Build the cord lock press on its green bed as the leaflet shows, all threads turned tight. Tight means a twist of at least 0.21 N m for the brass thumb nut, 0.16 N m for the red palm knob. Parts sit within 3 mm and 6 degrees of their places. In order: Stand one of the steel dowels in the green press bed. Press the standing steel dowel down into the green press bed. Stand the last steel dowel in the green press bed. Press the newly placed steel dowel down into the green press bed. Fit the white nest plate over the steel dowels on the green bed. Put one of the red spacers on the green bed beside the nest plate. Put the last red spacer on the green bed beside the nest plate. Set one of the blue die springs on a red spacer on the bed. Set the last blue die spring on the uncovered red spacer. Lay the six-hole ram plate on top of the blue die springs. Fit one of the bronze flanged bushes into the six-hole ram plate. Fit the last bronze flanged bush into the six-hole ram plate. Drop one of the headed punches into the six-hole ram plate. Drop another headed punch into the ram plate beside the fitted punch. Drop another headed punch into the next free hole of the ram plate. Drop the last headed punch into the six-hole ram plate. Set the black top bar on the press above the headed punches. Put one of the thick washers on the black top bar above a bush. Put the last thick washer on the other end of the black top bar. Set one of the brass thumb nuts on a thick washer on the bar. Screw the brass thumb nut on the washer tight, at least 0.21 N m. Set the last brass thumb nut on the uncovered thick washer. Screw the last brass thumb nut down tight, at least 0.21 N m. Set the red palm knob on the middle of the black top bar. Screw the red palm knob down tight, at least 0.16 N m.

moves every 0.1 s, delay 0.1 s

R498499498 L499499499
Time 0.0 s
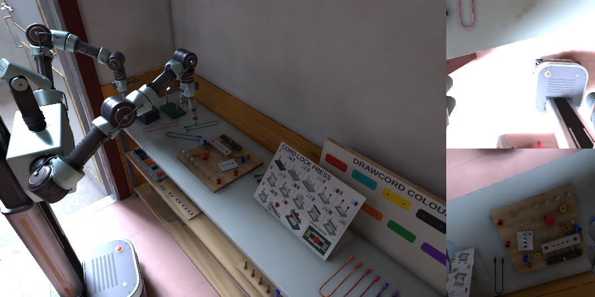C539 R464678529500600500462500593126t500425646i512574647m488574647e409645477 L377706592500600500538500407126t500575645i512426647m488426647e303617584

R498498498e501501500 L499497499
R498494498e500495500 L499493499e502493499
R499487497e500488500 L499487498e503487499
R499481497e501483500 L499480498e503481499
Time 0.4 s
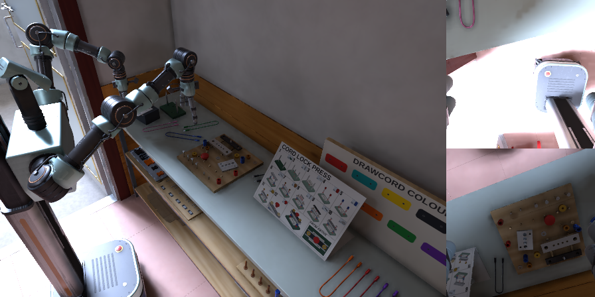C539 R464675529500600500462500593126t500425646i512574647m488574647e409642477 L377703592500600500538500407126t500575645i512426647m488426647e302615584

R499476497e503484501 L499475498e502476499
R498472498e504484501 L500471499e502474497
R498471498e503482501 L500470499e502474497
R499473498e501478500 L499472499e502475498
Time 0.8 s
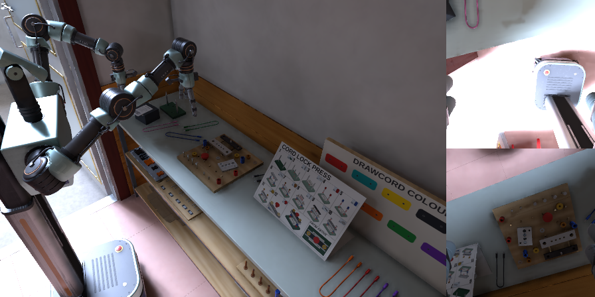C539 R464665529500600500462500593126t500425646i512574647m488574647e409634478 L377692592500600500538500407126t500575645i512426647m488426647e302605583

R499475498e501478500 L499475498e502476500
R499475498e501478500 L499476498e502476499
R499476498e501478500 L499476499e503476500
R499475497e500477500 L499474499e502476499
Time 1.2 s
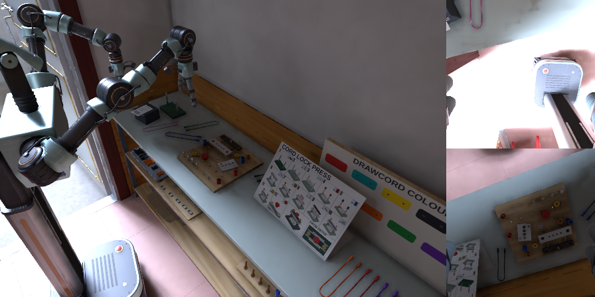C539 R464654529500600500462500593126t500425646i512574647m488574647e410624478 L377682592500600500538500407126t500575645i512426647m488426647e302595583

R498476497e501478500 L499476499e502477500
R498475498e501477500 L499475498e502476499
R498476498e501479500 L499476498e503476500
R499476498e501479500 L499475499e503476499
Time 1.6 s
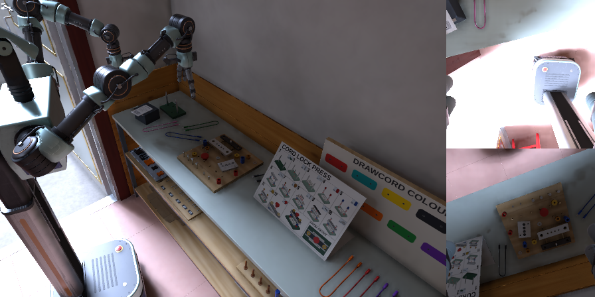C539 R464645529500600500462500593126t500425646i512574647m488574647e409614478 L377672592500600500538500407126t500575645i512426647m488426647e302585583

R499475497e501478500 L499475499e502476499
R499476497e501478500 L499476498e502476500
R498480497e501480501 L499479498e503478501
R498485498e498476499 L499484499e504481502
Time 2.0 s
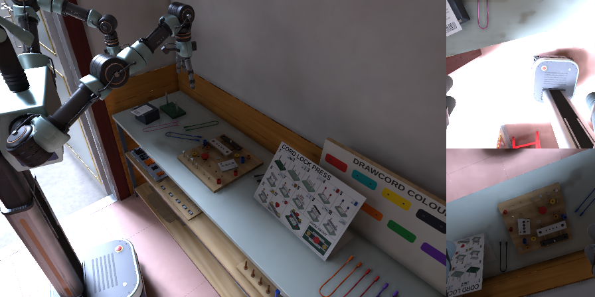C539 R464635529500600500462500593126t500425646i512574647m488574647e409604478 L377663592500600500538500407126t500575645i512426647m488426647e302575584

R498492498e498483499 L499491499e504488502
Re499494500
hold
hold
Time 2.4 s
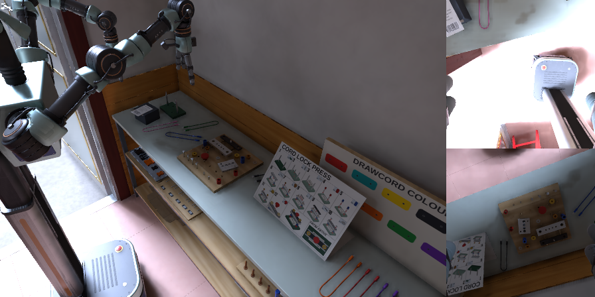C539 R464633529500600500462500593126t500425646i512574647m488574647e409600477 L376661592500600500538500407126t500575645i512426647m488426647e302573585

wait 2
L499498498
hold
L500499498500499499500
L501500499
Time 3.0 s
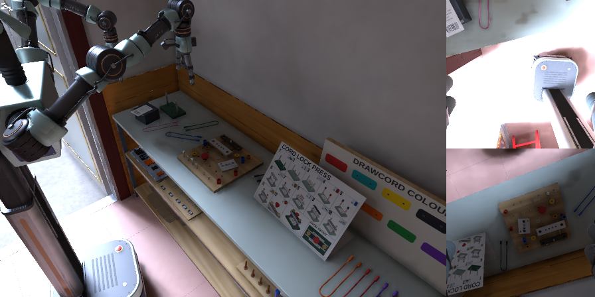C539 R464633529500600500462500593126t500425646i512574647m488574647e409600477 L377661592500600500538500408126t500575645i512426647m488426647e302573585

L502500499499499498500
L503501499499498497500
L504501499498498497500
R498499497 L504502499498498497500
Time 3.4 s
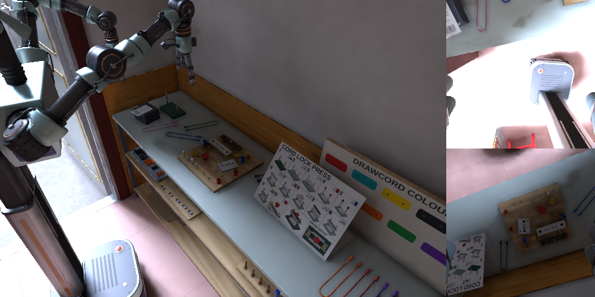C539 R464633529500600500462500593126t500425646i512574647m488574647e409600477 L378662592504600498540496409126t500575645i512426647m488426647e302574586

L505502499498497496500
L505502498498496495500
L506503498497495495500
L507503499496495495500
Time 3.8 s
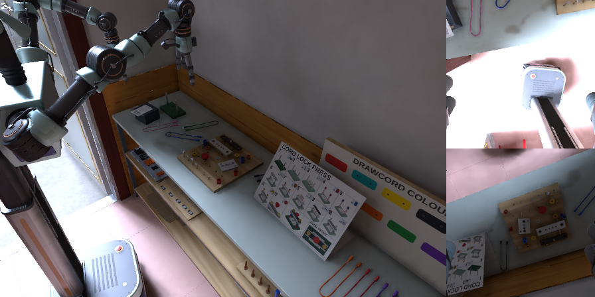C539 R464633529500600500462500593126t500425646i512574647m488574647e409600477 L381663592510599495545491411126t500575645i512426647m488426647e300578590

L509504499496495494500
L510504499496495493500
L509504498495494494500
L510503498494493493500
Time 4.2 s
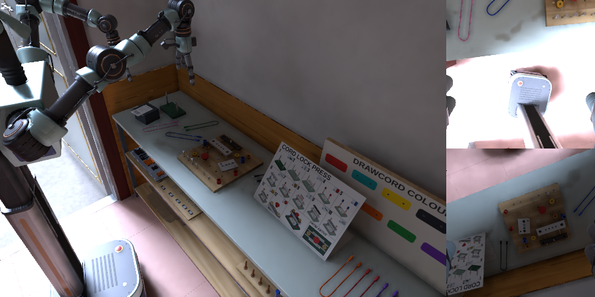C539 R464633529500600500462500593126t500425646i512574647m488574647e409600477 L385665592519598489550481416126t500575645i512426647m488426647e298583595

L511503498494493493500
L512503498494493492500
L513504498493492492500
L514504497492491491500
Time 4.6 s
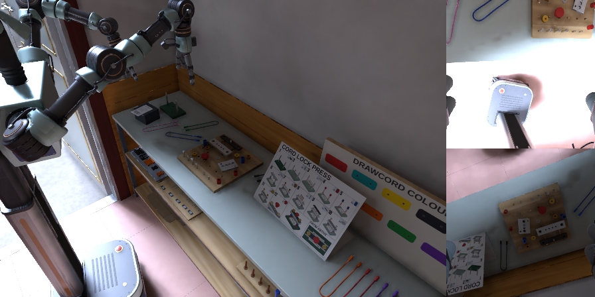C539 R464633529500600500462500593126t500425646i512574647m488574647e409600477 L391667592531593482556467424126t500575645i512426647m488426647e296590601

L514503497491491491500
L514502497490491491500
L514502498490490491500
L516502497489489491500
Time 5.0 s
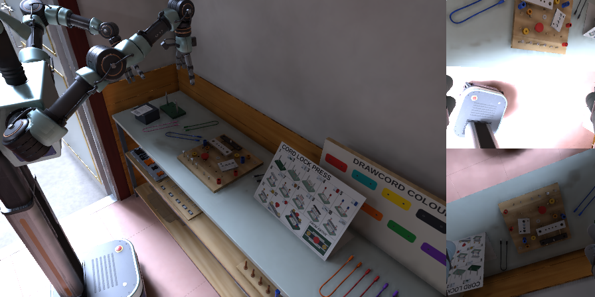C539 R464633529500600500462500593126t500425646i512574647m488574647e409600477 L398668591545586475560450438126t500575645i512426647m488426647e293602607

L516501497488489491500
L516501497487489491500
L516500497486489490500
L516499497485488490500
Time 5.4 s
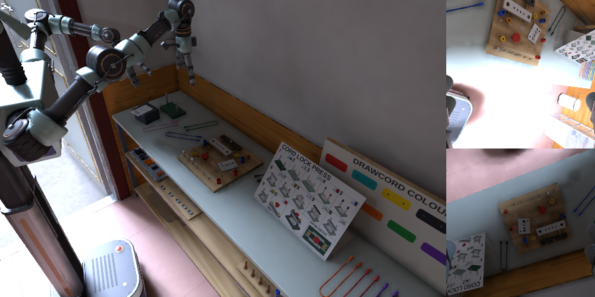C539 R464633529500600500462500593126t500425646i512574647m488574647e409600477 L406669590560573468561432458126t500575645i512426647m488426647e292614611

L516498497484488490500
L515498497483488491500
L515497498482488491500
L515496498481488490500e498540503
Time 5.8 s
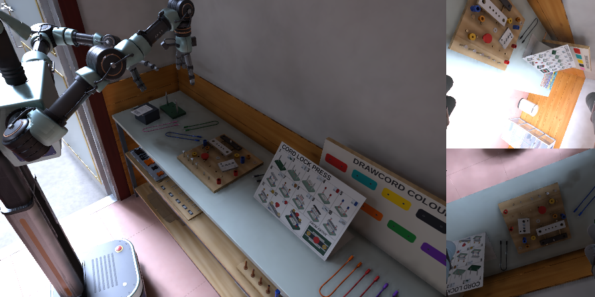C539 R464633529500600500462500593126t500425646i512574647m488574647e409600477 L413668590574556464556418487126t500575645i512426647m488426647e290629614

L515496499480488490500e498544501
L514495500480488490500e499545498
L514494501478488490500
L513493501477488490500
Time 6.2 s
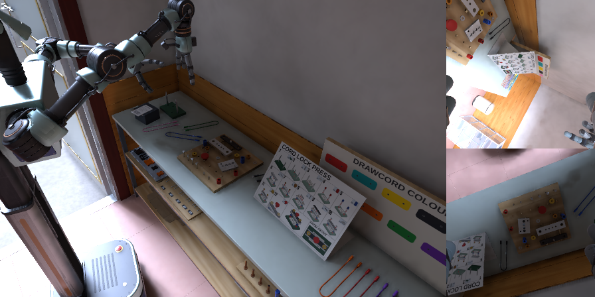C539 R464633529500600500462500593126t500425646i512574647m488574647e409600477 L420666590587534464543412522126t500575645i512426647m488426647e290648613

L511493502477488490500
L510494502475489490500
L509493503475490490500
L509493504474490490500
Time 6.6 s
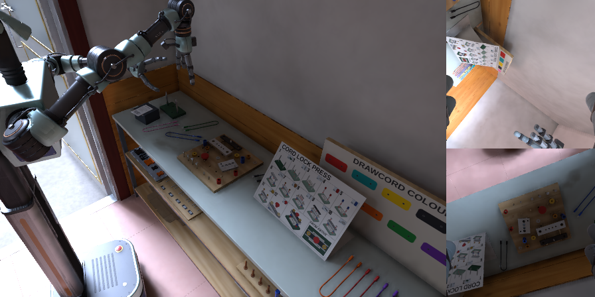C539 R464633529500600500462500593126t500425646i512574647m488574647e409600477 L426663592595510471525422557126t500575645i512426647m488426647e291665609

L507493505473490489500
L506494506472490488500
L504495507472490489500
L503496507472491488500
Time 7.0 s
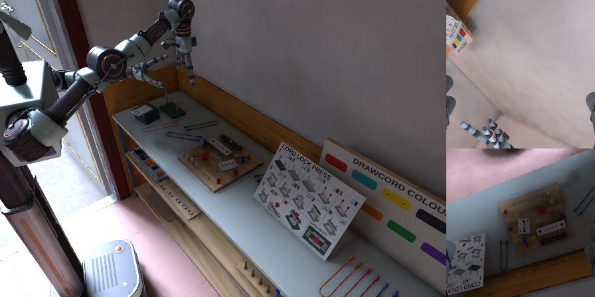C539 R464633529500600500462500593126t500425646i512574647m488574647e409600477 L429661596598485486504449586126t500575645i512426647m488426647e293684600

L501496508472492487500
L499496511471491486500
L496496515473489485500
L490495523475484482500
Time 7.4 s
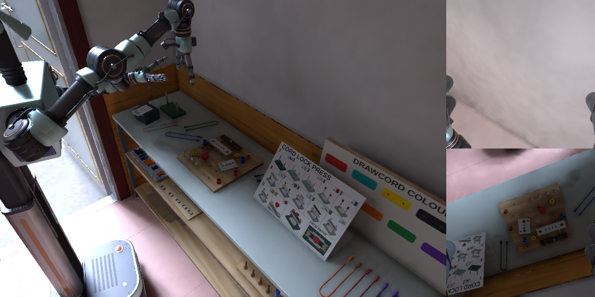C539 R464633529500600500462500593126t500425646i512574647m488574647e409600477 L429659601593465510485488598126t500575645i512426647m488426647e298699586

L482492529482479479500
L473489532490475479500
L466486530497473481500
L461484527503471484500
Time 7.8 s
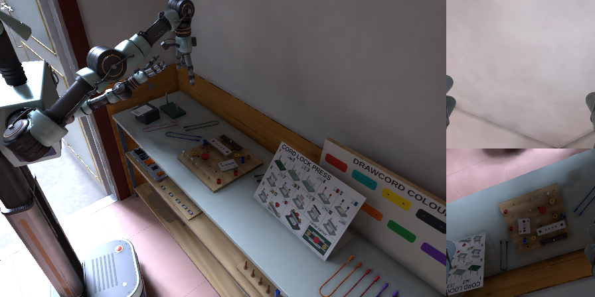C539 R464633529500600500462500593126t500425646i512574647m488574647e409600477 L419655615571446545455513588126t500575645i512426647m488426647e301708574

L457482525507467486500
L454482522508464490500
L452485519507461493500
L453490517504459497500
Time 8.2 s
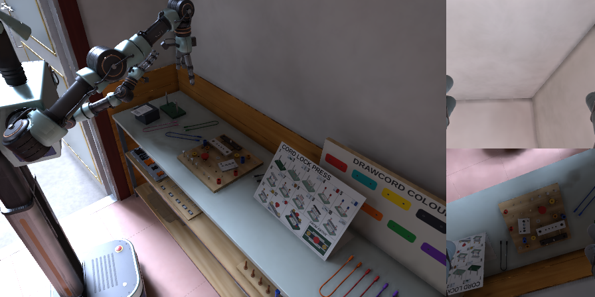C539 R464633529500600500462500593126t500425646i512574647m488574647e409600477 L399649626535432565420515559126t500575645i512426647m488426647e305710570

L457497516499459501500
L464503515494462505500
L472508514490466508500
L476512513486468510500
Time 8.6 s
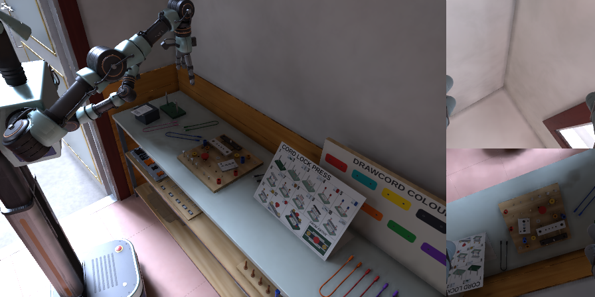C539 R464633529500600500462500593126t500425646i512574647m488574647e409600477 L383650633500437578401511509126t500575645i512426647m488426647e311712567

L481515511484472511500
L484517509481475513500
L487519507480478514500
L488521505478480515500
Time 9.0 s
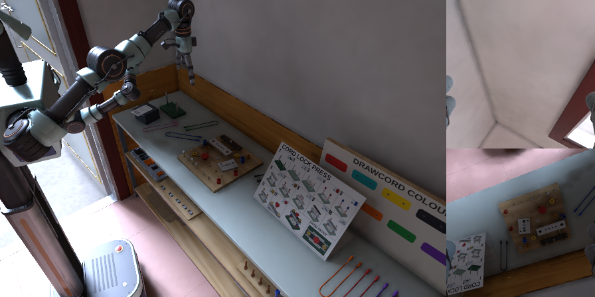C539 R464633529500600500462500593126t500425646i512574647m488574647e409600477 L376658637479456587404491472126t500575645i512426647m488426647e317712565

L490523504476481516500
L493524502475484516500
L496525499474487517500
L497528497471489517500
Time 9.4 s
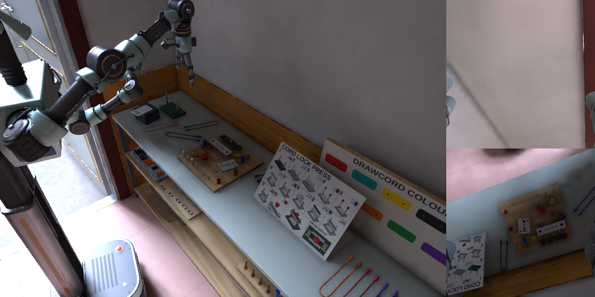C539 R464633529500600500462500593126t500425646i512574647m488574647e409600477 L373669639465482592419457460126t500575645i512426647m488426647e324713562

L500530495470491517500
L505535492466494517500
L515543487461499514500
L527551481459503505500
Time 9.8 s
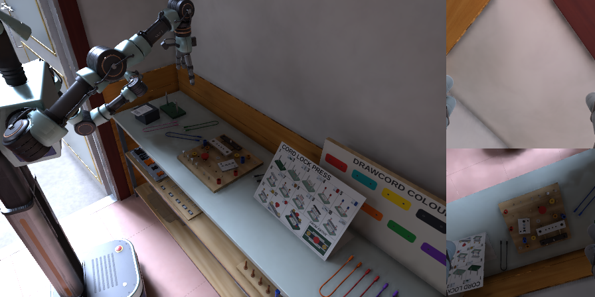C539 R464633529500600500462500593126t500425646i512574647m488574647e409600477 L375686636458517589436425484126t500575645i512426647m488426647e333712560

L538552477465503493500
L544548475473500481500
L541537477483495476500
L534528480488492476500
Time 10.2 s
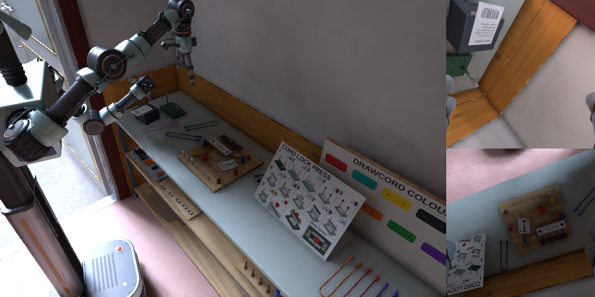C539 R464633529500600500462500593126t500425646i512574647m488574647e409600477 L392706626466558574422439512126t500575645i512426647m488426647e346708556

L530523482491490477500
L527519483493489478500
L526517483494488480500
L524515483493488481500
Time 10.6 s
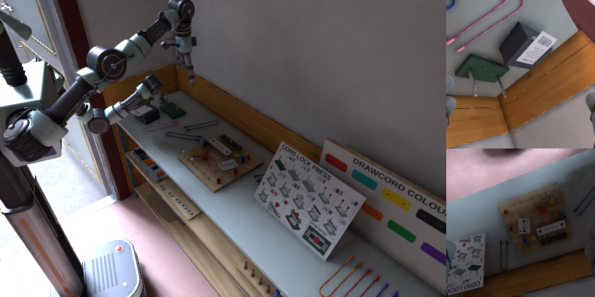C539 R464633529500600500462500593126t500425646i512574647m488574647e409600477 L404716619476574563406466504126t500575645i512426647m488426647e351705555

L523513482493487483500
L522511482493487484500
L521511481493486485500
L520510481493486486500
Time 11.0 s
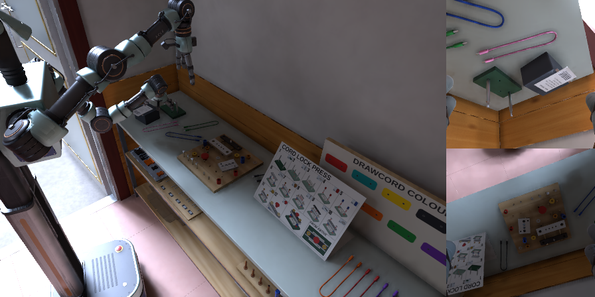C539 R464633529500600500462500593126t500425646i512574647m488574647e409600477 L414722612483584551402488488126t500575645i512426647m488426647e356703554

L519509480493486487500
L518507481493487488500
L517506480493487489500
L516505480493487490500
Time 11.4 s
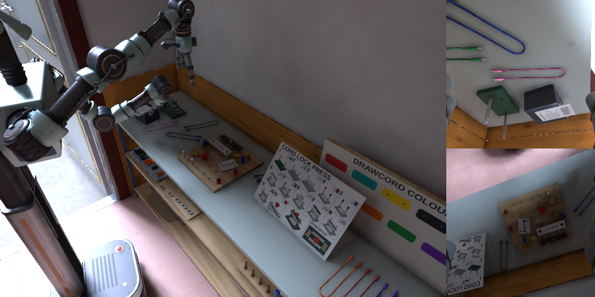C539 R464633529500600500462500593126t500425646i512574647m488574647e409600477 L422726604489591539405502469126t500575645i512426647m488426647e359701553

L515504481493487491500
L514504481492487492500
L513504481492487493500
L512502482493488494500
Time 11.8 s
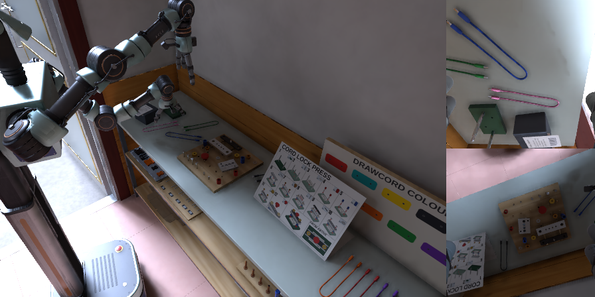C539 R464633529500600500462500593126t500425646i512574647m488574647e409600477 L429728596493596528413508451126t500575645i512426647m488426647e362699552

L512502482493489495500
L511501482494489495500
L510501483494489495500
L509500485494490496500
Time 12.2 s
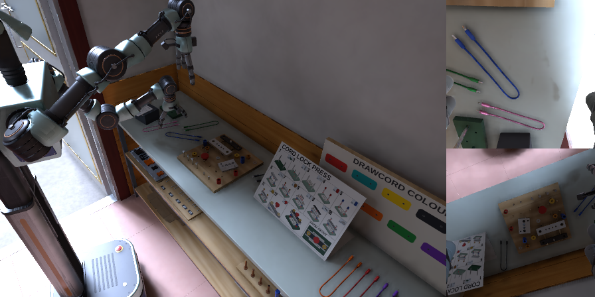C539 R464633529500600500462500593126t500425646i512574647m488574647e409600477 L434729589496598518423509437126t500575645i512426647m488426647e365697551

L508500485494491497500
L507499486495491498500
L506499487495492498500
L506499488495493498500
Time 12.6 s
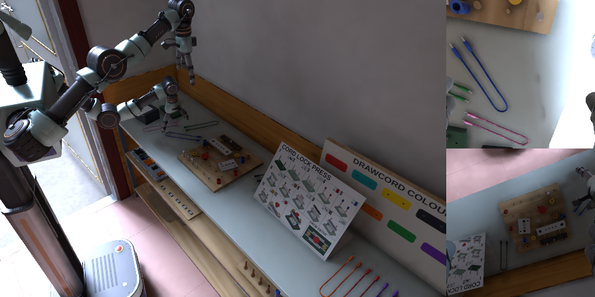C539 R464633529500600500462500593126t500425646i512574647m488574647e409600477 L437729583498599510432506427126t500575645i512426647m488426647e367695551

L505499488496493498500
L505499489496493498500
L504499491496494499500
L503499492497495499500
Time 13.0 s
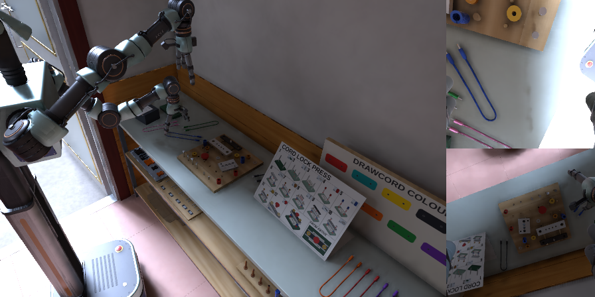C539 R464633529500600500462500593126t500425646i512574647m488574647e409600477 L440729578499600504440503420126t500575645i512426647m488426647e368694550

L502498493498496499500
L502498493498497499500
L501498495498497500500
L501499496
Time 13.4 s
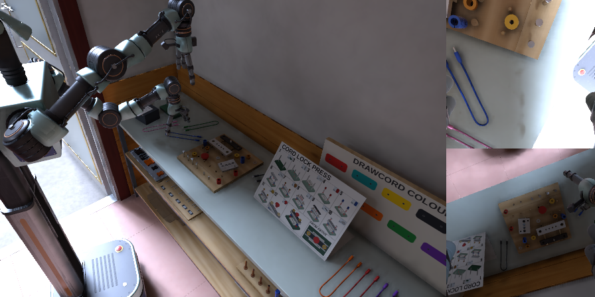C539 R464633529500600500462500593126t500425646i512574647m488574647e409600477 L441729576500600501444501417126t500575645i512426647m488426647e369694550

L500499497499499500500
hold
hold
hold
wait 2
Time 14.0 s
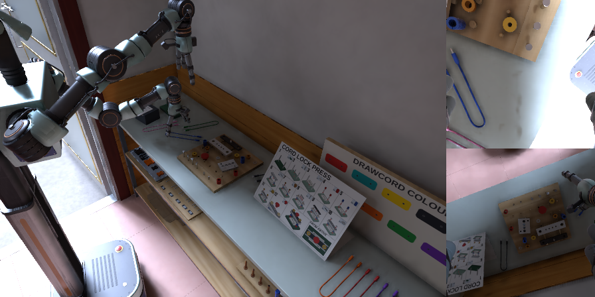C539 R464633529500600500462500593126t500425646i512574647m488574647e409600477 L441729575500600500444500417126t500575645i512426647m488426647e369694550

L498498499
hold
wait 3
R498501499
R499503500501501500500
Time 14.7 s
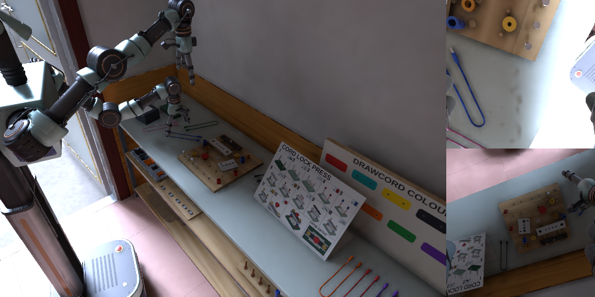C539 R464633529500600500462500593126t500425646i512574647m488574647e409601478 L441729575500600500444500417126t500575645i512426647m488426647e369694550

R500506501502502501500
R500508502503503501500
R500511503503504501500
R501512504503504502500 L499498498
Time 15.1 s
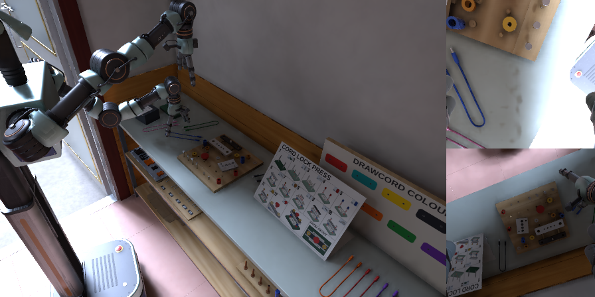C539 R465636531499600503465497594126t500425646i512574647m488574647e410602477 L441729575500600500444500417126t500575645i512426647m488426647e369694550

R502515505503505502500
R503519507504506503500
R503520508505507503500e509521502
R502522508505508504500e509527501
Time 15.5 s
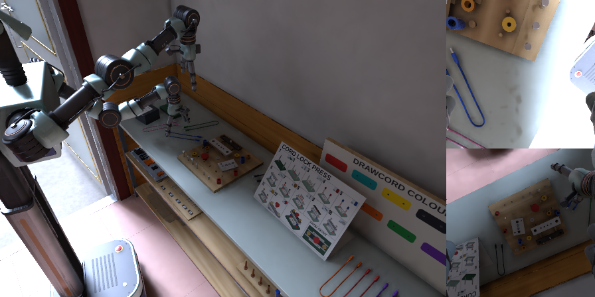C539 R467642535496600508473491596126t500425646i512574647m488574647e414611479 L441729575500600500444500417126t500575645i512426647m488426647e369694550

R501524507506509504500e511529503
R501526507506509504500e510530502
R501528507506510505500e508532500
R501529507506511506500
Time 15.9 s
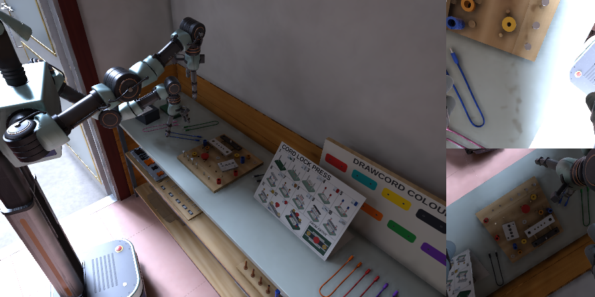C539 R468653539491598516485483597126t500425646i512574647m488574647e418624479 L441729575500600500444500417126t500575645i512426647m488426647e369694550

R499533507507512507500
R498533506507513507500
R497532505507514508500
R497529505510515510500
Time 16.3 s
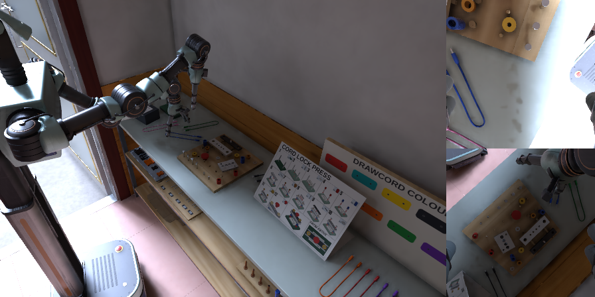C539 R469666543486595528505473596126t500425646i512574647m488574647e419641479 L441729575500600500444500417126t500575645i512426647m488426647e369694550

R497523504513516512500
R496518501515518514500
R496514497515518516500
R497518490513517516500
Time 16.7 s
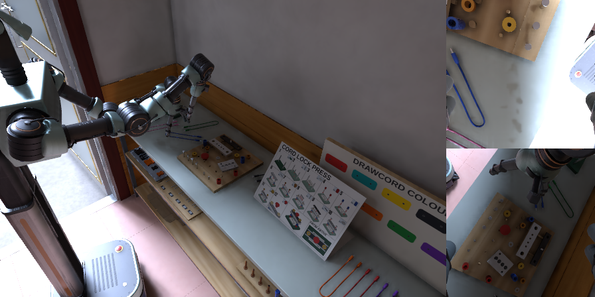C539 R468675545478585549534460585126t500425646i512574647m488574647e419659474 L441729575500600500444500417126t500575645i512426647m488426647e369694550

R504532477508517513500
R511550462501517509500
R514560452496517506500
R511565446493517505500
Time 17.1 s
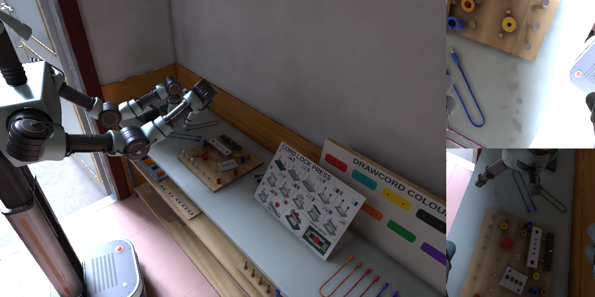C539 R471691535479577561559461570126t500425646i512574647m488574647e417678463 L441729575500600500444500417126t500575645i512426647m488426647e369694550

R505565443492516504500
R500562442491515503500
R495559442491514503500
R490556441490514502500
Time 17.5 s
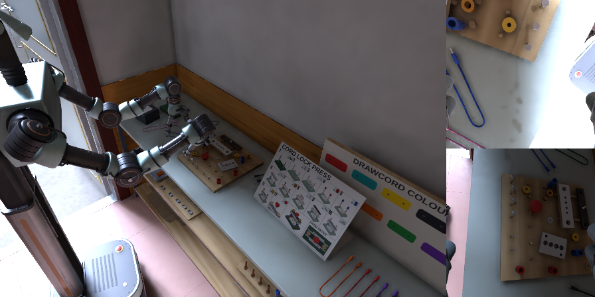C539 R473717511488582556576472558126t500425646i512574647m488574647e408696447 L441729575500600500444500417126t500575645i512426647m488426647e369694550

R485551442489512502500
R480548441489512502500
R478542442489510501500
R475538444489509500500
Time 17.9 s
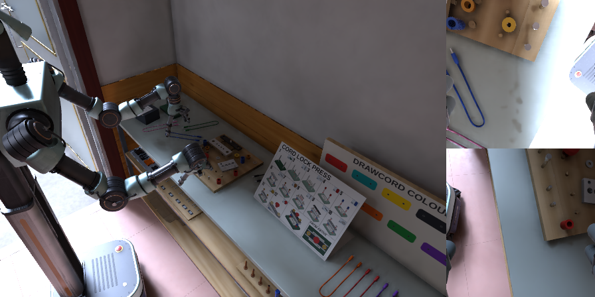C539 R467739487494589545587482547126t500425646i512574647m488574647e396708431 L441729575500600500444500417126t500575645i512426647m488426647e369694550

R472534446489508500500
R470529449489507501500
R469525452489506501500
R470520457490504500500
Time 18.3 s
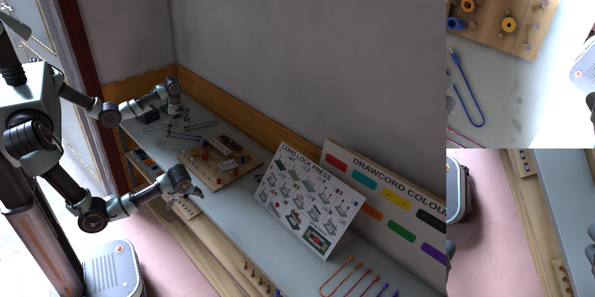C539 R456752465498595531591489539126t500425646i512574647m488574647e383712415 L441729575500600500444500417126t500575645i512426647m488426647e369693550

R469517459491503499500
R469513462491503499500
R469510466492502500500
R471507470492501500500
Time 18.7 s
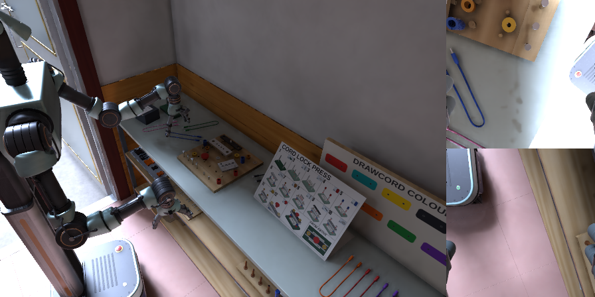C539 R443760448500598518593493536126t500425646i512574647m488574647e371712401 L441729575500600500444500417126t500575645i512426647m488426647e369693550

R473505473493501500500
R474503476493500500500
R475502479494500500500
R476501481495499500500
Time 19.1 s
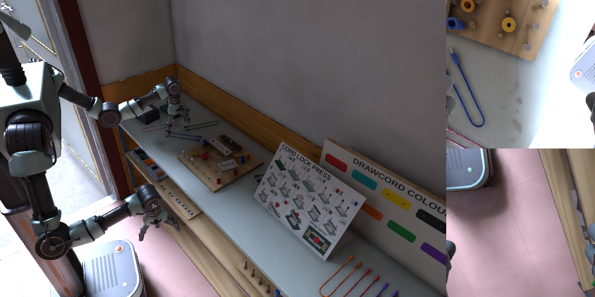C539 R433762437501600509593496536126t500425646i512574647m488574647e362709391 L441729575500600500444500417126t500575645i512426647m488426647e369693550

R478500484496499500500
R481499487497499500500
R485498490497500501500
R487498492497500501500
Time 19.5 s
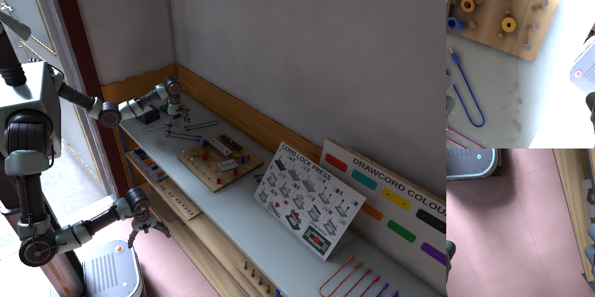C539 R424762430501600503593498537126t500425646i512574647m488574647e357705384 L441729575500600500444500417126t500575645i512426647m488426647e369693550

R489498493498499500500
R491499495499499500500
R493499496499500500500
R496499498499500500500
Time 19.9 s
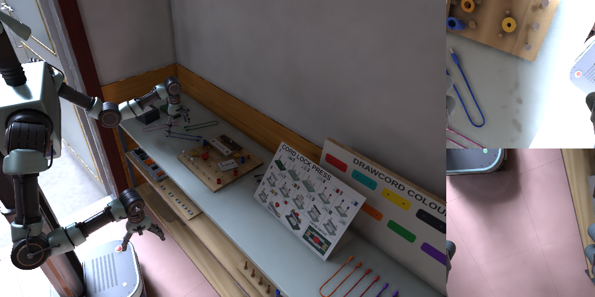C539 R420762428500600501593500538126t500425646i512574647m488574647e355703381 L441729575500600500444500417126t500575645i512426647m488426647e369693550

hold
hold
hold
R498499500
R496499502t500505500i500495500m500495500 L498502500t500495500i500505500m500505500
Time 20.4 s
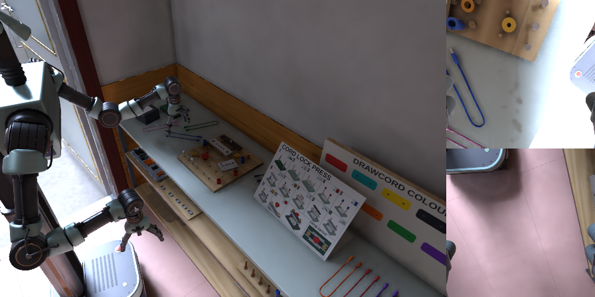C539 R420762427500600500593500538126t500425646i512574647m488574647e355703381 L441729575500600500444500417126t500575645i512426647m488426647e369693550

R487501508t500512500i500488500m500488500 L495513499501499499500t500488500i500512500m500512500
R477506514t500511500i500489500m500489500 L491526498t500488500i500512500m500512500
R467517518t500510499i500490499m500490499 L487538497502500499500t500490500i500511500m500511500
R462530518t500507500i500489500m500489500 L486543497502500498500t500493500i500511500m500511500
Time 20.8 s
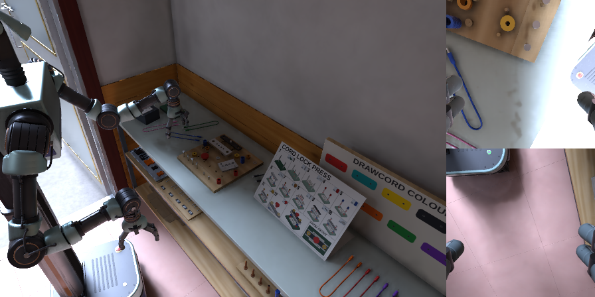C539 R414764431500600500593500538108t500437646i512562647m488562647e344707390 L439736574500600501445501416108t500563646i512438647m488438647e364698548

R465541513t500506500i500489500m500489500 L488536497t500495500i500511500m500511500
R469550507t500505500i500488500m500488500 L491526498501500499500t500495500i500511500m500511500
R475553502t500506500i500489500m500489500 L496512499t500494500i500511500m500511500
R477555500t500507500i500489500m500489500 L499504499t500492500i500511500m500511500
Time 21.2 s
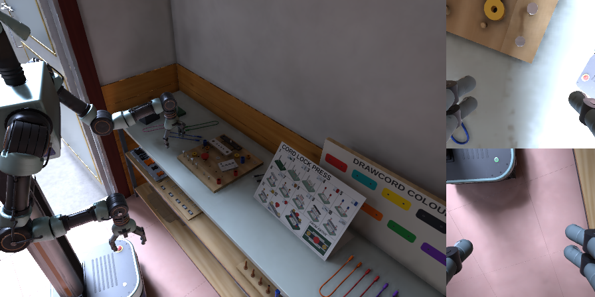C539 R400782436500600500593500538087t500444646i512548647m488548647e329708403 L435750574502600503445504416087t500556646i512451647m488451647e359702545

R479555499t500508500i500488500m500488500 Lt500491500i500511500m500511500
R478556499t500509500i500490500m500490500 Lt500491500i500512500m500512500
R479551500t500509500i500495500m500495500 Lt500491500i500512500m500512500
R481546500t500509500i500497500m500497500 Lt500492500i500512500m500512500
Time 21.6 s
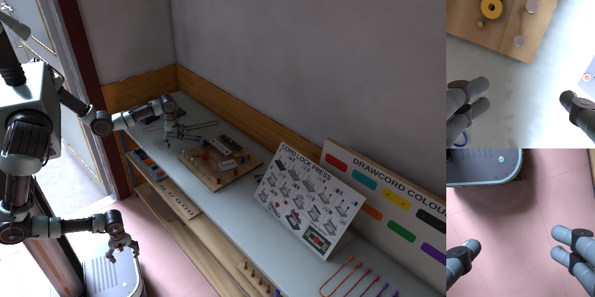C539 R392805436500600500593500538065t500454646i512536647m488536647e327709410 L435750573502600503445504417063t500546646i512465647m488465647e359702545

R486536500t500509500i500498500m500498500 Lt500491500i500513500m500513500
R491524499t500504499i500494499m500494499 Lt500489500i500513500m500513500
R495511499t500518496i500484497m500484497 Lt500488499i500506499m500506499
Rt500506499i500496499m500496499 Lt500487499i500505499m500505499
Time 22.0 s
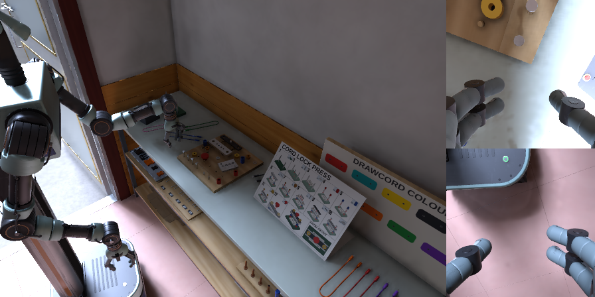C539 R386819435500600500593500538051t500463645i512531646m488531646e329711413 L435750573502600503445504417037t500534646i512480647m488480647e359702545

R499499500t500499501i500505501m500505501 Lt500487500
Lt500496499i500505499m500505499
Rt500496501 Lt500484494i500515495m500515495
Lt500495499i500502500m500502500
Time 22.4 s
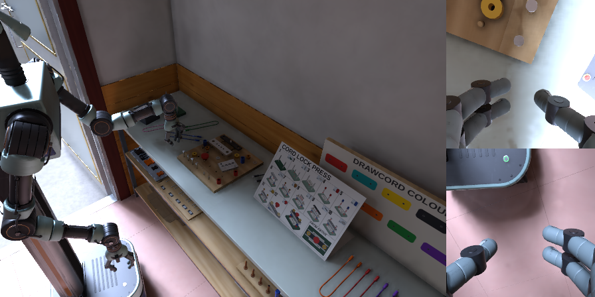C539 R386819435500600500593500538049t500466646i512532647m488532647e329710413 L435750573502600503445504417020t500522645i512484646m488484646e359702545

R499499500 Lt500485495i500508497m500508497
R499498500 Lt500504503i500492503m500492503
hold
hold
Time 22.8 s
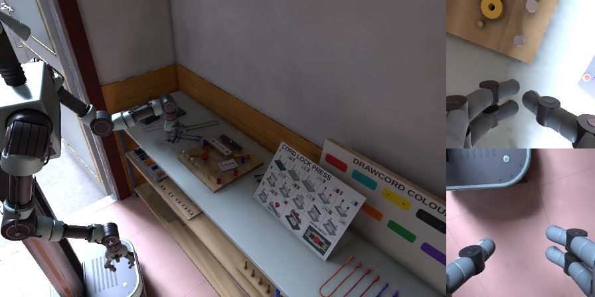C539 R386819436500600500593500538050t500466646i512533647m488533647e328710413 L435750573502600503445504417008t500513643i512488645m488488645e359702545

hold
Li500499500m500499500
B501500495
B505501483
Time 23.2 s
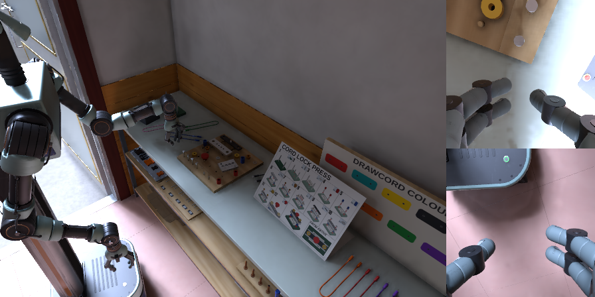C539 R386819435500600500593500537050t500466646i512533647m488533647e328710413 L435750573502600503445504417018t500518645i512483647m488483647e360702545

L500499500 B510502466
R500500500 L501500500 B515502450
B519502438
B522503430
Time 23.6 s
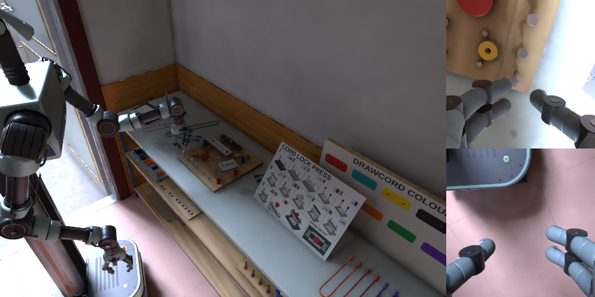C539 R385819430500600500597500525050t500466646i512533647m488533647e325710415 L452750560503600503435504425018t500518645i512483647m488483647e373702542

B522503428
B520503431
B519502436
B515502448
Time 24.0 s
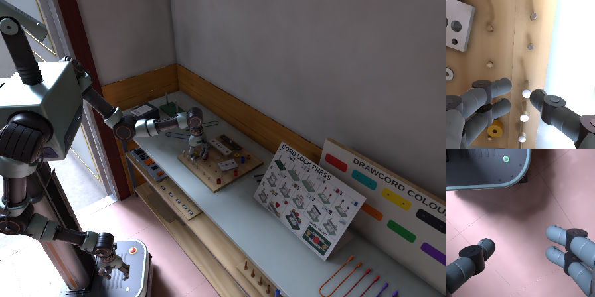C539 R383819422500600500600500505050t500466646i512533647m488533647e320710419 L474751536503600502421504439018t500518645i512483647m488483647e393702534

B511501463
B506501480
hold
hold
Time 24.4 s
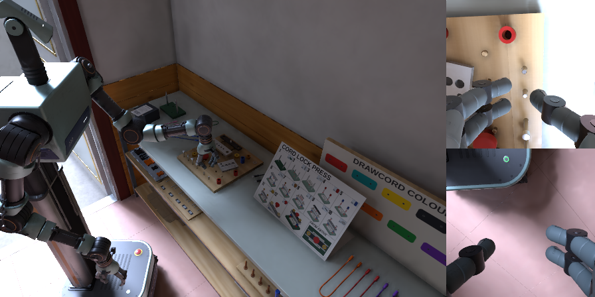C539 R382819419500600500600500498050t500466646i512533647m488533647e319710420 L481751526503600502417504445018t500518645i512483647m488483647e400702530

hold
hold
hold
L500500500
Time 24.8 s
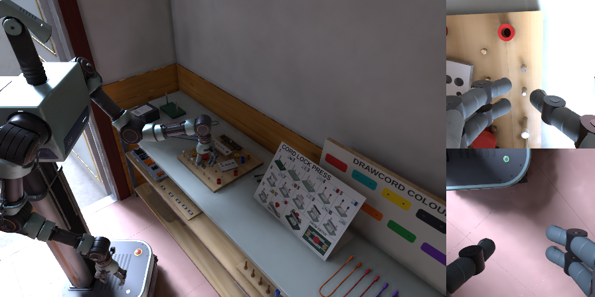C539 R381819419500600500600500498050t500466646i512533647m488533647e319710420 L480750527503600502417504445018t500518645i512483647m488483647e400702531

L499503500
L498507500
L498511500
L499511500
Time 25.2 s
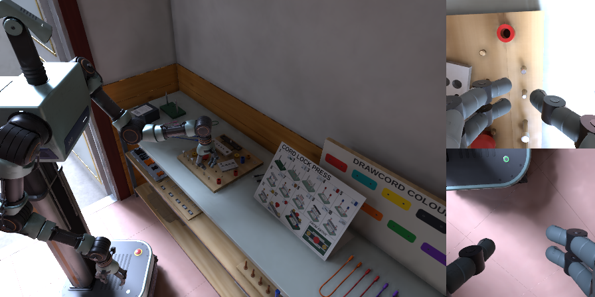C539 R381819419500600500600500498050t500466646i512533647m488533647e319710420 L480753527503600502417504445018t500518645i512483647m488483647e399703531

L499510501
L499507501
L499503500
hold
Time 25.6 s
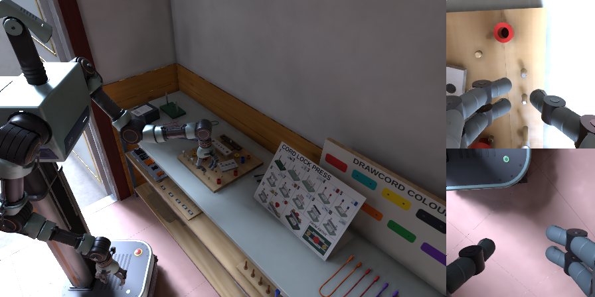C539 R381819419500600500600500498050t500466646i512533647m488533647e319710420 L480757527503600502417504445018t500518645i512483647m488483647e399703531

hold
L499499500
L499501500
L499508499
L498515498
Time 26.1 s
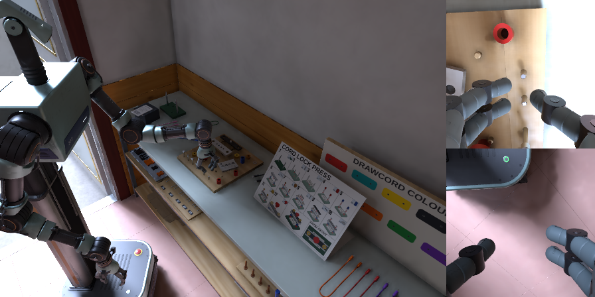C539 R381819419500600500600500498050t500466646i512533647m488533647e319710420 L480758527503600502417504445018t500518645i512483647m488483647e399703531

L498518498
L498519498500500499500
L499518499
L499514500
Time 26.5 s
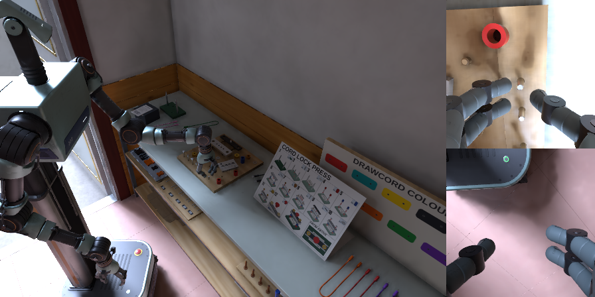C539 R381819419500600500600500498050t500466646i512533647m488533647e319710420 L480766526504600502417504445018t500518645i512483647m488483647e398703531

L499507501
hold
hold
hold
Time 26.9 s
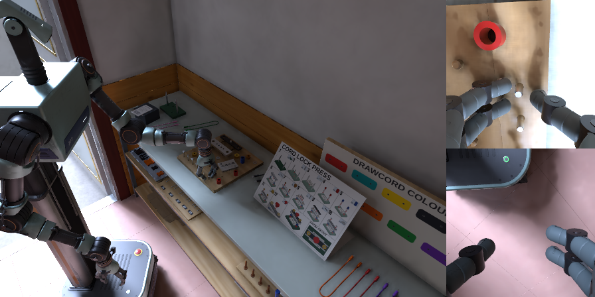C539 R381819419500600500600500498050t500466646i512533647m488533647e319710420 L479768526504600502417504445018t500518645i512483647m488483647e398703531

Lt500495500i500505500m500505500
hold
Lt500495500i500505500m500505500
Lt500495500i500505500m500505500
Lt500495500i500505500m500505500
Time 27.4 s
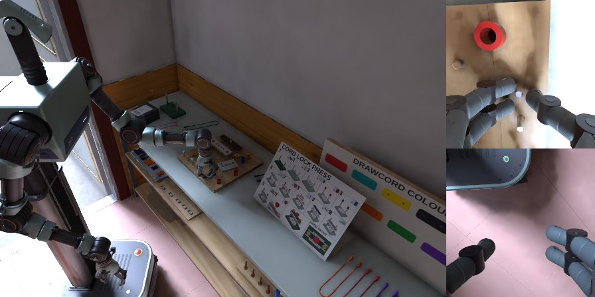C539 R381819419500600500600500498050t500466646i512533647m488533647e319710420 L479768526504600502417504445008t500513645i512488647m488488647e398703531

Lt500495500i500505500m500505500
Lt500499500i500501500m500505500
Lt500498499i500503499m500501499
Lt500495497i500506497m500502498
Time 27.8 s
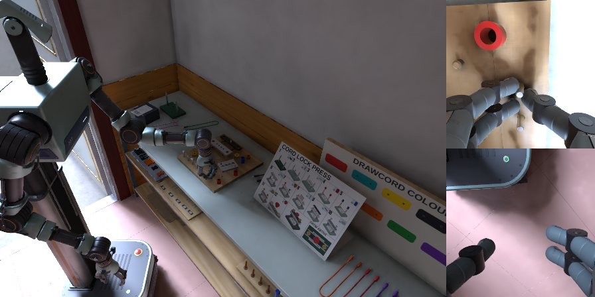C539 R381819419500600500600500498050t500466646i512533647m488533647e319710420 L480768526504600502417504445001t500510646i512490647m488494647e398703531

Lt500492496i500508496m500504497
hold
Li500508497
hold
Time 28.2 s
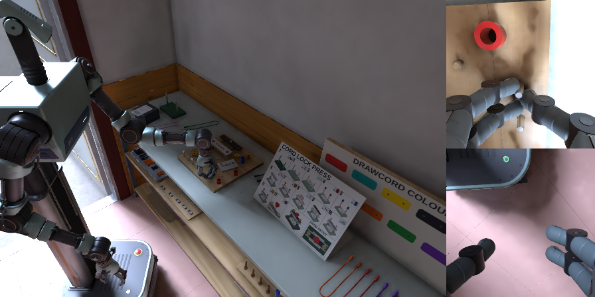C539 R381819419500600500600500498050t500466646i512533647m488533647e319710420 L480768526504600502417504445000t500508644i512491647m488496644e398703531

hold
L499485501
L498472504500503500500
L493464519500512500500
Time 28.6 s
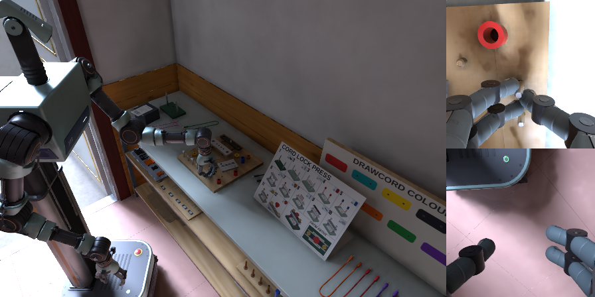C539 R381819419500600500600500498050t500466646i512533647m488533647e319710420 L480763526504600502416505446000t500507644i512490647m488497644e398704531

L487466535500522500500
L483473549500529500500
L481479557500534500500
L480484560500537500500
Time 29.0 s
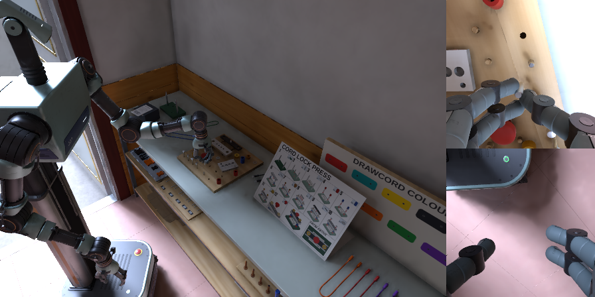C539 R381819419500600500600500498050t500466646i512533647m488533647e319710420 L474752545505600500402505481000t500507644i512490647m488497644e392707545

L480485560500537500500
L480484560500537500500
L480484559499537501500
L480484560499538501500
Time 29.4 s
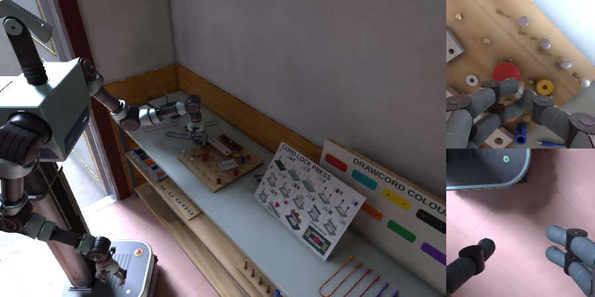C539 R381819419500600500600500498050t500466646i512533647m488533647e319710420 L466745569504600497406505533000t500507644i512490647m488497644e386705569

L480484560500538500500
L480484559500538500500
L480484558499537500500
L480484560499538501500t500495498i500509496
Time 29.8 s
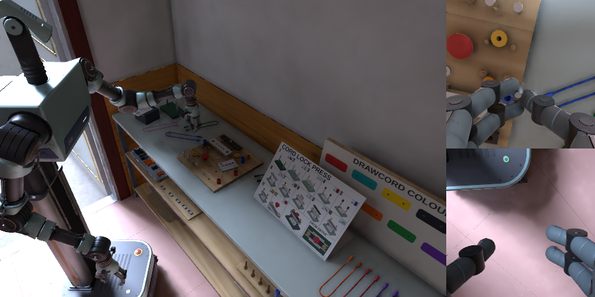C539 R381819419500600500600500498050t500466646i512533647m488533647e319710420 L458739594502600495436505577000t500507644i512490647m488497644e379694592

L480484559500537500500
L481484558500537500500
L481484557500537500500
L481484555500535500500
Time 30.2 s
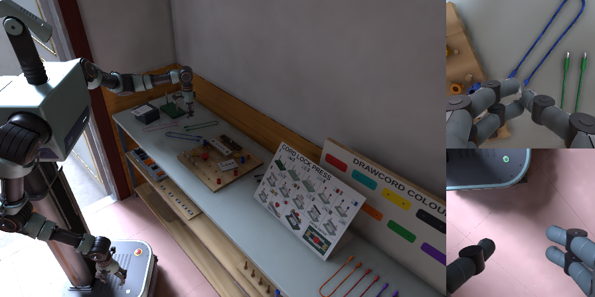C539 R381819419500600500600500498050t500466646i512533647m488533647e319710420 L450733619498600493483506598000t500508645i512491647m488497644e374681605

L482485551501533500500
L486488540501527500500
L490491527501519501500
L494494513500510501500
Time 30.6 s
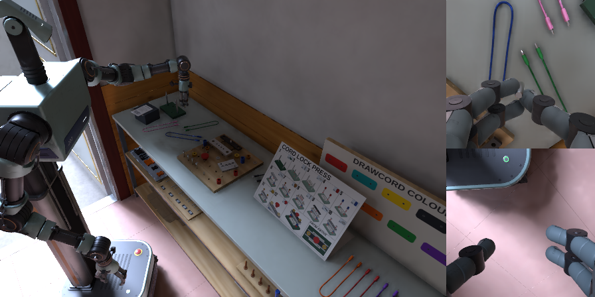C539 R381819419500600500600500498050t500466646i512533647m488533647e319710420 L445729636496600495521506598000t500508645i512491647m488497644e373673610

L497497504
hold
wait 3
L499499498
hold
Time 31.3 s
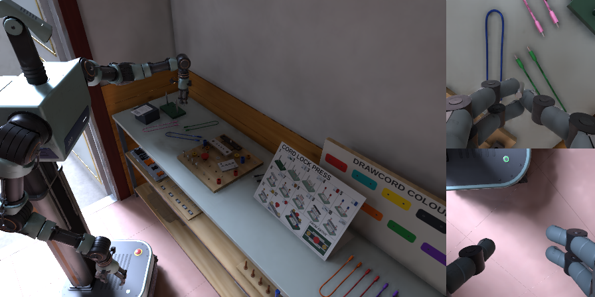C539 R381819419500600500600500498050t500466646i512533647m488533647e319710420 L444728638495600495524506597000t500508645i512491647m488497644e373673610

L499498498
L499498498
hold
hold
B499504502
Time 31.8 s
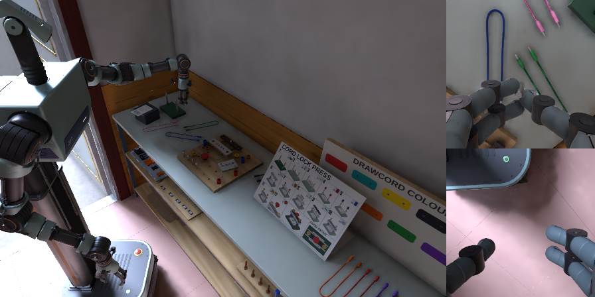C539 R381819419500600500600500498050t500466646i512533647m488533647e319710420 L444728637495600495524506597000t500508645i512491647m488497644e373673610

B495515507
L499499500500500499500 B491531515
R498498502 B487545522
B485552525
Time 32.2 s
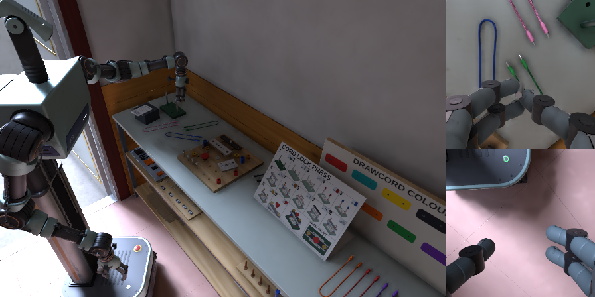C539 R381819430500600501600500502050t500466646i512533647m488533647e318710430 L436727650496600495521505598000t500508645i512491647m488497644e365672623

B483554526
B485547523
B490534517
B495518510
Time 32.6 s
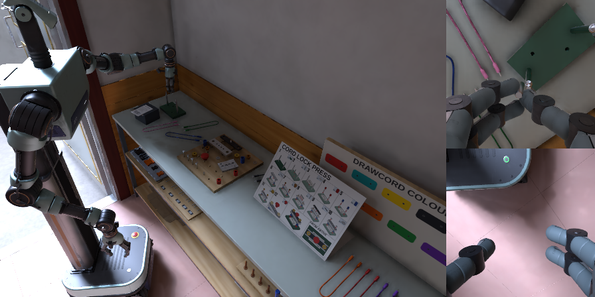C539 R377818455500600499600500509050t500466646i512533647m488533647e316710449 L417729680497600494514507599000t500508645i512491647m488497644e349672644

hold
hold
hold
hold
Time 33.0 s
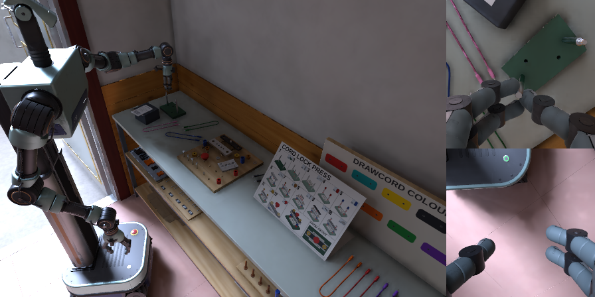C539 R378819455500600500600500509050t500466646i512533647m488533647e316710450 L417728678496600495514506599000t500508645i512491647m488497644e348673645

hold
L498500502500500500500
Li500510496
hold
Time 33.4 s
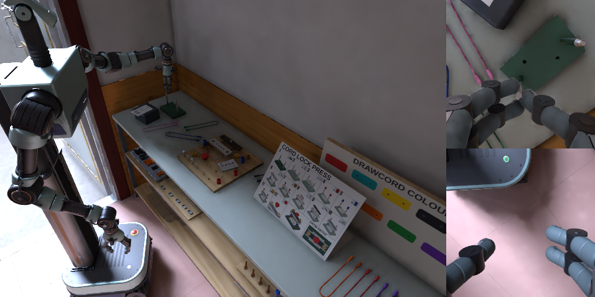C539 R378818456500600500600500509050t500466646i512533647m488533647e316710450 L416729680496600494513506599000t500508645i512491647m488497644e349673645

hold
hold
L499503500
L499508500
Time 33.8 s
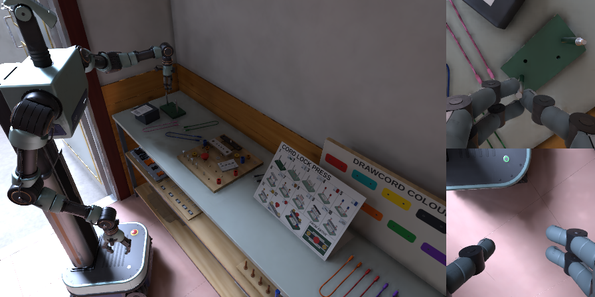C539 R378819456500600500600500509050t500466646i512533647m488533647e316710450 L417729679496600494513506599000t500508645i512491647m488497644e349673645

L500510499
L499510499
L500509499
L499507499
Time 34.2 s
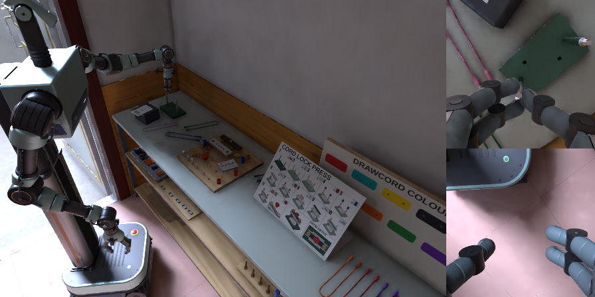C539 R378819456500600500600500509050t500466646i512533647m488533647e316710450 L417734680496600494514506599000t500508645i512491647m488497644e350675644

hold
hold
hold
L500511499499500500500
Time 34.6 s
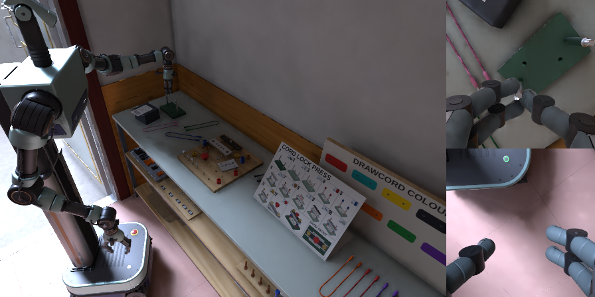C539 R378819456500600500600500509050t500466646i512533647m488533647e316710450 L417735680496600494514506599000t500508645i512491647m488497644e350676643

L500524500498500500500
L501532499498501500500
L501531500
L499529499500500500500
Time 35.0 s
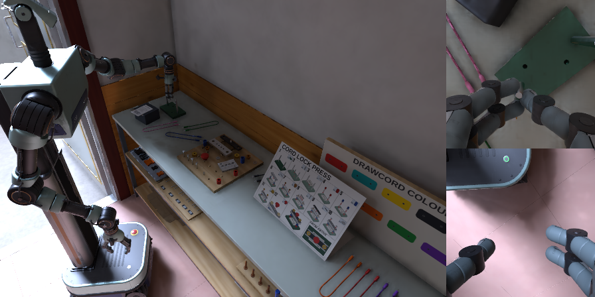C539 R378819456500600500600500509050t500466646i512533647m488533647e316710450 L417746680496600492514509599000t500508645i512491647m488497644e354680639

L499526499
L499526499
L499527499
L499524499
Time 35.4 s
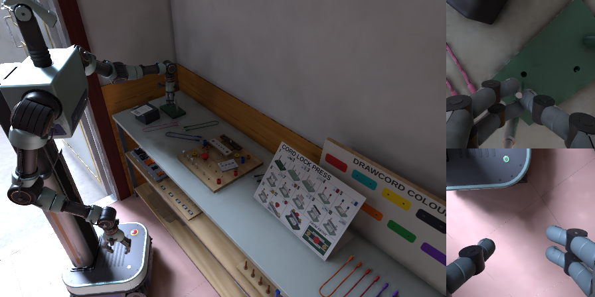C539 R378819456500600500600500509050t500466646i512533647m488533647e316710450 L417758680496600492514509599000t500508645i512491647m488497644e359684636

L500520499
L500511499
hold
hold
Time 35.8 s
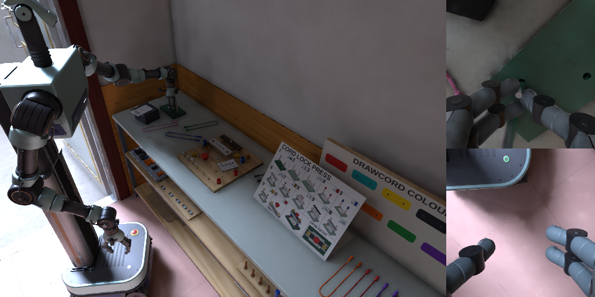C539 R378819456500600500600500509050t500466646i512533647m488533647e316710450 L417764680496600492514509599000t500508645i512491647m488497644e362685634

hold
hold
hold
Lt500496499i500510495
L499498500
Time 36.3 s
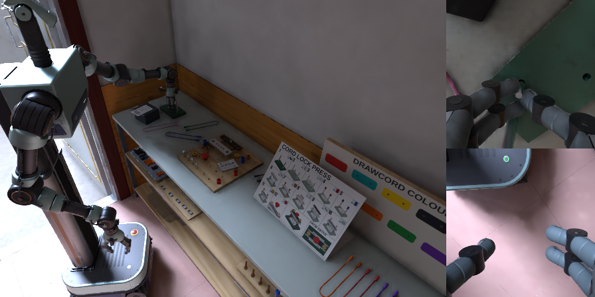C539 R378819456500600500600500509050t500466646i512533647m488533647e316710450 L417764680496600492514509599000t500508645i512491647m488497644e362685634

hold
hold
L500498499t500494497i500509496
hold
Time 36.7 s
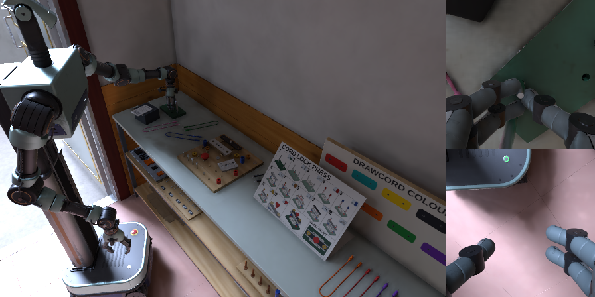C539 R378819456500600500600500509050t500466646i512533647m488533647e316710450 L417764680496600492514509599000t500509645i512492646m488497644e362685634

L499498498501500499500
L499498498502500498500
L498498498502500497500
L499498499502500497500
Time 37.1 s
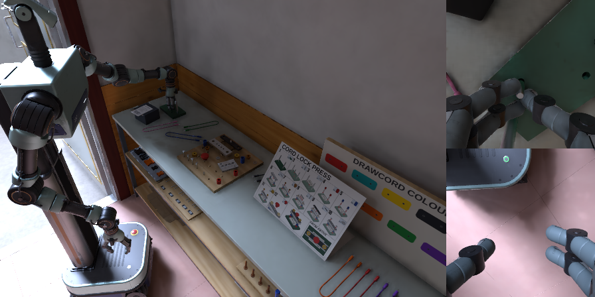C539 R378819456500600500600500509050t500466646i512533647m488533647e316710450 L417764680498600494514506599000t500509645i512492646m488497644e359686634

L499499498503500497500
L499499498503500497500
L499499497503500497500
L499498498502500497500
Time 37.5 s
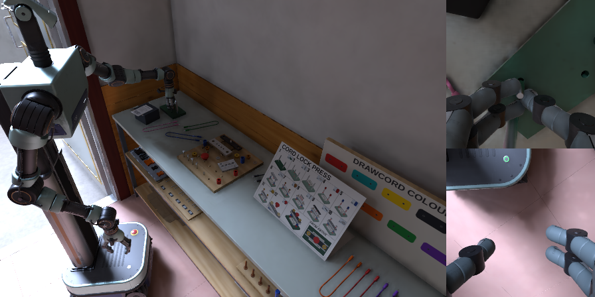C539 R378819456500600500600500509050t500466646i512533647m488533647e316710450 L417764679502600498514502599000t500509645i512492646m488497644e353687635

L499498498502500498500
hold
hold
hold
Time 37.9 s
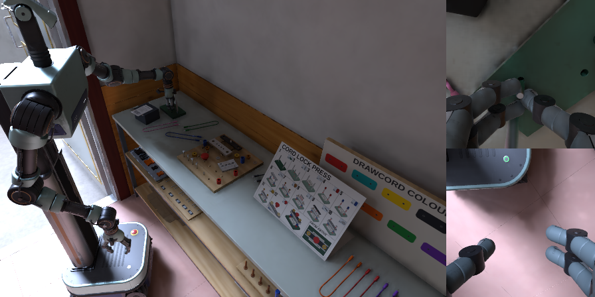C539 R378819456500600500600500509050t500466646i512533647m488533647e316710450 L417764679504600499514500599000t500509645i512492646m488497644e351687636

L500500499
L499501499
L499502499499500501500
L499502499
L500501499500500500500
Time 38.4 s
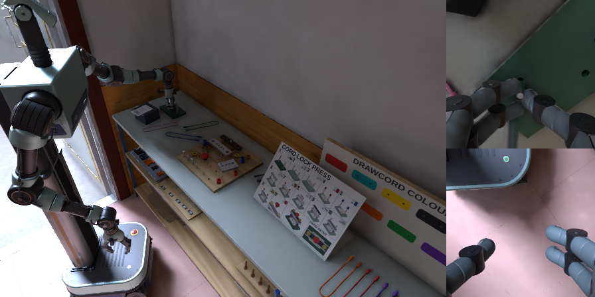C539 R378819456500600500600500509050t500466646i512533647m488533647e316710450 L417765679503600498514501599000t500509645i512492646m488497644e353687635

L499501499
L499501499
hold
L499500499
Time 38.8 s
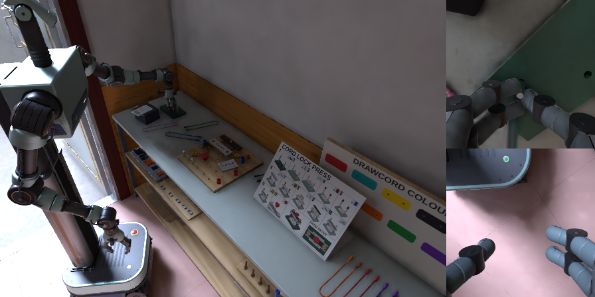C539 R378819456500600500600500509050t500466646i512533647m488533647e316710450 L417766679503600499514501599000t500508645i512492646m488497644e353687635

hold
hold
L499500499t500492497m500502499
L499501499t500489495i500512495m500504498
L499502499m500505498
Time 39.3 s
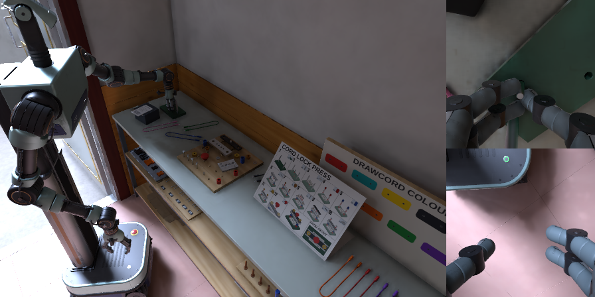C539 R378819456500600500600500509050t500466646i512533647m488533647e316710450 L417766679503600499514501599000t500508645i512492646m488498643e353687634

L499503499
L499504499
L499504498m500503499
hold
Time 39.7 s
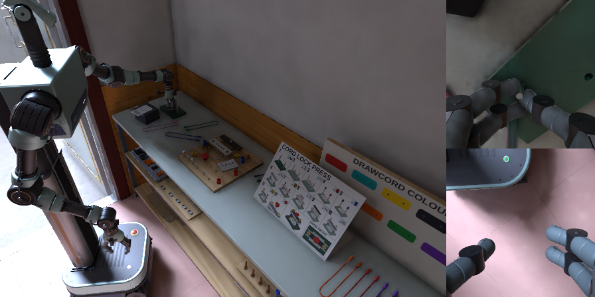C539 R378819456500600500600500509050t500466646i512533647m488533647e316710450 L417767679503600499514500599000t500507644i512492646m488499643e353688634

L499504499
hold
hold
L499499499
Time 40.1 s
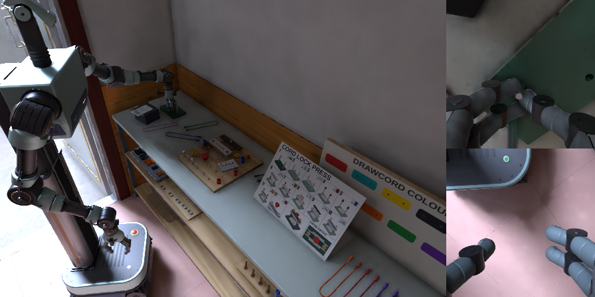C539 R378819456500600500600500509050t500466646i512533647m488533647e316710450 L417767679503600499514500599000t500507644i512492646m488499643e353688634

L499495498
hold
L499496499
hold
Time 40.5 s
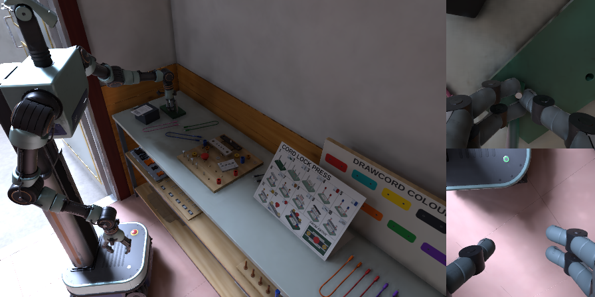C539 R378819456500600500600500509050t500466646i512533647m488533647e316710450 L417766679503600499514501599000t500507645i512491646m488499643e352688635

hold
L500498499t500492497i500510496m500502499
Lt500497499i500504499m500501500
L499498499t500501500i500499500m500499500
Lt500502500i500498500m500498500
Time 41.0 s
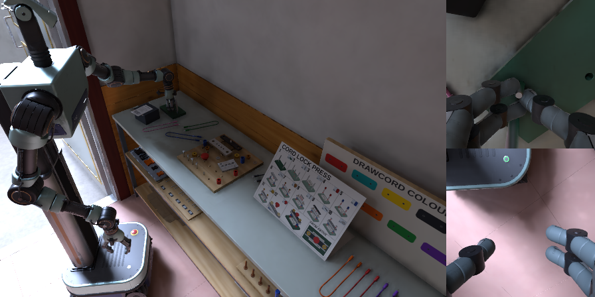C539 R378819456500600500600500509050t500466646i512533647m488533647e316710450 L417766679503600499514501599000t500508645i512491647m488499644e352687635

L499499499t500503500i500497500m500496500
Lt500504499i500496499m500495500
Lt500507500i500494500m500490502
Lm500490502
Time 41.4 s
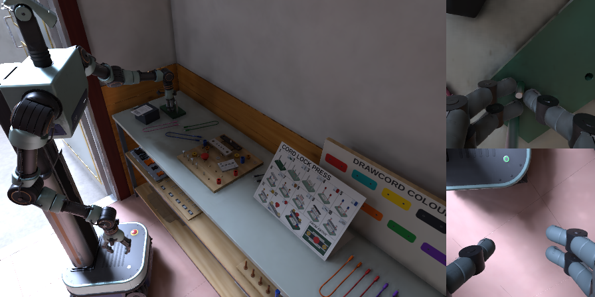C539 R378819456500600500600500509050t500466646i512533647m488533647e316710450 L417766679503600499514501599007t500513645i512486646m488493644e353687635

Li500497500m500491502
L499495499t500507501i500494500m500489502
L499489499t500515500i500486500m500483501
L499485499t500522500i500479500m500477501
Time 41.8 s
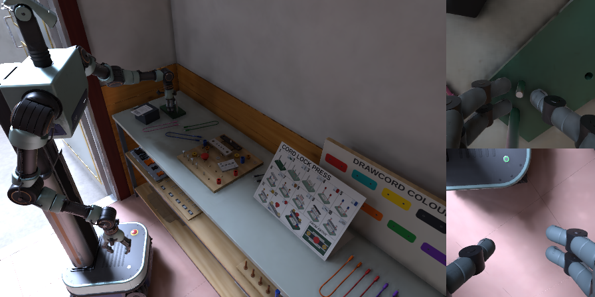C539 R378819456500600500600500509050t500466646i512533647m488533647e316710450 L417765679503600499514501599027t500523646i512478647m488479647e352687635

L499484498i500482500
L499488496
L498493494
L498497492500500501500
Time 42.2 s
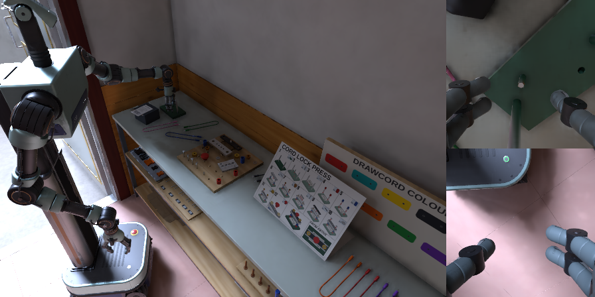C539 R378819456500600500600500509050t500466646i512533647m488533647e316710450 L417760678503600499514501599061t500540645i512461647m488462647e349686637

L498498492
L497499492
L497498493
L498498493501500501500
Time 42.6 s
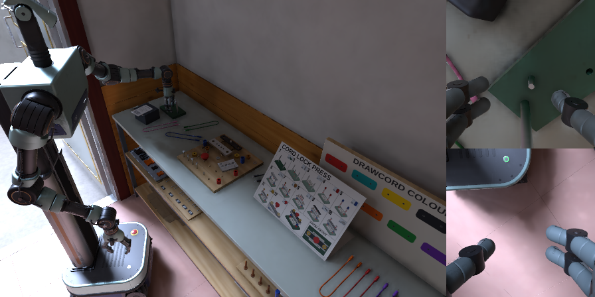C539 R378819456500600500600500509050t500466646i512533647m488533647e316710450 L416760675502600499514501599062t500540645i512461647m488462647e347686637

L498499492
L498499492
L498498492
L497498492500500501500
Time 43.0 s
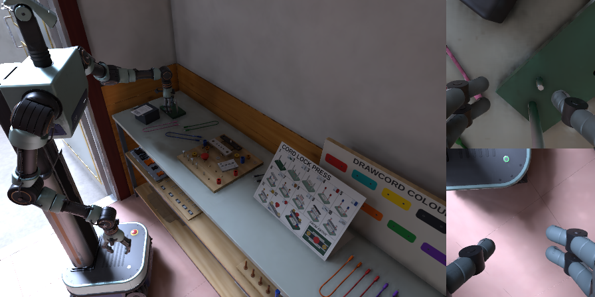C539 R378819456500600500600500509050t500466646i512533647m488533647e316710450 L415760673501600500514500599062t500540645i512461647m488462647e345686637

L497499492
L498500493
L498500493
L498503495
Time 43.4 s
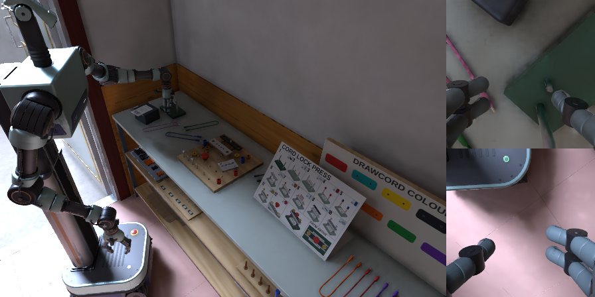C539 R378819456500600500600500509050t500466646i512533647m488533647e316710450 L415760670501600500514500599062t500540645i512461647m488462647e344687637

L498505497
L499507498
L499507498
L499505498
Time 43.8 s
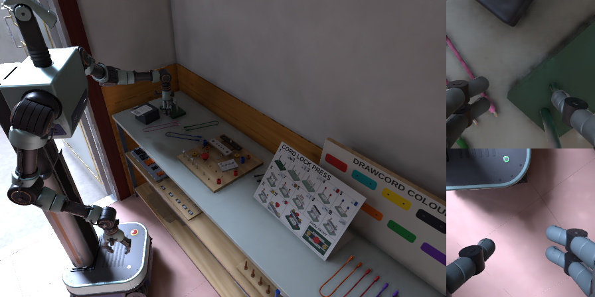C539 R378819456500600500600500509050t500466646i512533647m488533647e316710450 L414763669501600500514500599061t500540645i512461647m488462647e344688636

L498504498500500501500
L499504499
hold
hold
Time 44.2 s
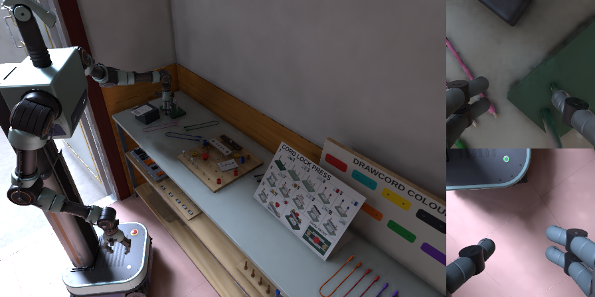C539 R378819456500600500600500509050t500466646i512533647m488533647e316710450 L415763669500600501514499599062t500540645i512461647m488462647e344689635

Lt500501501
L498504499
L498505499
L497507499
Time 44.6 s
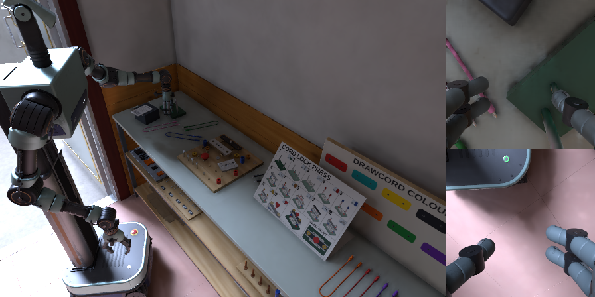C539 R378819456500600500600500509050t500466646i512533647m488533647e316710450 L415763669500600501514498599062t500540645i512461647m488462647e344689635

L497508499
L497508499
hold
Lt500501501
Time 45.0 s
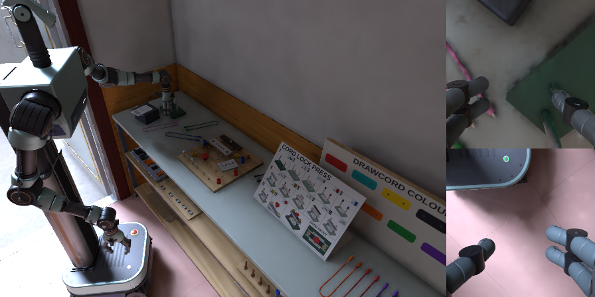C539 R378819455500600500600500509050t500466646i512533647m488533647e316710450 L414764669501600502514498599062t500540645i512461647m488462647e344689635

hold
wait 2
L498508499
L497509499
L497510499
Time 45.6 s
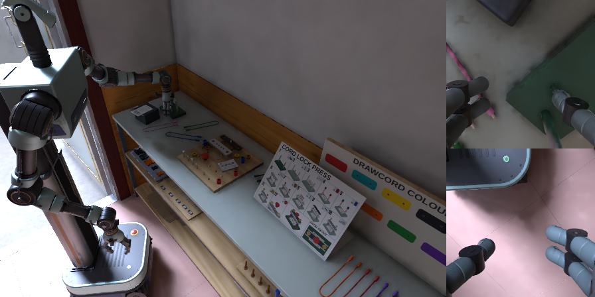C539 R378819455500600500600500509050t500466646i512533647m488533647e316710450 L414764669501600502514498599062t500541645i512461647m488462647e344689635

L497512499
L497511499
hold
hold
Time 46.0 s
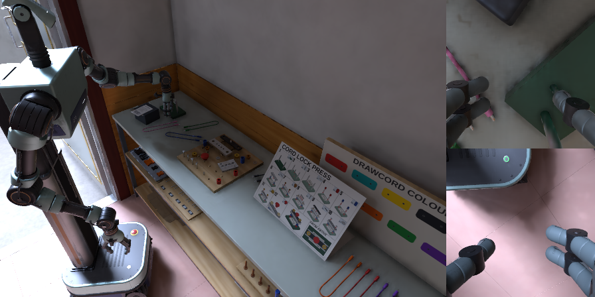C539 R378819455500600500600500509050t500466646i512533647m488533647e316710450 L414765670501600503514497599063t500541645i512461647m488462647e344689635

L496512498
L495514498t500499502
L495516498
L494517498
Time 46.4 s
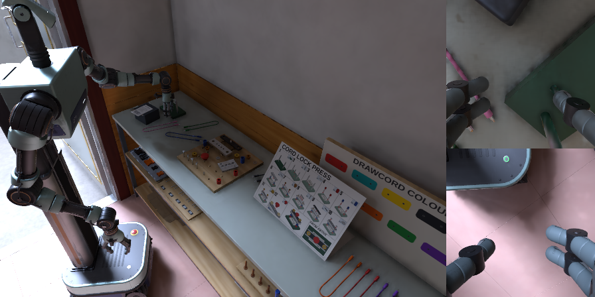C539 R378819455500600500600500509050t500466646i512533647m488533647e316710450 L414765670501600504515496599063t500541645i512461647m488462647e344690634

Lt500498501
hold
hold
L497492499
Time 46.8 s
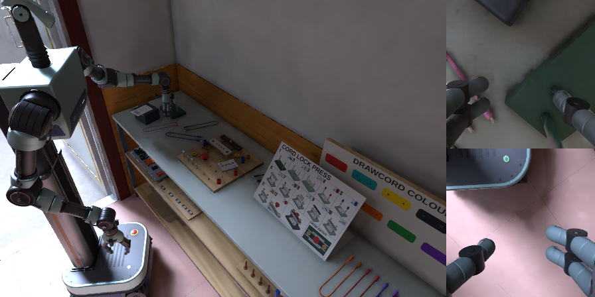C539 R377819455500600500600500509050t500466646i512533647m488533647e316710450 L414766669502600505515495599063t500541645i512461647m488462647e344690634

L499469499t500498502
L502451502
L501446498t500500499
L502451489
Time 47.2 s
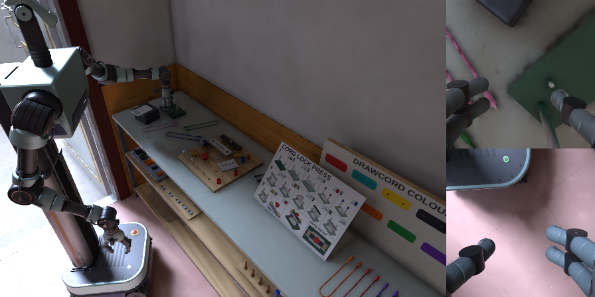C539 R378819456500600500600500509050t500466646i512533647m488533647e316710450 L414753670500600501514499599061t500539647i512461647m488461647e340681641

L507460479499502500500t500495499i500504500m500504500
L516477465498504500500t500488500i500512500m500512500
L523493453498505500500t500488500i500512500m500512500
L527503445498506501500t500488500i500512500m500513500
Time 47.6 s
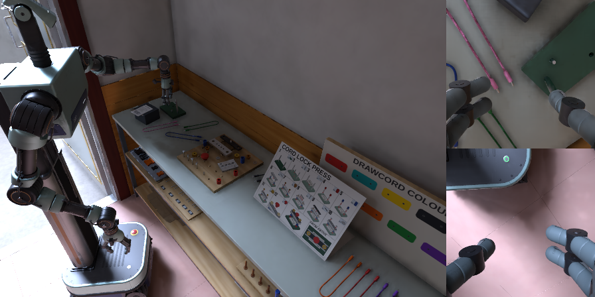C539 R378819456500600500600500509050t500466646i512533647m488533647e316710450 L419739659500600499518501598047t500532646i512467647m488468647e343682640

L528505442499506501500t500488500i500513500m500513500
L528505442499506500500t500497499i500502499m500503499
L528506440499506500500t500492497i500506498m500506498
L528506441499506501500t500498500i500501500m500502500
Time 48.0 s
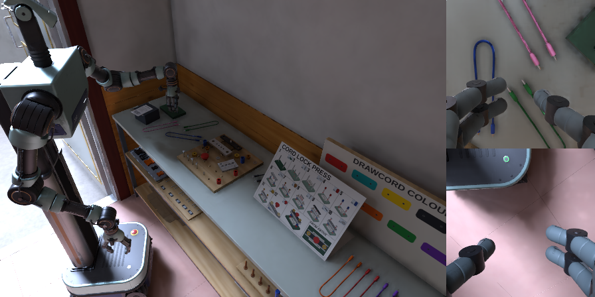C539 R378819456500600500600500509050t500466646i512533647m488533647e316710450 L431742636499600497526503596026t500522645i512478646m488479647e355698623

L528506442499506501500t500493499i500506499m500506499
L528506443498507500500t500491497i500508498m500508498
L528507441498507500500t500500501i500502501m500501501
L527506442499506501500t500500501i500500501m500501500
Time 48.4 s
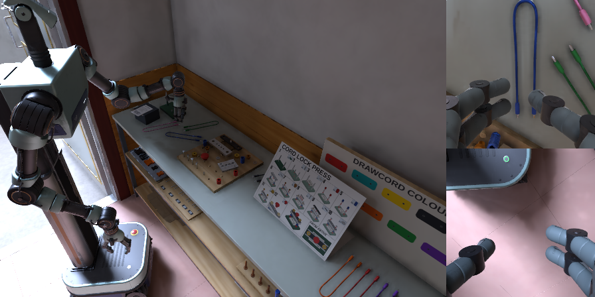C539 R378819456500600500600500509050t500466646i512533647m488533647e316710450 L443745612498600495535505594011t500513643i512484645m488486645e369706602

L527506441499506501500t500505502m500497501
L528506442499506500500
L527506443499506500500
L526506445499506500500
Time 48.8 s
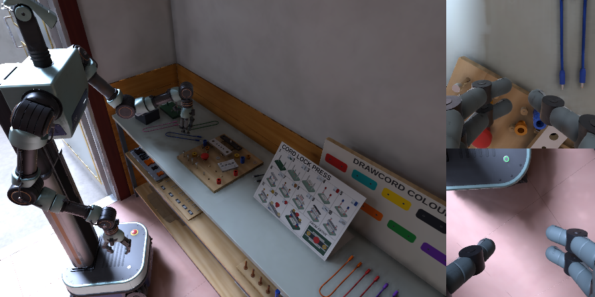C539 R378819456500600500600500509050t500466646i512533647m488533647e316710450 L454748588496600494543507590017t500517645i512483646m488484646e380705581

L524505449499506500500
L519504460499504500500
L513502472499503500500
L506501486
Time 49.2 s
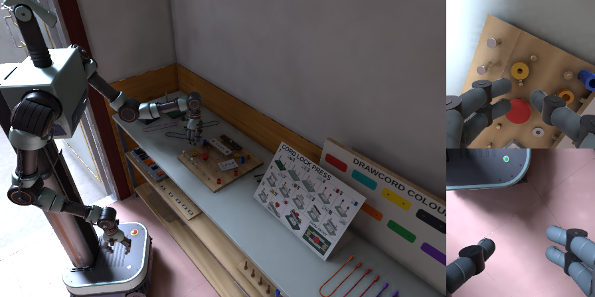C539 R378819455500600500600500509050t500466646i512533647m488533647e316710450 L463750569494600493549509587017t500518645i512483646m488483646e388699569

hold
hold
hold
hold
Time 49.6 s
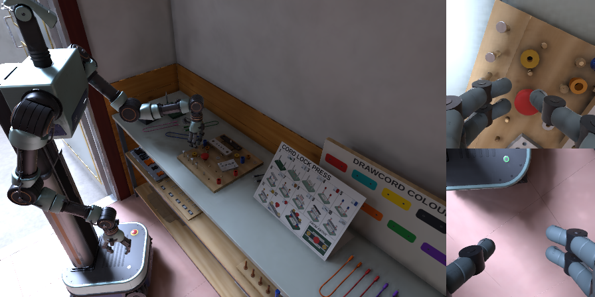C539 R378819456500600500600500509050t500466646i512533647m488533647e316710450 L464750566495600493550509586017t500518645i512483646m488483646e388699568

hold
L499500501
hold
L499500501
hold
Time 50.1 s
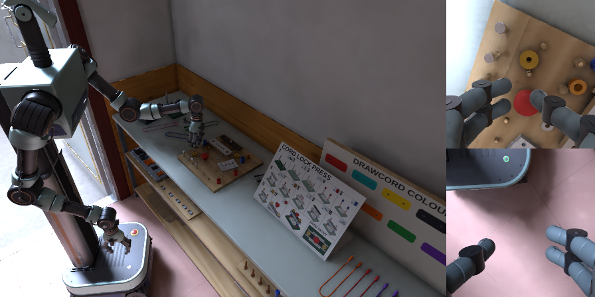C539 R378819456500600500600500509050t500466646i512533647m488533647e316710450 L464751567495600493550509586017t500518645i512483646m488483646e388699568

hold
B500500499
B501499489
B503496472
B505494454
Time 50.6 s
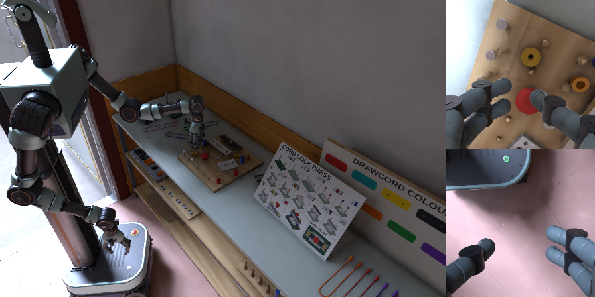C539 R376818454500600500600500506050t500466646i512533647m488533647e314710450 L467751562495600493553509584017t500518645i512483646m488483646e391699566

B506493444
B506493442
B505493451
B504495467
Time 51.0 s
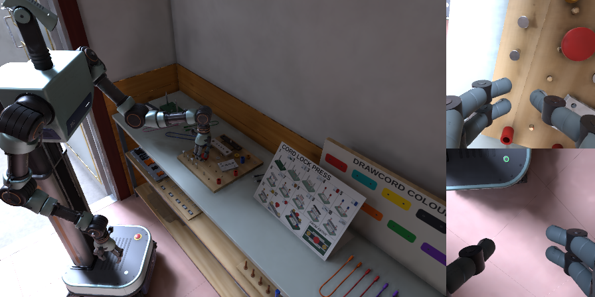C539 R369819443500600500600500490050t500466646i512533647m488533647e307710450 L475751536493600494565509575017t500518645i512483646m488483646e401699552

hold
hold
hold
hold
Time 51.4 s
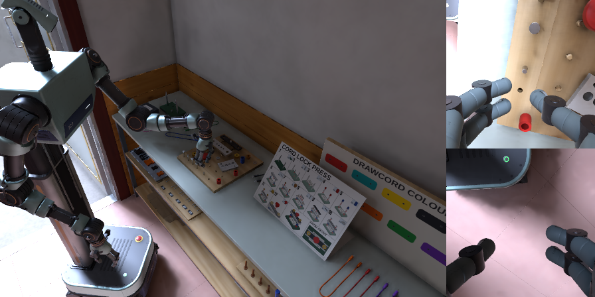C539 R368819442500600500599500488050t500466646i512533647m488533647e306710450 L476751532493600494567509574017t500518645i512483646m488483646e402699550

hold
hold
L499504499501500499500
L499508500501500498500
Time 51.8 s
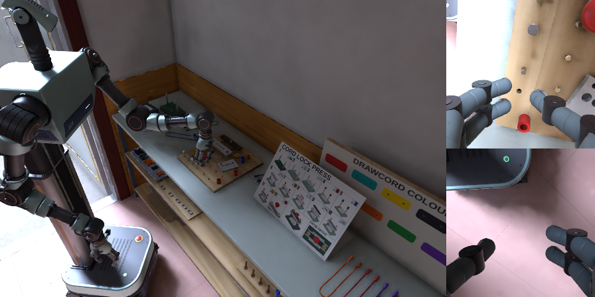C539 R368819442500600500599500488050t500466646i512533647m488533647e306710450 L476751532494600495567508574017t500518645i512483646m488483646e402699550

L498511500501501498500
L499511500501501498500
L499511500502500498500
L499508500
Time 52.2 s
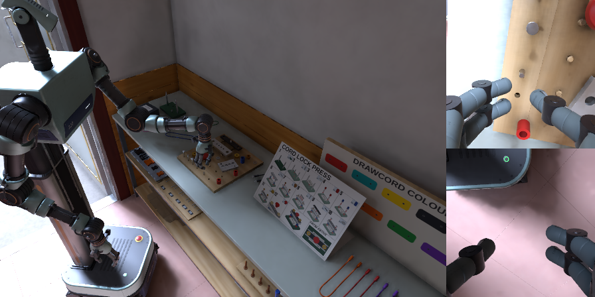C539 R368819442500600500599500488050t500466646i512533647m488533647e306710450 L476756532496600497568505573017t500518645i512483646m488483646e400700549

hold
hold
hold
L499507500500501499500
L499515500
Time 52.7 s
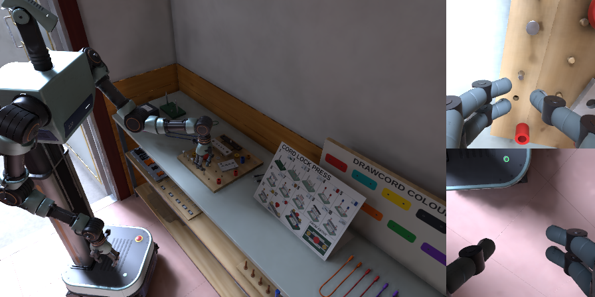C539 R368819442500600500599500488050t500466646i512533647m488533647e306710450 L476757532497600497568504574017t500518645i512483646m488483646e400700549

L498520501
L499519501
L499517501
L500513500
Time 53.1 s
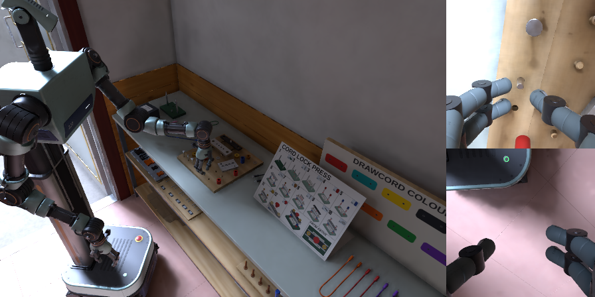C539 R368819442500600500599500488050t500466646i512533647m488533647e306710450 L476766532497600497568504573017t500518645i512483646m488483646e400700550

L499507500
L499502500
hold
hold
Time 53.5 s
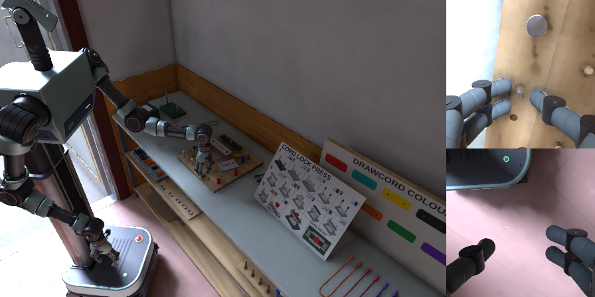C539 R368819442500600500599500488050t500466646i512533647m488533647e306710450 L476769532497600497568504573017t500518645i512483646m488483646e400700550

L500499501
Lt500497500i500503500m500503500
Lt500496500i500504500m500504500
Lt500496500i500504500m500504500
Lt500496500i500504500m500504500
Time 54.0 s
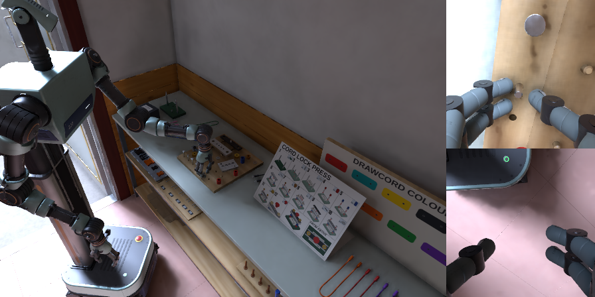C539 R368819442500600500599500488050t500466646i512533647m488533647e306710450 L476769532498600497568504573012t500515645i512486646m488486646e400700550

Lt500496500i500504500m500504500
Lt500496500i500504500m500504500
Lt500496500i500504500m500504500
Lt500496500i500505500m500504500
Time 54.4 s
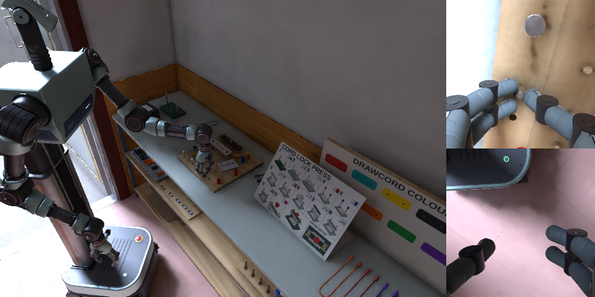C539 R368819442500600500599500488050t500466646i512533647m488533647e306710450 L476769532498600497568504573003t500511645i512490647m488490646e400700550

Lt500501500i500499500m500504500
Lt500499499i500502499m500501500
Lt500495498i500504498m500501499
Lt500492497i500507498m500503498
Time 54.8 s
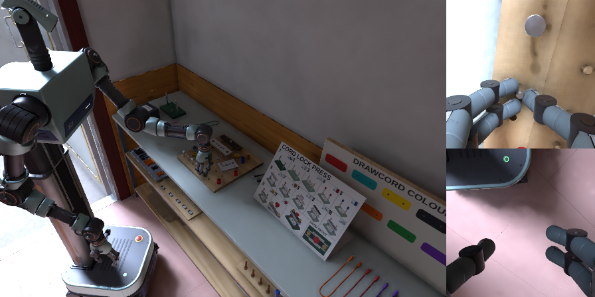C539 R368819442500600500599500488050t500466646i512533647m488533647e306710450 L476769532498600497568504573001t500510645i512490647m488494646e400700550

Lt500492497i500508497m500504498
hold
Li500509496m500503499
hold
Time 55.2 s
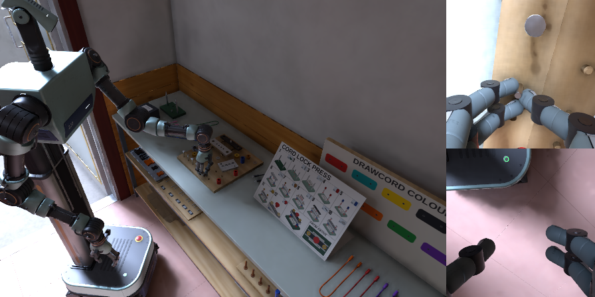C539 R368819442500600500599500488050t500466646i512533647m488533647e306710450 L476769532497600497568504573000t500507645i512490647m488496645e400700550

hold
L499484502
L498471506
L496465521499499500500
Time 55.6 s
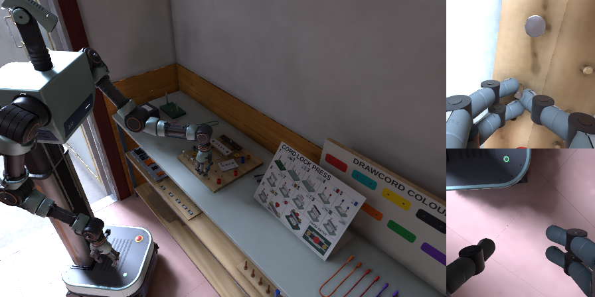C539 R368819442500600500599500488050t500466646i512533647m488533647e306710450 L476765533498600497568504573000t500507645i512490647m488497645e399701550

L492468538500498500500
L490473552500497500500
L489478558500497501500
L489482562499497501500
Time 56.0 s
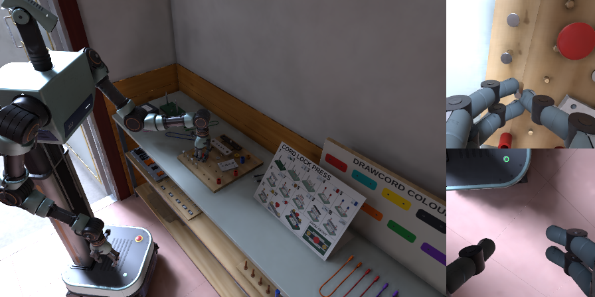C539 R368819442500600500599500488050t500466646i512533647m488533647e306710450 L473753549498600497566504575000t500507645i512490647m488497645e396705563

L489484563499497501500
L489484563500497501500
L488484563500497501500
L488484563500497501500
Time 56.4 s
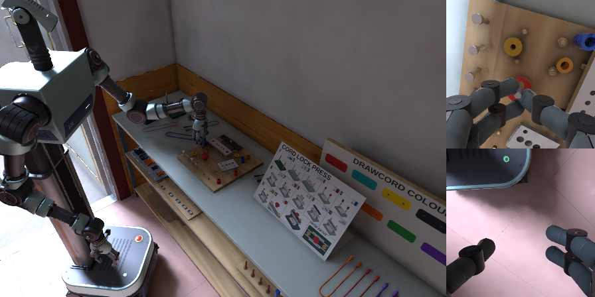C539 R368819442500600500599500488050t500466646i512533647m488533647e306710450 L469746574497600496563505578000t500507645i512490647m488497645e393704585

L488484563500497501500
L489484562500497501500
L488484562500497501500
L488484562500497501500
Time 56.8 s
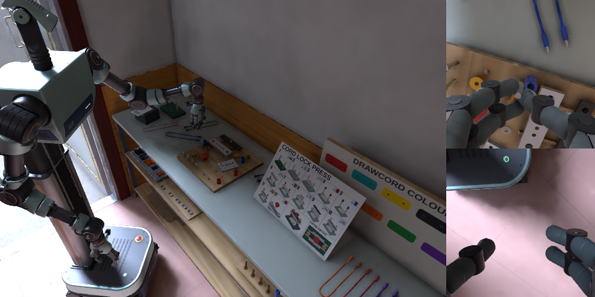C539 R368819442500600500599500488050t500466646i512533647m488533647e306710450 L465740601496600496559506580000t500507645i512490647m488497645e389696607

L489484561500497500500
L488484562500496500500
L488484562500496500500
L489485558499497500500
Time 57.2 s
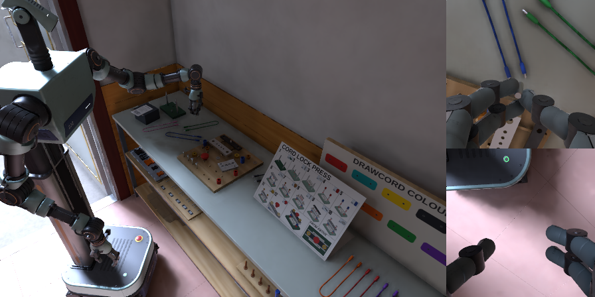C539 R368819442500600500599500488050t500466646i512533647m488533647e306710450 L460734626496600495555507583000t500507645i512490647m488497645e384684624

L490485555500497501500
L492487543
L494491529501499500500
L496495514
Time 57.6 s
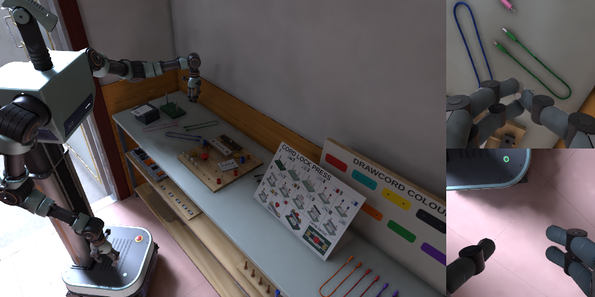C539 R368819442500600500599500488050t500466646i512533647m488533647e306710450 L457729647495600494552508585000t500507645i512490647m488497645e383676630

L498497504t500495498i500510496
hold
hold
hold
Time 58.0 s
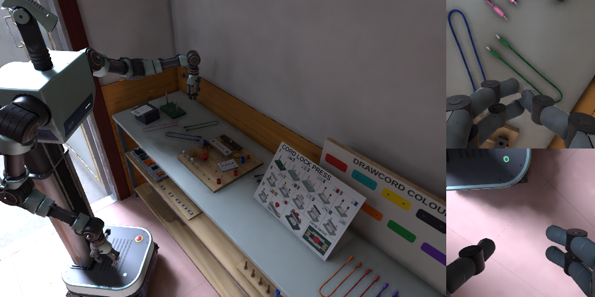C539 R368819442500600500599500488050t500466646i512533647m488533647e306710450 L457728649495600494552507585000t500507645i512491647m488497645e383675630

hold
hold
L498498497
hold
hold
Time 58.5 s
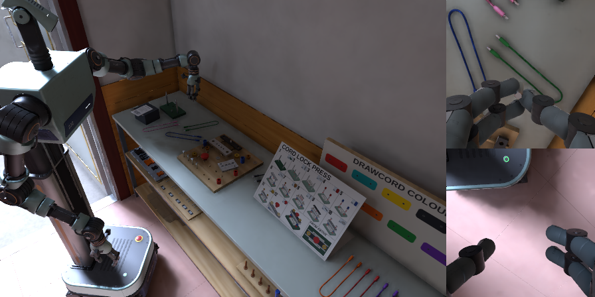C539 R368819442500600500599500488050t500466646i512533647m488533647e306710450 L457728649495600494552507585000t500507645i512491647m488497645e383675630

hold
L499499500499500500500 B500501501
B497509510
L499498499 B491523527
B485538544
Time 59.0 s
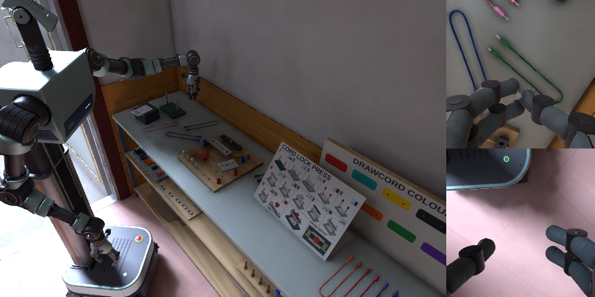C539 R369819444500600500599500490050t500466646i512533647m488533647e307710453 L454728652495600494550508586000t500507645i512491647m488497645e378675636

B481547553
B480550556
B483542547
B489528533
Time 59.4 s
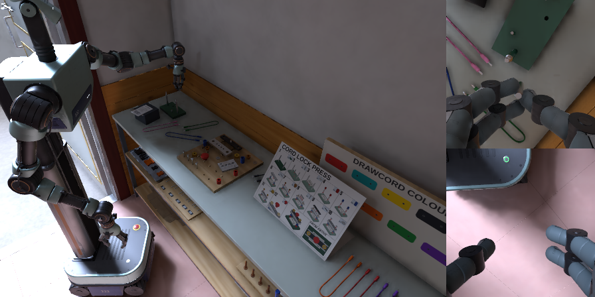C539 R371818472500600499600500505050t500466646i512533647m488533647e310710470 L424729691496600492537508593000t500507645i512491647m488497645e352675662

hold
hold
hold
hold
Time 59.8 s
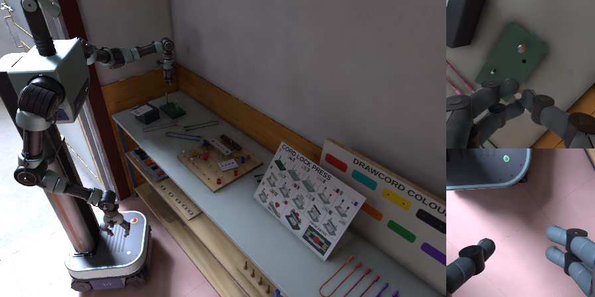C539 R372819477500600500600500509050t500466646i512533647m488533647e310710472 L416728697497600493533508594000t500507645i512491647m488497645e348675665

hold
hold
hold
hold
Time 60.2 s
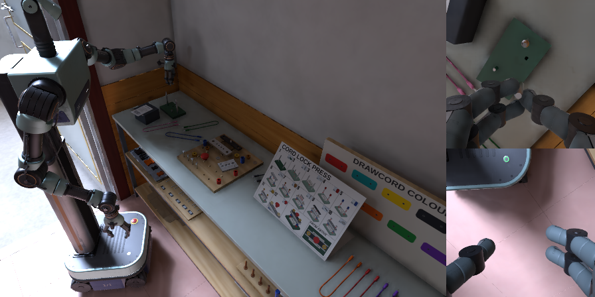C539 R372818478500600500600500509050t500466646i512533647m488533647e310710472 L416729699497600492533508594000t500507645i512491647m488497645e348675665

hold
hold
hold
L498504500
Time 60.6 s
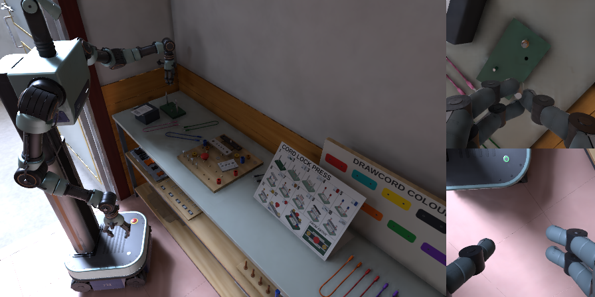C539 R372819477500600500600500509050t500466646i512533647m488533647e310710472 L417728698496600493533508594000t500507645i512491647m488497645e349675665

L498508500
L498511499
L499511498
L499509498501500501500
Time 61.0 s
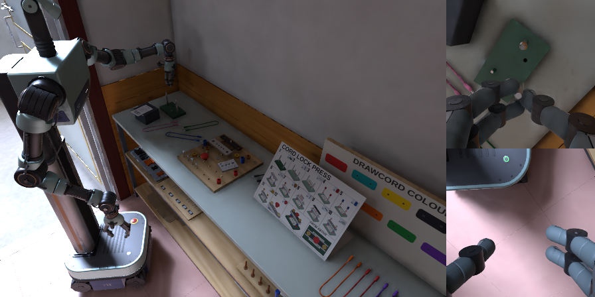C539 R372819478500600500600500509050t500466646i512533647m488533647e310710472 L416732698496600493533508594000t500507645i512491647m488497645e349677664

L499506499
L499503500
L499500499
hold
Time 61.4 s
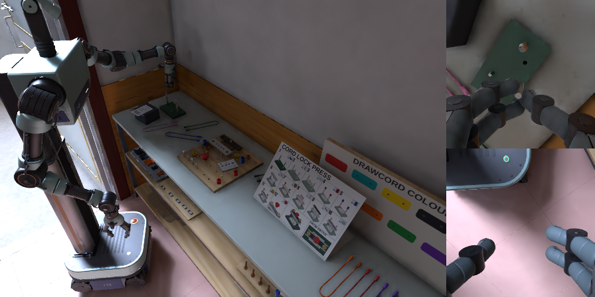C539 R372819478500600500600500509050t500466646i512533647m488533647e310710472 L416735698495600493533508594000t500507645i512491647m488497645e350678663

hold
hold
hold
L500512499499500500500
L501524498
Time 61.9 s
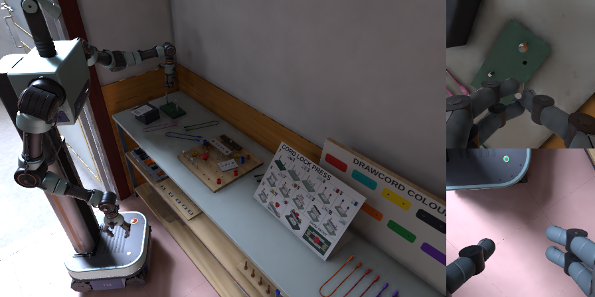C539 R372819478500600500600500509050t500466646i512533647m488533647e310710472 L416736698496600493533508594000t500507645i512491647m488497645e350679663

L500531498499500500500
L500529499
L499528499
L499528499
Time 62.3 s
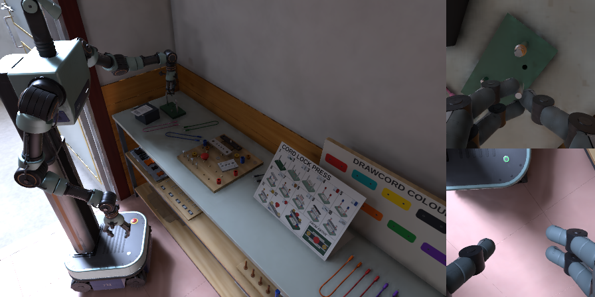C539 R372819478500600500600500509050t500466646i512533647m488533647e310710472 L417749698495600492533509594000t500507645i512491647m488497645e354683659

L499527499
L500527499
L500524499
L499520499
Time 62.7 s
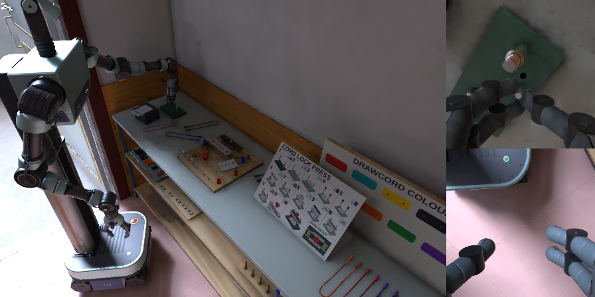C539 R372819478500600500600500509050t500466646i512533647m488533647e310710472 L417761698495600492533509594000t500507645i512491647m488497645e358685655

L499511499
L499503499500500500500
hold
hold
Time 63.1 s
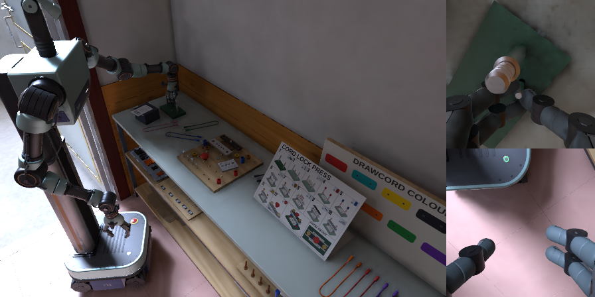C539 R372819478500600500600500509050t500466646i512533647m488533647e310710472 L417764698495600492533510594000t500507645i512491647m488497645e360686654

Lt500495498i500511495
hold
hold
L499498500
hold
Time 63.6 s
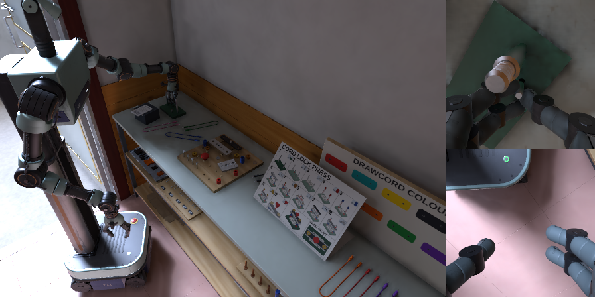C539 R372819478500600500600500509050t500466646i512533647m488533647e310710472 L417764698495600492533509594000t500508645i512491646m488497645e360686654

hold
hold
L499500499500499499500
L499501499
L499501499
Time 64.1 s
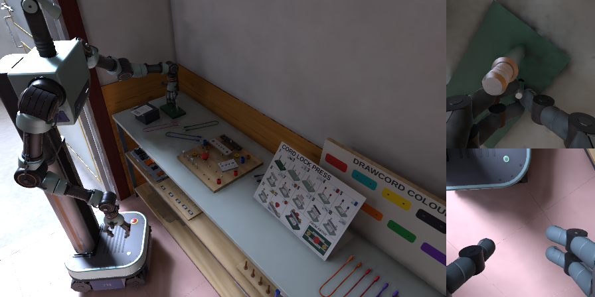C539 R372819478500600500600500509050t500466646i512533647m488533647e310710472 L417765698496600492533509594000t500508645i512491646m488497645e360686654

L499501499
L499501499
L499501499
L499501499
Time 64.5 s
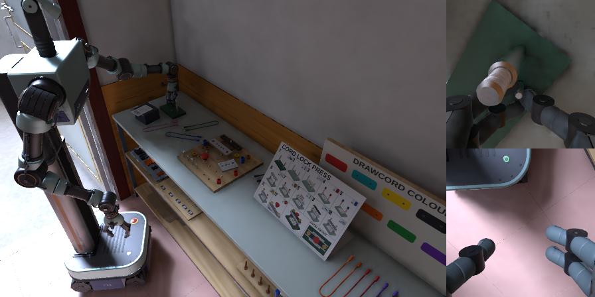C539 R372819478500600500600500509050t500466646i512533647m488533647e310710472 L417766698496600491533509594000t500508645i512491646m488497645e360686654

L499501499
hold
hold
L499500499t500491496i500513494m500504498
L499502499t500492496
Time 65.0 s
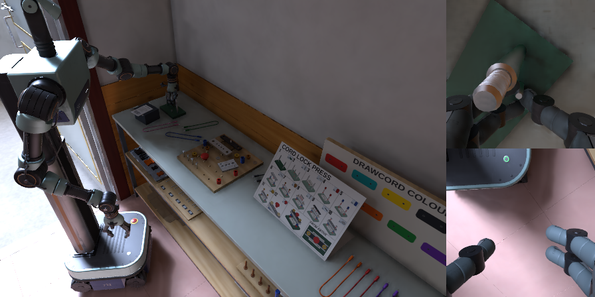C539 R372819478500600500600500509050t500466646i512533647m488533647e310710472 L417766698496600491533509594000t500507645i512491646m488497644e361686653

L499502499t500491496
L499503499t500490496i500514494m500504498
L498504499
L498504499
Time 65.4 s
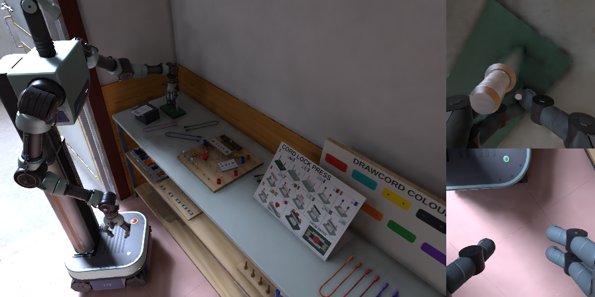C539 R372819477500600500600500509050t500466646i512533647m488533647e310710472 L417767698496600492533509594000t500507645i512491646m488498644e362685653

hold
hold
L499499499
L499496499
L499496499
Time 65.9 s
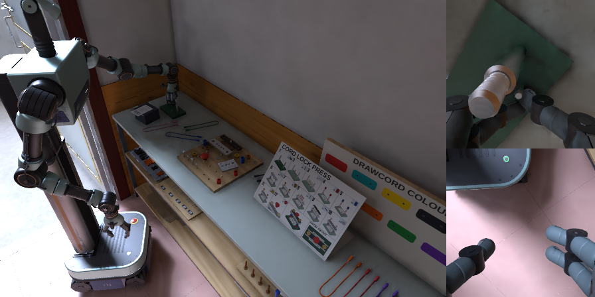C539 R372819478500600500600500509050t500466646i512533647m488533647e310710472 L417767698496600492533509594000t500507645i512491646m488498644e361686653

L499496499t500492496i500513494m500502499
Lt500497499i500510496m500499501
Li500509496
Li500507497
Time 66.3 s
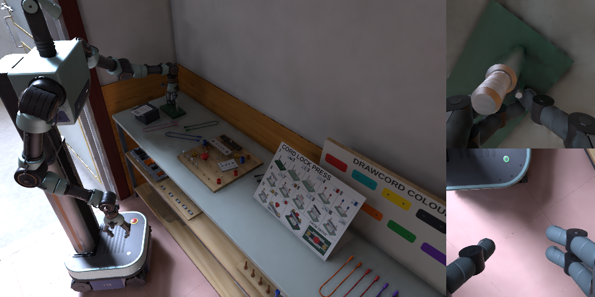C539 R372819478500600500600500509050t500466646i512533647m488533647e310710472 L416766698496600491533509594000t500508646i512491647m488497645e360686653

L499498499t500498499i500502499m500501499
L499499499t500500499i500499500m500500499
Lt500501499i500498500m500498499
L499499499t500503500i500497500m500496500
Lt500504500i500496500m500495501
Lt500508500i500493500m500490502
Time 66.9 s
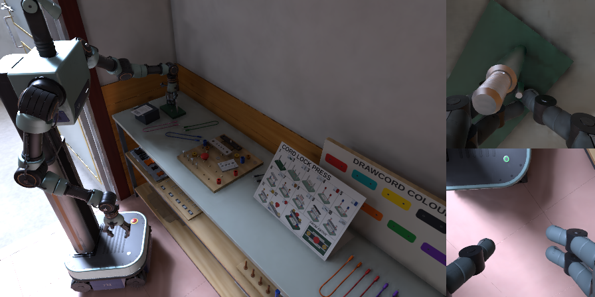C539 R372819478500600500600500509050t500466646i512533647m488533647e310710472 L416766698496600491533509594002t500511645i512488647m488495644e361686653

L500499499i500496500m500491502
Lt500504500m500492501
hold
L498494499t500509501i500491500m500489501
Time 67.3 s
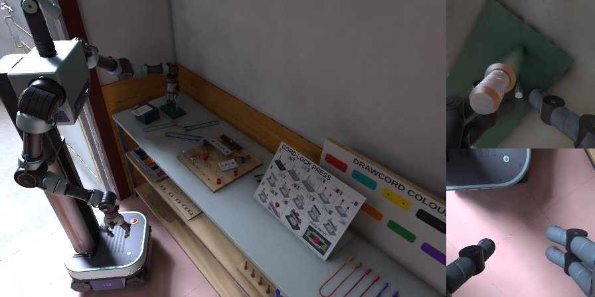C539 R372819478500600500600500509050t500466646i512533647m488533647e310710472 L417767698496600491533509594016t500517645i512484647m488485646e361686653

L498487499t500517500i500483500m500482501
L498483499t500521500i500479500m500478501
L499485497m500484500
L497489496501500500500
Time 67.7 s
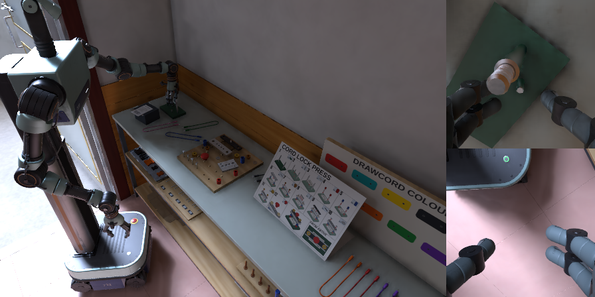C539 R372819478500600500600500509050t500466646i512533647m488533647e310710472 L416762698496600492533509594052t500535646i512466647m488467647e357686655

L497494494502500499500
L496498492
L496498492501500499500
L496498492501500499500
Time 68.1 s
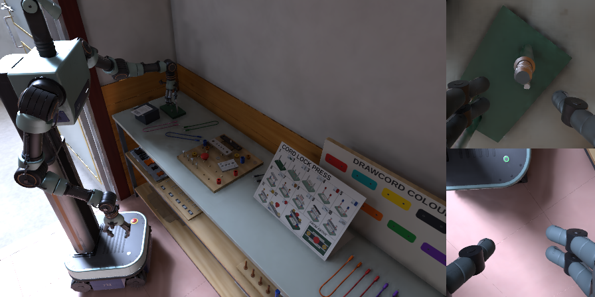C539 R372819478500600500600500509050t500466646i512533647m488533647e310710472 L415760696497600494533507594062t500540646i512461647m488461647e352687656

L496498492502501499500
L496499492502501499500
L496499492
L496499492501500499500
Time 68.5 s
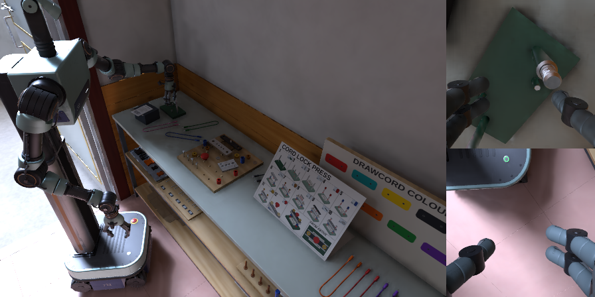C539 R372819478500600500600500509050t500466646i512533647m488533647e310710472 L414760693498600496534504594062t500540646i512461647m488461647e347688657

L496498493502500499500
L495498493
L496498492502500499500
L497500492
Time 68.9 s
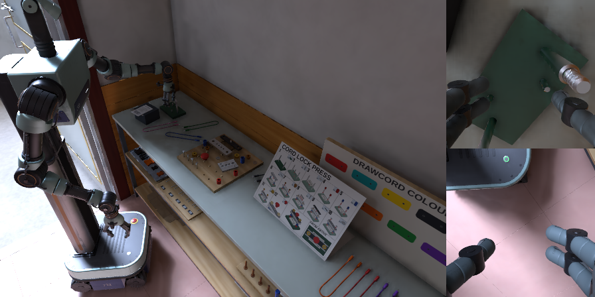C539 R372819478500600500600500509050t500466646i512533647m488533647e310710472 L413760691499600498534502594062t500540646i512461647m488461647e342688657

L497501493501500499500
L497503495
L498506497501500500500
L499508498
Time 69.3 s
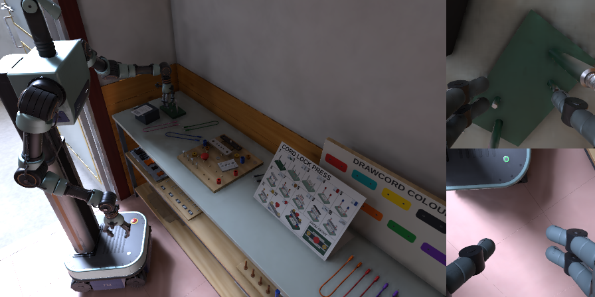C539 R372819478500600500600500509050t500466646i512533647m488533647e310710472 L412761689500600500533500594062t500540646i512461647m488461647e340689657

L499507498
L498505498
hold
hold
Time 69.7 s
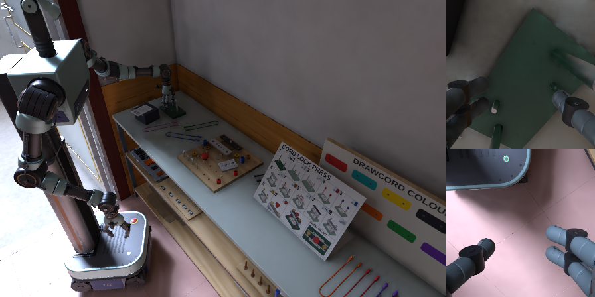C539 R372819477500600500600500509050t500466646i512533647m488533647e310710472 L412763688501600501534499594063t500541645i512461647m488461647e340690656

L498504499
hold
L498505499
L498506499
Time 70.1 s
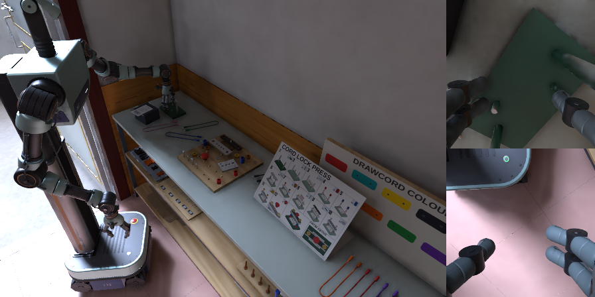C539 R372819477500600500600500509050t500466646i512533647m488533647e310710472 L412763688501600502534498594062t500540645i512461647m488461647e340690656

L498508499
L497509499t500500501
hold
hold
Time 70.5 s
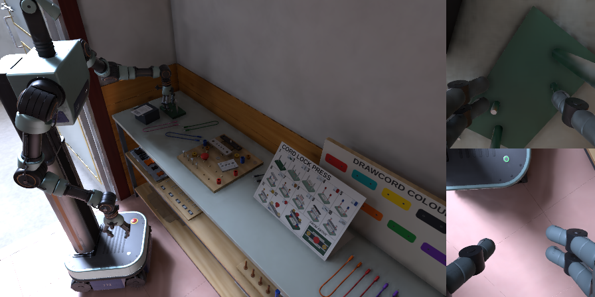C539 R372819477500600500600500509050t500466646i512533647m488533647e310710472 L412764688501600502534497594062t500540645i512461647m488461647e340690656

L496509500
L496511500
L495512500
L495513500
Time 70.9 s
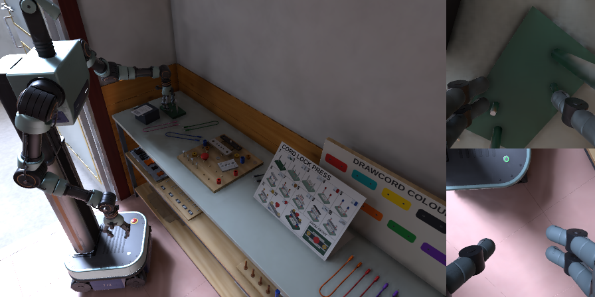C539 R372819477500600500600500509050t500466646i512533647m488533647e310710472 L412765688502600503534497594061t500540645i512461647m488461647e340690656

Lt500501502
hold
Lt500502502
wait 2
L495514500
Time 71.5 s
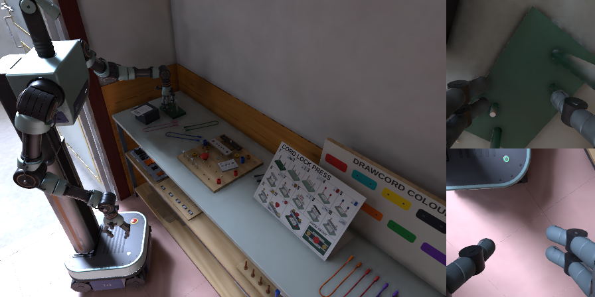C539 R372819477500600500600500509050t500466646i512533647m488533647e310710472 L412765688502600504534496594061t500539645i512461647m488461647e340690656

L495517500t500503502
L494519499
L494519499
hold
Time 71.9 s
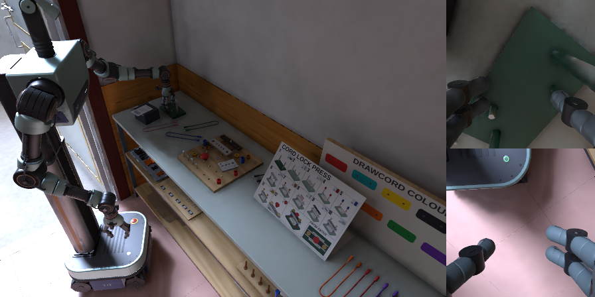C539 R372819477500600500600500509050t500466646i512533647m488533647e310710472 L412765689503600505534495594061t500540645i512461647m488461647e340691655

hold
Lt500503502
hold
hold
L494520500
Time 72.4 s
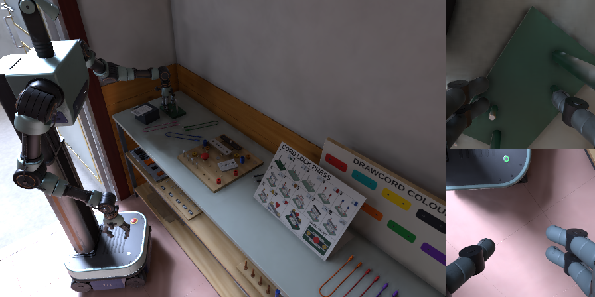C539 R372819477500600500600500509050t500466646i512533647m488533647e310710472 L412766688503600505534494594062t500540645i512461647m488461647e339691655

L494521500
L493523500
L493524500
Lt500503502
hold
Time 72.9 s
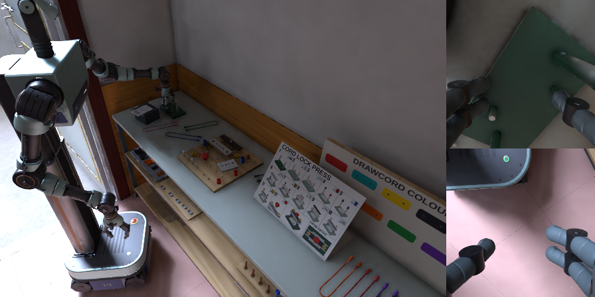C539 R372819477500600500600500509050t500466646i512533647m488533647e310710472 L412766688504600506534493594062t500541645i512461647m488461647e339691655

hold
L496496500
L499469500
L502450502
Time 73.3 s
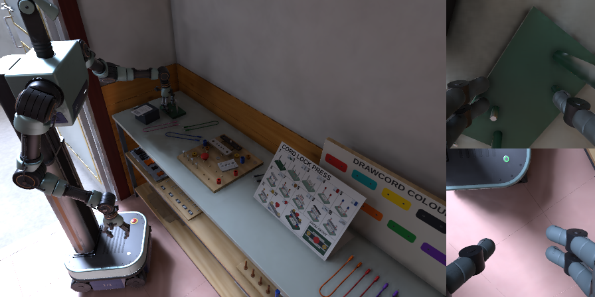C539 R372819477500600500600500509050t500466646i512533647m488533647e310711472 L411764688502600504534496594065t500543647i512461647m488461647e338689658

L501444499496499501500t500505499i500493500m500493500
L500449492498494501500i500492500m500492500
L504457486499487500500
L510475479499476500500t500501499
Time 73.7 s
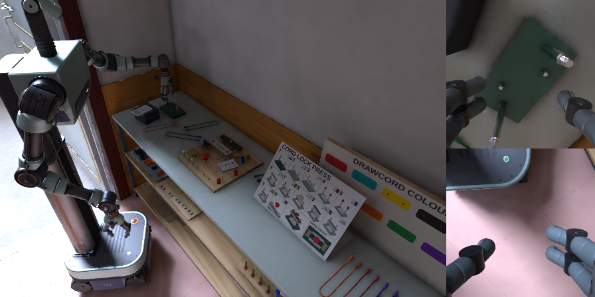C539 R372818478500600500600500509050t500466646i512533647m488533647e310710472 L412743687500600501528499596075t500547646i512455647m488455647e336678665

L514492474498467500500
L516502469498462501500
L517504467499460500500
L517504465499460500500
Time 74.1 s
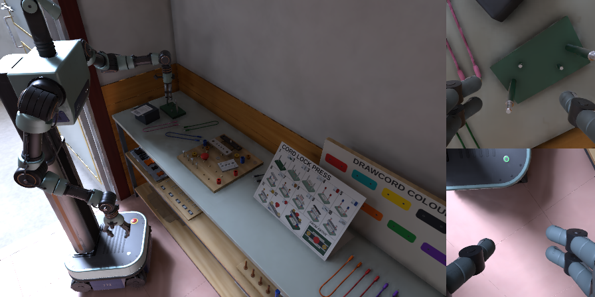C539 R372818478500600500600500509050t500466646i512533647m488533647e310710472 L418740676500600499482501598077t500548645i512454647m488453647e341685660

L516503466499460500500
L516503467499460499500
L516504467499459499500
L516505467499460499500
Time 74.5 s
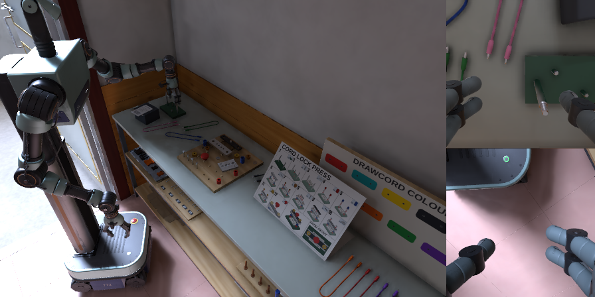C539 R372819478500600500600500509050t500466646i512533647m488533647e310710472 L425742663502600498432503573077t500548645i512454647m488453647e347694651

L516504467500460499500
L516504466500459499500
L516504467499459499500
L517504467499459499500
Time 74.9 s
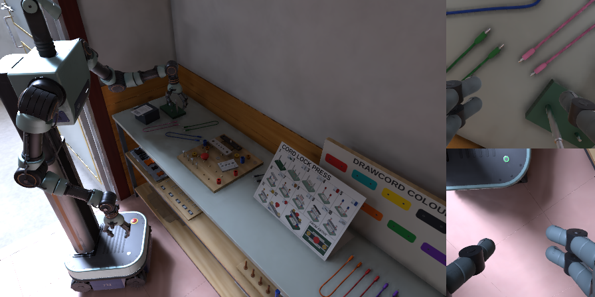C539 R372819478500600500600500509050t500466646i512533647m488533647e310710472 L432744649504600499403504524077t500548645i512454647m488453647e354702639

L516504468500460499500
L516504466500460499500
L516504467500460499500
L516504467500460499500
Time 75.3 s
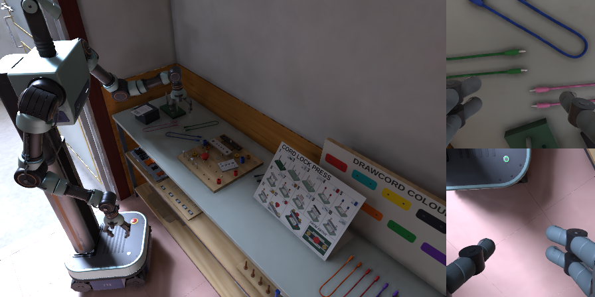C539 R372819478500600500600500509050t500466646i512533647m488533647e310710472 L439746636505600501405505468077t500548645i512454647m488453647e361706625

L516504467501460499500
L516504468501460499500
L517504467501459499500
L517504468501460499500
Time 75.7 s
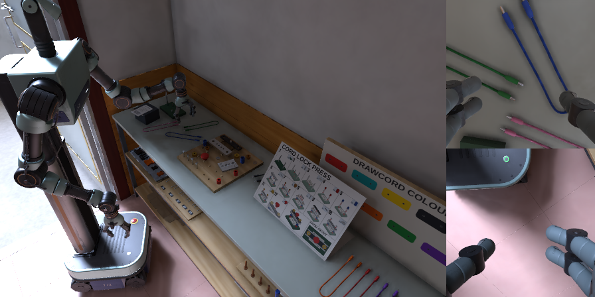C539 R372819477500600500600500509050t500466646i512533647m488533647e310710472 L446748623504600504439506421077t500548645i512454647m488453647e368708610

L516504468501461499500
L516504467501460499500
L516504468501460499500
L517503468501461499500
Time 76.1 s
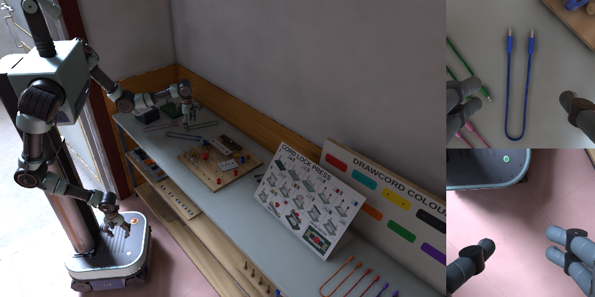C539 R372819477500600500600500509050t500466646i512533647m488533647e310710472 L453750609501600508490508401077t500548645i512454647m488453647e375705597

L515503471501464499500
L511502477500472500500
L507502485500480500500
L503500493500489499500
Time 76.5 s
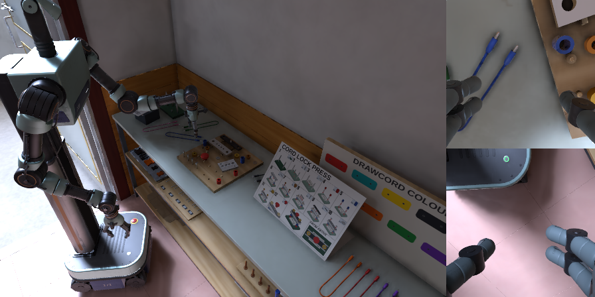C539 R372819477500600500600500509050t500466646i512533647m488533647e310710472 L459751598498600509535509407077t500548645i512454647m488453647e382700590

hold
L499499500
hold
hold
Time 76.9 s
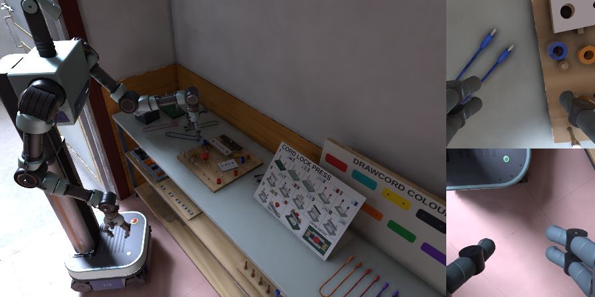C539 R372819477500600500600500509050t500466646i512533647m488533647e310710472 L460751597498600509541509409077t500548645i512454647m488453647e382700590

B504495500
B510485500
B518473500
B525464500
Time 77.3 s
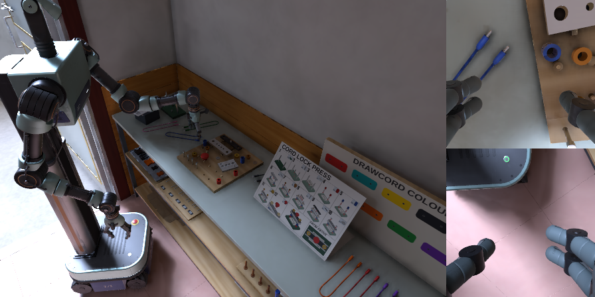C539 R376818473500600499600500509050t500466646i512533647m488533647e314710467 L463751593498600508541508409077t500548645i512454647m488453647e386700585

B531455499
B535449499
B537446499
B538445500
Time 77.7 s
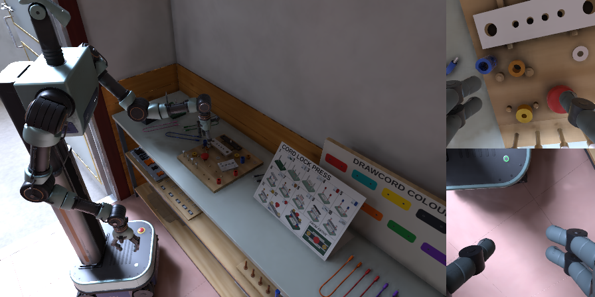C539 R392819453500600500600500509050t500466646i512533647m488533647e330710449 L480752573498600509540509409077t500548645i512454647m488453647e402700566

B536447499
B534450499
B530456499
B526462500
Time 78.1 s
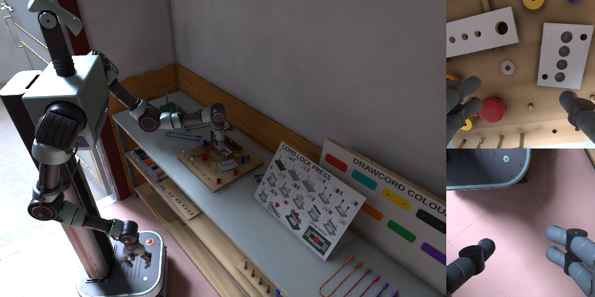C539 R408819434500600500600500508050t500466646i512533647m488533647e345710429 L496752553498600509540509409077t500548645i512454647m488453647e418700546

B519472500
B512483500
hold
hold
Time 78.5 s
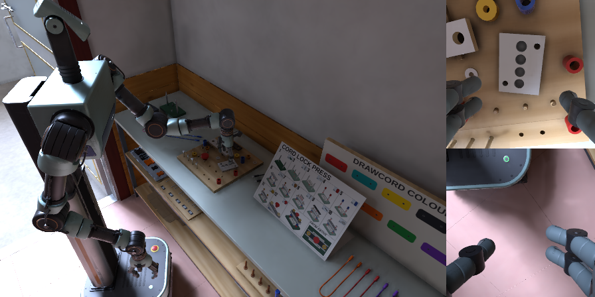C539 R414819426500600500600500508050t500466646i512533647m488533647e352710421 L503752545498600509540509409077t500548645i512454647m488453647e424700539

hold
hold
hold
hold
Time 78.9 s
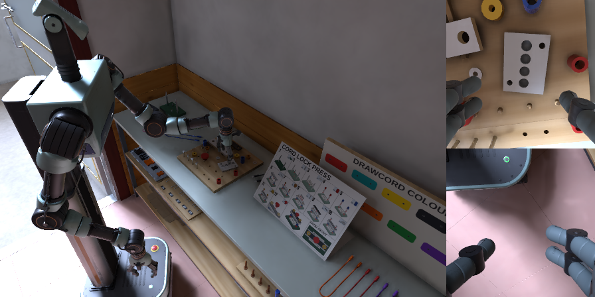C539 R413819427500600500600500508050t500466646i512533647m488533647e352710422 L502751546498600509540509409077t500548645i512454647m488453647e424700539

hold
hold
hold
L499503501498500499500
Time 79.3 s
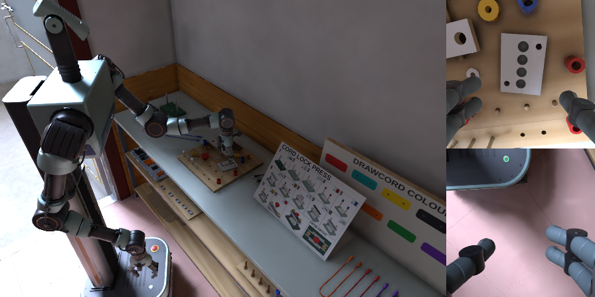C539 R414819426500600500600500508050t500466646i512533647m488533647e352710422 L502751546498600509540509409077t500548645i512454647m488453647e424700539

L500508501497500499500
L500512502496500499500
L500513503496501499500
L499511503496501499500
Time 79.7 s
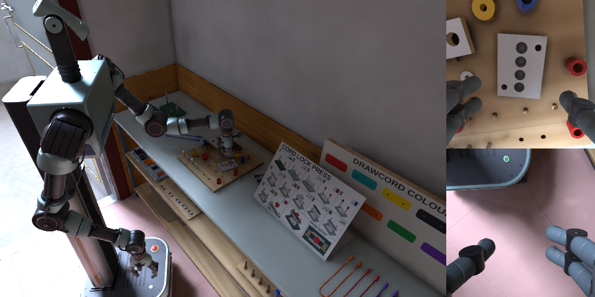C539 R414819426500600500600500508050t500466646i512533647m488533647e352710422 L502756546499600504540504408077t500548645i512454647m488453647e423701541

L499508502
hold
hold
hold
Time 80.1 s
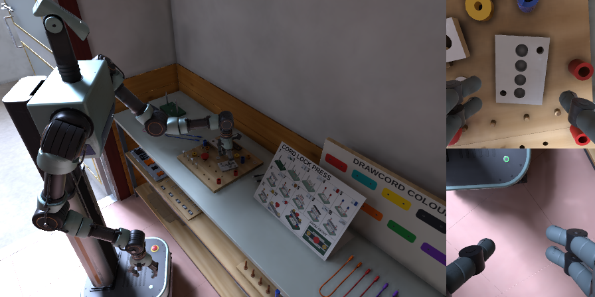C539 R414819426500600500600500508050t500466646i512533647m488533647e352710422 L502758547500600502539502408077t500548645i512454647m488453647e423701543

L499508500499500500500
L499517501
L499521501
L499518501
L499515501
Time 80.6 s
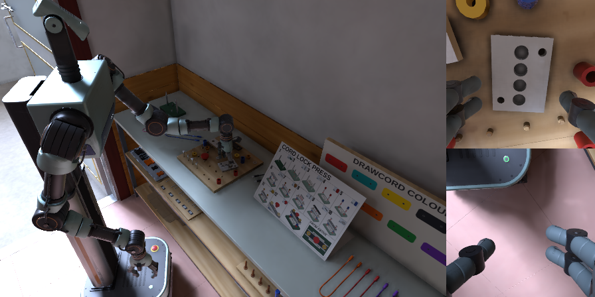C539 R414819426500600500600500508050t500466646i512533647m488533647e352710422 L502765547499600501539501408077t500548645i512454647m488453647e423701543

L499513500t500495500i500504500m500504500
L499507500
Lt500495500i500505500m500505500
Lt500495500i500505500m500505500
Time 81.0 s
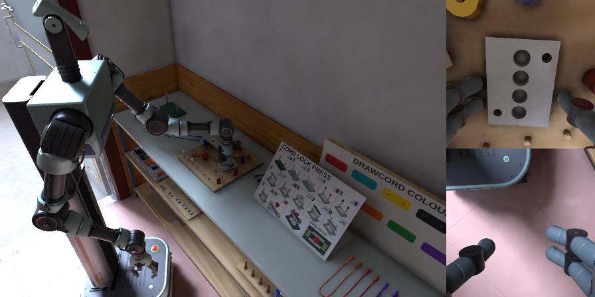C539 R413819426500600500600500508050t500466646i512533647m488533647e352710422 L502769547500600501540501408073t500545645i512455647m488454647e424700544

Lt500495500i500505500m500505500
Lt500495500i500505500m500505500
Lt500495500i500505500m500505500
Lt500495500i500505500m500505500
Lt500495500i500505500m500505500
Lt500495500i500501500m500505500
Lt500500501m500505500
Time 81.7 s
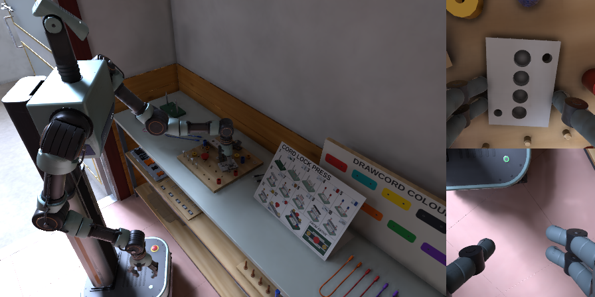C539 R414819426500600500600500508050t500466646i512533647m488533647e352710422 L503769547500600501539501408062t500539646i512460647m488461647e424700544

Lt500497500i500502500m500502500
Lt500494499i500505499m500504499
Lt500491498i500507499m500506499
hold
Lt500491499i500507500m500507500
Lt500491499
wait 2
L498487501
L498471505500501500500
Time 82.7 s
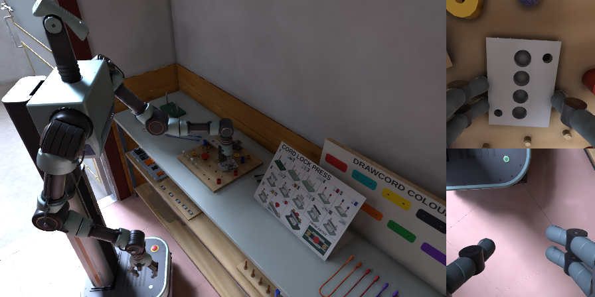C539 R414819426500600500600500508050t500466646i512533647m488533647e352710422 L502769547500600501539501408060t500538645i512462647m488462646e424700544

L493462520500506500500
L485466537500511500500
L480475549500515500500
L479481556500517500500
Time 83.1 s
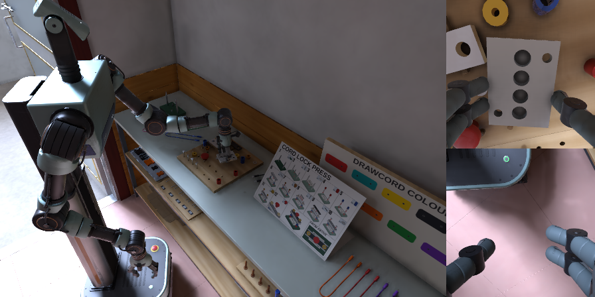C539 R414819426500600500600500508050t500466646i512533647m488533647e352710422 L499756557500600501530501405060t500538645i512462647m488462647e419703552

L477485560500518501500
L478487560500518501500
L477487560500518500500
L477486559500517500500
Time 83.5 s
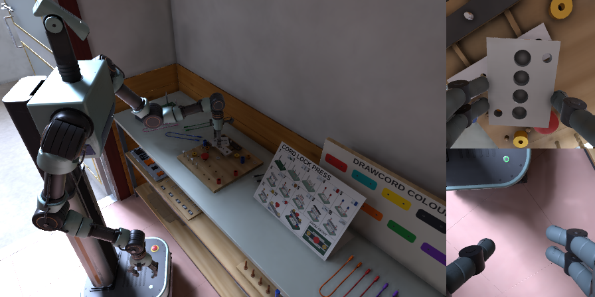C539 R414819426500600500600500508050t500466646i512533647m488533647e352710422 L490750582500600501504501400060t500538645i512462647m488462647e411703572

L477487559500517500500
L477486560500518500500
L477487560500518500500
L477486560500518500500
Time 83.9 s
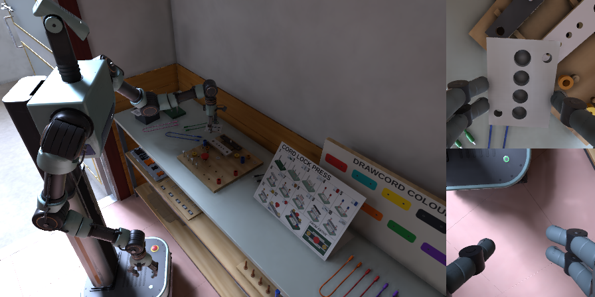C539 R414819426500600500600500508050t500466646i512533647m488533647e352710422 L481745607500600501479501402060t500538645i512462647m488462647e403697591

L477486560501518500500
L477486560501518500500
L477487559500518500500
L477486560500518500500
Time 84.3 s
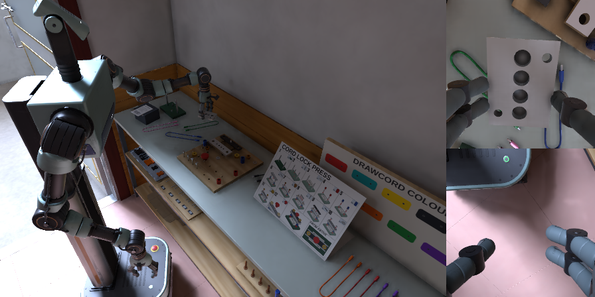C539 R414819427500600500600500508050t500466646i512533647m488533647e352710422 L472740632500600501455501411060t500538645i512462647m488462647e397686605

L477486560501518500500
L478486559501518500500
L478485558501518500500
L480487551501516500500
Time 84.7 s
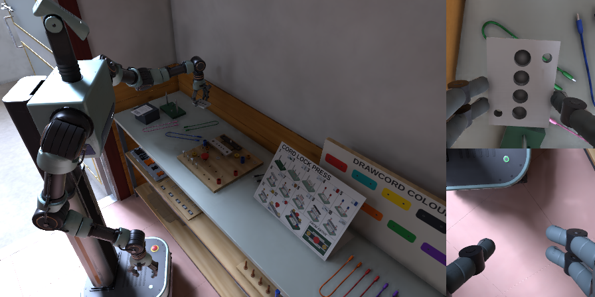C539 R414819427500600500600500508050t500466646i512533647m488533647e352710422 L463735657501600501434501425060t500538645i512462647m488462647e398676612

L484489541501513500500
L488492528501509500500
L494495513501505500500
L497498503
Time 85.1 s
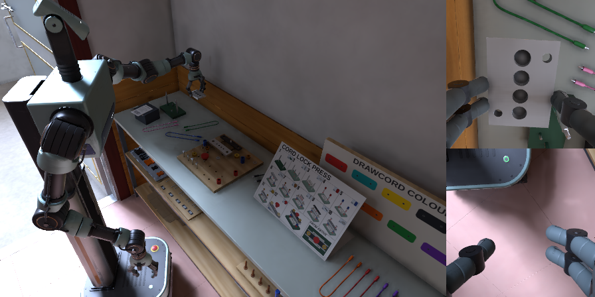C539 R414819427500600500600500508050t500466646i512533647m488533647e352710422 L457731673501600501423501437060t500538645i512462647m488462647e404668613

hold
hold
hold
hold
hold
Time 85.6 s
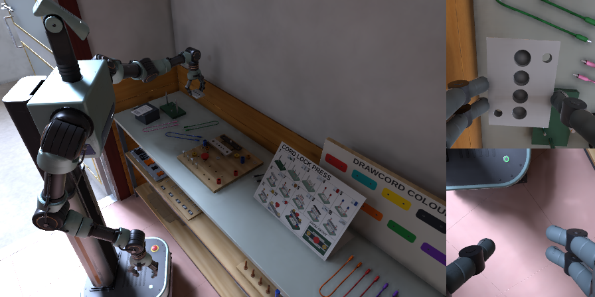C539 R414819427500600500600500508050t500466646i512533647m488533647e352710422 L457731673501600501422501437060t500538645i512462647m488462647e403669613

L499498498
hold
hold
B499501500
B494506500
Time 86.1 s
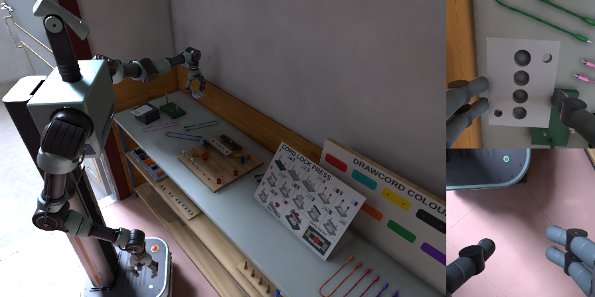C539 R414819427500600500600500508050t500466646i512533647m488533647e352710422 L457731673501600501422501437060t500538645i512462647m488462647e403669613

B484517500
B473529500
B466538500
B461542501
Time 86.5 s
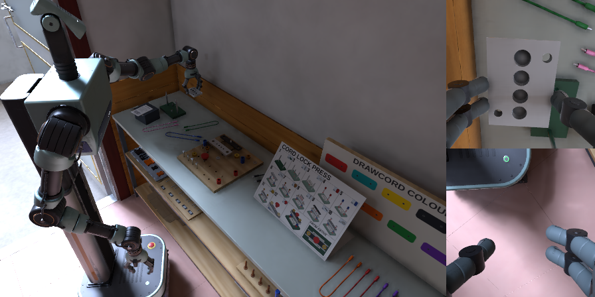C539 R404819435500600500600500508050t500466646i512533647m488533647e341710431 L448731681501600502422501437060t500538645i512462647m488462647e393669622

B461542501
B466536500
L504497495500501500500 B475527500
B486515500
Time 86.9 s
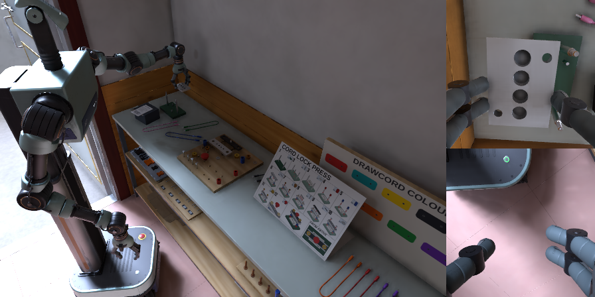C539 R387818450500600499600500508050t500466646i512533647m488533647e326710445 L431732697501600501422501437060t500538645i512462647m488462647e378669636

L503497495
hold
hold
hold
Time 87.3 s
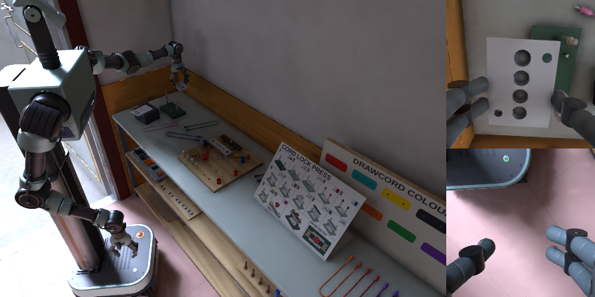C539 R387819450500600500600500509050t500466646i512533647m488533647e325710445 L431731697501600501422501438060t500538645i512462647m488462647e377669637

hold
hold
hold
hold
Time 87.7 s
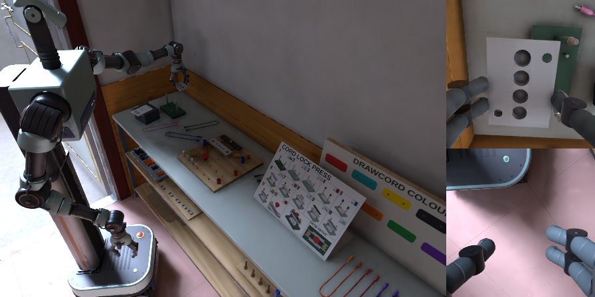C539 R387818451500600500600500508050t500466646i512533647m488533647e325710446 L430731698501600501422501438060t500538645i512462647m488462647e377669637

hold
hold
L498502499
L498507500
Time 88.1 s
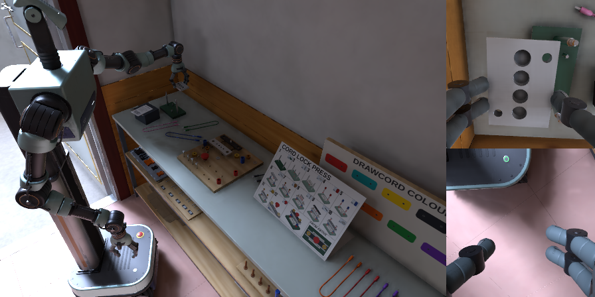C539 R387819451500600500600500508050t500466646i512533647m488533647e325710446 L430732697501600501422501438060t500538645i512462647m488462647e377669637

L498510500
L499510499
L498508499
L499505499
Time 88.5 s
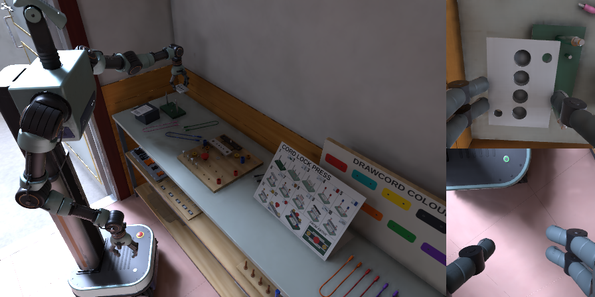C539 R387819451500600500600500508050t500466646i512533647m488533647e325710446 L430737697501600501422501438060t500538645i512462647m488462647e378669636

L498502500
hold
L499498499
hold
L497498498
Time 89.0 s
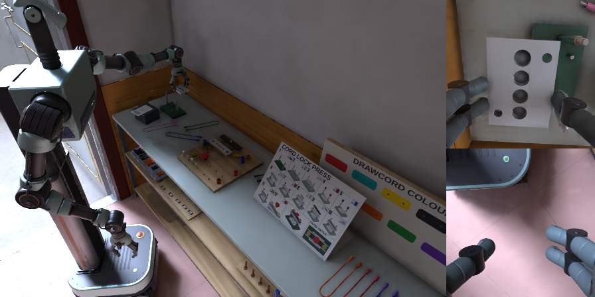C539 R387819451500600500600500508050t500466646i512533647m488533647e325710446 L430737698501600501422501438060t500538645i512462647m488462647e379669636

L488497495500500499500
L478495491500500498500
L471497488499500498500
L470499486
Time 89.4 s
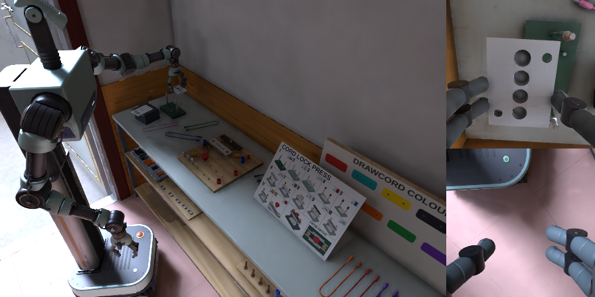C539 R387819451500600500600500509050t500466646i512533647m488533647e325710446 L423737695503600501422503438060t500538645i512462647m488462647e364672640

L472503486498501499500
L479512488498501499500
L486523492
L493530495
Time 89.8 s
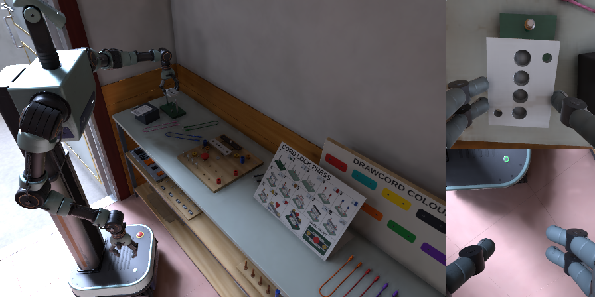C539 R387819451500600500600500508050t500466646i512533647m488533647e325710446 L414742691504600499421502438060t500538645i512462647m488462647e350669643

L497532498
L499531499500500499500
L499530499
L499527499
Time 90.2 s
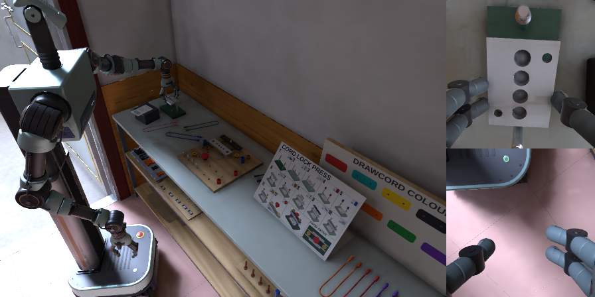C539 R387819451500600500600500508050t500466646i512533647m488533647e325710446 L413756691504600498421502438060t500538645i512462647m488462647e354677639

L500522499
L500512499
hold
hold
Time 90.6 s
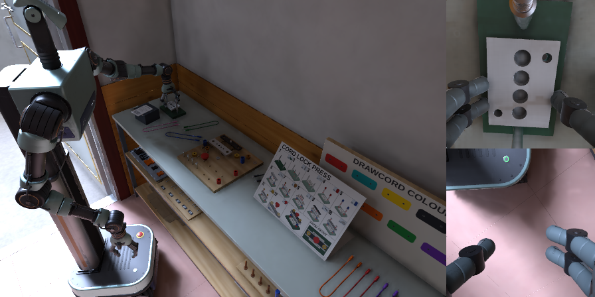C539 R387819451500600500600500508050t500466646i512533647m488533647e325710446 L414763691504600499421503438060t500538645i512462647m488462647e358680636

hold
L499498499
hold
L499498500
hold
L499498500
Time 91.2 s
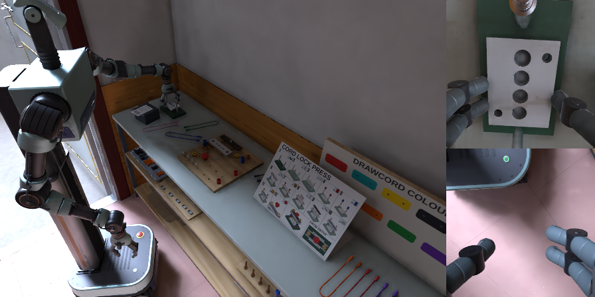C539 R387819451500600500600500508050t500466646i512533647m488533647e325710446 L413762691504600499421503438060t500538645i512462647m488462647e358680637

hold
hold
L499501499
L499504498500500501500t500489499i500509499m500509499
L499506498
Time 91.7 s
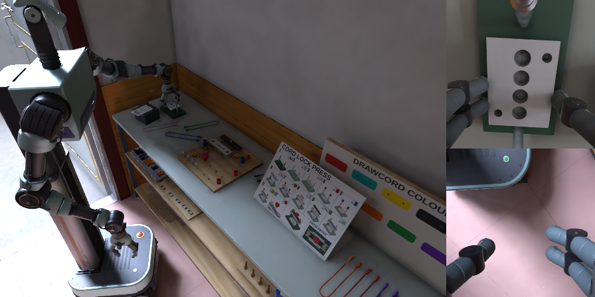C539 R387819451500600500600500508050t500466646i512533647m488533647e325710446 L413764691504600499421502438059t500538645i512462647m488462647e359680636

L500505499t500488499i500510499
hold
hold
hold
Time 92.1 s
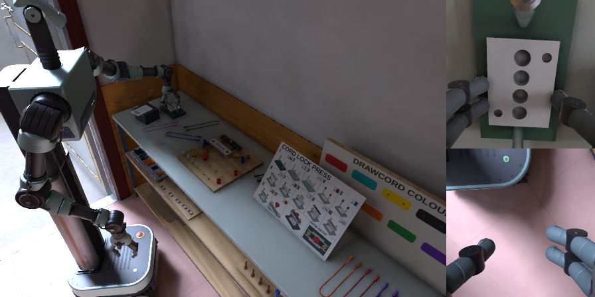C539 R387819451500600500600500508050t500466646i512533647m488533647e325710446 L414765691503600498421502438059t500538646i512462647m488462647e361681635

L499501499
L499504499501500500500
L500505499
L500504499
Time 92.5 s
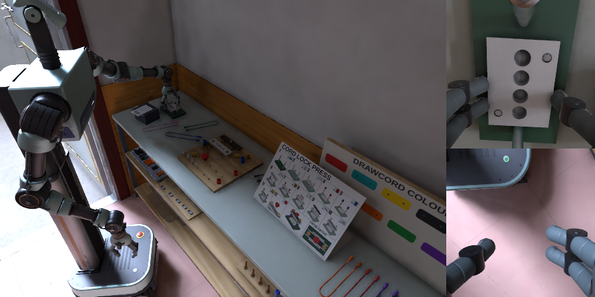C539 R387819451500600500600500508050t500466646i512533647m488533647e325710446 L414767691503600499421502438059t500538646i512462647m488462647e362682635

hold
L499500499
hold
hold
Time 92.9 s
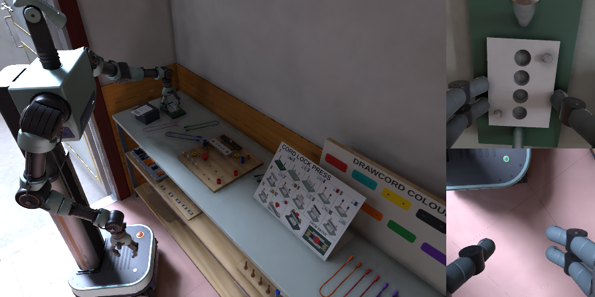C539 R387819451500600500600500508050t500466646i512533647m488533647e325710446 L414768691503600499421502438059t500538646i512462647m488462647e363682634

Lt500491499i500507499m500507499
Lt500497500i500502500m500502500
Lt500501500i500499500m500499500
Lt500502500i500498500m500498500
Lt500503500i500497500m500497500
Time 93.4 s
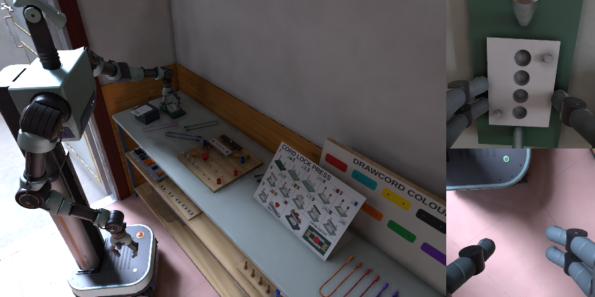C539 R387819451500600500600500508050t500466646i512533647m488533647e325710446 L414768691503600499421502438062t500540646i512461647m488461647e363682634

Lt500504500i500496500m500496500
Lt500505500i500495500m500496500
Lm500497500
Li500498500
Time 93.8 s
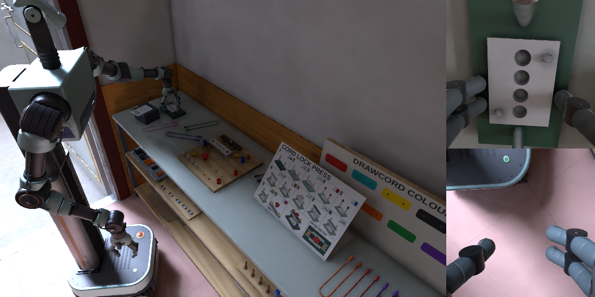C539 R387819451500600500600500508050t500466646i512533647m488533647e325710446 L414768691503600499421502438071t500544646i512456647m488457647e363682634

hold
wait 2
L500485499
L500470499
L499457500
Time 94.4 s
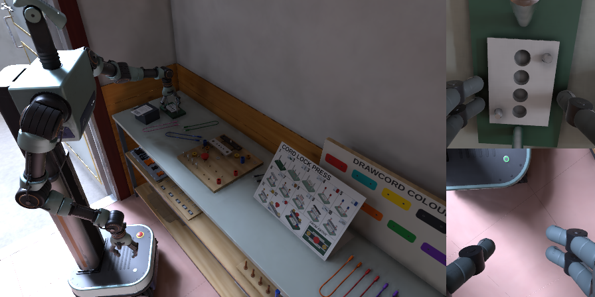C539 R387819451500600500600500508050t500466646i512533647m488533647e325710446 L414765691503600499421502438073t500546646i512455647m488456647e359680636

L498451499
L499449498
L502451493t500497500i500504500m500504500
L510461478t500489500i500512500m500512500
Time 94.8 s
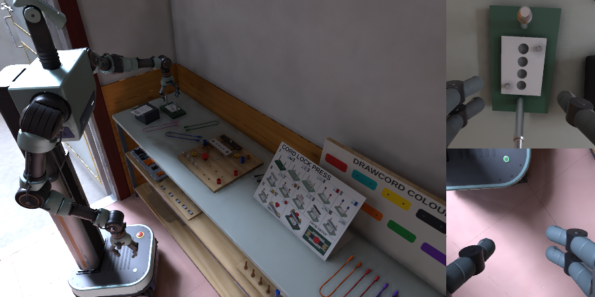C539 R387819451500600500600500508050t500466646i512533647m488533647e325710446 L414745691503600500421503438073t500546646i512455647m488456647e350669643

L518475461m500512500
L524489449500499500500t500488500i500512500m500512500
L526497446t500488500i500512500m500511500
L528502443t500496499i500503499m500503499
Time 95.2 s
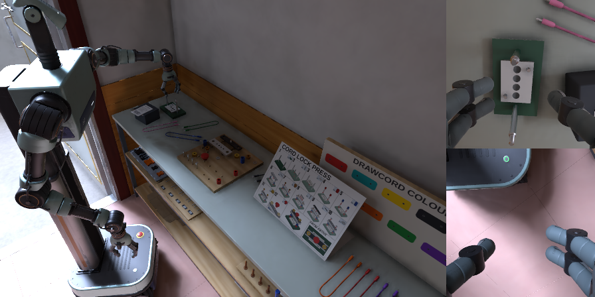C539 R387819451500600500600500508050t500466646i512533647m488533647e325710446 L422737675503600500422503438047t500533646i512469647m488469647e347667644

L528504443499500501500t500496500i500503500m500503500
L528505443t500496499i500503499m500502499
L528505443t500492498i500506499m500506499
L528505442t500498500i500501500m500501500
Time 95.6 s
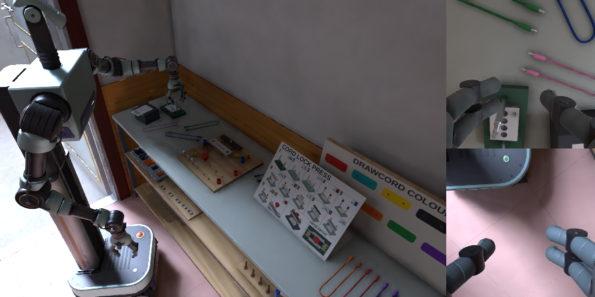C539 R387819451500600500600500508050t500466646i512533647m488533647e325710446 L433739651502600499422501438035t500526645i512474646m488474646e356684634

L528504443501499500500t500496499i500503500m500503500
L528504443t500502501i500500501m500500501
L528504443
L527505443
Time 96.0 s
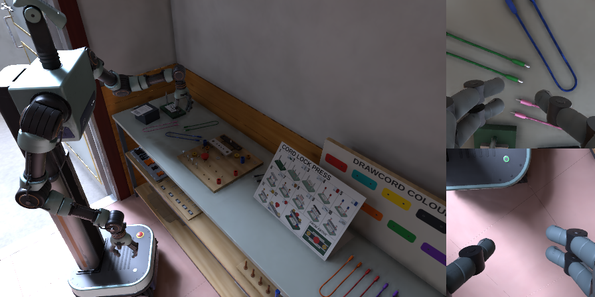C539 R387819451500600500600500508050t500466646i512533647m488533647e325710446 L445741628502600500422502437030t500524645i512476647m488476646e368699616

L528505442
L527505443500500501500
L528505443
L527505443
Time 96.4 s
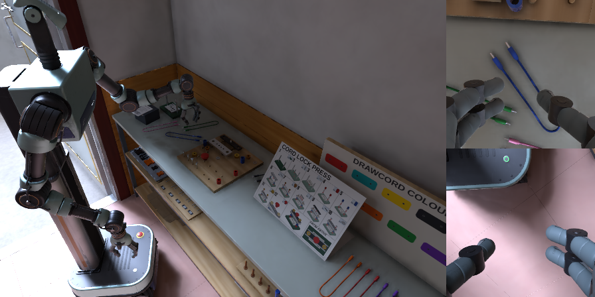C539 R387819451500600500600500508050t500466646i512533647m488533647e325710446 L457744605501600500422501437032t500525646i512476647m488476647e381706593

L528505442
L527504444500499500500
L528504443
L528505444
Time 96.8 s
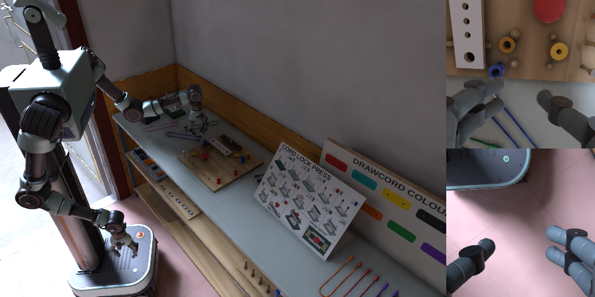C539 R387819451500600500600500508050t500466646i512533647m488533647e325710446 L468746581500600500423500436032t500525646i512476647m488476647e392704572

L528505444
L526504447
L524504450500500500500
L518503461
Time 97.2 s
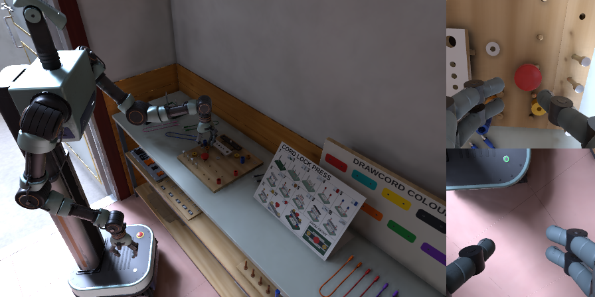C539 R387819451500600500600500508050t500466646i512533647m488533647e325710446 L480748558500600500423500436032t500525646i512476647m488476647e402695558

L512501475
L506500487
hold
L499499500
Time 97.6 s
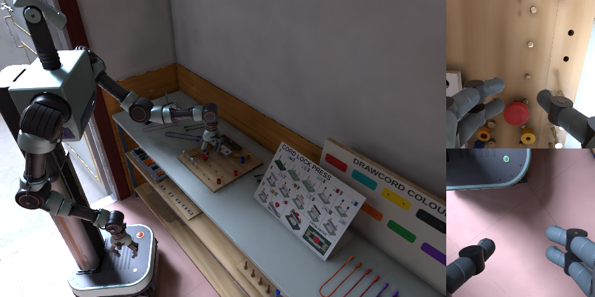C539 R387819451500600500600500508050t500466646i512533647m488533647e325710446 L485749548500600501423500436032t500525646i512476647m488476647e406691555

hold
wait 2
L499500501
hold
hold
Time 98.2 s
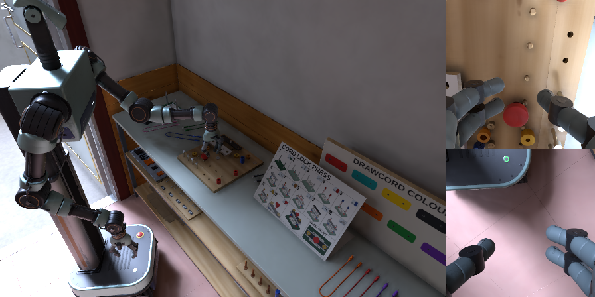C539 R387819451500600500600500508050t500466646i512533647m488533647e325710446 L485750548500600500423500436032t500525646i512476647m488476647e405691555

L499499501
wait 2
B501496496
B504484484
B508470471
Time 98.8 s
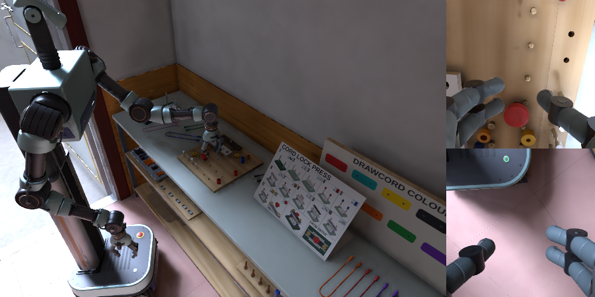C539 R387819450500600500600500508050t500466646i512533647m488533647e325710444 L485750547500600500422500437032t500525646i512476647m488476647e407691552

B509461463
B508465467
B505479480
hold
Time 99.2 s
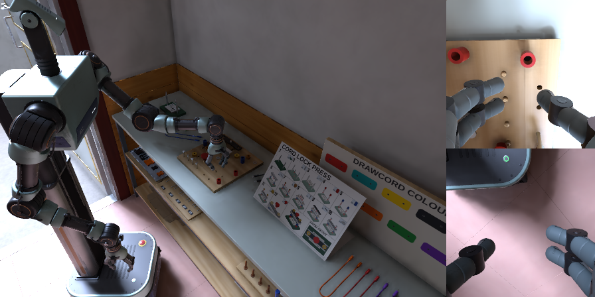C539 R386819430500600501600500498050t500466646i512533647m488533647e323710432 L493750516500600501417500445032t500525646i512476647m488476647e415691531

hold
hold
hold
hold
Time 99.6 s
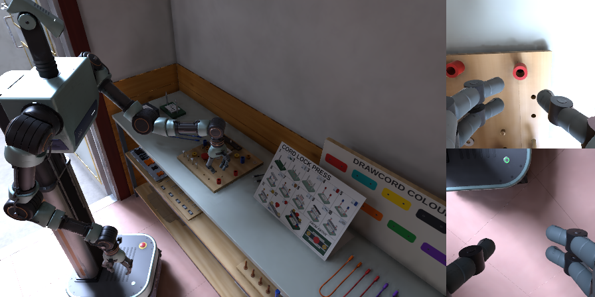C539 R385818432500600499600500498050t500466646i512533647m488533647e323710433 L492750520500600500417500445032t500525646i512476647m488476647e414691533

hold
hold
hold
hold
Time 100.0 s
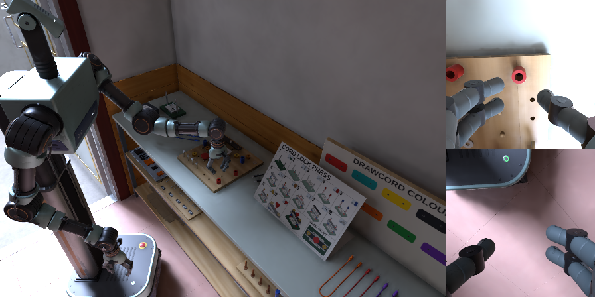C539 R385819430500600500600500498050t500466646i512533647m488533647e323710432 L493750517500600500417500445032t500525646i512476647m488476647e414691532

hold
L499503500
L499508499
L499511500
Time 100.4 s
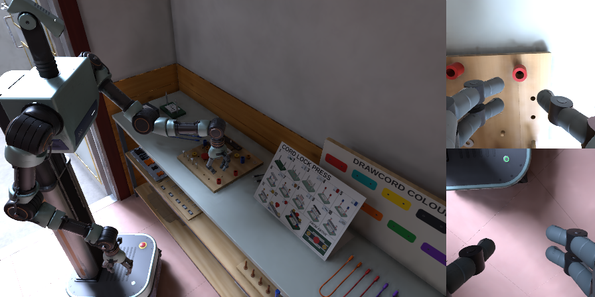C539 R385819431500600500600500498050t500466646i512533647m488533647e323710432 L493751518500600500417500445032t500525646i512476647m488476647e414691532

L499511501
L499509501
L499506501
L499503500
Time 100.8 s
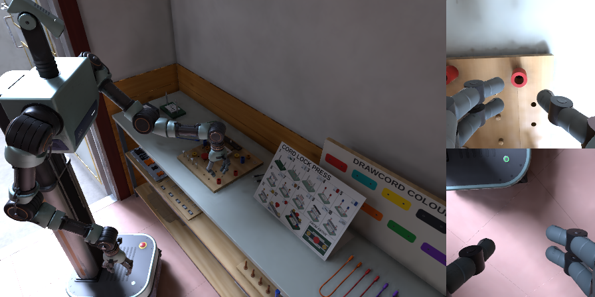C539 R385819431500600500600500498050t500466646i512533647m488533647e323710432 L493755518500600500417500445032t500525646i512476647m488476647e415691533

hold
hold
hold
L498511500
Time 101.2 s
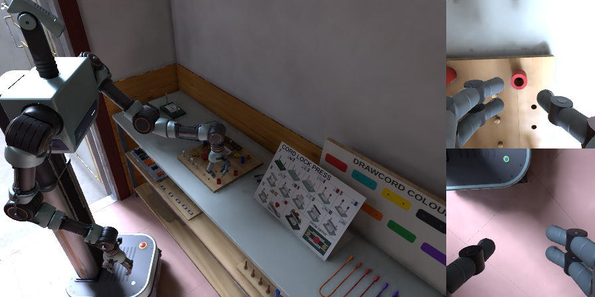C539 R385819431500600500600500498050t500466646i512533647m488533647e323710432 L493756518500600500417500445032t500525646i512476647m488476647e415691533

L498522500
L499527500
L500523501t500496500i500505500m500504500
L499513501t500495500i500506500m500505500
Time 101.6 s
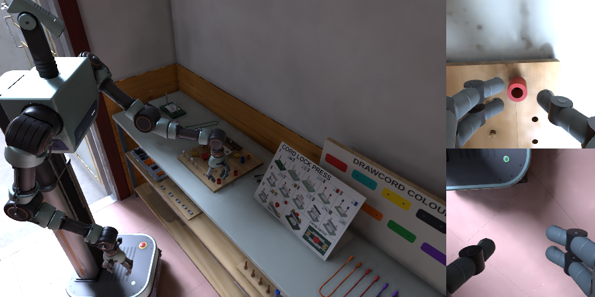C539 R385819431500600500600500498050t500466646i512533647m488533647e323710432 L493766517500600500417500445030t500524646i512477647m488477647e417688534

Lt500495500i500506500m500505500
Lt500495500i500506500m500505500
Lt500495500i500506500m500505500
Lt500495500i500506500m500505500
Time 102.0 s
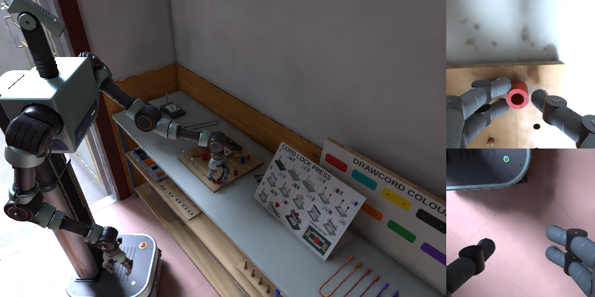C539 R385819431500600500600500498050t500466646i512533647m488533647e323710432 L493767518500600500417500445017t500518646i512484647m488483647e417688534

Lt500495500i500506500m500505500
Lt500499499i500502499m500501499
Lt500496498i500504498m500503498
Lt500492497i500506497m500505498
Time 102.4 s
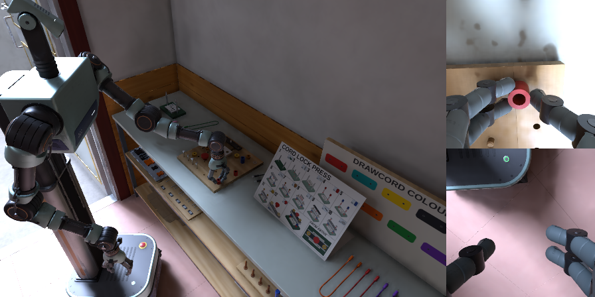C539 R385819431500600500600500498050t500466646i512533647m488533647e323710432 L493767517500600500417500445014t500517646i512486647m488485646e417688534

Lt500490496i500507497m500506498
Lm500506498
hold
Lt500492497i500507497m500506498
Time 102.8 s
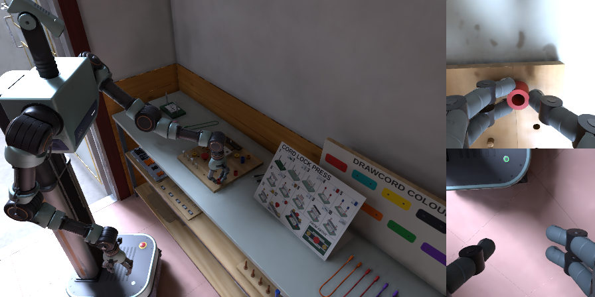C539 R385819431500600500600500498050t500466646i512533647m488533647e323710432 L493767517500600500417500445012t500515645i512487647m488485646e417688534

hold
L499497501
L498486503
L495476509
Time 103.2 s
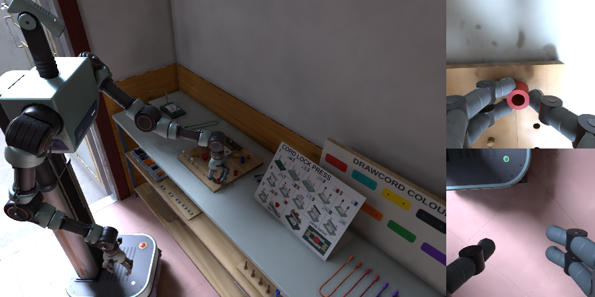C539 R385819431500600500600500498050t500466646i512533647m488533647e323710432 L492765518500600500417500445012t500515645i512487646m488485646e416689534

L489473526
L481477544
L477482554
L476485558
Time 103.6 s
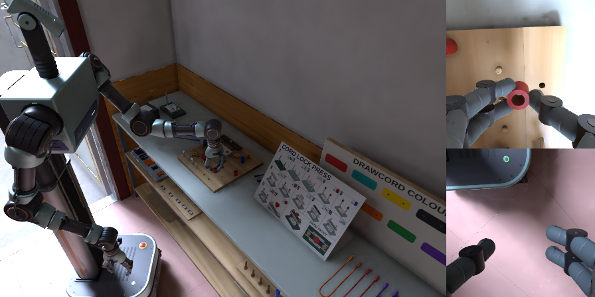C539 R385819431500600500600500498050t500466646i512533647m488533647e323710432 L486756533500600500417500445012t500515645i512487646m488485646e407700540

L476487560
L476488560
L476488559
L475487560500501500500
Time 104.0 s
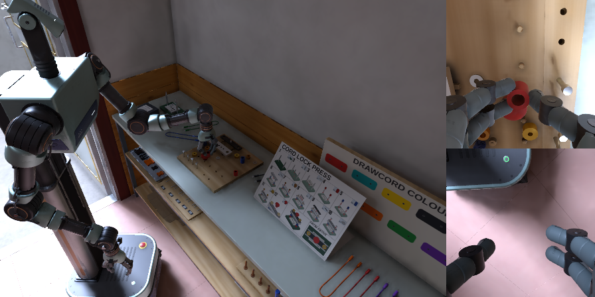C539 R385819431500600500600500498050t500466646i512533647m488533647e323710432 L477751558501600500417500445012t500515645i512487646m488485646e398707558

L475487559
L475488559
L476488559
L476487559
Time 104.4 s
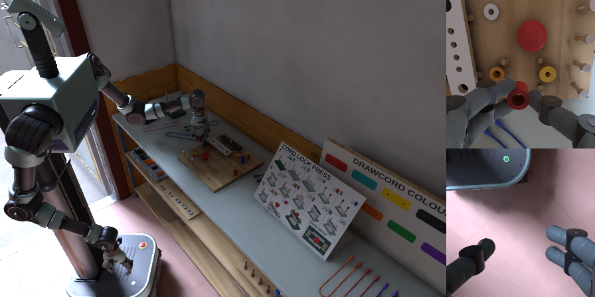C539 R385819431500600500600500498050t500466646i512533647m488533647e323710432 L467746582501600500416501445012t500515645i512487646m488485646e389706581

L476487559
L476487559500500501500
L475487559
L475487559
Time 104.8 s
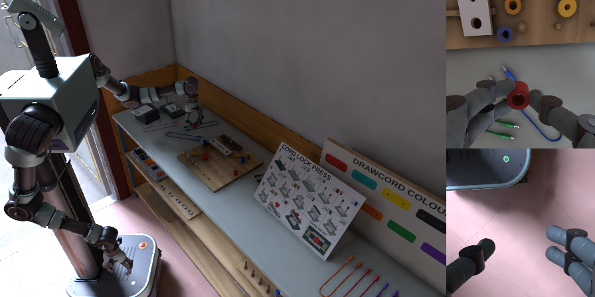C539 R385819431500600500600500498050t500466646i512533647m488533647e323710432 L457741607500600500416500445012t500515645i512487646m488485646e379694605

L475487558
L476487559
L476487559500501500500
L475486560
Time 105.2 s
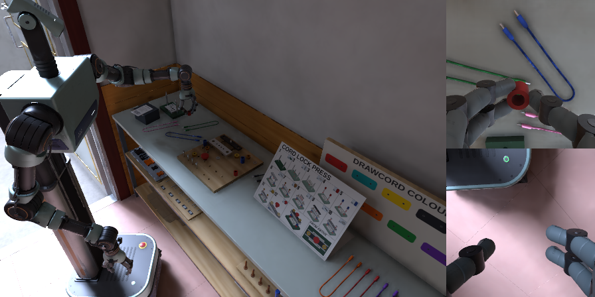C539 R385819431500600500600500498050t500466646i512533647m488533647e323710432 L448736632500600500416500446012t500515645i512487646m488485646e369676623

L475486559
L476487556
L476487557
L478488552
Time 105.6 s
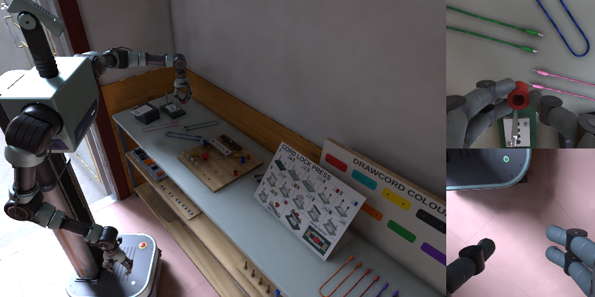C539 R385819431500600500600500498050t500466646i512533647m488533647e323710432 L438731656500600500416500446012t500515645i512487646m488486646e365656631

L483490541
L487493527
L493496513
hold
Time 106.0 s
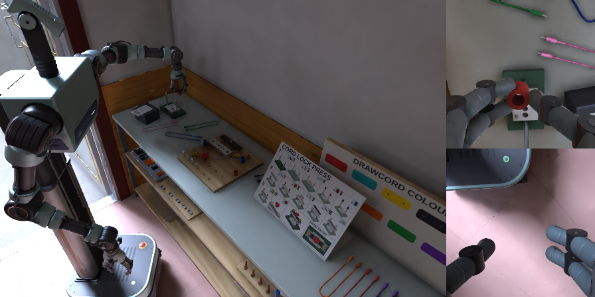C539 R385819431500600500600500498050t500466646i512533647m488533647e323710432 L433729669500600499416500446012t500515645i512487646m488486646e365653631

L499499499
hold
B501500501
B507499511
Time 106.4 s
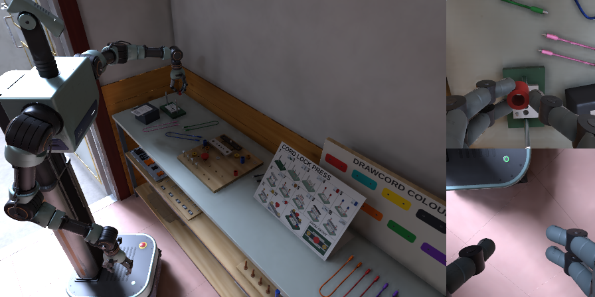C539 R385819431500600500600500498050t500466646i512533647m488533647e323710432 L433729669500600500416500446012t500515645i512487646m488486646e365653631

B516498527
B524497539
B524497538
B516498524
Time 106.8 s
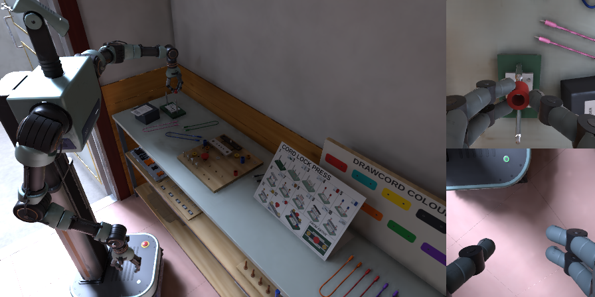C539 R399819434500600500600500507050t500466646i512533647m488533647e337710430 L425729676500600500421500439012t500515645i512487646m488486646e360653632

hold
hold
L493496498500500499500
hold
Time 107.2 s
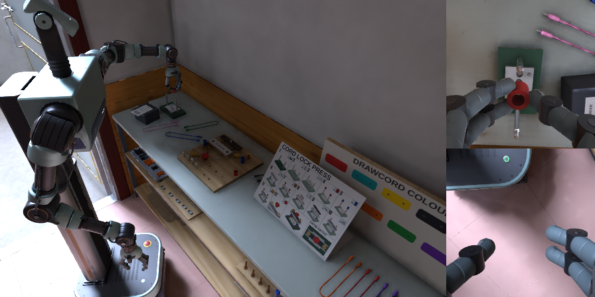C539 R401818435500600500600500509050t500466646i512533647m488533647e339710430 L423729677500600500422500437012t500515645i512487646m488486646e360652632

L501499498
hold
hold
hold
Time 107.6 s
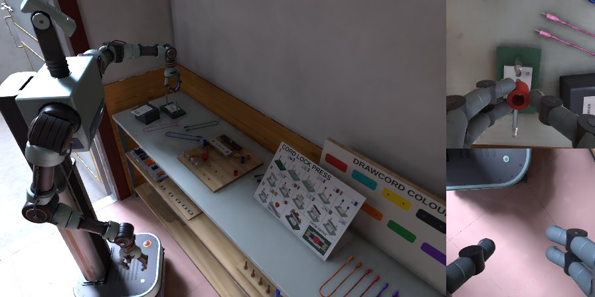C539 R401819435500600500600500509050t500466646i512533647m488533647e339710430 L424729677500600500422500437012t500515645i512487646m488486646e360653632

hold
L498502499
L499507499
L500510498
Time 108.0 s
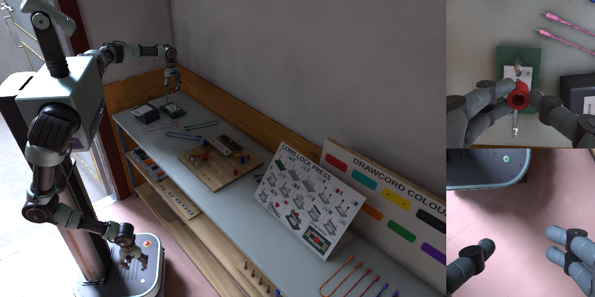C539 R401819435500600500600500509050t500466646i512533647m488533647e339710430 L423730677500600499422500437012t500515645i512487646m488486646e360655632

L501510498
L500508499
L499506499
L499502499501501500500
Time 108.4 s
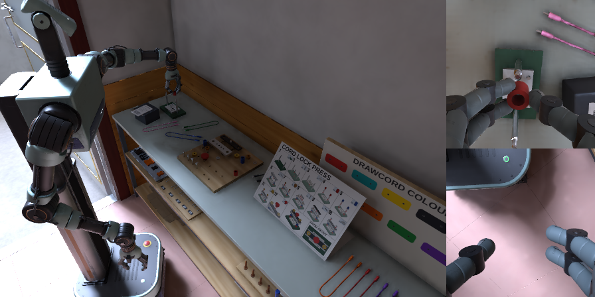C539 R401819435500600500600500509050t500466646i512533647m488533647e339710430 L423734677500600499422500437012t500515645i512487646m488486646e361660631

hold
hold
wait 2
L499498498
L499498497
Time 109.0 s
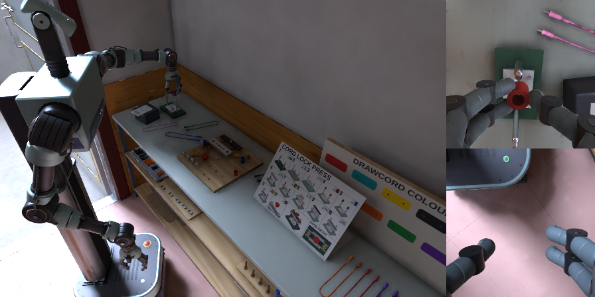C539 R401819435500600500600500509050t500466646i512533647m488533647e339710430 L424735677500600500422500438012t500515645i512487646m488486646e361660631

hold
hold
hold
L502508498501499499500
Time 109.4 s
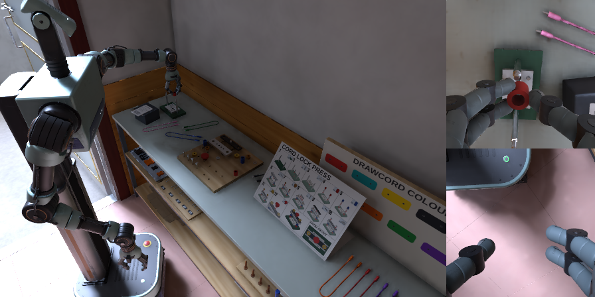C539 R401819435500600500600500509050t500466646i512533647m488533647e339710430 L423734676500600500421500438012t500515645i512487646m488486646e360659631

L504517497502499498500
L503520497
L501516499
L500515499
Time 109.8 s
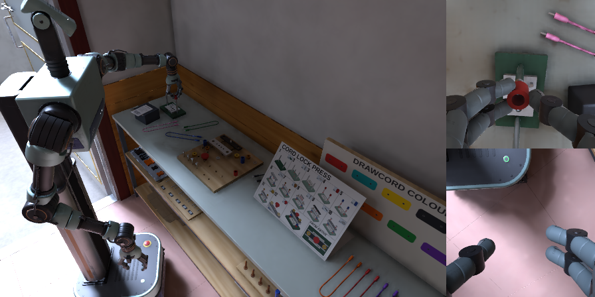C539 R401819435500600500600500509050t500466646i512533647m488533647e339710430 L425742676502600502422502437012t500515645i512487646m488486646e361666629

L499516499
L499522499
L499530499
L500534499
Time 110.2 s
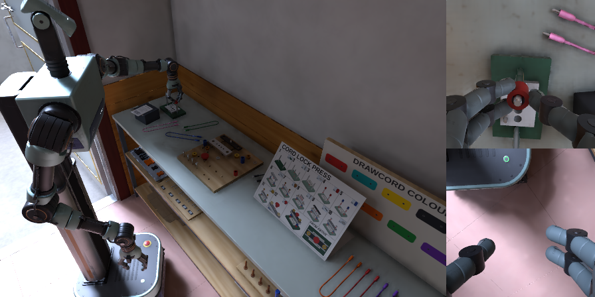C539 R401819435500600500600500509050t500466646i512533647m488533647e339710430 L425751676502600502422502437012t500515645i512487646m488486646e365673625

L500535499
L499530499
L499524499
L499513499
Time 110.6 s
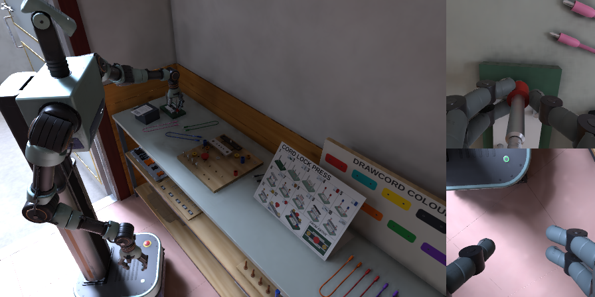C539 R401819435500600500600500509050t500466646i512533647m488533647e339710430 L425765676502600501422502437012t500515645i512487646m488486646e372681620

hold
hold
hold
Lt500496499i500504499m500503499
Lt500501500i500501500m500501500
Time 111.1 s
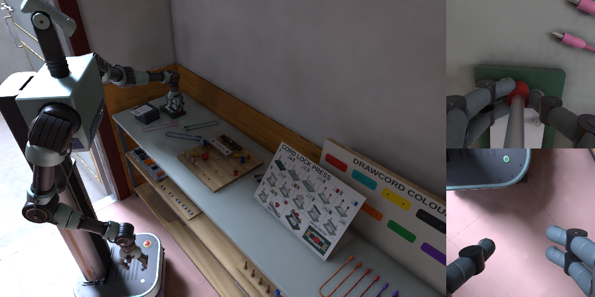C539 R401819435500600500600500509050t500466646i512533647m488533647e339710430 L425766676502600502422502437012t500515645i512487647m488485646e373681620

Lt500501500i500498500m500498500
Lt500502500i500497500m500497500
Lt500503500i500496500m500496500
Lt500506500i500493500m500494500
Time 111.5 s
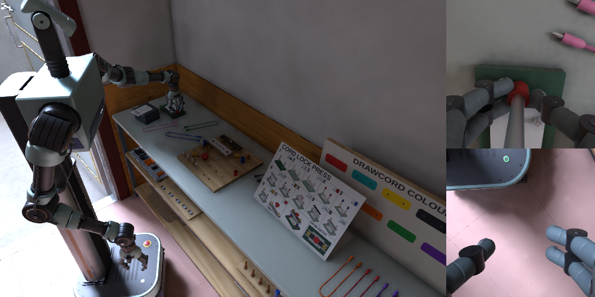C539 R401819435500600500600500509050t500466646i512533647m488533647e339710430 L425766676502600502422502437017t500518645i512484647m488483646e373681620

L500499499m500496500
hold
Lm500499500
hold
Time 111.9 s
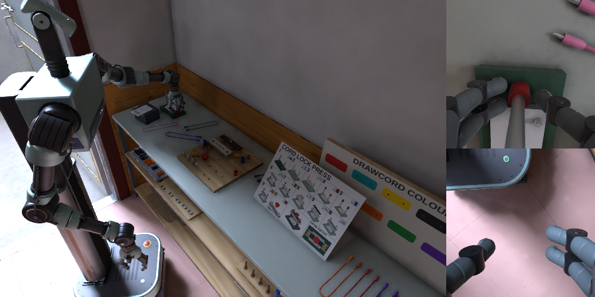C539 R401819435500600500600500509050t500466646i512533647m488533647e339710430 L425766676502600502422502437027t500523645i512478647m488478646e373681619

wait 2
L499483499
L499467499
L498454500
L499449498
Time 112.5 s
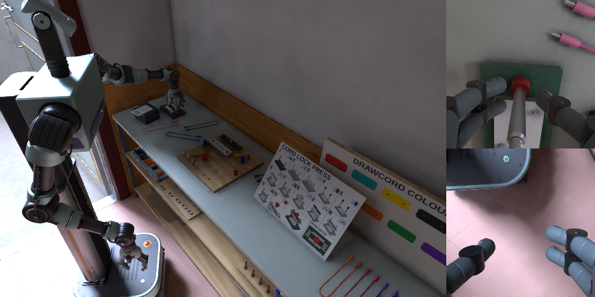C539 R401819435500600500600500509050t500466646i512533647m488533647e339710430 L425758676502600502422503437027t500523645i512478647m488478647e366676624

L503448492
L507453483t500502500i500498500m500498500
L516469467
L524484453499500500500t500502500m500498500
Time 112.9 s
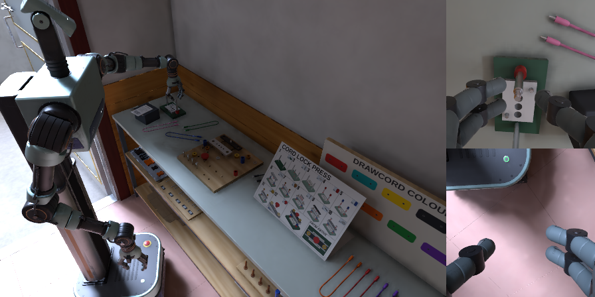C539 R401819435500600500600500509050t500466646i512533647m488533647e339710430 L427739672502600502422503437029t500524645i512477647m488477647e360662630

L530497443
L532502441
L532505440
L531506441
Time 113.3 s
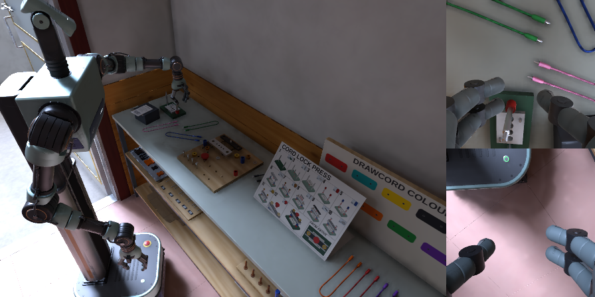C539 R401819435500600500600500509050t500466646i512533647m488533647e339710430 L439738649502600502422502437032t500525645i512476647m488476647e363674625

L531506441
L532505440
L532505439
L532506439499499501500
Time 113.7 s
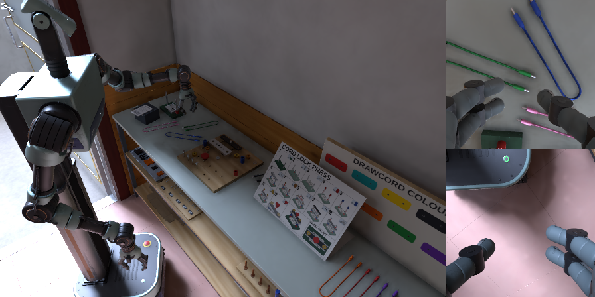C539 R401819435500600500600500509050t500466646i512533647m488533647e339710430 L452741625502600501422502437032t500525645i512476647m488476647e375693609

L531506441
L532506440
L531505441
L530505441
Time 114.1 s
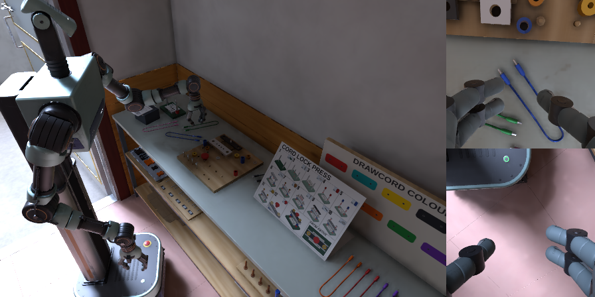C539 R401819435500600500600500509050t500466646i512533647m488533647e339710430 L466743600500600500423501437032t500525645i512476647m488476647e390704587

L531506440
L531506441
L531506441
L530506442
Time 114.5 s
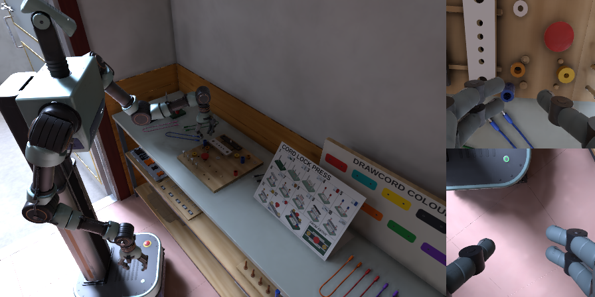C539 R401819435500600500600500509050t500466646i512533647m488533647e339710430 L479746576500600500422500437032t500525645i512476647m488476647e403705564

L529505444
L528505448
L522503459499500500500
L514502472
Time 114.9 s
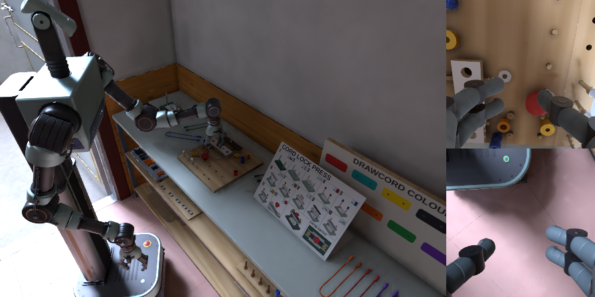C539 R401819435500600500600500509050t500466646i512533647m488533647e339710430 L491749553500600501422500437032t500525645i512476647m488476647e413699549

L507500486
L501500496
hold
hold
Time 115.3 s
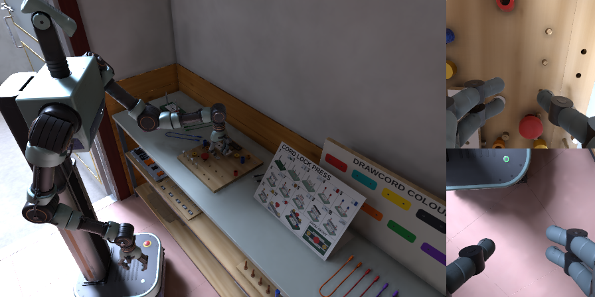C539 R401819435500600500600500509050t500466646i512533647m488533647e339710430 L494749548500600500422500437032t500525645i512476647m488476647e415697547

hold
hold
L499499501
L499500502
hold
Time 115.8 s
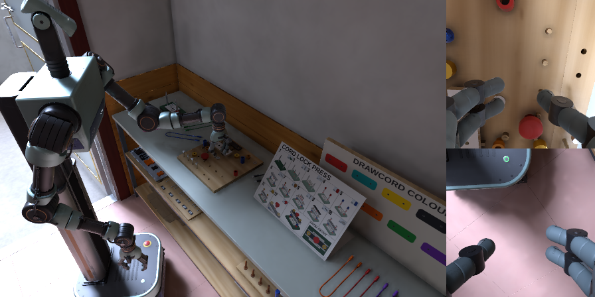C539 R401819435500600500600500509050t500466646i512533647m488533647e339710430 L494750548500600500422500437032t500525645i512476647m488476647e414697547

hold
hold
B503497500
B512488500
B523477501
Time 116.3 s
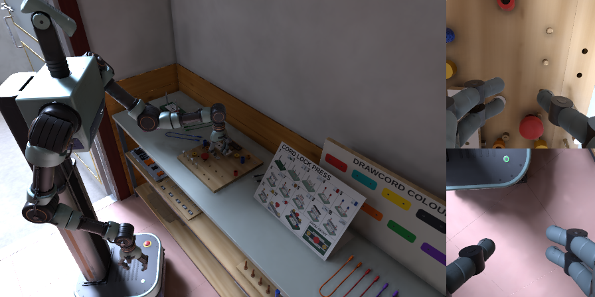C539 R402818434500600500600500509050t500466646i512533647m488533647e341710428 L495749547500600499422500437032t500525645i512476647m488476647e416697546

B532468501
B536464501
B534467500
B524476500
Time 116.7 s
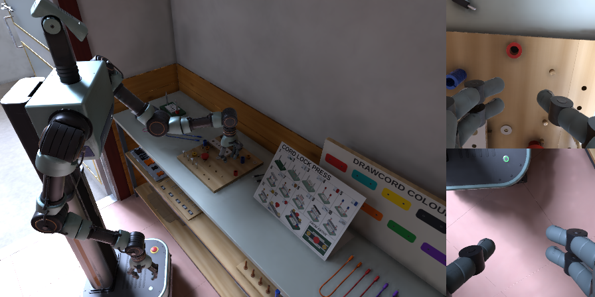C539 R419819420500600500600500509050t500466646i512533647m488533647e356710416 L511750534500600500423500437032t500525645i512476647m488476647e431697533

B511488500
hold
hold
hold
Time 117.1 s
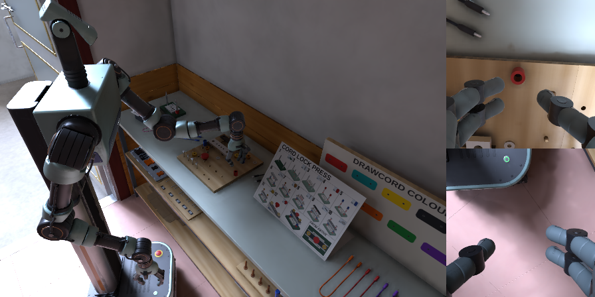C539 R420818419500600500600500509050t500466646i512533647m488533647e358710413 L512749532500600500423500437032t500525645i512476647m488476647e433698531

hold
hold
hold
hold
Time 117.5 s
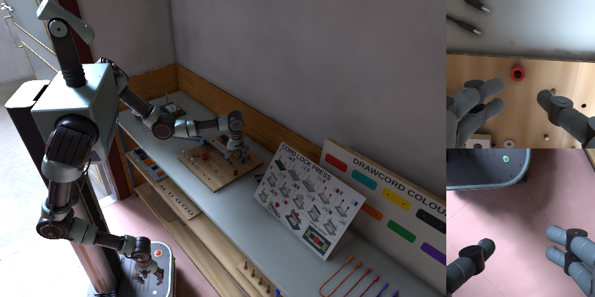C539 R421819418500600500600500509050t500466646i512533647m488533647e359710413 L514750532500600500423500437032t500525645i512476647m488476647e434697531

hold
hold
L499499500
L500501500
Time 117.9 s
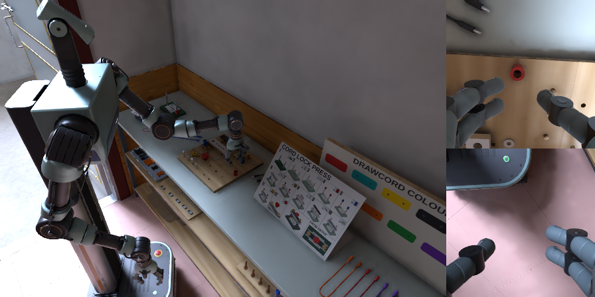C539 R421819418500600500600500509050t500466646i512533647m488533647e359710413 L513750532500600500423500437032t500525645i512476647m488476647e434697531

L500505500
L500509500
L500511499
L500510499
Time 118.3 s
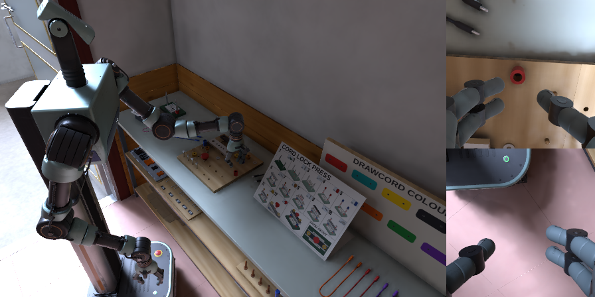C539 R421819418500600500600500509050t500466646i512533647m488533647e359710413 L513753532500600500423500437032t500525645i512476647m488476647e434697531

L500508499
L500505500
L500502500
hold
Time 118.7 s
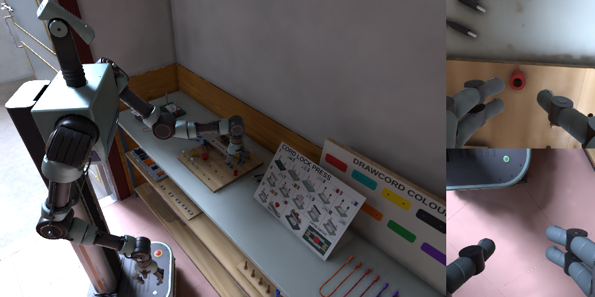C539 R421819418500600500600500509050t500466646i512533647m488533647e359710413 L514756531500600500423500437032t500525645i512476647m488476647e434697531

hold
L498511501
L498523501500499500500
L498527501
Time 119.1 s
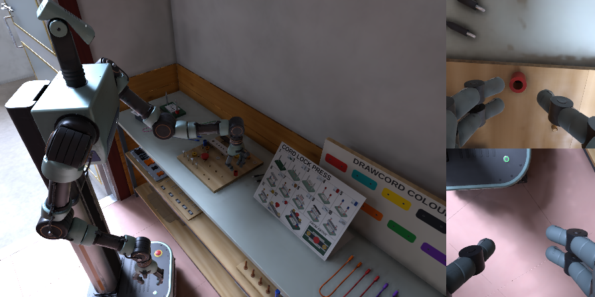C539 R421819418500600500600500509050t500466646i512533647m488533647e359710413 L514761532500600500423500436032t500525645i512476647m488476647e434697531

L500522501t500496500i500505500m500504500
L499514500t500495500i500506500m500505500
Lt500495500m500505500
Lt500495500i500506500m500505500
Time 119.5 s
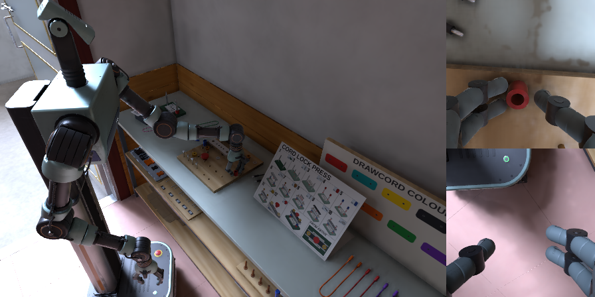C539 R421819418500600500600500509050t500466646i512533647m488533647e359710413 L514767532500600500423500436023t500521645i512481647m488480647e435696532

Lt500495500i500506500m500505500
Lt500495500i500506500m500505500
Lt500495500i500506500m500505500
Lt500499499i500502499m500501499
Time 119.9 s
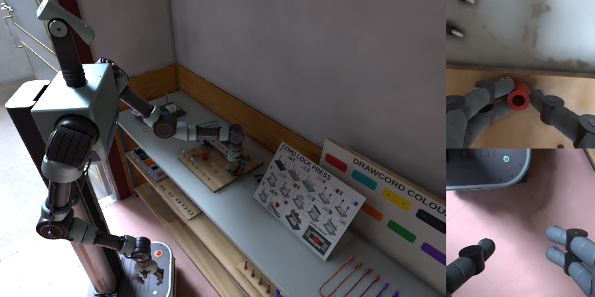C539 R421819418500600500600500509050t500466646i512533647m488533647e359710413 L514767532500600500423500436014t500516646i512486647m488485647e435696532

Lt500496498i500503498m500503498
Lt500493497i500505498m500505498
Lt500491497i500506498m500506498
Li500506498
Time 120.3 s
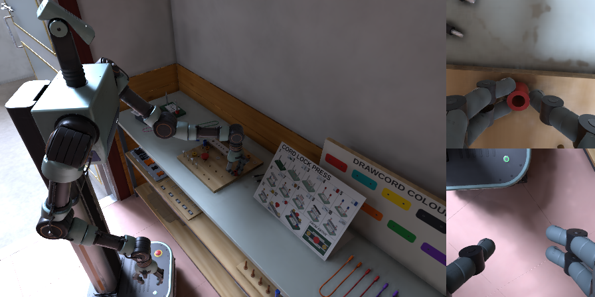C539 R421819418500600500600500509050t500466646i512533647m488533647e359710413 L514767532500600500423500436012t500515645i512487647m488485646e435696532

Lm500507498
hold
hold
L498486504
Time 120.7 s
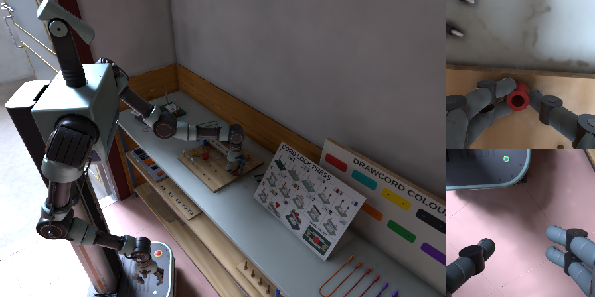C539 R421819418500600500600500509050t500466646i512533647m488533647e359710413 L514767532500600500423500436012t500515645i512487647m488485646e435696532

L495474509
L487471525500501500500
L478476540500502500500
L473480553
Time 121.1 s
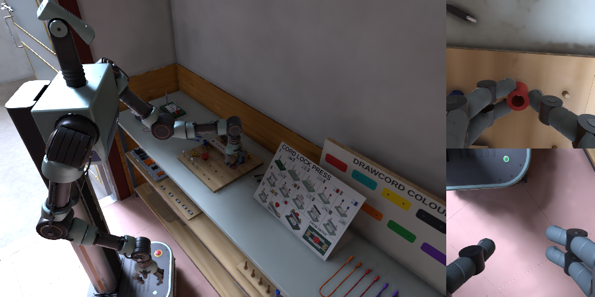C539 R421819418500600500600500509050t500466646i512533647m488533647e359710413 L509757541500600500422500437012t500515645i512487647m488485646e429701537

L472484555500501500500
L471485558500502501500
L471485558
L472485557500502500500
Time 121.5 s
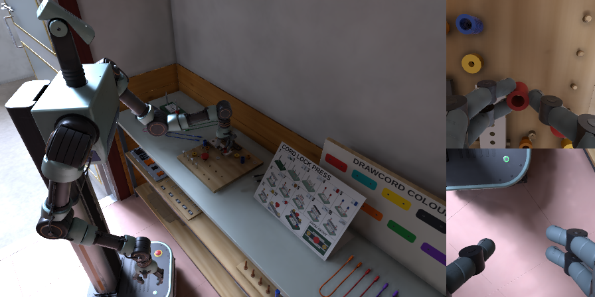C539 R421819418500600500600500509050t500466646i512533647m488533647e359710413 L498751564500600500421500439012t500515645i512487647m488485646e420705554

L471485558
L471485557500502500500
L471485558
L471485558501502500500
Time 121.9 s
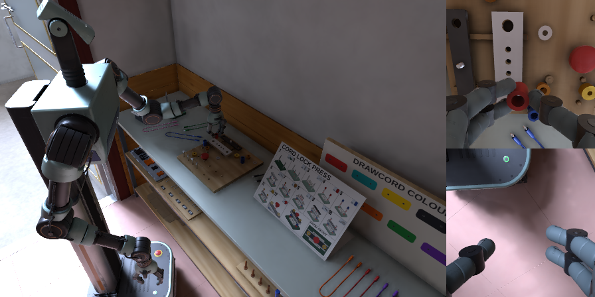C539 R421819418500600500600500509050t500466646i512533647m488533647e359710413 L486745589500600500420500441012t500515645i512487647m488485646e409702576

L471485556
L471484556500501501500
L470484557500502501500
L471485555
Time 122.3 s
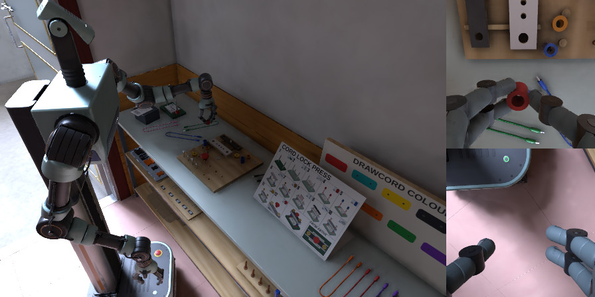C539 R421819419500600500600500509050t500466646i512533647m488533647e359710413 L475739612500600500418500443012t500515645i512487647m488485646e398690595

L471485556500502500500
L472485556
L471484557500501500500
L473485552500502500500
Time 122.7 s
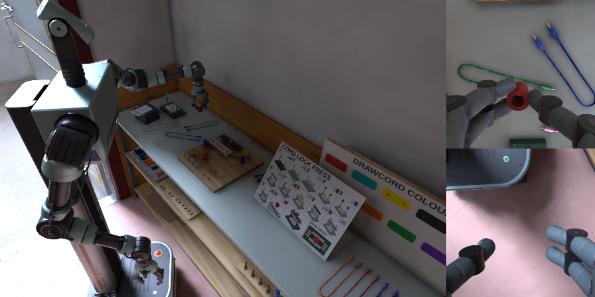C539 R421819419500600500600500509050t500466646i512533647m488533647e359710413 L463733636500600500417500444012t500515645i512487647m488485646e389676607

L474486550501502500500
L479489539
L486491526
L493495512
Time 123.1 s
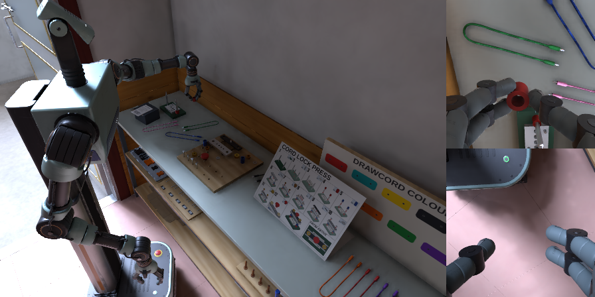C539 R421819419500600500600500509050t500466646i512533647m488533647e359710413 L455729653500600500416500446012t500515645i512487647m488485646e387667611

L497497504
hold
hold
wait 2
L500499497
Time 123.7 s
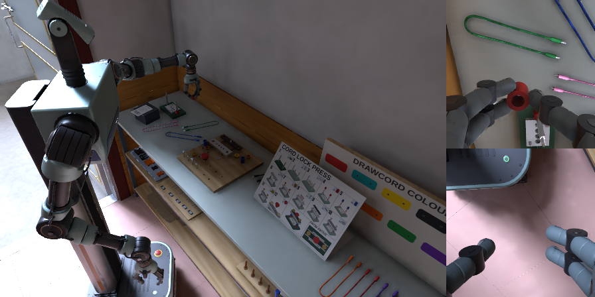C539 R421819419500600500600500509050t500466646i512533647m488533647e359710413 L454729654500600500416500446012t500515645i512487647m488485646e387667611

L500498497
hold
hold
hold
B498503501
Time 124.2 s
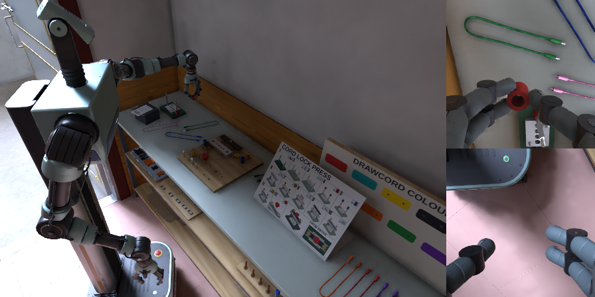C539 R421819419500600500600500509050t500466646i512533647m488533647e359710413 L455729654500600500416500446012t500515645i512487647m488485646e387667611

B493511504
B486524508
B479537512
B473546515
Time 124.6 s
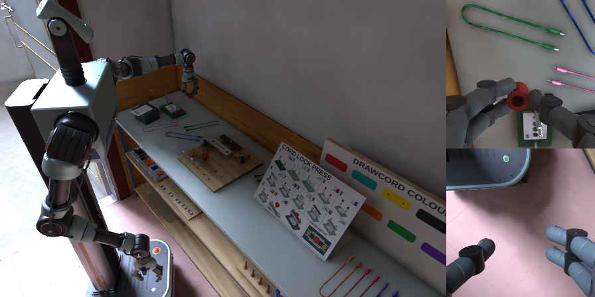C539 R417819427500600501599500511050t500466646i512533647m488533647e354710421 L446728662499600501417500444012t500515645i512487647m488485646e378667620

L495502505499500499500 B469551517
B467554518
B468553517
L501498496 B471548516
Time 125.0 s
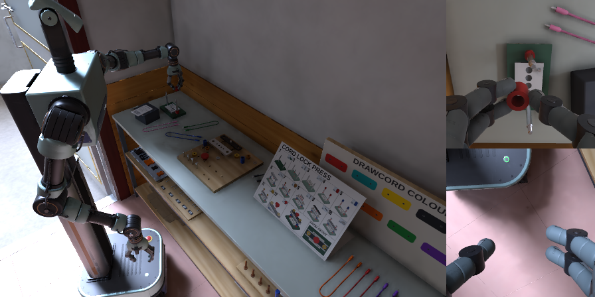C539 R403818451500600500599500516050t500466646i512533647m488533647e342710441 L420729688500600500420500440012t500515645i512487647m488485646e356666641

B476540514
B482529510
B490517506
hold
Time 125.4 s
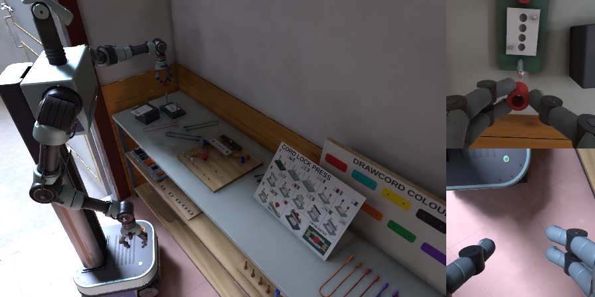C539 R394818464500600499598500519050t500466646i512533647m488533647e334710452 L404729702501600500422500438012t500515645i512487647m488485646e342667652

hold
hold
hold
hold
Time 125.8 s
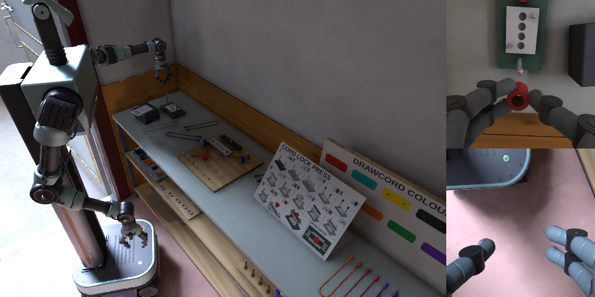C539 R396819463500600500598500519050t500466646i512533647m488533647e334710452 L406728700500600501422500438012t500515645i512487647m488485646e342667652

hold
hold
hold
hold
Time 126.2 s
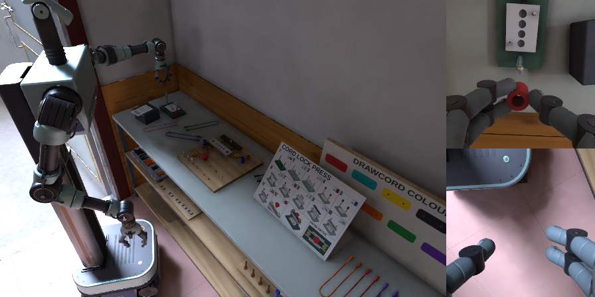C539 R395819464500600500598500519050t500466646i512533647m488533647e334710452 L405729701500600500422500438012t500515645i512487647m488485646e342667652

hold
L499503499
L498508500
L498511499
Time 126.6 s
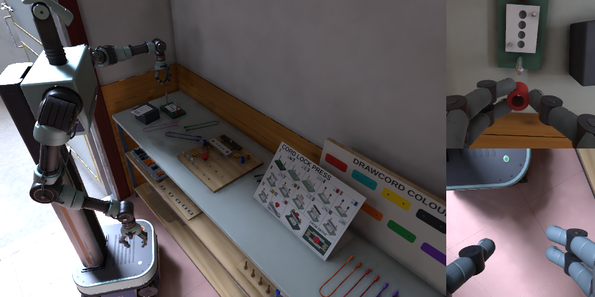C539 R395819464500600500598500519050t500466646i512533647m488533647e334710452 L405730701500600500422500438012t500515645i512487647m488485646e342668652

L499510499
L499508498
L499506499
hold
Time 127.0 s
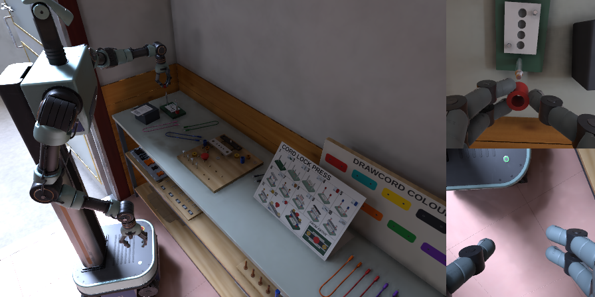C539 R395819464500600500598500519050t500466646i512533647m488533647e334710452 L405734701500600500422500438012t500515645i512487647m488485646e343670651

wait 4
L499498499
hold
hold
L501508497
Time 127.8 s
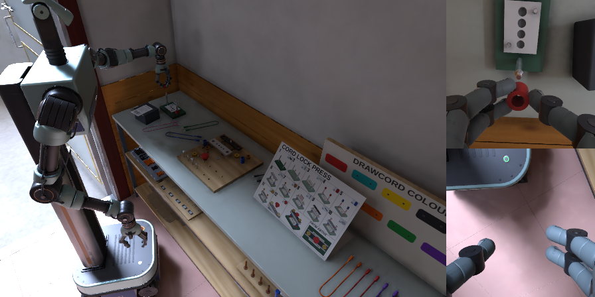C539 R395819464500600500598500519050t500466646i512533647m488533647e334710452 L404735701500600500422500438012t500515645i512487647m488485646e343670651

L502517495501501499500
L502520495
L500516497
L500515498
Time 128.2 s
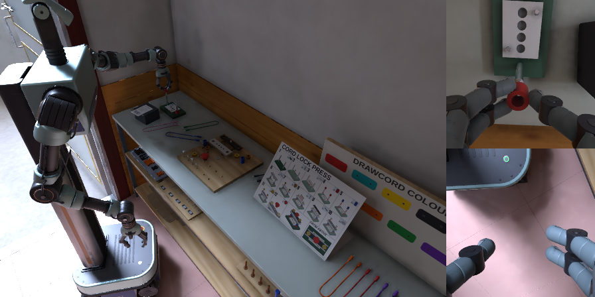C539 R395819464500600500598500519050t500466646i512533647m488533647e334710452 L405742700501600501421501438012t500515645i512487647m488485646e344674649

L500516498
L500522499
L499529499
L499534499
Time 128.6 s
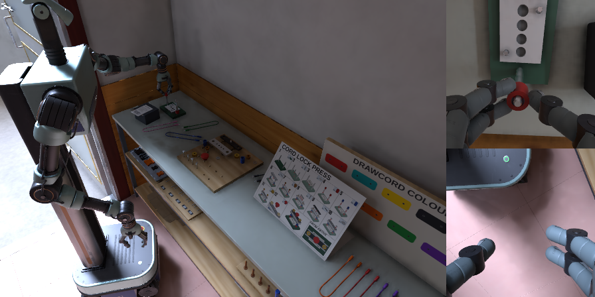C539 R395819464500600500598500519050t500466646i512533647m488533647e334710452 L405752700501600501421501438012t500515645i512487647m488485646e348679646

L499535499
L500530499
L499525499
L499513500
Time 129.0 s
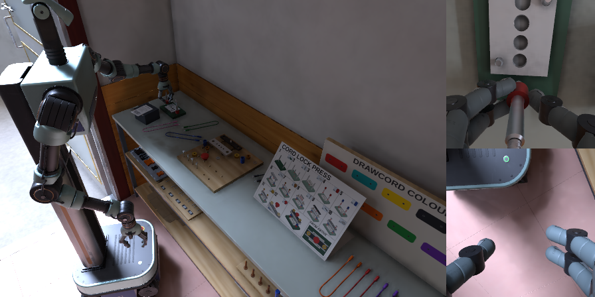C539 R395819464500600500598500519050t500466646i512533647m488533647e334710452 L406765700501600501421501438012t500515645i512487647m488485646e355684642

hold
hold
Lt500494498i500504499m500506498
Lt500498499i500501499m500502499
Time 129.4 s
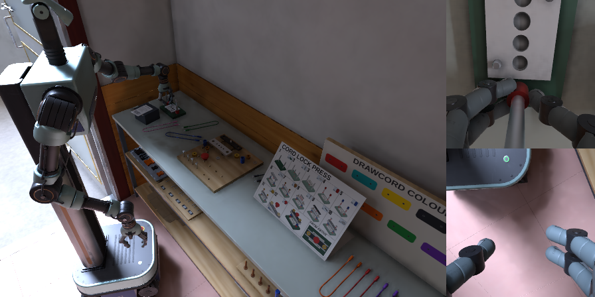C539 R395819464500600500598500519050t500466646i512533647m488533647e334710452 L405766700501600501421501438012t500515645i512488646m488485646e356684642

Lt500501500i500499500m500499500
Lt500502500i500498500m500498500
Lt500503500i500496500m500497500
Lt500504500i500495500m500496500
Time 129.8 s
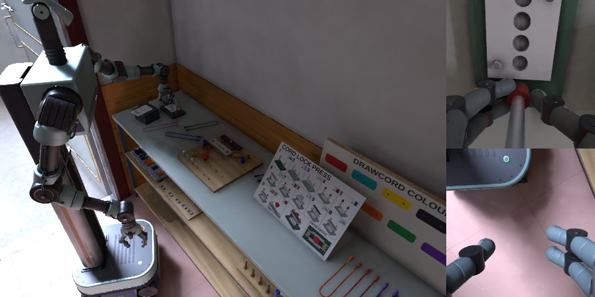C539 R395819464500600500598500519050t500466646i512533647m488533647e334710452 L405766700501600501421501438016t500518645i512486646m488483646e356684642

Lt500505500i500491501m500495500
Li500491501
Li500495501
Li500499500
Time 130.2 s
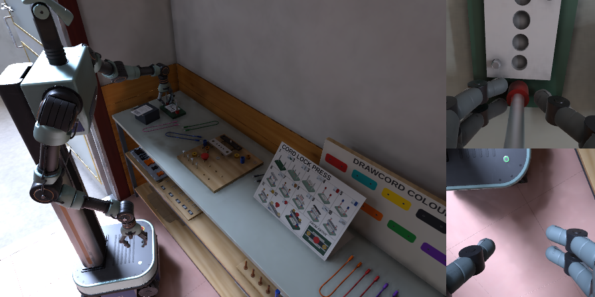C539 R395819464500600500598500519050t500466646i512533647m488533647e334710452 L405766700501600501421501438027t500522645i512478647m488479646e356684642

hold
hold
L499484499
L499468499
L499454499
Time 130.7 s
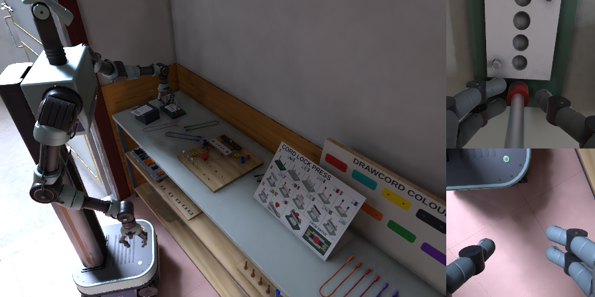C539 R395819464500600500598500519050t500466646i512533647m488533647e334710452 L406763700501600501421501438027t500523645i512478646m488478647e352682643

L499449498
L501447496500501500500
L504448491500504500500t500503500i500498500m500498500
L513462475499512500500
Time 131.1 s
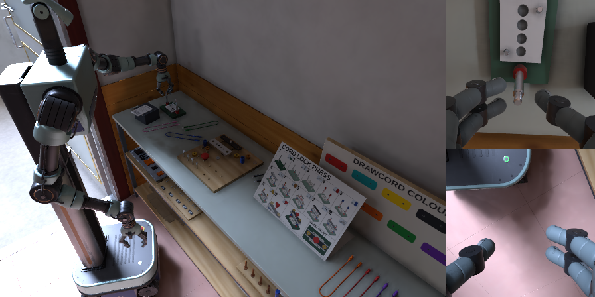C539 R395819464500600500598500519050t500466646i512533647m488533647e334710452 L406742700501600502421502439028t500523645i512478646m488478647e343673649

L524475459499520500500t500502500m500498500
L531493448499525501500
L535504444500527501500
L535509444500527500500
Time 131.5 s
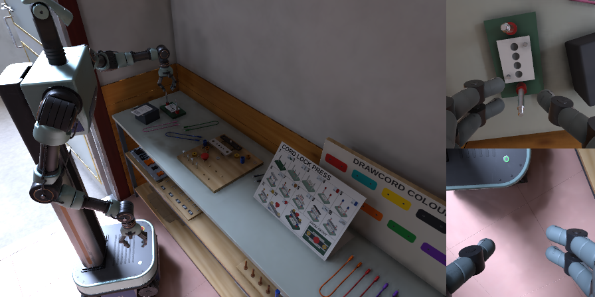C539 R395819464500600500598500519050t500466646i512533647m488533647e334710452 L416735683500600501407501464032t500525645i512476647m488476647e345678647

L536510443500528500500
L535510443500528500500
L535510442500528500500
L535510443500528500500
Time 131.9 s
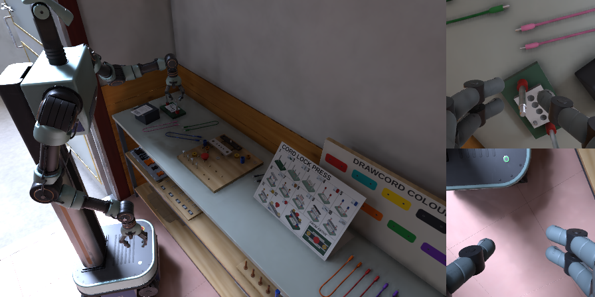C539 R395819464500600500598500519050t500466646i512533647m488533647e334710452 L431739660501600501400501503032t500525645i512476647m488476647e357693633

L535510443500529500500
L534510444500528500500
L535511442500528500500
L535511444500528500500
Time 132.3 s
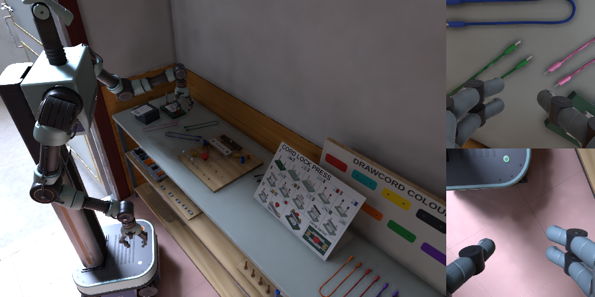C539 R395819464500600500598500519050t500466646i512533647m488533647e334710452 L445744637501600500409501542032t500525645i512476647m488476647e372703614

L535510444500528500500
L535510443500528500500
L534510443500528500500
L532510447500527500500
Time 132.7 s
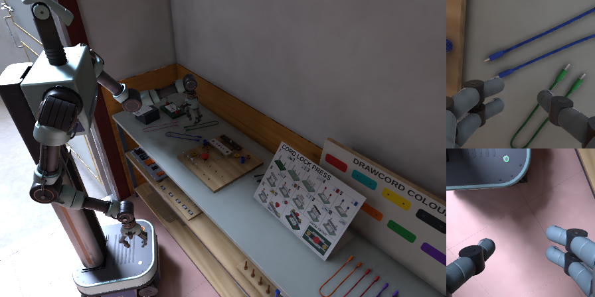C539 R395819464500600500598500519050t500466646i512533647m488533647e334710452 L460749613500600500433500574032t500525645i512476647m488476647e385704594

L530509450500526500500
L524507461500520499500
L517505472500514499500
L508502486500507499500
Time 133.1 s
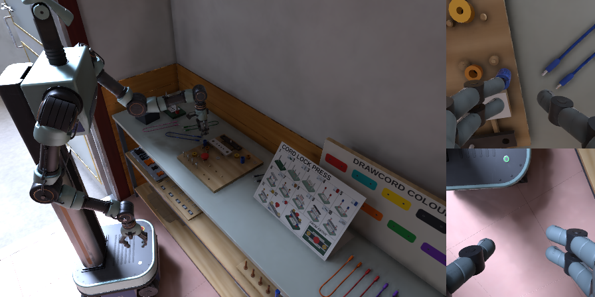C539 R395819464500600500598500519050t500466646i512533647m488533647e334710452 L472752595500600500460500592032t500525645i512476647m488476647e394700582

hold
hold
hold
hold
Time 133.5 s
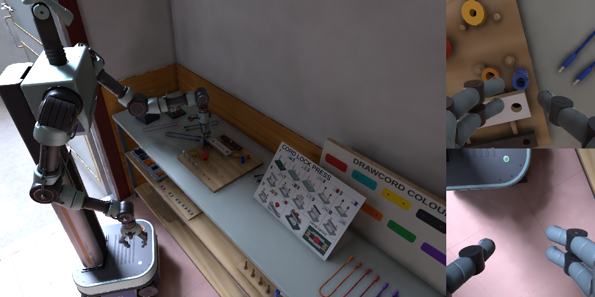C539 R395819464500600500598500519050t500466646i512533647m488533647e334710452 L473753592500600500464500593032t500525645i512476647m488476647e394699581

hold
L499500502
hold
hold
hold
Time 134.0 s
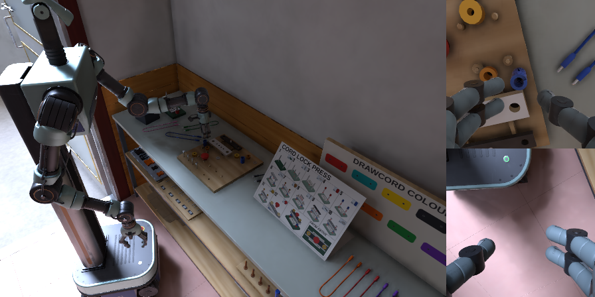C539 R395819464500600500598500519050t500466646i512533647m488533647e334710452 L473753593501600500464500593032t500525645i512476647m488476647e394699581

L499511501
L499522501501500501500
L498527501
L499522500500500500500t500496500i500504500m500504500
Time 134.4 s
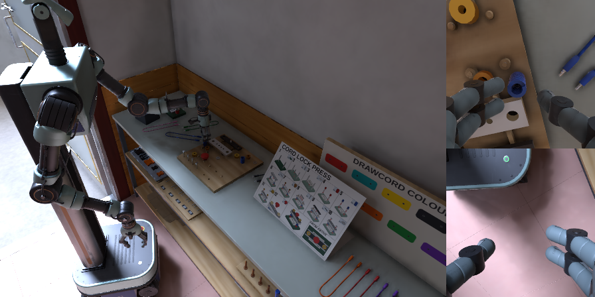C539 R395819464500600500598500519050t500466646i512533647m488533647e334710452 L473761593499600500464499593032t500525645i512476647m488476647e395699581

L499514501t500495500i500505500m500505500
Lt500495500i500505500m500505500
Lt500495500i500505500m500505500
Lt500495500i500505500m500505500
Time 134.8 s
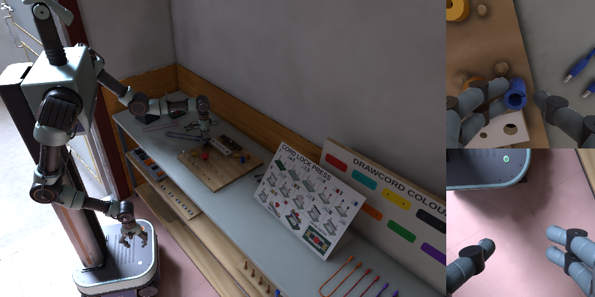C539 R395819464500600500598500519050t500466646i512533647m488533647e334710452 L473764594500600500464500593021t500519645i512481647m488481647e395699582

Lt500495500i500505500m500505500
Lt500495500i500505500m500505500
Lt500498500i500505500m500505500
Lt500498499i500502499m500502499
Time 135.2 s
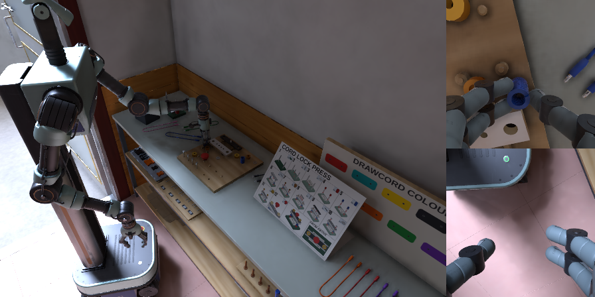C539 R395819464500600500598500519050t500466646i512533647m488533647e334710452 L473764594500600500464500593013t500516646i512485647m488486647e395699582

Lt500494497i500504498m500503498
Lt500491496i500505497m500505497
Li500506498
Lt500492497m500506498
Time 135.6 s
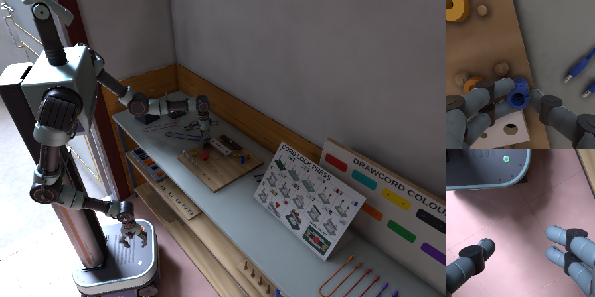C539 R395819464500600500598500519050t500466646i512533647m488533647e334710452 L473764594500600500464500593011t500515645i512486646m488486646e395699582

hold
hold
L498486502500499500500i500507497
L495474506500497500500
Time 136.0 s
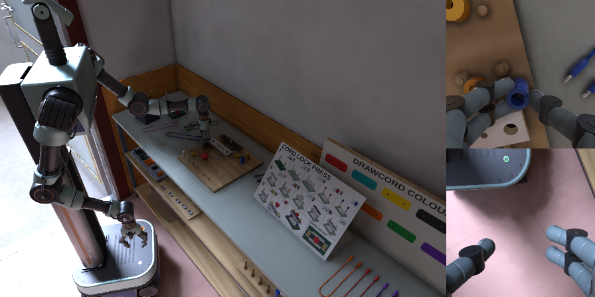C539 R395819464500600500598500519050t500466646i512533647m488533647e334710452 L473763594499600500464500593011t500514645i512486647m488486646e394699582

L485470521500489500500
L475475536500482500500
L469479548500477500500
L467482551500475500500
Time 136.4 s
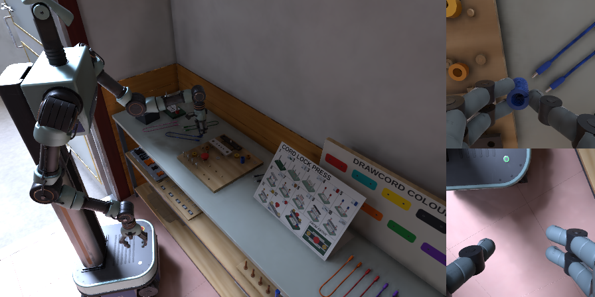C539 R395819464500600500598500519050t500466646i512533647m488533647e334710452 L465752606500600500444500583011t500514645i512486646m488486646e387703590

L465484553500474500500
L465484552500474500500
L466484551500474500500
L466484552500474500500
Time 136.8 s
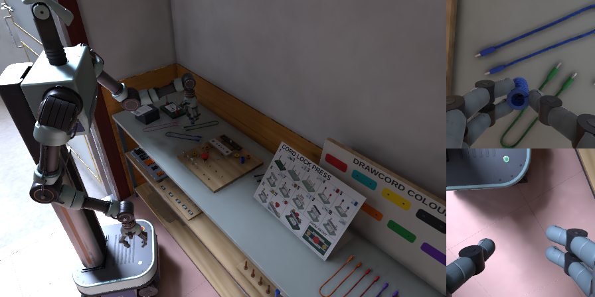C539 R395819464500600500598500519050t500466646i512533647m488533647e334710452 L451746628500600500418500557011t500514645i512486646m488486646e375704608

L466484552500474500500
L466483552500474500500
L466483552500473500500
L466484551500473500500
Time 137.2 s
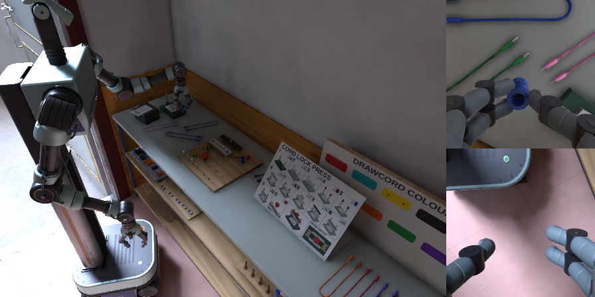C539 R395819464500600500598500519050t500466646i512533647m488533647e334710452 L437740650500600500403500522011t500514645i512486646m488486646e362696628

L466484550500474500500
L465483551500474500500
L466484551500474500500
L467484550500475500500
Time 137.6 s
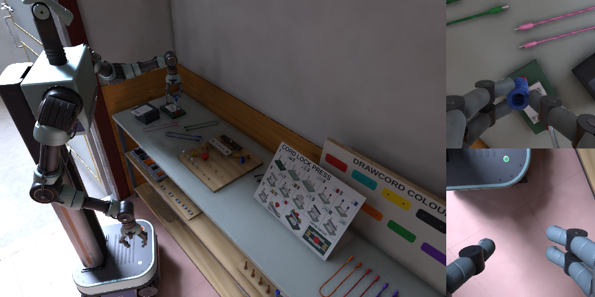C539 R395819464500600500598500519050t500466646i512533647m488533647e334710452 L423734672500600500401500485011t500514645i512486646m488486646e349683644

L466484551500474500500
L466484550500474500500
L468489548500475500500
L471496543501478500500
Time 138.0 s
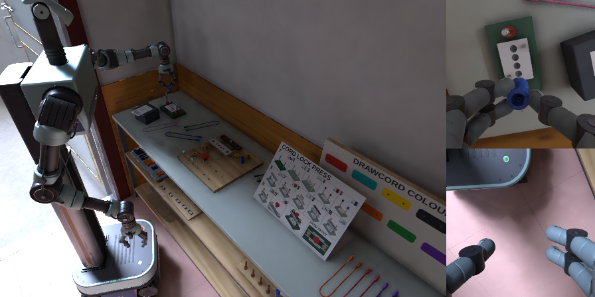C539 R395819464500600500598500519050t500466646i512533647m488533647e334710452 L410728693500600500413500451011t500514645i512486646m488486646e342669651

L480507528501485500500
L488512516501491500500
L495510505
L498503501
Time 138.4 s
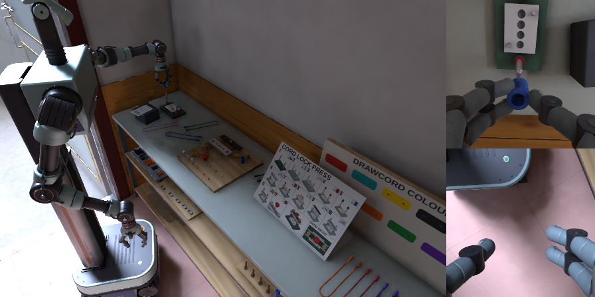C539 R395819464500600500598500519050t500466646i512533647m488533647e334710452 L404732702500600500422500438011t500514645i512486646m488486646e342668652

hold
hold
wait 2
L500498498
L500498497
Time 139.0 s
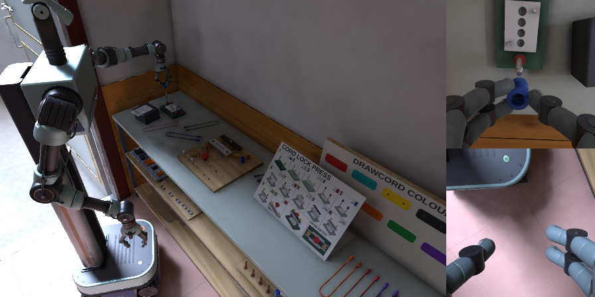C539 R395819464500600500598500519050t500466646i512533647m488533647e334710452 L404732702500600501422500438011t500514645i512486646m488486646e342669652

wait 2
L499498499
hold
L500503499499500499500
L501513497498500498500
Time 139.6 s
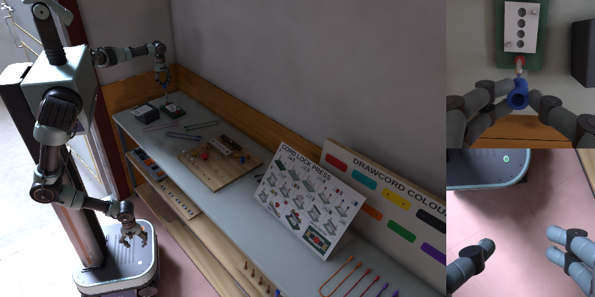C539 R395819464500600500598500519050t500466646i512533647m488533647e334710452 L405733701500600500422500438011t500514645i512486646m488486646e342669652

L501519497499500497500
L500519498
L499516499
L499517498
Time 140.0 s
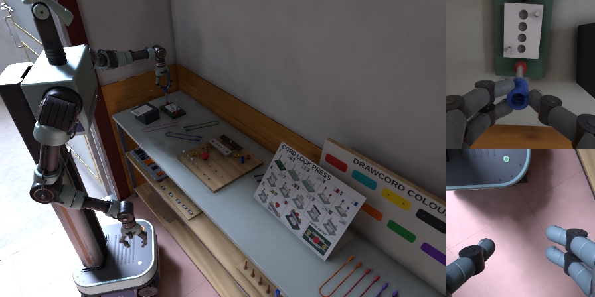C539 R395819464500600500598500519050t500466646i512533647m488533647e334710452 L405741701503600499422502438011t500514645i512486646m488486646e343673650

L500521499
L500529499
L500533499
L500530499
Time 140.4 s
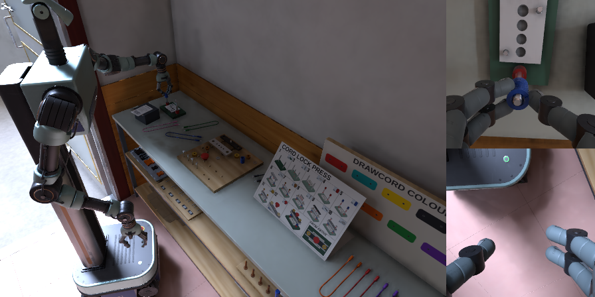C539 R395819464500600500598500519050t500466646i512533647m488533647e334710452 L405752701503600499422502438011t500514645i512486646m488486646e348679646

L499521499
L499508499
hold
L499498499
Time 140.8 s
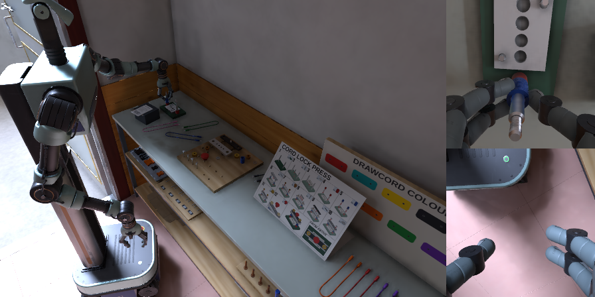C539 R395819464500600500598500519050t500466646i512533647m488533647e334710452 L405758701503600499422502438011t500514645i512486646m488486646e351681644

hold
hold
Lt500494498i500505498m500504498
Lt500498500i500502500m500501500
Lt500501500i500499500m500499500
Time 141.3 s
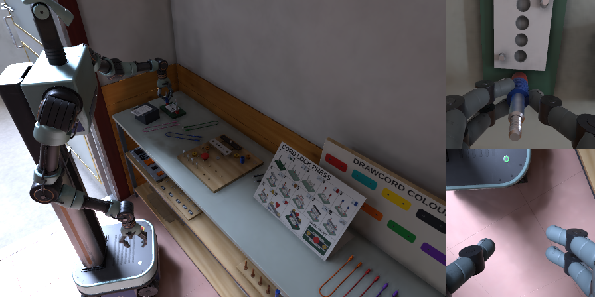C539 R395819464500600500598500519050t500466646i512533647m488533647e334710452 L405758701503600499422502438012t500515645i512486646m488486646e351681644

Lt500502500i500498500m500498500
Lt500503500i500497500m500497500
Lt500504500i500496500m500496500
Lt500505500i500495500m500494500
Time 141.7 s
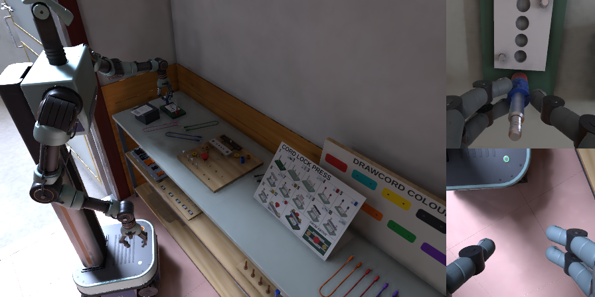C539 R395819464500600500598500519050t500466646i512533647m488533647e334710452 L405758701503600499422502438018t500518645i512482647m488483646e351681644

Lt500504500
Lt500503500i500497500
hold
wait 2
L499485499
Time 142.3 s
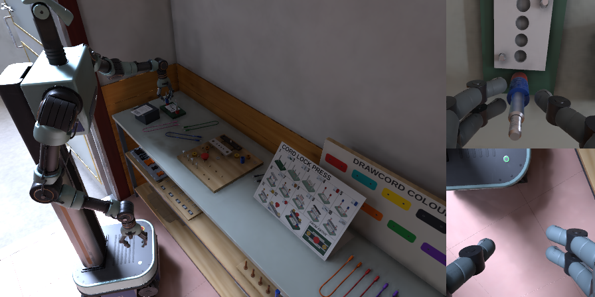C539 R395819464500600500598500519050t500466646i512533647m488533647e334710452 L405758701503600499422502438027t500523645i512478647m488478646e351681644

L499470499
L499457499
L502454495t500502500i500498500m500498500
L512461483499499500500
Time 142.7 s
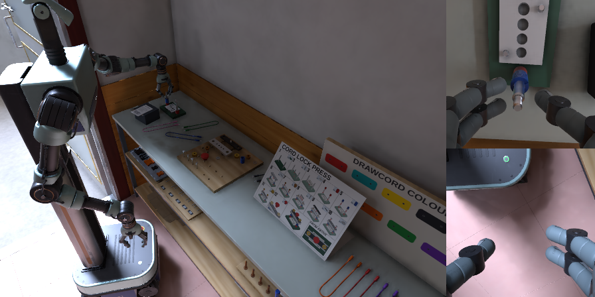C539 R395819464500600500598500519050t500466646i512533647m488533647e334710452 L405746701503600500422502438028t500523645i512478647m488478646e344674649

L524474468t500502500
L534487457
L537497453
L539503450
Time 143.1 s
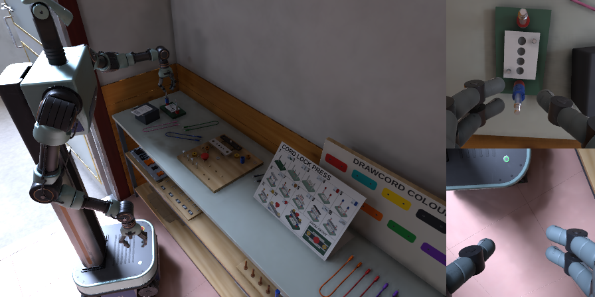C539 R395819464500600500598500519050t500466646i512533647m488533647e334710452 L416737688503600499422501437031t500525646i512476647m488476646e347678647

L539504450500500501500
L540505450
L539505451500499500500
L540505449500499500500
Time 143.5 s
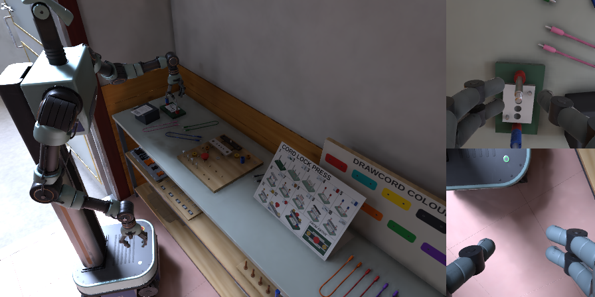C539 R395819464500600500598500519050t500466646i512533647m488533647e334710452 L432739667502600499422501437032t500525646i512476647m488476646e360690635

L538505450
L539505450
L539505450
L539505451501500500500
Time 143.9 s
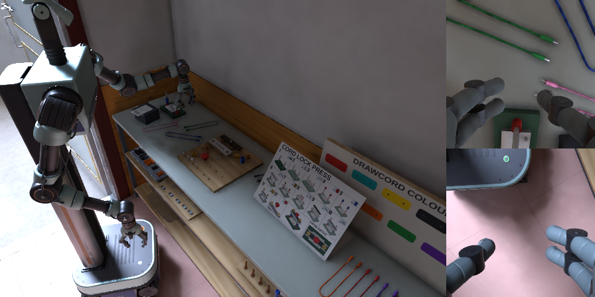C539 R395819464500600500598500519050t500466646i512533647m488533647e334710452 L449742647501600499423500437032t500525646i512476647m488476646e376697619

L539505450501499501500
L539505450
L538505451
L537505453
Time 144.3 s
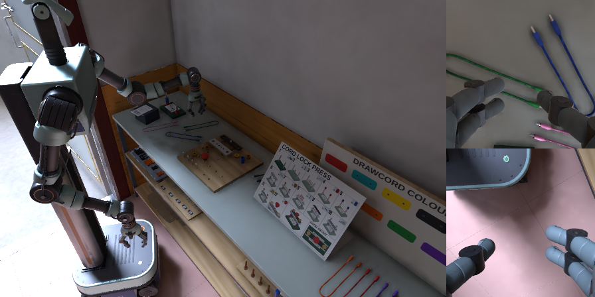C539 R395819464500600500598500519050t500466646i512533647m488533647e334710452 L465744626500600500423500436032t500525646i512476647m488476646e391697602

L533504458
L526503466
L518502476
L509501488
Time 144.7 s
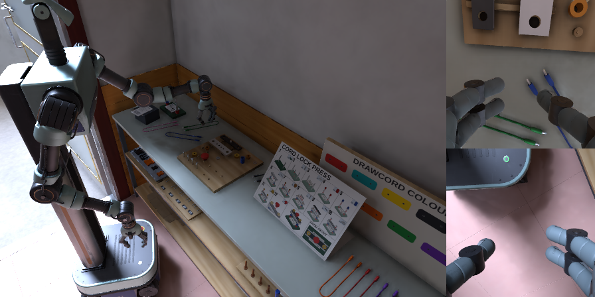C539 R395819464500600500598500519050t500466646i512533647m488533647e334710452 L478746610500600500423500436032t500525646i512476647m488476646e401691592

hold
L499499500
hold
hold
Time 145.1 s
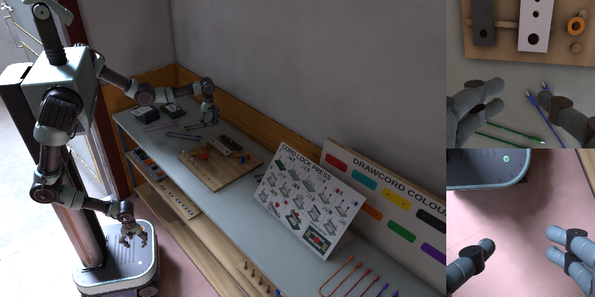C539 R395819464500600500598500519050t500466646i512533647m488533647e334710452 L479747608500600500423500436032t500525646i512476647m488476646e401691592

hold
hold
L498499501
hold
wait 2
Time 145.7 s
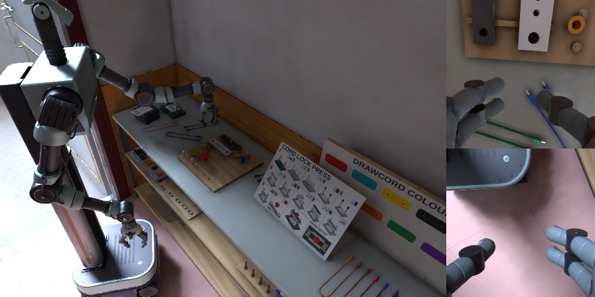C539 R395819464500600500598500519050t500466646i512533647m488533647e334710452 L479747609500600500423500436032t500525646i512476647m488476646e401691592

B501498500
B505490500
B511479500
B518467500
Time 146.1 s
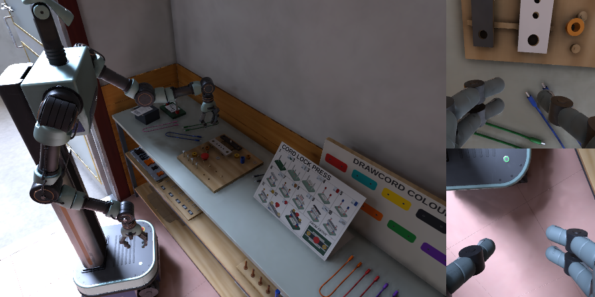C539 R397818461500600499598500519050t500466646i512533647m488533647e336710449 L481747607501600499423500436032t500525646i512476647m488476646e404691589

B523457500
B527449500
B529445499
B532440499
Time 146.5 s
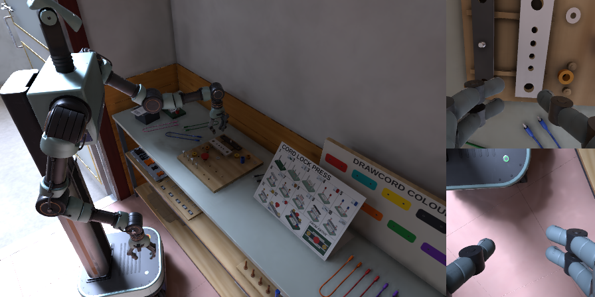C539 R412819443500600500598500519050t500466646i512533647m488533647e351710432 L496747588500600500423500436032t500525646i512476647m488476646e418691571

L498499501 B532440500
B531443500
B529445499
L499499500 B525452499
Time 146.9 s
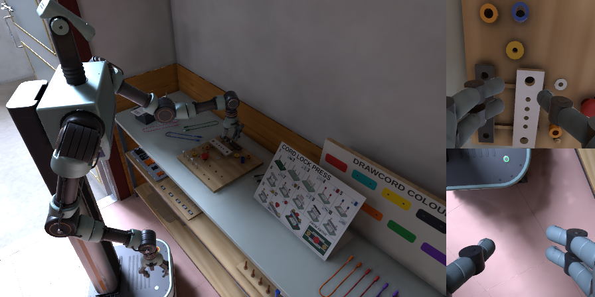C539 R429819421500600500598500519050t500466646i512533647m488533647e368710410 L514747566500600500423500436032t500525646i512476647m488476646e435691550

B521460500
B517469500
B511479500
hold
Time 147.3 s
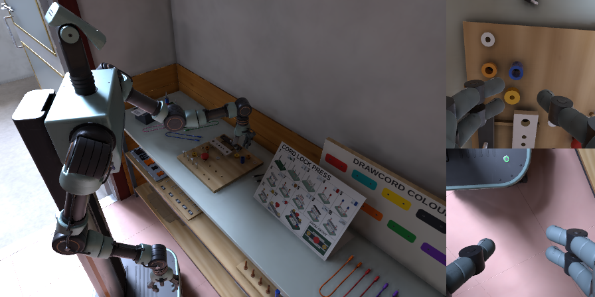C539 R439819409500600500598500519050t500466646i512533647m488533647e377710398 L524747554500600500423500436032t500525646i512476647m488476646e445691538

hold
hold
hold
hold
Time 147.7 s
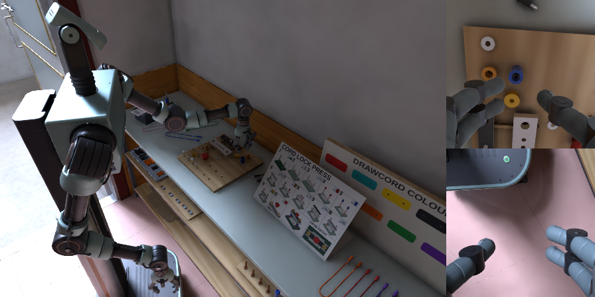C539 R438818409500600500598500519050t500466646i512533647m488533647e377710398 L523747555501600500423500436032t500525646i512476647m488476646e445691538

hold
hold
hold
hold
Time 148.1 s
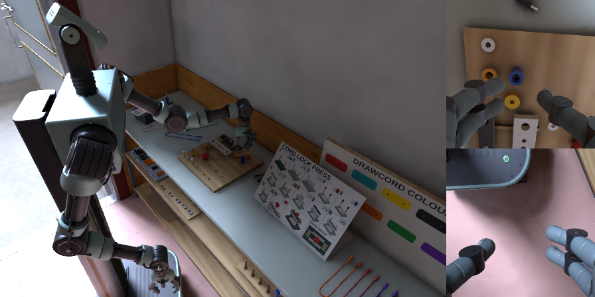C539 R439819409500600500598500519050t500466646i512533647m488533647e378710398 L524747554500600500423500436032t500525646i512476647m488476646e445691537

hold
hold
L499503500
L499508502
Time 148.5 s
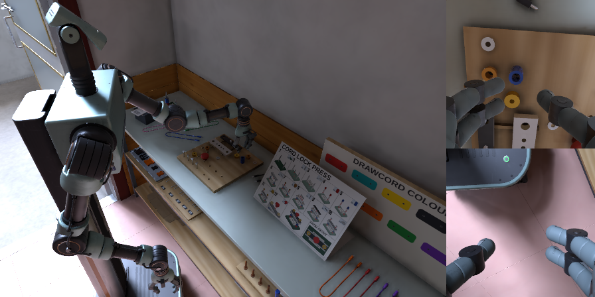C539 R439819409500600500598500519050t500466646i512533647m488533647e378710398 L523747554500600500423500436032t500525646i512476647m488476646e445691537

L499511503
L499510503
L500509502
L499506502
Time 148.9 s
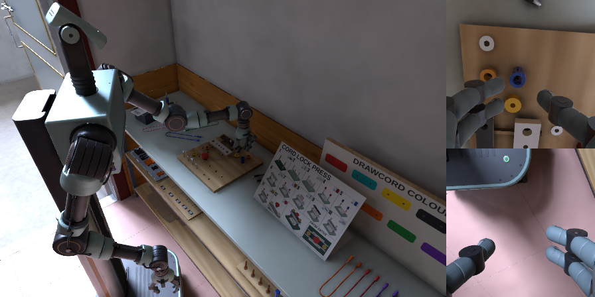C539 R439819409500600500598500519050t500466646i512533647m488533647e378710398 L523752555500600500423500436032t500525646i512476647m488476646e445690538

L499503501
hold
hold
hold
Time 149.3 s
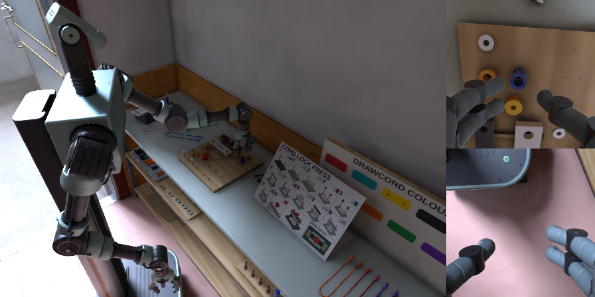C539 R439819409500600500598500519050t500466646i512533647m488533647e378710398 L523753555500600500423500436032t500525646i512476647m488476646e445690538

L500510499501500501500
L500522498
L500527498
L499523500t500496500i500504500m500504500
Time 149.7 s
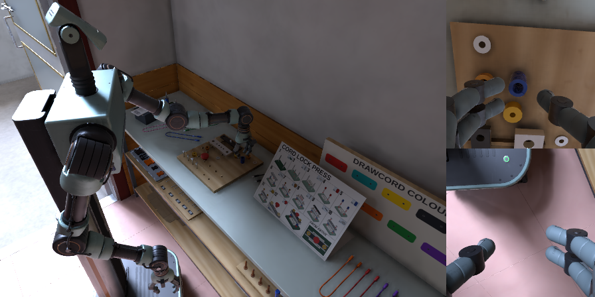C539 R439819409500600500598500519050t500466646i512533647m488533647e378710398 L524761555499600500423500436032t500525646i512476647m488476646e447688538

L499512500t500495500i500505500
L498504500t500495500i500505500m500504500
Lt500495500i500505500m500505500
Lt500495500i500505500
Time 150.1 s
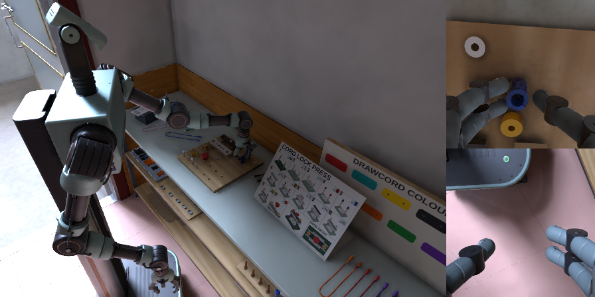C539 R439819409500600500598500519050t500466646i512533647m488533647e378710398 L524764555499600501423500436021t500519645i512482647m488481646e448687538

Lt500495500i500505500m500505500
Lt500495500i500505500m500505500
Lt500499500i500501500m500501500
Lt500496498i500503499m500502499
Lt500493497i500505498m500504498
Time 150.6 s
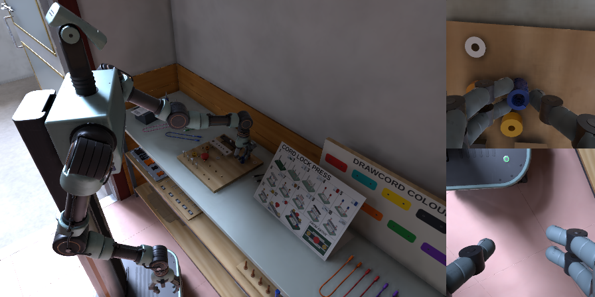C539 R439819409500600500598500519050t500466646i512533647m488533647e378710398 L524764555499600501423500436015t500516646i512485647m488484647e448687538

Lt500491496i500507497m500506497
hold
Lt500492497m500507498
hold
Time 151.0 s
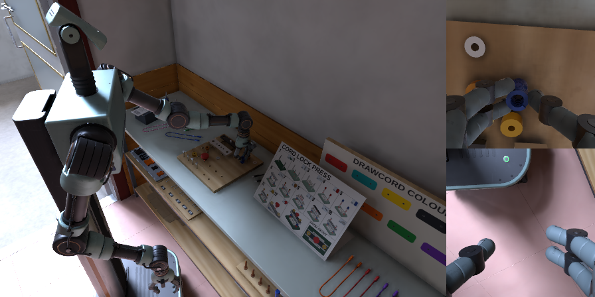C539 R439819409500600500598500519050t500466646i512533647m488533647e378710398 L524764555499600501423500436012t500515645i512486646m488484646e448687538

hold
L497486502
L494474506
L483471519
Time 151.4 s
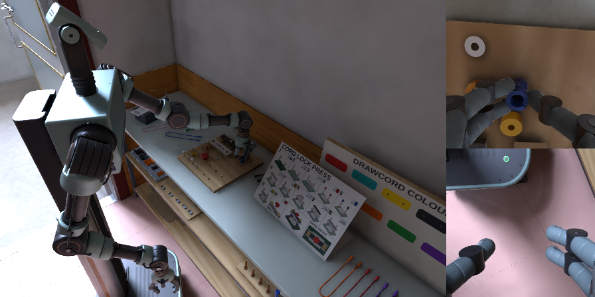C539 R439819409500600500598500519050t500466646i512533647m488533647e378710398 L523761556500600501423500436012t500515645i512486646m488484646e446690538

L471475532
L463479542
L461481545
L460483547
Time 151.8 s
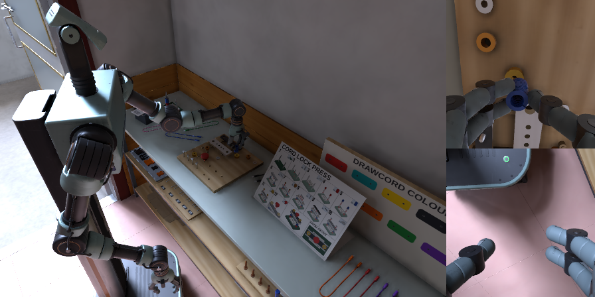C539 R439819409500600500598500519050t500466646i512533647m488533647e378710398 L512751569500600501423500436012t500515645i512486646m488484646e434698549

L460483546
L459483546
L459483547
L459483547499500500500
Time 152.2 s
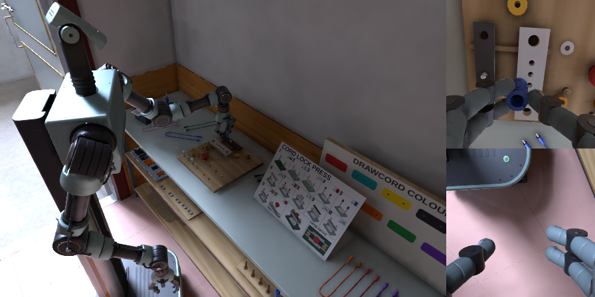C539 R439819409500600500598500519050t500466646i512533647m488533647e378710398 L495745589500600501423500436012t500515645i512486646m488484646e419698565

L460483546
L459483547500501500500
L459483546
L460483545
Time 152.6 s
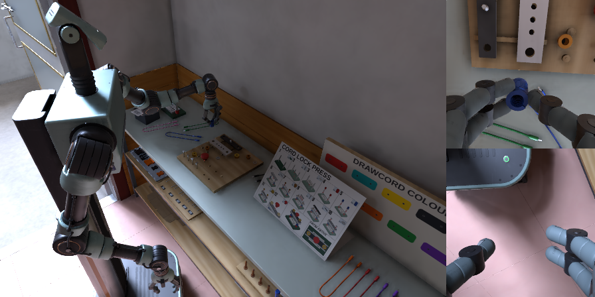C539 R439819409500600500598500519050t500466646i512533647m488533647e378710398 L479738608500600500422500437012t500515645i512486646m488484646e404690582

L459482547
L459483547
L459483546
L462483543
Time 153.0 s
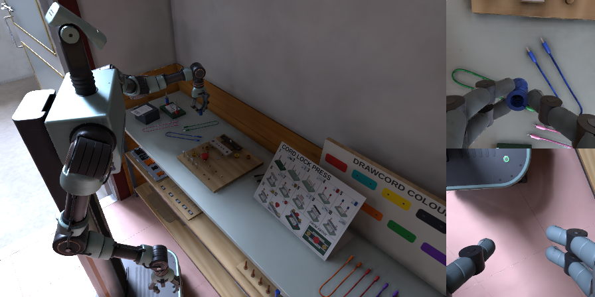C539 R439819409500600500598500519050t500466646i512533647m488533647e378710398 L463732628500600500422500437012t500515645i512486646m488484646e390675594

L464484540500501500500
L472487531
L480491522
L490495510
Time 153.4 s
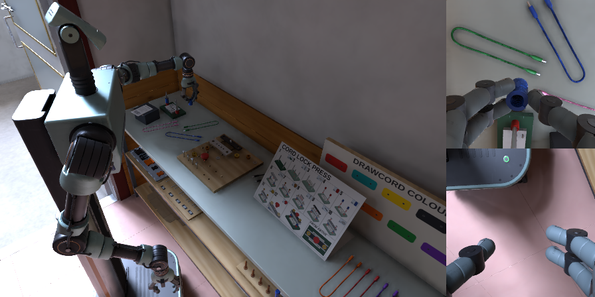C539 R439819409500600500598500519050t500466646i512533647m488533647e378710398 L450726644500600499422500437012t500515645i512486646m488484646e384664599

hold
L499498499
hold
hold
Lm500508497
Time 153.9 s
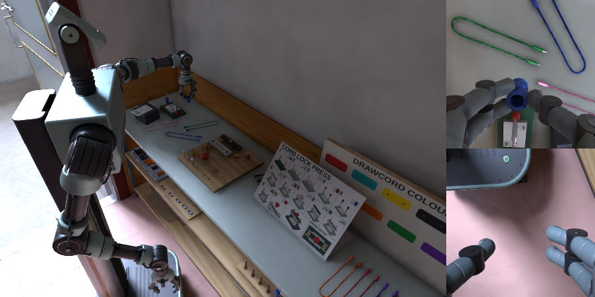C539 R439819409500600500598500519050t500466646i512533647m488533647e378710398 L448726645500600500422500438012t500515645i512486646m488484646e383663599

L499499497
hold
hold
hold
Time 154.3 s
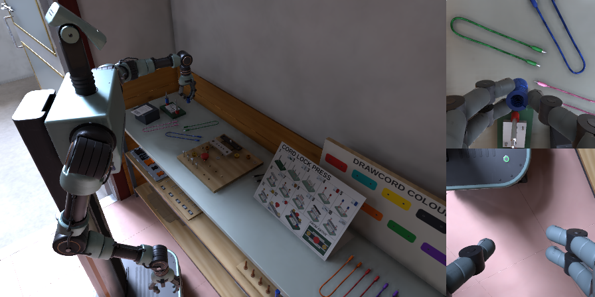C539 R439819409500600500598500519050t500466646i512533647m488533647e378710398 L448726645500600500422500438012t500515645i512486646m488485646e383663599

B498503500
B494513500
B487527500
B480541500
B475550501
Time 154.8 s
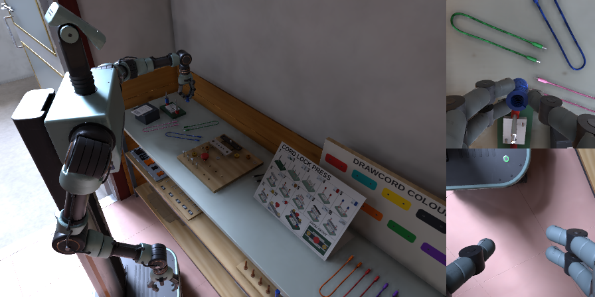C539 R435819415500600501598500519050t500466646i512533647m488533647e371710406 L444725650500600500422500438012t500515645i512486646m488485646e376662608

B474553501
L499499500 B474553501
B477545500
B483534500
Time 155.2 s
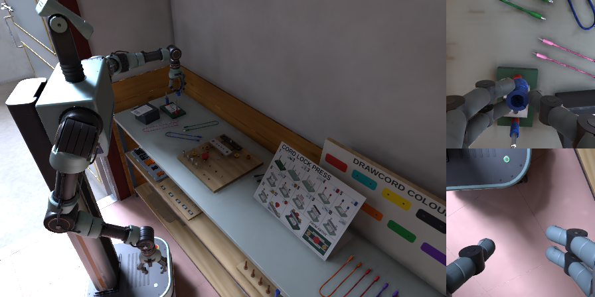C539 R419818435500600499598500519050t500466646i512533647m488533647e357710425 L428726672500600499422500437012t500515645i512486646m488485646e362663627

B490520500
hold
hold
hold
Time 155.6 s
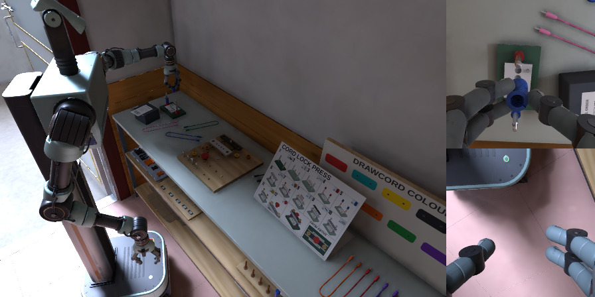C539 R414818442500600500598500519050t500466646i512533647m488533647e354710429 L423726677500600499422500437012t500515645i512486646m488485646e358662631

hold
hold
hold
hold
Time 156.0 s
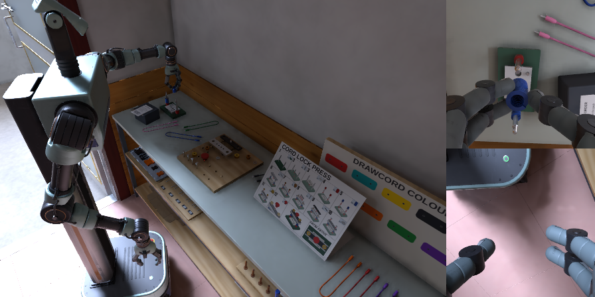C539 R415819441500600500598500519050t500466646i512533647m488533647e354710430 L424726677500600500422500437012t500515645i512486646m488485646e359663631

hold
hold
hold
L499503499
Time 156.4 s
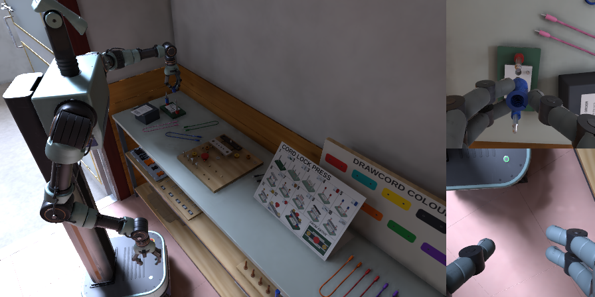C539 R415819441500600500598500519050t500466646i512533647m488533647e354710430 L424726677500600500422500437012t500515645i512486646m488485646e359663631

L499508500
L499511500
L499510499
L499508499
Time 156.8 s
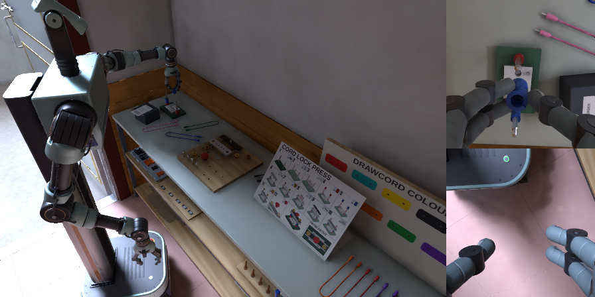C539 R415819441500600500598500519050t500466646i512533647m488533647e354710430 L423730677500600500422500437012t500515645i512486646m488485646e360666630

L499506499501501500500
hold
hold
hold
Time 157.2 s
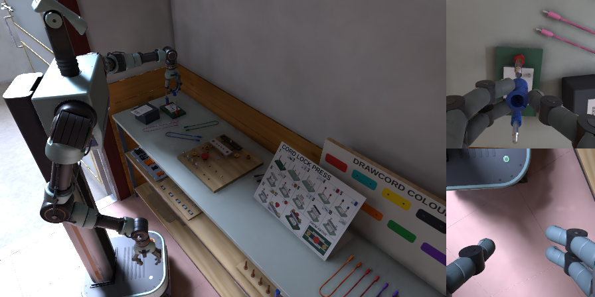C539 R415819441500600500598500519050t500466646i512533647m488533647e354710430 L423732677500600500422500438012t500515645i512486646m488485646e360667630

L501508497500500499500
L503518495500499497500
L503521495
L501517497500500499500
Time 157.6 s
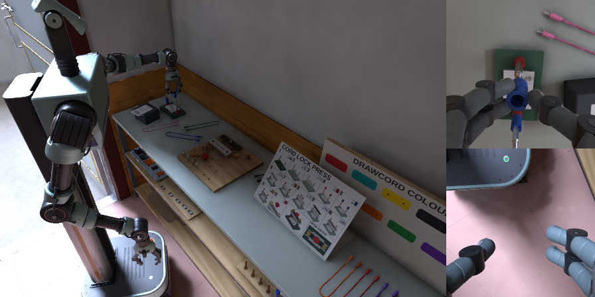C539 R415819441500600500598500519050t500466646i512533647m488533647e354710430 L424737676502600500422502437012t500515645i512486646m488485646e360670628

L500516498
L499518499
L500525499
L499532499
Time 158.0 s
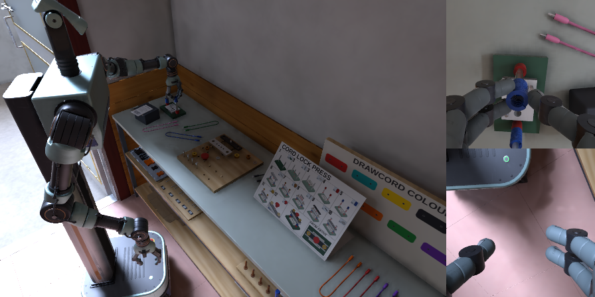C539 R415819441500600500598500519050t500466646i512533647m488533647e354710430 L424745676502600500422502438012t500515645i512486646m488485646e363676625

L500532499
L499526499
L500515499
L499504499
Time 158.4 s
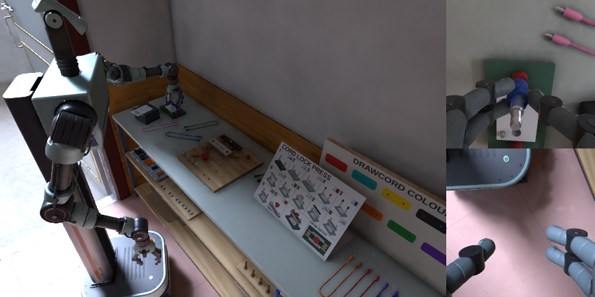C539 R415819441500600500598500519050t500466646i512533647m488533647e354710430 L425758676502600500422502438012t500515645i512486646m488485646e368681622

hold
hold
hold
hold
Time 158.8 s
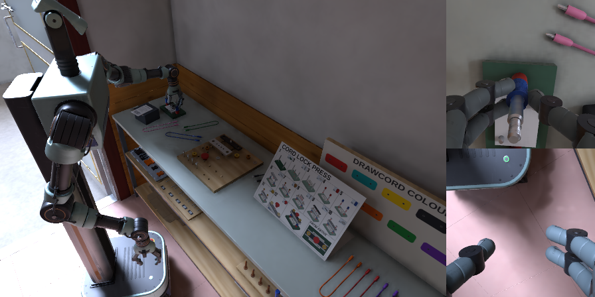C539 R415819441500600500598500519050t500466646i512533647m488533647e354710430 L425758676502600500422502438012t500515645i512486646m488485646e368681622

hold
L500498500
hold
L499498499
hold
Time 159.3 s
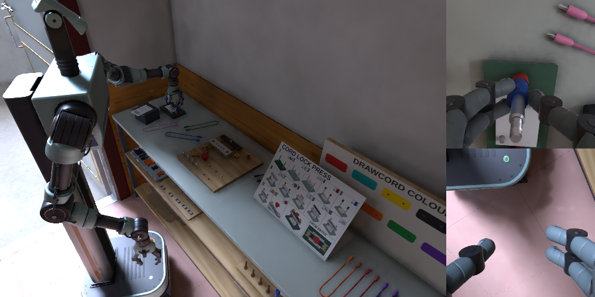C539 R415819441500600500598500519050t500466646i512533647m488533647e354710430 L425758676502600500422502438012t500515645i512486646m488485646e368681622

hold
Lt500496499i500502500m500504499
Lt500499500i500501500m500501500
Lt500501500i500499500m500498500
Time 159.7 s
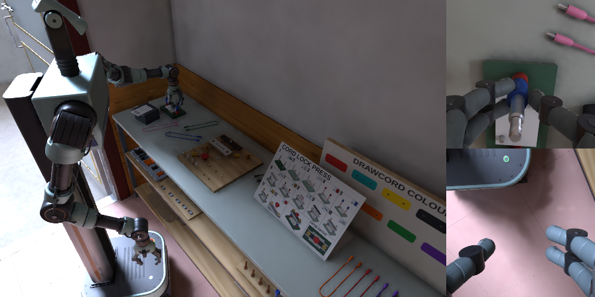C539 R415819441500600500598500519050t500466646i512533647m488533647e354710430 L425758676502600500422502438013t500515645i512486647m488484646e368681622

Lt500503500i500497500m500497500
Lt500504500i500496500m500496500
Lt500506500i500494500m500495500
Li500495500
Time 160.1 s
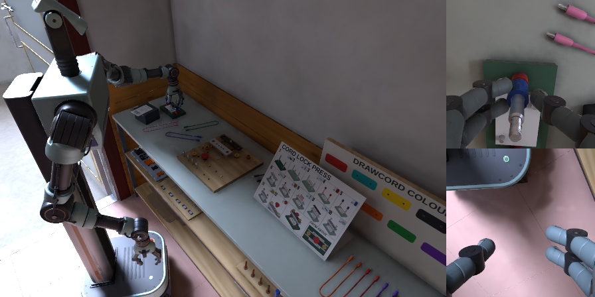C539 R415819441500600500598500519050t500466646i512533647m488533647e354710430 L425758676502600500422502438022t500520646i512482647m488480647e368681622

Li500496500
hold
Lt500501500
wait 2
L500484499
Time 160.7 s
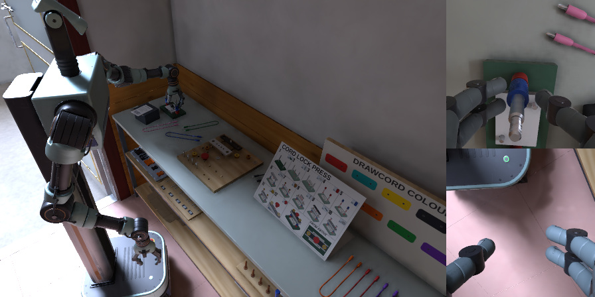C539 R415819441500600500598500519050t500466646i512533647m488533647e354710430 L425758676502600500422502438028t500523646i512478647m488478647e368681622

L500468498
L502456496
L506458489t500504500i500496500m500496500
L518472474t500512500i500487500m500488500
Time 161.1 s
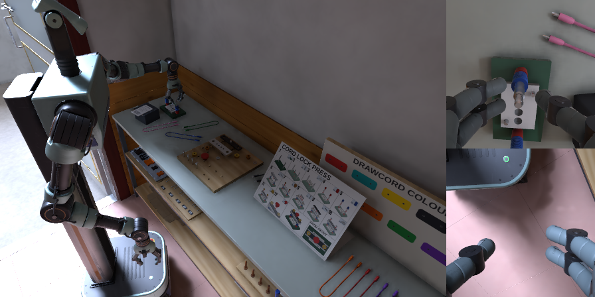C539 R415819441500600500598500519050t500466646i512533647m488533647e354710430 L426743674503600500422502438030t500524646i512477647m488477647e362674626

L529491458t500512500m500488500
L538503449
L540507447500500501500
L541509446
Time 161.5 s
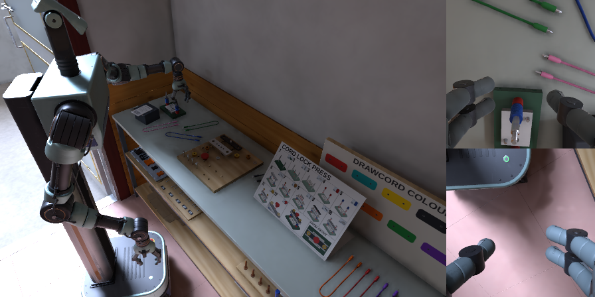C539 R415819441500600500598500519050t500466646i512533647m488533647e354710430 L440743656502600500422502438053t500536646i512466647m488466647e368683621

L540509446
L540509446
L539509447
L539509446
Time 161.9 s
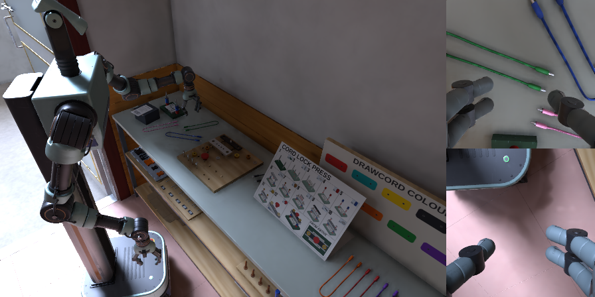C539 R415819441500600500598500519050t500466646i512533647m488533647e354710430 L457747634501600500422501438054t500536646i512465647m488465647e382696606

L539509446
L539509446500500501500
L540509446
L539509447
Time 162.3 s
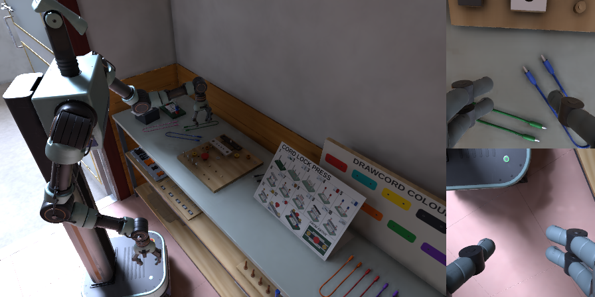C539 R415819441500600500598500519050t500466646i512533647m488533647e354710430 L473751612500600500422500438054t500536646i512465647m488465647e398702588

L539509448
L538509449
L534508453
L527506462
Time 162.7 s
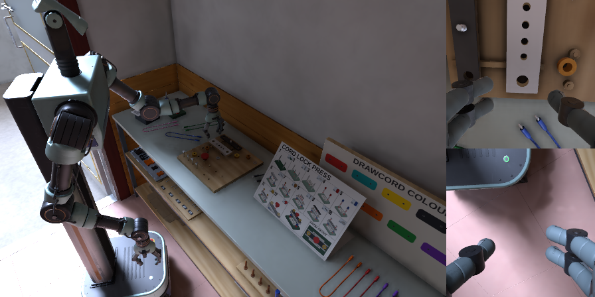C539 R415819441500600500598500519050t500466646i512533647m488533647e354710430 L489755591500600500422500438054t500536646i512465647m488465647e412699572

L519504474
L509502487
L502500495
hold
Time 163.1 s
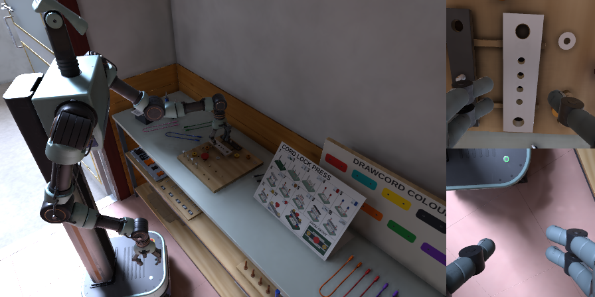C539 R415819441500600500598500519050t500466646i512533647m488533647e354710430 L494757583500600500422500438054t500536646i512465647m488465647e416696567

hold
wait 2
L499500501
hold
hold
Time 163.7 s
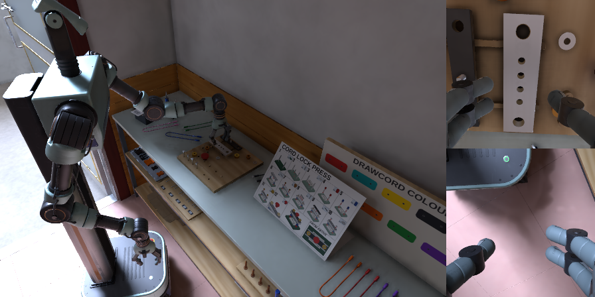C539 R415819441500600500598500519050t500466646i512533647m488533647e354710430 L494757584500600500422500438054t500536646i512465647m488465647e416696567

hold
L499511500500499500500
L499522500
L499527500
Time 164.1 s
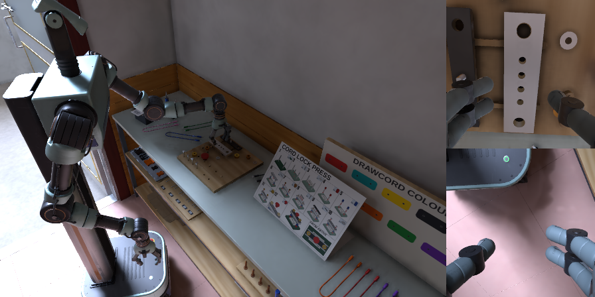C539 R415819441500600500598500519050t500466646i512533647m488533647e354710430 L494760584500600500422500437054t500536646i512465647m488465647e417696568

L499522500500500500500t500496500i500504500m500504500
L499513499t500495500i500505500m500505500
L499504499t500495500i500505500m500505500
Lt500495500i500505500m500505500
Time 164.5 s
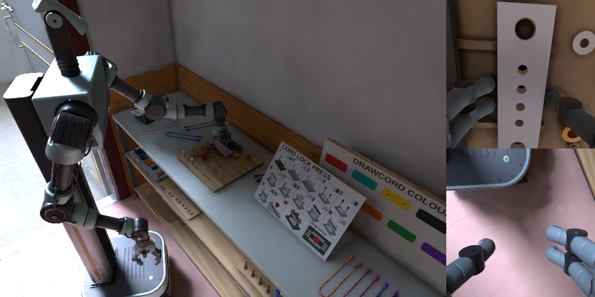C539 R415819441500600500598500519050t500466646i512533647m488533647e354710430 L494768584500600500422500437047t500532646i512469647m488469647e418694568

Lt500495500i500505500m500505500
Lt500495500i500505500m500505500
Lt500497499i500502499m500502499
Lt500492497i500506498m500505498
Lt500487496i500509498m500509498
Lt500486496i500510498m500510498
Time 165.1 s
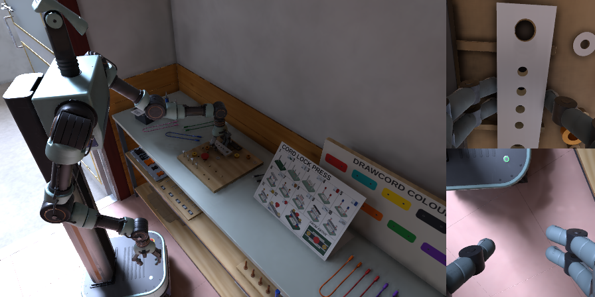C539 R415819441500600500598500519050t500466646i512533647m488533647e354710430 L494768584500600500422500437039t500528645i512472647m488472646e418694568

Li500511498m500510498
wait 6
L498485503
L494472508
L485468524
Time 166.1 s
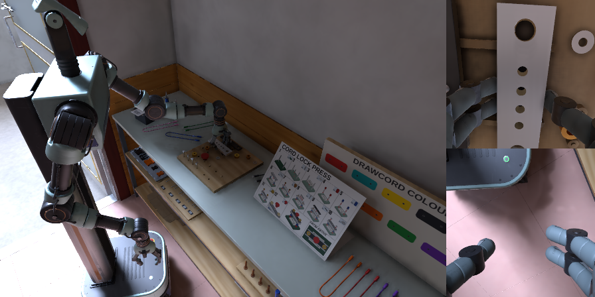C539 R415819441500600500598500519050t500466646i512533647m488533647e354710430 L494763585500600500422500437039t500528645i512472647m488472646e416696568

L474475539
L468479551
L467482554
L466483556
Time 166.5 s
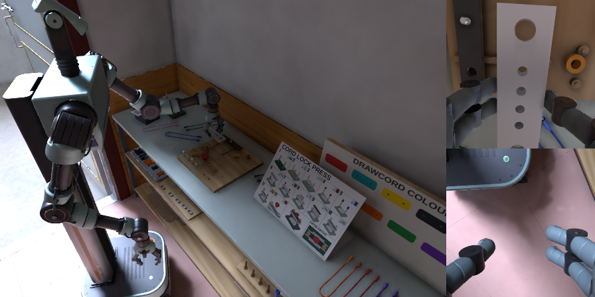C539 R415819441500600500598500519050t500466646i512533647m488533647e354710430 L482754604500600500422500437039t500528645i512472647m488472646e406700581

L466484555
L466484555
L465484556
L466484555
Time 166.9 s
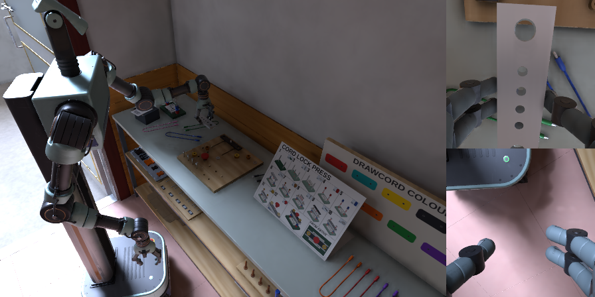C539 R415819441500600500598500519050t500466646i512533647m488533647e354710430 L469748628500600500422500437039t500528645i512472647m488472646e395697598

L466484554
L466483554
L466483555
L466484555
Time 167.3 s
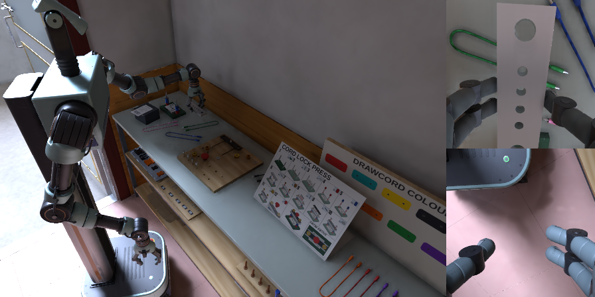C539 R415819441500600500598500519050t500466646i512533647m488533647e354710430 L455742651500600500422500437039t500528645i512472647m488472646e385688613

L466484554500501501500
L469486550
L471489546
L477496536
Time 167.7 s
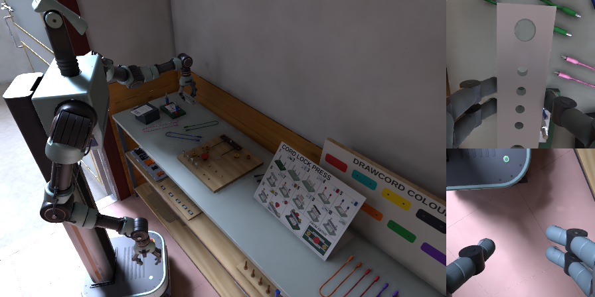C539 R415819441500600500598500519050t500466646i512533647m488533647e354710430 L442738672499600499422499438039t500528645i512472647m488472646e382679621

L484501524
L492502510
L497499503
hold
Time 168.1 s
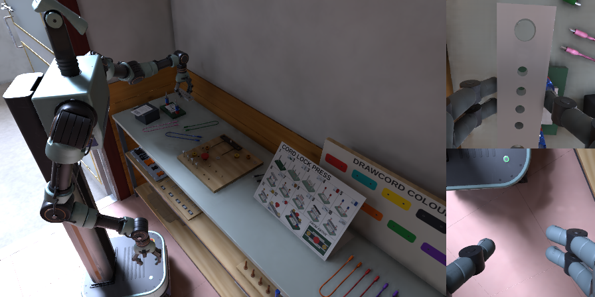C539 R415819441500600500598500519050t500466646i512533647m488533647e354710430 L438739679499600499422499438039t500528645i512472647m488472646e383676622

hold
hold
hold
L499498498
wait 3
L488493503500500499500
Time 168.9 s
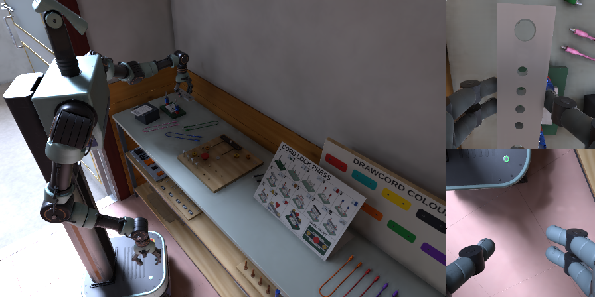C539 R415819441500600500598500519050t500466646i512533647m488533647e354710430 L438739679499600500422499438039t500528645i512472647m488472646e383676622

L474489509
L457493517500500498500
L450502519
L455508517500499498500
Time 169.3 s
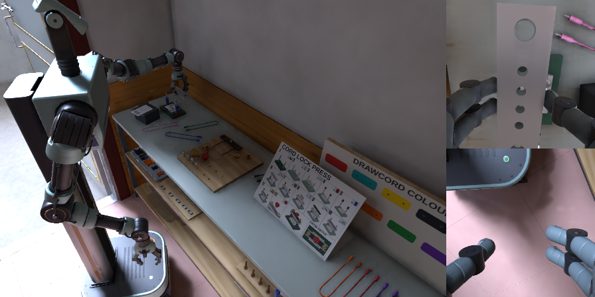C539 R415819441500600500598500519050t500466646i512533647m488533647e354710430 L427737684501600500422501438039t500528645i512472647m488472646e369672627

L467512512
L483514505
L495514501
L500513499
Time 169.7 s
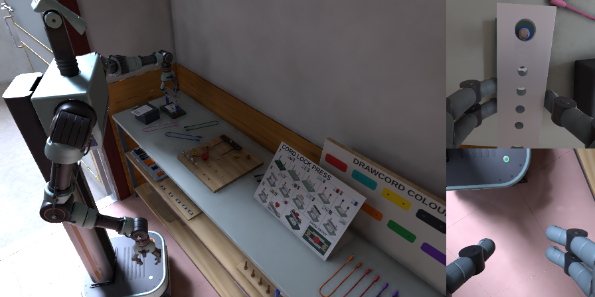C539 R415819441500600500598500519050t500466646i512533647m488533647e354710430 L415743689503600499422502437039t500528645i512472647m488472646e365671628

L500511498
L499505498
hold
L499498499
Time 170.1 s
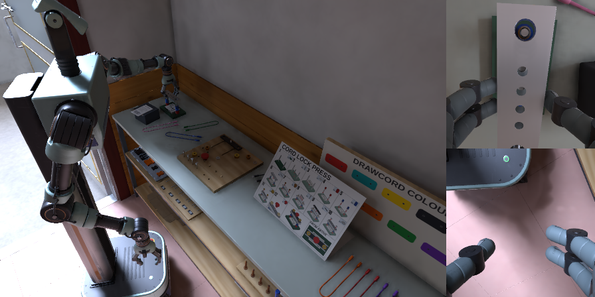C539 R415819441500600500598500519050t500466646i512533647m488533647e354710430 L415747688502600499422501437039t500528645i512472647m488472646e366673627

hold
hold
L499502500
L498507501500501500500
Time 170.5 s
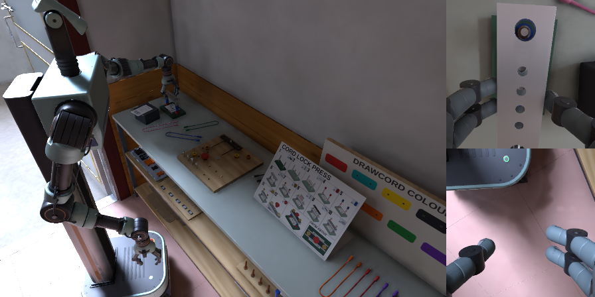C539 R415819441500600500598500519050t500466646i512533647m488533647e354710430 L415748689502600500422502437039t500528645i512472647m488472646e367673627

L498511500
L499512499
L499512499
L500511499
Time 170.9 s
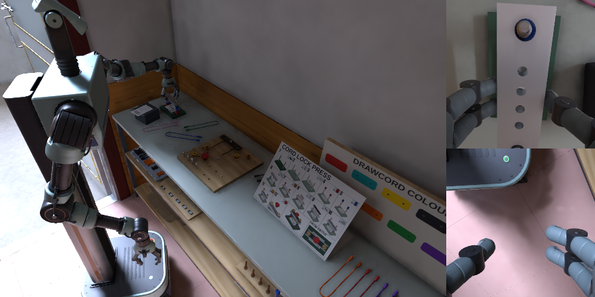C539 R415819441500600500598500519050t500466646i512533647m488533647e354710430 L415754689502600499422501438039t500528645i512472647m488472646e371676625

L499506499
L499501499
hold
hold
hold
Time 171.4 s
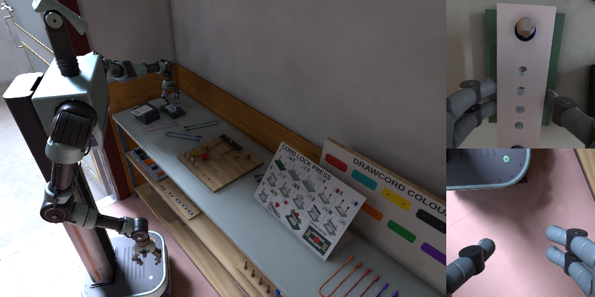C539 R415819441500600500598500519050t500466646i512533647m488533647e354710430 L415756689502600499422501438039t500528645i512472647m488472646e373676625

L500498498
hold
hold
L499498498
hold
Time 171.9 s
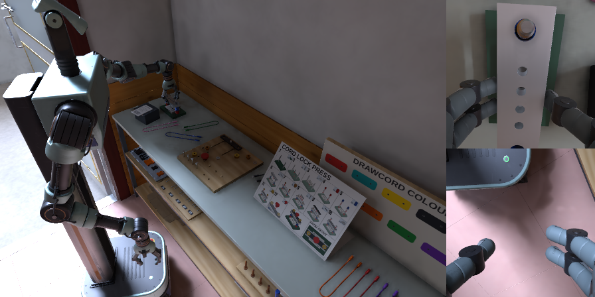C539 R415819441500600500598500519050t500466646i512533647m488533647e354710430 L415756689502600499422501438039t500528645i512472647m488472646e372676624

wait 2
Lt500493499i500506499m500505499
Lt500499500i500501500m500501500
Lt500501500i500499500m500498500
Lt500502500i500497500m500497500
Lt500504500i500496500m500496500
Lt500506500i500494500m500495500
hold
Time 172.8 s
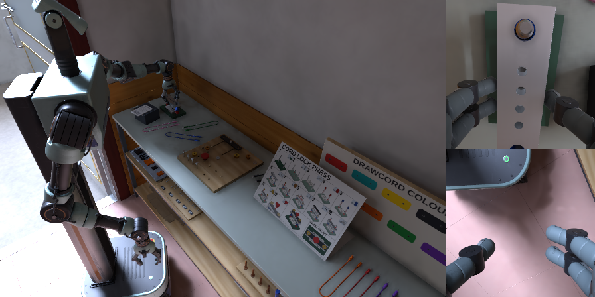C539 R415819441500600500598500519050t500466646i512533647m488533647e354710430 L415756689502600499422501438047t500532646i512469647m488468647e372676624

L499499499
Lt500501500
hold
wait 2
L499484499
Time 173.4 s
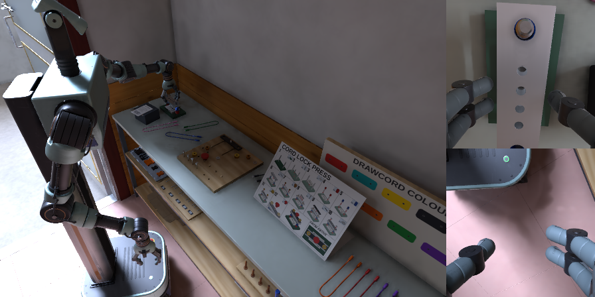C539 R415819441500600500598500519050t500466646i512533647m488533647e354710430 L415756689502600499422501438054t500536646i512465647m488465647e372676624

L500469498
L501457495
L505456488t500496500i500505500m500504500
L515467472500500500500t500495500m500505500
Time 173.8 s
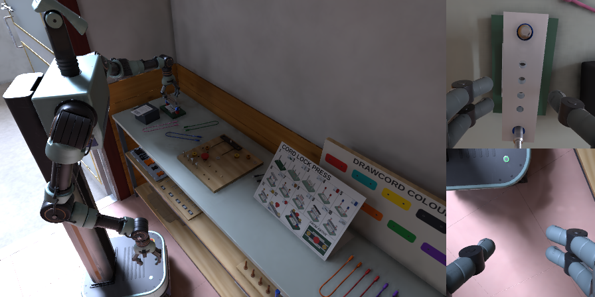C539 R415819441500600500598500519050t500466646i512533647m488533647e354710430 L416744688502600500422502438054t500536646i512465647m488465647e363670628

L524484456500501500500t500495500i500506500m500505500
L529498445t500495500i500506499m500505500
L531504443500501500500t500495500i500506500m500505500
L532507443500501500500t500497499i500503499m500502499
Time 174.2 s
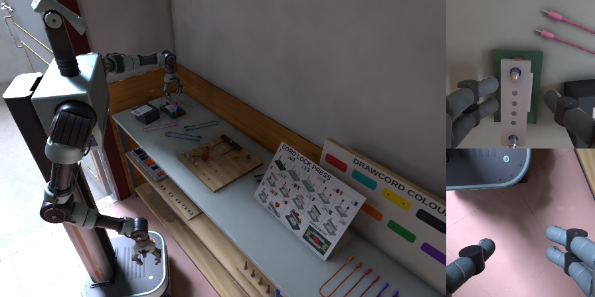C539 R415819441500600500598500519050t500466646i512533647m488533647e354710430 L426738670502600501421502438041t500530646i512472647m488471647e358670628

L533508443500501499500t500493498i500506499m500505499
L532508443500501499500t500498500i500502500m500502500
L532508443t500494499i500505499m500505499
L532508444500502500500t500502501i500498501m500500501
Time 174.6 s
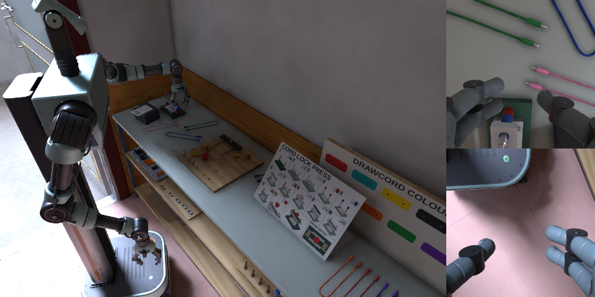C539 R415819441500600500598500519050t500466646i512533647m488533647e354710430 L439742647502600501420502440032t500525645i512476646m488475646e364685620

L532508442
L531508444501501500500
L532508442501501499500i500499500m500499500
L532508443
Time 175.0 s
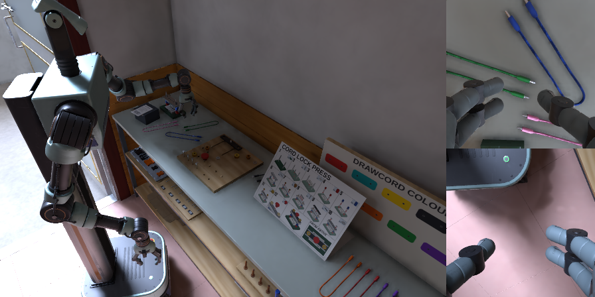C539 R415819441500600500598500519050t500466646i512533647m488533647e354710430 L452746624502600501419503441034t500526645i512475647m488475647e376701602

L531508444500502500500
L531508443
L531509444501501500500
L529510448501501499500
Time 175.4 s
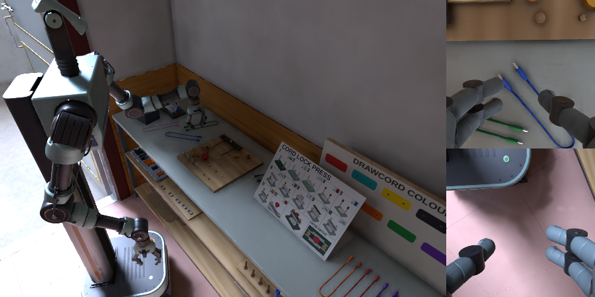C539 R415819441500600500598500519050t500466646i512533647m488533647e354710430 L466750601502600501418503443034t500526645i512475647m488475647e390708580

L526511454
L519513465
L512513477500501500500
L504508490
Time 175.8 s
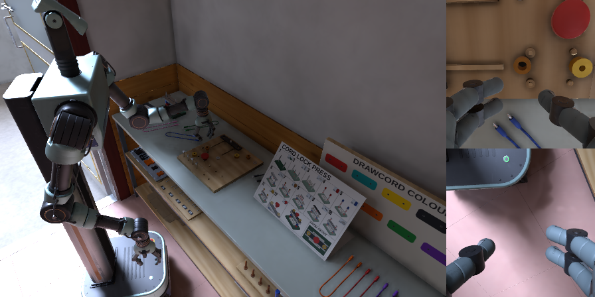C539 R415819441500600500598500519050t500466646i512533647m488533647e354710430 L475755583503600502417504444034t500526645i512475647m488475647e397709566

L501502497
hold
hold
hold
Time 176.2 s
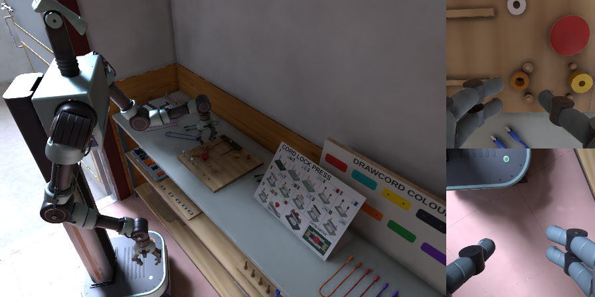C539 R415819441500600500598500519050t500466646i512533647m488533647e354710430 L476756582503600502417504444034t500526645i512475647m488475647e398709565

hold
L499500501
hold
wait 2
L499511501
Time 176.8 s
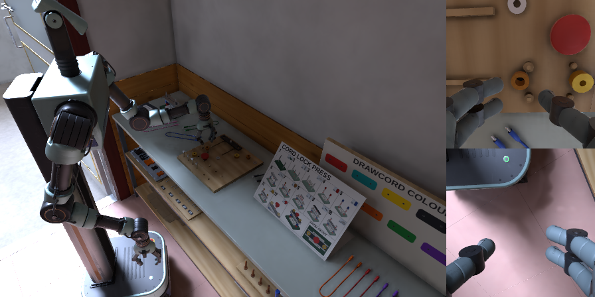C539 R415819441500600500598500519050t500466646i512533647m488533647e354710430 L476757582503600502417504444034t500526645i512475647m488475647e397709565

L498522501500500499500
L498528501
L499523500t500496500i500505500m500504500
L499514500t500495500m500505500
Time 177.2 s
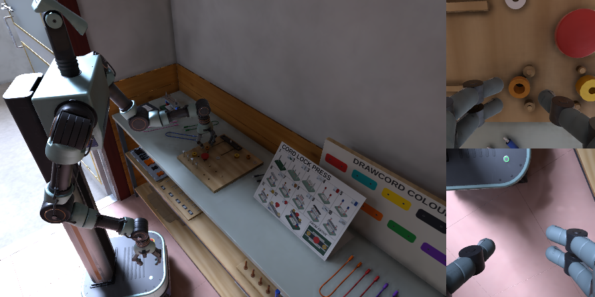C539 R415819441500600500598500519050t500466646i512533647m488533647e354710430 L476765582503600502417504444034t500526645i512475647m488475647e396709565

Lt500495500i500505500m500505500
Lt500495500i500506500m500505500
Lt500495500i500505500m500505500
Lt500495500i500506500m500505500
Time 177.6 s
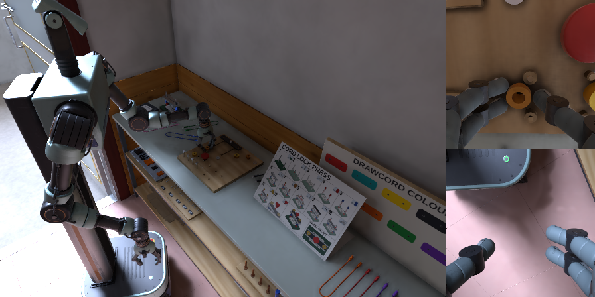C539 R415819441500600500598500519050t500466646i512533647m488533647e354710430 L476768582504600502417504444021t500520645i512482647m488481647e396710565

Lt500495500i500506500m500505500
Lt500501500i500503500m500505500
Lt500497499i500503499m500502499
Lt500492497i500505498m500505498
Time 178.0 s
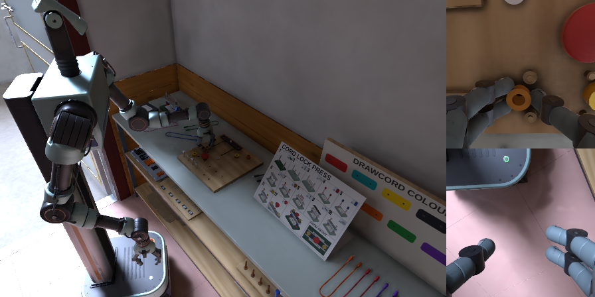C539 R415819441500600500598500519050t500466646i512533647m488533647e354710430 L476768582504600502417504444016t500518646i512486647m488485647e396710565

Lt500487495i500507497m500506497
hold
Li500509496m500508497
hold
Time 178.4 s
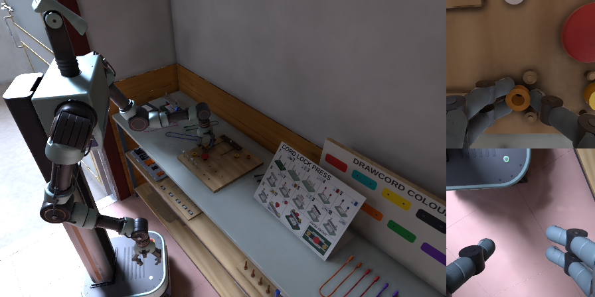C539 R415819441500600500598500519050t500466646i512533647m488533647e354710430 L476768582504600502417504444013t500515645i512486647m488485646e396710565

hold
L498486502
L495473508
L486469524
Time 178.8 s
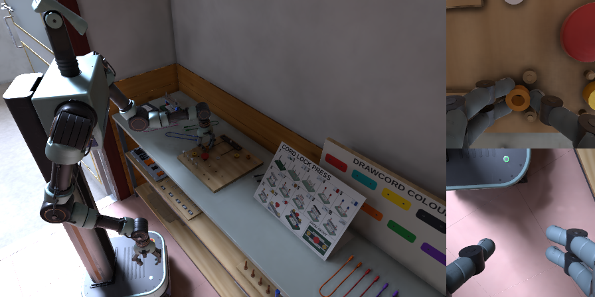C539 R415819441500600500598500519050t500466646i512533647m488533647e354710430 L476764583504600502417504444013t500515645i512486646m488485646e396710566

L476475539500499500500
L470478551500498500500
L468481555
L468482556500499500500
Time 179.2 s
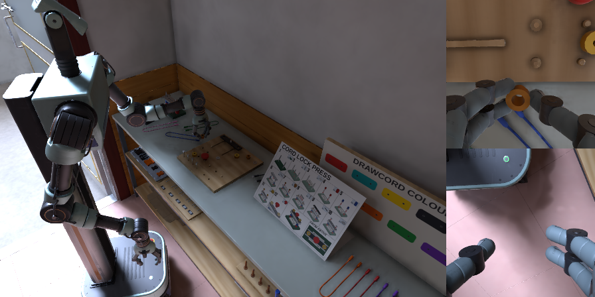C539 R415819441500600500598500519050t500466646i512533647m488533647e354710430 L467754600504600502418505443013t500515645i512486646m488485646e386708584

L468483556500499500500
L468482555500498501500
L468482556
L468483556
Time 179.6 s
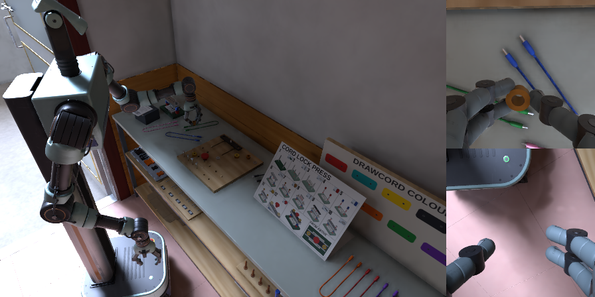C539 R415819441500600500598500519050t500466646i512533647m488533647e354710430 L454748623503600502419504441013t500515645i512486646m488485646e374698606

L468483554500499500500
L468482554500498500500
L468482555
L469483554500499500500
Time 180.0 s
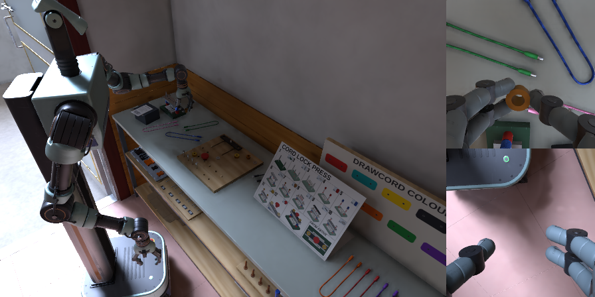C539 R415819441500600500598500519050t500466646i512533647m488533647e354710430 L441741646503600502420504440013t500515645i512486646m488485646e362682622

L469483552501499500500
L470485551501498500500
L472488547
L478496536
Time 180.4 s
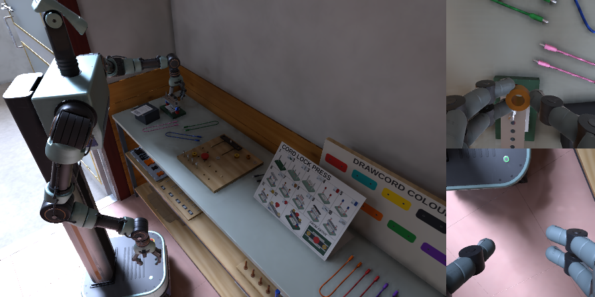C539 R415819441500600500598500519050t500466646i512533647m488533647e354710430 L429735668503600503422504438013t500515645i512486646m488485646e357667629

L485502523
L493503512
hold
hold
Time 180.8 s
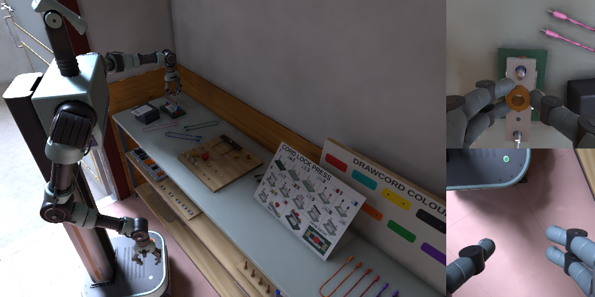C539 R415819441500600500598500519050t500466646i512533647m488533647e354710430 L424736678503600502422504438013t500515645i512486646m488485646e358667629

L499498498
hold
hold
hold
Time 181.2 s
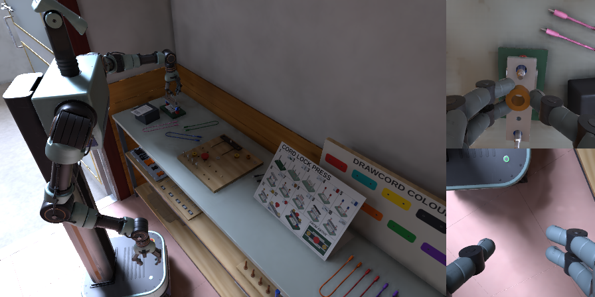C539 R415819441500600500598500519050t500466646i512533647m488533647e354710430 L424736677503600503422504438013t500515645i512486646m488485646e358667629

hold
hold
L500498498
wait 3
L501508496500499499500
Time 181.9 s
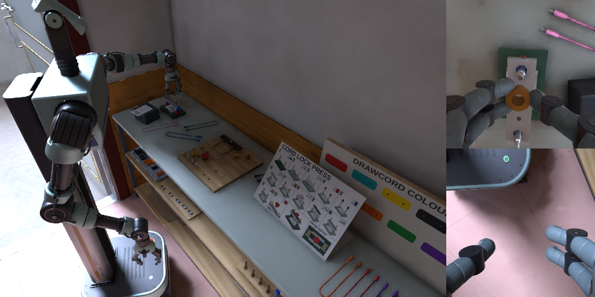C539 R415819441500600500598500519050t500466646i512533647m488533647e354710430 L424735677503600503422504438013t500515645i512486646m488485646e358667629

L503517494
L502521494
L501517498
L499516499
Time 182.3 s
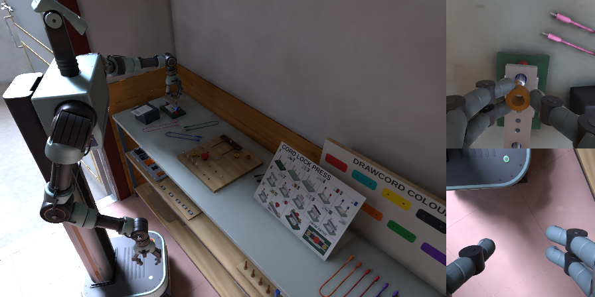C539 R415819441500600500598500519050t500466646i512533647m488533647e354710430 L425742676504600503422504437013t500515645i512486646m488485646e360673627

L499515499
L499514499501500499500
L500513498
L499510498
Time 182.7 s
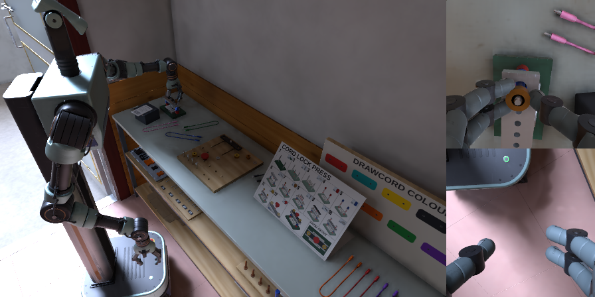C539 R415819441500600500598500519050t500466646i512533647m488533647e354710430 L425749676504600503422505437012t500515645i512486646m488485646e361676625

L500507498
L500503498
hold
hold
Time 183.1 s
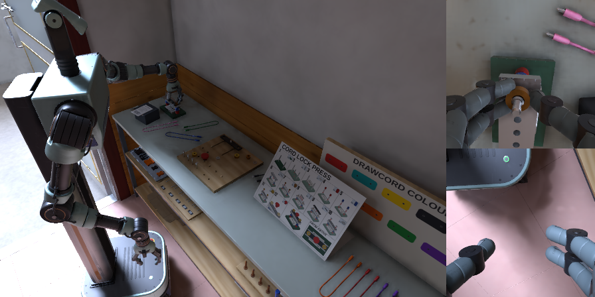C539 R415819441500600500598500519050t500466646i512533647m488533647e354710430 L425751676504600503422506437012t500515645i512487646m488485646e362678624

hold
L500499499
hold
hold
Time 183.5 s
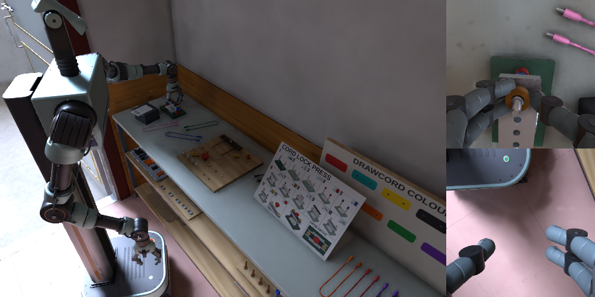C539 R415819441500600500598500519050t500466646i512533647m488533647e354710430 L425751676504600503422505437012t500515645i512487646m488485646e362678624

hold
Lt500494498i500505499m500506498
Lt500499500i500501500m500501500
Lt500501500i500499500m500499500
Lt500502500i500498500m500498500
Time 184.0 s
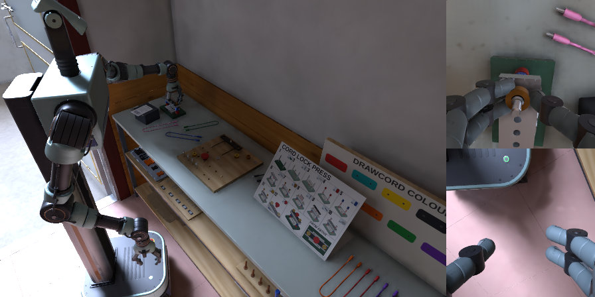C539 R415819441500600500598500519050t500466646i512533647m488533647e354710430 L425751676504600503422505437014t500516645i512486647m488484647e362678624

Lt500504500i500497500m500497500
Lt500506500i500493499m500495499
Lt500508501i500494500m500495500
Lt500508501m500497500
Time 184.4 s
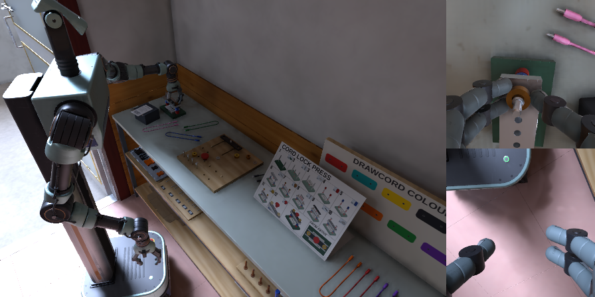C539 R415819441500600500598500519050t500466646i512533647m488533647e354710430 L425751676504600503422505438022t500519644i512481646m488480647e362678624

Lt500504501
Lt500501500
Lt500499500
hold
Lt500499500i500499500
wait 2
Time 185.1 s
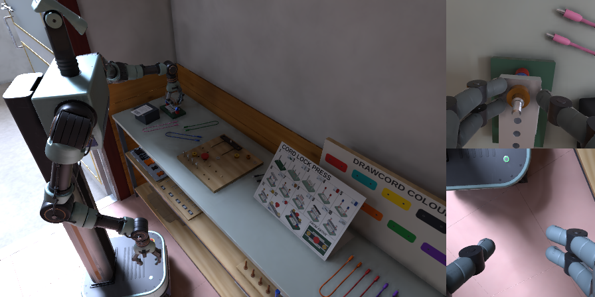C539 R415819441500600500598500519050t500466646i512533647m488533647e354710430 L425752676504600503422506437029t500524645i512478647m488478647e362678624

L499484499
L502470497500499500500t500502500i500497500m500497500
L514469487500495500500
L528478475499490500500t500502500
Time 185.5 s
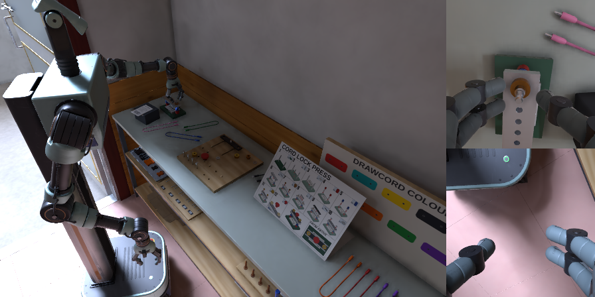C539 R415819441500600500598500519050t500466646i512533647m488533647e354710430 L427743674504600504424505435032t500525645i512476647m488476647e360674627

L541491465499485500500
L547501461499483501500
L550507459500482501500
L551509458500481500500
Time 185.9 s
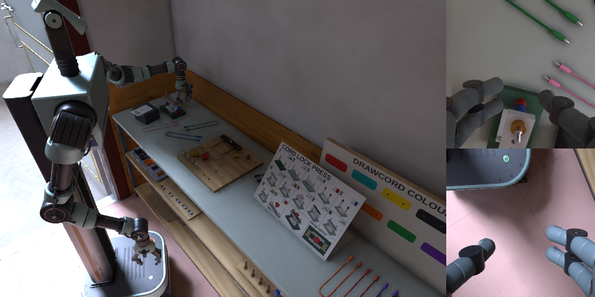C539 R415819441500600500598500519050t500466646i512533647m488533647e354710430 L445743659502600503441504420034t500526645i512475647m488475647e374685618

L546510461500482500500
L541511465500485500500
L531513472500488500500
L519513482500492500500
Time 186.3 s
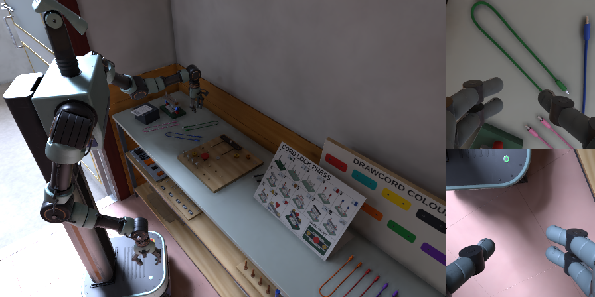C539 R415819441500600500598500519050t500466646i512533647m488533647e354710430 L463748645501600503460504409034t500526645i512475647m488475647e391692607

L509509491
hold
hold
hold
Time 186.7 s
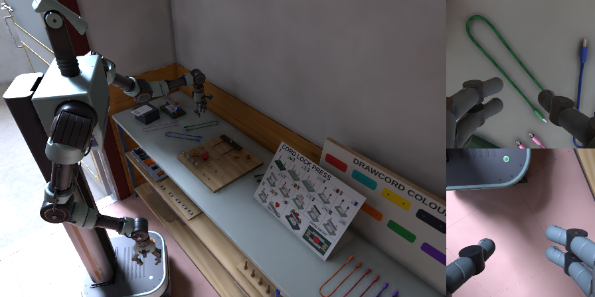C539 R415819441500600500598500519050t500466646i512533647m488533647e354710430 L465750643501600503463503407034t500526645i512475647m488475647e394693604

hold
hold
L498499500
hold
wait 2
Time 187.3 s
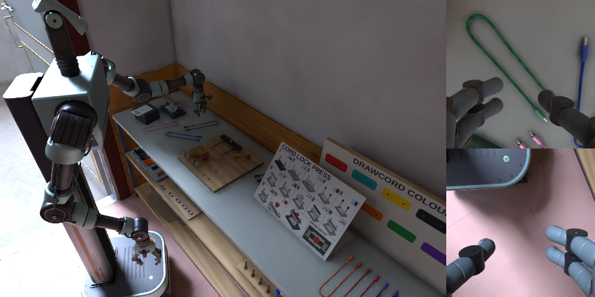C539 R415819441500600500598500519050t500466646i512533647m488533647e354710430 L465750643501600503463503407034t500526645i512475647m488475647e393693604

B500500499
B501499492
B502498479
B503497464
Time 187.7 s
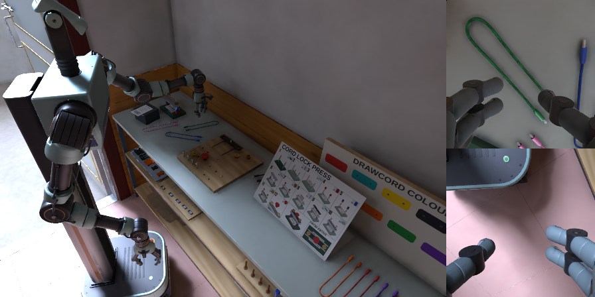C539 R414818440500600500599500516050t500466646i512533647m488533647e353710429 L469750640501600503460503408034t500526645i512475647m488475647e397693603

B504496450
B506494439
B506494431
B507493425
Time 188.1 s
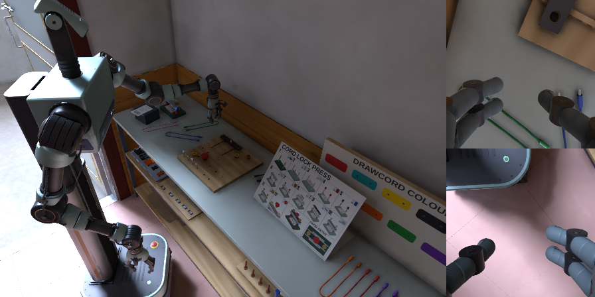C539 R407819429500600500600500500050t500466646i512533647m488533647e345710429 L494750618502600503446503416034t500526645i512475647m488475647e417693593

B506493423
B507493424
B506494429
B505495439
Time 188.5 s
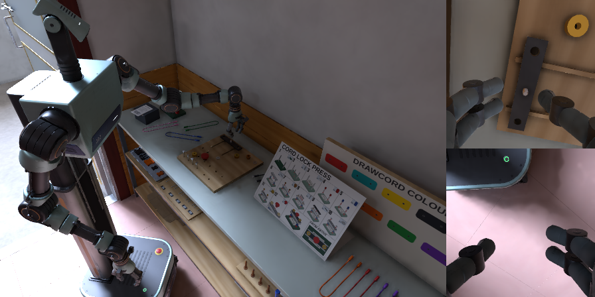C539 R395819418500600500598500479050t500466646i512533647m488533647e334710431 L520750584502600503429503429034t500526645i512475647m488475647e440693576

B504495450
B503497464
B502498478
hold
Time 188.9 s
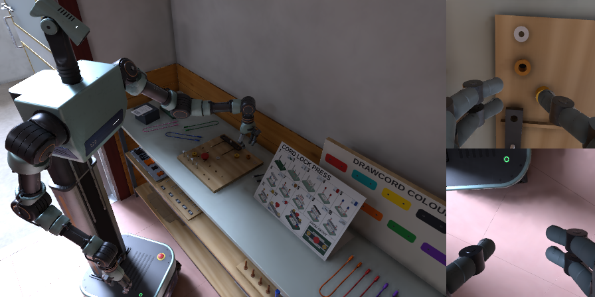C539 R388819413500600500595500468050t500466646i512533647m488533647e329710433 L531750563503600502422504438034t500526645i512475647m488475647e450693565

hold
hold
hold
hold
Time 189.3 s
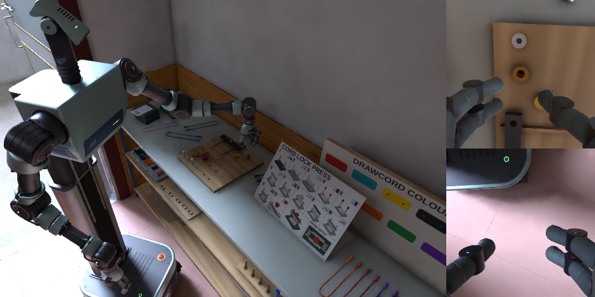C539 R388819413500600500595500468050t500466646i512533647m488533647e329710433 L531750563503600502422503438034t500526645i512475647m488475647e450693565

hold
L498503500
L498507502
L498511502500499500500
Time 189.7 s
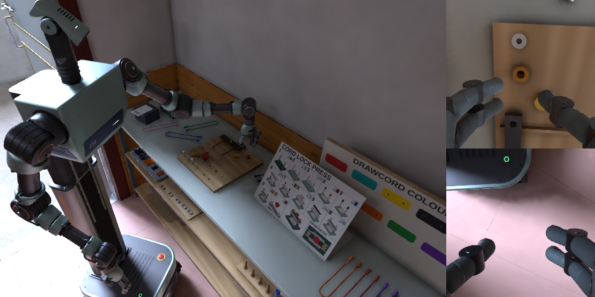C539 R388819413500600500595500468050t500466646i512533647m488533647e329710433 L531752564503600502422503438034t500526645i512475647m488475647e450693565

L498511502
L498509502
L498506502
hold
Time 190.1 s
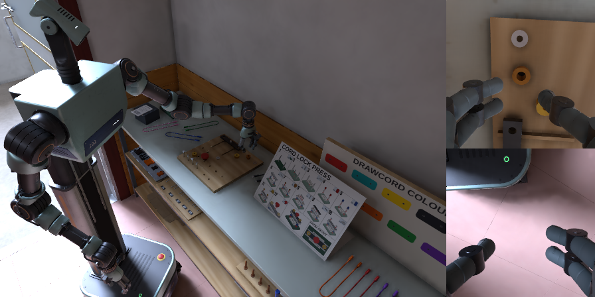C539 R388819413500600500595500468050t500466646i512533647m488533647e329710433 L531756565502600502422503437034t500526645i512475647m488475647e450693564

L499500500
hold
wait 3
L500506497501499499500
L501514495
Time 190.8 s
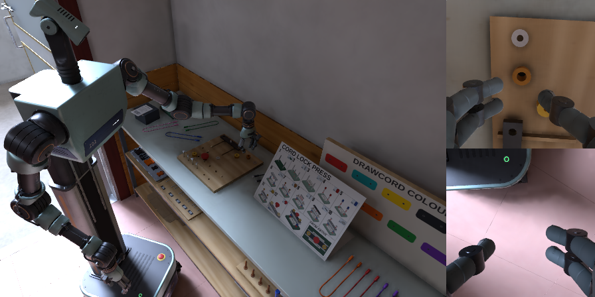C539 R388819413500600500595500468050t500466646i512533647m488533647e329710433 L531757565503600502422504437034t500526645i512475647m488475647e450693564

L501518495
L501517496
L500516498
L499514499t500496500i500505500m500504500
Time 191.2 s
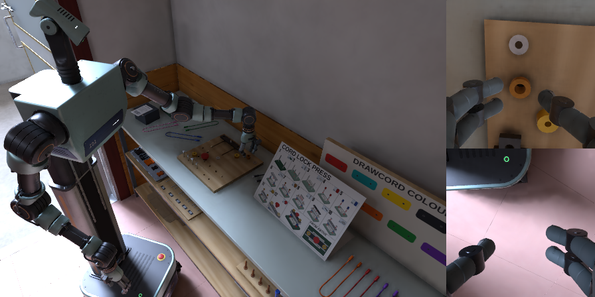C539 R388819413500600500595500468050t500466646i512533647m488533647e329710433 L532764563503600503423504437034t500526645i512475647m488475647e451694560

L499508500500500499500t500495500m500505500
Lt500495500i500505500m500505500
Lt500495500i500505500m500505500
Lt500495500i500505500m500505500
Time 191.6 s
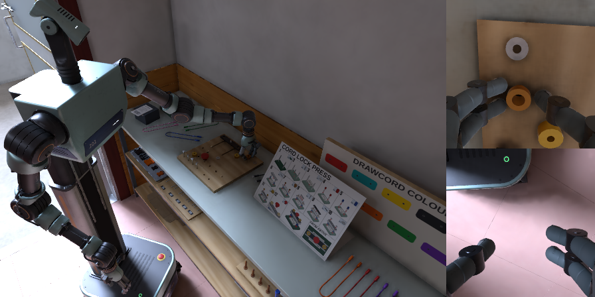C539 R388819413500600500595500468050t500466646i512533647m488533647e329710433 L532768563504600503423505437024t500521645i512480647m488480647e451694559

Lt500495500i500505500m500505500
Lt500495500i500505500m500505500
Lt500499500i500502500m500505500
Lt500497499i500503499m500503499
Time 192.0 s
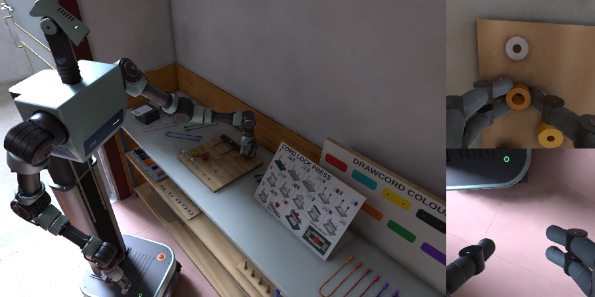C539 R388819413500600500595500468050t500466646i512533647m488533647e329710433 L532768563504600503423505437015t500517646i512484647m488484647e451694560

Lt500492496i500506497m500505497
Lt500488495i500508496m500507496
Li500508497
Lt500490496
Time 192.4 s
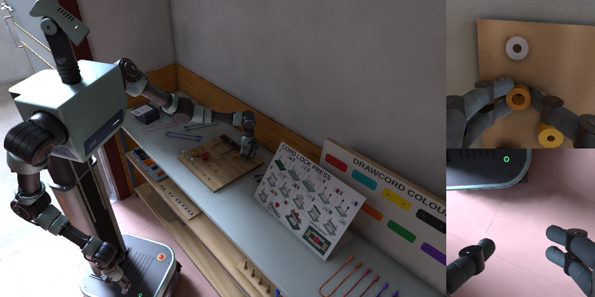C539 R388819413500600500595500468050t500466646i512533647m488533647e329710433 L532768563504600503423505437013t500515645i512485646m488486646e451694560

Lm500506498
hold
L499496499
L498486501
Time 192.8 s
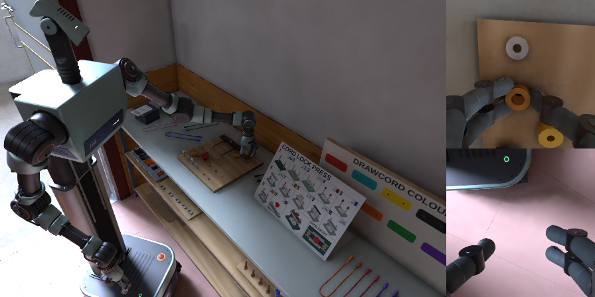C539 R388819413500600500595500468050t500466646i512533647m488533647e329710433 L532768563504600503423505437013t500515645i512485646m488485646e451694560

L496475506500501500500
L491469519500504500500
L484470533500506500500
L479472544500508500500
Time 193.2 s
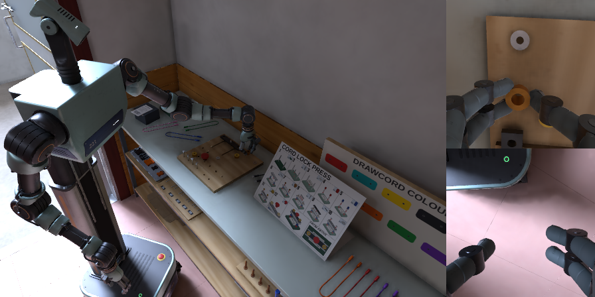C539 R388819413500600500595500468050t500466646i512533647m488533647e329710433 L530758568504600503421505439013t500515645i512485646m488485646e447693569

L477474549499509500500
L477476550499509501500
L476476551500509501500
L476475551500509500500
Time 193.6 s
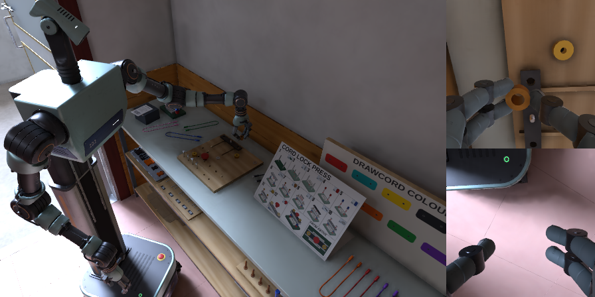C539 R388819413500600500595500468050t500466646i512533647m488533647e329710433 L521748588504600502414504449013t500515645i512485646m488485646e438685589

L476476550500509500500
L478477547500508500500
L479479544500507501500
L484483534500506501500
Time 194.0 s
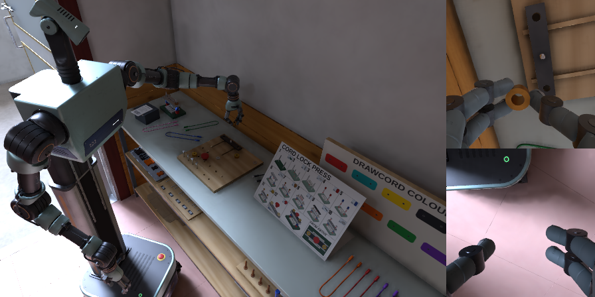C539 R388819413500600500595500468050t500466646i512533647m488533647e329710433 L512739609504600502408505460013t500515645i512485646m488485646e430667605

L488488523499504500500
L493493511500502500500
L497496503
hold
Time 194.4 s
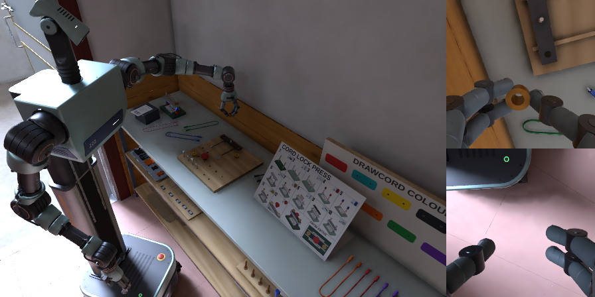C539 R388819413500600500595500468050t500466646i512533647m488533647e329710433 L508735617504600501406504465013t500515645i512485646m488485646e429659609

hold
hold
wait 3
L499499498
hold
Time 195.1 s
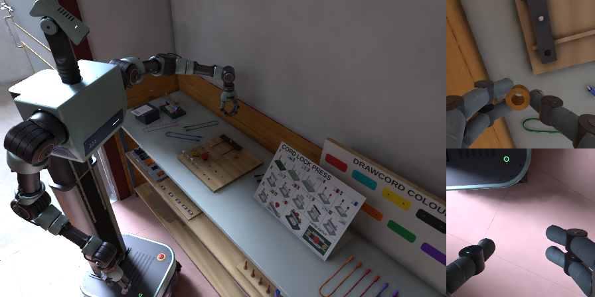C539 R388819413500600500595500468050t500466646i512533647m488533647e329710433 L508735617504600502406504465013t500515645i512485646m488485646e429659609

hold
hold
B497501502
B490505507
B479510514
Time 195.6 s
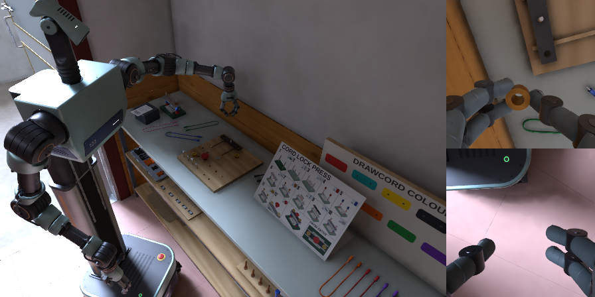C539 R388819413500600500595500468050t500466646i512533647m488533647e328710434 L507736617503600502407504465013t500515645i512485646m488485646e427659610

L496498502 B467516522
L494498504499500499500 B457520529
B448524535
B443526538
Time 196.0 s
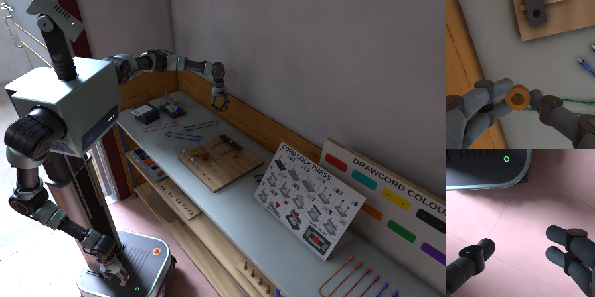C539 R381819426500600500597500475050t500466646i512533647m488533647e319710444 L487735638503600502409504458013t500515645i512485646m488485646e403658628

B440527541
B437528543
B438528543
B441526540
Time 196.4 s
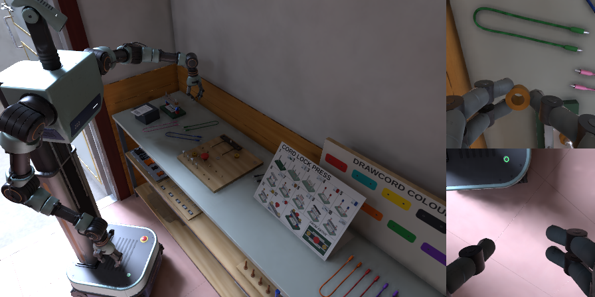C539 R368819447500600500599500486050t500466646i512533647m488533647e304710457 L447736670503600502415504448013t500515645i512485646m488485646e365658650

B448524536
B455521531
B464517525
B474512518
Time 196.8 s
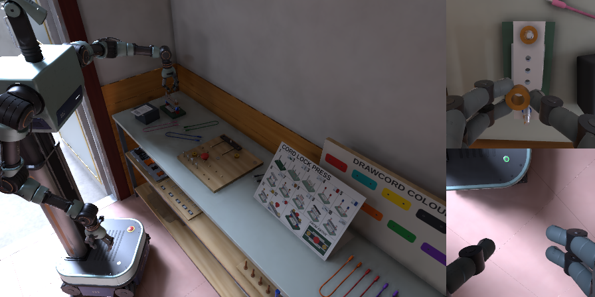C539 R354818463500600500600500496050t500466646i512533647m488533647e291710466 L411735693504600502420504440013t500515645i512485646m488485646e335658664

B485507511
hold
hold
hold
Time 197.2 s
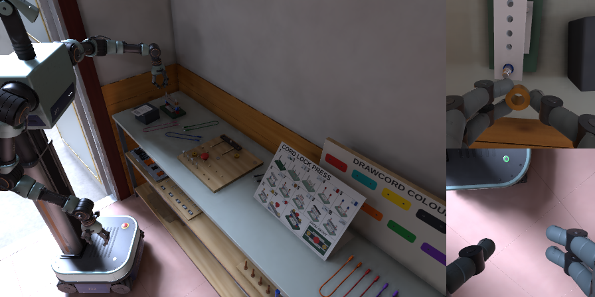C539 R350818467500600500600500499050t500466646i512533647m488533647e289710468 L401735699504600502422504438013t500515645i512485646m488485646e328658666

hold
hold
hold
hold
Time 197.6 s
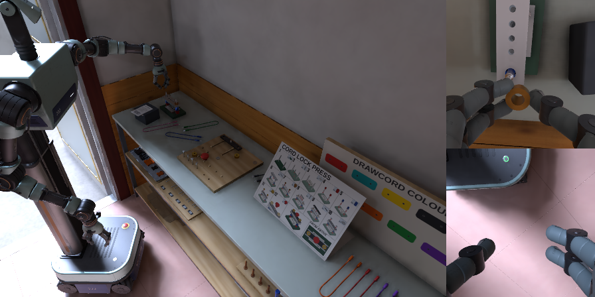C539 R351819467500600500600500499050t500466646i512533647m488533647e289710468 L402735698503600502422504438013t500515645i512485646m488485646e329659666

hold
hold
hold
L501499502
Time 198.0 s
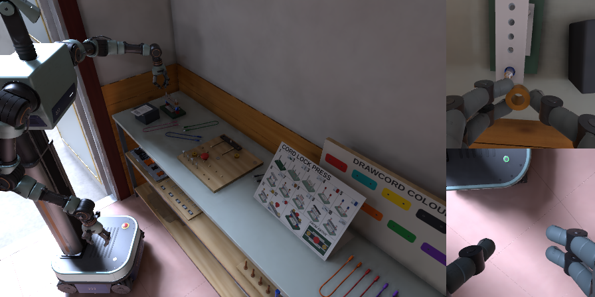C539 R351819467500600500600500499050t500466646i512533647m488533647e289710468 L402735698503600502422504438013t500515645i512485646m488485646e328658666

L502499504
L503499505
L504499505
L504499503
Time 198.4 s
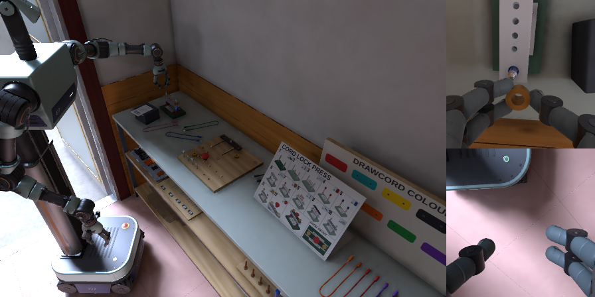C539 R351819467500600500600500499050t500466646i512533647m488533647e289710468 L403735700503600502422504438013t500515645i512485646m488485646e331663664

L502499502501501500500
L500498501
hold
hold
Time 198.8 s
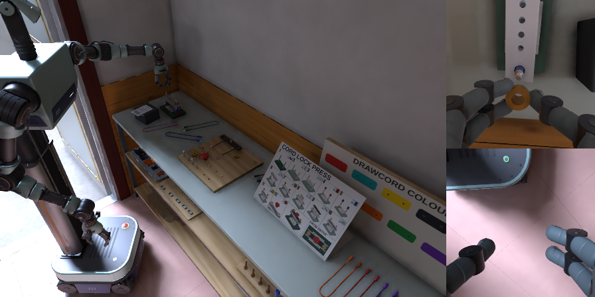C539 R351819467500600500600500499050t500466646i512533647m488533647e289710468 L404735701503600503421504438013t500515645i512485646m488485646e332665664

L499499499
L500501499
L501509498499500499500
L503517496499499498500
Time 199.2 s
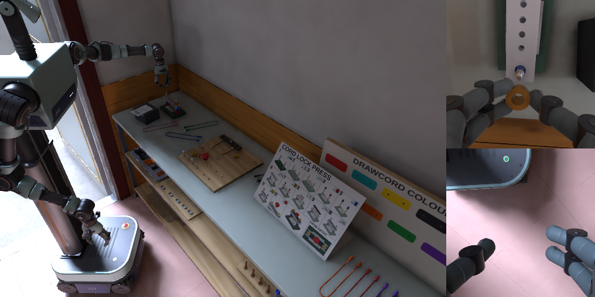C539 R351819467500600500600500499050t500466646i512533647m488533647e289710468 L404737701504600502421504438013t500515645i512485646m488485646e333666663

L503520496
L501517498
L499515499
L499514499
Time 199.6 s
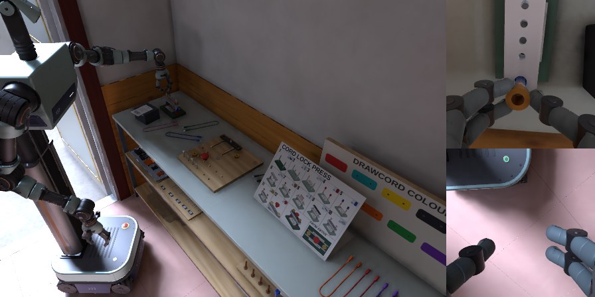C539 R351819467500600500600500499050t500466646i512533647m488533647e289710468 L405745701505600502422505438013t500515645i512485646m488485646e335672660

L499513499
L499513499
L499510500
L499507499
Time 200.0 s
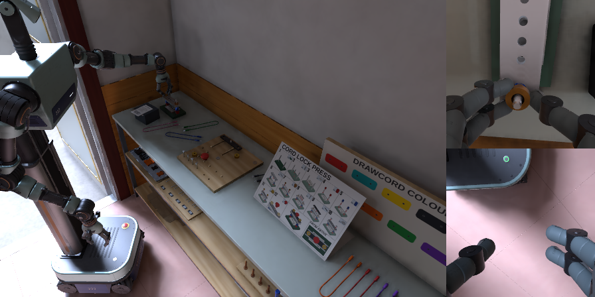C539 R351819467500600500600500499050t500466646i512533647m488533647e289710468 L405751701505600502422505438013t500515645i512485646m488485646e337676658

L499503499
Li500509497m500505499
hold
hold
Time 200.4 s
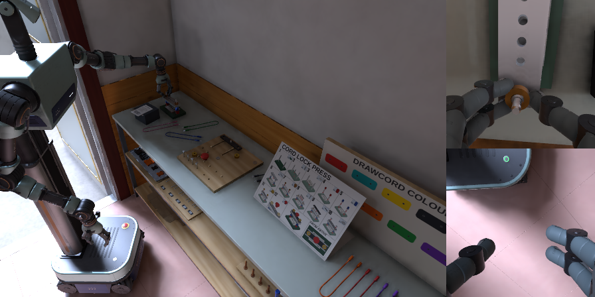C539 R351819467500600500600500499050t500466646i512533647m488533647e289710468 L405752701505600502422505438013t500515644i512485646m488485646e337676657

Lt500496498i500505498m500503499
Lt500501500i500501500m500500499
Lt500502500i500498500m500499500
L499500499499500500500t500503500i500497500m500497500
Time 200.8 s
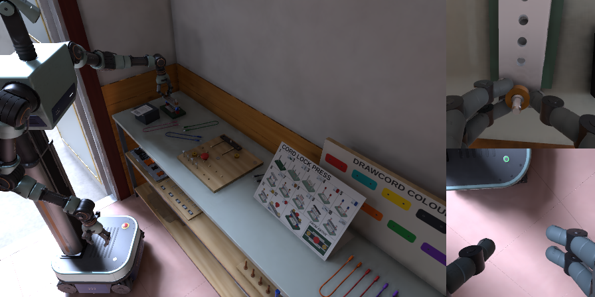C539 R351819467500600500600500499050t500466646i512533647m488533647e289710468 L405752701505600502422505438015t500516644i512484647m488484646e337676657

Lt500504500i500496500m500496500
Lt500507501i500494500m500494500
Lt500508501i500494500m500493500
Lt500508502i500494500m500494501
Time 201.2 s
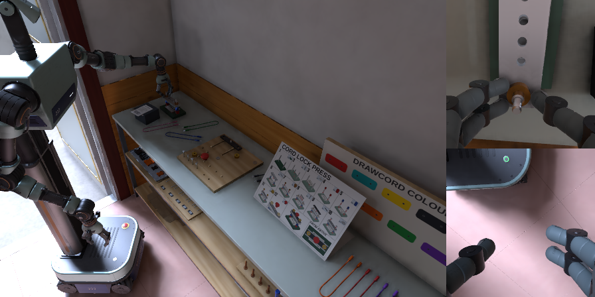C539 R351819467500600500600500499050t500466646i512533647m488533647e289710468 L405752701505600501422504438026t500522645i512479646m488479646e337676657

Lt500503501i500497500m500495501
hold
Lt500499500i500501500
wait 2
R499498500 L500498499
R499494500e500494500 L500493499e500494500
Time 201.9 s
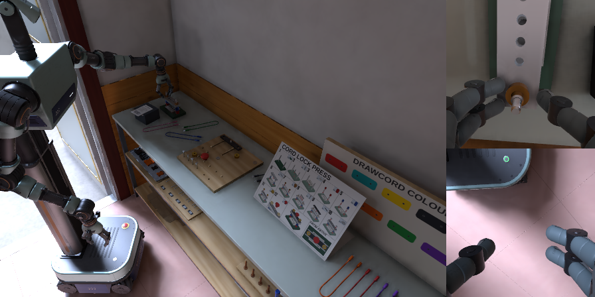C539 R351819467500600500600500499050t500466646i512533647m488533647e289710468 L405752701505600501422504438031t500524646i512477646m488476646e337676657

R500487499e501487500 L500486499e500487500
R500480499e501480500 L499479499m500501500e499480500
R500475499e499477500 L499474499m500502500e498476501
R499472499e497476500 L499470499e498474502
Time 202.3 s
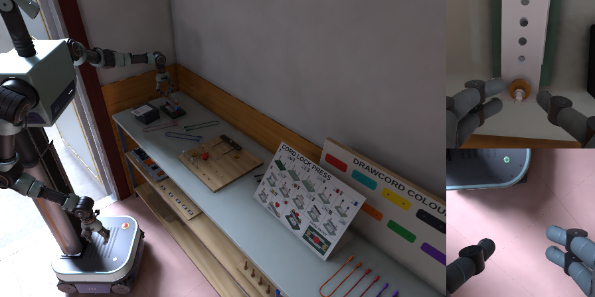C539 R351812467500600500600500499050t500466646i512533647m488533647e288703468 L405746701505600501422504438031t500524646i512477646m488475647e337669658

R499474499e498477500 L499473499m500502500e499476501
R499478499e499478500 L498477499e499478500
R499479500e500479500 L499478499e500479500
R500480500e501479501 L499479500e500479500
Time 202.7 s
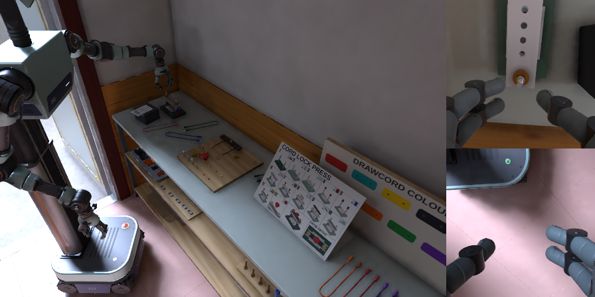C539 R351802467500600500600500499050t500466646i512533647m488533647e288694468 L405735701505600501422504438030t500524646i512477646m488477647e337659658

R499480499e501479500 L499479499e500480499
R500477499e500478500 L499476499e499478500
R499478499e500478500 L499476499e499478500
R499478500e500478501 L499477499e500478500
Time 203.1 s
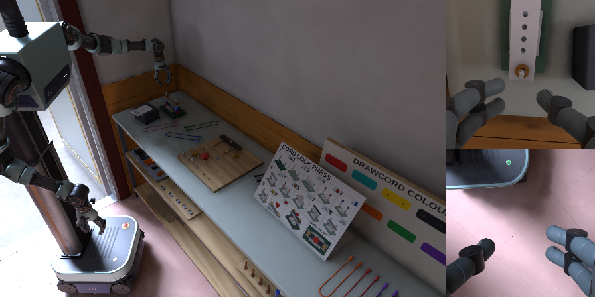C539 R351793467500600500600500499050t500466646i512533647m488533647e288685468 L405726701505600501422504438030t500524646i512477646m488477647e337651658

R499479500e500479500 L499478499e500479500
R500479499e500479500 L499478499e500479500
R499481499e501480500 L499480499e500480499
R499485499e504480500 L499484499e502482497
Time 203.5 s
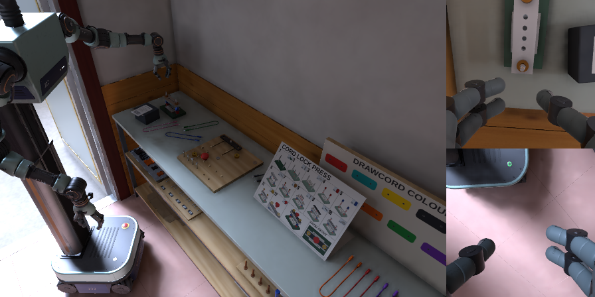C539 R351784467500600500600500499050t500466646i512533647m488533647e288676468 L405718701505600501422504438030t500524646i512477646m488477647e337642658

R499491499e504487501 L499490499e502489497
hold
hold
L500498499
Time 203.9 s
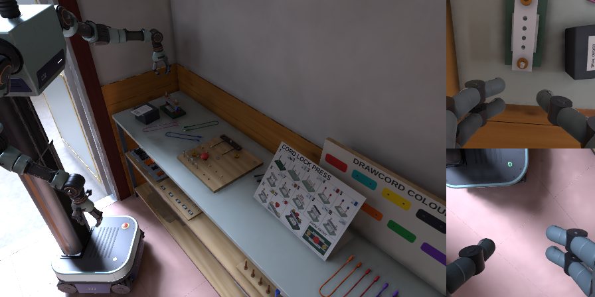C539 R351782467500600500600500499050t500466646i512533647m488533647e289673468 L405715701505600501422504438030t500524646i512477646m488477647e337639657

hold
hold
L503498486t500499500m500501500
L507499472t500495499i500503500m500504499
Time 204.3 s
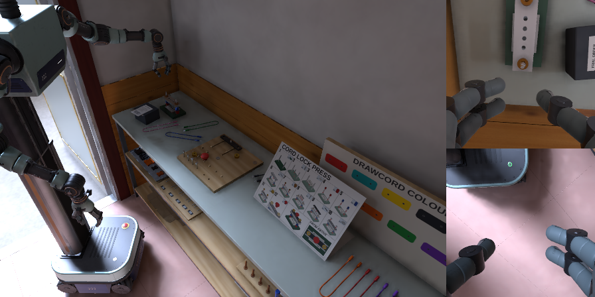C539 R351781467500600500600500499050t500466646i512533647m488533647e289673468 L406715699505600501422504438030t500524646i512477646m488477647e337640657

L511500456t500497500m500504500
L514500446501500500500t500497500i500502500m500502500
L516500441t500494498i500505499m500505499
L517501440t500498500i500501500m500502500
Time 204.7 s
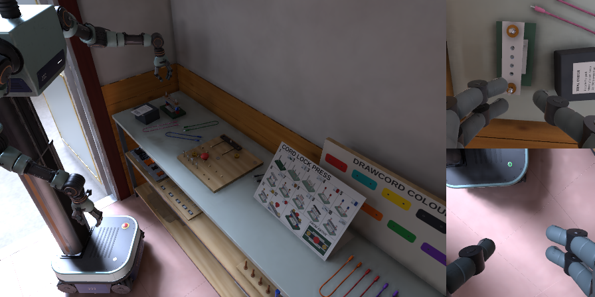C539 R351781467500600500600500499050t500466646i512533647m488533647e289673468 L412716679505600502422505438022t500519645i512480646m488481646e334645655

L518501440t500501500m500499500
L518501440m500498500
L518501438t500502501
L518500438
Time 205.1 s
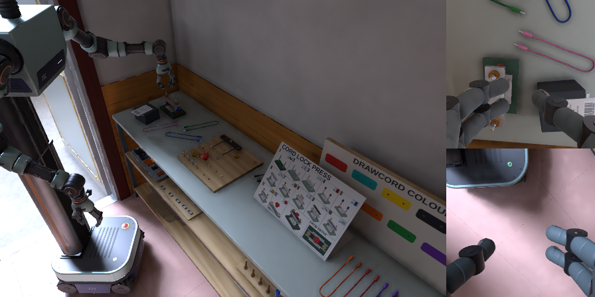C539 R351781467500600500600500499050t500466646i512533647m488533647e289673468 L419717654505600502422505438022t500520645i512481646m488481646e337656644

L517500438
L518500439501500500500
L517501440
L517501438
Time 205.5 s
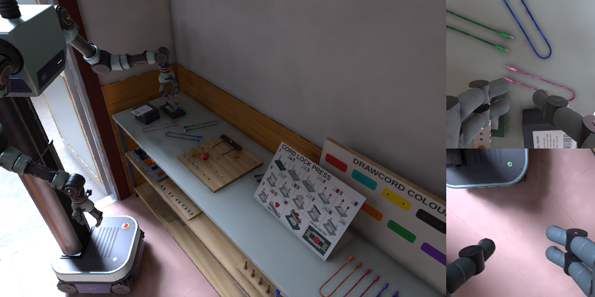C539 R351781467500600500600500499050t500466646i512533647m488533647e289673468 L427717630505600503422505438023t500521646i512481646m488481646e345668625

L517501439
L517501439500499499500
L517501439
L517501441501500500500
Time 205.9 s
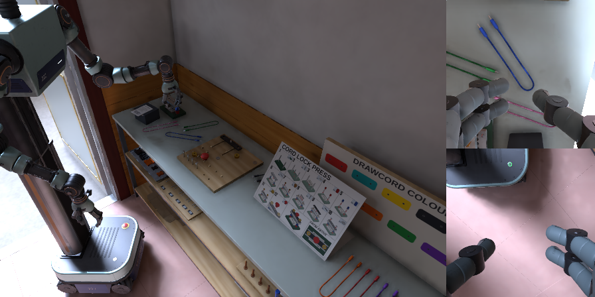C539 R351781467500600500600500499050t500466646i512533647m488533647e289673468 L434718605505600503423506437023t500521646i512481646m488481646e352673602

L518501439
L517501441
L516501442
L514501449
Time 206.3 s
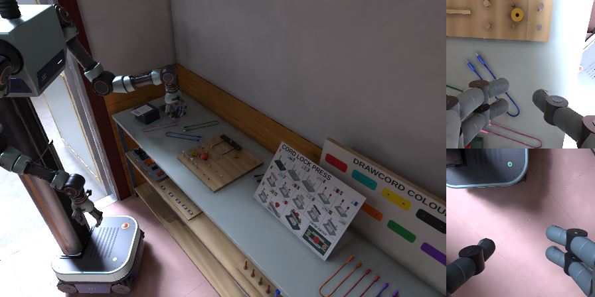C539 R351781467500600500600500499050t500466646i512533647m488533647e288673468 L441719580504600504422506437023t500521646i512481646m488481646e360671581

L511500460
L507500473
L503500486
hold
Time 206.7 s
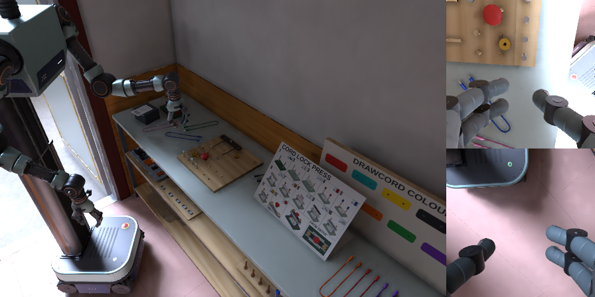C539 R351781467500600500600500499050t500466646i512533647m488533647e288673468 L445719567505600504422506438023t500521646i512481646m488481646e363667572

hold
hold
L499499501
hold
L500499502
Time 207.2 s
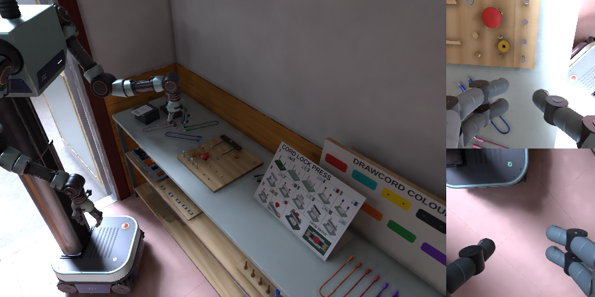C539 R351781467500600500600500499050t500466646i512533647m488533647e288673468 L445719567505600504422506438023t500521646i512481646m488481646e363667572

hold
hold
hold
R499501501 L499501501
R499507501e501508500 L499507501e500507500
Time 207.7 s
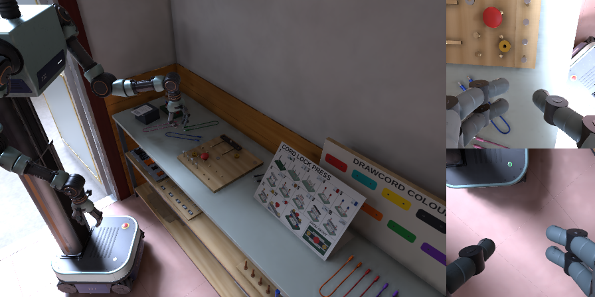C539 R351781467500600500600500499050t500466646i512533647m488533647e289673468 L445719567505600504422506438023t500521646i512481646m488481646e363667572

R500515500e500516500 L498515500e500516500
R500522500e501523500 L498522500e500522499
R500526500e503523500 L499525500e500522500
R499527500e503523500 L500526501e500522500
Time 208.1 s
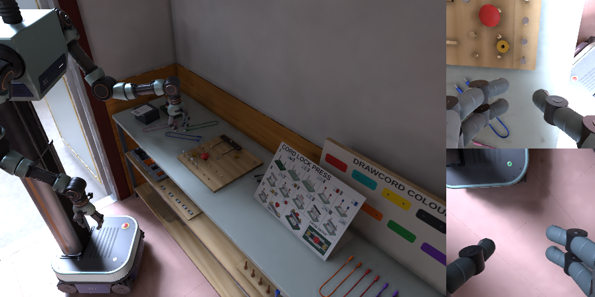C539 R351789467500600500600500499050t500466646i512533647m488533647e289681468 L445727567505600504422506438023t500521646i512481646m488481646e363675572

R499522500e501522500 L499522501e500521500
R498519500e499521500 L499519500e501521499
R499519501e499521500 L499519500e500521499
R499522500e500523500 L499522500e500522500
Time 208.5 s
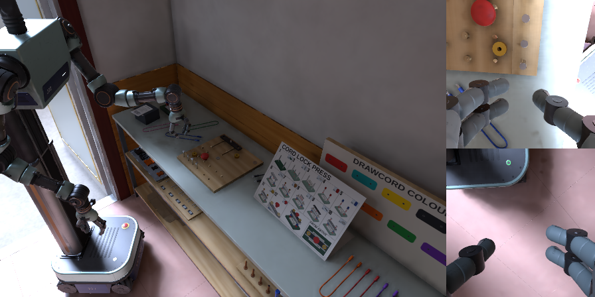C539 R351798467500600500600500499050t500466646i512533647m488533647e290690468 L445736568505600504422506438023t500521646i512481646m488481646e363684572

R499522500e500523500 L499522500e500522500
R499517500e498521500 L499517500e500521499
R499510501e496516500 L499509500e501517499
hold
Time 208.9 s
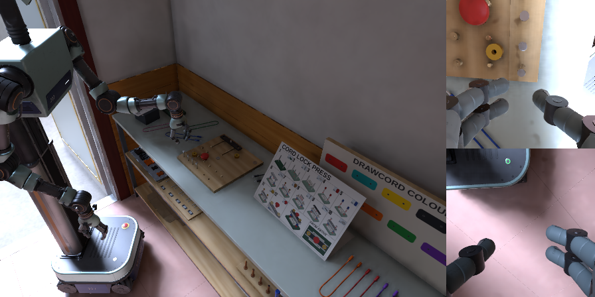C539 R351807467500600500600500499050t500466646i512533647m488533647e289698468 L445745567505600504422506438023t500521646i512481646m488481646e363692572

hold
L499499501
R500500500
hold
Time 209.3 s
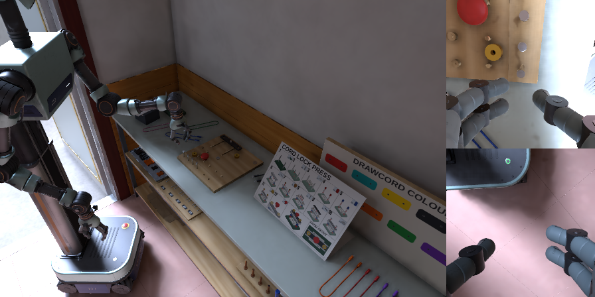C539 R351807467500600500600500499050t500466646i512533647m488533647e288699468 L445745568505600504422506438023t500521646i512481646m488481646e363693572

L499502500
L499506500500499500500
L499510500
L499512501
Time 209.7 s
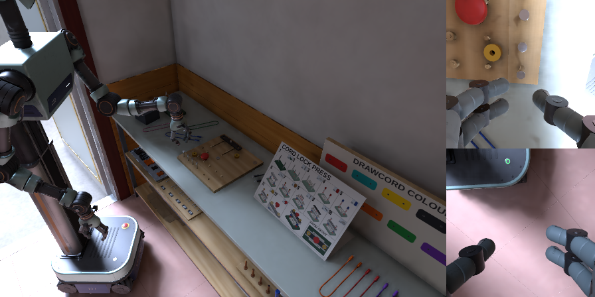C539 R351807467500600500600500499050t500466646i512533647m488533647e288699468 L445747567505600504423506437023t500521646i512481646m488481646e363693572

L499511501
L499509500
L499505500
L499502500
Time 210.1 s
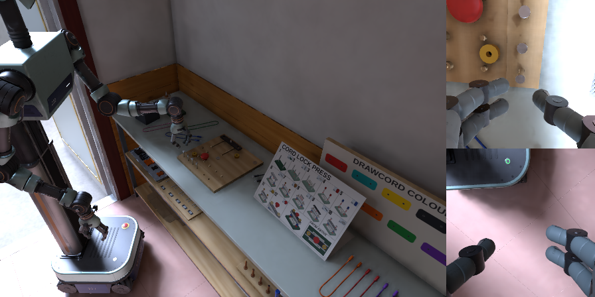C539 R351807467500600500600500499050t500466646i512533647m488533647e289699468 L445751568505600504423506437023t500521646i512481646m488481646e363693573

hold
hold
hold
L499511499
L500522498
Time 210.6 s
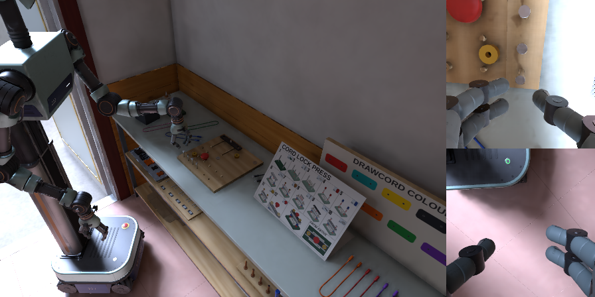C539 R351807467500600500600500499050t500466646i512533647m488533647e289699468 L445752568505600504423506437023t500521646i512481646m488481646e363693573

L500526499
L500522500t500495500i500503501m500503501
L499514501t500494500i500504501m500504501
Lt500494500i500505500m500505500
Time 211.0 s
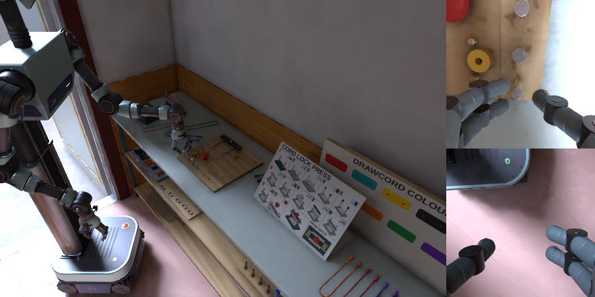C539 R351807467500600500600500499050t500466646i512533647m488533647e289699468 L445762567504600504423506437019t500518646i512482647m488482647e364693574

Lt500494500i500506500m500506500
Lt500494500i500506500m500506500
Lt500494500i500506500m500506500
Lt500494500i500506500m500506500
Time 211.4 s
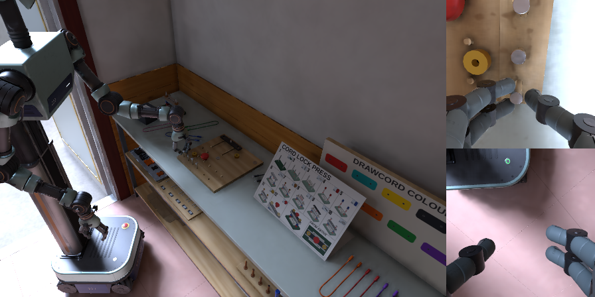C539 R351807467500600500600500499050t500466646i512533647m488533647e289699468 L445762567505600504423506437006t500511646i512488647m488488647e364693574

Lt500500499i500501499m500503499
Lt500496498i500504498m500503498
Lt500492496i500506497m500505497
Lt500491496i500507497m500506497
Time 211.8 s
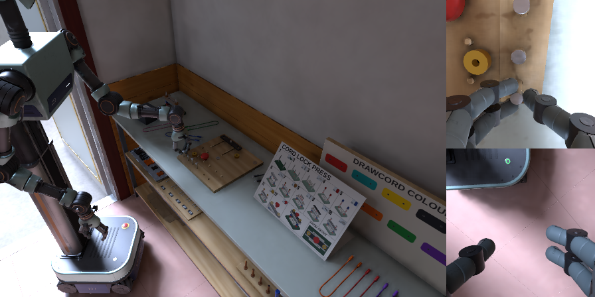C539 R351807467500600500600500499050t500466646i512533647m488533647e289699468 L445762567505600504423506437003t500510646i512490647m488491647e364693574

Lt500493497i500505498m500504498
hold
hold
L499486503
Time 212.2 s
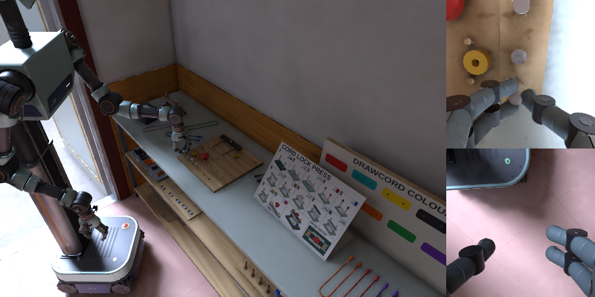C539 R351807467500600500600500499050t500466646i512533647m488533647e289699468 L445763567505600504423506437001t500509645i512490647m488491646e364693574

L497474509
L492473526
L486479543
L483483556
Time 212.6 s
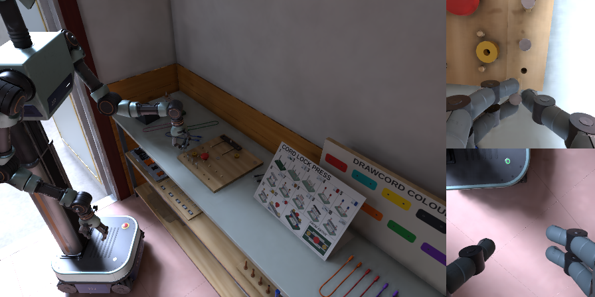C539 R351807467500600500600500499050t500466646i512533647m488533647e289699468 L444754574505600504423506437001t500509645i512490647m488491646e360696579

L482486560t500493497i500506498m500505498
L482489561
L482489561
L482488562
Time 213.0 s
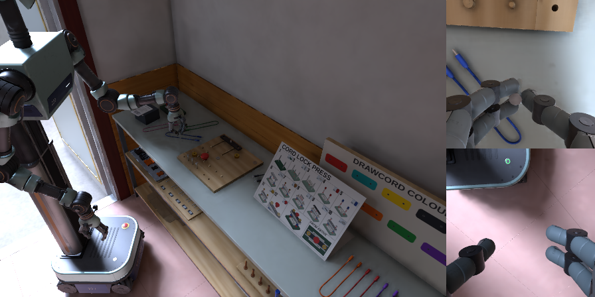C539 R351807467500600500600500499050t500466646i512533647m488533647e289699468 L437749599505600504423506437001t500509645i512491647m488491646e354699599

L482488562
L482489561m500506498
L482488561t500492497
L482488561
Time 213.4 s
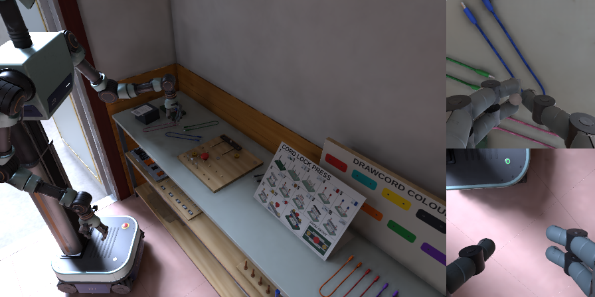C539 R351807467500600500600500499050t500466646i512533647m488533647e289699468 L430744624505600504423506437001t500509645i512491647m488491646e347694622

L483488560
L482488562
L482489560t500492496i500507497
L482488560
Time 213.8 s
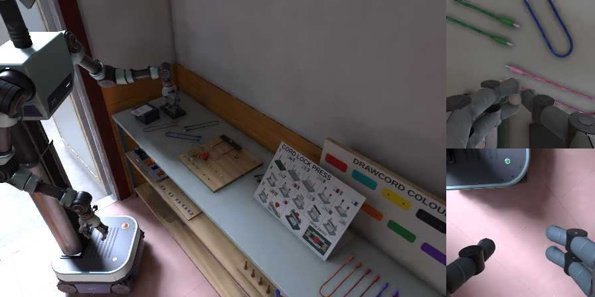C539 R351807467500600500600500499050t500466646i512533647m488533647e289699468 L423740650505600504423506437000t500508645i512490647m488491646e340683642

L481488560
L482488561
L482491558
L484495554
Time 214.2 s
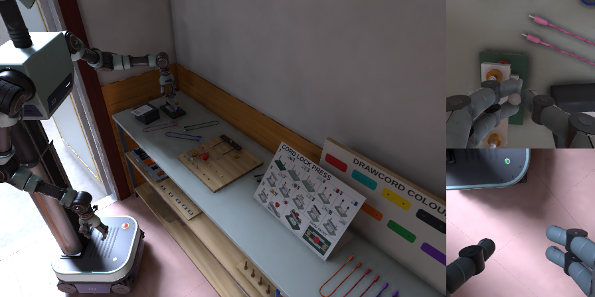C539 R351807467500600500600500499050t500466646i512533647m488533647e289699468 L416736675505600503423506437000t500508645i512490647m488491646e336669655

L485500548
L489508534
L493513520
L496511508
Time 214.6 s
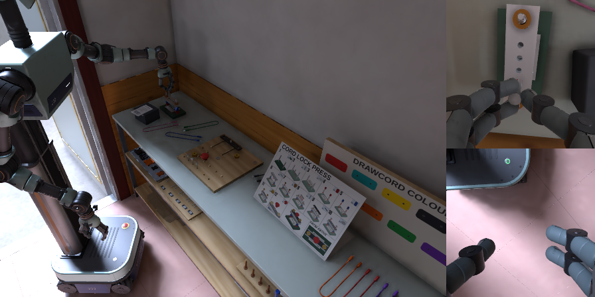C539 R351807467500600500600500499050t500466646i512533647m488533647e289699468 L411738693505600503423506437000t500508645i512490647m488491646e338667656

hold
hold
hold
hold
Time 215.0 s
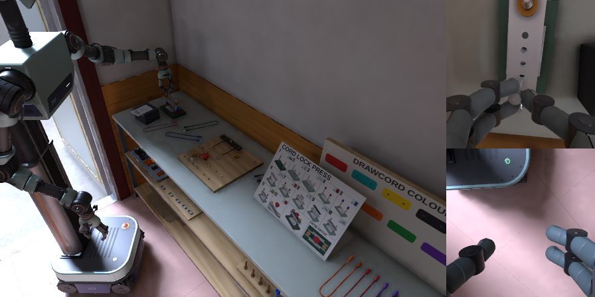C539 R351807467500600500600500499050t500466646i512533647m488533647e289699468 L410740694505600504423506437000t500508645i512490647m488491646e338667656

hold
L500498498
hold
hold
L499498499
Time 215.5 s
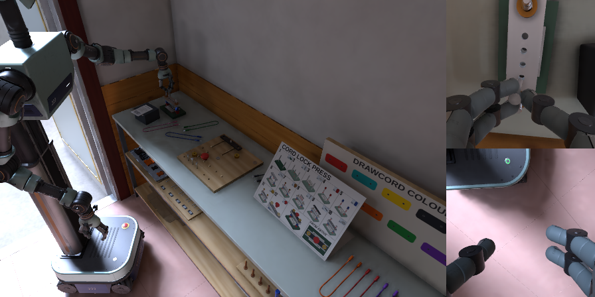C539 R351807467500600500600500499050t500466646i512533647m488533647e289699468 L411739694505600504423506437000t500508645i512490647m488491646e338667656

hold
L498499499
L497503498501500498500
L496507497502500496500
L497506498
L498503499
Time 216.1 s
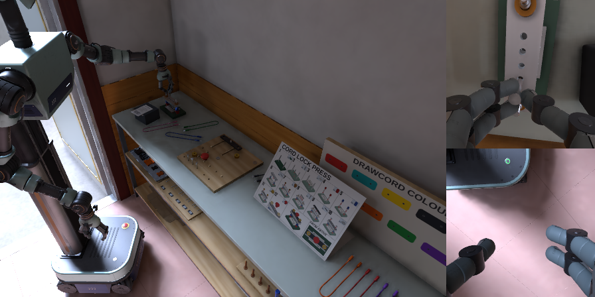C539 R351807467500600500600500499050t500466646i512533647m488533647e289699468 L410742694508600505423510437000t500508645i512490647m488491646e335667656

L500503499500500499500
L500503499
L499501499
hold
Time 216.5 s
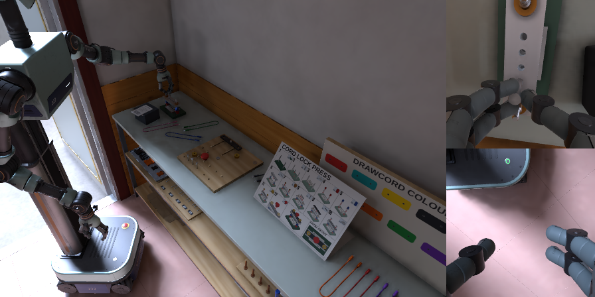C539 R351807467500600500600500499050t500466646i512533647m488533647e289699468 L410743694509599505423510437000t500508645i512490647m488491646e335668656

hold
L499502499
L499506499
L499510499
L499512499
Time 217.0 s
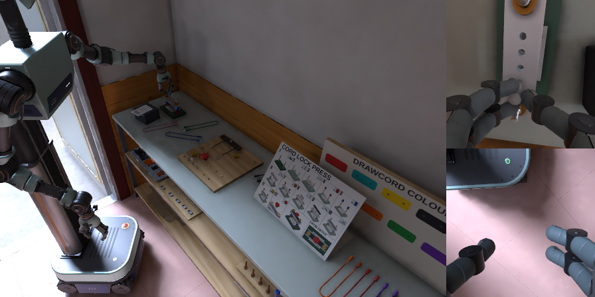C539 R351807467500600500600500499050t500466646i512533647m488533647e289699468 L410745694509599505423510437000t500508645i512490647m488491646e336669655

L499514499
L499512499
L500507498
L499502499
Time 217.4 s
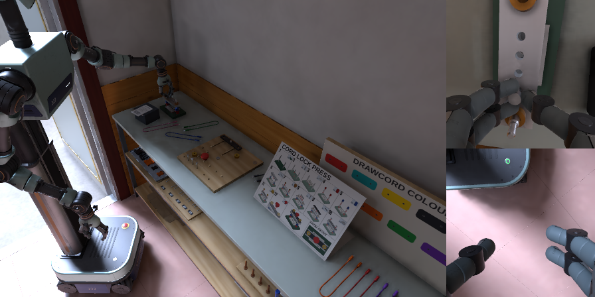C539 R351807467500600500600500499050t500466646i512533647m488533647e289699468 L410751693509599505423510437000t500508645i512490647m488491646e338672652

hold
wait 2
Lt500493497
Lt500497498i500504498m500503499
Lt500504500i500498500m500497500
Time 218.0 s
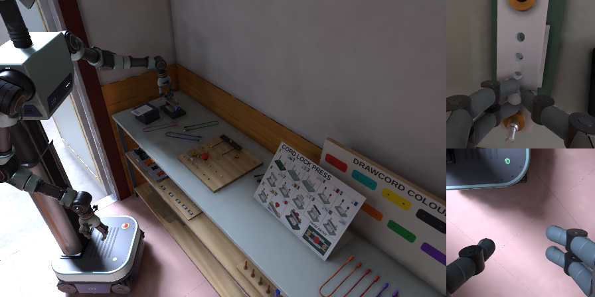C539 R351807467500600500600500499050t500466646i512533647m488533647e289699468 L410751693509599505423510437000t500508645i512490647m488491646e338672652

Lt500508500i500494500m500494500
Lt500508501i500494500m500493500
Lt500508501i500495500m500494501
Lt500507501i500498500m500497500
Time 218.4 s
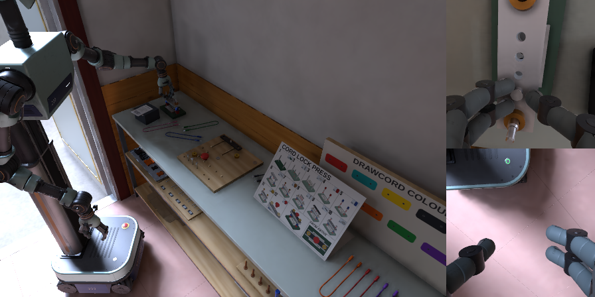C539 R351807467500600500600500499050t500466646i512533647m488533647e289699468 L410751693509599505423510437013t500515645i512485647m488485646e338672652

Lm500499500
hold
Lt500499500
Lt500498500
Lt500497500
hold
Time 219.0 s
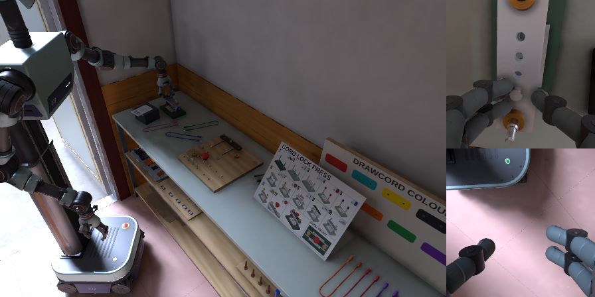C539 R351807467500600500600500499050t500466646i512533647m488533647e289699468 L410751693509599505423510437017t500518645i512484647m488484646e338672652

L499496499
L499484499t500499500
L500471496t500503500i500497500m500497500
L504468482
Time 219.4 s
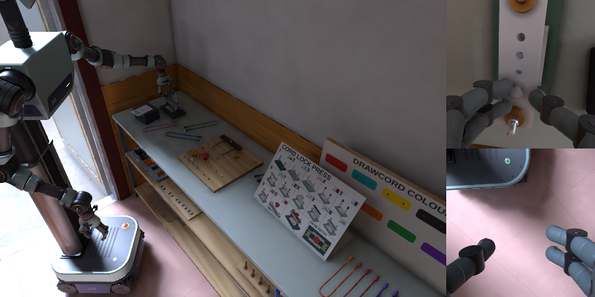C539 R351807467500600500600500499050t500466646i512533647m488533647e289699468 L410746693509599506423510437016t500517645i512483647m488483646e335669655

L509475464t500503500
L513485449499500501500
L516493440
L517499437
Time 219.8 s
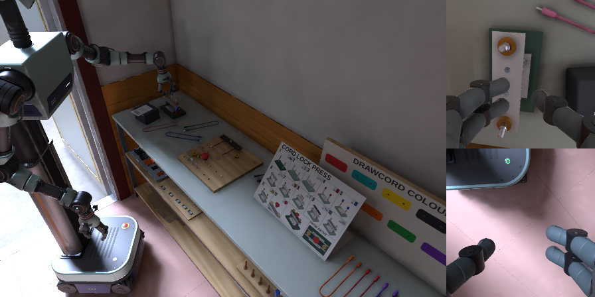C539 R351807467500600500600500499050t500466646i512533647m488533647e289699468 L415739674508600505423509437022t500520645i512481647m488481646e333671654

L517500436
L518500434500500501500
L518500434
L518500434
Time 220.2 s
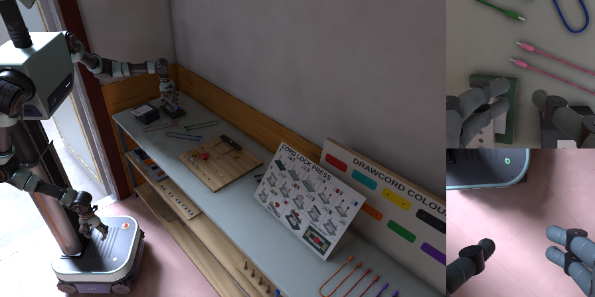C539 R351807467500600500600500499050t500466646i512533647m488533647e289699468 L422740648507600505423509437022t500520645i512481647m488481646e339685640

L517500435
L517500435499500501500
L517500436
L517501435
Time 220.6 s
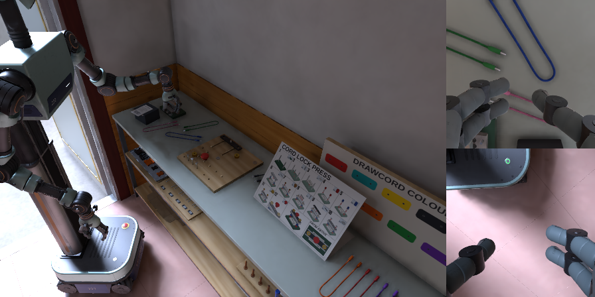C539 R351807467500600500600500499050t500466646i512533647m488533647e289699468 L430740622506600504423507437022t500520645i512481647m488481646e348696619

L517501434
L517500436
L517501436500500501500
L516503440
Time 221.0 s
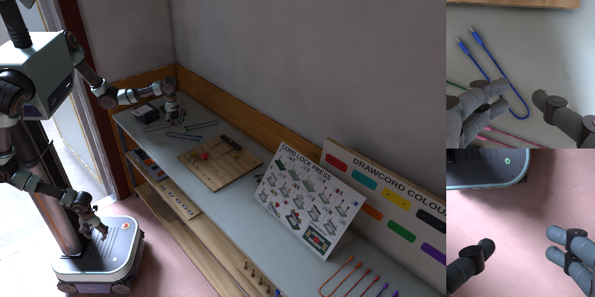C539 R351807467500600500600500499050t500466646i512533647m488533647e289699468 L437741595505600504423507437022t500520645i512481647m488481646e356699593

L514505446
L510508460
L507509473499500500500
L503507488
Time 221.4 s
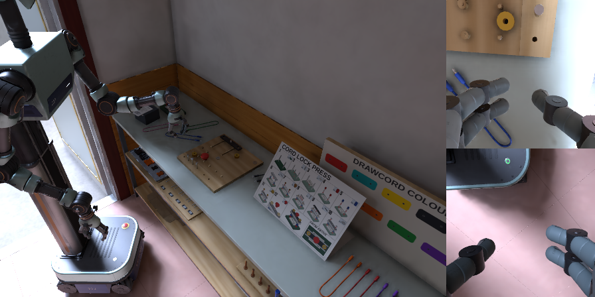C539 R351807467500600500600500499050t500466646i512533647m488533647e289699468 L442744577504600504423506437022t500520645i512481647m488481646e360696579

hold
hold
hold
hold
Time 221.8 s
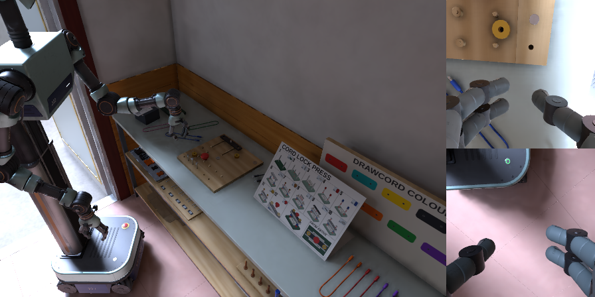C539 R351807467500600500600500499050t500466646i512533647m488533647e289699468 L442745577504600504423506437022t500520645i512481647m488481646e361696578

hold
hold
L499500501
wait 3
B502496499
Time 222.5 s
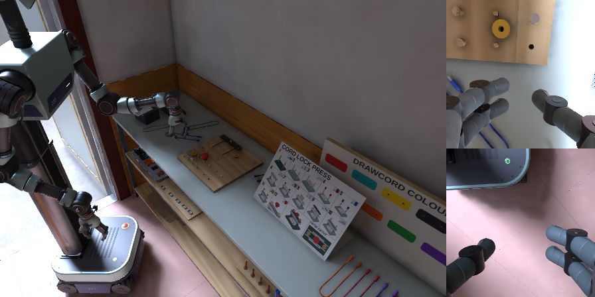C539 R351807467500600500600500499050t500466646i512533647m488533647e289699468 L442745577504600504423506437022t500520645i512481647m488481646e360696578

B509486497
B517473495
B522465494
B520466494
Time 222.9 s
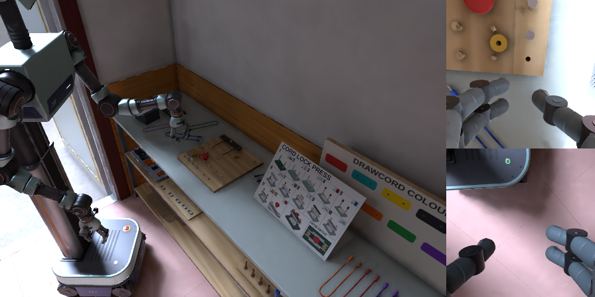C539 R355807458500600499600500497050t500466646i512533647m488533647e293699459 L447745567505600503422506438022t500520645i512481647m488481646e367696569

B514477495
hold
hold
hold
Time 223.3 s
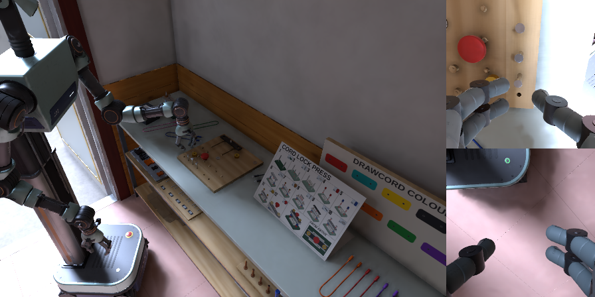C539 R359807450500600500600500497050t500466646i512533647m488533647e296699453 L452745558504600504421506438022t500520645i512481647m488481646e370696562

hold
hold
hold
hold
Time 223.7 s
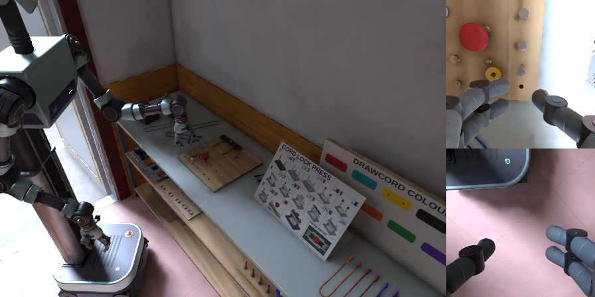C539 R358807451500600500600500497050t500466646i512533647m488533647e296699454 L452745559504600504421506438022t500520645i512481647m488481646e370696563

hold
hold
hold
L499503501
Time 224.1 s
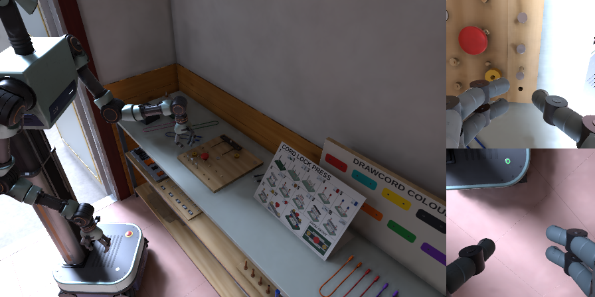C539 R358807451500600500600500497050t500466646i512533647m488533647e296699453 L452745559505600504422506438022t500520645i512481647m488481646e370696562

L500508500
L499511501
L499511501
L499509502
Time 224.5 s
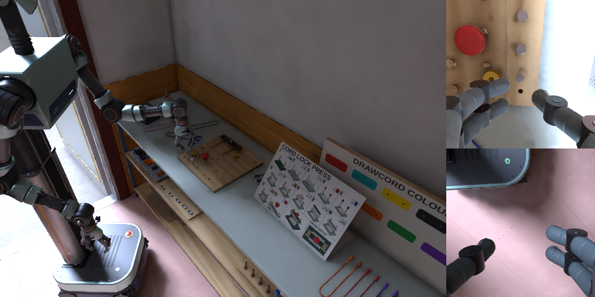C539 R358807451500600500600500497050t500466646i512533647m488533647e296699454 L452749559504600504421506438022t500520645i512481647m488481646e370696563

L499507501
hold
hold
L499499500
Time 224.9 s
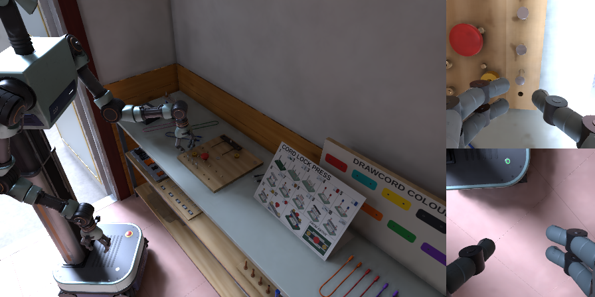C539 R358807451500600500600500497050t500466646i512533647m488533647e296699454 L452751560505600504422506438022t500520645i512481647m488481646e370696563

hold
L499501501
L499511500
L499522500500499500500
L499527500
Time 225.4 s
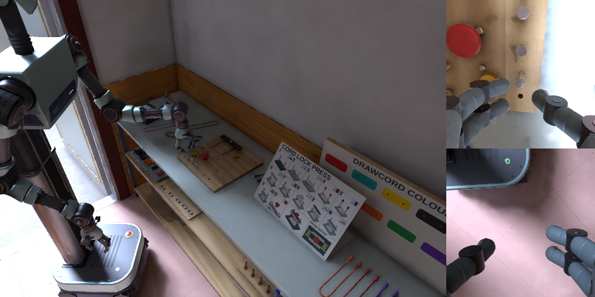C539 R358807451500600500600500497050t500466646i512533647m488533647e296699454 L452756559504600504422506438022t500520645i512481647m488481646e370696564

L500524500t500496500i500504500m500504500
L499514500500500499500t500495500i500505500m500505500
Lt500495500i500505500
L499499501t500495500i500505500m500505500
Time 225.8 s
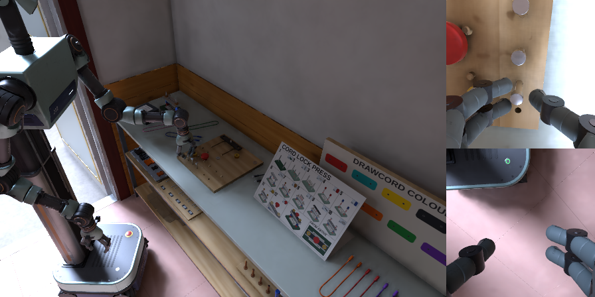C539 R358807451500600500600500497050t500466646i512533647m488533647e296699454 L452763559505600504422506438013t500516645i512485647m488485647e370696564

Lt500495500i500505500m500505500
Lt500495500i500505500m500505500
Lt500495500i500506500m500505500
Lt500499500i500501500m500505500
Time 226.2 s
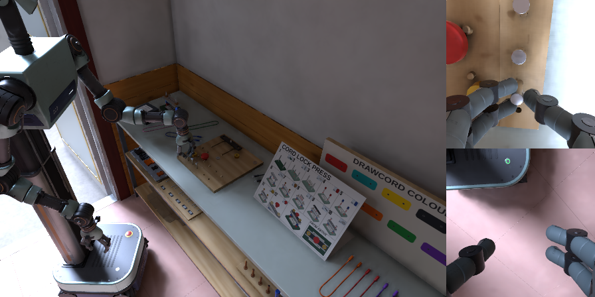C539 R358807451500600500600500497050t500466646i512533647m488533647e296699454 L452763560505600504422506438004t500511646i512490647m488490647e370696564

Lt500498499i500502499m500501499
L499499500t500494497i500504498m500503498
Lt500491496i500506497m500504497
Lt500494497i500505498m500504498
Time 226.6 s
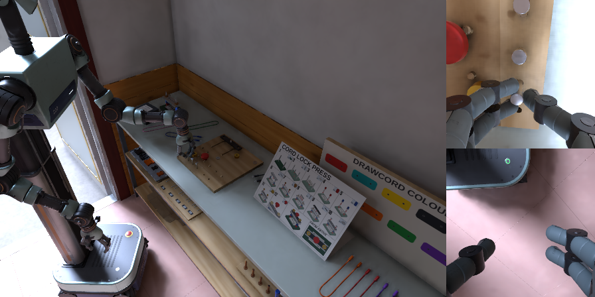C539 R358807451500600500600500497050t500466646i512533647m488533647e296699454 L452763560505600504422506438002t500509645i512491647m488491646e370696564

Lt500494498i500505498
hold
hold
L499486501
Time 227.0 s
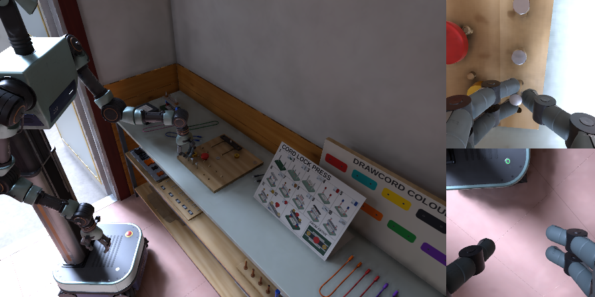C539 R358807451500600500600500497050t500466646i512533647m488533647e296699454 L452763560505600504422506438001t500509645i512491647m488490646e370696564

L498472505
L493467520500502500500
L487470537500504500500
L484477550500506500500
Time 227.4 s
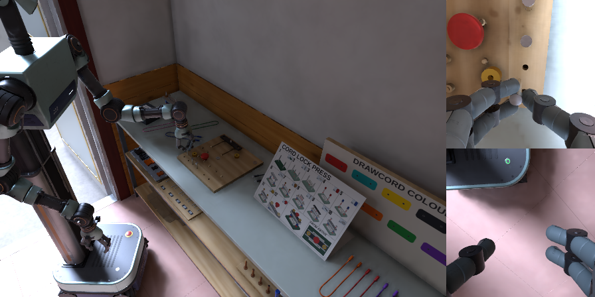C539 R358807451500600500600500497050t500466646i512533647m488533647e296699454 L450751567505600504421506440001t500509645i512491647m488490646e367698569

L482482556500507500500t500493497i500506498m500505498
L481487559500507501500m500506498
L482488559500506501500
L482489560500506500500
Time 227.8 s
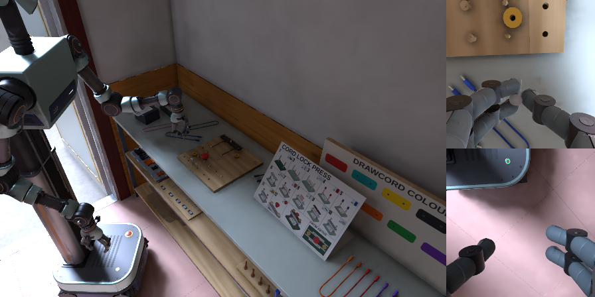C539 R358807451500600500600500497050t500466646i512533647m488533647e296699454 L443745591505600503415506447001t500509645i512491647m488491646e361699590

L481489560500507500500
L480489561500507500500
L481489559500507500500
L481489559500506500500
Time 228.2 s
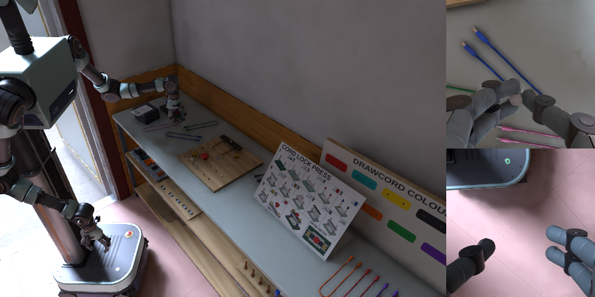C539 R358807451500600500600500497050t500466646i512533647m488533647e296699454 L435741616506600502410506456001t500509645i512491647m488491646e353692615

L481489559500506500500
L481488559500507500500
L481488559500507500500
L482489558500506500500
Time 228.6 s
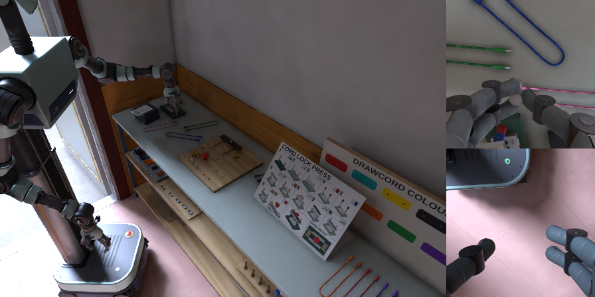C539 R358807451500600500600500497050t500466646i512533647m488533647e296699454 L428737641506600502407506465001t500509645i512491647m488491646e345676635

L481489559500506500500
L481488560500507500500
L481488559501507500500
L481490558501507500500
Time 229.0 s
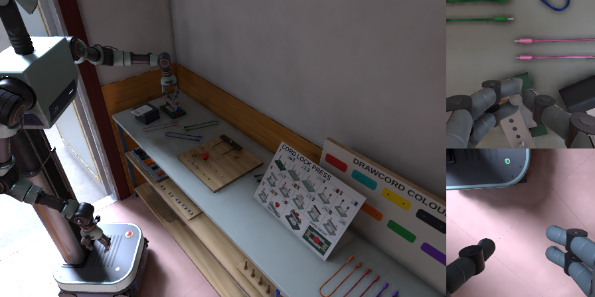C539 R358807451500600500600500497050t500466646i512533647m488533647e296699454 L421733665506600501404506474001t500509645i512491647m488491646e341660646

L482494556501506500500
L484503551501505500500
L486511544501505500500
L491518527
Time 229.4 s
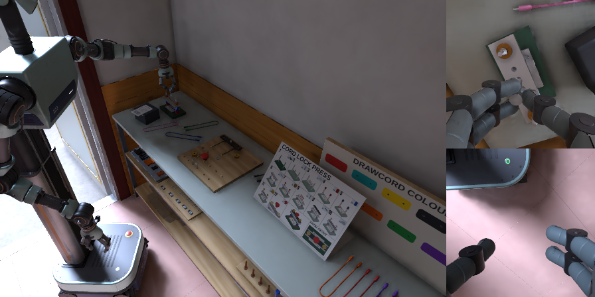C539 R358807451500600500600500497050t500466646i512533647m488533647e296699453 L414734687506600501402506481001t500509645i512491647m488491646e344658646

L495520513500502500500t500492496i500506497
L498514503
hold
hold
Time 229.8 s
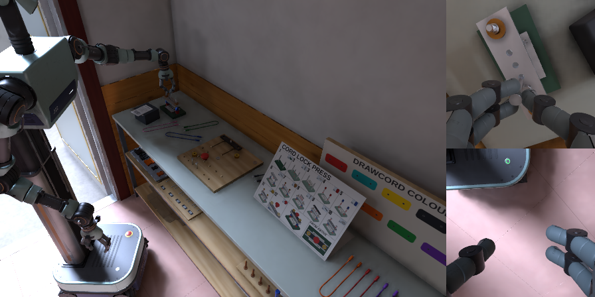C539 R358807451500600500600500497050t500466646i512533647m488533647e296699453 L413740691506600500402506483000t500508645i512491646m488491646e348662643

L499499498
hold
hold
L499498498
L499498497
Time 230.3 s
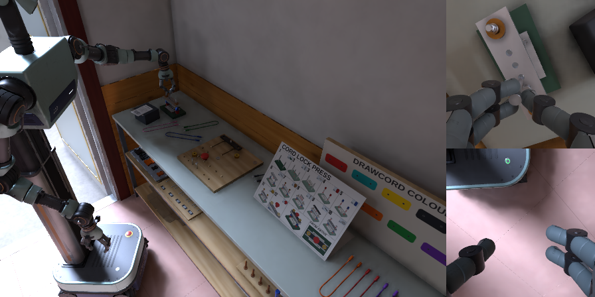C539 R358807451500600500600500497050t500466646i512533647m488533647e296699453 L413740691506600501402506483000t500508645i512491646m488491646e348662644

hold
hold
hold
L499503499501500498500
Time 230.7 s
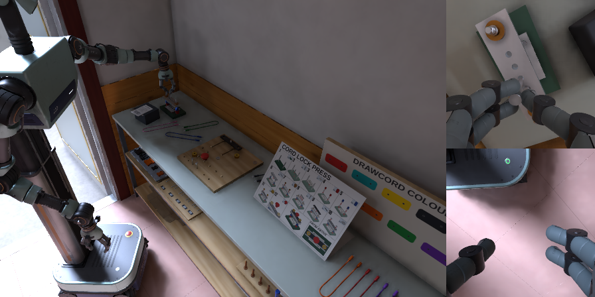C539 R358807451500600500600500497050t500466646i512533647m488533647e296699453 L413740690506600501402506483000t500508645i512491646m488491646e347662644

L498507499502500497500
L497507498502500498500
L498503499
L499502499
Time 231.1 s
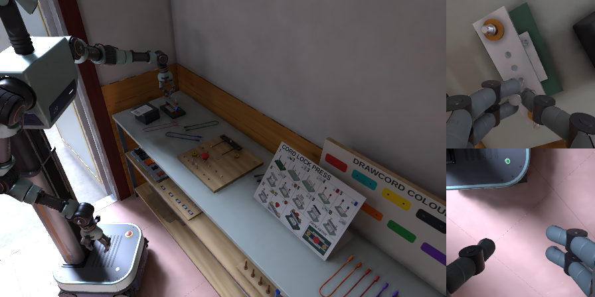C539 R358807451500600500600500497050t500466646i512533647m488533647e296699453 L413743690509600503402509483000t500508645i512491646m488491646e345663644

L499502499
hold
hold
hold
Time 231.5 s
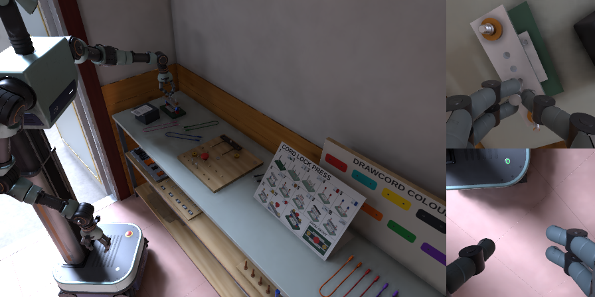C539 R358807451500600500600500497050t500466646i512533647m488533647e296699453 L413743690509600503402509483000t500508645i512491646m488491646e345663643

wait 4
L499502499
L499506499
L499510499
L500512500
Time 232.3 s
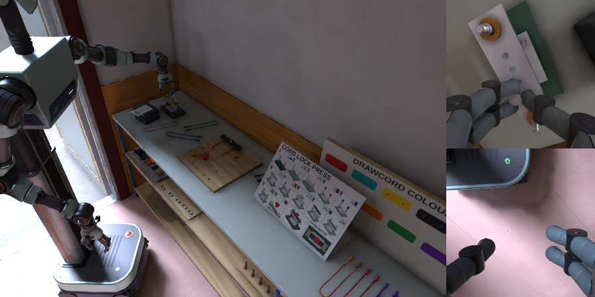C539 R358807451500600500600500497050t500466646i512533647m488533647e296699453 L412745690509600503402509483000t500508645i512491646m488491646e347665642

L500513500
L500512499
L499507499
hold
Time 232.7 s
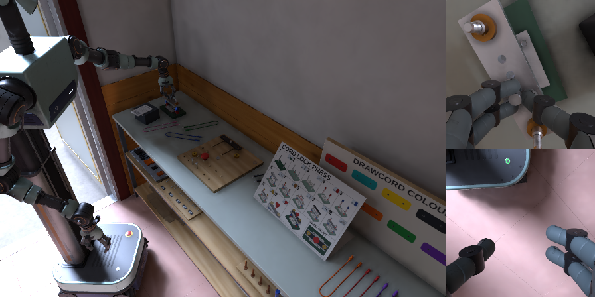C539 R358807451500600500600500497050t500466646i512533647m488533647e296699453 L413751690509600503402509483000t500508645i512491646m488491646e350668640

L499499499
hold
hold
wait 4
Lt500495497i500505498m500505498
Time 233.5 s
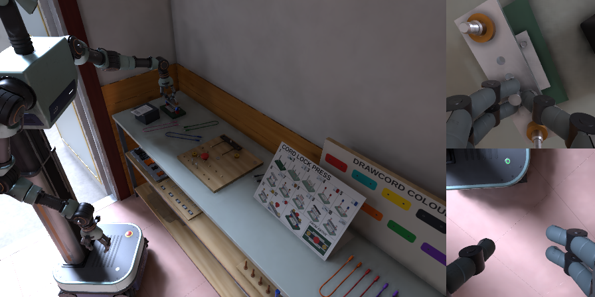C539 R358807451500600500600500497050t500466646i512533647m488533647e296699453 L413751690509600503402509483000t500508645i512491646m488491646e350668640

Lt500500499i500500499m500500499
Lt500507500i500494500m500495500
Lt500509501i500493500m500493500
L499499499t500509502i500493501m500493501
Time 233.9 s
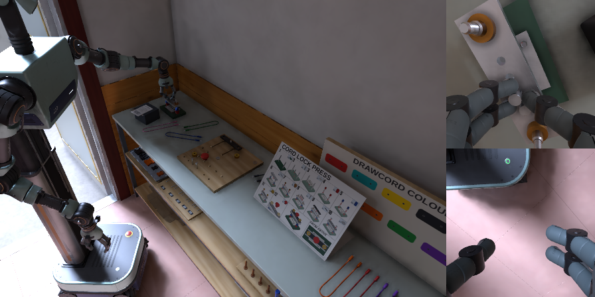C539 R358807451500600500600500497050t500466646i512533647m488533647e296699453 L413751690509600503402509483009t500513644i512487646m488487646e350668640

Lt500507502
Lt500506501i500498500m500499500
Lt500506501
hold
hold
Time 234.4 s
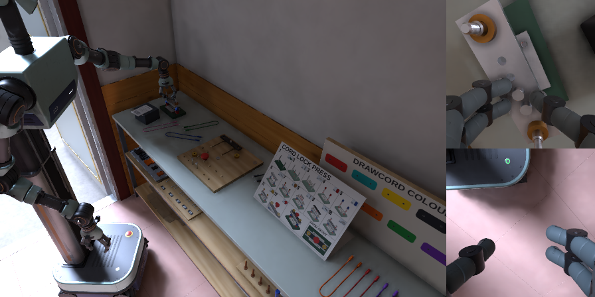C539 R358807451500600500600500497050t500466646i512533647m488533647e296699454 L413751690509600503402509483018t500518645i512483646m488484646e350668640

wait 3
Lt500502501
Lt500502502
hold
hold
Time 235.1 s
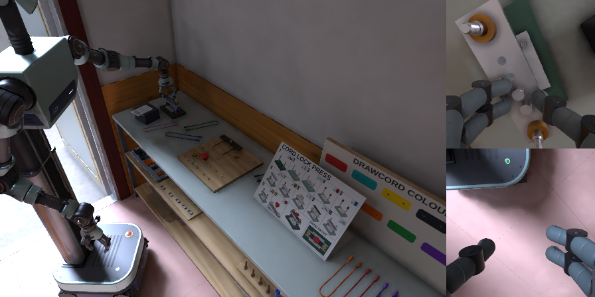C539 R358807451500600500600500497050t500466646i512533647m488533647e296699454 L413751690509600503402509483018t500518646i512483646m488484646e350668640

Lt500502501
L499493499t500502501
L499479499
L502468493500499499500t500502500i500498500m500497500
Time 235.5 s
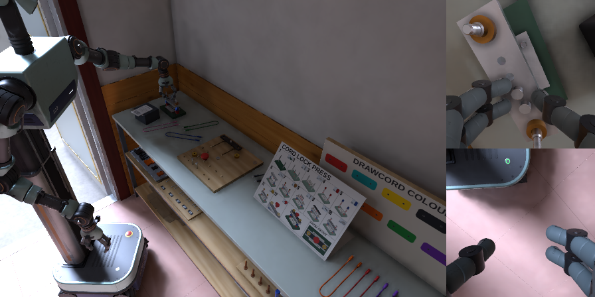C539 R358807451500600500600500497050t500466646i512533647m488533647e296699454 L413748690508600503402509483019t500520647i512483646m488484646e348666641

L506465478500498499500t500501499
L511473461500496500500t500500499
L515487448499495501500
L519498441499494501500
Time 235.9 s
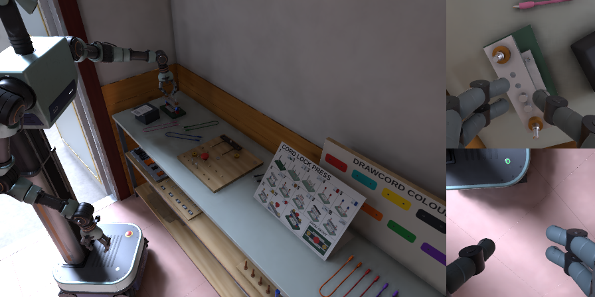C539 R358807451500600500600500497050t500466646i512533647m488533647e296699453 L417738677508600504403509479022t500520646i512481646m488481646e341660646

L520504437499494500500
L520505438500493500500
L520506438499493500500
L521506437499493500500
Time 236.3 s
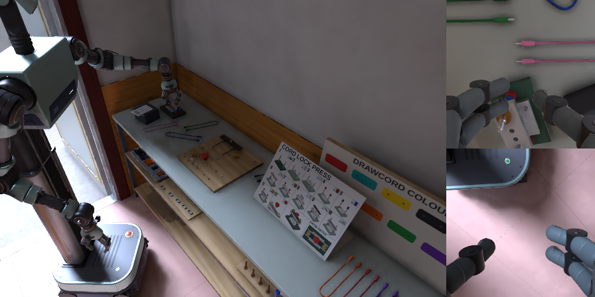C539 R358807451500600500600500497050t500466646i512533647m488533647e296699454 L425740651508600504405508469022t500520646i512481646m488481646e343672638

L520506437500494500500
L520506438500494500500
L520506436499494500500
L520506437499494500500
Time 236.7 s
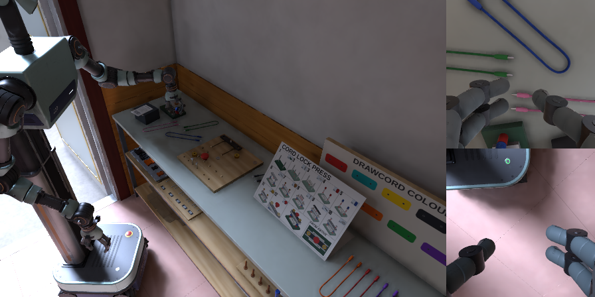C539 R358807451500600500600500497050t500466646i512533647m488533647e296699454 L434743626507600504408508461022t500520646i512481646m488481646e350688621

L520506437500494500500
L520506437500493500500
L520506437500493500500
L519506439500494500500
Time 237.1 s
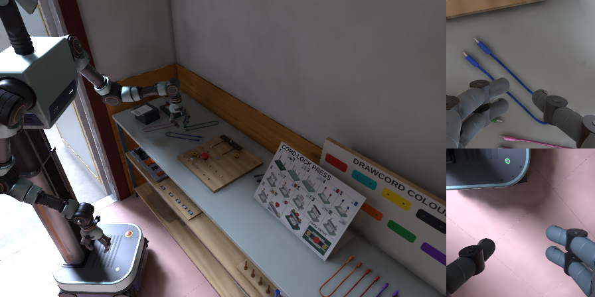C539 R358807451500600500600500497050t500466646i512533647m488533647e296699454 L442746600506600504412507452022t500520646i512481646m488481646e360697597

L520507437499494500500
L520507437499493500500
L519506438500493500500
L519506439500494500500
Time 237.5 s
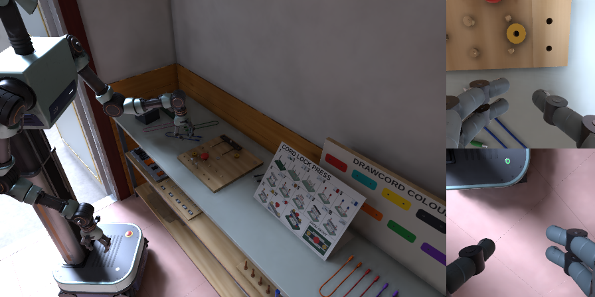C539 R358807451500600500600500497050t500466646i512533647m488533647e296699454 L451749574505600504417507444022t500520646i512481646m488481646e368697574

L518506443500495500500
L516505450499495500500
L511503463499496500500
L506501479
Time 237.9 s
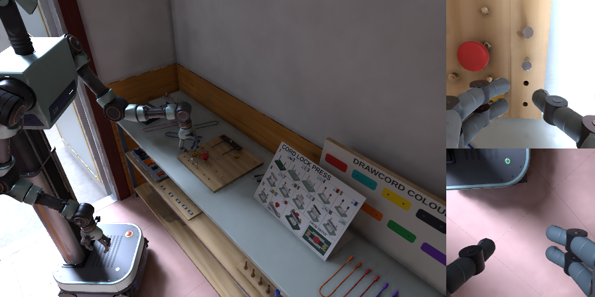C539 R358807451500600500600500497050t500466646i512533647m488533647e296699454 L458751554504600504421506439022t500520646i512481646m488481646e376692560

L502500491500499499500
hold
hold
hold
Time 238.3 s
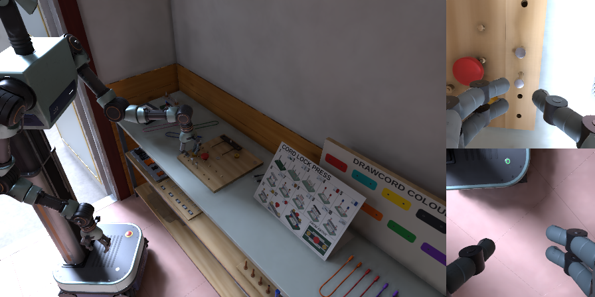C539 R358807451500600500600500497050t500466646i512533647m488533647e296699454 L458752551505600504422507438022t500520646i512481646m488481646e376691558

hold
L499499501
L499499503
hold
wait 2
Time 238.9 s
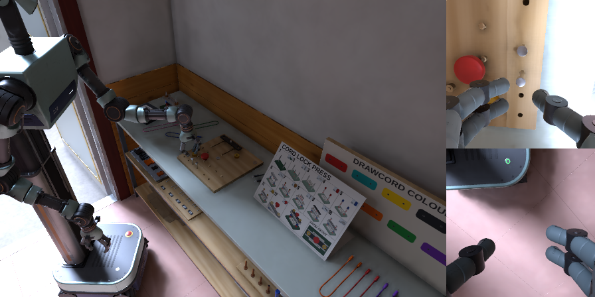C539 R358807451500600500600500497050t500466646i512533647m488533647e296699454 L458752552505600504422507438022t500520646i512481646m488481646e376691559

L498511500
L498523500
L498527500500500501500
L500521500t500495500i500504500m500504500
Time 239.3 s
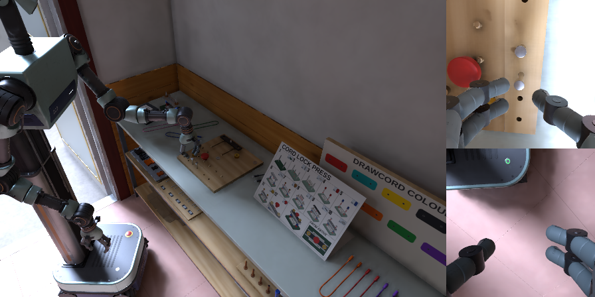C539 R358807451500600500600500497050t500466646i512533647m488533647e296699454 L458758552505600504422506438022t500520646i512481646m488481646e377691559

L500512500t500494500m500505500
Lt500494500i500505500
L499499500t500494500i500505500m500505500
Lt500494500i500505500m500505500
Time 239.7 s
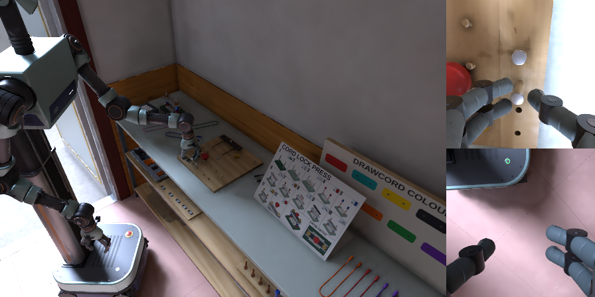C539 R358807451500600500600500497050t500466646i512533647m488533647e296699454 L458763552504600504422506438012t500514646i512485646m488485646e378691560

Lt500494500i500505500m500505500
Lt500494500i500505500m500505500
Lt500498499i500501500m500501500
Lt500496497i500503498m500503498
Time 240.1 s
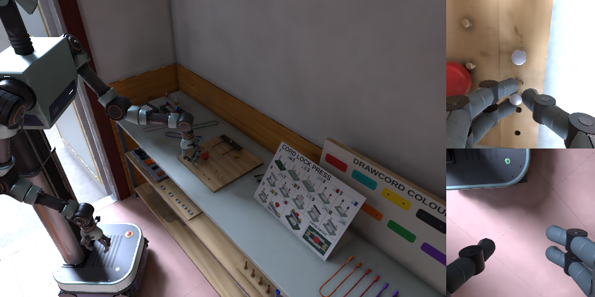C539 R358807451500600500600500497050t500466646i512533647m488533647e296699454 L458762552504600504422506438003t500509647i512489647m488489647e378691560

Lt500493496i500505497m500505497
Lt500491496i500506497m500506497
hold
hold
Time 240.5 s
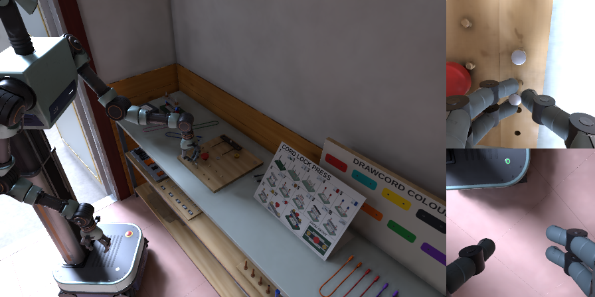C539 R358807451500600500600500497050t500466646i512533647m488533647e296699454 L458763552504600504422506438001t500508645i512490646m488490646e378691560

hold
hold
hold
hold
L498486503
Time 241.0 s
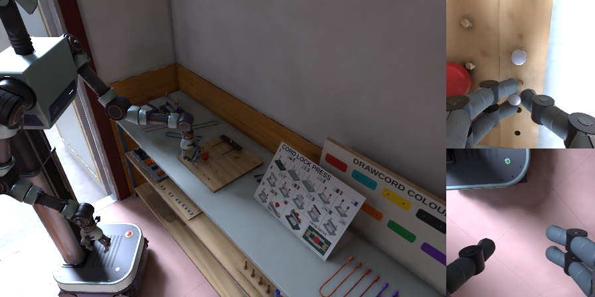C539 R358807451500600500600500497050t500466646i512533647m488533647e296699454 L458763552504600504422506438001t500508645i512490646m488490646e378691560

L496473509
L491471527500502500500
L485476545500504500500
L481482557500505500500
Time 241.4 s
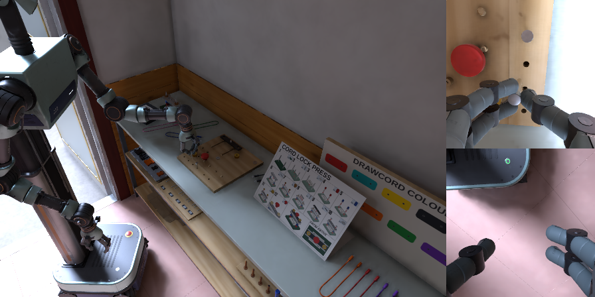C539 R358807451500600500600500497050t500466646i512533647m488533647e296699454 L455753561505600504420506440001t500508645i512490646m488490646e373695565

L480484561500505500500
L480485561500505500500
L480486561500505500500
L479486560500505500500
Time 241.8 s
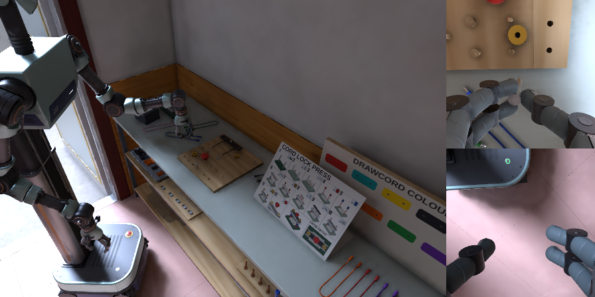C539 R358807451500600500600500497050t500466646i512533647m488533647e296699454 L447747587506600503416506446001t500508645i512490646m488490646e365698585

L479485562500506501500
L479485563500506501500
L480486562500505500500
L479486562500505500500
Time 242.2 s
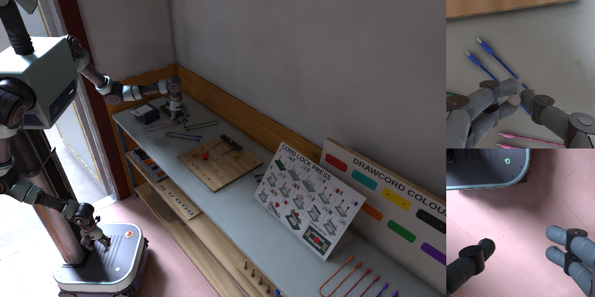C539 R358807451500600500600500497050t500466646i512533647m488533647e296699454 L439741612505600503412506453001t500508645i512490646m488490646e357693609

L479485561500505500500
L480485561500505500500
L480485561500505500500
L479485561500505500500
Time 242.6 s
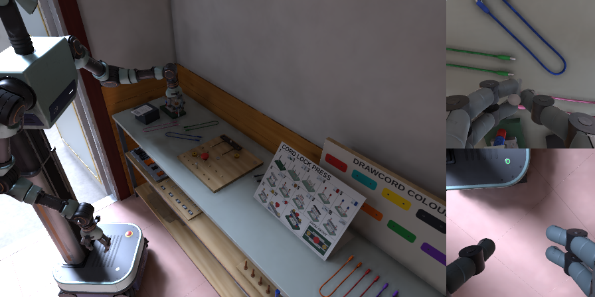C539 R358807451500600500600500497050t500466646i512533647m488533647e296699454 L431735638505600502409506460001t500508645i512490646m488490646e349679631

L479485560500505500500
L480485559500505500500
L480485561500505500500
L480489559500505500500
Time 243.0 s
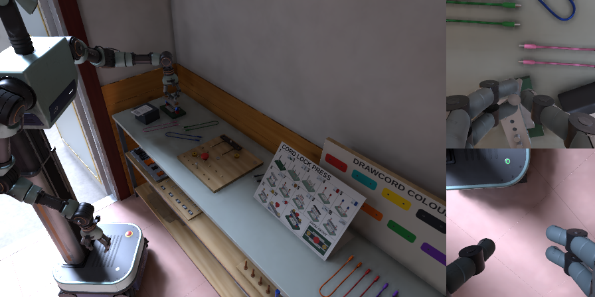C539 R358807451500600500600500497050t500466646i512533647m488533647e296699454 L423730663505600501406506466001t500508645i512490646m488490646e343662645

L481495556501505500500
L483508549501504500500
L487519538501503499500
L492526522500502500500
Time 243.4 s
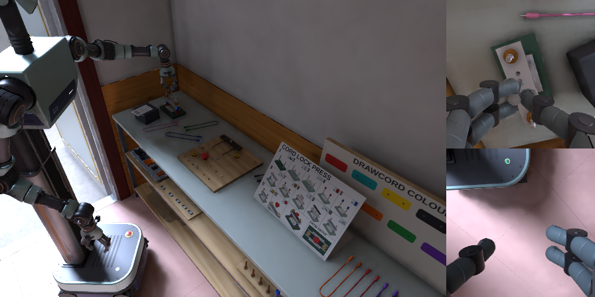C539 R358807451500600500600500497050t500466646i512533647m488533647e296699453 L417733684506600501404506472001t500508645i512490646m488490646e345659646

L496524509
L499515501501501500500
L499504499
hold
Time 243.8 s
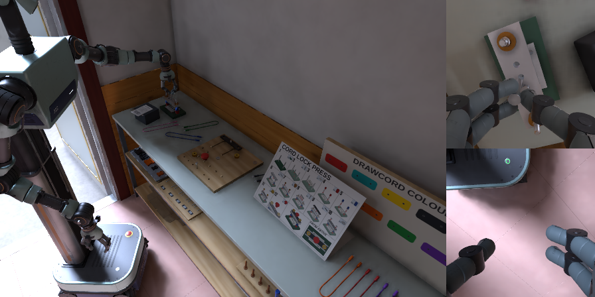C539 R358807451500600500600500497050t500466646i512533647m488533647e296699453 L416740687506600501404506473001t500508645i512490646m488490646e348663643

hold
hold
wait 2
L500498498
hold
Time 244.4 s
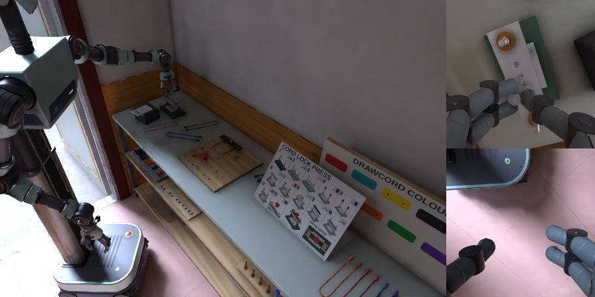C539 R358807451500600500600500497050t500466646i512533647m488533647e296699453 L416740687506600501404506473001t500508645i512490646m488490646e348663643

hold
hold
L498504498500500498500
L497508498501500497500
L497507498
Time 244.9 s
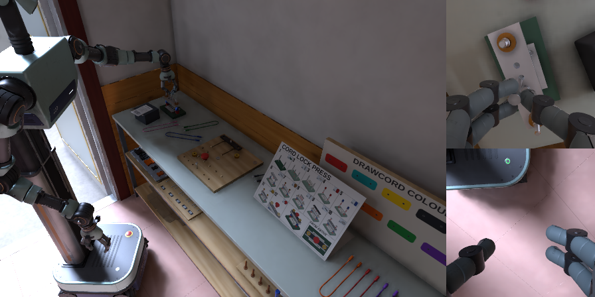C539 R358807451500600500600500497050t500466646i512533647m488533647e296699453 L416741686507600502404508473001t500508645i512490646m488490646e346664643

L498503499
L499502498
L499502499
hold
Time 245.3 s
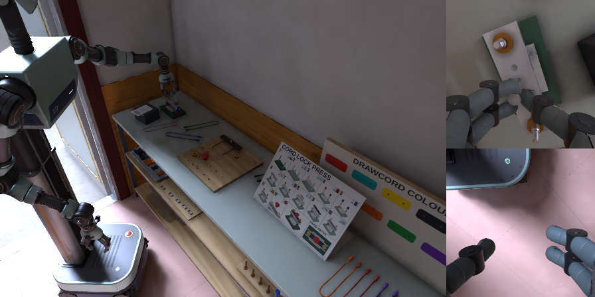C539 R358807451500600500600500497050t500466646i512533647m488533647e296699453 L415743686509600502404509473001t500508645i512490646m488490646e346664643

hold
L499499499
hold
hold
L500502499
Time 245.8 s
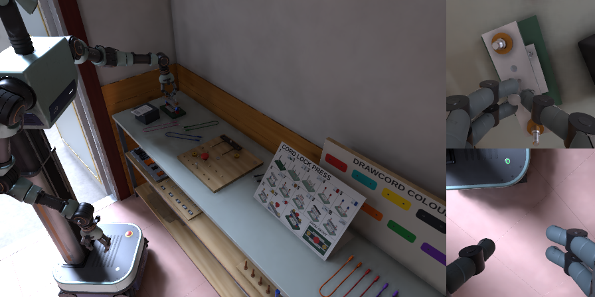C539 R358807451500600500600500497050t500466646i512533647m488533647e296699453 L415744686509600502404509473001t500508645i512490646m488490646e346665643

L500506499
L499510499
L499512499
L499513499
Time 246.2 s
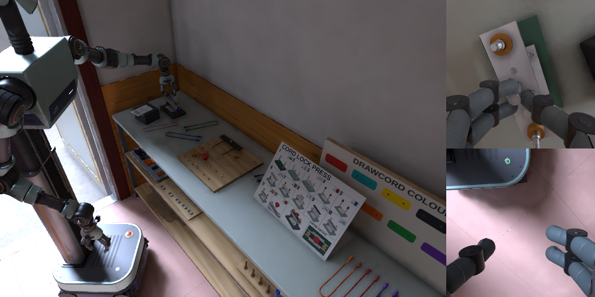C539 R358807451500600500600500497050t500466646i512533647m488533647e296699453 L415747686508600502404509473001t500508645i512490646m488490646e348667641

L499512499
L499507499
hold
hold
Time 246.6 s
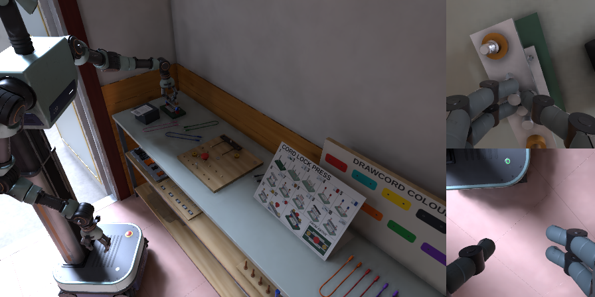C539 R358807451500600500600500497050t500466646i512533647m488533647e296699453 L415751686509600502404509473000t500508645i512490646m488490646e350669639

hold
Lt500497498i500503499m500502499
Lt500505500i500498500m500497500
Lt500510501i500494501m500494501
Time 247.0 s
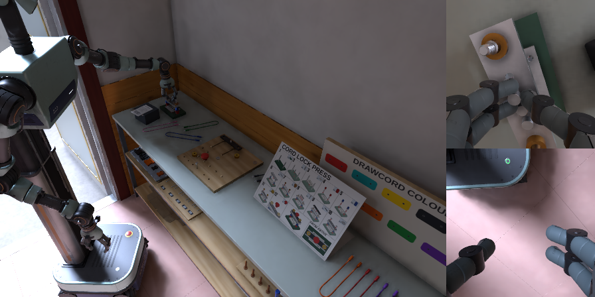C539 R358807451500600500600500497050t500466646i512533647m488533647e296699454 L415751686509600502404509473001t500508645i512489646m488489646e350669639

Lt500510501i500494501m500494501
Lt500510501i500495500m500495500
Lt500508501m500498500
Li500499500
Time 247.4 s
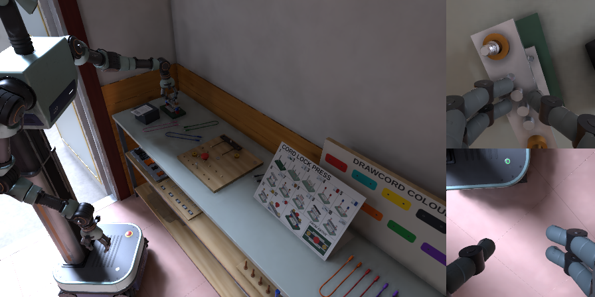C539 R358807451500600500600500497050t500466646i512533647m488533647e296699454 L415751686509600502404509473016t500517645i512484647m488483646e350669639

Lt500505501
hold
hold
Lt500502502
hold
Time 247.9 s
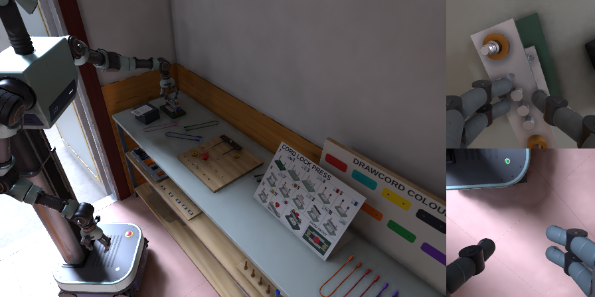C539 R358807451500600500600500497050t500466646i512533647m488533647e296699454 L415751686508600502404509473019t500519645i512483647m488483647e350669639

hold
hold
Lt500501501
hold
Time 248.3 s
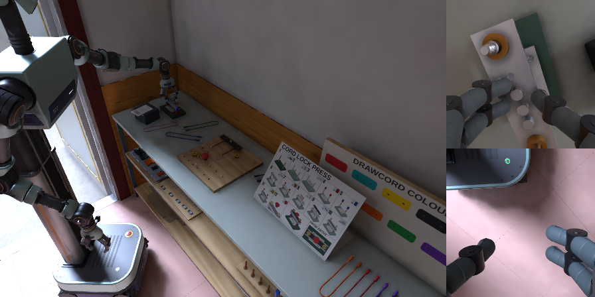C539 R358807451500600500600500497050t500466646i512533647m488533647e296699454 L415751686508600502404509473019t500519646i512483647m488483647e350669639

hold
hold
Lt500501500
hold
hold
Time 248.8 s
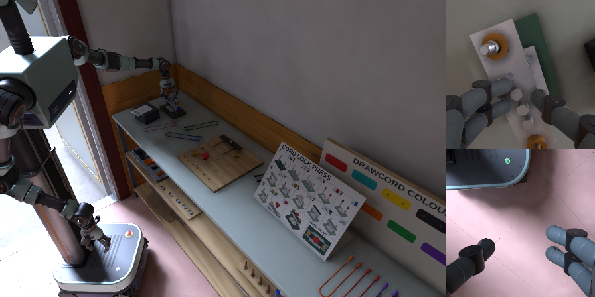C539 R358807451500600500600500497050t500466646i512533647m488533647e296699454 L415751686508600502404509473018t500518646i512483647m488483647e350669639

L499486500
L500471497t500503500i500498500m500498500
L505463485500499499500
L510467468499497500500t500501500
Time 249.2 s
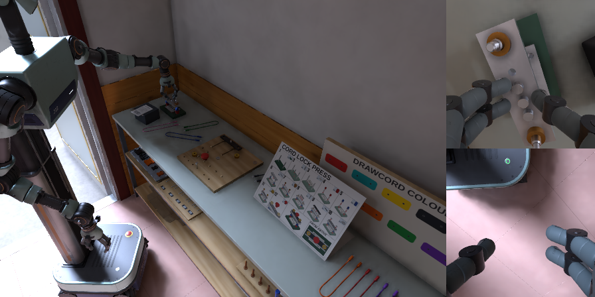C539 R358807451500600500600500497050t500466646i512533647m488533647e296699454 L416744686508600503404509473021t500520646i512482647m488482647e345664643

L515480451499496500500
L519493442500496500500
L521502437500495500500
L522505437499495500500
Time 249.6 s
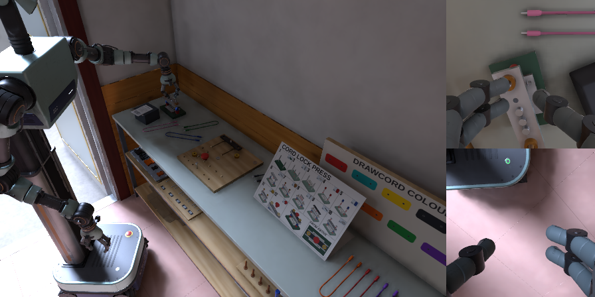C539 R358807451500600500600500497050t500466646i512533647m488533647e296699453 L422738666508600503406509468022t500521646i512481647m488481647e342667642

L522506436499495500500
L521506437500495501500
L522506435500495500500
L522506434500495500500
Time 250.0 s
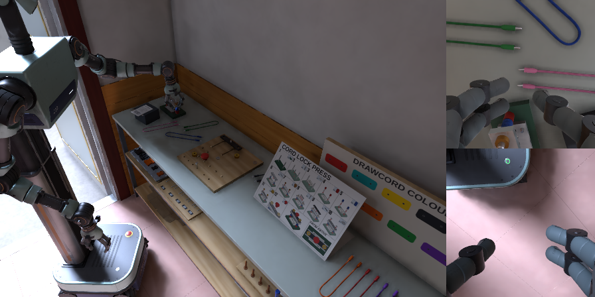C539 R358807451500600500600500497050t500466646i512533647m488533647e296699454 L431741640507600503408508461022t500521646i512481647m488481647e349683628

L521506437500495500500
L521506435499495500500
L521506436499495500500
L521506437500495500500
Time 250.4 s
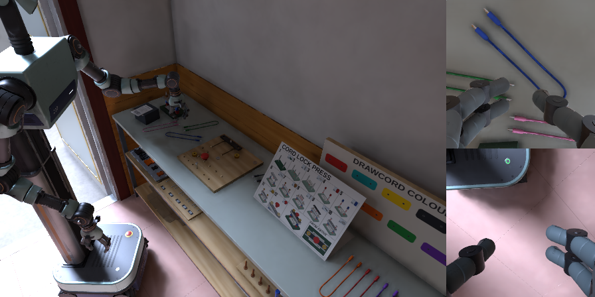C539 R358807451500600500600500497050t500466646i512533647m488533647e296699454 L441744613507600503411508454022t500521646i512481647m488481647e358694606

L521507436500495501500
L521506435500495501500
L521506436500495500500
L522506437500495499500
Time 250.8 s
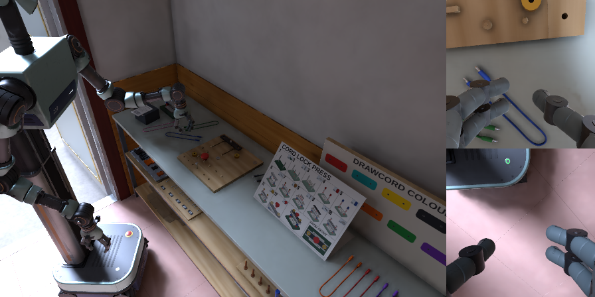C539 R358807451500600500600500497050t500466646i512533647m488533647e296699454 L449747587506600503415506448022t500521646i512481647m488481647e368697582

L522507437500494500500
L522506437500494500500
L520506440500495500500
L518505445499496500500
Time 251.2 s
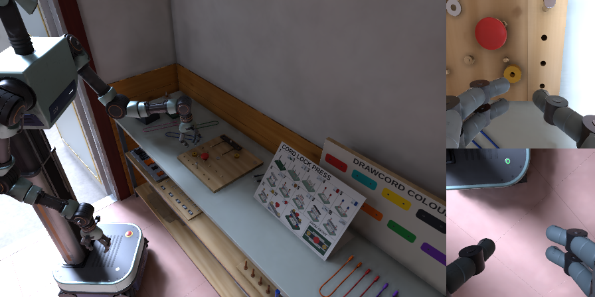C539 R358807451500600500600500497050t500466646i512533647m488533647e296699454 L459750561505600504419506442022t500521646i512481647m488481647e378691563

L514504456499497499500
L509502470500498499500
L504501485
L501499496
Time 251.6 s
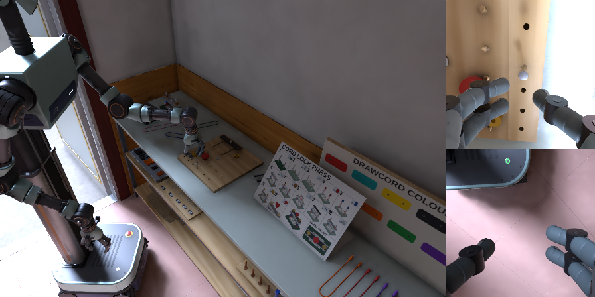C539 R358807451500600500600500497050t500466646i512533647m488533647e296699454 L464752544505600504421507438022t500521646i512481647m488481647e383685555

hold
hold
hold
hold
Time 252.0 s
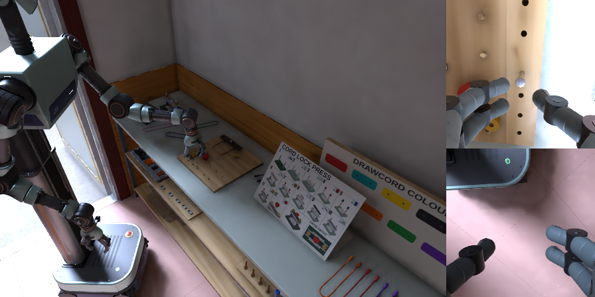C539 R358807451500600500600500497050t500466646i512533647m488533647e296699454 L465752544505600504421507438022t500521646i512481647m488481647e383685555

L499500502
hold
hold
hold
L499510500499499500500
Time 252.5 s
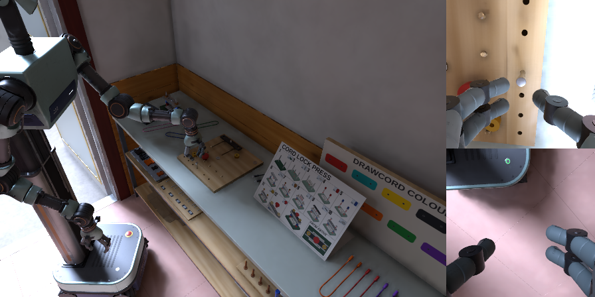C539 R358807451500600500600500497050t500466646i512533647m488533647e296699454 L465752544505600504421507438022t500521646i512481647m488481647e383685555

L498521500499499501500
L498526500
L500521501t500495500i500505500m500504500
L499513500t500494500i500506500m500505500
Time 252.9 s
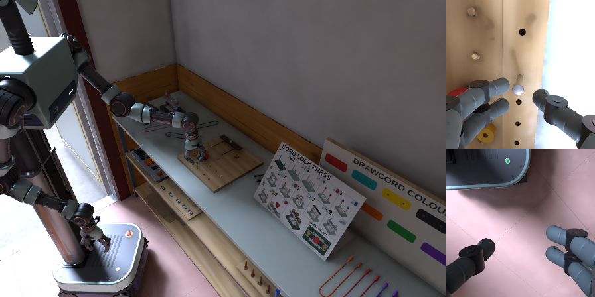C539 R358807451500600500600500497050t500466646i512533647m488533647e296699454 L464760544504600503422505438022t500520646i512481647m488481647e386683557

L499504500t500494500i500506500m500505500
Lt500494500i500506500m500505500
Lt500494500i500506500m500505500
Lt500494500i500506500m500505500
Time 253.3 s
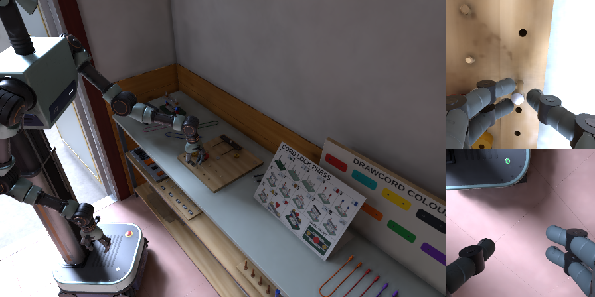C539 R358807451500600500600500497050t500466646i512533647m488533647e296699454 L464763544504600503422505438008t500513646i512488647m488487647e386683557

Lt500494500i500506500m500505500
Lt500497499i500502499m500502499
Lt500495497i500504498m500504498
Lt500492495i500507496m500506497
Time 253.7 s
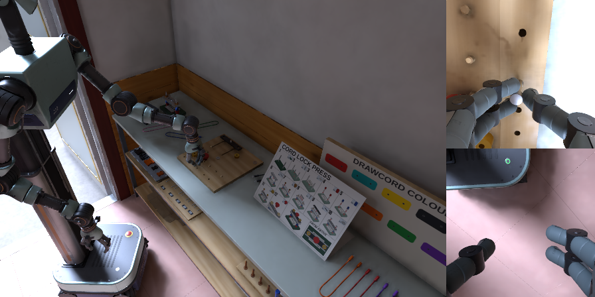C539 R358807451500600500600500497050t500466646i512533647m488533647e296699454 L464762544504600503422505438003t500510647i512491648m488489647e386683557

Lt500491495
Lt500491496i500507497m500507497
hold
hold
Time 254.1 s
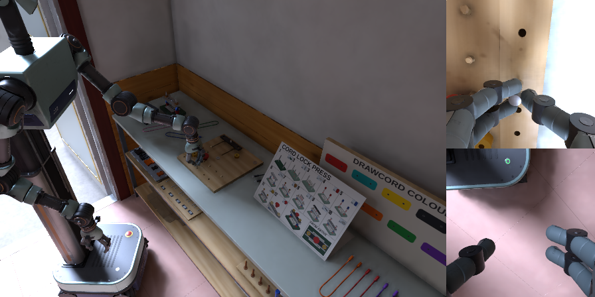C539 R358807451500600500600500497050t500466646i512533647m488533647e296699454 L464763544504600503422505438000t500508645i512493646m488490647e386683557

L498486503
L496474509
L491471525500501500500
L484476543500503500500
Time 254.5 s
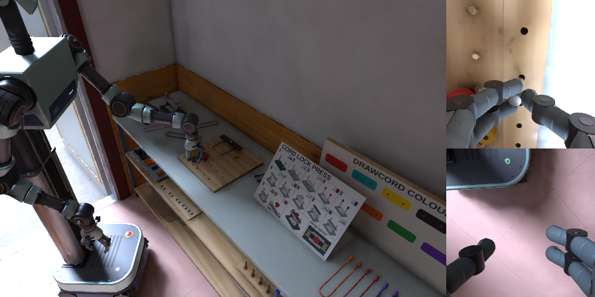C539 R358807451500600500600500497050t500466646i512533647m488533647e296699454 L464756546505600503422505438000t500508645i512494646m488490647e382687558

L481480555500504500500
L480483558500504500500
L480484560500503500500
L479485560501503500500
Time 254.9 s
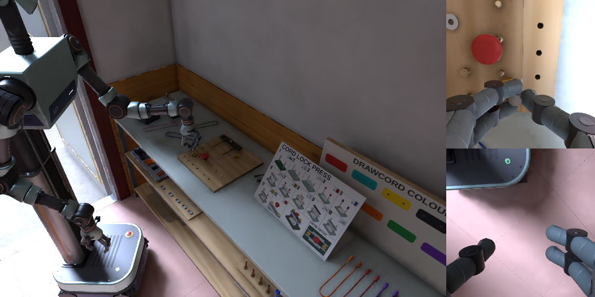C539 R358807451500600500600500497050t500466646i512533647m488533647e296699454 L456748568505600503419506442000t500508645i512494646m488490647e373695573

L479485559501504500500
L479485560500504501500
L479485559500504501500
L480485559500504500500
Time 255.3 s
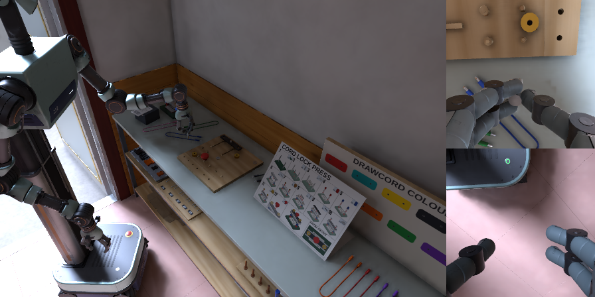C539 R358807451500600500600500497050t500466646i512533647m488533647e296699454 L448742593505600503416506446000t500508645i512494646m488490647e366696594

L480485559500504500500
L479485559500503500500
L479485558500503500500
L479484559500504500500
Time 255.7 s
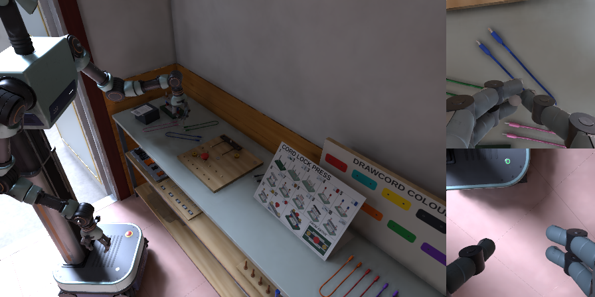C539 R358807451500600500600500497050t500466646i512533647m488533647e296699454 L440737618505600503413506451000t500508645i512494646m488490647e357688617

L480484559500504500500
L479485559501504500500
L479484559501503500500
L479485558500503500500
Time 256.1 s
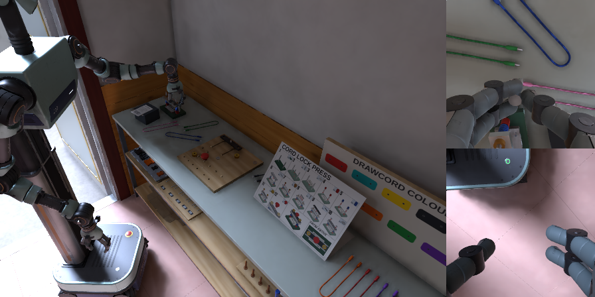C539 R358807451500600500600500497050t500466646i512533647m488533647e296699454 L432731643506600503410506456000t500508645i512494646m488490647e349673636

L479484559500504500500
L479486559500504500500
L480494556500504500500
L482504551500503500500
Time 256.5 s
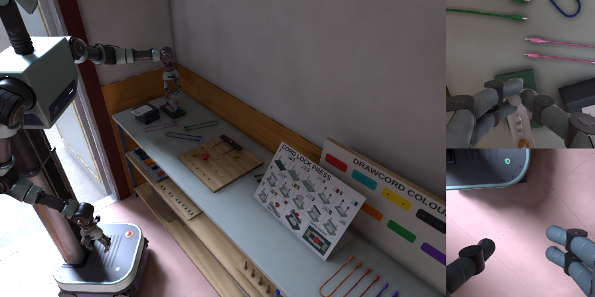C539 R358807451500600500600500497050t500466646i512533647m488533647e296699454 L424725667506600502408506460000t500508645i512494646m488490647e344658646

L486518540501502500500
L490528527
L494531513501501500500
L497525504
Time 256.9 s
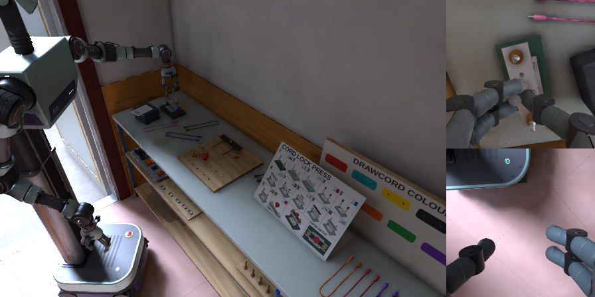C539 R358807451500600500600500497050t500466646i512533647m488533647e296699453 L419734682506600502407506463000t500508645i512494646m488490647e347662644

L499515500
hold
hold
hold
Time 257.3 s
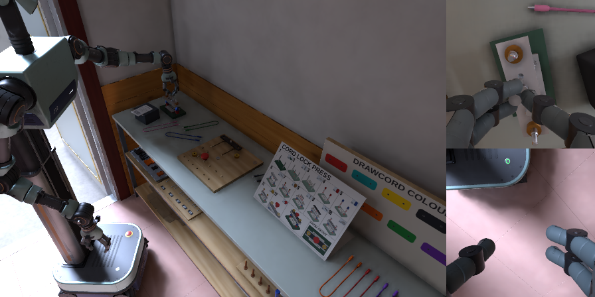C539 R358807451500600500600500497050t500466646i512533647m488533647e296699453 L419740683506600502407506464000t500508645i512494646m488490647e348665642

hold
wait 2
L499497498
hold
hold
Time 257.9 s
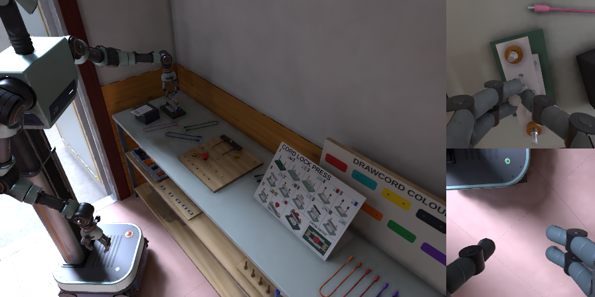C539 R358807451500600500600500497050t500466646i512533647m488533647e296699453 L419739683506600502407506464000t500508645i512494646m488490647e348665642

L499499499
L499500499
L499504498503500498500
L499507496505501497500
L498507496504501497500
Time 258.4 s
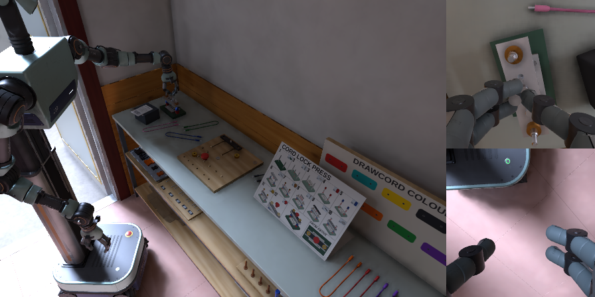C539 R358807451500600500600500497050t500466646i512533647m488533647e296699453 L419741683507600505407508464000t500508645i512494646m488490647e346665642

L498504498
L499503499
L500503499
hold
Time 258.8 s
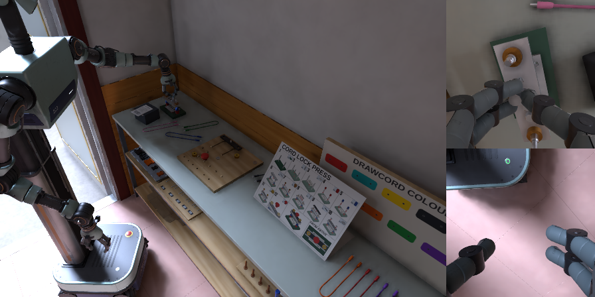C539 R358807451500600500600500497050t500466646i512533647m488533647e296699453 L419743682509599507407511465000t500508645i512494646m488490647e345666642

hold
hold
L498502499
L498506500
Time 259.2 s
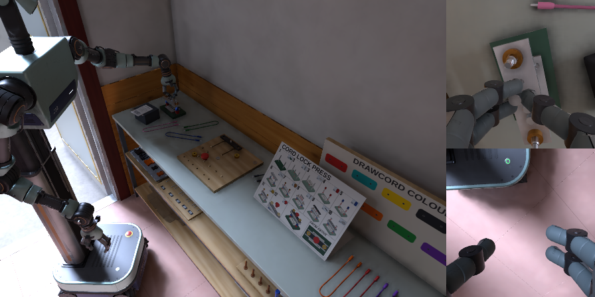C539 R358807451500600500600500497050t500466646i512533647m488533647e296699453 L419744682509599507407511465000t500508645i512494646m488490647e345666642

L499510500
L500512500
L499513499
L499511499
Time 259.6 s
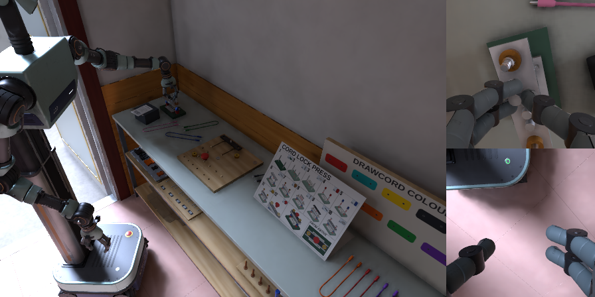C539 R358807451500600500600500497050t500466646i512533647m488533647e296699453 L419749682509599507407511465000t500508645i512494646m488490647e347669639

L499507498
L499501499501500500500
hold
hold
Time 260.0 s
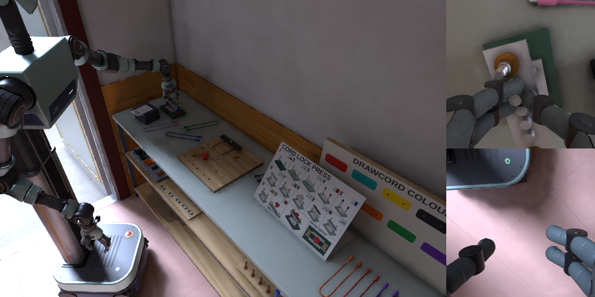C539 R358807451500600500600500497050t500466646i512533647m488533647e296699453 L418751682509599507407511465000t500508645i512494646m488490647e348671638

hold
hold
Lt500493497i500504498m500506498
Lt500500499i500499500m500502499
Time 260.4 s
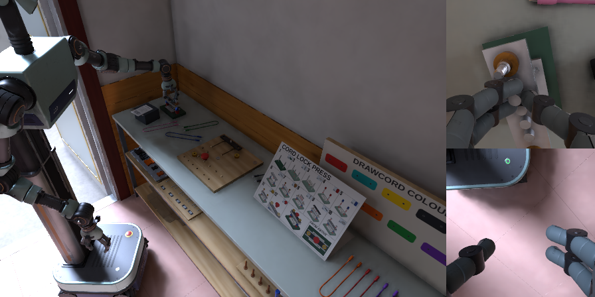C539 R358807451500600500600500497050t500466646i512533647m488533647e296699454 L418751682509599507407511465000t500508645i512494646m488490647e348671638

Lt500506500i500493500m500497499
Lt500508501i500491501m500495500
Lt500509501i500491501m500495500
Lt500508501i500493501
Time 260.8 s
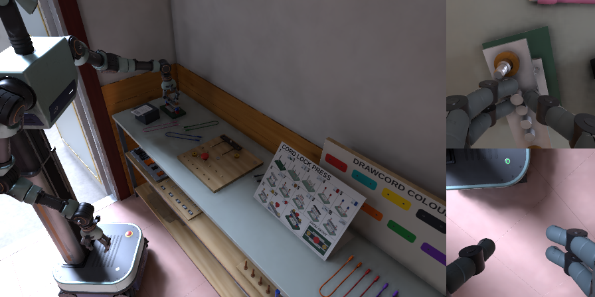C539 R358807451500600500600500497050t500466646i512533647m488533647e296699454 L418751682509599508407511465011t500514645i512486646m488485646e348670638

Li500498500m500499500
Lt500505501
hold
hold
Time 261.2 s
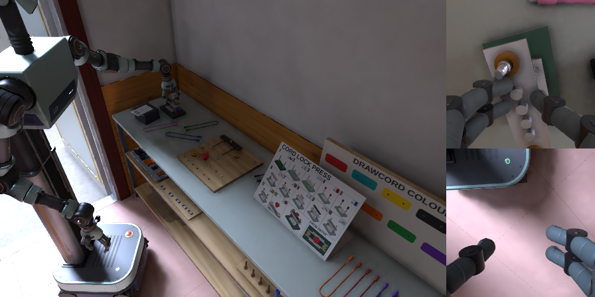C539 R358807451500600500600500497050t500466646i512533647m488533647e296699454 L418751682509599508407511465017t500518645i512484647m488484646e348670638

L499487499
L500475497500499500500t500508501i500495500m500495500
L505466491499495501500t500512500i500488500m500488500
L511468481498490501500t500508500
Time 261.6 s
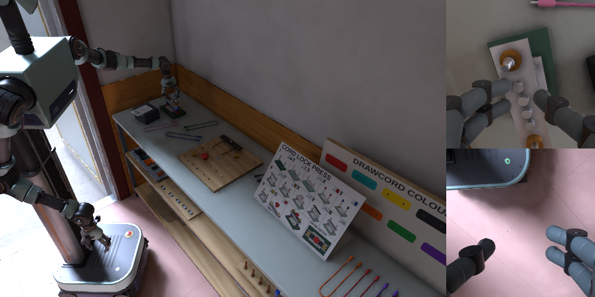C539 R358807451500600500600500497050t500466646i512533647m488533647e296699454 L419743681508599507408510462029t500525646i512479647m488480647e345667641

L520479468498483502500
L527496458497477503500
L531507452496474503500
L531512453496475502500
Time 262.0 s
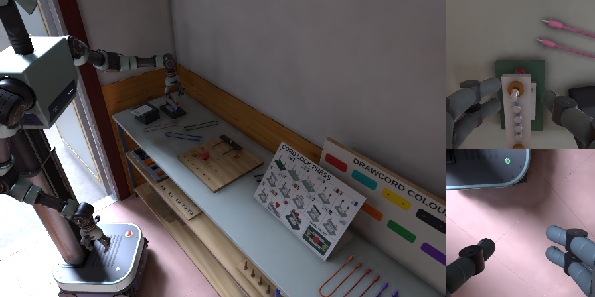C539 R358807451500600500600500497050t500466646i512533647m488533647e296699453 L429740666503600505423505437040t500529646i512472647m488472647e353673635

L527517458496477502500
L521520465496481501500
L513521477498487500500
L506519488499493500500
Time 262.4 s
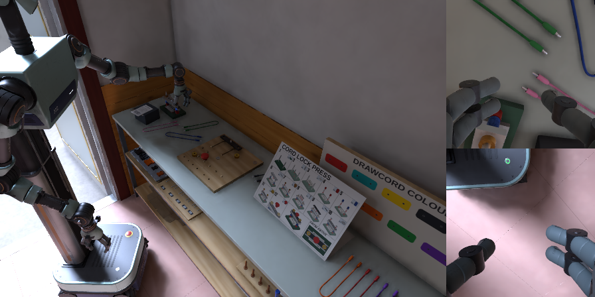C539 R358807451500600500600500497050t500466646i512533647m488533647e296699454 L438748651500600500442500418040t500529646i512472647m488472647e364680624

L502511495
hold
hold
hold
B504499496
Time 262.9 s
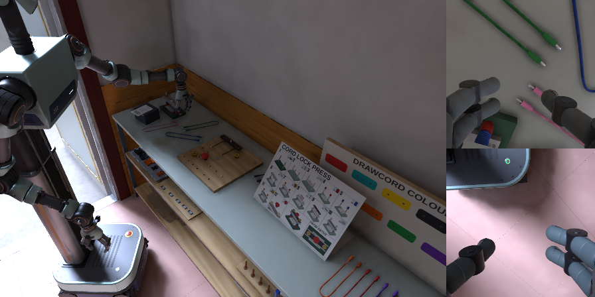C539 R358807451500600500600500497050t500466646i512533647m488533647e296699454 L439751650500600500444500417040t500529646i512472647m488472647e366680622

B515497483
L500499499 B531494465
B545491449
B555488439
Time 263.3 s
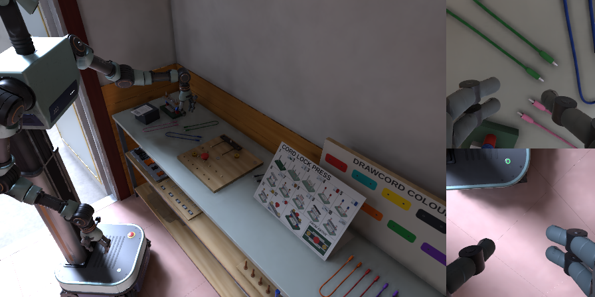C539 R360806447501600500600499490050t500466646i512533647m488533647e301699453 L454751641501600499439500421040t500529646i512472647m488472647e385680615

B559487434
B555488438
B547490446
B533493462
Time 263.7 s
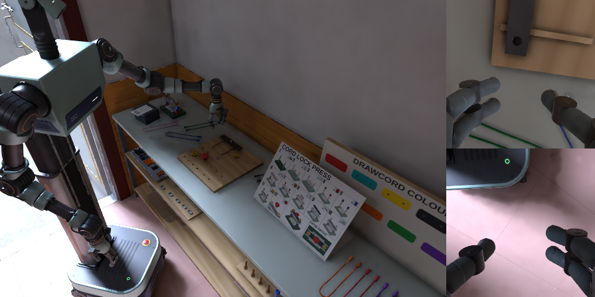C539 R373807432499600500596501472050t500466646i512533647m488533647e313699449 L500752606499600500426499433040t500529646i512472647m488472647e424680594

B516497481
hold
hold
hold
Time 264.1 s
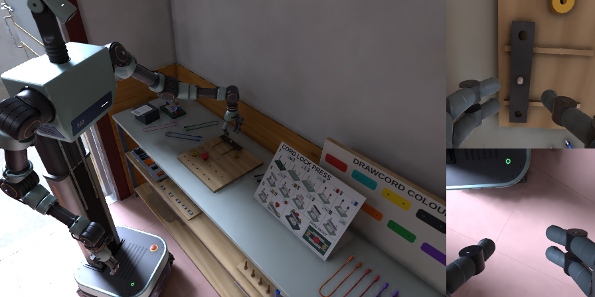C539 R374807428500600500595500468050t500466646i512533647m488533647e314698449 L509751595500600500422500437040t500529646i512472647m488472647e430680590

hold
hold
hold
hold
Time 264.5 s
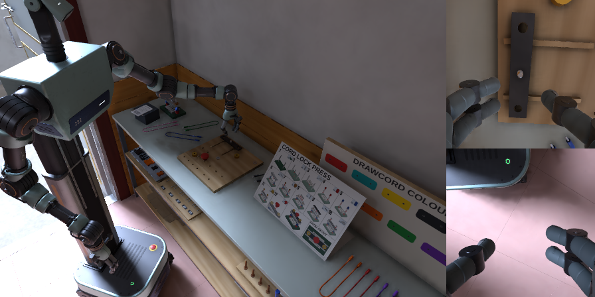C539 R374807428500600500595500468050t500466646i512533647m488533647e315699449 L509751595500600500422500437040t500529646i512472647m488472647e431680589

hold
hold
hold
L500503499
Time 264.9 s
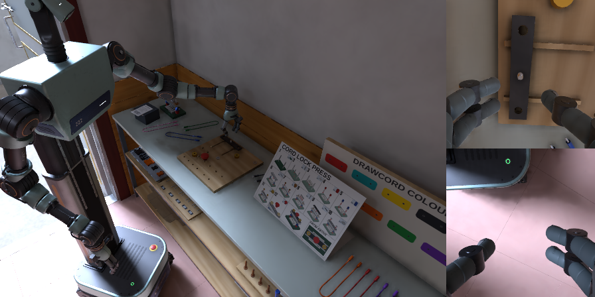C539 R373807428500600500595500468050t500466646i512533647m488533647e315699449 L509751595500600500422500437040t500529646i512472647m488472647e431680590

L500507499
L499510500
L499510501
L498508500
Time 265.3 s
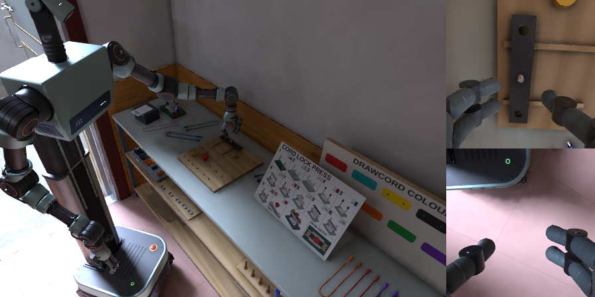C539 R374807428500600500595500468050t500466646i512533647m488533647e315699449 L509755595500600500422500437040t500529646i512472647m488472647e432681588

L499506500
hold
hold
hold
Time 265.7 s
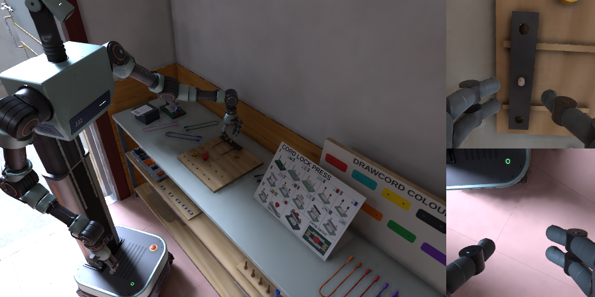C539 R374807428500600500595500468050t500466646i512533647m488533647e315699449 L509757596500600500422500437040t500529646i512472647m488472647e432681587

hold
L499507498
L499514497501500500500
L499519497
L499518499
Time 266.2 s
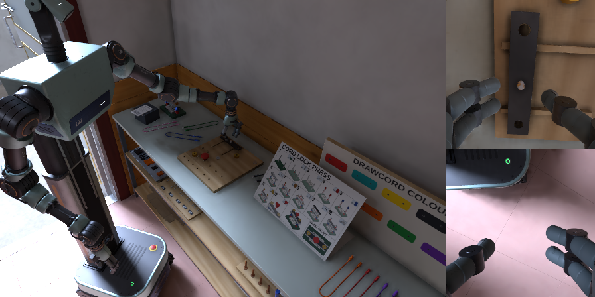C539 R374807428500600500595500468050t500466646i512533647m488533647e315699449 L509761595500600500422500437040t500529646i512472647m488472647e434681584

L499517499500500499500
L499514500t500495500i500504500m500504500
L499507501t500494500i500505500m500505500
Lt500494500i500505500m500505500
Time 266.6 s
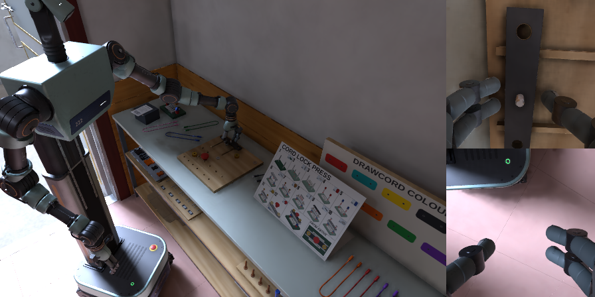C539 R374807428500600500595500468050t500466646i512533647m488533647e315699449 L509768595500600500422500437036t500527646i512474647m488474647e437680581

L499499499t500494500i500505500m500505500
Lt500494500i500505500m500505500
Lt500499500i500505500m500501500
Lt500495498i500503499m500503499
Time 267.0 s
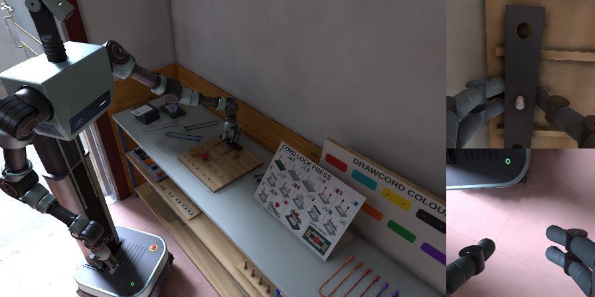C539 R374807428500600500595500468050t500466646i512533647m488533647e315699449 L509769595500600500422501437027t500522646i512478647m488478647e437680581

Lt500489496i500507498m500507498
Lt500485494i500509496m500510496
Lm500510497
Lt500486495i500511497m500511497
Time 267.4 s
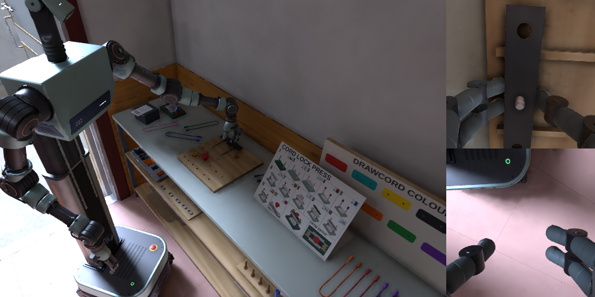C539 R374807428500600500595500468050t500466646i512533647m488533647e315699449 L509769595500600500422500437025t500521645i512479646m488479646e437680581

hold
hold
L499487500500501500500
L499474500500502500500
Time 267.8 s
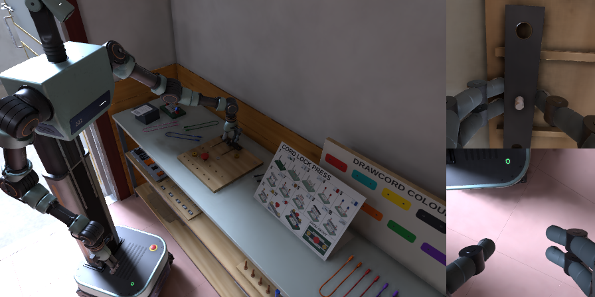C539 R374807428500600500595500468050t500466646i512533647m488533647e315699449 L509768595500600500422500437025t500520645i512479647m488478647e436681582

L498461500500509500500
L498454500500517500500
L498451500500523500500
L499454499500524501500
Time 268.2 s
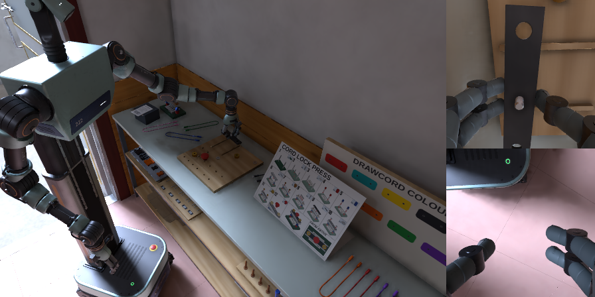C539 R374807428500600500595500468050t500466646i512533647m488533647e315699449 L509753595501600500413501451025t500520645i512479647m488478647e430680590

L499464499499519501500
L499474499499514500500
L499486500500508500500
hold
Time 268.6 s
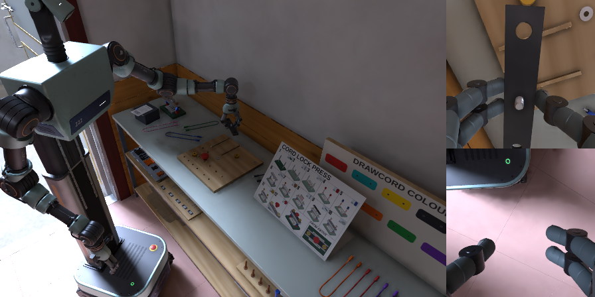C539 R374807428500600500595500468050t500466646i512533647m488533647e315699449 L509740595500600500403500475025t500520645i512479647m488478647e430678594

L499498499
hold
B500500501
B501499508
B501498523
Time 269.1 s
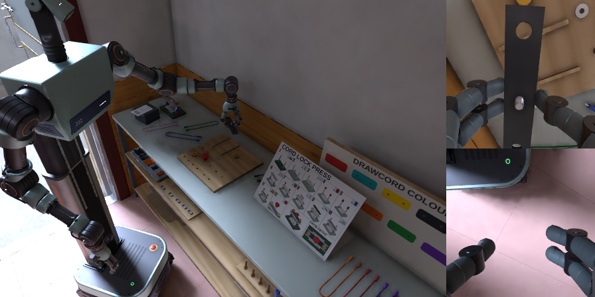C539 R374807428500600500595500468050t500466646i512533647m488533647e315699448 L509739595500600500403500475025t500520645i512479647m488478647e429678594

B502496540
B503495555
B504494565
B505493571
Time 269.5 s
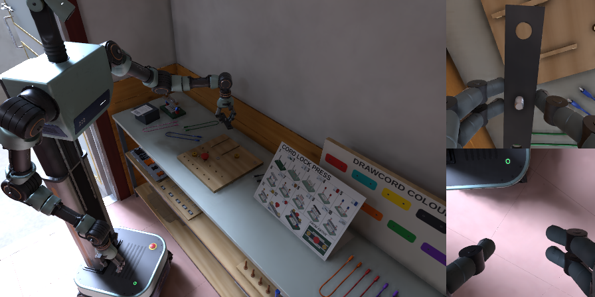C539 R383807430500600500598500480050t500466646i512533647m488533647e324699442 L497739612500600500407500463025t500520645i512479647m488478647e416678603

B505493573
B504493571
B503494563
B503495552
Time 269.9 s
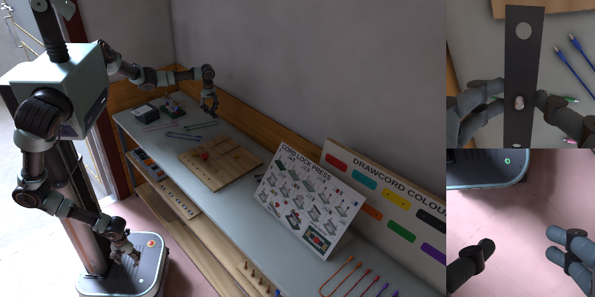C539 R398807435500600500600500500050t500466646i512533647m488533647e337699435 L473739637500600500416500445025t500520645i512479647m488478647e395678611

B503497539
B502498521
hold
hold
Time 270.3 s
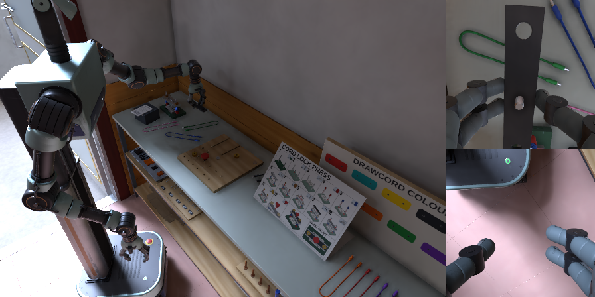C539 R405807439500600500600500510050t500466646i512533647m488533647e343699433 L460739647500600500422500438025t500520645i512479647m488478647e388678613

hold
hold
hold
hold
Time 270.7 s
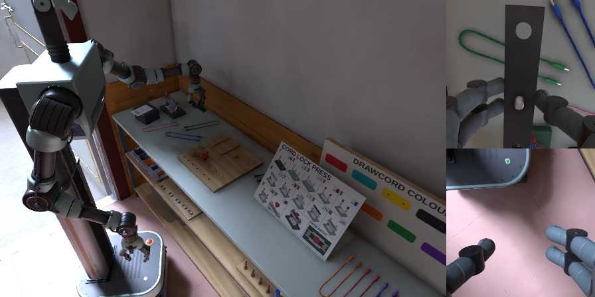C539 R405807438500600500600500509050t500466646i512533647m488533647e343699433 L460739646500600500422500438025t500520645i512479647m488478647e388678613

hold
hold
L492497508
L483496518
L473495530
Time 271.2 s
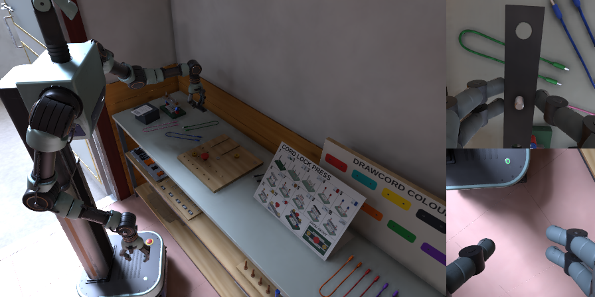C539 R405807438500600500600500509050t500466646i512533647m488533647e343699433 L458739648500600500422500438025t500520645i512479647m488478647e386677615

L468495536
L464495541
L463494543
L465494542
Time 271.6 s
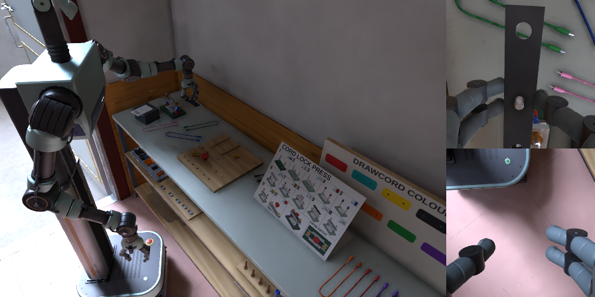C539 R405807439500600500600500509050t500466646i512533647m488533647e343699433 L445738664500600500422500438025t500520645i512479647m488478647e378669623

L465495542t500487496i500512496
L466498538
L470500534
L478503525
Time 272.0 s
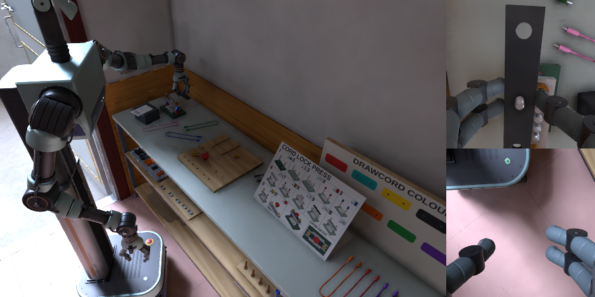C539 R405807438500600500600500509050t500466646i512533647m488533647e343699433 L432737681500600500422500438025t500521646i512479647m488479647e376663627

L486505516
L493504506
hold
L499498499
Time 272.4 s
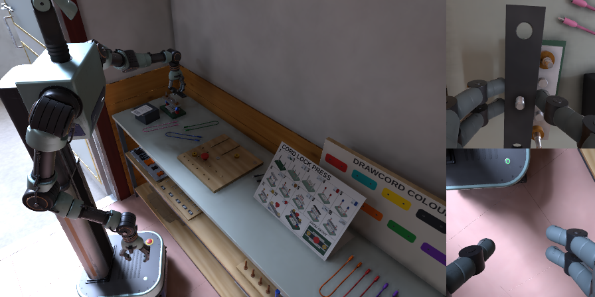C539 R405807438500600500600500509050t500466646i512533647m488533647e343699433 L427739687500600500422500438025t500521646i512479647m488479647e378662627

L499498499
hold
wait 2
L491498500
L482498501501500500500
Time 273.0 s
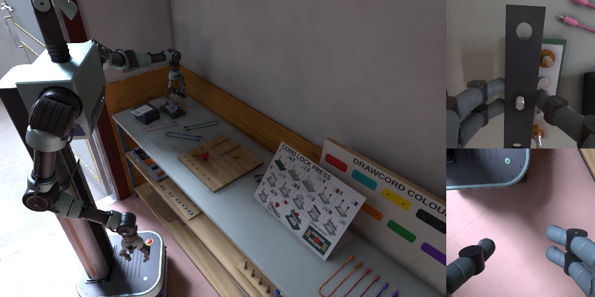C539 R405807438500600500600500509050t500466646i512533647m488533647e343699433 L427739687500600500422500438025t500521646i512479647m488479647e377662627

L473501502
L473504501
L480507500500500499500
L490508499
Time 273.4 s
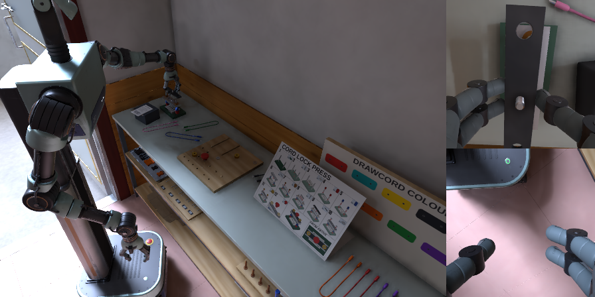C539 R404807438500600500600500509050t500466646i512533647m488533647e343699433 L417741688500600501422501438025t500521646i512479647m488479647e367660629

L496506499
hold
hold
hold
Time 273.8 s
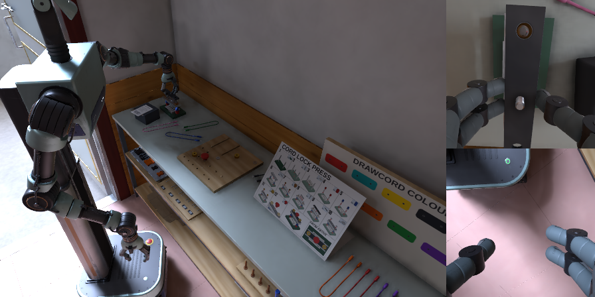C539 R405807438500600500600500509050t500466646i512533647m488533647e343699433 L415743689501600501422501438025t500521646i512479647m488479647e367661629

hold
L499500499
L500502499
L500504498501500500500
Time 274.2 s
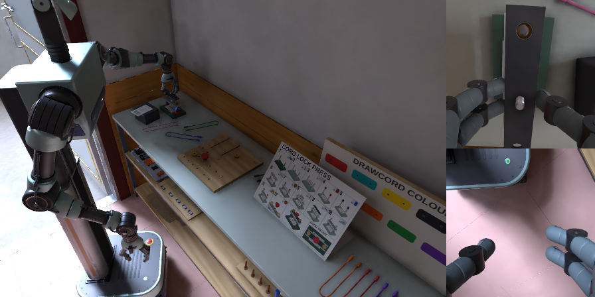C539 R405807438500600500600500509050t500466646i512533647m488533647e343699433 L415744689501600501422501438025t500521646i512479647m488479647e368661628

L499504499
L498504499
L499503499
L500503499
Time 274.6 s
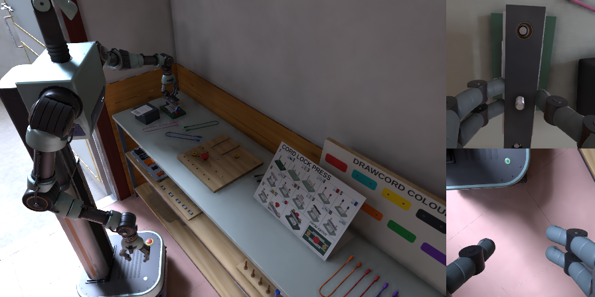C539 R405807438500600500600500509050t500466646i512533647m488533647e343699433 L415747689500600502422501438025t500521646i512479647m488479647e368663628

L500503499
L499504499
L499504499
L499503498
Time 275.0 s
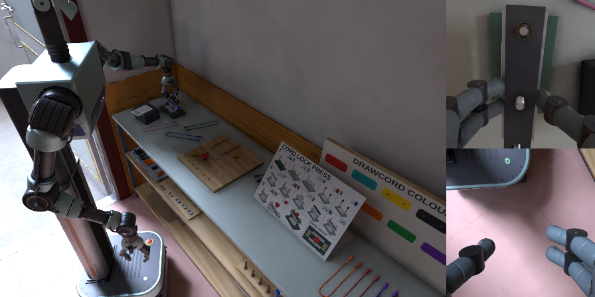C539 R405807438500600500600500509050t500466646i512533647m488533647e343699433 L415749689500600502422501438025t500521646i512479647m488479647e370664627

L499503498
L499504499
L499504499
hold
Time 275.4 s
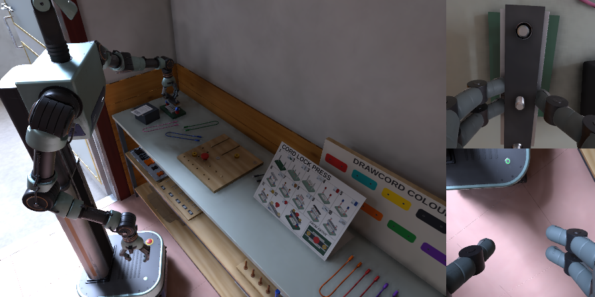C539 R405807438500600500600500509050t500466646i512533647m488533647e343699433 L415751689501600501422501438025t500521646i512479647m488479647e372665626

hold
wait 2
L499499499t500490497i500508497m500508497
Lt500497499i500503499m500503499
Lt500501500i500499500m500499500
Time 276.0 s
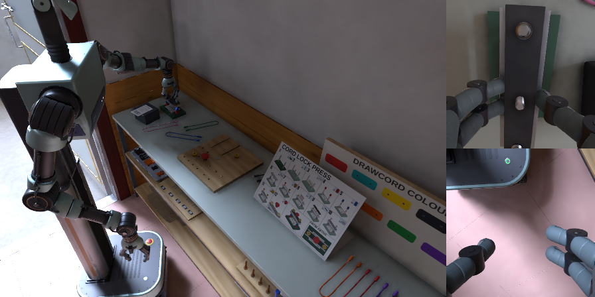C539 R405807438500600500600500509050t500466646i512533647m488533647e343699433 L415751689500600502422501438026t500522646i512478647m488478647e372665626

Lt500502500i500498500m500498500
Lt500503500i500497500m500497500
Lt500504500i500496500m500496500
Lt500505500i500496500m500496500
hold
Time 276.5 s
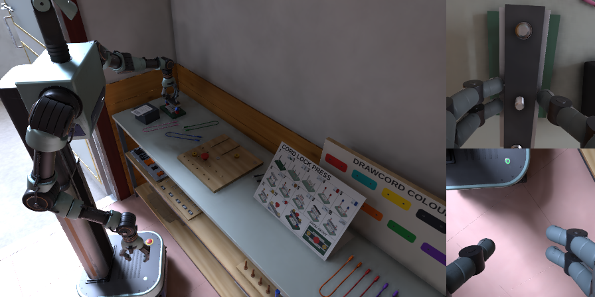C539 R405807438500600500600500509050t500466646i512533647m488533647e343699433 L415751689500600502422501438035t500526646i512474647m488474647e372665626

Li500499500m500499500
hold
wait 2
L500489499
L500478499
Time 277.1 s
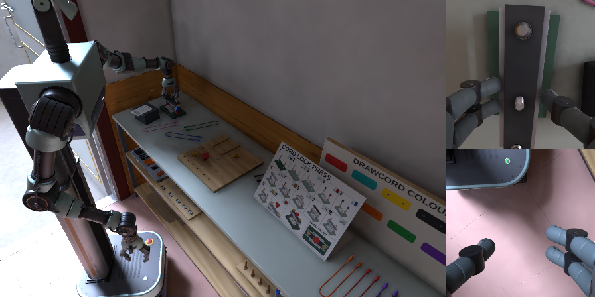C539 R405807438500600500600500509050t500466646i512533647m488533647e343699433 L415750688500600502422501438038t500528646i512473647m488473647e372665626

L499469499
L498469498
L499472498
L500479498
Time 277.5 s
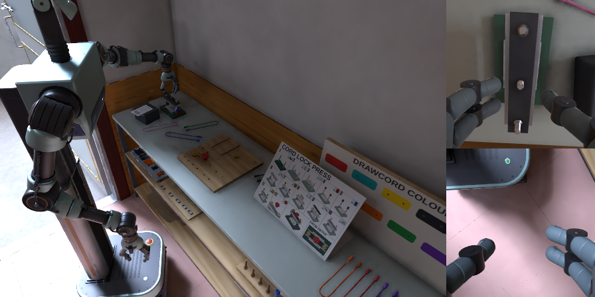C539 R404807438500600500600500509050t500466646i512533647m488533647e343699433 L415739689500600502422502438038t500528646i512473647m488473647e364657631

L500488499
hold
hold
hold
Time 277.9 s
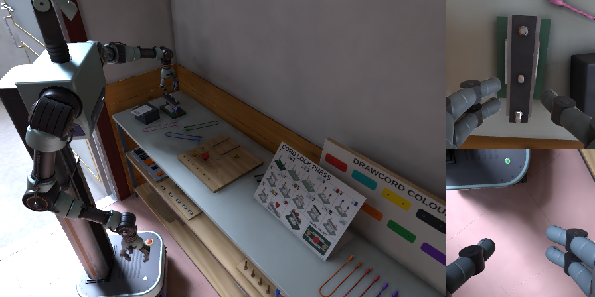C539 R405807438500600500600500509050t500466646i512533647m488533647e343699433 L415736689500600502422501438038t500528646i512473647m488473647e363655632

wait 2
Lt500502501i500498501m500498501
Lt500514503i500486503m500487503
Lt500528503i500471503m500471503
Lt500539499i500465500m500465500
Li500467497m500466497
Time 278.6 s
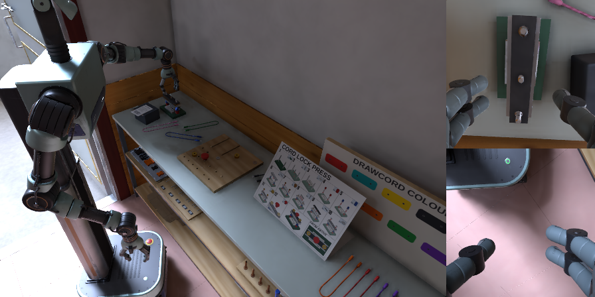C539 R405807438500600500600500509050t500466646i512533647m488533647e343699433 L415736689500600502422501438091t500555649i512447650m488447650e363655631

Lt500519496m500479496
Lt500509497
Lt500505499
hold
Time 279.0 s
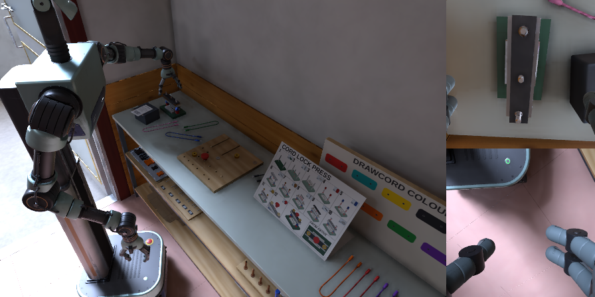C539 R405807438500600500600500509050t500466646i512533647m488533647e343699433 L415736689501600502422501438126t500574645i512427647m488427647e363655631

hold
L507501486500503500500t500488500i500508499m500509500
L515504472500508500500i500511499m500512500
L524507458500513500500t500490499i500510499m500511500
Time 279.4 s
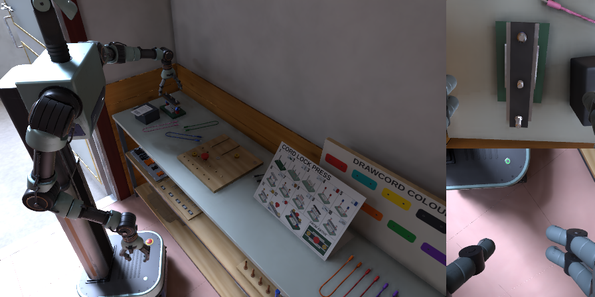C539 R405807438500600500600500509050t500466646i512533647m488533647e343699433 L418737684500600502419501442114t500566646i512434647m488435647e362655631

L530508449500516500500t500493499i500511499m500511499
L534509443499518500500t500494500i500512500m500511500
L534510443499518500500t500494500i500512500m500512500
L534510443500518500500t500494500i500513499m500512499
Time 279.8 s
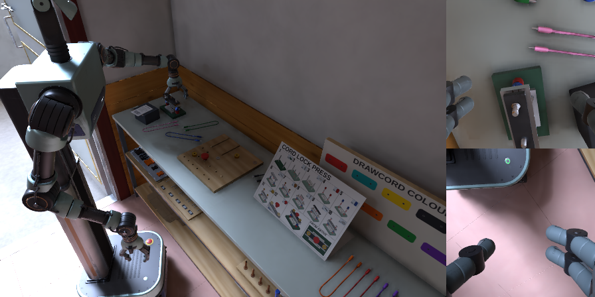C539 R405807438500600500600500509050t500466646i512533647m488533647e343699433 L431741662501600501407501463092t500558646i512448646m488448647e362663628

L534510443500518500500t500493500i500513494m500512495
L534509443500518500500t500492500i500513489m500512489
L534510443500517500500t500491500i500513486m500513486
L535510443500518500500t500491496i500511490m500511489
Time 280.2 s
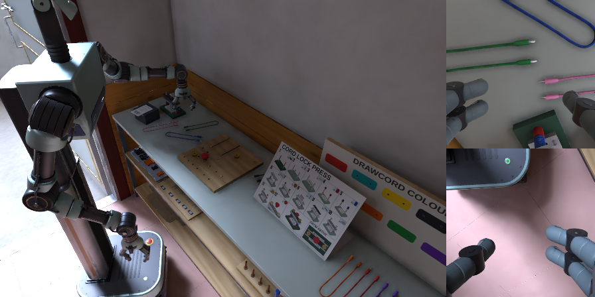C539 R405807438500600500600500509050t500466646i512533647m488533647e343699433 L446746638501600501401501488066t500548646i512466636m488465636e369679616

L534510444499518500500t500491492i500510495m500510494
L534509443500518500500t500491488i500507498m500508498
L534510443500518500500t500488488
L534510443500518500500t500490491
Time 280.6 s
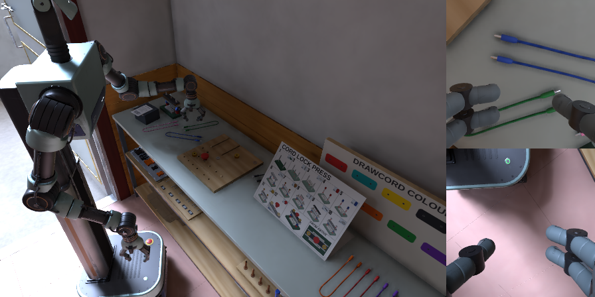C539 R405807438500600500600500509050t500466646i512533647m488533647e343699433 L460751615501600500401501514042t500535634i512476630m488476631e382692598

L533510444500517500500t500492496i500501500
L533510444500517500500t500494499
L533510444500518500500t500506504
L534510444500518500500t500497500
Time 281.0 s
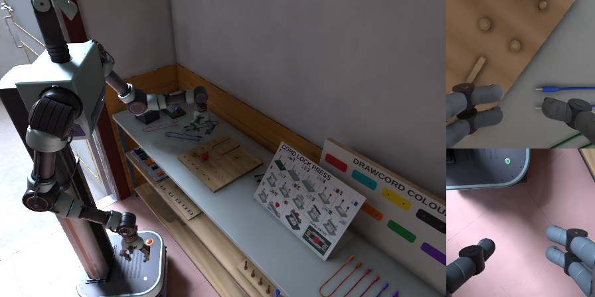C539 R405807438500600500600500509050t500466646i512533647m488533647e343699433 L474755592500600500408500538034t500528631i512476630m488477630e396696578

L534510444500518500500
L532511447500517500500
L528512453500515500500
L521514464500511500500
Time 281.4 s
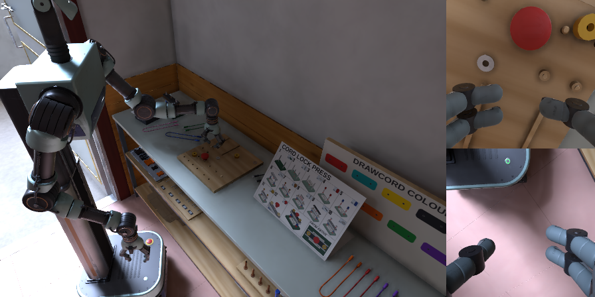C539 R405807438500600500600500509050t500466646i512533647m488533647e343699433 L488760570499600500420499560031t500525630i512477630m488477630e410691562

L513514477500507499500
L505509489500503499500
hold
hold
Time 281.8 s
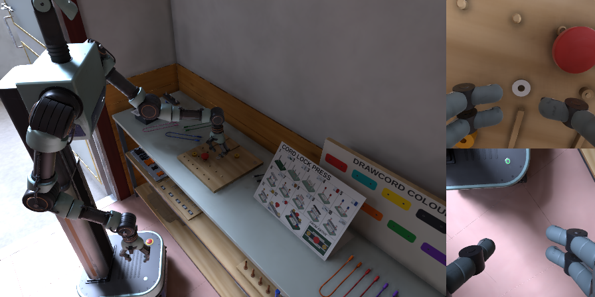C539 R405807438500600500600500509050t500466646i512533647m488533647e343699433 L492764564499600500424499565031t500525630i512477630m488477630e414688558

hold
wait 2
L499500501
L499500502
hold
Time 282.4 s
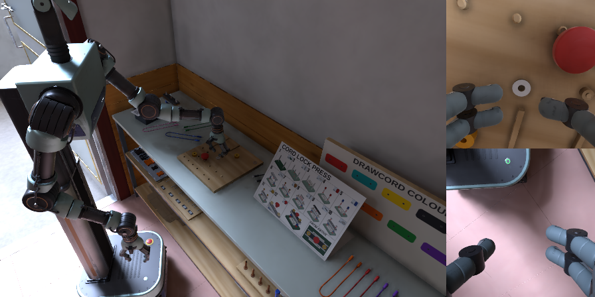C539 R405807438500600500600500509050t500466646i512533647m488533647e343699433 L491765564500600500424500565031t500525630i512477630m488477630e414688559

hold
hold
L499500500
L499503500
L500504500500501500500
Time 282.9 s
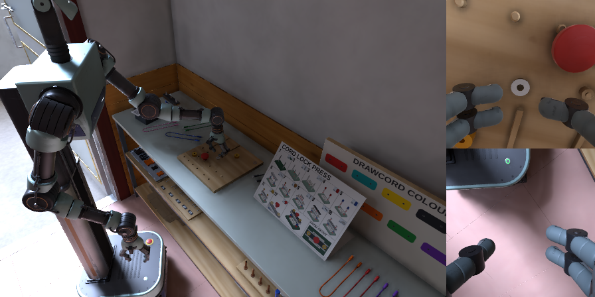C539 R405807438500600500600500509050t500466646i512533647m488533647e343699433 L491765564500600500424500565031t500525630i512477630m488477630e414688559

L500504500
L500504501
L499505500
L499505500
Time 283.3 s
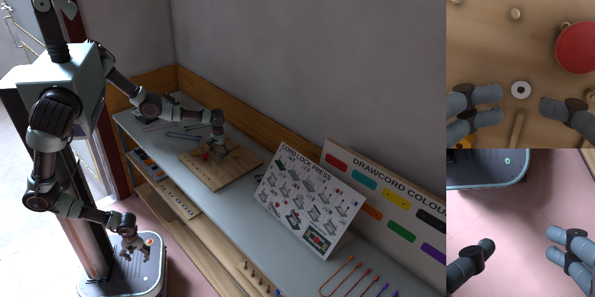C539 R405807438500600500600500509050t500466646i512533647m488533647e343699433 L492767565500600500424500565031t500525630i512477630m488477630e416687559

L499505500
L499505500
L499504500
L499504500500500499500
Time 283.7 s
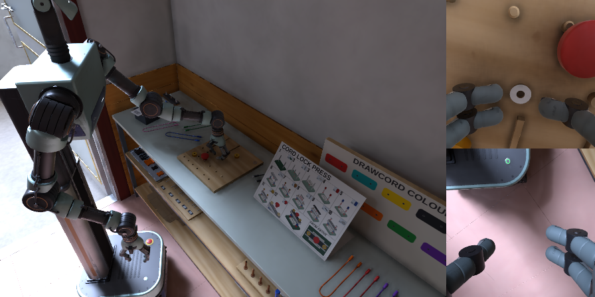C539 R405807438500600500600500509050t500466646i512533647m488533647e343699433 L492770564499600500424500565031t500525630i512477630m488477630e417686559

L499504500
L498505500
L499504500
L500505500
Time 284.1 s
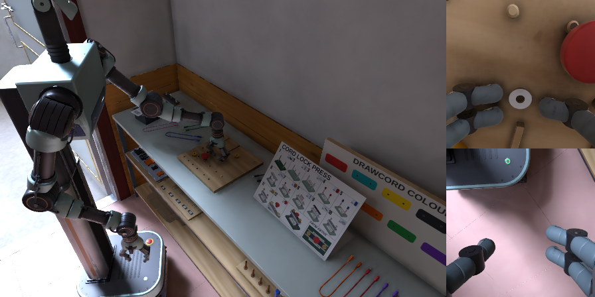C539 R405807438500600500600500509050t500466646i512533647m488533647e343699433 L492772564500600500424500565031t500525630i512477630m488477630e417686559

L499505500
L499505500
L499499500
hold
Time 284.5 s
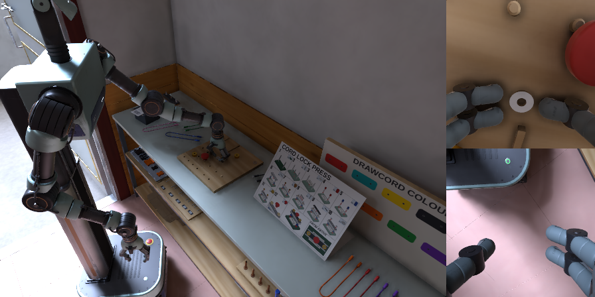C539 R404807438500600500600500509050t500466646i512533647m488533647e343699433 L492773564500600500424500565030t500524629i512477630m488477630e418684560

hold
L499499500
hold
hold
Lt500497500i500504500m500504500
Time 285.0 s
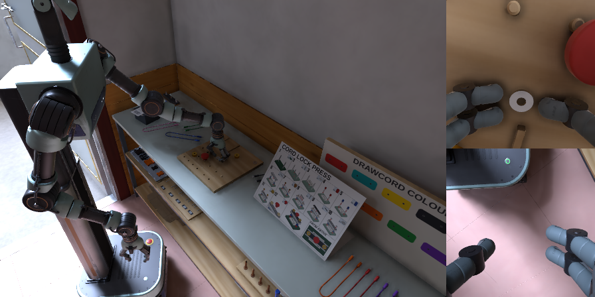C539 R405807438500600500600500509050t500466646i512533647m488533647e343699433 L492773564500600500424500565030t500524629i512477630m488477630e418685559

Lt500496500i500505500m500505500
L499500500t500496500
Lt500497500i500505500m500505500
L499500500t500497500i500505500m500505500
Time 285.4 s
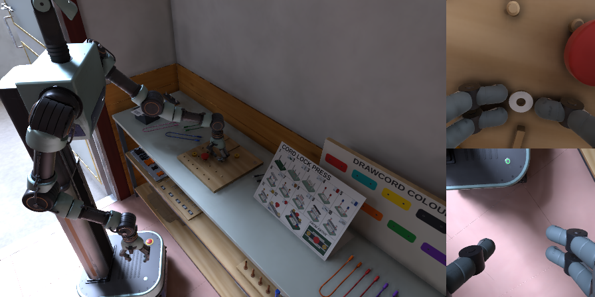C539 R405807438500600500600500509050t500466646i512533647m488533647e343699433 L492773564500600500424500565021t500520629i512482630m488482630e418685560

Lm500505500
Lt500497500i500505500m500505500
Lt500497500i500504500m500505500
Lt500496500i500504500m500504500
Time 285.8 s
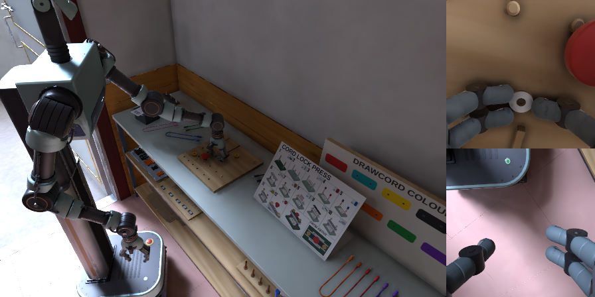C539 R405807438500600500600500509050t500466646i512533647m488533647e343699433 L492773564500600500424500565013t500518629i512487631m488488631e418685560

Lt500501500i500499500m500502500
Lt500499499i500501499m500501499
Lt500497498i500503498m500502498
Li500502499m500502499
Lt500496499i500503499
Lm500503499
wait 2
L497488502500499500500
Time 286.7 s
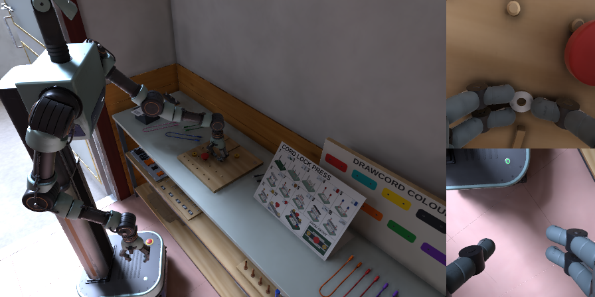C539 R405807438500600500600500509050t500466646i512533647m488533647e343699433 L492773564500600500424500565013t500517629i512486630m488488631e418685560

L494476507500497500500
L485473522500492500500
L476477538500487500500
L469483549500484500500
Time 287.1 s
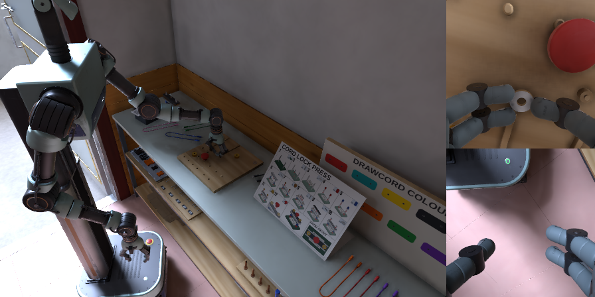C539 R405807438500600500600500509050t500466646i512533647m488533647e343699433 L488765570500600500419500559013t500517630i512487631m488488631e408692564

L467486554500482500500
L467488553500481501500
L468488553500481501500
L467488554500481500500
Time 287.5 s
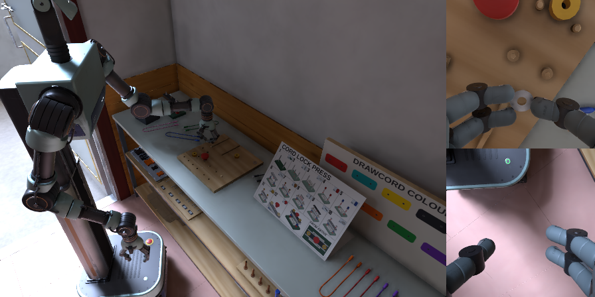C539 R405807438500600500600500509050t500466646i512533647m488533647e343699433 L475759592500600500407500537012t500517630i512486631m488489630e396696579

L467488553500482500500
L466488553500481500500
L467488553499481500500
L467488554500481500500
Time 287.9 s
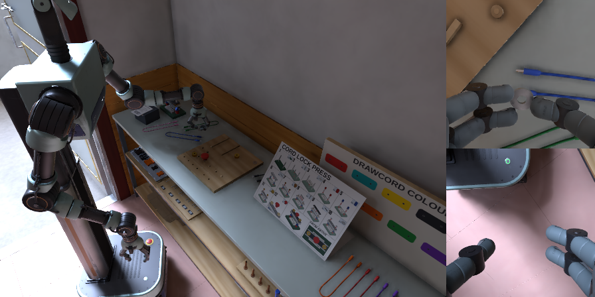C539 R405807438500600500600500509050t500466646i512533647m488533647e343699433 L462755614500600500401500510012t500517630i512486631m488490630e383692598

L468488552500482500500i500504498m500499500
L467488552500482500500
L466487554500481500500m500501500
L467487552500481500500
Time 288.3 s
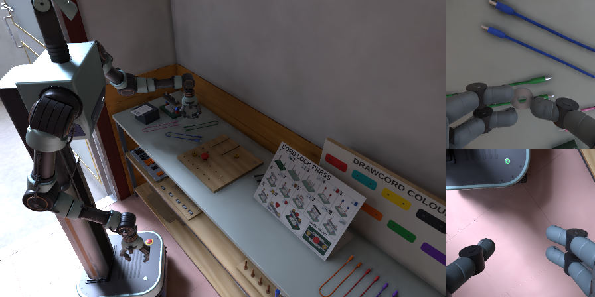C539 R405807438500600500600500509050t500466646i512533647m488533647e343699433 L449750636500600500401500484012t500517630i512486631m488490630e372681614

L468487552500481500500
L468488551500482500500
L467488552500482500500
L468488550500482500500
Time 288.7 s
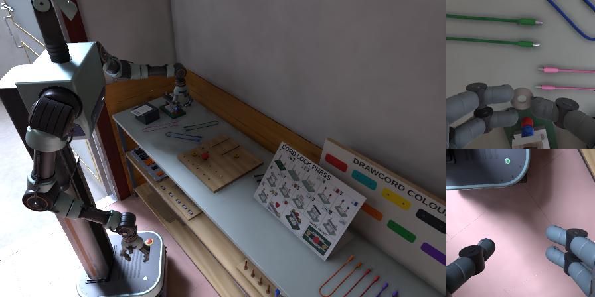C539 R405807438500600500600500509050t500466646i512533647m488533647e343699433 L436746658500600499409500458012t500517630i512486631m488491630e366668625

L471488546501483500500
L477491535501487500500
L484493524500491500500
L492496512
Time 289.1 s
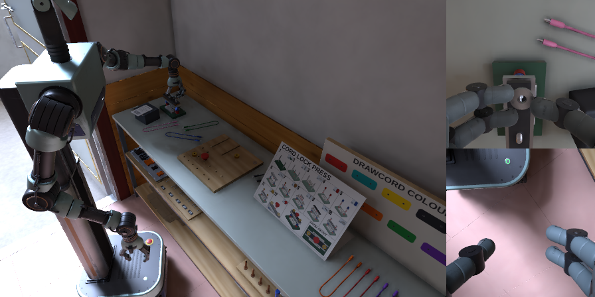C539 R405807438500600500600500509050t500466646i512533647m488533647e343699433 L425742676500600500420500440012t500517630i512486631m488491630e365662628

hold
L499499499
L499498498501500500500
hold
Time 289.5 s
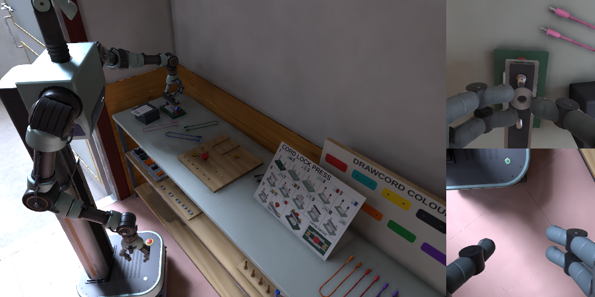C539 R405807438500600500600500509050t500466646i512533647m488533647e343699433 L424742678500600499422500438012t500517630i512486631m488491630e365661629

hold
hold
hold
L500499498
hold
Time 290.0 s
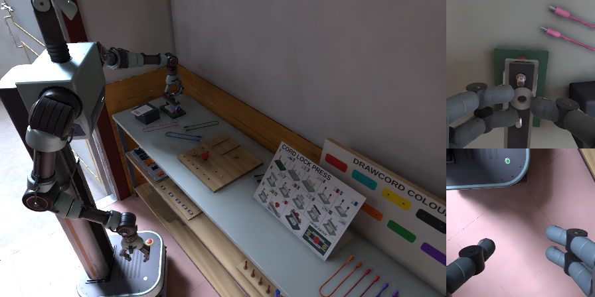C539 R405807438500600500600500509050t500466646i512533647m488533647e343699433 L424742678500600500422500438012t500517630i512486631m488491630e365661629

hold
L499498498
hold
hold
L501505498500500501500
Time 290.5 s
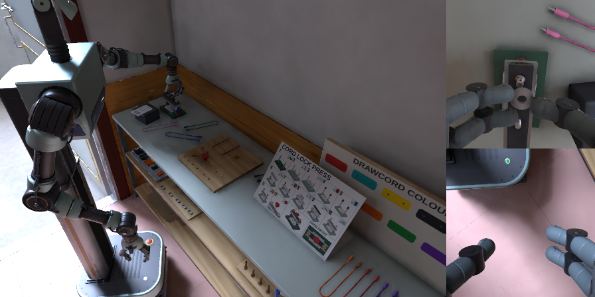C539 R405807438500600500600500509050t500466646i512533647m488533647e343699433 L424741678500600500422500438012t500517630i512486631m488491630e365661629

L502511498501500502500
L502513498501500502500
L501509499
L500506499501500501500
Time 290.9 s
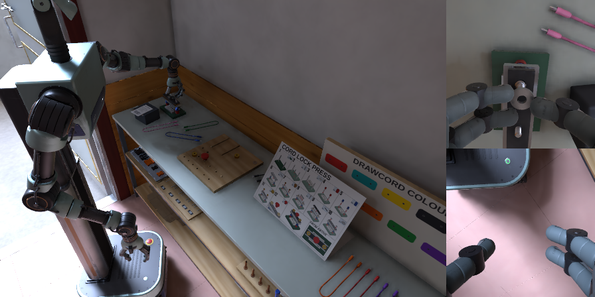C539 R405807438500600500600500509050t500466646i512533647m488533647e343699433 L425746677498600501422499438012t500517630i512486631m488491630e369666626

L499503499
Lt500496498i500505498
hold
hold
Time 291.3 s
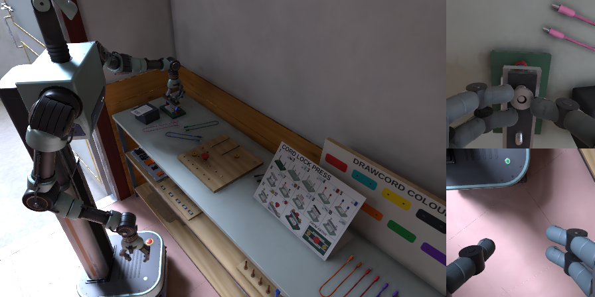C539 R405807438500600500600500509050t500466646i512533647m488533647e343699433 L425747677497600501422499438012t500517630i512486631m488491630e369667625

L499500499
L499502499
L499504499501500500500
L499505499
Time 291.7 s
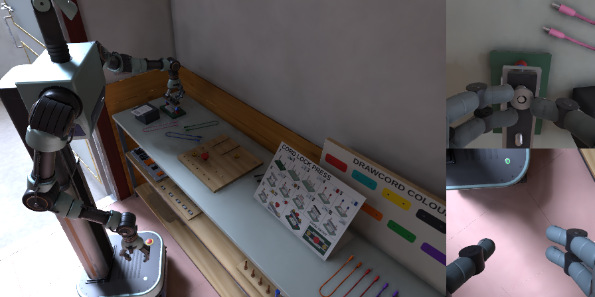C539 R405807438500600500600500509050t500466646i512533647m488533647e343699433 L425748677497600501422499438012t500517630i512486631m488491630e370667625

L499505499
L499504499
L499503499
hold
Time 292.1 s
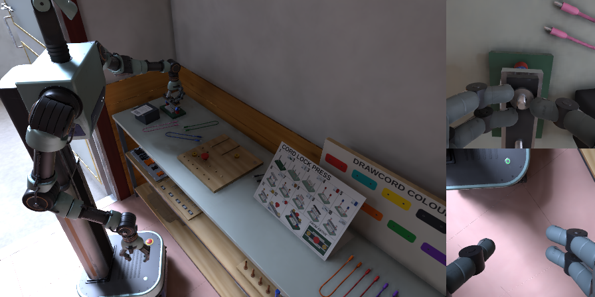C539 R405807438500600500600500509050t500466646i512533647m488533647e343699433 L425751677497600502422499438011t500517630i512486631m488491630e371669624

hold
hold
Lt500498499i500503499
Lt500501500i500501500
Lt500502500i500498500m500498500
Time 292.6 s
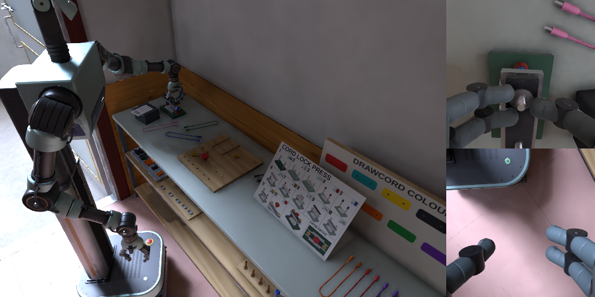C539 R405807438500600500600500509050t500466646i512533647m488533647e343699433 L424751677497600502422499438011t500517630i512486631m488491630e371669624

Lt500503500i500497500m500496500
Lt500504500i500495500m500495500
Lt500504500i500495500m500491500
Lt500502500
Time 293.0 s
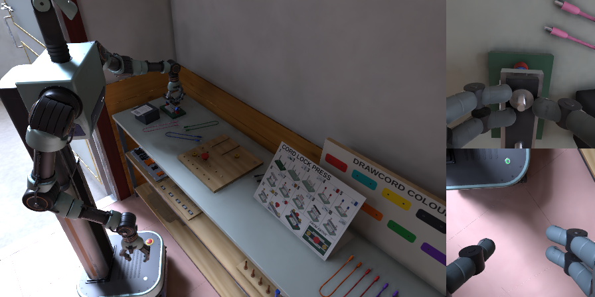C539 R405807438500600500600500509050t500466646i512533647m488533647e343699433 L424751677497600502422499438018t500520630i512483631m488487630e371669624

Lm500494501
hold
hold
hold
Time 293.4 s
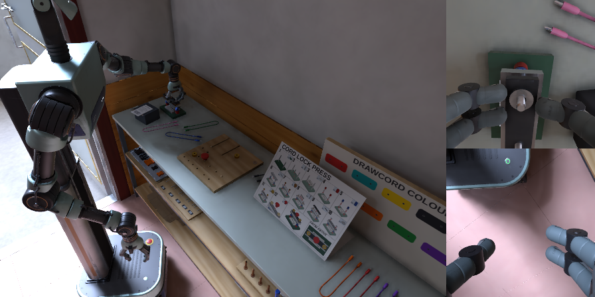C539 R405807438500600500600500509050t500466646i512533647m488533647e343699433 L424751677497600502422499438024t500522630i512480631m488480631e371669624

hold
L500485499
L501474498500498500500t500503500i500497500m500497500
L507474491500491500500
L514486481499481499500t500502500
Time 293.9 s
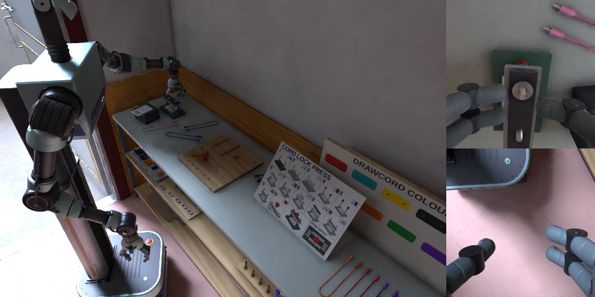C539 R405807438500600500600500509050t500466646i512533647m488533647e343699433 L426744676497600502425499434028t500524630i512478631m488478631e368665626

L523503471499472499500
L528517467499466499500i500499499
L529526466499466498500
L526526471500469498500
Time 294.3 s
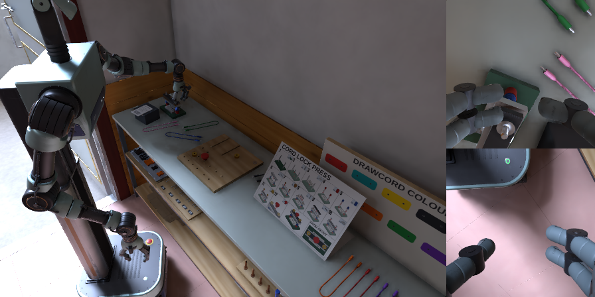C539 R405807438500600500600500509050t500466646i512533647m488533647e343699433 L436750664498600500460499408030t500524630i512477631m488477631e373673621

L518524479500478499500
L511519485500486499500
L504510493501493499500
hold
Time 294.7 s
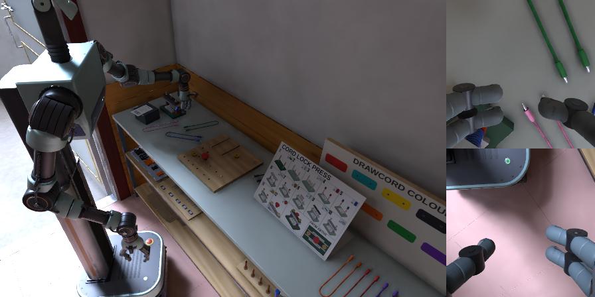C539 R405807438500600500600500509050t500466646i512533647m488533647e343699433 L442758658500600500482500402030t500524630i512477630m488477631e378678616

L498499500500500500500
hold
L499498499
hold
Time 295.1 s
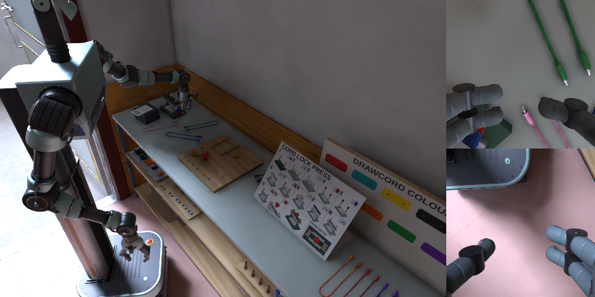C539 R405807438500600500600500509050t500466646i512533647m488533647e343699433 L442758658500600499482499402030t500524630i512477630m488477631e378678616

hold
hold
L499498500
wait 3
B500500496
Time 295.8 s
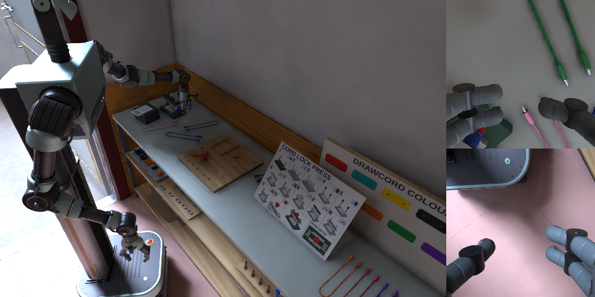C539 R405807438500600500600500509050t500466646i512533647m488533647e343699433 L442758658500600499482499402030t500524630i512477630m488477631e378678616

B500498484
B501497467
B501495451
B501494438
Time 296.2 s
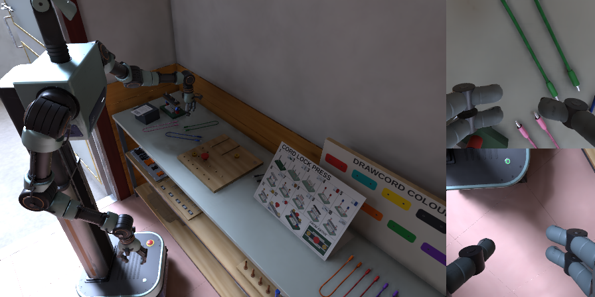C539 R400807433500600500600500501050t500466646i512533647m488533647e338699433 L455758649500600499474499403030t500524630i512477630m488477631e388678612

B501493430
B502493429
B502494433
L498499500 B501494440
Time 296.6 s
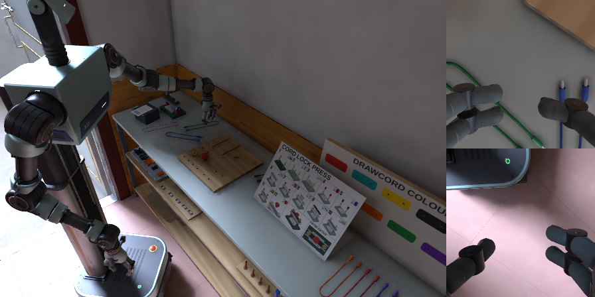C539 R388807422500600500598500482050t500466646i512533647m488533647e327699434 L484758623500600500456499410030t500524630i512477630m488477631e411678600

B501496453
B501497470
B501499485
B501502487
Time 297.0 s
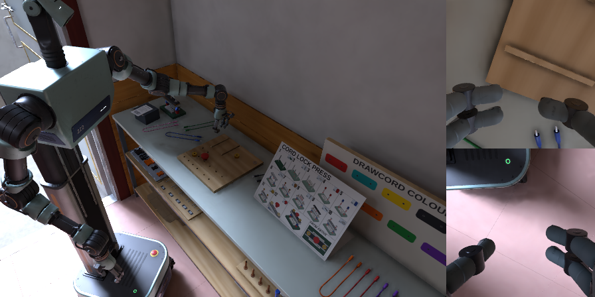C539 R381807418500600500596500472050t500466646i512533647m488533647e321699435 L496758608499600500447500415030t500524630i512477630m488477631e421678592

B504505476
B508508457
B512510442
B513512432
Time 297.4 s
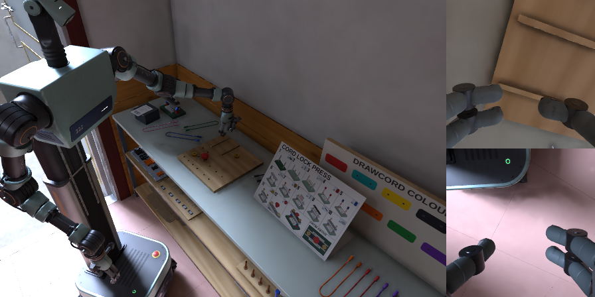C539 R376807417500600500592500462050t500466646i512533647m488533647e319699441 L511758594500600500438499421030t500524630i512477630m488477631e435678587

B514512428
B513511432
B511510440
B509508450
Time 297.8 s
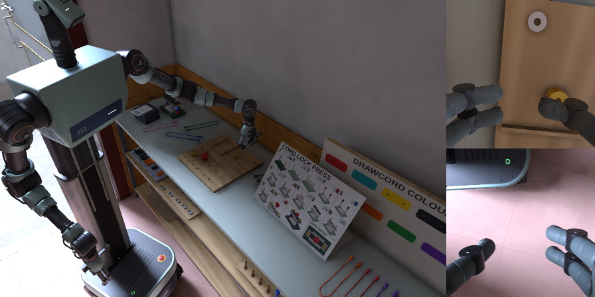C539 R368807417500600500583500445050t500466646i512533647m488533647e316699452 L535758564499600500424499435030t500524630i512477630m488477631e459678571

B506505467
B503503483
hold
hold
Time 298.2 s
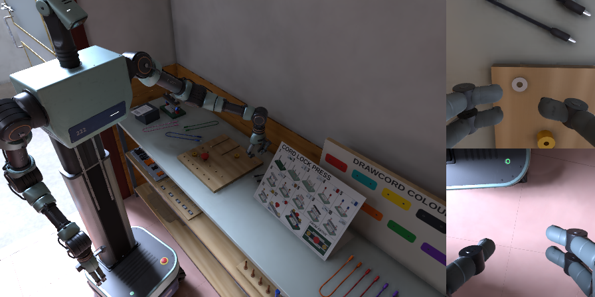C539 R365807417500600500580500440050t500466646i512533647m488533647e316699455 L541758553499600500420499440030t500524630i512477630m488477631e466678566

hold
hold
hold
L498503502
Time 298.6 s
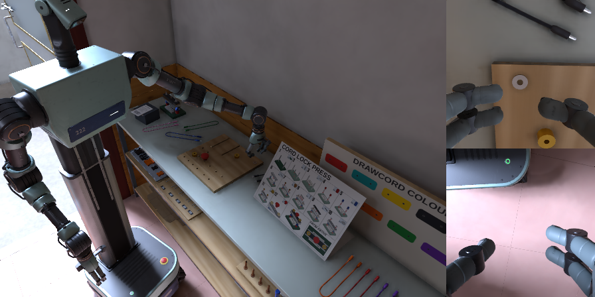C539 R365807417500600500580500440050t500466646i512533647m488533647e316699455 L541758554499600500420499440030t500524630i512477630m488477631e466678566

L496508506500499500500
L495511509
L495511509500498499500
L496509507
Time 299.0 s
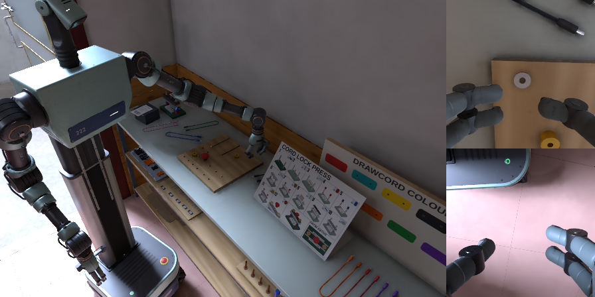C539 R365807417500600500580500440050t500466646i512533647m488533647e316699455 L540762557500600500421500438030t500524630i512477630m488477631e465679566

L497507505
L498503502
hold
hold
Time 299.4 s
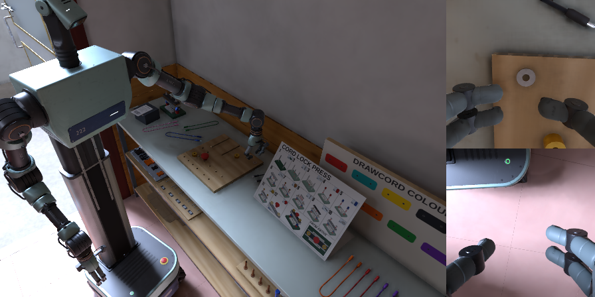C539 R365807417500600500580500440050t500466646i512533647m488533647e316699455 L539764558500600500422500438030t500524630i512477630m488477631e465679566

hold
L499499499
L500500497
L500502495
L500502495
L500502496
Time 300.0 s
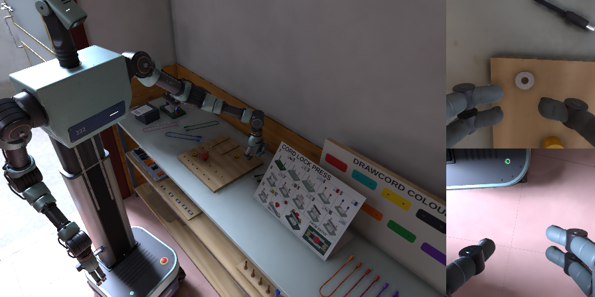C539 R365807417500600500580500440050t500466646i512533647m488533647e316699455 L540765557500600500422500438030t500524630i512477630m488477631e465680564

L500502496
L500503496
L500503496
L499504498501499500500
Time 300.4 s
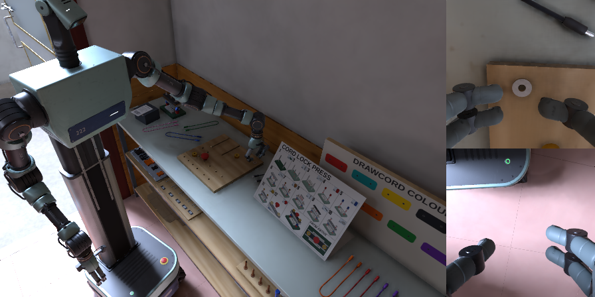C539 R365807417500600500580500440050t500466646i512533647m488533647e316699455 L540767555500600500422500438030t500524630i512477630m488477631e466680561

L499504499
L499504500
L499504500
L498505500
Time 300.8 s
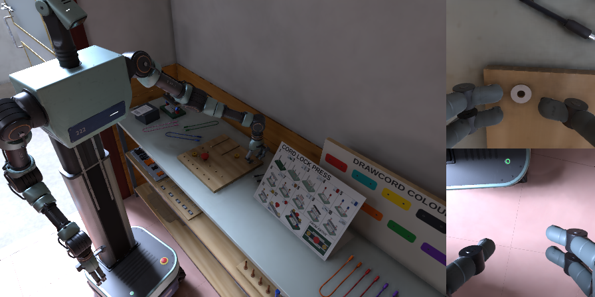C539 R365807417500600500580500440050t500466646i512533647m488533647e316699455 L540769555500600501422500437030t500524630i512477630m488477631e467681559

L498505500
L499504500
L499504500
L499504500
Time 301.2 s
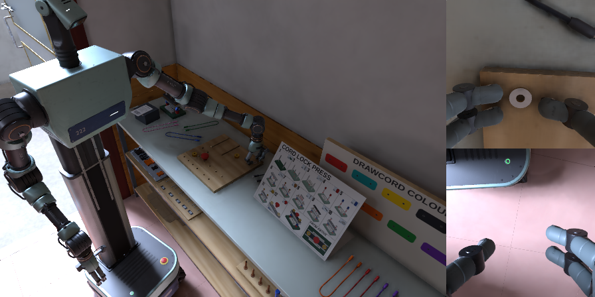C539 R365807417500600500580500440050t500466646i512533647m488533647e316699455 L540772555500600501422500437030t500524630i512477630m488477631e468681557

L499504500
L499504500
L499505499
L498498500
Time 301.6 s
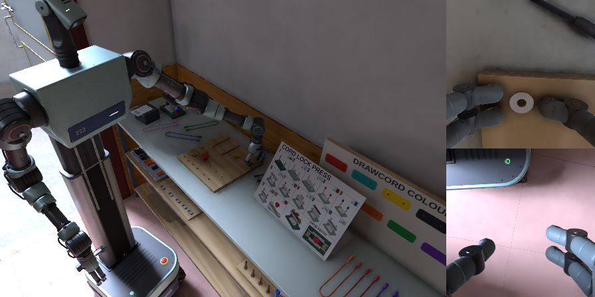C539 R365807417500600500580500440050t500466646i512533647m488533647e316699455 L540773555500600501422500437030t500524629i512477630m488477630e469680555

Li500500501
hold
hold
hold
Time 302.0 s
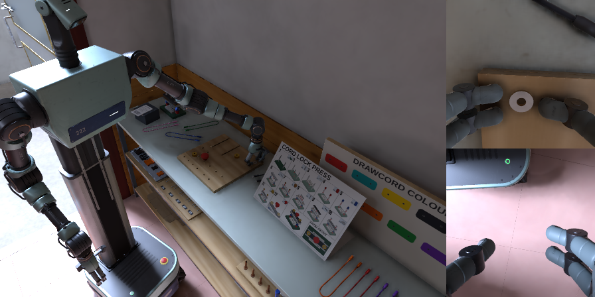C539 R366807417500600500580500440050t500466646i512533647m488533647e316699455 L540773555500600501422500437030t500524629i512477630m488477631e468681556

hold
L499499499t500495500i500505500m500505500
hold
Li500505500m500505500
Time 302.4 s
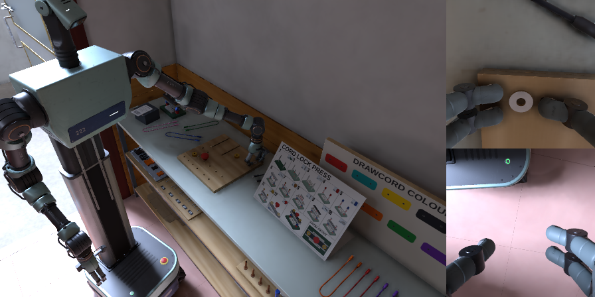C539 R365807417500600500580500440050t500466646i512533647m488533647e316699455 L540773555500600501422500437026t500522629i512479631m488479631e468681556

Lt500497500i500505500m500505500
Li500505500m500505500
L499500500t500497500i500505500m500505500
Lt500497500i500505500m500505500
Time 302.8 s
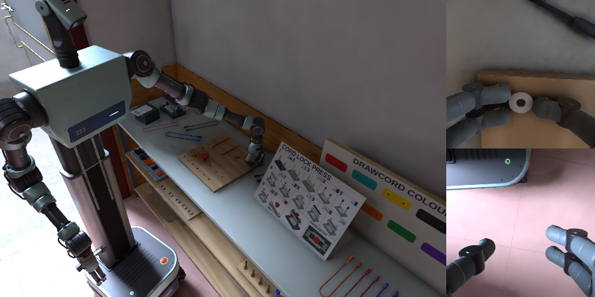C539 R365807417500600500580500440050t500466646i512533647m488533647e316699455 L540773555500600501422500437016t500518629i512485631m488485631e468681556

Lt500496500i500505500m500505500
Lt500501500i500501500m500501500
Lt500499499i500501499m500502499
Lt500497498i500502498m500503498
hold
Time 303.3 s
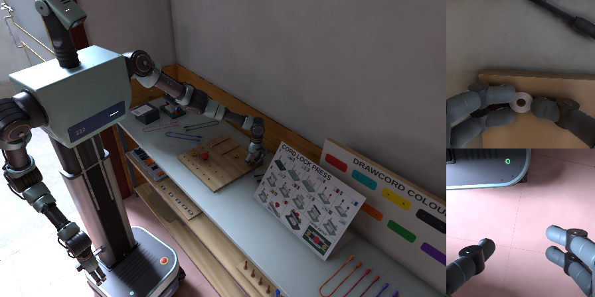C539 R365807417500600500580500440050t500466646i512533647m488533647e316699455 L540773555500600501422500437013t500517629i512487631m488487631e468681556

Li500503499
Lt500496499
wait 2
L498488500500501500500
L499476500500503500500
L499464500500512500500
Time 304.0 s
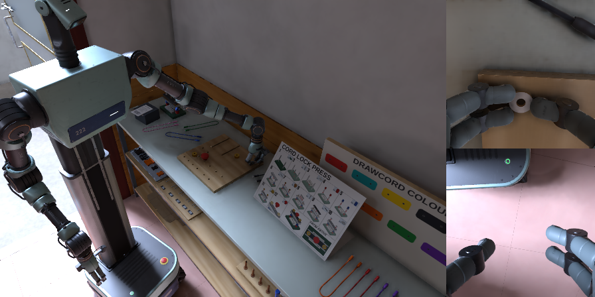C539 R366807417500600500580500440050t500466646i512533647m488533647e316699455 L540771555500600501422500438013t500517630i512487631m488487631e467681560

L498458500499522500500
L498456500499530500500
L498460500499532500500
L499464499500531500500
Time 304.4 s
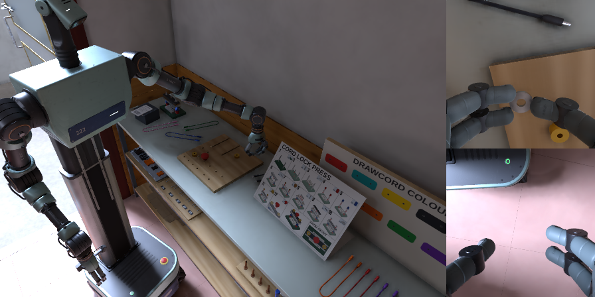C539 R365807417500600500580500440050t500466646i512533647m488533647e316699455 L540754555500600500406500466013t500517630i512488631m488487631e464676571

L499468500500528501500
L499475500500522501500
L499482500499515500500
L499489500500508500500
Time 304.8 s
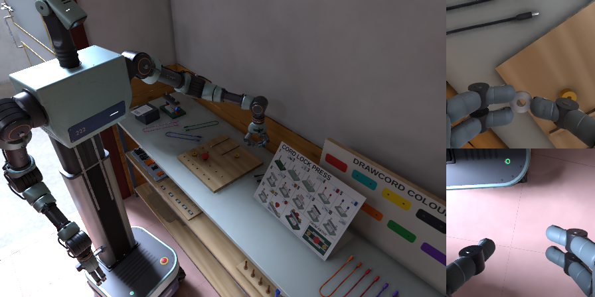C539 R365807417500600500580500440050t500466646i512533647m488533647e316699455 L540743555500600500400500502013t500517630i512488631m488487631e465671576

hold
hold
hold
hold
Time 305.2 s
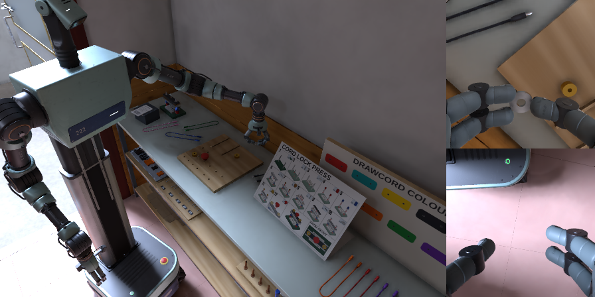C539 R366807417500600500580500440050t500466646i512533647m488533647e316699455 L540741555500600500400500507013t500517630i512488631m488487631e465670577

B500500501
B497499509
B491497524
B485495542
B480494556
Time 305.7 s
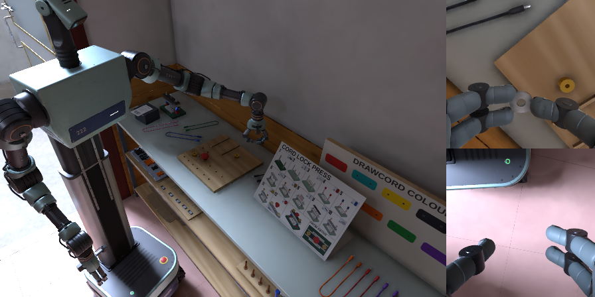C539 R367807418500600500582500443050t500466646i512533647m488533647e315699453 L536742563499600500400499502013t500517630i512488631m488487631e456670584

L495497502499500499500 B477493566
L497499500 B476492570
L499499499 B476491570
B478492563
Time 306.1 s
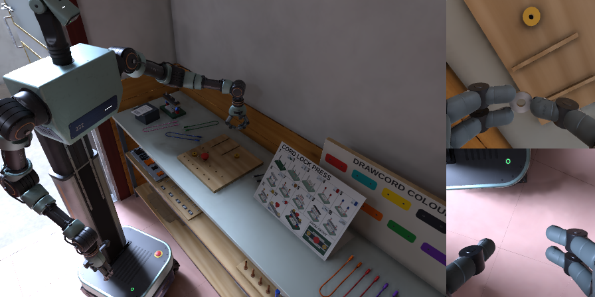C539 R371807423500600500591500459050t500466646i512533647m488533647e315699447 L510741597500600499401500483013t500517630i512488631m488487631e428670603

B482494553
B488496538
B494498520
B498500511
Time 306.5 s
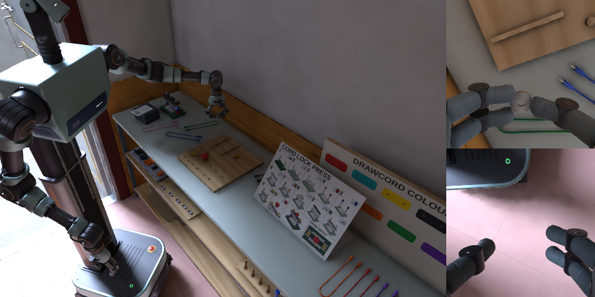C539 R374807426500600500596500472050t500466646i512533647m488533647e315699443 L488741618501600499405500470013t500517630i512488631m488487631e409670611

B497504518
B495508535
B491512552
B489515564
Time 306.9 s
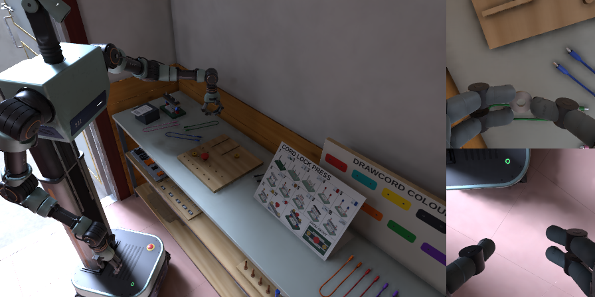C539 R379807430500600500598500479050t500466646i512533647m488533647e319699444 L479741629500600500407500463013t500517630i512488631m488487631e398670619

B488516569
B488515570
B489514566
B491512557
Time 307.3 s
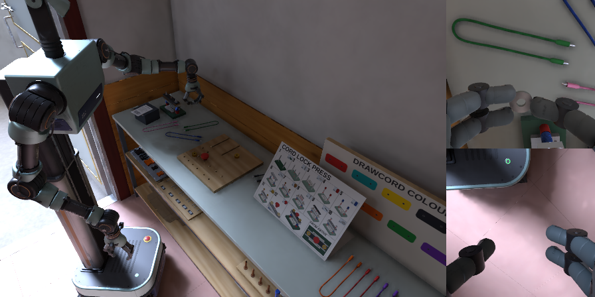C539 R388807446500600500600500499050t500466646i512533647m488533647e327699447 L447742661500600499416500446013t500517630i512488631m488487631e370670634

B493509542
B496505526
hold
hold
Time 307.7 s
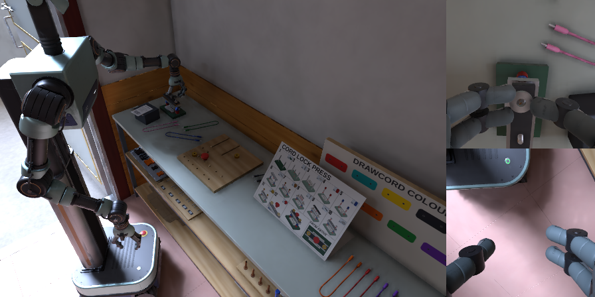C539 R392807454500600500600500510050t500466646i512533647m488533647e331699448 L427741674501600499422500437013t500517630i512488631m488487631e357670639

hold
hold
hold
hold
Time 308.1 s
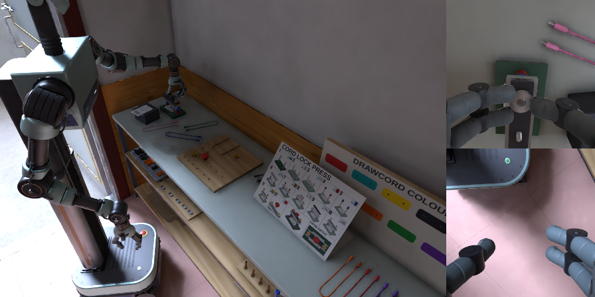C539 R393807454500600500600500510050t500466646i512533647m488533647e331699448 L428741674500600499422500437013t500517630i512488631m488487631e357670639

hold
hold
hold
L492498509
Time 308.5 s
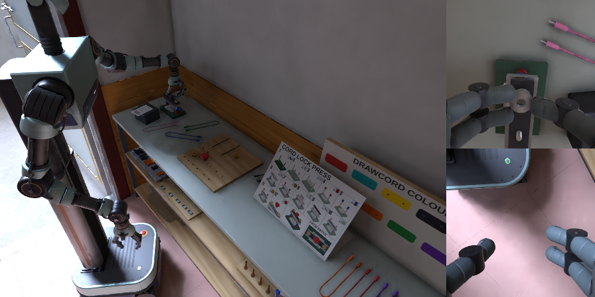C539 R392807454500600500600500510050t500466646i512533647m488533647e331699448 L428741674500600499422500437013t500517630i512488631m488487631e357670639

L483498521
L473498532500501500500
L468499539
L466498542501501500500
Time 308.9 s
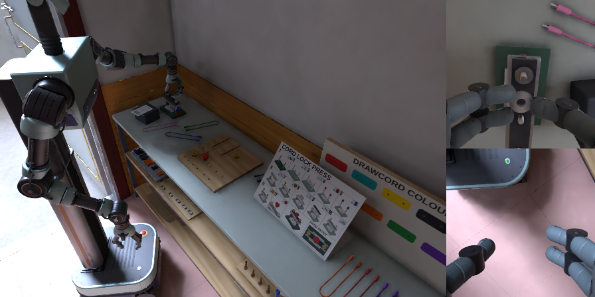C539 R392807454500600500600500510050t500466646i512533647m488533647e331699448 L420741684500600499422500438013t500517630i512488631m488487631e354664642

L470498538
L476497529
L483498520
L491498510
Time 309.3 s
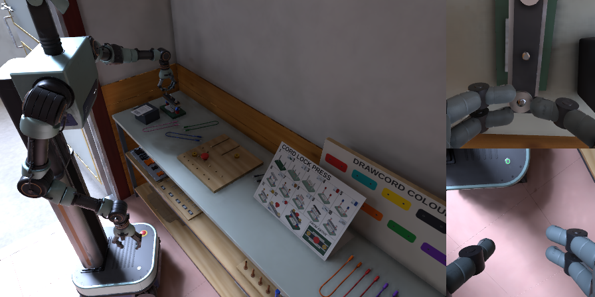C539 R392807454500600500600500510050t500466646i512533647m488533647e331699448 L409741699500600500421500438013t500517630i512488631m488487631e355661644

L496499503
hold
hold
L498504499501501501500
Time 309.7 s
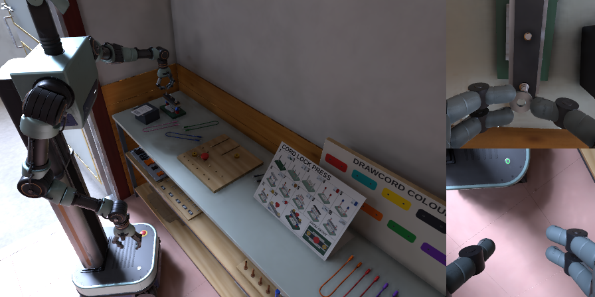C539 R392807454500600500600500510050t500466646i512533647m488533647e331699448 L407741701500600500421500438013t500517630i512488631m488487631e355661644

L496509500501501502500
L496511500
L496510500500500502500
L497508499
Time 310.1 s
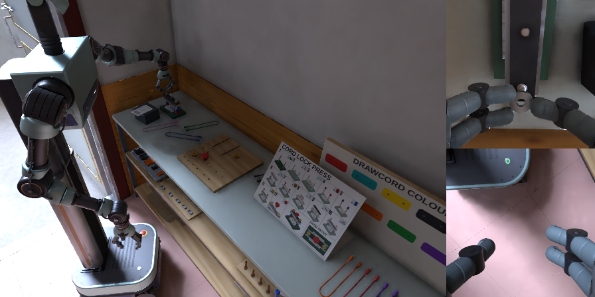C539 R392807454500600500600500510050t500466646i512533647m488533647e331699448 L406746701498600501421499439013t500517630i512488631m488487631e358664643

L498505498
L499503499
L499501499
L499500499t500496497
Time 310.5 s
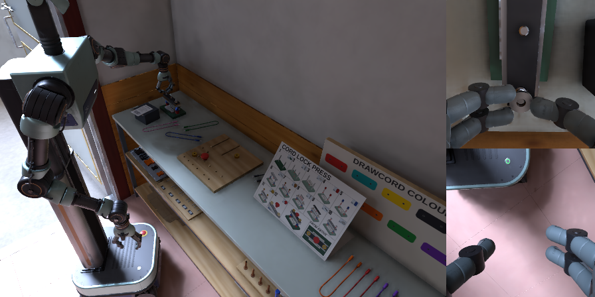C539 R392807454500600500600500510050t500466646i512533647m488533647e331699448 L406748701497600500421498439013t500517630i512488631m488487631e359665642

L499499499
hold
hold
L499500499
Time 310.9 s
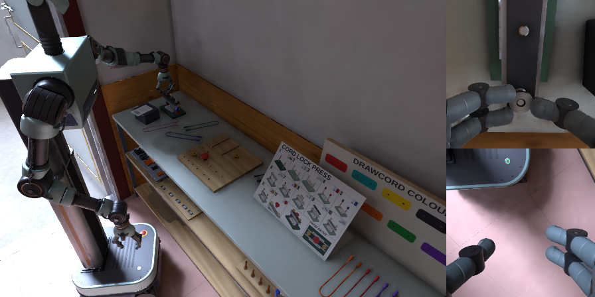C539 R392807454500600500600500510050t500466646i512533647m488533647e331699448 L406748701497600501421498439013t500517629i512487631m488486631e359665642

L499502499
L499504499
L499504499
L499504499
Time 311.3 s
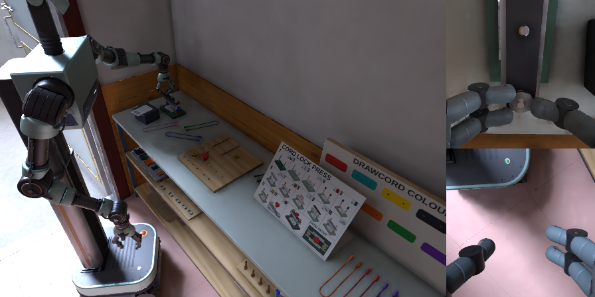C539 R392807454500600500600500510050t500466646i512533647m488533647e331699448 L406750701497600501421498439013t500517629i512487631m488486631e361666641

L499504499
L499503499
hold
hold
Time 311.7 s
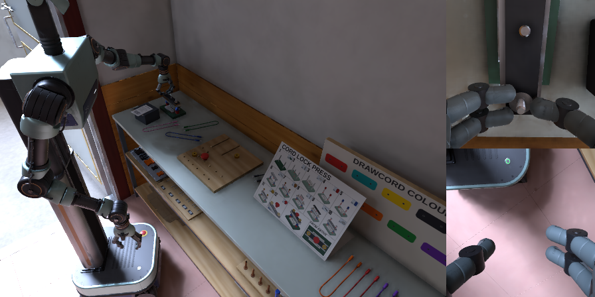C539 R392807454500600500600500510050t500466646i512533647m488533647e331699448 L406751701497600501421498439013t500517629i512487631m488486631e362666641

Lt500497499i500502499m500503499
Lt500499500i500501500m500501500
Lt500501500i500499500m500499500
Lt500502500i500498500m500498500
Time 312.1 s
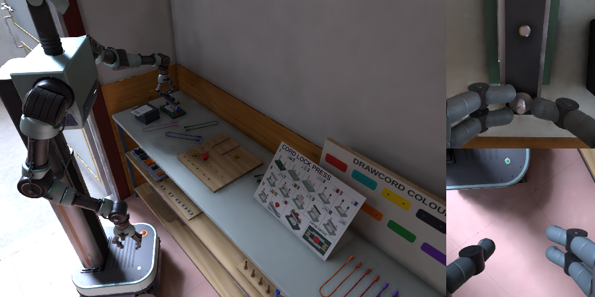C539 R392807454500600500600500510050t500466646i512533647m488533647e331699448 L406751701497600501421498439013t500517629i512487631m488486631e362666641

Lt500504500i500496500m500496500
Lt500504500i500493500m500494500
hold
Lt500501500
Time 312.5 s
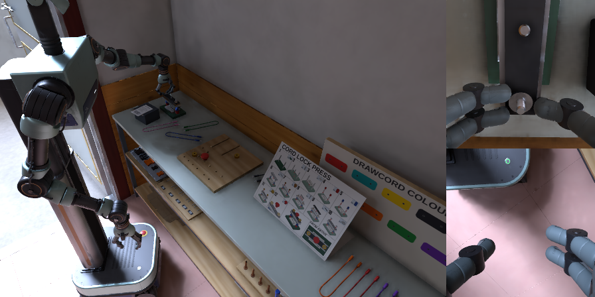C539 R392807454500600500600500510050t500466646i512533647m488533647e331699448 L406751701497600501421498439023t500521629i512481631m488481631e362666640

Lm500499499
hold
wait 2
L499489500
L499479500
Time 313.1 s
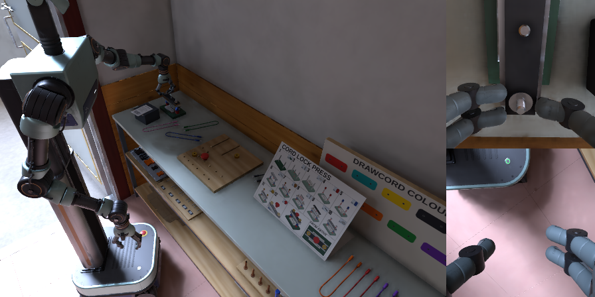C539 R392807454500600500600500510050t500466646i512533647m488533647e331699448 L406750701497600500421498439024t500522630i512480631m488480630e361666641

L499471499
L499468498
L499472498
L500479498
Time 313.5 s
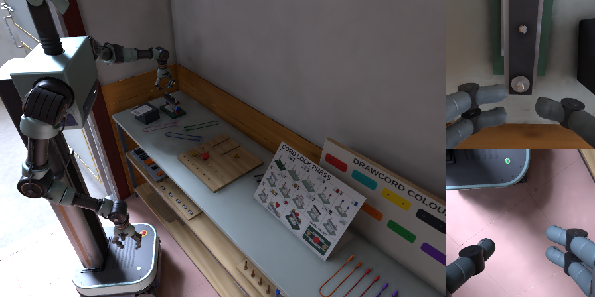C539 R392807454500600500600500510050t500466646i512533647m488533647e331699448 L406739701497600501421498439024t500522630i512480631m488480630e354659645

L500489498
hold
hold
hold
Lt500502503i500498502m500498503
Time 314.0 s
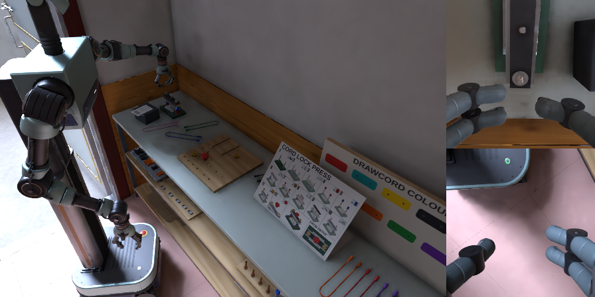C539 R392807454500600500600500510050t500466646i512533647m488533647e331699448 L406736701497600501421498439024t500522630i512480631m488480630e353657646

L499498499t500513511i500487510m500487511
Lt500529517i500467517m500467517
Lt500545512i500459513m500459513
Lt500535505i500465505m500465505
Lt500525499i500479500m500479500
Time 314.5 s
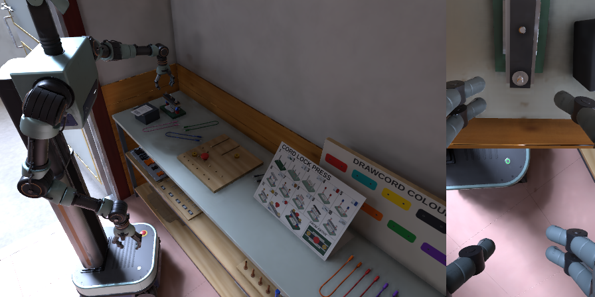C539 R392807454500600500600500510050t500466646i512533647m488533647e331699448 L406736701497600501421498439098t500559647i512443648m488444648e353657646

Li500487498m500487498
hold
Li500497499m500497499
L502496493500504500500t500491500i500508500m500508500
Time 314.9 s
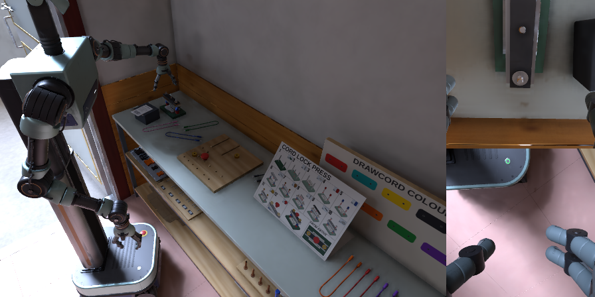C539 R392807454500600500600500510050t500466646i512533647m488533647e331699448 L406736701497600501421498439126t500575646i512426647m488427647e353657646

L506492483500510500500t500488500i500512500m500512500
L512492467500520499500t500489499i500511499m500511499
L518498452499529499500t500492499i500510499m500510499
L522505442499535500500t500493500i500511500m500511500
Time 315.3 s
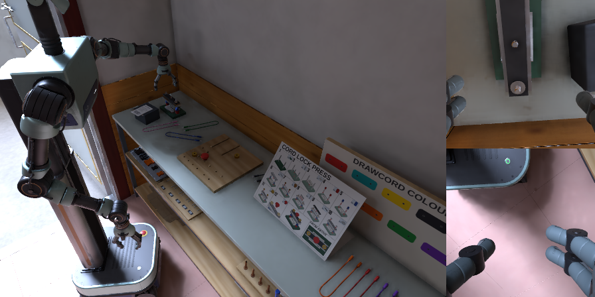C539 R392807454500600500600500510050t500466646i512533647m488533647e331699448 L409734692498600501410499456107t500563646i512439647m488439647e347653648

L524508440499537500500t500494500i500512500m500513500
L524509439499538500500t500494500i500512500m500513500
L524508440499537499500t500493500i500512500m500512500
L525508439499537499500t500492500i500512500m500512500
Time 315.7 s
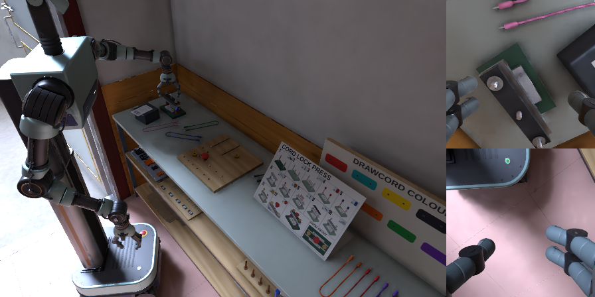C539 R392807454500600500600500510050t500466646i512533647m488533647e331699448 L419738668498600501400498507084t500555646i512453646m488454646e347661644

L525508440500537500500t500492500i500512500m500512500
L524509440500538500500t500491500i500512500m500512500
L524509440500537500500t500491500i500511500m500511500
L525509439499538500500t500491500i500505500m500505500
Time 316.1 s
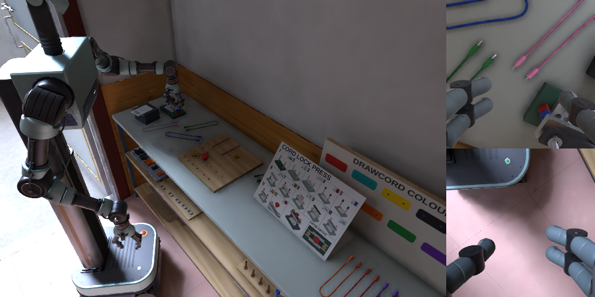C539 R392807454500600500600500510050t500466646i512533647m488533647e331699448 L429742643499600501418499558060t500545646i512467647m488468647e352681630

L524508441499537500500t500489500i500505500m500504500
L524509440500538500500t500488500
L524508441500537500500t500498500m500503500
L524509439500538500500t500496499i500505499m500505499
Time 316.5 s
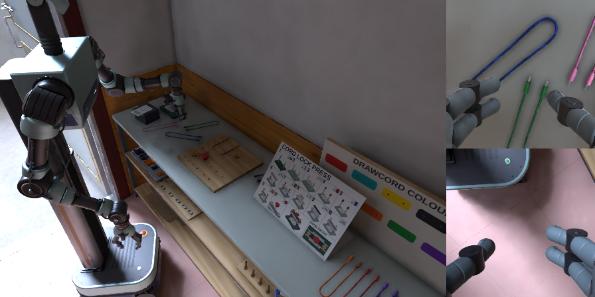C539 R392807454500600500600500510050t500466646i512533647m488533647e331699448 L440746619500600501459499591042t500532646i512473647m488473647e362697608

L524509440500537500500i500501500m500501500
L524509440500538500500t500493499i500502500m500502500
L523508441500538500500t500497500i500498500m500498500
L522509444500536500500i500498500m500498500
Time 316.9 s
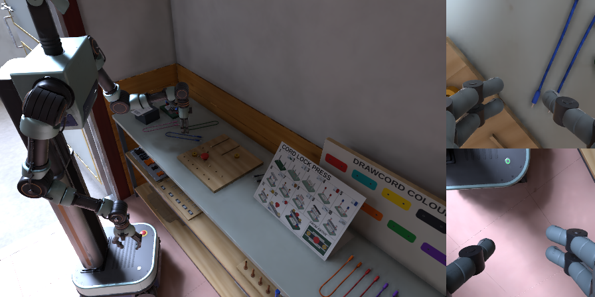C539 R392807454500600500600500510050t500466646i512533647m488533647e331699448 L450750594500600501512500599035t500528645i512475646m488476646e373702582

L521511447500534500500
L517513455500529500500
L512514468500520500500
L506511484500511500500
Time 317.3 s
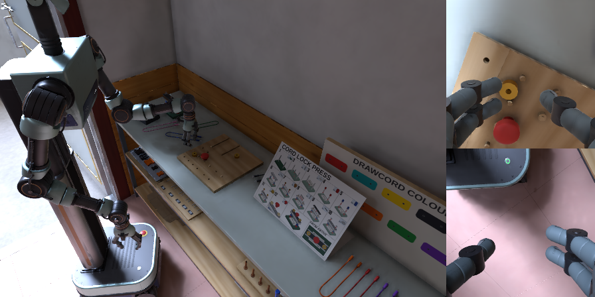C539 R393807454500600500600500510050t500466646i512533647m488533647e331699448 L458755573499600501554500584037t500528645i512474646m488474646e380700566

L502506494
hold
hold
hold
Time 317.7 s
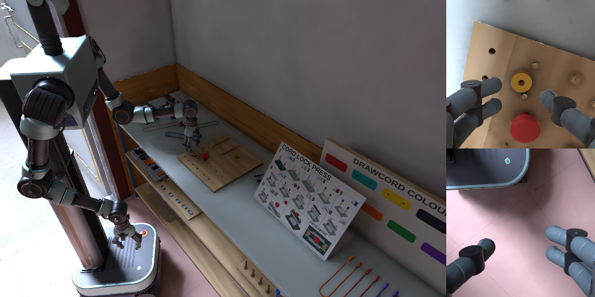C539 R392807454500600500600500510050t500466646i512533647m488533647e331699448 L459757571499600501559500581037t500528645i512473646m488474646e380700565

hold
hold
L499500502
hold
hold
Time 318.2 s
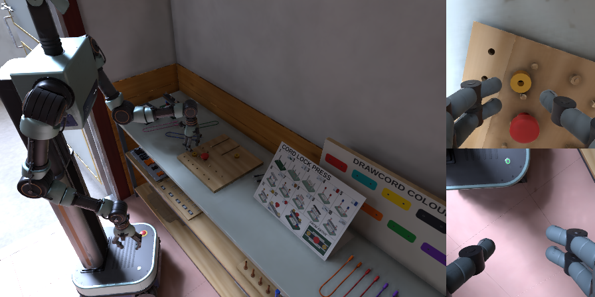C539 R392807454500600500600500510050t500466646i512533647m488533647e331699448 L459758571499600501559500581037t500528645i512473646m488474646e380700565

hold
L500511500499500499500
L501523501
L500527501
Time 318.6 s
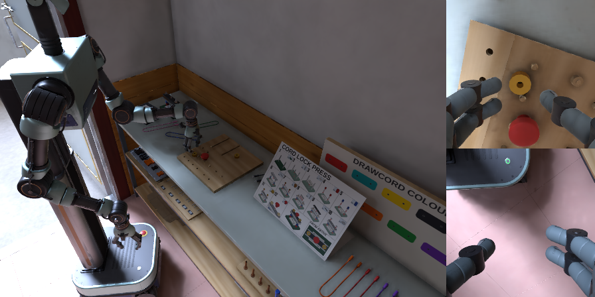C539 R392807454500600500600500510050t500466646i512533647m488533647e331699448 L460762571500600500559500581037t500528645i512473646m488474646e380700566

L500523501t500496500i500504500m500503500
L500513501m500504500
Lt500496500i500505500m500504500
Lt500496500i500504500m500504500
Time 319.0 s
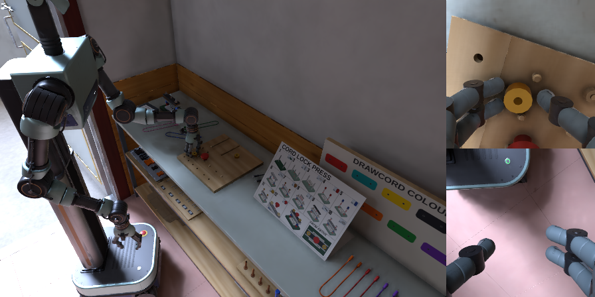C539 R392807454500600500600500510050t500466646i512533647m488533647e331699448 L460769571500600500559500581030t500524645i512477646m488477646e381700567

Lt500496500i500504500m500504500
Lt500496500i500504500m500504500
Lt500496500i500504500m500504500
Lt500496500i500504500m500504500
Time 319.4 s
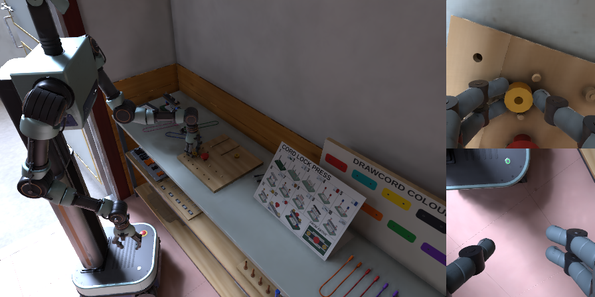C539 R392807454500600500600500510050t500466646i512533647m488533647e331699448 L460769571500600500559500581022t500520645i512481646m488481646e381700567

Lt500501500i500504500m500499500
Lt500499500i500501500m500501500
Lt500495498i500503499m500504499
Lt500490497i500505498m500507498
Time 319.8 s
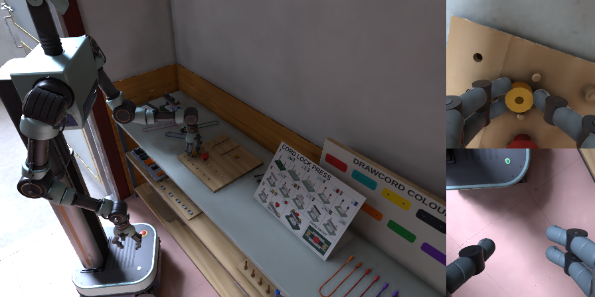C539 R392807454500600500600500510050t500466646i512533647m488533647e331699448 L460769571500600500559500581020t500520646i512483647m488481647e381700567

Lt500492497m500506498
hold
Lt500493497m500506498
Li500505498
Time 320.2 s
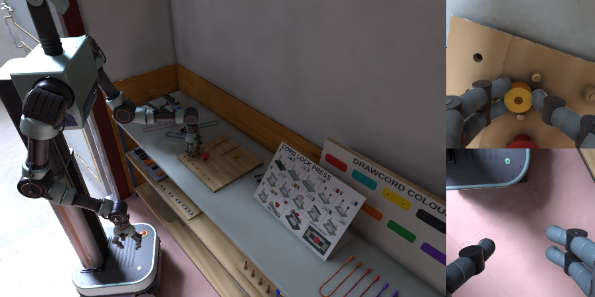C539 R392807454500600500600500510050t500466646i512533647m488533647e331699448 L460769571500600500559500581018t500518645i512483646m488482646e381700567

hold
L499497500t500492498m500507498
L499484501
L498471503500496500500i500506498
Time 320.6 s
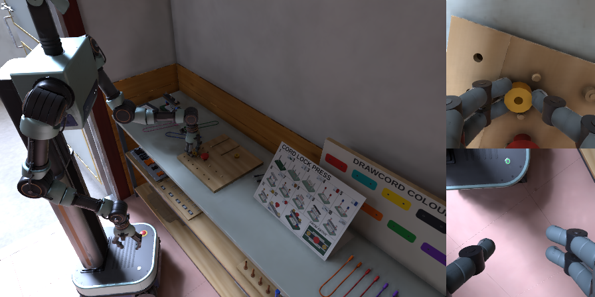C539 R393807454500600500600500510050t500466646i512533647m488533647e331699448 L460767571500600500559500581018t500518645i512483646m488482646e381700567

L494467512500484500500t500491497
L489472523500471500500m500508498
L486480530500463500500t500490496i500507498m500509497
L485488532500460500500
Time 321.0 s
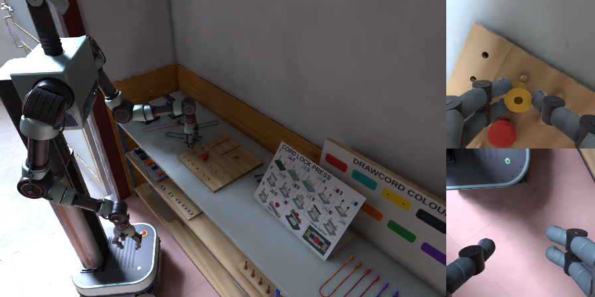C539 R392807454500600500600500510050t500466646i512533647m488533647e331699448 L457755579501600500528500596018t500518645i512484646m488482647e377702572

L485492533500459500500
L486493533500459500500
L486493533500459500500
L485493532500459500500
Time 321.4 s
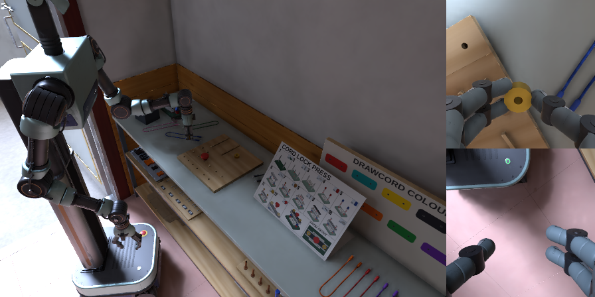C539 R392807454500600500600500510050t500466646i512533647m488533647e331699448 L451753593500600500470500595018t500517645i512484646m488482646e372702584

L485493532500459500500
L485493532500459500500
L485493532500458500500
L486493532500458500500
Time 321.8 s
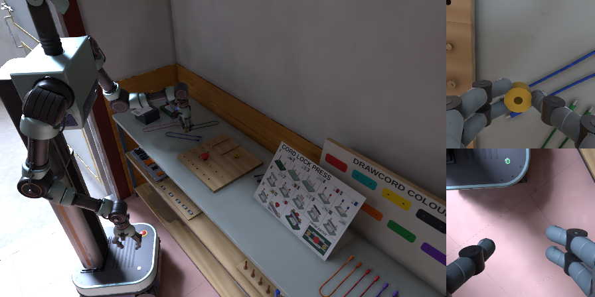C539 R392807454500600500600500510050t500466646i512533647m488533647e331699448 L445750606500600501422500563018t500517645i512484646m488482646e367700598

L486493531500459500500
L486493532500459500500
L485493532500459499500
L485493533500459500500
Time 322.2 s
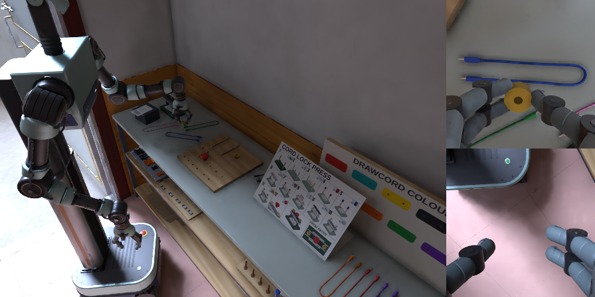C539 R393807454500600500600500510050t500466646i512533647m488533647e331699448 L440748620500600501400500509018t500517645i512484646m488482646e361695611

L486492531500459500500
L485493531500459500500
L485493531500459500500
L485493532500459500500
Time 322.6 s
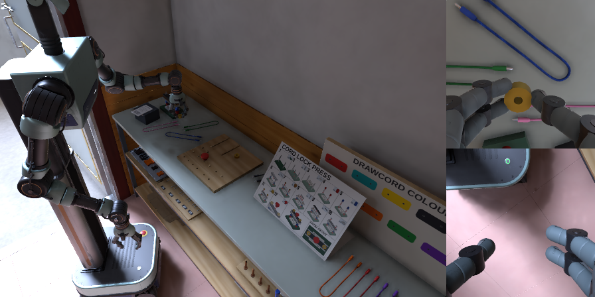C539 R392807454500600500600500510050t500466646i512533647m488533647e331699448 L434745633499600500412500453018t500517645i512484646m488482646e355687624

L486492531500459499500
L486492531500459499500
L486492532500459500500
L485493532500458500500
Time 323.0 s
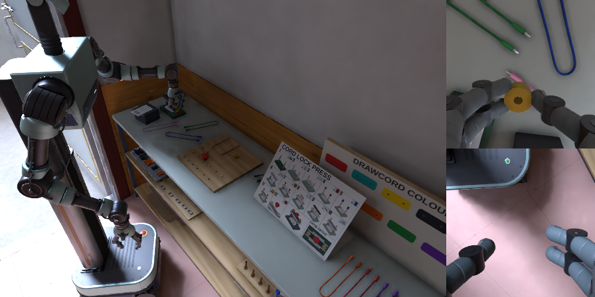C539 R392807454500600500600500510050t500466646i512533647m488533647e331699448 L429743646500600500452500412018t500517645i512484646m488482646e351677634

L486493532500458500500
L486493530500459500500
L486492531500460500500
L485492532501459500500
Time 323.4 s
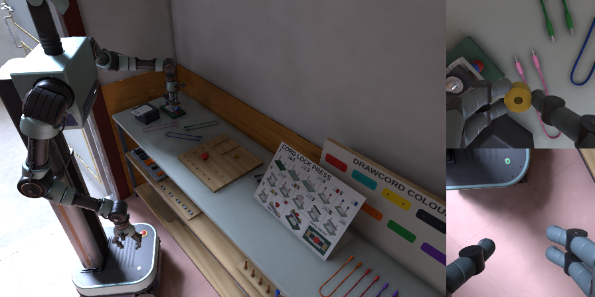C539 R392807454500600500600500510050t500466646i512533647m488533647e331699448 L423741660500600499508500400018t500517645i512484646m488482646e348666641

L485492532501459500500
L486493530500460500500
L485492531500459500500
L486492530500459500500
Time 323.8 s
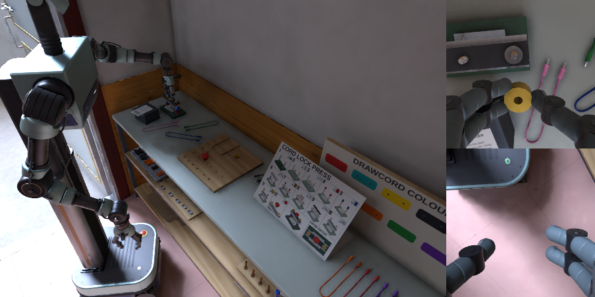C539 R392807454500600500600500510050t500466646i512533647m488533647e331699448 L417738673500600499562500421018t500517645i512484646m488482646e346657646

L486492531500458500500
L486493531500459500500
L486493531501460500500
L486493530501460500500
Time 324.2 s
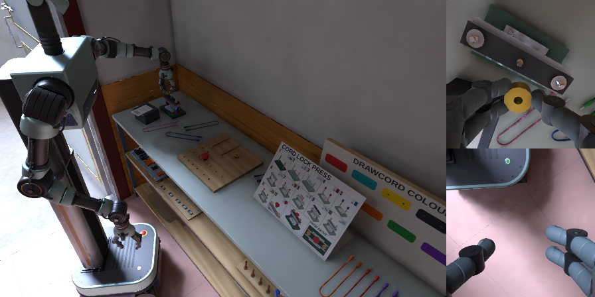C539 R392807454500600500600500510050t500466646i512533647m488533647e331699448 L412735687500600499595500470018t500517645i512484646m488482646e347653648

L486494529501462500500
L488497527500465500500
L490503520500473500500
L493507512500482500500
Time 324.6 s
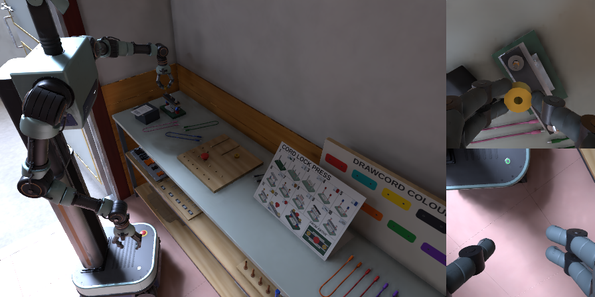C539 R392807454500600500600500510050t500466646i512533647m488533647e331699448 L407735698500600499598500518018t500517645i512484646m488482646e350655647

L496505506501491500500
hold
hold
hold
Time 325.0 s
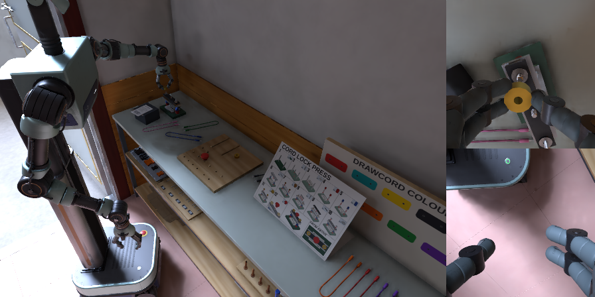C539 R392807454500600500600500510050t500466646i512533647m488533647e331699448 L406737700500600500596500526018t500517645i512484646m488482646e351656646

hold
hold
L500498498
hold
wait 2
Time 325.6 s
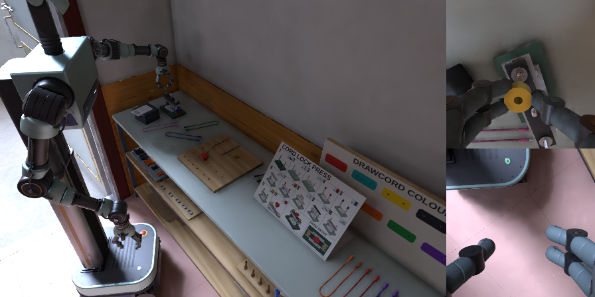C539 R392807454500600500600500510050t500466646i512533647m488533647e331699448 L406737699500600500597500526018t500517645i512484646m488482646e351656646

L499499499
L499501500499499500500
L499503501
L499504501
L499504501
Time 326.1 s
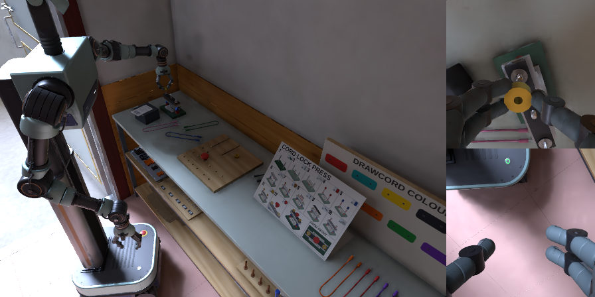C539 R392807454500600500600500510050t500466646i512533647m488533647e331699448 L406738700500600499596500527018t500517645i512484646m488482646e353658646

L499504501
L499504501500500501500
L499504500
L499504500
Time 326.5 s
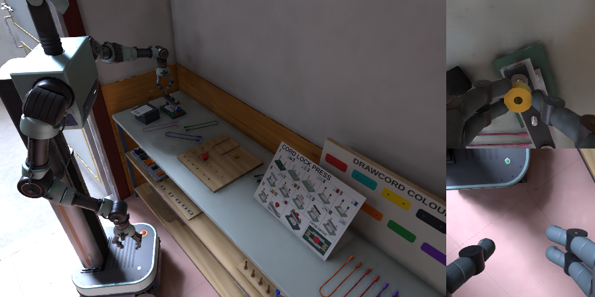C539 R392807454500600500600500510050t500466646i512533647m488533647e331699448 L406741701500600498596501527018t500517645i512484646m488482646e356661644

L499504500
L499504500
L500504499
L499504499
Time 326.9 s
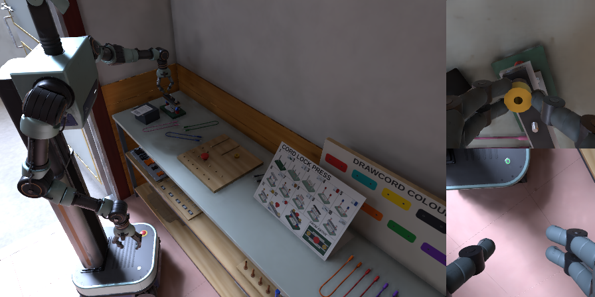C539 R392807454500600500600500510050t500466646i512533647m488533647e331699448 L406743701499600498596501527017t500517645i512484646m488482646e357662643

L499504499
L499504499
L500505498
L499503499
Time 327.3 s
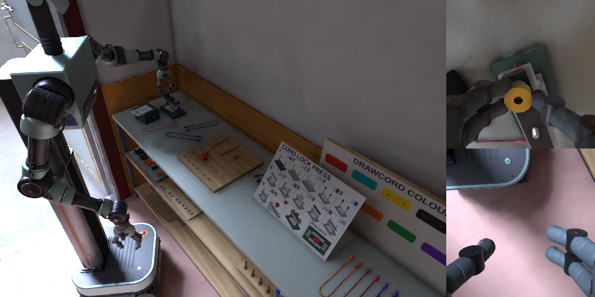C539 R392807454500600500600500510050t500466646i512533647m488533647e331699448 L406745701499600499596501527017t500517645i512484646m488482646e359663643

L499498499
hold
hold
hold
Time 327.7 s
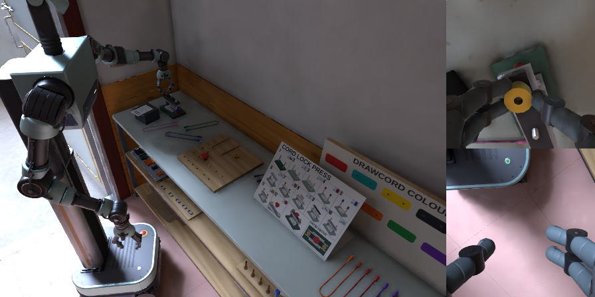C539 R392807454500600500600500510050t500466646i512533647m488533647e331699448 L406745701499600498596501527017t500517645i512484646m488482646e359663643

hold
hold
L499498497500524499500
L499498496501548499500
L499499496501562499500
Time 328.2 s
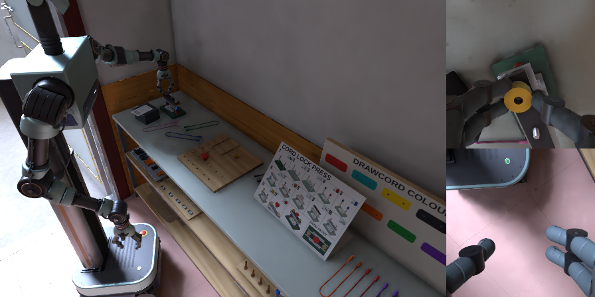C539 R392807454500600500600500510050t500466646i512533647m488533647e331699448 L406745701500600499600500506017t500518645i512484646m488482646e357663643

L499499496500562500500
L499498497500562500500
L499499497500562500500
L498499497500562500500
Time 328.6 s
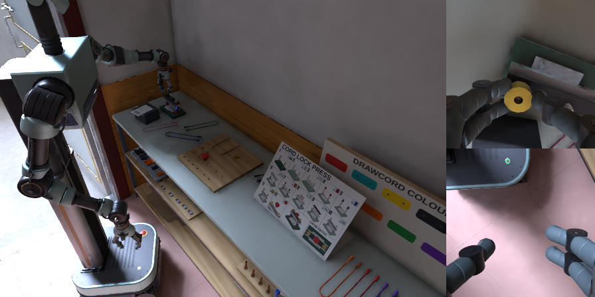C539 R392807454500600500600500510050t500466646i512533647m488533647e331699448 L406745701499600500568500427017t500518645i512484646m488482646e357663643

L498498497500562500500
L498498498500561500500
L498499498500562500500
L498498498500563500500
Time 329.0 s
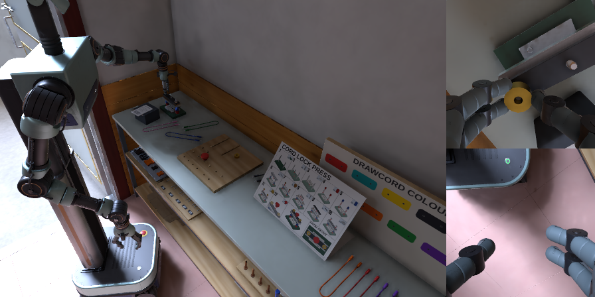C539 R392807454500600500600500510050t500466646i512533647m488533647e331699448 L406745700499600500488500401017t500518645i512484646m488482646e356663643

L498498499500563500500
L498499499500561500500
L498499499500559500500
L499498499500560500500
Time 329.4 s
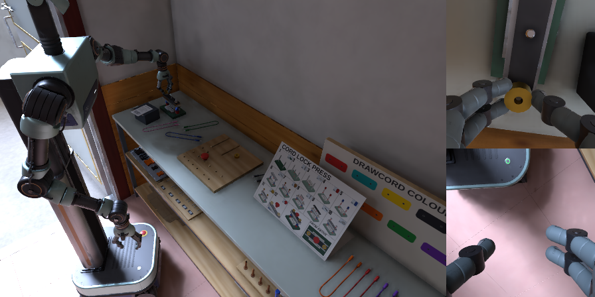C539 R392807454500600500600500510050t500466646i512533647m488533647e331699448 L405745700500600501416500446017t500517645i512484646m488482646e355663643

L499498499500559500500
L499499499500559500500
L500499499500560500500
L500498499500560500500
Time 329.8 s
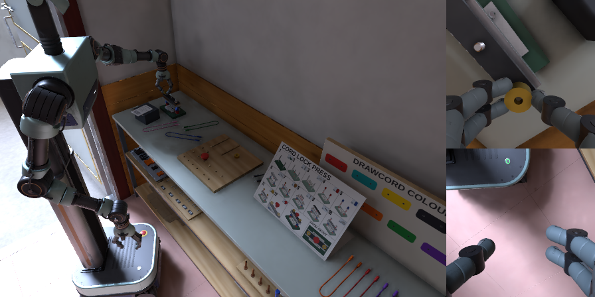C539 R392807454500600500600500510050t500466646i512533647m488533647e331699448 L405745701500600500403500526017t500518645i512484646m488482646e355662643

L500499499500559500500
L500499499500560500500
L500498499501559500500
L501499499501560500500
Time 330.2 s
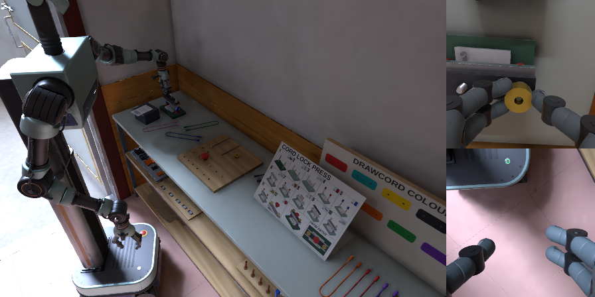C539 R392807454500600500600500510050t500466646i512533647m488533647e331699448 L405745701500600500455500589017t500518645i512484646m488482646e355663643

L501499498500558500500
L501498498500552500500
L500499498500538500500
L500498498500523500500
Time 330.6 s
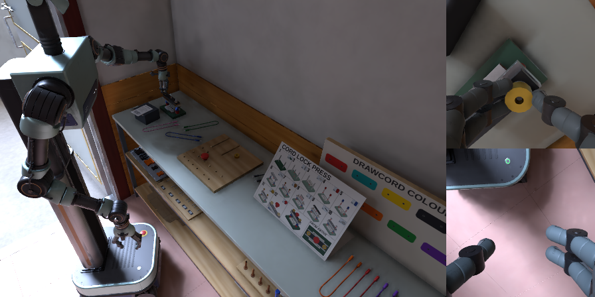C539 R392807454500600500600500510050t500466646i512533647m488533647e331699448 L406745701500600500529500596017t500518645i512484646m488483646e356663643

hold
L500499498500503500500
hold
hold
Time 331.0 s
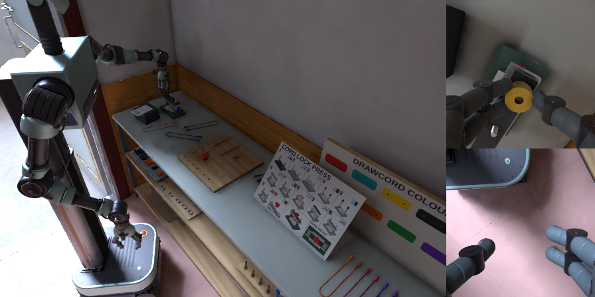C539 R392807454500600500600500510050t500466646i512533647m488533647e331699448 L406745701500600500543500590017t500518645i512484646m488483646e357663643

L500499497500499500500t500494498i500504499m500504499
L500499497501498500500t500499500i500501500m500501500
Lt500501500i500499500m500499500
L500499497500494500500t500502500i500497500m500497500
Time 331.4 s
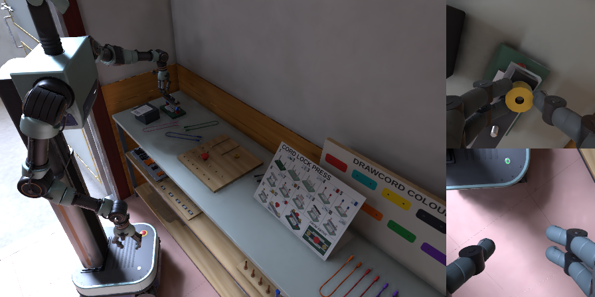C539 R392807454500600500600500510050t500466646i512533647m488533647e331699448 L406745701500600501542499591020t500520646i512484646m488482646e356663643

L500499498500475500500t500503500i500496500m500496500
L500499499500455500500
L499499499500443500500t500501499i500498500
L498498498500440500500
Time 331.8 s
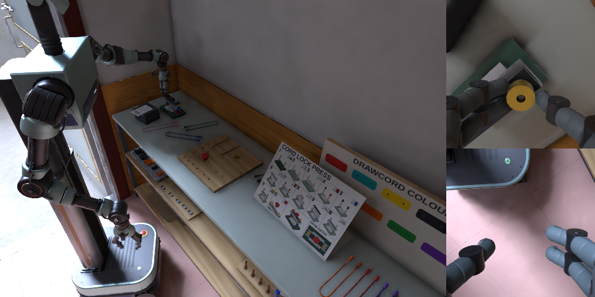C539 R392807454500600500600500510050t500466646i512533647m488533647e331699448 L406745701500600500490500599026t500523646i512480646m488479646e356663643

L498498498500440500500
L498498499500439500500
L499498498500439499500
L499499498500438500500i500499500
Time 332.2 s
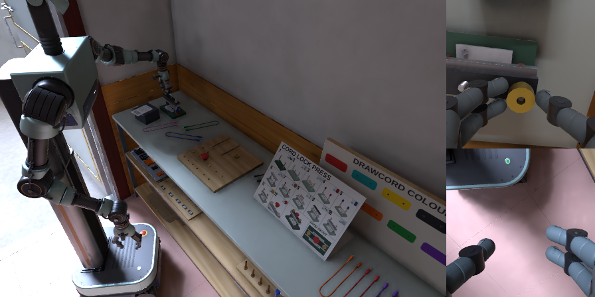C539 R392807454500600500600500510050t500466646i512533647m488533647e331699448 L406745700500600500419500558027t500523645i512480646m488478646e356663643

L499498498500438500500i500498500
L500499498500439500500t500500501m500499500
L500498499500439500500
L500499498500439500500
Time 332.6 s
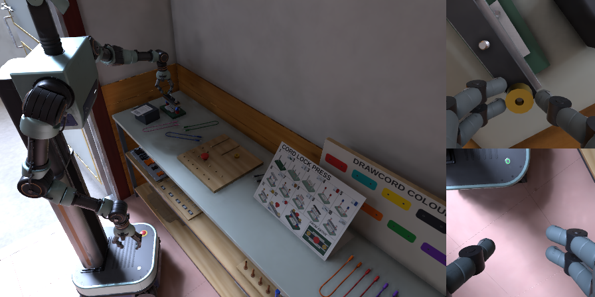C539 R392807454500600500600500510050t500466646i512533647m488533647e331699448 L406745700499600500403499476028t500523645i512478646m488478646e356663643

L500498498500438500500
L500499498500438500500
L500498499501439500500t500501500
L500499499501439500500
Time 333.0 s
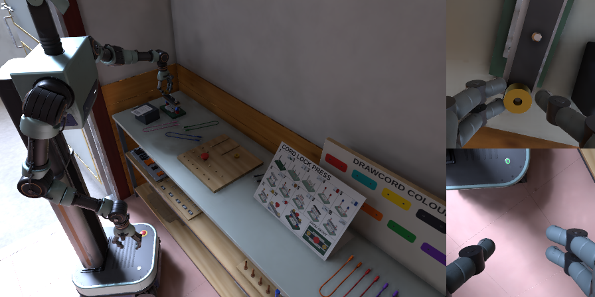C539 R392807454500600500600500510050t500466646i512533647m488533647e331699448 L406745700499600500457499410028t500523646i512478646m488477646e356663643

L500499499500440500500
L500499499500440499500
L500498500500439500500
L499498500500439500500
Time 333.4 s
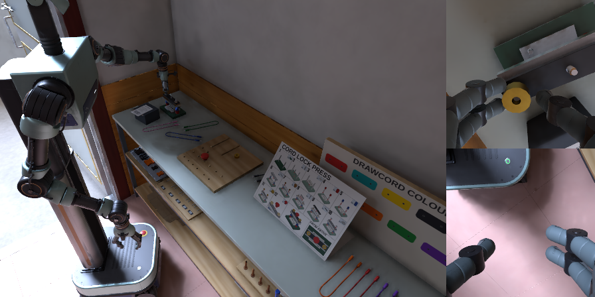C539 R392807454500600500600500510050t500466646i512533647m488533647e331699448 L406745700500600500539500408029t500524646i512478646m488477646e356663643

L500498499500438500500
L500499500500438500500
L500498500500439500500
L499499500500438500500t500495500i500504500m500504500
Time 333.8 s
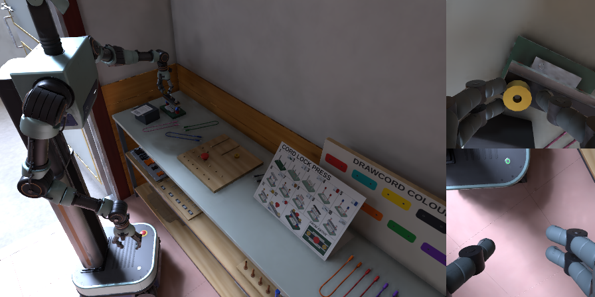C539 R392807454500600500600500510050t500466646i512533647m488533647e331699448 L406745700500600499596500471029t500524646i512478646m488477646e357663643

L499498500501439500500t500494500i500505500m500505500
L499499499501444500500t500494500
L499498499500465500500t500494500i500500501m500505500
Lt500499500i500499500m500505500
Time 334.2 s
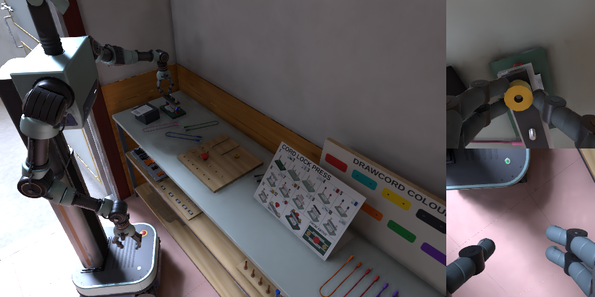C539 R392807454500600500600500510050t500466646i512533647m488533647e331699448 L406745701500600500591500542020t500519646i512481647m488482647e356663643

Lt500498499i500501500m500501500
L499499498500505500500t500494498i500506498m500502499
L499499498500524500500t500490496i500509497m500504498
L499499498500545500500
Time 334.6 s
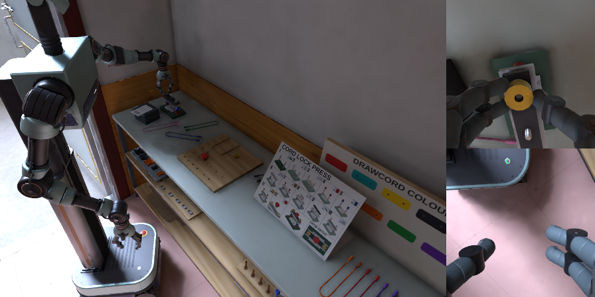C539 R392807454500600500600500510050t500466646i512533647m488533647e331699448 L406745701500600500595500532018t500518646i512481647m488483646e357663643

L499498498500557500500m500504499
L499498498500560500500t500490497m500505499
L499498498500560499500i500509497m500506498
L500498498500561499500
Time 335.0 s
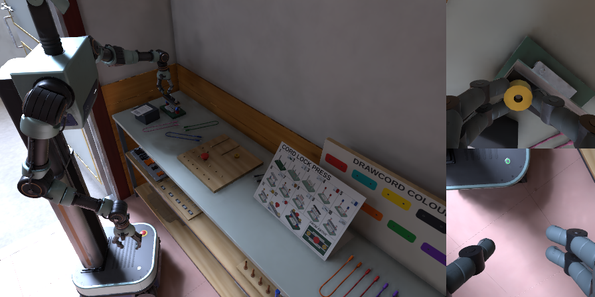C539 R392807454500600500600500510050t500466646i512533647m488533647e331699448 L406745700500600499588500452018t500517646i512481647m488483647e357663643

L499498498501562500500t500490496
L500498498501563500500
L500498498500562500500t500491497
L500498499500562500500
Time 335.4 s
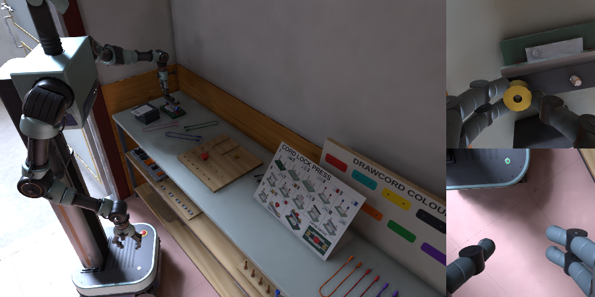C539 R392807454500600500600500510050t500466646i512533647m488533647e331699448 L406745700499600500520500402017t500517646i512481647m488483647e356663643

L500498499500563500500t500490496i500510497m500508497
L500498498500563500500t500489496
L500498498500561500500
L500498498500561500500
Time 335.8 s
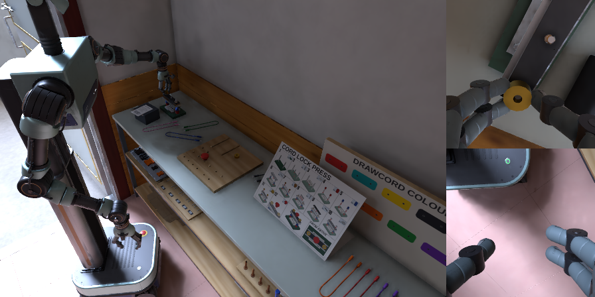C539 R392807454500600500600500510050t500466646i512533647m488533647e331699448 L405745700499600500438500422017t500517646i512482647m488483646e355663643

L501498498500561500500
L501498498499559500500
L501498497499559500500
L501498497500559500500
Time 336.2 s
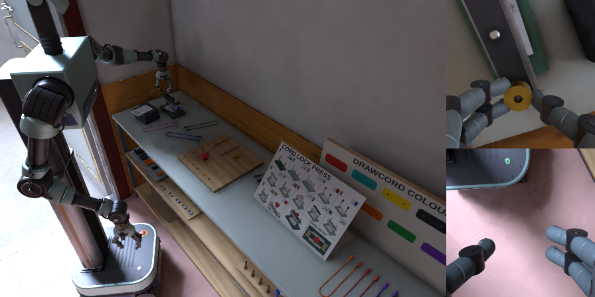C539 R392807454500600500600500510050t500466646i512533647m488533647e331699448 L405745701499600500400499494017t500517646i512482646m488483646e356663643

L501498497500560500500
L501498497499559500500
L500499497499560500500
L500499497500559500500
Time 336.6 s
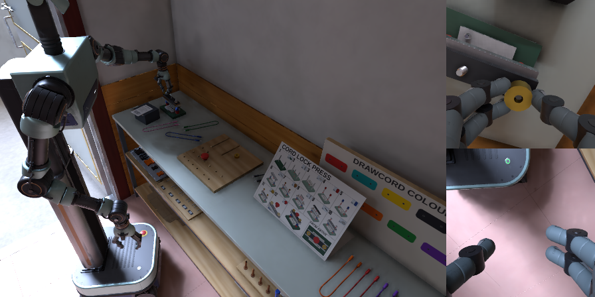C539 R392807454500600500600500510050t500466646i512533647m488533647e331699448 L406746701500600500429499571017t500517646i512482646m488484646e356663643

L500498497500559500500
L500498497500559500500
L500499497499558500500
L500498497500555500500
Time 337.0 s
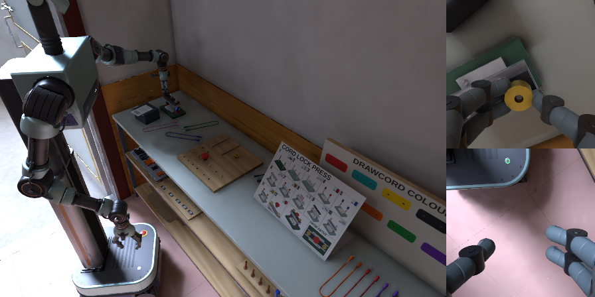C539 R392807454500600500600500510050t500466646i512533647m488533647e331699448 L406746701500600500504500600017t500517646i512482646m488484646e356663643

L500498497500546500500
L499498497500525500500
hold
hold
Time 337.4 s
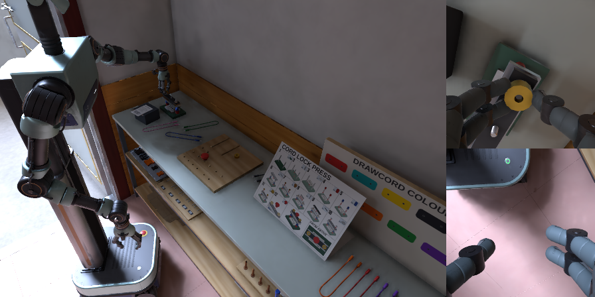C539 R392807454500600500600500510050t500466646i512533647m488533647e331699448 L406746701500600500545499589017t500517646i512482646m488484646e356663643

Lt500490496i500507498m500505498
L498498497499499501500t500496498i500503499m500502499
L498498497499498501500t500501500i500499500m500499500
L498498498499494500500t500501500i500498500m500498500
L498498498500475500500t500502500i500496500m500496500
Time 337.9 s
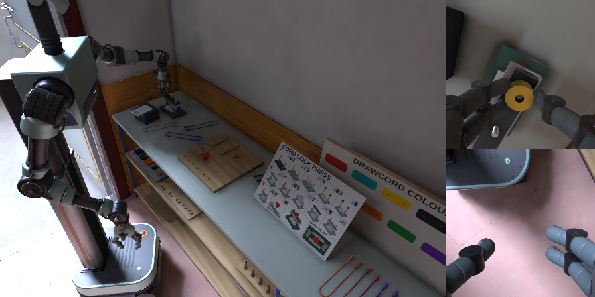C539 R392807454500600500600500510050t500466646i512533647m488533647e331699448 L406746701500600500544500590020t500520646i512482647m488483646e357663643

L497499498500455500500t500503500i500496500m500496500
L497499499500443500500t500504499m500496500
L498499499500440500500
L499499498500441500500t500501499
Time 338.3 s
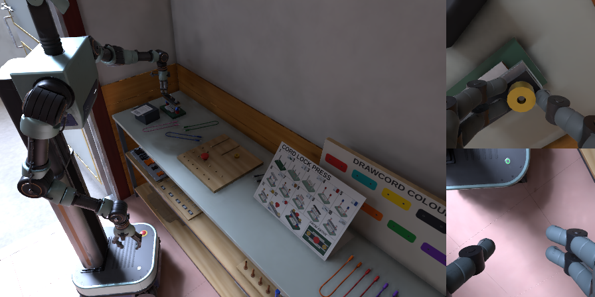C539 R392807454500600500600500510050t500466646i512533647m488533647e331699448 L405745701500600500482500598028t500524646i512478647m488479646e356663643

L499499498500441500500
L499498498500441500500t500499500
L499498498500441500500
L499498498500442500500
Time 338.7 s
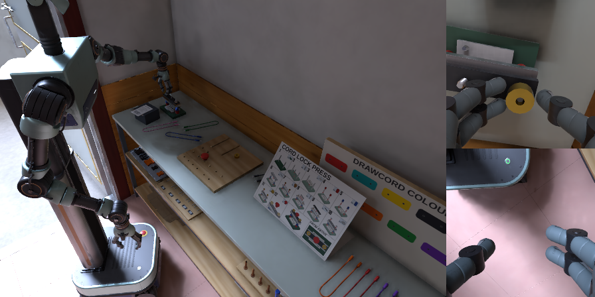C539 R392807454500600500600500510050t500466646i512533647m488533647e331699448 L405746700500600500415500553029t500524645i512477647m488478646e355663643

L499498498500442499500
L500499498500441499500
L500499498500440500500
L500499499500438500500
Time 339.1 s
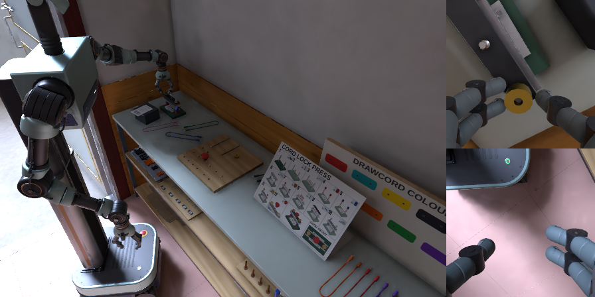C539 R392807454500600500600500510050t500466646i512533647m488533647e331699448 L405746700501600500404501474029t500524645i512477647m488478646e355663643

L500498499500438500500
L500499499500439500500
L500499498500440500500
L500499498500439500500
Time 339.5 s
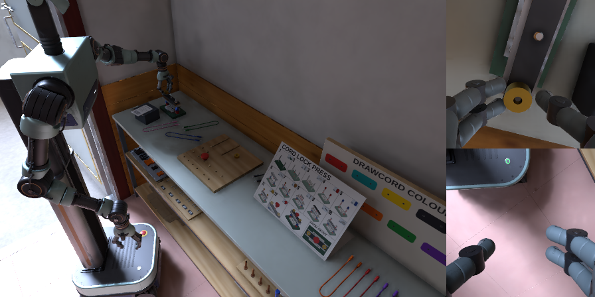C539 R392807454500600500600500510050t500466646i512533647m488533647e331699448 L406746700500600500458500409029t500524645i512477647m488478646e355663643

L500498499500439500500
L500498499500439500500
L500498500500438500500
L500499500500439500500
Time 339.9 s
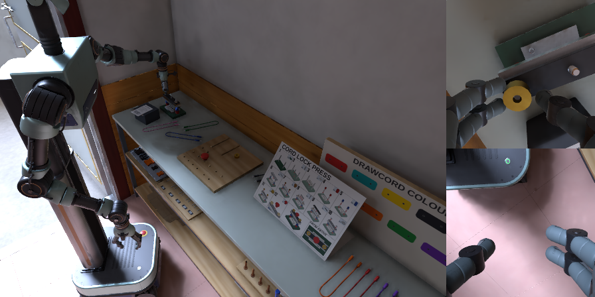C539 R392807454500600500600500510050t500466646i512533647m488533647e331699448 L406746700500600500542500409029t500524645i512477647m488478646e356663643

L500499500500439500500
L499499499500440500500
L499498500501439500500t500498500i500502500
L499498500501438500500t500495500i500505500m500504500
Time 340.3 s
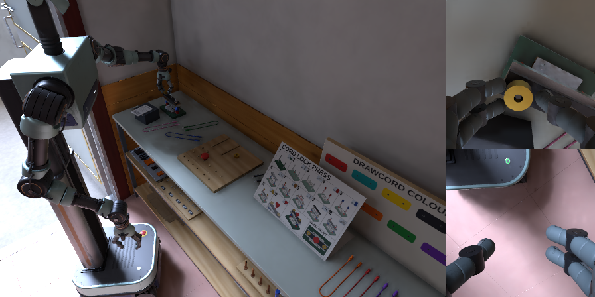C539 R392807454500600500600500510050t500466646i512533647m488533647e331699448 L406746700499600499596500473029t500523645i512478647m488478646e357663643

L499498500500439500500t500495500i500505500
L499498500500457500500t500495500i500505500
Lt500501500i500505500m500504501
Li500500499m500504501
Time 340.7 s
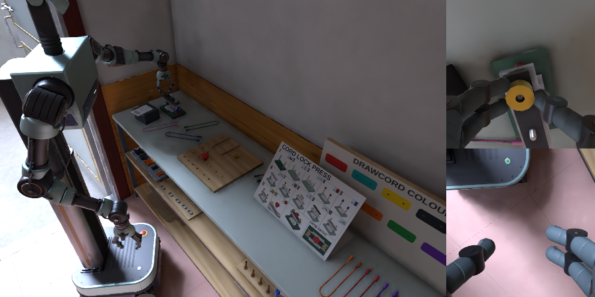C539 R392807454500600500600500510050t500466646i512533647m488533647e331699448 L406745701499600500591501542021t500520646i512482647m488482646e357663643

L499499498500502500500i500500499m500505500
L500499498500518499500m500503500
L500499498500540500500t500494498i500504499m500502498
L500498498500556500500t500491497i500507498m500505497
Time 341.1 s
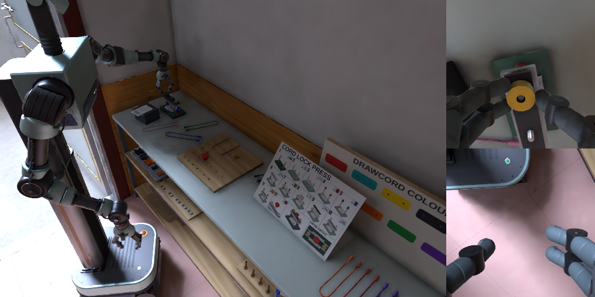C539 R392807454500600500600500510050t500466646i512533647m488533647e331699448 L406746701500600499596500527021t500522646i512482646m488485647e357663643

L500498498500561500500t500491497i500507498m500505498
L500498499500562500500i500507498
L499498498500563499500
L499498498500563499500i500508498m500506498
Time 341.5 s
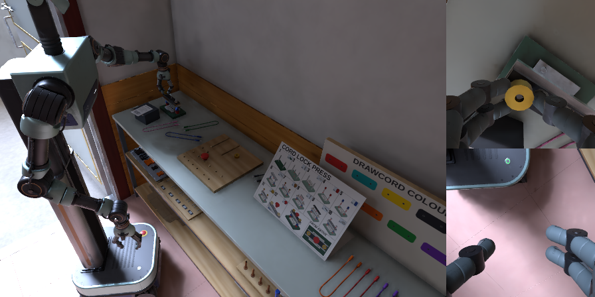C539 R392807454500600500600500510050t500466646i512533647m488533647e331699448 L406746700499600500584501446018t500519645i512482646m488485646e356663643

L500498498500562500500
L500498498500562500500
L500498497500563500500t500492498i500509498m500507498
L500498497500561500500t500491497i500510497m500508497
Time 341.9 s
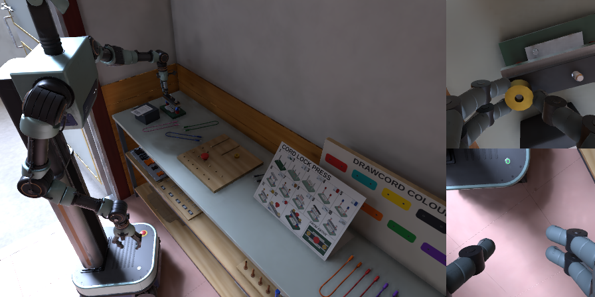C539 R392807454500600500600500510050t500466646i512533647m488533647e331699448 L405746700500600500511500401018t500519645i512482646m488485646e355663643

L500498497500560500500m500509497
L500498497500559500500
L500498497500560500500
L499498497499560500500
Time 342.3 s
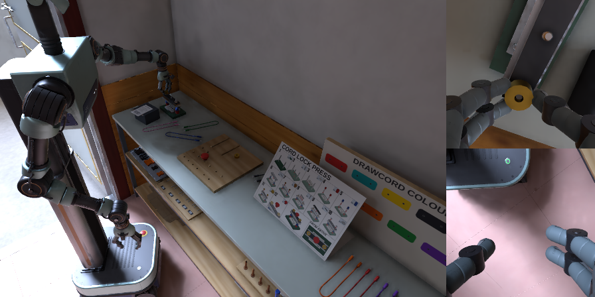C539 R392807454500600500600500510050t500466646i512533647m488533647e331699448 L405746701500600501433501426017t500518645i512483647m488485647e355663643

L499498497499560500500
L499498496499560500500
L499498496500560500500
L499498496500559500500
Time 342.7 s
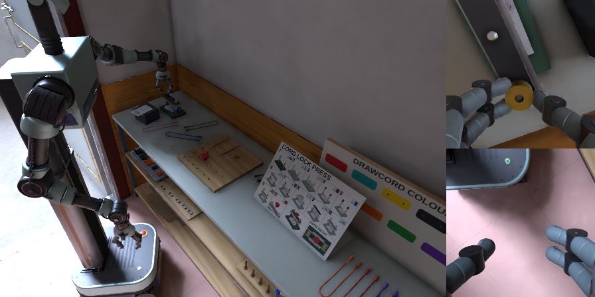C539 R392807454500600500600500510050t500466646i512533647m488533647e331699448 L405746701501600500400501501017t500519645i512483647m488485646e355663643

L499498496500559500500
L498498497500560501500
L498498497500559501500
L498498497500558501500
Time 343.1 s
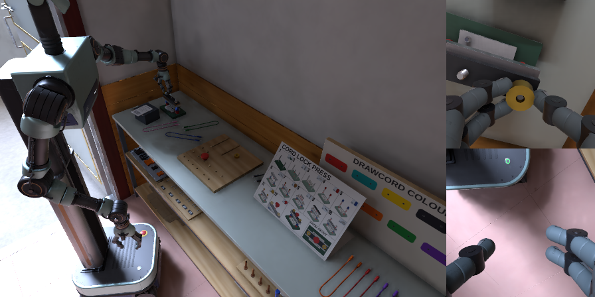C539 R393807454500600500600500510050t500466646i512533647m488533647e331699448 L406746701500600500434500575017t500519645i512484646m488486646e356663643

L498498498500558500500
L498498498500559500500t500489496m500506498
L498498498500556500500
L498498498500549501500
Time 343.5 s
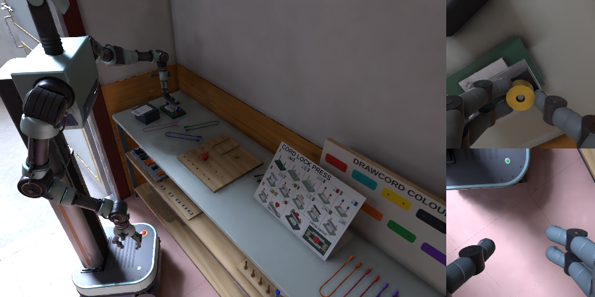C539 R392807454500600500600500510050t500466646i512533647m488533647e331699448 L406746701501600500510500599017t500520645i512484646m488486646e357663643

L498498499500532501500
L498498499
hold
Lt500491497i500508497m500505498
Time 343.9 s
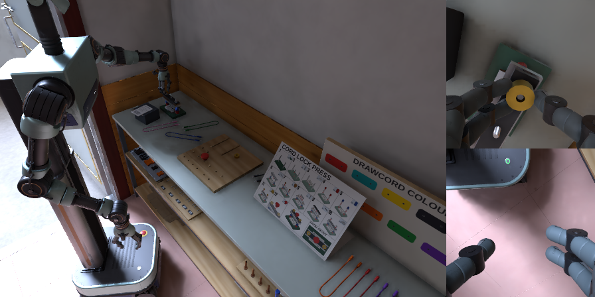C539 R392807454500600500600500510050t500466646i512533647m488533647e331699448 L406746701500600499546501589017t500520645i512484646m488486646e357663643

Lt500493498i500506498m500504499
L498498500501499499500t500498499i500502499m500501499
L497498500t500501500i500499500m500499500
L497498500501499500500t500502500i500498500m500498500
L497498500500495500500t500503500i500497500m500497500
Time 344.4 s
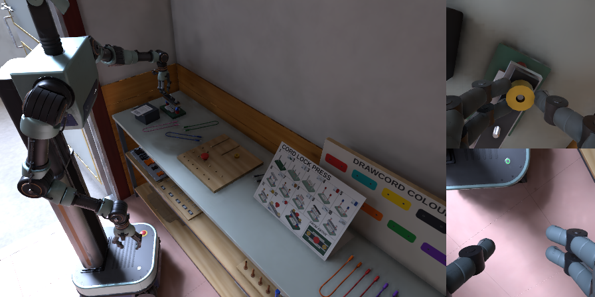C539 R392807454500600500600500510050t500466646i512533647m488533647e331699448 L406746701500600500546500589021t500521646i512482647m488484647e356663643

L498499500500476500500t500504500i500496500m500497500
L498499500500455500500t500502500m500497500
L498499499500443500500t500500499
L498498498500441500500t500499500
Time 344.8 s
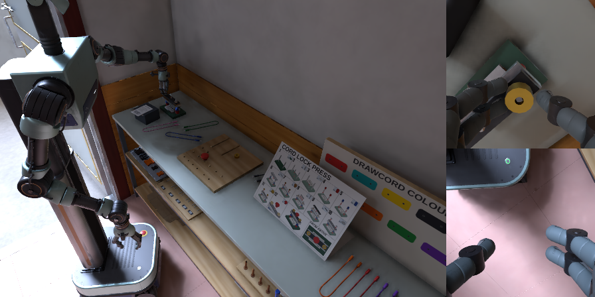C539 R392807454500600500600500510050t500466646i512533647m488533647e331699448 L405746701500600500494500600027t500524645i512479647m488480647e356663643

L499498498500441500500
L499498498500438500500m500501499
L499499498500438500500
L499499498500438500500
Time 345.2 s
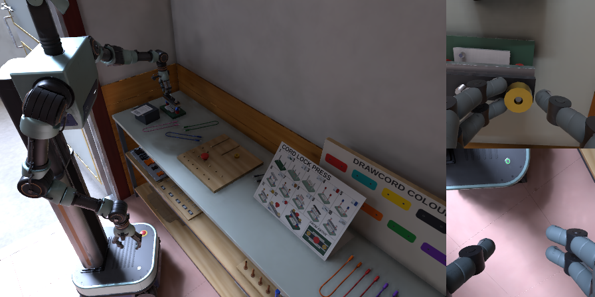C539 R392807454500600500600500510050t500466646i512533647m488533647e331699448 L405746701500600500422499562027t500523646i512478647m488480646e356663643

L499499498500438500500m500501500
L499498499500438500500m500502500
L500499498500439500500
L500499498500439500500
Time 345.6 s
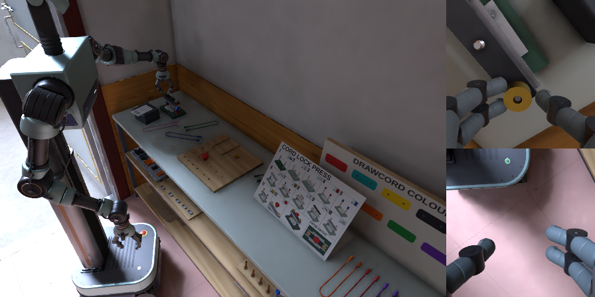C539 R392807454500600500600500510050t500466646i512533647m488533647e331699448 L405746701499600500402499479027t500523646i512478647m488480647e356663643

L500499498500439500500
L500498499500439500500
L500498499500439500500
L500498499501439500500
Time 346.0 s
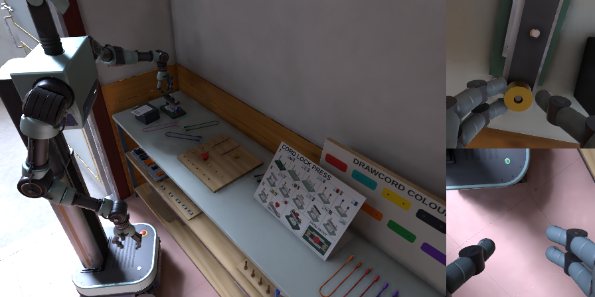C539 R392807454500600500600500510050t500466646i512533647m488533647e331699448 L405746701499600499452499412027t500523646i512478647m488480647e357663643

L500498499501438500500
L500498499500438499500i500499500m500497500
L500499499500438499500
L499499500500439500500
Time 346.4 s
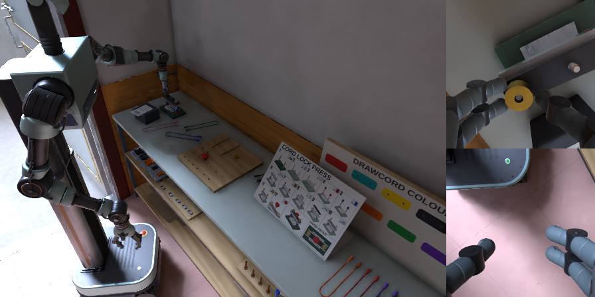C539 R392807454500600500600500510050t500466646i512533647m488533647e331699448 L406746701500600499536499407028t500523646i512478647m488479647e356663643

L500499500500438500500
L500498500500439500500
L500498499500439500500
L499498499500439500500t500496500i500504500m500503500
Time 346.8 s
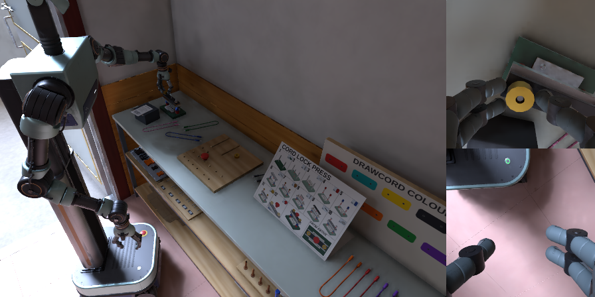C539 R392807454500600500600500510050t500466646i512533647m488533647e331699448 L406746701500600499595499467029t500523646i512478647m488478647e357663643

L499498499500438500500t500495500i500505500m500505500
L499499500500442500500t500495500i500505500m500505500
L498499500500460500500t500500499i500505500m500505500
Lt500501500i500505500m500501500
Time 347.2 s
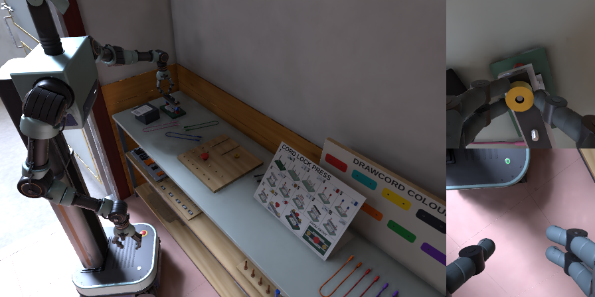C539 R392807454500600500600500510050t500466646i512533647m488533647e331699448 L406746701501600500591500542021t500520646i512483647m488482647e357663643

L499498499t500497499i500501499m500501499
L500498499500504500500t500491498i500502499m500504499
L500499499500522500500t500488496i500505498m500507498
L500499498500543500500i500506498
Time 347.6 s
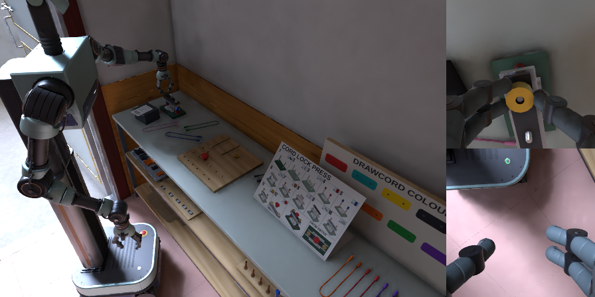C539 R392807454500600500600500510050t500466646i512533647m488533647e331699448 L406746701501600500594500533018t500519645i512484647m488483647e357663643

L499498498501556500500t500492497
L499498498501560500500i500505498
L498498498500560500500t500492497
L498498497500559500500t500491497i500506498
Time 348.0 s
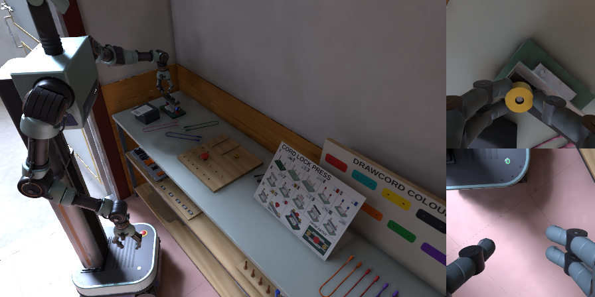C539 R392807454500600500600500510050t500466646i512533647m488533647e331699448 L406746701500600500589500455018t500519645i512484646m488483647e357663643

L498498497500561500500t500490497m500507498
L498498498500561500500t500489496m500508497
L498498498500562500500i500507497
L497498498500561500500
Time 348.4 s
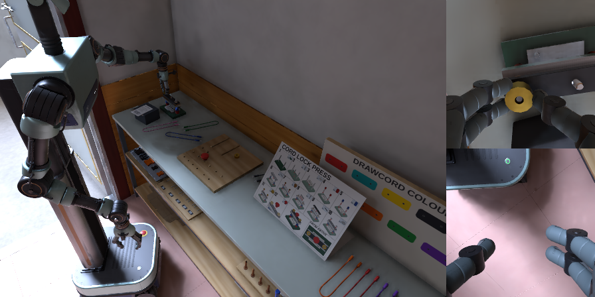C539 R392807454500600500600500510050t500466646i512533647m488533647e331699448 L406746701500600499524499403017t500518645i512484646m488483647e357663643

L497498498500562500500
L497498499500561500500
L497498499500560500500
L497498499500560500500
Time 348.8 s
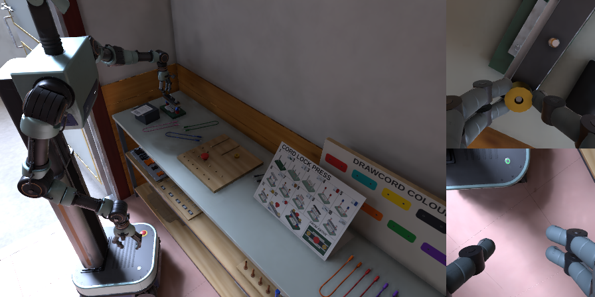C539 R392807454500600500600500510050t500466646i512533647m488533647e331699448 L406746700500600499442499419017t500518645i512484646m488483647e356663643

L497498499500559500500
L498498500501558500500
L498498500501559500500
L498498500500560500500
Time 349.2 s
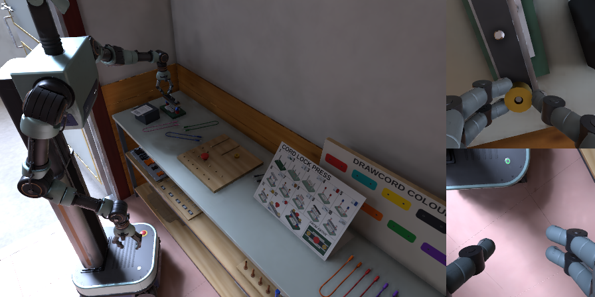C539 R392807454500600500600500510050t500466646i512533647m488533647e331699448 L405746701500600500401500488017t500518645i512484646m488482647e356663643

L498498500500560500500
L499498500500560500500
L499498500500560500500
L499498499500559500500i500508498m500510497
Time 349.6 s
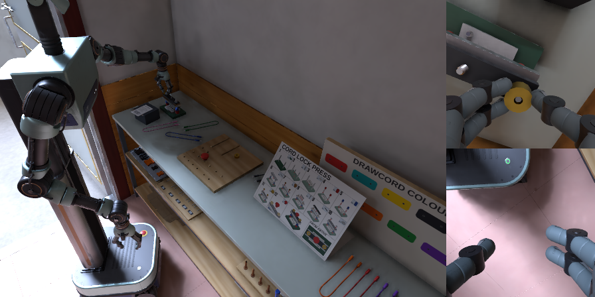C539 R392807454500600500600500510050t500466646i512533647m488533647e331699448 L405746701500600500425500566017t500517645i512484646m488482647e356663643

L499498499501559500500
L499498499501560500500
L499498499500560500500
L500498499500556500500
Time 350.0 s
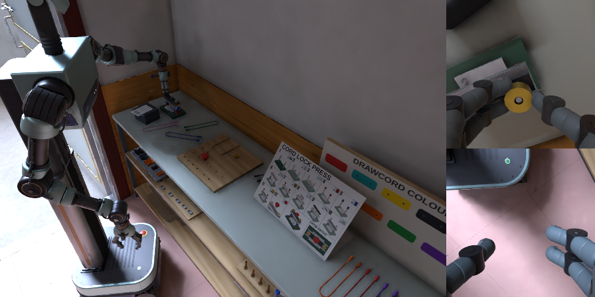C539 R392807454500600500600500510050t500466646i512533647m488533647e331699448 L405746701500600500499500600017t500518645i512484646m488483647e356663643

L500498499500549500500
L499498499500531500500
hold
hold
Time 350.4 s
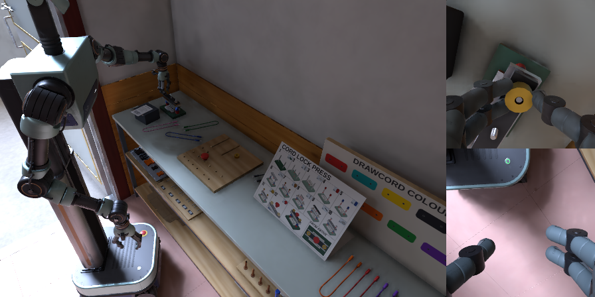C539 R392807454500600500600500510050t500466646i512533647m488533647e331699448 L406746701500600500545500589017t500518645i512484646m488483646e357663643

hold
L499498498501499500500t500495499i500504499m500505499
Lt500499500i500500501m500500501
L500498498501499500500t500501500i500498500m500498500
L500499498500495500500t500502499i500497499m500497499
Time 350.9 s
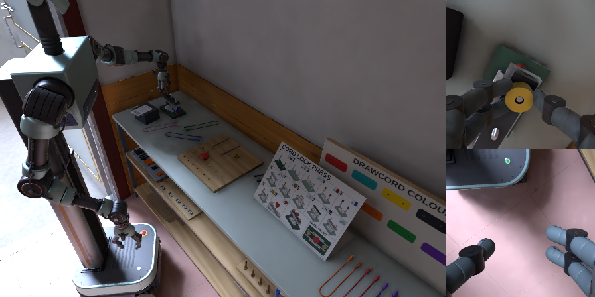C539 R392807454500600500600500510050t500466646i512533647m488533647e331699448 L406746701500600501544499590019t500519646i512484647m488482647e356663643

L499499498500476500500t500503499i500496499m500496499
L499498499500455500500t500503500
L499498499500443500500
L499499498500440500500t500501500i500498500
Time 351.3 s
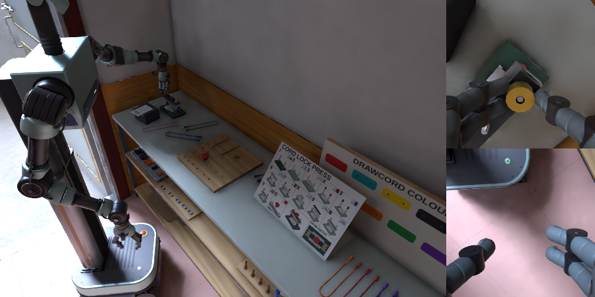C539 R392807454500600500600500510050t500466646i512533647m488533647e331699448 L406746701500600501503499600026t500523645i512480646m488478646e356663643

L498499498500439500500i500498500
L499498498500438500500
L499498499500438500500
L499498498500439499500
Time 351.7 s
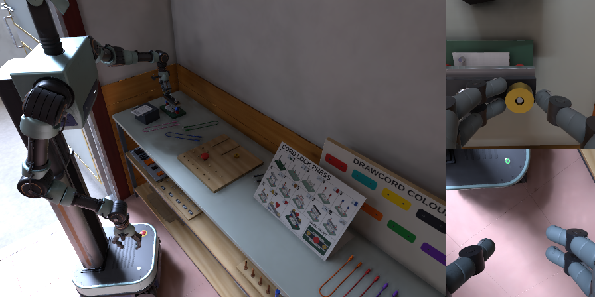C539 R392807454500600500600500510050t500466646i512533647m488533647e331699448 L405746701499600500426499568028t500523645i512478646m488478646e357663643

L499499498500438499500
L499498498500438500500
L500499498500439500500
L500499499500439500500
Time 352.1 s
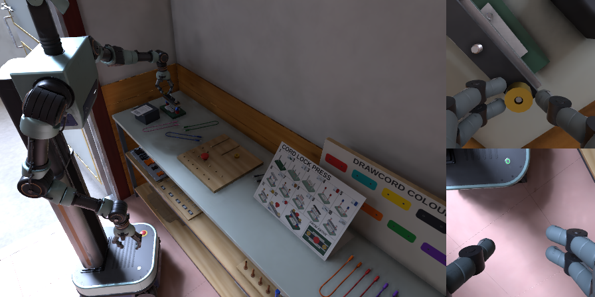C539 R392807454500600500600500510050t500466646i512533647m488533647e331699448 L405746700499600499401499487028t500523645i512478646m488478646e356663643

L500499499500439500500
L500498498500438500500
L500498498500438500500
L500498499500439500500
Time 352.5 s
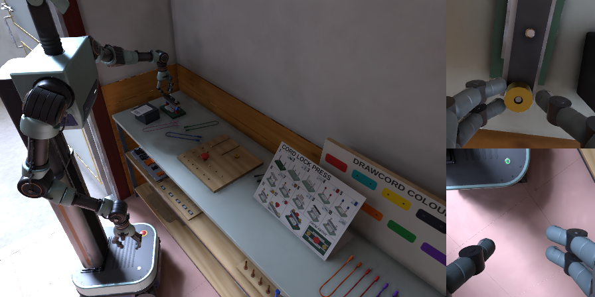C539 R392807454500600500600500510050t500466646i512533647m488533647e331699448 L406746700500600499446499416028t500523645i512478646m488478646e356663643

L500499499500438500500
L500499499500439500500
L500498500501439500500
L500498500501438500500
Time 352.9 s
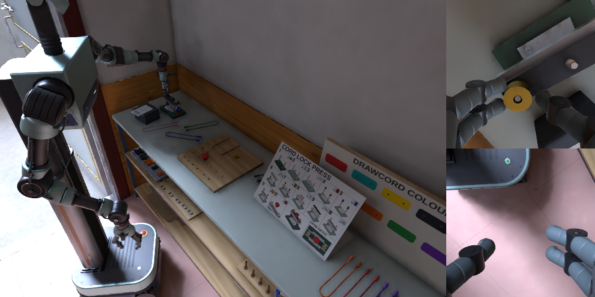C539 R392807454500600500600500510050t500466646i512533647m488533647e331699448 L406746700500600499530499405028t500523645i512478646m488478646e357663643

L500498500500439500500
L499499499500438499500
L499499499500439500500
L499498500500439500500t500496500i500503500m500504500
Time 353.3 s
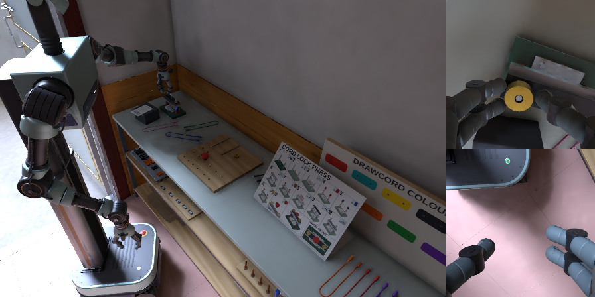C539 R392807454500600500600500510050t500466646i512533647m488533647e331699448 L406746701501600500592499460028t500523645i512478646m488478646e356663643

L499498500500438500500i500504500
L499499500500443500500t500496500m500504500
L499499499500463500500t500495500i500504500m500504500
Lt500501500i500504500m500504500
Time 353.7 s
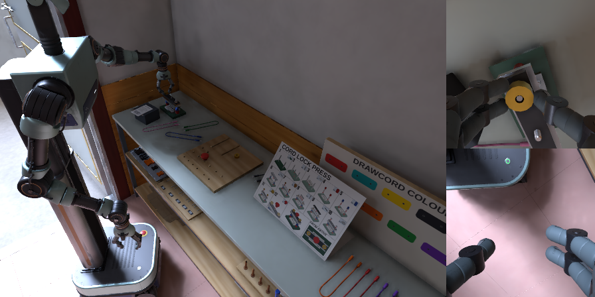C539 R392807454500600500600500510050t500466646i512533647m488533647e331699448 L406746701500600500591500540021t500520645i512481646m488481646e357663643

Lt500501500i500499500m500505500
L499498499500500500500t500495498i500502499m500502499
Lt500486495i500507497m500506497
Lt500484494i500510497m500508496
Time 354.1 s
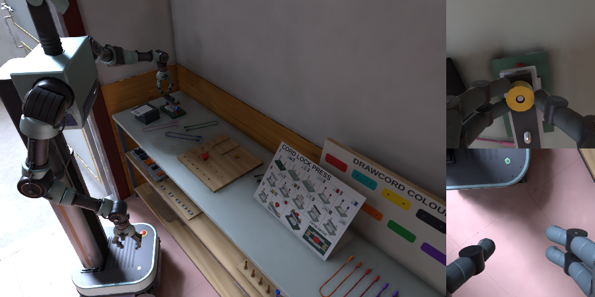C539 R392807454500600500600500510050t500466646i512533647m488533647e331699448 L406746701500600500589500545019t500519645i512482646m488483646e357663643

L499498499500504500500m500509497
L499498498500523500500t500487495
L500499498501544500500
L500499498501555500500
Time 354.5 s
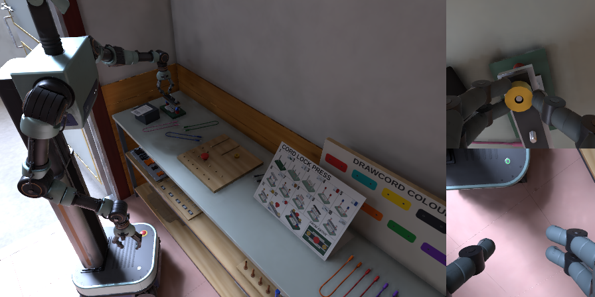C539 R392807454500600500600500510050t500466646i512533647m488533647e331699448 L406746701500600500599500516017t500518645i512483646m488484646e357664643

L500499498500560500500m500509497
L500499498500560500500
L500499498500560500500
L499498498500550500500
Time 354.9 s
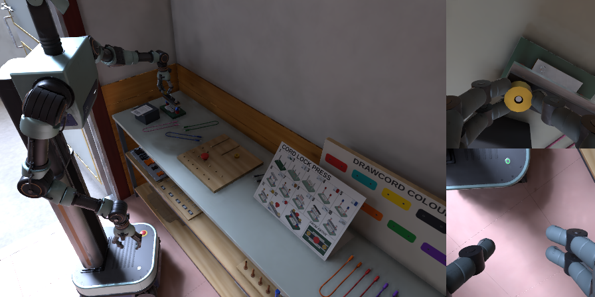C539 R392807454500600500600500510050t500466646i512533647m488533647e331699448 L406746701500600500577500436017t500518645i512483646m488484646e357664643

L499498499500535500500
L500499499500526500500
L500499499500524500500
L500499499500524500500t500486494i500511496m500511496
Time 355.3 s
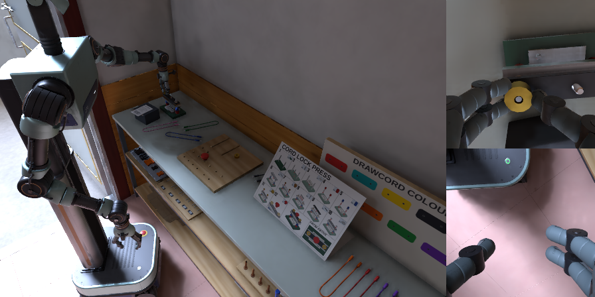C539 R392807454500600500600500510050t500466646i512533647m488533647e331699448 L406746700500600500543500410017t500518645i512483646m488484646e357664643

L500499499500524499500
L500498499500524499500t500487495i500510496m500510496
L500498499500524500500t500485494i500511496m500512496
L500499499500524500500t500483493i500512495m500513495
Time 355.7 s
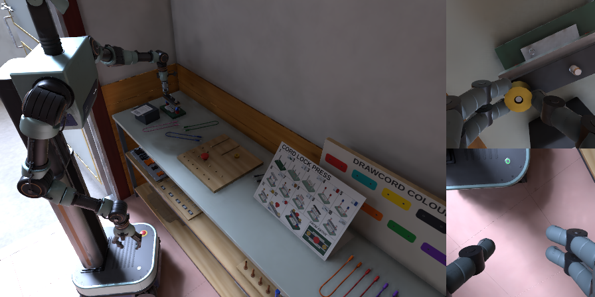C539 R392807454500600500600500510050t500466646i512533647m488533647e331699448 L406746700500600500510500401017t500518645i512483646m488484646e357664643

L500498498500524500500t500482492i500513495
L500498499500523500500
L500499499500524500500m500514495
L500498499500524500500
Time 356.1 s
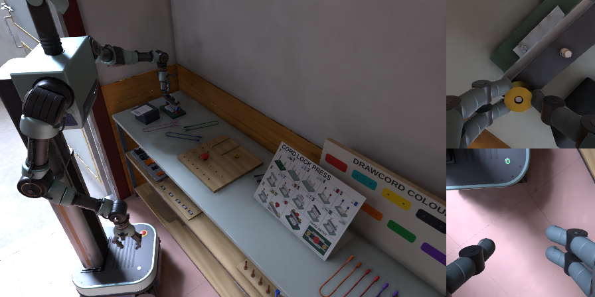C539 R392807454500600500600500510050t500466646i512533647m488533647e331699448 L406746700500600499477499403016t500517645i512484646m488484646e357664643

L500498499500524500500
L500498499500523500500
L500498499500524500500
L500498499500524499500
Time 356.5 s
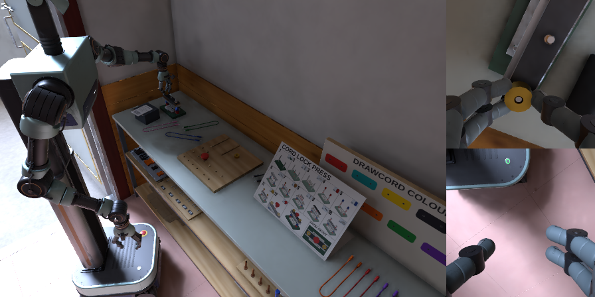C539 R392807454500600500600500510050t500466646i512533647m488533647e331699448 L406746700500600499445499416016t500517645i512484646m488484646e357664643

L500498499500524499500
L500498499500524500500
L500498499501524500500
L500498498501524500500
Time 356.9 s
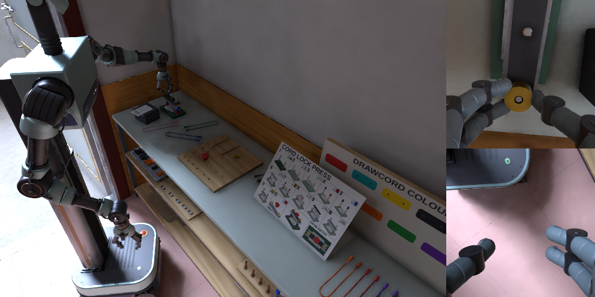C539 R392807454500600500600500510050t500466646i512533647m488533647e331699448 L405746701500600500421500439016t500517645i512484646m488484646e357663643

L500498498500524500500
L500499499500524500500
L500498499500523500500
L500498498500524500500
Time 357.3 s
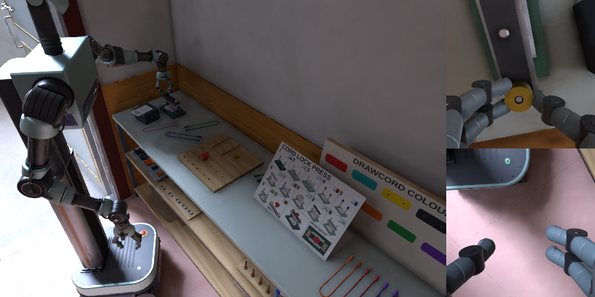C539 R392807454500600500600500510050t500466646i512533647m488533647e331699448 L405746701500600500405500470016t500517645i512484646m488484646e356663643

L500499499500523500500
L500498499500524500500
L500498498500524500500
L500498498500524500500
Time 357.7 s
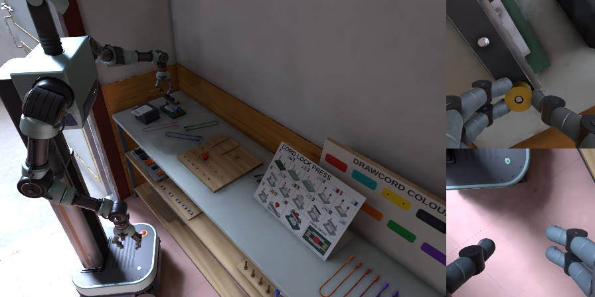C539 R392807454500600500600500510050t500466646i512533647m488533647e331699448 L405746701500600500400500502016t500517645i512484646m488484646e357663643

L500498498500524500500
L500498498500524500500
L500498498500524500500
L500498498500524500500
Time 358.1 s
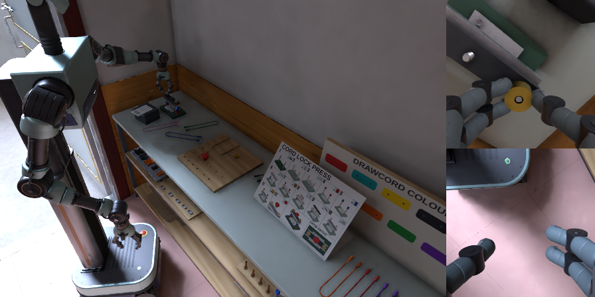C539 R392807454500600500600500510050t500466646i512533647m488533647e331699448 L405746701500600500407500536016t500517645i512484646m488484646e357663643

L500498498500524500500
L500498498500524500500
L500498498500524500500
L500498498500520500500
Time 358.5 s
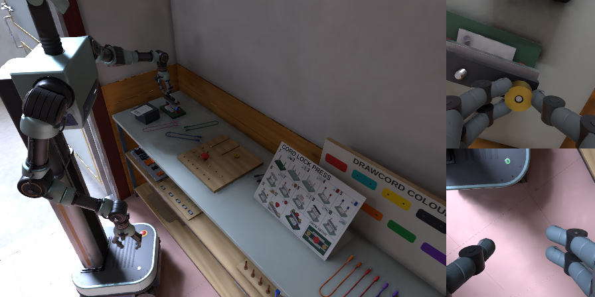C539 R392807454500600500600500510050t500466646i512533647m488533647e331699448 L406746701500600500423500564016t500517645i512483646m488485646e357663643

L499498498500514500500
L499498497500510500500
L499498497500509500500
L499498498500499500500
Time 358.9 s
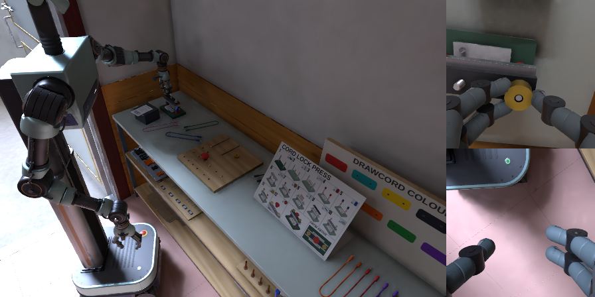C539 R392807454500600500600500510050t500466646i512533647m488533647e331699448 L406746701500600500434500575016t500518645i512483646m488485646e357663643

hold
hold
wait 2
L499498497500503500500
L498498496500504500500
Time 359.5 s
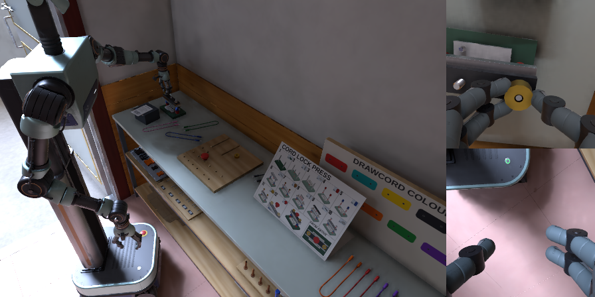C539 R392807454500600500600500510050t500466646i512533647m488533647e331699448 L406746701500600500431500573016t500517645i512483646m488485646e357664643

hold
L498498496500502500500
hold
hold
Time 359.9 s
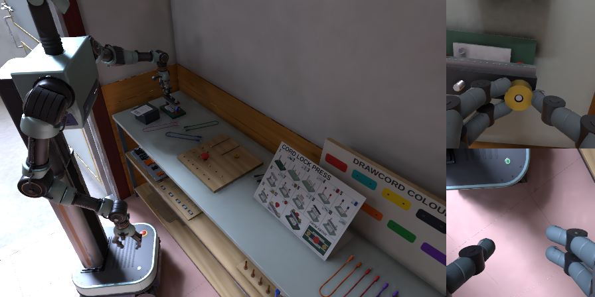C539 R392807454500600500600500510050t500466646i512533647m488533647e331699448 L406746701500600500434500575016t500518645i512483646m488485646e356663643

hold
L499498498500500500500
hold
hold
hold
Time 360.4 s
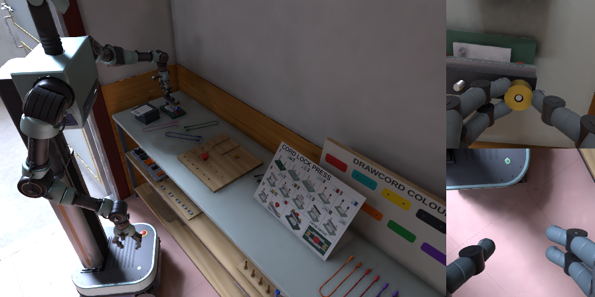C539 R392807454500600500600500510050t500466646i512533647m488533647e331699448 L406746701500600501433500574016t500518645i512483646m488485646e357663643

L499498499500500500500
hold
hold
hold
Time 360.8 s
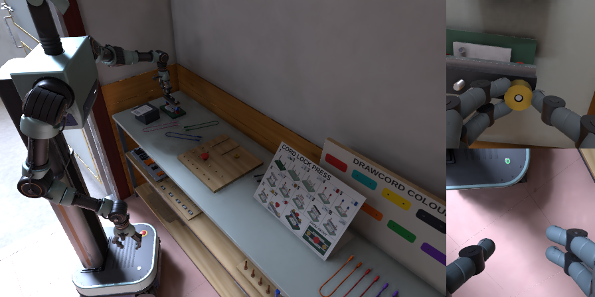C539 R392807454500600500600500510050t500466646i512533647m488533647e331699448 L406746701500600500433500574016t500518645i512483646m488485646e357664643

Lt500488496i500510497m500508497
Lt500496499i500503499m500502499
Lt500501500i500499500m500499500
Lt500502500i500498500m500498500
Lt500503500i500497500m500497500
Lt500504500i500496500m500495500
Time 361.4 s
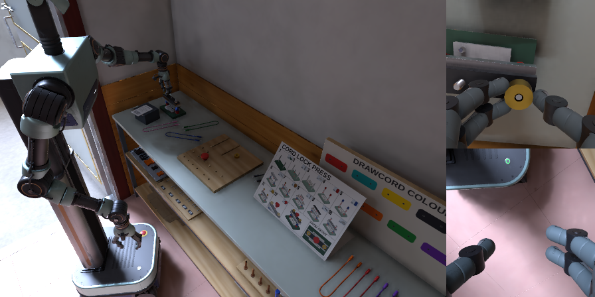C539 R392807454500600500600500510050t500466646i512533647m488533647e331699448 L406746701500600500433500574022t500521645i512480646m488483646e357663643

Lt500505500i500494500m500491500
Li500497500m500491500
Li500498500m500495500
Lm500499500
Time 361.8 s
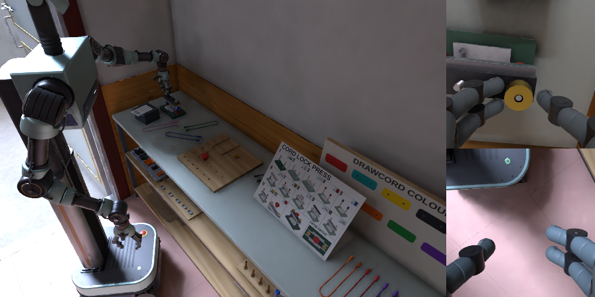C539 R392807454500600500600500510050t500466646i512533647m488533647e331699448 L406746701500600500433500574033t500525645i512475646m488474646e357663643

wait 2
L500484497500501500500
L502471493500500500500t500502500i500498500m500499500
L511467482500493500500
L524473469499485500500
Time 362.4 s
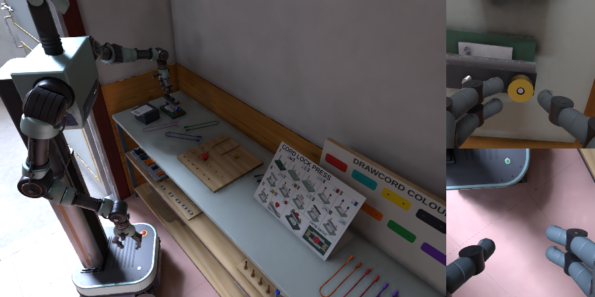C539 R392807454500600500600500510050t500466646i512533647m488533647e331699448 L407739700500600501433499574035t500526645i512474646m488474646e351657646

L534486459499480500500
L540499454499477500500
L542508452500475500500
L543510452500474499500
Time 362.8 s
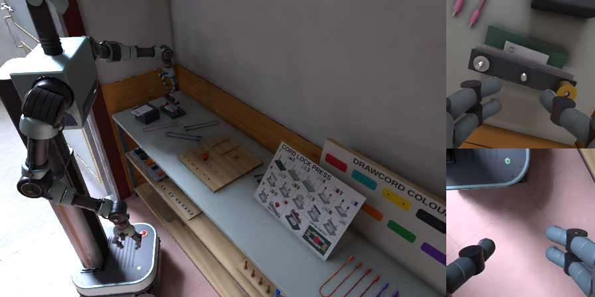C539 R392807454500600500600500510050t500466646i512533647m488533647e331699448 L421735683500600500414500551037t500527646i512473646m488474646e355664643

L541510453500474499500
L541510452500474500500
L542510452500475500500
L543511451500475500500
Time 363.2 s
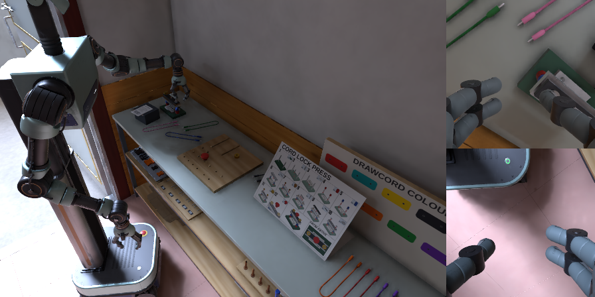C539 R392807454500600500600500510050t500466646i512533647m488533647e331699448 L438740664500600500401500517037t500527645i512473646m488474646e368678631

L541511453500475500500
L541510453500475499500
L538511455500477499500
L534512459500479499500
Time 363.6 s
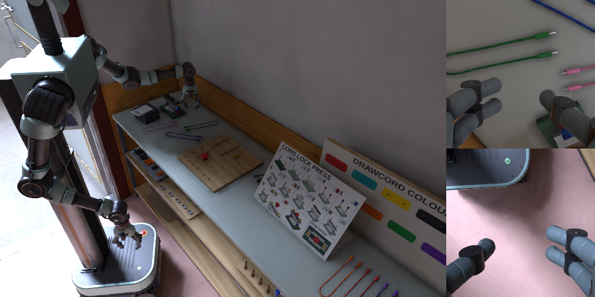C539 R393807454500600500600500510050t500466646i512533647m488533647e331699448 L456745644500600500402500482037t500527645i512473646m488474646e383685616

L524514471500485500500
L515513481500490500500
L507508491
hold
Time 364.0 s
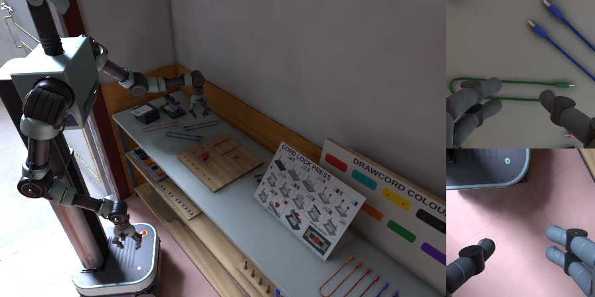C539 R393807454500600500600500510050t500466646i512533647m488533647e330699448 L466751633500600500407500463037t500527645i512473646m488474646e391686608

L499500500
hold
B500500499
B504496490
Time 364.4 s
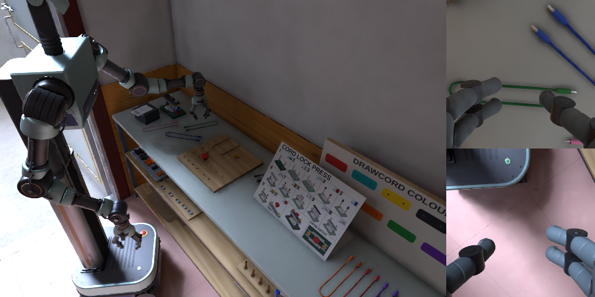C539 R392807454500600500600500510050t500466646i512533647m488533647e330699448 L466751633500600500407500463037t500527645i512473646m488474646e391686608

B511488475
B518480457
B523473443
B526469434
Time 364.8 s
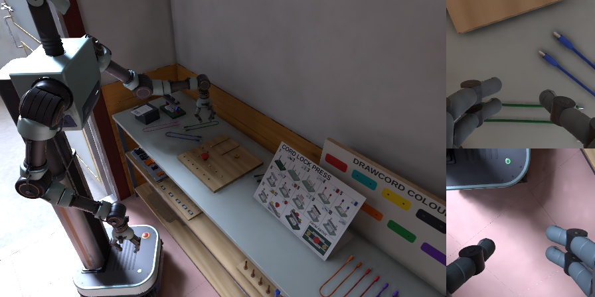C539 R392807445500600499600500501050t500466646i512533647m488533647e331699443 L480751618500600499404500471037t500527645i512473646m488474646e408686595

B527469434
B525471438
B521476447
B514484463
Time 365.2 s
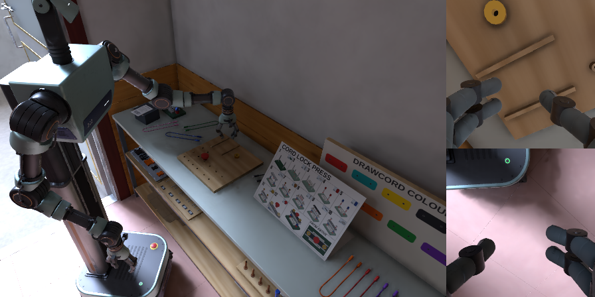C539 R391807424500600500598500483050t500466646i512533647m488533647e330699435 L510751577500600500401500489037t500527645i512473646m488474646e432686571

B507492481
hold
hold
hold
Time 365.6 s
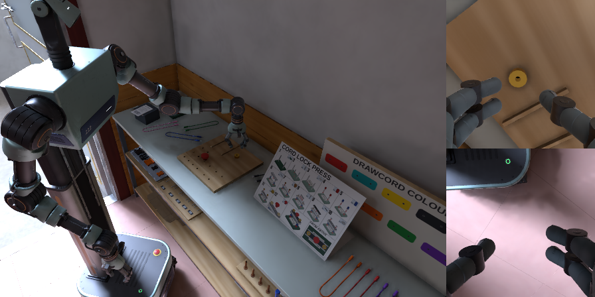C539 R390807419500600500598500478050t500466646i512533647m488533647e329699433 L515751566500600500400500494037t500527645i512473646m488474646e436686566

hold
hold
hold
hold
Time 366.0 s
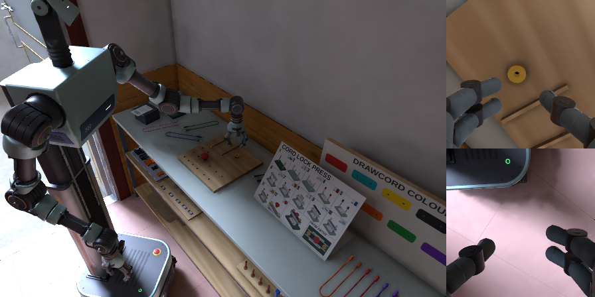C539 R390807419500600500598500478050t500466646i512533647m488533647e329699433 L516751566500600500400500494037t500527645i512473646m488474646e436686566

hold
hold
hold
L500503500
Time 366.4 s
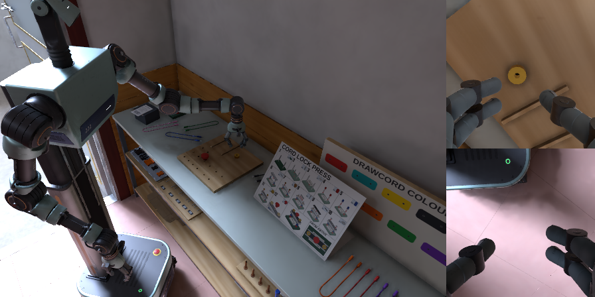C539 R390807419500600500598500478050t500466646i512533647m488533647e329699433 L515751567500600500400500494037t500527645i512473646m488474646e436686566

L500508500500499500500
L500511501
L500511502500499500500
L501508502
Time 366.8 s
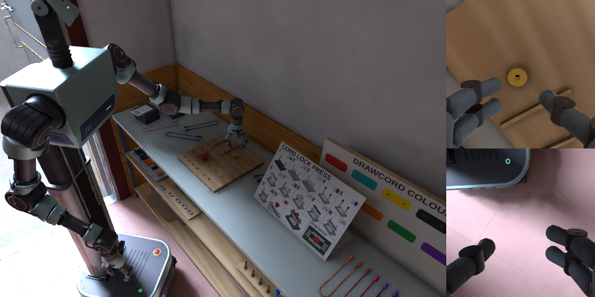C539 R390807419500600500598500478050t500466646i512533647m488533647e329699433 L516755567500600500400500493037t500527645i512473646m488474646e437685565

L500506501
hold
L499500500501499500500
L499499500
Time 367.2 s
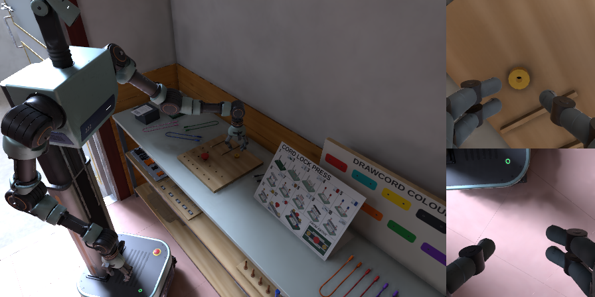C539 R390807419500600500598500478050t500466646i512533647m488533647e329699433 L516758567500600500400500493037t500527645i512473646m488474646e438685564

hold
hold
hold
L499511498
L499523497499501499500
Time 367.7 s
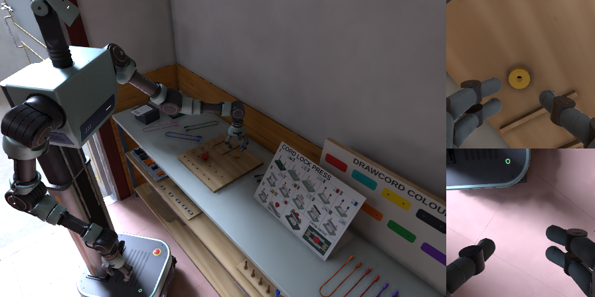C539 R390807419500600500598500478050t500466646i512533647m488533647e329699433 L516758568500600500400500492037t500527645i512473646m488474646e439685563

L499527496
L499522498t500496500i500504500m500504500
L499512499t500495500
L499504500t500495500i500504500m500504500
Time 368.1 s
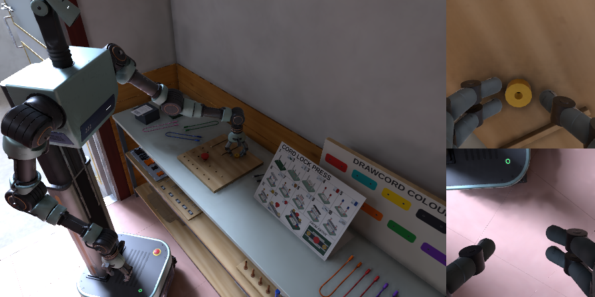C539 R390807419500600500598500478050t500466646i512533647m488533647e329699433 L516769566500600499400500493033t500525645i512475646m488475646e441683560

Lt500495500i500504500m500504500
Lt500495500i500504500m500504500
Lt500495500i500504500m500504500
Lt500495500i500504500m500504500
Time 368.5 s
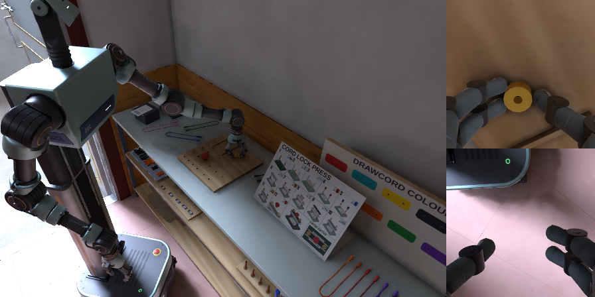C539 R390807419500600500598500478050t500466646i512533647m488533647e329699433 L516769566500600499400500493023t500520646i512480646m488480646e441683560

Lt500495500i500504500m500504500
Lt500499500i500499500m500500501
Lt500495498i500502499m500503499
Lt500491496i500506498m500506497
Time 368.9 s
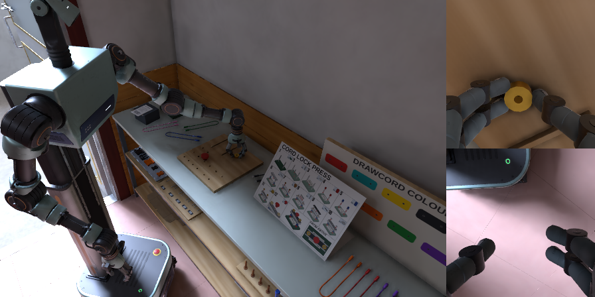C539 R390807419500600500598500478050t500466646i512533647m488533647e329699433 L516769566500600499400500493021t500519646i512481647m488481647e441683560

Lt500489495i500508497m500509496
Lm500508497
Li500508498m500508498
Li500507498
Lt500490497
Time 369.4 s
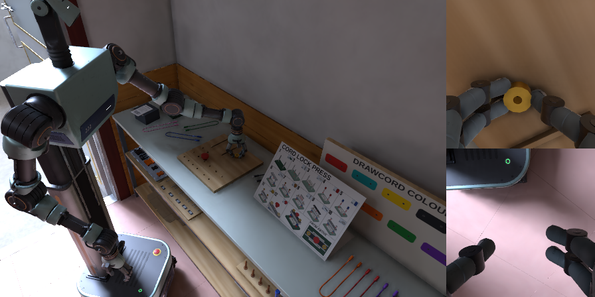C539 R390807419500600500598500478050t500466646i512533647m488533647e329699433 L516769566500600499400500493018t500517645i512482646m488482646e441683560

hold
hold
hold
hold
L500500501
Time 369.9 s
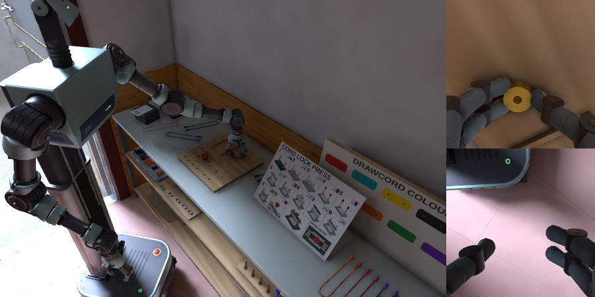C539 R390807419500600500598500478050t500466646i512533647m488533647e329699433 L516769566500600499400500493018t500517645i512482646m488482646e441683560

hold
hold
hold
L498487502500498500500
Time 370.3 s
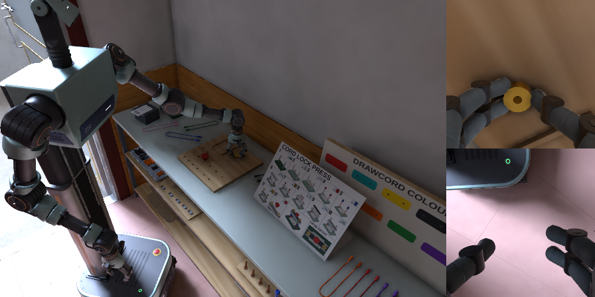C539 R390807419500600500598500478050t500466646i512533647m488533647e329699433 L516769567500600499400500493018t500517645i512482646m488482646e442683560

L497475505500494500500
L492470514500484500500
L487474523500473500500
L484479528500466500500
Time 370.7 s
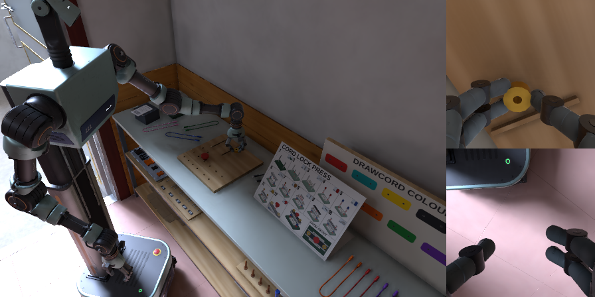C539 R390807419500600500598500478050t500466646i512533647m488533647e329699433 L514759572500600500404500472018t500517645i512482646m488482646e435686567

L484482530500462500500
L484485530500463500500
L484485531500462500500
L483485530500462500500m500509497
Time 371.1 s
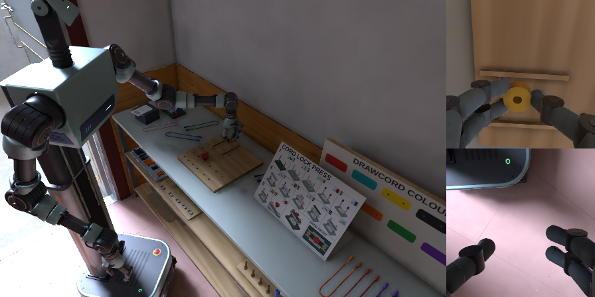C539 R390807419500600500598500478050t500466646i512533647m488533647e329699433 L508753585500600500432500427018t500517645i512482646m488482646e428685579

L484484530500462500500
L484484531500462500500
L484484531500462500500
L483485530500462500500
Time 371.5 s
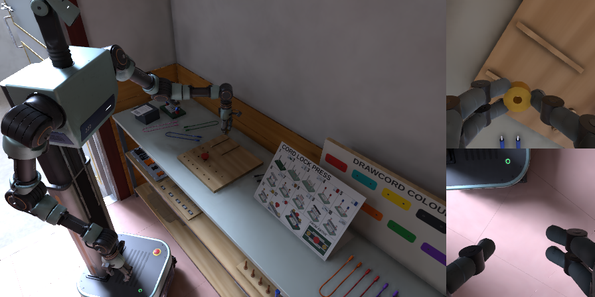C539 R390807419500600500598500478050t500466646i512533647m488533647e329699433 L501747598500600500480501402018t500517645i512482646m488482646e422681591

L483484530500462500500
L483484531499462500500
L484484531499462500500
L483485530500462501500
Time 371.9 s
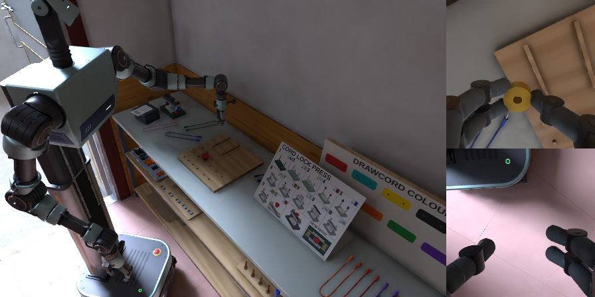C539 R390807419500600500598500478050t500466646i512533647m488533647e329699433 L495741611500600500533500405018t500517645i512482646m488482646e416673602

L483484530500462501500
L484484530500462500500
L484484530500462500500
L484485529500464500500
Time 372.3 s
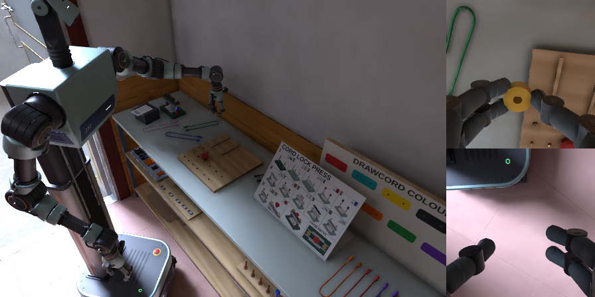C539 R390807419500600500598500478050t500466646i512533647m488533647e329699433 L489735623500600500577500436018t500517645i512482646m488482646e412663611

L485486526500467500500
L488489520500474500500
L492492513500482500500
L495495507500491500500
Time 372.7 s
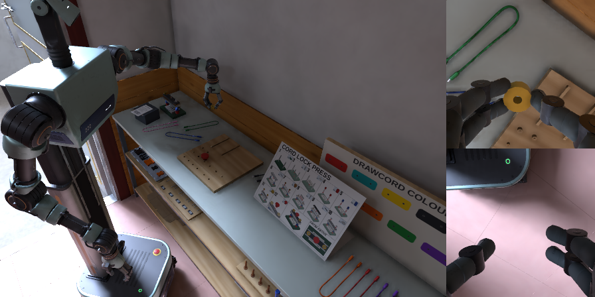C539 R390807419500600500598500478050t500466646i512533647m488533647e329699433 L484731632500600499595500469018t500517645i512482646m488482646e409653617

L498497502501497500500
hold
L499498499500500500500
hold
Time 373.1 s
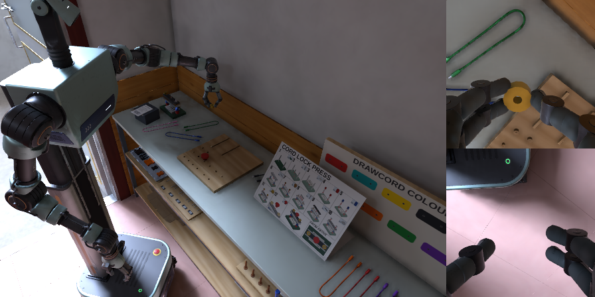C539 R390807419500600500598500478050t500466646i512533647m488533647e329699433 L484731633500600500596500472018t500517645i512482646m488482646e409652617

hold
hold
hold
L498498498
hold
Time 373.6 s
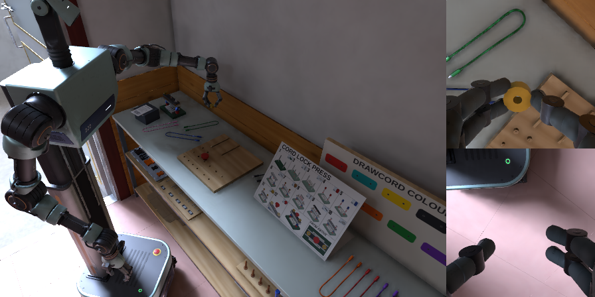C539 R390807419500600500598500478050t500466646i512533647m488533647e329699433 L484731633500600500596500472018t500517645i512482646m488482646e409652617

hold
hold
B499501504
B496504517
B492508535
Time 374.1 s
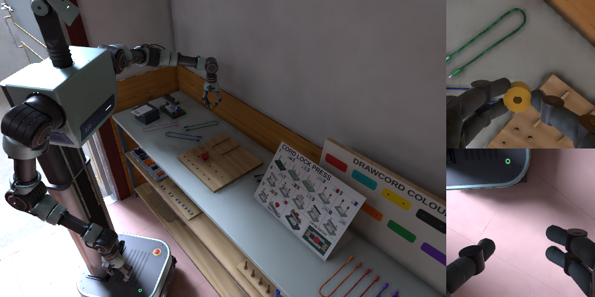C539 R390807420500600500598500479050t500466646i512533647m488533647e330699433 L483730634500600500596500473018t500517645i512482646m488482646e406651619

B488512552
B485514563
B483515566
B484515564
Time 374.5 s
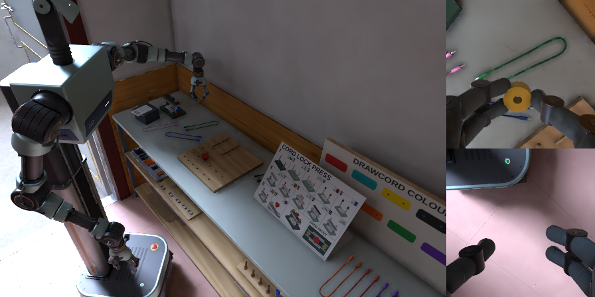C539 R396807431500600500600500494050t500466646i512533647m488533647e335699436 L455731657500600500599500487018t500517645i512482646m488482646e379651632

B487513554
B491509541
B495504522
hold
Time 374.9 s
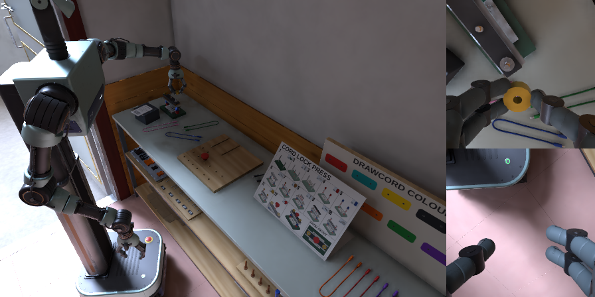C539 R400807443500600500600500508050t500466646i512533647m488533647e339699438 L426731675500600499600500502018t500517645i512482646m488482646e358651638

hold
hold
hold
hold
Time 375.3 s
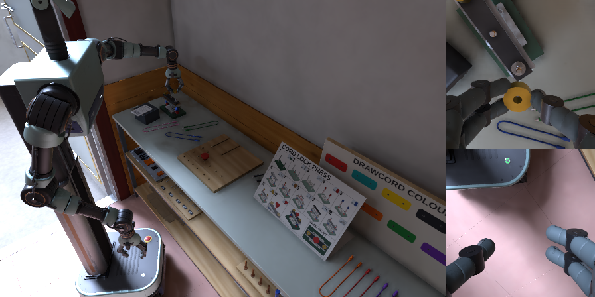C539 R401807443500600500600500508050t500466646i512533647m488533647e339699438 L426730675500600500600500502018t500517645i512482646m488482646e359651638

hold
hold
hold
hold
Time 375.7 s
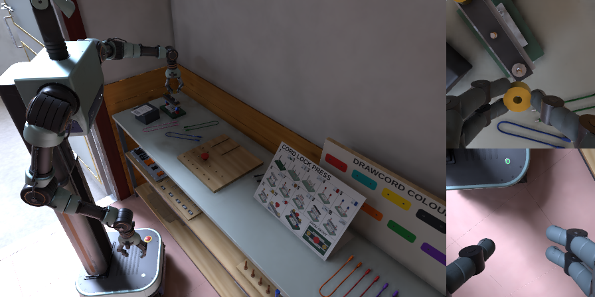C539 R400807443500600500600500508050t500466646i512533647m488533647e339699438 L426731675500600499600500502018t500517645i512482646m488482646e359651638

hold
L499503499
L500507499
L500510498
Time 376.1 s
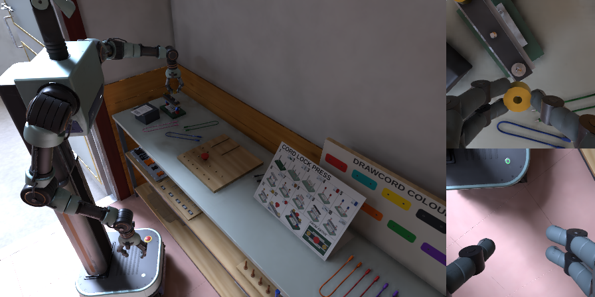C539 R400807443500600500600500508050t500466646i512533647m488533647e339699438 L426732675500600499600500502018t500517645i512482646m488482646e359653637

L500510498
L500509498501500500500
L500506498
hold
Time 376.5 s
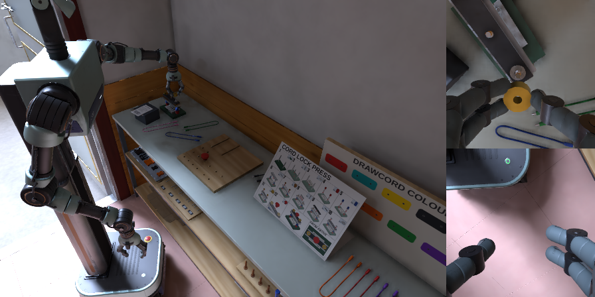C539 R400807443500600500600500508050t500466646i512533647m488533647e339699438 L426736675500600500600500502018t500517645i512482646m488482646e360658635

hold
hold
L499500500
L499502501
L499503501t500491497m500510496
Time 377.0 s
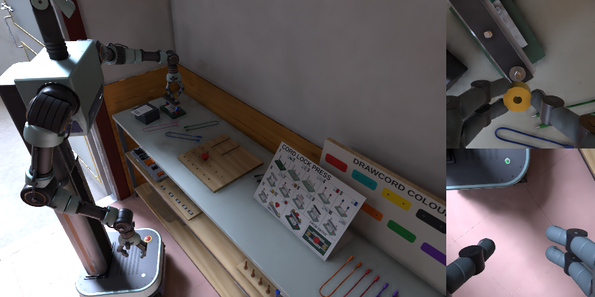C539 R400807443500600500600500508050t500466646i512533647m488533647e339699438 L426737675500600500600500502018t500517645i512482646m488482646e360659635

L499503501
L498503501
L498503501500500499500
L499503502
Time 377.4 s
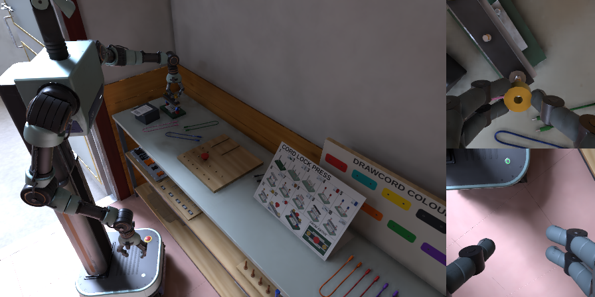C539 R400807443500600500600500508050t500466646i512533647m488533647e339699438 L426739676500600500600500502018t500517646i512483646m488482646e361660634

L499503502
L499503501
L499503501
L499504500
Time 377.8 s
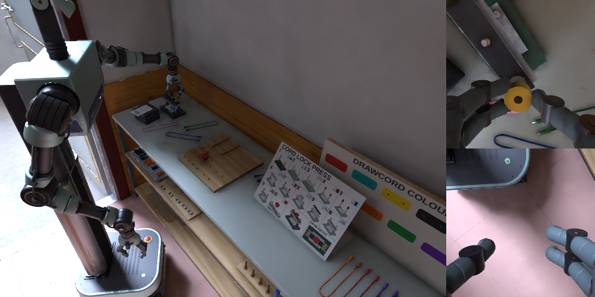C539 R400807443500600500600500508050t500466646i512533647m488533647e339699438 L426741677501600500600499502018t500517646i512483646m488482646e362662634

L499504499
L499503499500500500500
L499503499
L499504499
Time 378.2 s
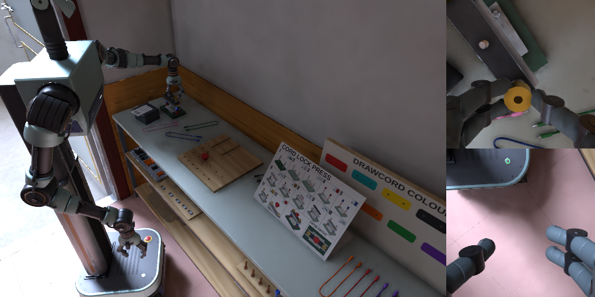C539 R400807443500600500600500508050t500466646i512533647m488533647e339699438 L426743677500600500600500502018t500517646i512483646m488482646e363663633

L499504499
L499504499
L499503500
L499498499
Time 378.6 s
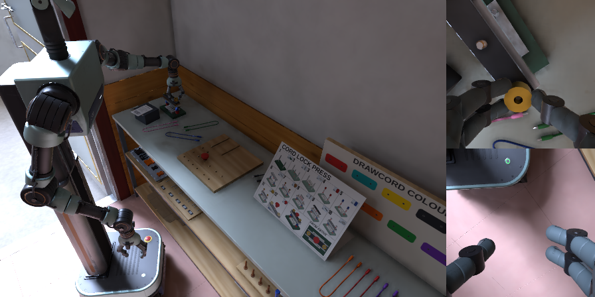C539 R400807443500600500600500508050t500466646i512533647m488533647e339699438 L426745677500600500600500502017t500517646i512483646m488482646e364665632

hold
hold
hold
hold
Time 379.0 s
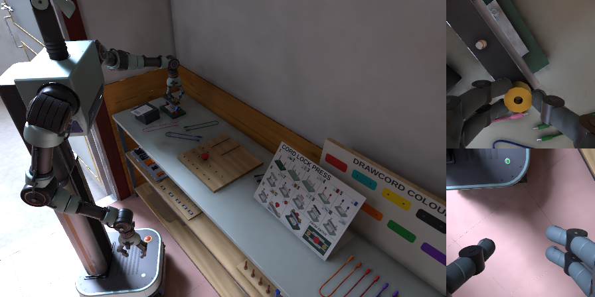C539 R400807443500600500600500508050t500466646i512533647m488533647e339699438 L426745677501600500600499502017t500517646i512483646m488482646e363665632

hold
L499499500500525500500
L499499499500549501500
L499499499501560501500
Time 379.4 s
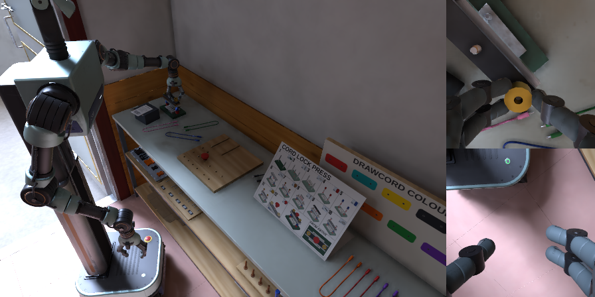C539 R400807443500600500600500508050t500466646i512533647m488533647e339699438 L426745677500600499596500471017t500517646i512483646m488483646e364665632

L498499499501563500500
L498499499500563500500
L498499499500562500500t500489496i500505499m500508498
L498499500500562500500
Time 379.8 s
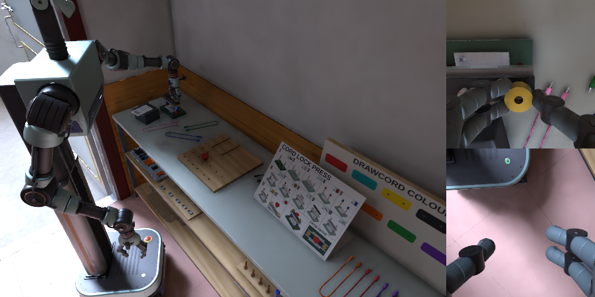C539 R400807443500600500600500508050t500466646i512533647m488533647e339699438 L425745676500600500539500408017t500518646i512483646m488483646e363665632

L498499500500563500500
L498499500501562500500
L498499500501560500500
L498499501500559500500
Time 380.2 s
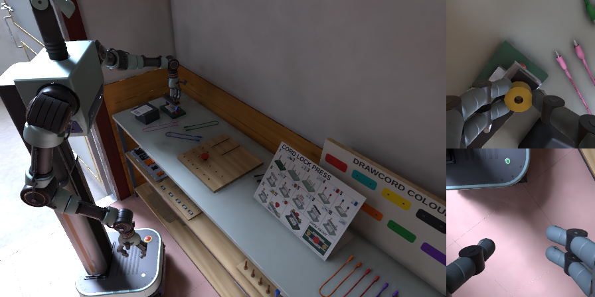C539 R400807443500600500600500508050t500466646i512533647m488533647e339699438 L425745676500600500455500411017t500517646i512483646m488483646e362664632

L499499501500560500500
L499499501500559500500
L499499501501560500500
L499499501501559500500
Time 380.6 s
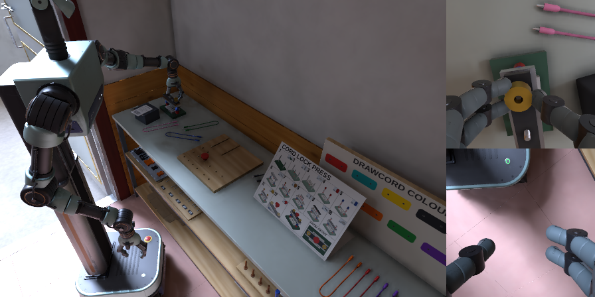C539 R400807443500600500600500508050t500466646i512533647m488533647e339699438 L425745676500600500403500474017t500517646i512483646m488483646e362664632

L499499501500560500500
L500499501500560500500
L500499501500559500500
L500499500501559500500
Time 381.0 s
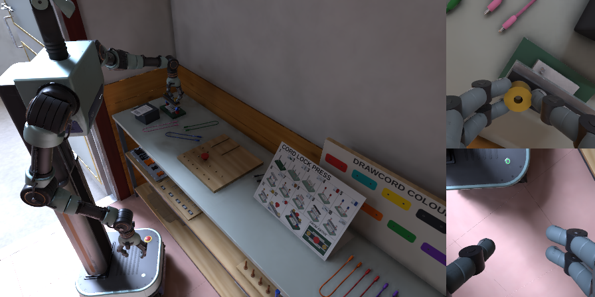C539 R400807443500600500600500508050t500466646i512533647m488533647e339699438 L424745677500600500417500556017t500517646i512483646m488482646e363664632

L500499500501559500500
L500499500500560500500
L500499500500560500500
L500499499500558500500
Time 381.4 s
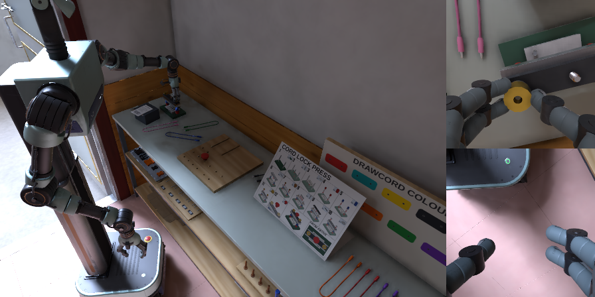C539 R400807443500600500600500508050t500466646i512533647m488533647e339699438 L425745677500600500485500599017t500517646i512483646m488482646e363664632

L500499499500559500500
L500499499500556500500
L500499499500542500500
L499499499500527500500
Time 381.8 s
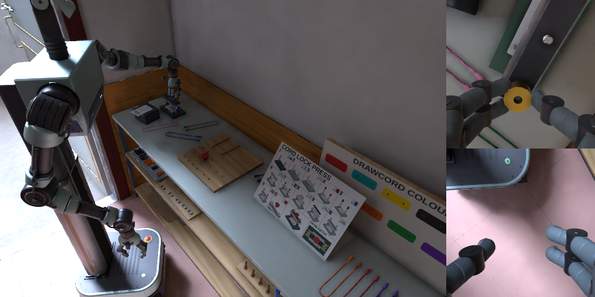C539 R400807443500600500600500508050t500466646i512533647m488533647e339699438 L425745677500600499556501583017t500517646i512483646m488482646e364665632

L499499499
L499499499501504500500
hold
hold
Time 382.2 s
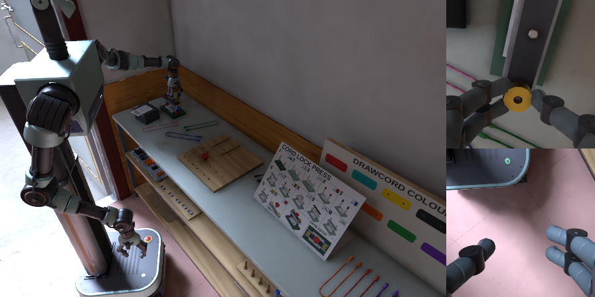C539 R400807443500600500600500508050t500466646i512533647m488533647e339699438 L425745677500600500565500576017t500517646i512483646m488482646e364665632

L498499499500500499500t500493498i500504499m500506498
L498499498500499499500t500498500i500501500m500501500
Lt500501500i500499500m500499500
L498500499500495500500t500502499i500497500m500497500
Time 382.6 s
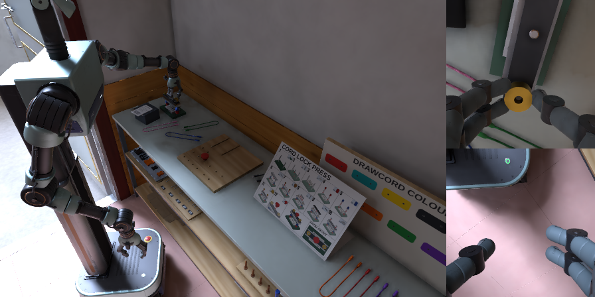C539 R400807443500600500600500508050t500466646i512533647m488533647e339699438 L425745677501600500564500576019t500519646i512483646m488482647e363664632

L498500499500476500500t500503499i500496500m500496500
L499499499500455500500i500496500m500496500
L499498499500444500500t500502500i500498500m500499500
L499498499500442500500
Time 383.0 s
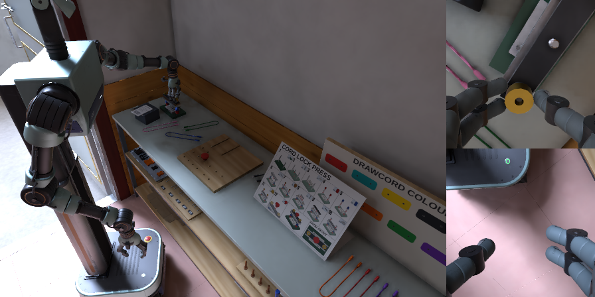C539 R400807443500600500600500508050t500466646i512533647m488533647e339699438 L425745677500600500518500598026t500522645i512479647m488478647e363665632

L498498499500441500500
L499498498500441500500t500501500
L499498498500441500500
L499499498500441500500
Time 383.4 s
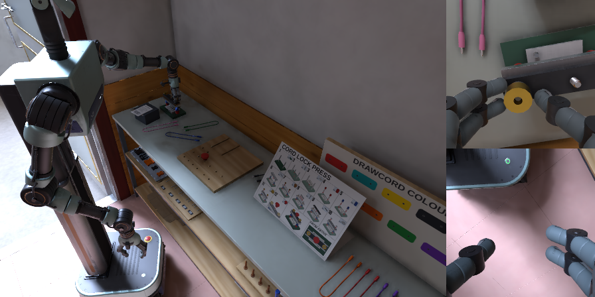C539 R400807443500600500600500508050t500466646i512533647m488533647e339699438 L424745677500600500440500580027t500523646i512479647m488478647e362664632

L499499498500440500500
L499499498500440500500
L500498498500439500500
L500498498500438500500
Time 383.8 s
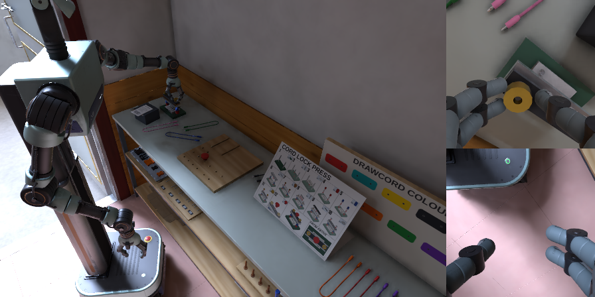C539 R400807443500600500600500508050t500466646i512533647m488533647e339699438 L424745677499600500400499508027t500523646i512479647m488478647e362664632

L500499498501438500500
L500499499501438500500
L500499499500438500500
L500498499500438499500
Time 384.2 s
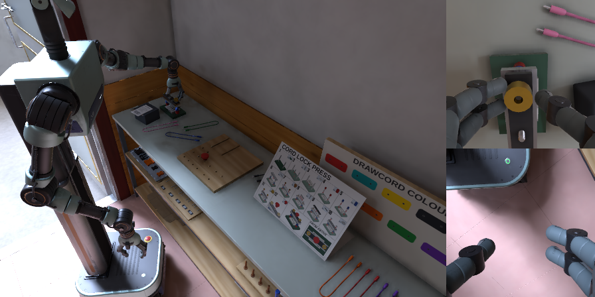C539 R400807443500600500600500508050t500466646i512533647m488533647e339699438 L425745676499600500429499429027t500523646i512479647m488478647e363665632

L500499498500437499500
L500498499500439500500
L500498499500438500500
L500499500500439500500
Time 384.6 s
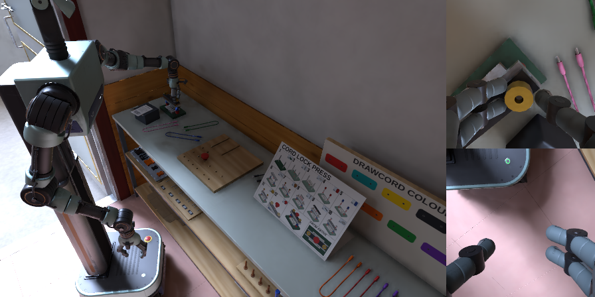C539 R400807443500600500600500508050t500466646i512533647m488533647e339699438 L425745676499600499509500400027t500523646i512479647m488478647e363665632

L500499500500438500500
L500499500500438500500
L499498499500438500500
L499498499500439500500t500498500i500501500m500502500
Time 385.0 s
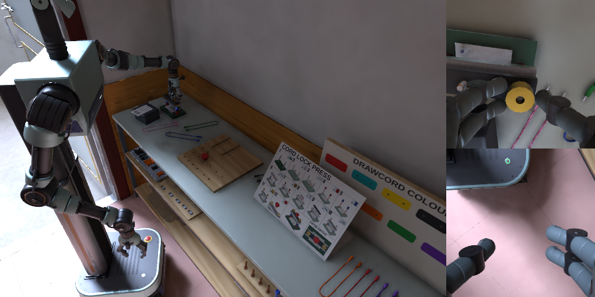C539 R400807443500600500600500508050t500466646i512533647m488533647e339699438 L425745677500600499582500442027t500523646i512479647m488478647e363665632

L499498500500438500500t500495500i500505500m500505500
L499499500500438500500t500495500
L499499500500455500500t500499500i500505500m500505500
Lt500501500i500505500m500501500
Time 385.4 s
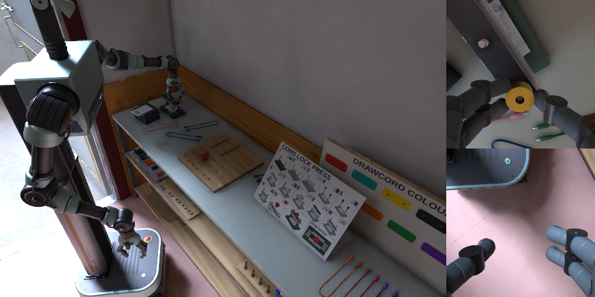C539 R400807443500600500600500508050t500466646i512533647m488533647e339699438 L425745677500600499598500518020t500520646i512483647m488482647e363665632

Lt500495498i500502499m500502499
L500498499501502500500t500490497i500503498m500505498
L500499498501518500500t500486495i500506497m500508497
L500498498500540500500t500490497i500505498m500506498
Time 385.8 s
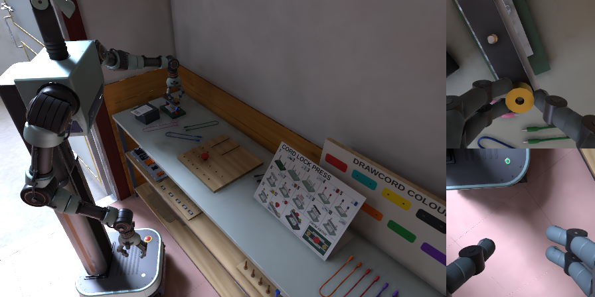C539 R400807443500600500600500508050t500466646i512533647m488533647e339699438 L425745677500600500599500512018t500519645i512484646m488483646e363665632

L499498498500555500500t500492497i500504499
L499498498500560500500
L498498498500563500500
L498498498500563500500
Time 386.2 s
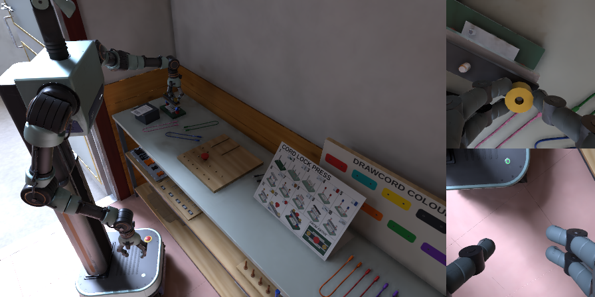C539 R400807443500600500600500508050t500466646i512533647m488533647e339699438 L425745677500600499576500435018t500519645i512484646m488483646e364665632

L498498498500561500500i500505498
L498498498500562500500t500490497i500506498m500507498
L498498498500562500500t500489496i500507498m500508497
L497498499500563500500
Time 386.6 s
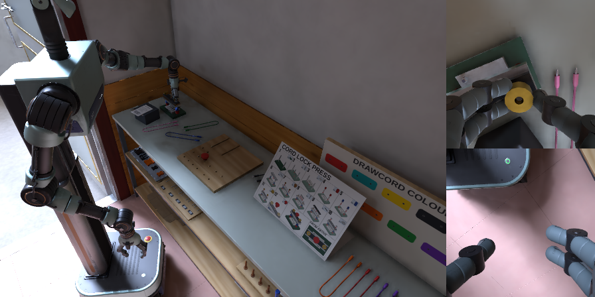C539 R401807443500600500600500508050t500466646i512533647m488533647e339699438 L425745676499600500500500400018t500518645i512484646m488483646e363665632

L497498499500563500500
L497498499500561500500
L498498500500561500500
L498498500500560500500
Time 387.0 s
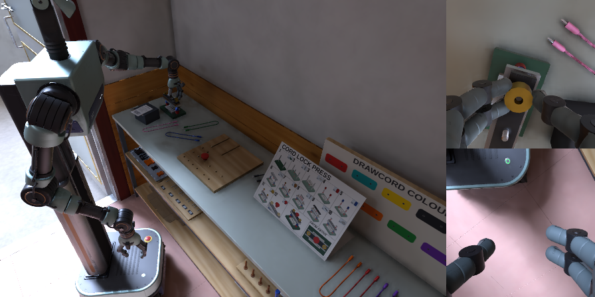C539 R401807443500600500600500508050t500466646i512533647m488533647e339699438 L425746676499600500424499435018t500518645i512484646m488483646e363665632

L498498500500561500500
L498498500500560500500
L498498500500560500500
L499498500500560500500t500491497
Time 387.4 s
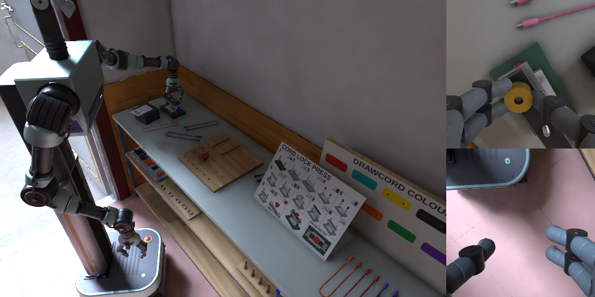C539 R400807443500600500600500508050t500466646i512533647m488533647e339699438 L425746676500600500401500514018t500518645i512483646m488483646e362664632

L499498500500560500500t500490496
L499498500500559500500t500492497i500506498m500508498
L499498500500560500500t500494498i500505498m500506498
L499498500500559500500
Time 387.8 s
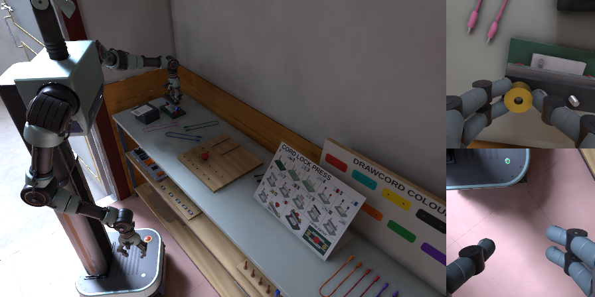C539 R400807443500600500600500508050t500466646i512533647m488533647e339699438 L425746677500600500445500584018t500518645i512483646m488482647e363665632

L500499500501558499500
L500499499501559499500
L500498499500559500500
L500498499500555501500
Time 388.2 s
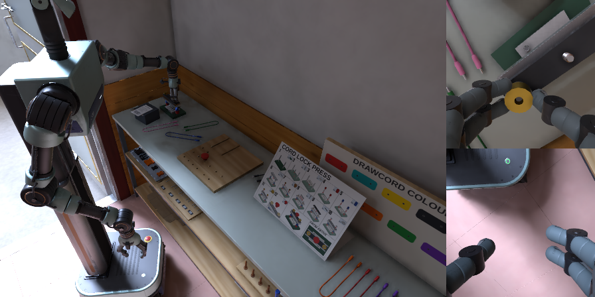C539 R400807443500600500600500508050t500466646i512533647m488533647e339699438 L425746677501600500525500597018t500518646i512484646m488483646e363665632

L500499499500548500500
L499498499500529500500
L499498499
hold
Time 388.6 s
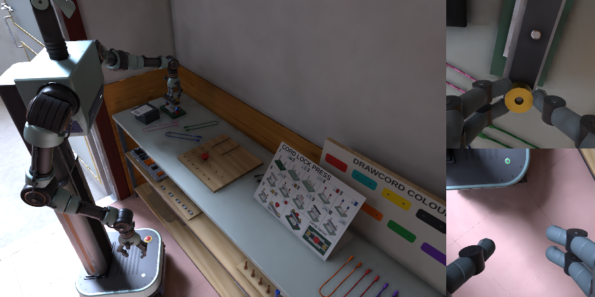C539 R400807443500600500600500508050t500466646i512533647m488533647e339699438 L425746677500600500565500576018t500518646i512484646m488483646e363665632

hold
Lt500495498i500503499m500504499
L499497498501499500500t500499500i500501500m500501500
Lt500501500i500499500m500499500
L499498499501495500500t500502500i500498500m500498500
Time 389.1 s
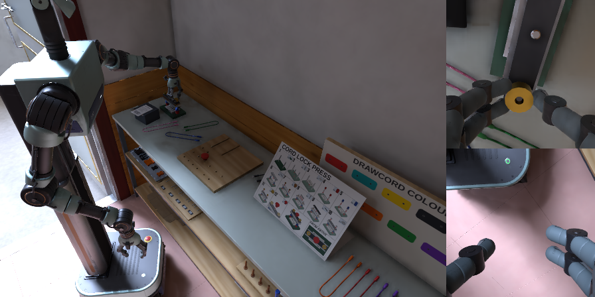C539 R400807443500600500600500508050t500466646i512533647m488533647e339699438 L425745677500600500564500577020t500520646i512483646m488482647e363665632

L499498499500476499500t500503500i500496500m500496500
L499498499500455499500
L499498499500443500500m500498500
L499499499500441500500
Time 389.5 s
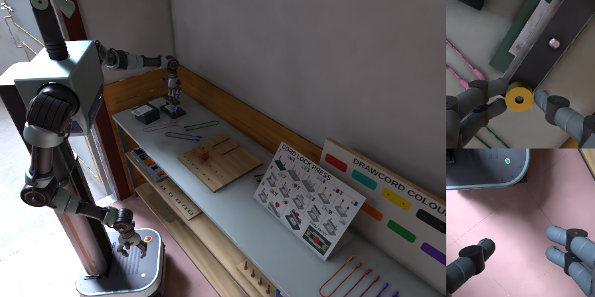C539 R400807443500600500600500508050t500466646i512533647m488533647e339699438 L425745677500600501516499599026t500523646i512480646m488478647e363664632

L499499498500439500500i500499500
L498499498500438500500
L498499498500439500500
L499499498500439500500
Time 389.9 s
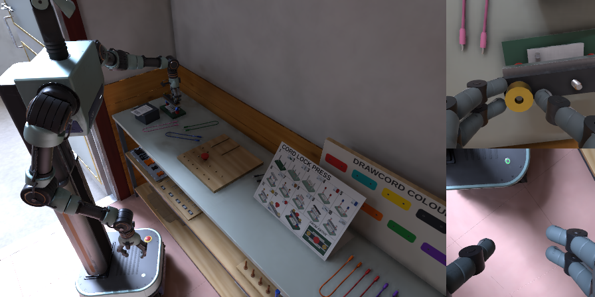C539 R400807443500600500600500508050t500466646i512533647m488533647e339699438 L424745677499600501435499576027t500523646i512479646m488478647e363665632

L499498498500440500500
L499498498500439499500
L499498499500438500500
L500499499500438500500
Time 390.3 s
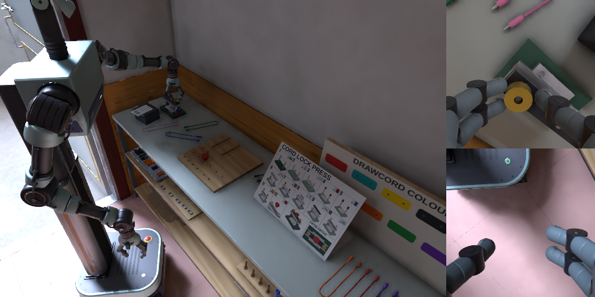C539 R400807443500600500600500508050t500466646i512533647m488533647e339699438 L424745676499600500400499500027t500523646i512479646m488478647e362664632

L500499498500439500500
L500499498500439500500
L500498499500438500500
L500498499500438500500
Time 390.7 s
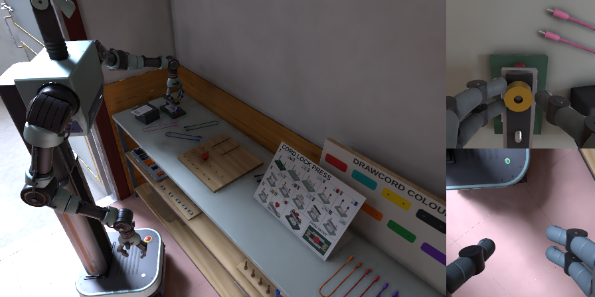C539 R400807443500600500600500508050t500466646i512533647m488533647e339699438 L425745676499600499435499424027t500523646i512479646m488478647e363665632

L500499499500438500500
L500499499501439500500
L500499499501439500500
L500498499500438499500
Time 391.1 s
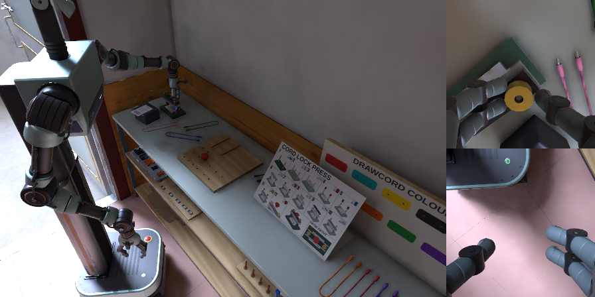C539 R400807443500600500600500508050t500466646i512533647m488533647e339699438 L425745676500600500517500401027t500523646i512479646m488478647e363665632

L500498500500439499500
L499498500500439500500
L499499500500438500500
L499499499500439500500t500494499i500504500m500505500
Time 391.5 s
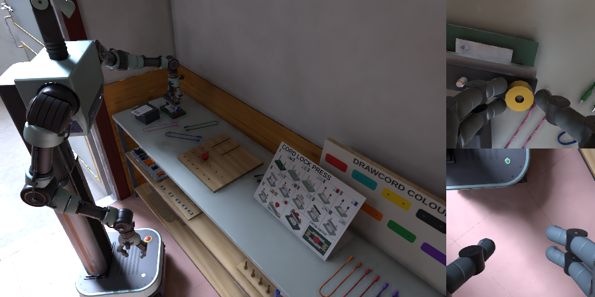C539 R400807443500600500600500508050t500466646i512533647m488533647e339699438 L425745677501600499586499448027t500523646i512479646m488478647e363665632

L499499500500438500500
L499498500500443500500t500494500i500504500m500505500
L499498500500463500500t500501500i500504500m500502500
Lt500498499i500501500m500502499
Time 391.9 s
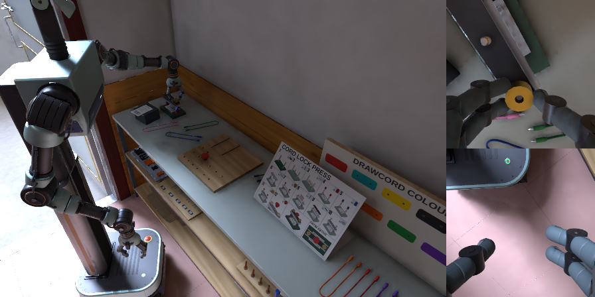C539 R400807443500600500600500508050t500466646i512533647m488533647e339699438 L425745677501600500598499520020t500520646i512482647m488482647e363665632

L499499499t500493497i500503499m500505498
L500499499500505500500t500488496i500506498m500508497
L500499498500525500500t500488495i500507497m500508497
L499498498500546500500
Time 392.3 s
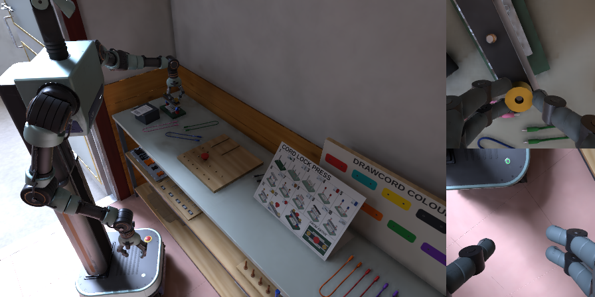C539 R400807443500600500600500508050t500466646i512533647m488533647e339699438 L425745677500600500600500508018t500518645i512483646m488483646e363665632

L499498498500556500500t500489496m500509497
L499498498500559500500i500507498
L498498498501559500500
L498498498501559500500
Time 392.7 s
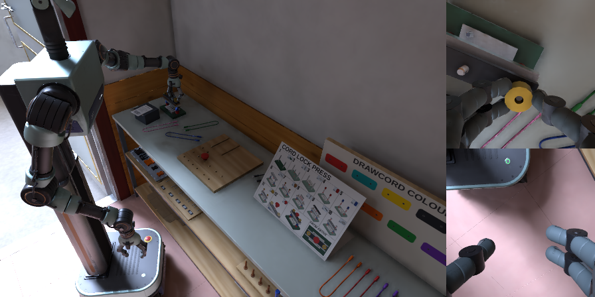C539 R400807443500600500600500508050t500466646i512533647m488533647e339699438 L425746676500600500574500433017t500518645i512483646m488483646e363665632

L498498498500559500500
L498498498500559500500
L498498499500560500500
L498498499500558500500
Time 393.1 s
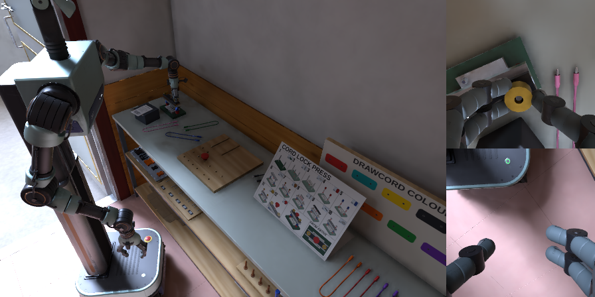C539 R400807443500600500600500508050t500466646i512533647m488533647e339699438 L425746676500600500500500400017t500518645i512483646m488483646e363665632

L498498499500559500500
L498498499500560500500
L498498499500559500500
L498498499500559500500
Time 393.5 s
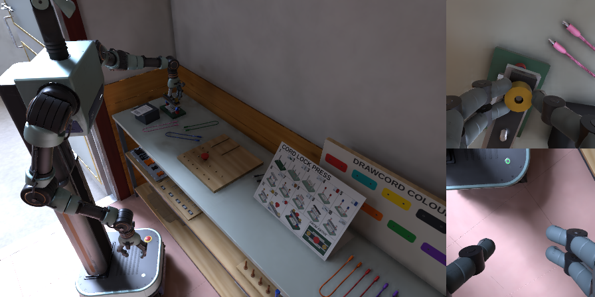C539 R400807443500600500600500508050t500466646i512533647m488533647e339699438 L425746676500600500426500433017t500518645i512483646m488483646e363665632

L498498499500559500500
L499498500500559500500
L499498500500559500500
L499498499500560500500
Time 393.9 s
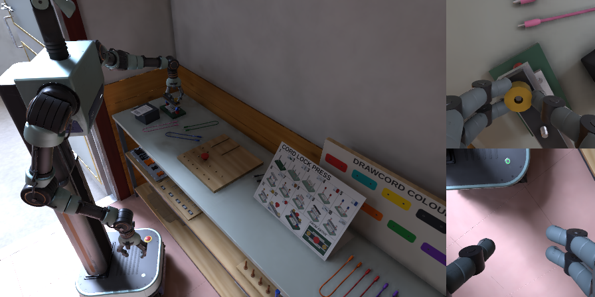C539 R400807443500600500600500508050t500466646i512533647m488533647e339699438 L425746677500600500401500510017t500518645i512483646m488483646e363665632

L499498499500559500500
L499498500500559500500t500490497m500508498
L499498499500560500500
L500498499501560500500t500493498i500505498m500506498
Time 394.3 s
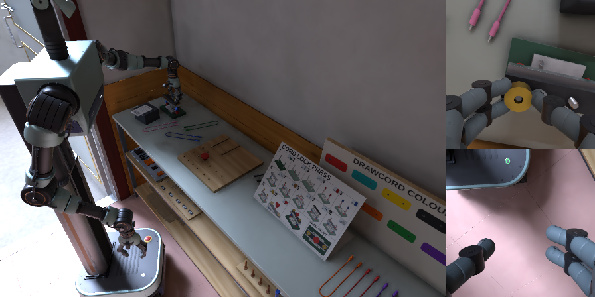C539 R400807443500600500600500508050t500466646i512533647m488533647e339699438 L425746677500600500441500581017t500518645i512483646m488483647e363665632

L500499499501560500500
L500499499500560500500
L500498499500558500500
L500498499500556500500
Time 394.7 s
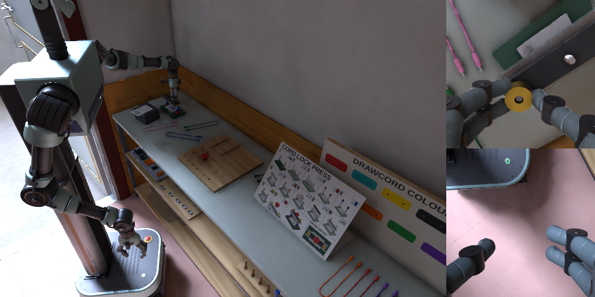C539 R400807443500600500600500508050t500466646i512533647m488533647e339699438 L425746677500600500520500598018t500518646i512483646m488483647e363665632

L499498499500552500500
L499498498500533500500
L499498499500515500500
hold
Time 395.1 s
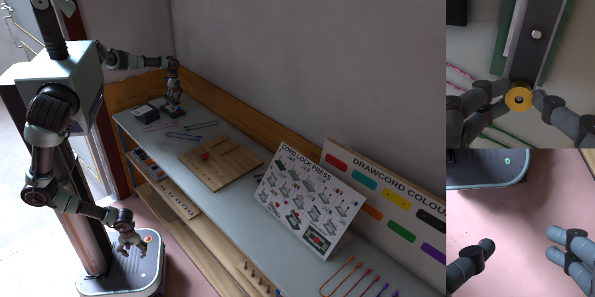C539 R400807443500600500600500508050t500466646i512533647m488533647e339699438 L425746677500600500565500576018t500518646i512483646m488483647e363665632

Lt500491496i500506498m500507498
Lt500493497i500504498m500505498
L499498498500499500500t500497499i500502499m500502499
Lt500501500i500499500m500499500
L499498498500498500500t500502500i500498500m500498500
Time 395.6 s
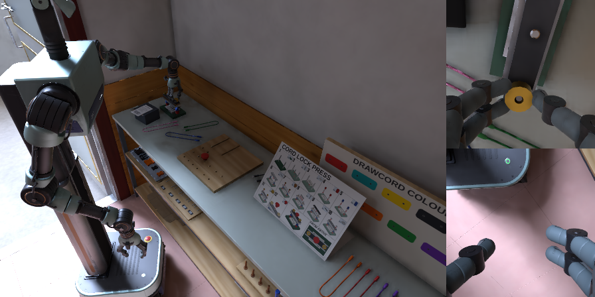C539 R400807443500600500600500508050t500466646i512533647m488533647e339699438 L425746677500600500564500577019t500519646i512483646m488482646e363665632

L499498499501496500500t500503500i500496500m500497500
L499499499501478500500t500503500i500496500m500496500
L498499499500457500500m500497500
L498499499500445500500i500499500
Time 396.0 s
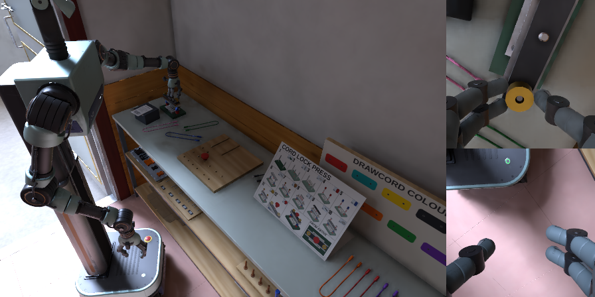C539 R400807443500600500600500508050t500466646i512533647m488533647e339699438 L425746677500600500538500592027t500523646i512479646m488479647e363665632

L498498499500440500500
L499499499500438500500
L499499499500438500500
L499499498500440500500
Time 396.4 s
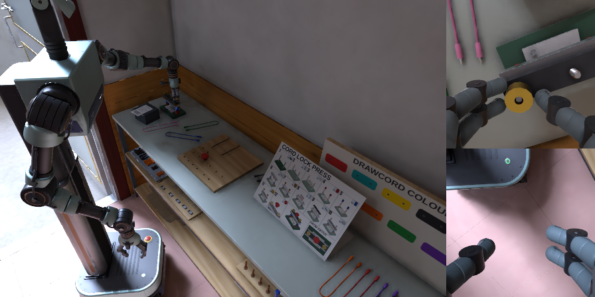C539 R400807443500600500600500508050t500466646i512533647m488533647e339699438 L425746677499600500455500589028t500523646i512479646m488478647e363665632

L499498498500439500500
L499498498500439499500i500499501
L499498498500439499500
L499499498500439500500
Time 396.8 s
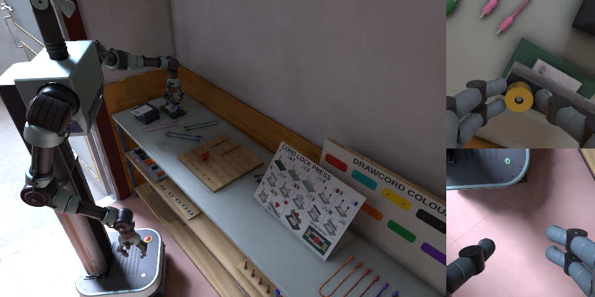C539 R400807443500600500600500508050t500466646i512533647m488533647e339699438 L424746676500600500403500524028t500523646i512478647m488478647e362664632

L500498499500438500500
L500499499500439500500
L500498499500438500500
L500499498500439500500
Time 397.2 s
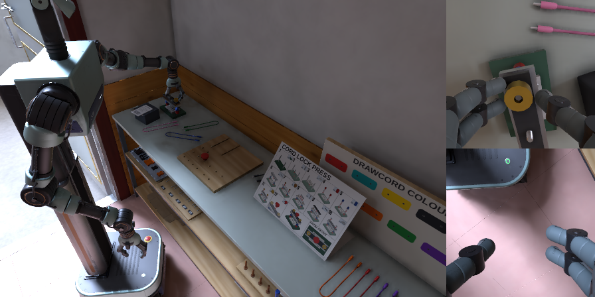C539 R400807443500600500600500508050t500466646i512533647m488533647e339699438 L425746676500600499419499441028t500523646i512477647m488478647e363665632

L500498498500440500500
L500499499500438500500
L500499499500439500500
L500499499500438500500
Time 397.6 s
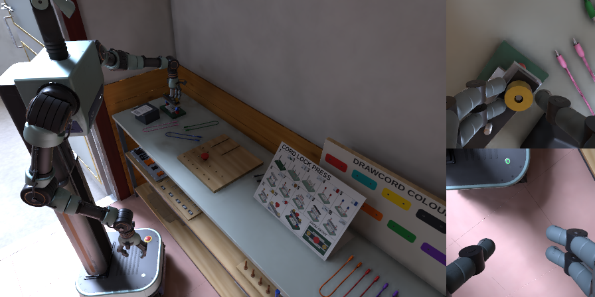C539 R400807443500600500600500508050t500466646i512533647m488533647e339699438 L425746676500600499492499400028t500523646i512477647m488478647e363665632

L500498499500438500500
L500498500500439500500
L500499500500439500500
L499499499500438500500
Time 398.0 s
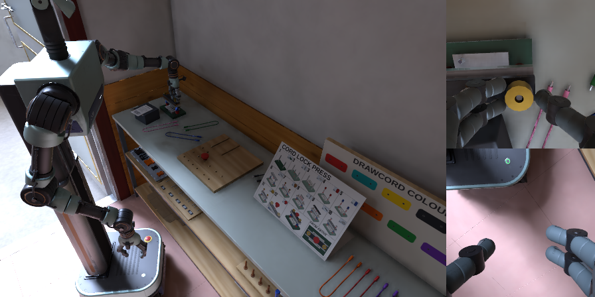C539 R400807443500600500600500508050t500466646i512533647m488533647e339699438 L425746676500600499571499430028t500523646i512477647m488478647e363665632

L499499499501439500500t500496500i500504500m500503500
L499498500501439500500t500494500i500506500m500505500
L499498500500442500500t500494500i500506500m500505500
L499498500500461500500t500500499i500506500m500505500
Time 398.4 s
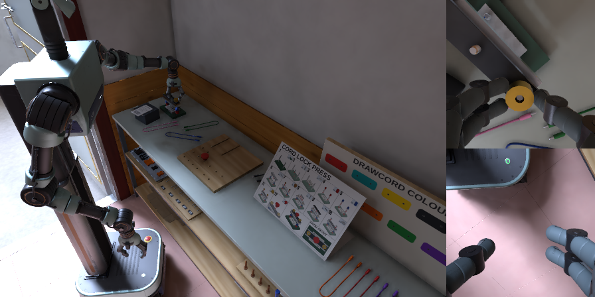C539 R400807443500600500600500508050t500466646i512533647m488533647e339699438 L425746677500600500600500508020t500520646i512482647m488482647e363665632

L499499499t500501499i500501499m500505500
Lt500495498i500503498m500502499
L500499499500504500500t500489497i500505498m500504498
L500499499500523500500t500486496i500508498m500506498
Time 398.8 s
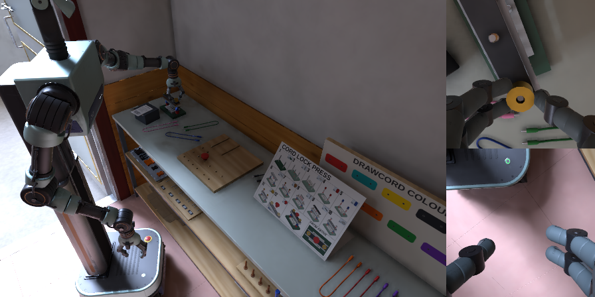C539 R400807443500600500600500508050t500466646i512533647m488533647e339699438 L425746677500600500598500520019t500519645i512483646m488483647e363665632

L499498498500544500500t500488497i500507498m500506498
L499498498500556500500t500491497
L499499498500558500500t500491497
L498499498500558500500
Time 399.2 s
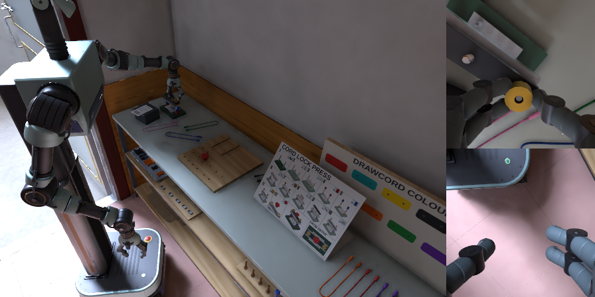C539 R400807443500600500600500508050t500466646i512533647m488533647e339699438 L425746677500600500588500452018t500518646i512483647m488483647e363665632

L498499498500559500500t500492497m500506498
L498499498500560500500t500491497
L498499498500560500500
L498498498500559500500
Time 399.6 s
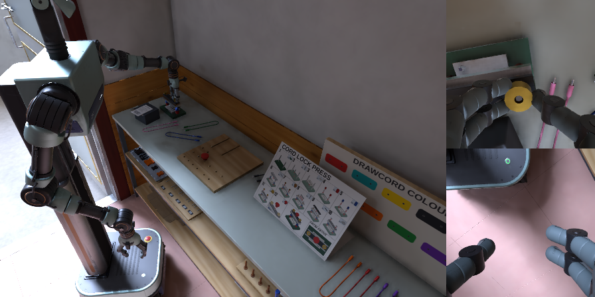C539 R400807443500600500600500508050t500466646i512533647m488533647e339699438 L425746676500600500523500403018t500518646i512483647m488483647e363665632

L498498499500559500500t500490496i500508497m500507497
L498499499500560500500t500489496i500509497m500509497
L498499499500559500500t500490496i500508497m500507497
L498498499500560500500t500492497i500507498m500506498
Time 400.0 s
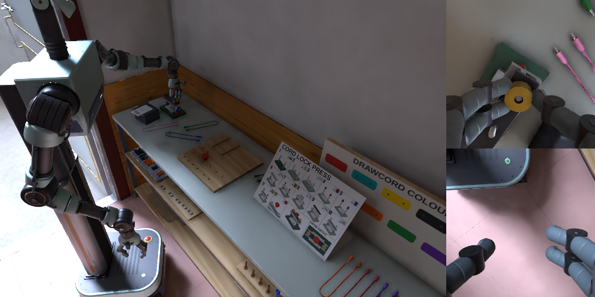C539 R400807443500600500600500508050t500466646i512533647m488533647e339699438 L425746676500600500443500418017t500518646i512483647m488483646e363665632

L498498499500560500500
L498498500500560500500
L499499500500559500500
L499499499500558500500
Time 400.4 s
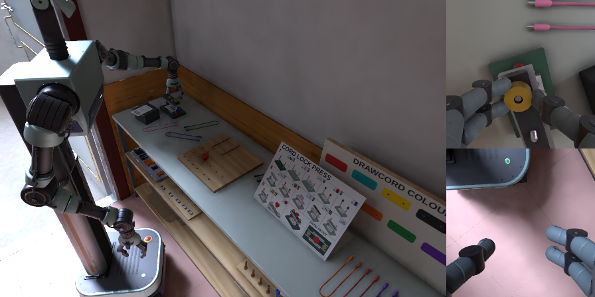C539 R400807443500600500600500508050t500466646i512533647m488533647e339699438 L425746676500600500401499487018t500518645i512483647m488483646e363665632

L499498499500560500500
L499499500500559500500
L499499500500560500500t500491497m500508497
L499498499500560500500t500492498m500507498
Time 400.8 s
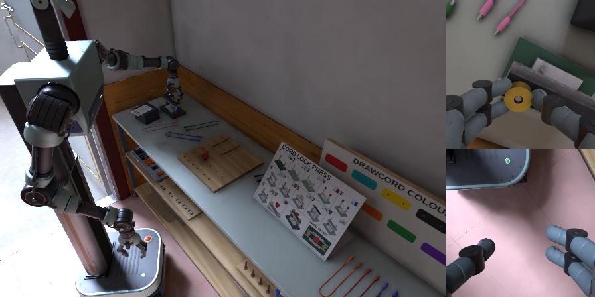C539 R400807443500600500600500508050t500466646i512533647m488533647e339699438 L425746677500600500425500566018t500518646i512483647m488483646e363665632

L500498499501559500500
L500499499500559500500t500491497
L499499499500558500500t500492497m500506498
L499499499500559500500i500506498
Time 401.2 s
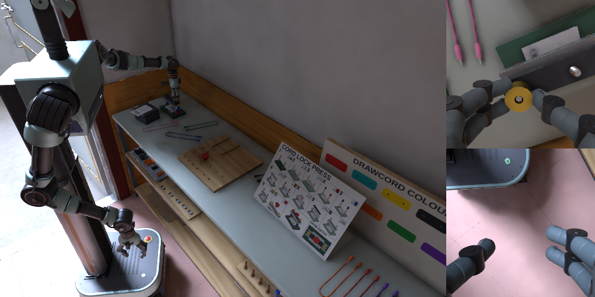C539 R400807443500600500600500508050t500466646i512533647m488533647e339699438 L425746677500600500498500600018t500518646i512484647m488483646e363665632

L500499499500557500500t500491497i500507498m500507498
L500499498500552500500t500490496i500507497
L499498498500535500500t500492497i500506498m500506498
L499498499500515500500t500491497m500506498
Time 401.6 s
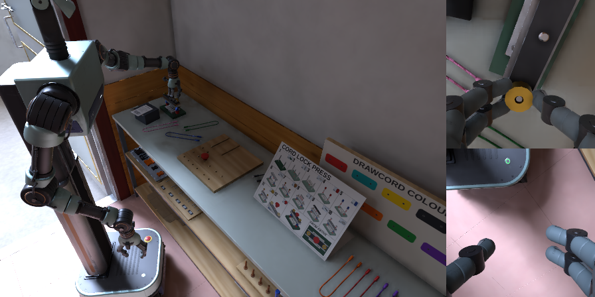C539 R400807443500600500600500508050t500466646i512533647m488533647e339699438 L425746677500600500562500578018t500518646i512484647m488483646e363665632

Lt500490497i500507498m500507498
Li500506498m500506498
Lt500493497i500505498m500505498
Lt500497499i500502499m500502499
Lt500501500i500499500m500499500
L499499499500499499500t500502500i500498500m500498500
L499499499500497499500t500503500i500497500m500497500
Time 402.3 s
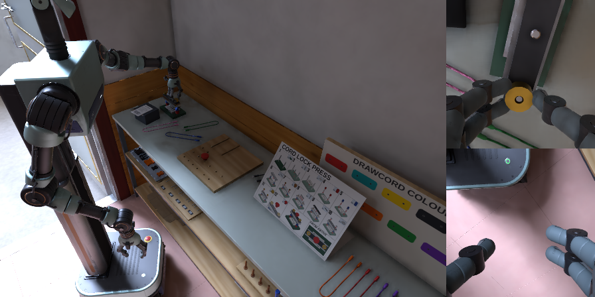C539 R400807443500600500600500508050t500466646i512533647m488533647e339699438 L425746677500600500564500577020t500520646i512483647m488482647e363665632

L499499499500480500500t500504500i500496500m500496500
L499498499500459500500
L499498498500444500500m500499500
L498498499500440500500
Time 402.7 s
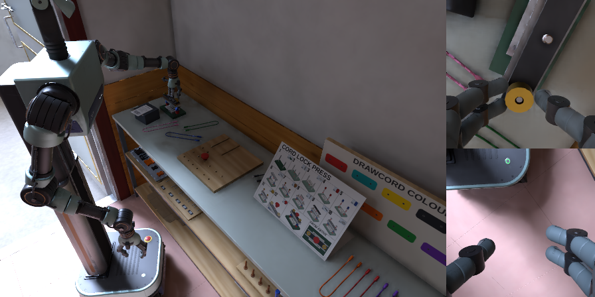C539 R400807443500600500600500508050t500466646i512533647m488533647e339699438 L425746677500600500531500595028t500523646i512479647m488478647e363665632

L498499499500438500500t500500499
L498499499500438500500
L499499498500438500500t500499500
L499499498500439500500
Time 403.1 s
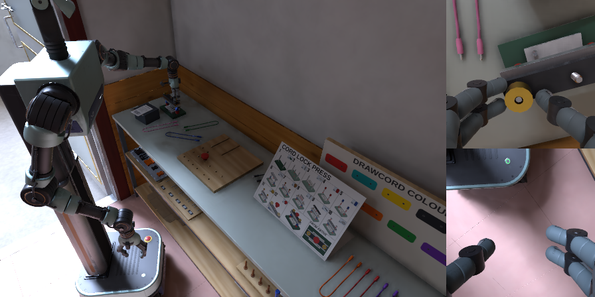C539 R400807443500600500600500508050t500466646i512533647m488533647e339699438 L424746677500600500448500585028t500524645i512478647m488478647e363665632

L499498498500439500500
L499498498500438500500
L499498498500438500500
L500499498500439500500
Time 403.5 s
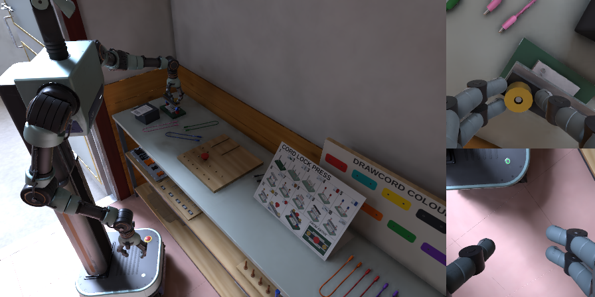C539 R400807443500600500600500508050t500466646i512533647m488533647e339699438 L424746676499600500401499515027t500523646i512478647m488478647e363665632

L500499498500440500500
L500499499500438500500
L500499499500439500500
L500498499500440500500
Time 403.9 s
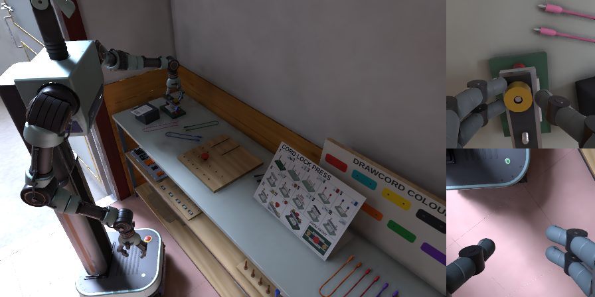C539 R400807443500600500600500508050t500466646i512533647m488533647e339699438 L425746676499600500424499435027t500523646i512478647m488478647e363665632

L500498499500439500500
L500498499500439500500
L500499499500438500500
L500499499500438500500
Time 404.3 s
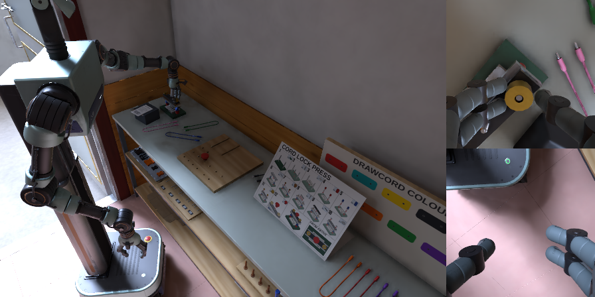C539 R400807443500600500600500508050t500466646i512533647m488533647e339699438 L425746676500600499501499400027t500523646i512478647m488478647e363665632

L500499499501439500500
L500498499501439500500
L500498500500438500500
L499499500500439499500t500497500i500503500m500503500
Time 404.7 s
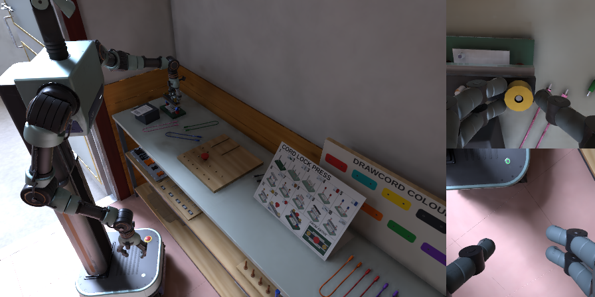C539 R400807443500600500600500508050t500466646i512533647m488533647e339699438 L425746676500600500577500436027t500523646i512478647m488478647e363665632

L499499500500439500500t500494500i500506500m500505500
L499498500500440500500m500505500
L499498500500458500500t500500499i500506500m500505500
L499499499500482500500t500496498i500502499m500502499
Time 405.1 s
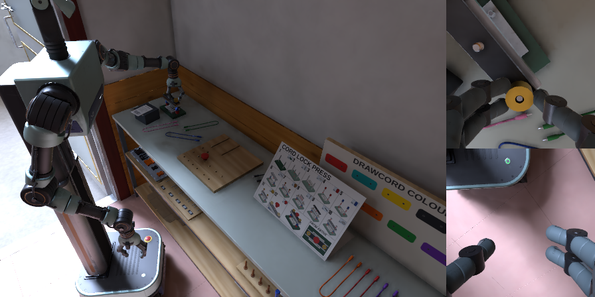C539 R400807443500600500600500508050t500466646i512533647m488533647e339699438 L425746677500600500599500514020t500519646i512483647m488482647e363665632

L499499499500496500500t500488496i500507497m500507497
Lt500481493i500511495m500511495
Lt500479491i500514494m500514494
Lm500514495
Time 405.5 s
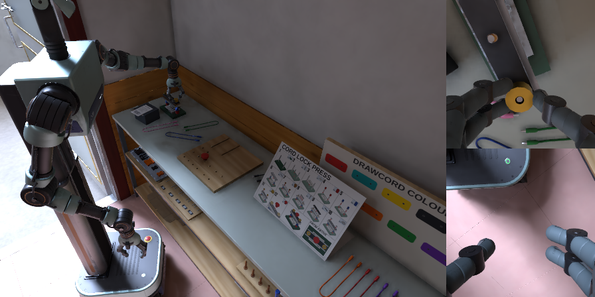C539 R400807443500600500600500508050t500466646i512533647m488533647e339699438 L425746677500600500598500522017t500518645i512485646m488483646e363665632

L499498498500502500500t500485494i500510496m500510496
L499498498501520500500t500486495i500509497m500509497
L499498498501543500500t500485494i500510496m500510496
L499498497500557500500t500483493i500512496m500512496
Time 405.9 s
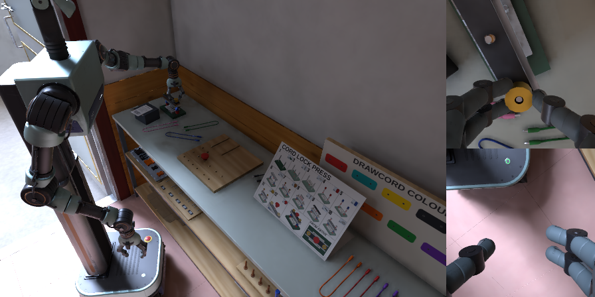C539 R400807443500600500600500508050t500466646i512533647m488533647e339699438 L425746677500600500600500503017t500518645i512484646m488483646e363665632

L499498497500561500500t500485494i500510496m500510497
L498498497500561500500t500483493i500512495m500511496
L498498498500561500500t500481492i500514495m500514495
L498498498500550500500
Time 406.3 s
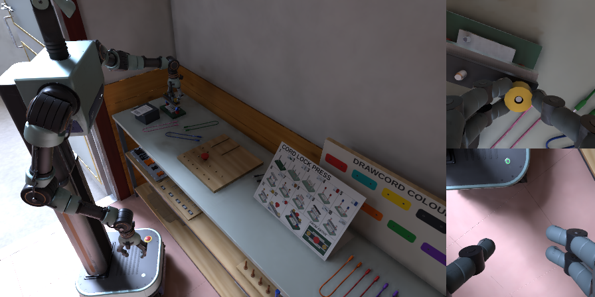C539 R401807443500600500600500508050t500466646i512533647m488533647e339699438 L425746676500600500569500427017t500517645i512484646m488483646e363665632

L498498498500537500500
L498498499500527500500t500484493i500513495m500513495
L498498499500524500500t500482492i500515494m500514495
L498498499500523500500
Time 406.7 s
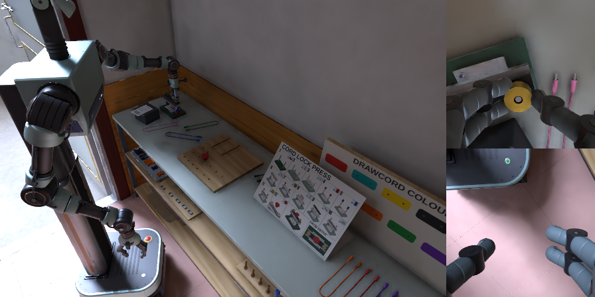C539 R400807443500600500600500508050t500466646i512533647m488533647e339699438 L425746676500600499524499403016t500517645i512484646m488483646e363665632

L498498499500524500500t500487495i500511496m500510497
L498498499500524500500t500485494i500512496m500512496
L498498499500524500500t500484493i500513495
L498498499500524500500
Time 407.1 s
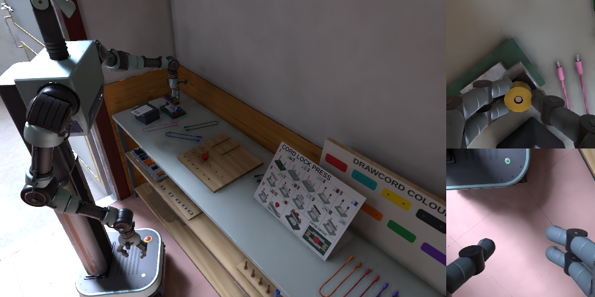C539 R400807443500600500600500508050t500466646i512533647m488533647e339699438 L425746676500600499490499400017t500517645i512484647m488483646e363665632

L498498499500524500500t500483493i500514495m500514495
L498498499500523500500t500482492i500515494m500515494
L498498499500523500500
L498498499500523500500
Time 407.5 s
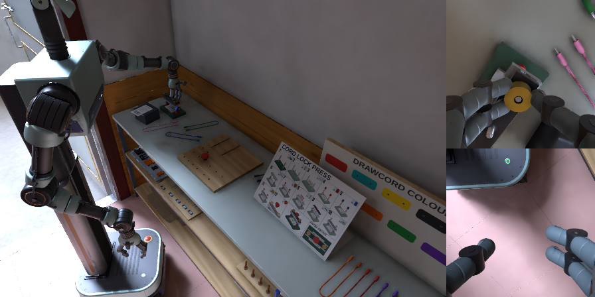C539 R400807443500600500600500508050t500466646i512533647m488533647e339699438 L425746676500600499458499409016t500517645i512484646m488483646e363665632

L498498499500524500500
L498498499500524500500
L498498499500524500500
L498498499500524499500
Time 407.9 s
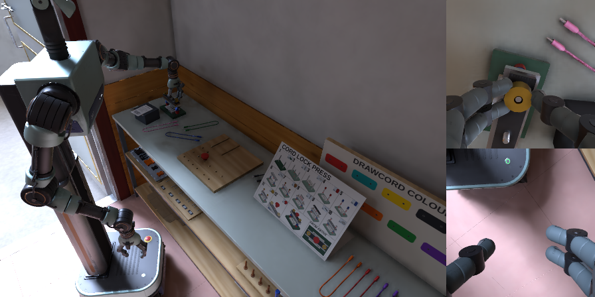C539 R400807443500600500600500508050t500466646i512533647m488533647e339699438 L425746676500600499430499429016t500517645i512484646m488483646e363665632

L499498499500524499500
L499498499500524500500
L499498499501524500500m500514495
L499498499501524500500t500488495i500511496m500510496
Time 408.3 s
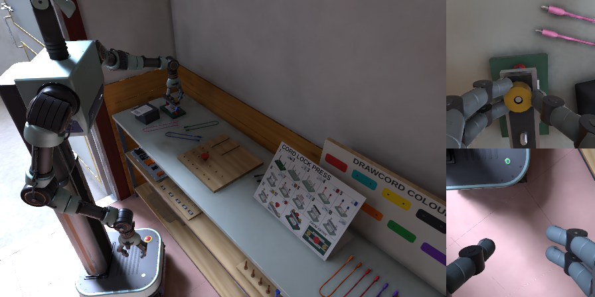C539 R400807443500600500600500508050t500466646i512533647m488533647e339699438 L425746676500600499410500457016t500517645i512484646m488483646e363665632

L499498499500523500500
L499498499500523500500t500487495
L499498499500523500500t500487495
L499498499500524500500
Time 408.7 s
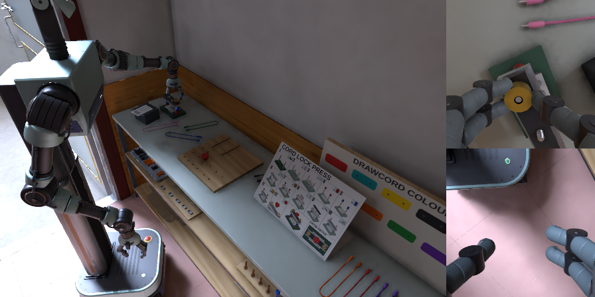C539 R400807443500600500600500508050t500466646i512533647m488533647e339699438 L425746676500600500401500489017t500517645i512484646m488483646e363665632

L499498499500524500500
L499498499500524500500
L499498499500524500500
L499498499500524500500
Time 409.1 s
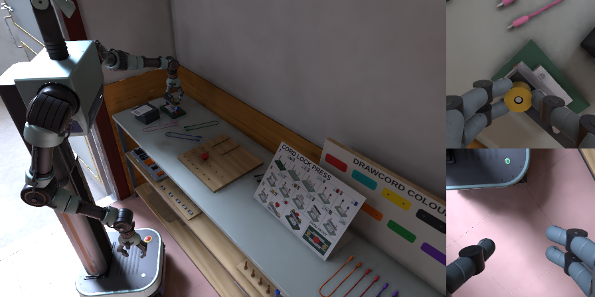C539 R400807443500600500600500508050t500466646i512533647m488533647e339699438 L425746677500600500403500523017t500517645i512484646m488483646e363665632

L499498499500523500500t500486494m500512496
L499498499500524500500t500484493i500513495m500513495
L499498499500524500500t500482492i500515494m500514495
L499498499500524500500
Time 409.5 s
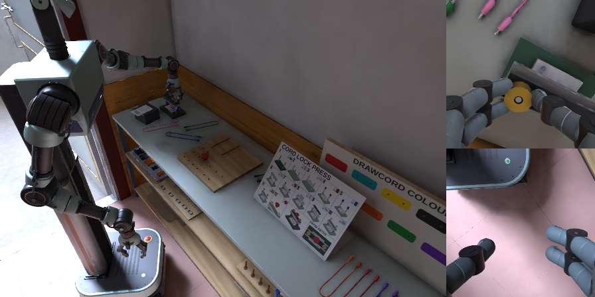C539 R400807443500600500600500508050t500466646i512533647m488533647e339699438 L425746677499600500416500554016t500517645i512484646m488483646e363665632

L499498498500524500500m500515495
L499498498501524500500
L499498499500524500500
L499498499500520500500
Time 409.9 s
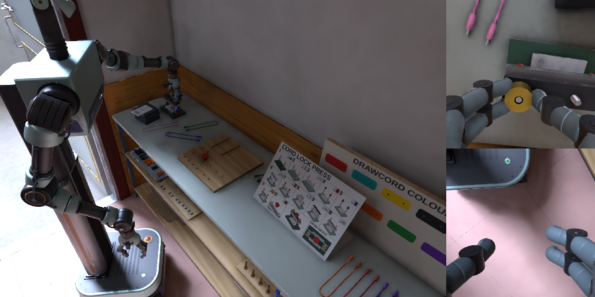C539 R400807443500600500600500508050t500466646i512533647m488533647e339699438 L425746677499600500438500578016t500517645i512484646m488484646e363665632

L499498498500514500500
L498498498500510500500
L499498499500498500500
hold
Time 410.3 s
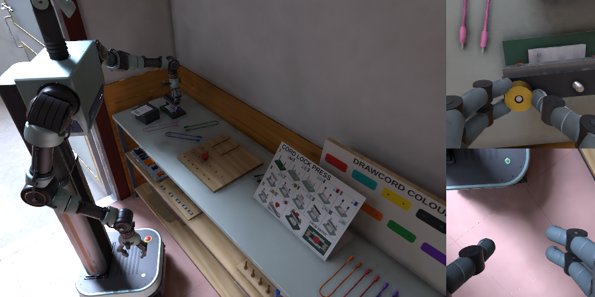C539 R401807443500600500600500508050t500466646i512533647m488533647e339699438 L425746677500600500452500588016t500517645i512484646m488484646e363665632

hold
hold
hold
L498498498500503499500
L498498498500506499500
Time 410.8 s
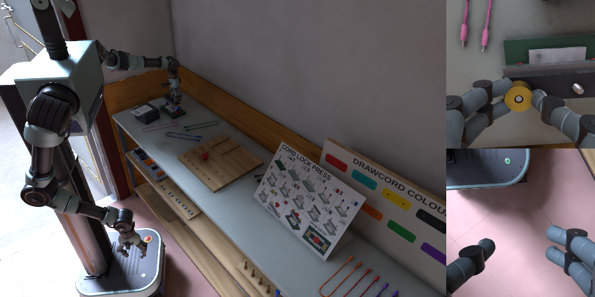C539 R400807443500600500600500508050t500466646i512533647m488533647e339699438 L425746677500600500448500585016t500517645i512484646m488484646e363665632

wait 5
Lt500490497i500508498m500507498
Lt500500501i500501500m500501500
Lt500501500i500499500m500499500
Lt500502500i500497500m500497500
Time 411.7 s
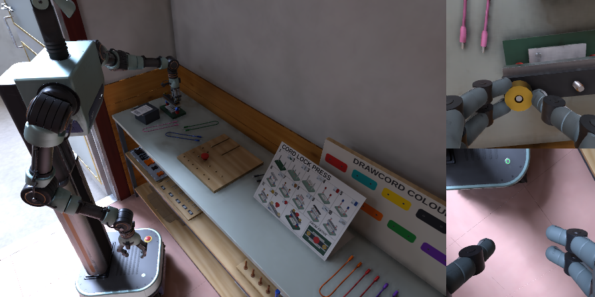C539 R400807443500600500600500508050t500466646i512533647m488533647e339699438 L425746677500600500452500588019t500519646i512483647m488484647e363665632

Lt500503499i500496500m500496500
Lt500505499i500494499m500494499
Li500495500m500494500
Li500497500m500496500
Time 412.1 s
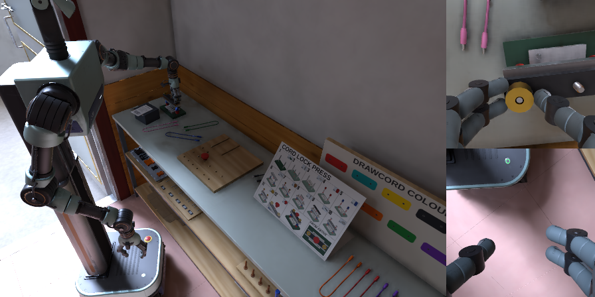C539 R400807443500600500600500508050t500466646i512533647m488533647e339699438 L424746677500600500452500588028t500523645i512478646m488478646e363665632

Lt500501500m500499500
hold
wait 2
L500484498
L502470494501498500500t500505500i500495500m500496500
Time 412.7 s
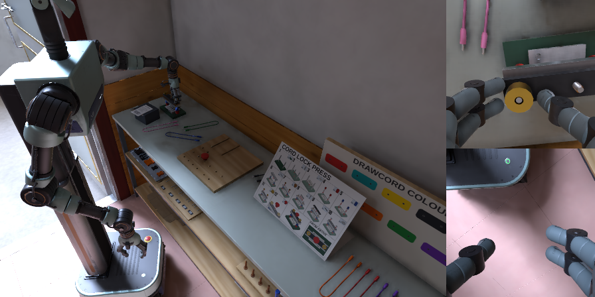C539 R400807443500600500600500508050t500466646i512533647m488533647e339699438 L425746677500600500452501588032t500525645i512476647m488476646e362664633

L508466479501493500500t500510500i500490500m500490500
L515475460500487500500m500491500
L521489447499482500500
L525500441499479500500
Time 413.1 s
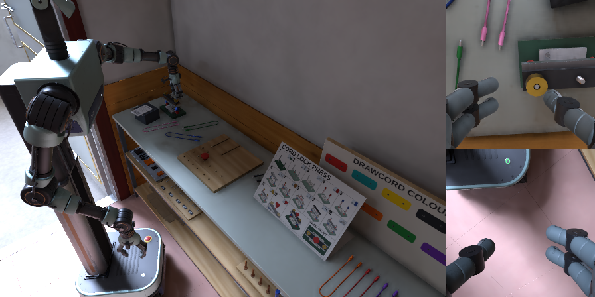C539 R400807443500600500600500508050t500466646i512533647m488533647e339699438 L429734666500600501441499581049t500534645i512468647m488468646e358657636

L526508440499478500500
L526511440500477500500
L526512438500477500500
L526511438500477500500
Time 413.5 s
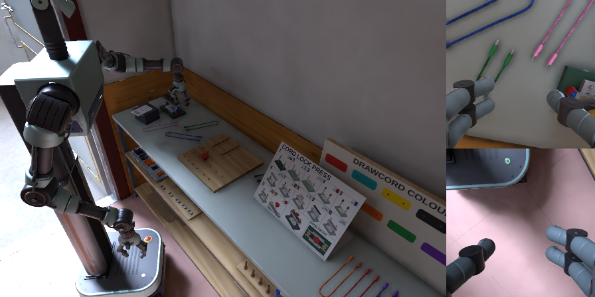C539 R400807443500600500600500508050t500466646i512533647m488533647e339699438 L440738642500600500419500559051t500535645i512467647m488466646e363675625

L526510438500477500500
L526511439500478499500
L526511438500478499500
L526511439500478500500
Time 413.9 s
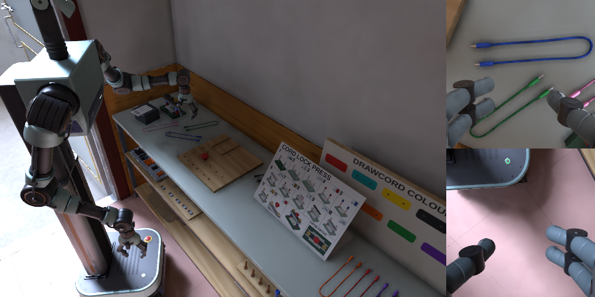C539 R400807443500600500600500508050t500466646i512533647m488533647e339699438 L451743617500600500405500531051t500535645i512467647m488466646e373692605

L526511438500477500500
L525512440500478500500
L525511440500478500500
L526511439500478500500
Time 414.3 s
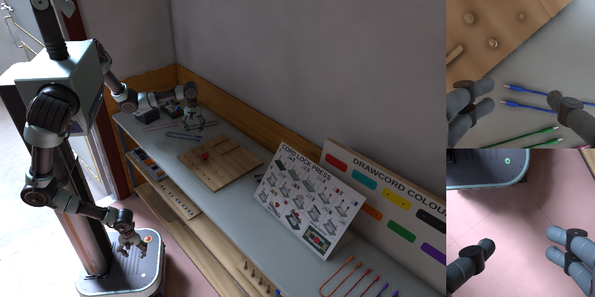C539 R401807443500600500600500508050t500466646i512533647m488533647e339699438 L461748592499600500400499499051t500535645i512467647m488466646e385700580

L525511441500479499500
L522510447500481499500
L517507458500484500500
L512504471500489500500
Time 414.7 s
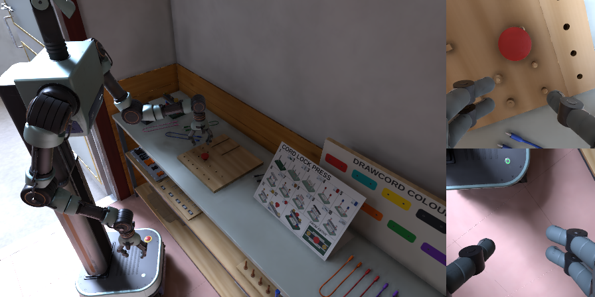C539 R401807443500600500600500508050t500466646i512533647m488533647e338699438 L472753568499600500405499470051t500535645i512467647m488466646e394699561

L506502485
hold
hold
hold
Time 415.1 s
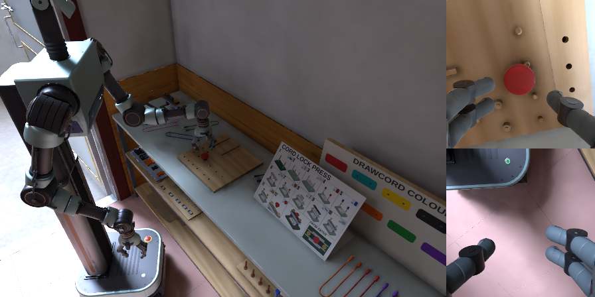C539 R400807443500600500600500508050t500466646i512533647m488533647e338699438 L474754562499600500407499464051t500535645i512467647m488466646e395698558

hold
hold
L499500502500499500500
hold
hold
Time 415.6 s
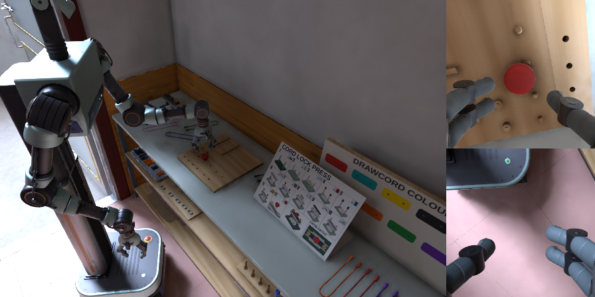C539 R400807443500600500600500508050t500466646i512533647m488533647e338699438 L474754563499600500407499463051t500535645i512467647m488466646e395698558

hold
L500507500
L500515500500500499500
L499519500
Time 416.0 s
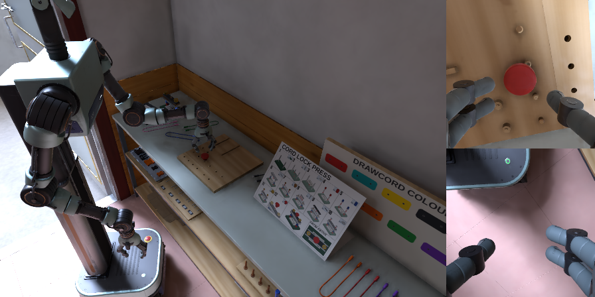C539 R400807443500600500600500508050t500466646i512533647m488533647e338699438 L474757563500600500407500463051t500535645i512467647m488466646e395698558

L499519500
L499517500
L499514500t500496500i500504500m500504500
L499508500t500495500i500505500m500505500
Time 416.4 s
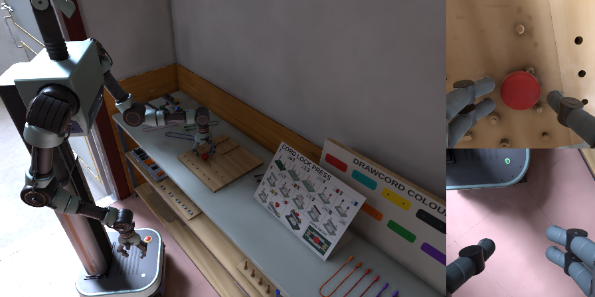C539 R400807443500600500600500508050t500466646i512533647m488533647e338699438 L474765563500600500407500463050t500534645i512467647m488467646e395698559

Li500505500
Lt500495500i500505500m500505500
Lt500495500i500505500m500505500
Lt500495500i500505500m500505500
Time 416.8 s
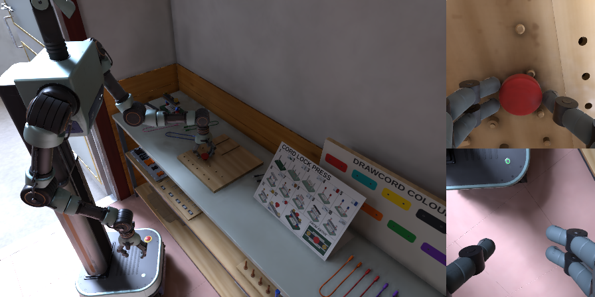C539 R400807443500600500600500508050t500466646i512533647m488533647e338699438 L474765563500600500407500463038t500528645i512473647m488473646e395698559

Lt500499500i500505500m500505500
Lt500501500i500500499m500505500
Lt500499500i500501500m500501500
Lt500493499i500504499m500502500
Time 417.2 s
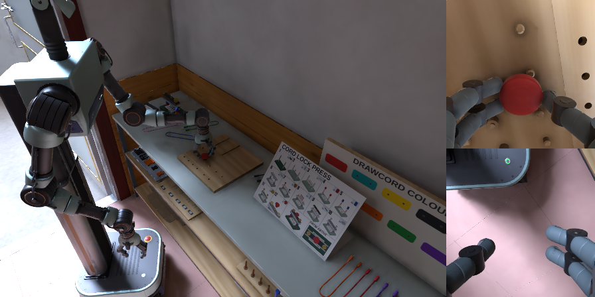C539 R400807443500600500600500508050t500466646i512533647m488533647e338699438 L474765563500600500407500463036t500528646i512474647m488476647e395698559

Lt500488497i500509498m500505498
Lm500506498
Li500509498m500507498
hold
Lm500507498
Lt500490497i500510497
Lm500508498
L499497500t500489497
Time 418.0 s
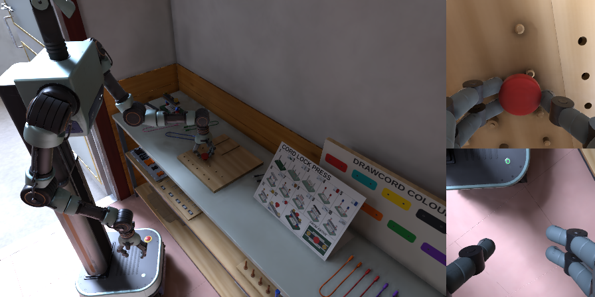C539 R400807443500600500600500508050t500466646i512533647m488533647e338699438 L474765563500600500407500463033t500526645i512475647m488477646e395698559

L499485501
L497471505500497500500
L490465520500486499500t500488497m500508498
L481468538500474500500i500511498
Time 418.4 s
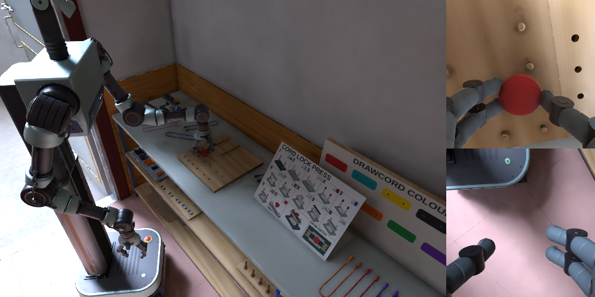C539 R401807443500600500600500508050t500466646i512533647m488533647e338699438 L473756566501600500410501456033t500526645i512475647m488477646e393699561

L474477551500465500500t500487496i500512497m500509497
L472484557500462500500
L471488559500460500500
L471488560499459500500
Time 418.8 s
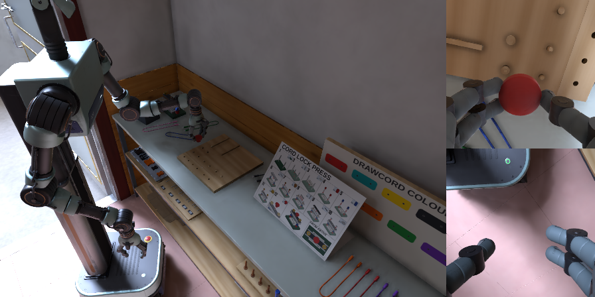C539 R400807443500600500600500508050t500466646i512533647m488533647e338699438 L462749589501600501444501417033t500526645i512475647m488477646e383700580

L471488560499459500500
L471488560500459500500
L470488560500458501500
L470488560500458500500
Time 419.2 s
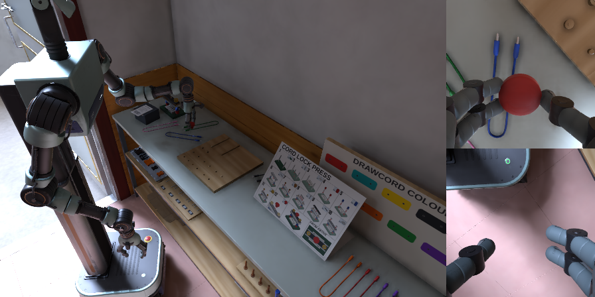C539 R400807443500600500600500508050t500466646i512533647m488533647e339699438 L451744613500600500499500400033t500526645i512475647m488477646e372692606

L470488560500458500500
L470487559500458500500
L471487559500459500500
L471487559500459500500
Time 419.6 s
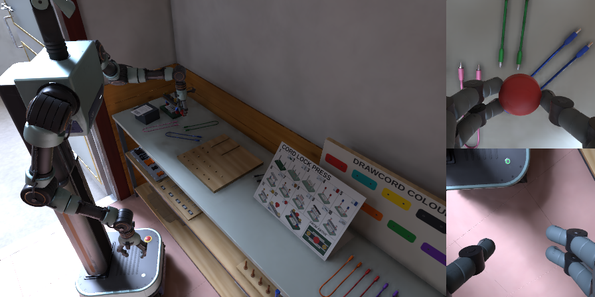C539 R400807443500600500600500508050t500466646i512533647m488533647e339699438 L439740638500600500555500416033t500526645i512475647m488477646e361673626

L471487560500458500500
L471487558500459500500
L471487559500459500500
L472488557501460500500
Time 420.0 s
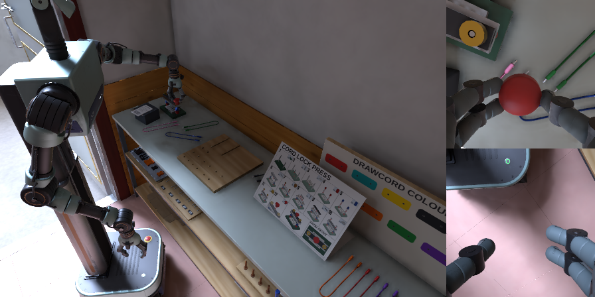C539 R400807443500600500600500508050t500466646i512533647m488533647e339699438 L427735663500600500592500461033t500526645i512475647m488477646e356652637

L473490555501461500500
L474492552501464500500
L480499540500473500500
L487505524500483500500
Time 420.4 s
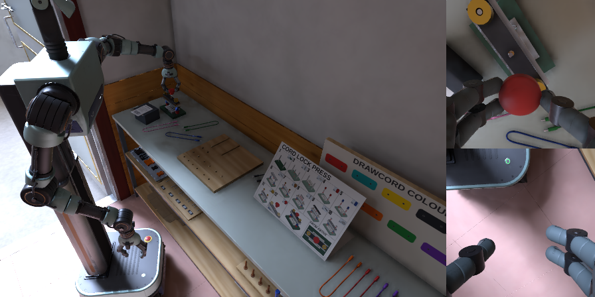C539 R400807443500600500600500508050t500466646i512533647m488533647e339699438 L417732685500600500600500510033t500526645i512475647m488477646e357648639

L493506511500491500500
hold
hold
L500498498501500501500
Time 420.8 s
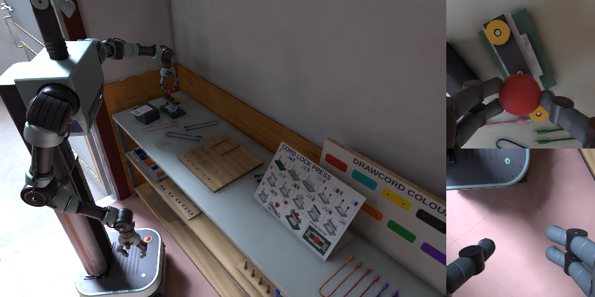C539 R400807443500600500600500508050t500466646i512533647m488533647e339699438 L416734688500600500598500518033t500526645i512475647m488477646e359652638

hold
hold
L499499499
L499501499
L499503499501500500500
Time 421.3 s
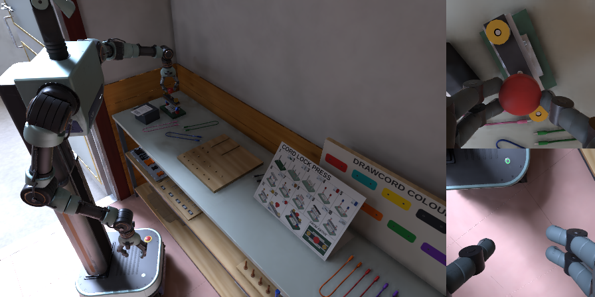C539 R400807443500600500600500508050t500466646i512533647m488533647e339699438 L416734688499600500598501518033t500526645i512475647m488477646e359652638

L499504499502500500500
L499505499
L498505500502500500500
L499504500
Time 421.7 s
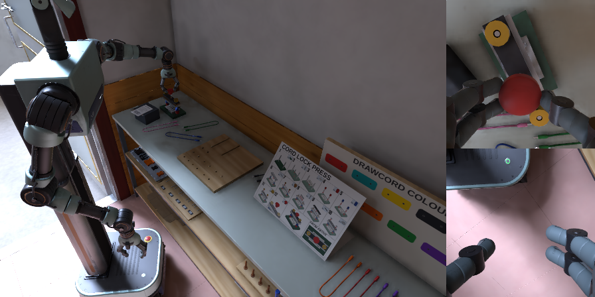C539 R400807443500600500600500508050t500466646i512533647m488533647e339699438 L416737688499600502598501518033t500526645i512475647m488477646e359654637

L499504500502500500500
L499504499
L499504499501500500500
L499504499
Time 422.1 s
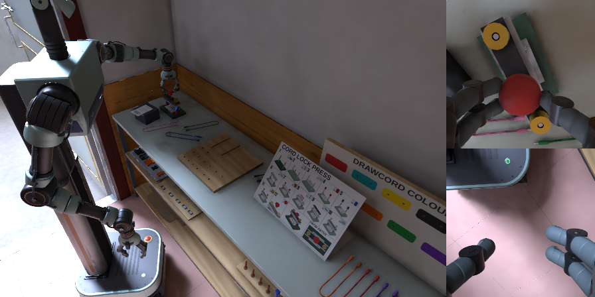C539 R400807443500600500600500508050t500466646i512533647m488533647e339699438 L415739688499600504598500518033t500526645i512475647m488477646e359656636

L499505499
L500504499
L500504499
L499504499
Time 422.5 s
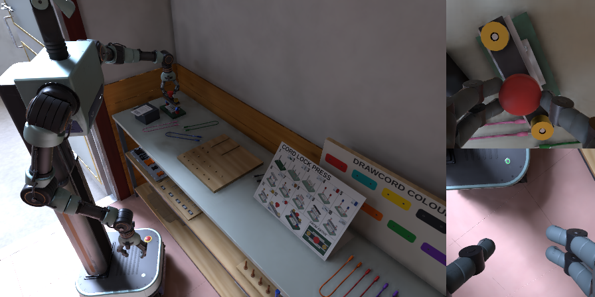C539 R400807443500600500600500508050t500466646i512533647m488533647e339699438 L416742688499600504598500518033t500526645i512475647m488477646e360658635

L499505499
L499504499
L499498499
hold
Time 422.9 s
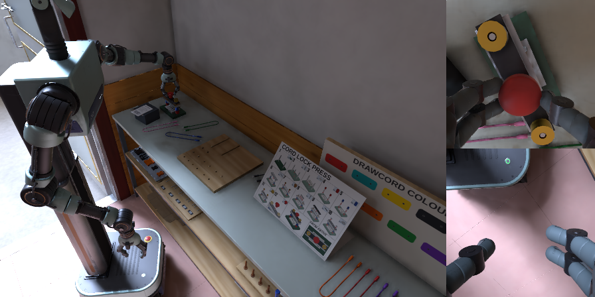C539 R400807443500600500600500508050t500466646i512533647m488533647e339699438 L415743688499600504598500518032t500526645i512475647m488477646e360659635

hold
hold
hold
hold
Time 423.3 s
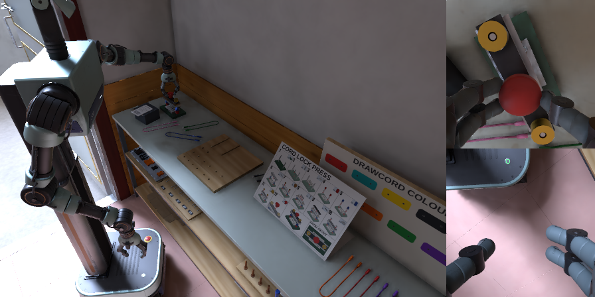C539 R400807443500600500600500508050t500466646i512533647m488533647e339699438 L415743688499600504598500518032t500526645i512475647m488477646e360659635

L499499500499520500500
L499499501497541500500
L499499501496552500500
L499499500498556500500
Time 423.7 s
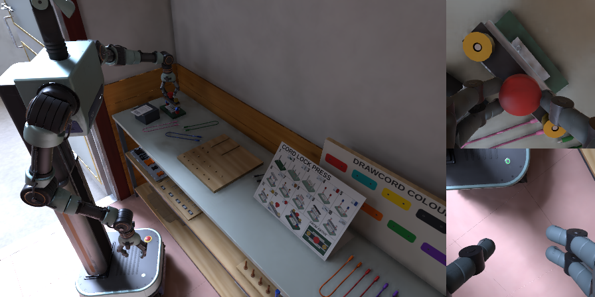C539 R400807443500600500600500508050t500466646i512533647m488533647e339699438 L415743688500600501596500472033t500526645i512475647m488477646e362660635

L499499499500558500500
L499499499501560500500
L499499499500559500500i500513496m500508499
L499499499500560500500
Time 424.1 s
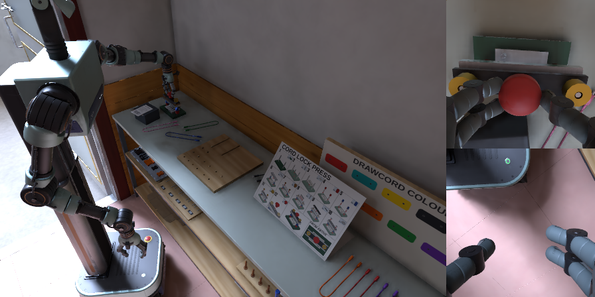C539 R400807443500600500600500508050t500466646i512533647m488533647e339699438 L415743689500600500545500411033t500526645i512475647m488477646e362660635

L500499499500560500500
L500499499500559500500
L499499498500560500500
L499499499500559500500
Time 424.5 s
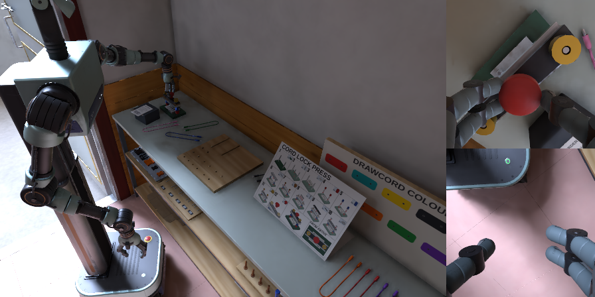C539 R400807443500600500600500508050t500466646i512533647m488533647e339699438 L415743689500600500463500407032t500526645i512475647m488477647e362660635

L499499499500559500500
L499499498500559500500
L499499498500560500500
L499499499500560500500
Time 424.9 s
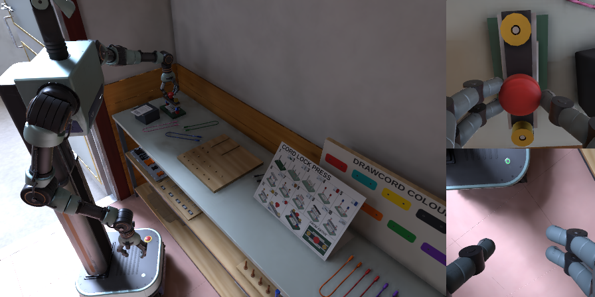C539 R400807443500600500600500508050t500466646i512533647m488533647e339699438 L415743689500600500406500465033t500526645i512475647m488477647e362660635

L499499499500560501500
L499499498500558501500
L499499498500560500500
L498499499500559500500
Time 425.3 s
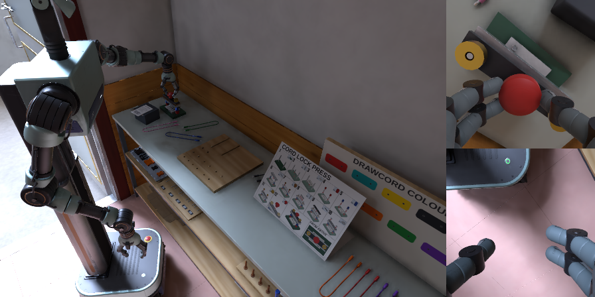C539 R400807443500600500600500508050t500466646i512533647m488533647e339699438 L415743689500600500411500546032t500526645i512475647m488477647e363660634

L498499499500560500500
L498499499501560501500
L498499499501559501500
L498499499500561500500
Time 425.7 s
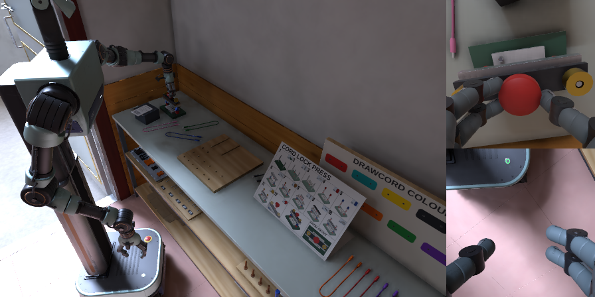C539 R400807443500600500600500508050t500466646i512533647m488533647e339699438 L415743689500600500475500597032t500526645i512475647m488477647e363660634

L499499499500562500500
L499499499500555500500
L498499499501544500500
L498499500501527500500
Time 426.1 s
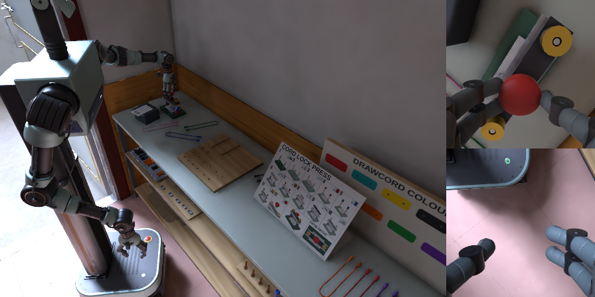C539 R400807443500600500600500508050t500466646i512533647m488533647e339699438 L416743689500600500549500587032t500526645i512475647m488477647e362660634

hold
L499499500500503500500
hold
hold
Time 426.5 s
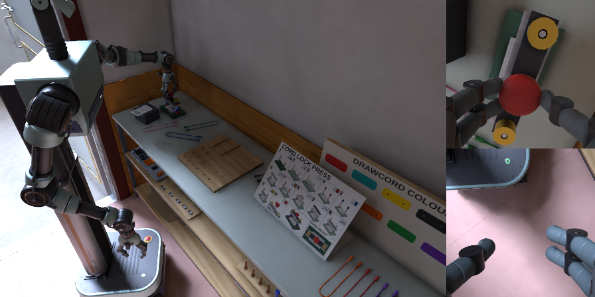C539 R400807443500600500600500508050t500466646i512533647m488533647e339699438 L416743689500600500559500581032t500526645i512475647m488477647e363660634

L498499500i500512496
L498499501500499500500t500494499i500506499m500504499
L497499501500498500500t500501500i500499500m500499500
Lt500502500i500498500m500498500
L498499501501495501500t500503500i500497500m500497500
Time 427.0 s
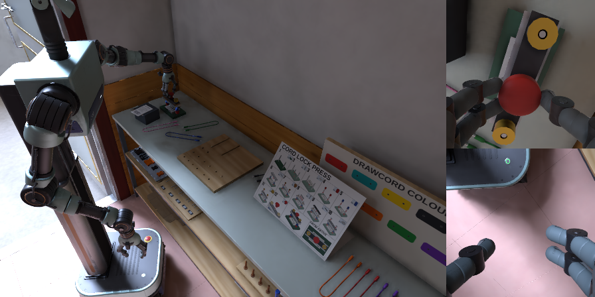C539 R400807443500600500600500508050t500466646i512533647m488533647e339699438 L415743689500600500558500582035t500527646i512474647m488476647e363660634

L498499501500477500500t500503500i500497500m500497500
L499499500500457500500
L499498499500446500500t500501500m500499500
L500498498500444500500i500499500
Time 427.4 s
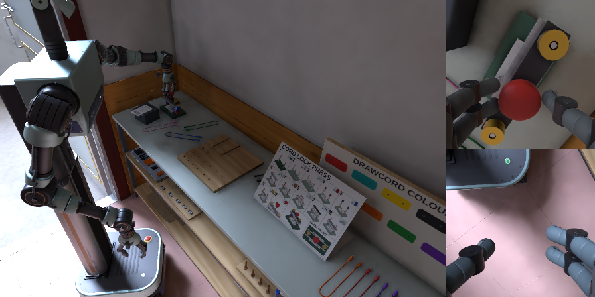C539 R400807443500600500600500508050t500466646i512533647m488533647e339699438 L415743689499600500521500598042t500530646i512471647m488472647e363661634

L499498499500443500500
L499499499500441500500
L499499499500442500500
L499499499500443500500
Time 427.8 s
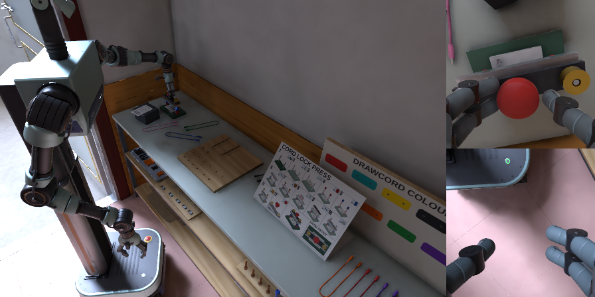C539 R400807443500600500600500508050t500466646i512533647m488533647e339699438 L415743689500600499444500583042t500530646i512471647m488471647e363660634

L499498499500441500500
L499498498500442500500
L499498498500443500500
L499499498500443500500m500499500
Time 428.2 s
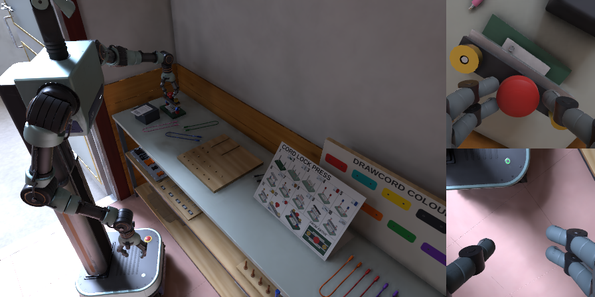C539 R400807443500600500600500508050t500466646i512533647m488533647e339699438 L415743689500600499401500515042t500530646i512471647m488472647e363660634

L499499499501442500500
L500499499500442500500
L500498499500442500500
L500498498500442500500
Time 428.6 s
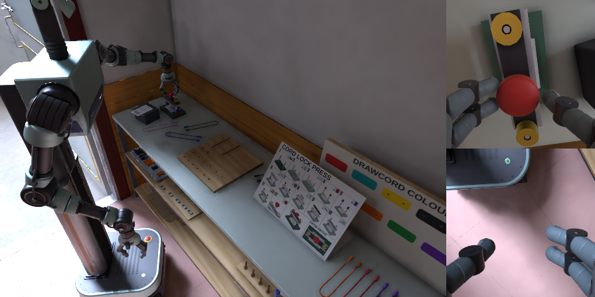C539 R400807443500600500600500508050t500466646i512533647m488533647e339699438 L415743689500600499421500439043t500530646i512471647m488471647e363660634

L499498498500441500500
L500499499500442500500
L500499499500442500500
L500499499500443500500
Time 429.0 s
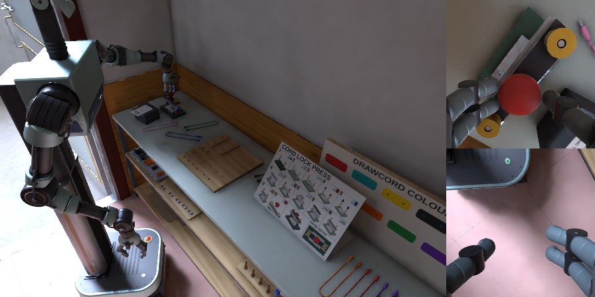C539 R400807443500600500600500508050t500466646i512533647m488533647e339699438 L415743689500600499491499400043t500530646i512471647m488471647e363660634

L499498499501442500500
L500498499501442500500
L500498499500443500500
L500499499500442499500
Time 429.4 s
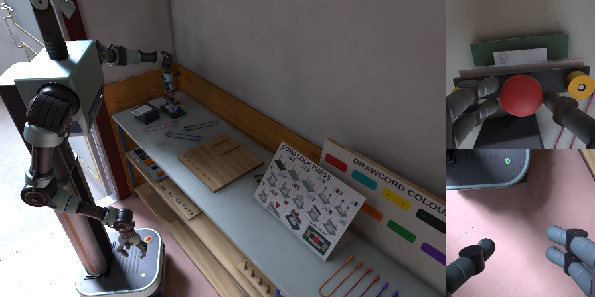C539 R400807443500600500600500508050t500466646i512533647m488533647e339699438 L415743689500600500567500426043t500530646i512471647m488471647e362660634

L499499499500443500500
L499499500500442500500t500496500i500505500m500505500
L500498500500442500500t500495500m500506500
L499499499500446500500t500498500i500506500m500506500
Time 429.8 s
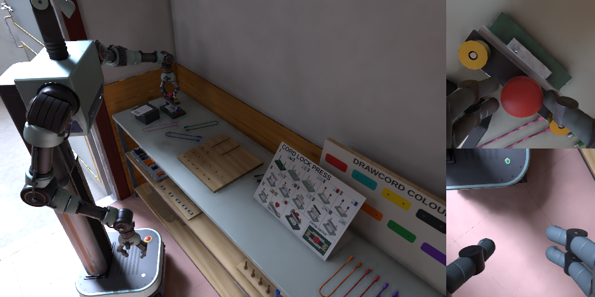C539 R400807443500600500600500508050t500466646i512533647m488533647e339699438 L415743689500600500600500497039t500529646i512473647m488473647e363660634

L499499499500465500500t500501500i500506500m500506500
Lt500498499i500501499m500502499
L500499499500499500500t500492498i500503499m500505498
L500499499500505500500t500486496i500505498m500508497
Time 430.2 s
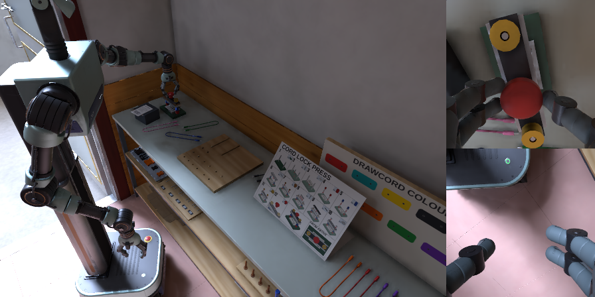C539 R400807443500600500600500508050t500466646i512533647m488533647e339699438 L415743689500600500593500538036t500529646i512477647m488475647e363661634

L500498499500525500500t500485496i500509498m500511497
L499498498500546500500i500509497
L499498498501556500500m500512497
L499498498501559500500
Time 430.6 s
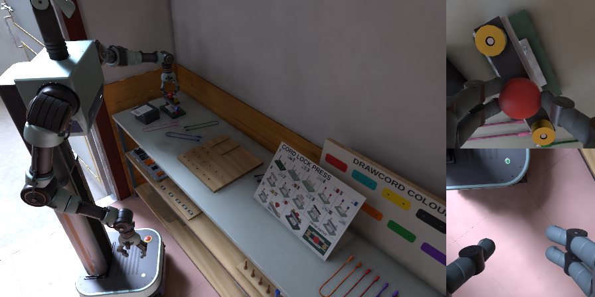C539 R400807443500600500600500508050t500466646i512533647m488533647e339699438 L415743689500600500600500496033t500526645i512477646m488475647e363660634

L499498498500559500500
L498499499500559500500
L498499499500559500500
L498498499500560500500
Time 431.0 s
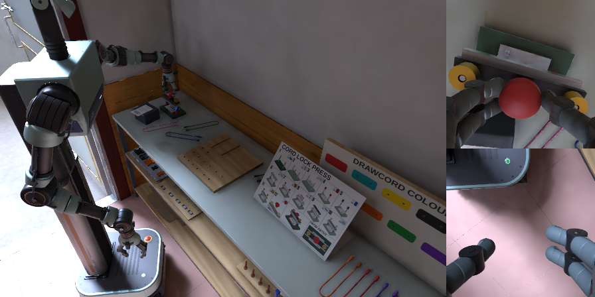C539 R400807443500600500600500508050t500466646i512533647m488533647e339699438 L415743689500600500564500423033t500527645i512477646m488476647e362660634

L498499499500559500500
L498499499500559500500
L498499499500559500500
L497499500500560500500
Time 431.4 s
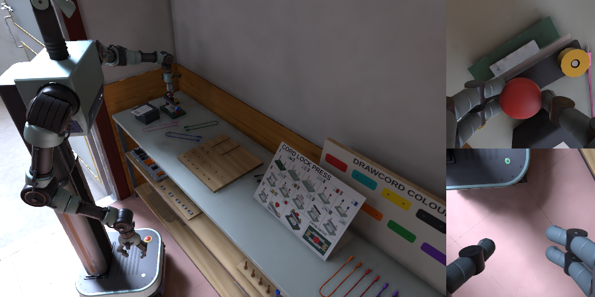C539 R400807443500600500600500508050t500466646i512533647m488533647e339699438 L415743689500600500485500401033t500527645i512477646m488476647e362660634

L497499500500559500500
L497498500500559500500
L497499501501559500500
L497499501501559500500
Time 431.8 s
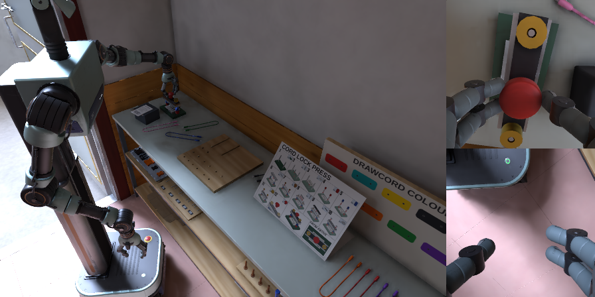C539 R401807443500600500600500508050t500466646i512533647m488533647e339699438 L415743689501600499417500445033t500527645i512477646m488476647e362660634

L497498501501559500500
L498498501500560501500
L498499502500560501500
L498499501500559500500
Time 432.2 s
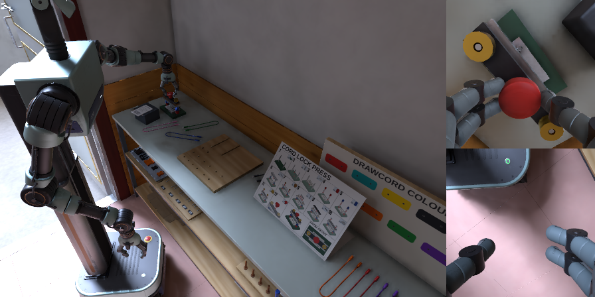C539 R400807443500600500600500508050t500466646i512533647m488533647e339699438 L415743689500600499403500525033t500526645i512476646m488475647e363661634

L498499501501559500500
L499499501501559500500
L499499500500559500500
L499498500500560500500
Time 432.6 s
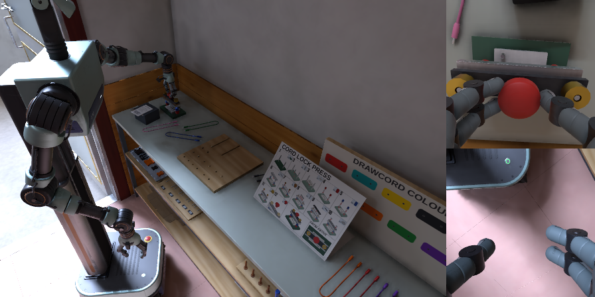C539 R400807443500600500600500508050t500466646i512533647m488533647e339699438 L415743689500600500454500589033t500526645i512476646m488475647e363661634

L499499500501559500500
L499498500501556500500
L499498499500550500500
L500498499500533500500
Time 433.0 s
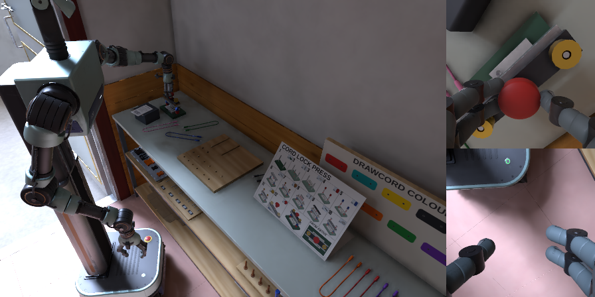C539 R400807443500600500600500508050t500466646i512533647m488533647e339699438 L415743689500600500533500595033t500526645i512476646m488475647e363661634

L500499499500514500500
hold
L499498499
Lt500490497i500508498m500510497
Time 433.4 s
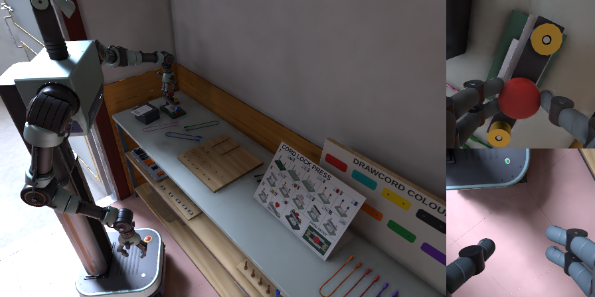C539 R400807443500600500600500508050t500466646i512533647m488533647e339699438 L415744689500600500551501586033t500526645i512476646m488475647e363661634

L500498499501499500500t500496499i500503499m500504499
L500498498t500501500i500499500m500499500
L500498498501499499500t500502500i500498500m500498500
L500498498501496499500t500503500i500497500m500497500
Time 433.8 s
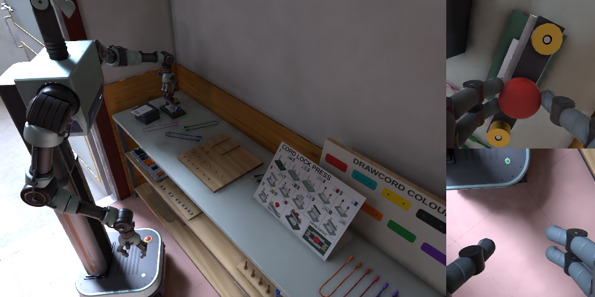C539 R400807443500600500600500508050t500466646i512533647m488533647e339699438 L415743689500600500550500586037t500528645i512475646m488474647e363660634

L499498499500478500500i500497500m500497500
L499498499500457500500
L499499499500444500500i500498500m500498500
L499499499500440500500
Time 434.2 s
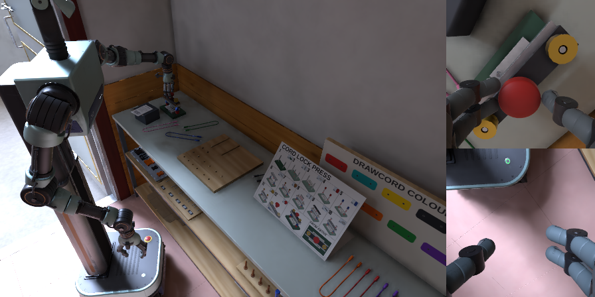C539 R400807443500600500600500508050t500466646i512533647m488533647e339699438 L415743689500600501502499600041t500530645i512472646m488471647e362660634

L499499499500438500500
L499498498500438500500m500500499
L499498498500438500500
L499498499500439500500
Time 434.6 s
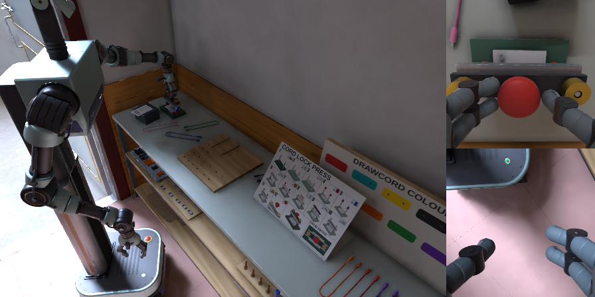C539 R400807443500600500600500508050t500466646i512533647m488533647e339699438 L415743689499600500425499566042t500530645i512471646m488470646e363660634

L499499499500438500500
L499499498500438500500
L499499498500439500500
L499498498500438500500
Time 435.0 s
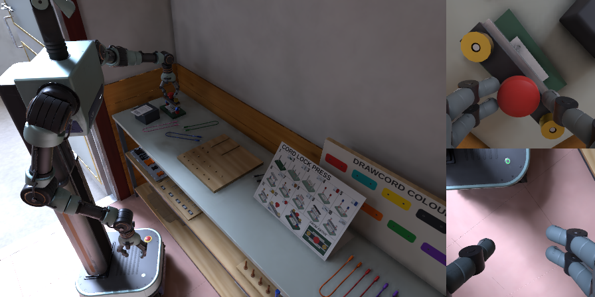C539 R400807443500600500600500508050t500466646i512533647m488533647e339699438 L415743689499600499401499486042t500530645i512471646m488470646e363661634

L500498499500438500500
L500498499501438500500
L500499498501440500500
L499499498500438500500
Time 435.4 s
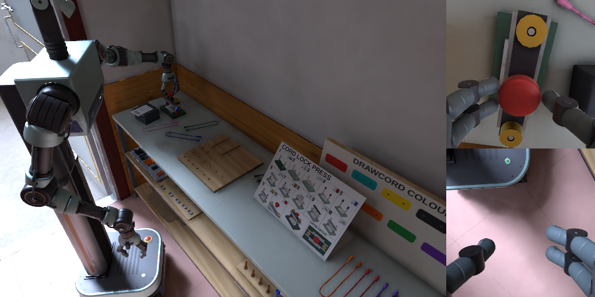C539 R400807443500600500600500508050t500466646i512533647m488533647e339699438 L415743689499600499447499415042t500530645i512471646m488470646e363660634

L499499499500438499500
L500498499500438499500
L500498499500438500500
L500498499500439500500
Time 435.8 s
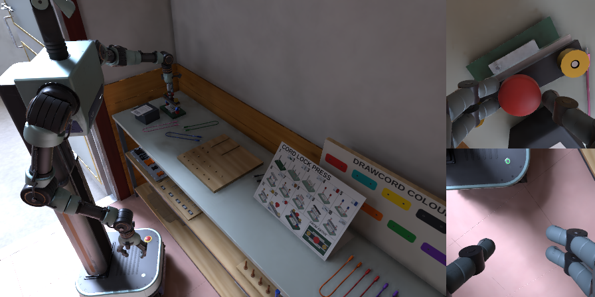C539 R400807443500600500600500508050t500466646i512533647m488533647e339699438 L415743689501600499530499405042t500530645i512471646m488470646e362660634

L500499499500438500500
L499499500500440500500
L499499500500441500500
L500499499500439500500t500498500i500502500m500502500
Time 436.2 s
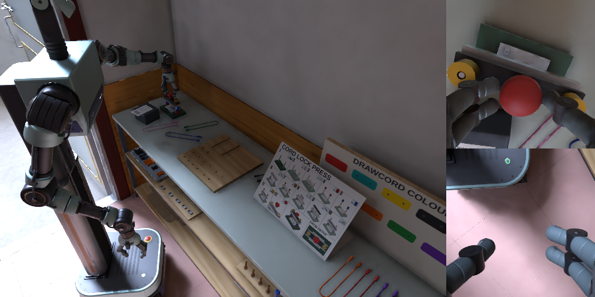C539 R400807443500600500600500508050t500466646i512533647m488533647e339699438 L415743689501600500592499461042t500530645i512471646m488470646e362660634

L500498499500439500500t500495500i500504500m500504500
L499498499500440500500m500504500
L499498500500458500500t500495500i500504500m500504500
L499499499500483500500t500501500i500499500m500504500
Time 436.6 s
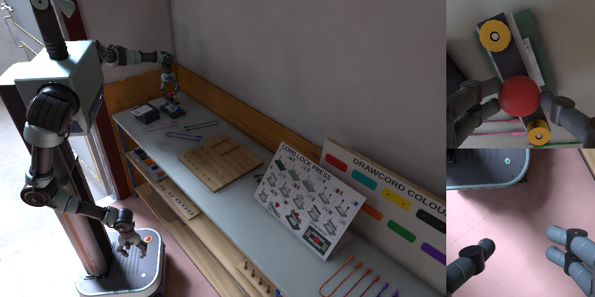C539 R400807443500600500600500508050t500466646i512533647m488533647e339699438 L415743689501600500593499536036t500527646i512474646m488474646e362660634

Lt500498499i500501500m500501500
L499499499500502500500t500493498i500504499m500504499
L499499499501520500500t500487496i500508498m500506498
L499499499501542500500t500490497i500507498
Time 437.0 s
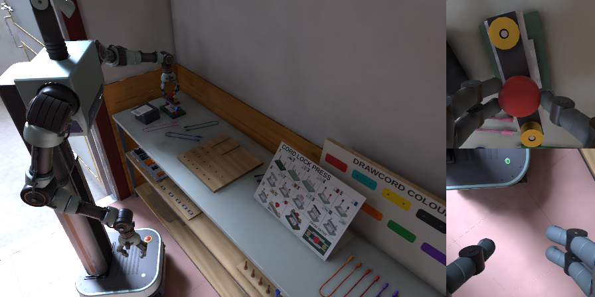C539 R400807443500600500600500508050t500466646i512533647m488533647e339699438 L415743689501600500596499529034t500526645i512474646m488475646e362660634

L499498498500555500500
L499498498500558500500t500491498
L499499499500560500500m500506499
L499499499500559500500
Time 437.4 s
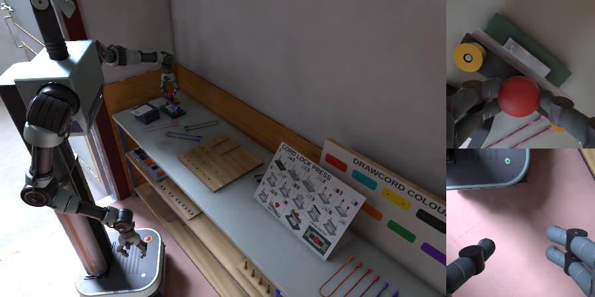C539 R400807443500600500600500508050t500466646i512533647m488533647e339699438 L415743689501600500588499452034t500526645i512475646m488475646e362660634

L499498499500560500500
L499498499501560500500
L499499499501559500500
L498499499500560500500
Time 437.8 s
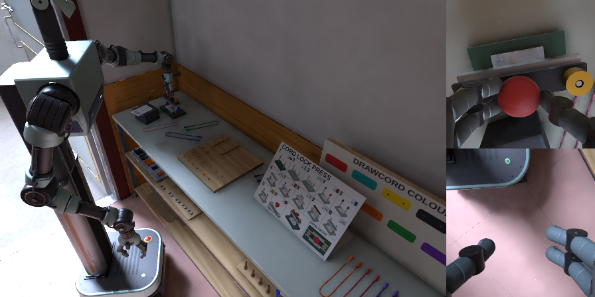C539 R400807443500600500600500508050t500466646i512533647m488533647e339699438 L415743689500600500522500402034t500526645i512475646m488475646e362660634

L498499499500559500500t500490497m500507498
L499499499500559500500
L499498499500559500500i500507498
L499499499500558500500
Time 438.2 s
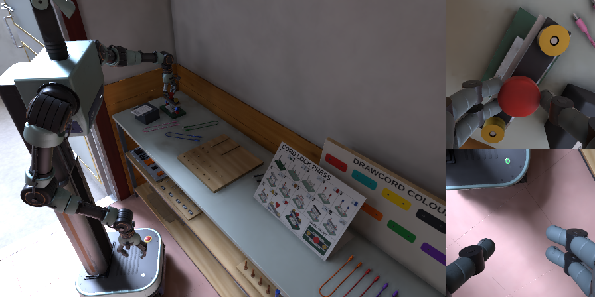C539 R400807443500600500600500508050t500466646i512533647m488533647e339699438 L415743689500600499443499418033t500525645i512475646m488475646e363660634

L499499499500559500500
L499498499500560500500
L499498499500560500500
L499499499500560500500
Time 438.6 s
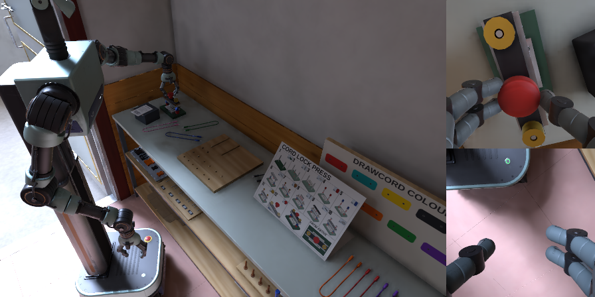C539 R400807443500600500600500508050t500466646i512533647m488533647e339699438 L415743689499600499401499489033t500525645i512475646m488475646e363661634

L499499499500559500500
L499498499500561500500
L500498499500561500500
L500499499500563500500
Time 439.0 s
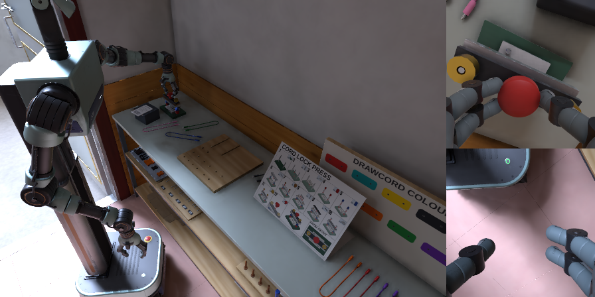C539 R400807443500600500600500508050t500466646i512533647m488533647e339699438 L415743689499600500426499567033t500525645i512475646m488475646e363661634

L500499499500561500500t500489497i500508498
L499498499500560500500m500508498
L499498499500560500500
L499499499501557500500
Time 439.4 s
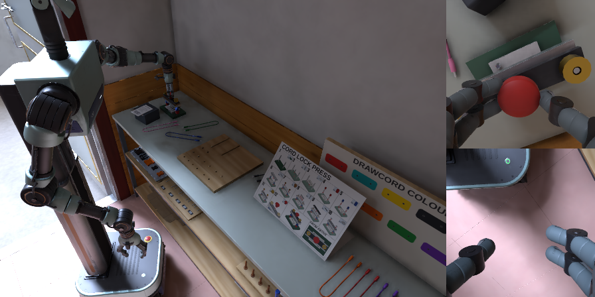C539 R400807443500600500600500508050t500466646i512533647m488533647e339699438 L415744689499600500502500600033t500525645i512475646m488475646e363661634

L500499499501552500500
L499498499500533500500
hold
L499499499500503500500
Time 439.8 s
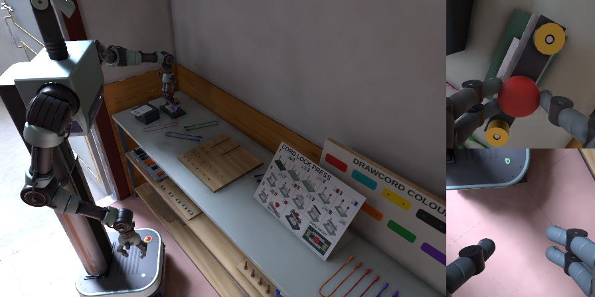C539 R400807443500600500600500508050t500466646i512533647m488533647e339699438 L415744689500600501549500587033t500525645i512475646m488475646e363661634

hold
hold
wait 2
L499498498
L499498497
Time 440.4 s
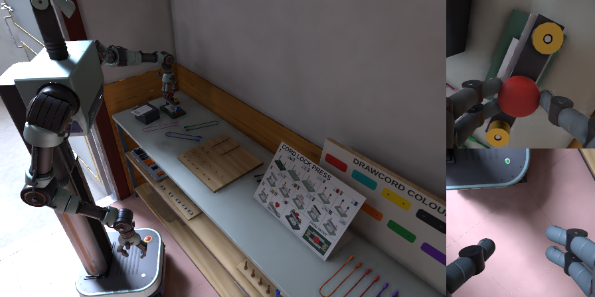C539 R400807443500600500600500508050t500466646i512533647m488533647e339699438 L415744689500600501550499587033t500525645i512475646m488475646e363660634

hold
hold
L499498498499499499500t500490497i500507498m500507498
Lt500496499i500503499m500503499
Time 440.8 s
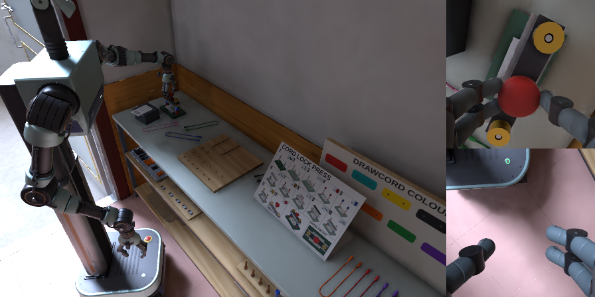C539 R400807443500600500600500508050t500466646i512533647m488533647e339699438 L415744689500600500549499587033t500525645i512475646m488475646e362660634

L498498499499499500500t500501500i500499500m500499500
L498498499500495500500t500502500i500498500m500498500
L499499499500476500500t500502500i500497500m500497500
L499499499500456500500
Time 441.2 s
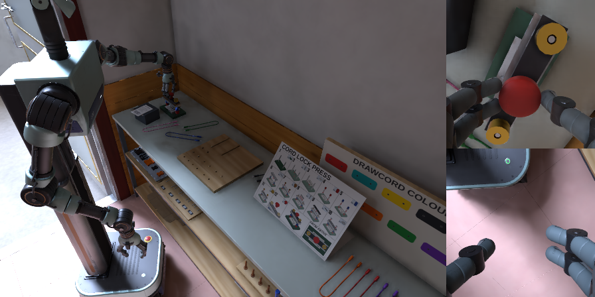C539 R400807443500600500600500508050t500466646i512533647m488533647e339699438 L415743689500600500537500593038t500528645i512473646m488473646e362660634

L499499499500443500500t500501500i500499500
L499498499500440500500
L499498499500440500500
L499498499500439500500t500501500i500499500
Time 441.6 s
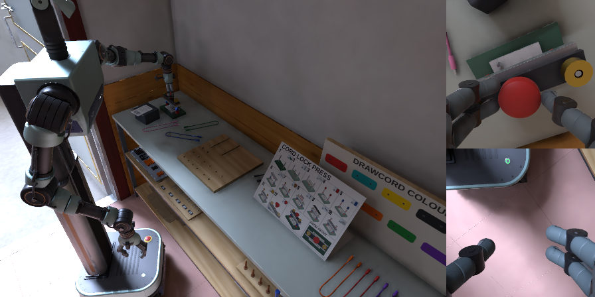C539 R400807443500600500600500508050t500466646i512533647m488533647e339699438 L415744689500600500456500590040t500529645i512472646m488472646e362660634

L499499498500440500500m500499500
L499499498500440500500t500501500
L499498499500440500500
L499498499500438500500
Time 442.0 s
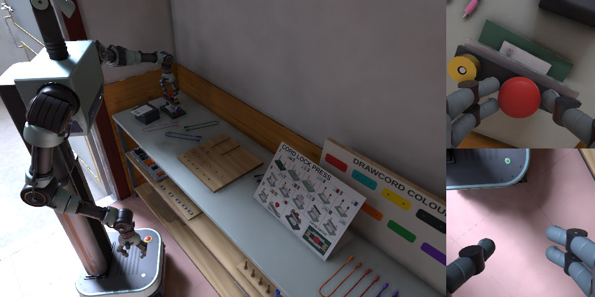C539 R400807443500600500600500508050t500466646i512533647m488533647e339699438 L415744689500600500403500526042t500530645i512471646m488471646e362660634

L499498498500440500500
L499499498501440500500
L500499499501440500500
L500499499500438499500
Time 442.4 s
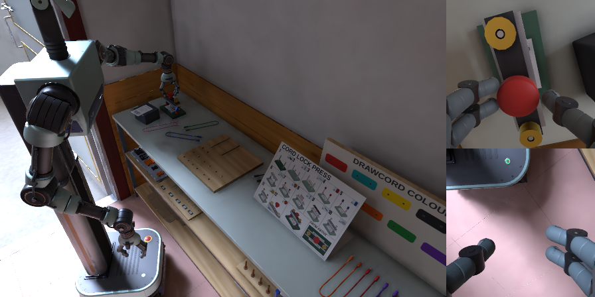C539 R400807443500600500600500508050t500466646i512533647m488533647e339699438 L415744688499600501417500444042t500530645i512471646m488471646e362660634

L500498498500438499500
L499498499500439500500
L500498499500440500500
L500499499500439500500
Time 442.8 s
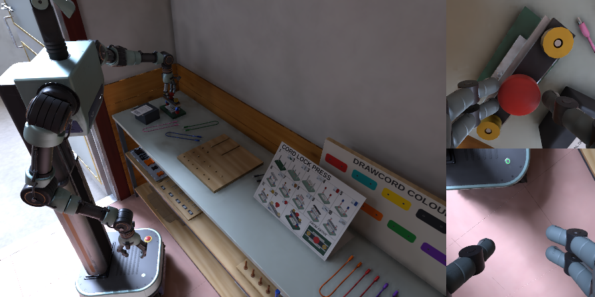C539 R400807443500600500600500508050t500466646i512533647m488533647e339699438 L415743688499600500488500401042t500530645i512471646m488471646e362660634

L500499499500438500500
L500499499500439500500
L499499499500439500500
L499499499500440500500
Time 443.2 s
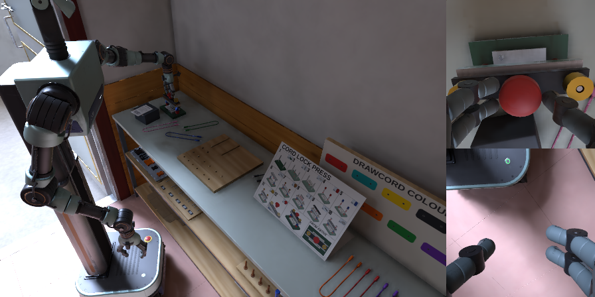C539 R400807443500600500600500508050t500466646i512533647m488533647e339699438 L415744688499600499568500427042t500530645i512471646m488471646e363661634

L499498499500439500500
L500498499500440500500t500496500i500503500m500503500
L500498499500439500500t500495500i500504500m500504500
L500499499500443500500t500495500m500504500
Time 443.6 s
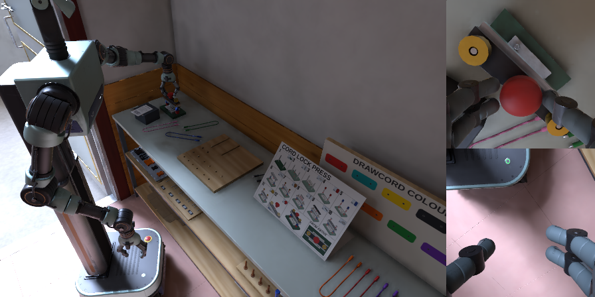C539 R400807443500600500600500508050t500466646i512533647m488533647e339699438 L415744688500600499600500504037t500528646i512473646m488473646e363661634

L499499499501463500500t500501500i500504501m500504501
L499499499501487500500t500501500i500499501m500504501
Lm500505500
L499499499500505500500t500498500i500501500m500501500
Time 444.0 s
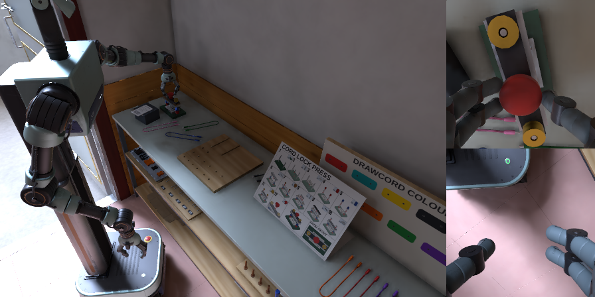C539 R400807443500600500600500508050t500466646i512533647m488533647e339699438 L415743689500600500593500536036t500529646i512474647m488476647e363660634

L499499499500524500500t500493499i500506499m500504499
L499499499500545500500t500489497i500509498m500507498
L499499499500558500500t500487496i500510497m500509497
L499499499500561500500t500491497i500507498m500507498
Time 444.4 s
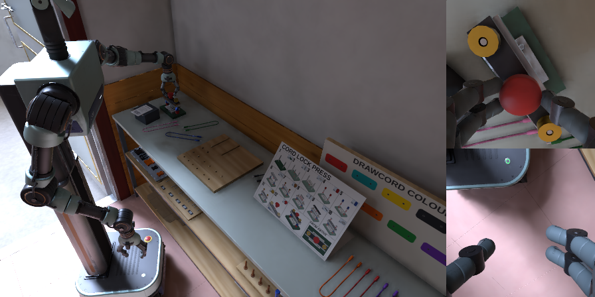C539 R400807443500600500600500508050t500466646i512533647m488533647e339699438 L415744688500600500598500483033t500526645i512475647m488477647e363661634

L499498498500562500500i500507498
L499498498500562500500
L499498499500563500500
L499498499500562500500
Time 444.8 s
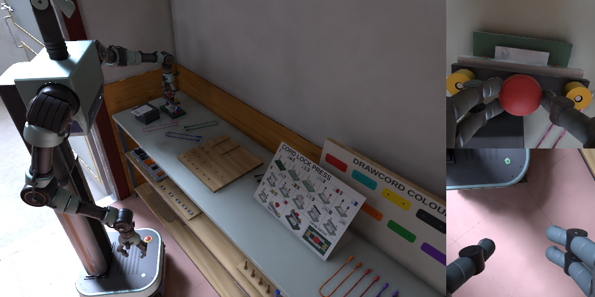C539 R400807443500600500600500508050t500466646i512533647m488533647e339699438 L415744688499600500550500413033t500527645i512475647m488477647e363661634

L499498498500562500500
L499498498500562500500
L499498498500562500500
L499498498500562500500
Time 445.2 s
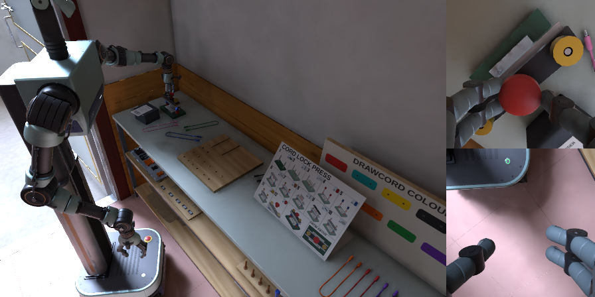C539 R400807443500600500600500508050t500466646i512533647m488533647e339699438 L415744689499600500466500406033t500526645i512475647m488477647e362660634

L499498498500562500500t500490497i500509497m500508497
L499498498500561500500t500488497i500511497m500510497
L499498498500560500500m500511497
L499498498500559500500
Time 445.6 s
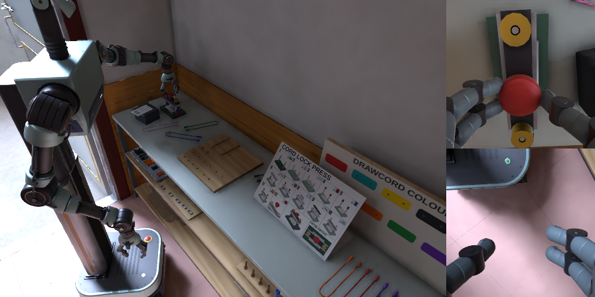C539 R400807443500600500600500508050t500466646i512533647m488533647e339699438 L415744689500600501407500465033t500526645i512475647m488477646e361660634

L499498498500560500500t500488496
L499499498500560500500
L498499498500559501500
L498499498500559501500
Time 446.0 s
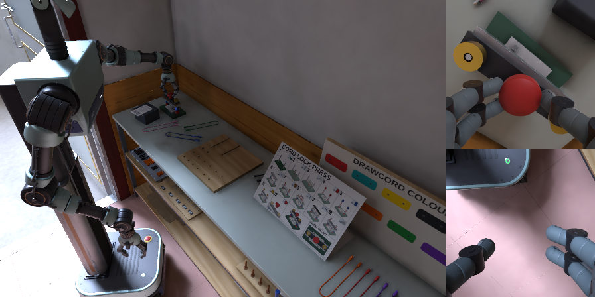C539 R400807443500600500600500508050t500466646i512533647m488533647e339699438 L415744689501600501412500547033t500526645i512475647m488477646e362660634

L499499499500558501500
L499499499500559500500
L498499499500559500500
L498498499500559500500t500489497i500509498m500509498
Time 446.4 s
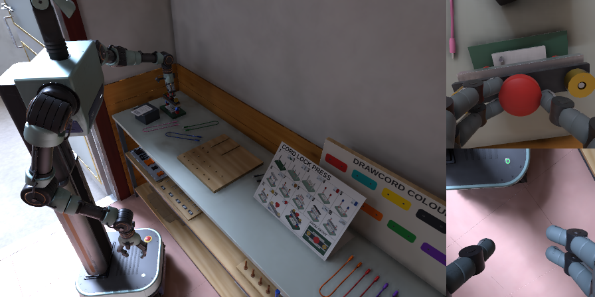C539 R400807443500600500600500508050t500466646i512533647m488533647e339699438 L415744689501600500475500597033t500526645i512475647m488477646e362660634

L499498499500558500500t500488496i500510497m500510497
L499499499500554500500
L499499499501544500500
L498498499501524500500t500492498i500507498m500507498
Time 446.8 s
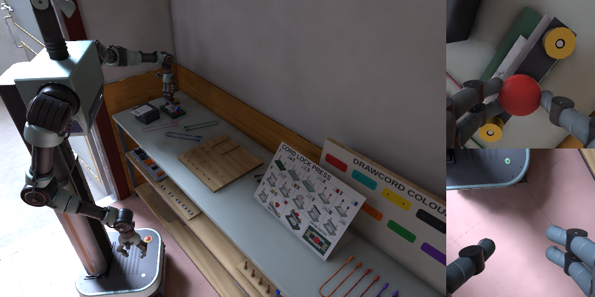C539 R400807443500600500600500508050t500466646i512533647m488533647e339699438 L416744689501600499547500588033t500526645i512476646m488477646e363661634

L498498499
Lt500491498
Lt500489497i500508498m500508498
Lt500494499i500505499m500505499
L498498500500499501500t500499500i500501500m500501500
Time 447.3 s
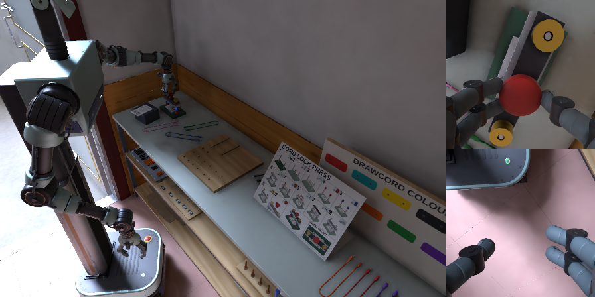C539 R400807443500600500600500508050t500466646i512533647m488533647e339699438 L415744689501600500553500585033t500527645i512475647m488477647e362660634

L498498501500498501500t500501500i500499500m500499500
Lt500503500i500497500m500497500
L498499500500488500500t500503500i500497500m500497500
L499499500500467500500
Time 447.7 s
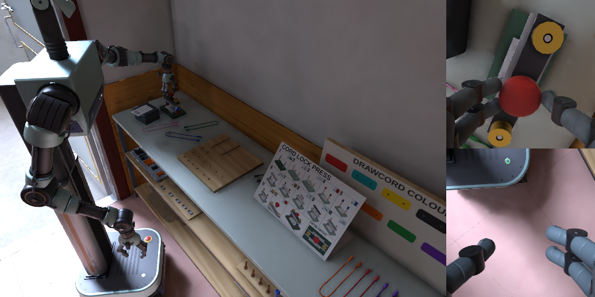C539 R400807443500600500600500508050t500466646i512533647m488533647e339699438 L415744689500600500547500588039t500530646i512473647m488474647e363661634

L499499499500449500500t500500499
L500498499500441500500t500499500
L499498499500438500500
L499498499500438500500
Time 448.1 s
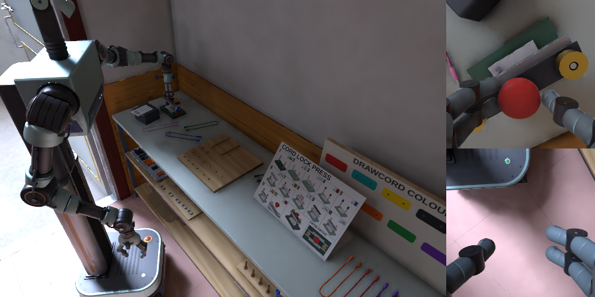C539 R400807443500600500600500508050t500466646i512533647m488533647e339699438 L415744689500600500471500596040t500529645i512472647m488472647e363661634

L499499498500439500500
L499499498500439500500m500501499
L499499499500439500500
L499498499500439500500
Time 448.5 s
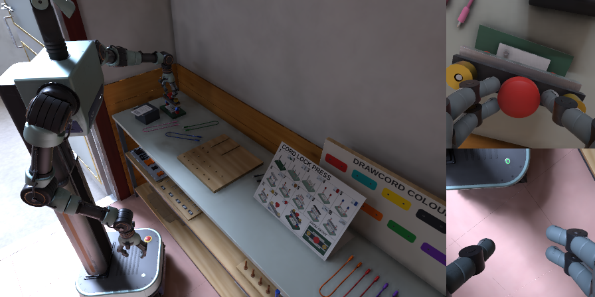C539 R400807443500600500600500508050t500466646i512533647m488533647e339699438 L415744689500600499408500540040t500529645i512472647m488472646e363661634

L499498498500441500500
L499498498500441500500
L499499499500441500500
L500499499500441500500
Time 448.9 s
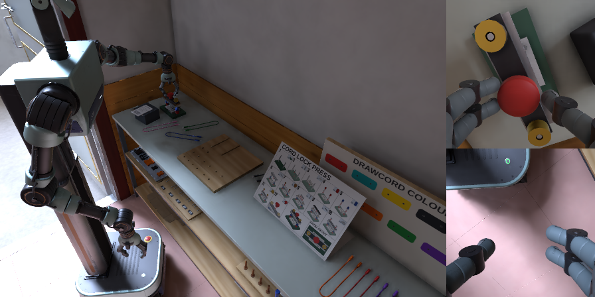C539 R400807443500600500600500508050t500466646i512533647m488533647e339699438 L415744689500600500409500459040t500529645i512472647m488473646e363660634

L500499498500442500500
L500498498500441500500t500501500i500499500m500498501
L499498499501442500500
L500498499501440500500m500498500
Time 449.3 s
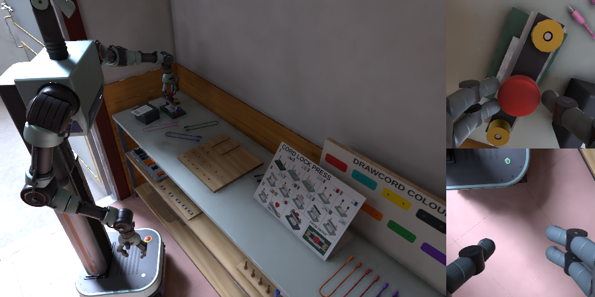C539 R400807443500600500600500508050t500466646i512533647m488533647e339699438 L415744689500600500468500405041t500530645i512471647m488472647e362660634

L500499499500439500500
L500499499500440499500
L500499499500440499500
L499498499500439500500
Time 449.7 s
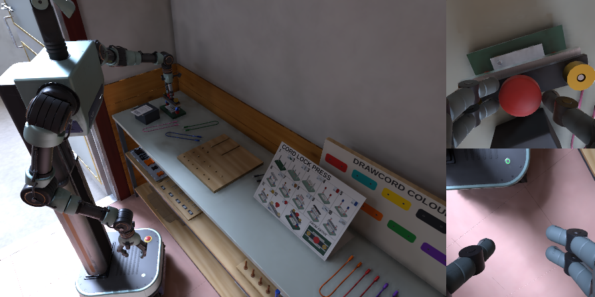C539 R400807443500600500600500508050t500466646i512533647m488533647e339699438 L415744689500600500552500415042t500530645i512471647m488471646e362660634

L499498499500439500500
L500499499500438500500
L500499500500437500500t500496500i500505500m500504500
L500499500500438500500t500495500
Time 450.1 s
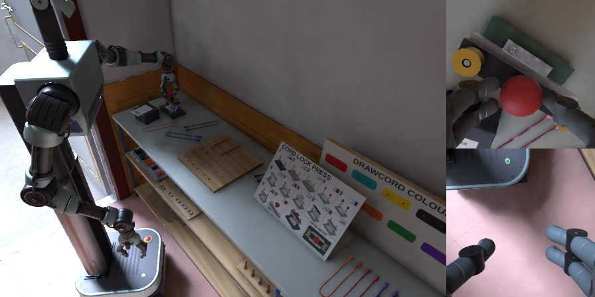C539 R400807443500600500600500508050t500466646i512533647m488533647e339699438 L415744689500600500599500485041t500529645i512472647m488471646e363661634

L499498499500443500500t500495500i500506500m500505500
L499498499500462500500t500501500i500506500m500504500
L499498499500484500500i500501500m500505500
Lt500491498i500505498m500504499
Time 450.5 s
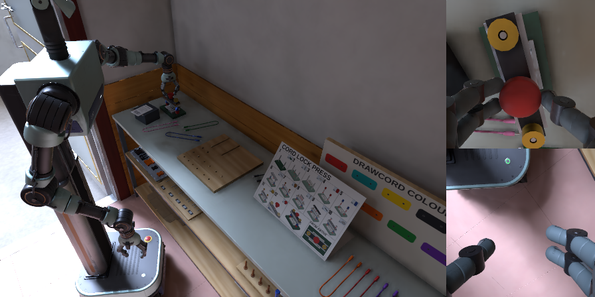C539 R400807443500600500600500508050t500466646i512533647m488533647e339699438 L415744689500600500592500538036t500529646i512476647m488475647e363661634

Lt500482495i500509497m500508498
Lt500480493i500512496m500511496
Lt500485495i500510497m500510497
L499499498500504500500t500487496
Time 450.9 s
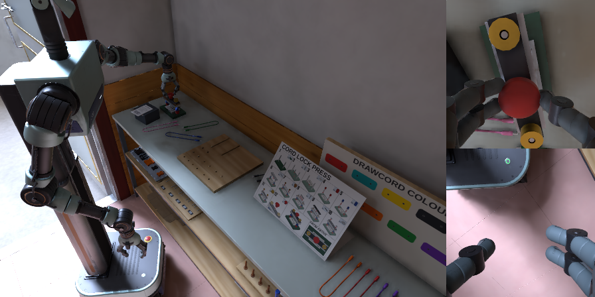C539 R400807443500600500600500508050t500466646i512533647m488533647e339699438 L415744689500600500592500538032t500525645i512476647m488475647e363661634

L499499498500524500500
L499499497500546500500
L499499497500559500500
L499499498500558500500t500485495i500512496m500512496
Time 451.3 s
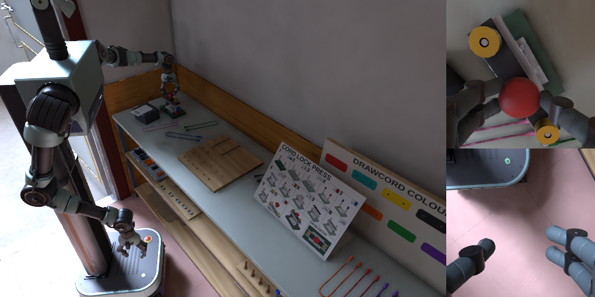C539 R400807443500600500600500508050t500466646i512533647m488533647e339699438 L416744689500600500599500486032t500525645i512476647m488475647e363661634

L498499498500547500500t500483494i500514496m500513496
L498499498500534500500t500481493i500515495m500515495
L498499498500526500500
L498499499500524500500
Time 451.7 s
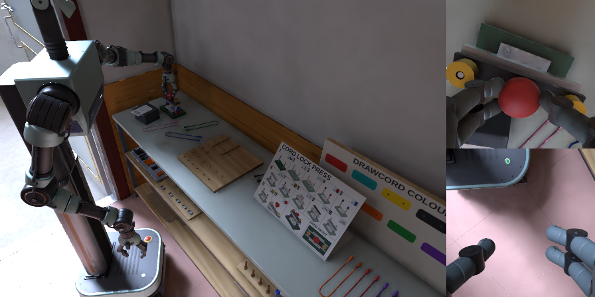C539 R400807443500600500600500508050t500466646i512533647m488533647e339699438 L416744689500600500577500436032t500525645i512477646m488475646e363661634

L498499499500524500500
L498499499500524500500
L498499498500523500500
L498499498500524500500
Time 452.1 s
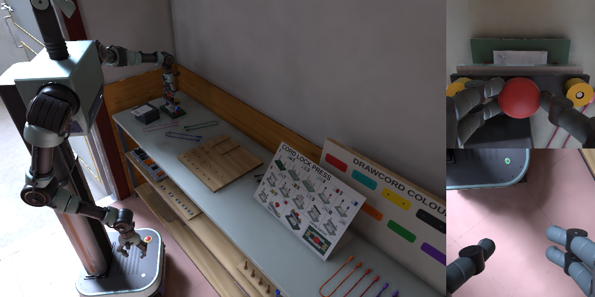C539 R400807443500600500600500508050t500466646i512533647m488533647e339699438 L416744689500600500552500414032t500525645i512477646m488475646e362661634

L498499499500524500500
L498499499500524500500
L498499499500523500500
L498499498500523500500
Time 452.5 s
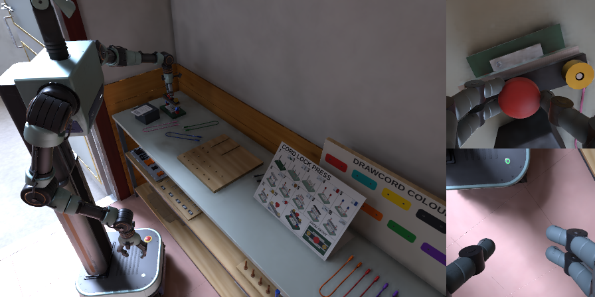C539 R400807443500600500600500508050t500466646i512533647m488533647e339699438 L415744689500600500520500402032t500525645i512477646m488475646e362661634

L498499499500523500500
L498499499499524500500
L498499499499524500500
L498499499500524500500
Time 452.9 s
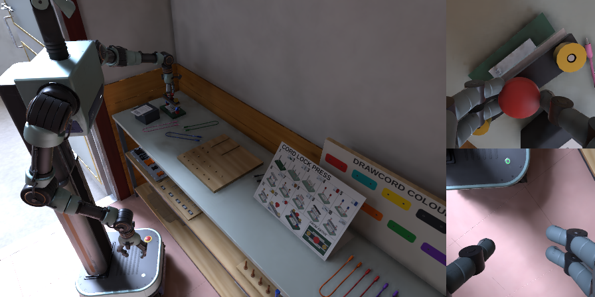C539 R400807443500600500600500508050t500466646i512533647m488533647e339699438 L415744688500600500486500401032t500525645i512477646m488475646e363661634

L498499499500524500500
L498499499500524500500
L498499499500524500500
L498499499500524500500
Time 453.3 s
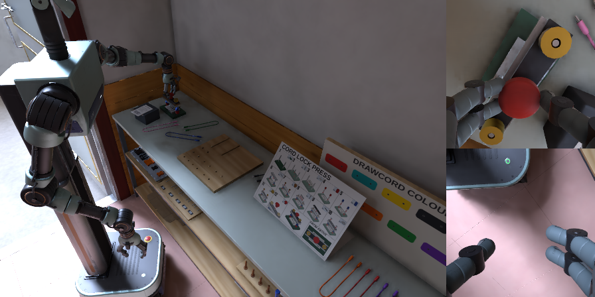C539 R400807443500600500600500508050t500466646i512533647m488533647e339699438 L415744688500600500454500411032t500525645i512477646m488475646e362661634

L498499499500524500500
L498499499500524500500
L498499500500524500500
L498499500500523500500
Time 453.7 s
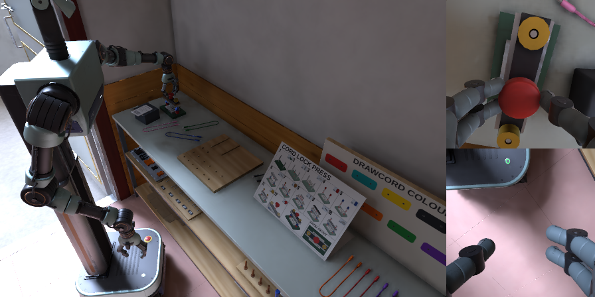C539 R400807443500600500600500508050t500466646i512533647m488533647e339699438 L415744688500600500427500432032t500525645i512477646m488475646e362661634

L498499500500524500500
L498499500500524500500
L498499500500524500500
L498499499500523501500
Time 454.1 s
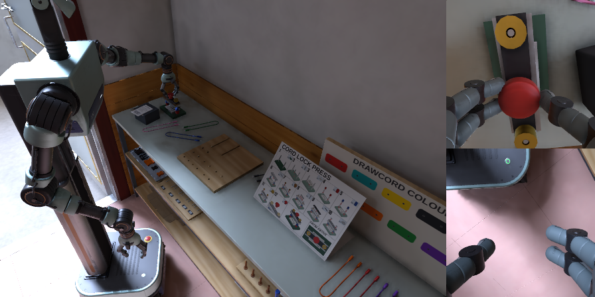C539 R400807443500600500600500508050t500466646i512533647m488533647e339699438 L415744688501600499409500460032t500525645i512477646m488475646e363661634

L498499499501519500500
L499499499500498500500
hold
hold
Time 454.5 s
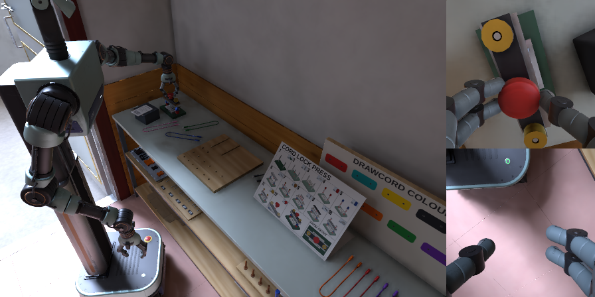C539 R400807443500600500600500508050t500466646i512533647m488533647e339699438 L415744688500600499406500465032t500525645i512477646m488475646e363661634

hold
hold
L499498500501504500500
L498498500501507500500
L498498500501506500500
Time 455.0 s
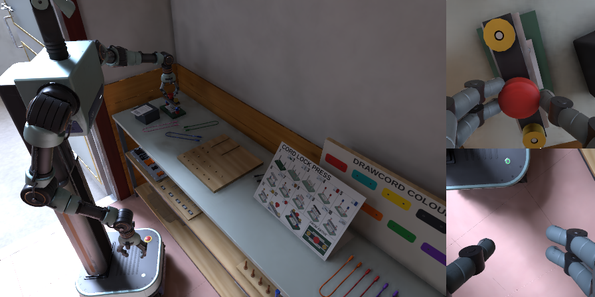C539 R400807443500600500600500508050t500466646i512533647m488533647e339699438 L415744688500600500405500470032t500525645i512477646m488475646e362661634

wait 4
Lt500491497i500507498m500508498
Lt500499500i500501500m500501500
Lt500501500i500499500m500499500
Lt500503500i500498500m500497500
L499499500t500504500i500497500m500496500
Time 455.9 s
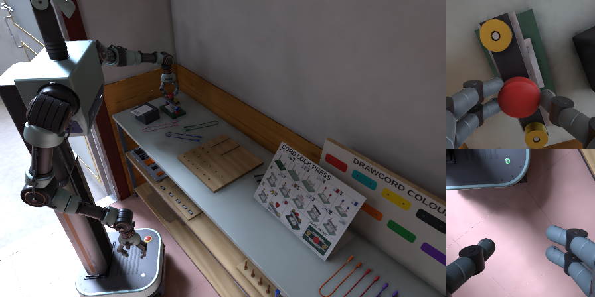C539 R400807443500600500600500508050t500466646i512533647m488533647e339699438 L415744689500600500404500472035t500527645i512474647m488473646e362660634

Lt500506500i500494500m500494500
Li500494500m500496500
hold
Li500498500
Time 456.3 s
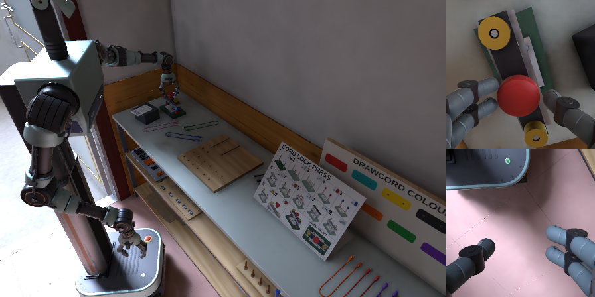C539 R400807443500600500600500508050t500466646i512533647m488533647e339699438 L415744689500600500404500472047t500532645i512469647m488468646e362661634

hold
hold
hold
L499487499
L499474500t500505500i500496500m500496500
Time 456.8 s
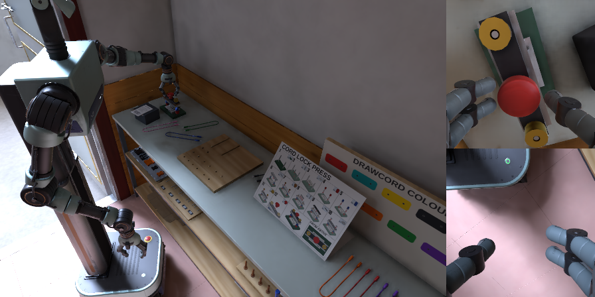C539 R400807443500600500600500508050t500466646i512533647m488533647e339699438 L415743689500600500404500472048t500533645i512468647m488468646e362659635

L500461505t500512500i500489500m500489500
L501455510
L502455516
L502459519
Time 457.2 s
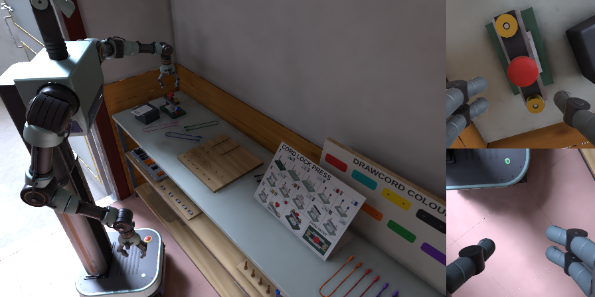C539 R400807443500600500600500508050t500466646i512533647m488533647e339699438 L415726693500600501404500472068t500544645i512458647m488458646e360648639

L502469516
L501478511
L500489505
L499495501
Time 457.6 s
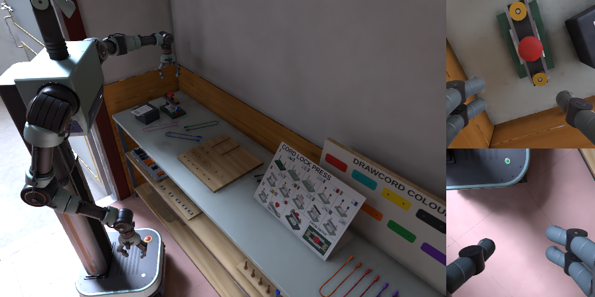C539 R400807443500600500600500508050t500466646i512533647m488533647e339699438 L416717699500600500404500472070t500544645i512457647m488457646e364647639

hold
hold
hold
hold
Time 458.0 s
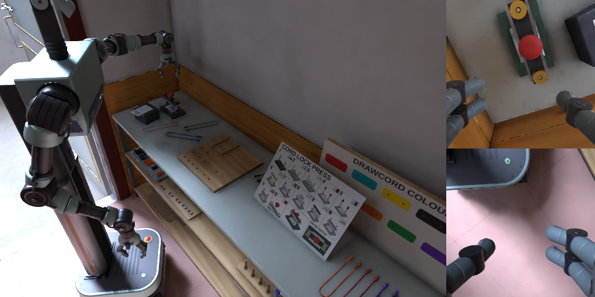C539 R400807443500600500600500508050t500466646i512533647m488533647e339699438 L416717699500600500404500472070t500544645i512457647m488457646e364647639

hold
hold
hold
hold
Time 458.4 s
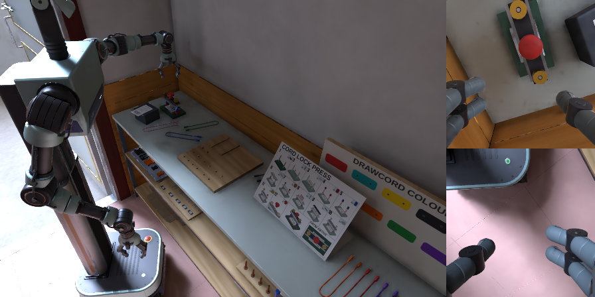C539 R400807443500600500600500508050t500466646i512533647m488533647e339699438 L416717699500600500404500472070t500544645i512457647m488457646e364647639

done
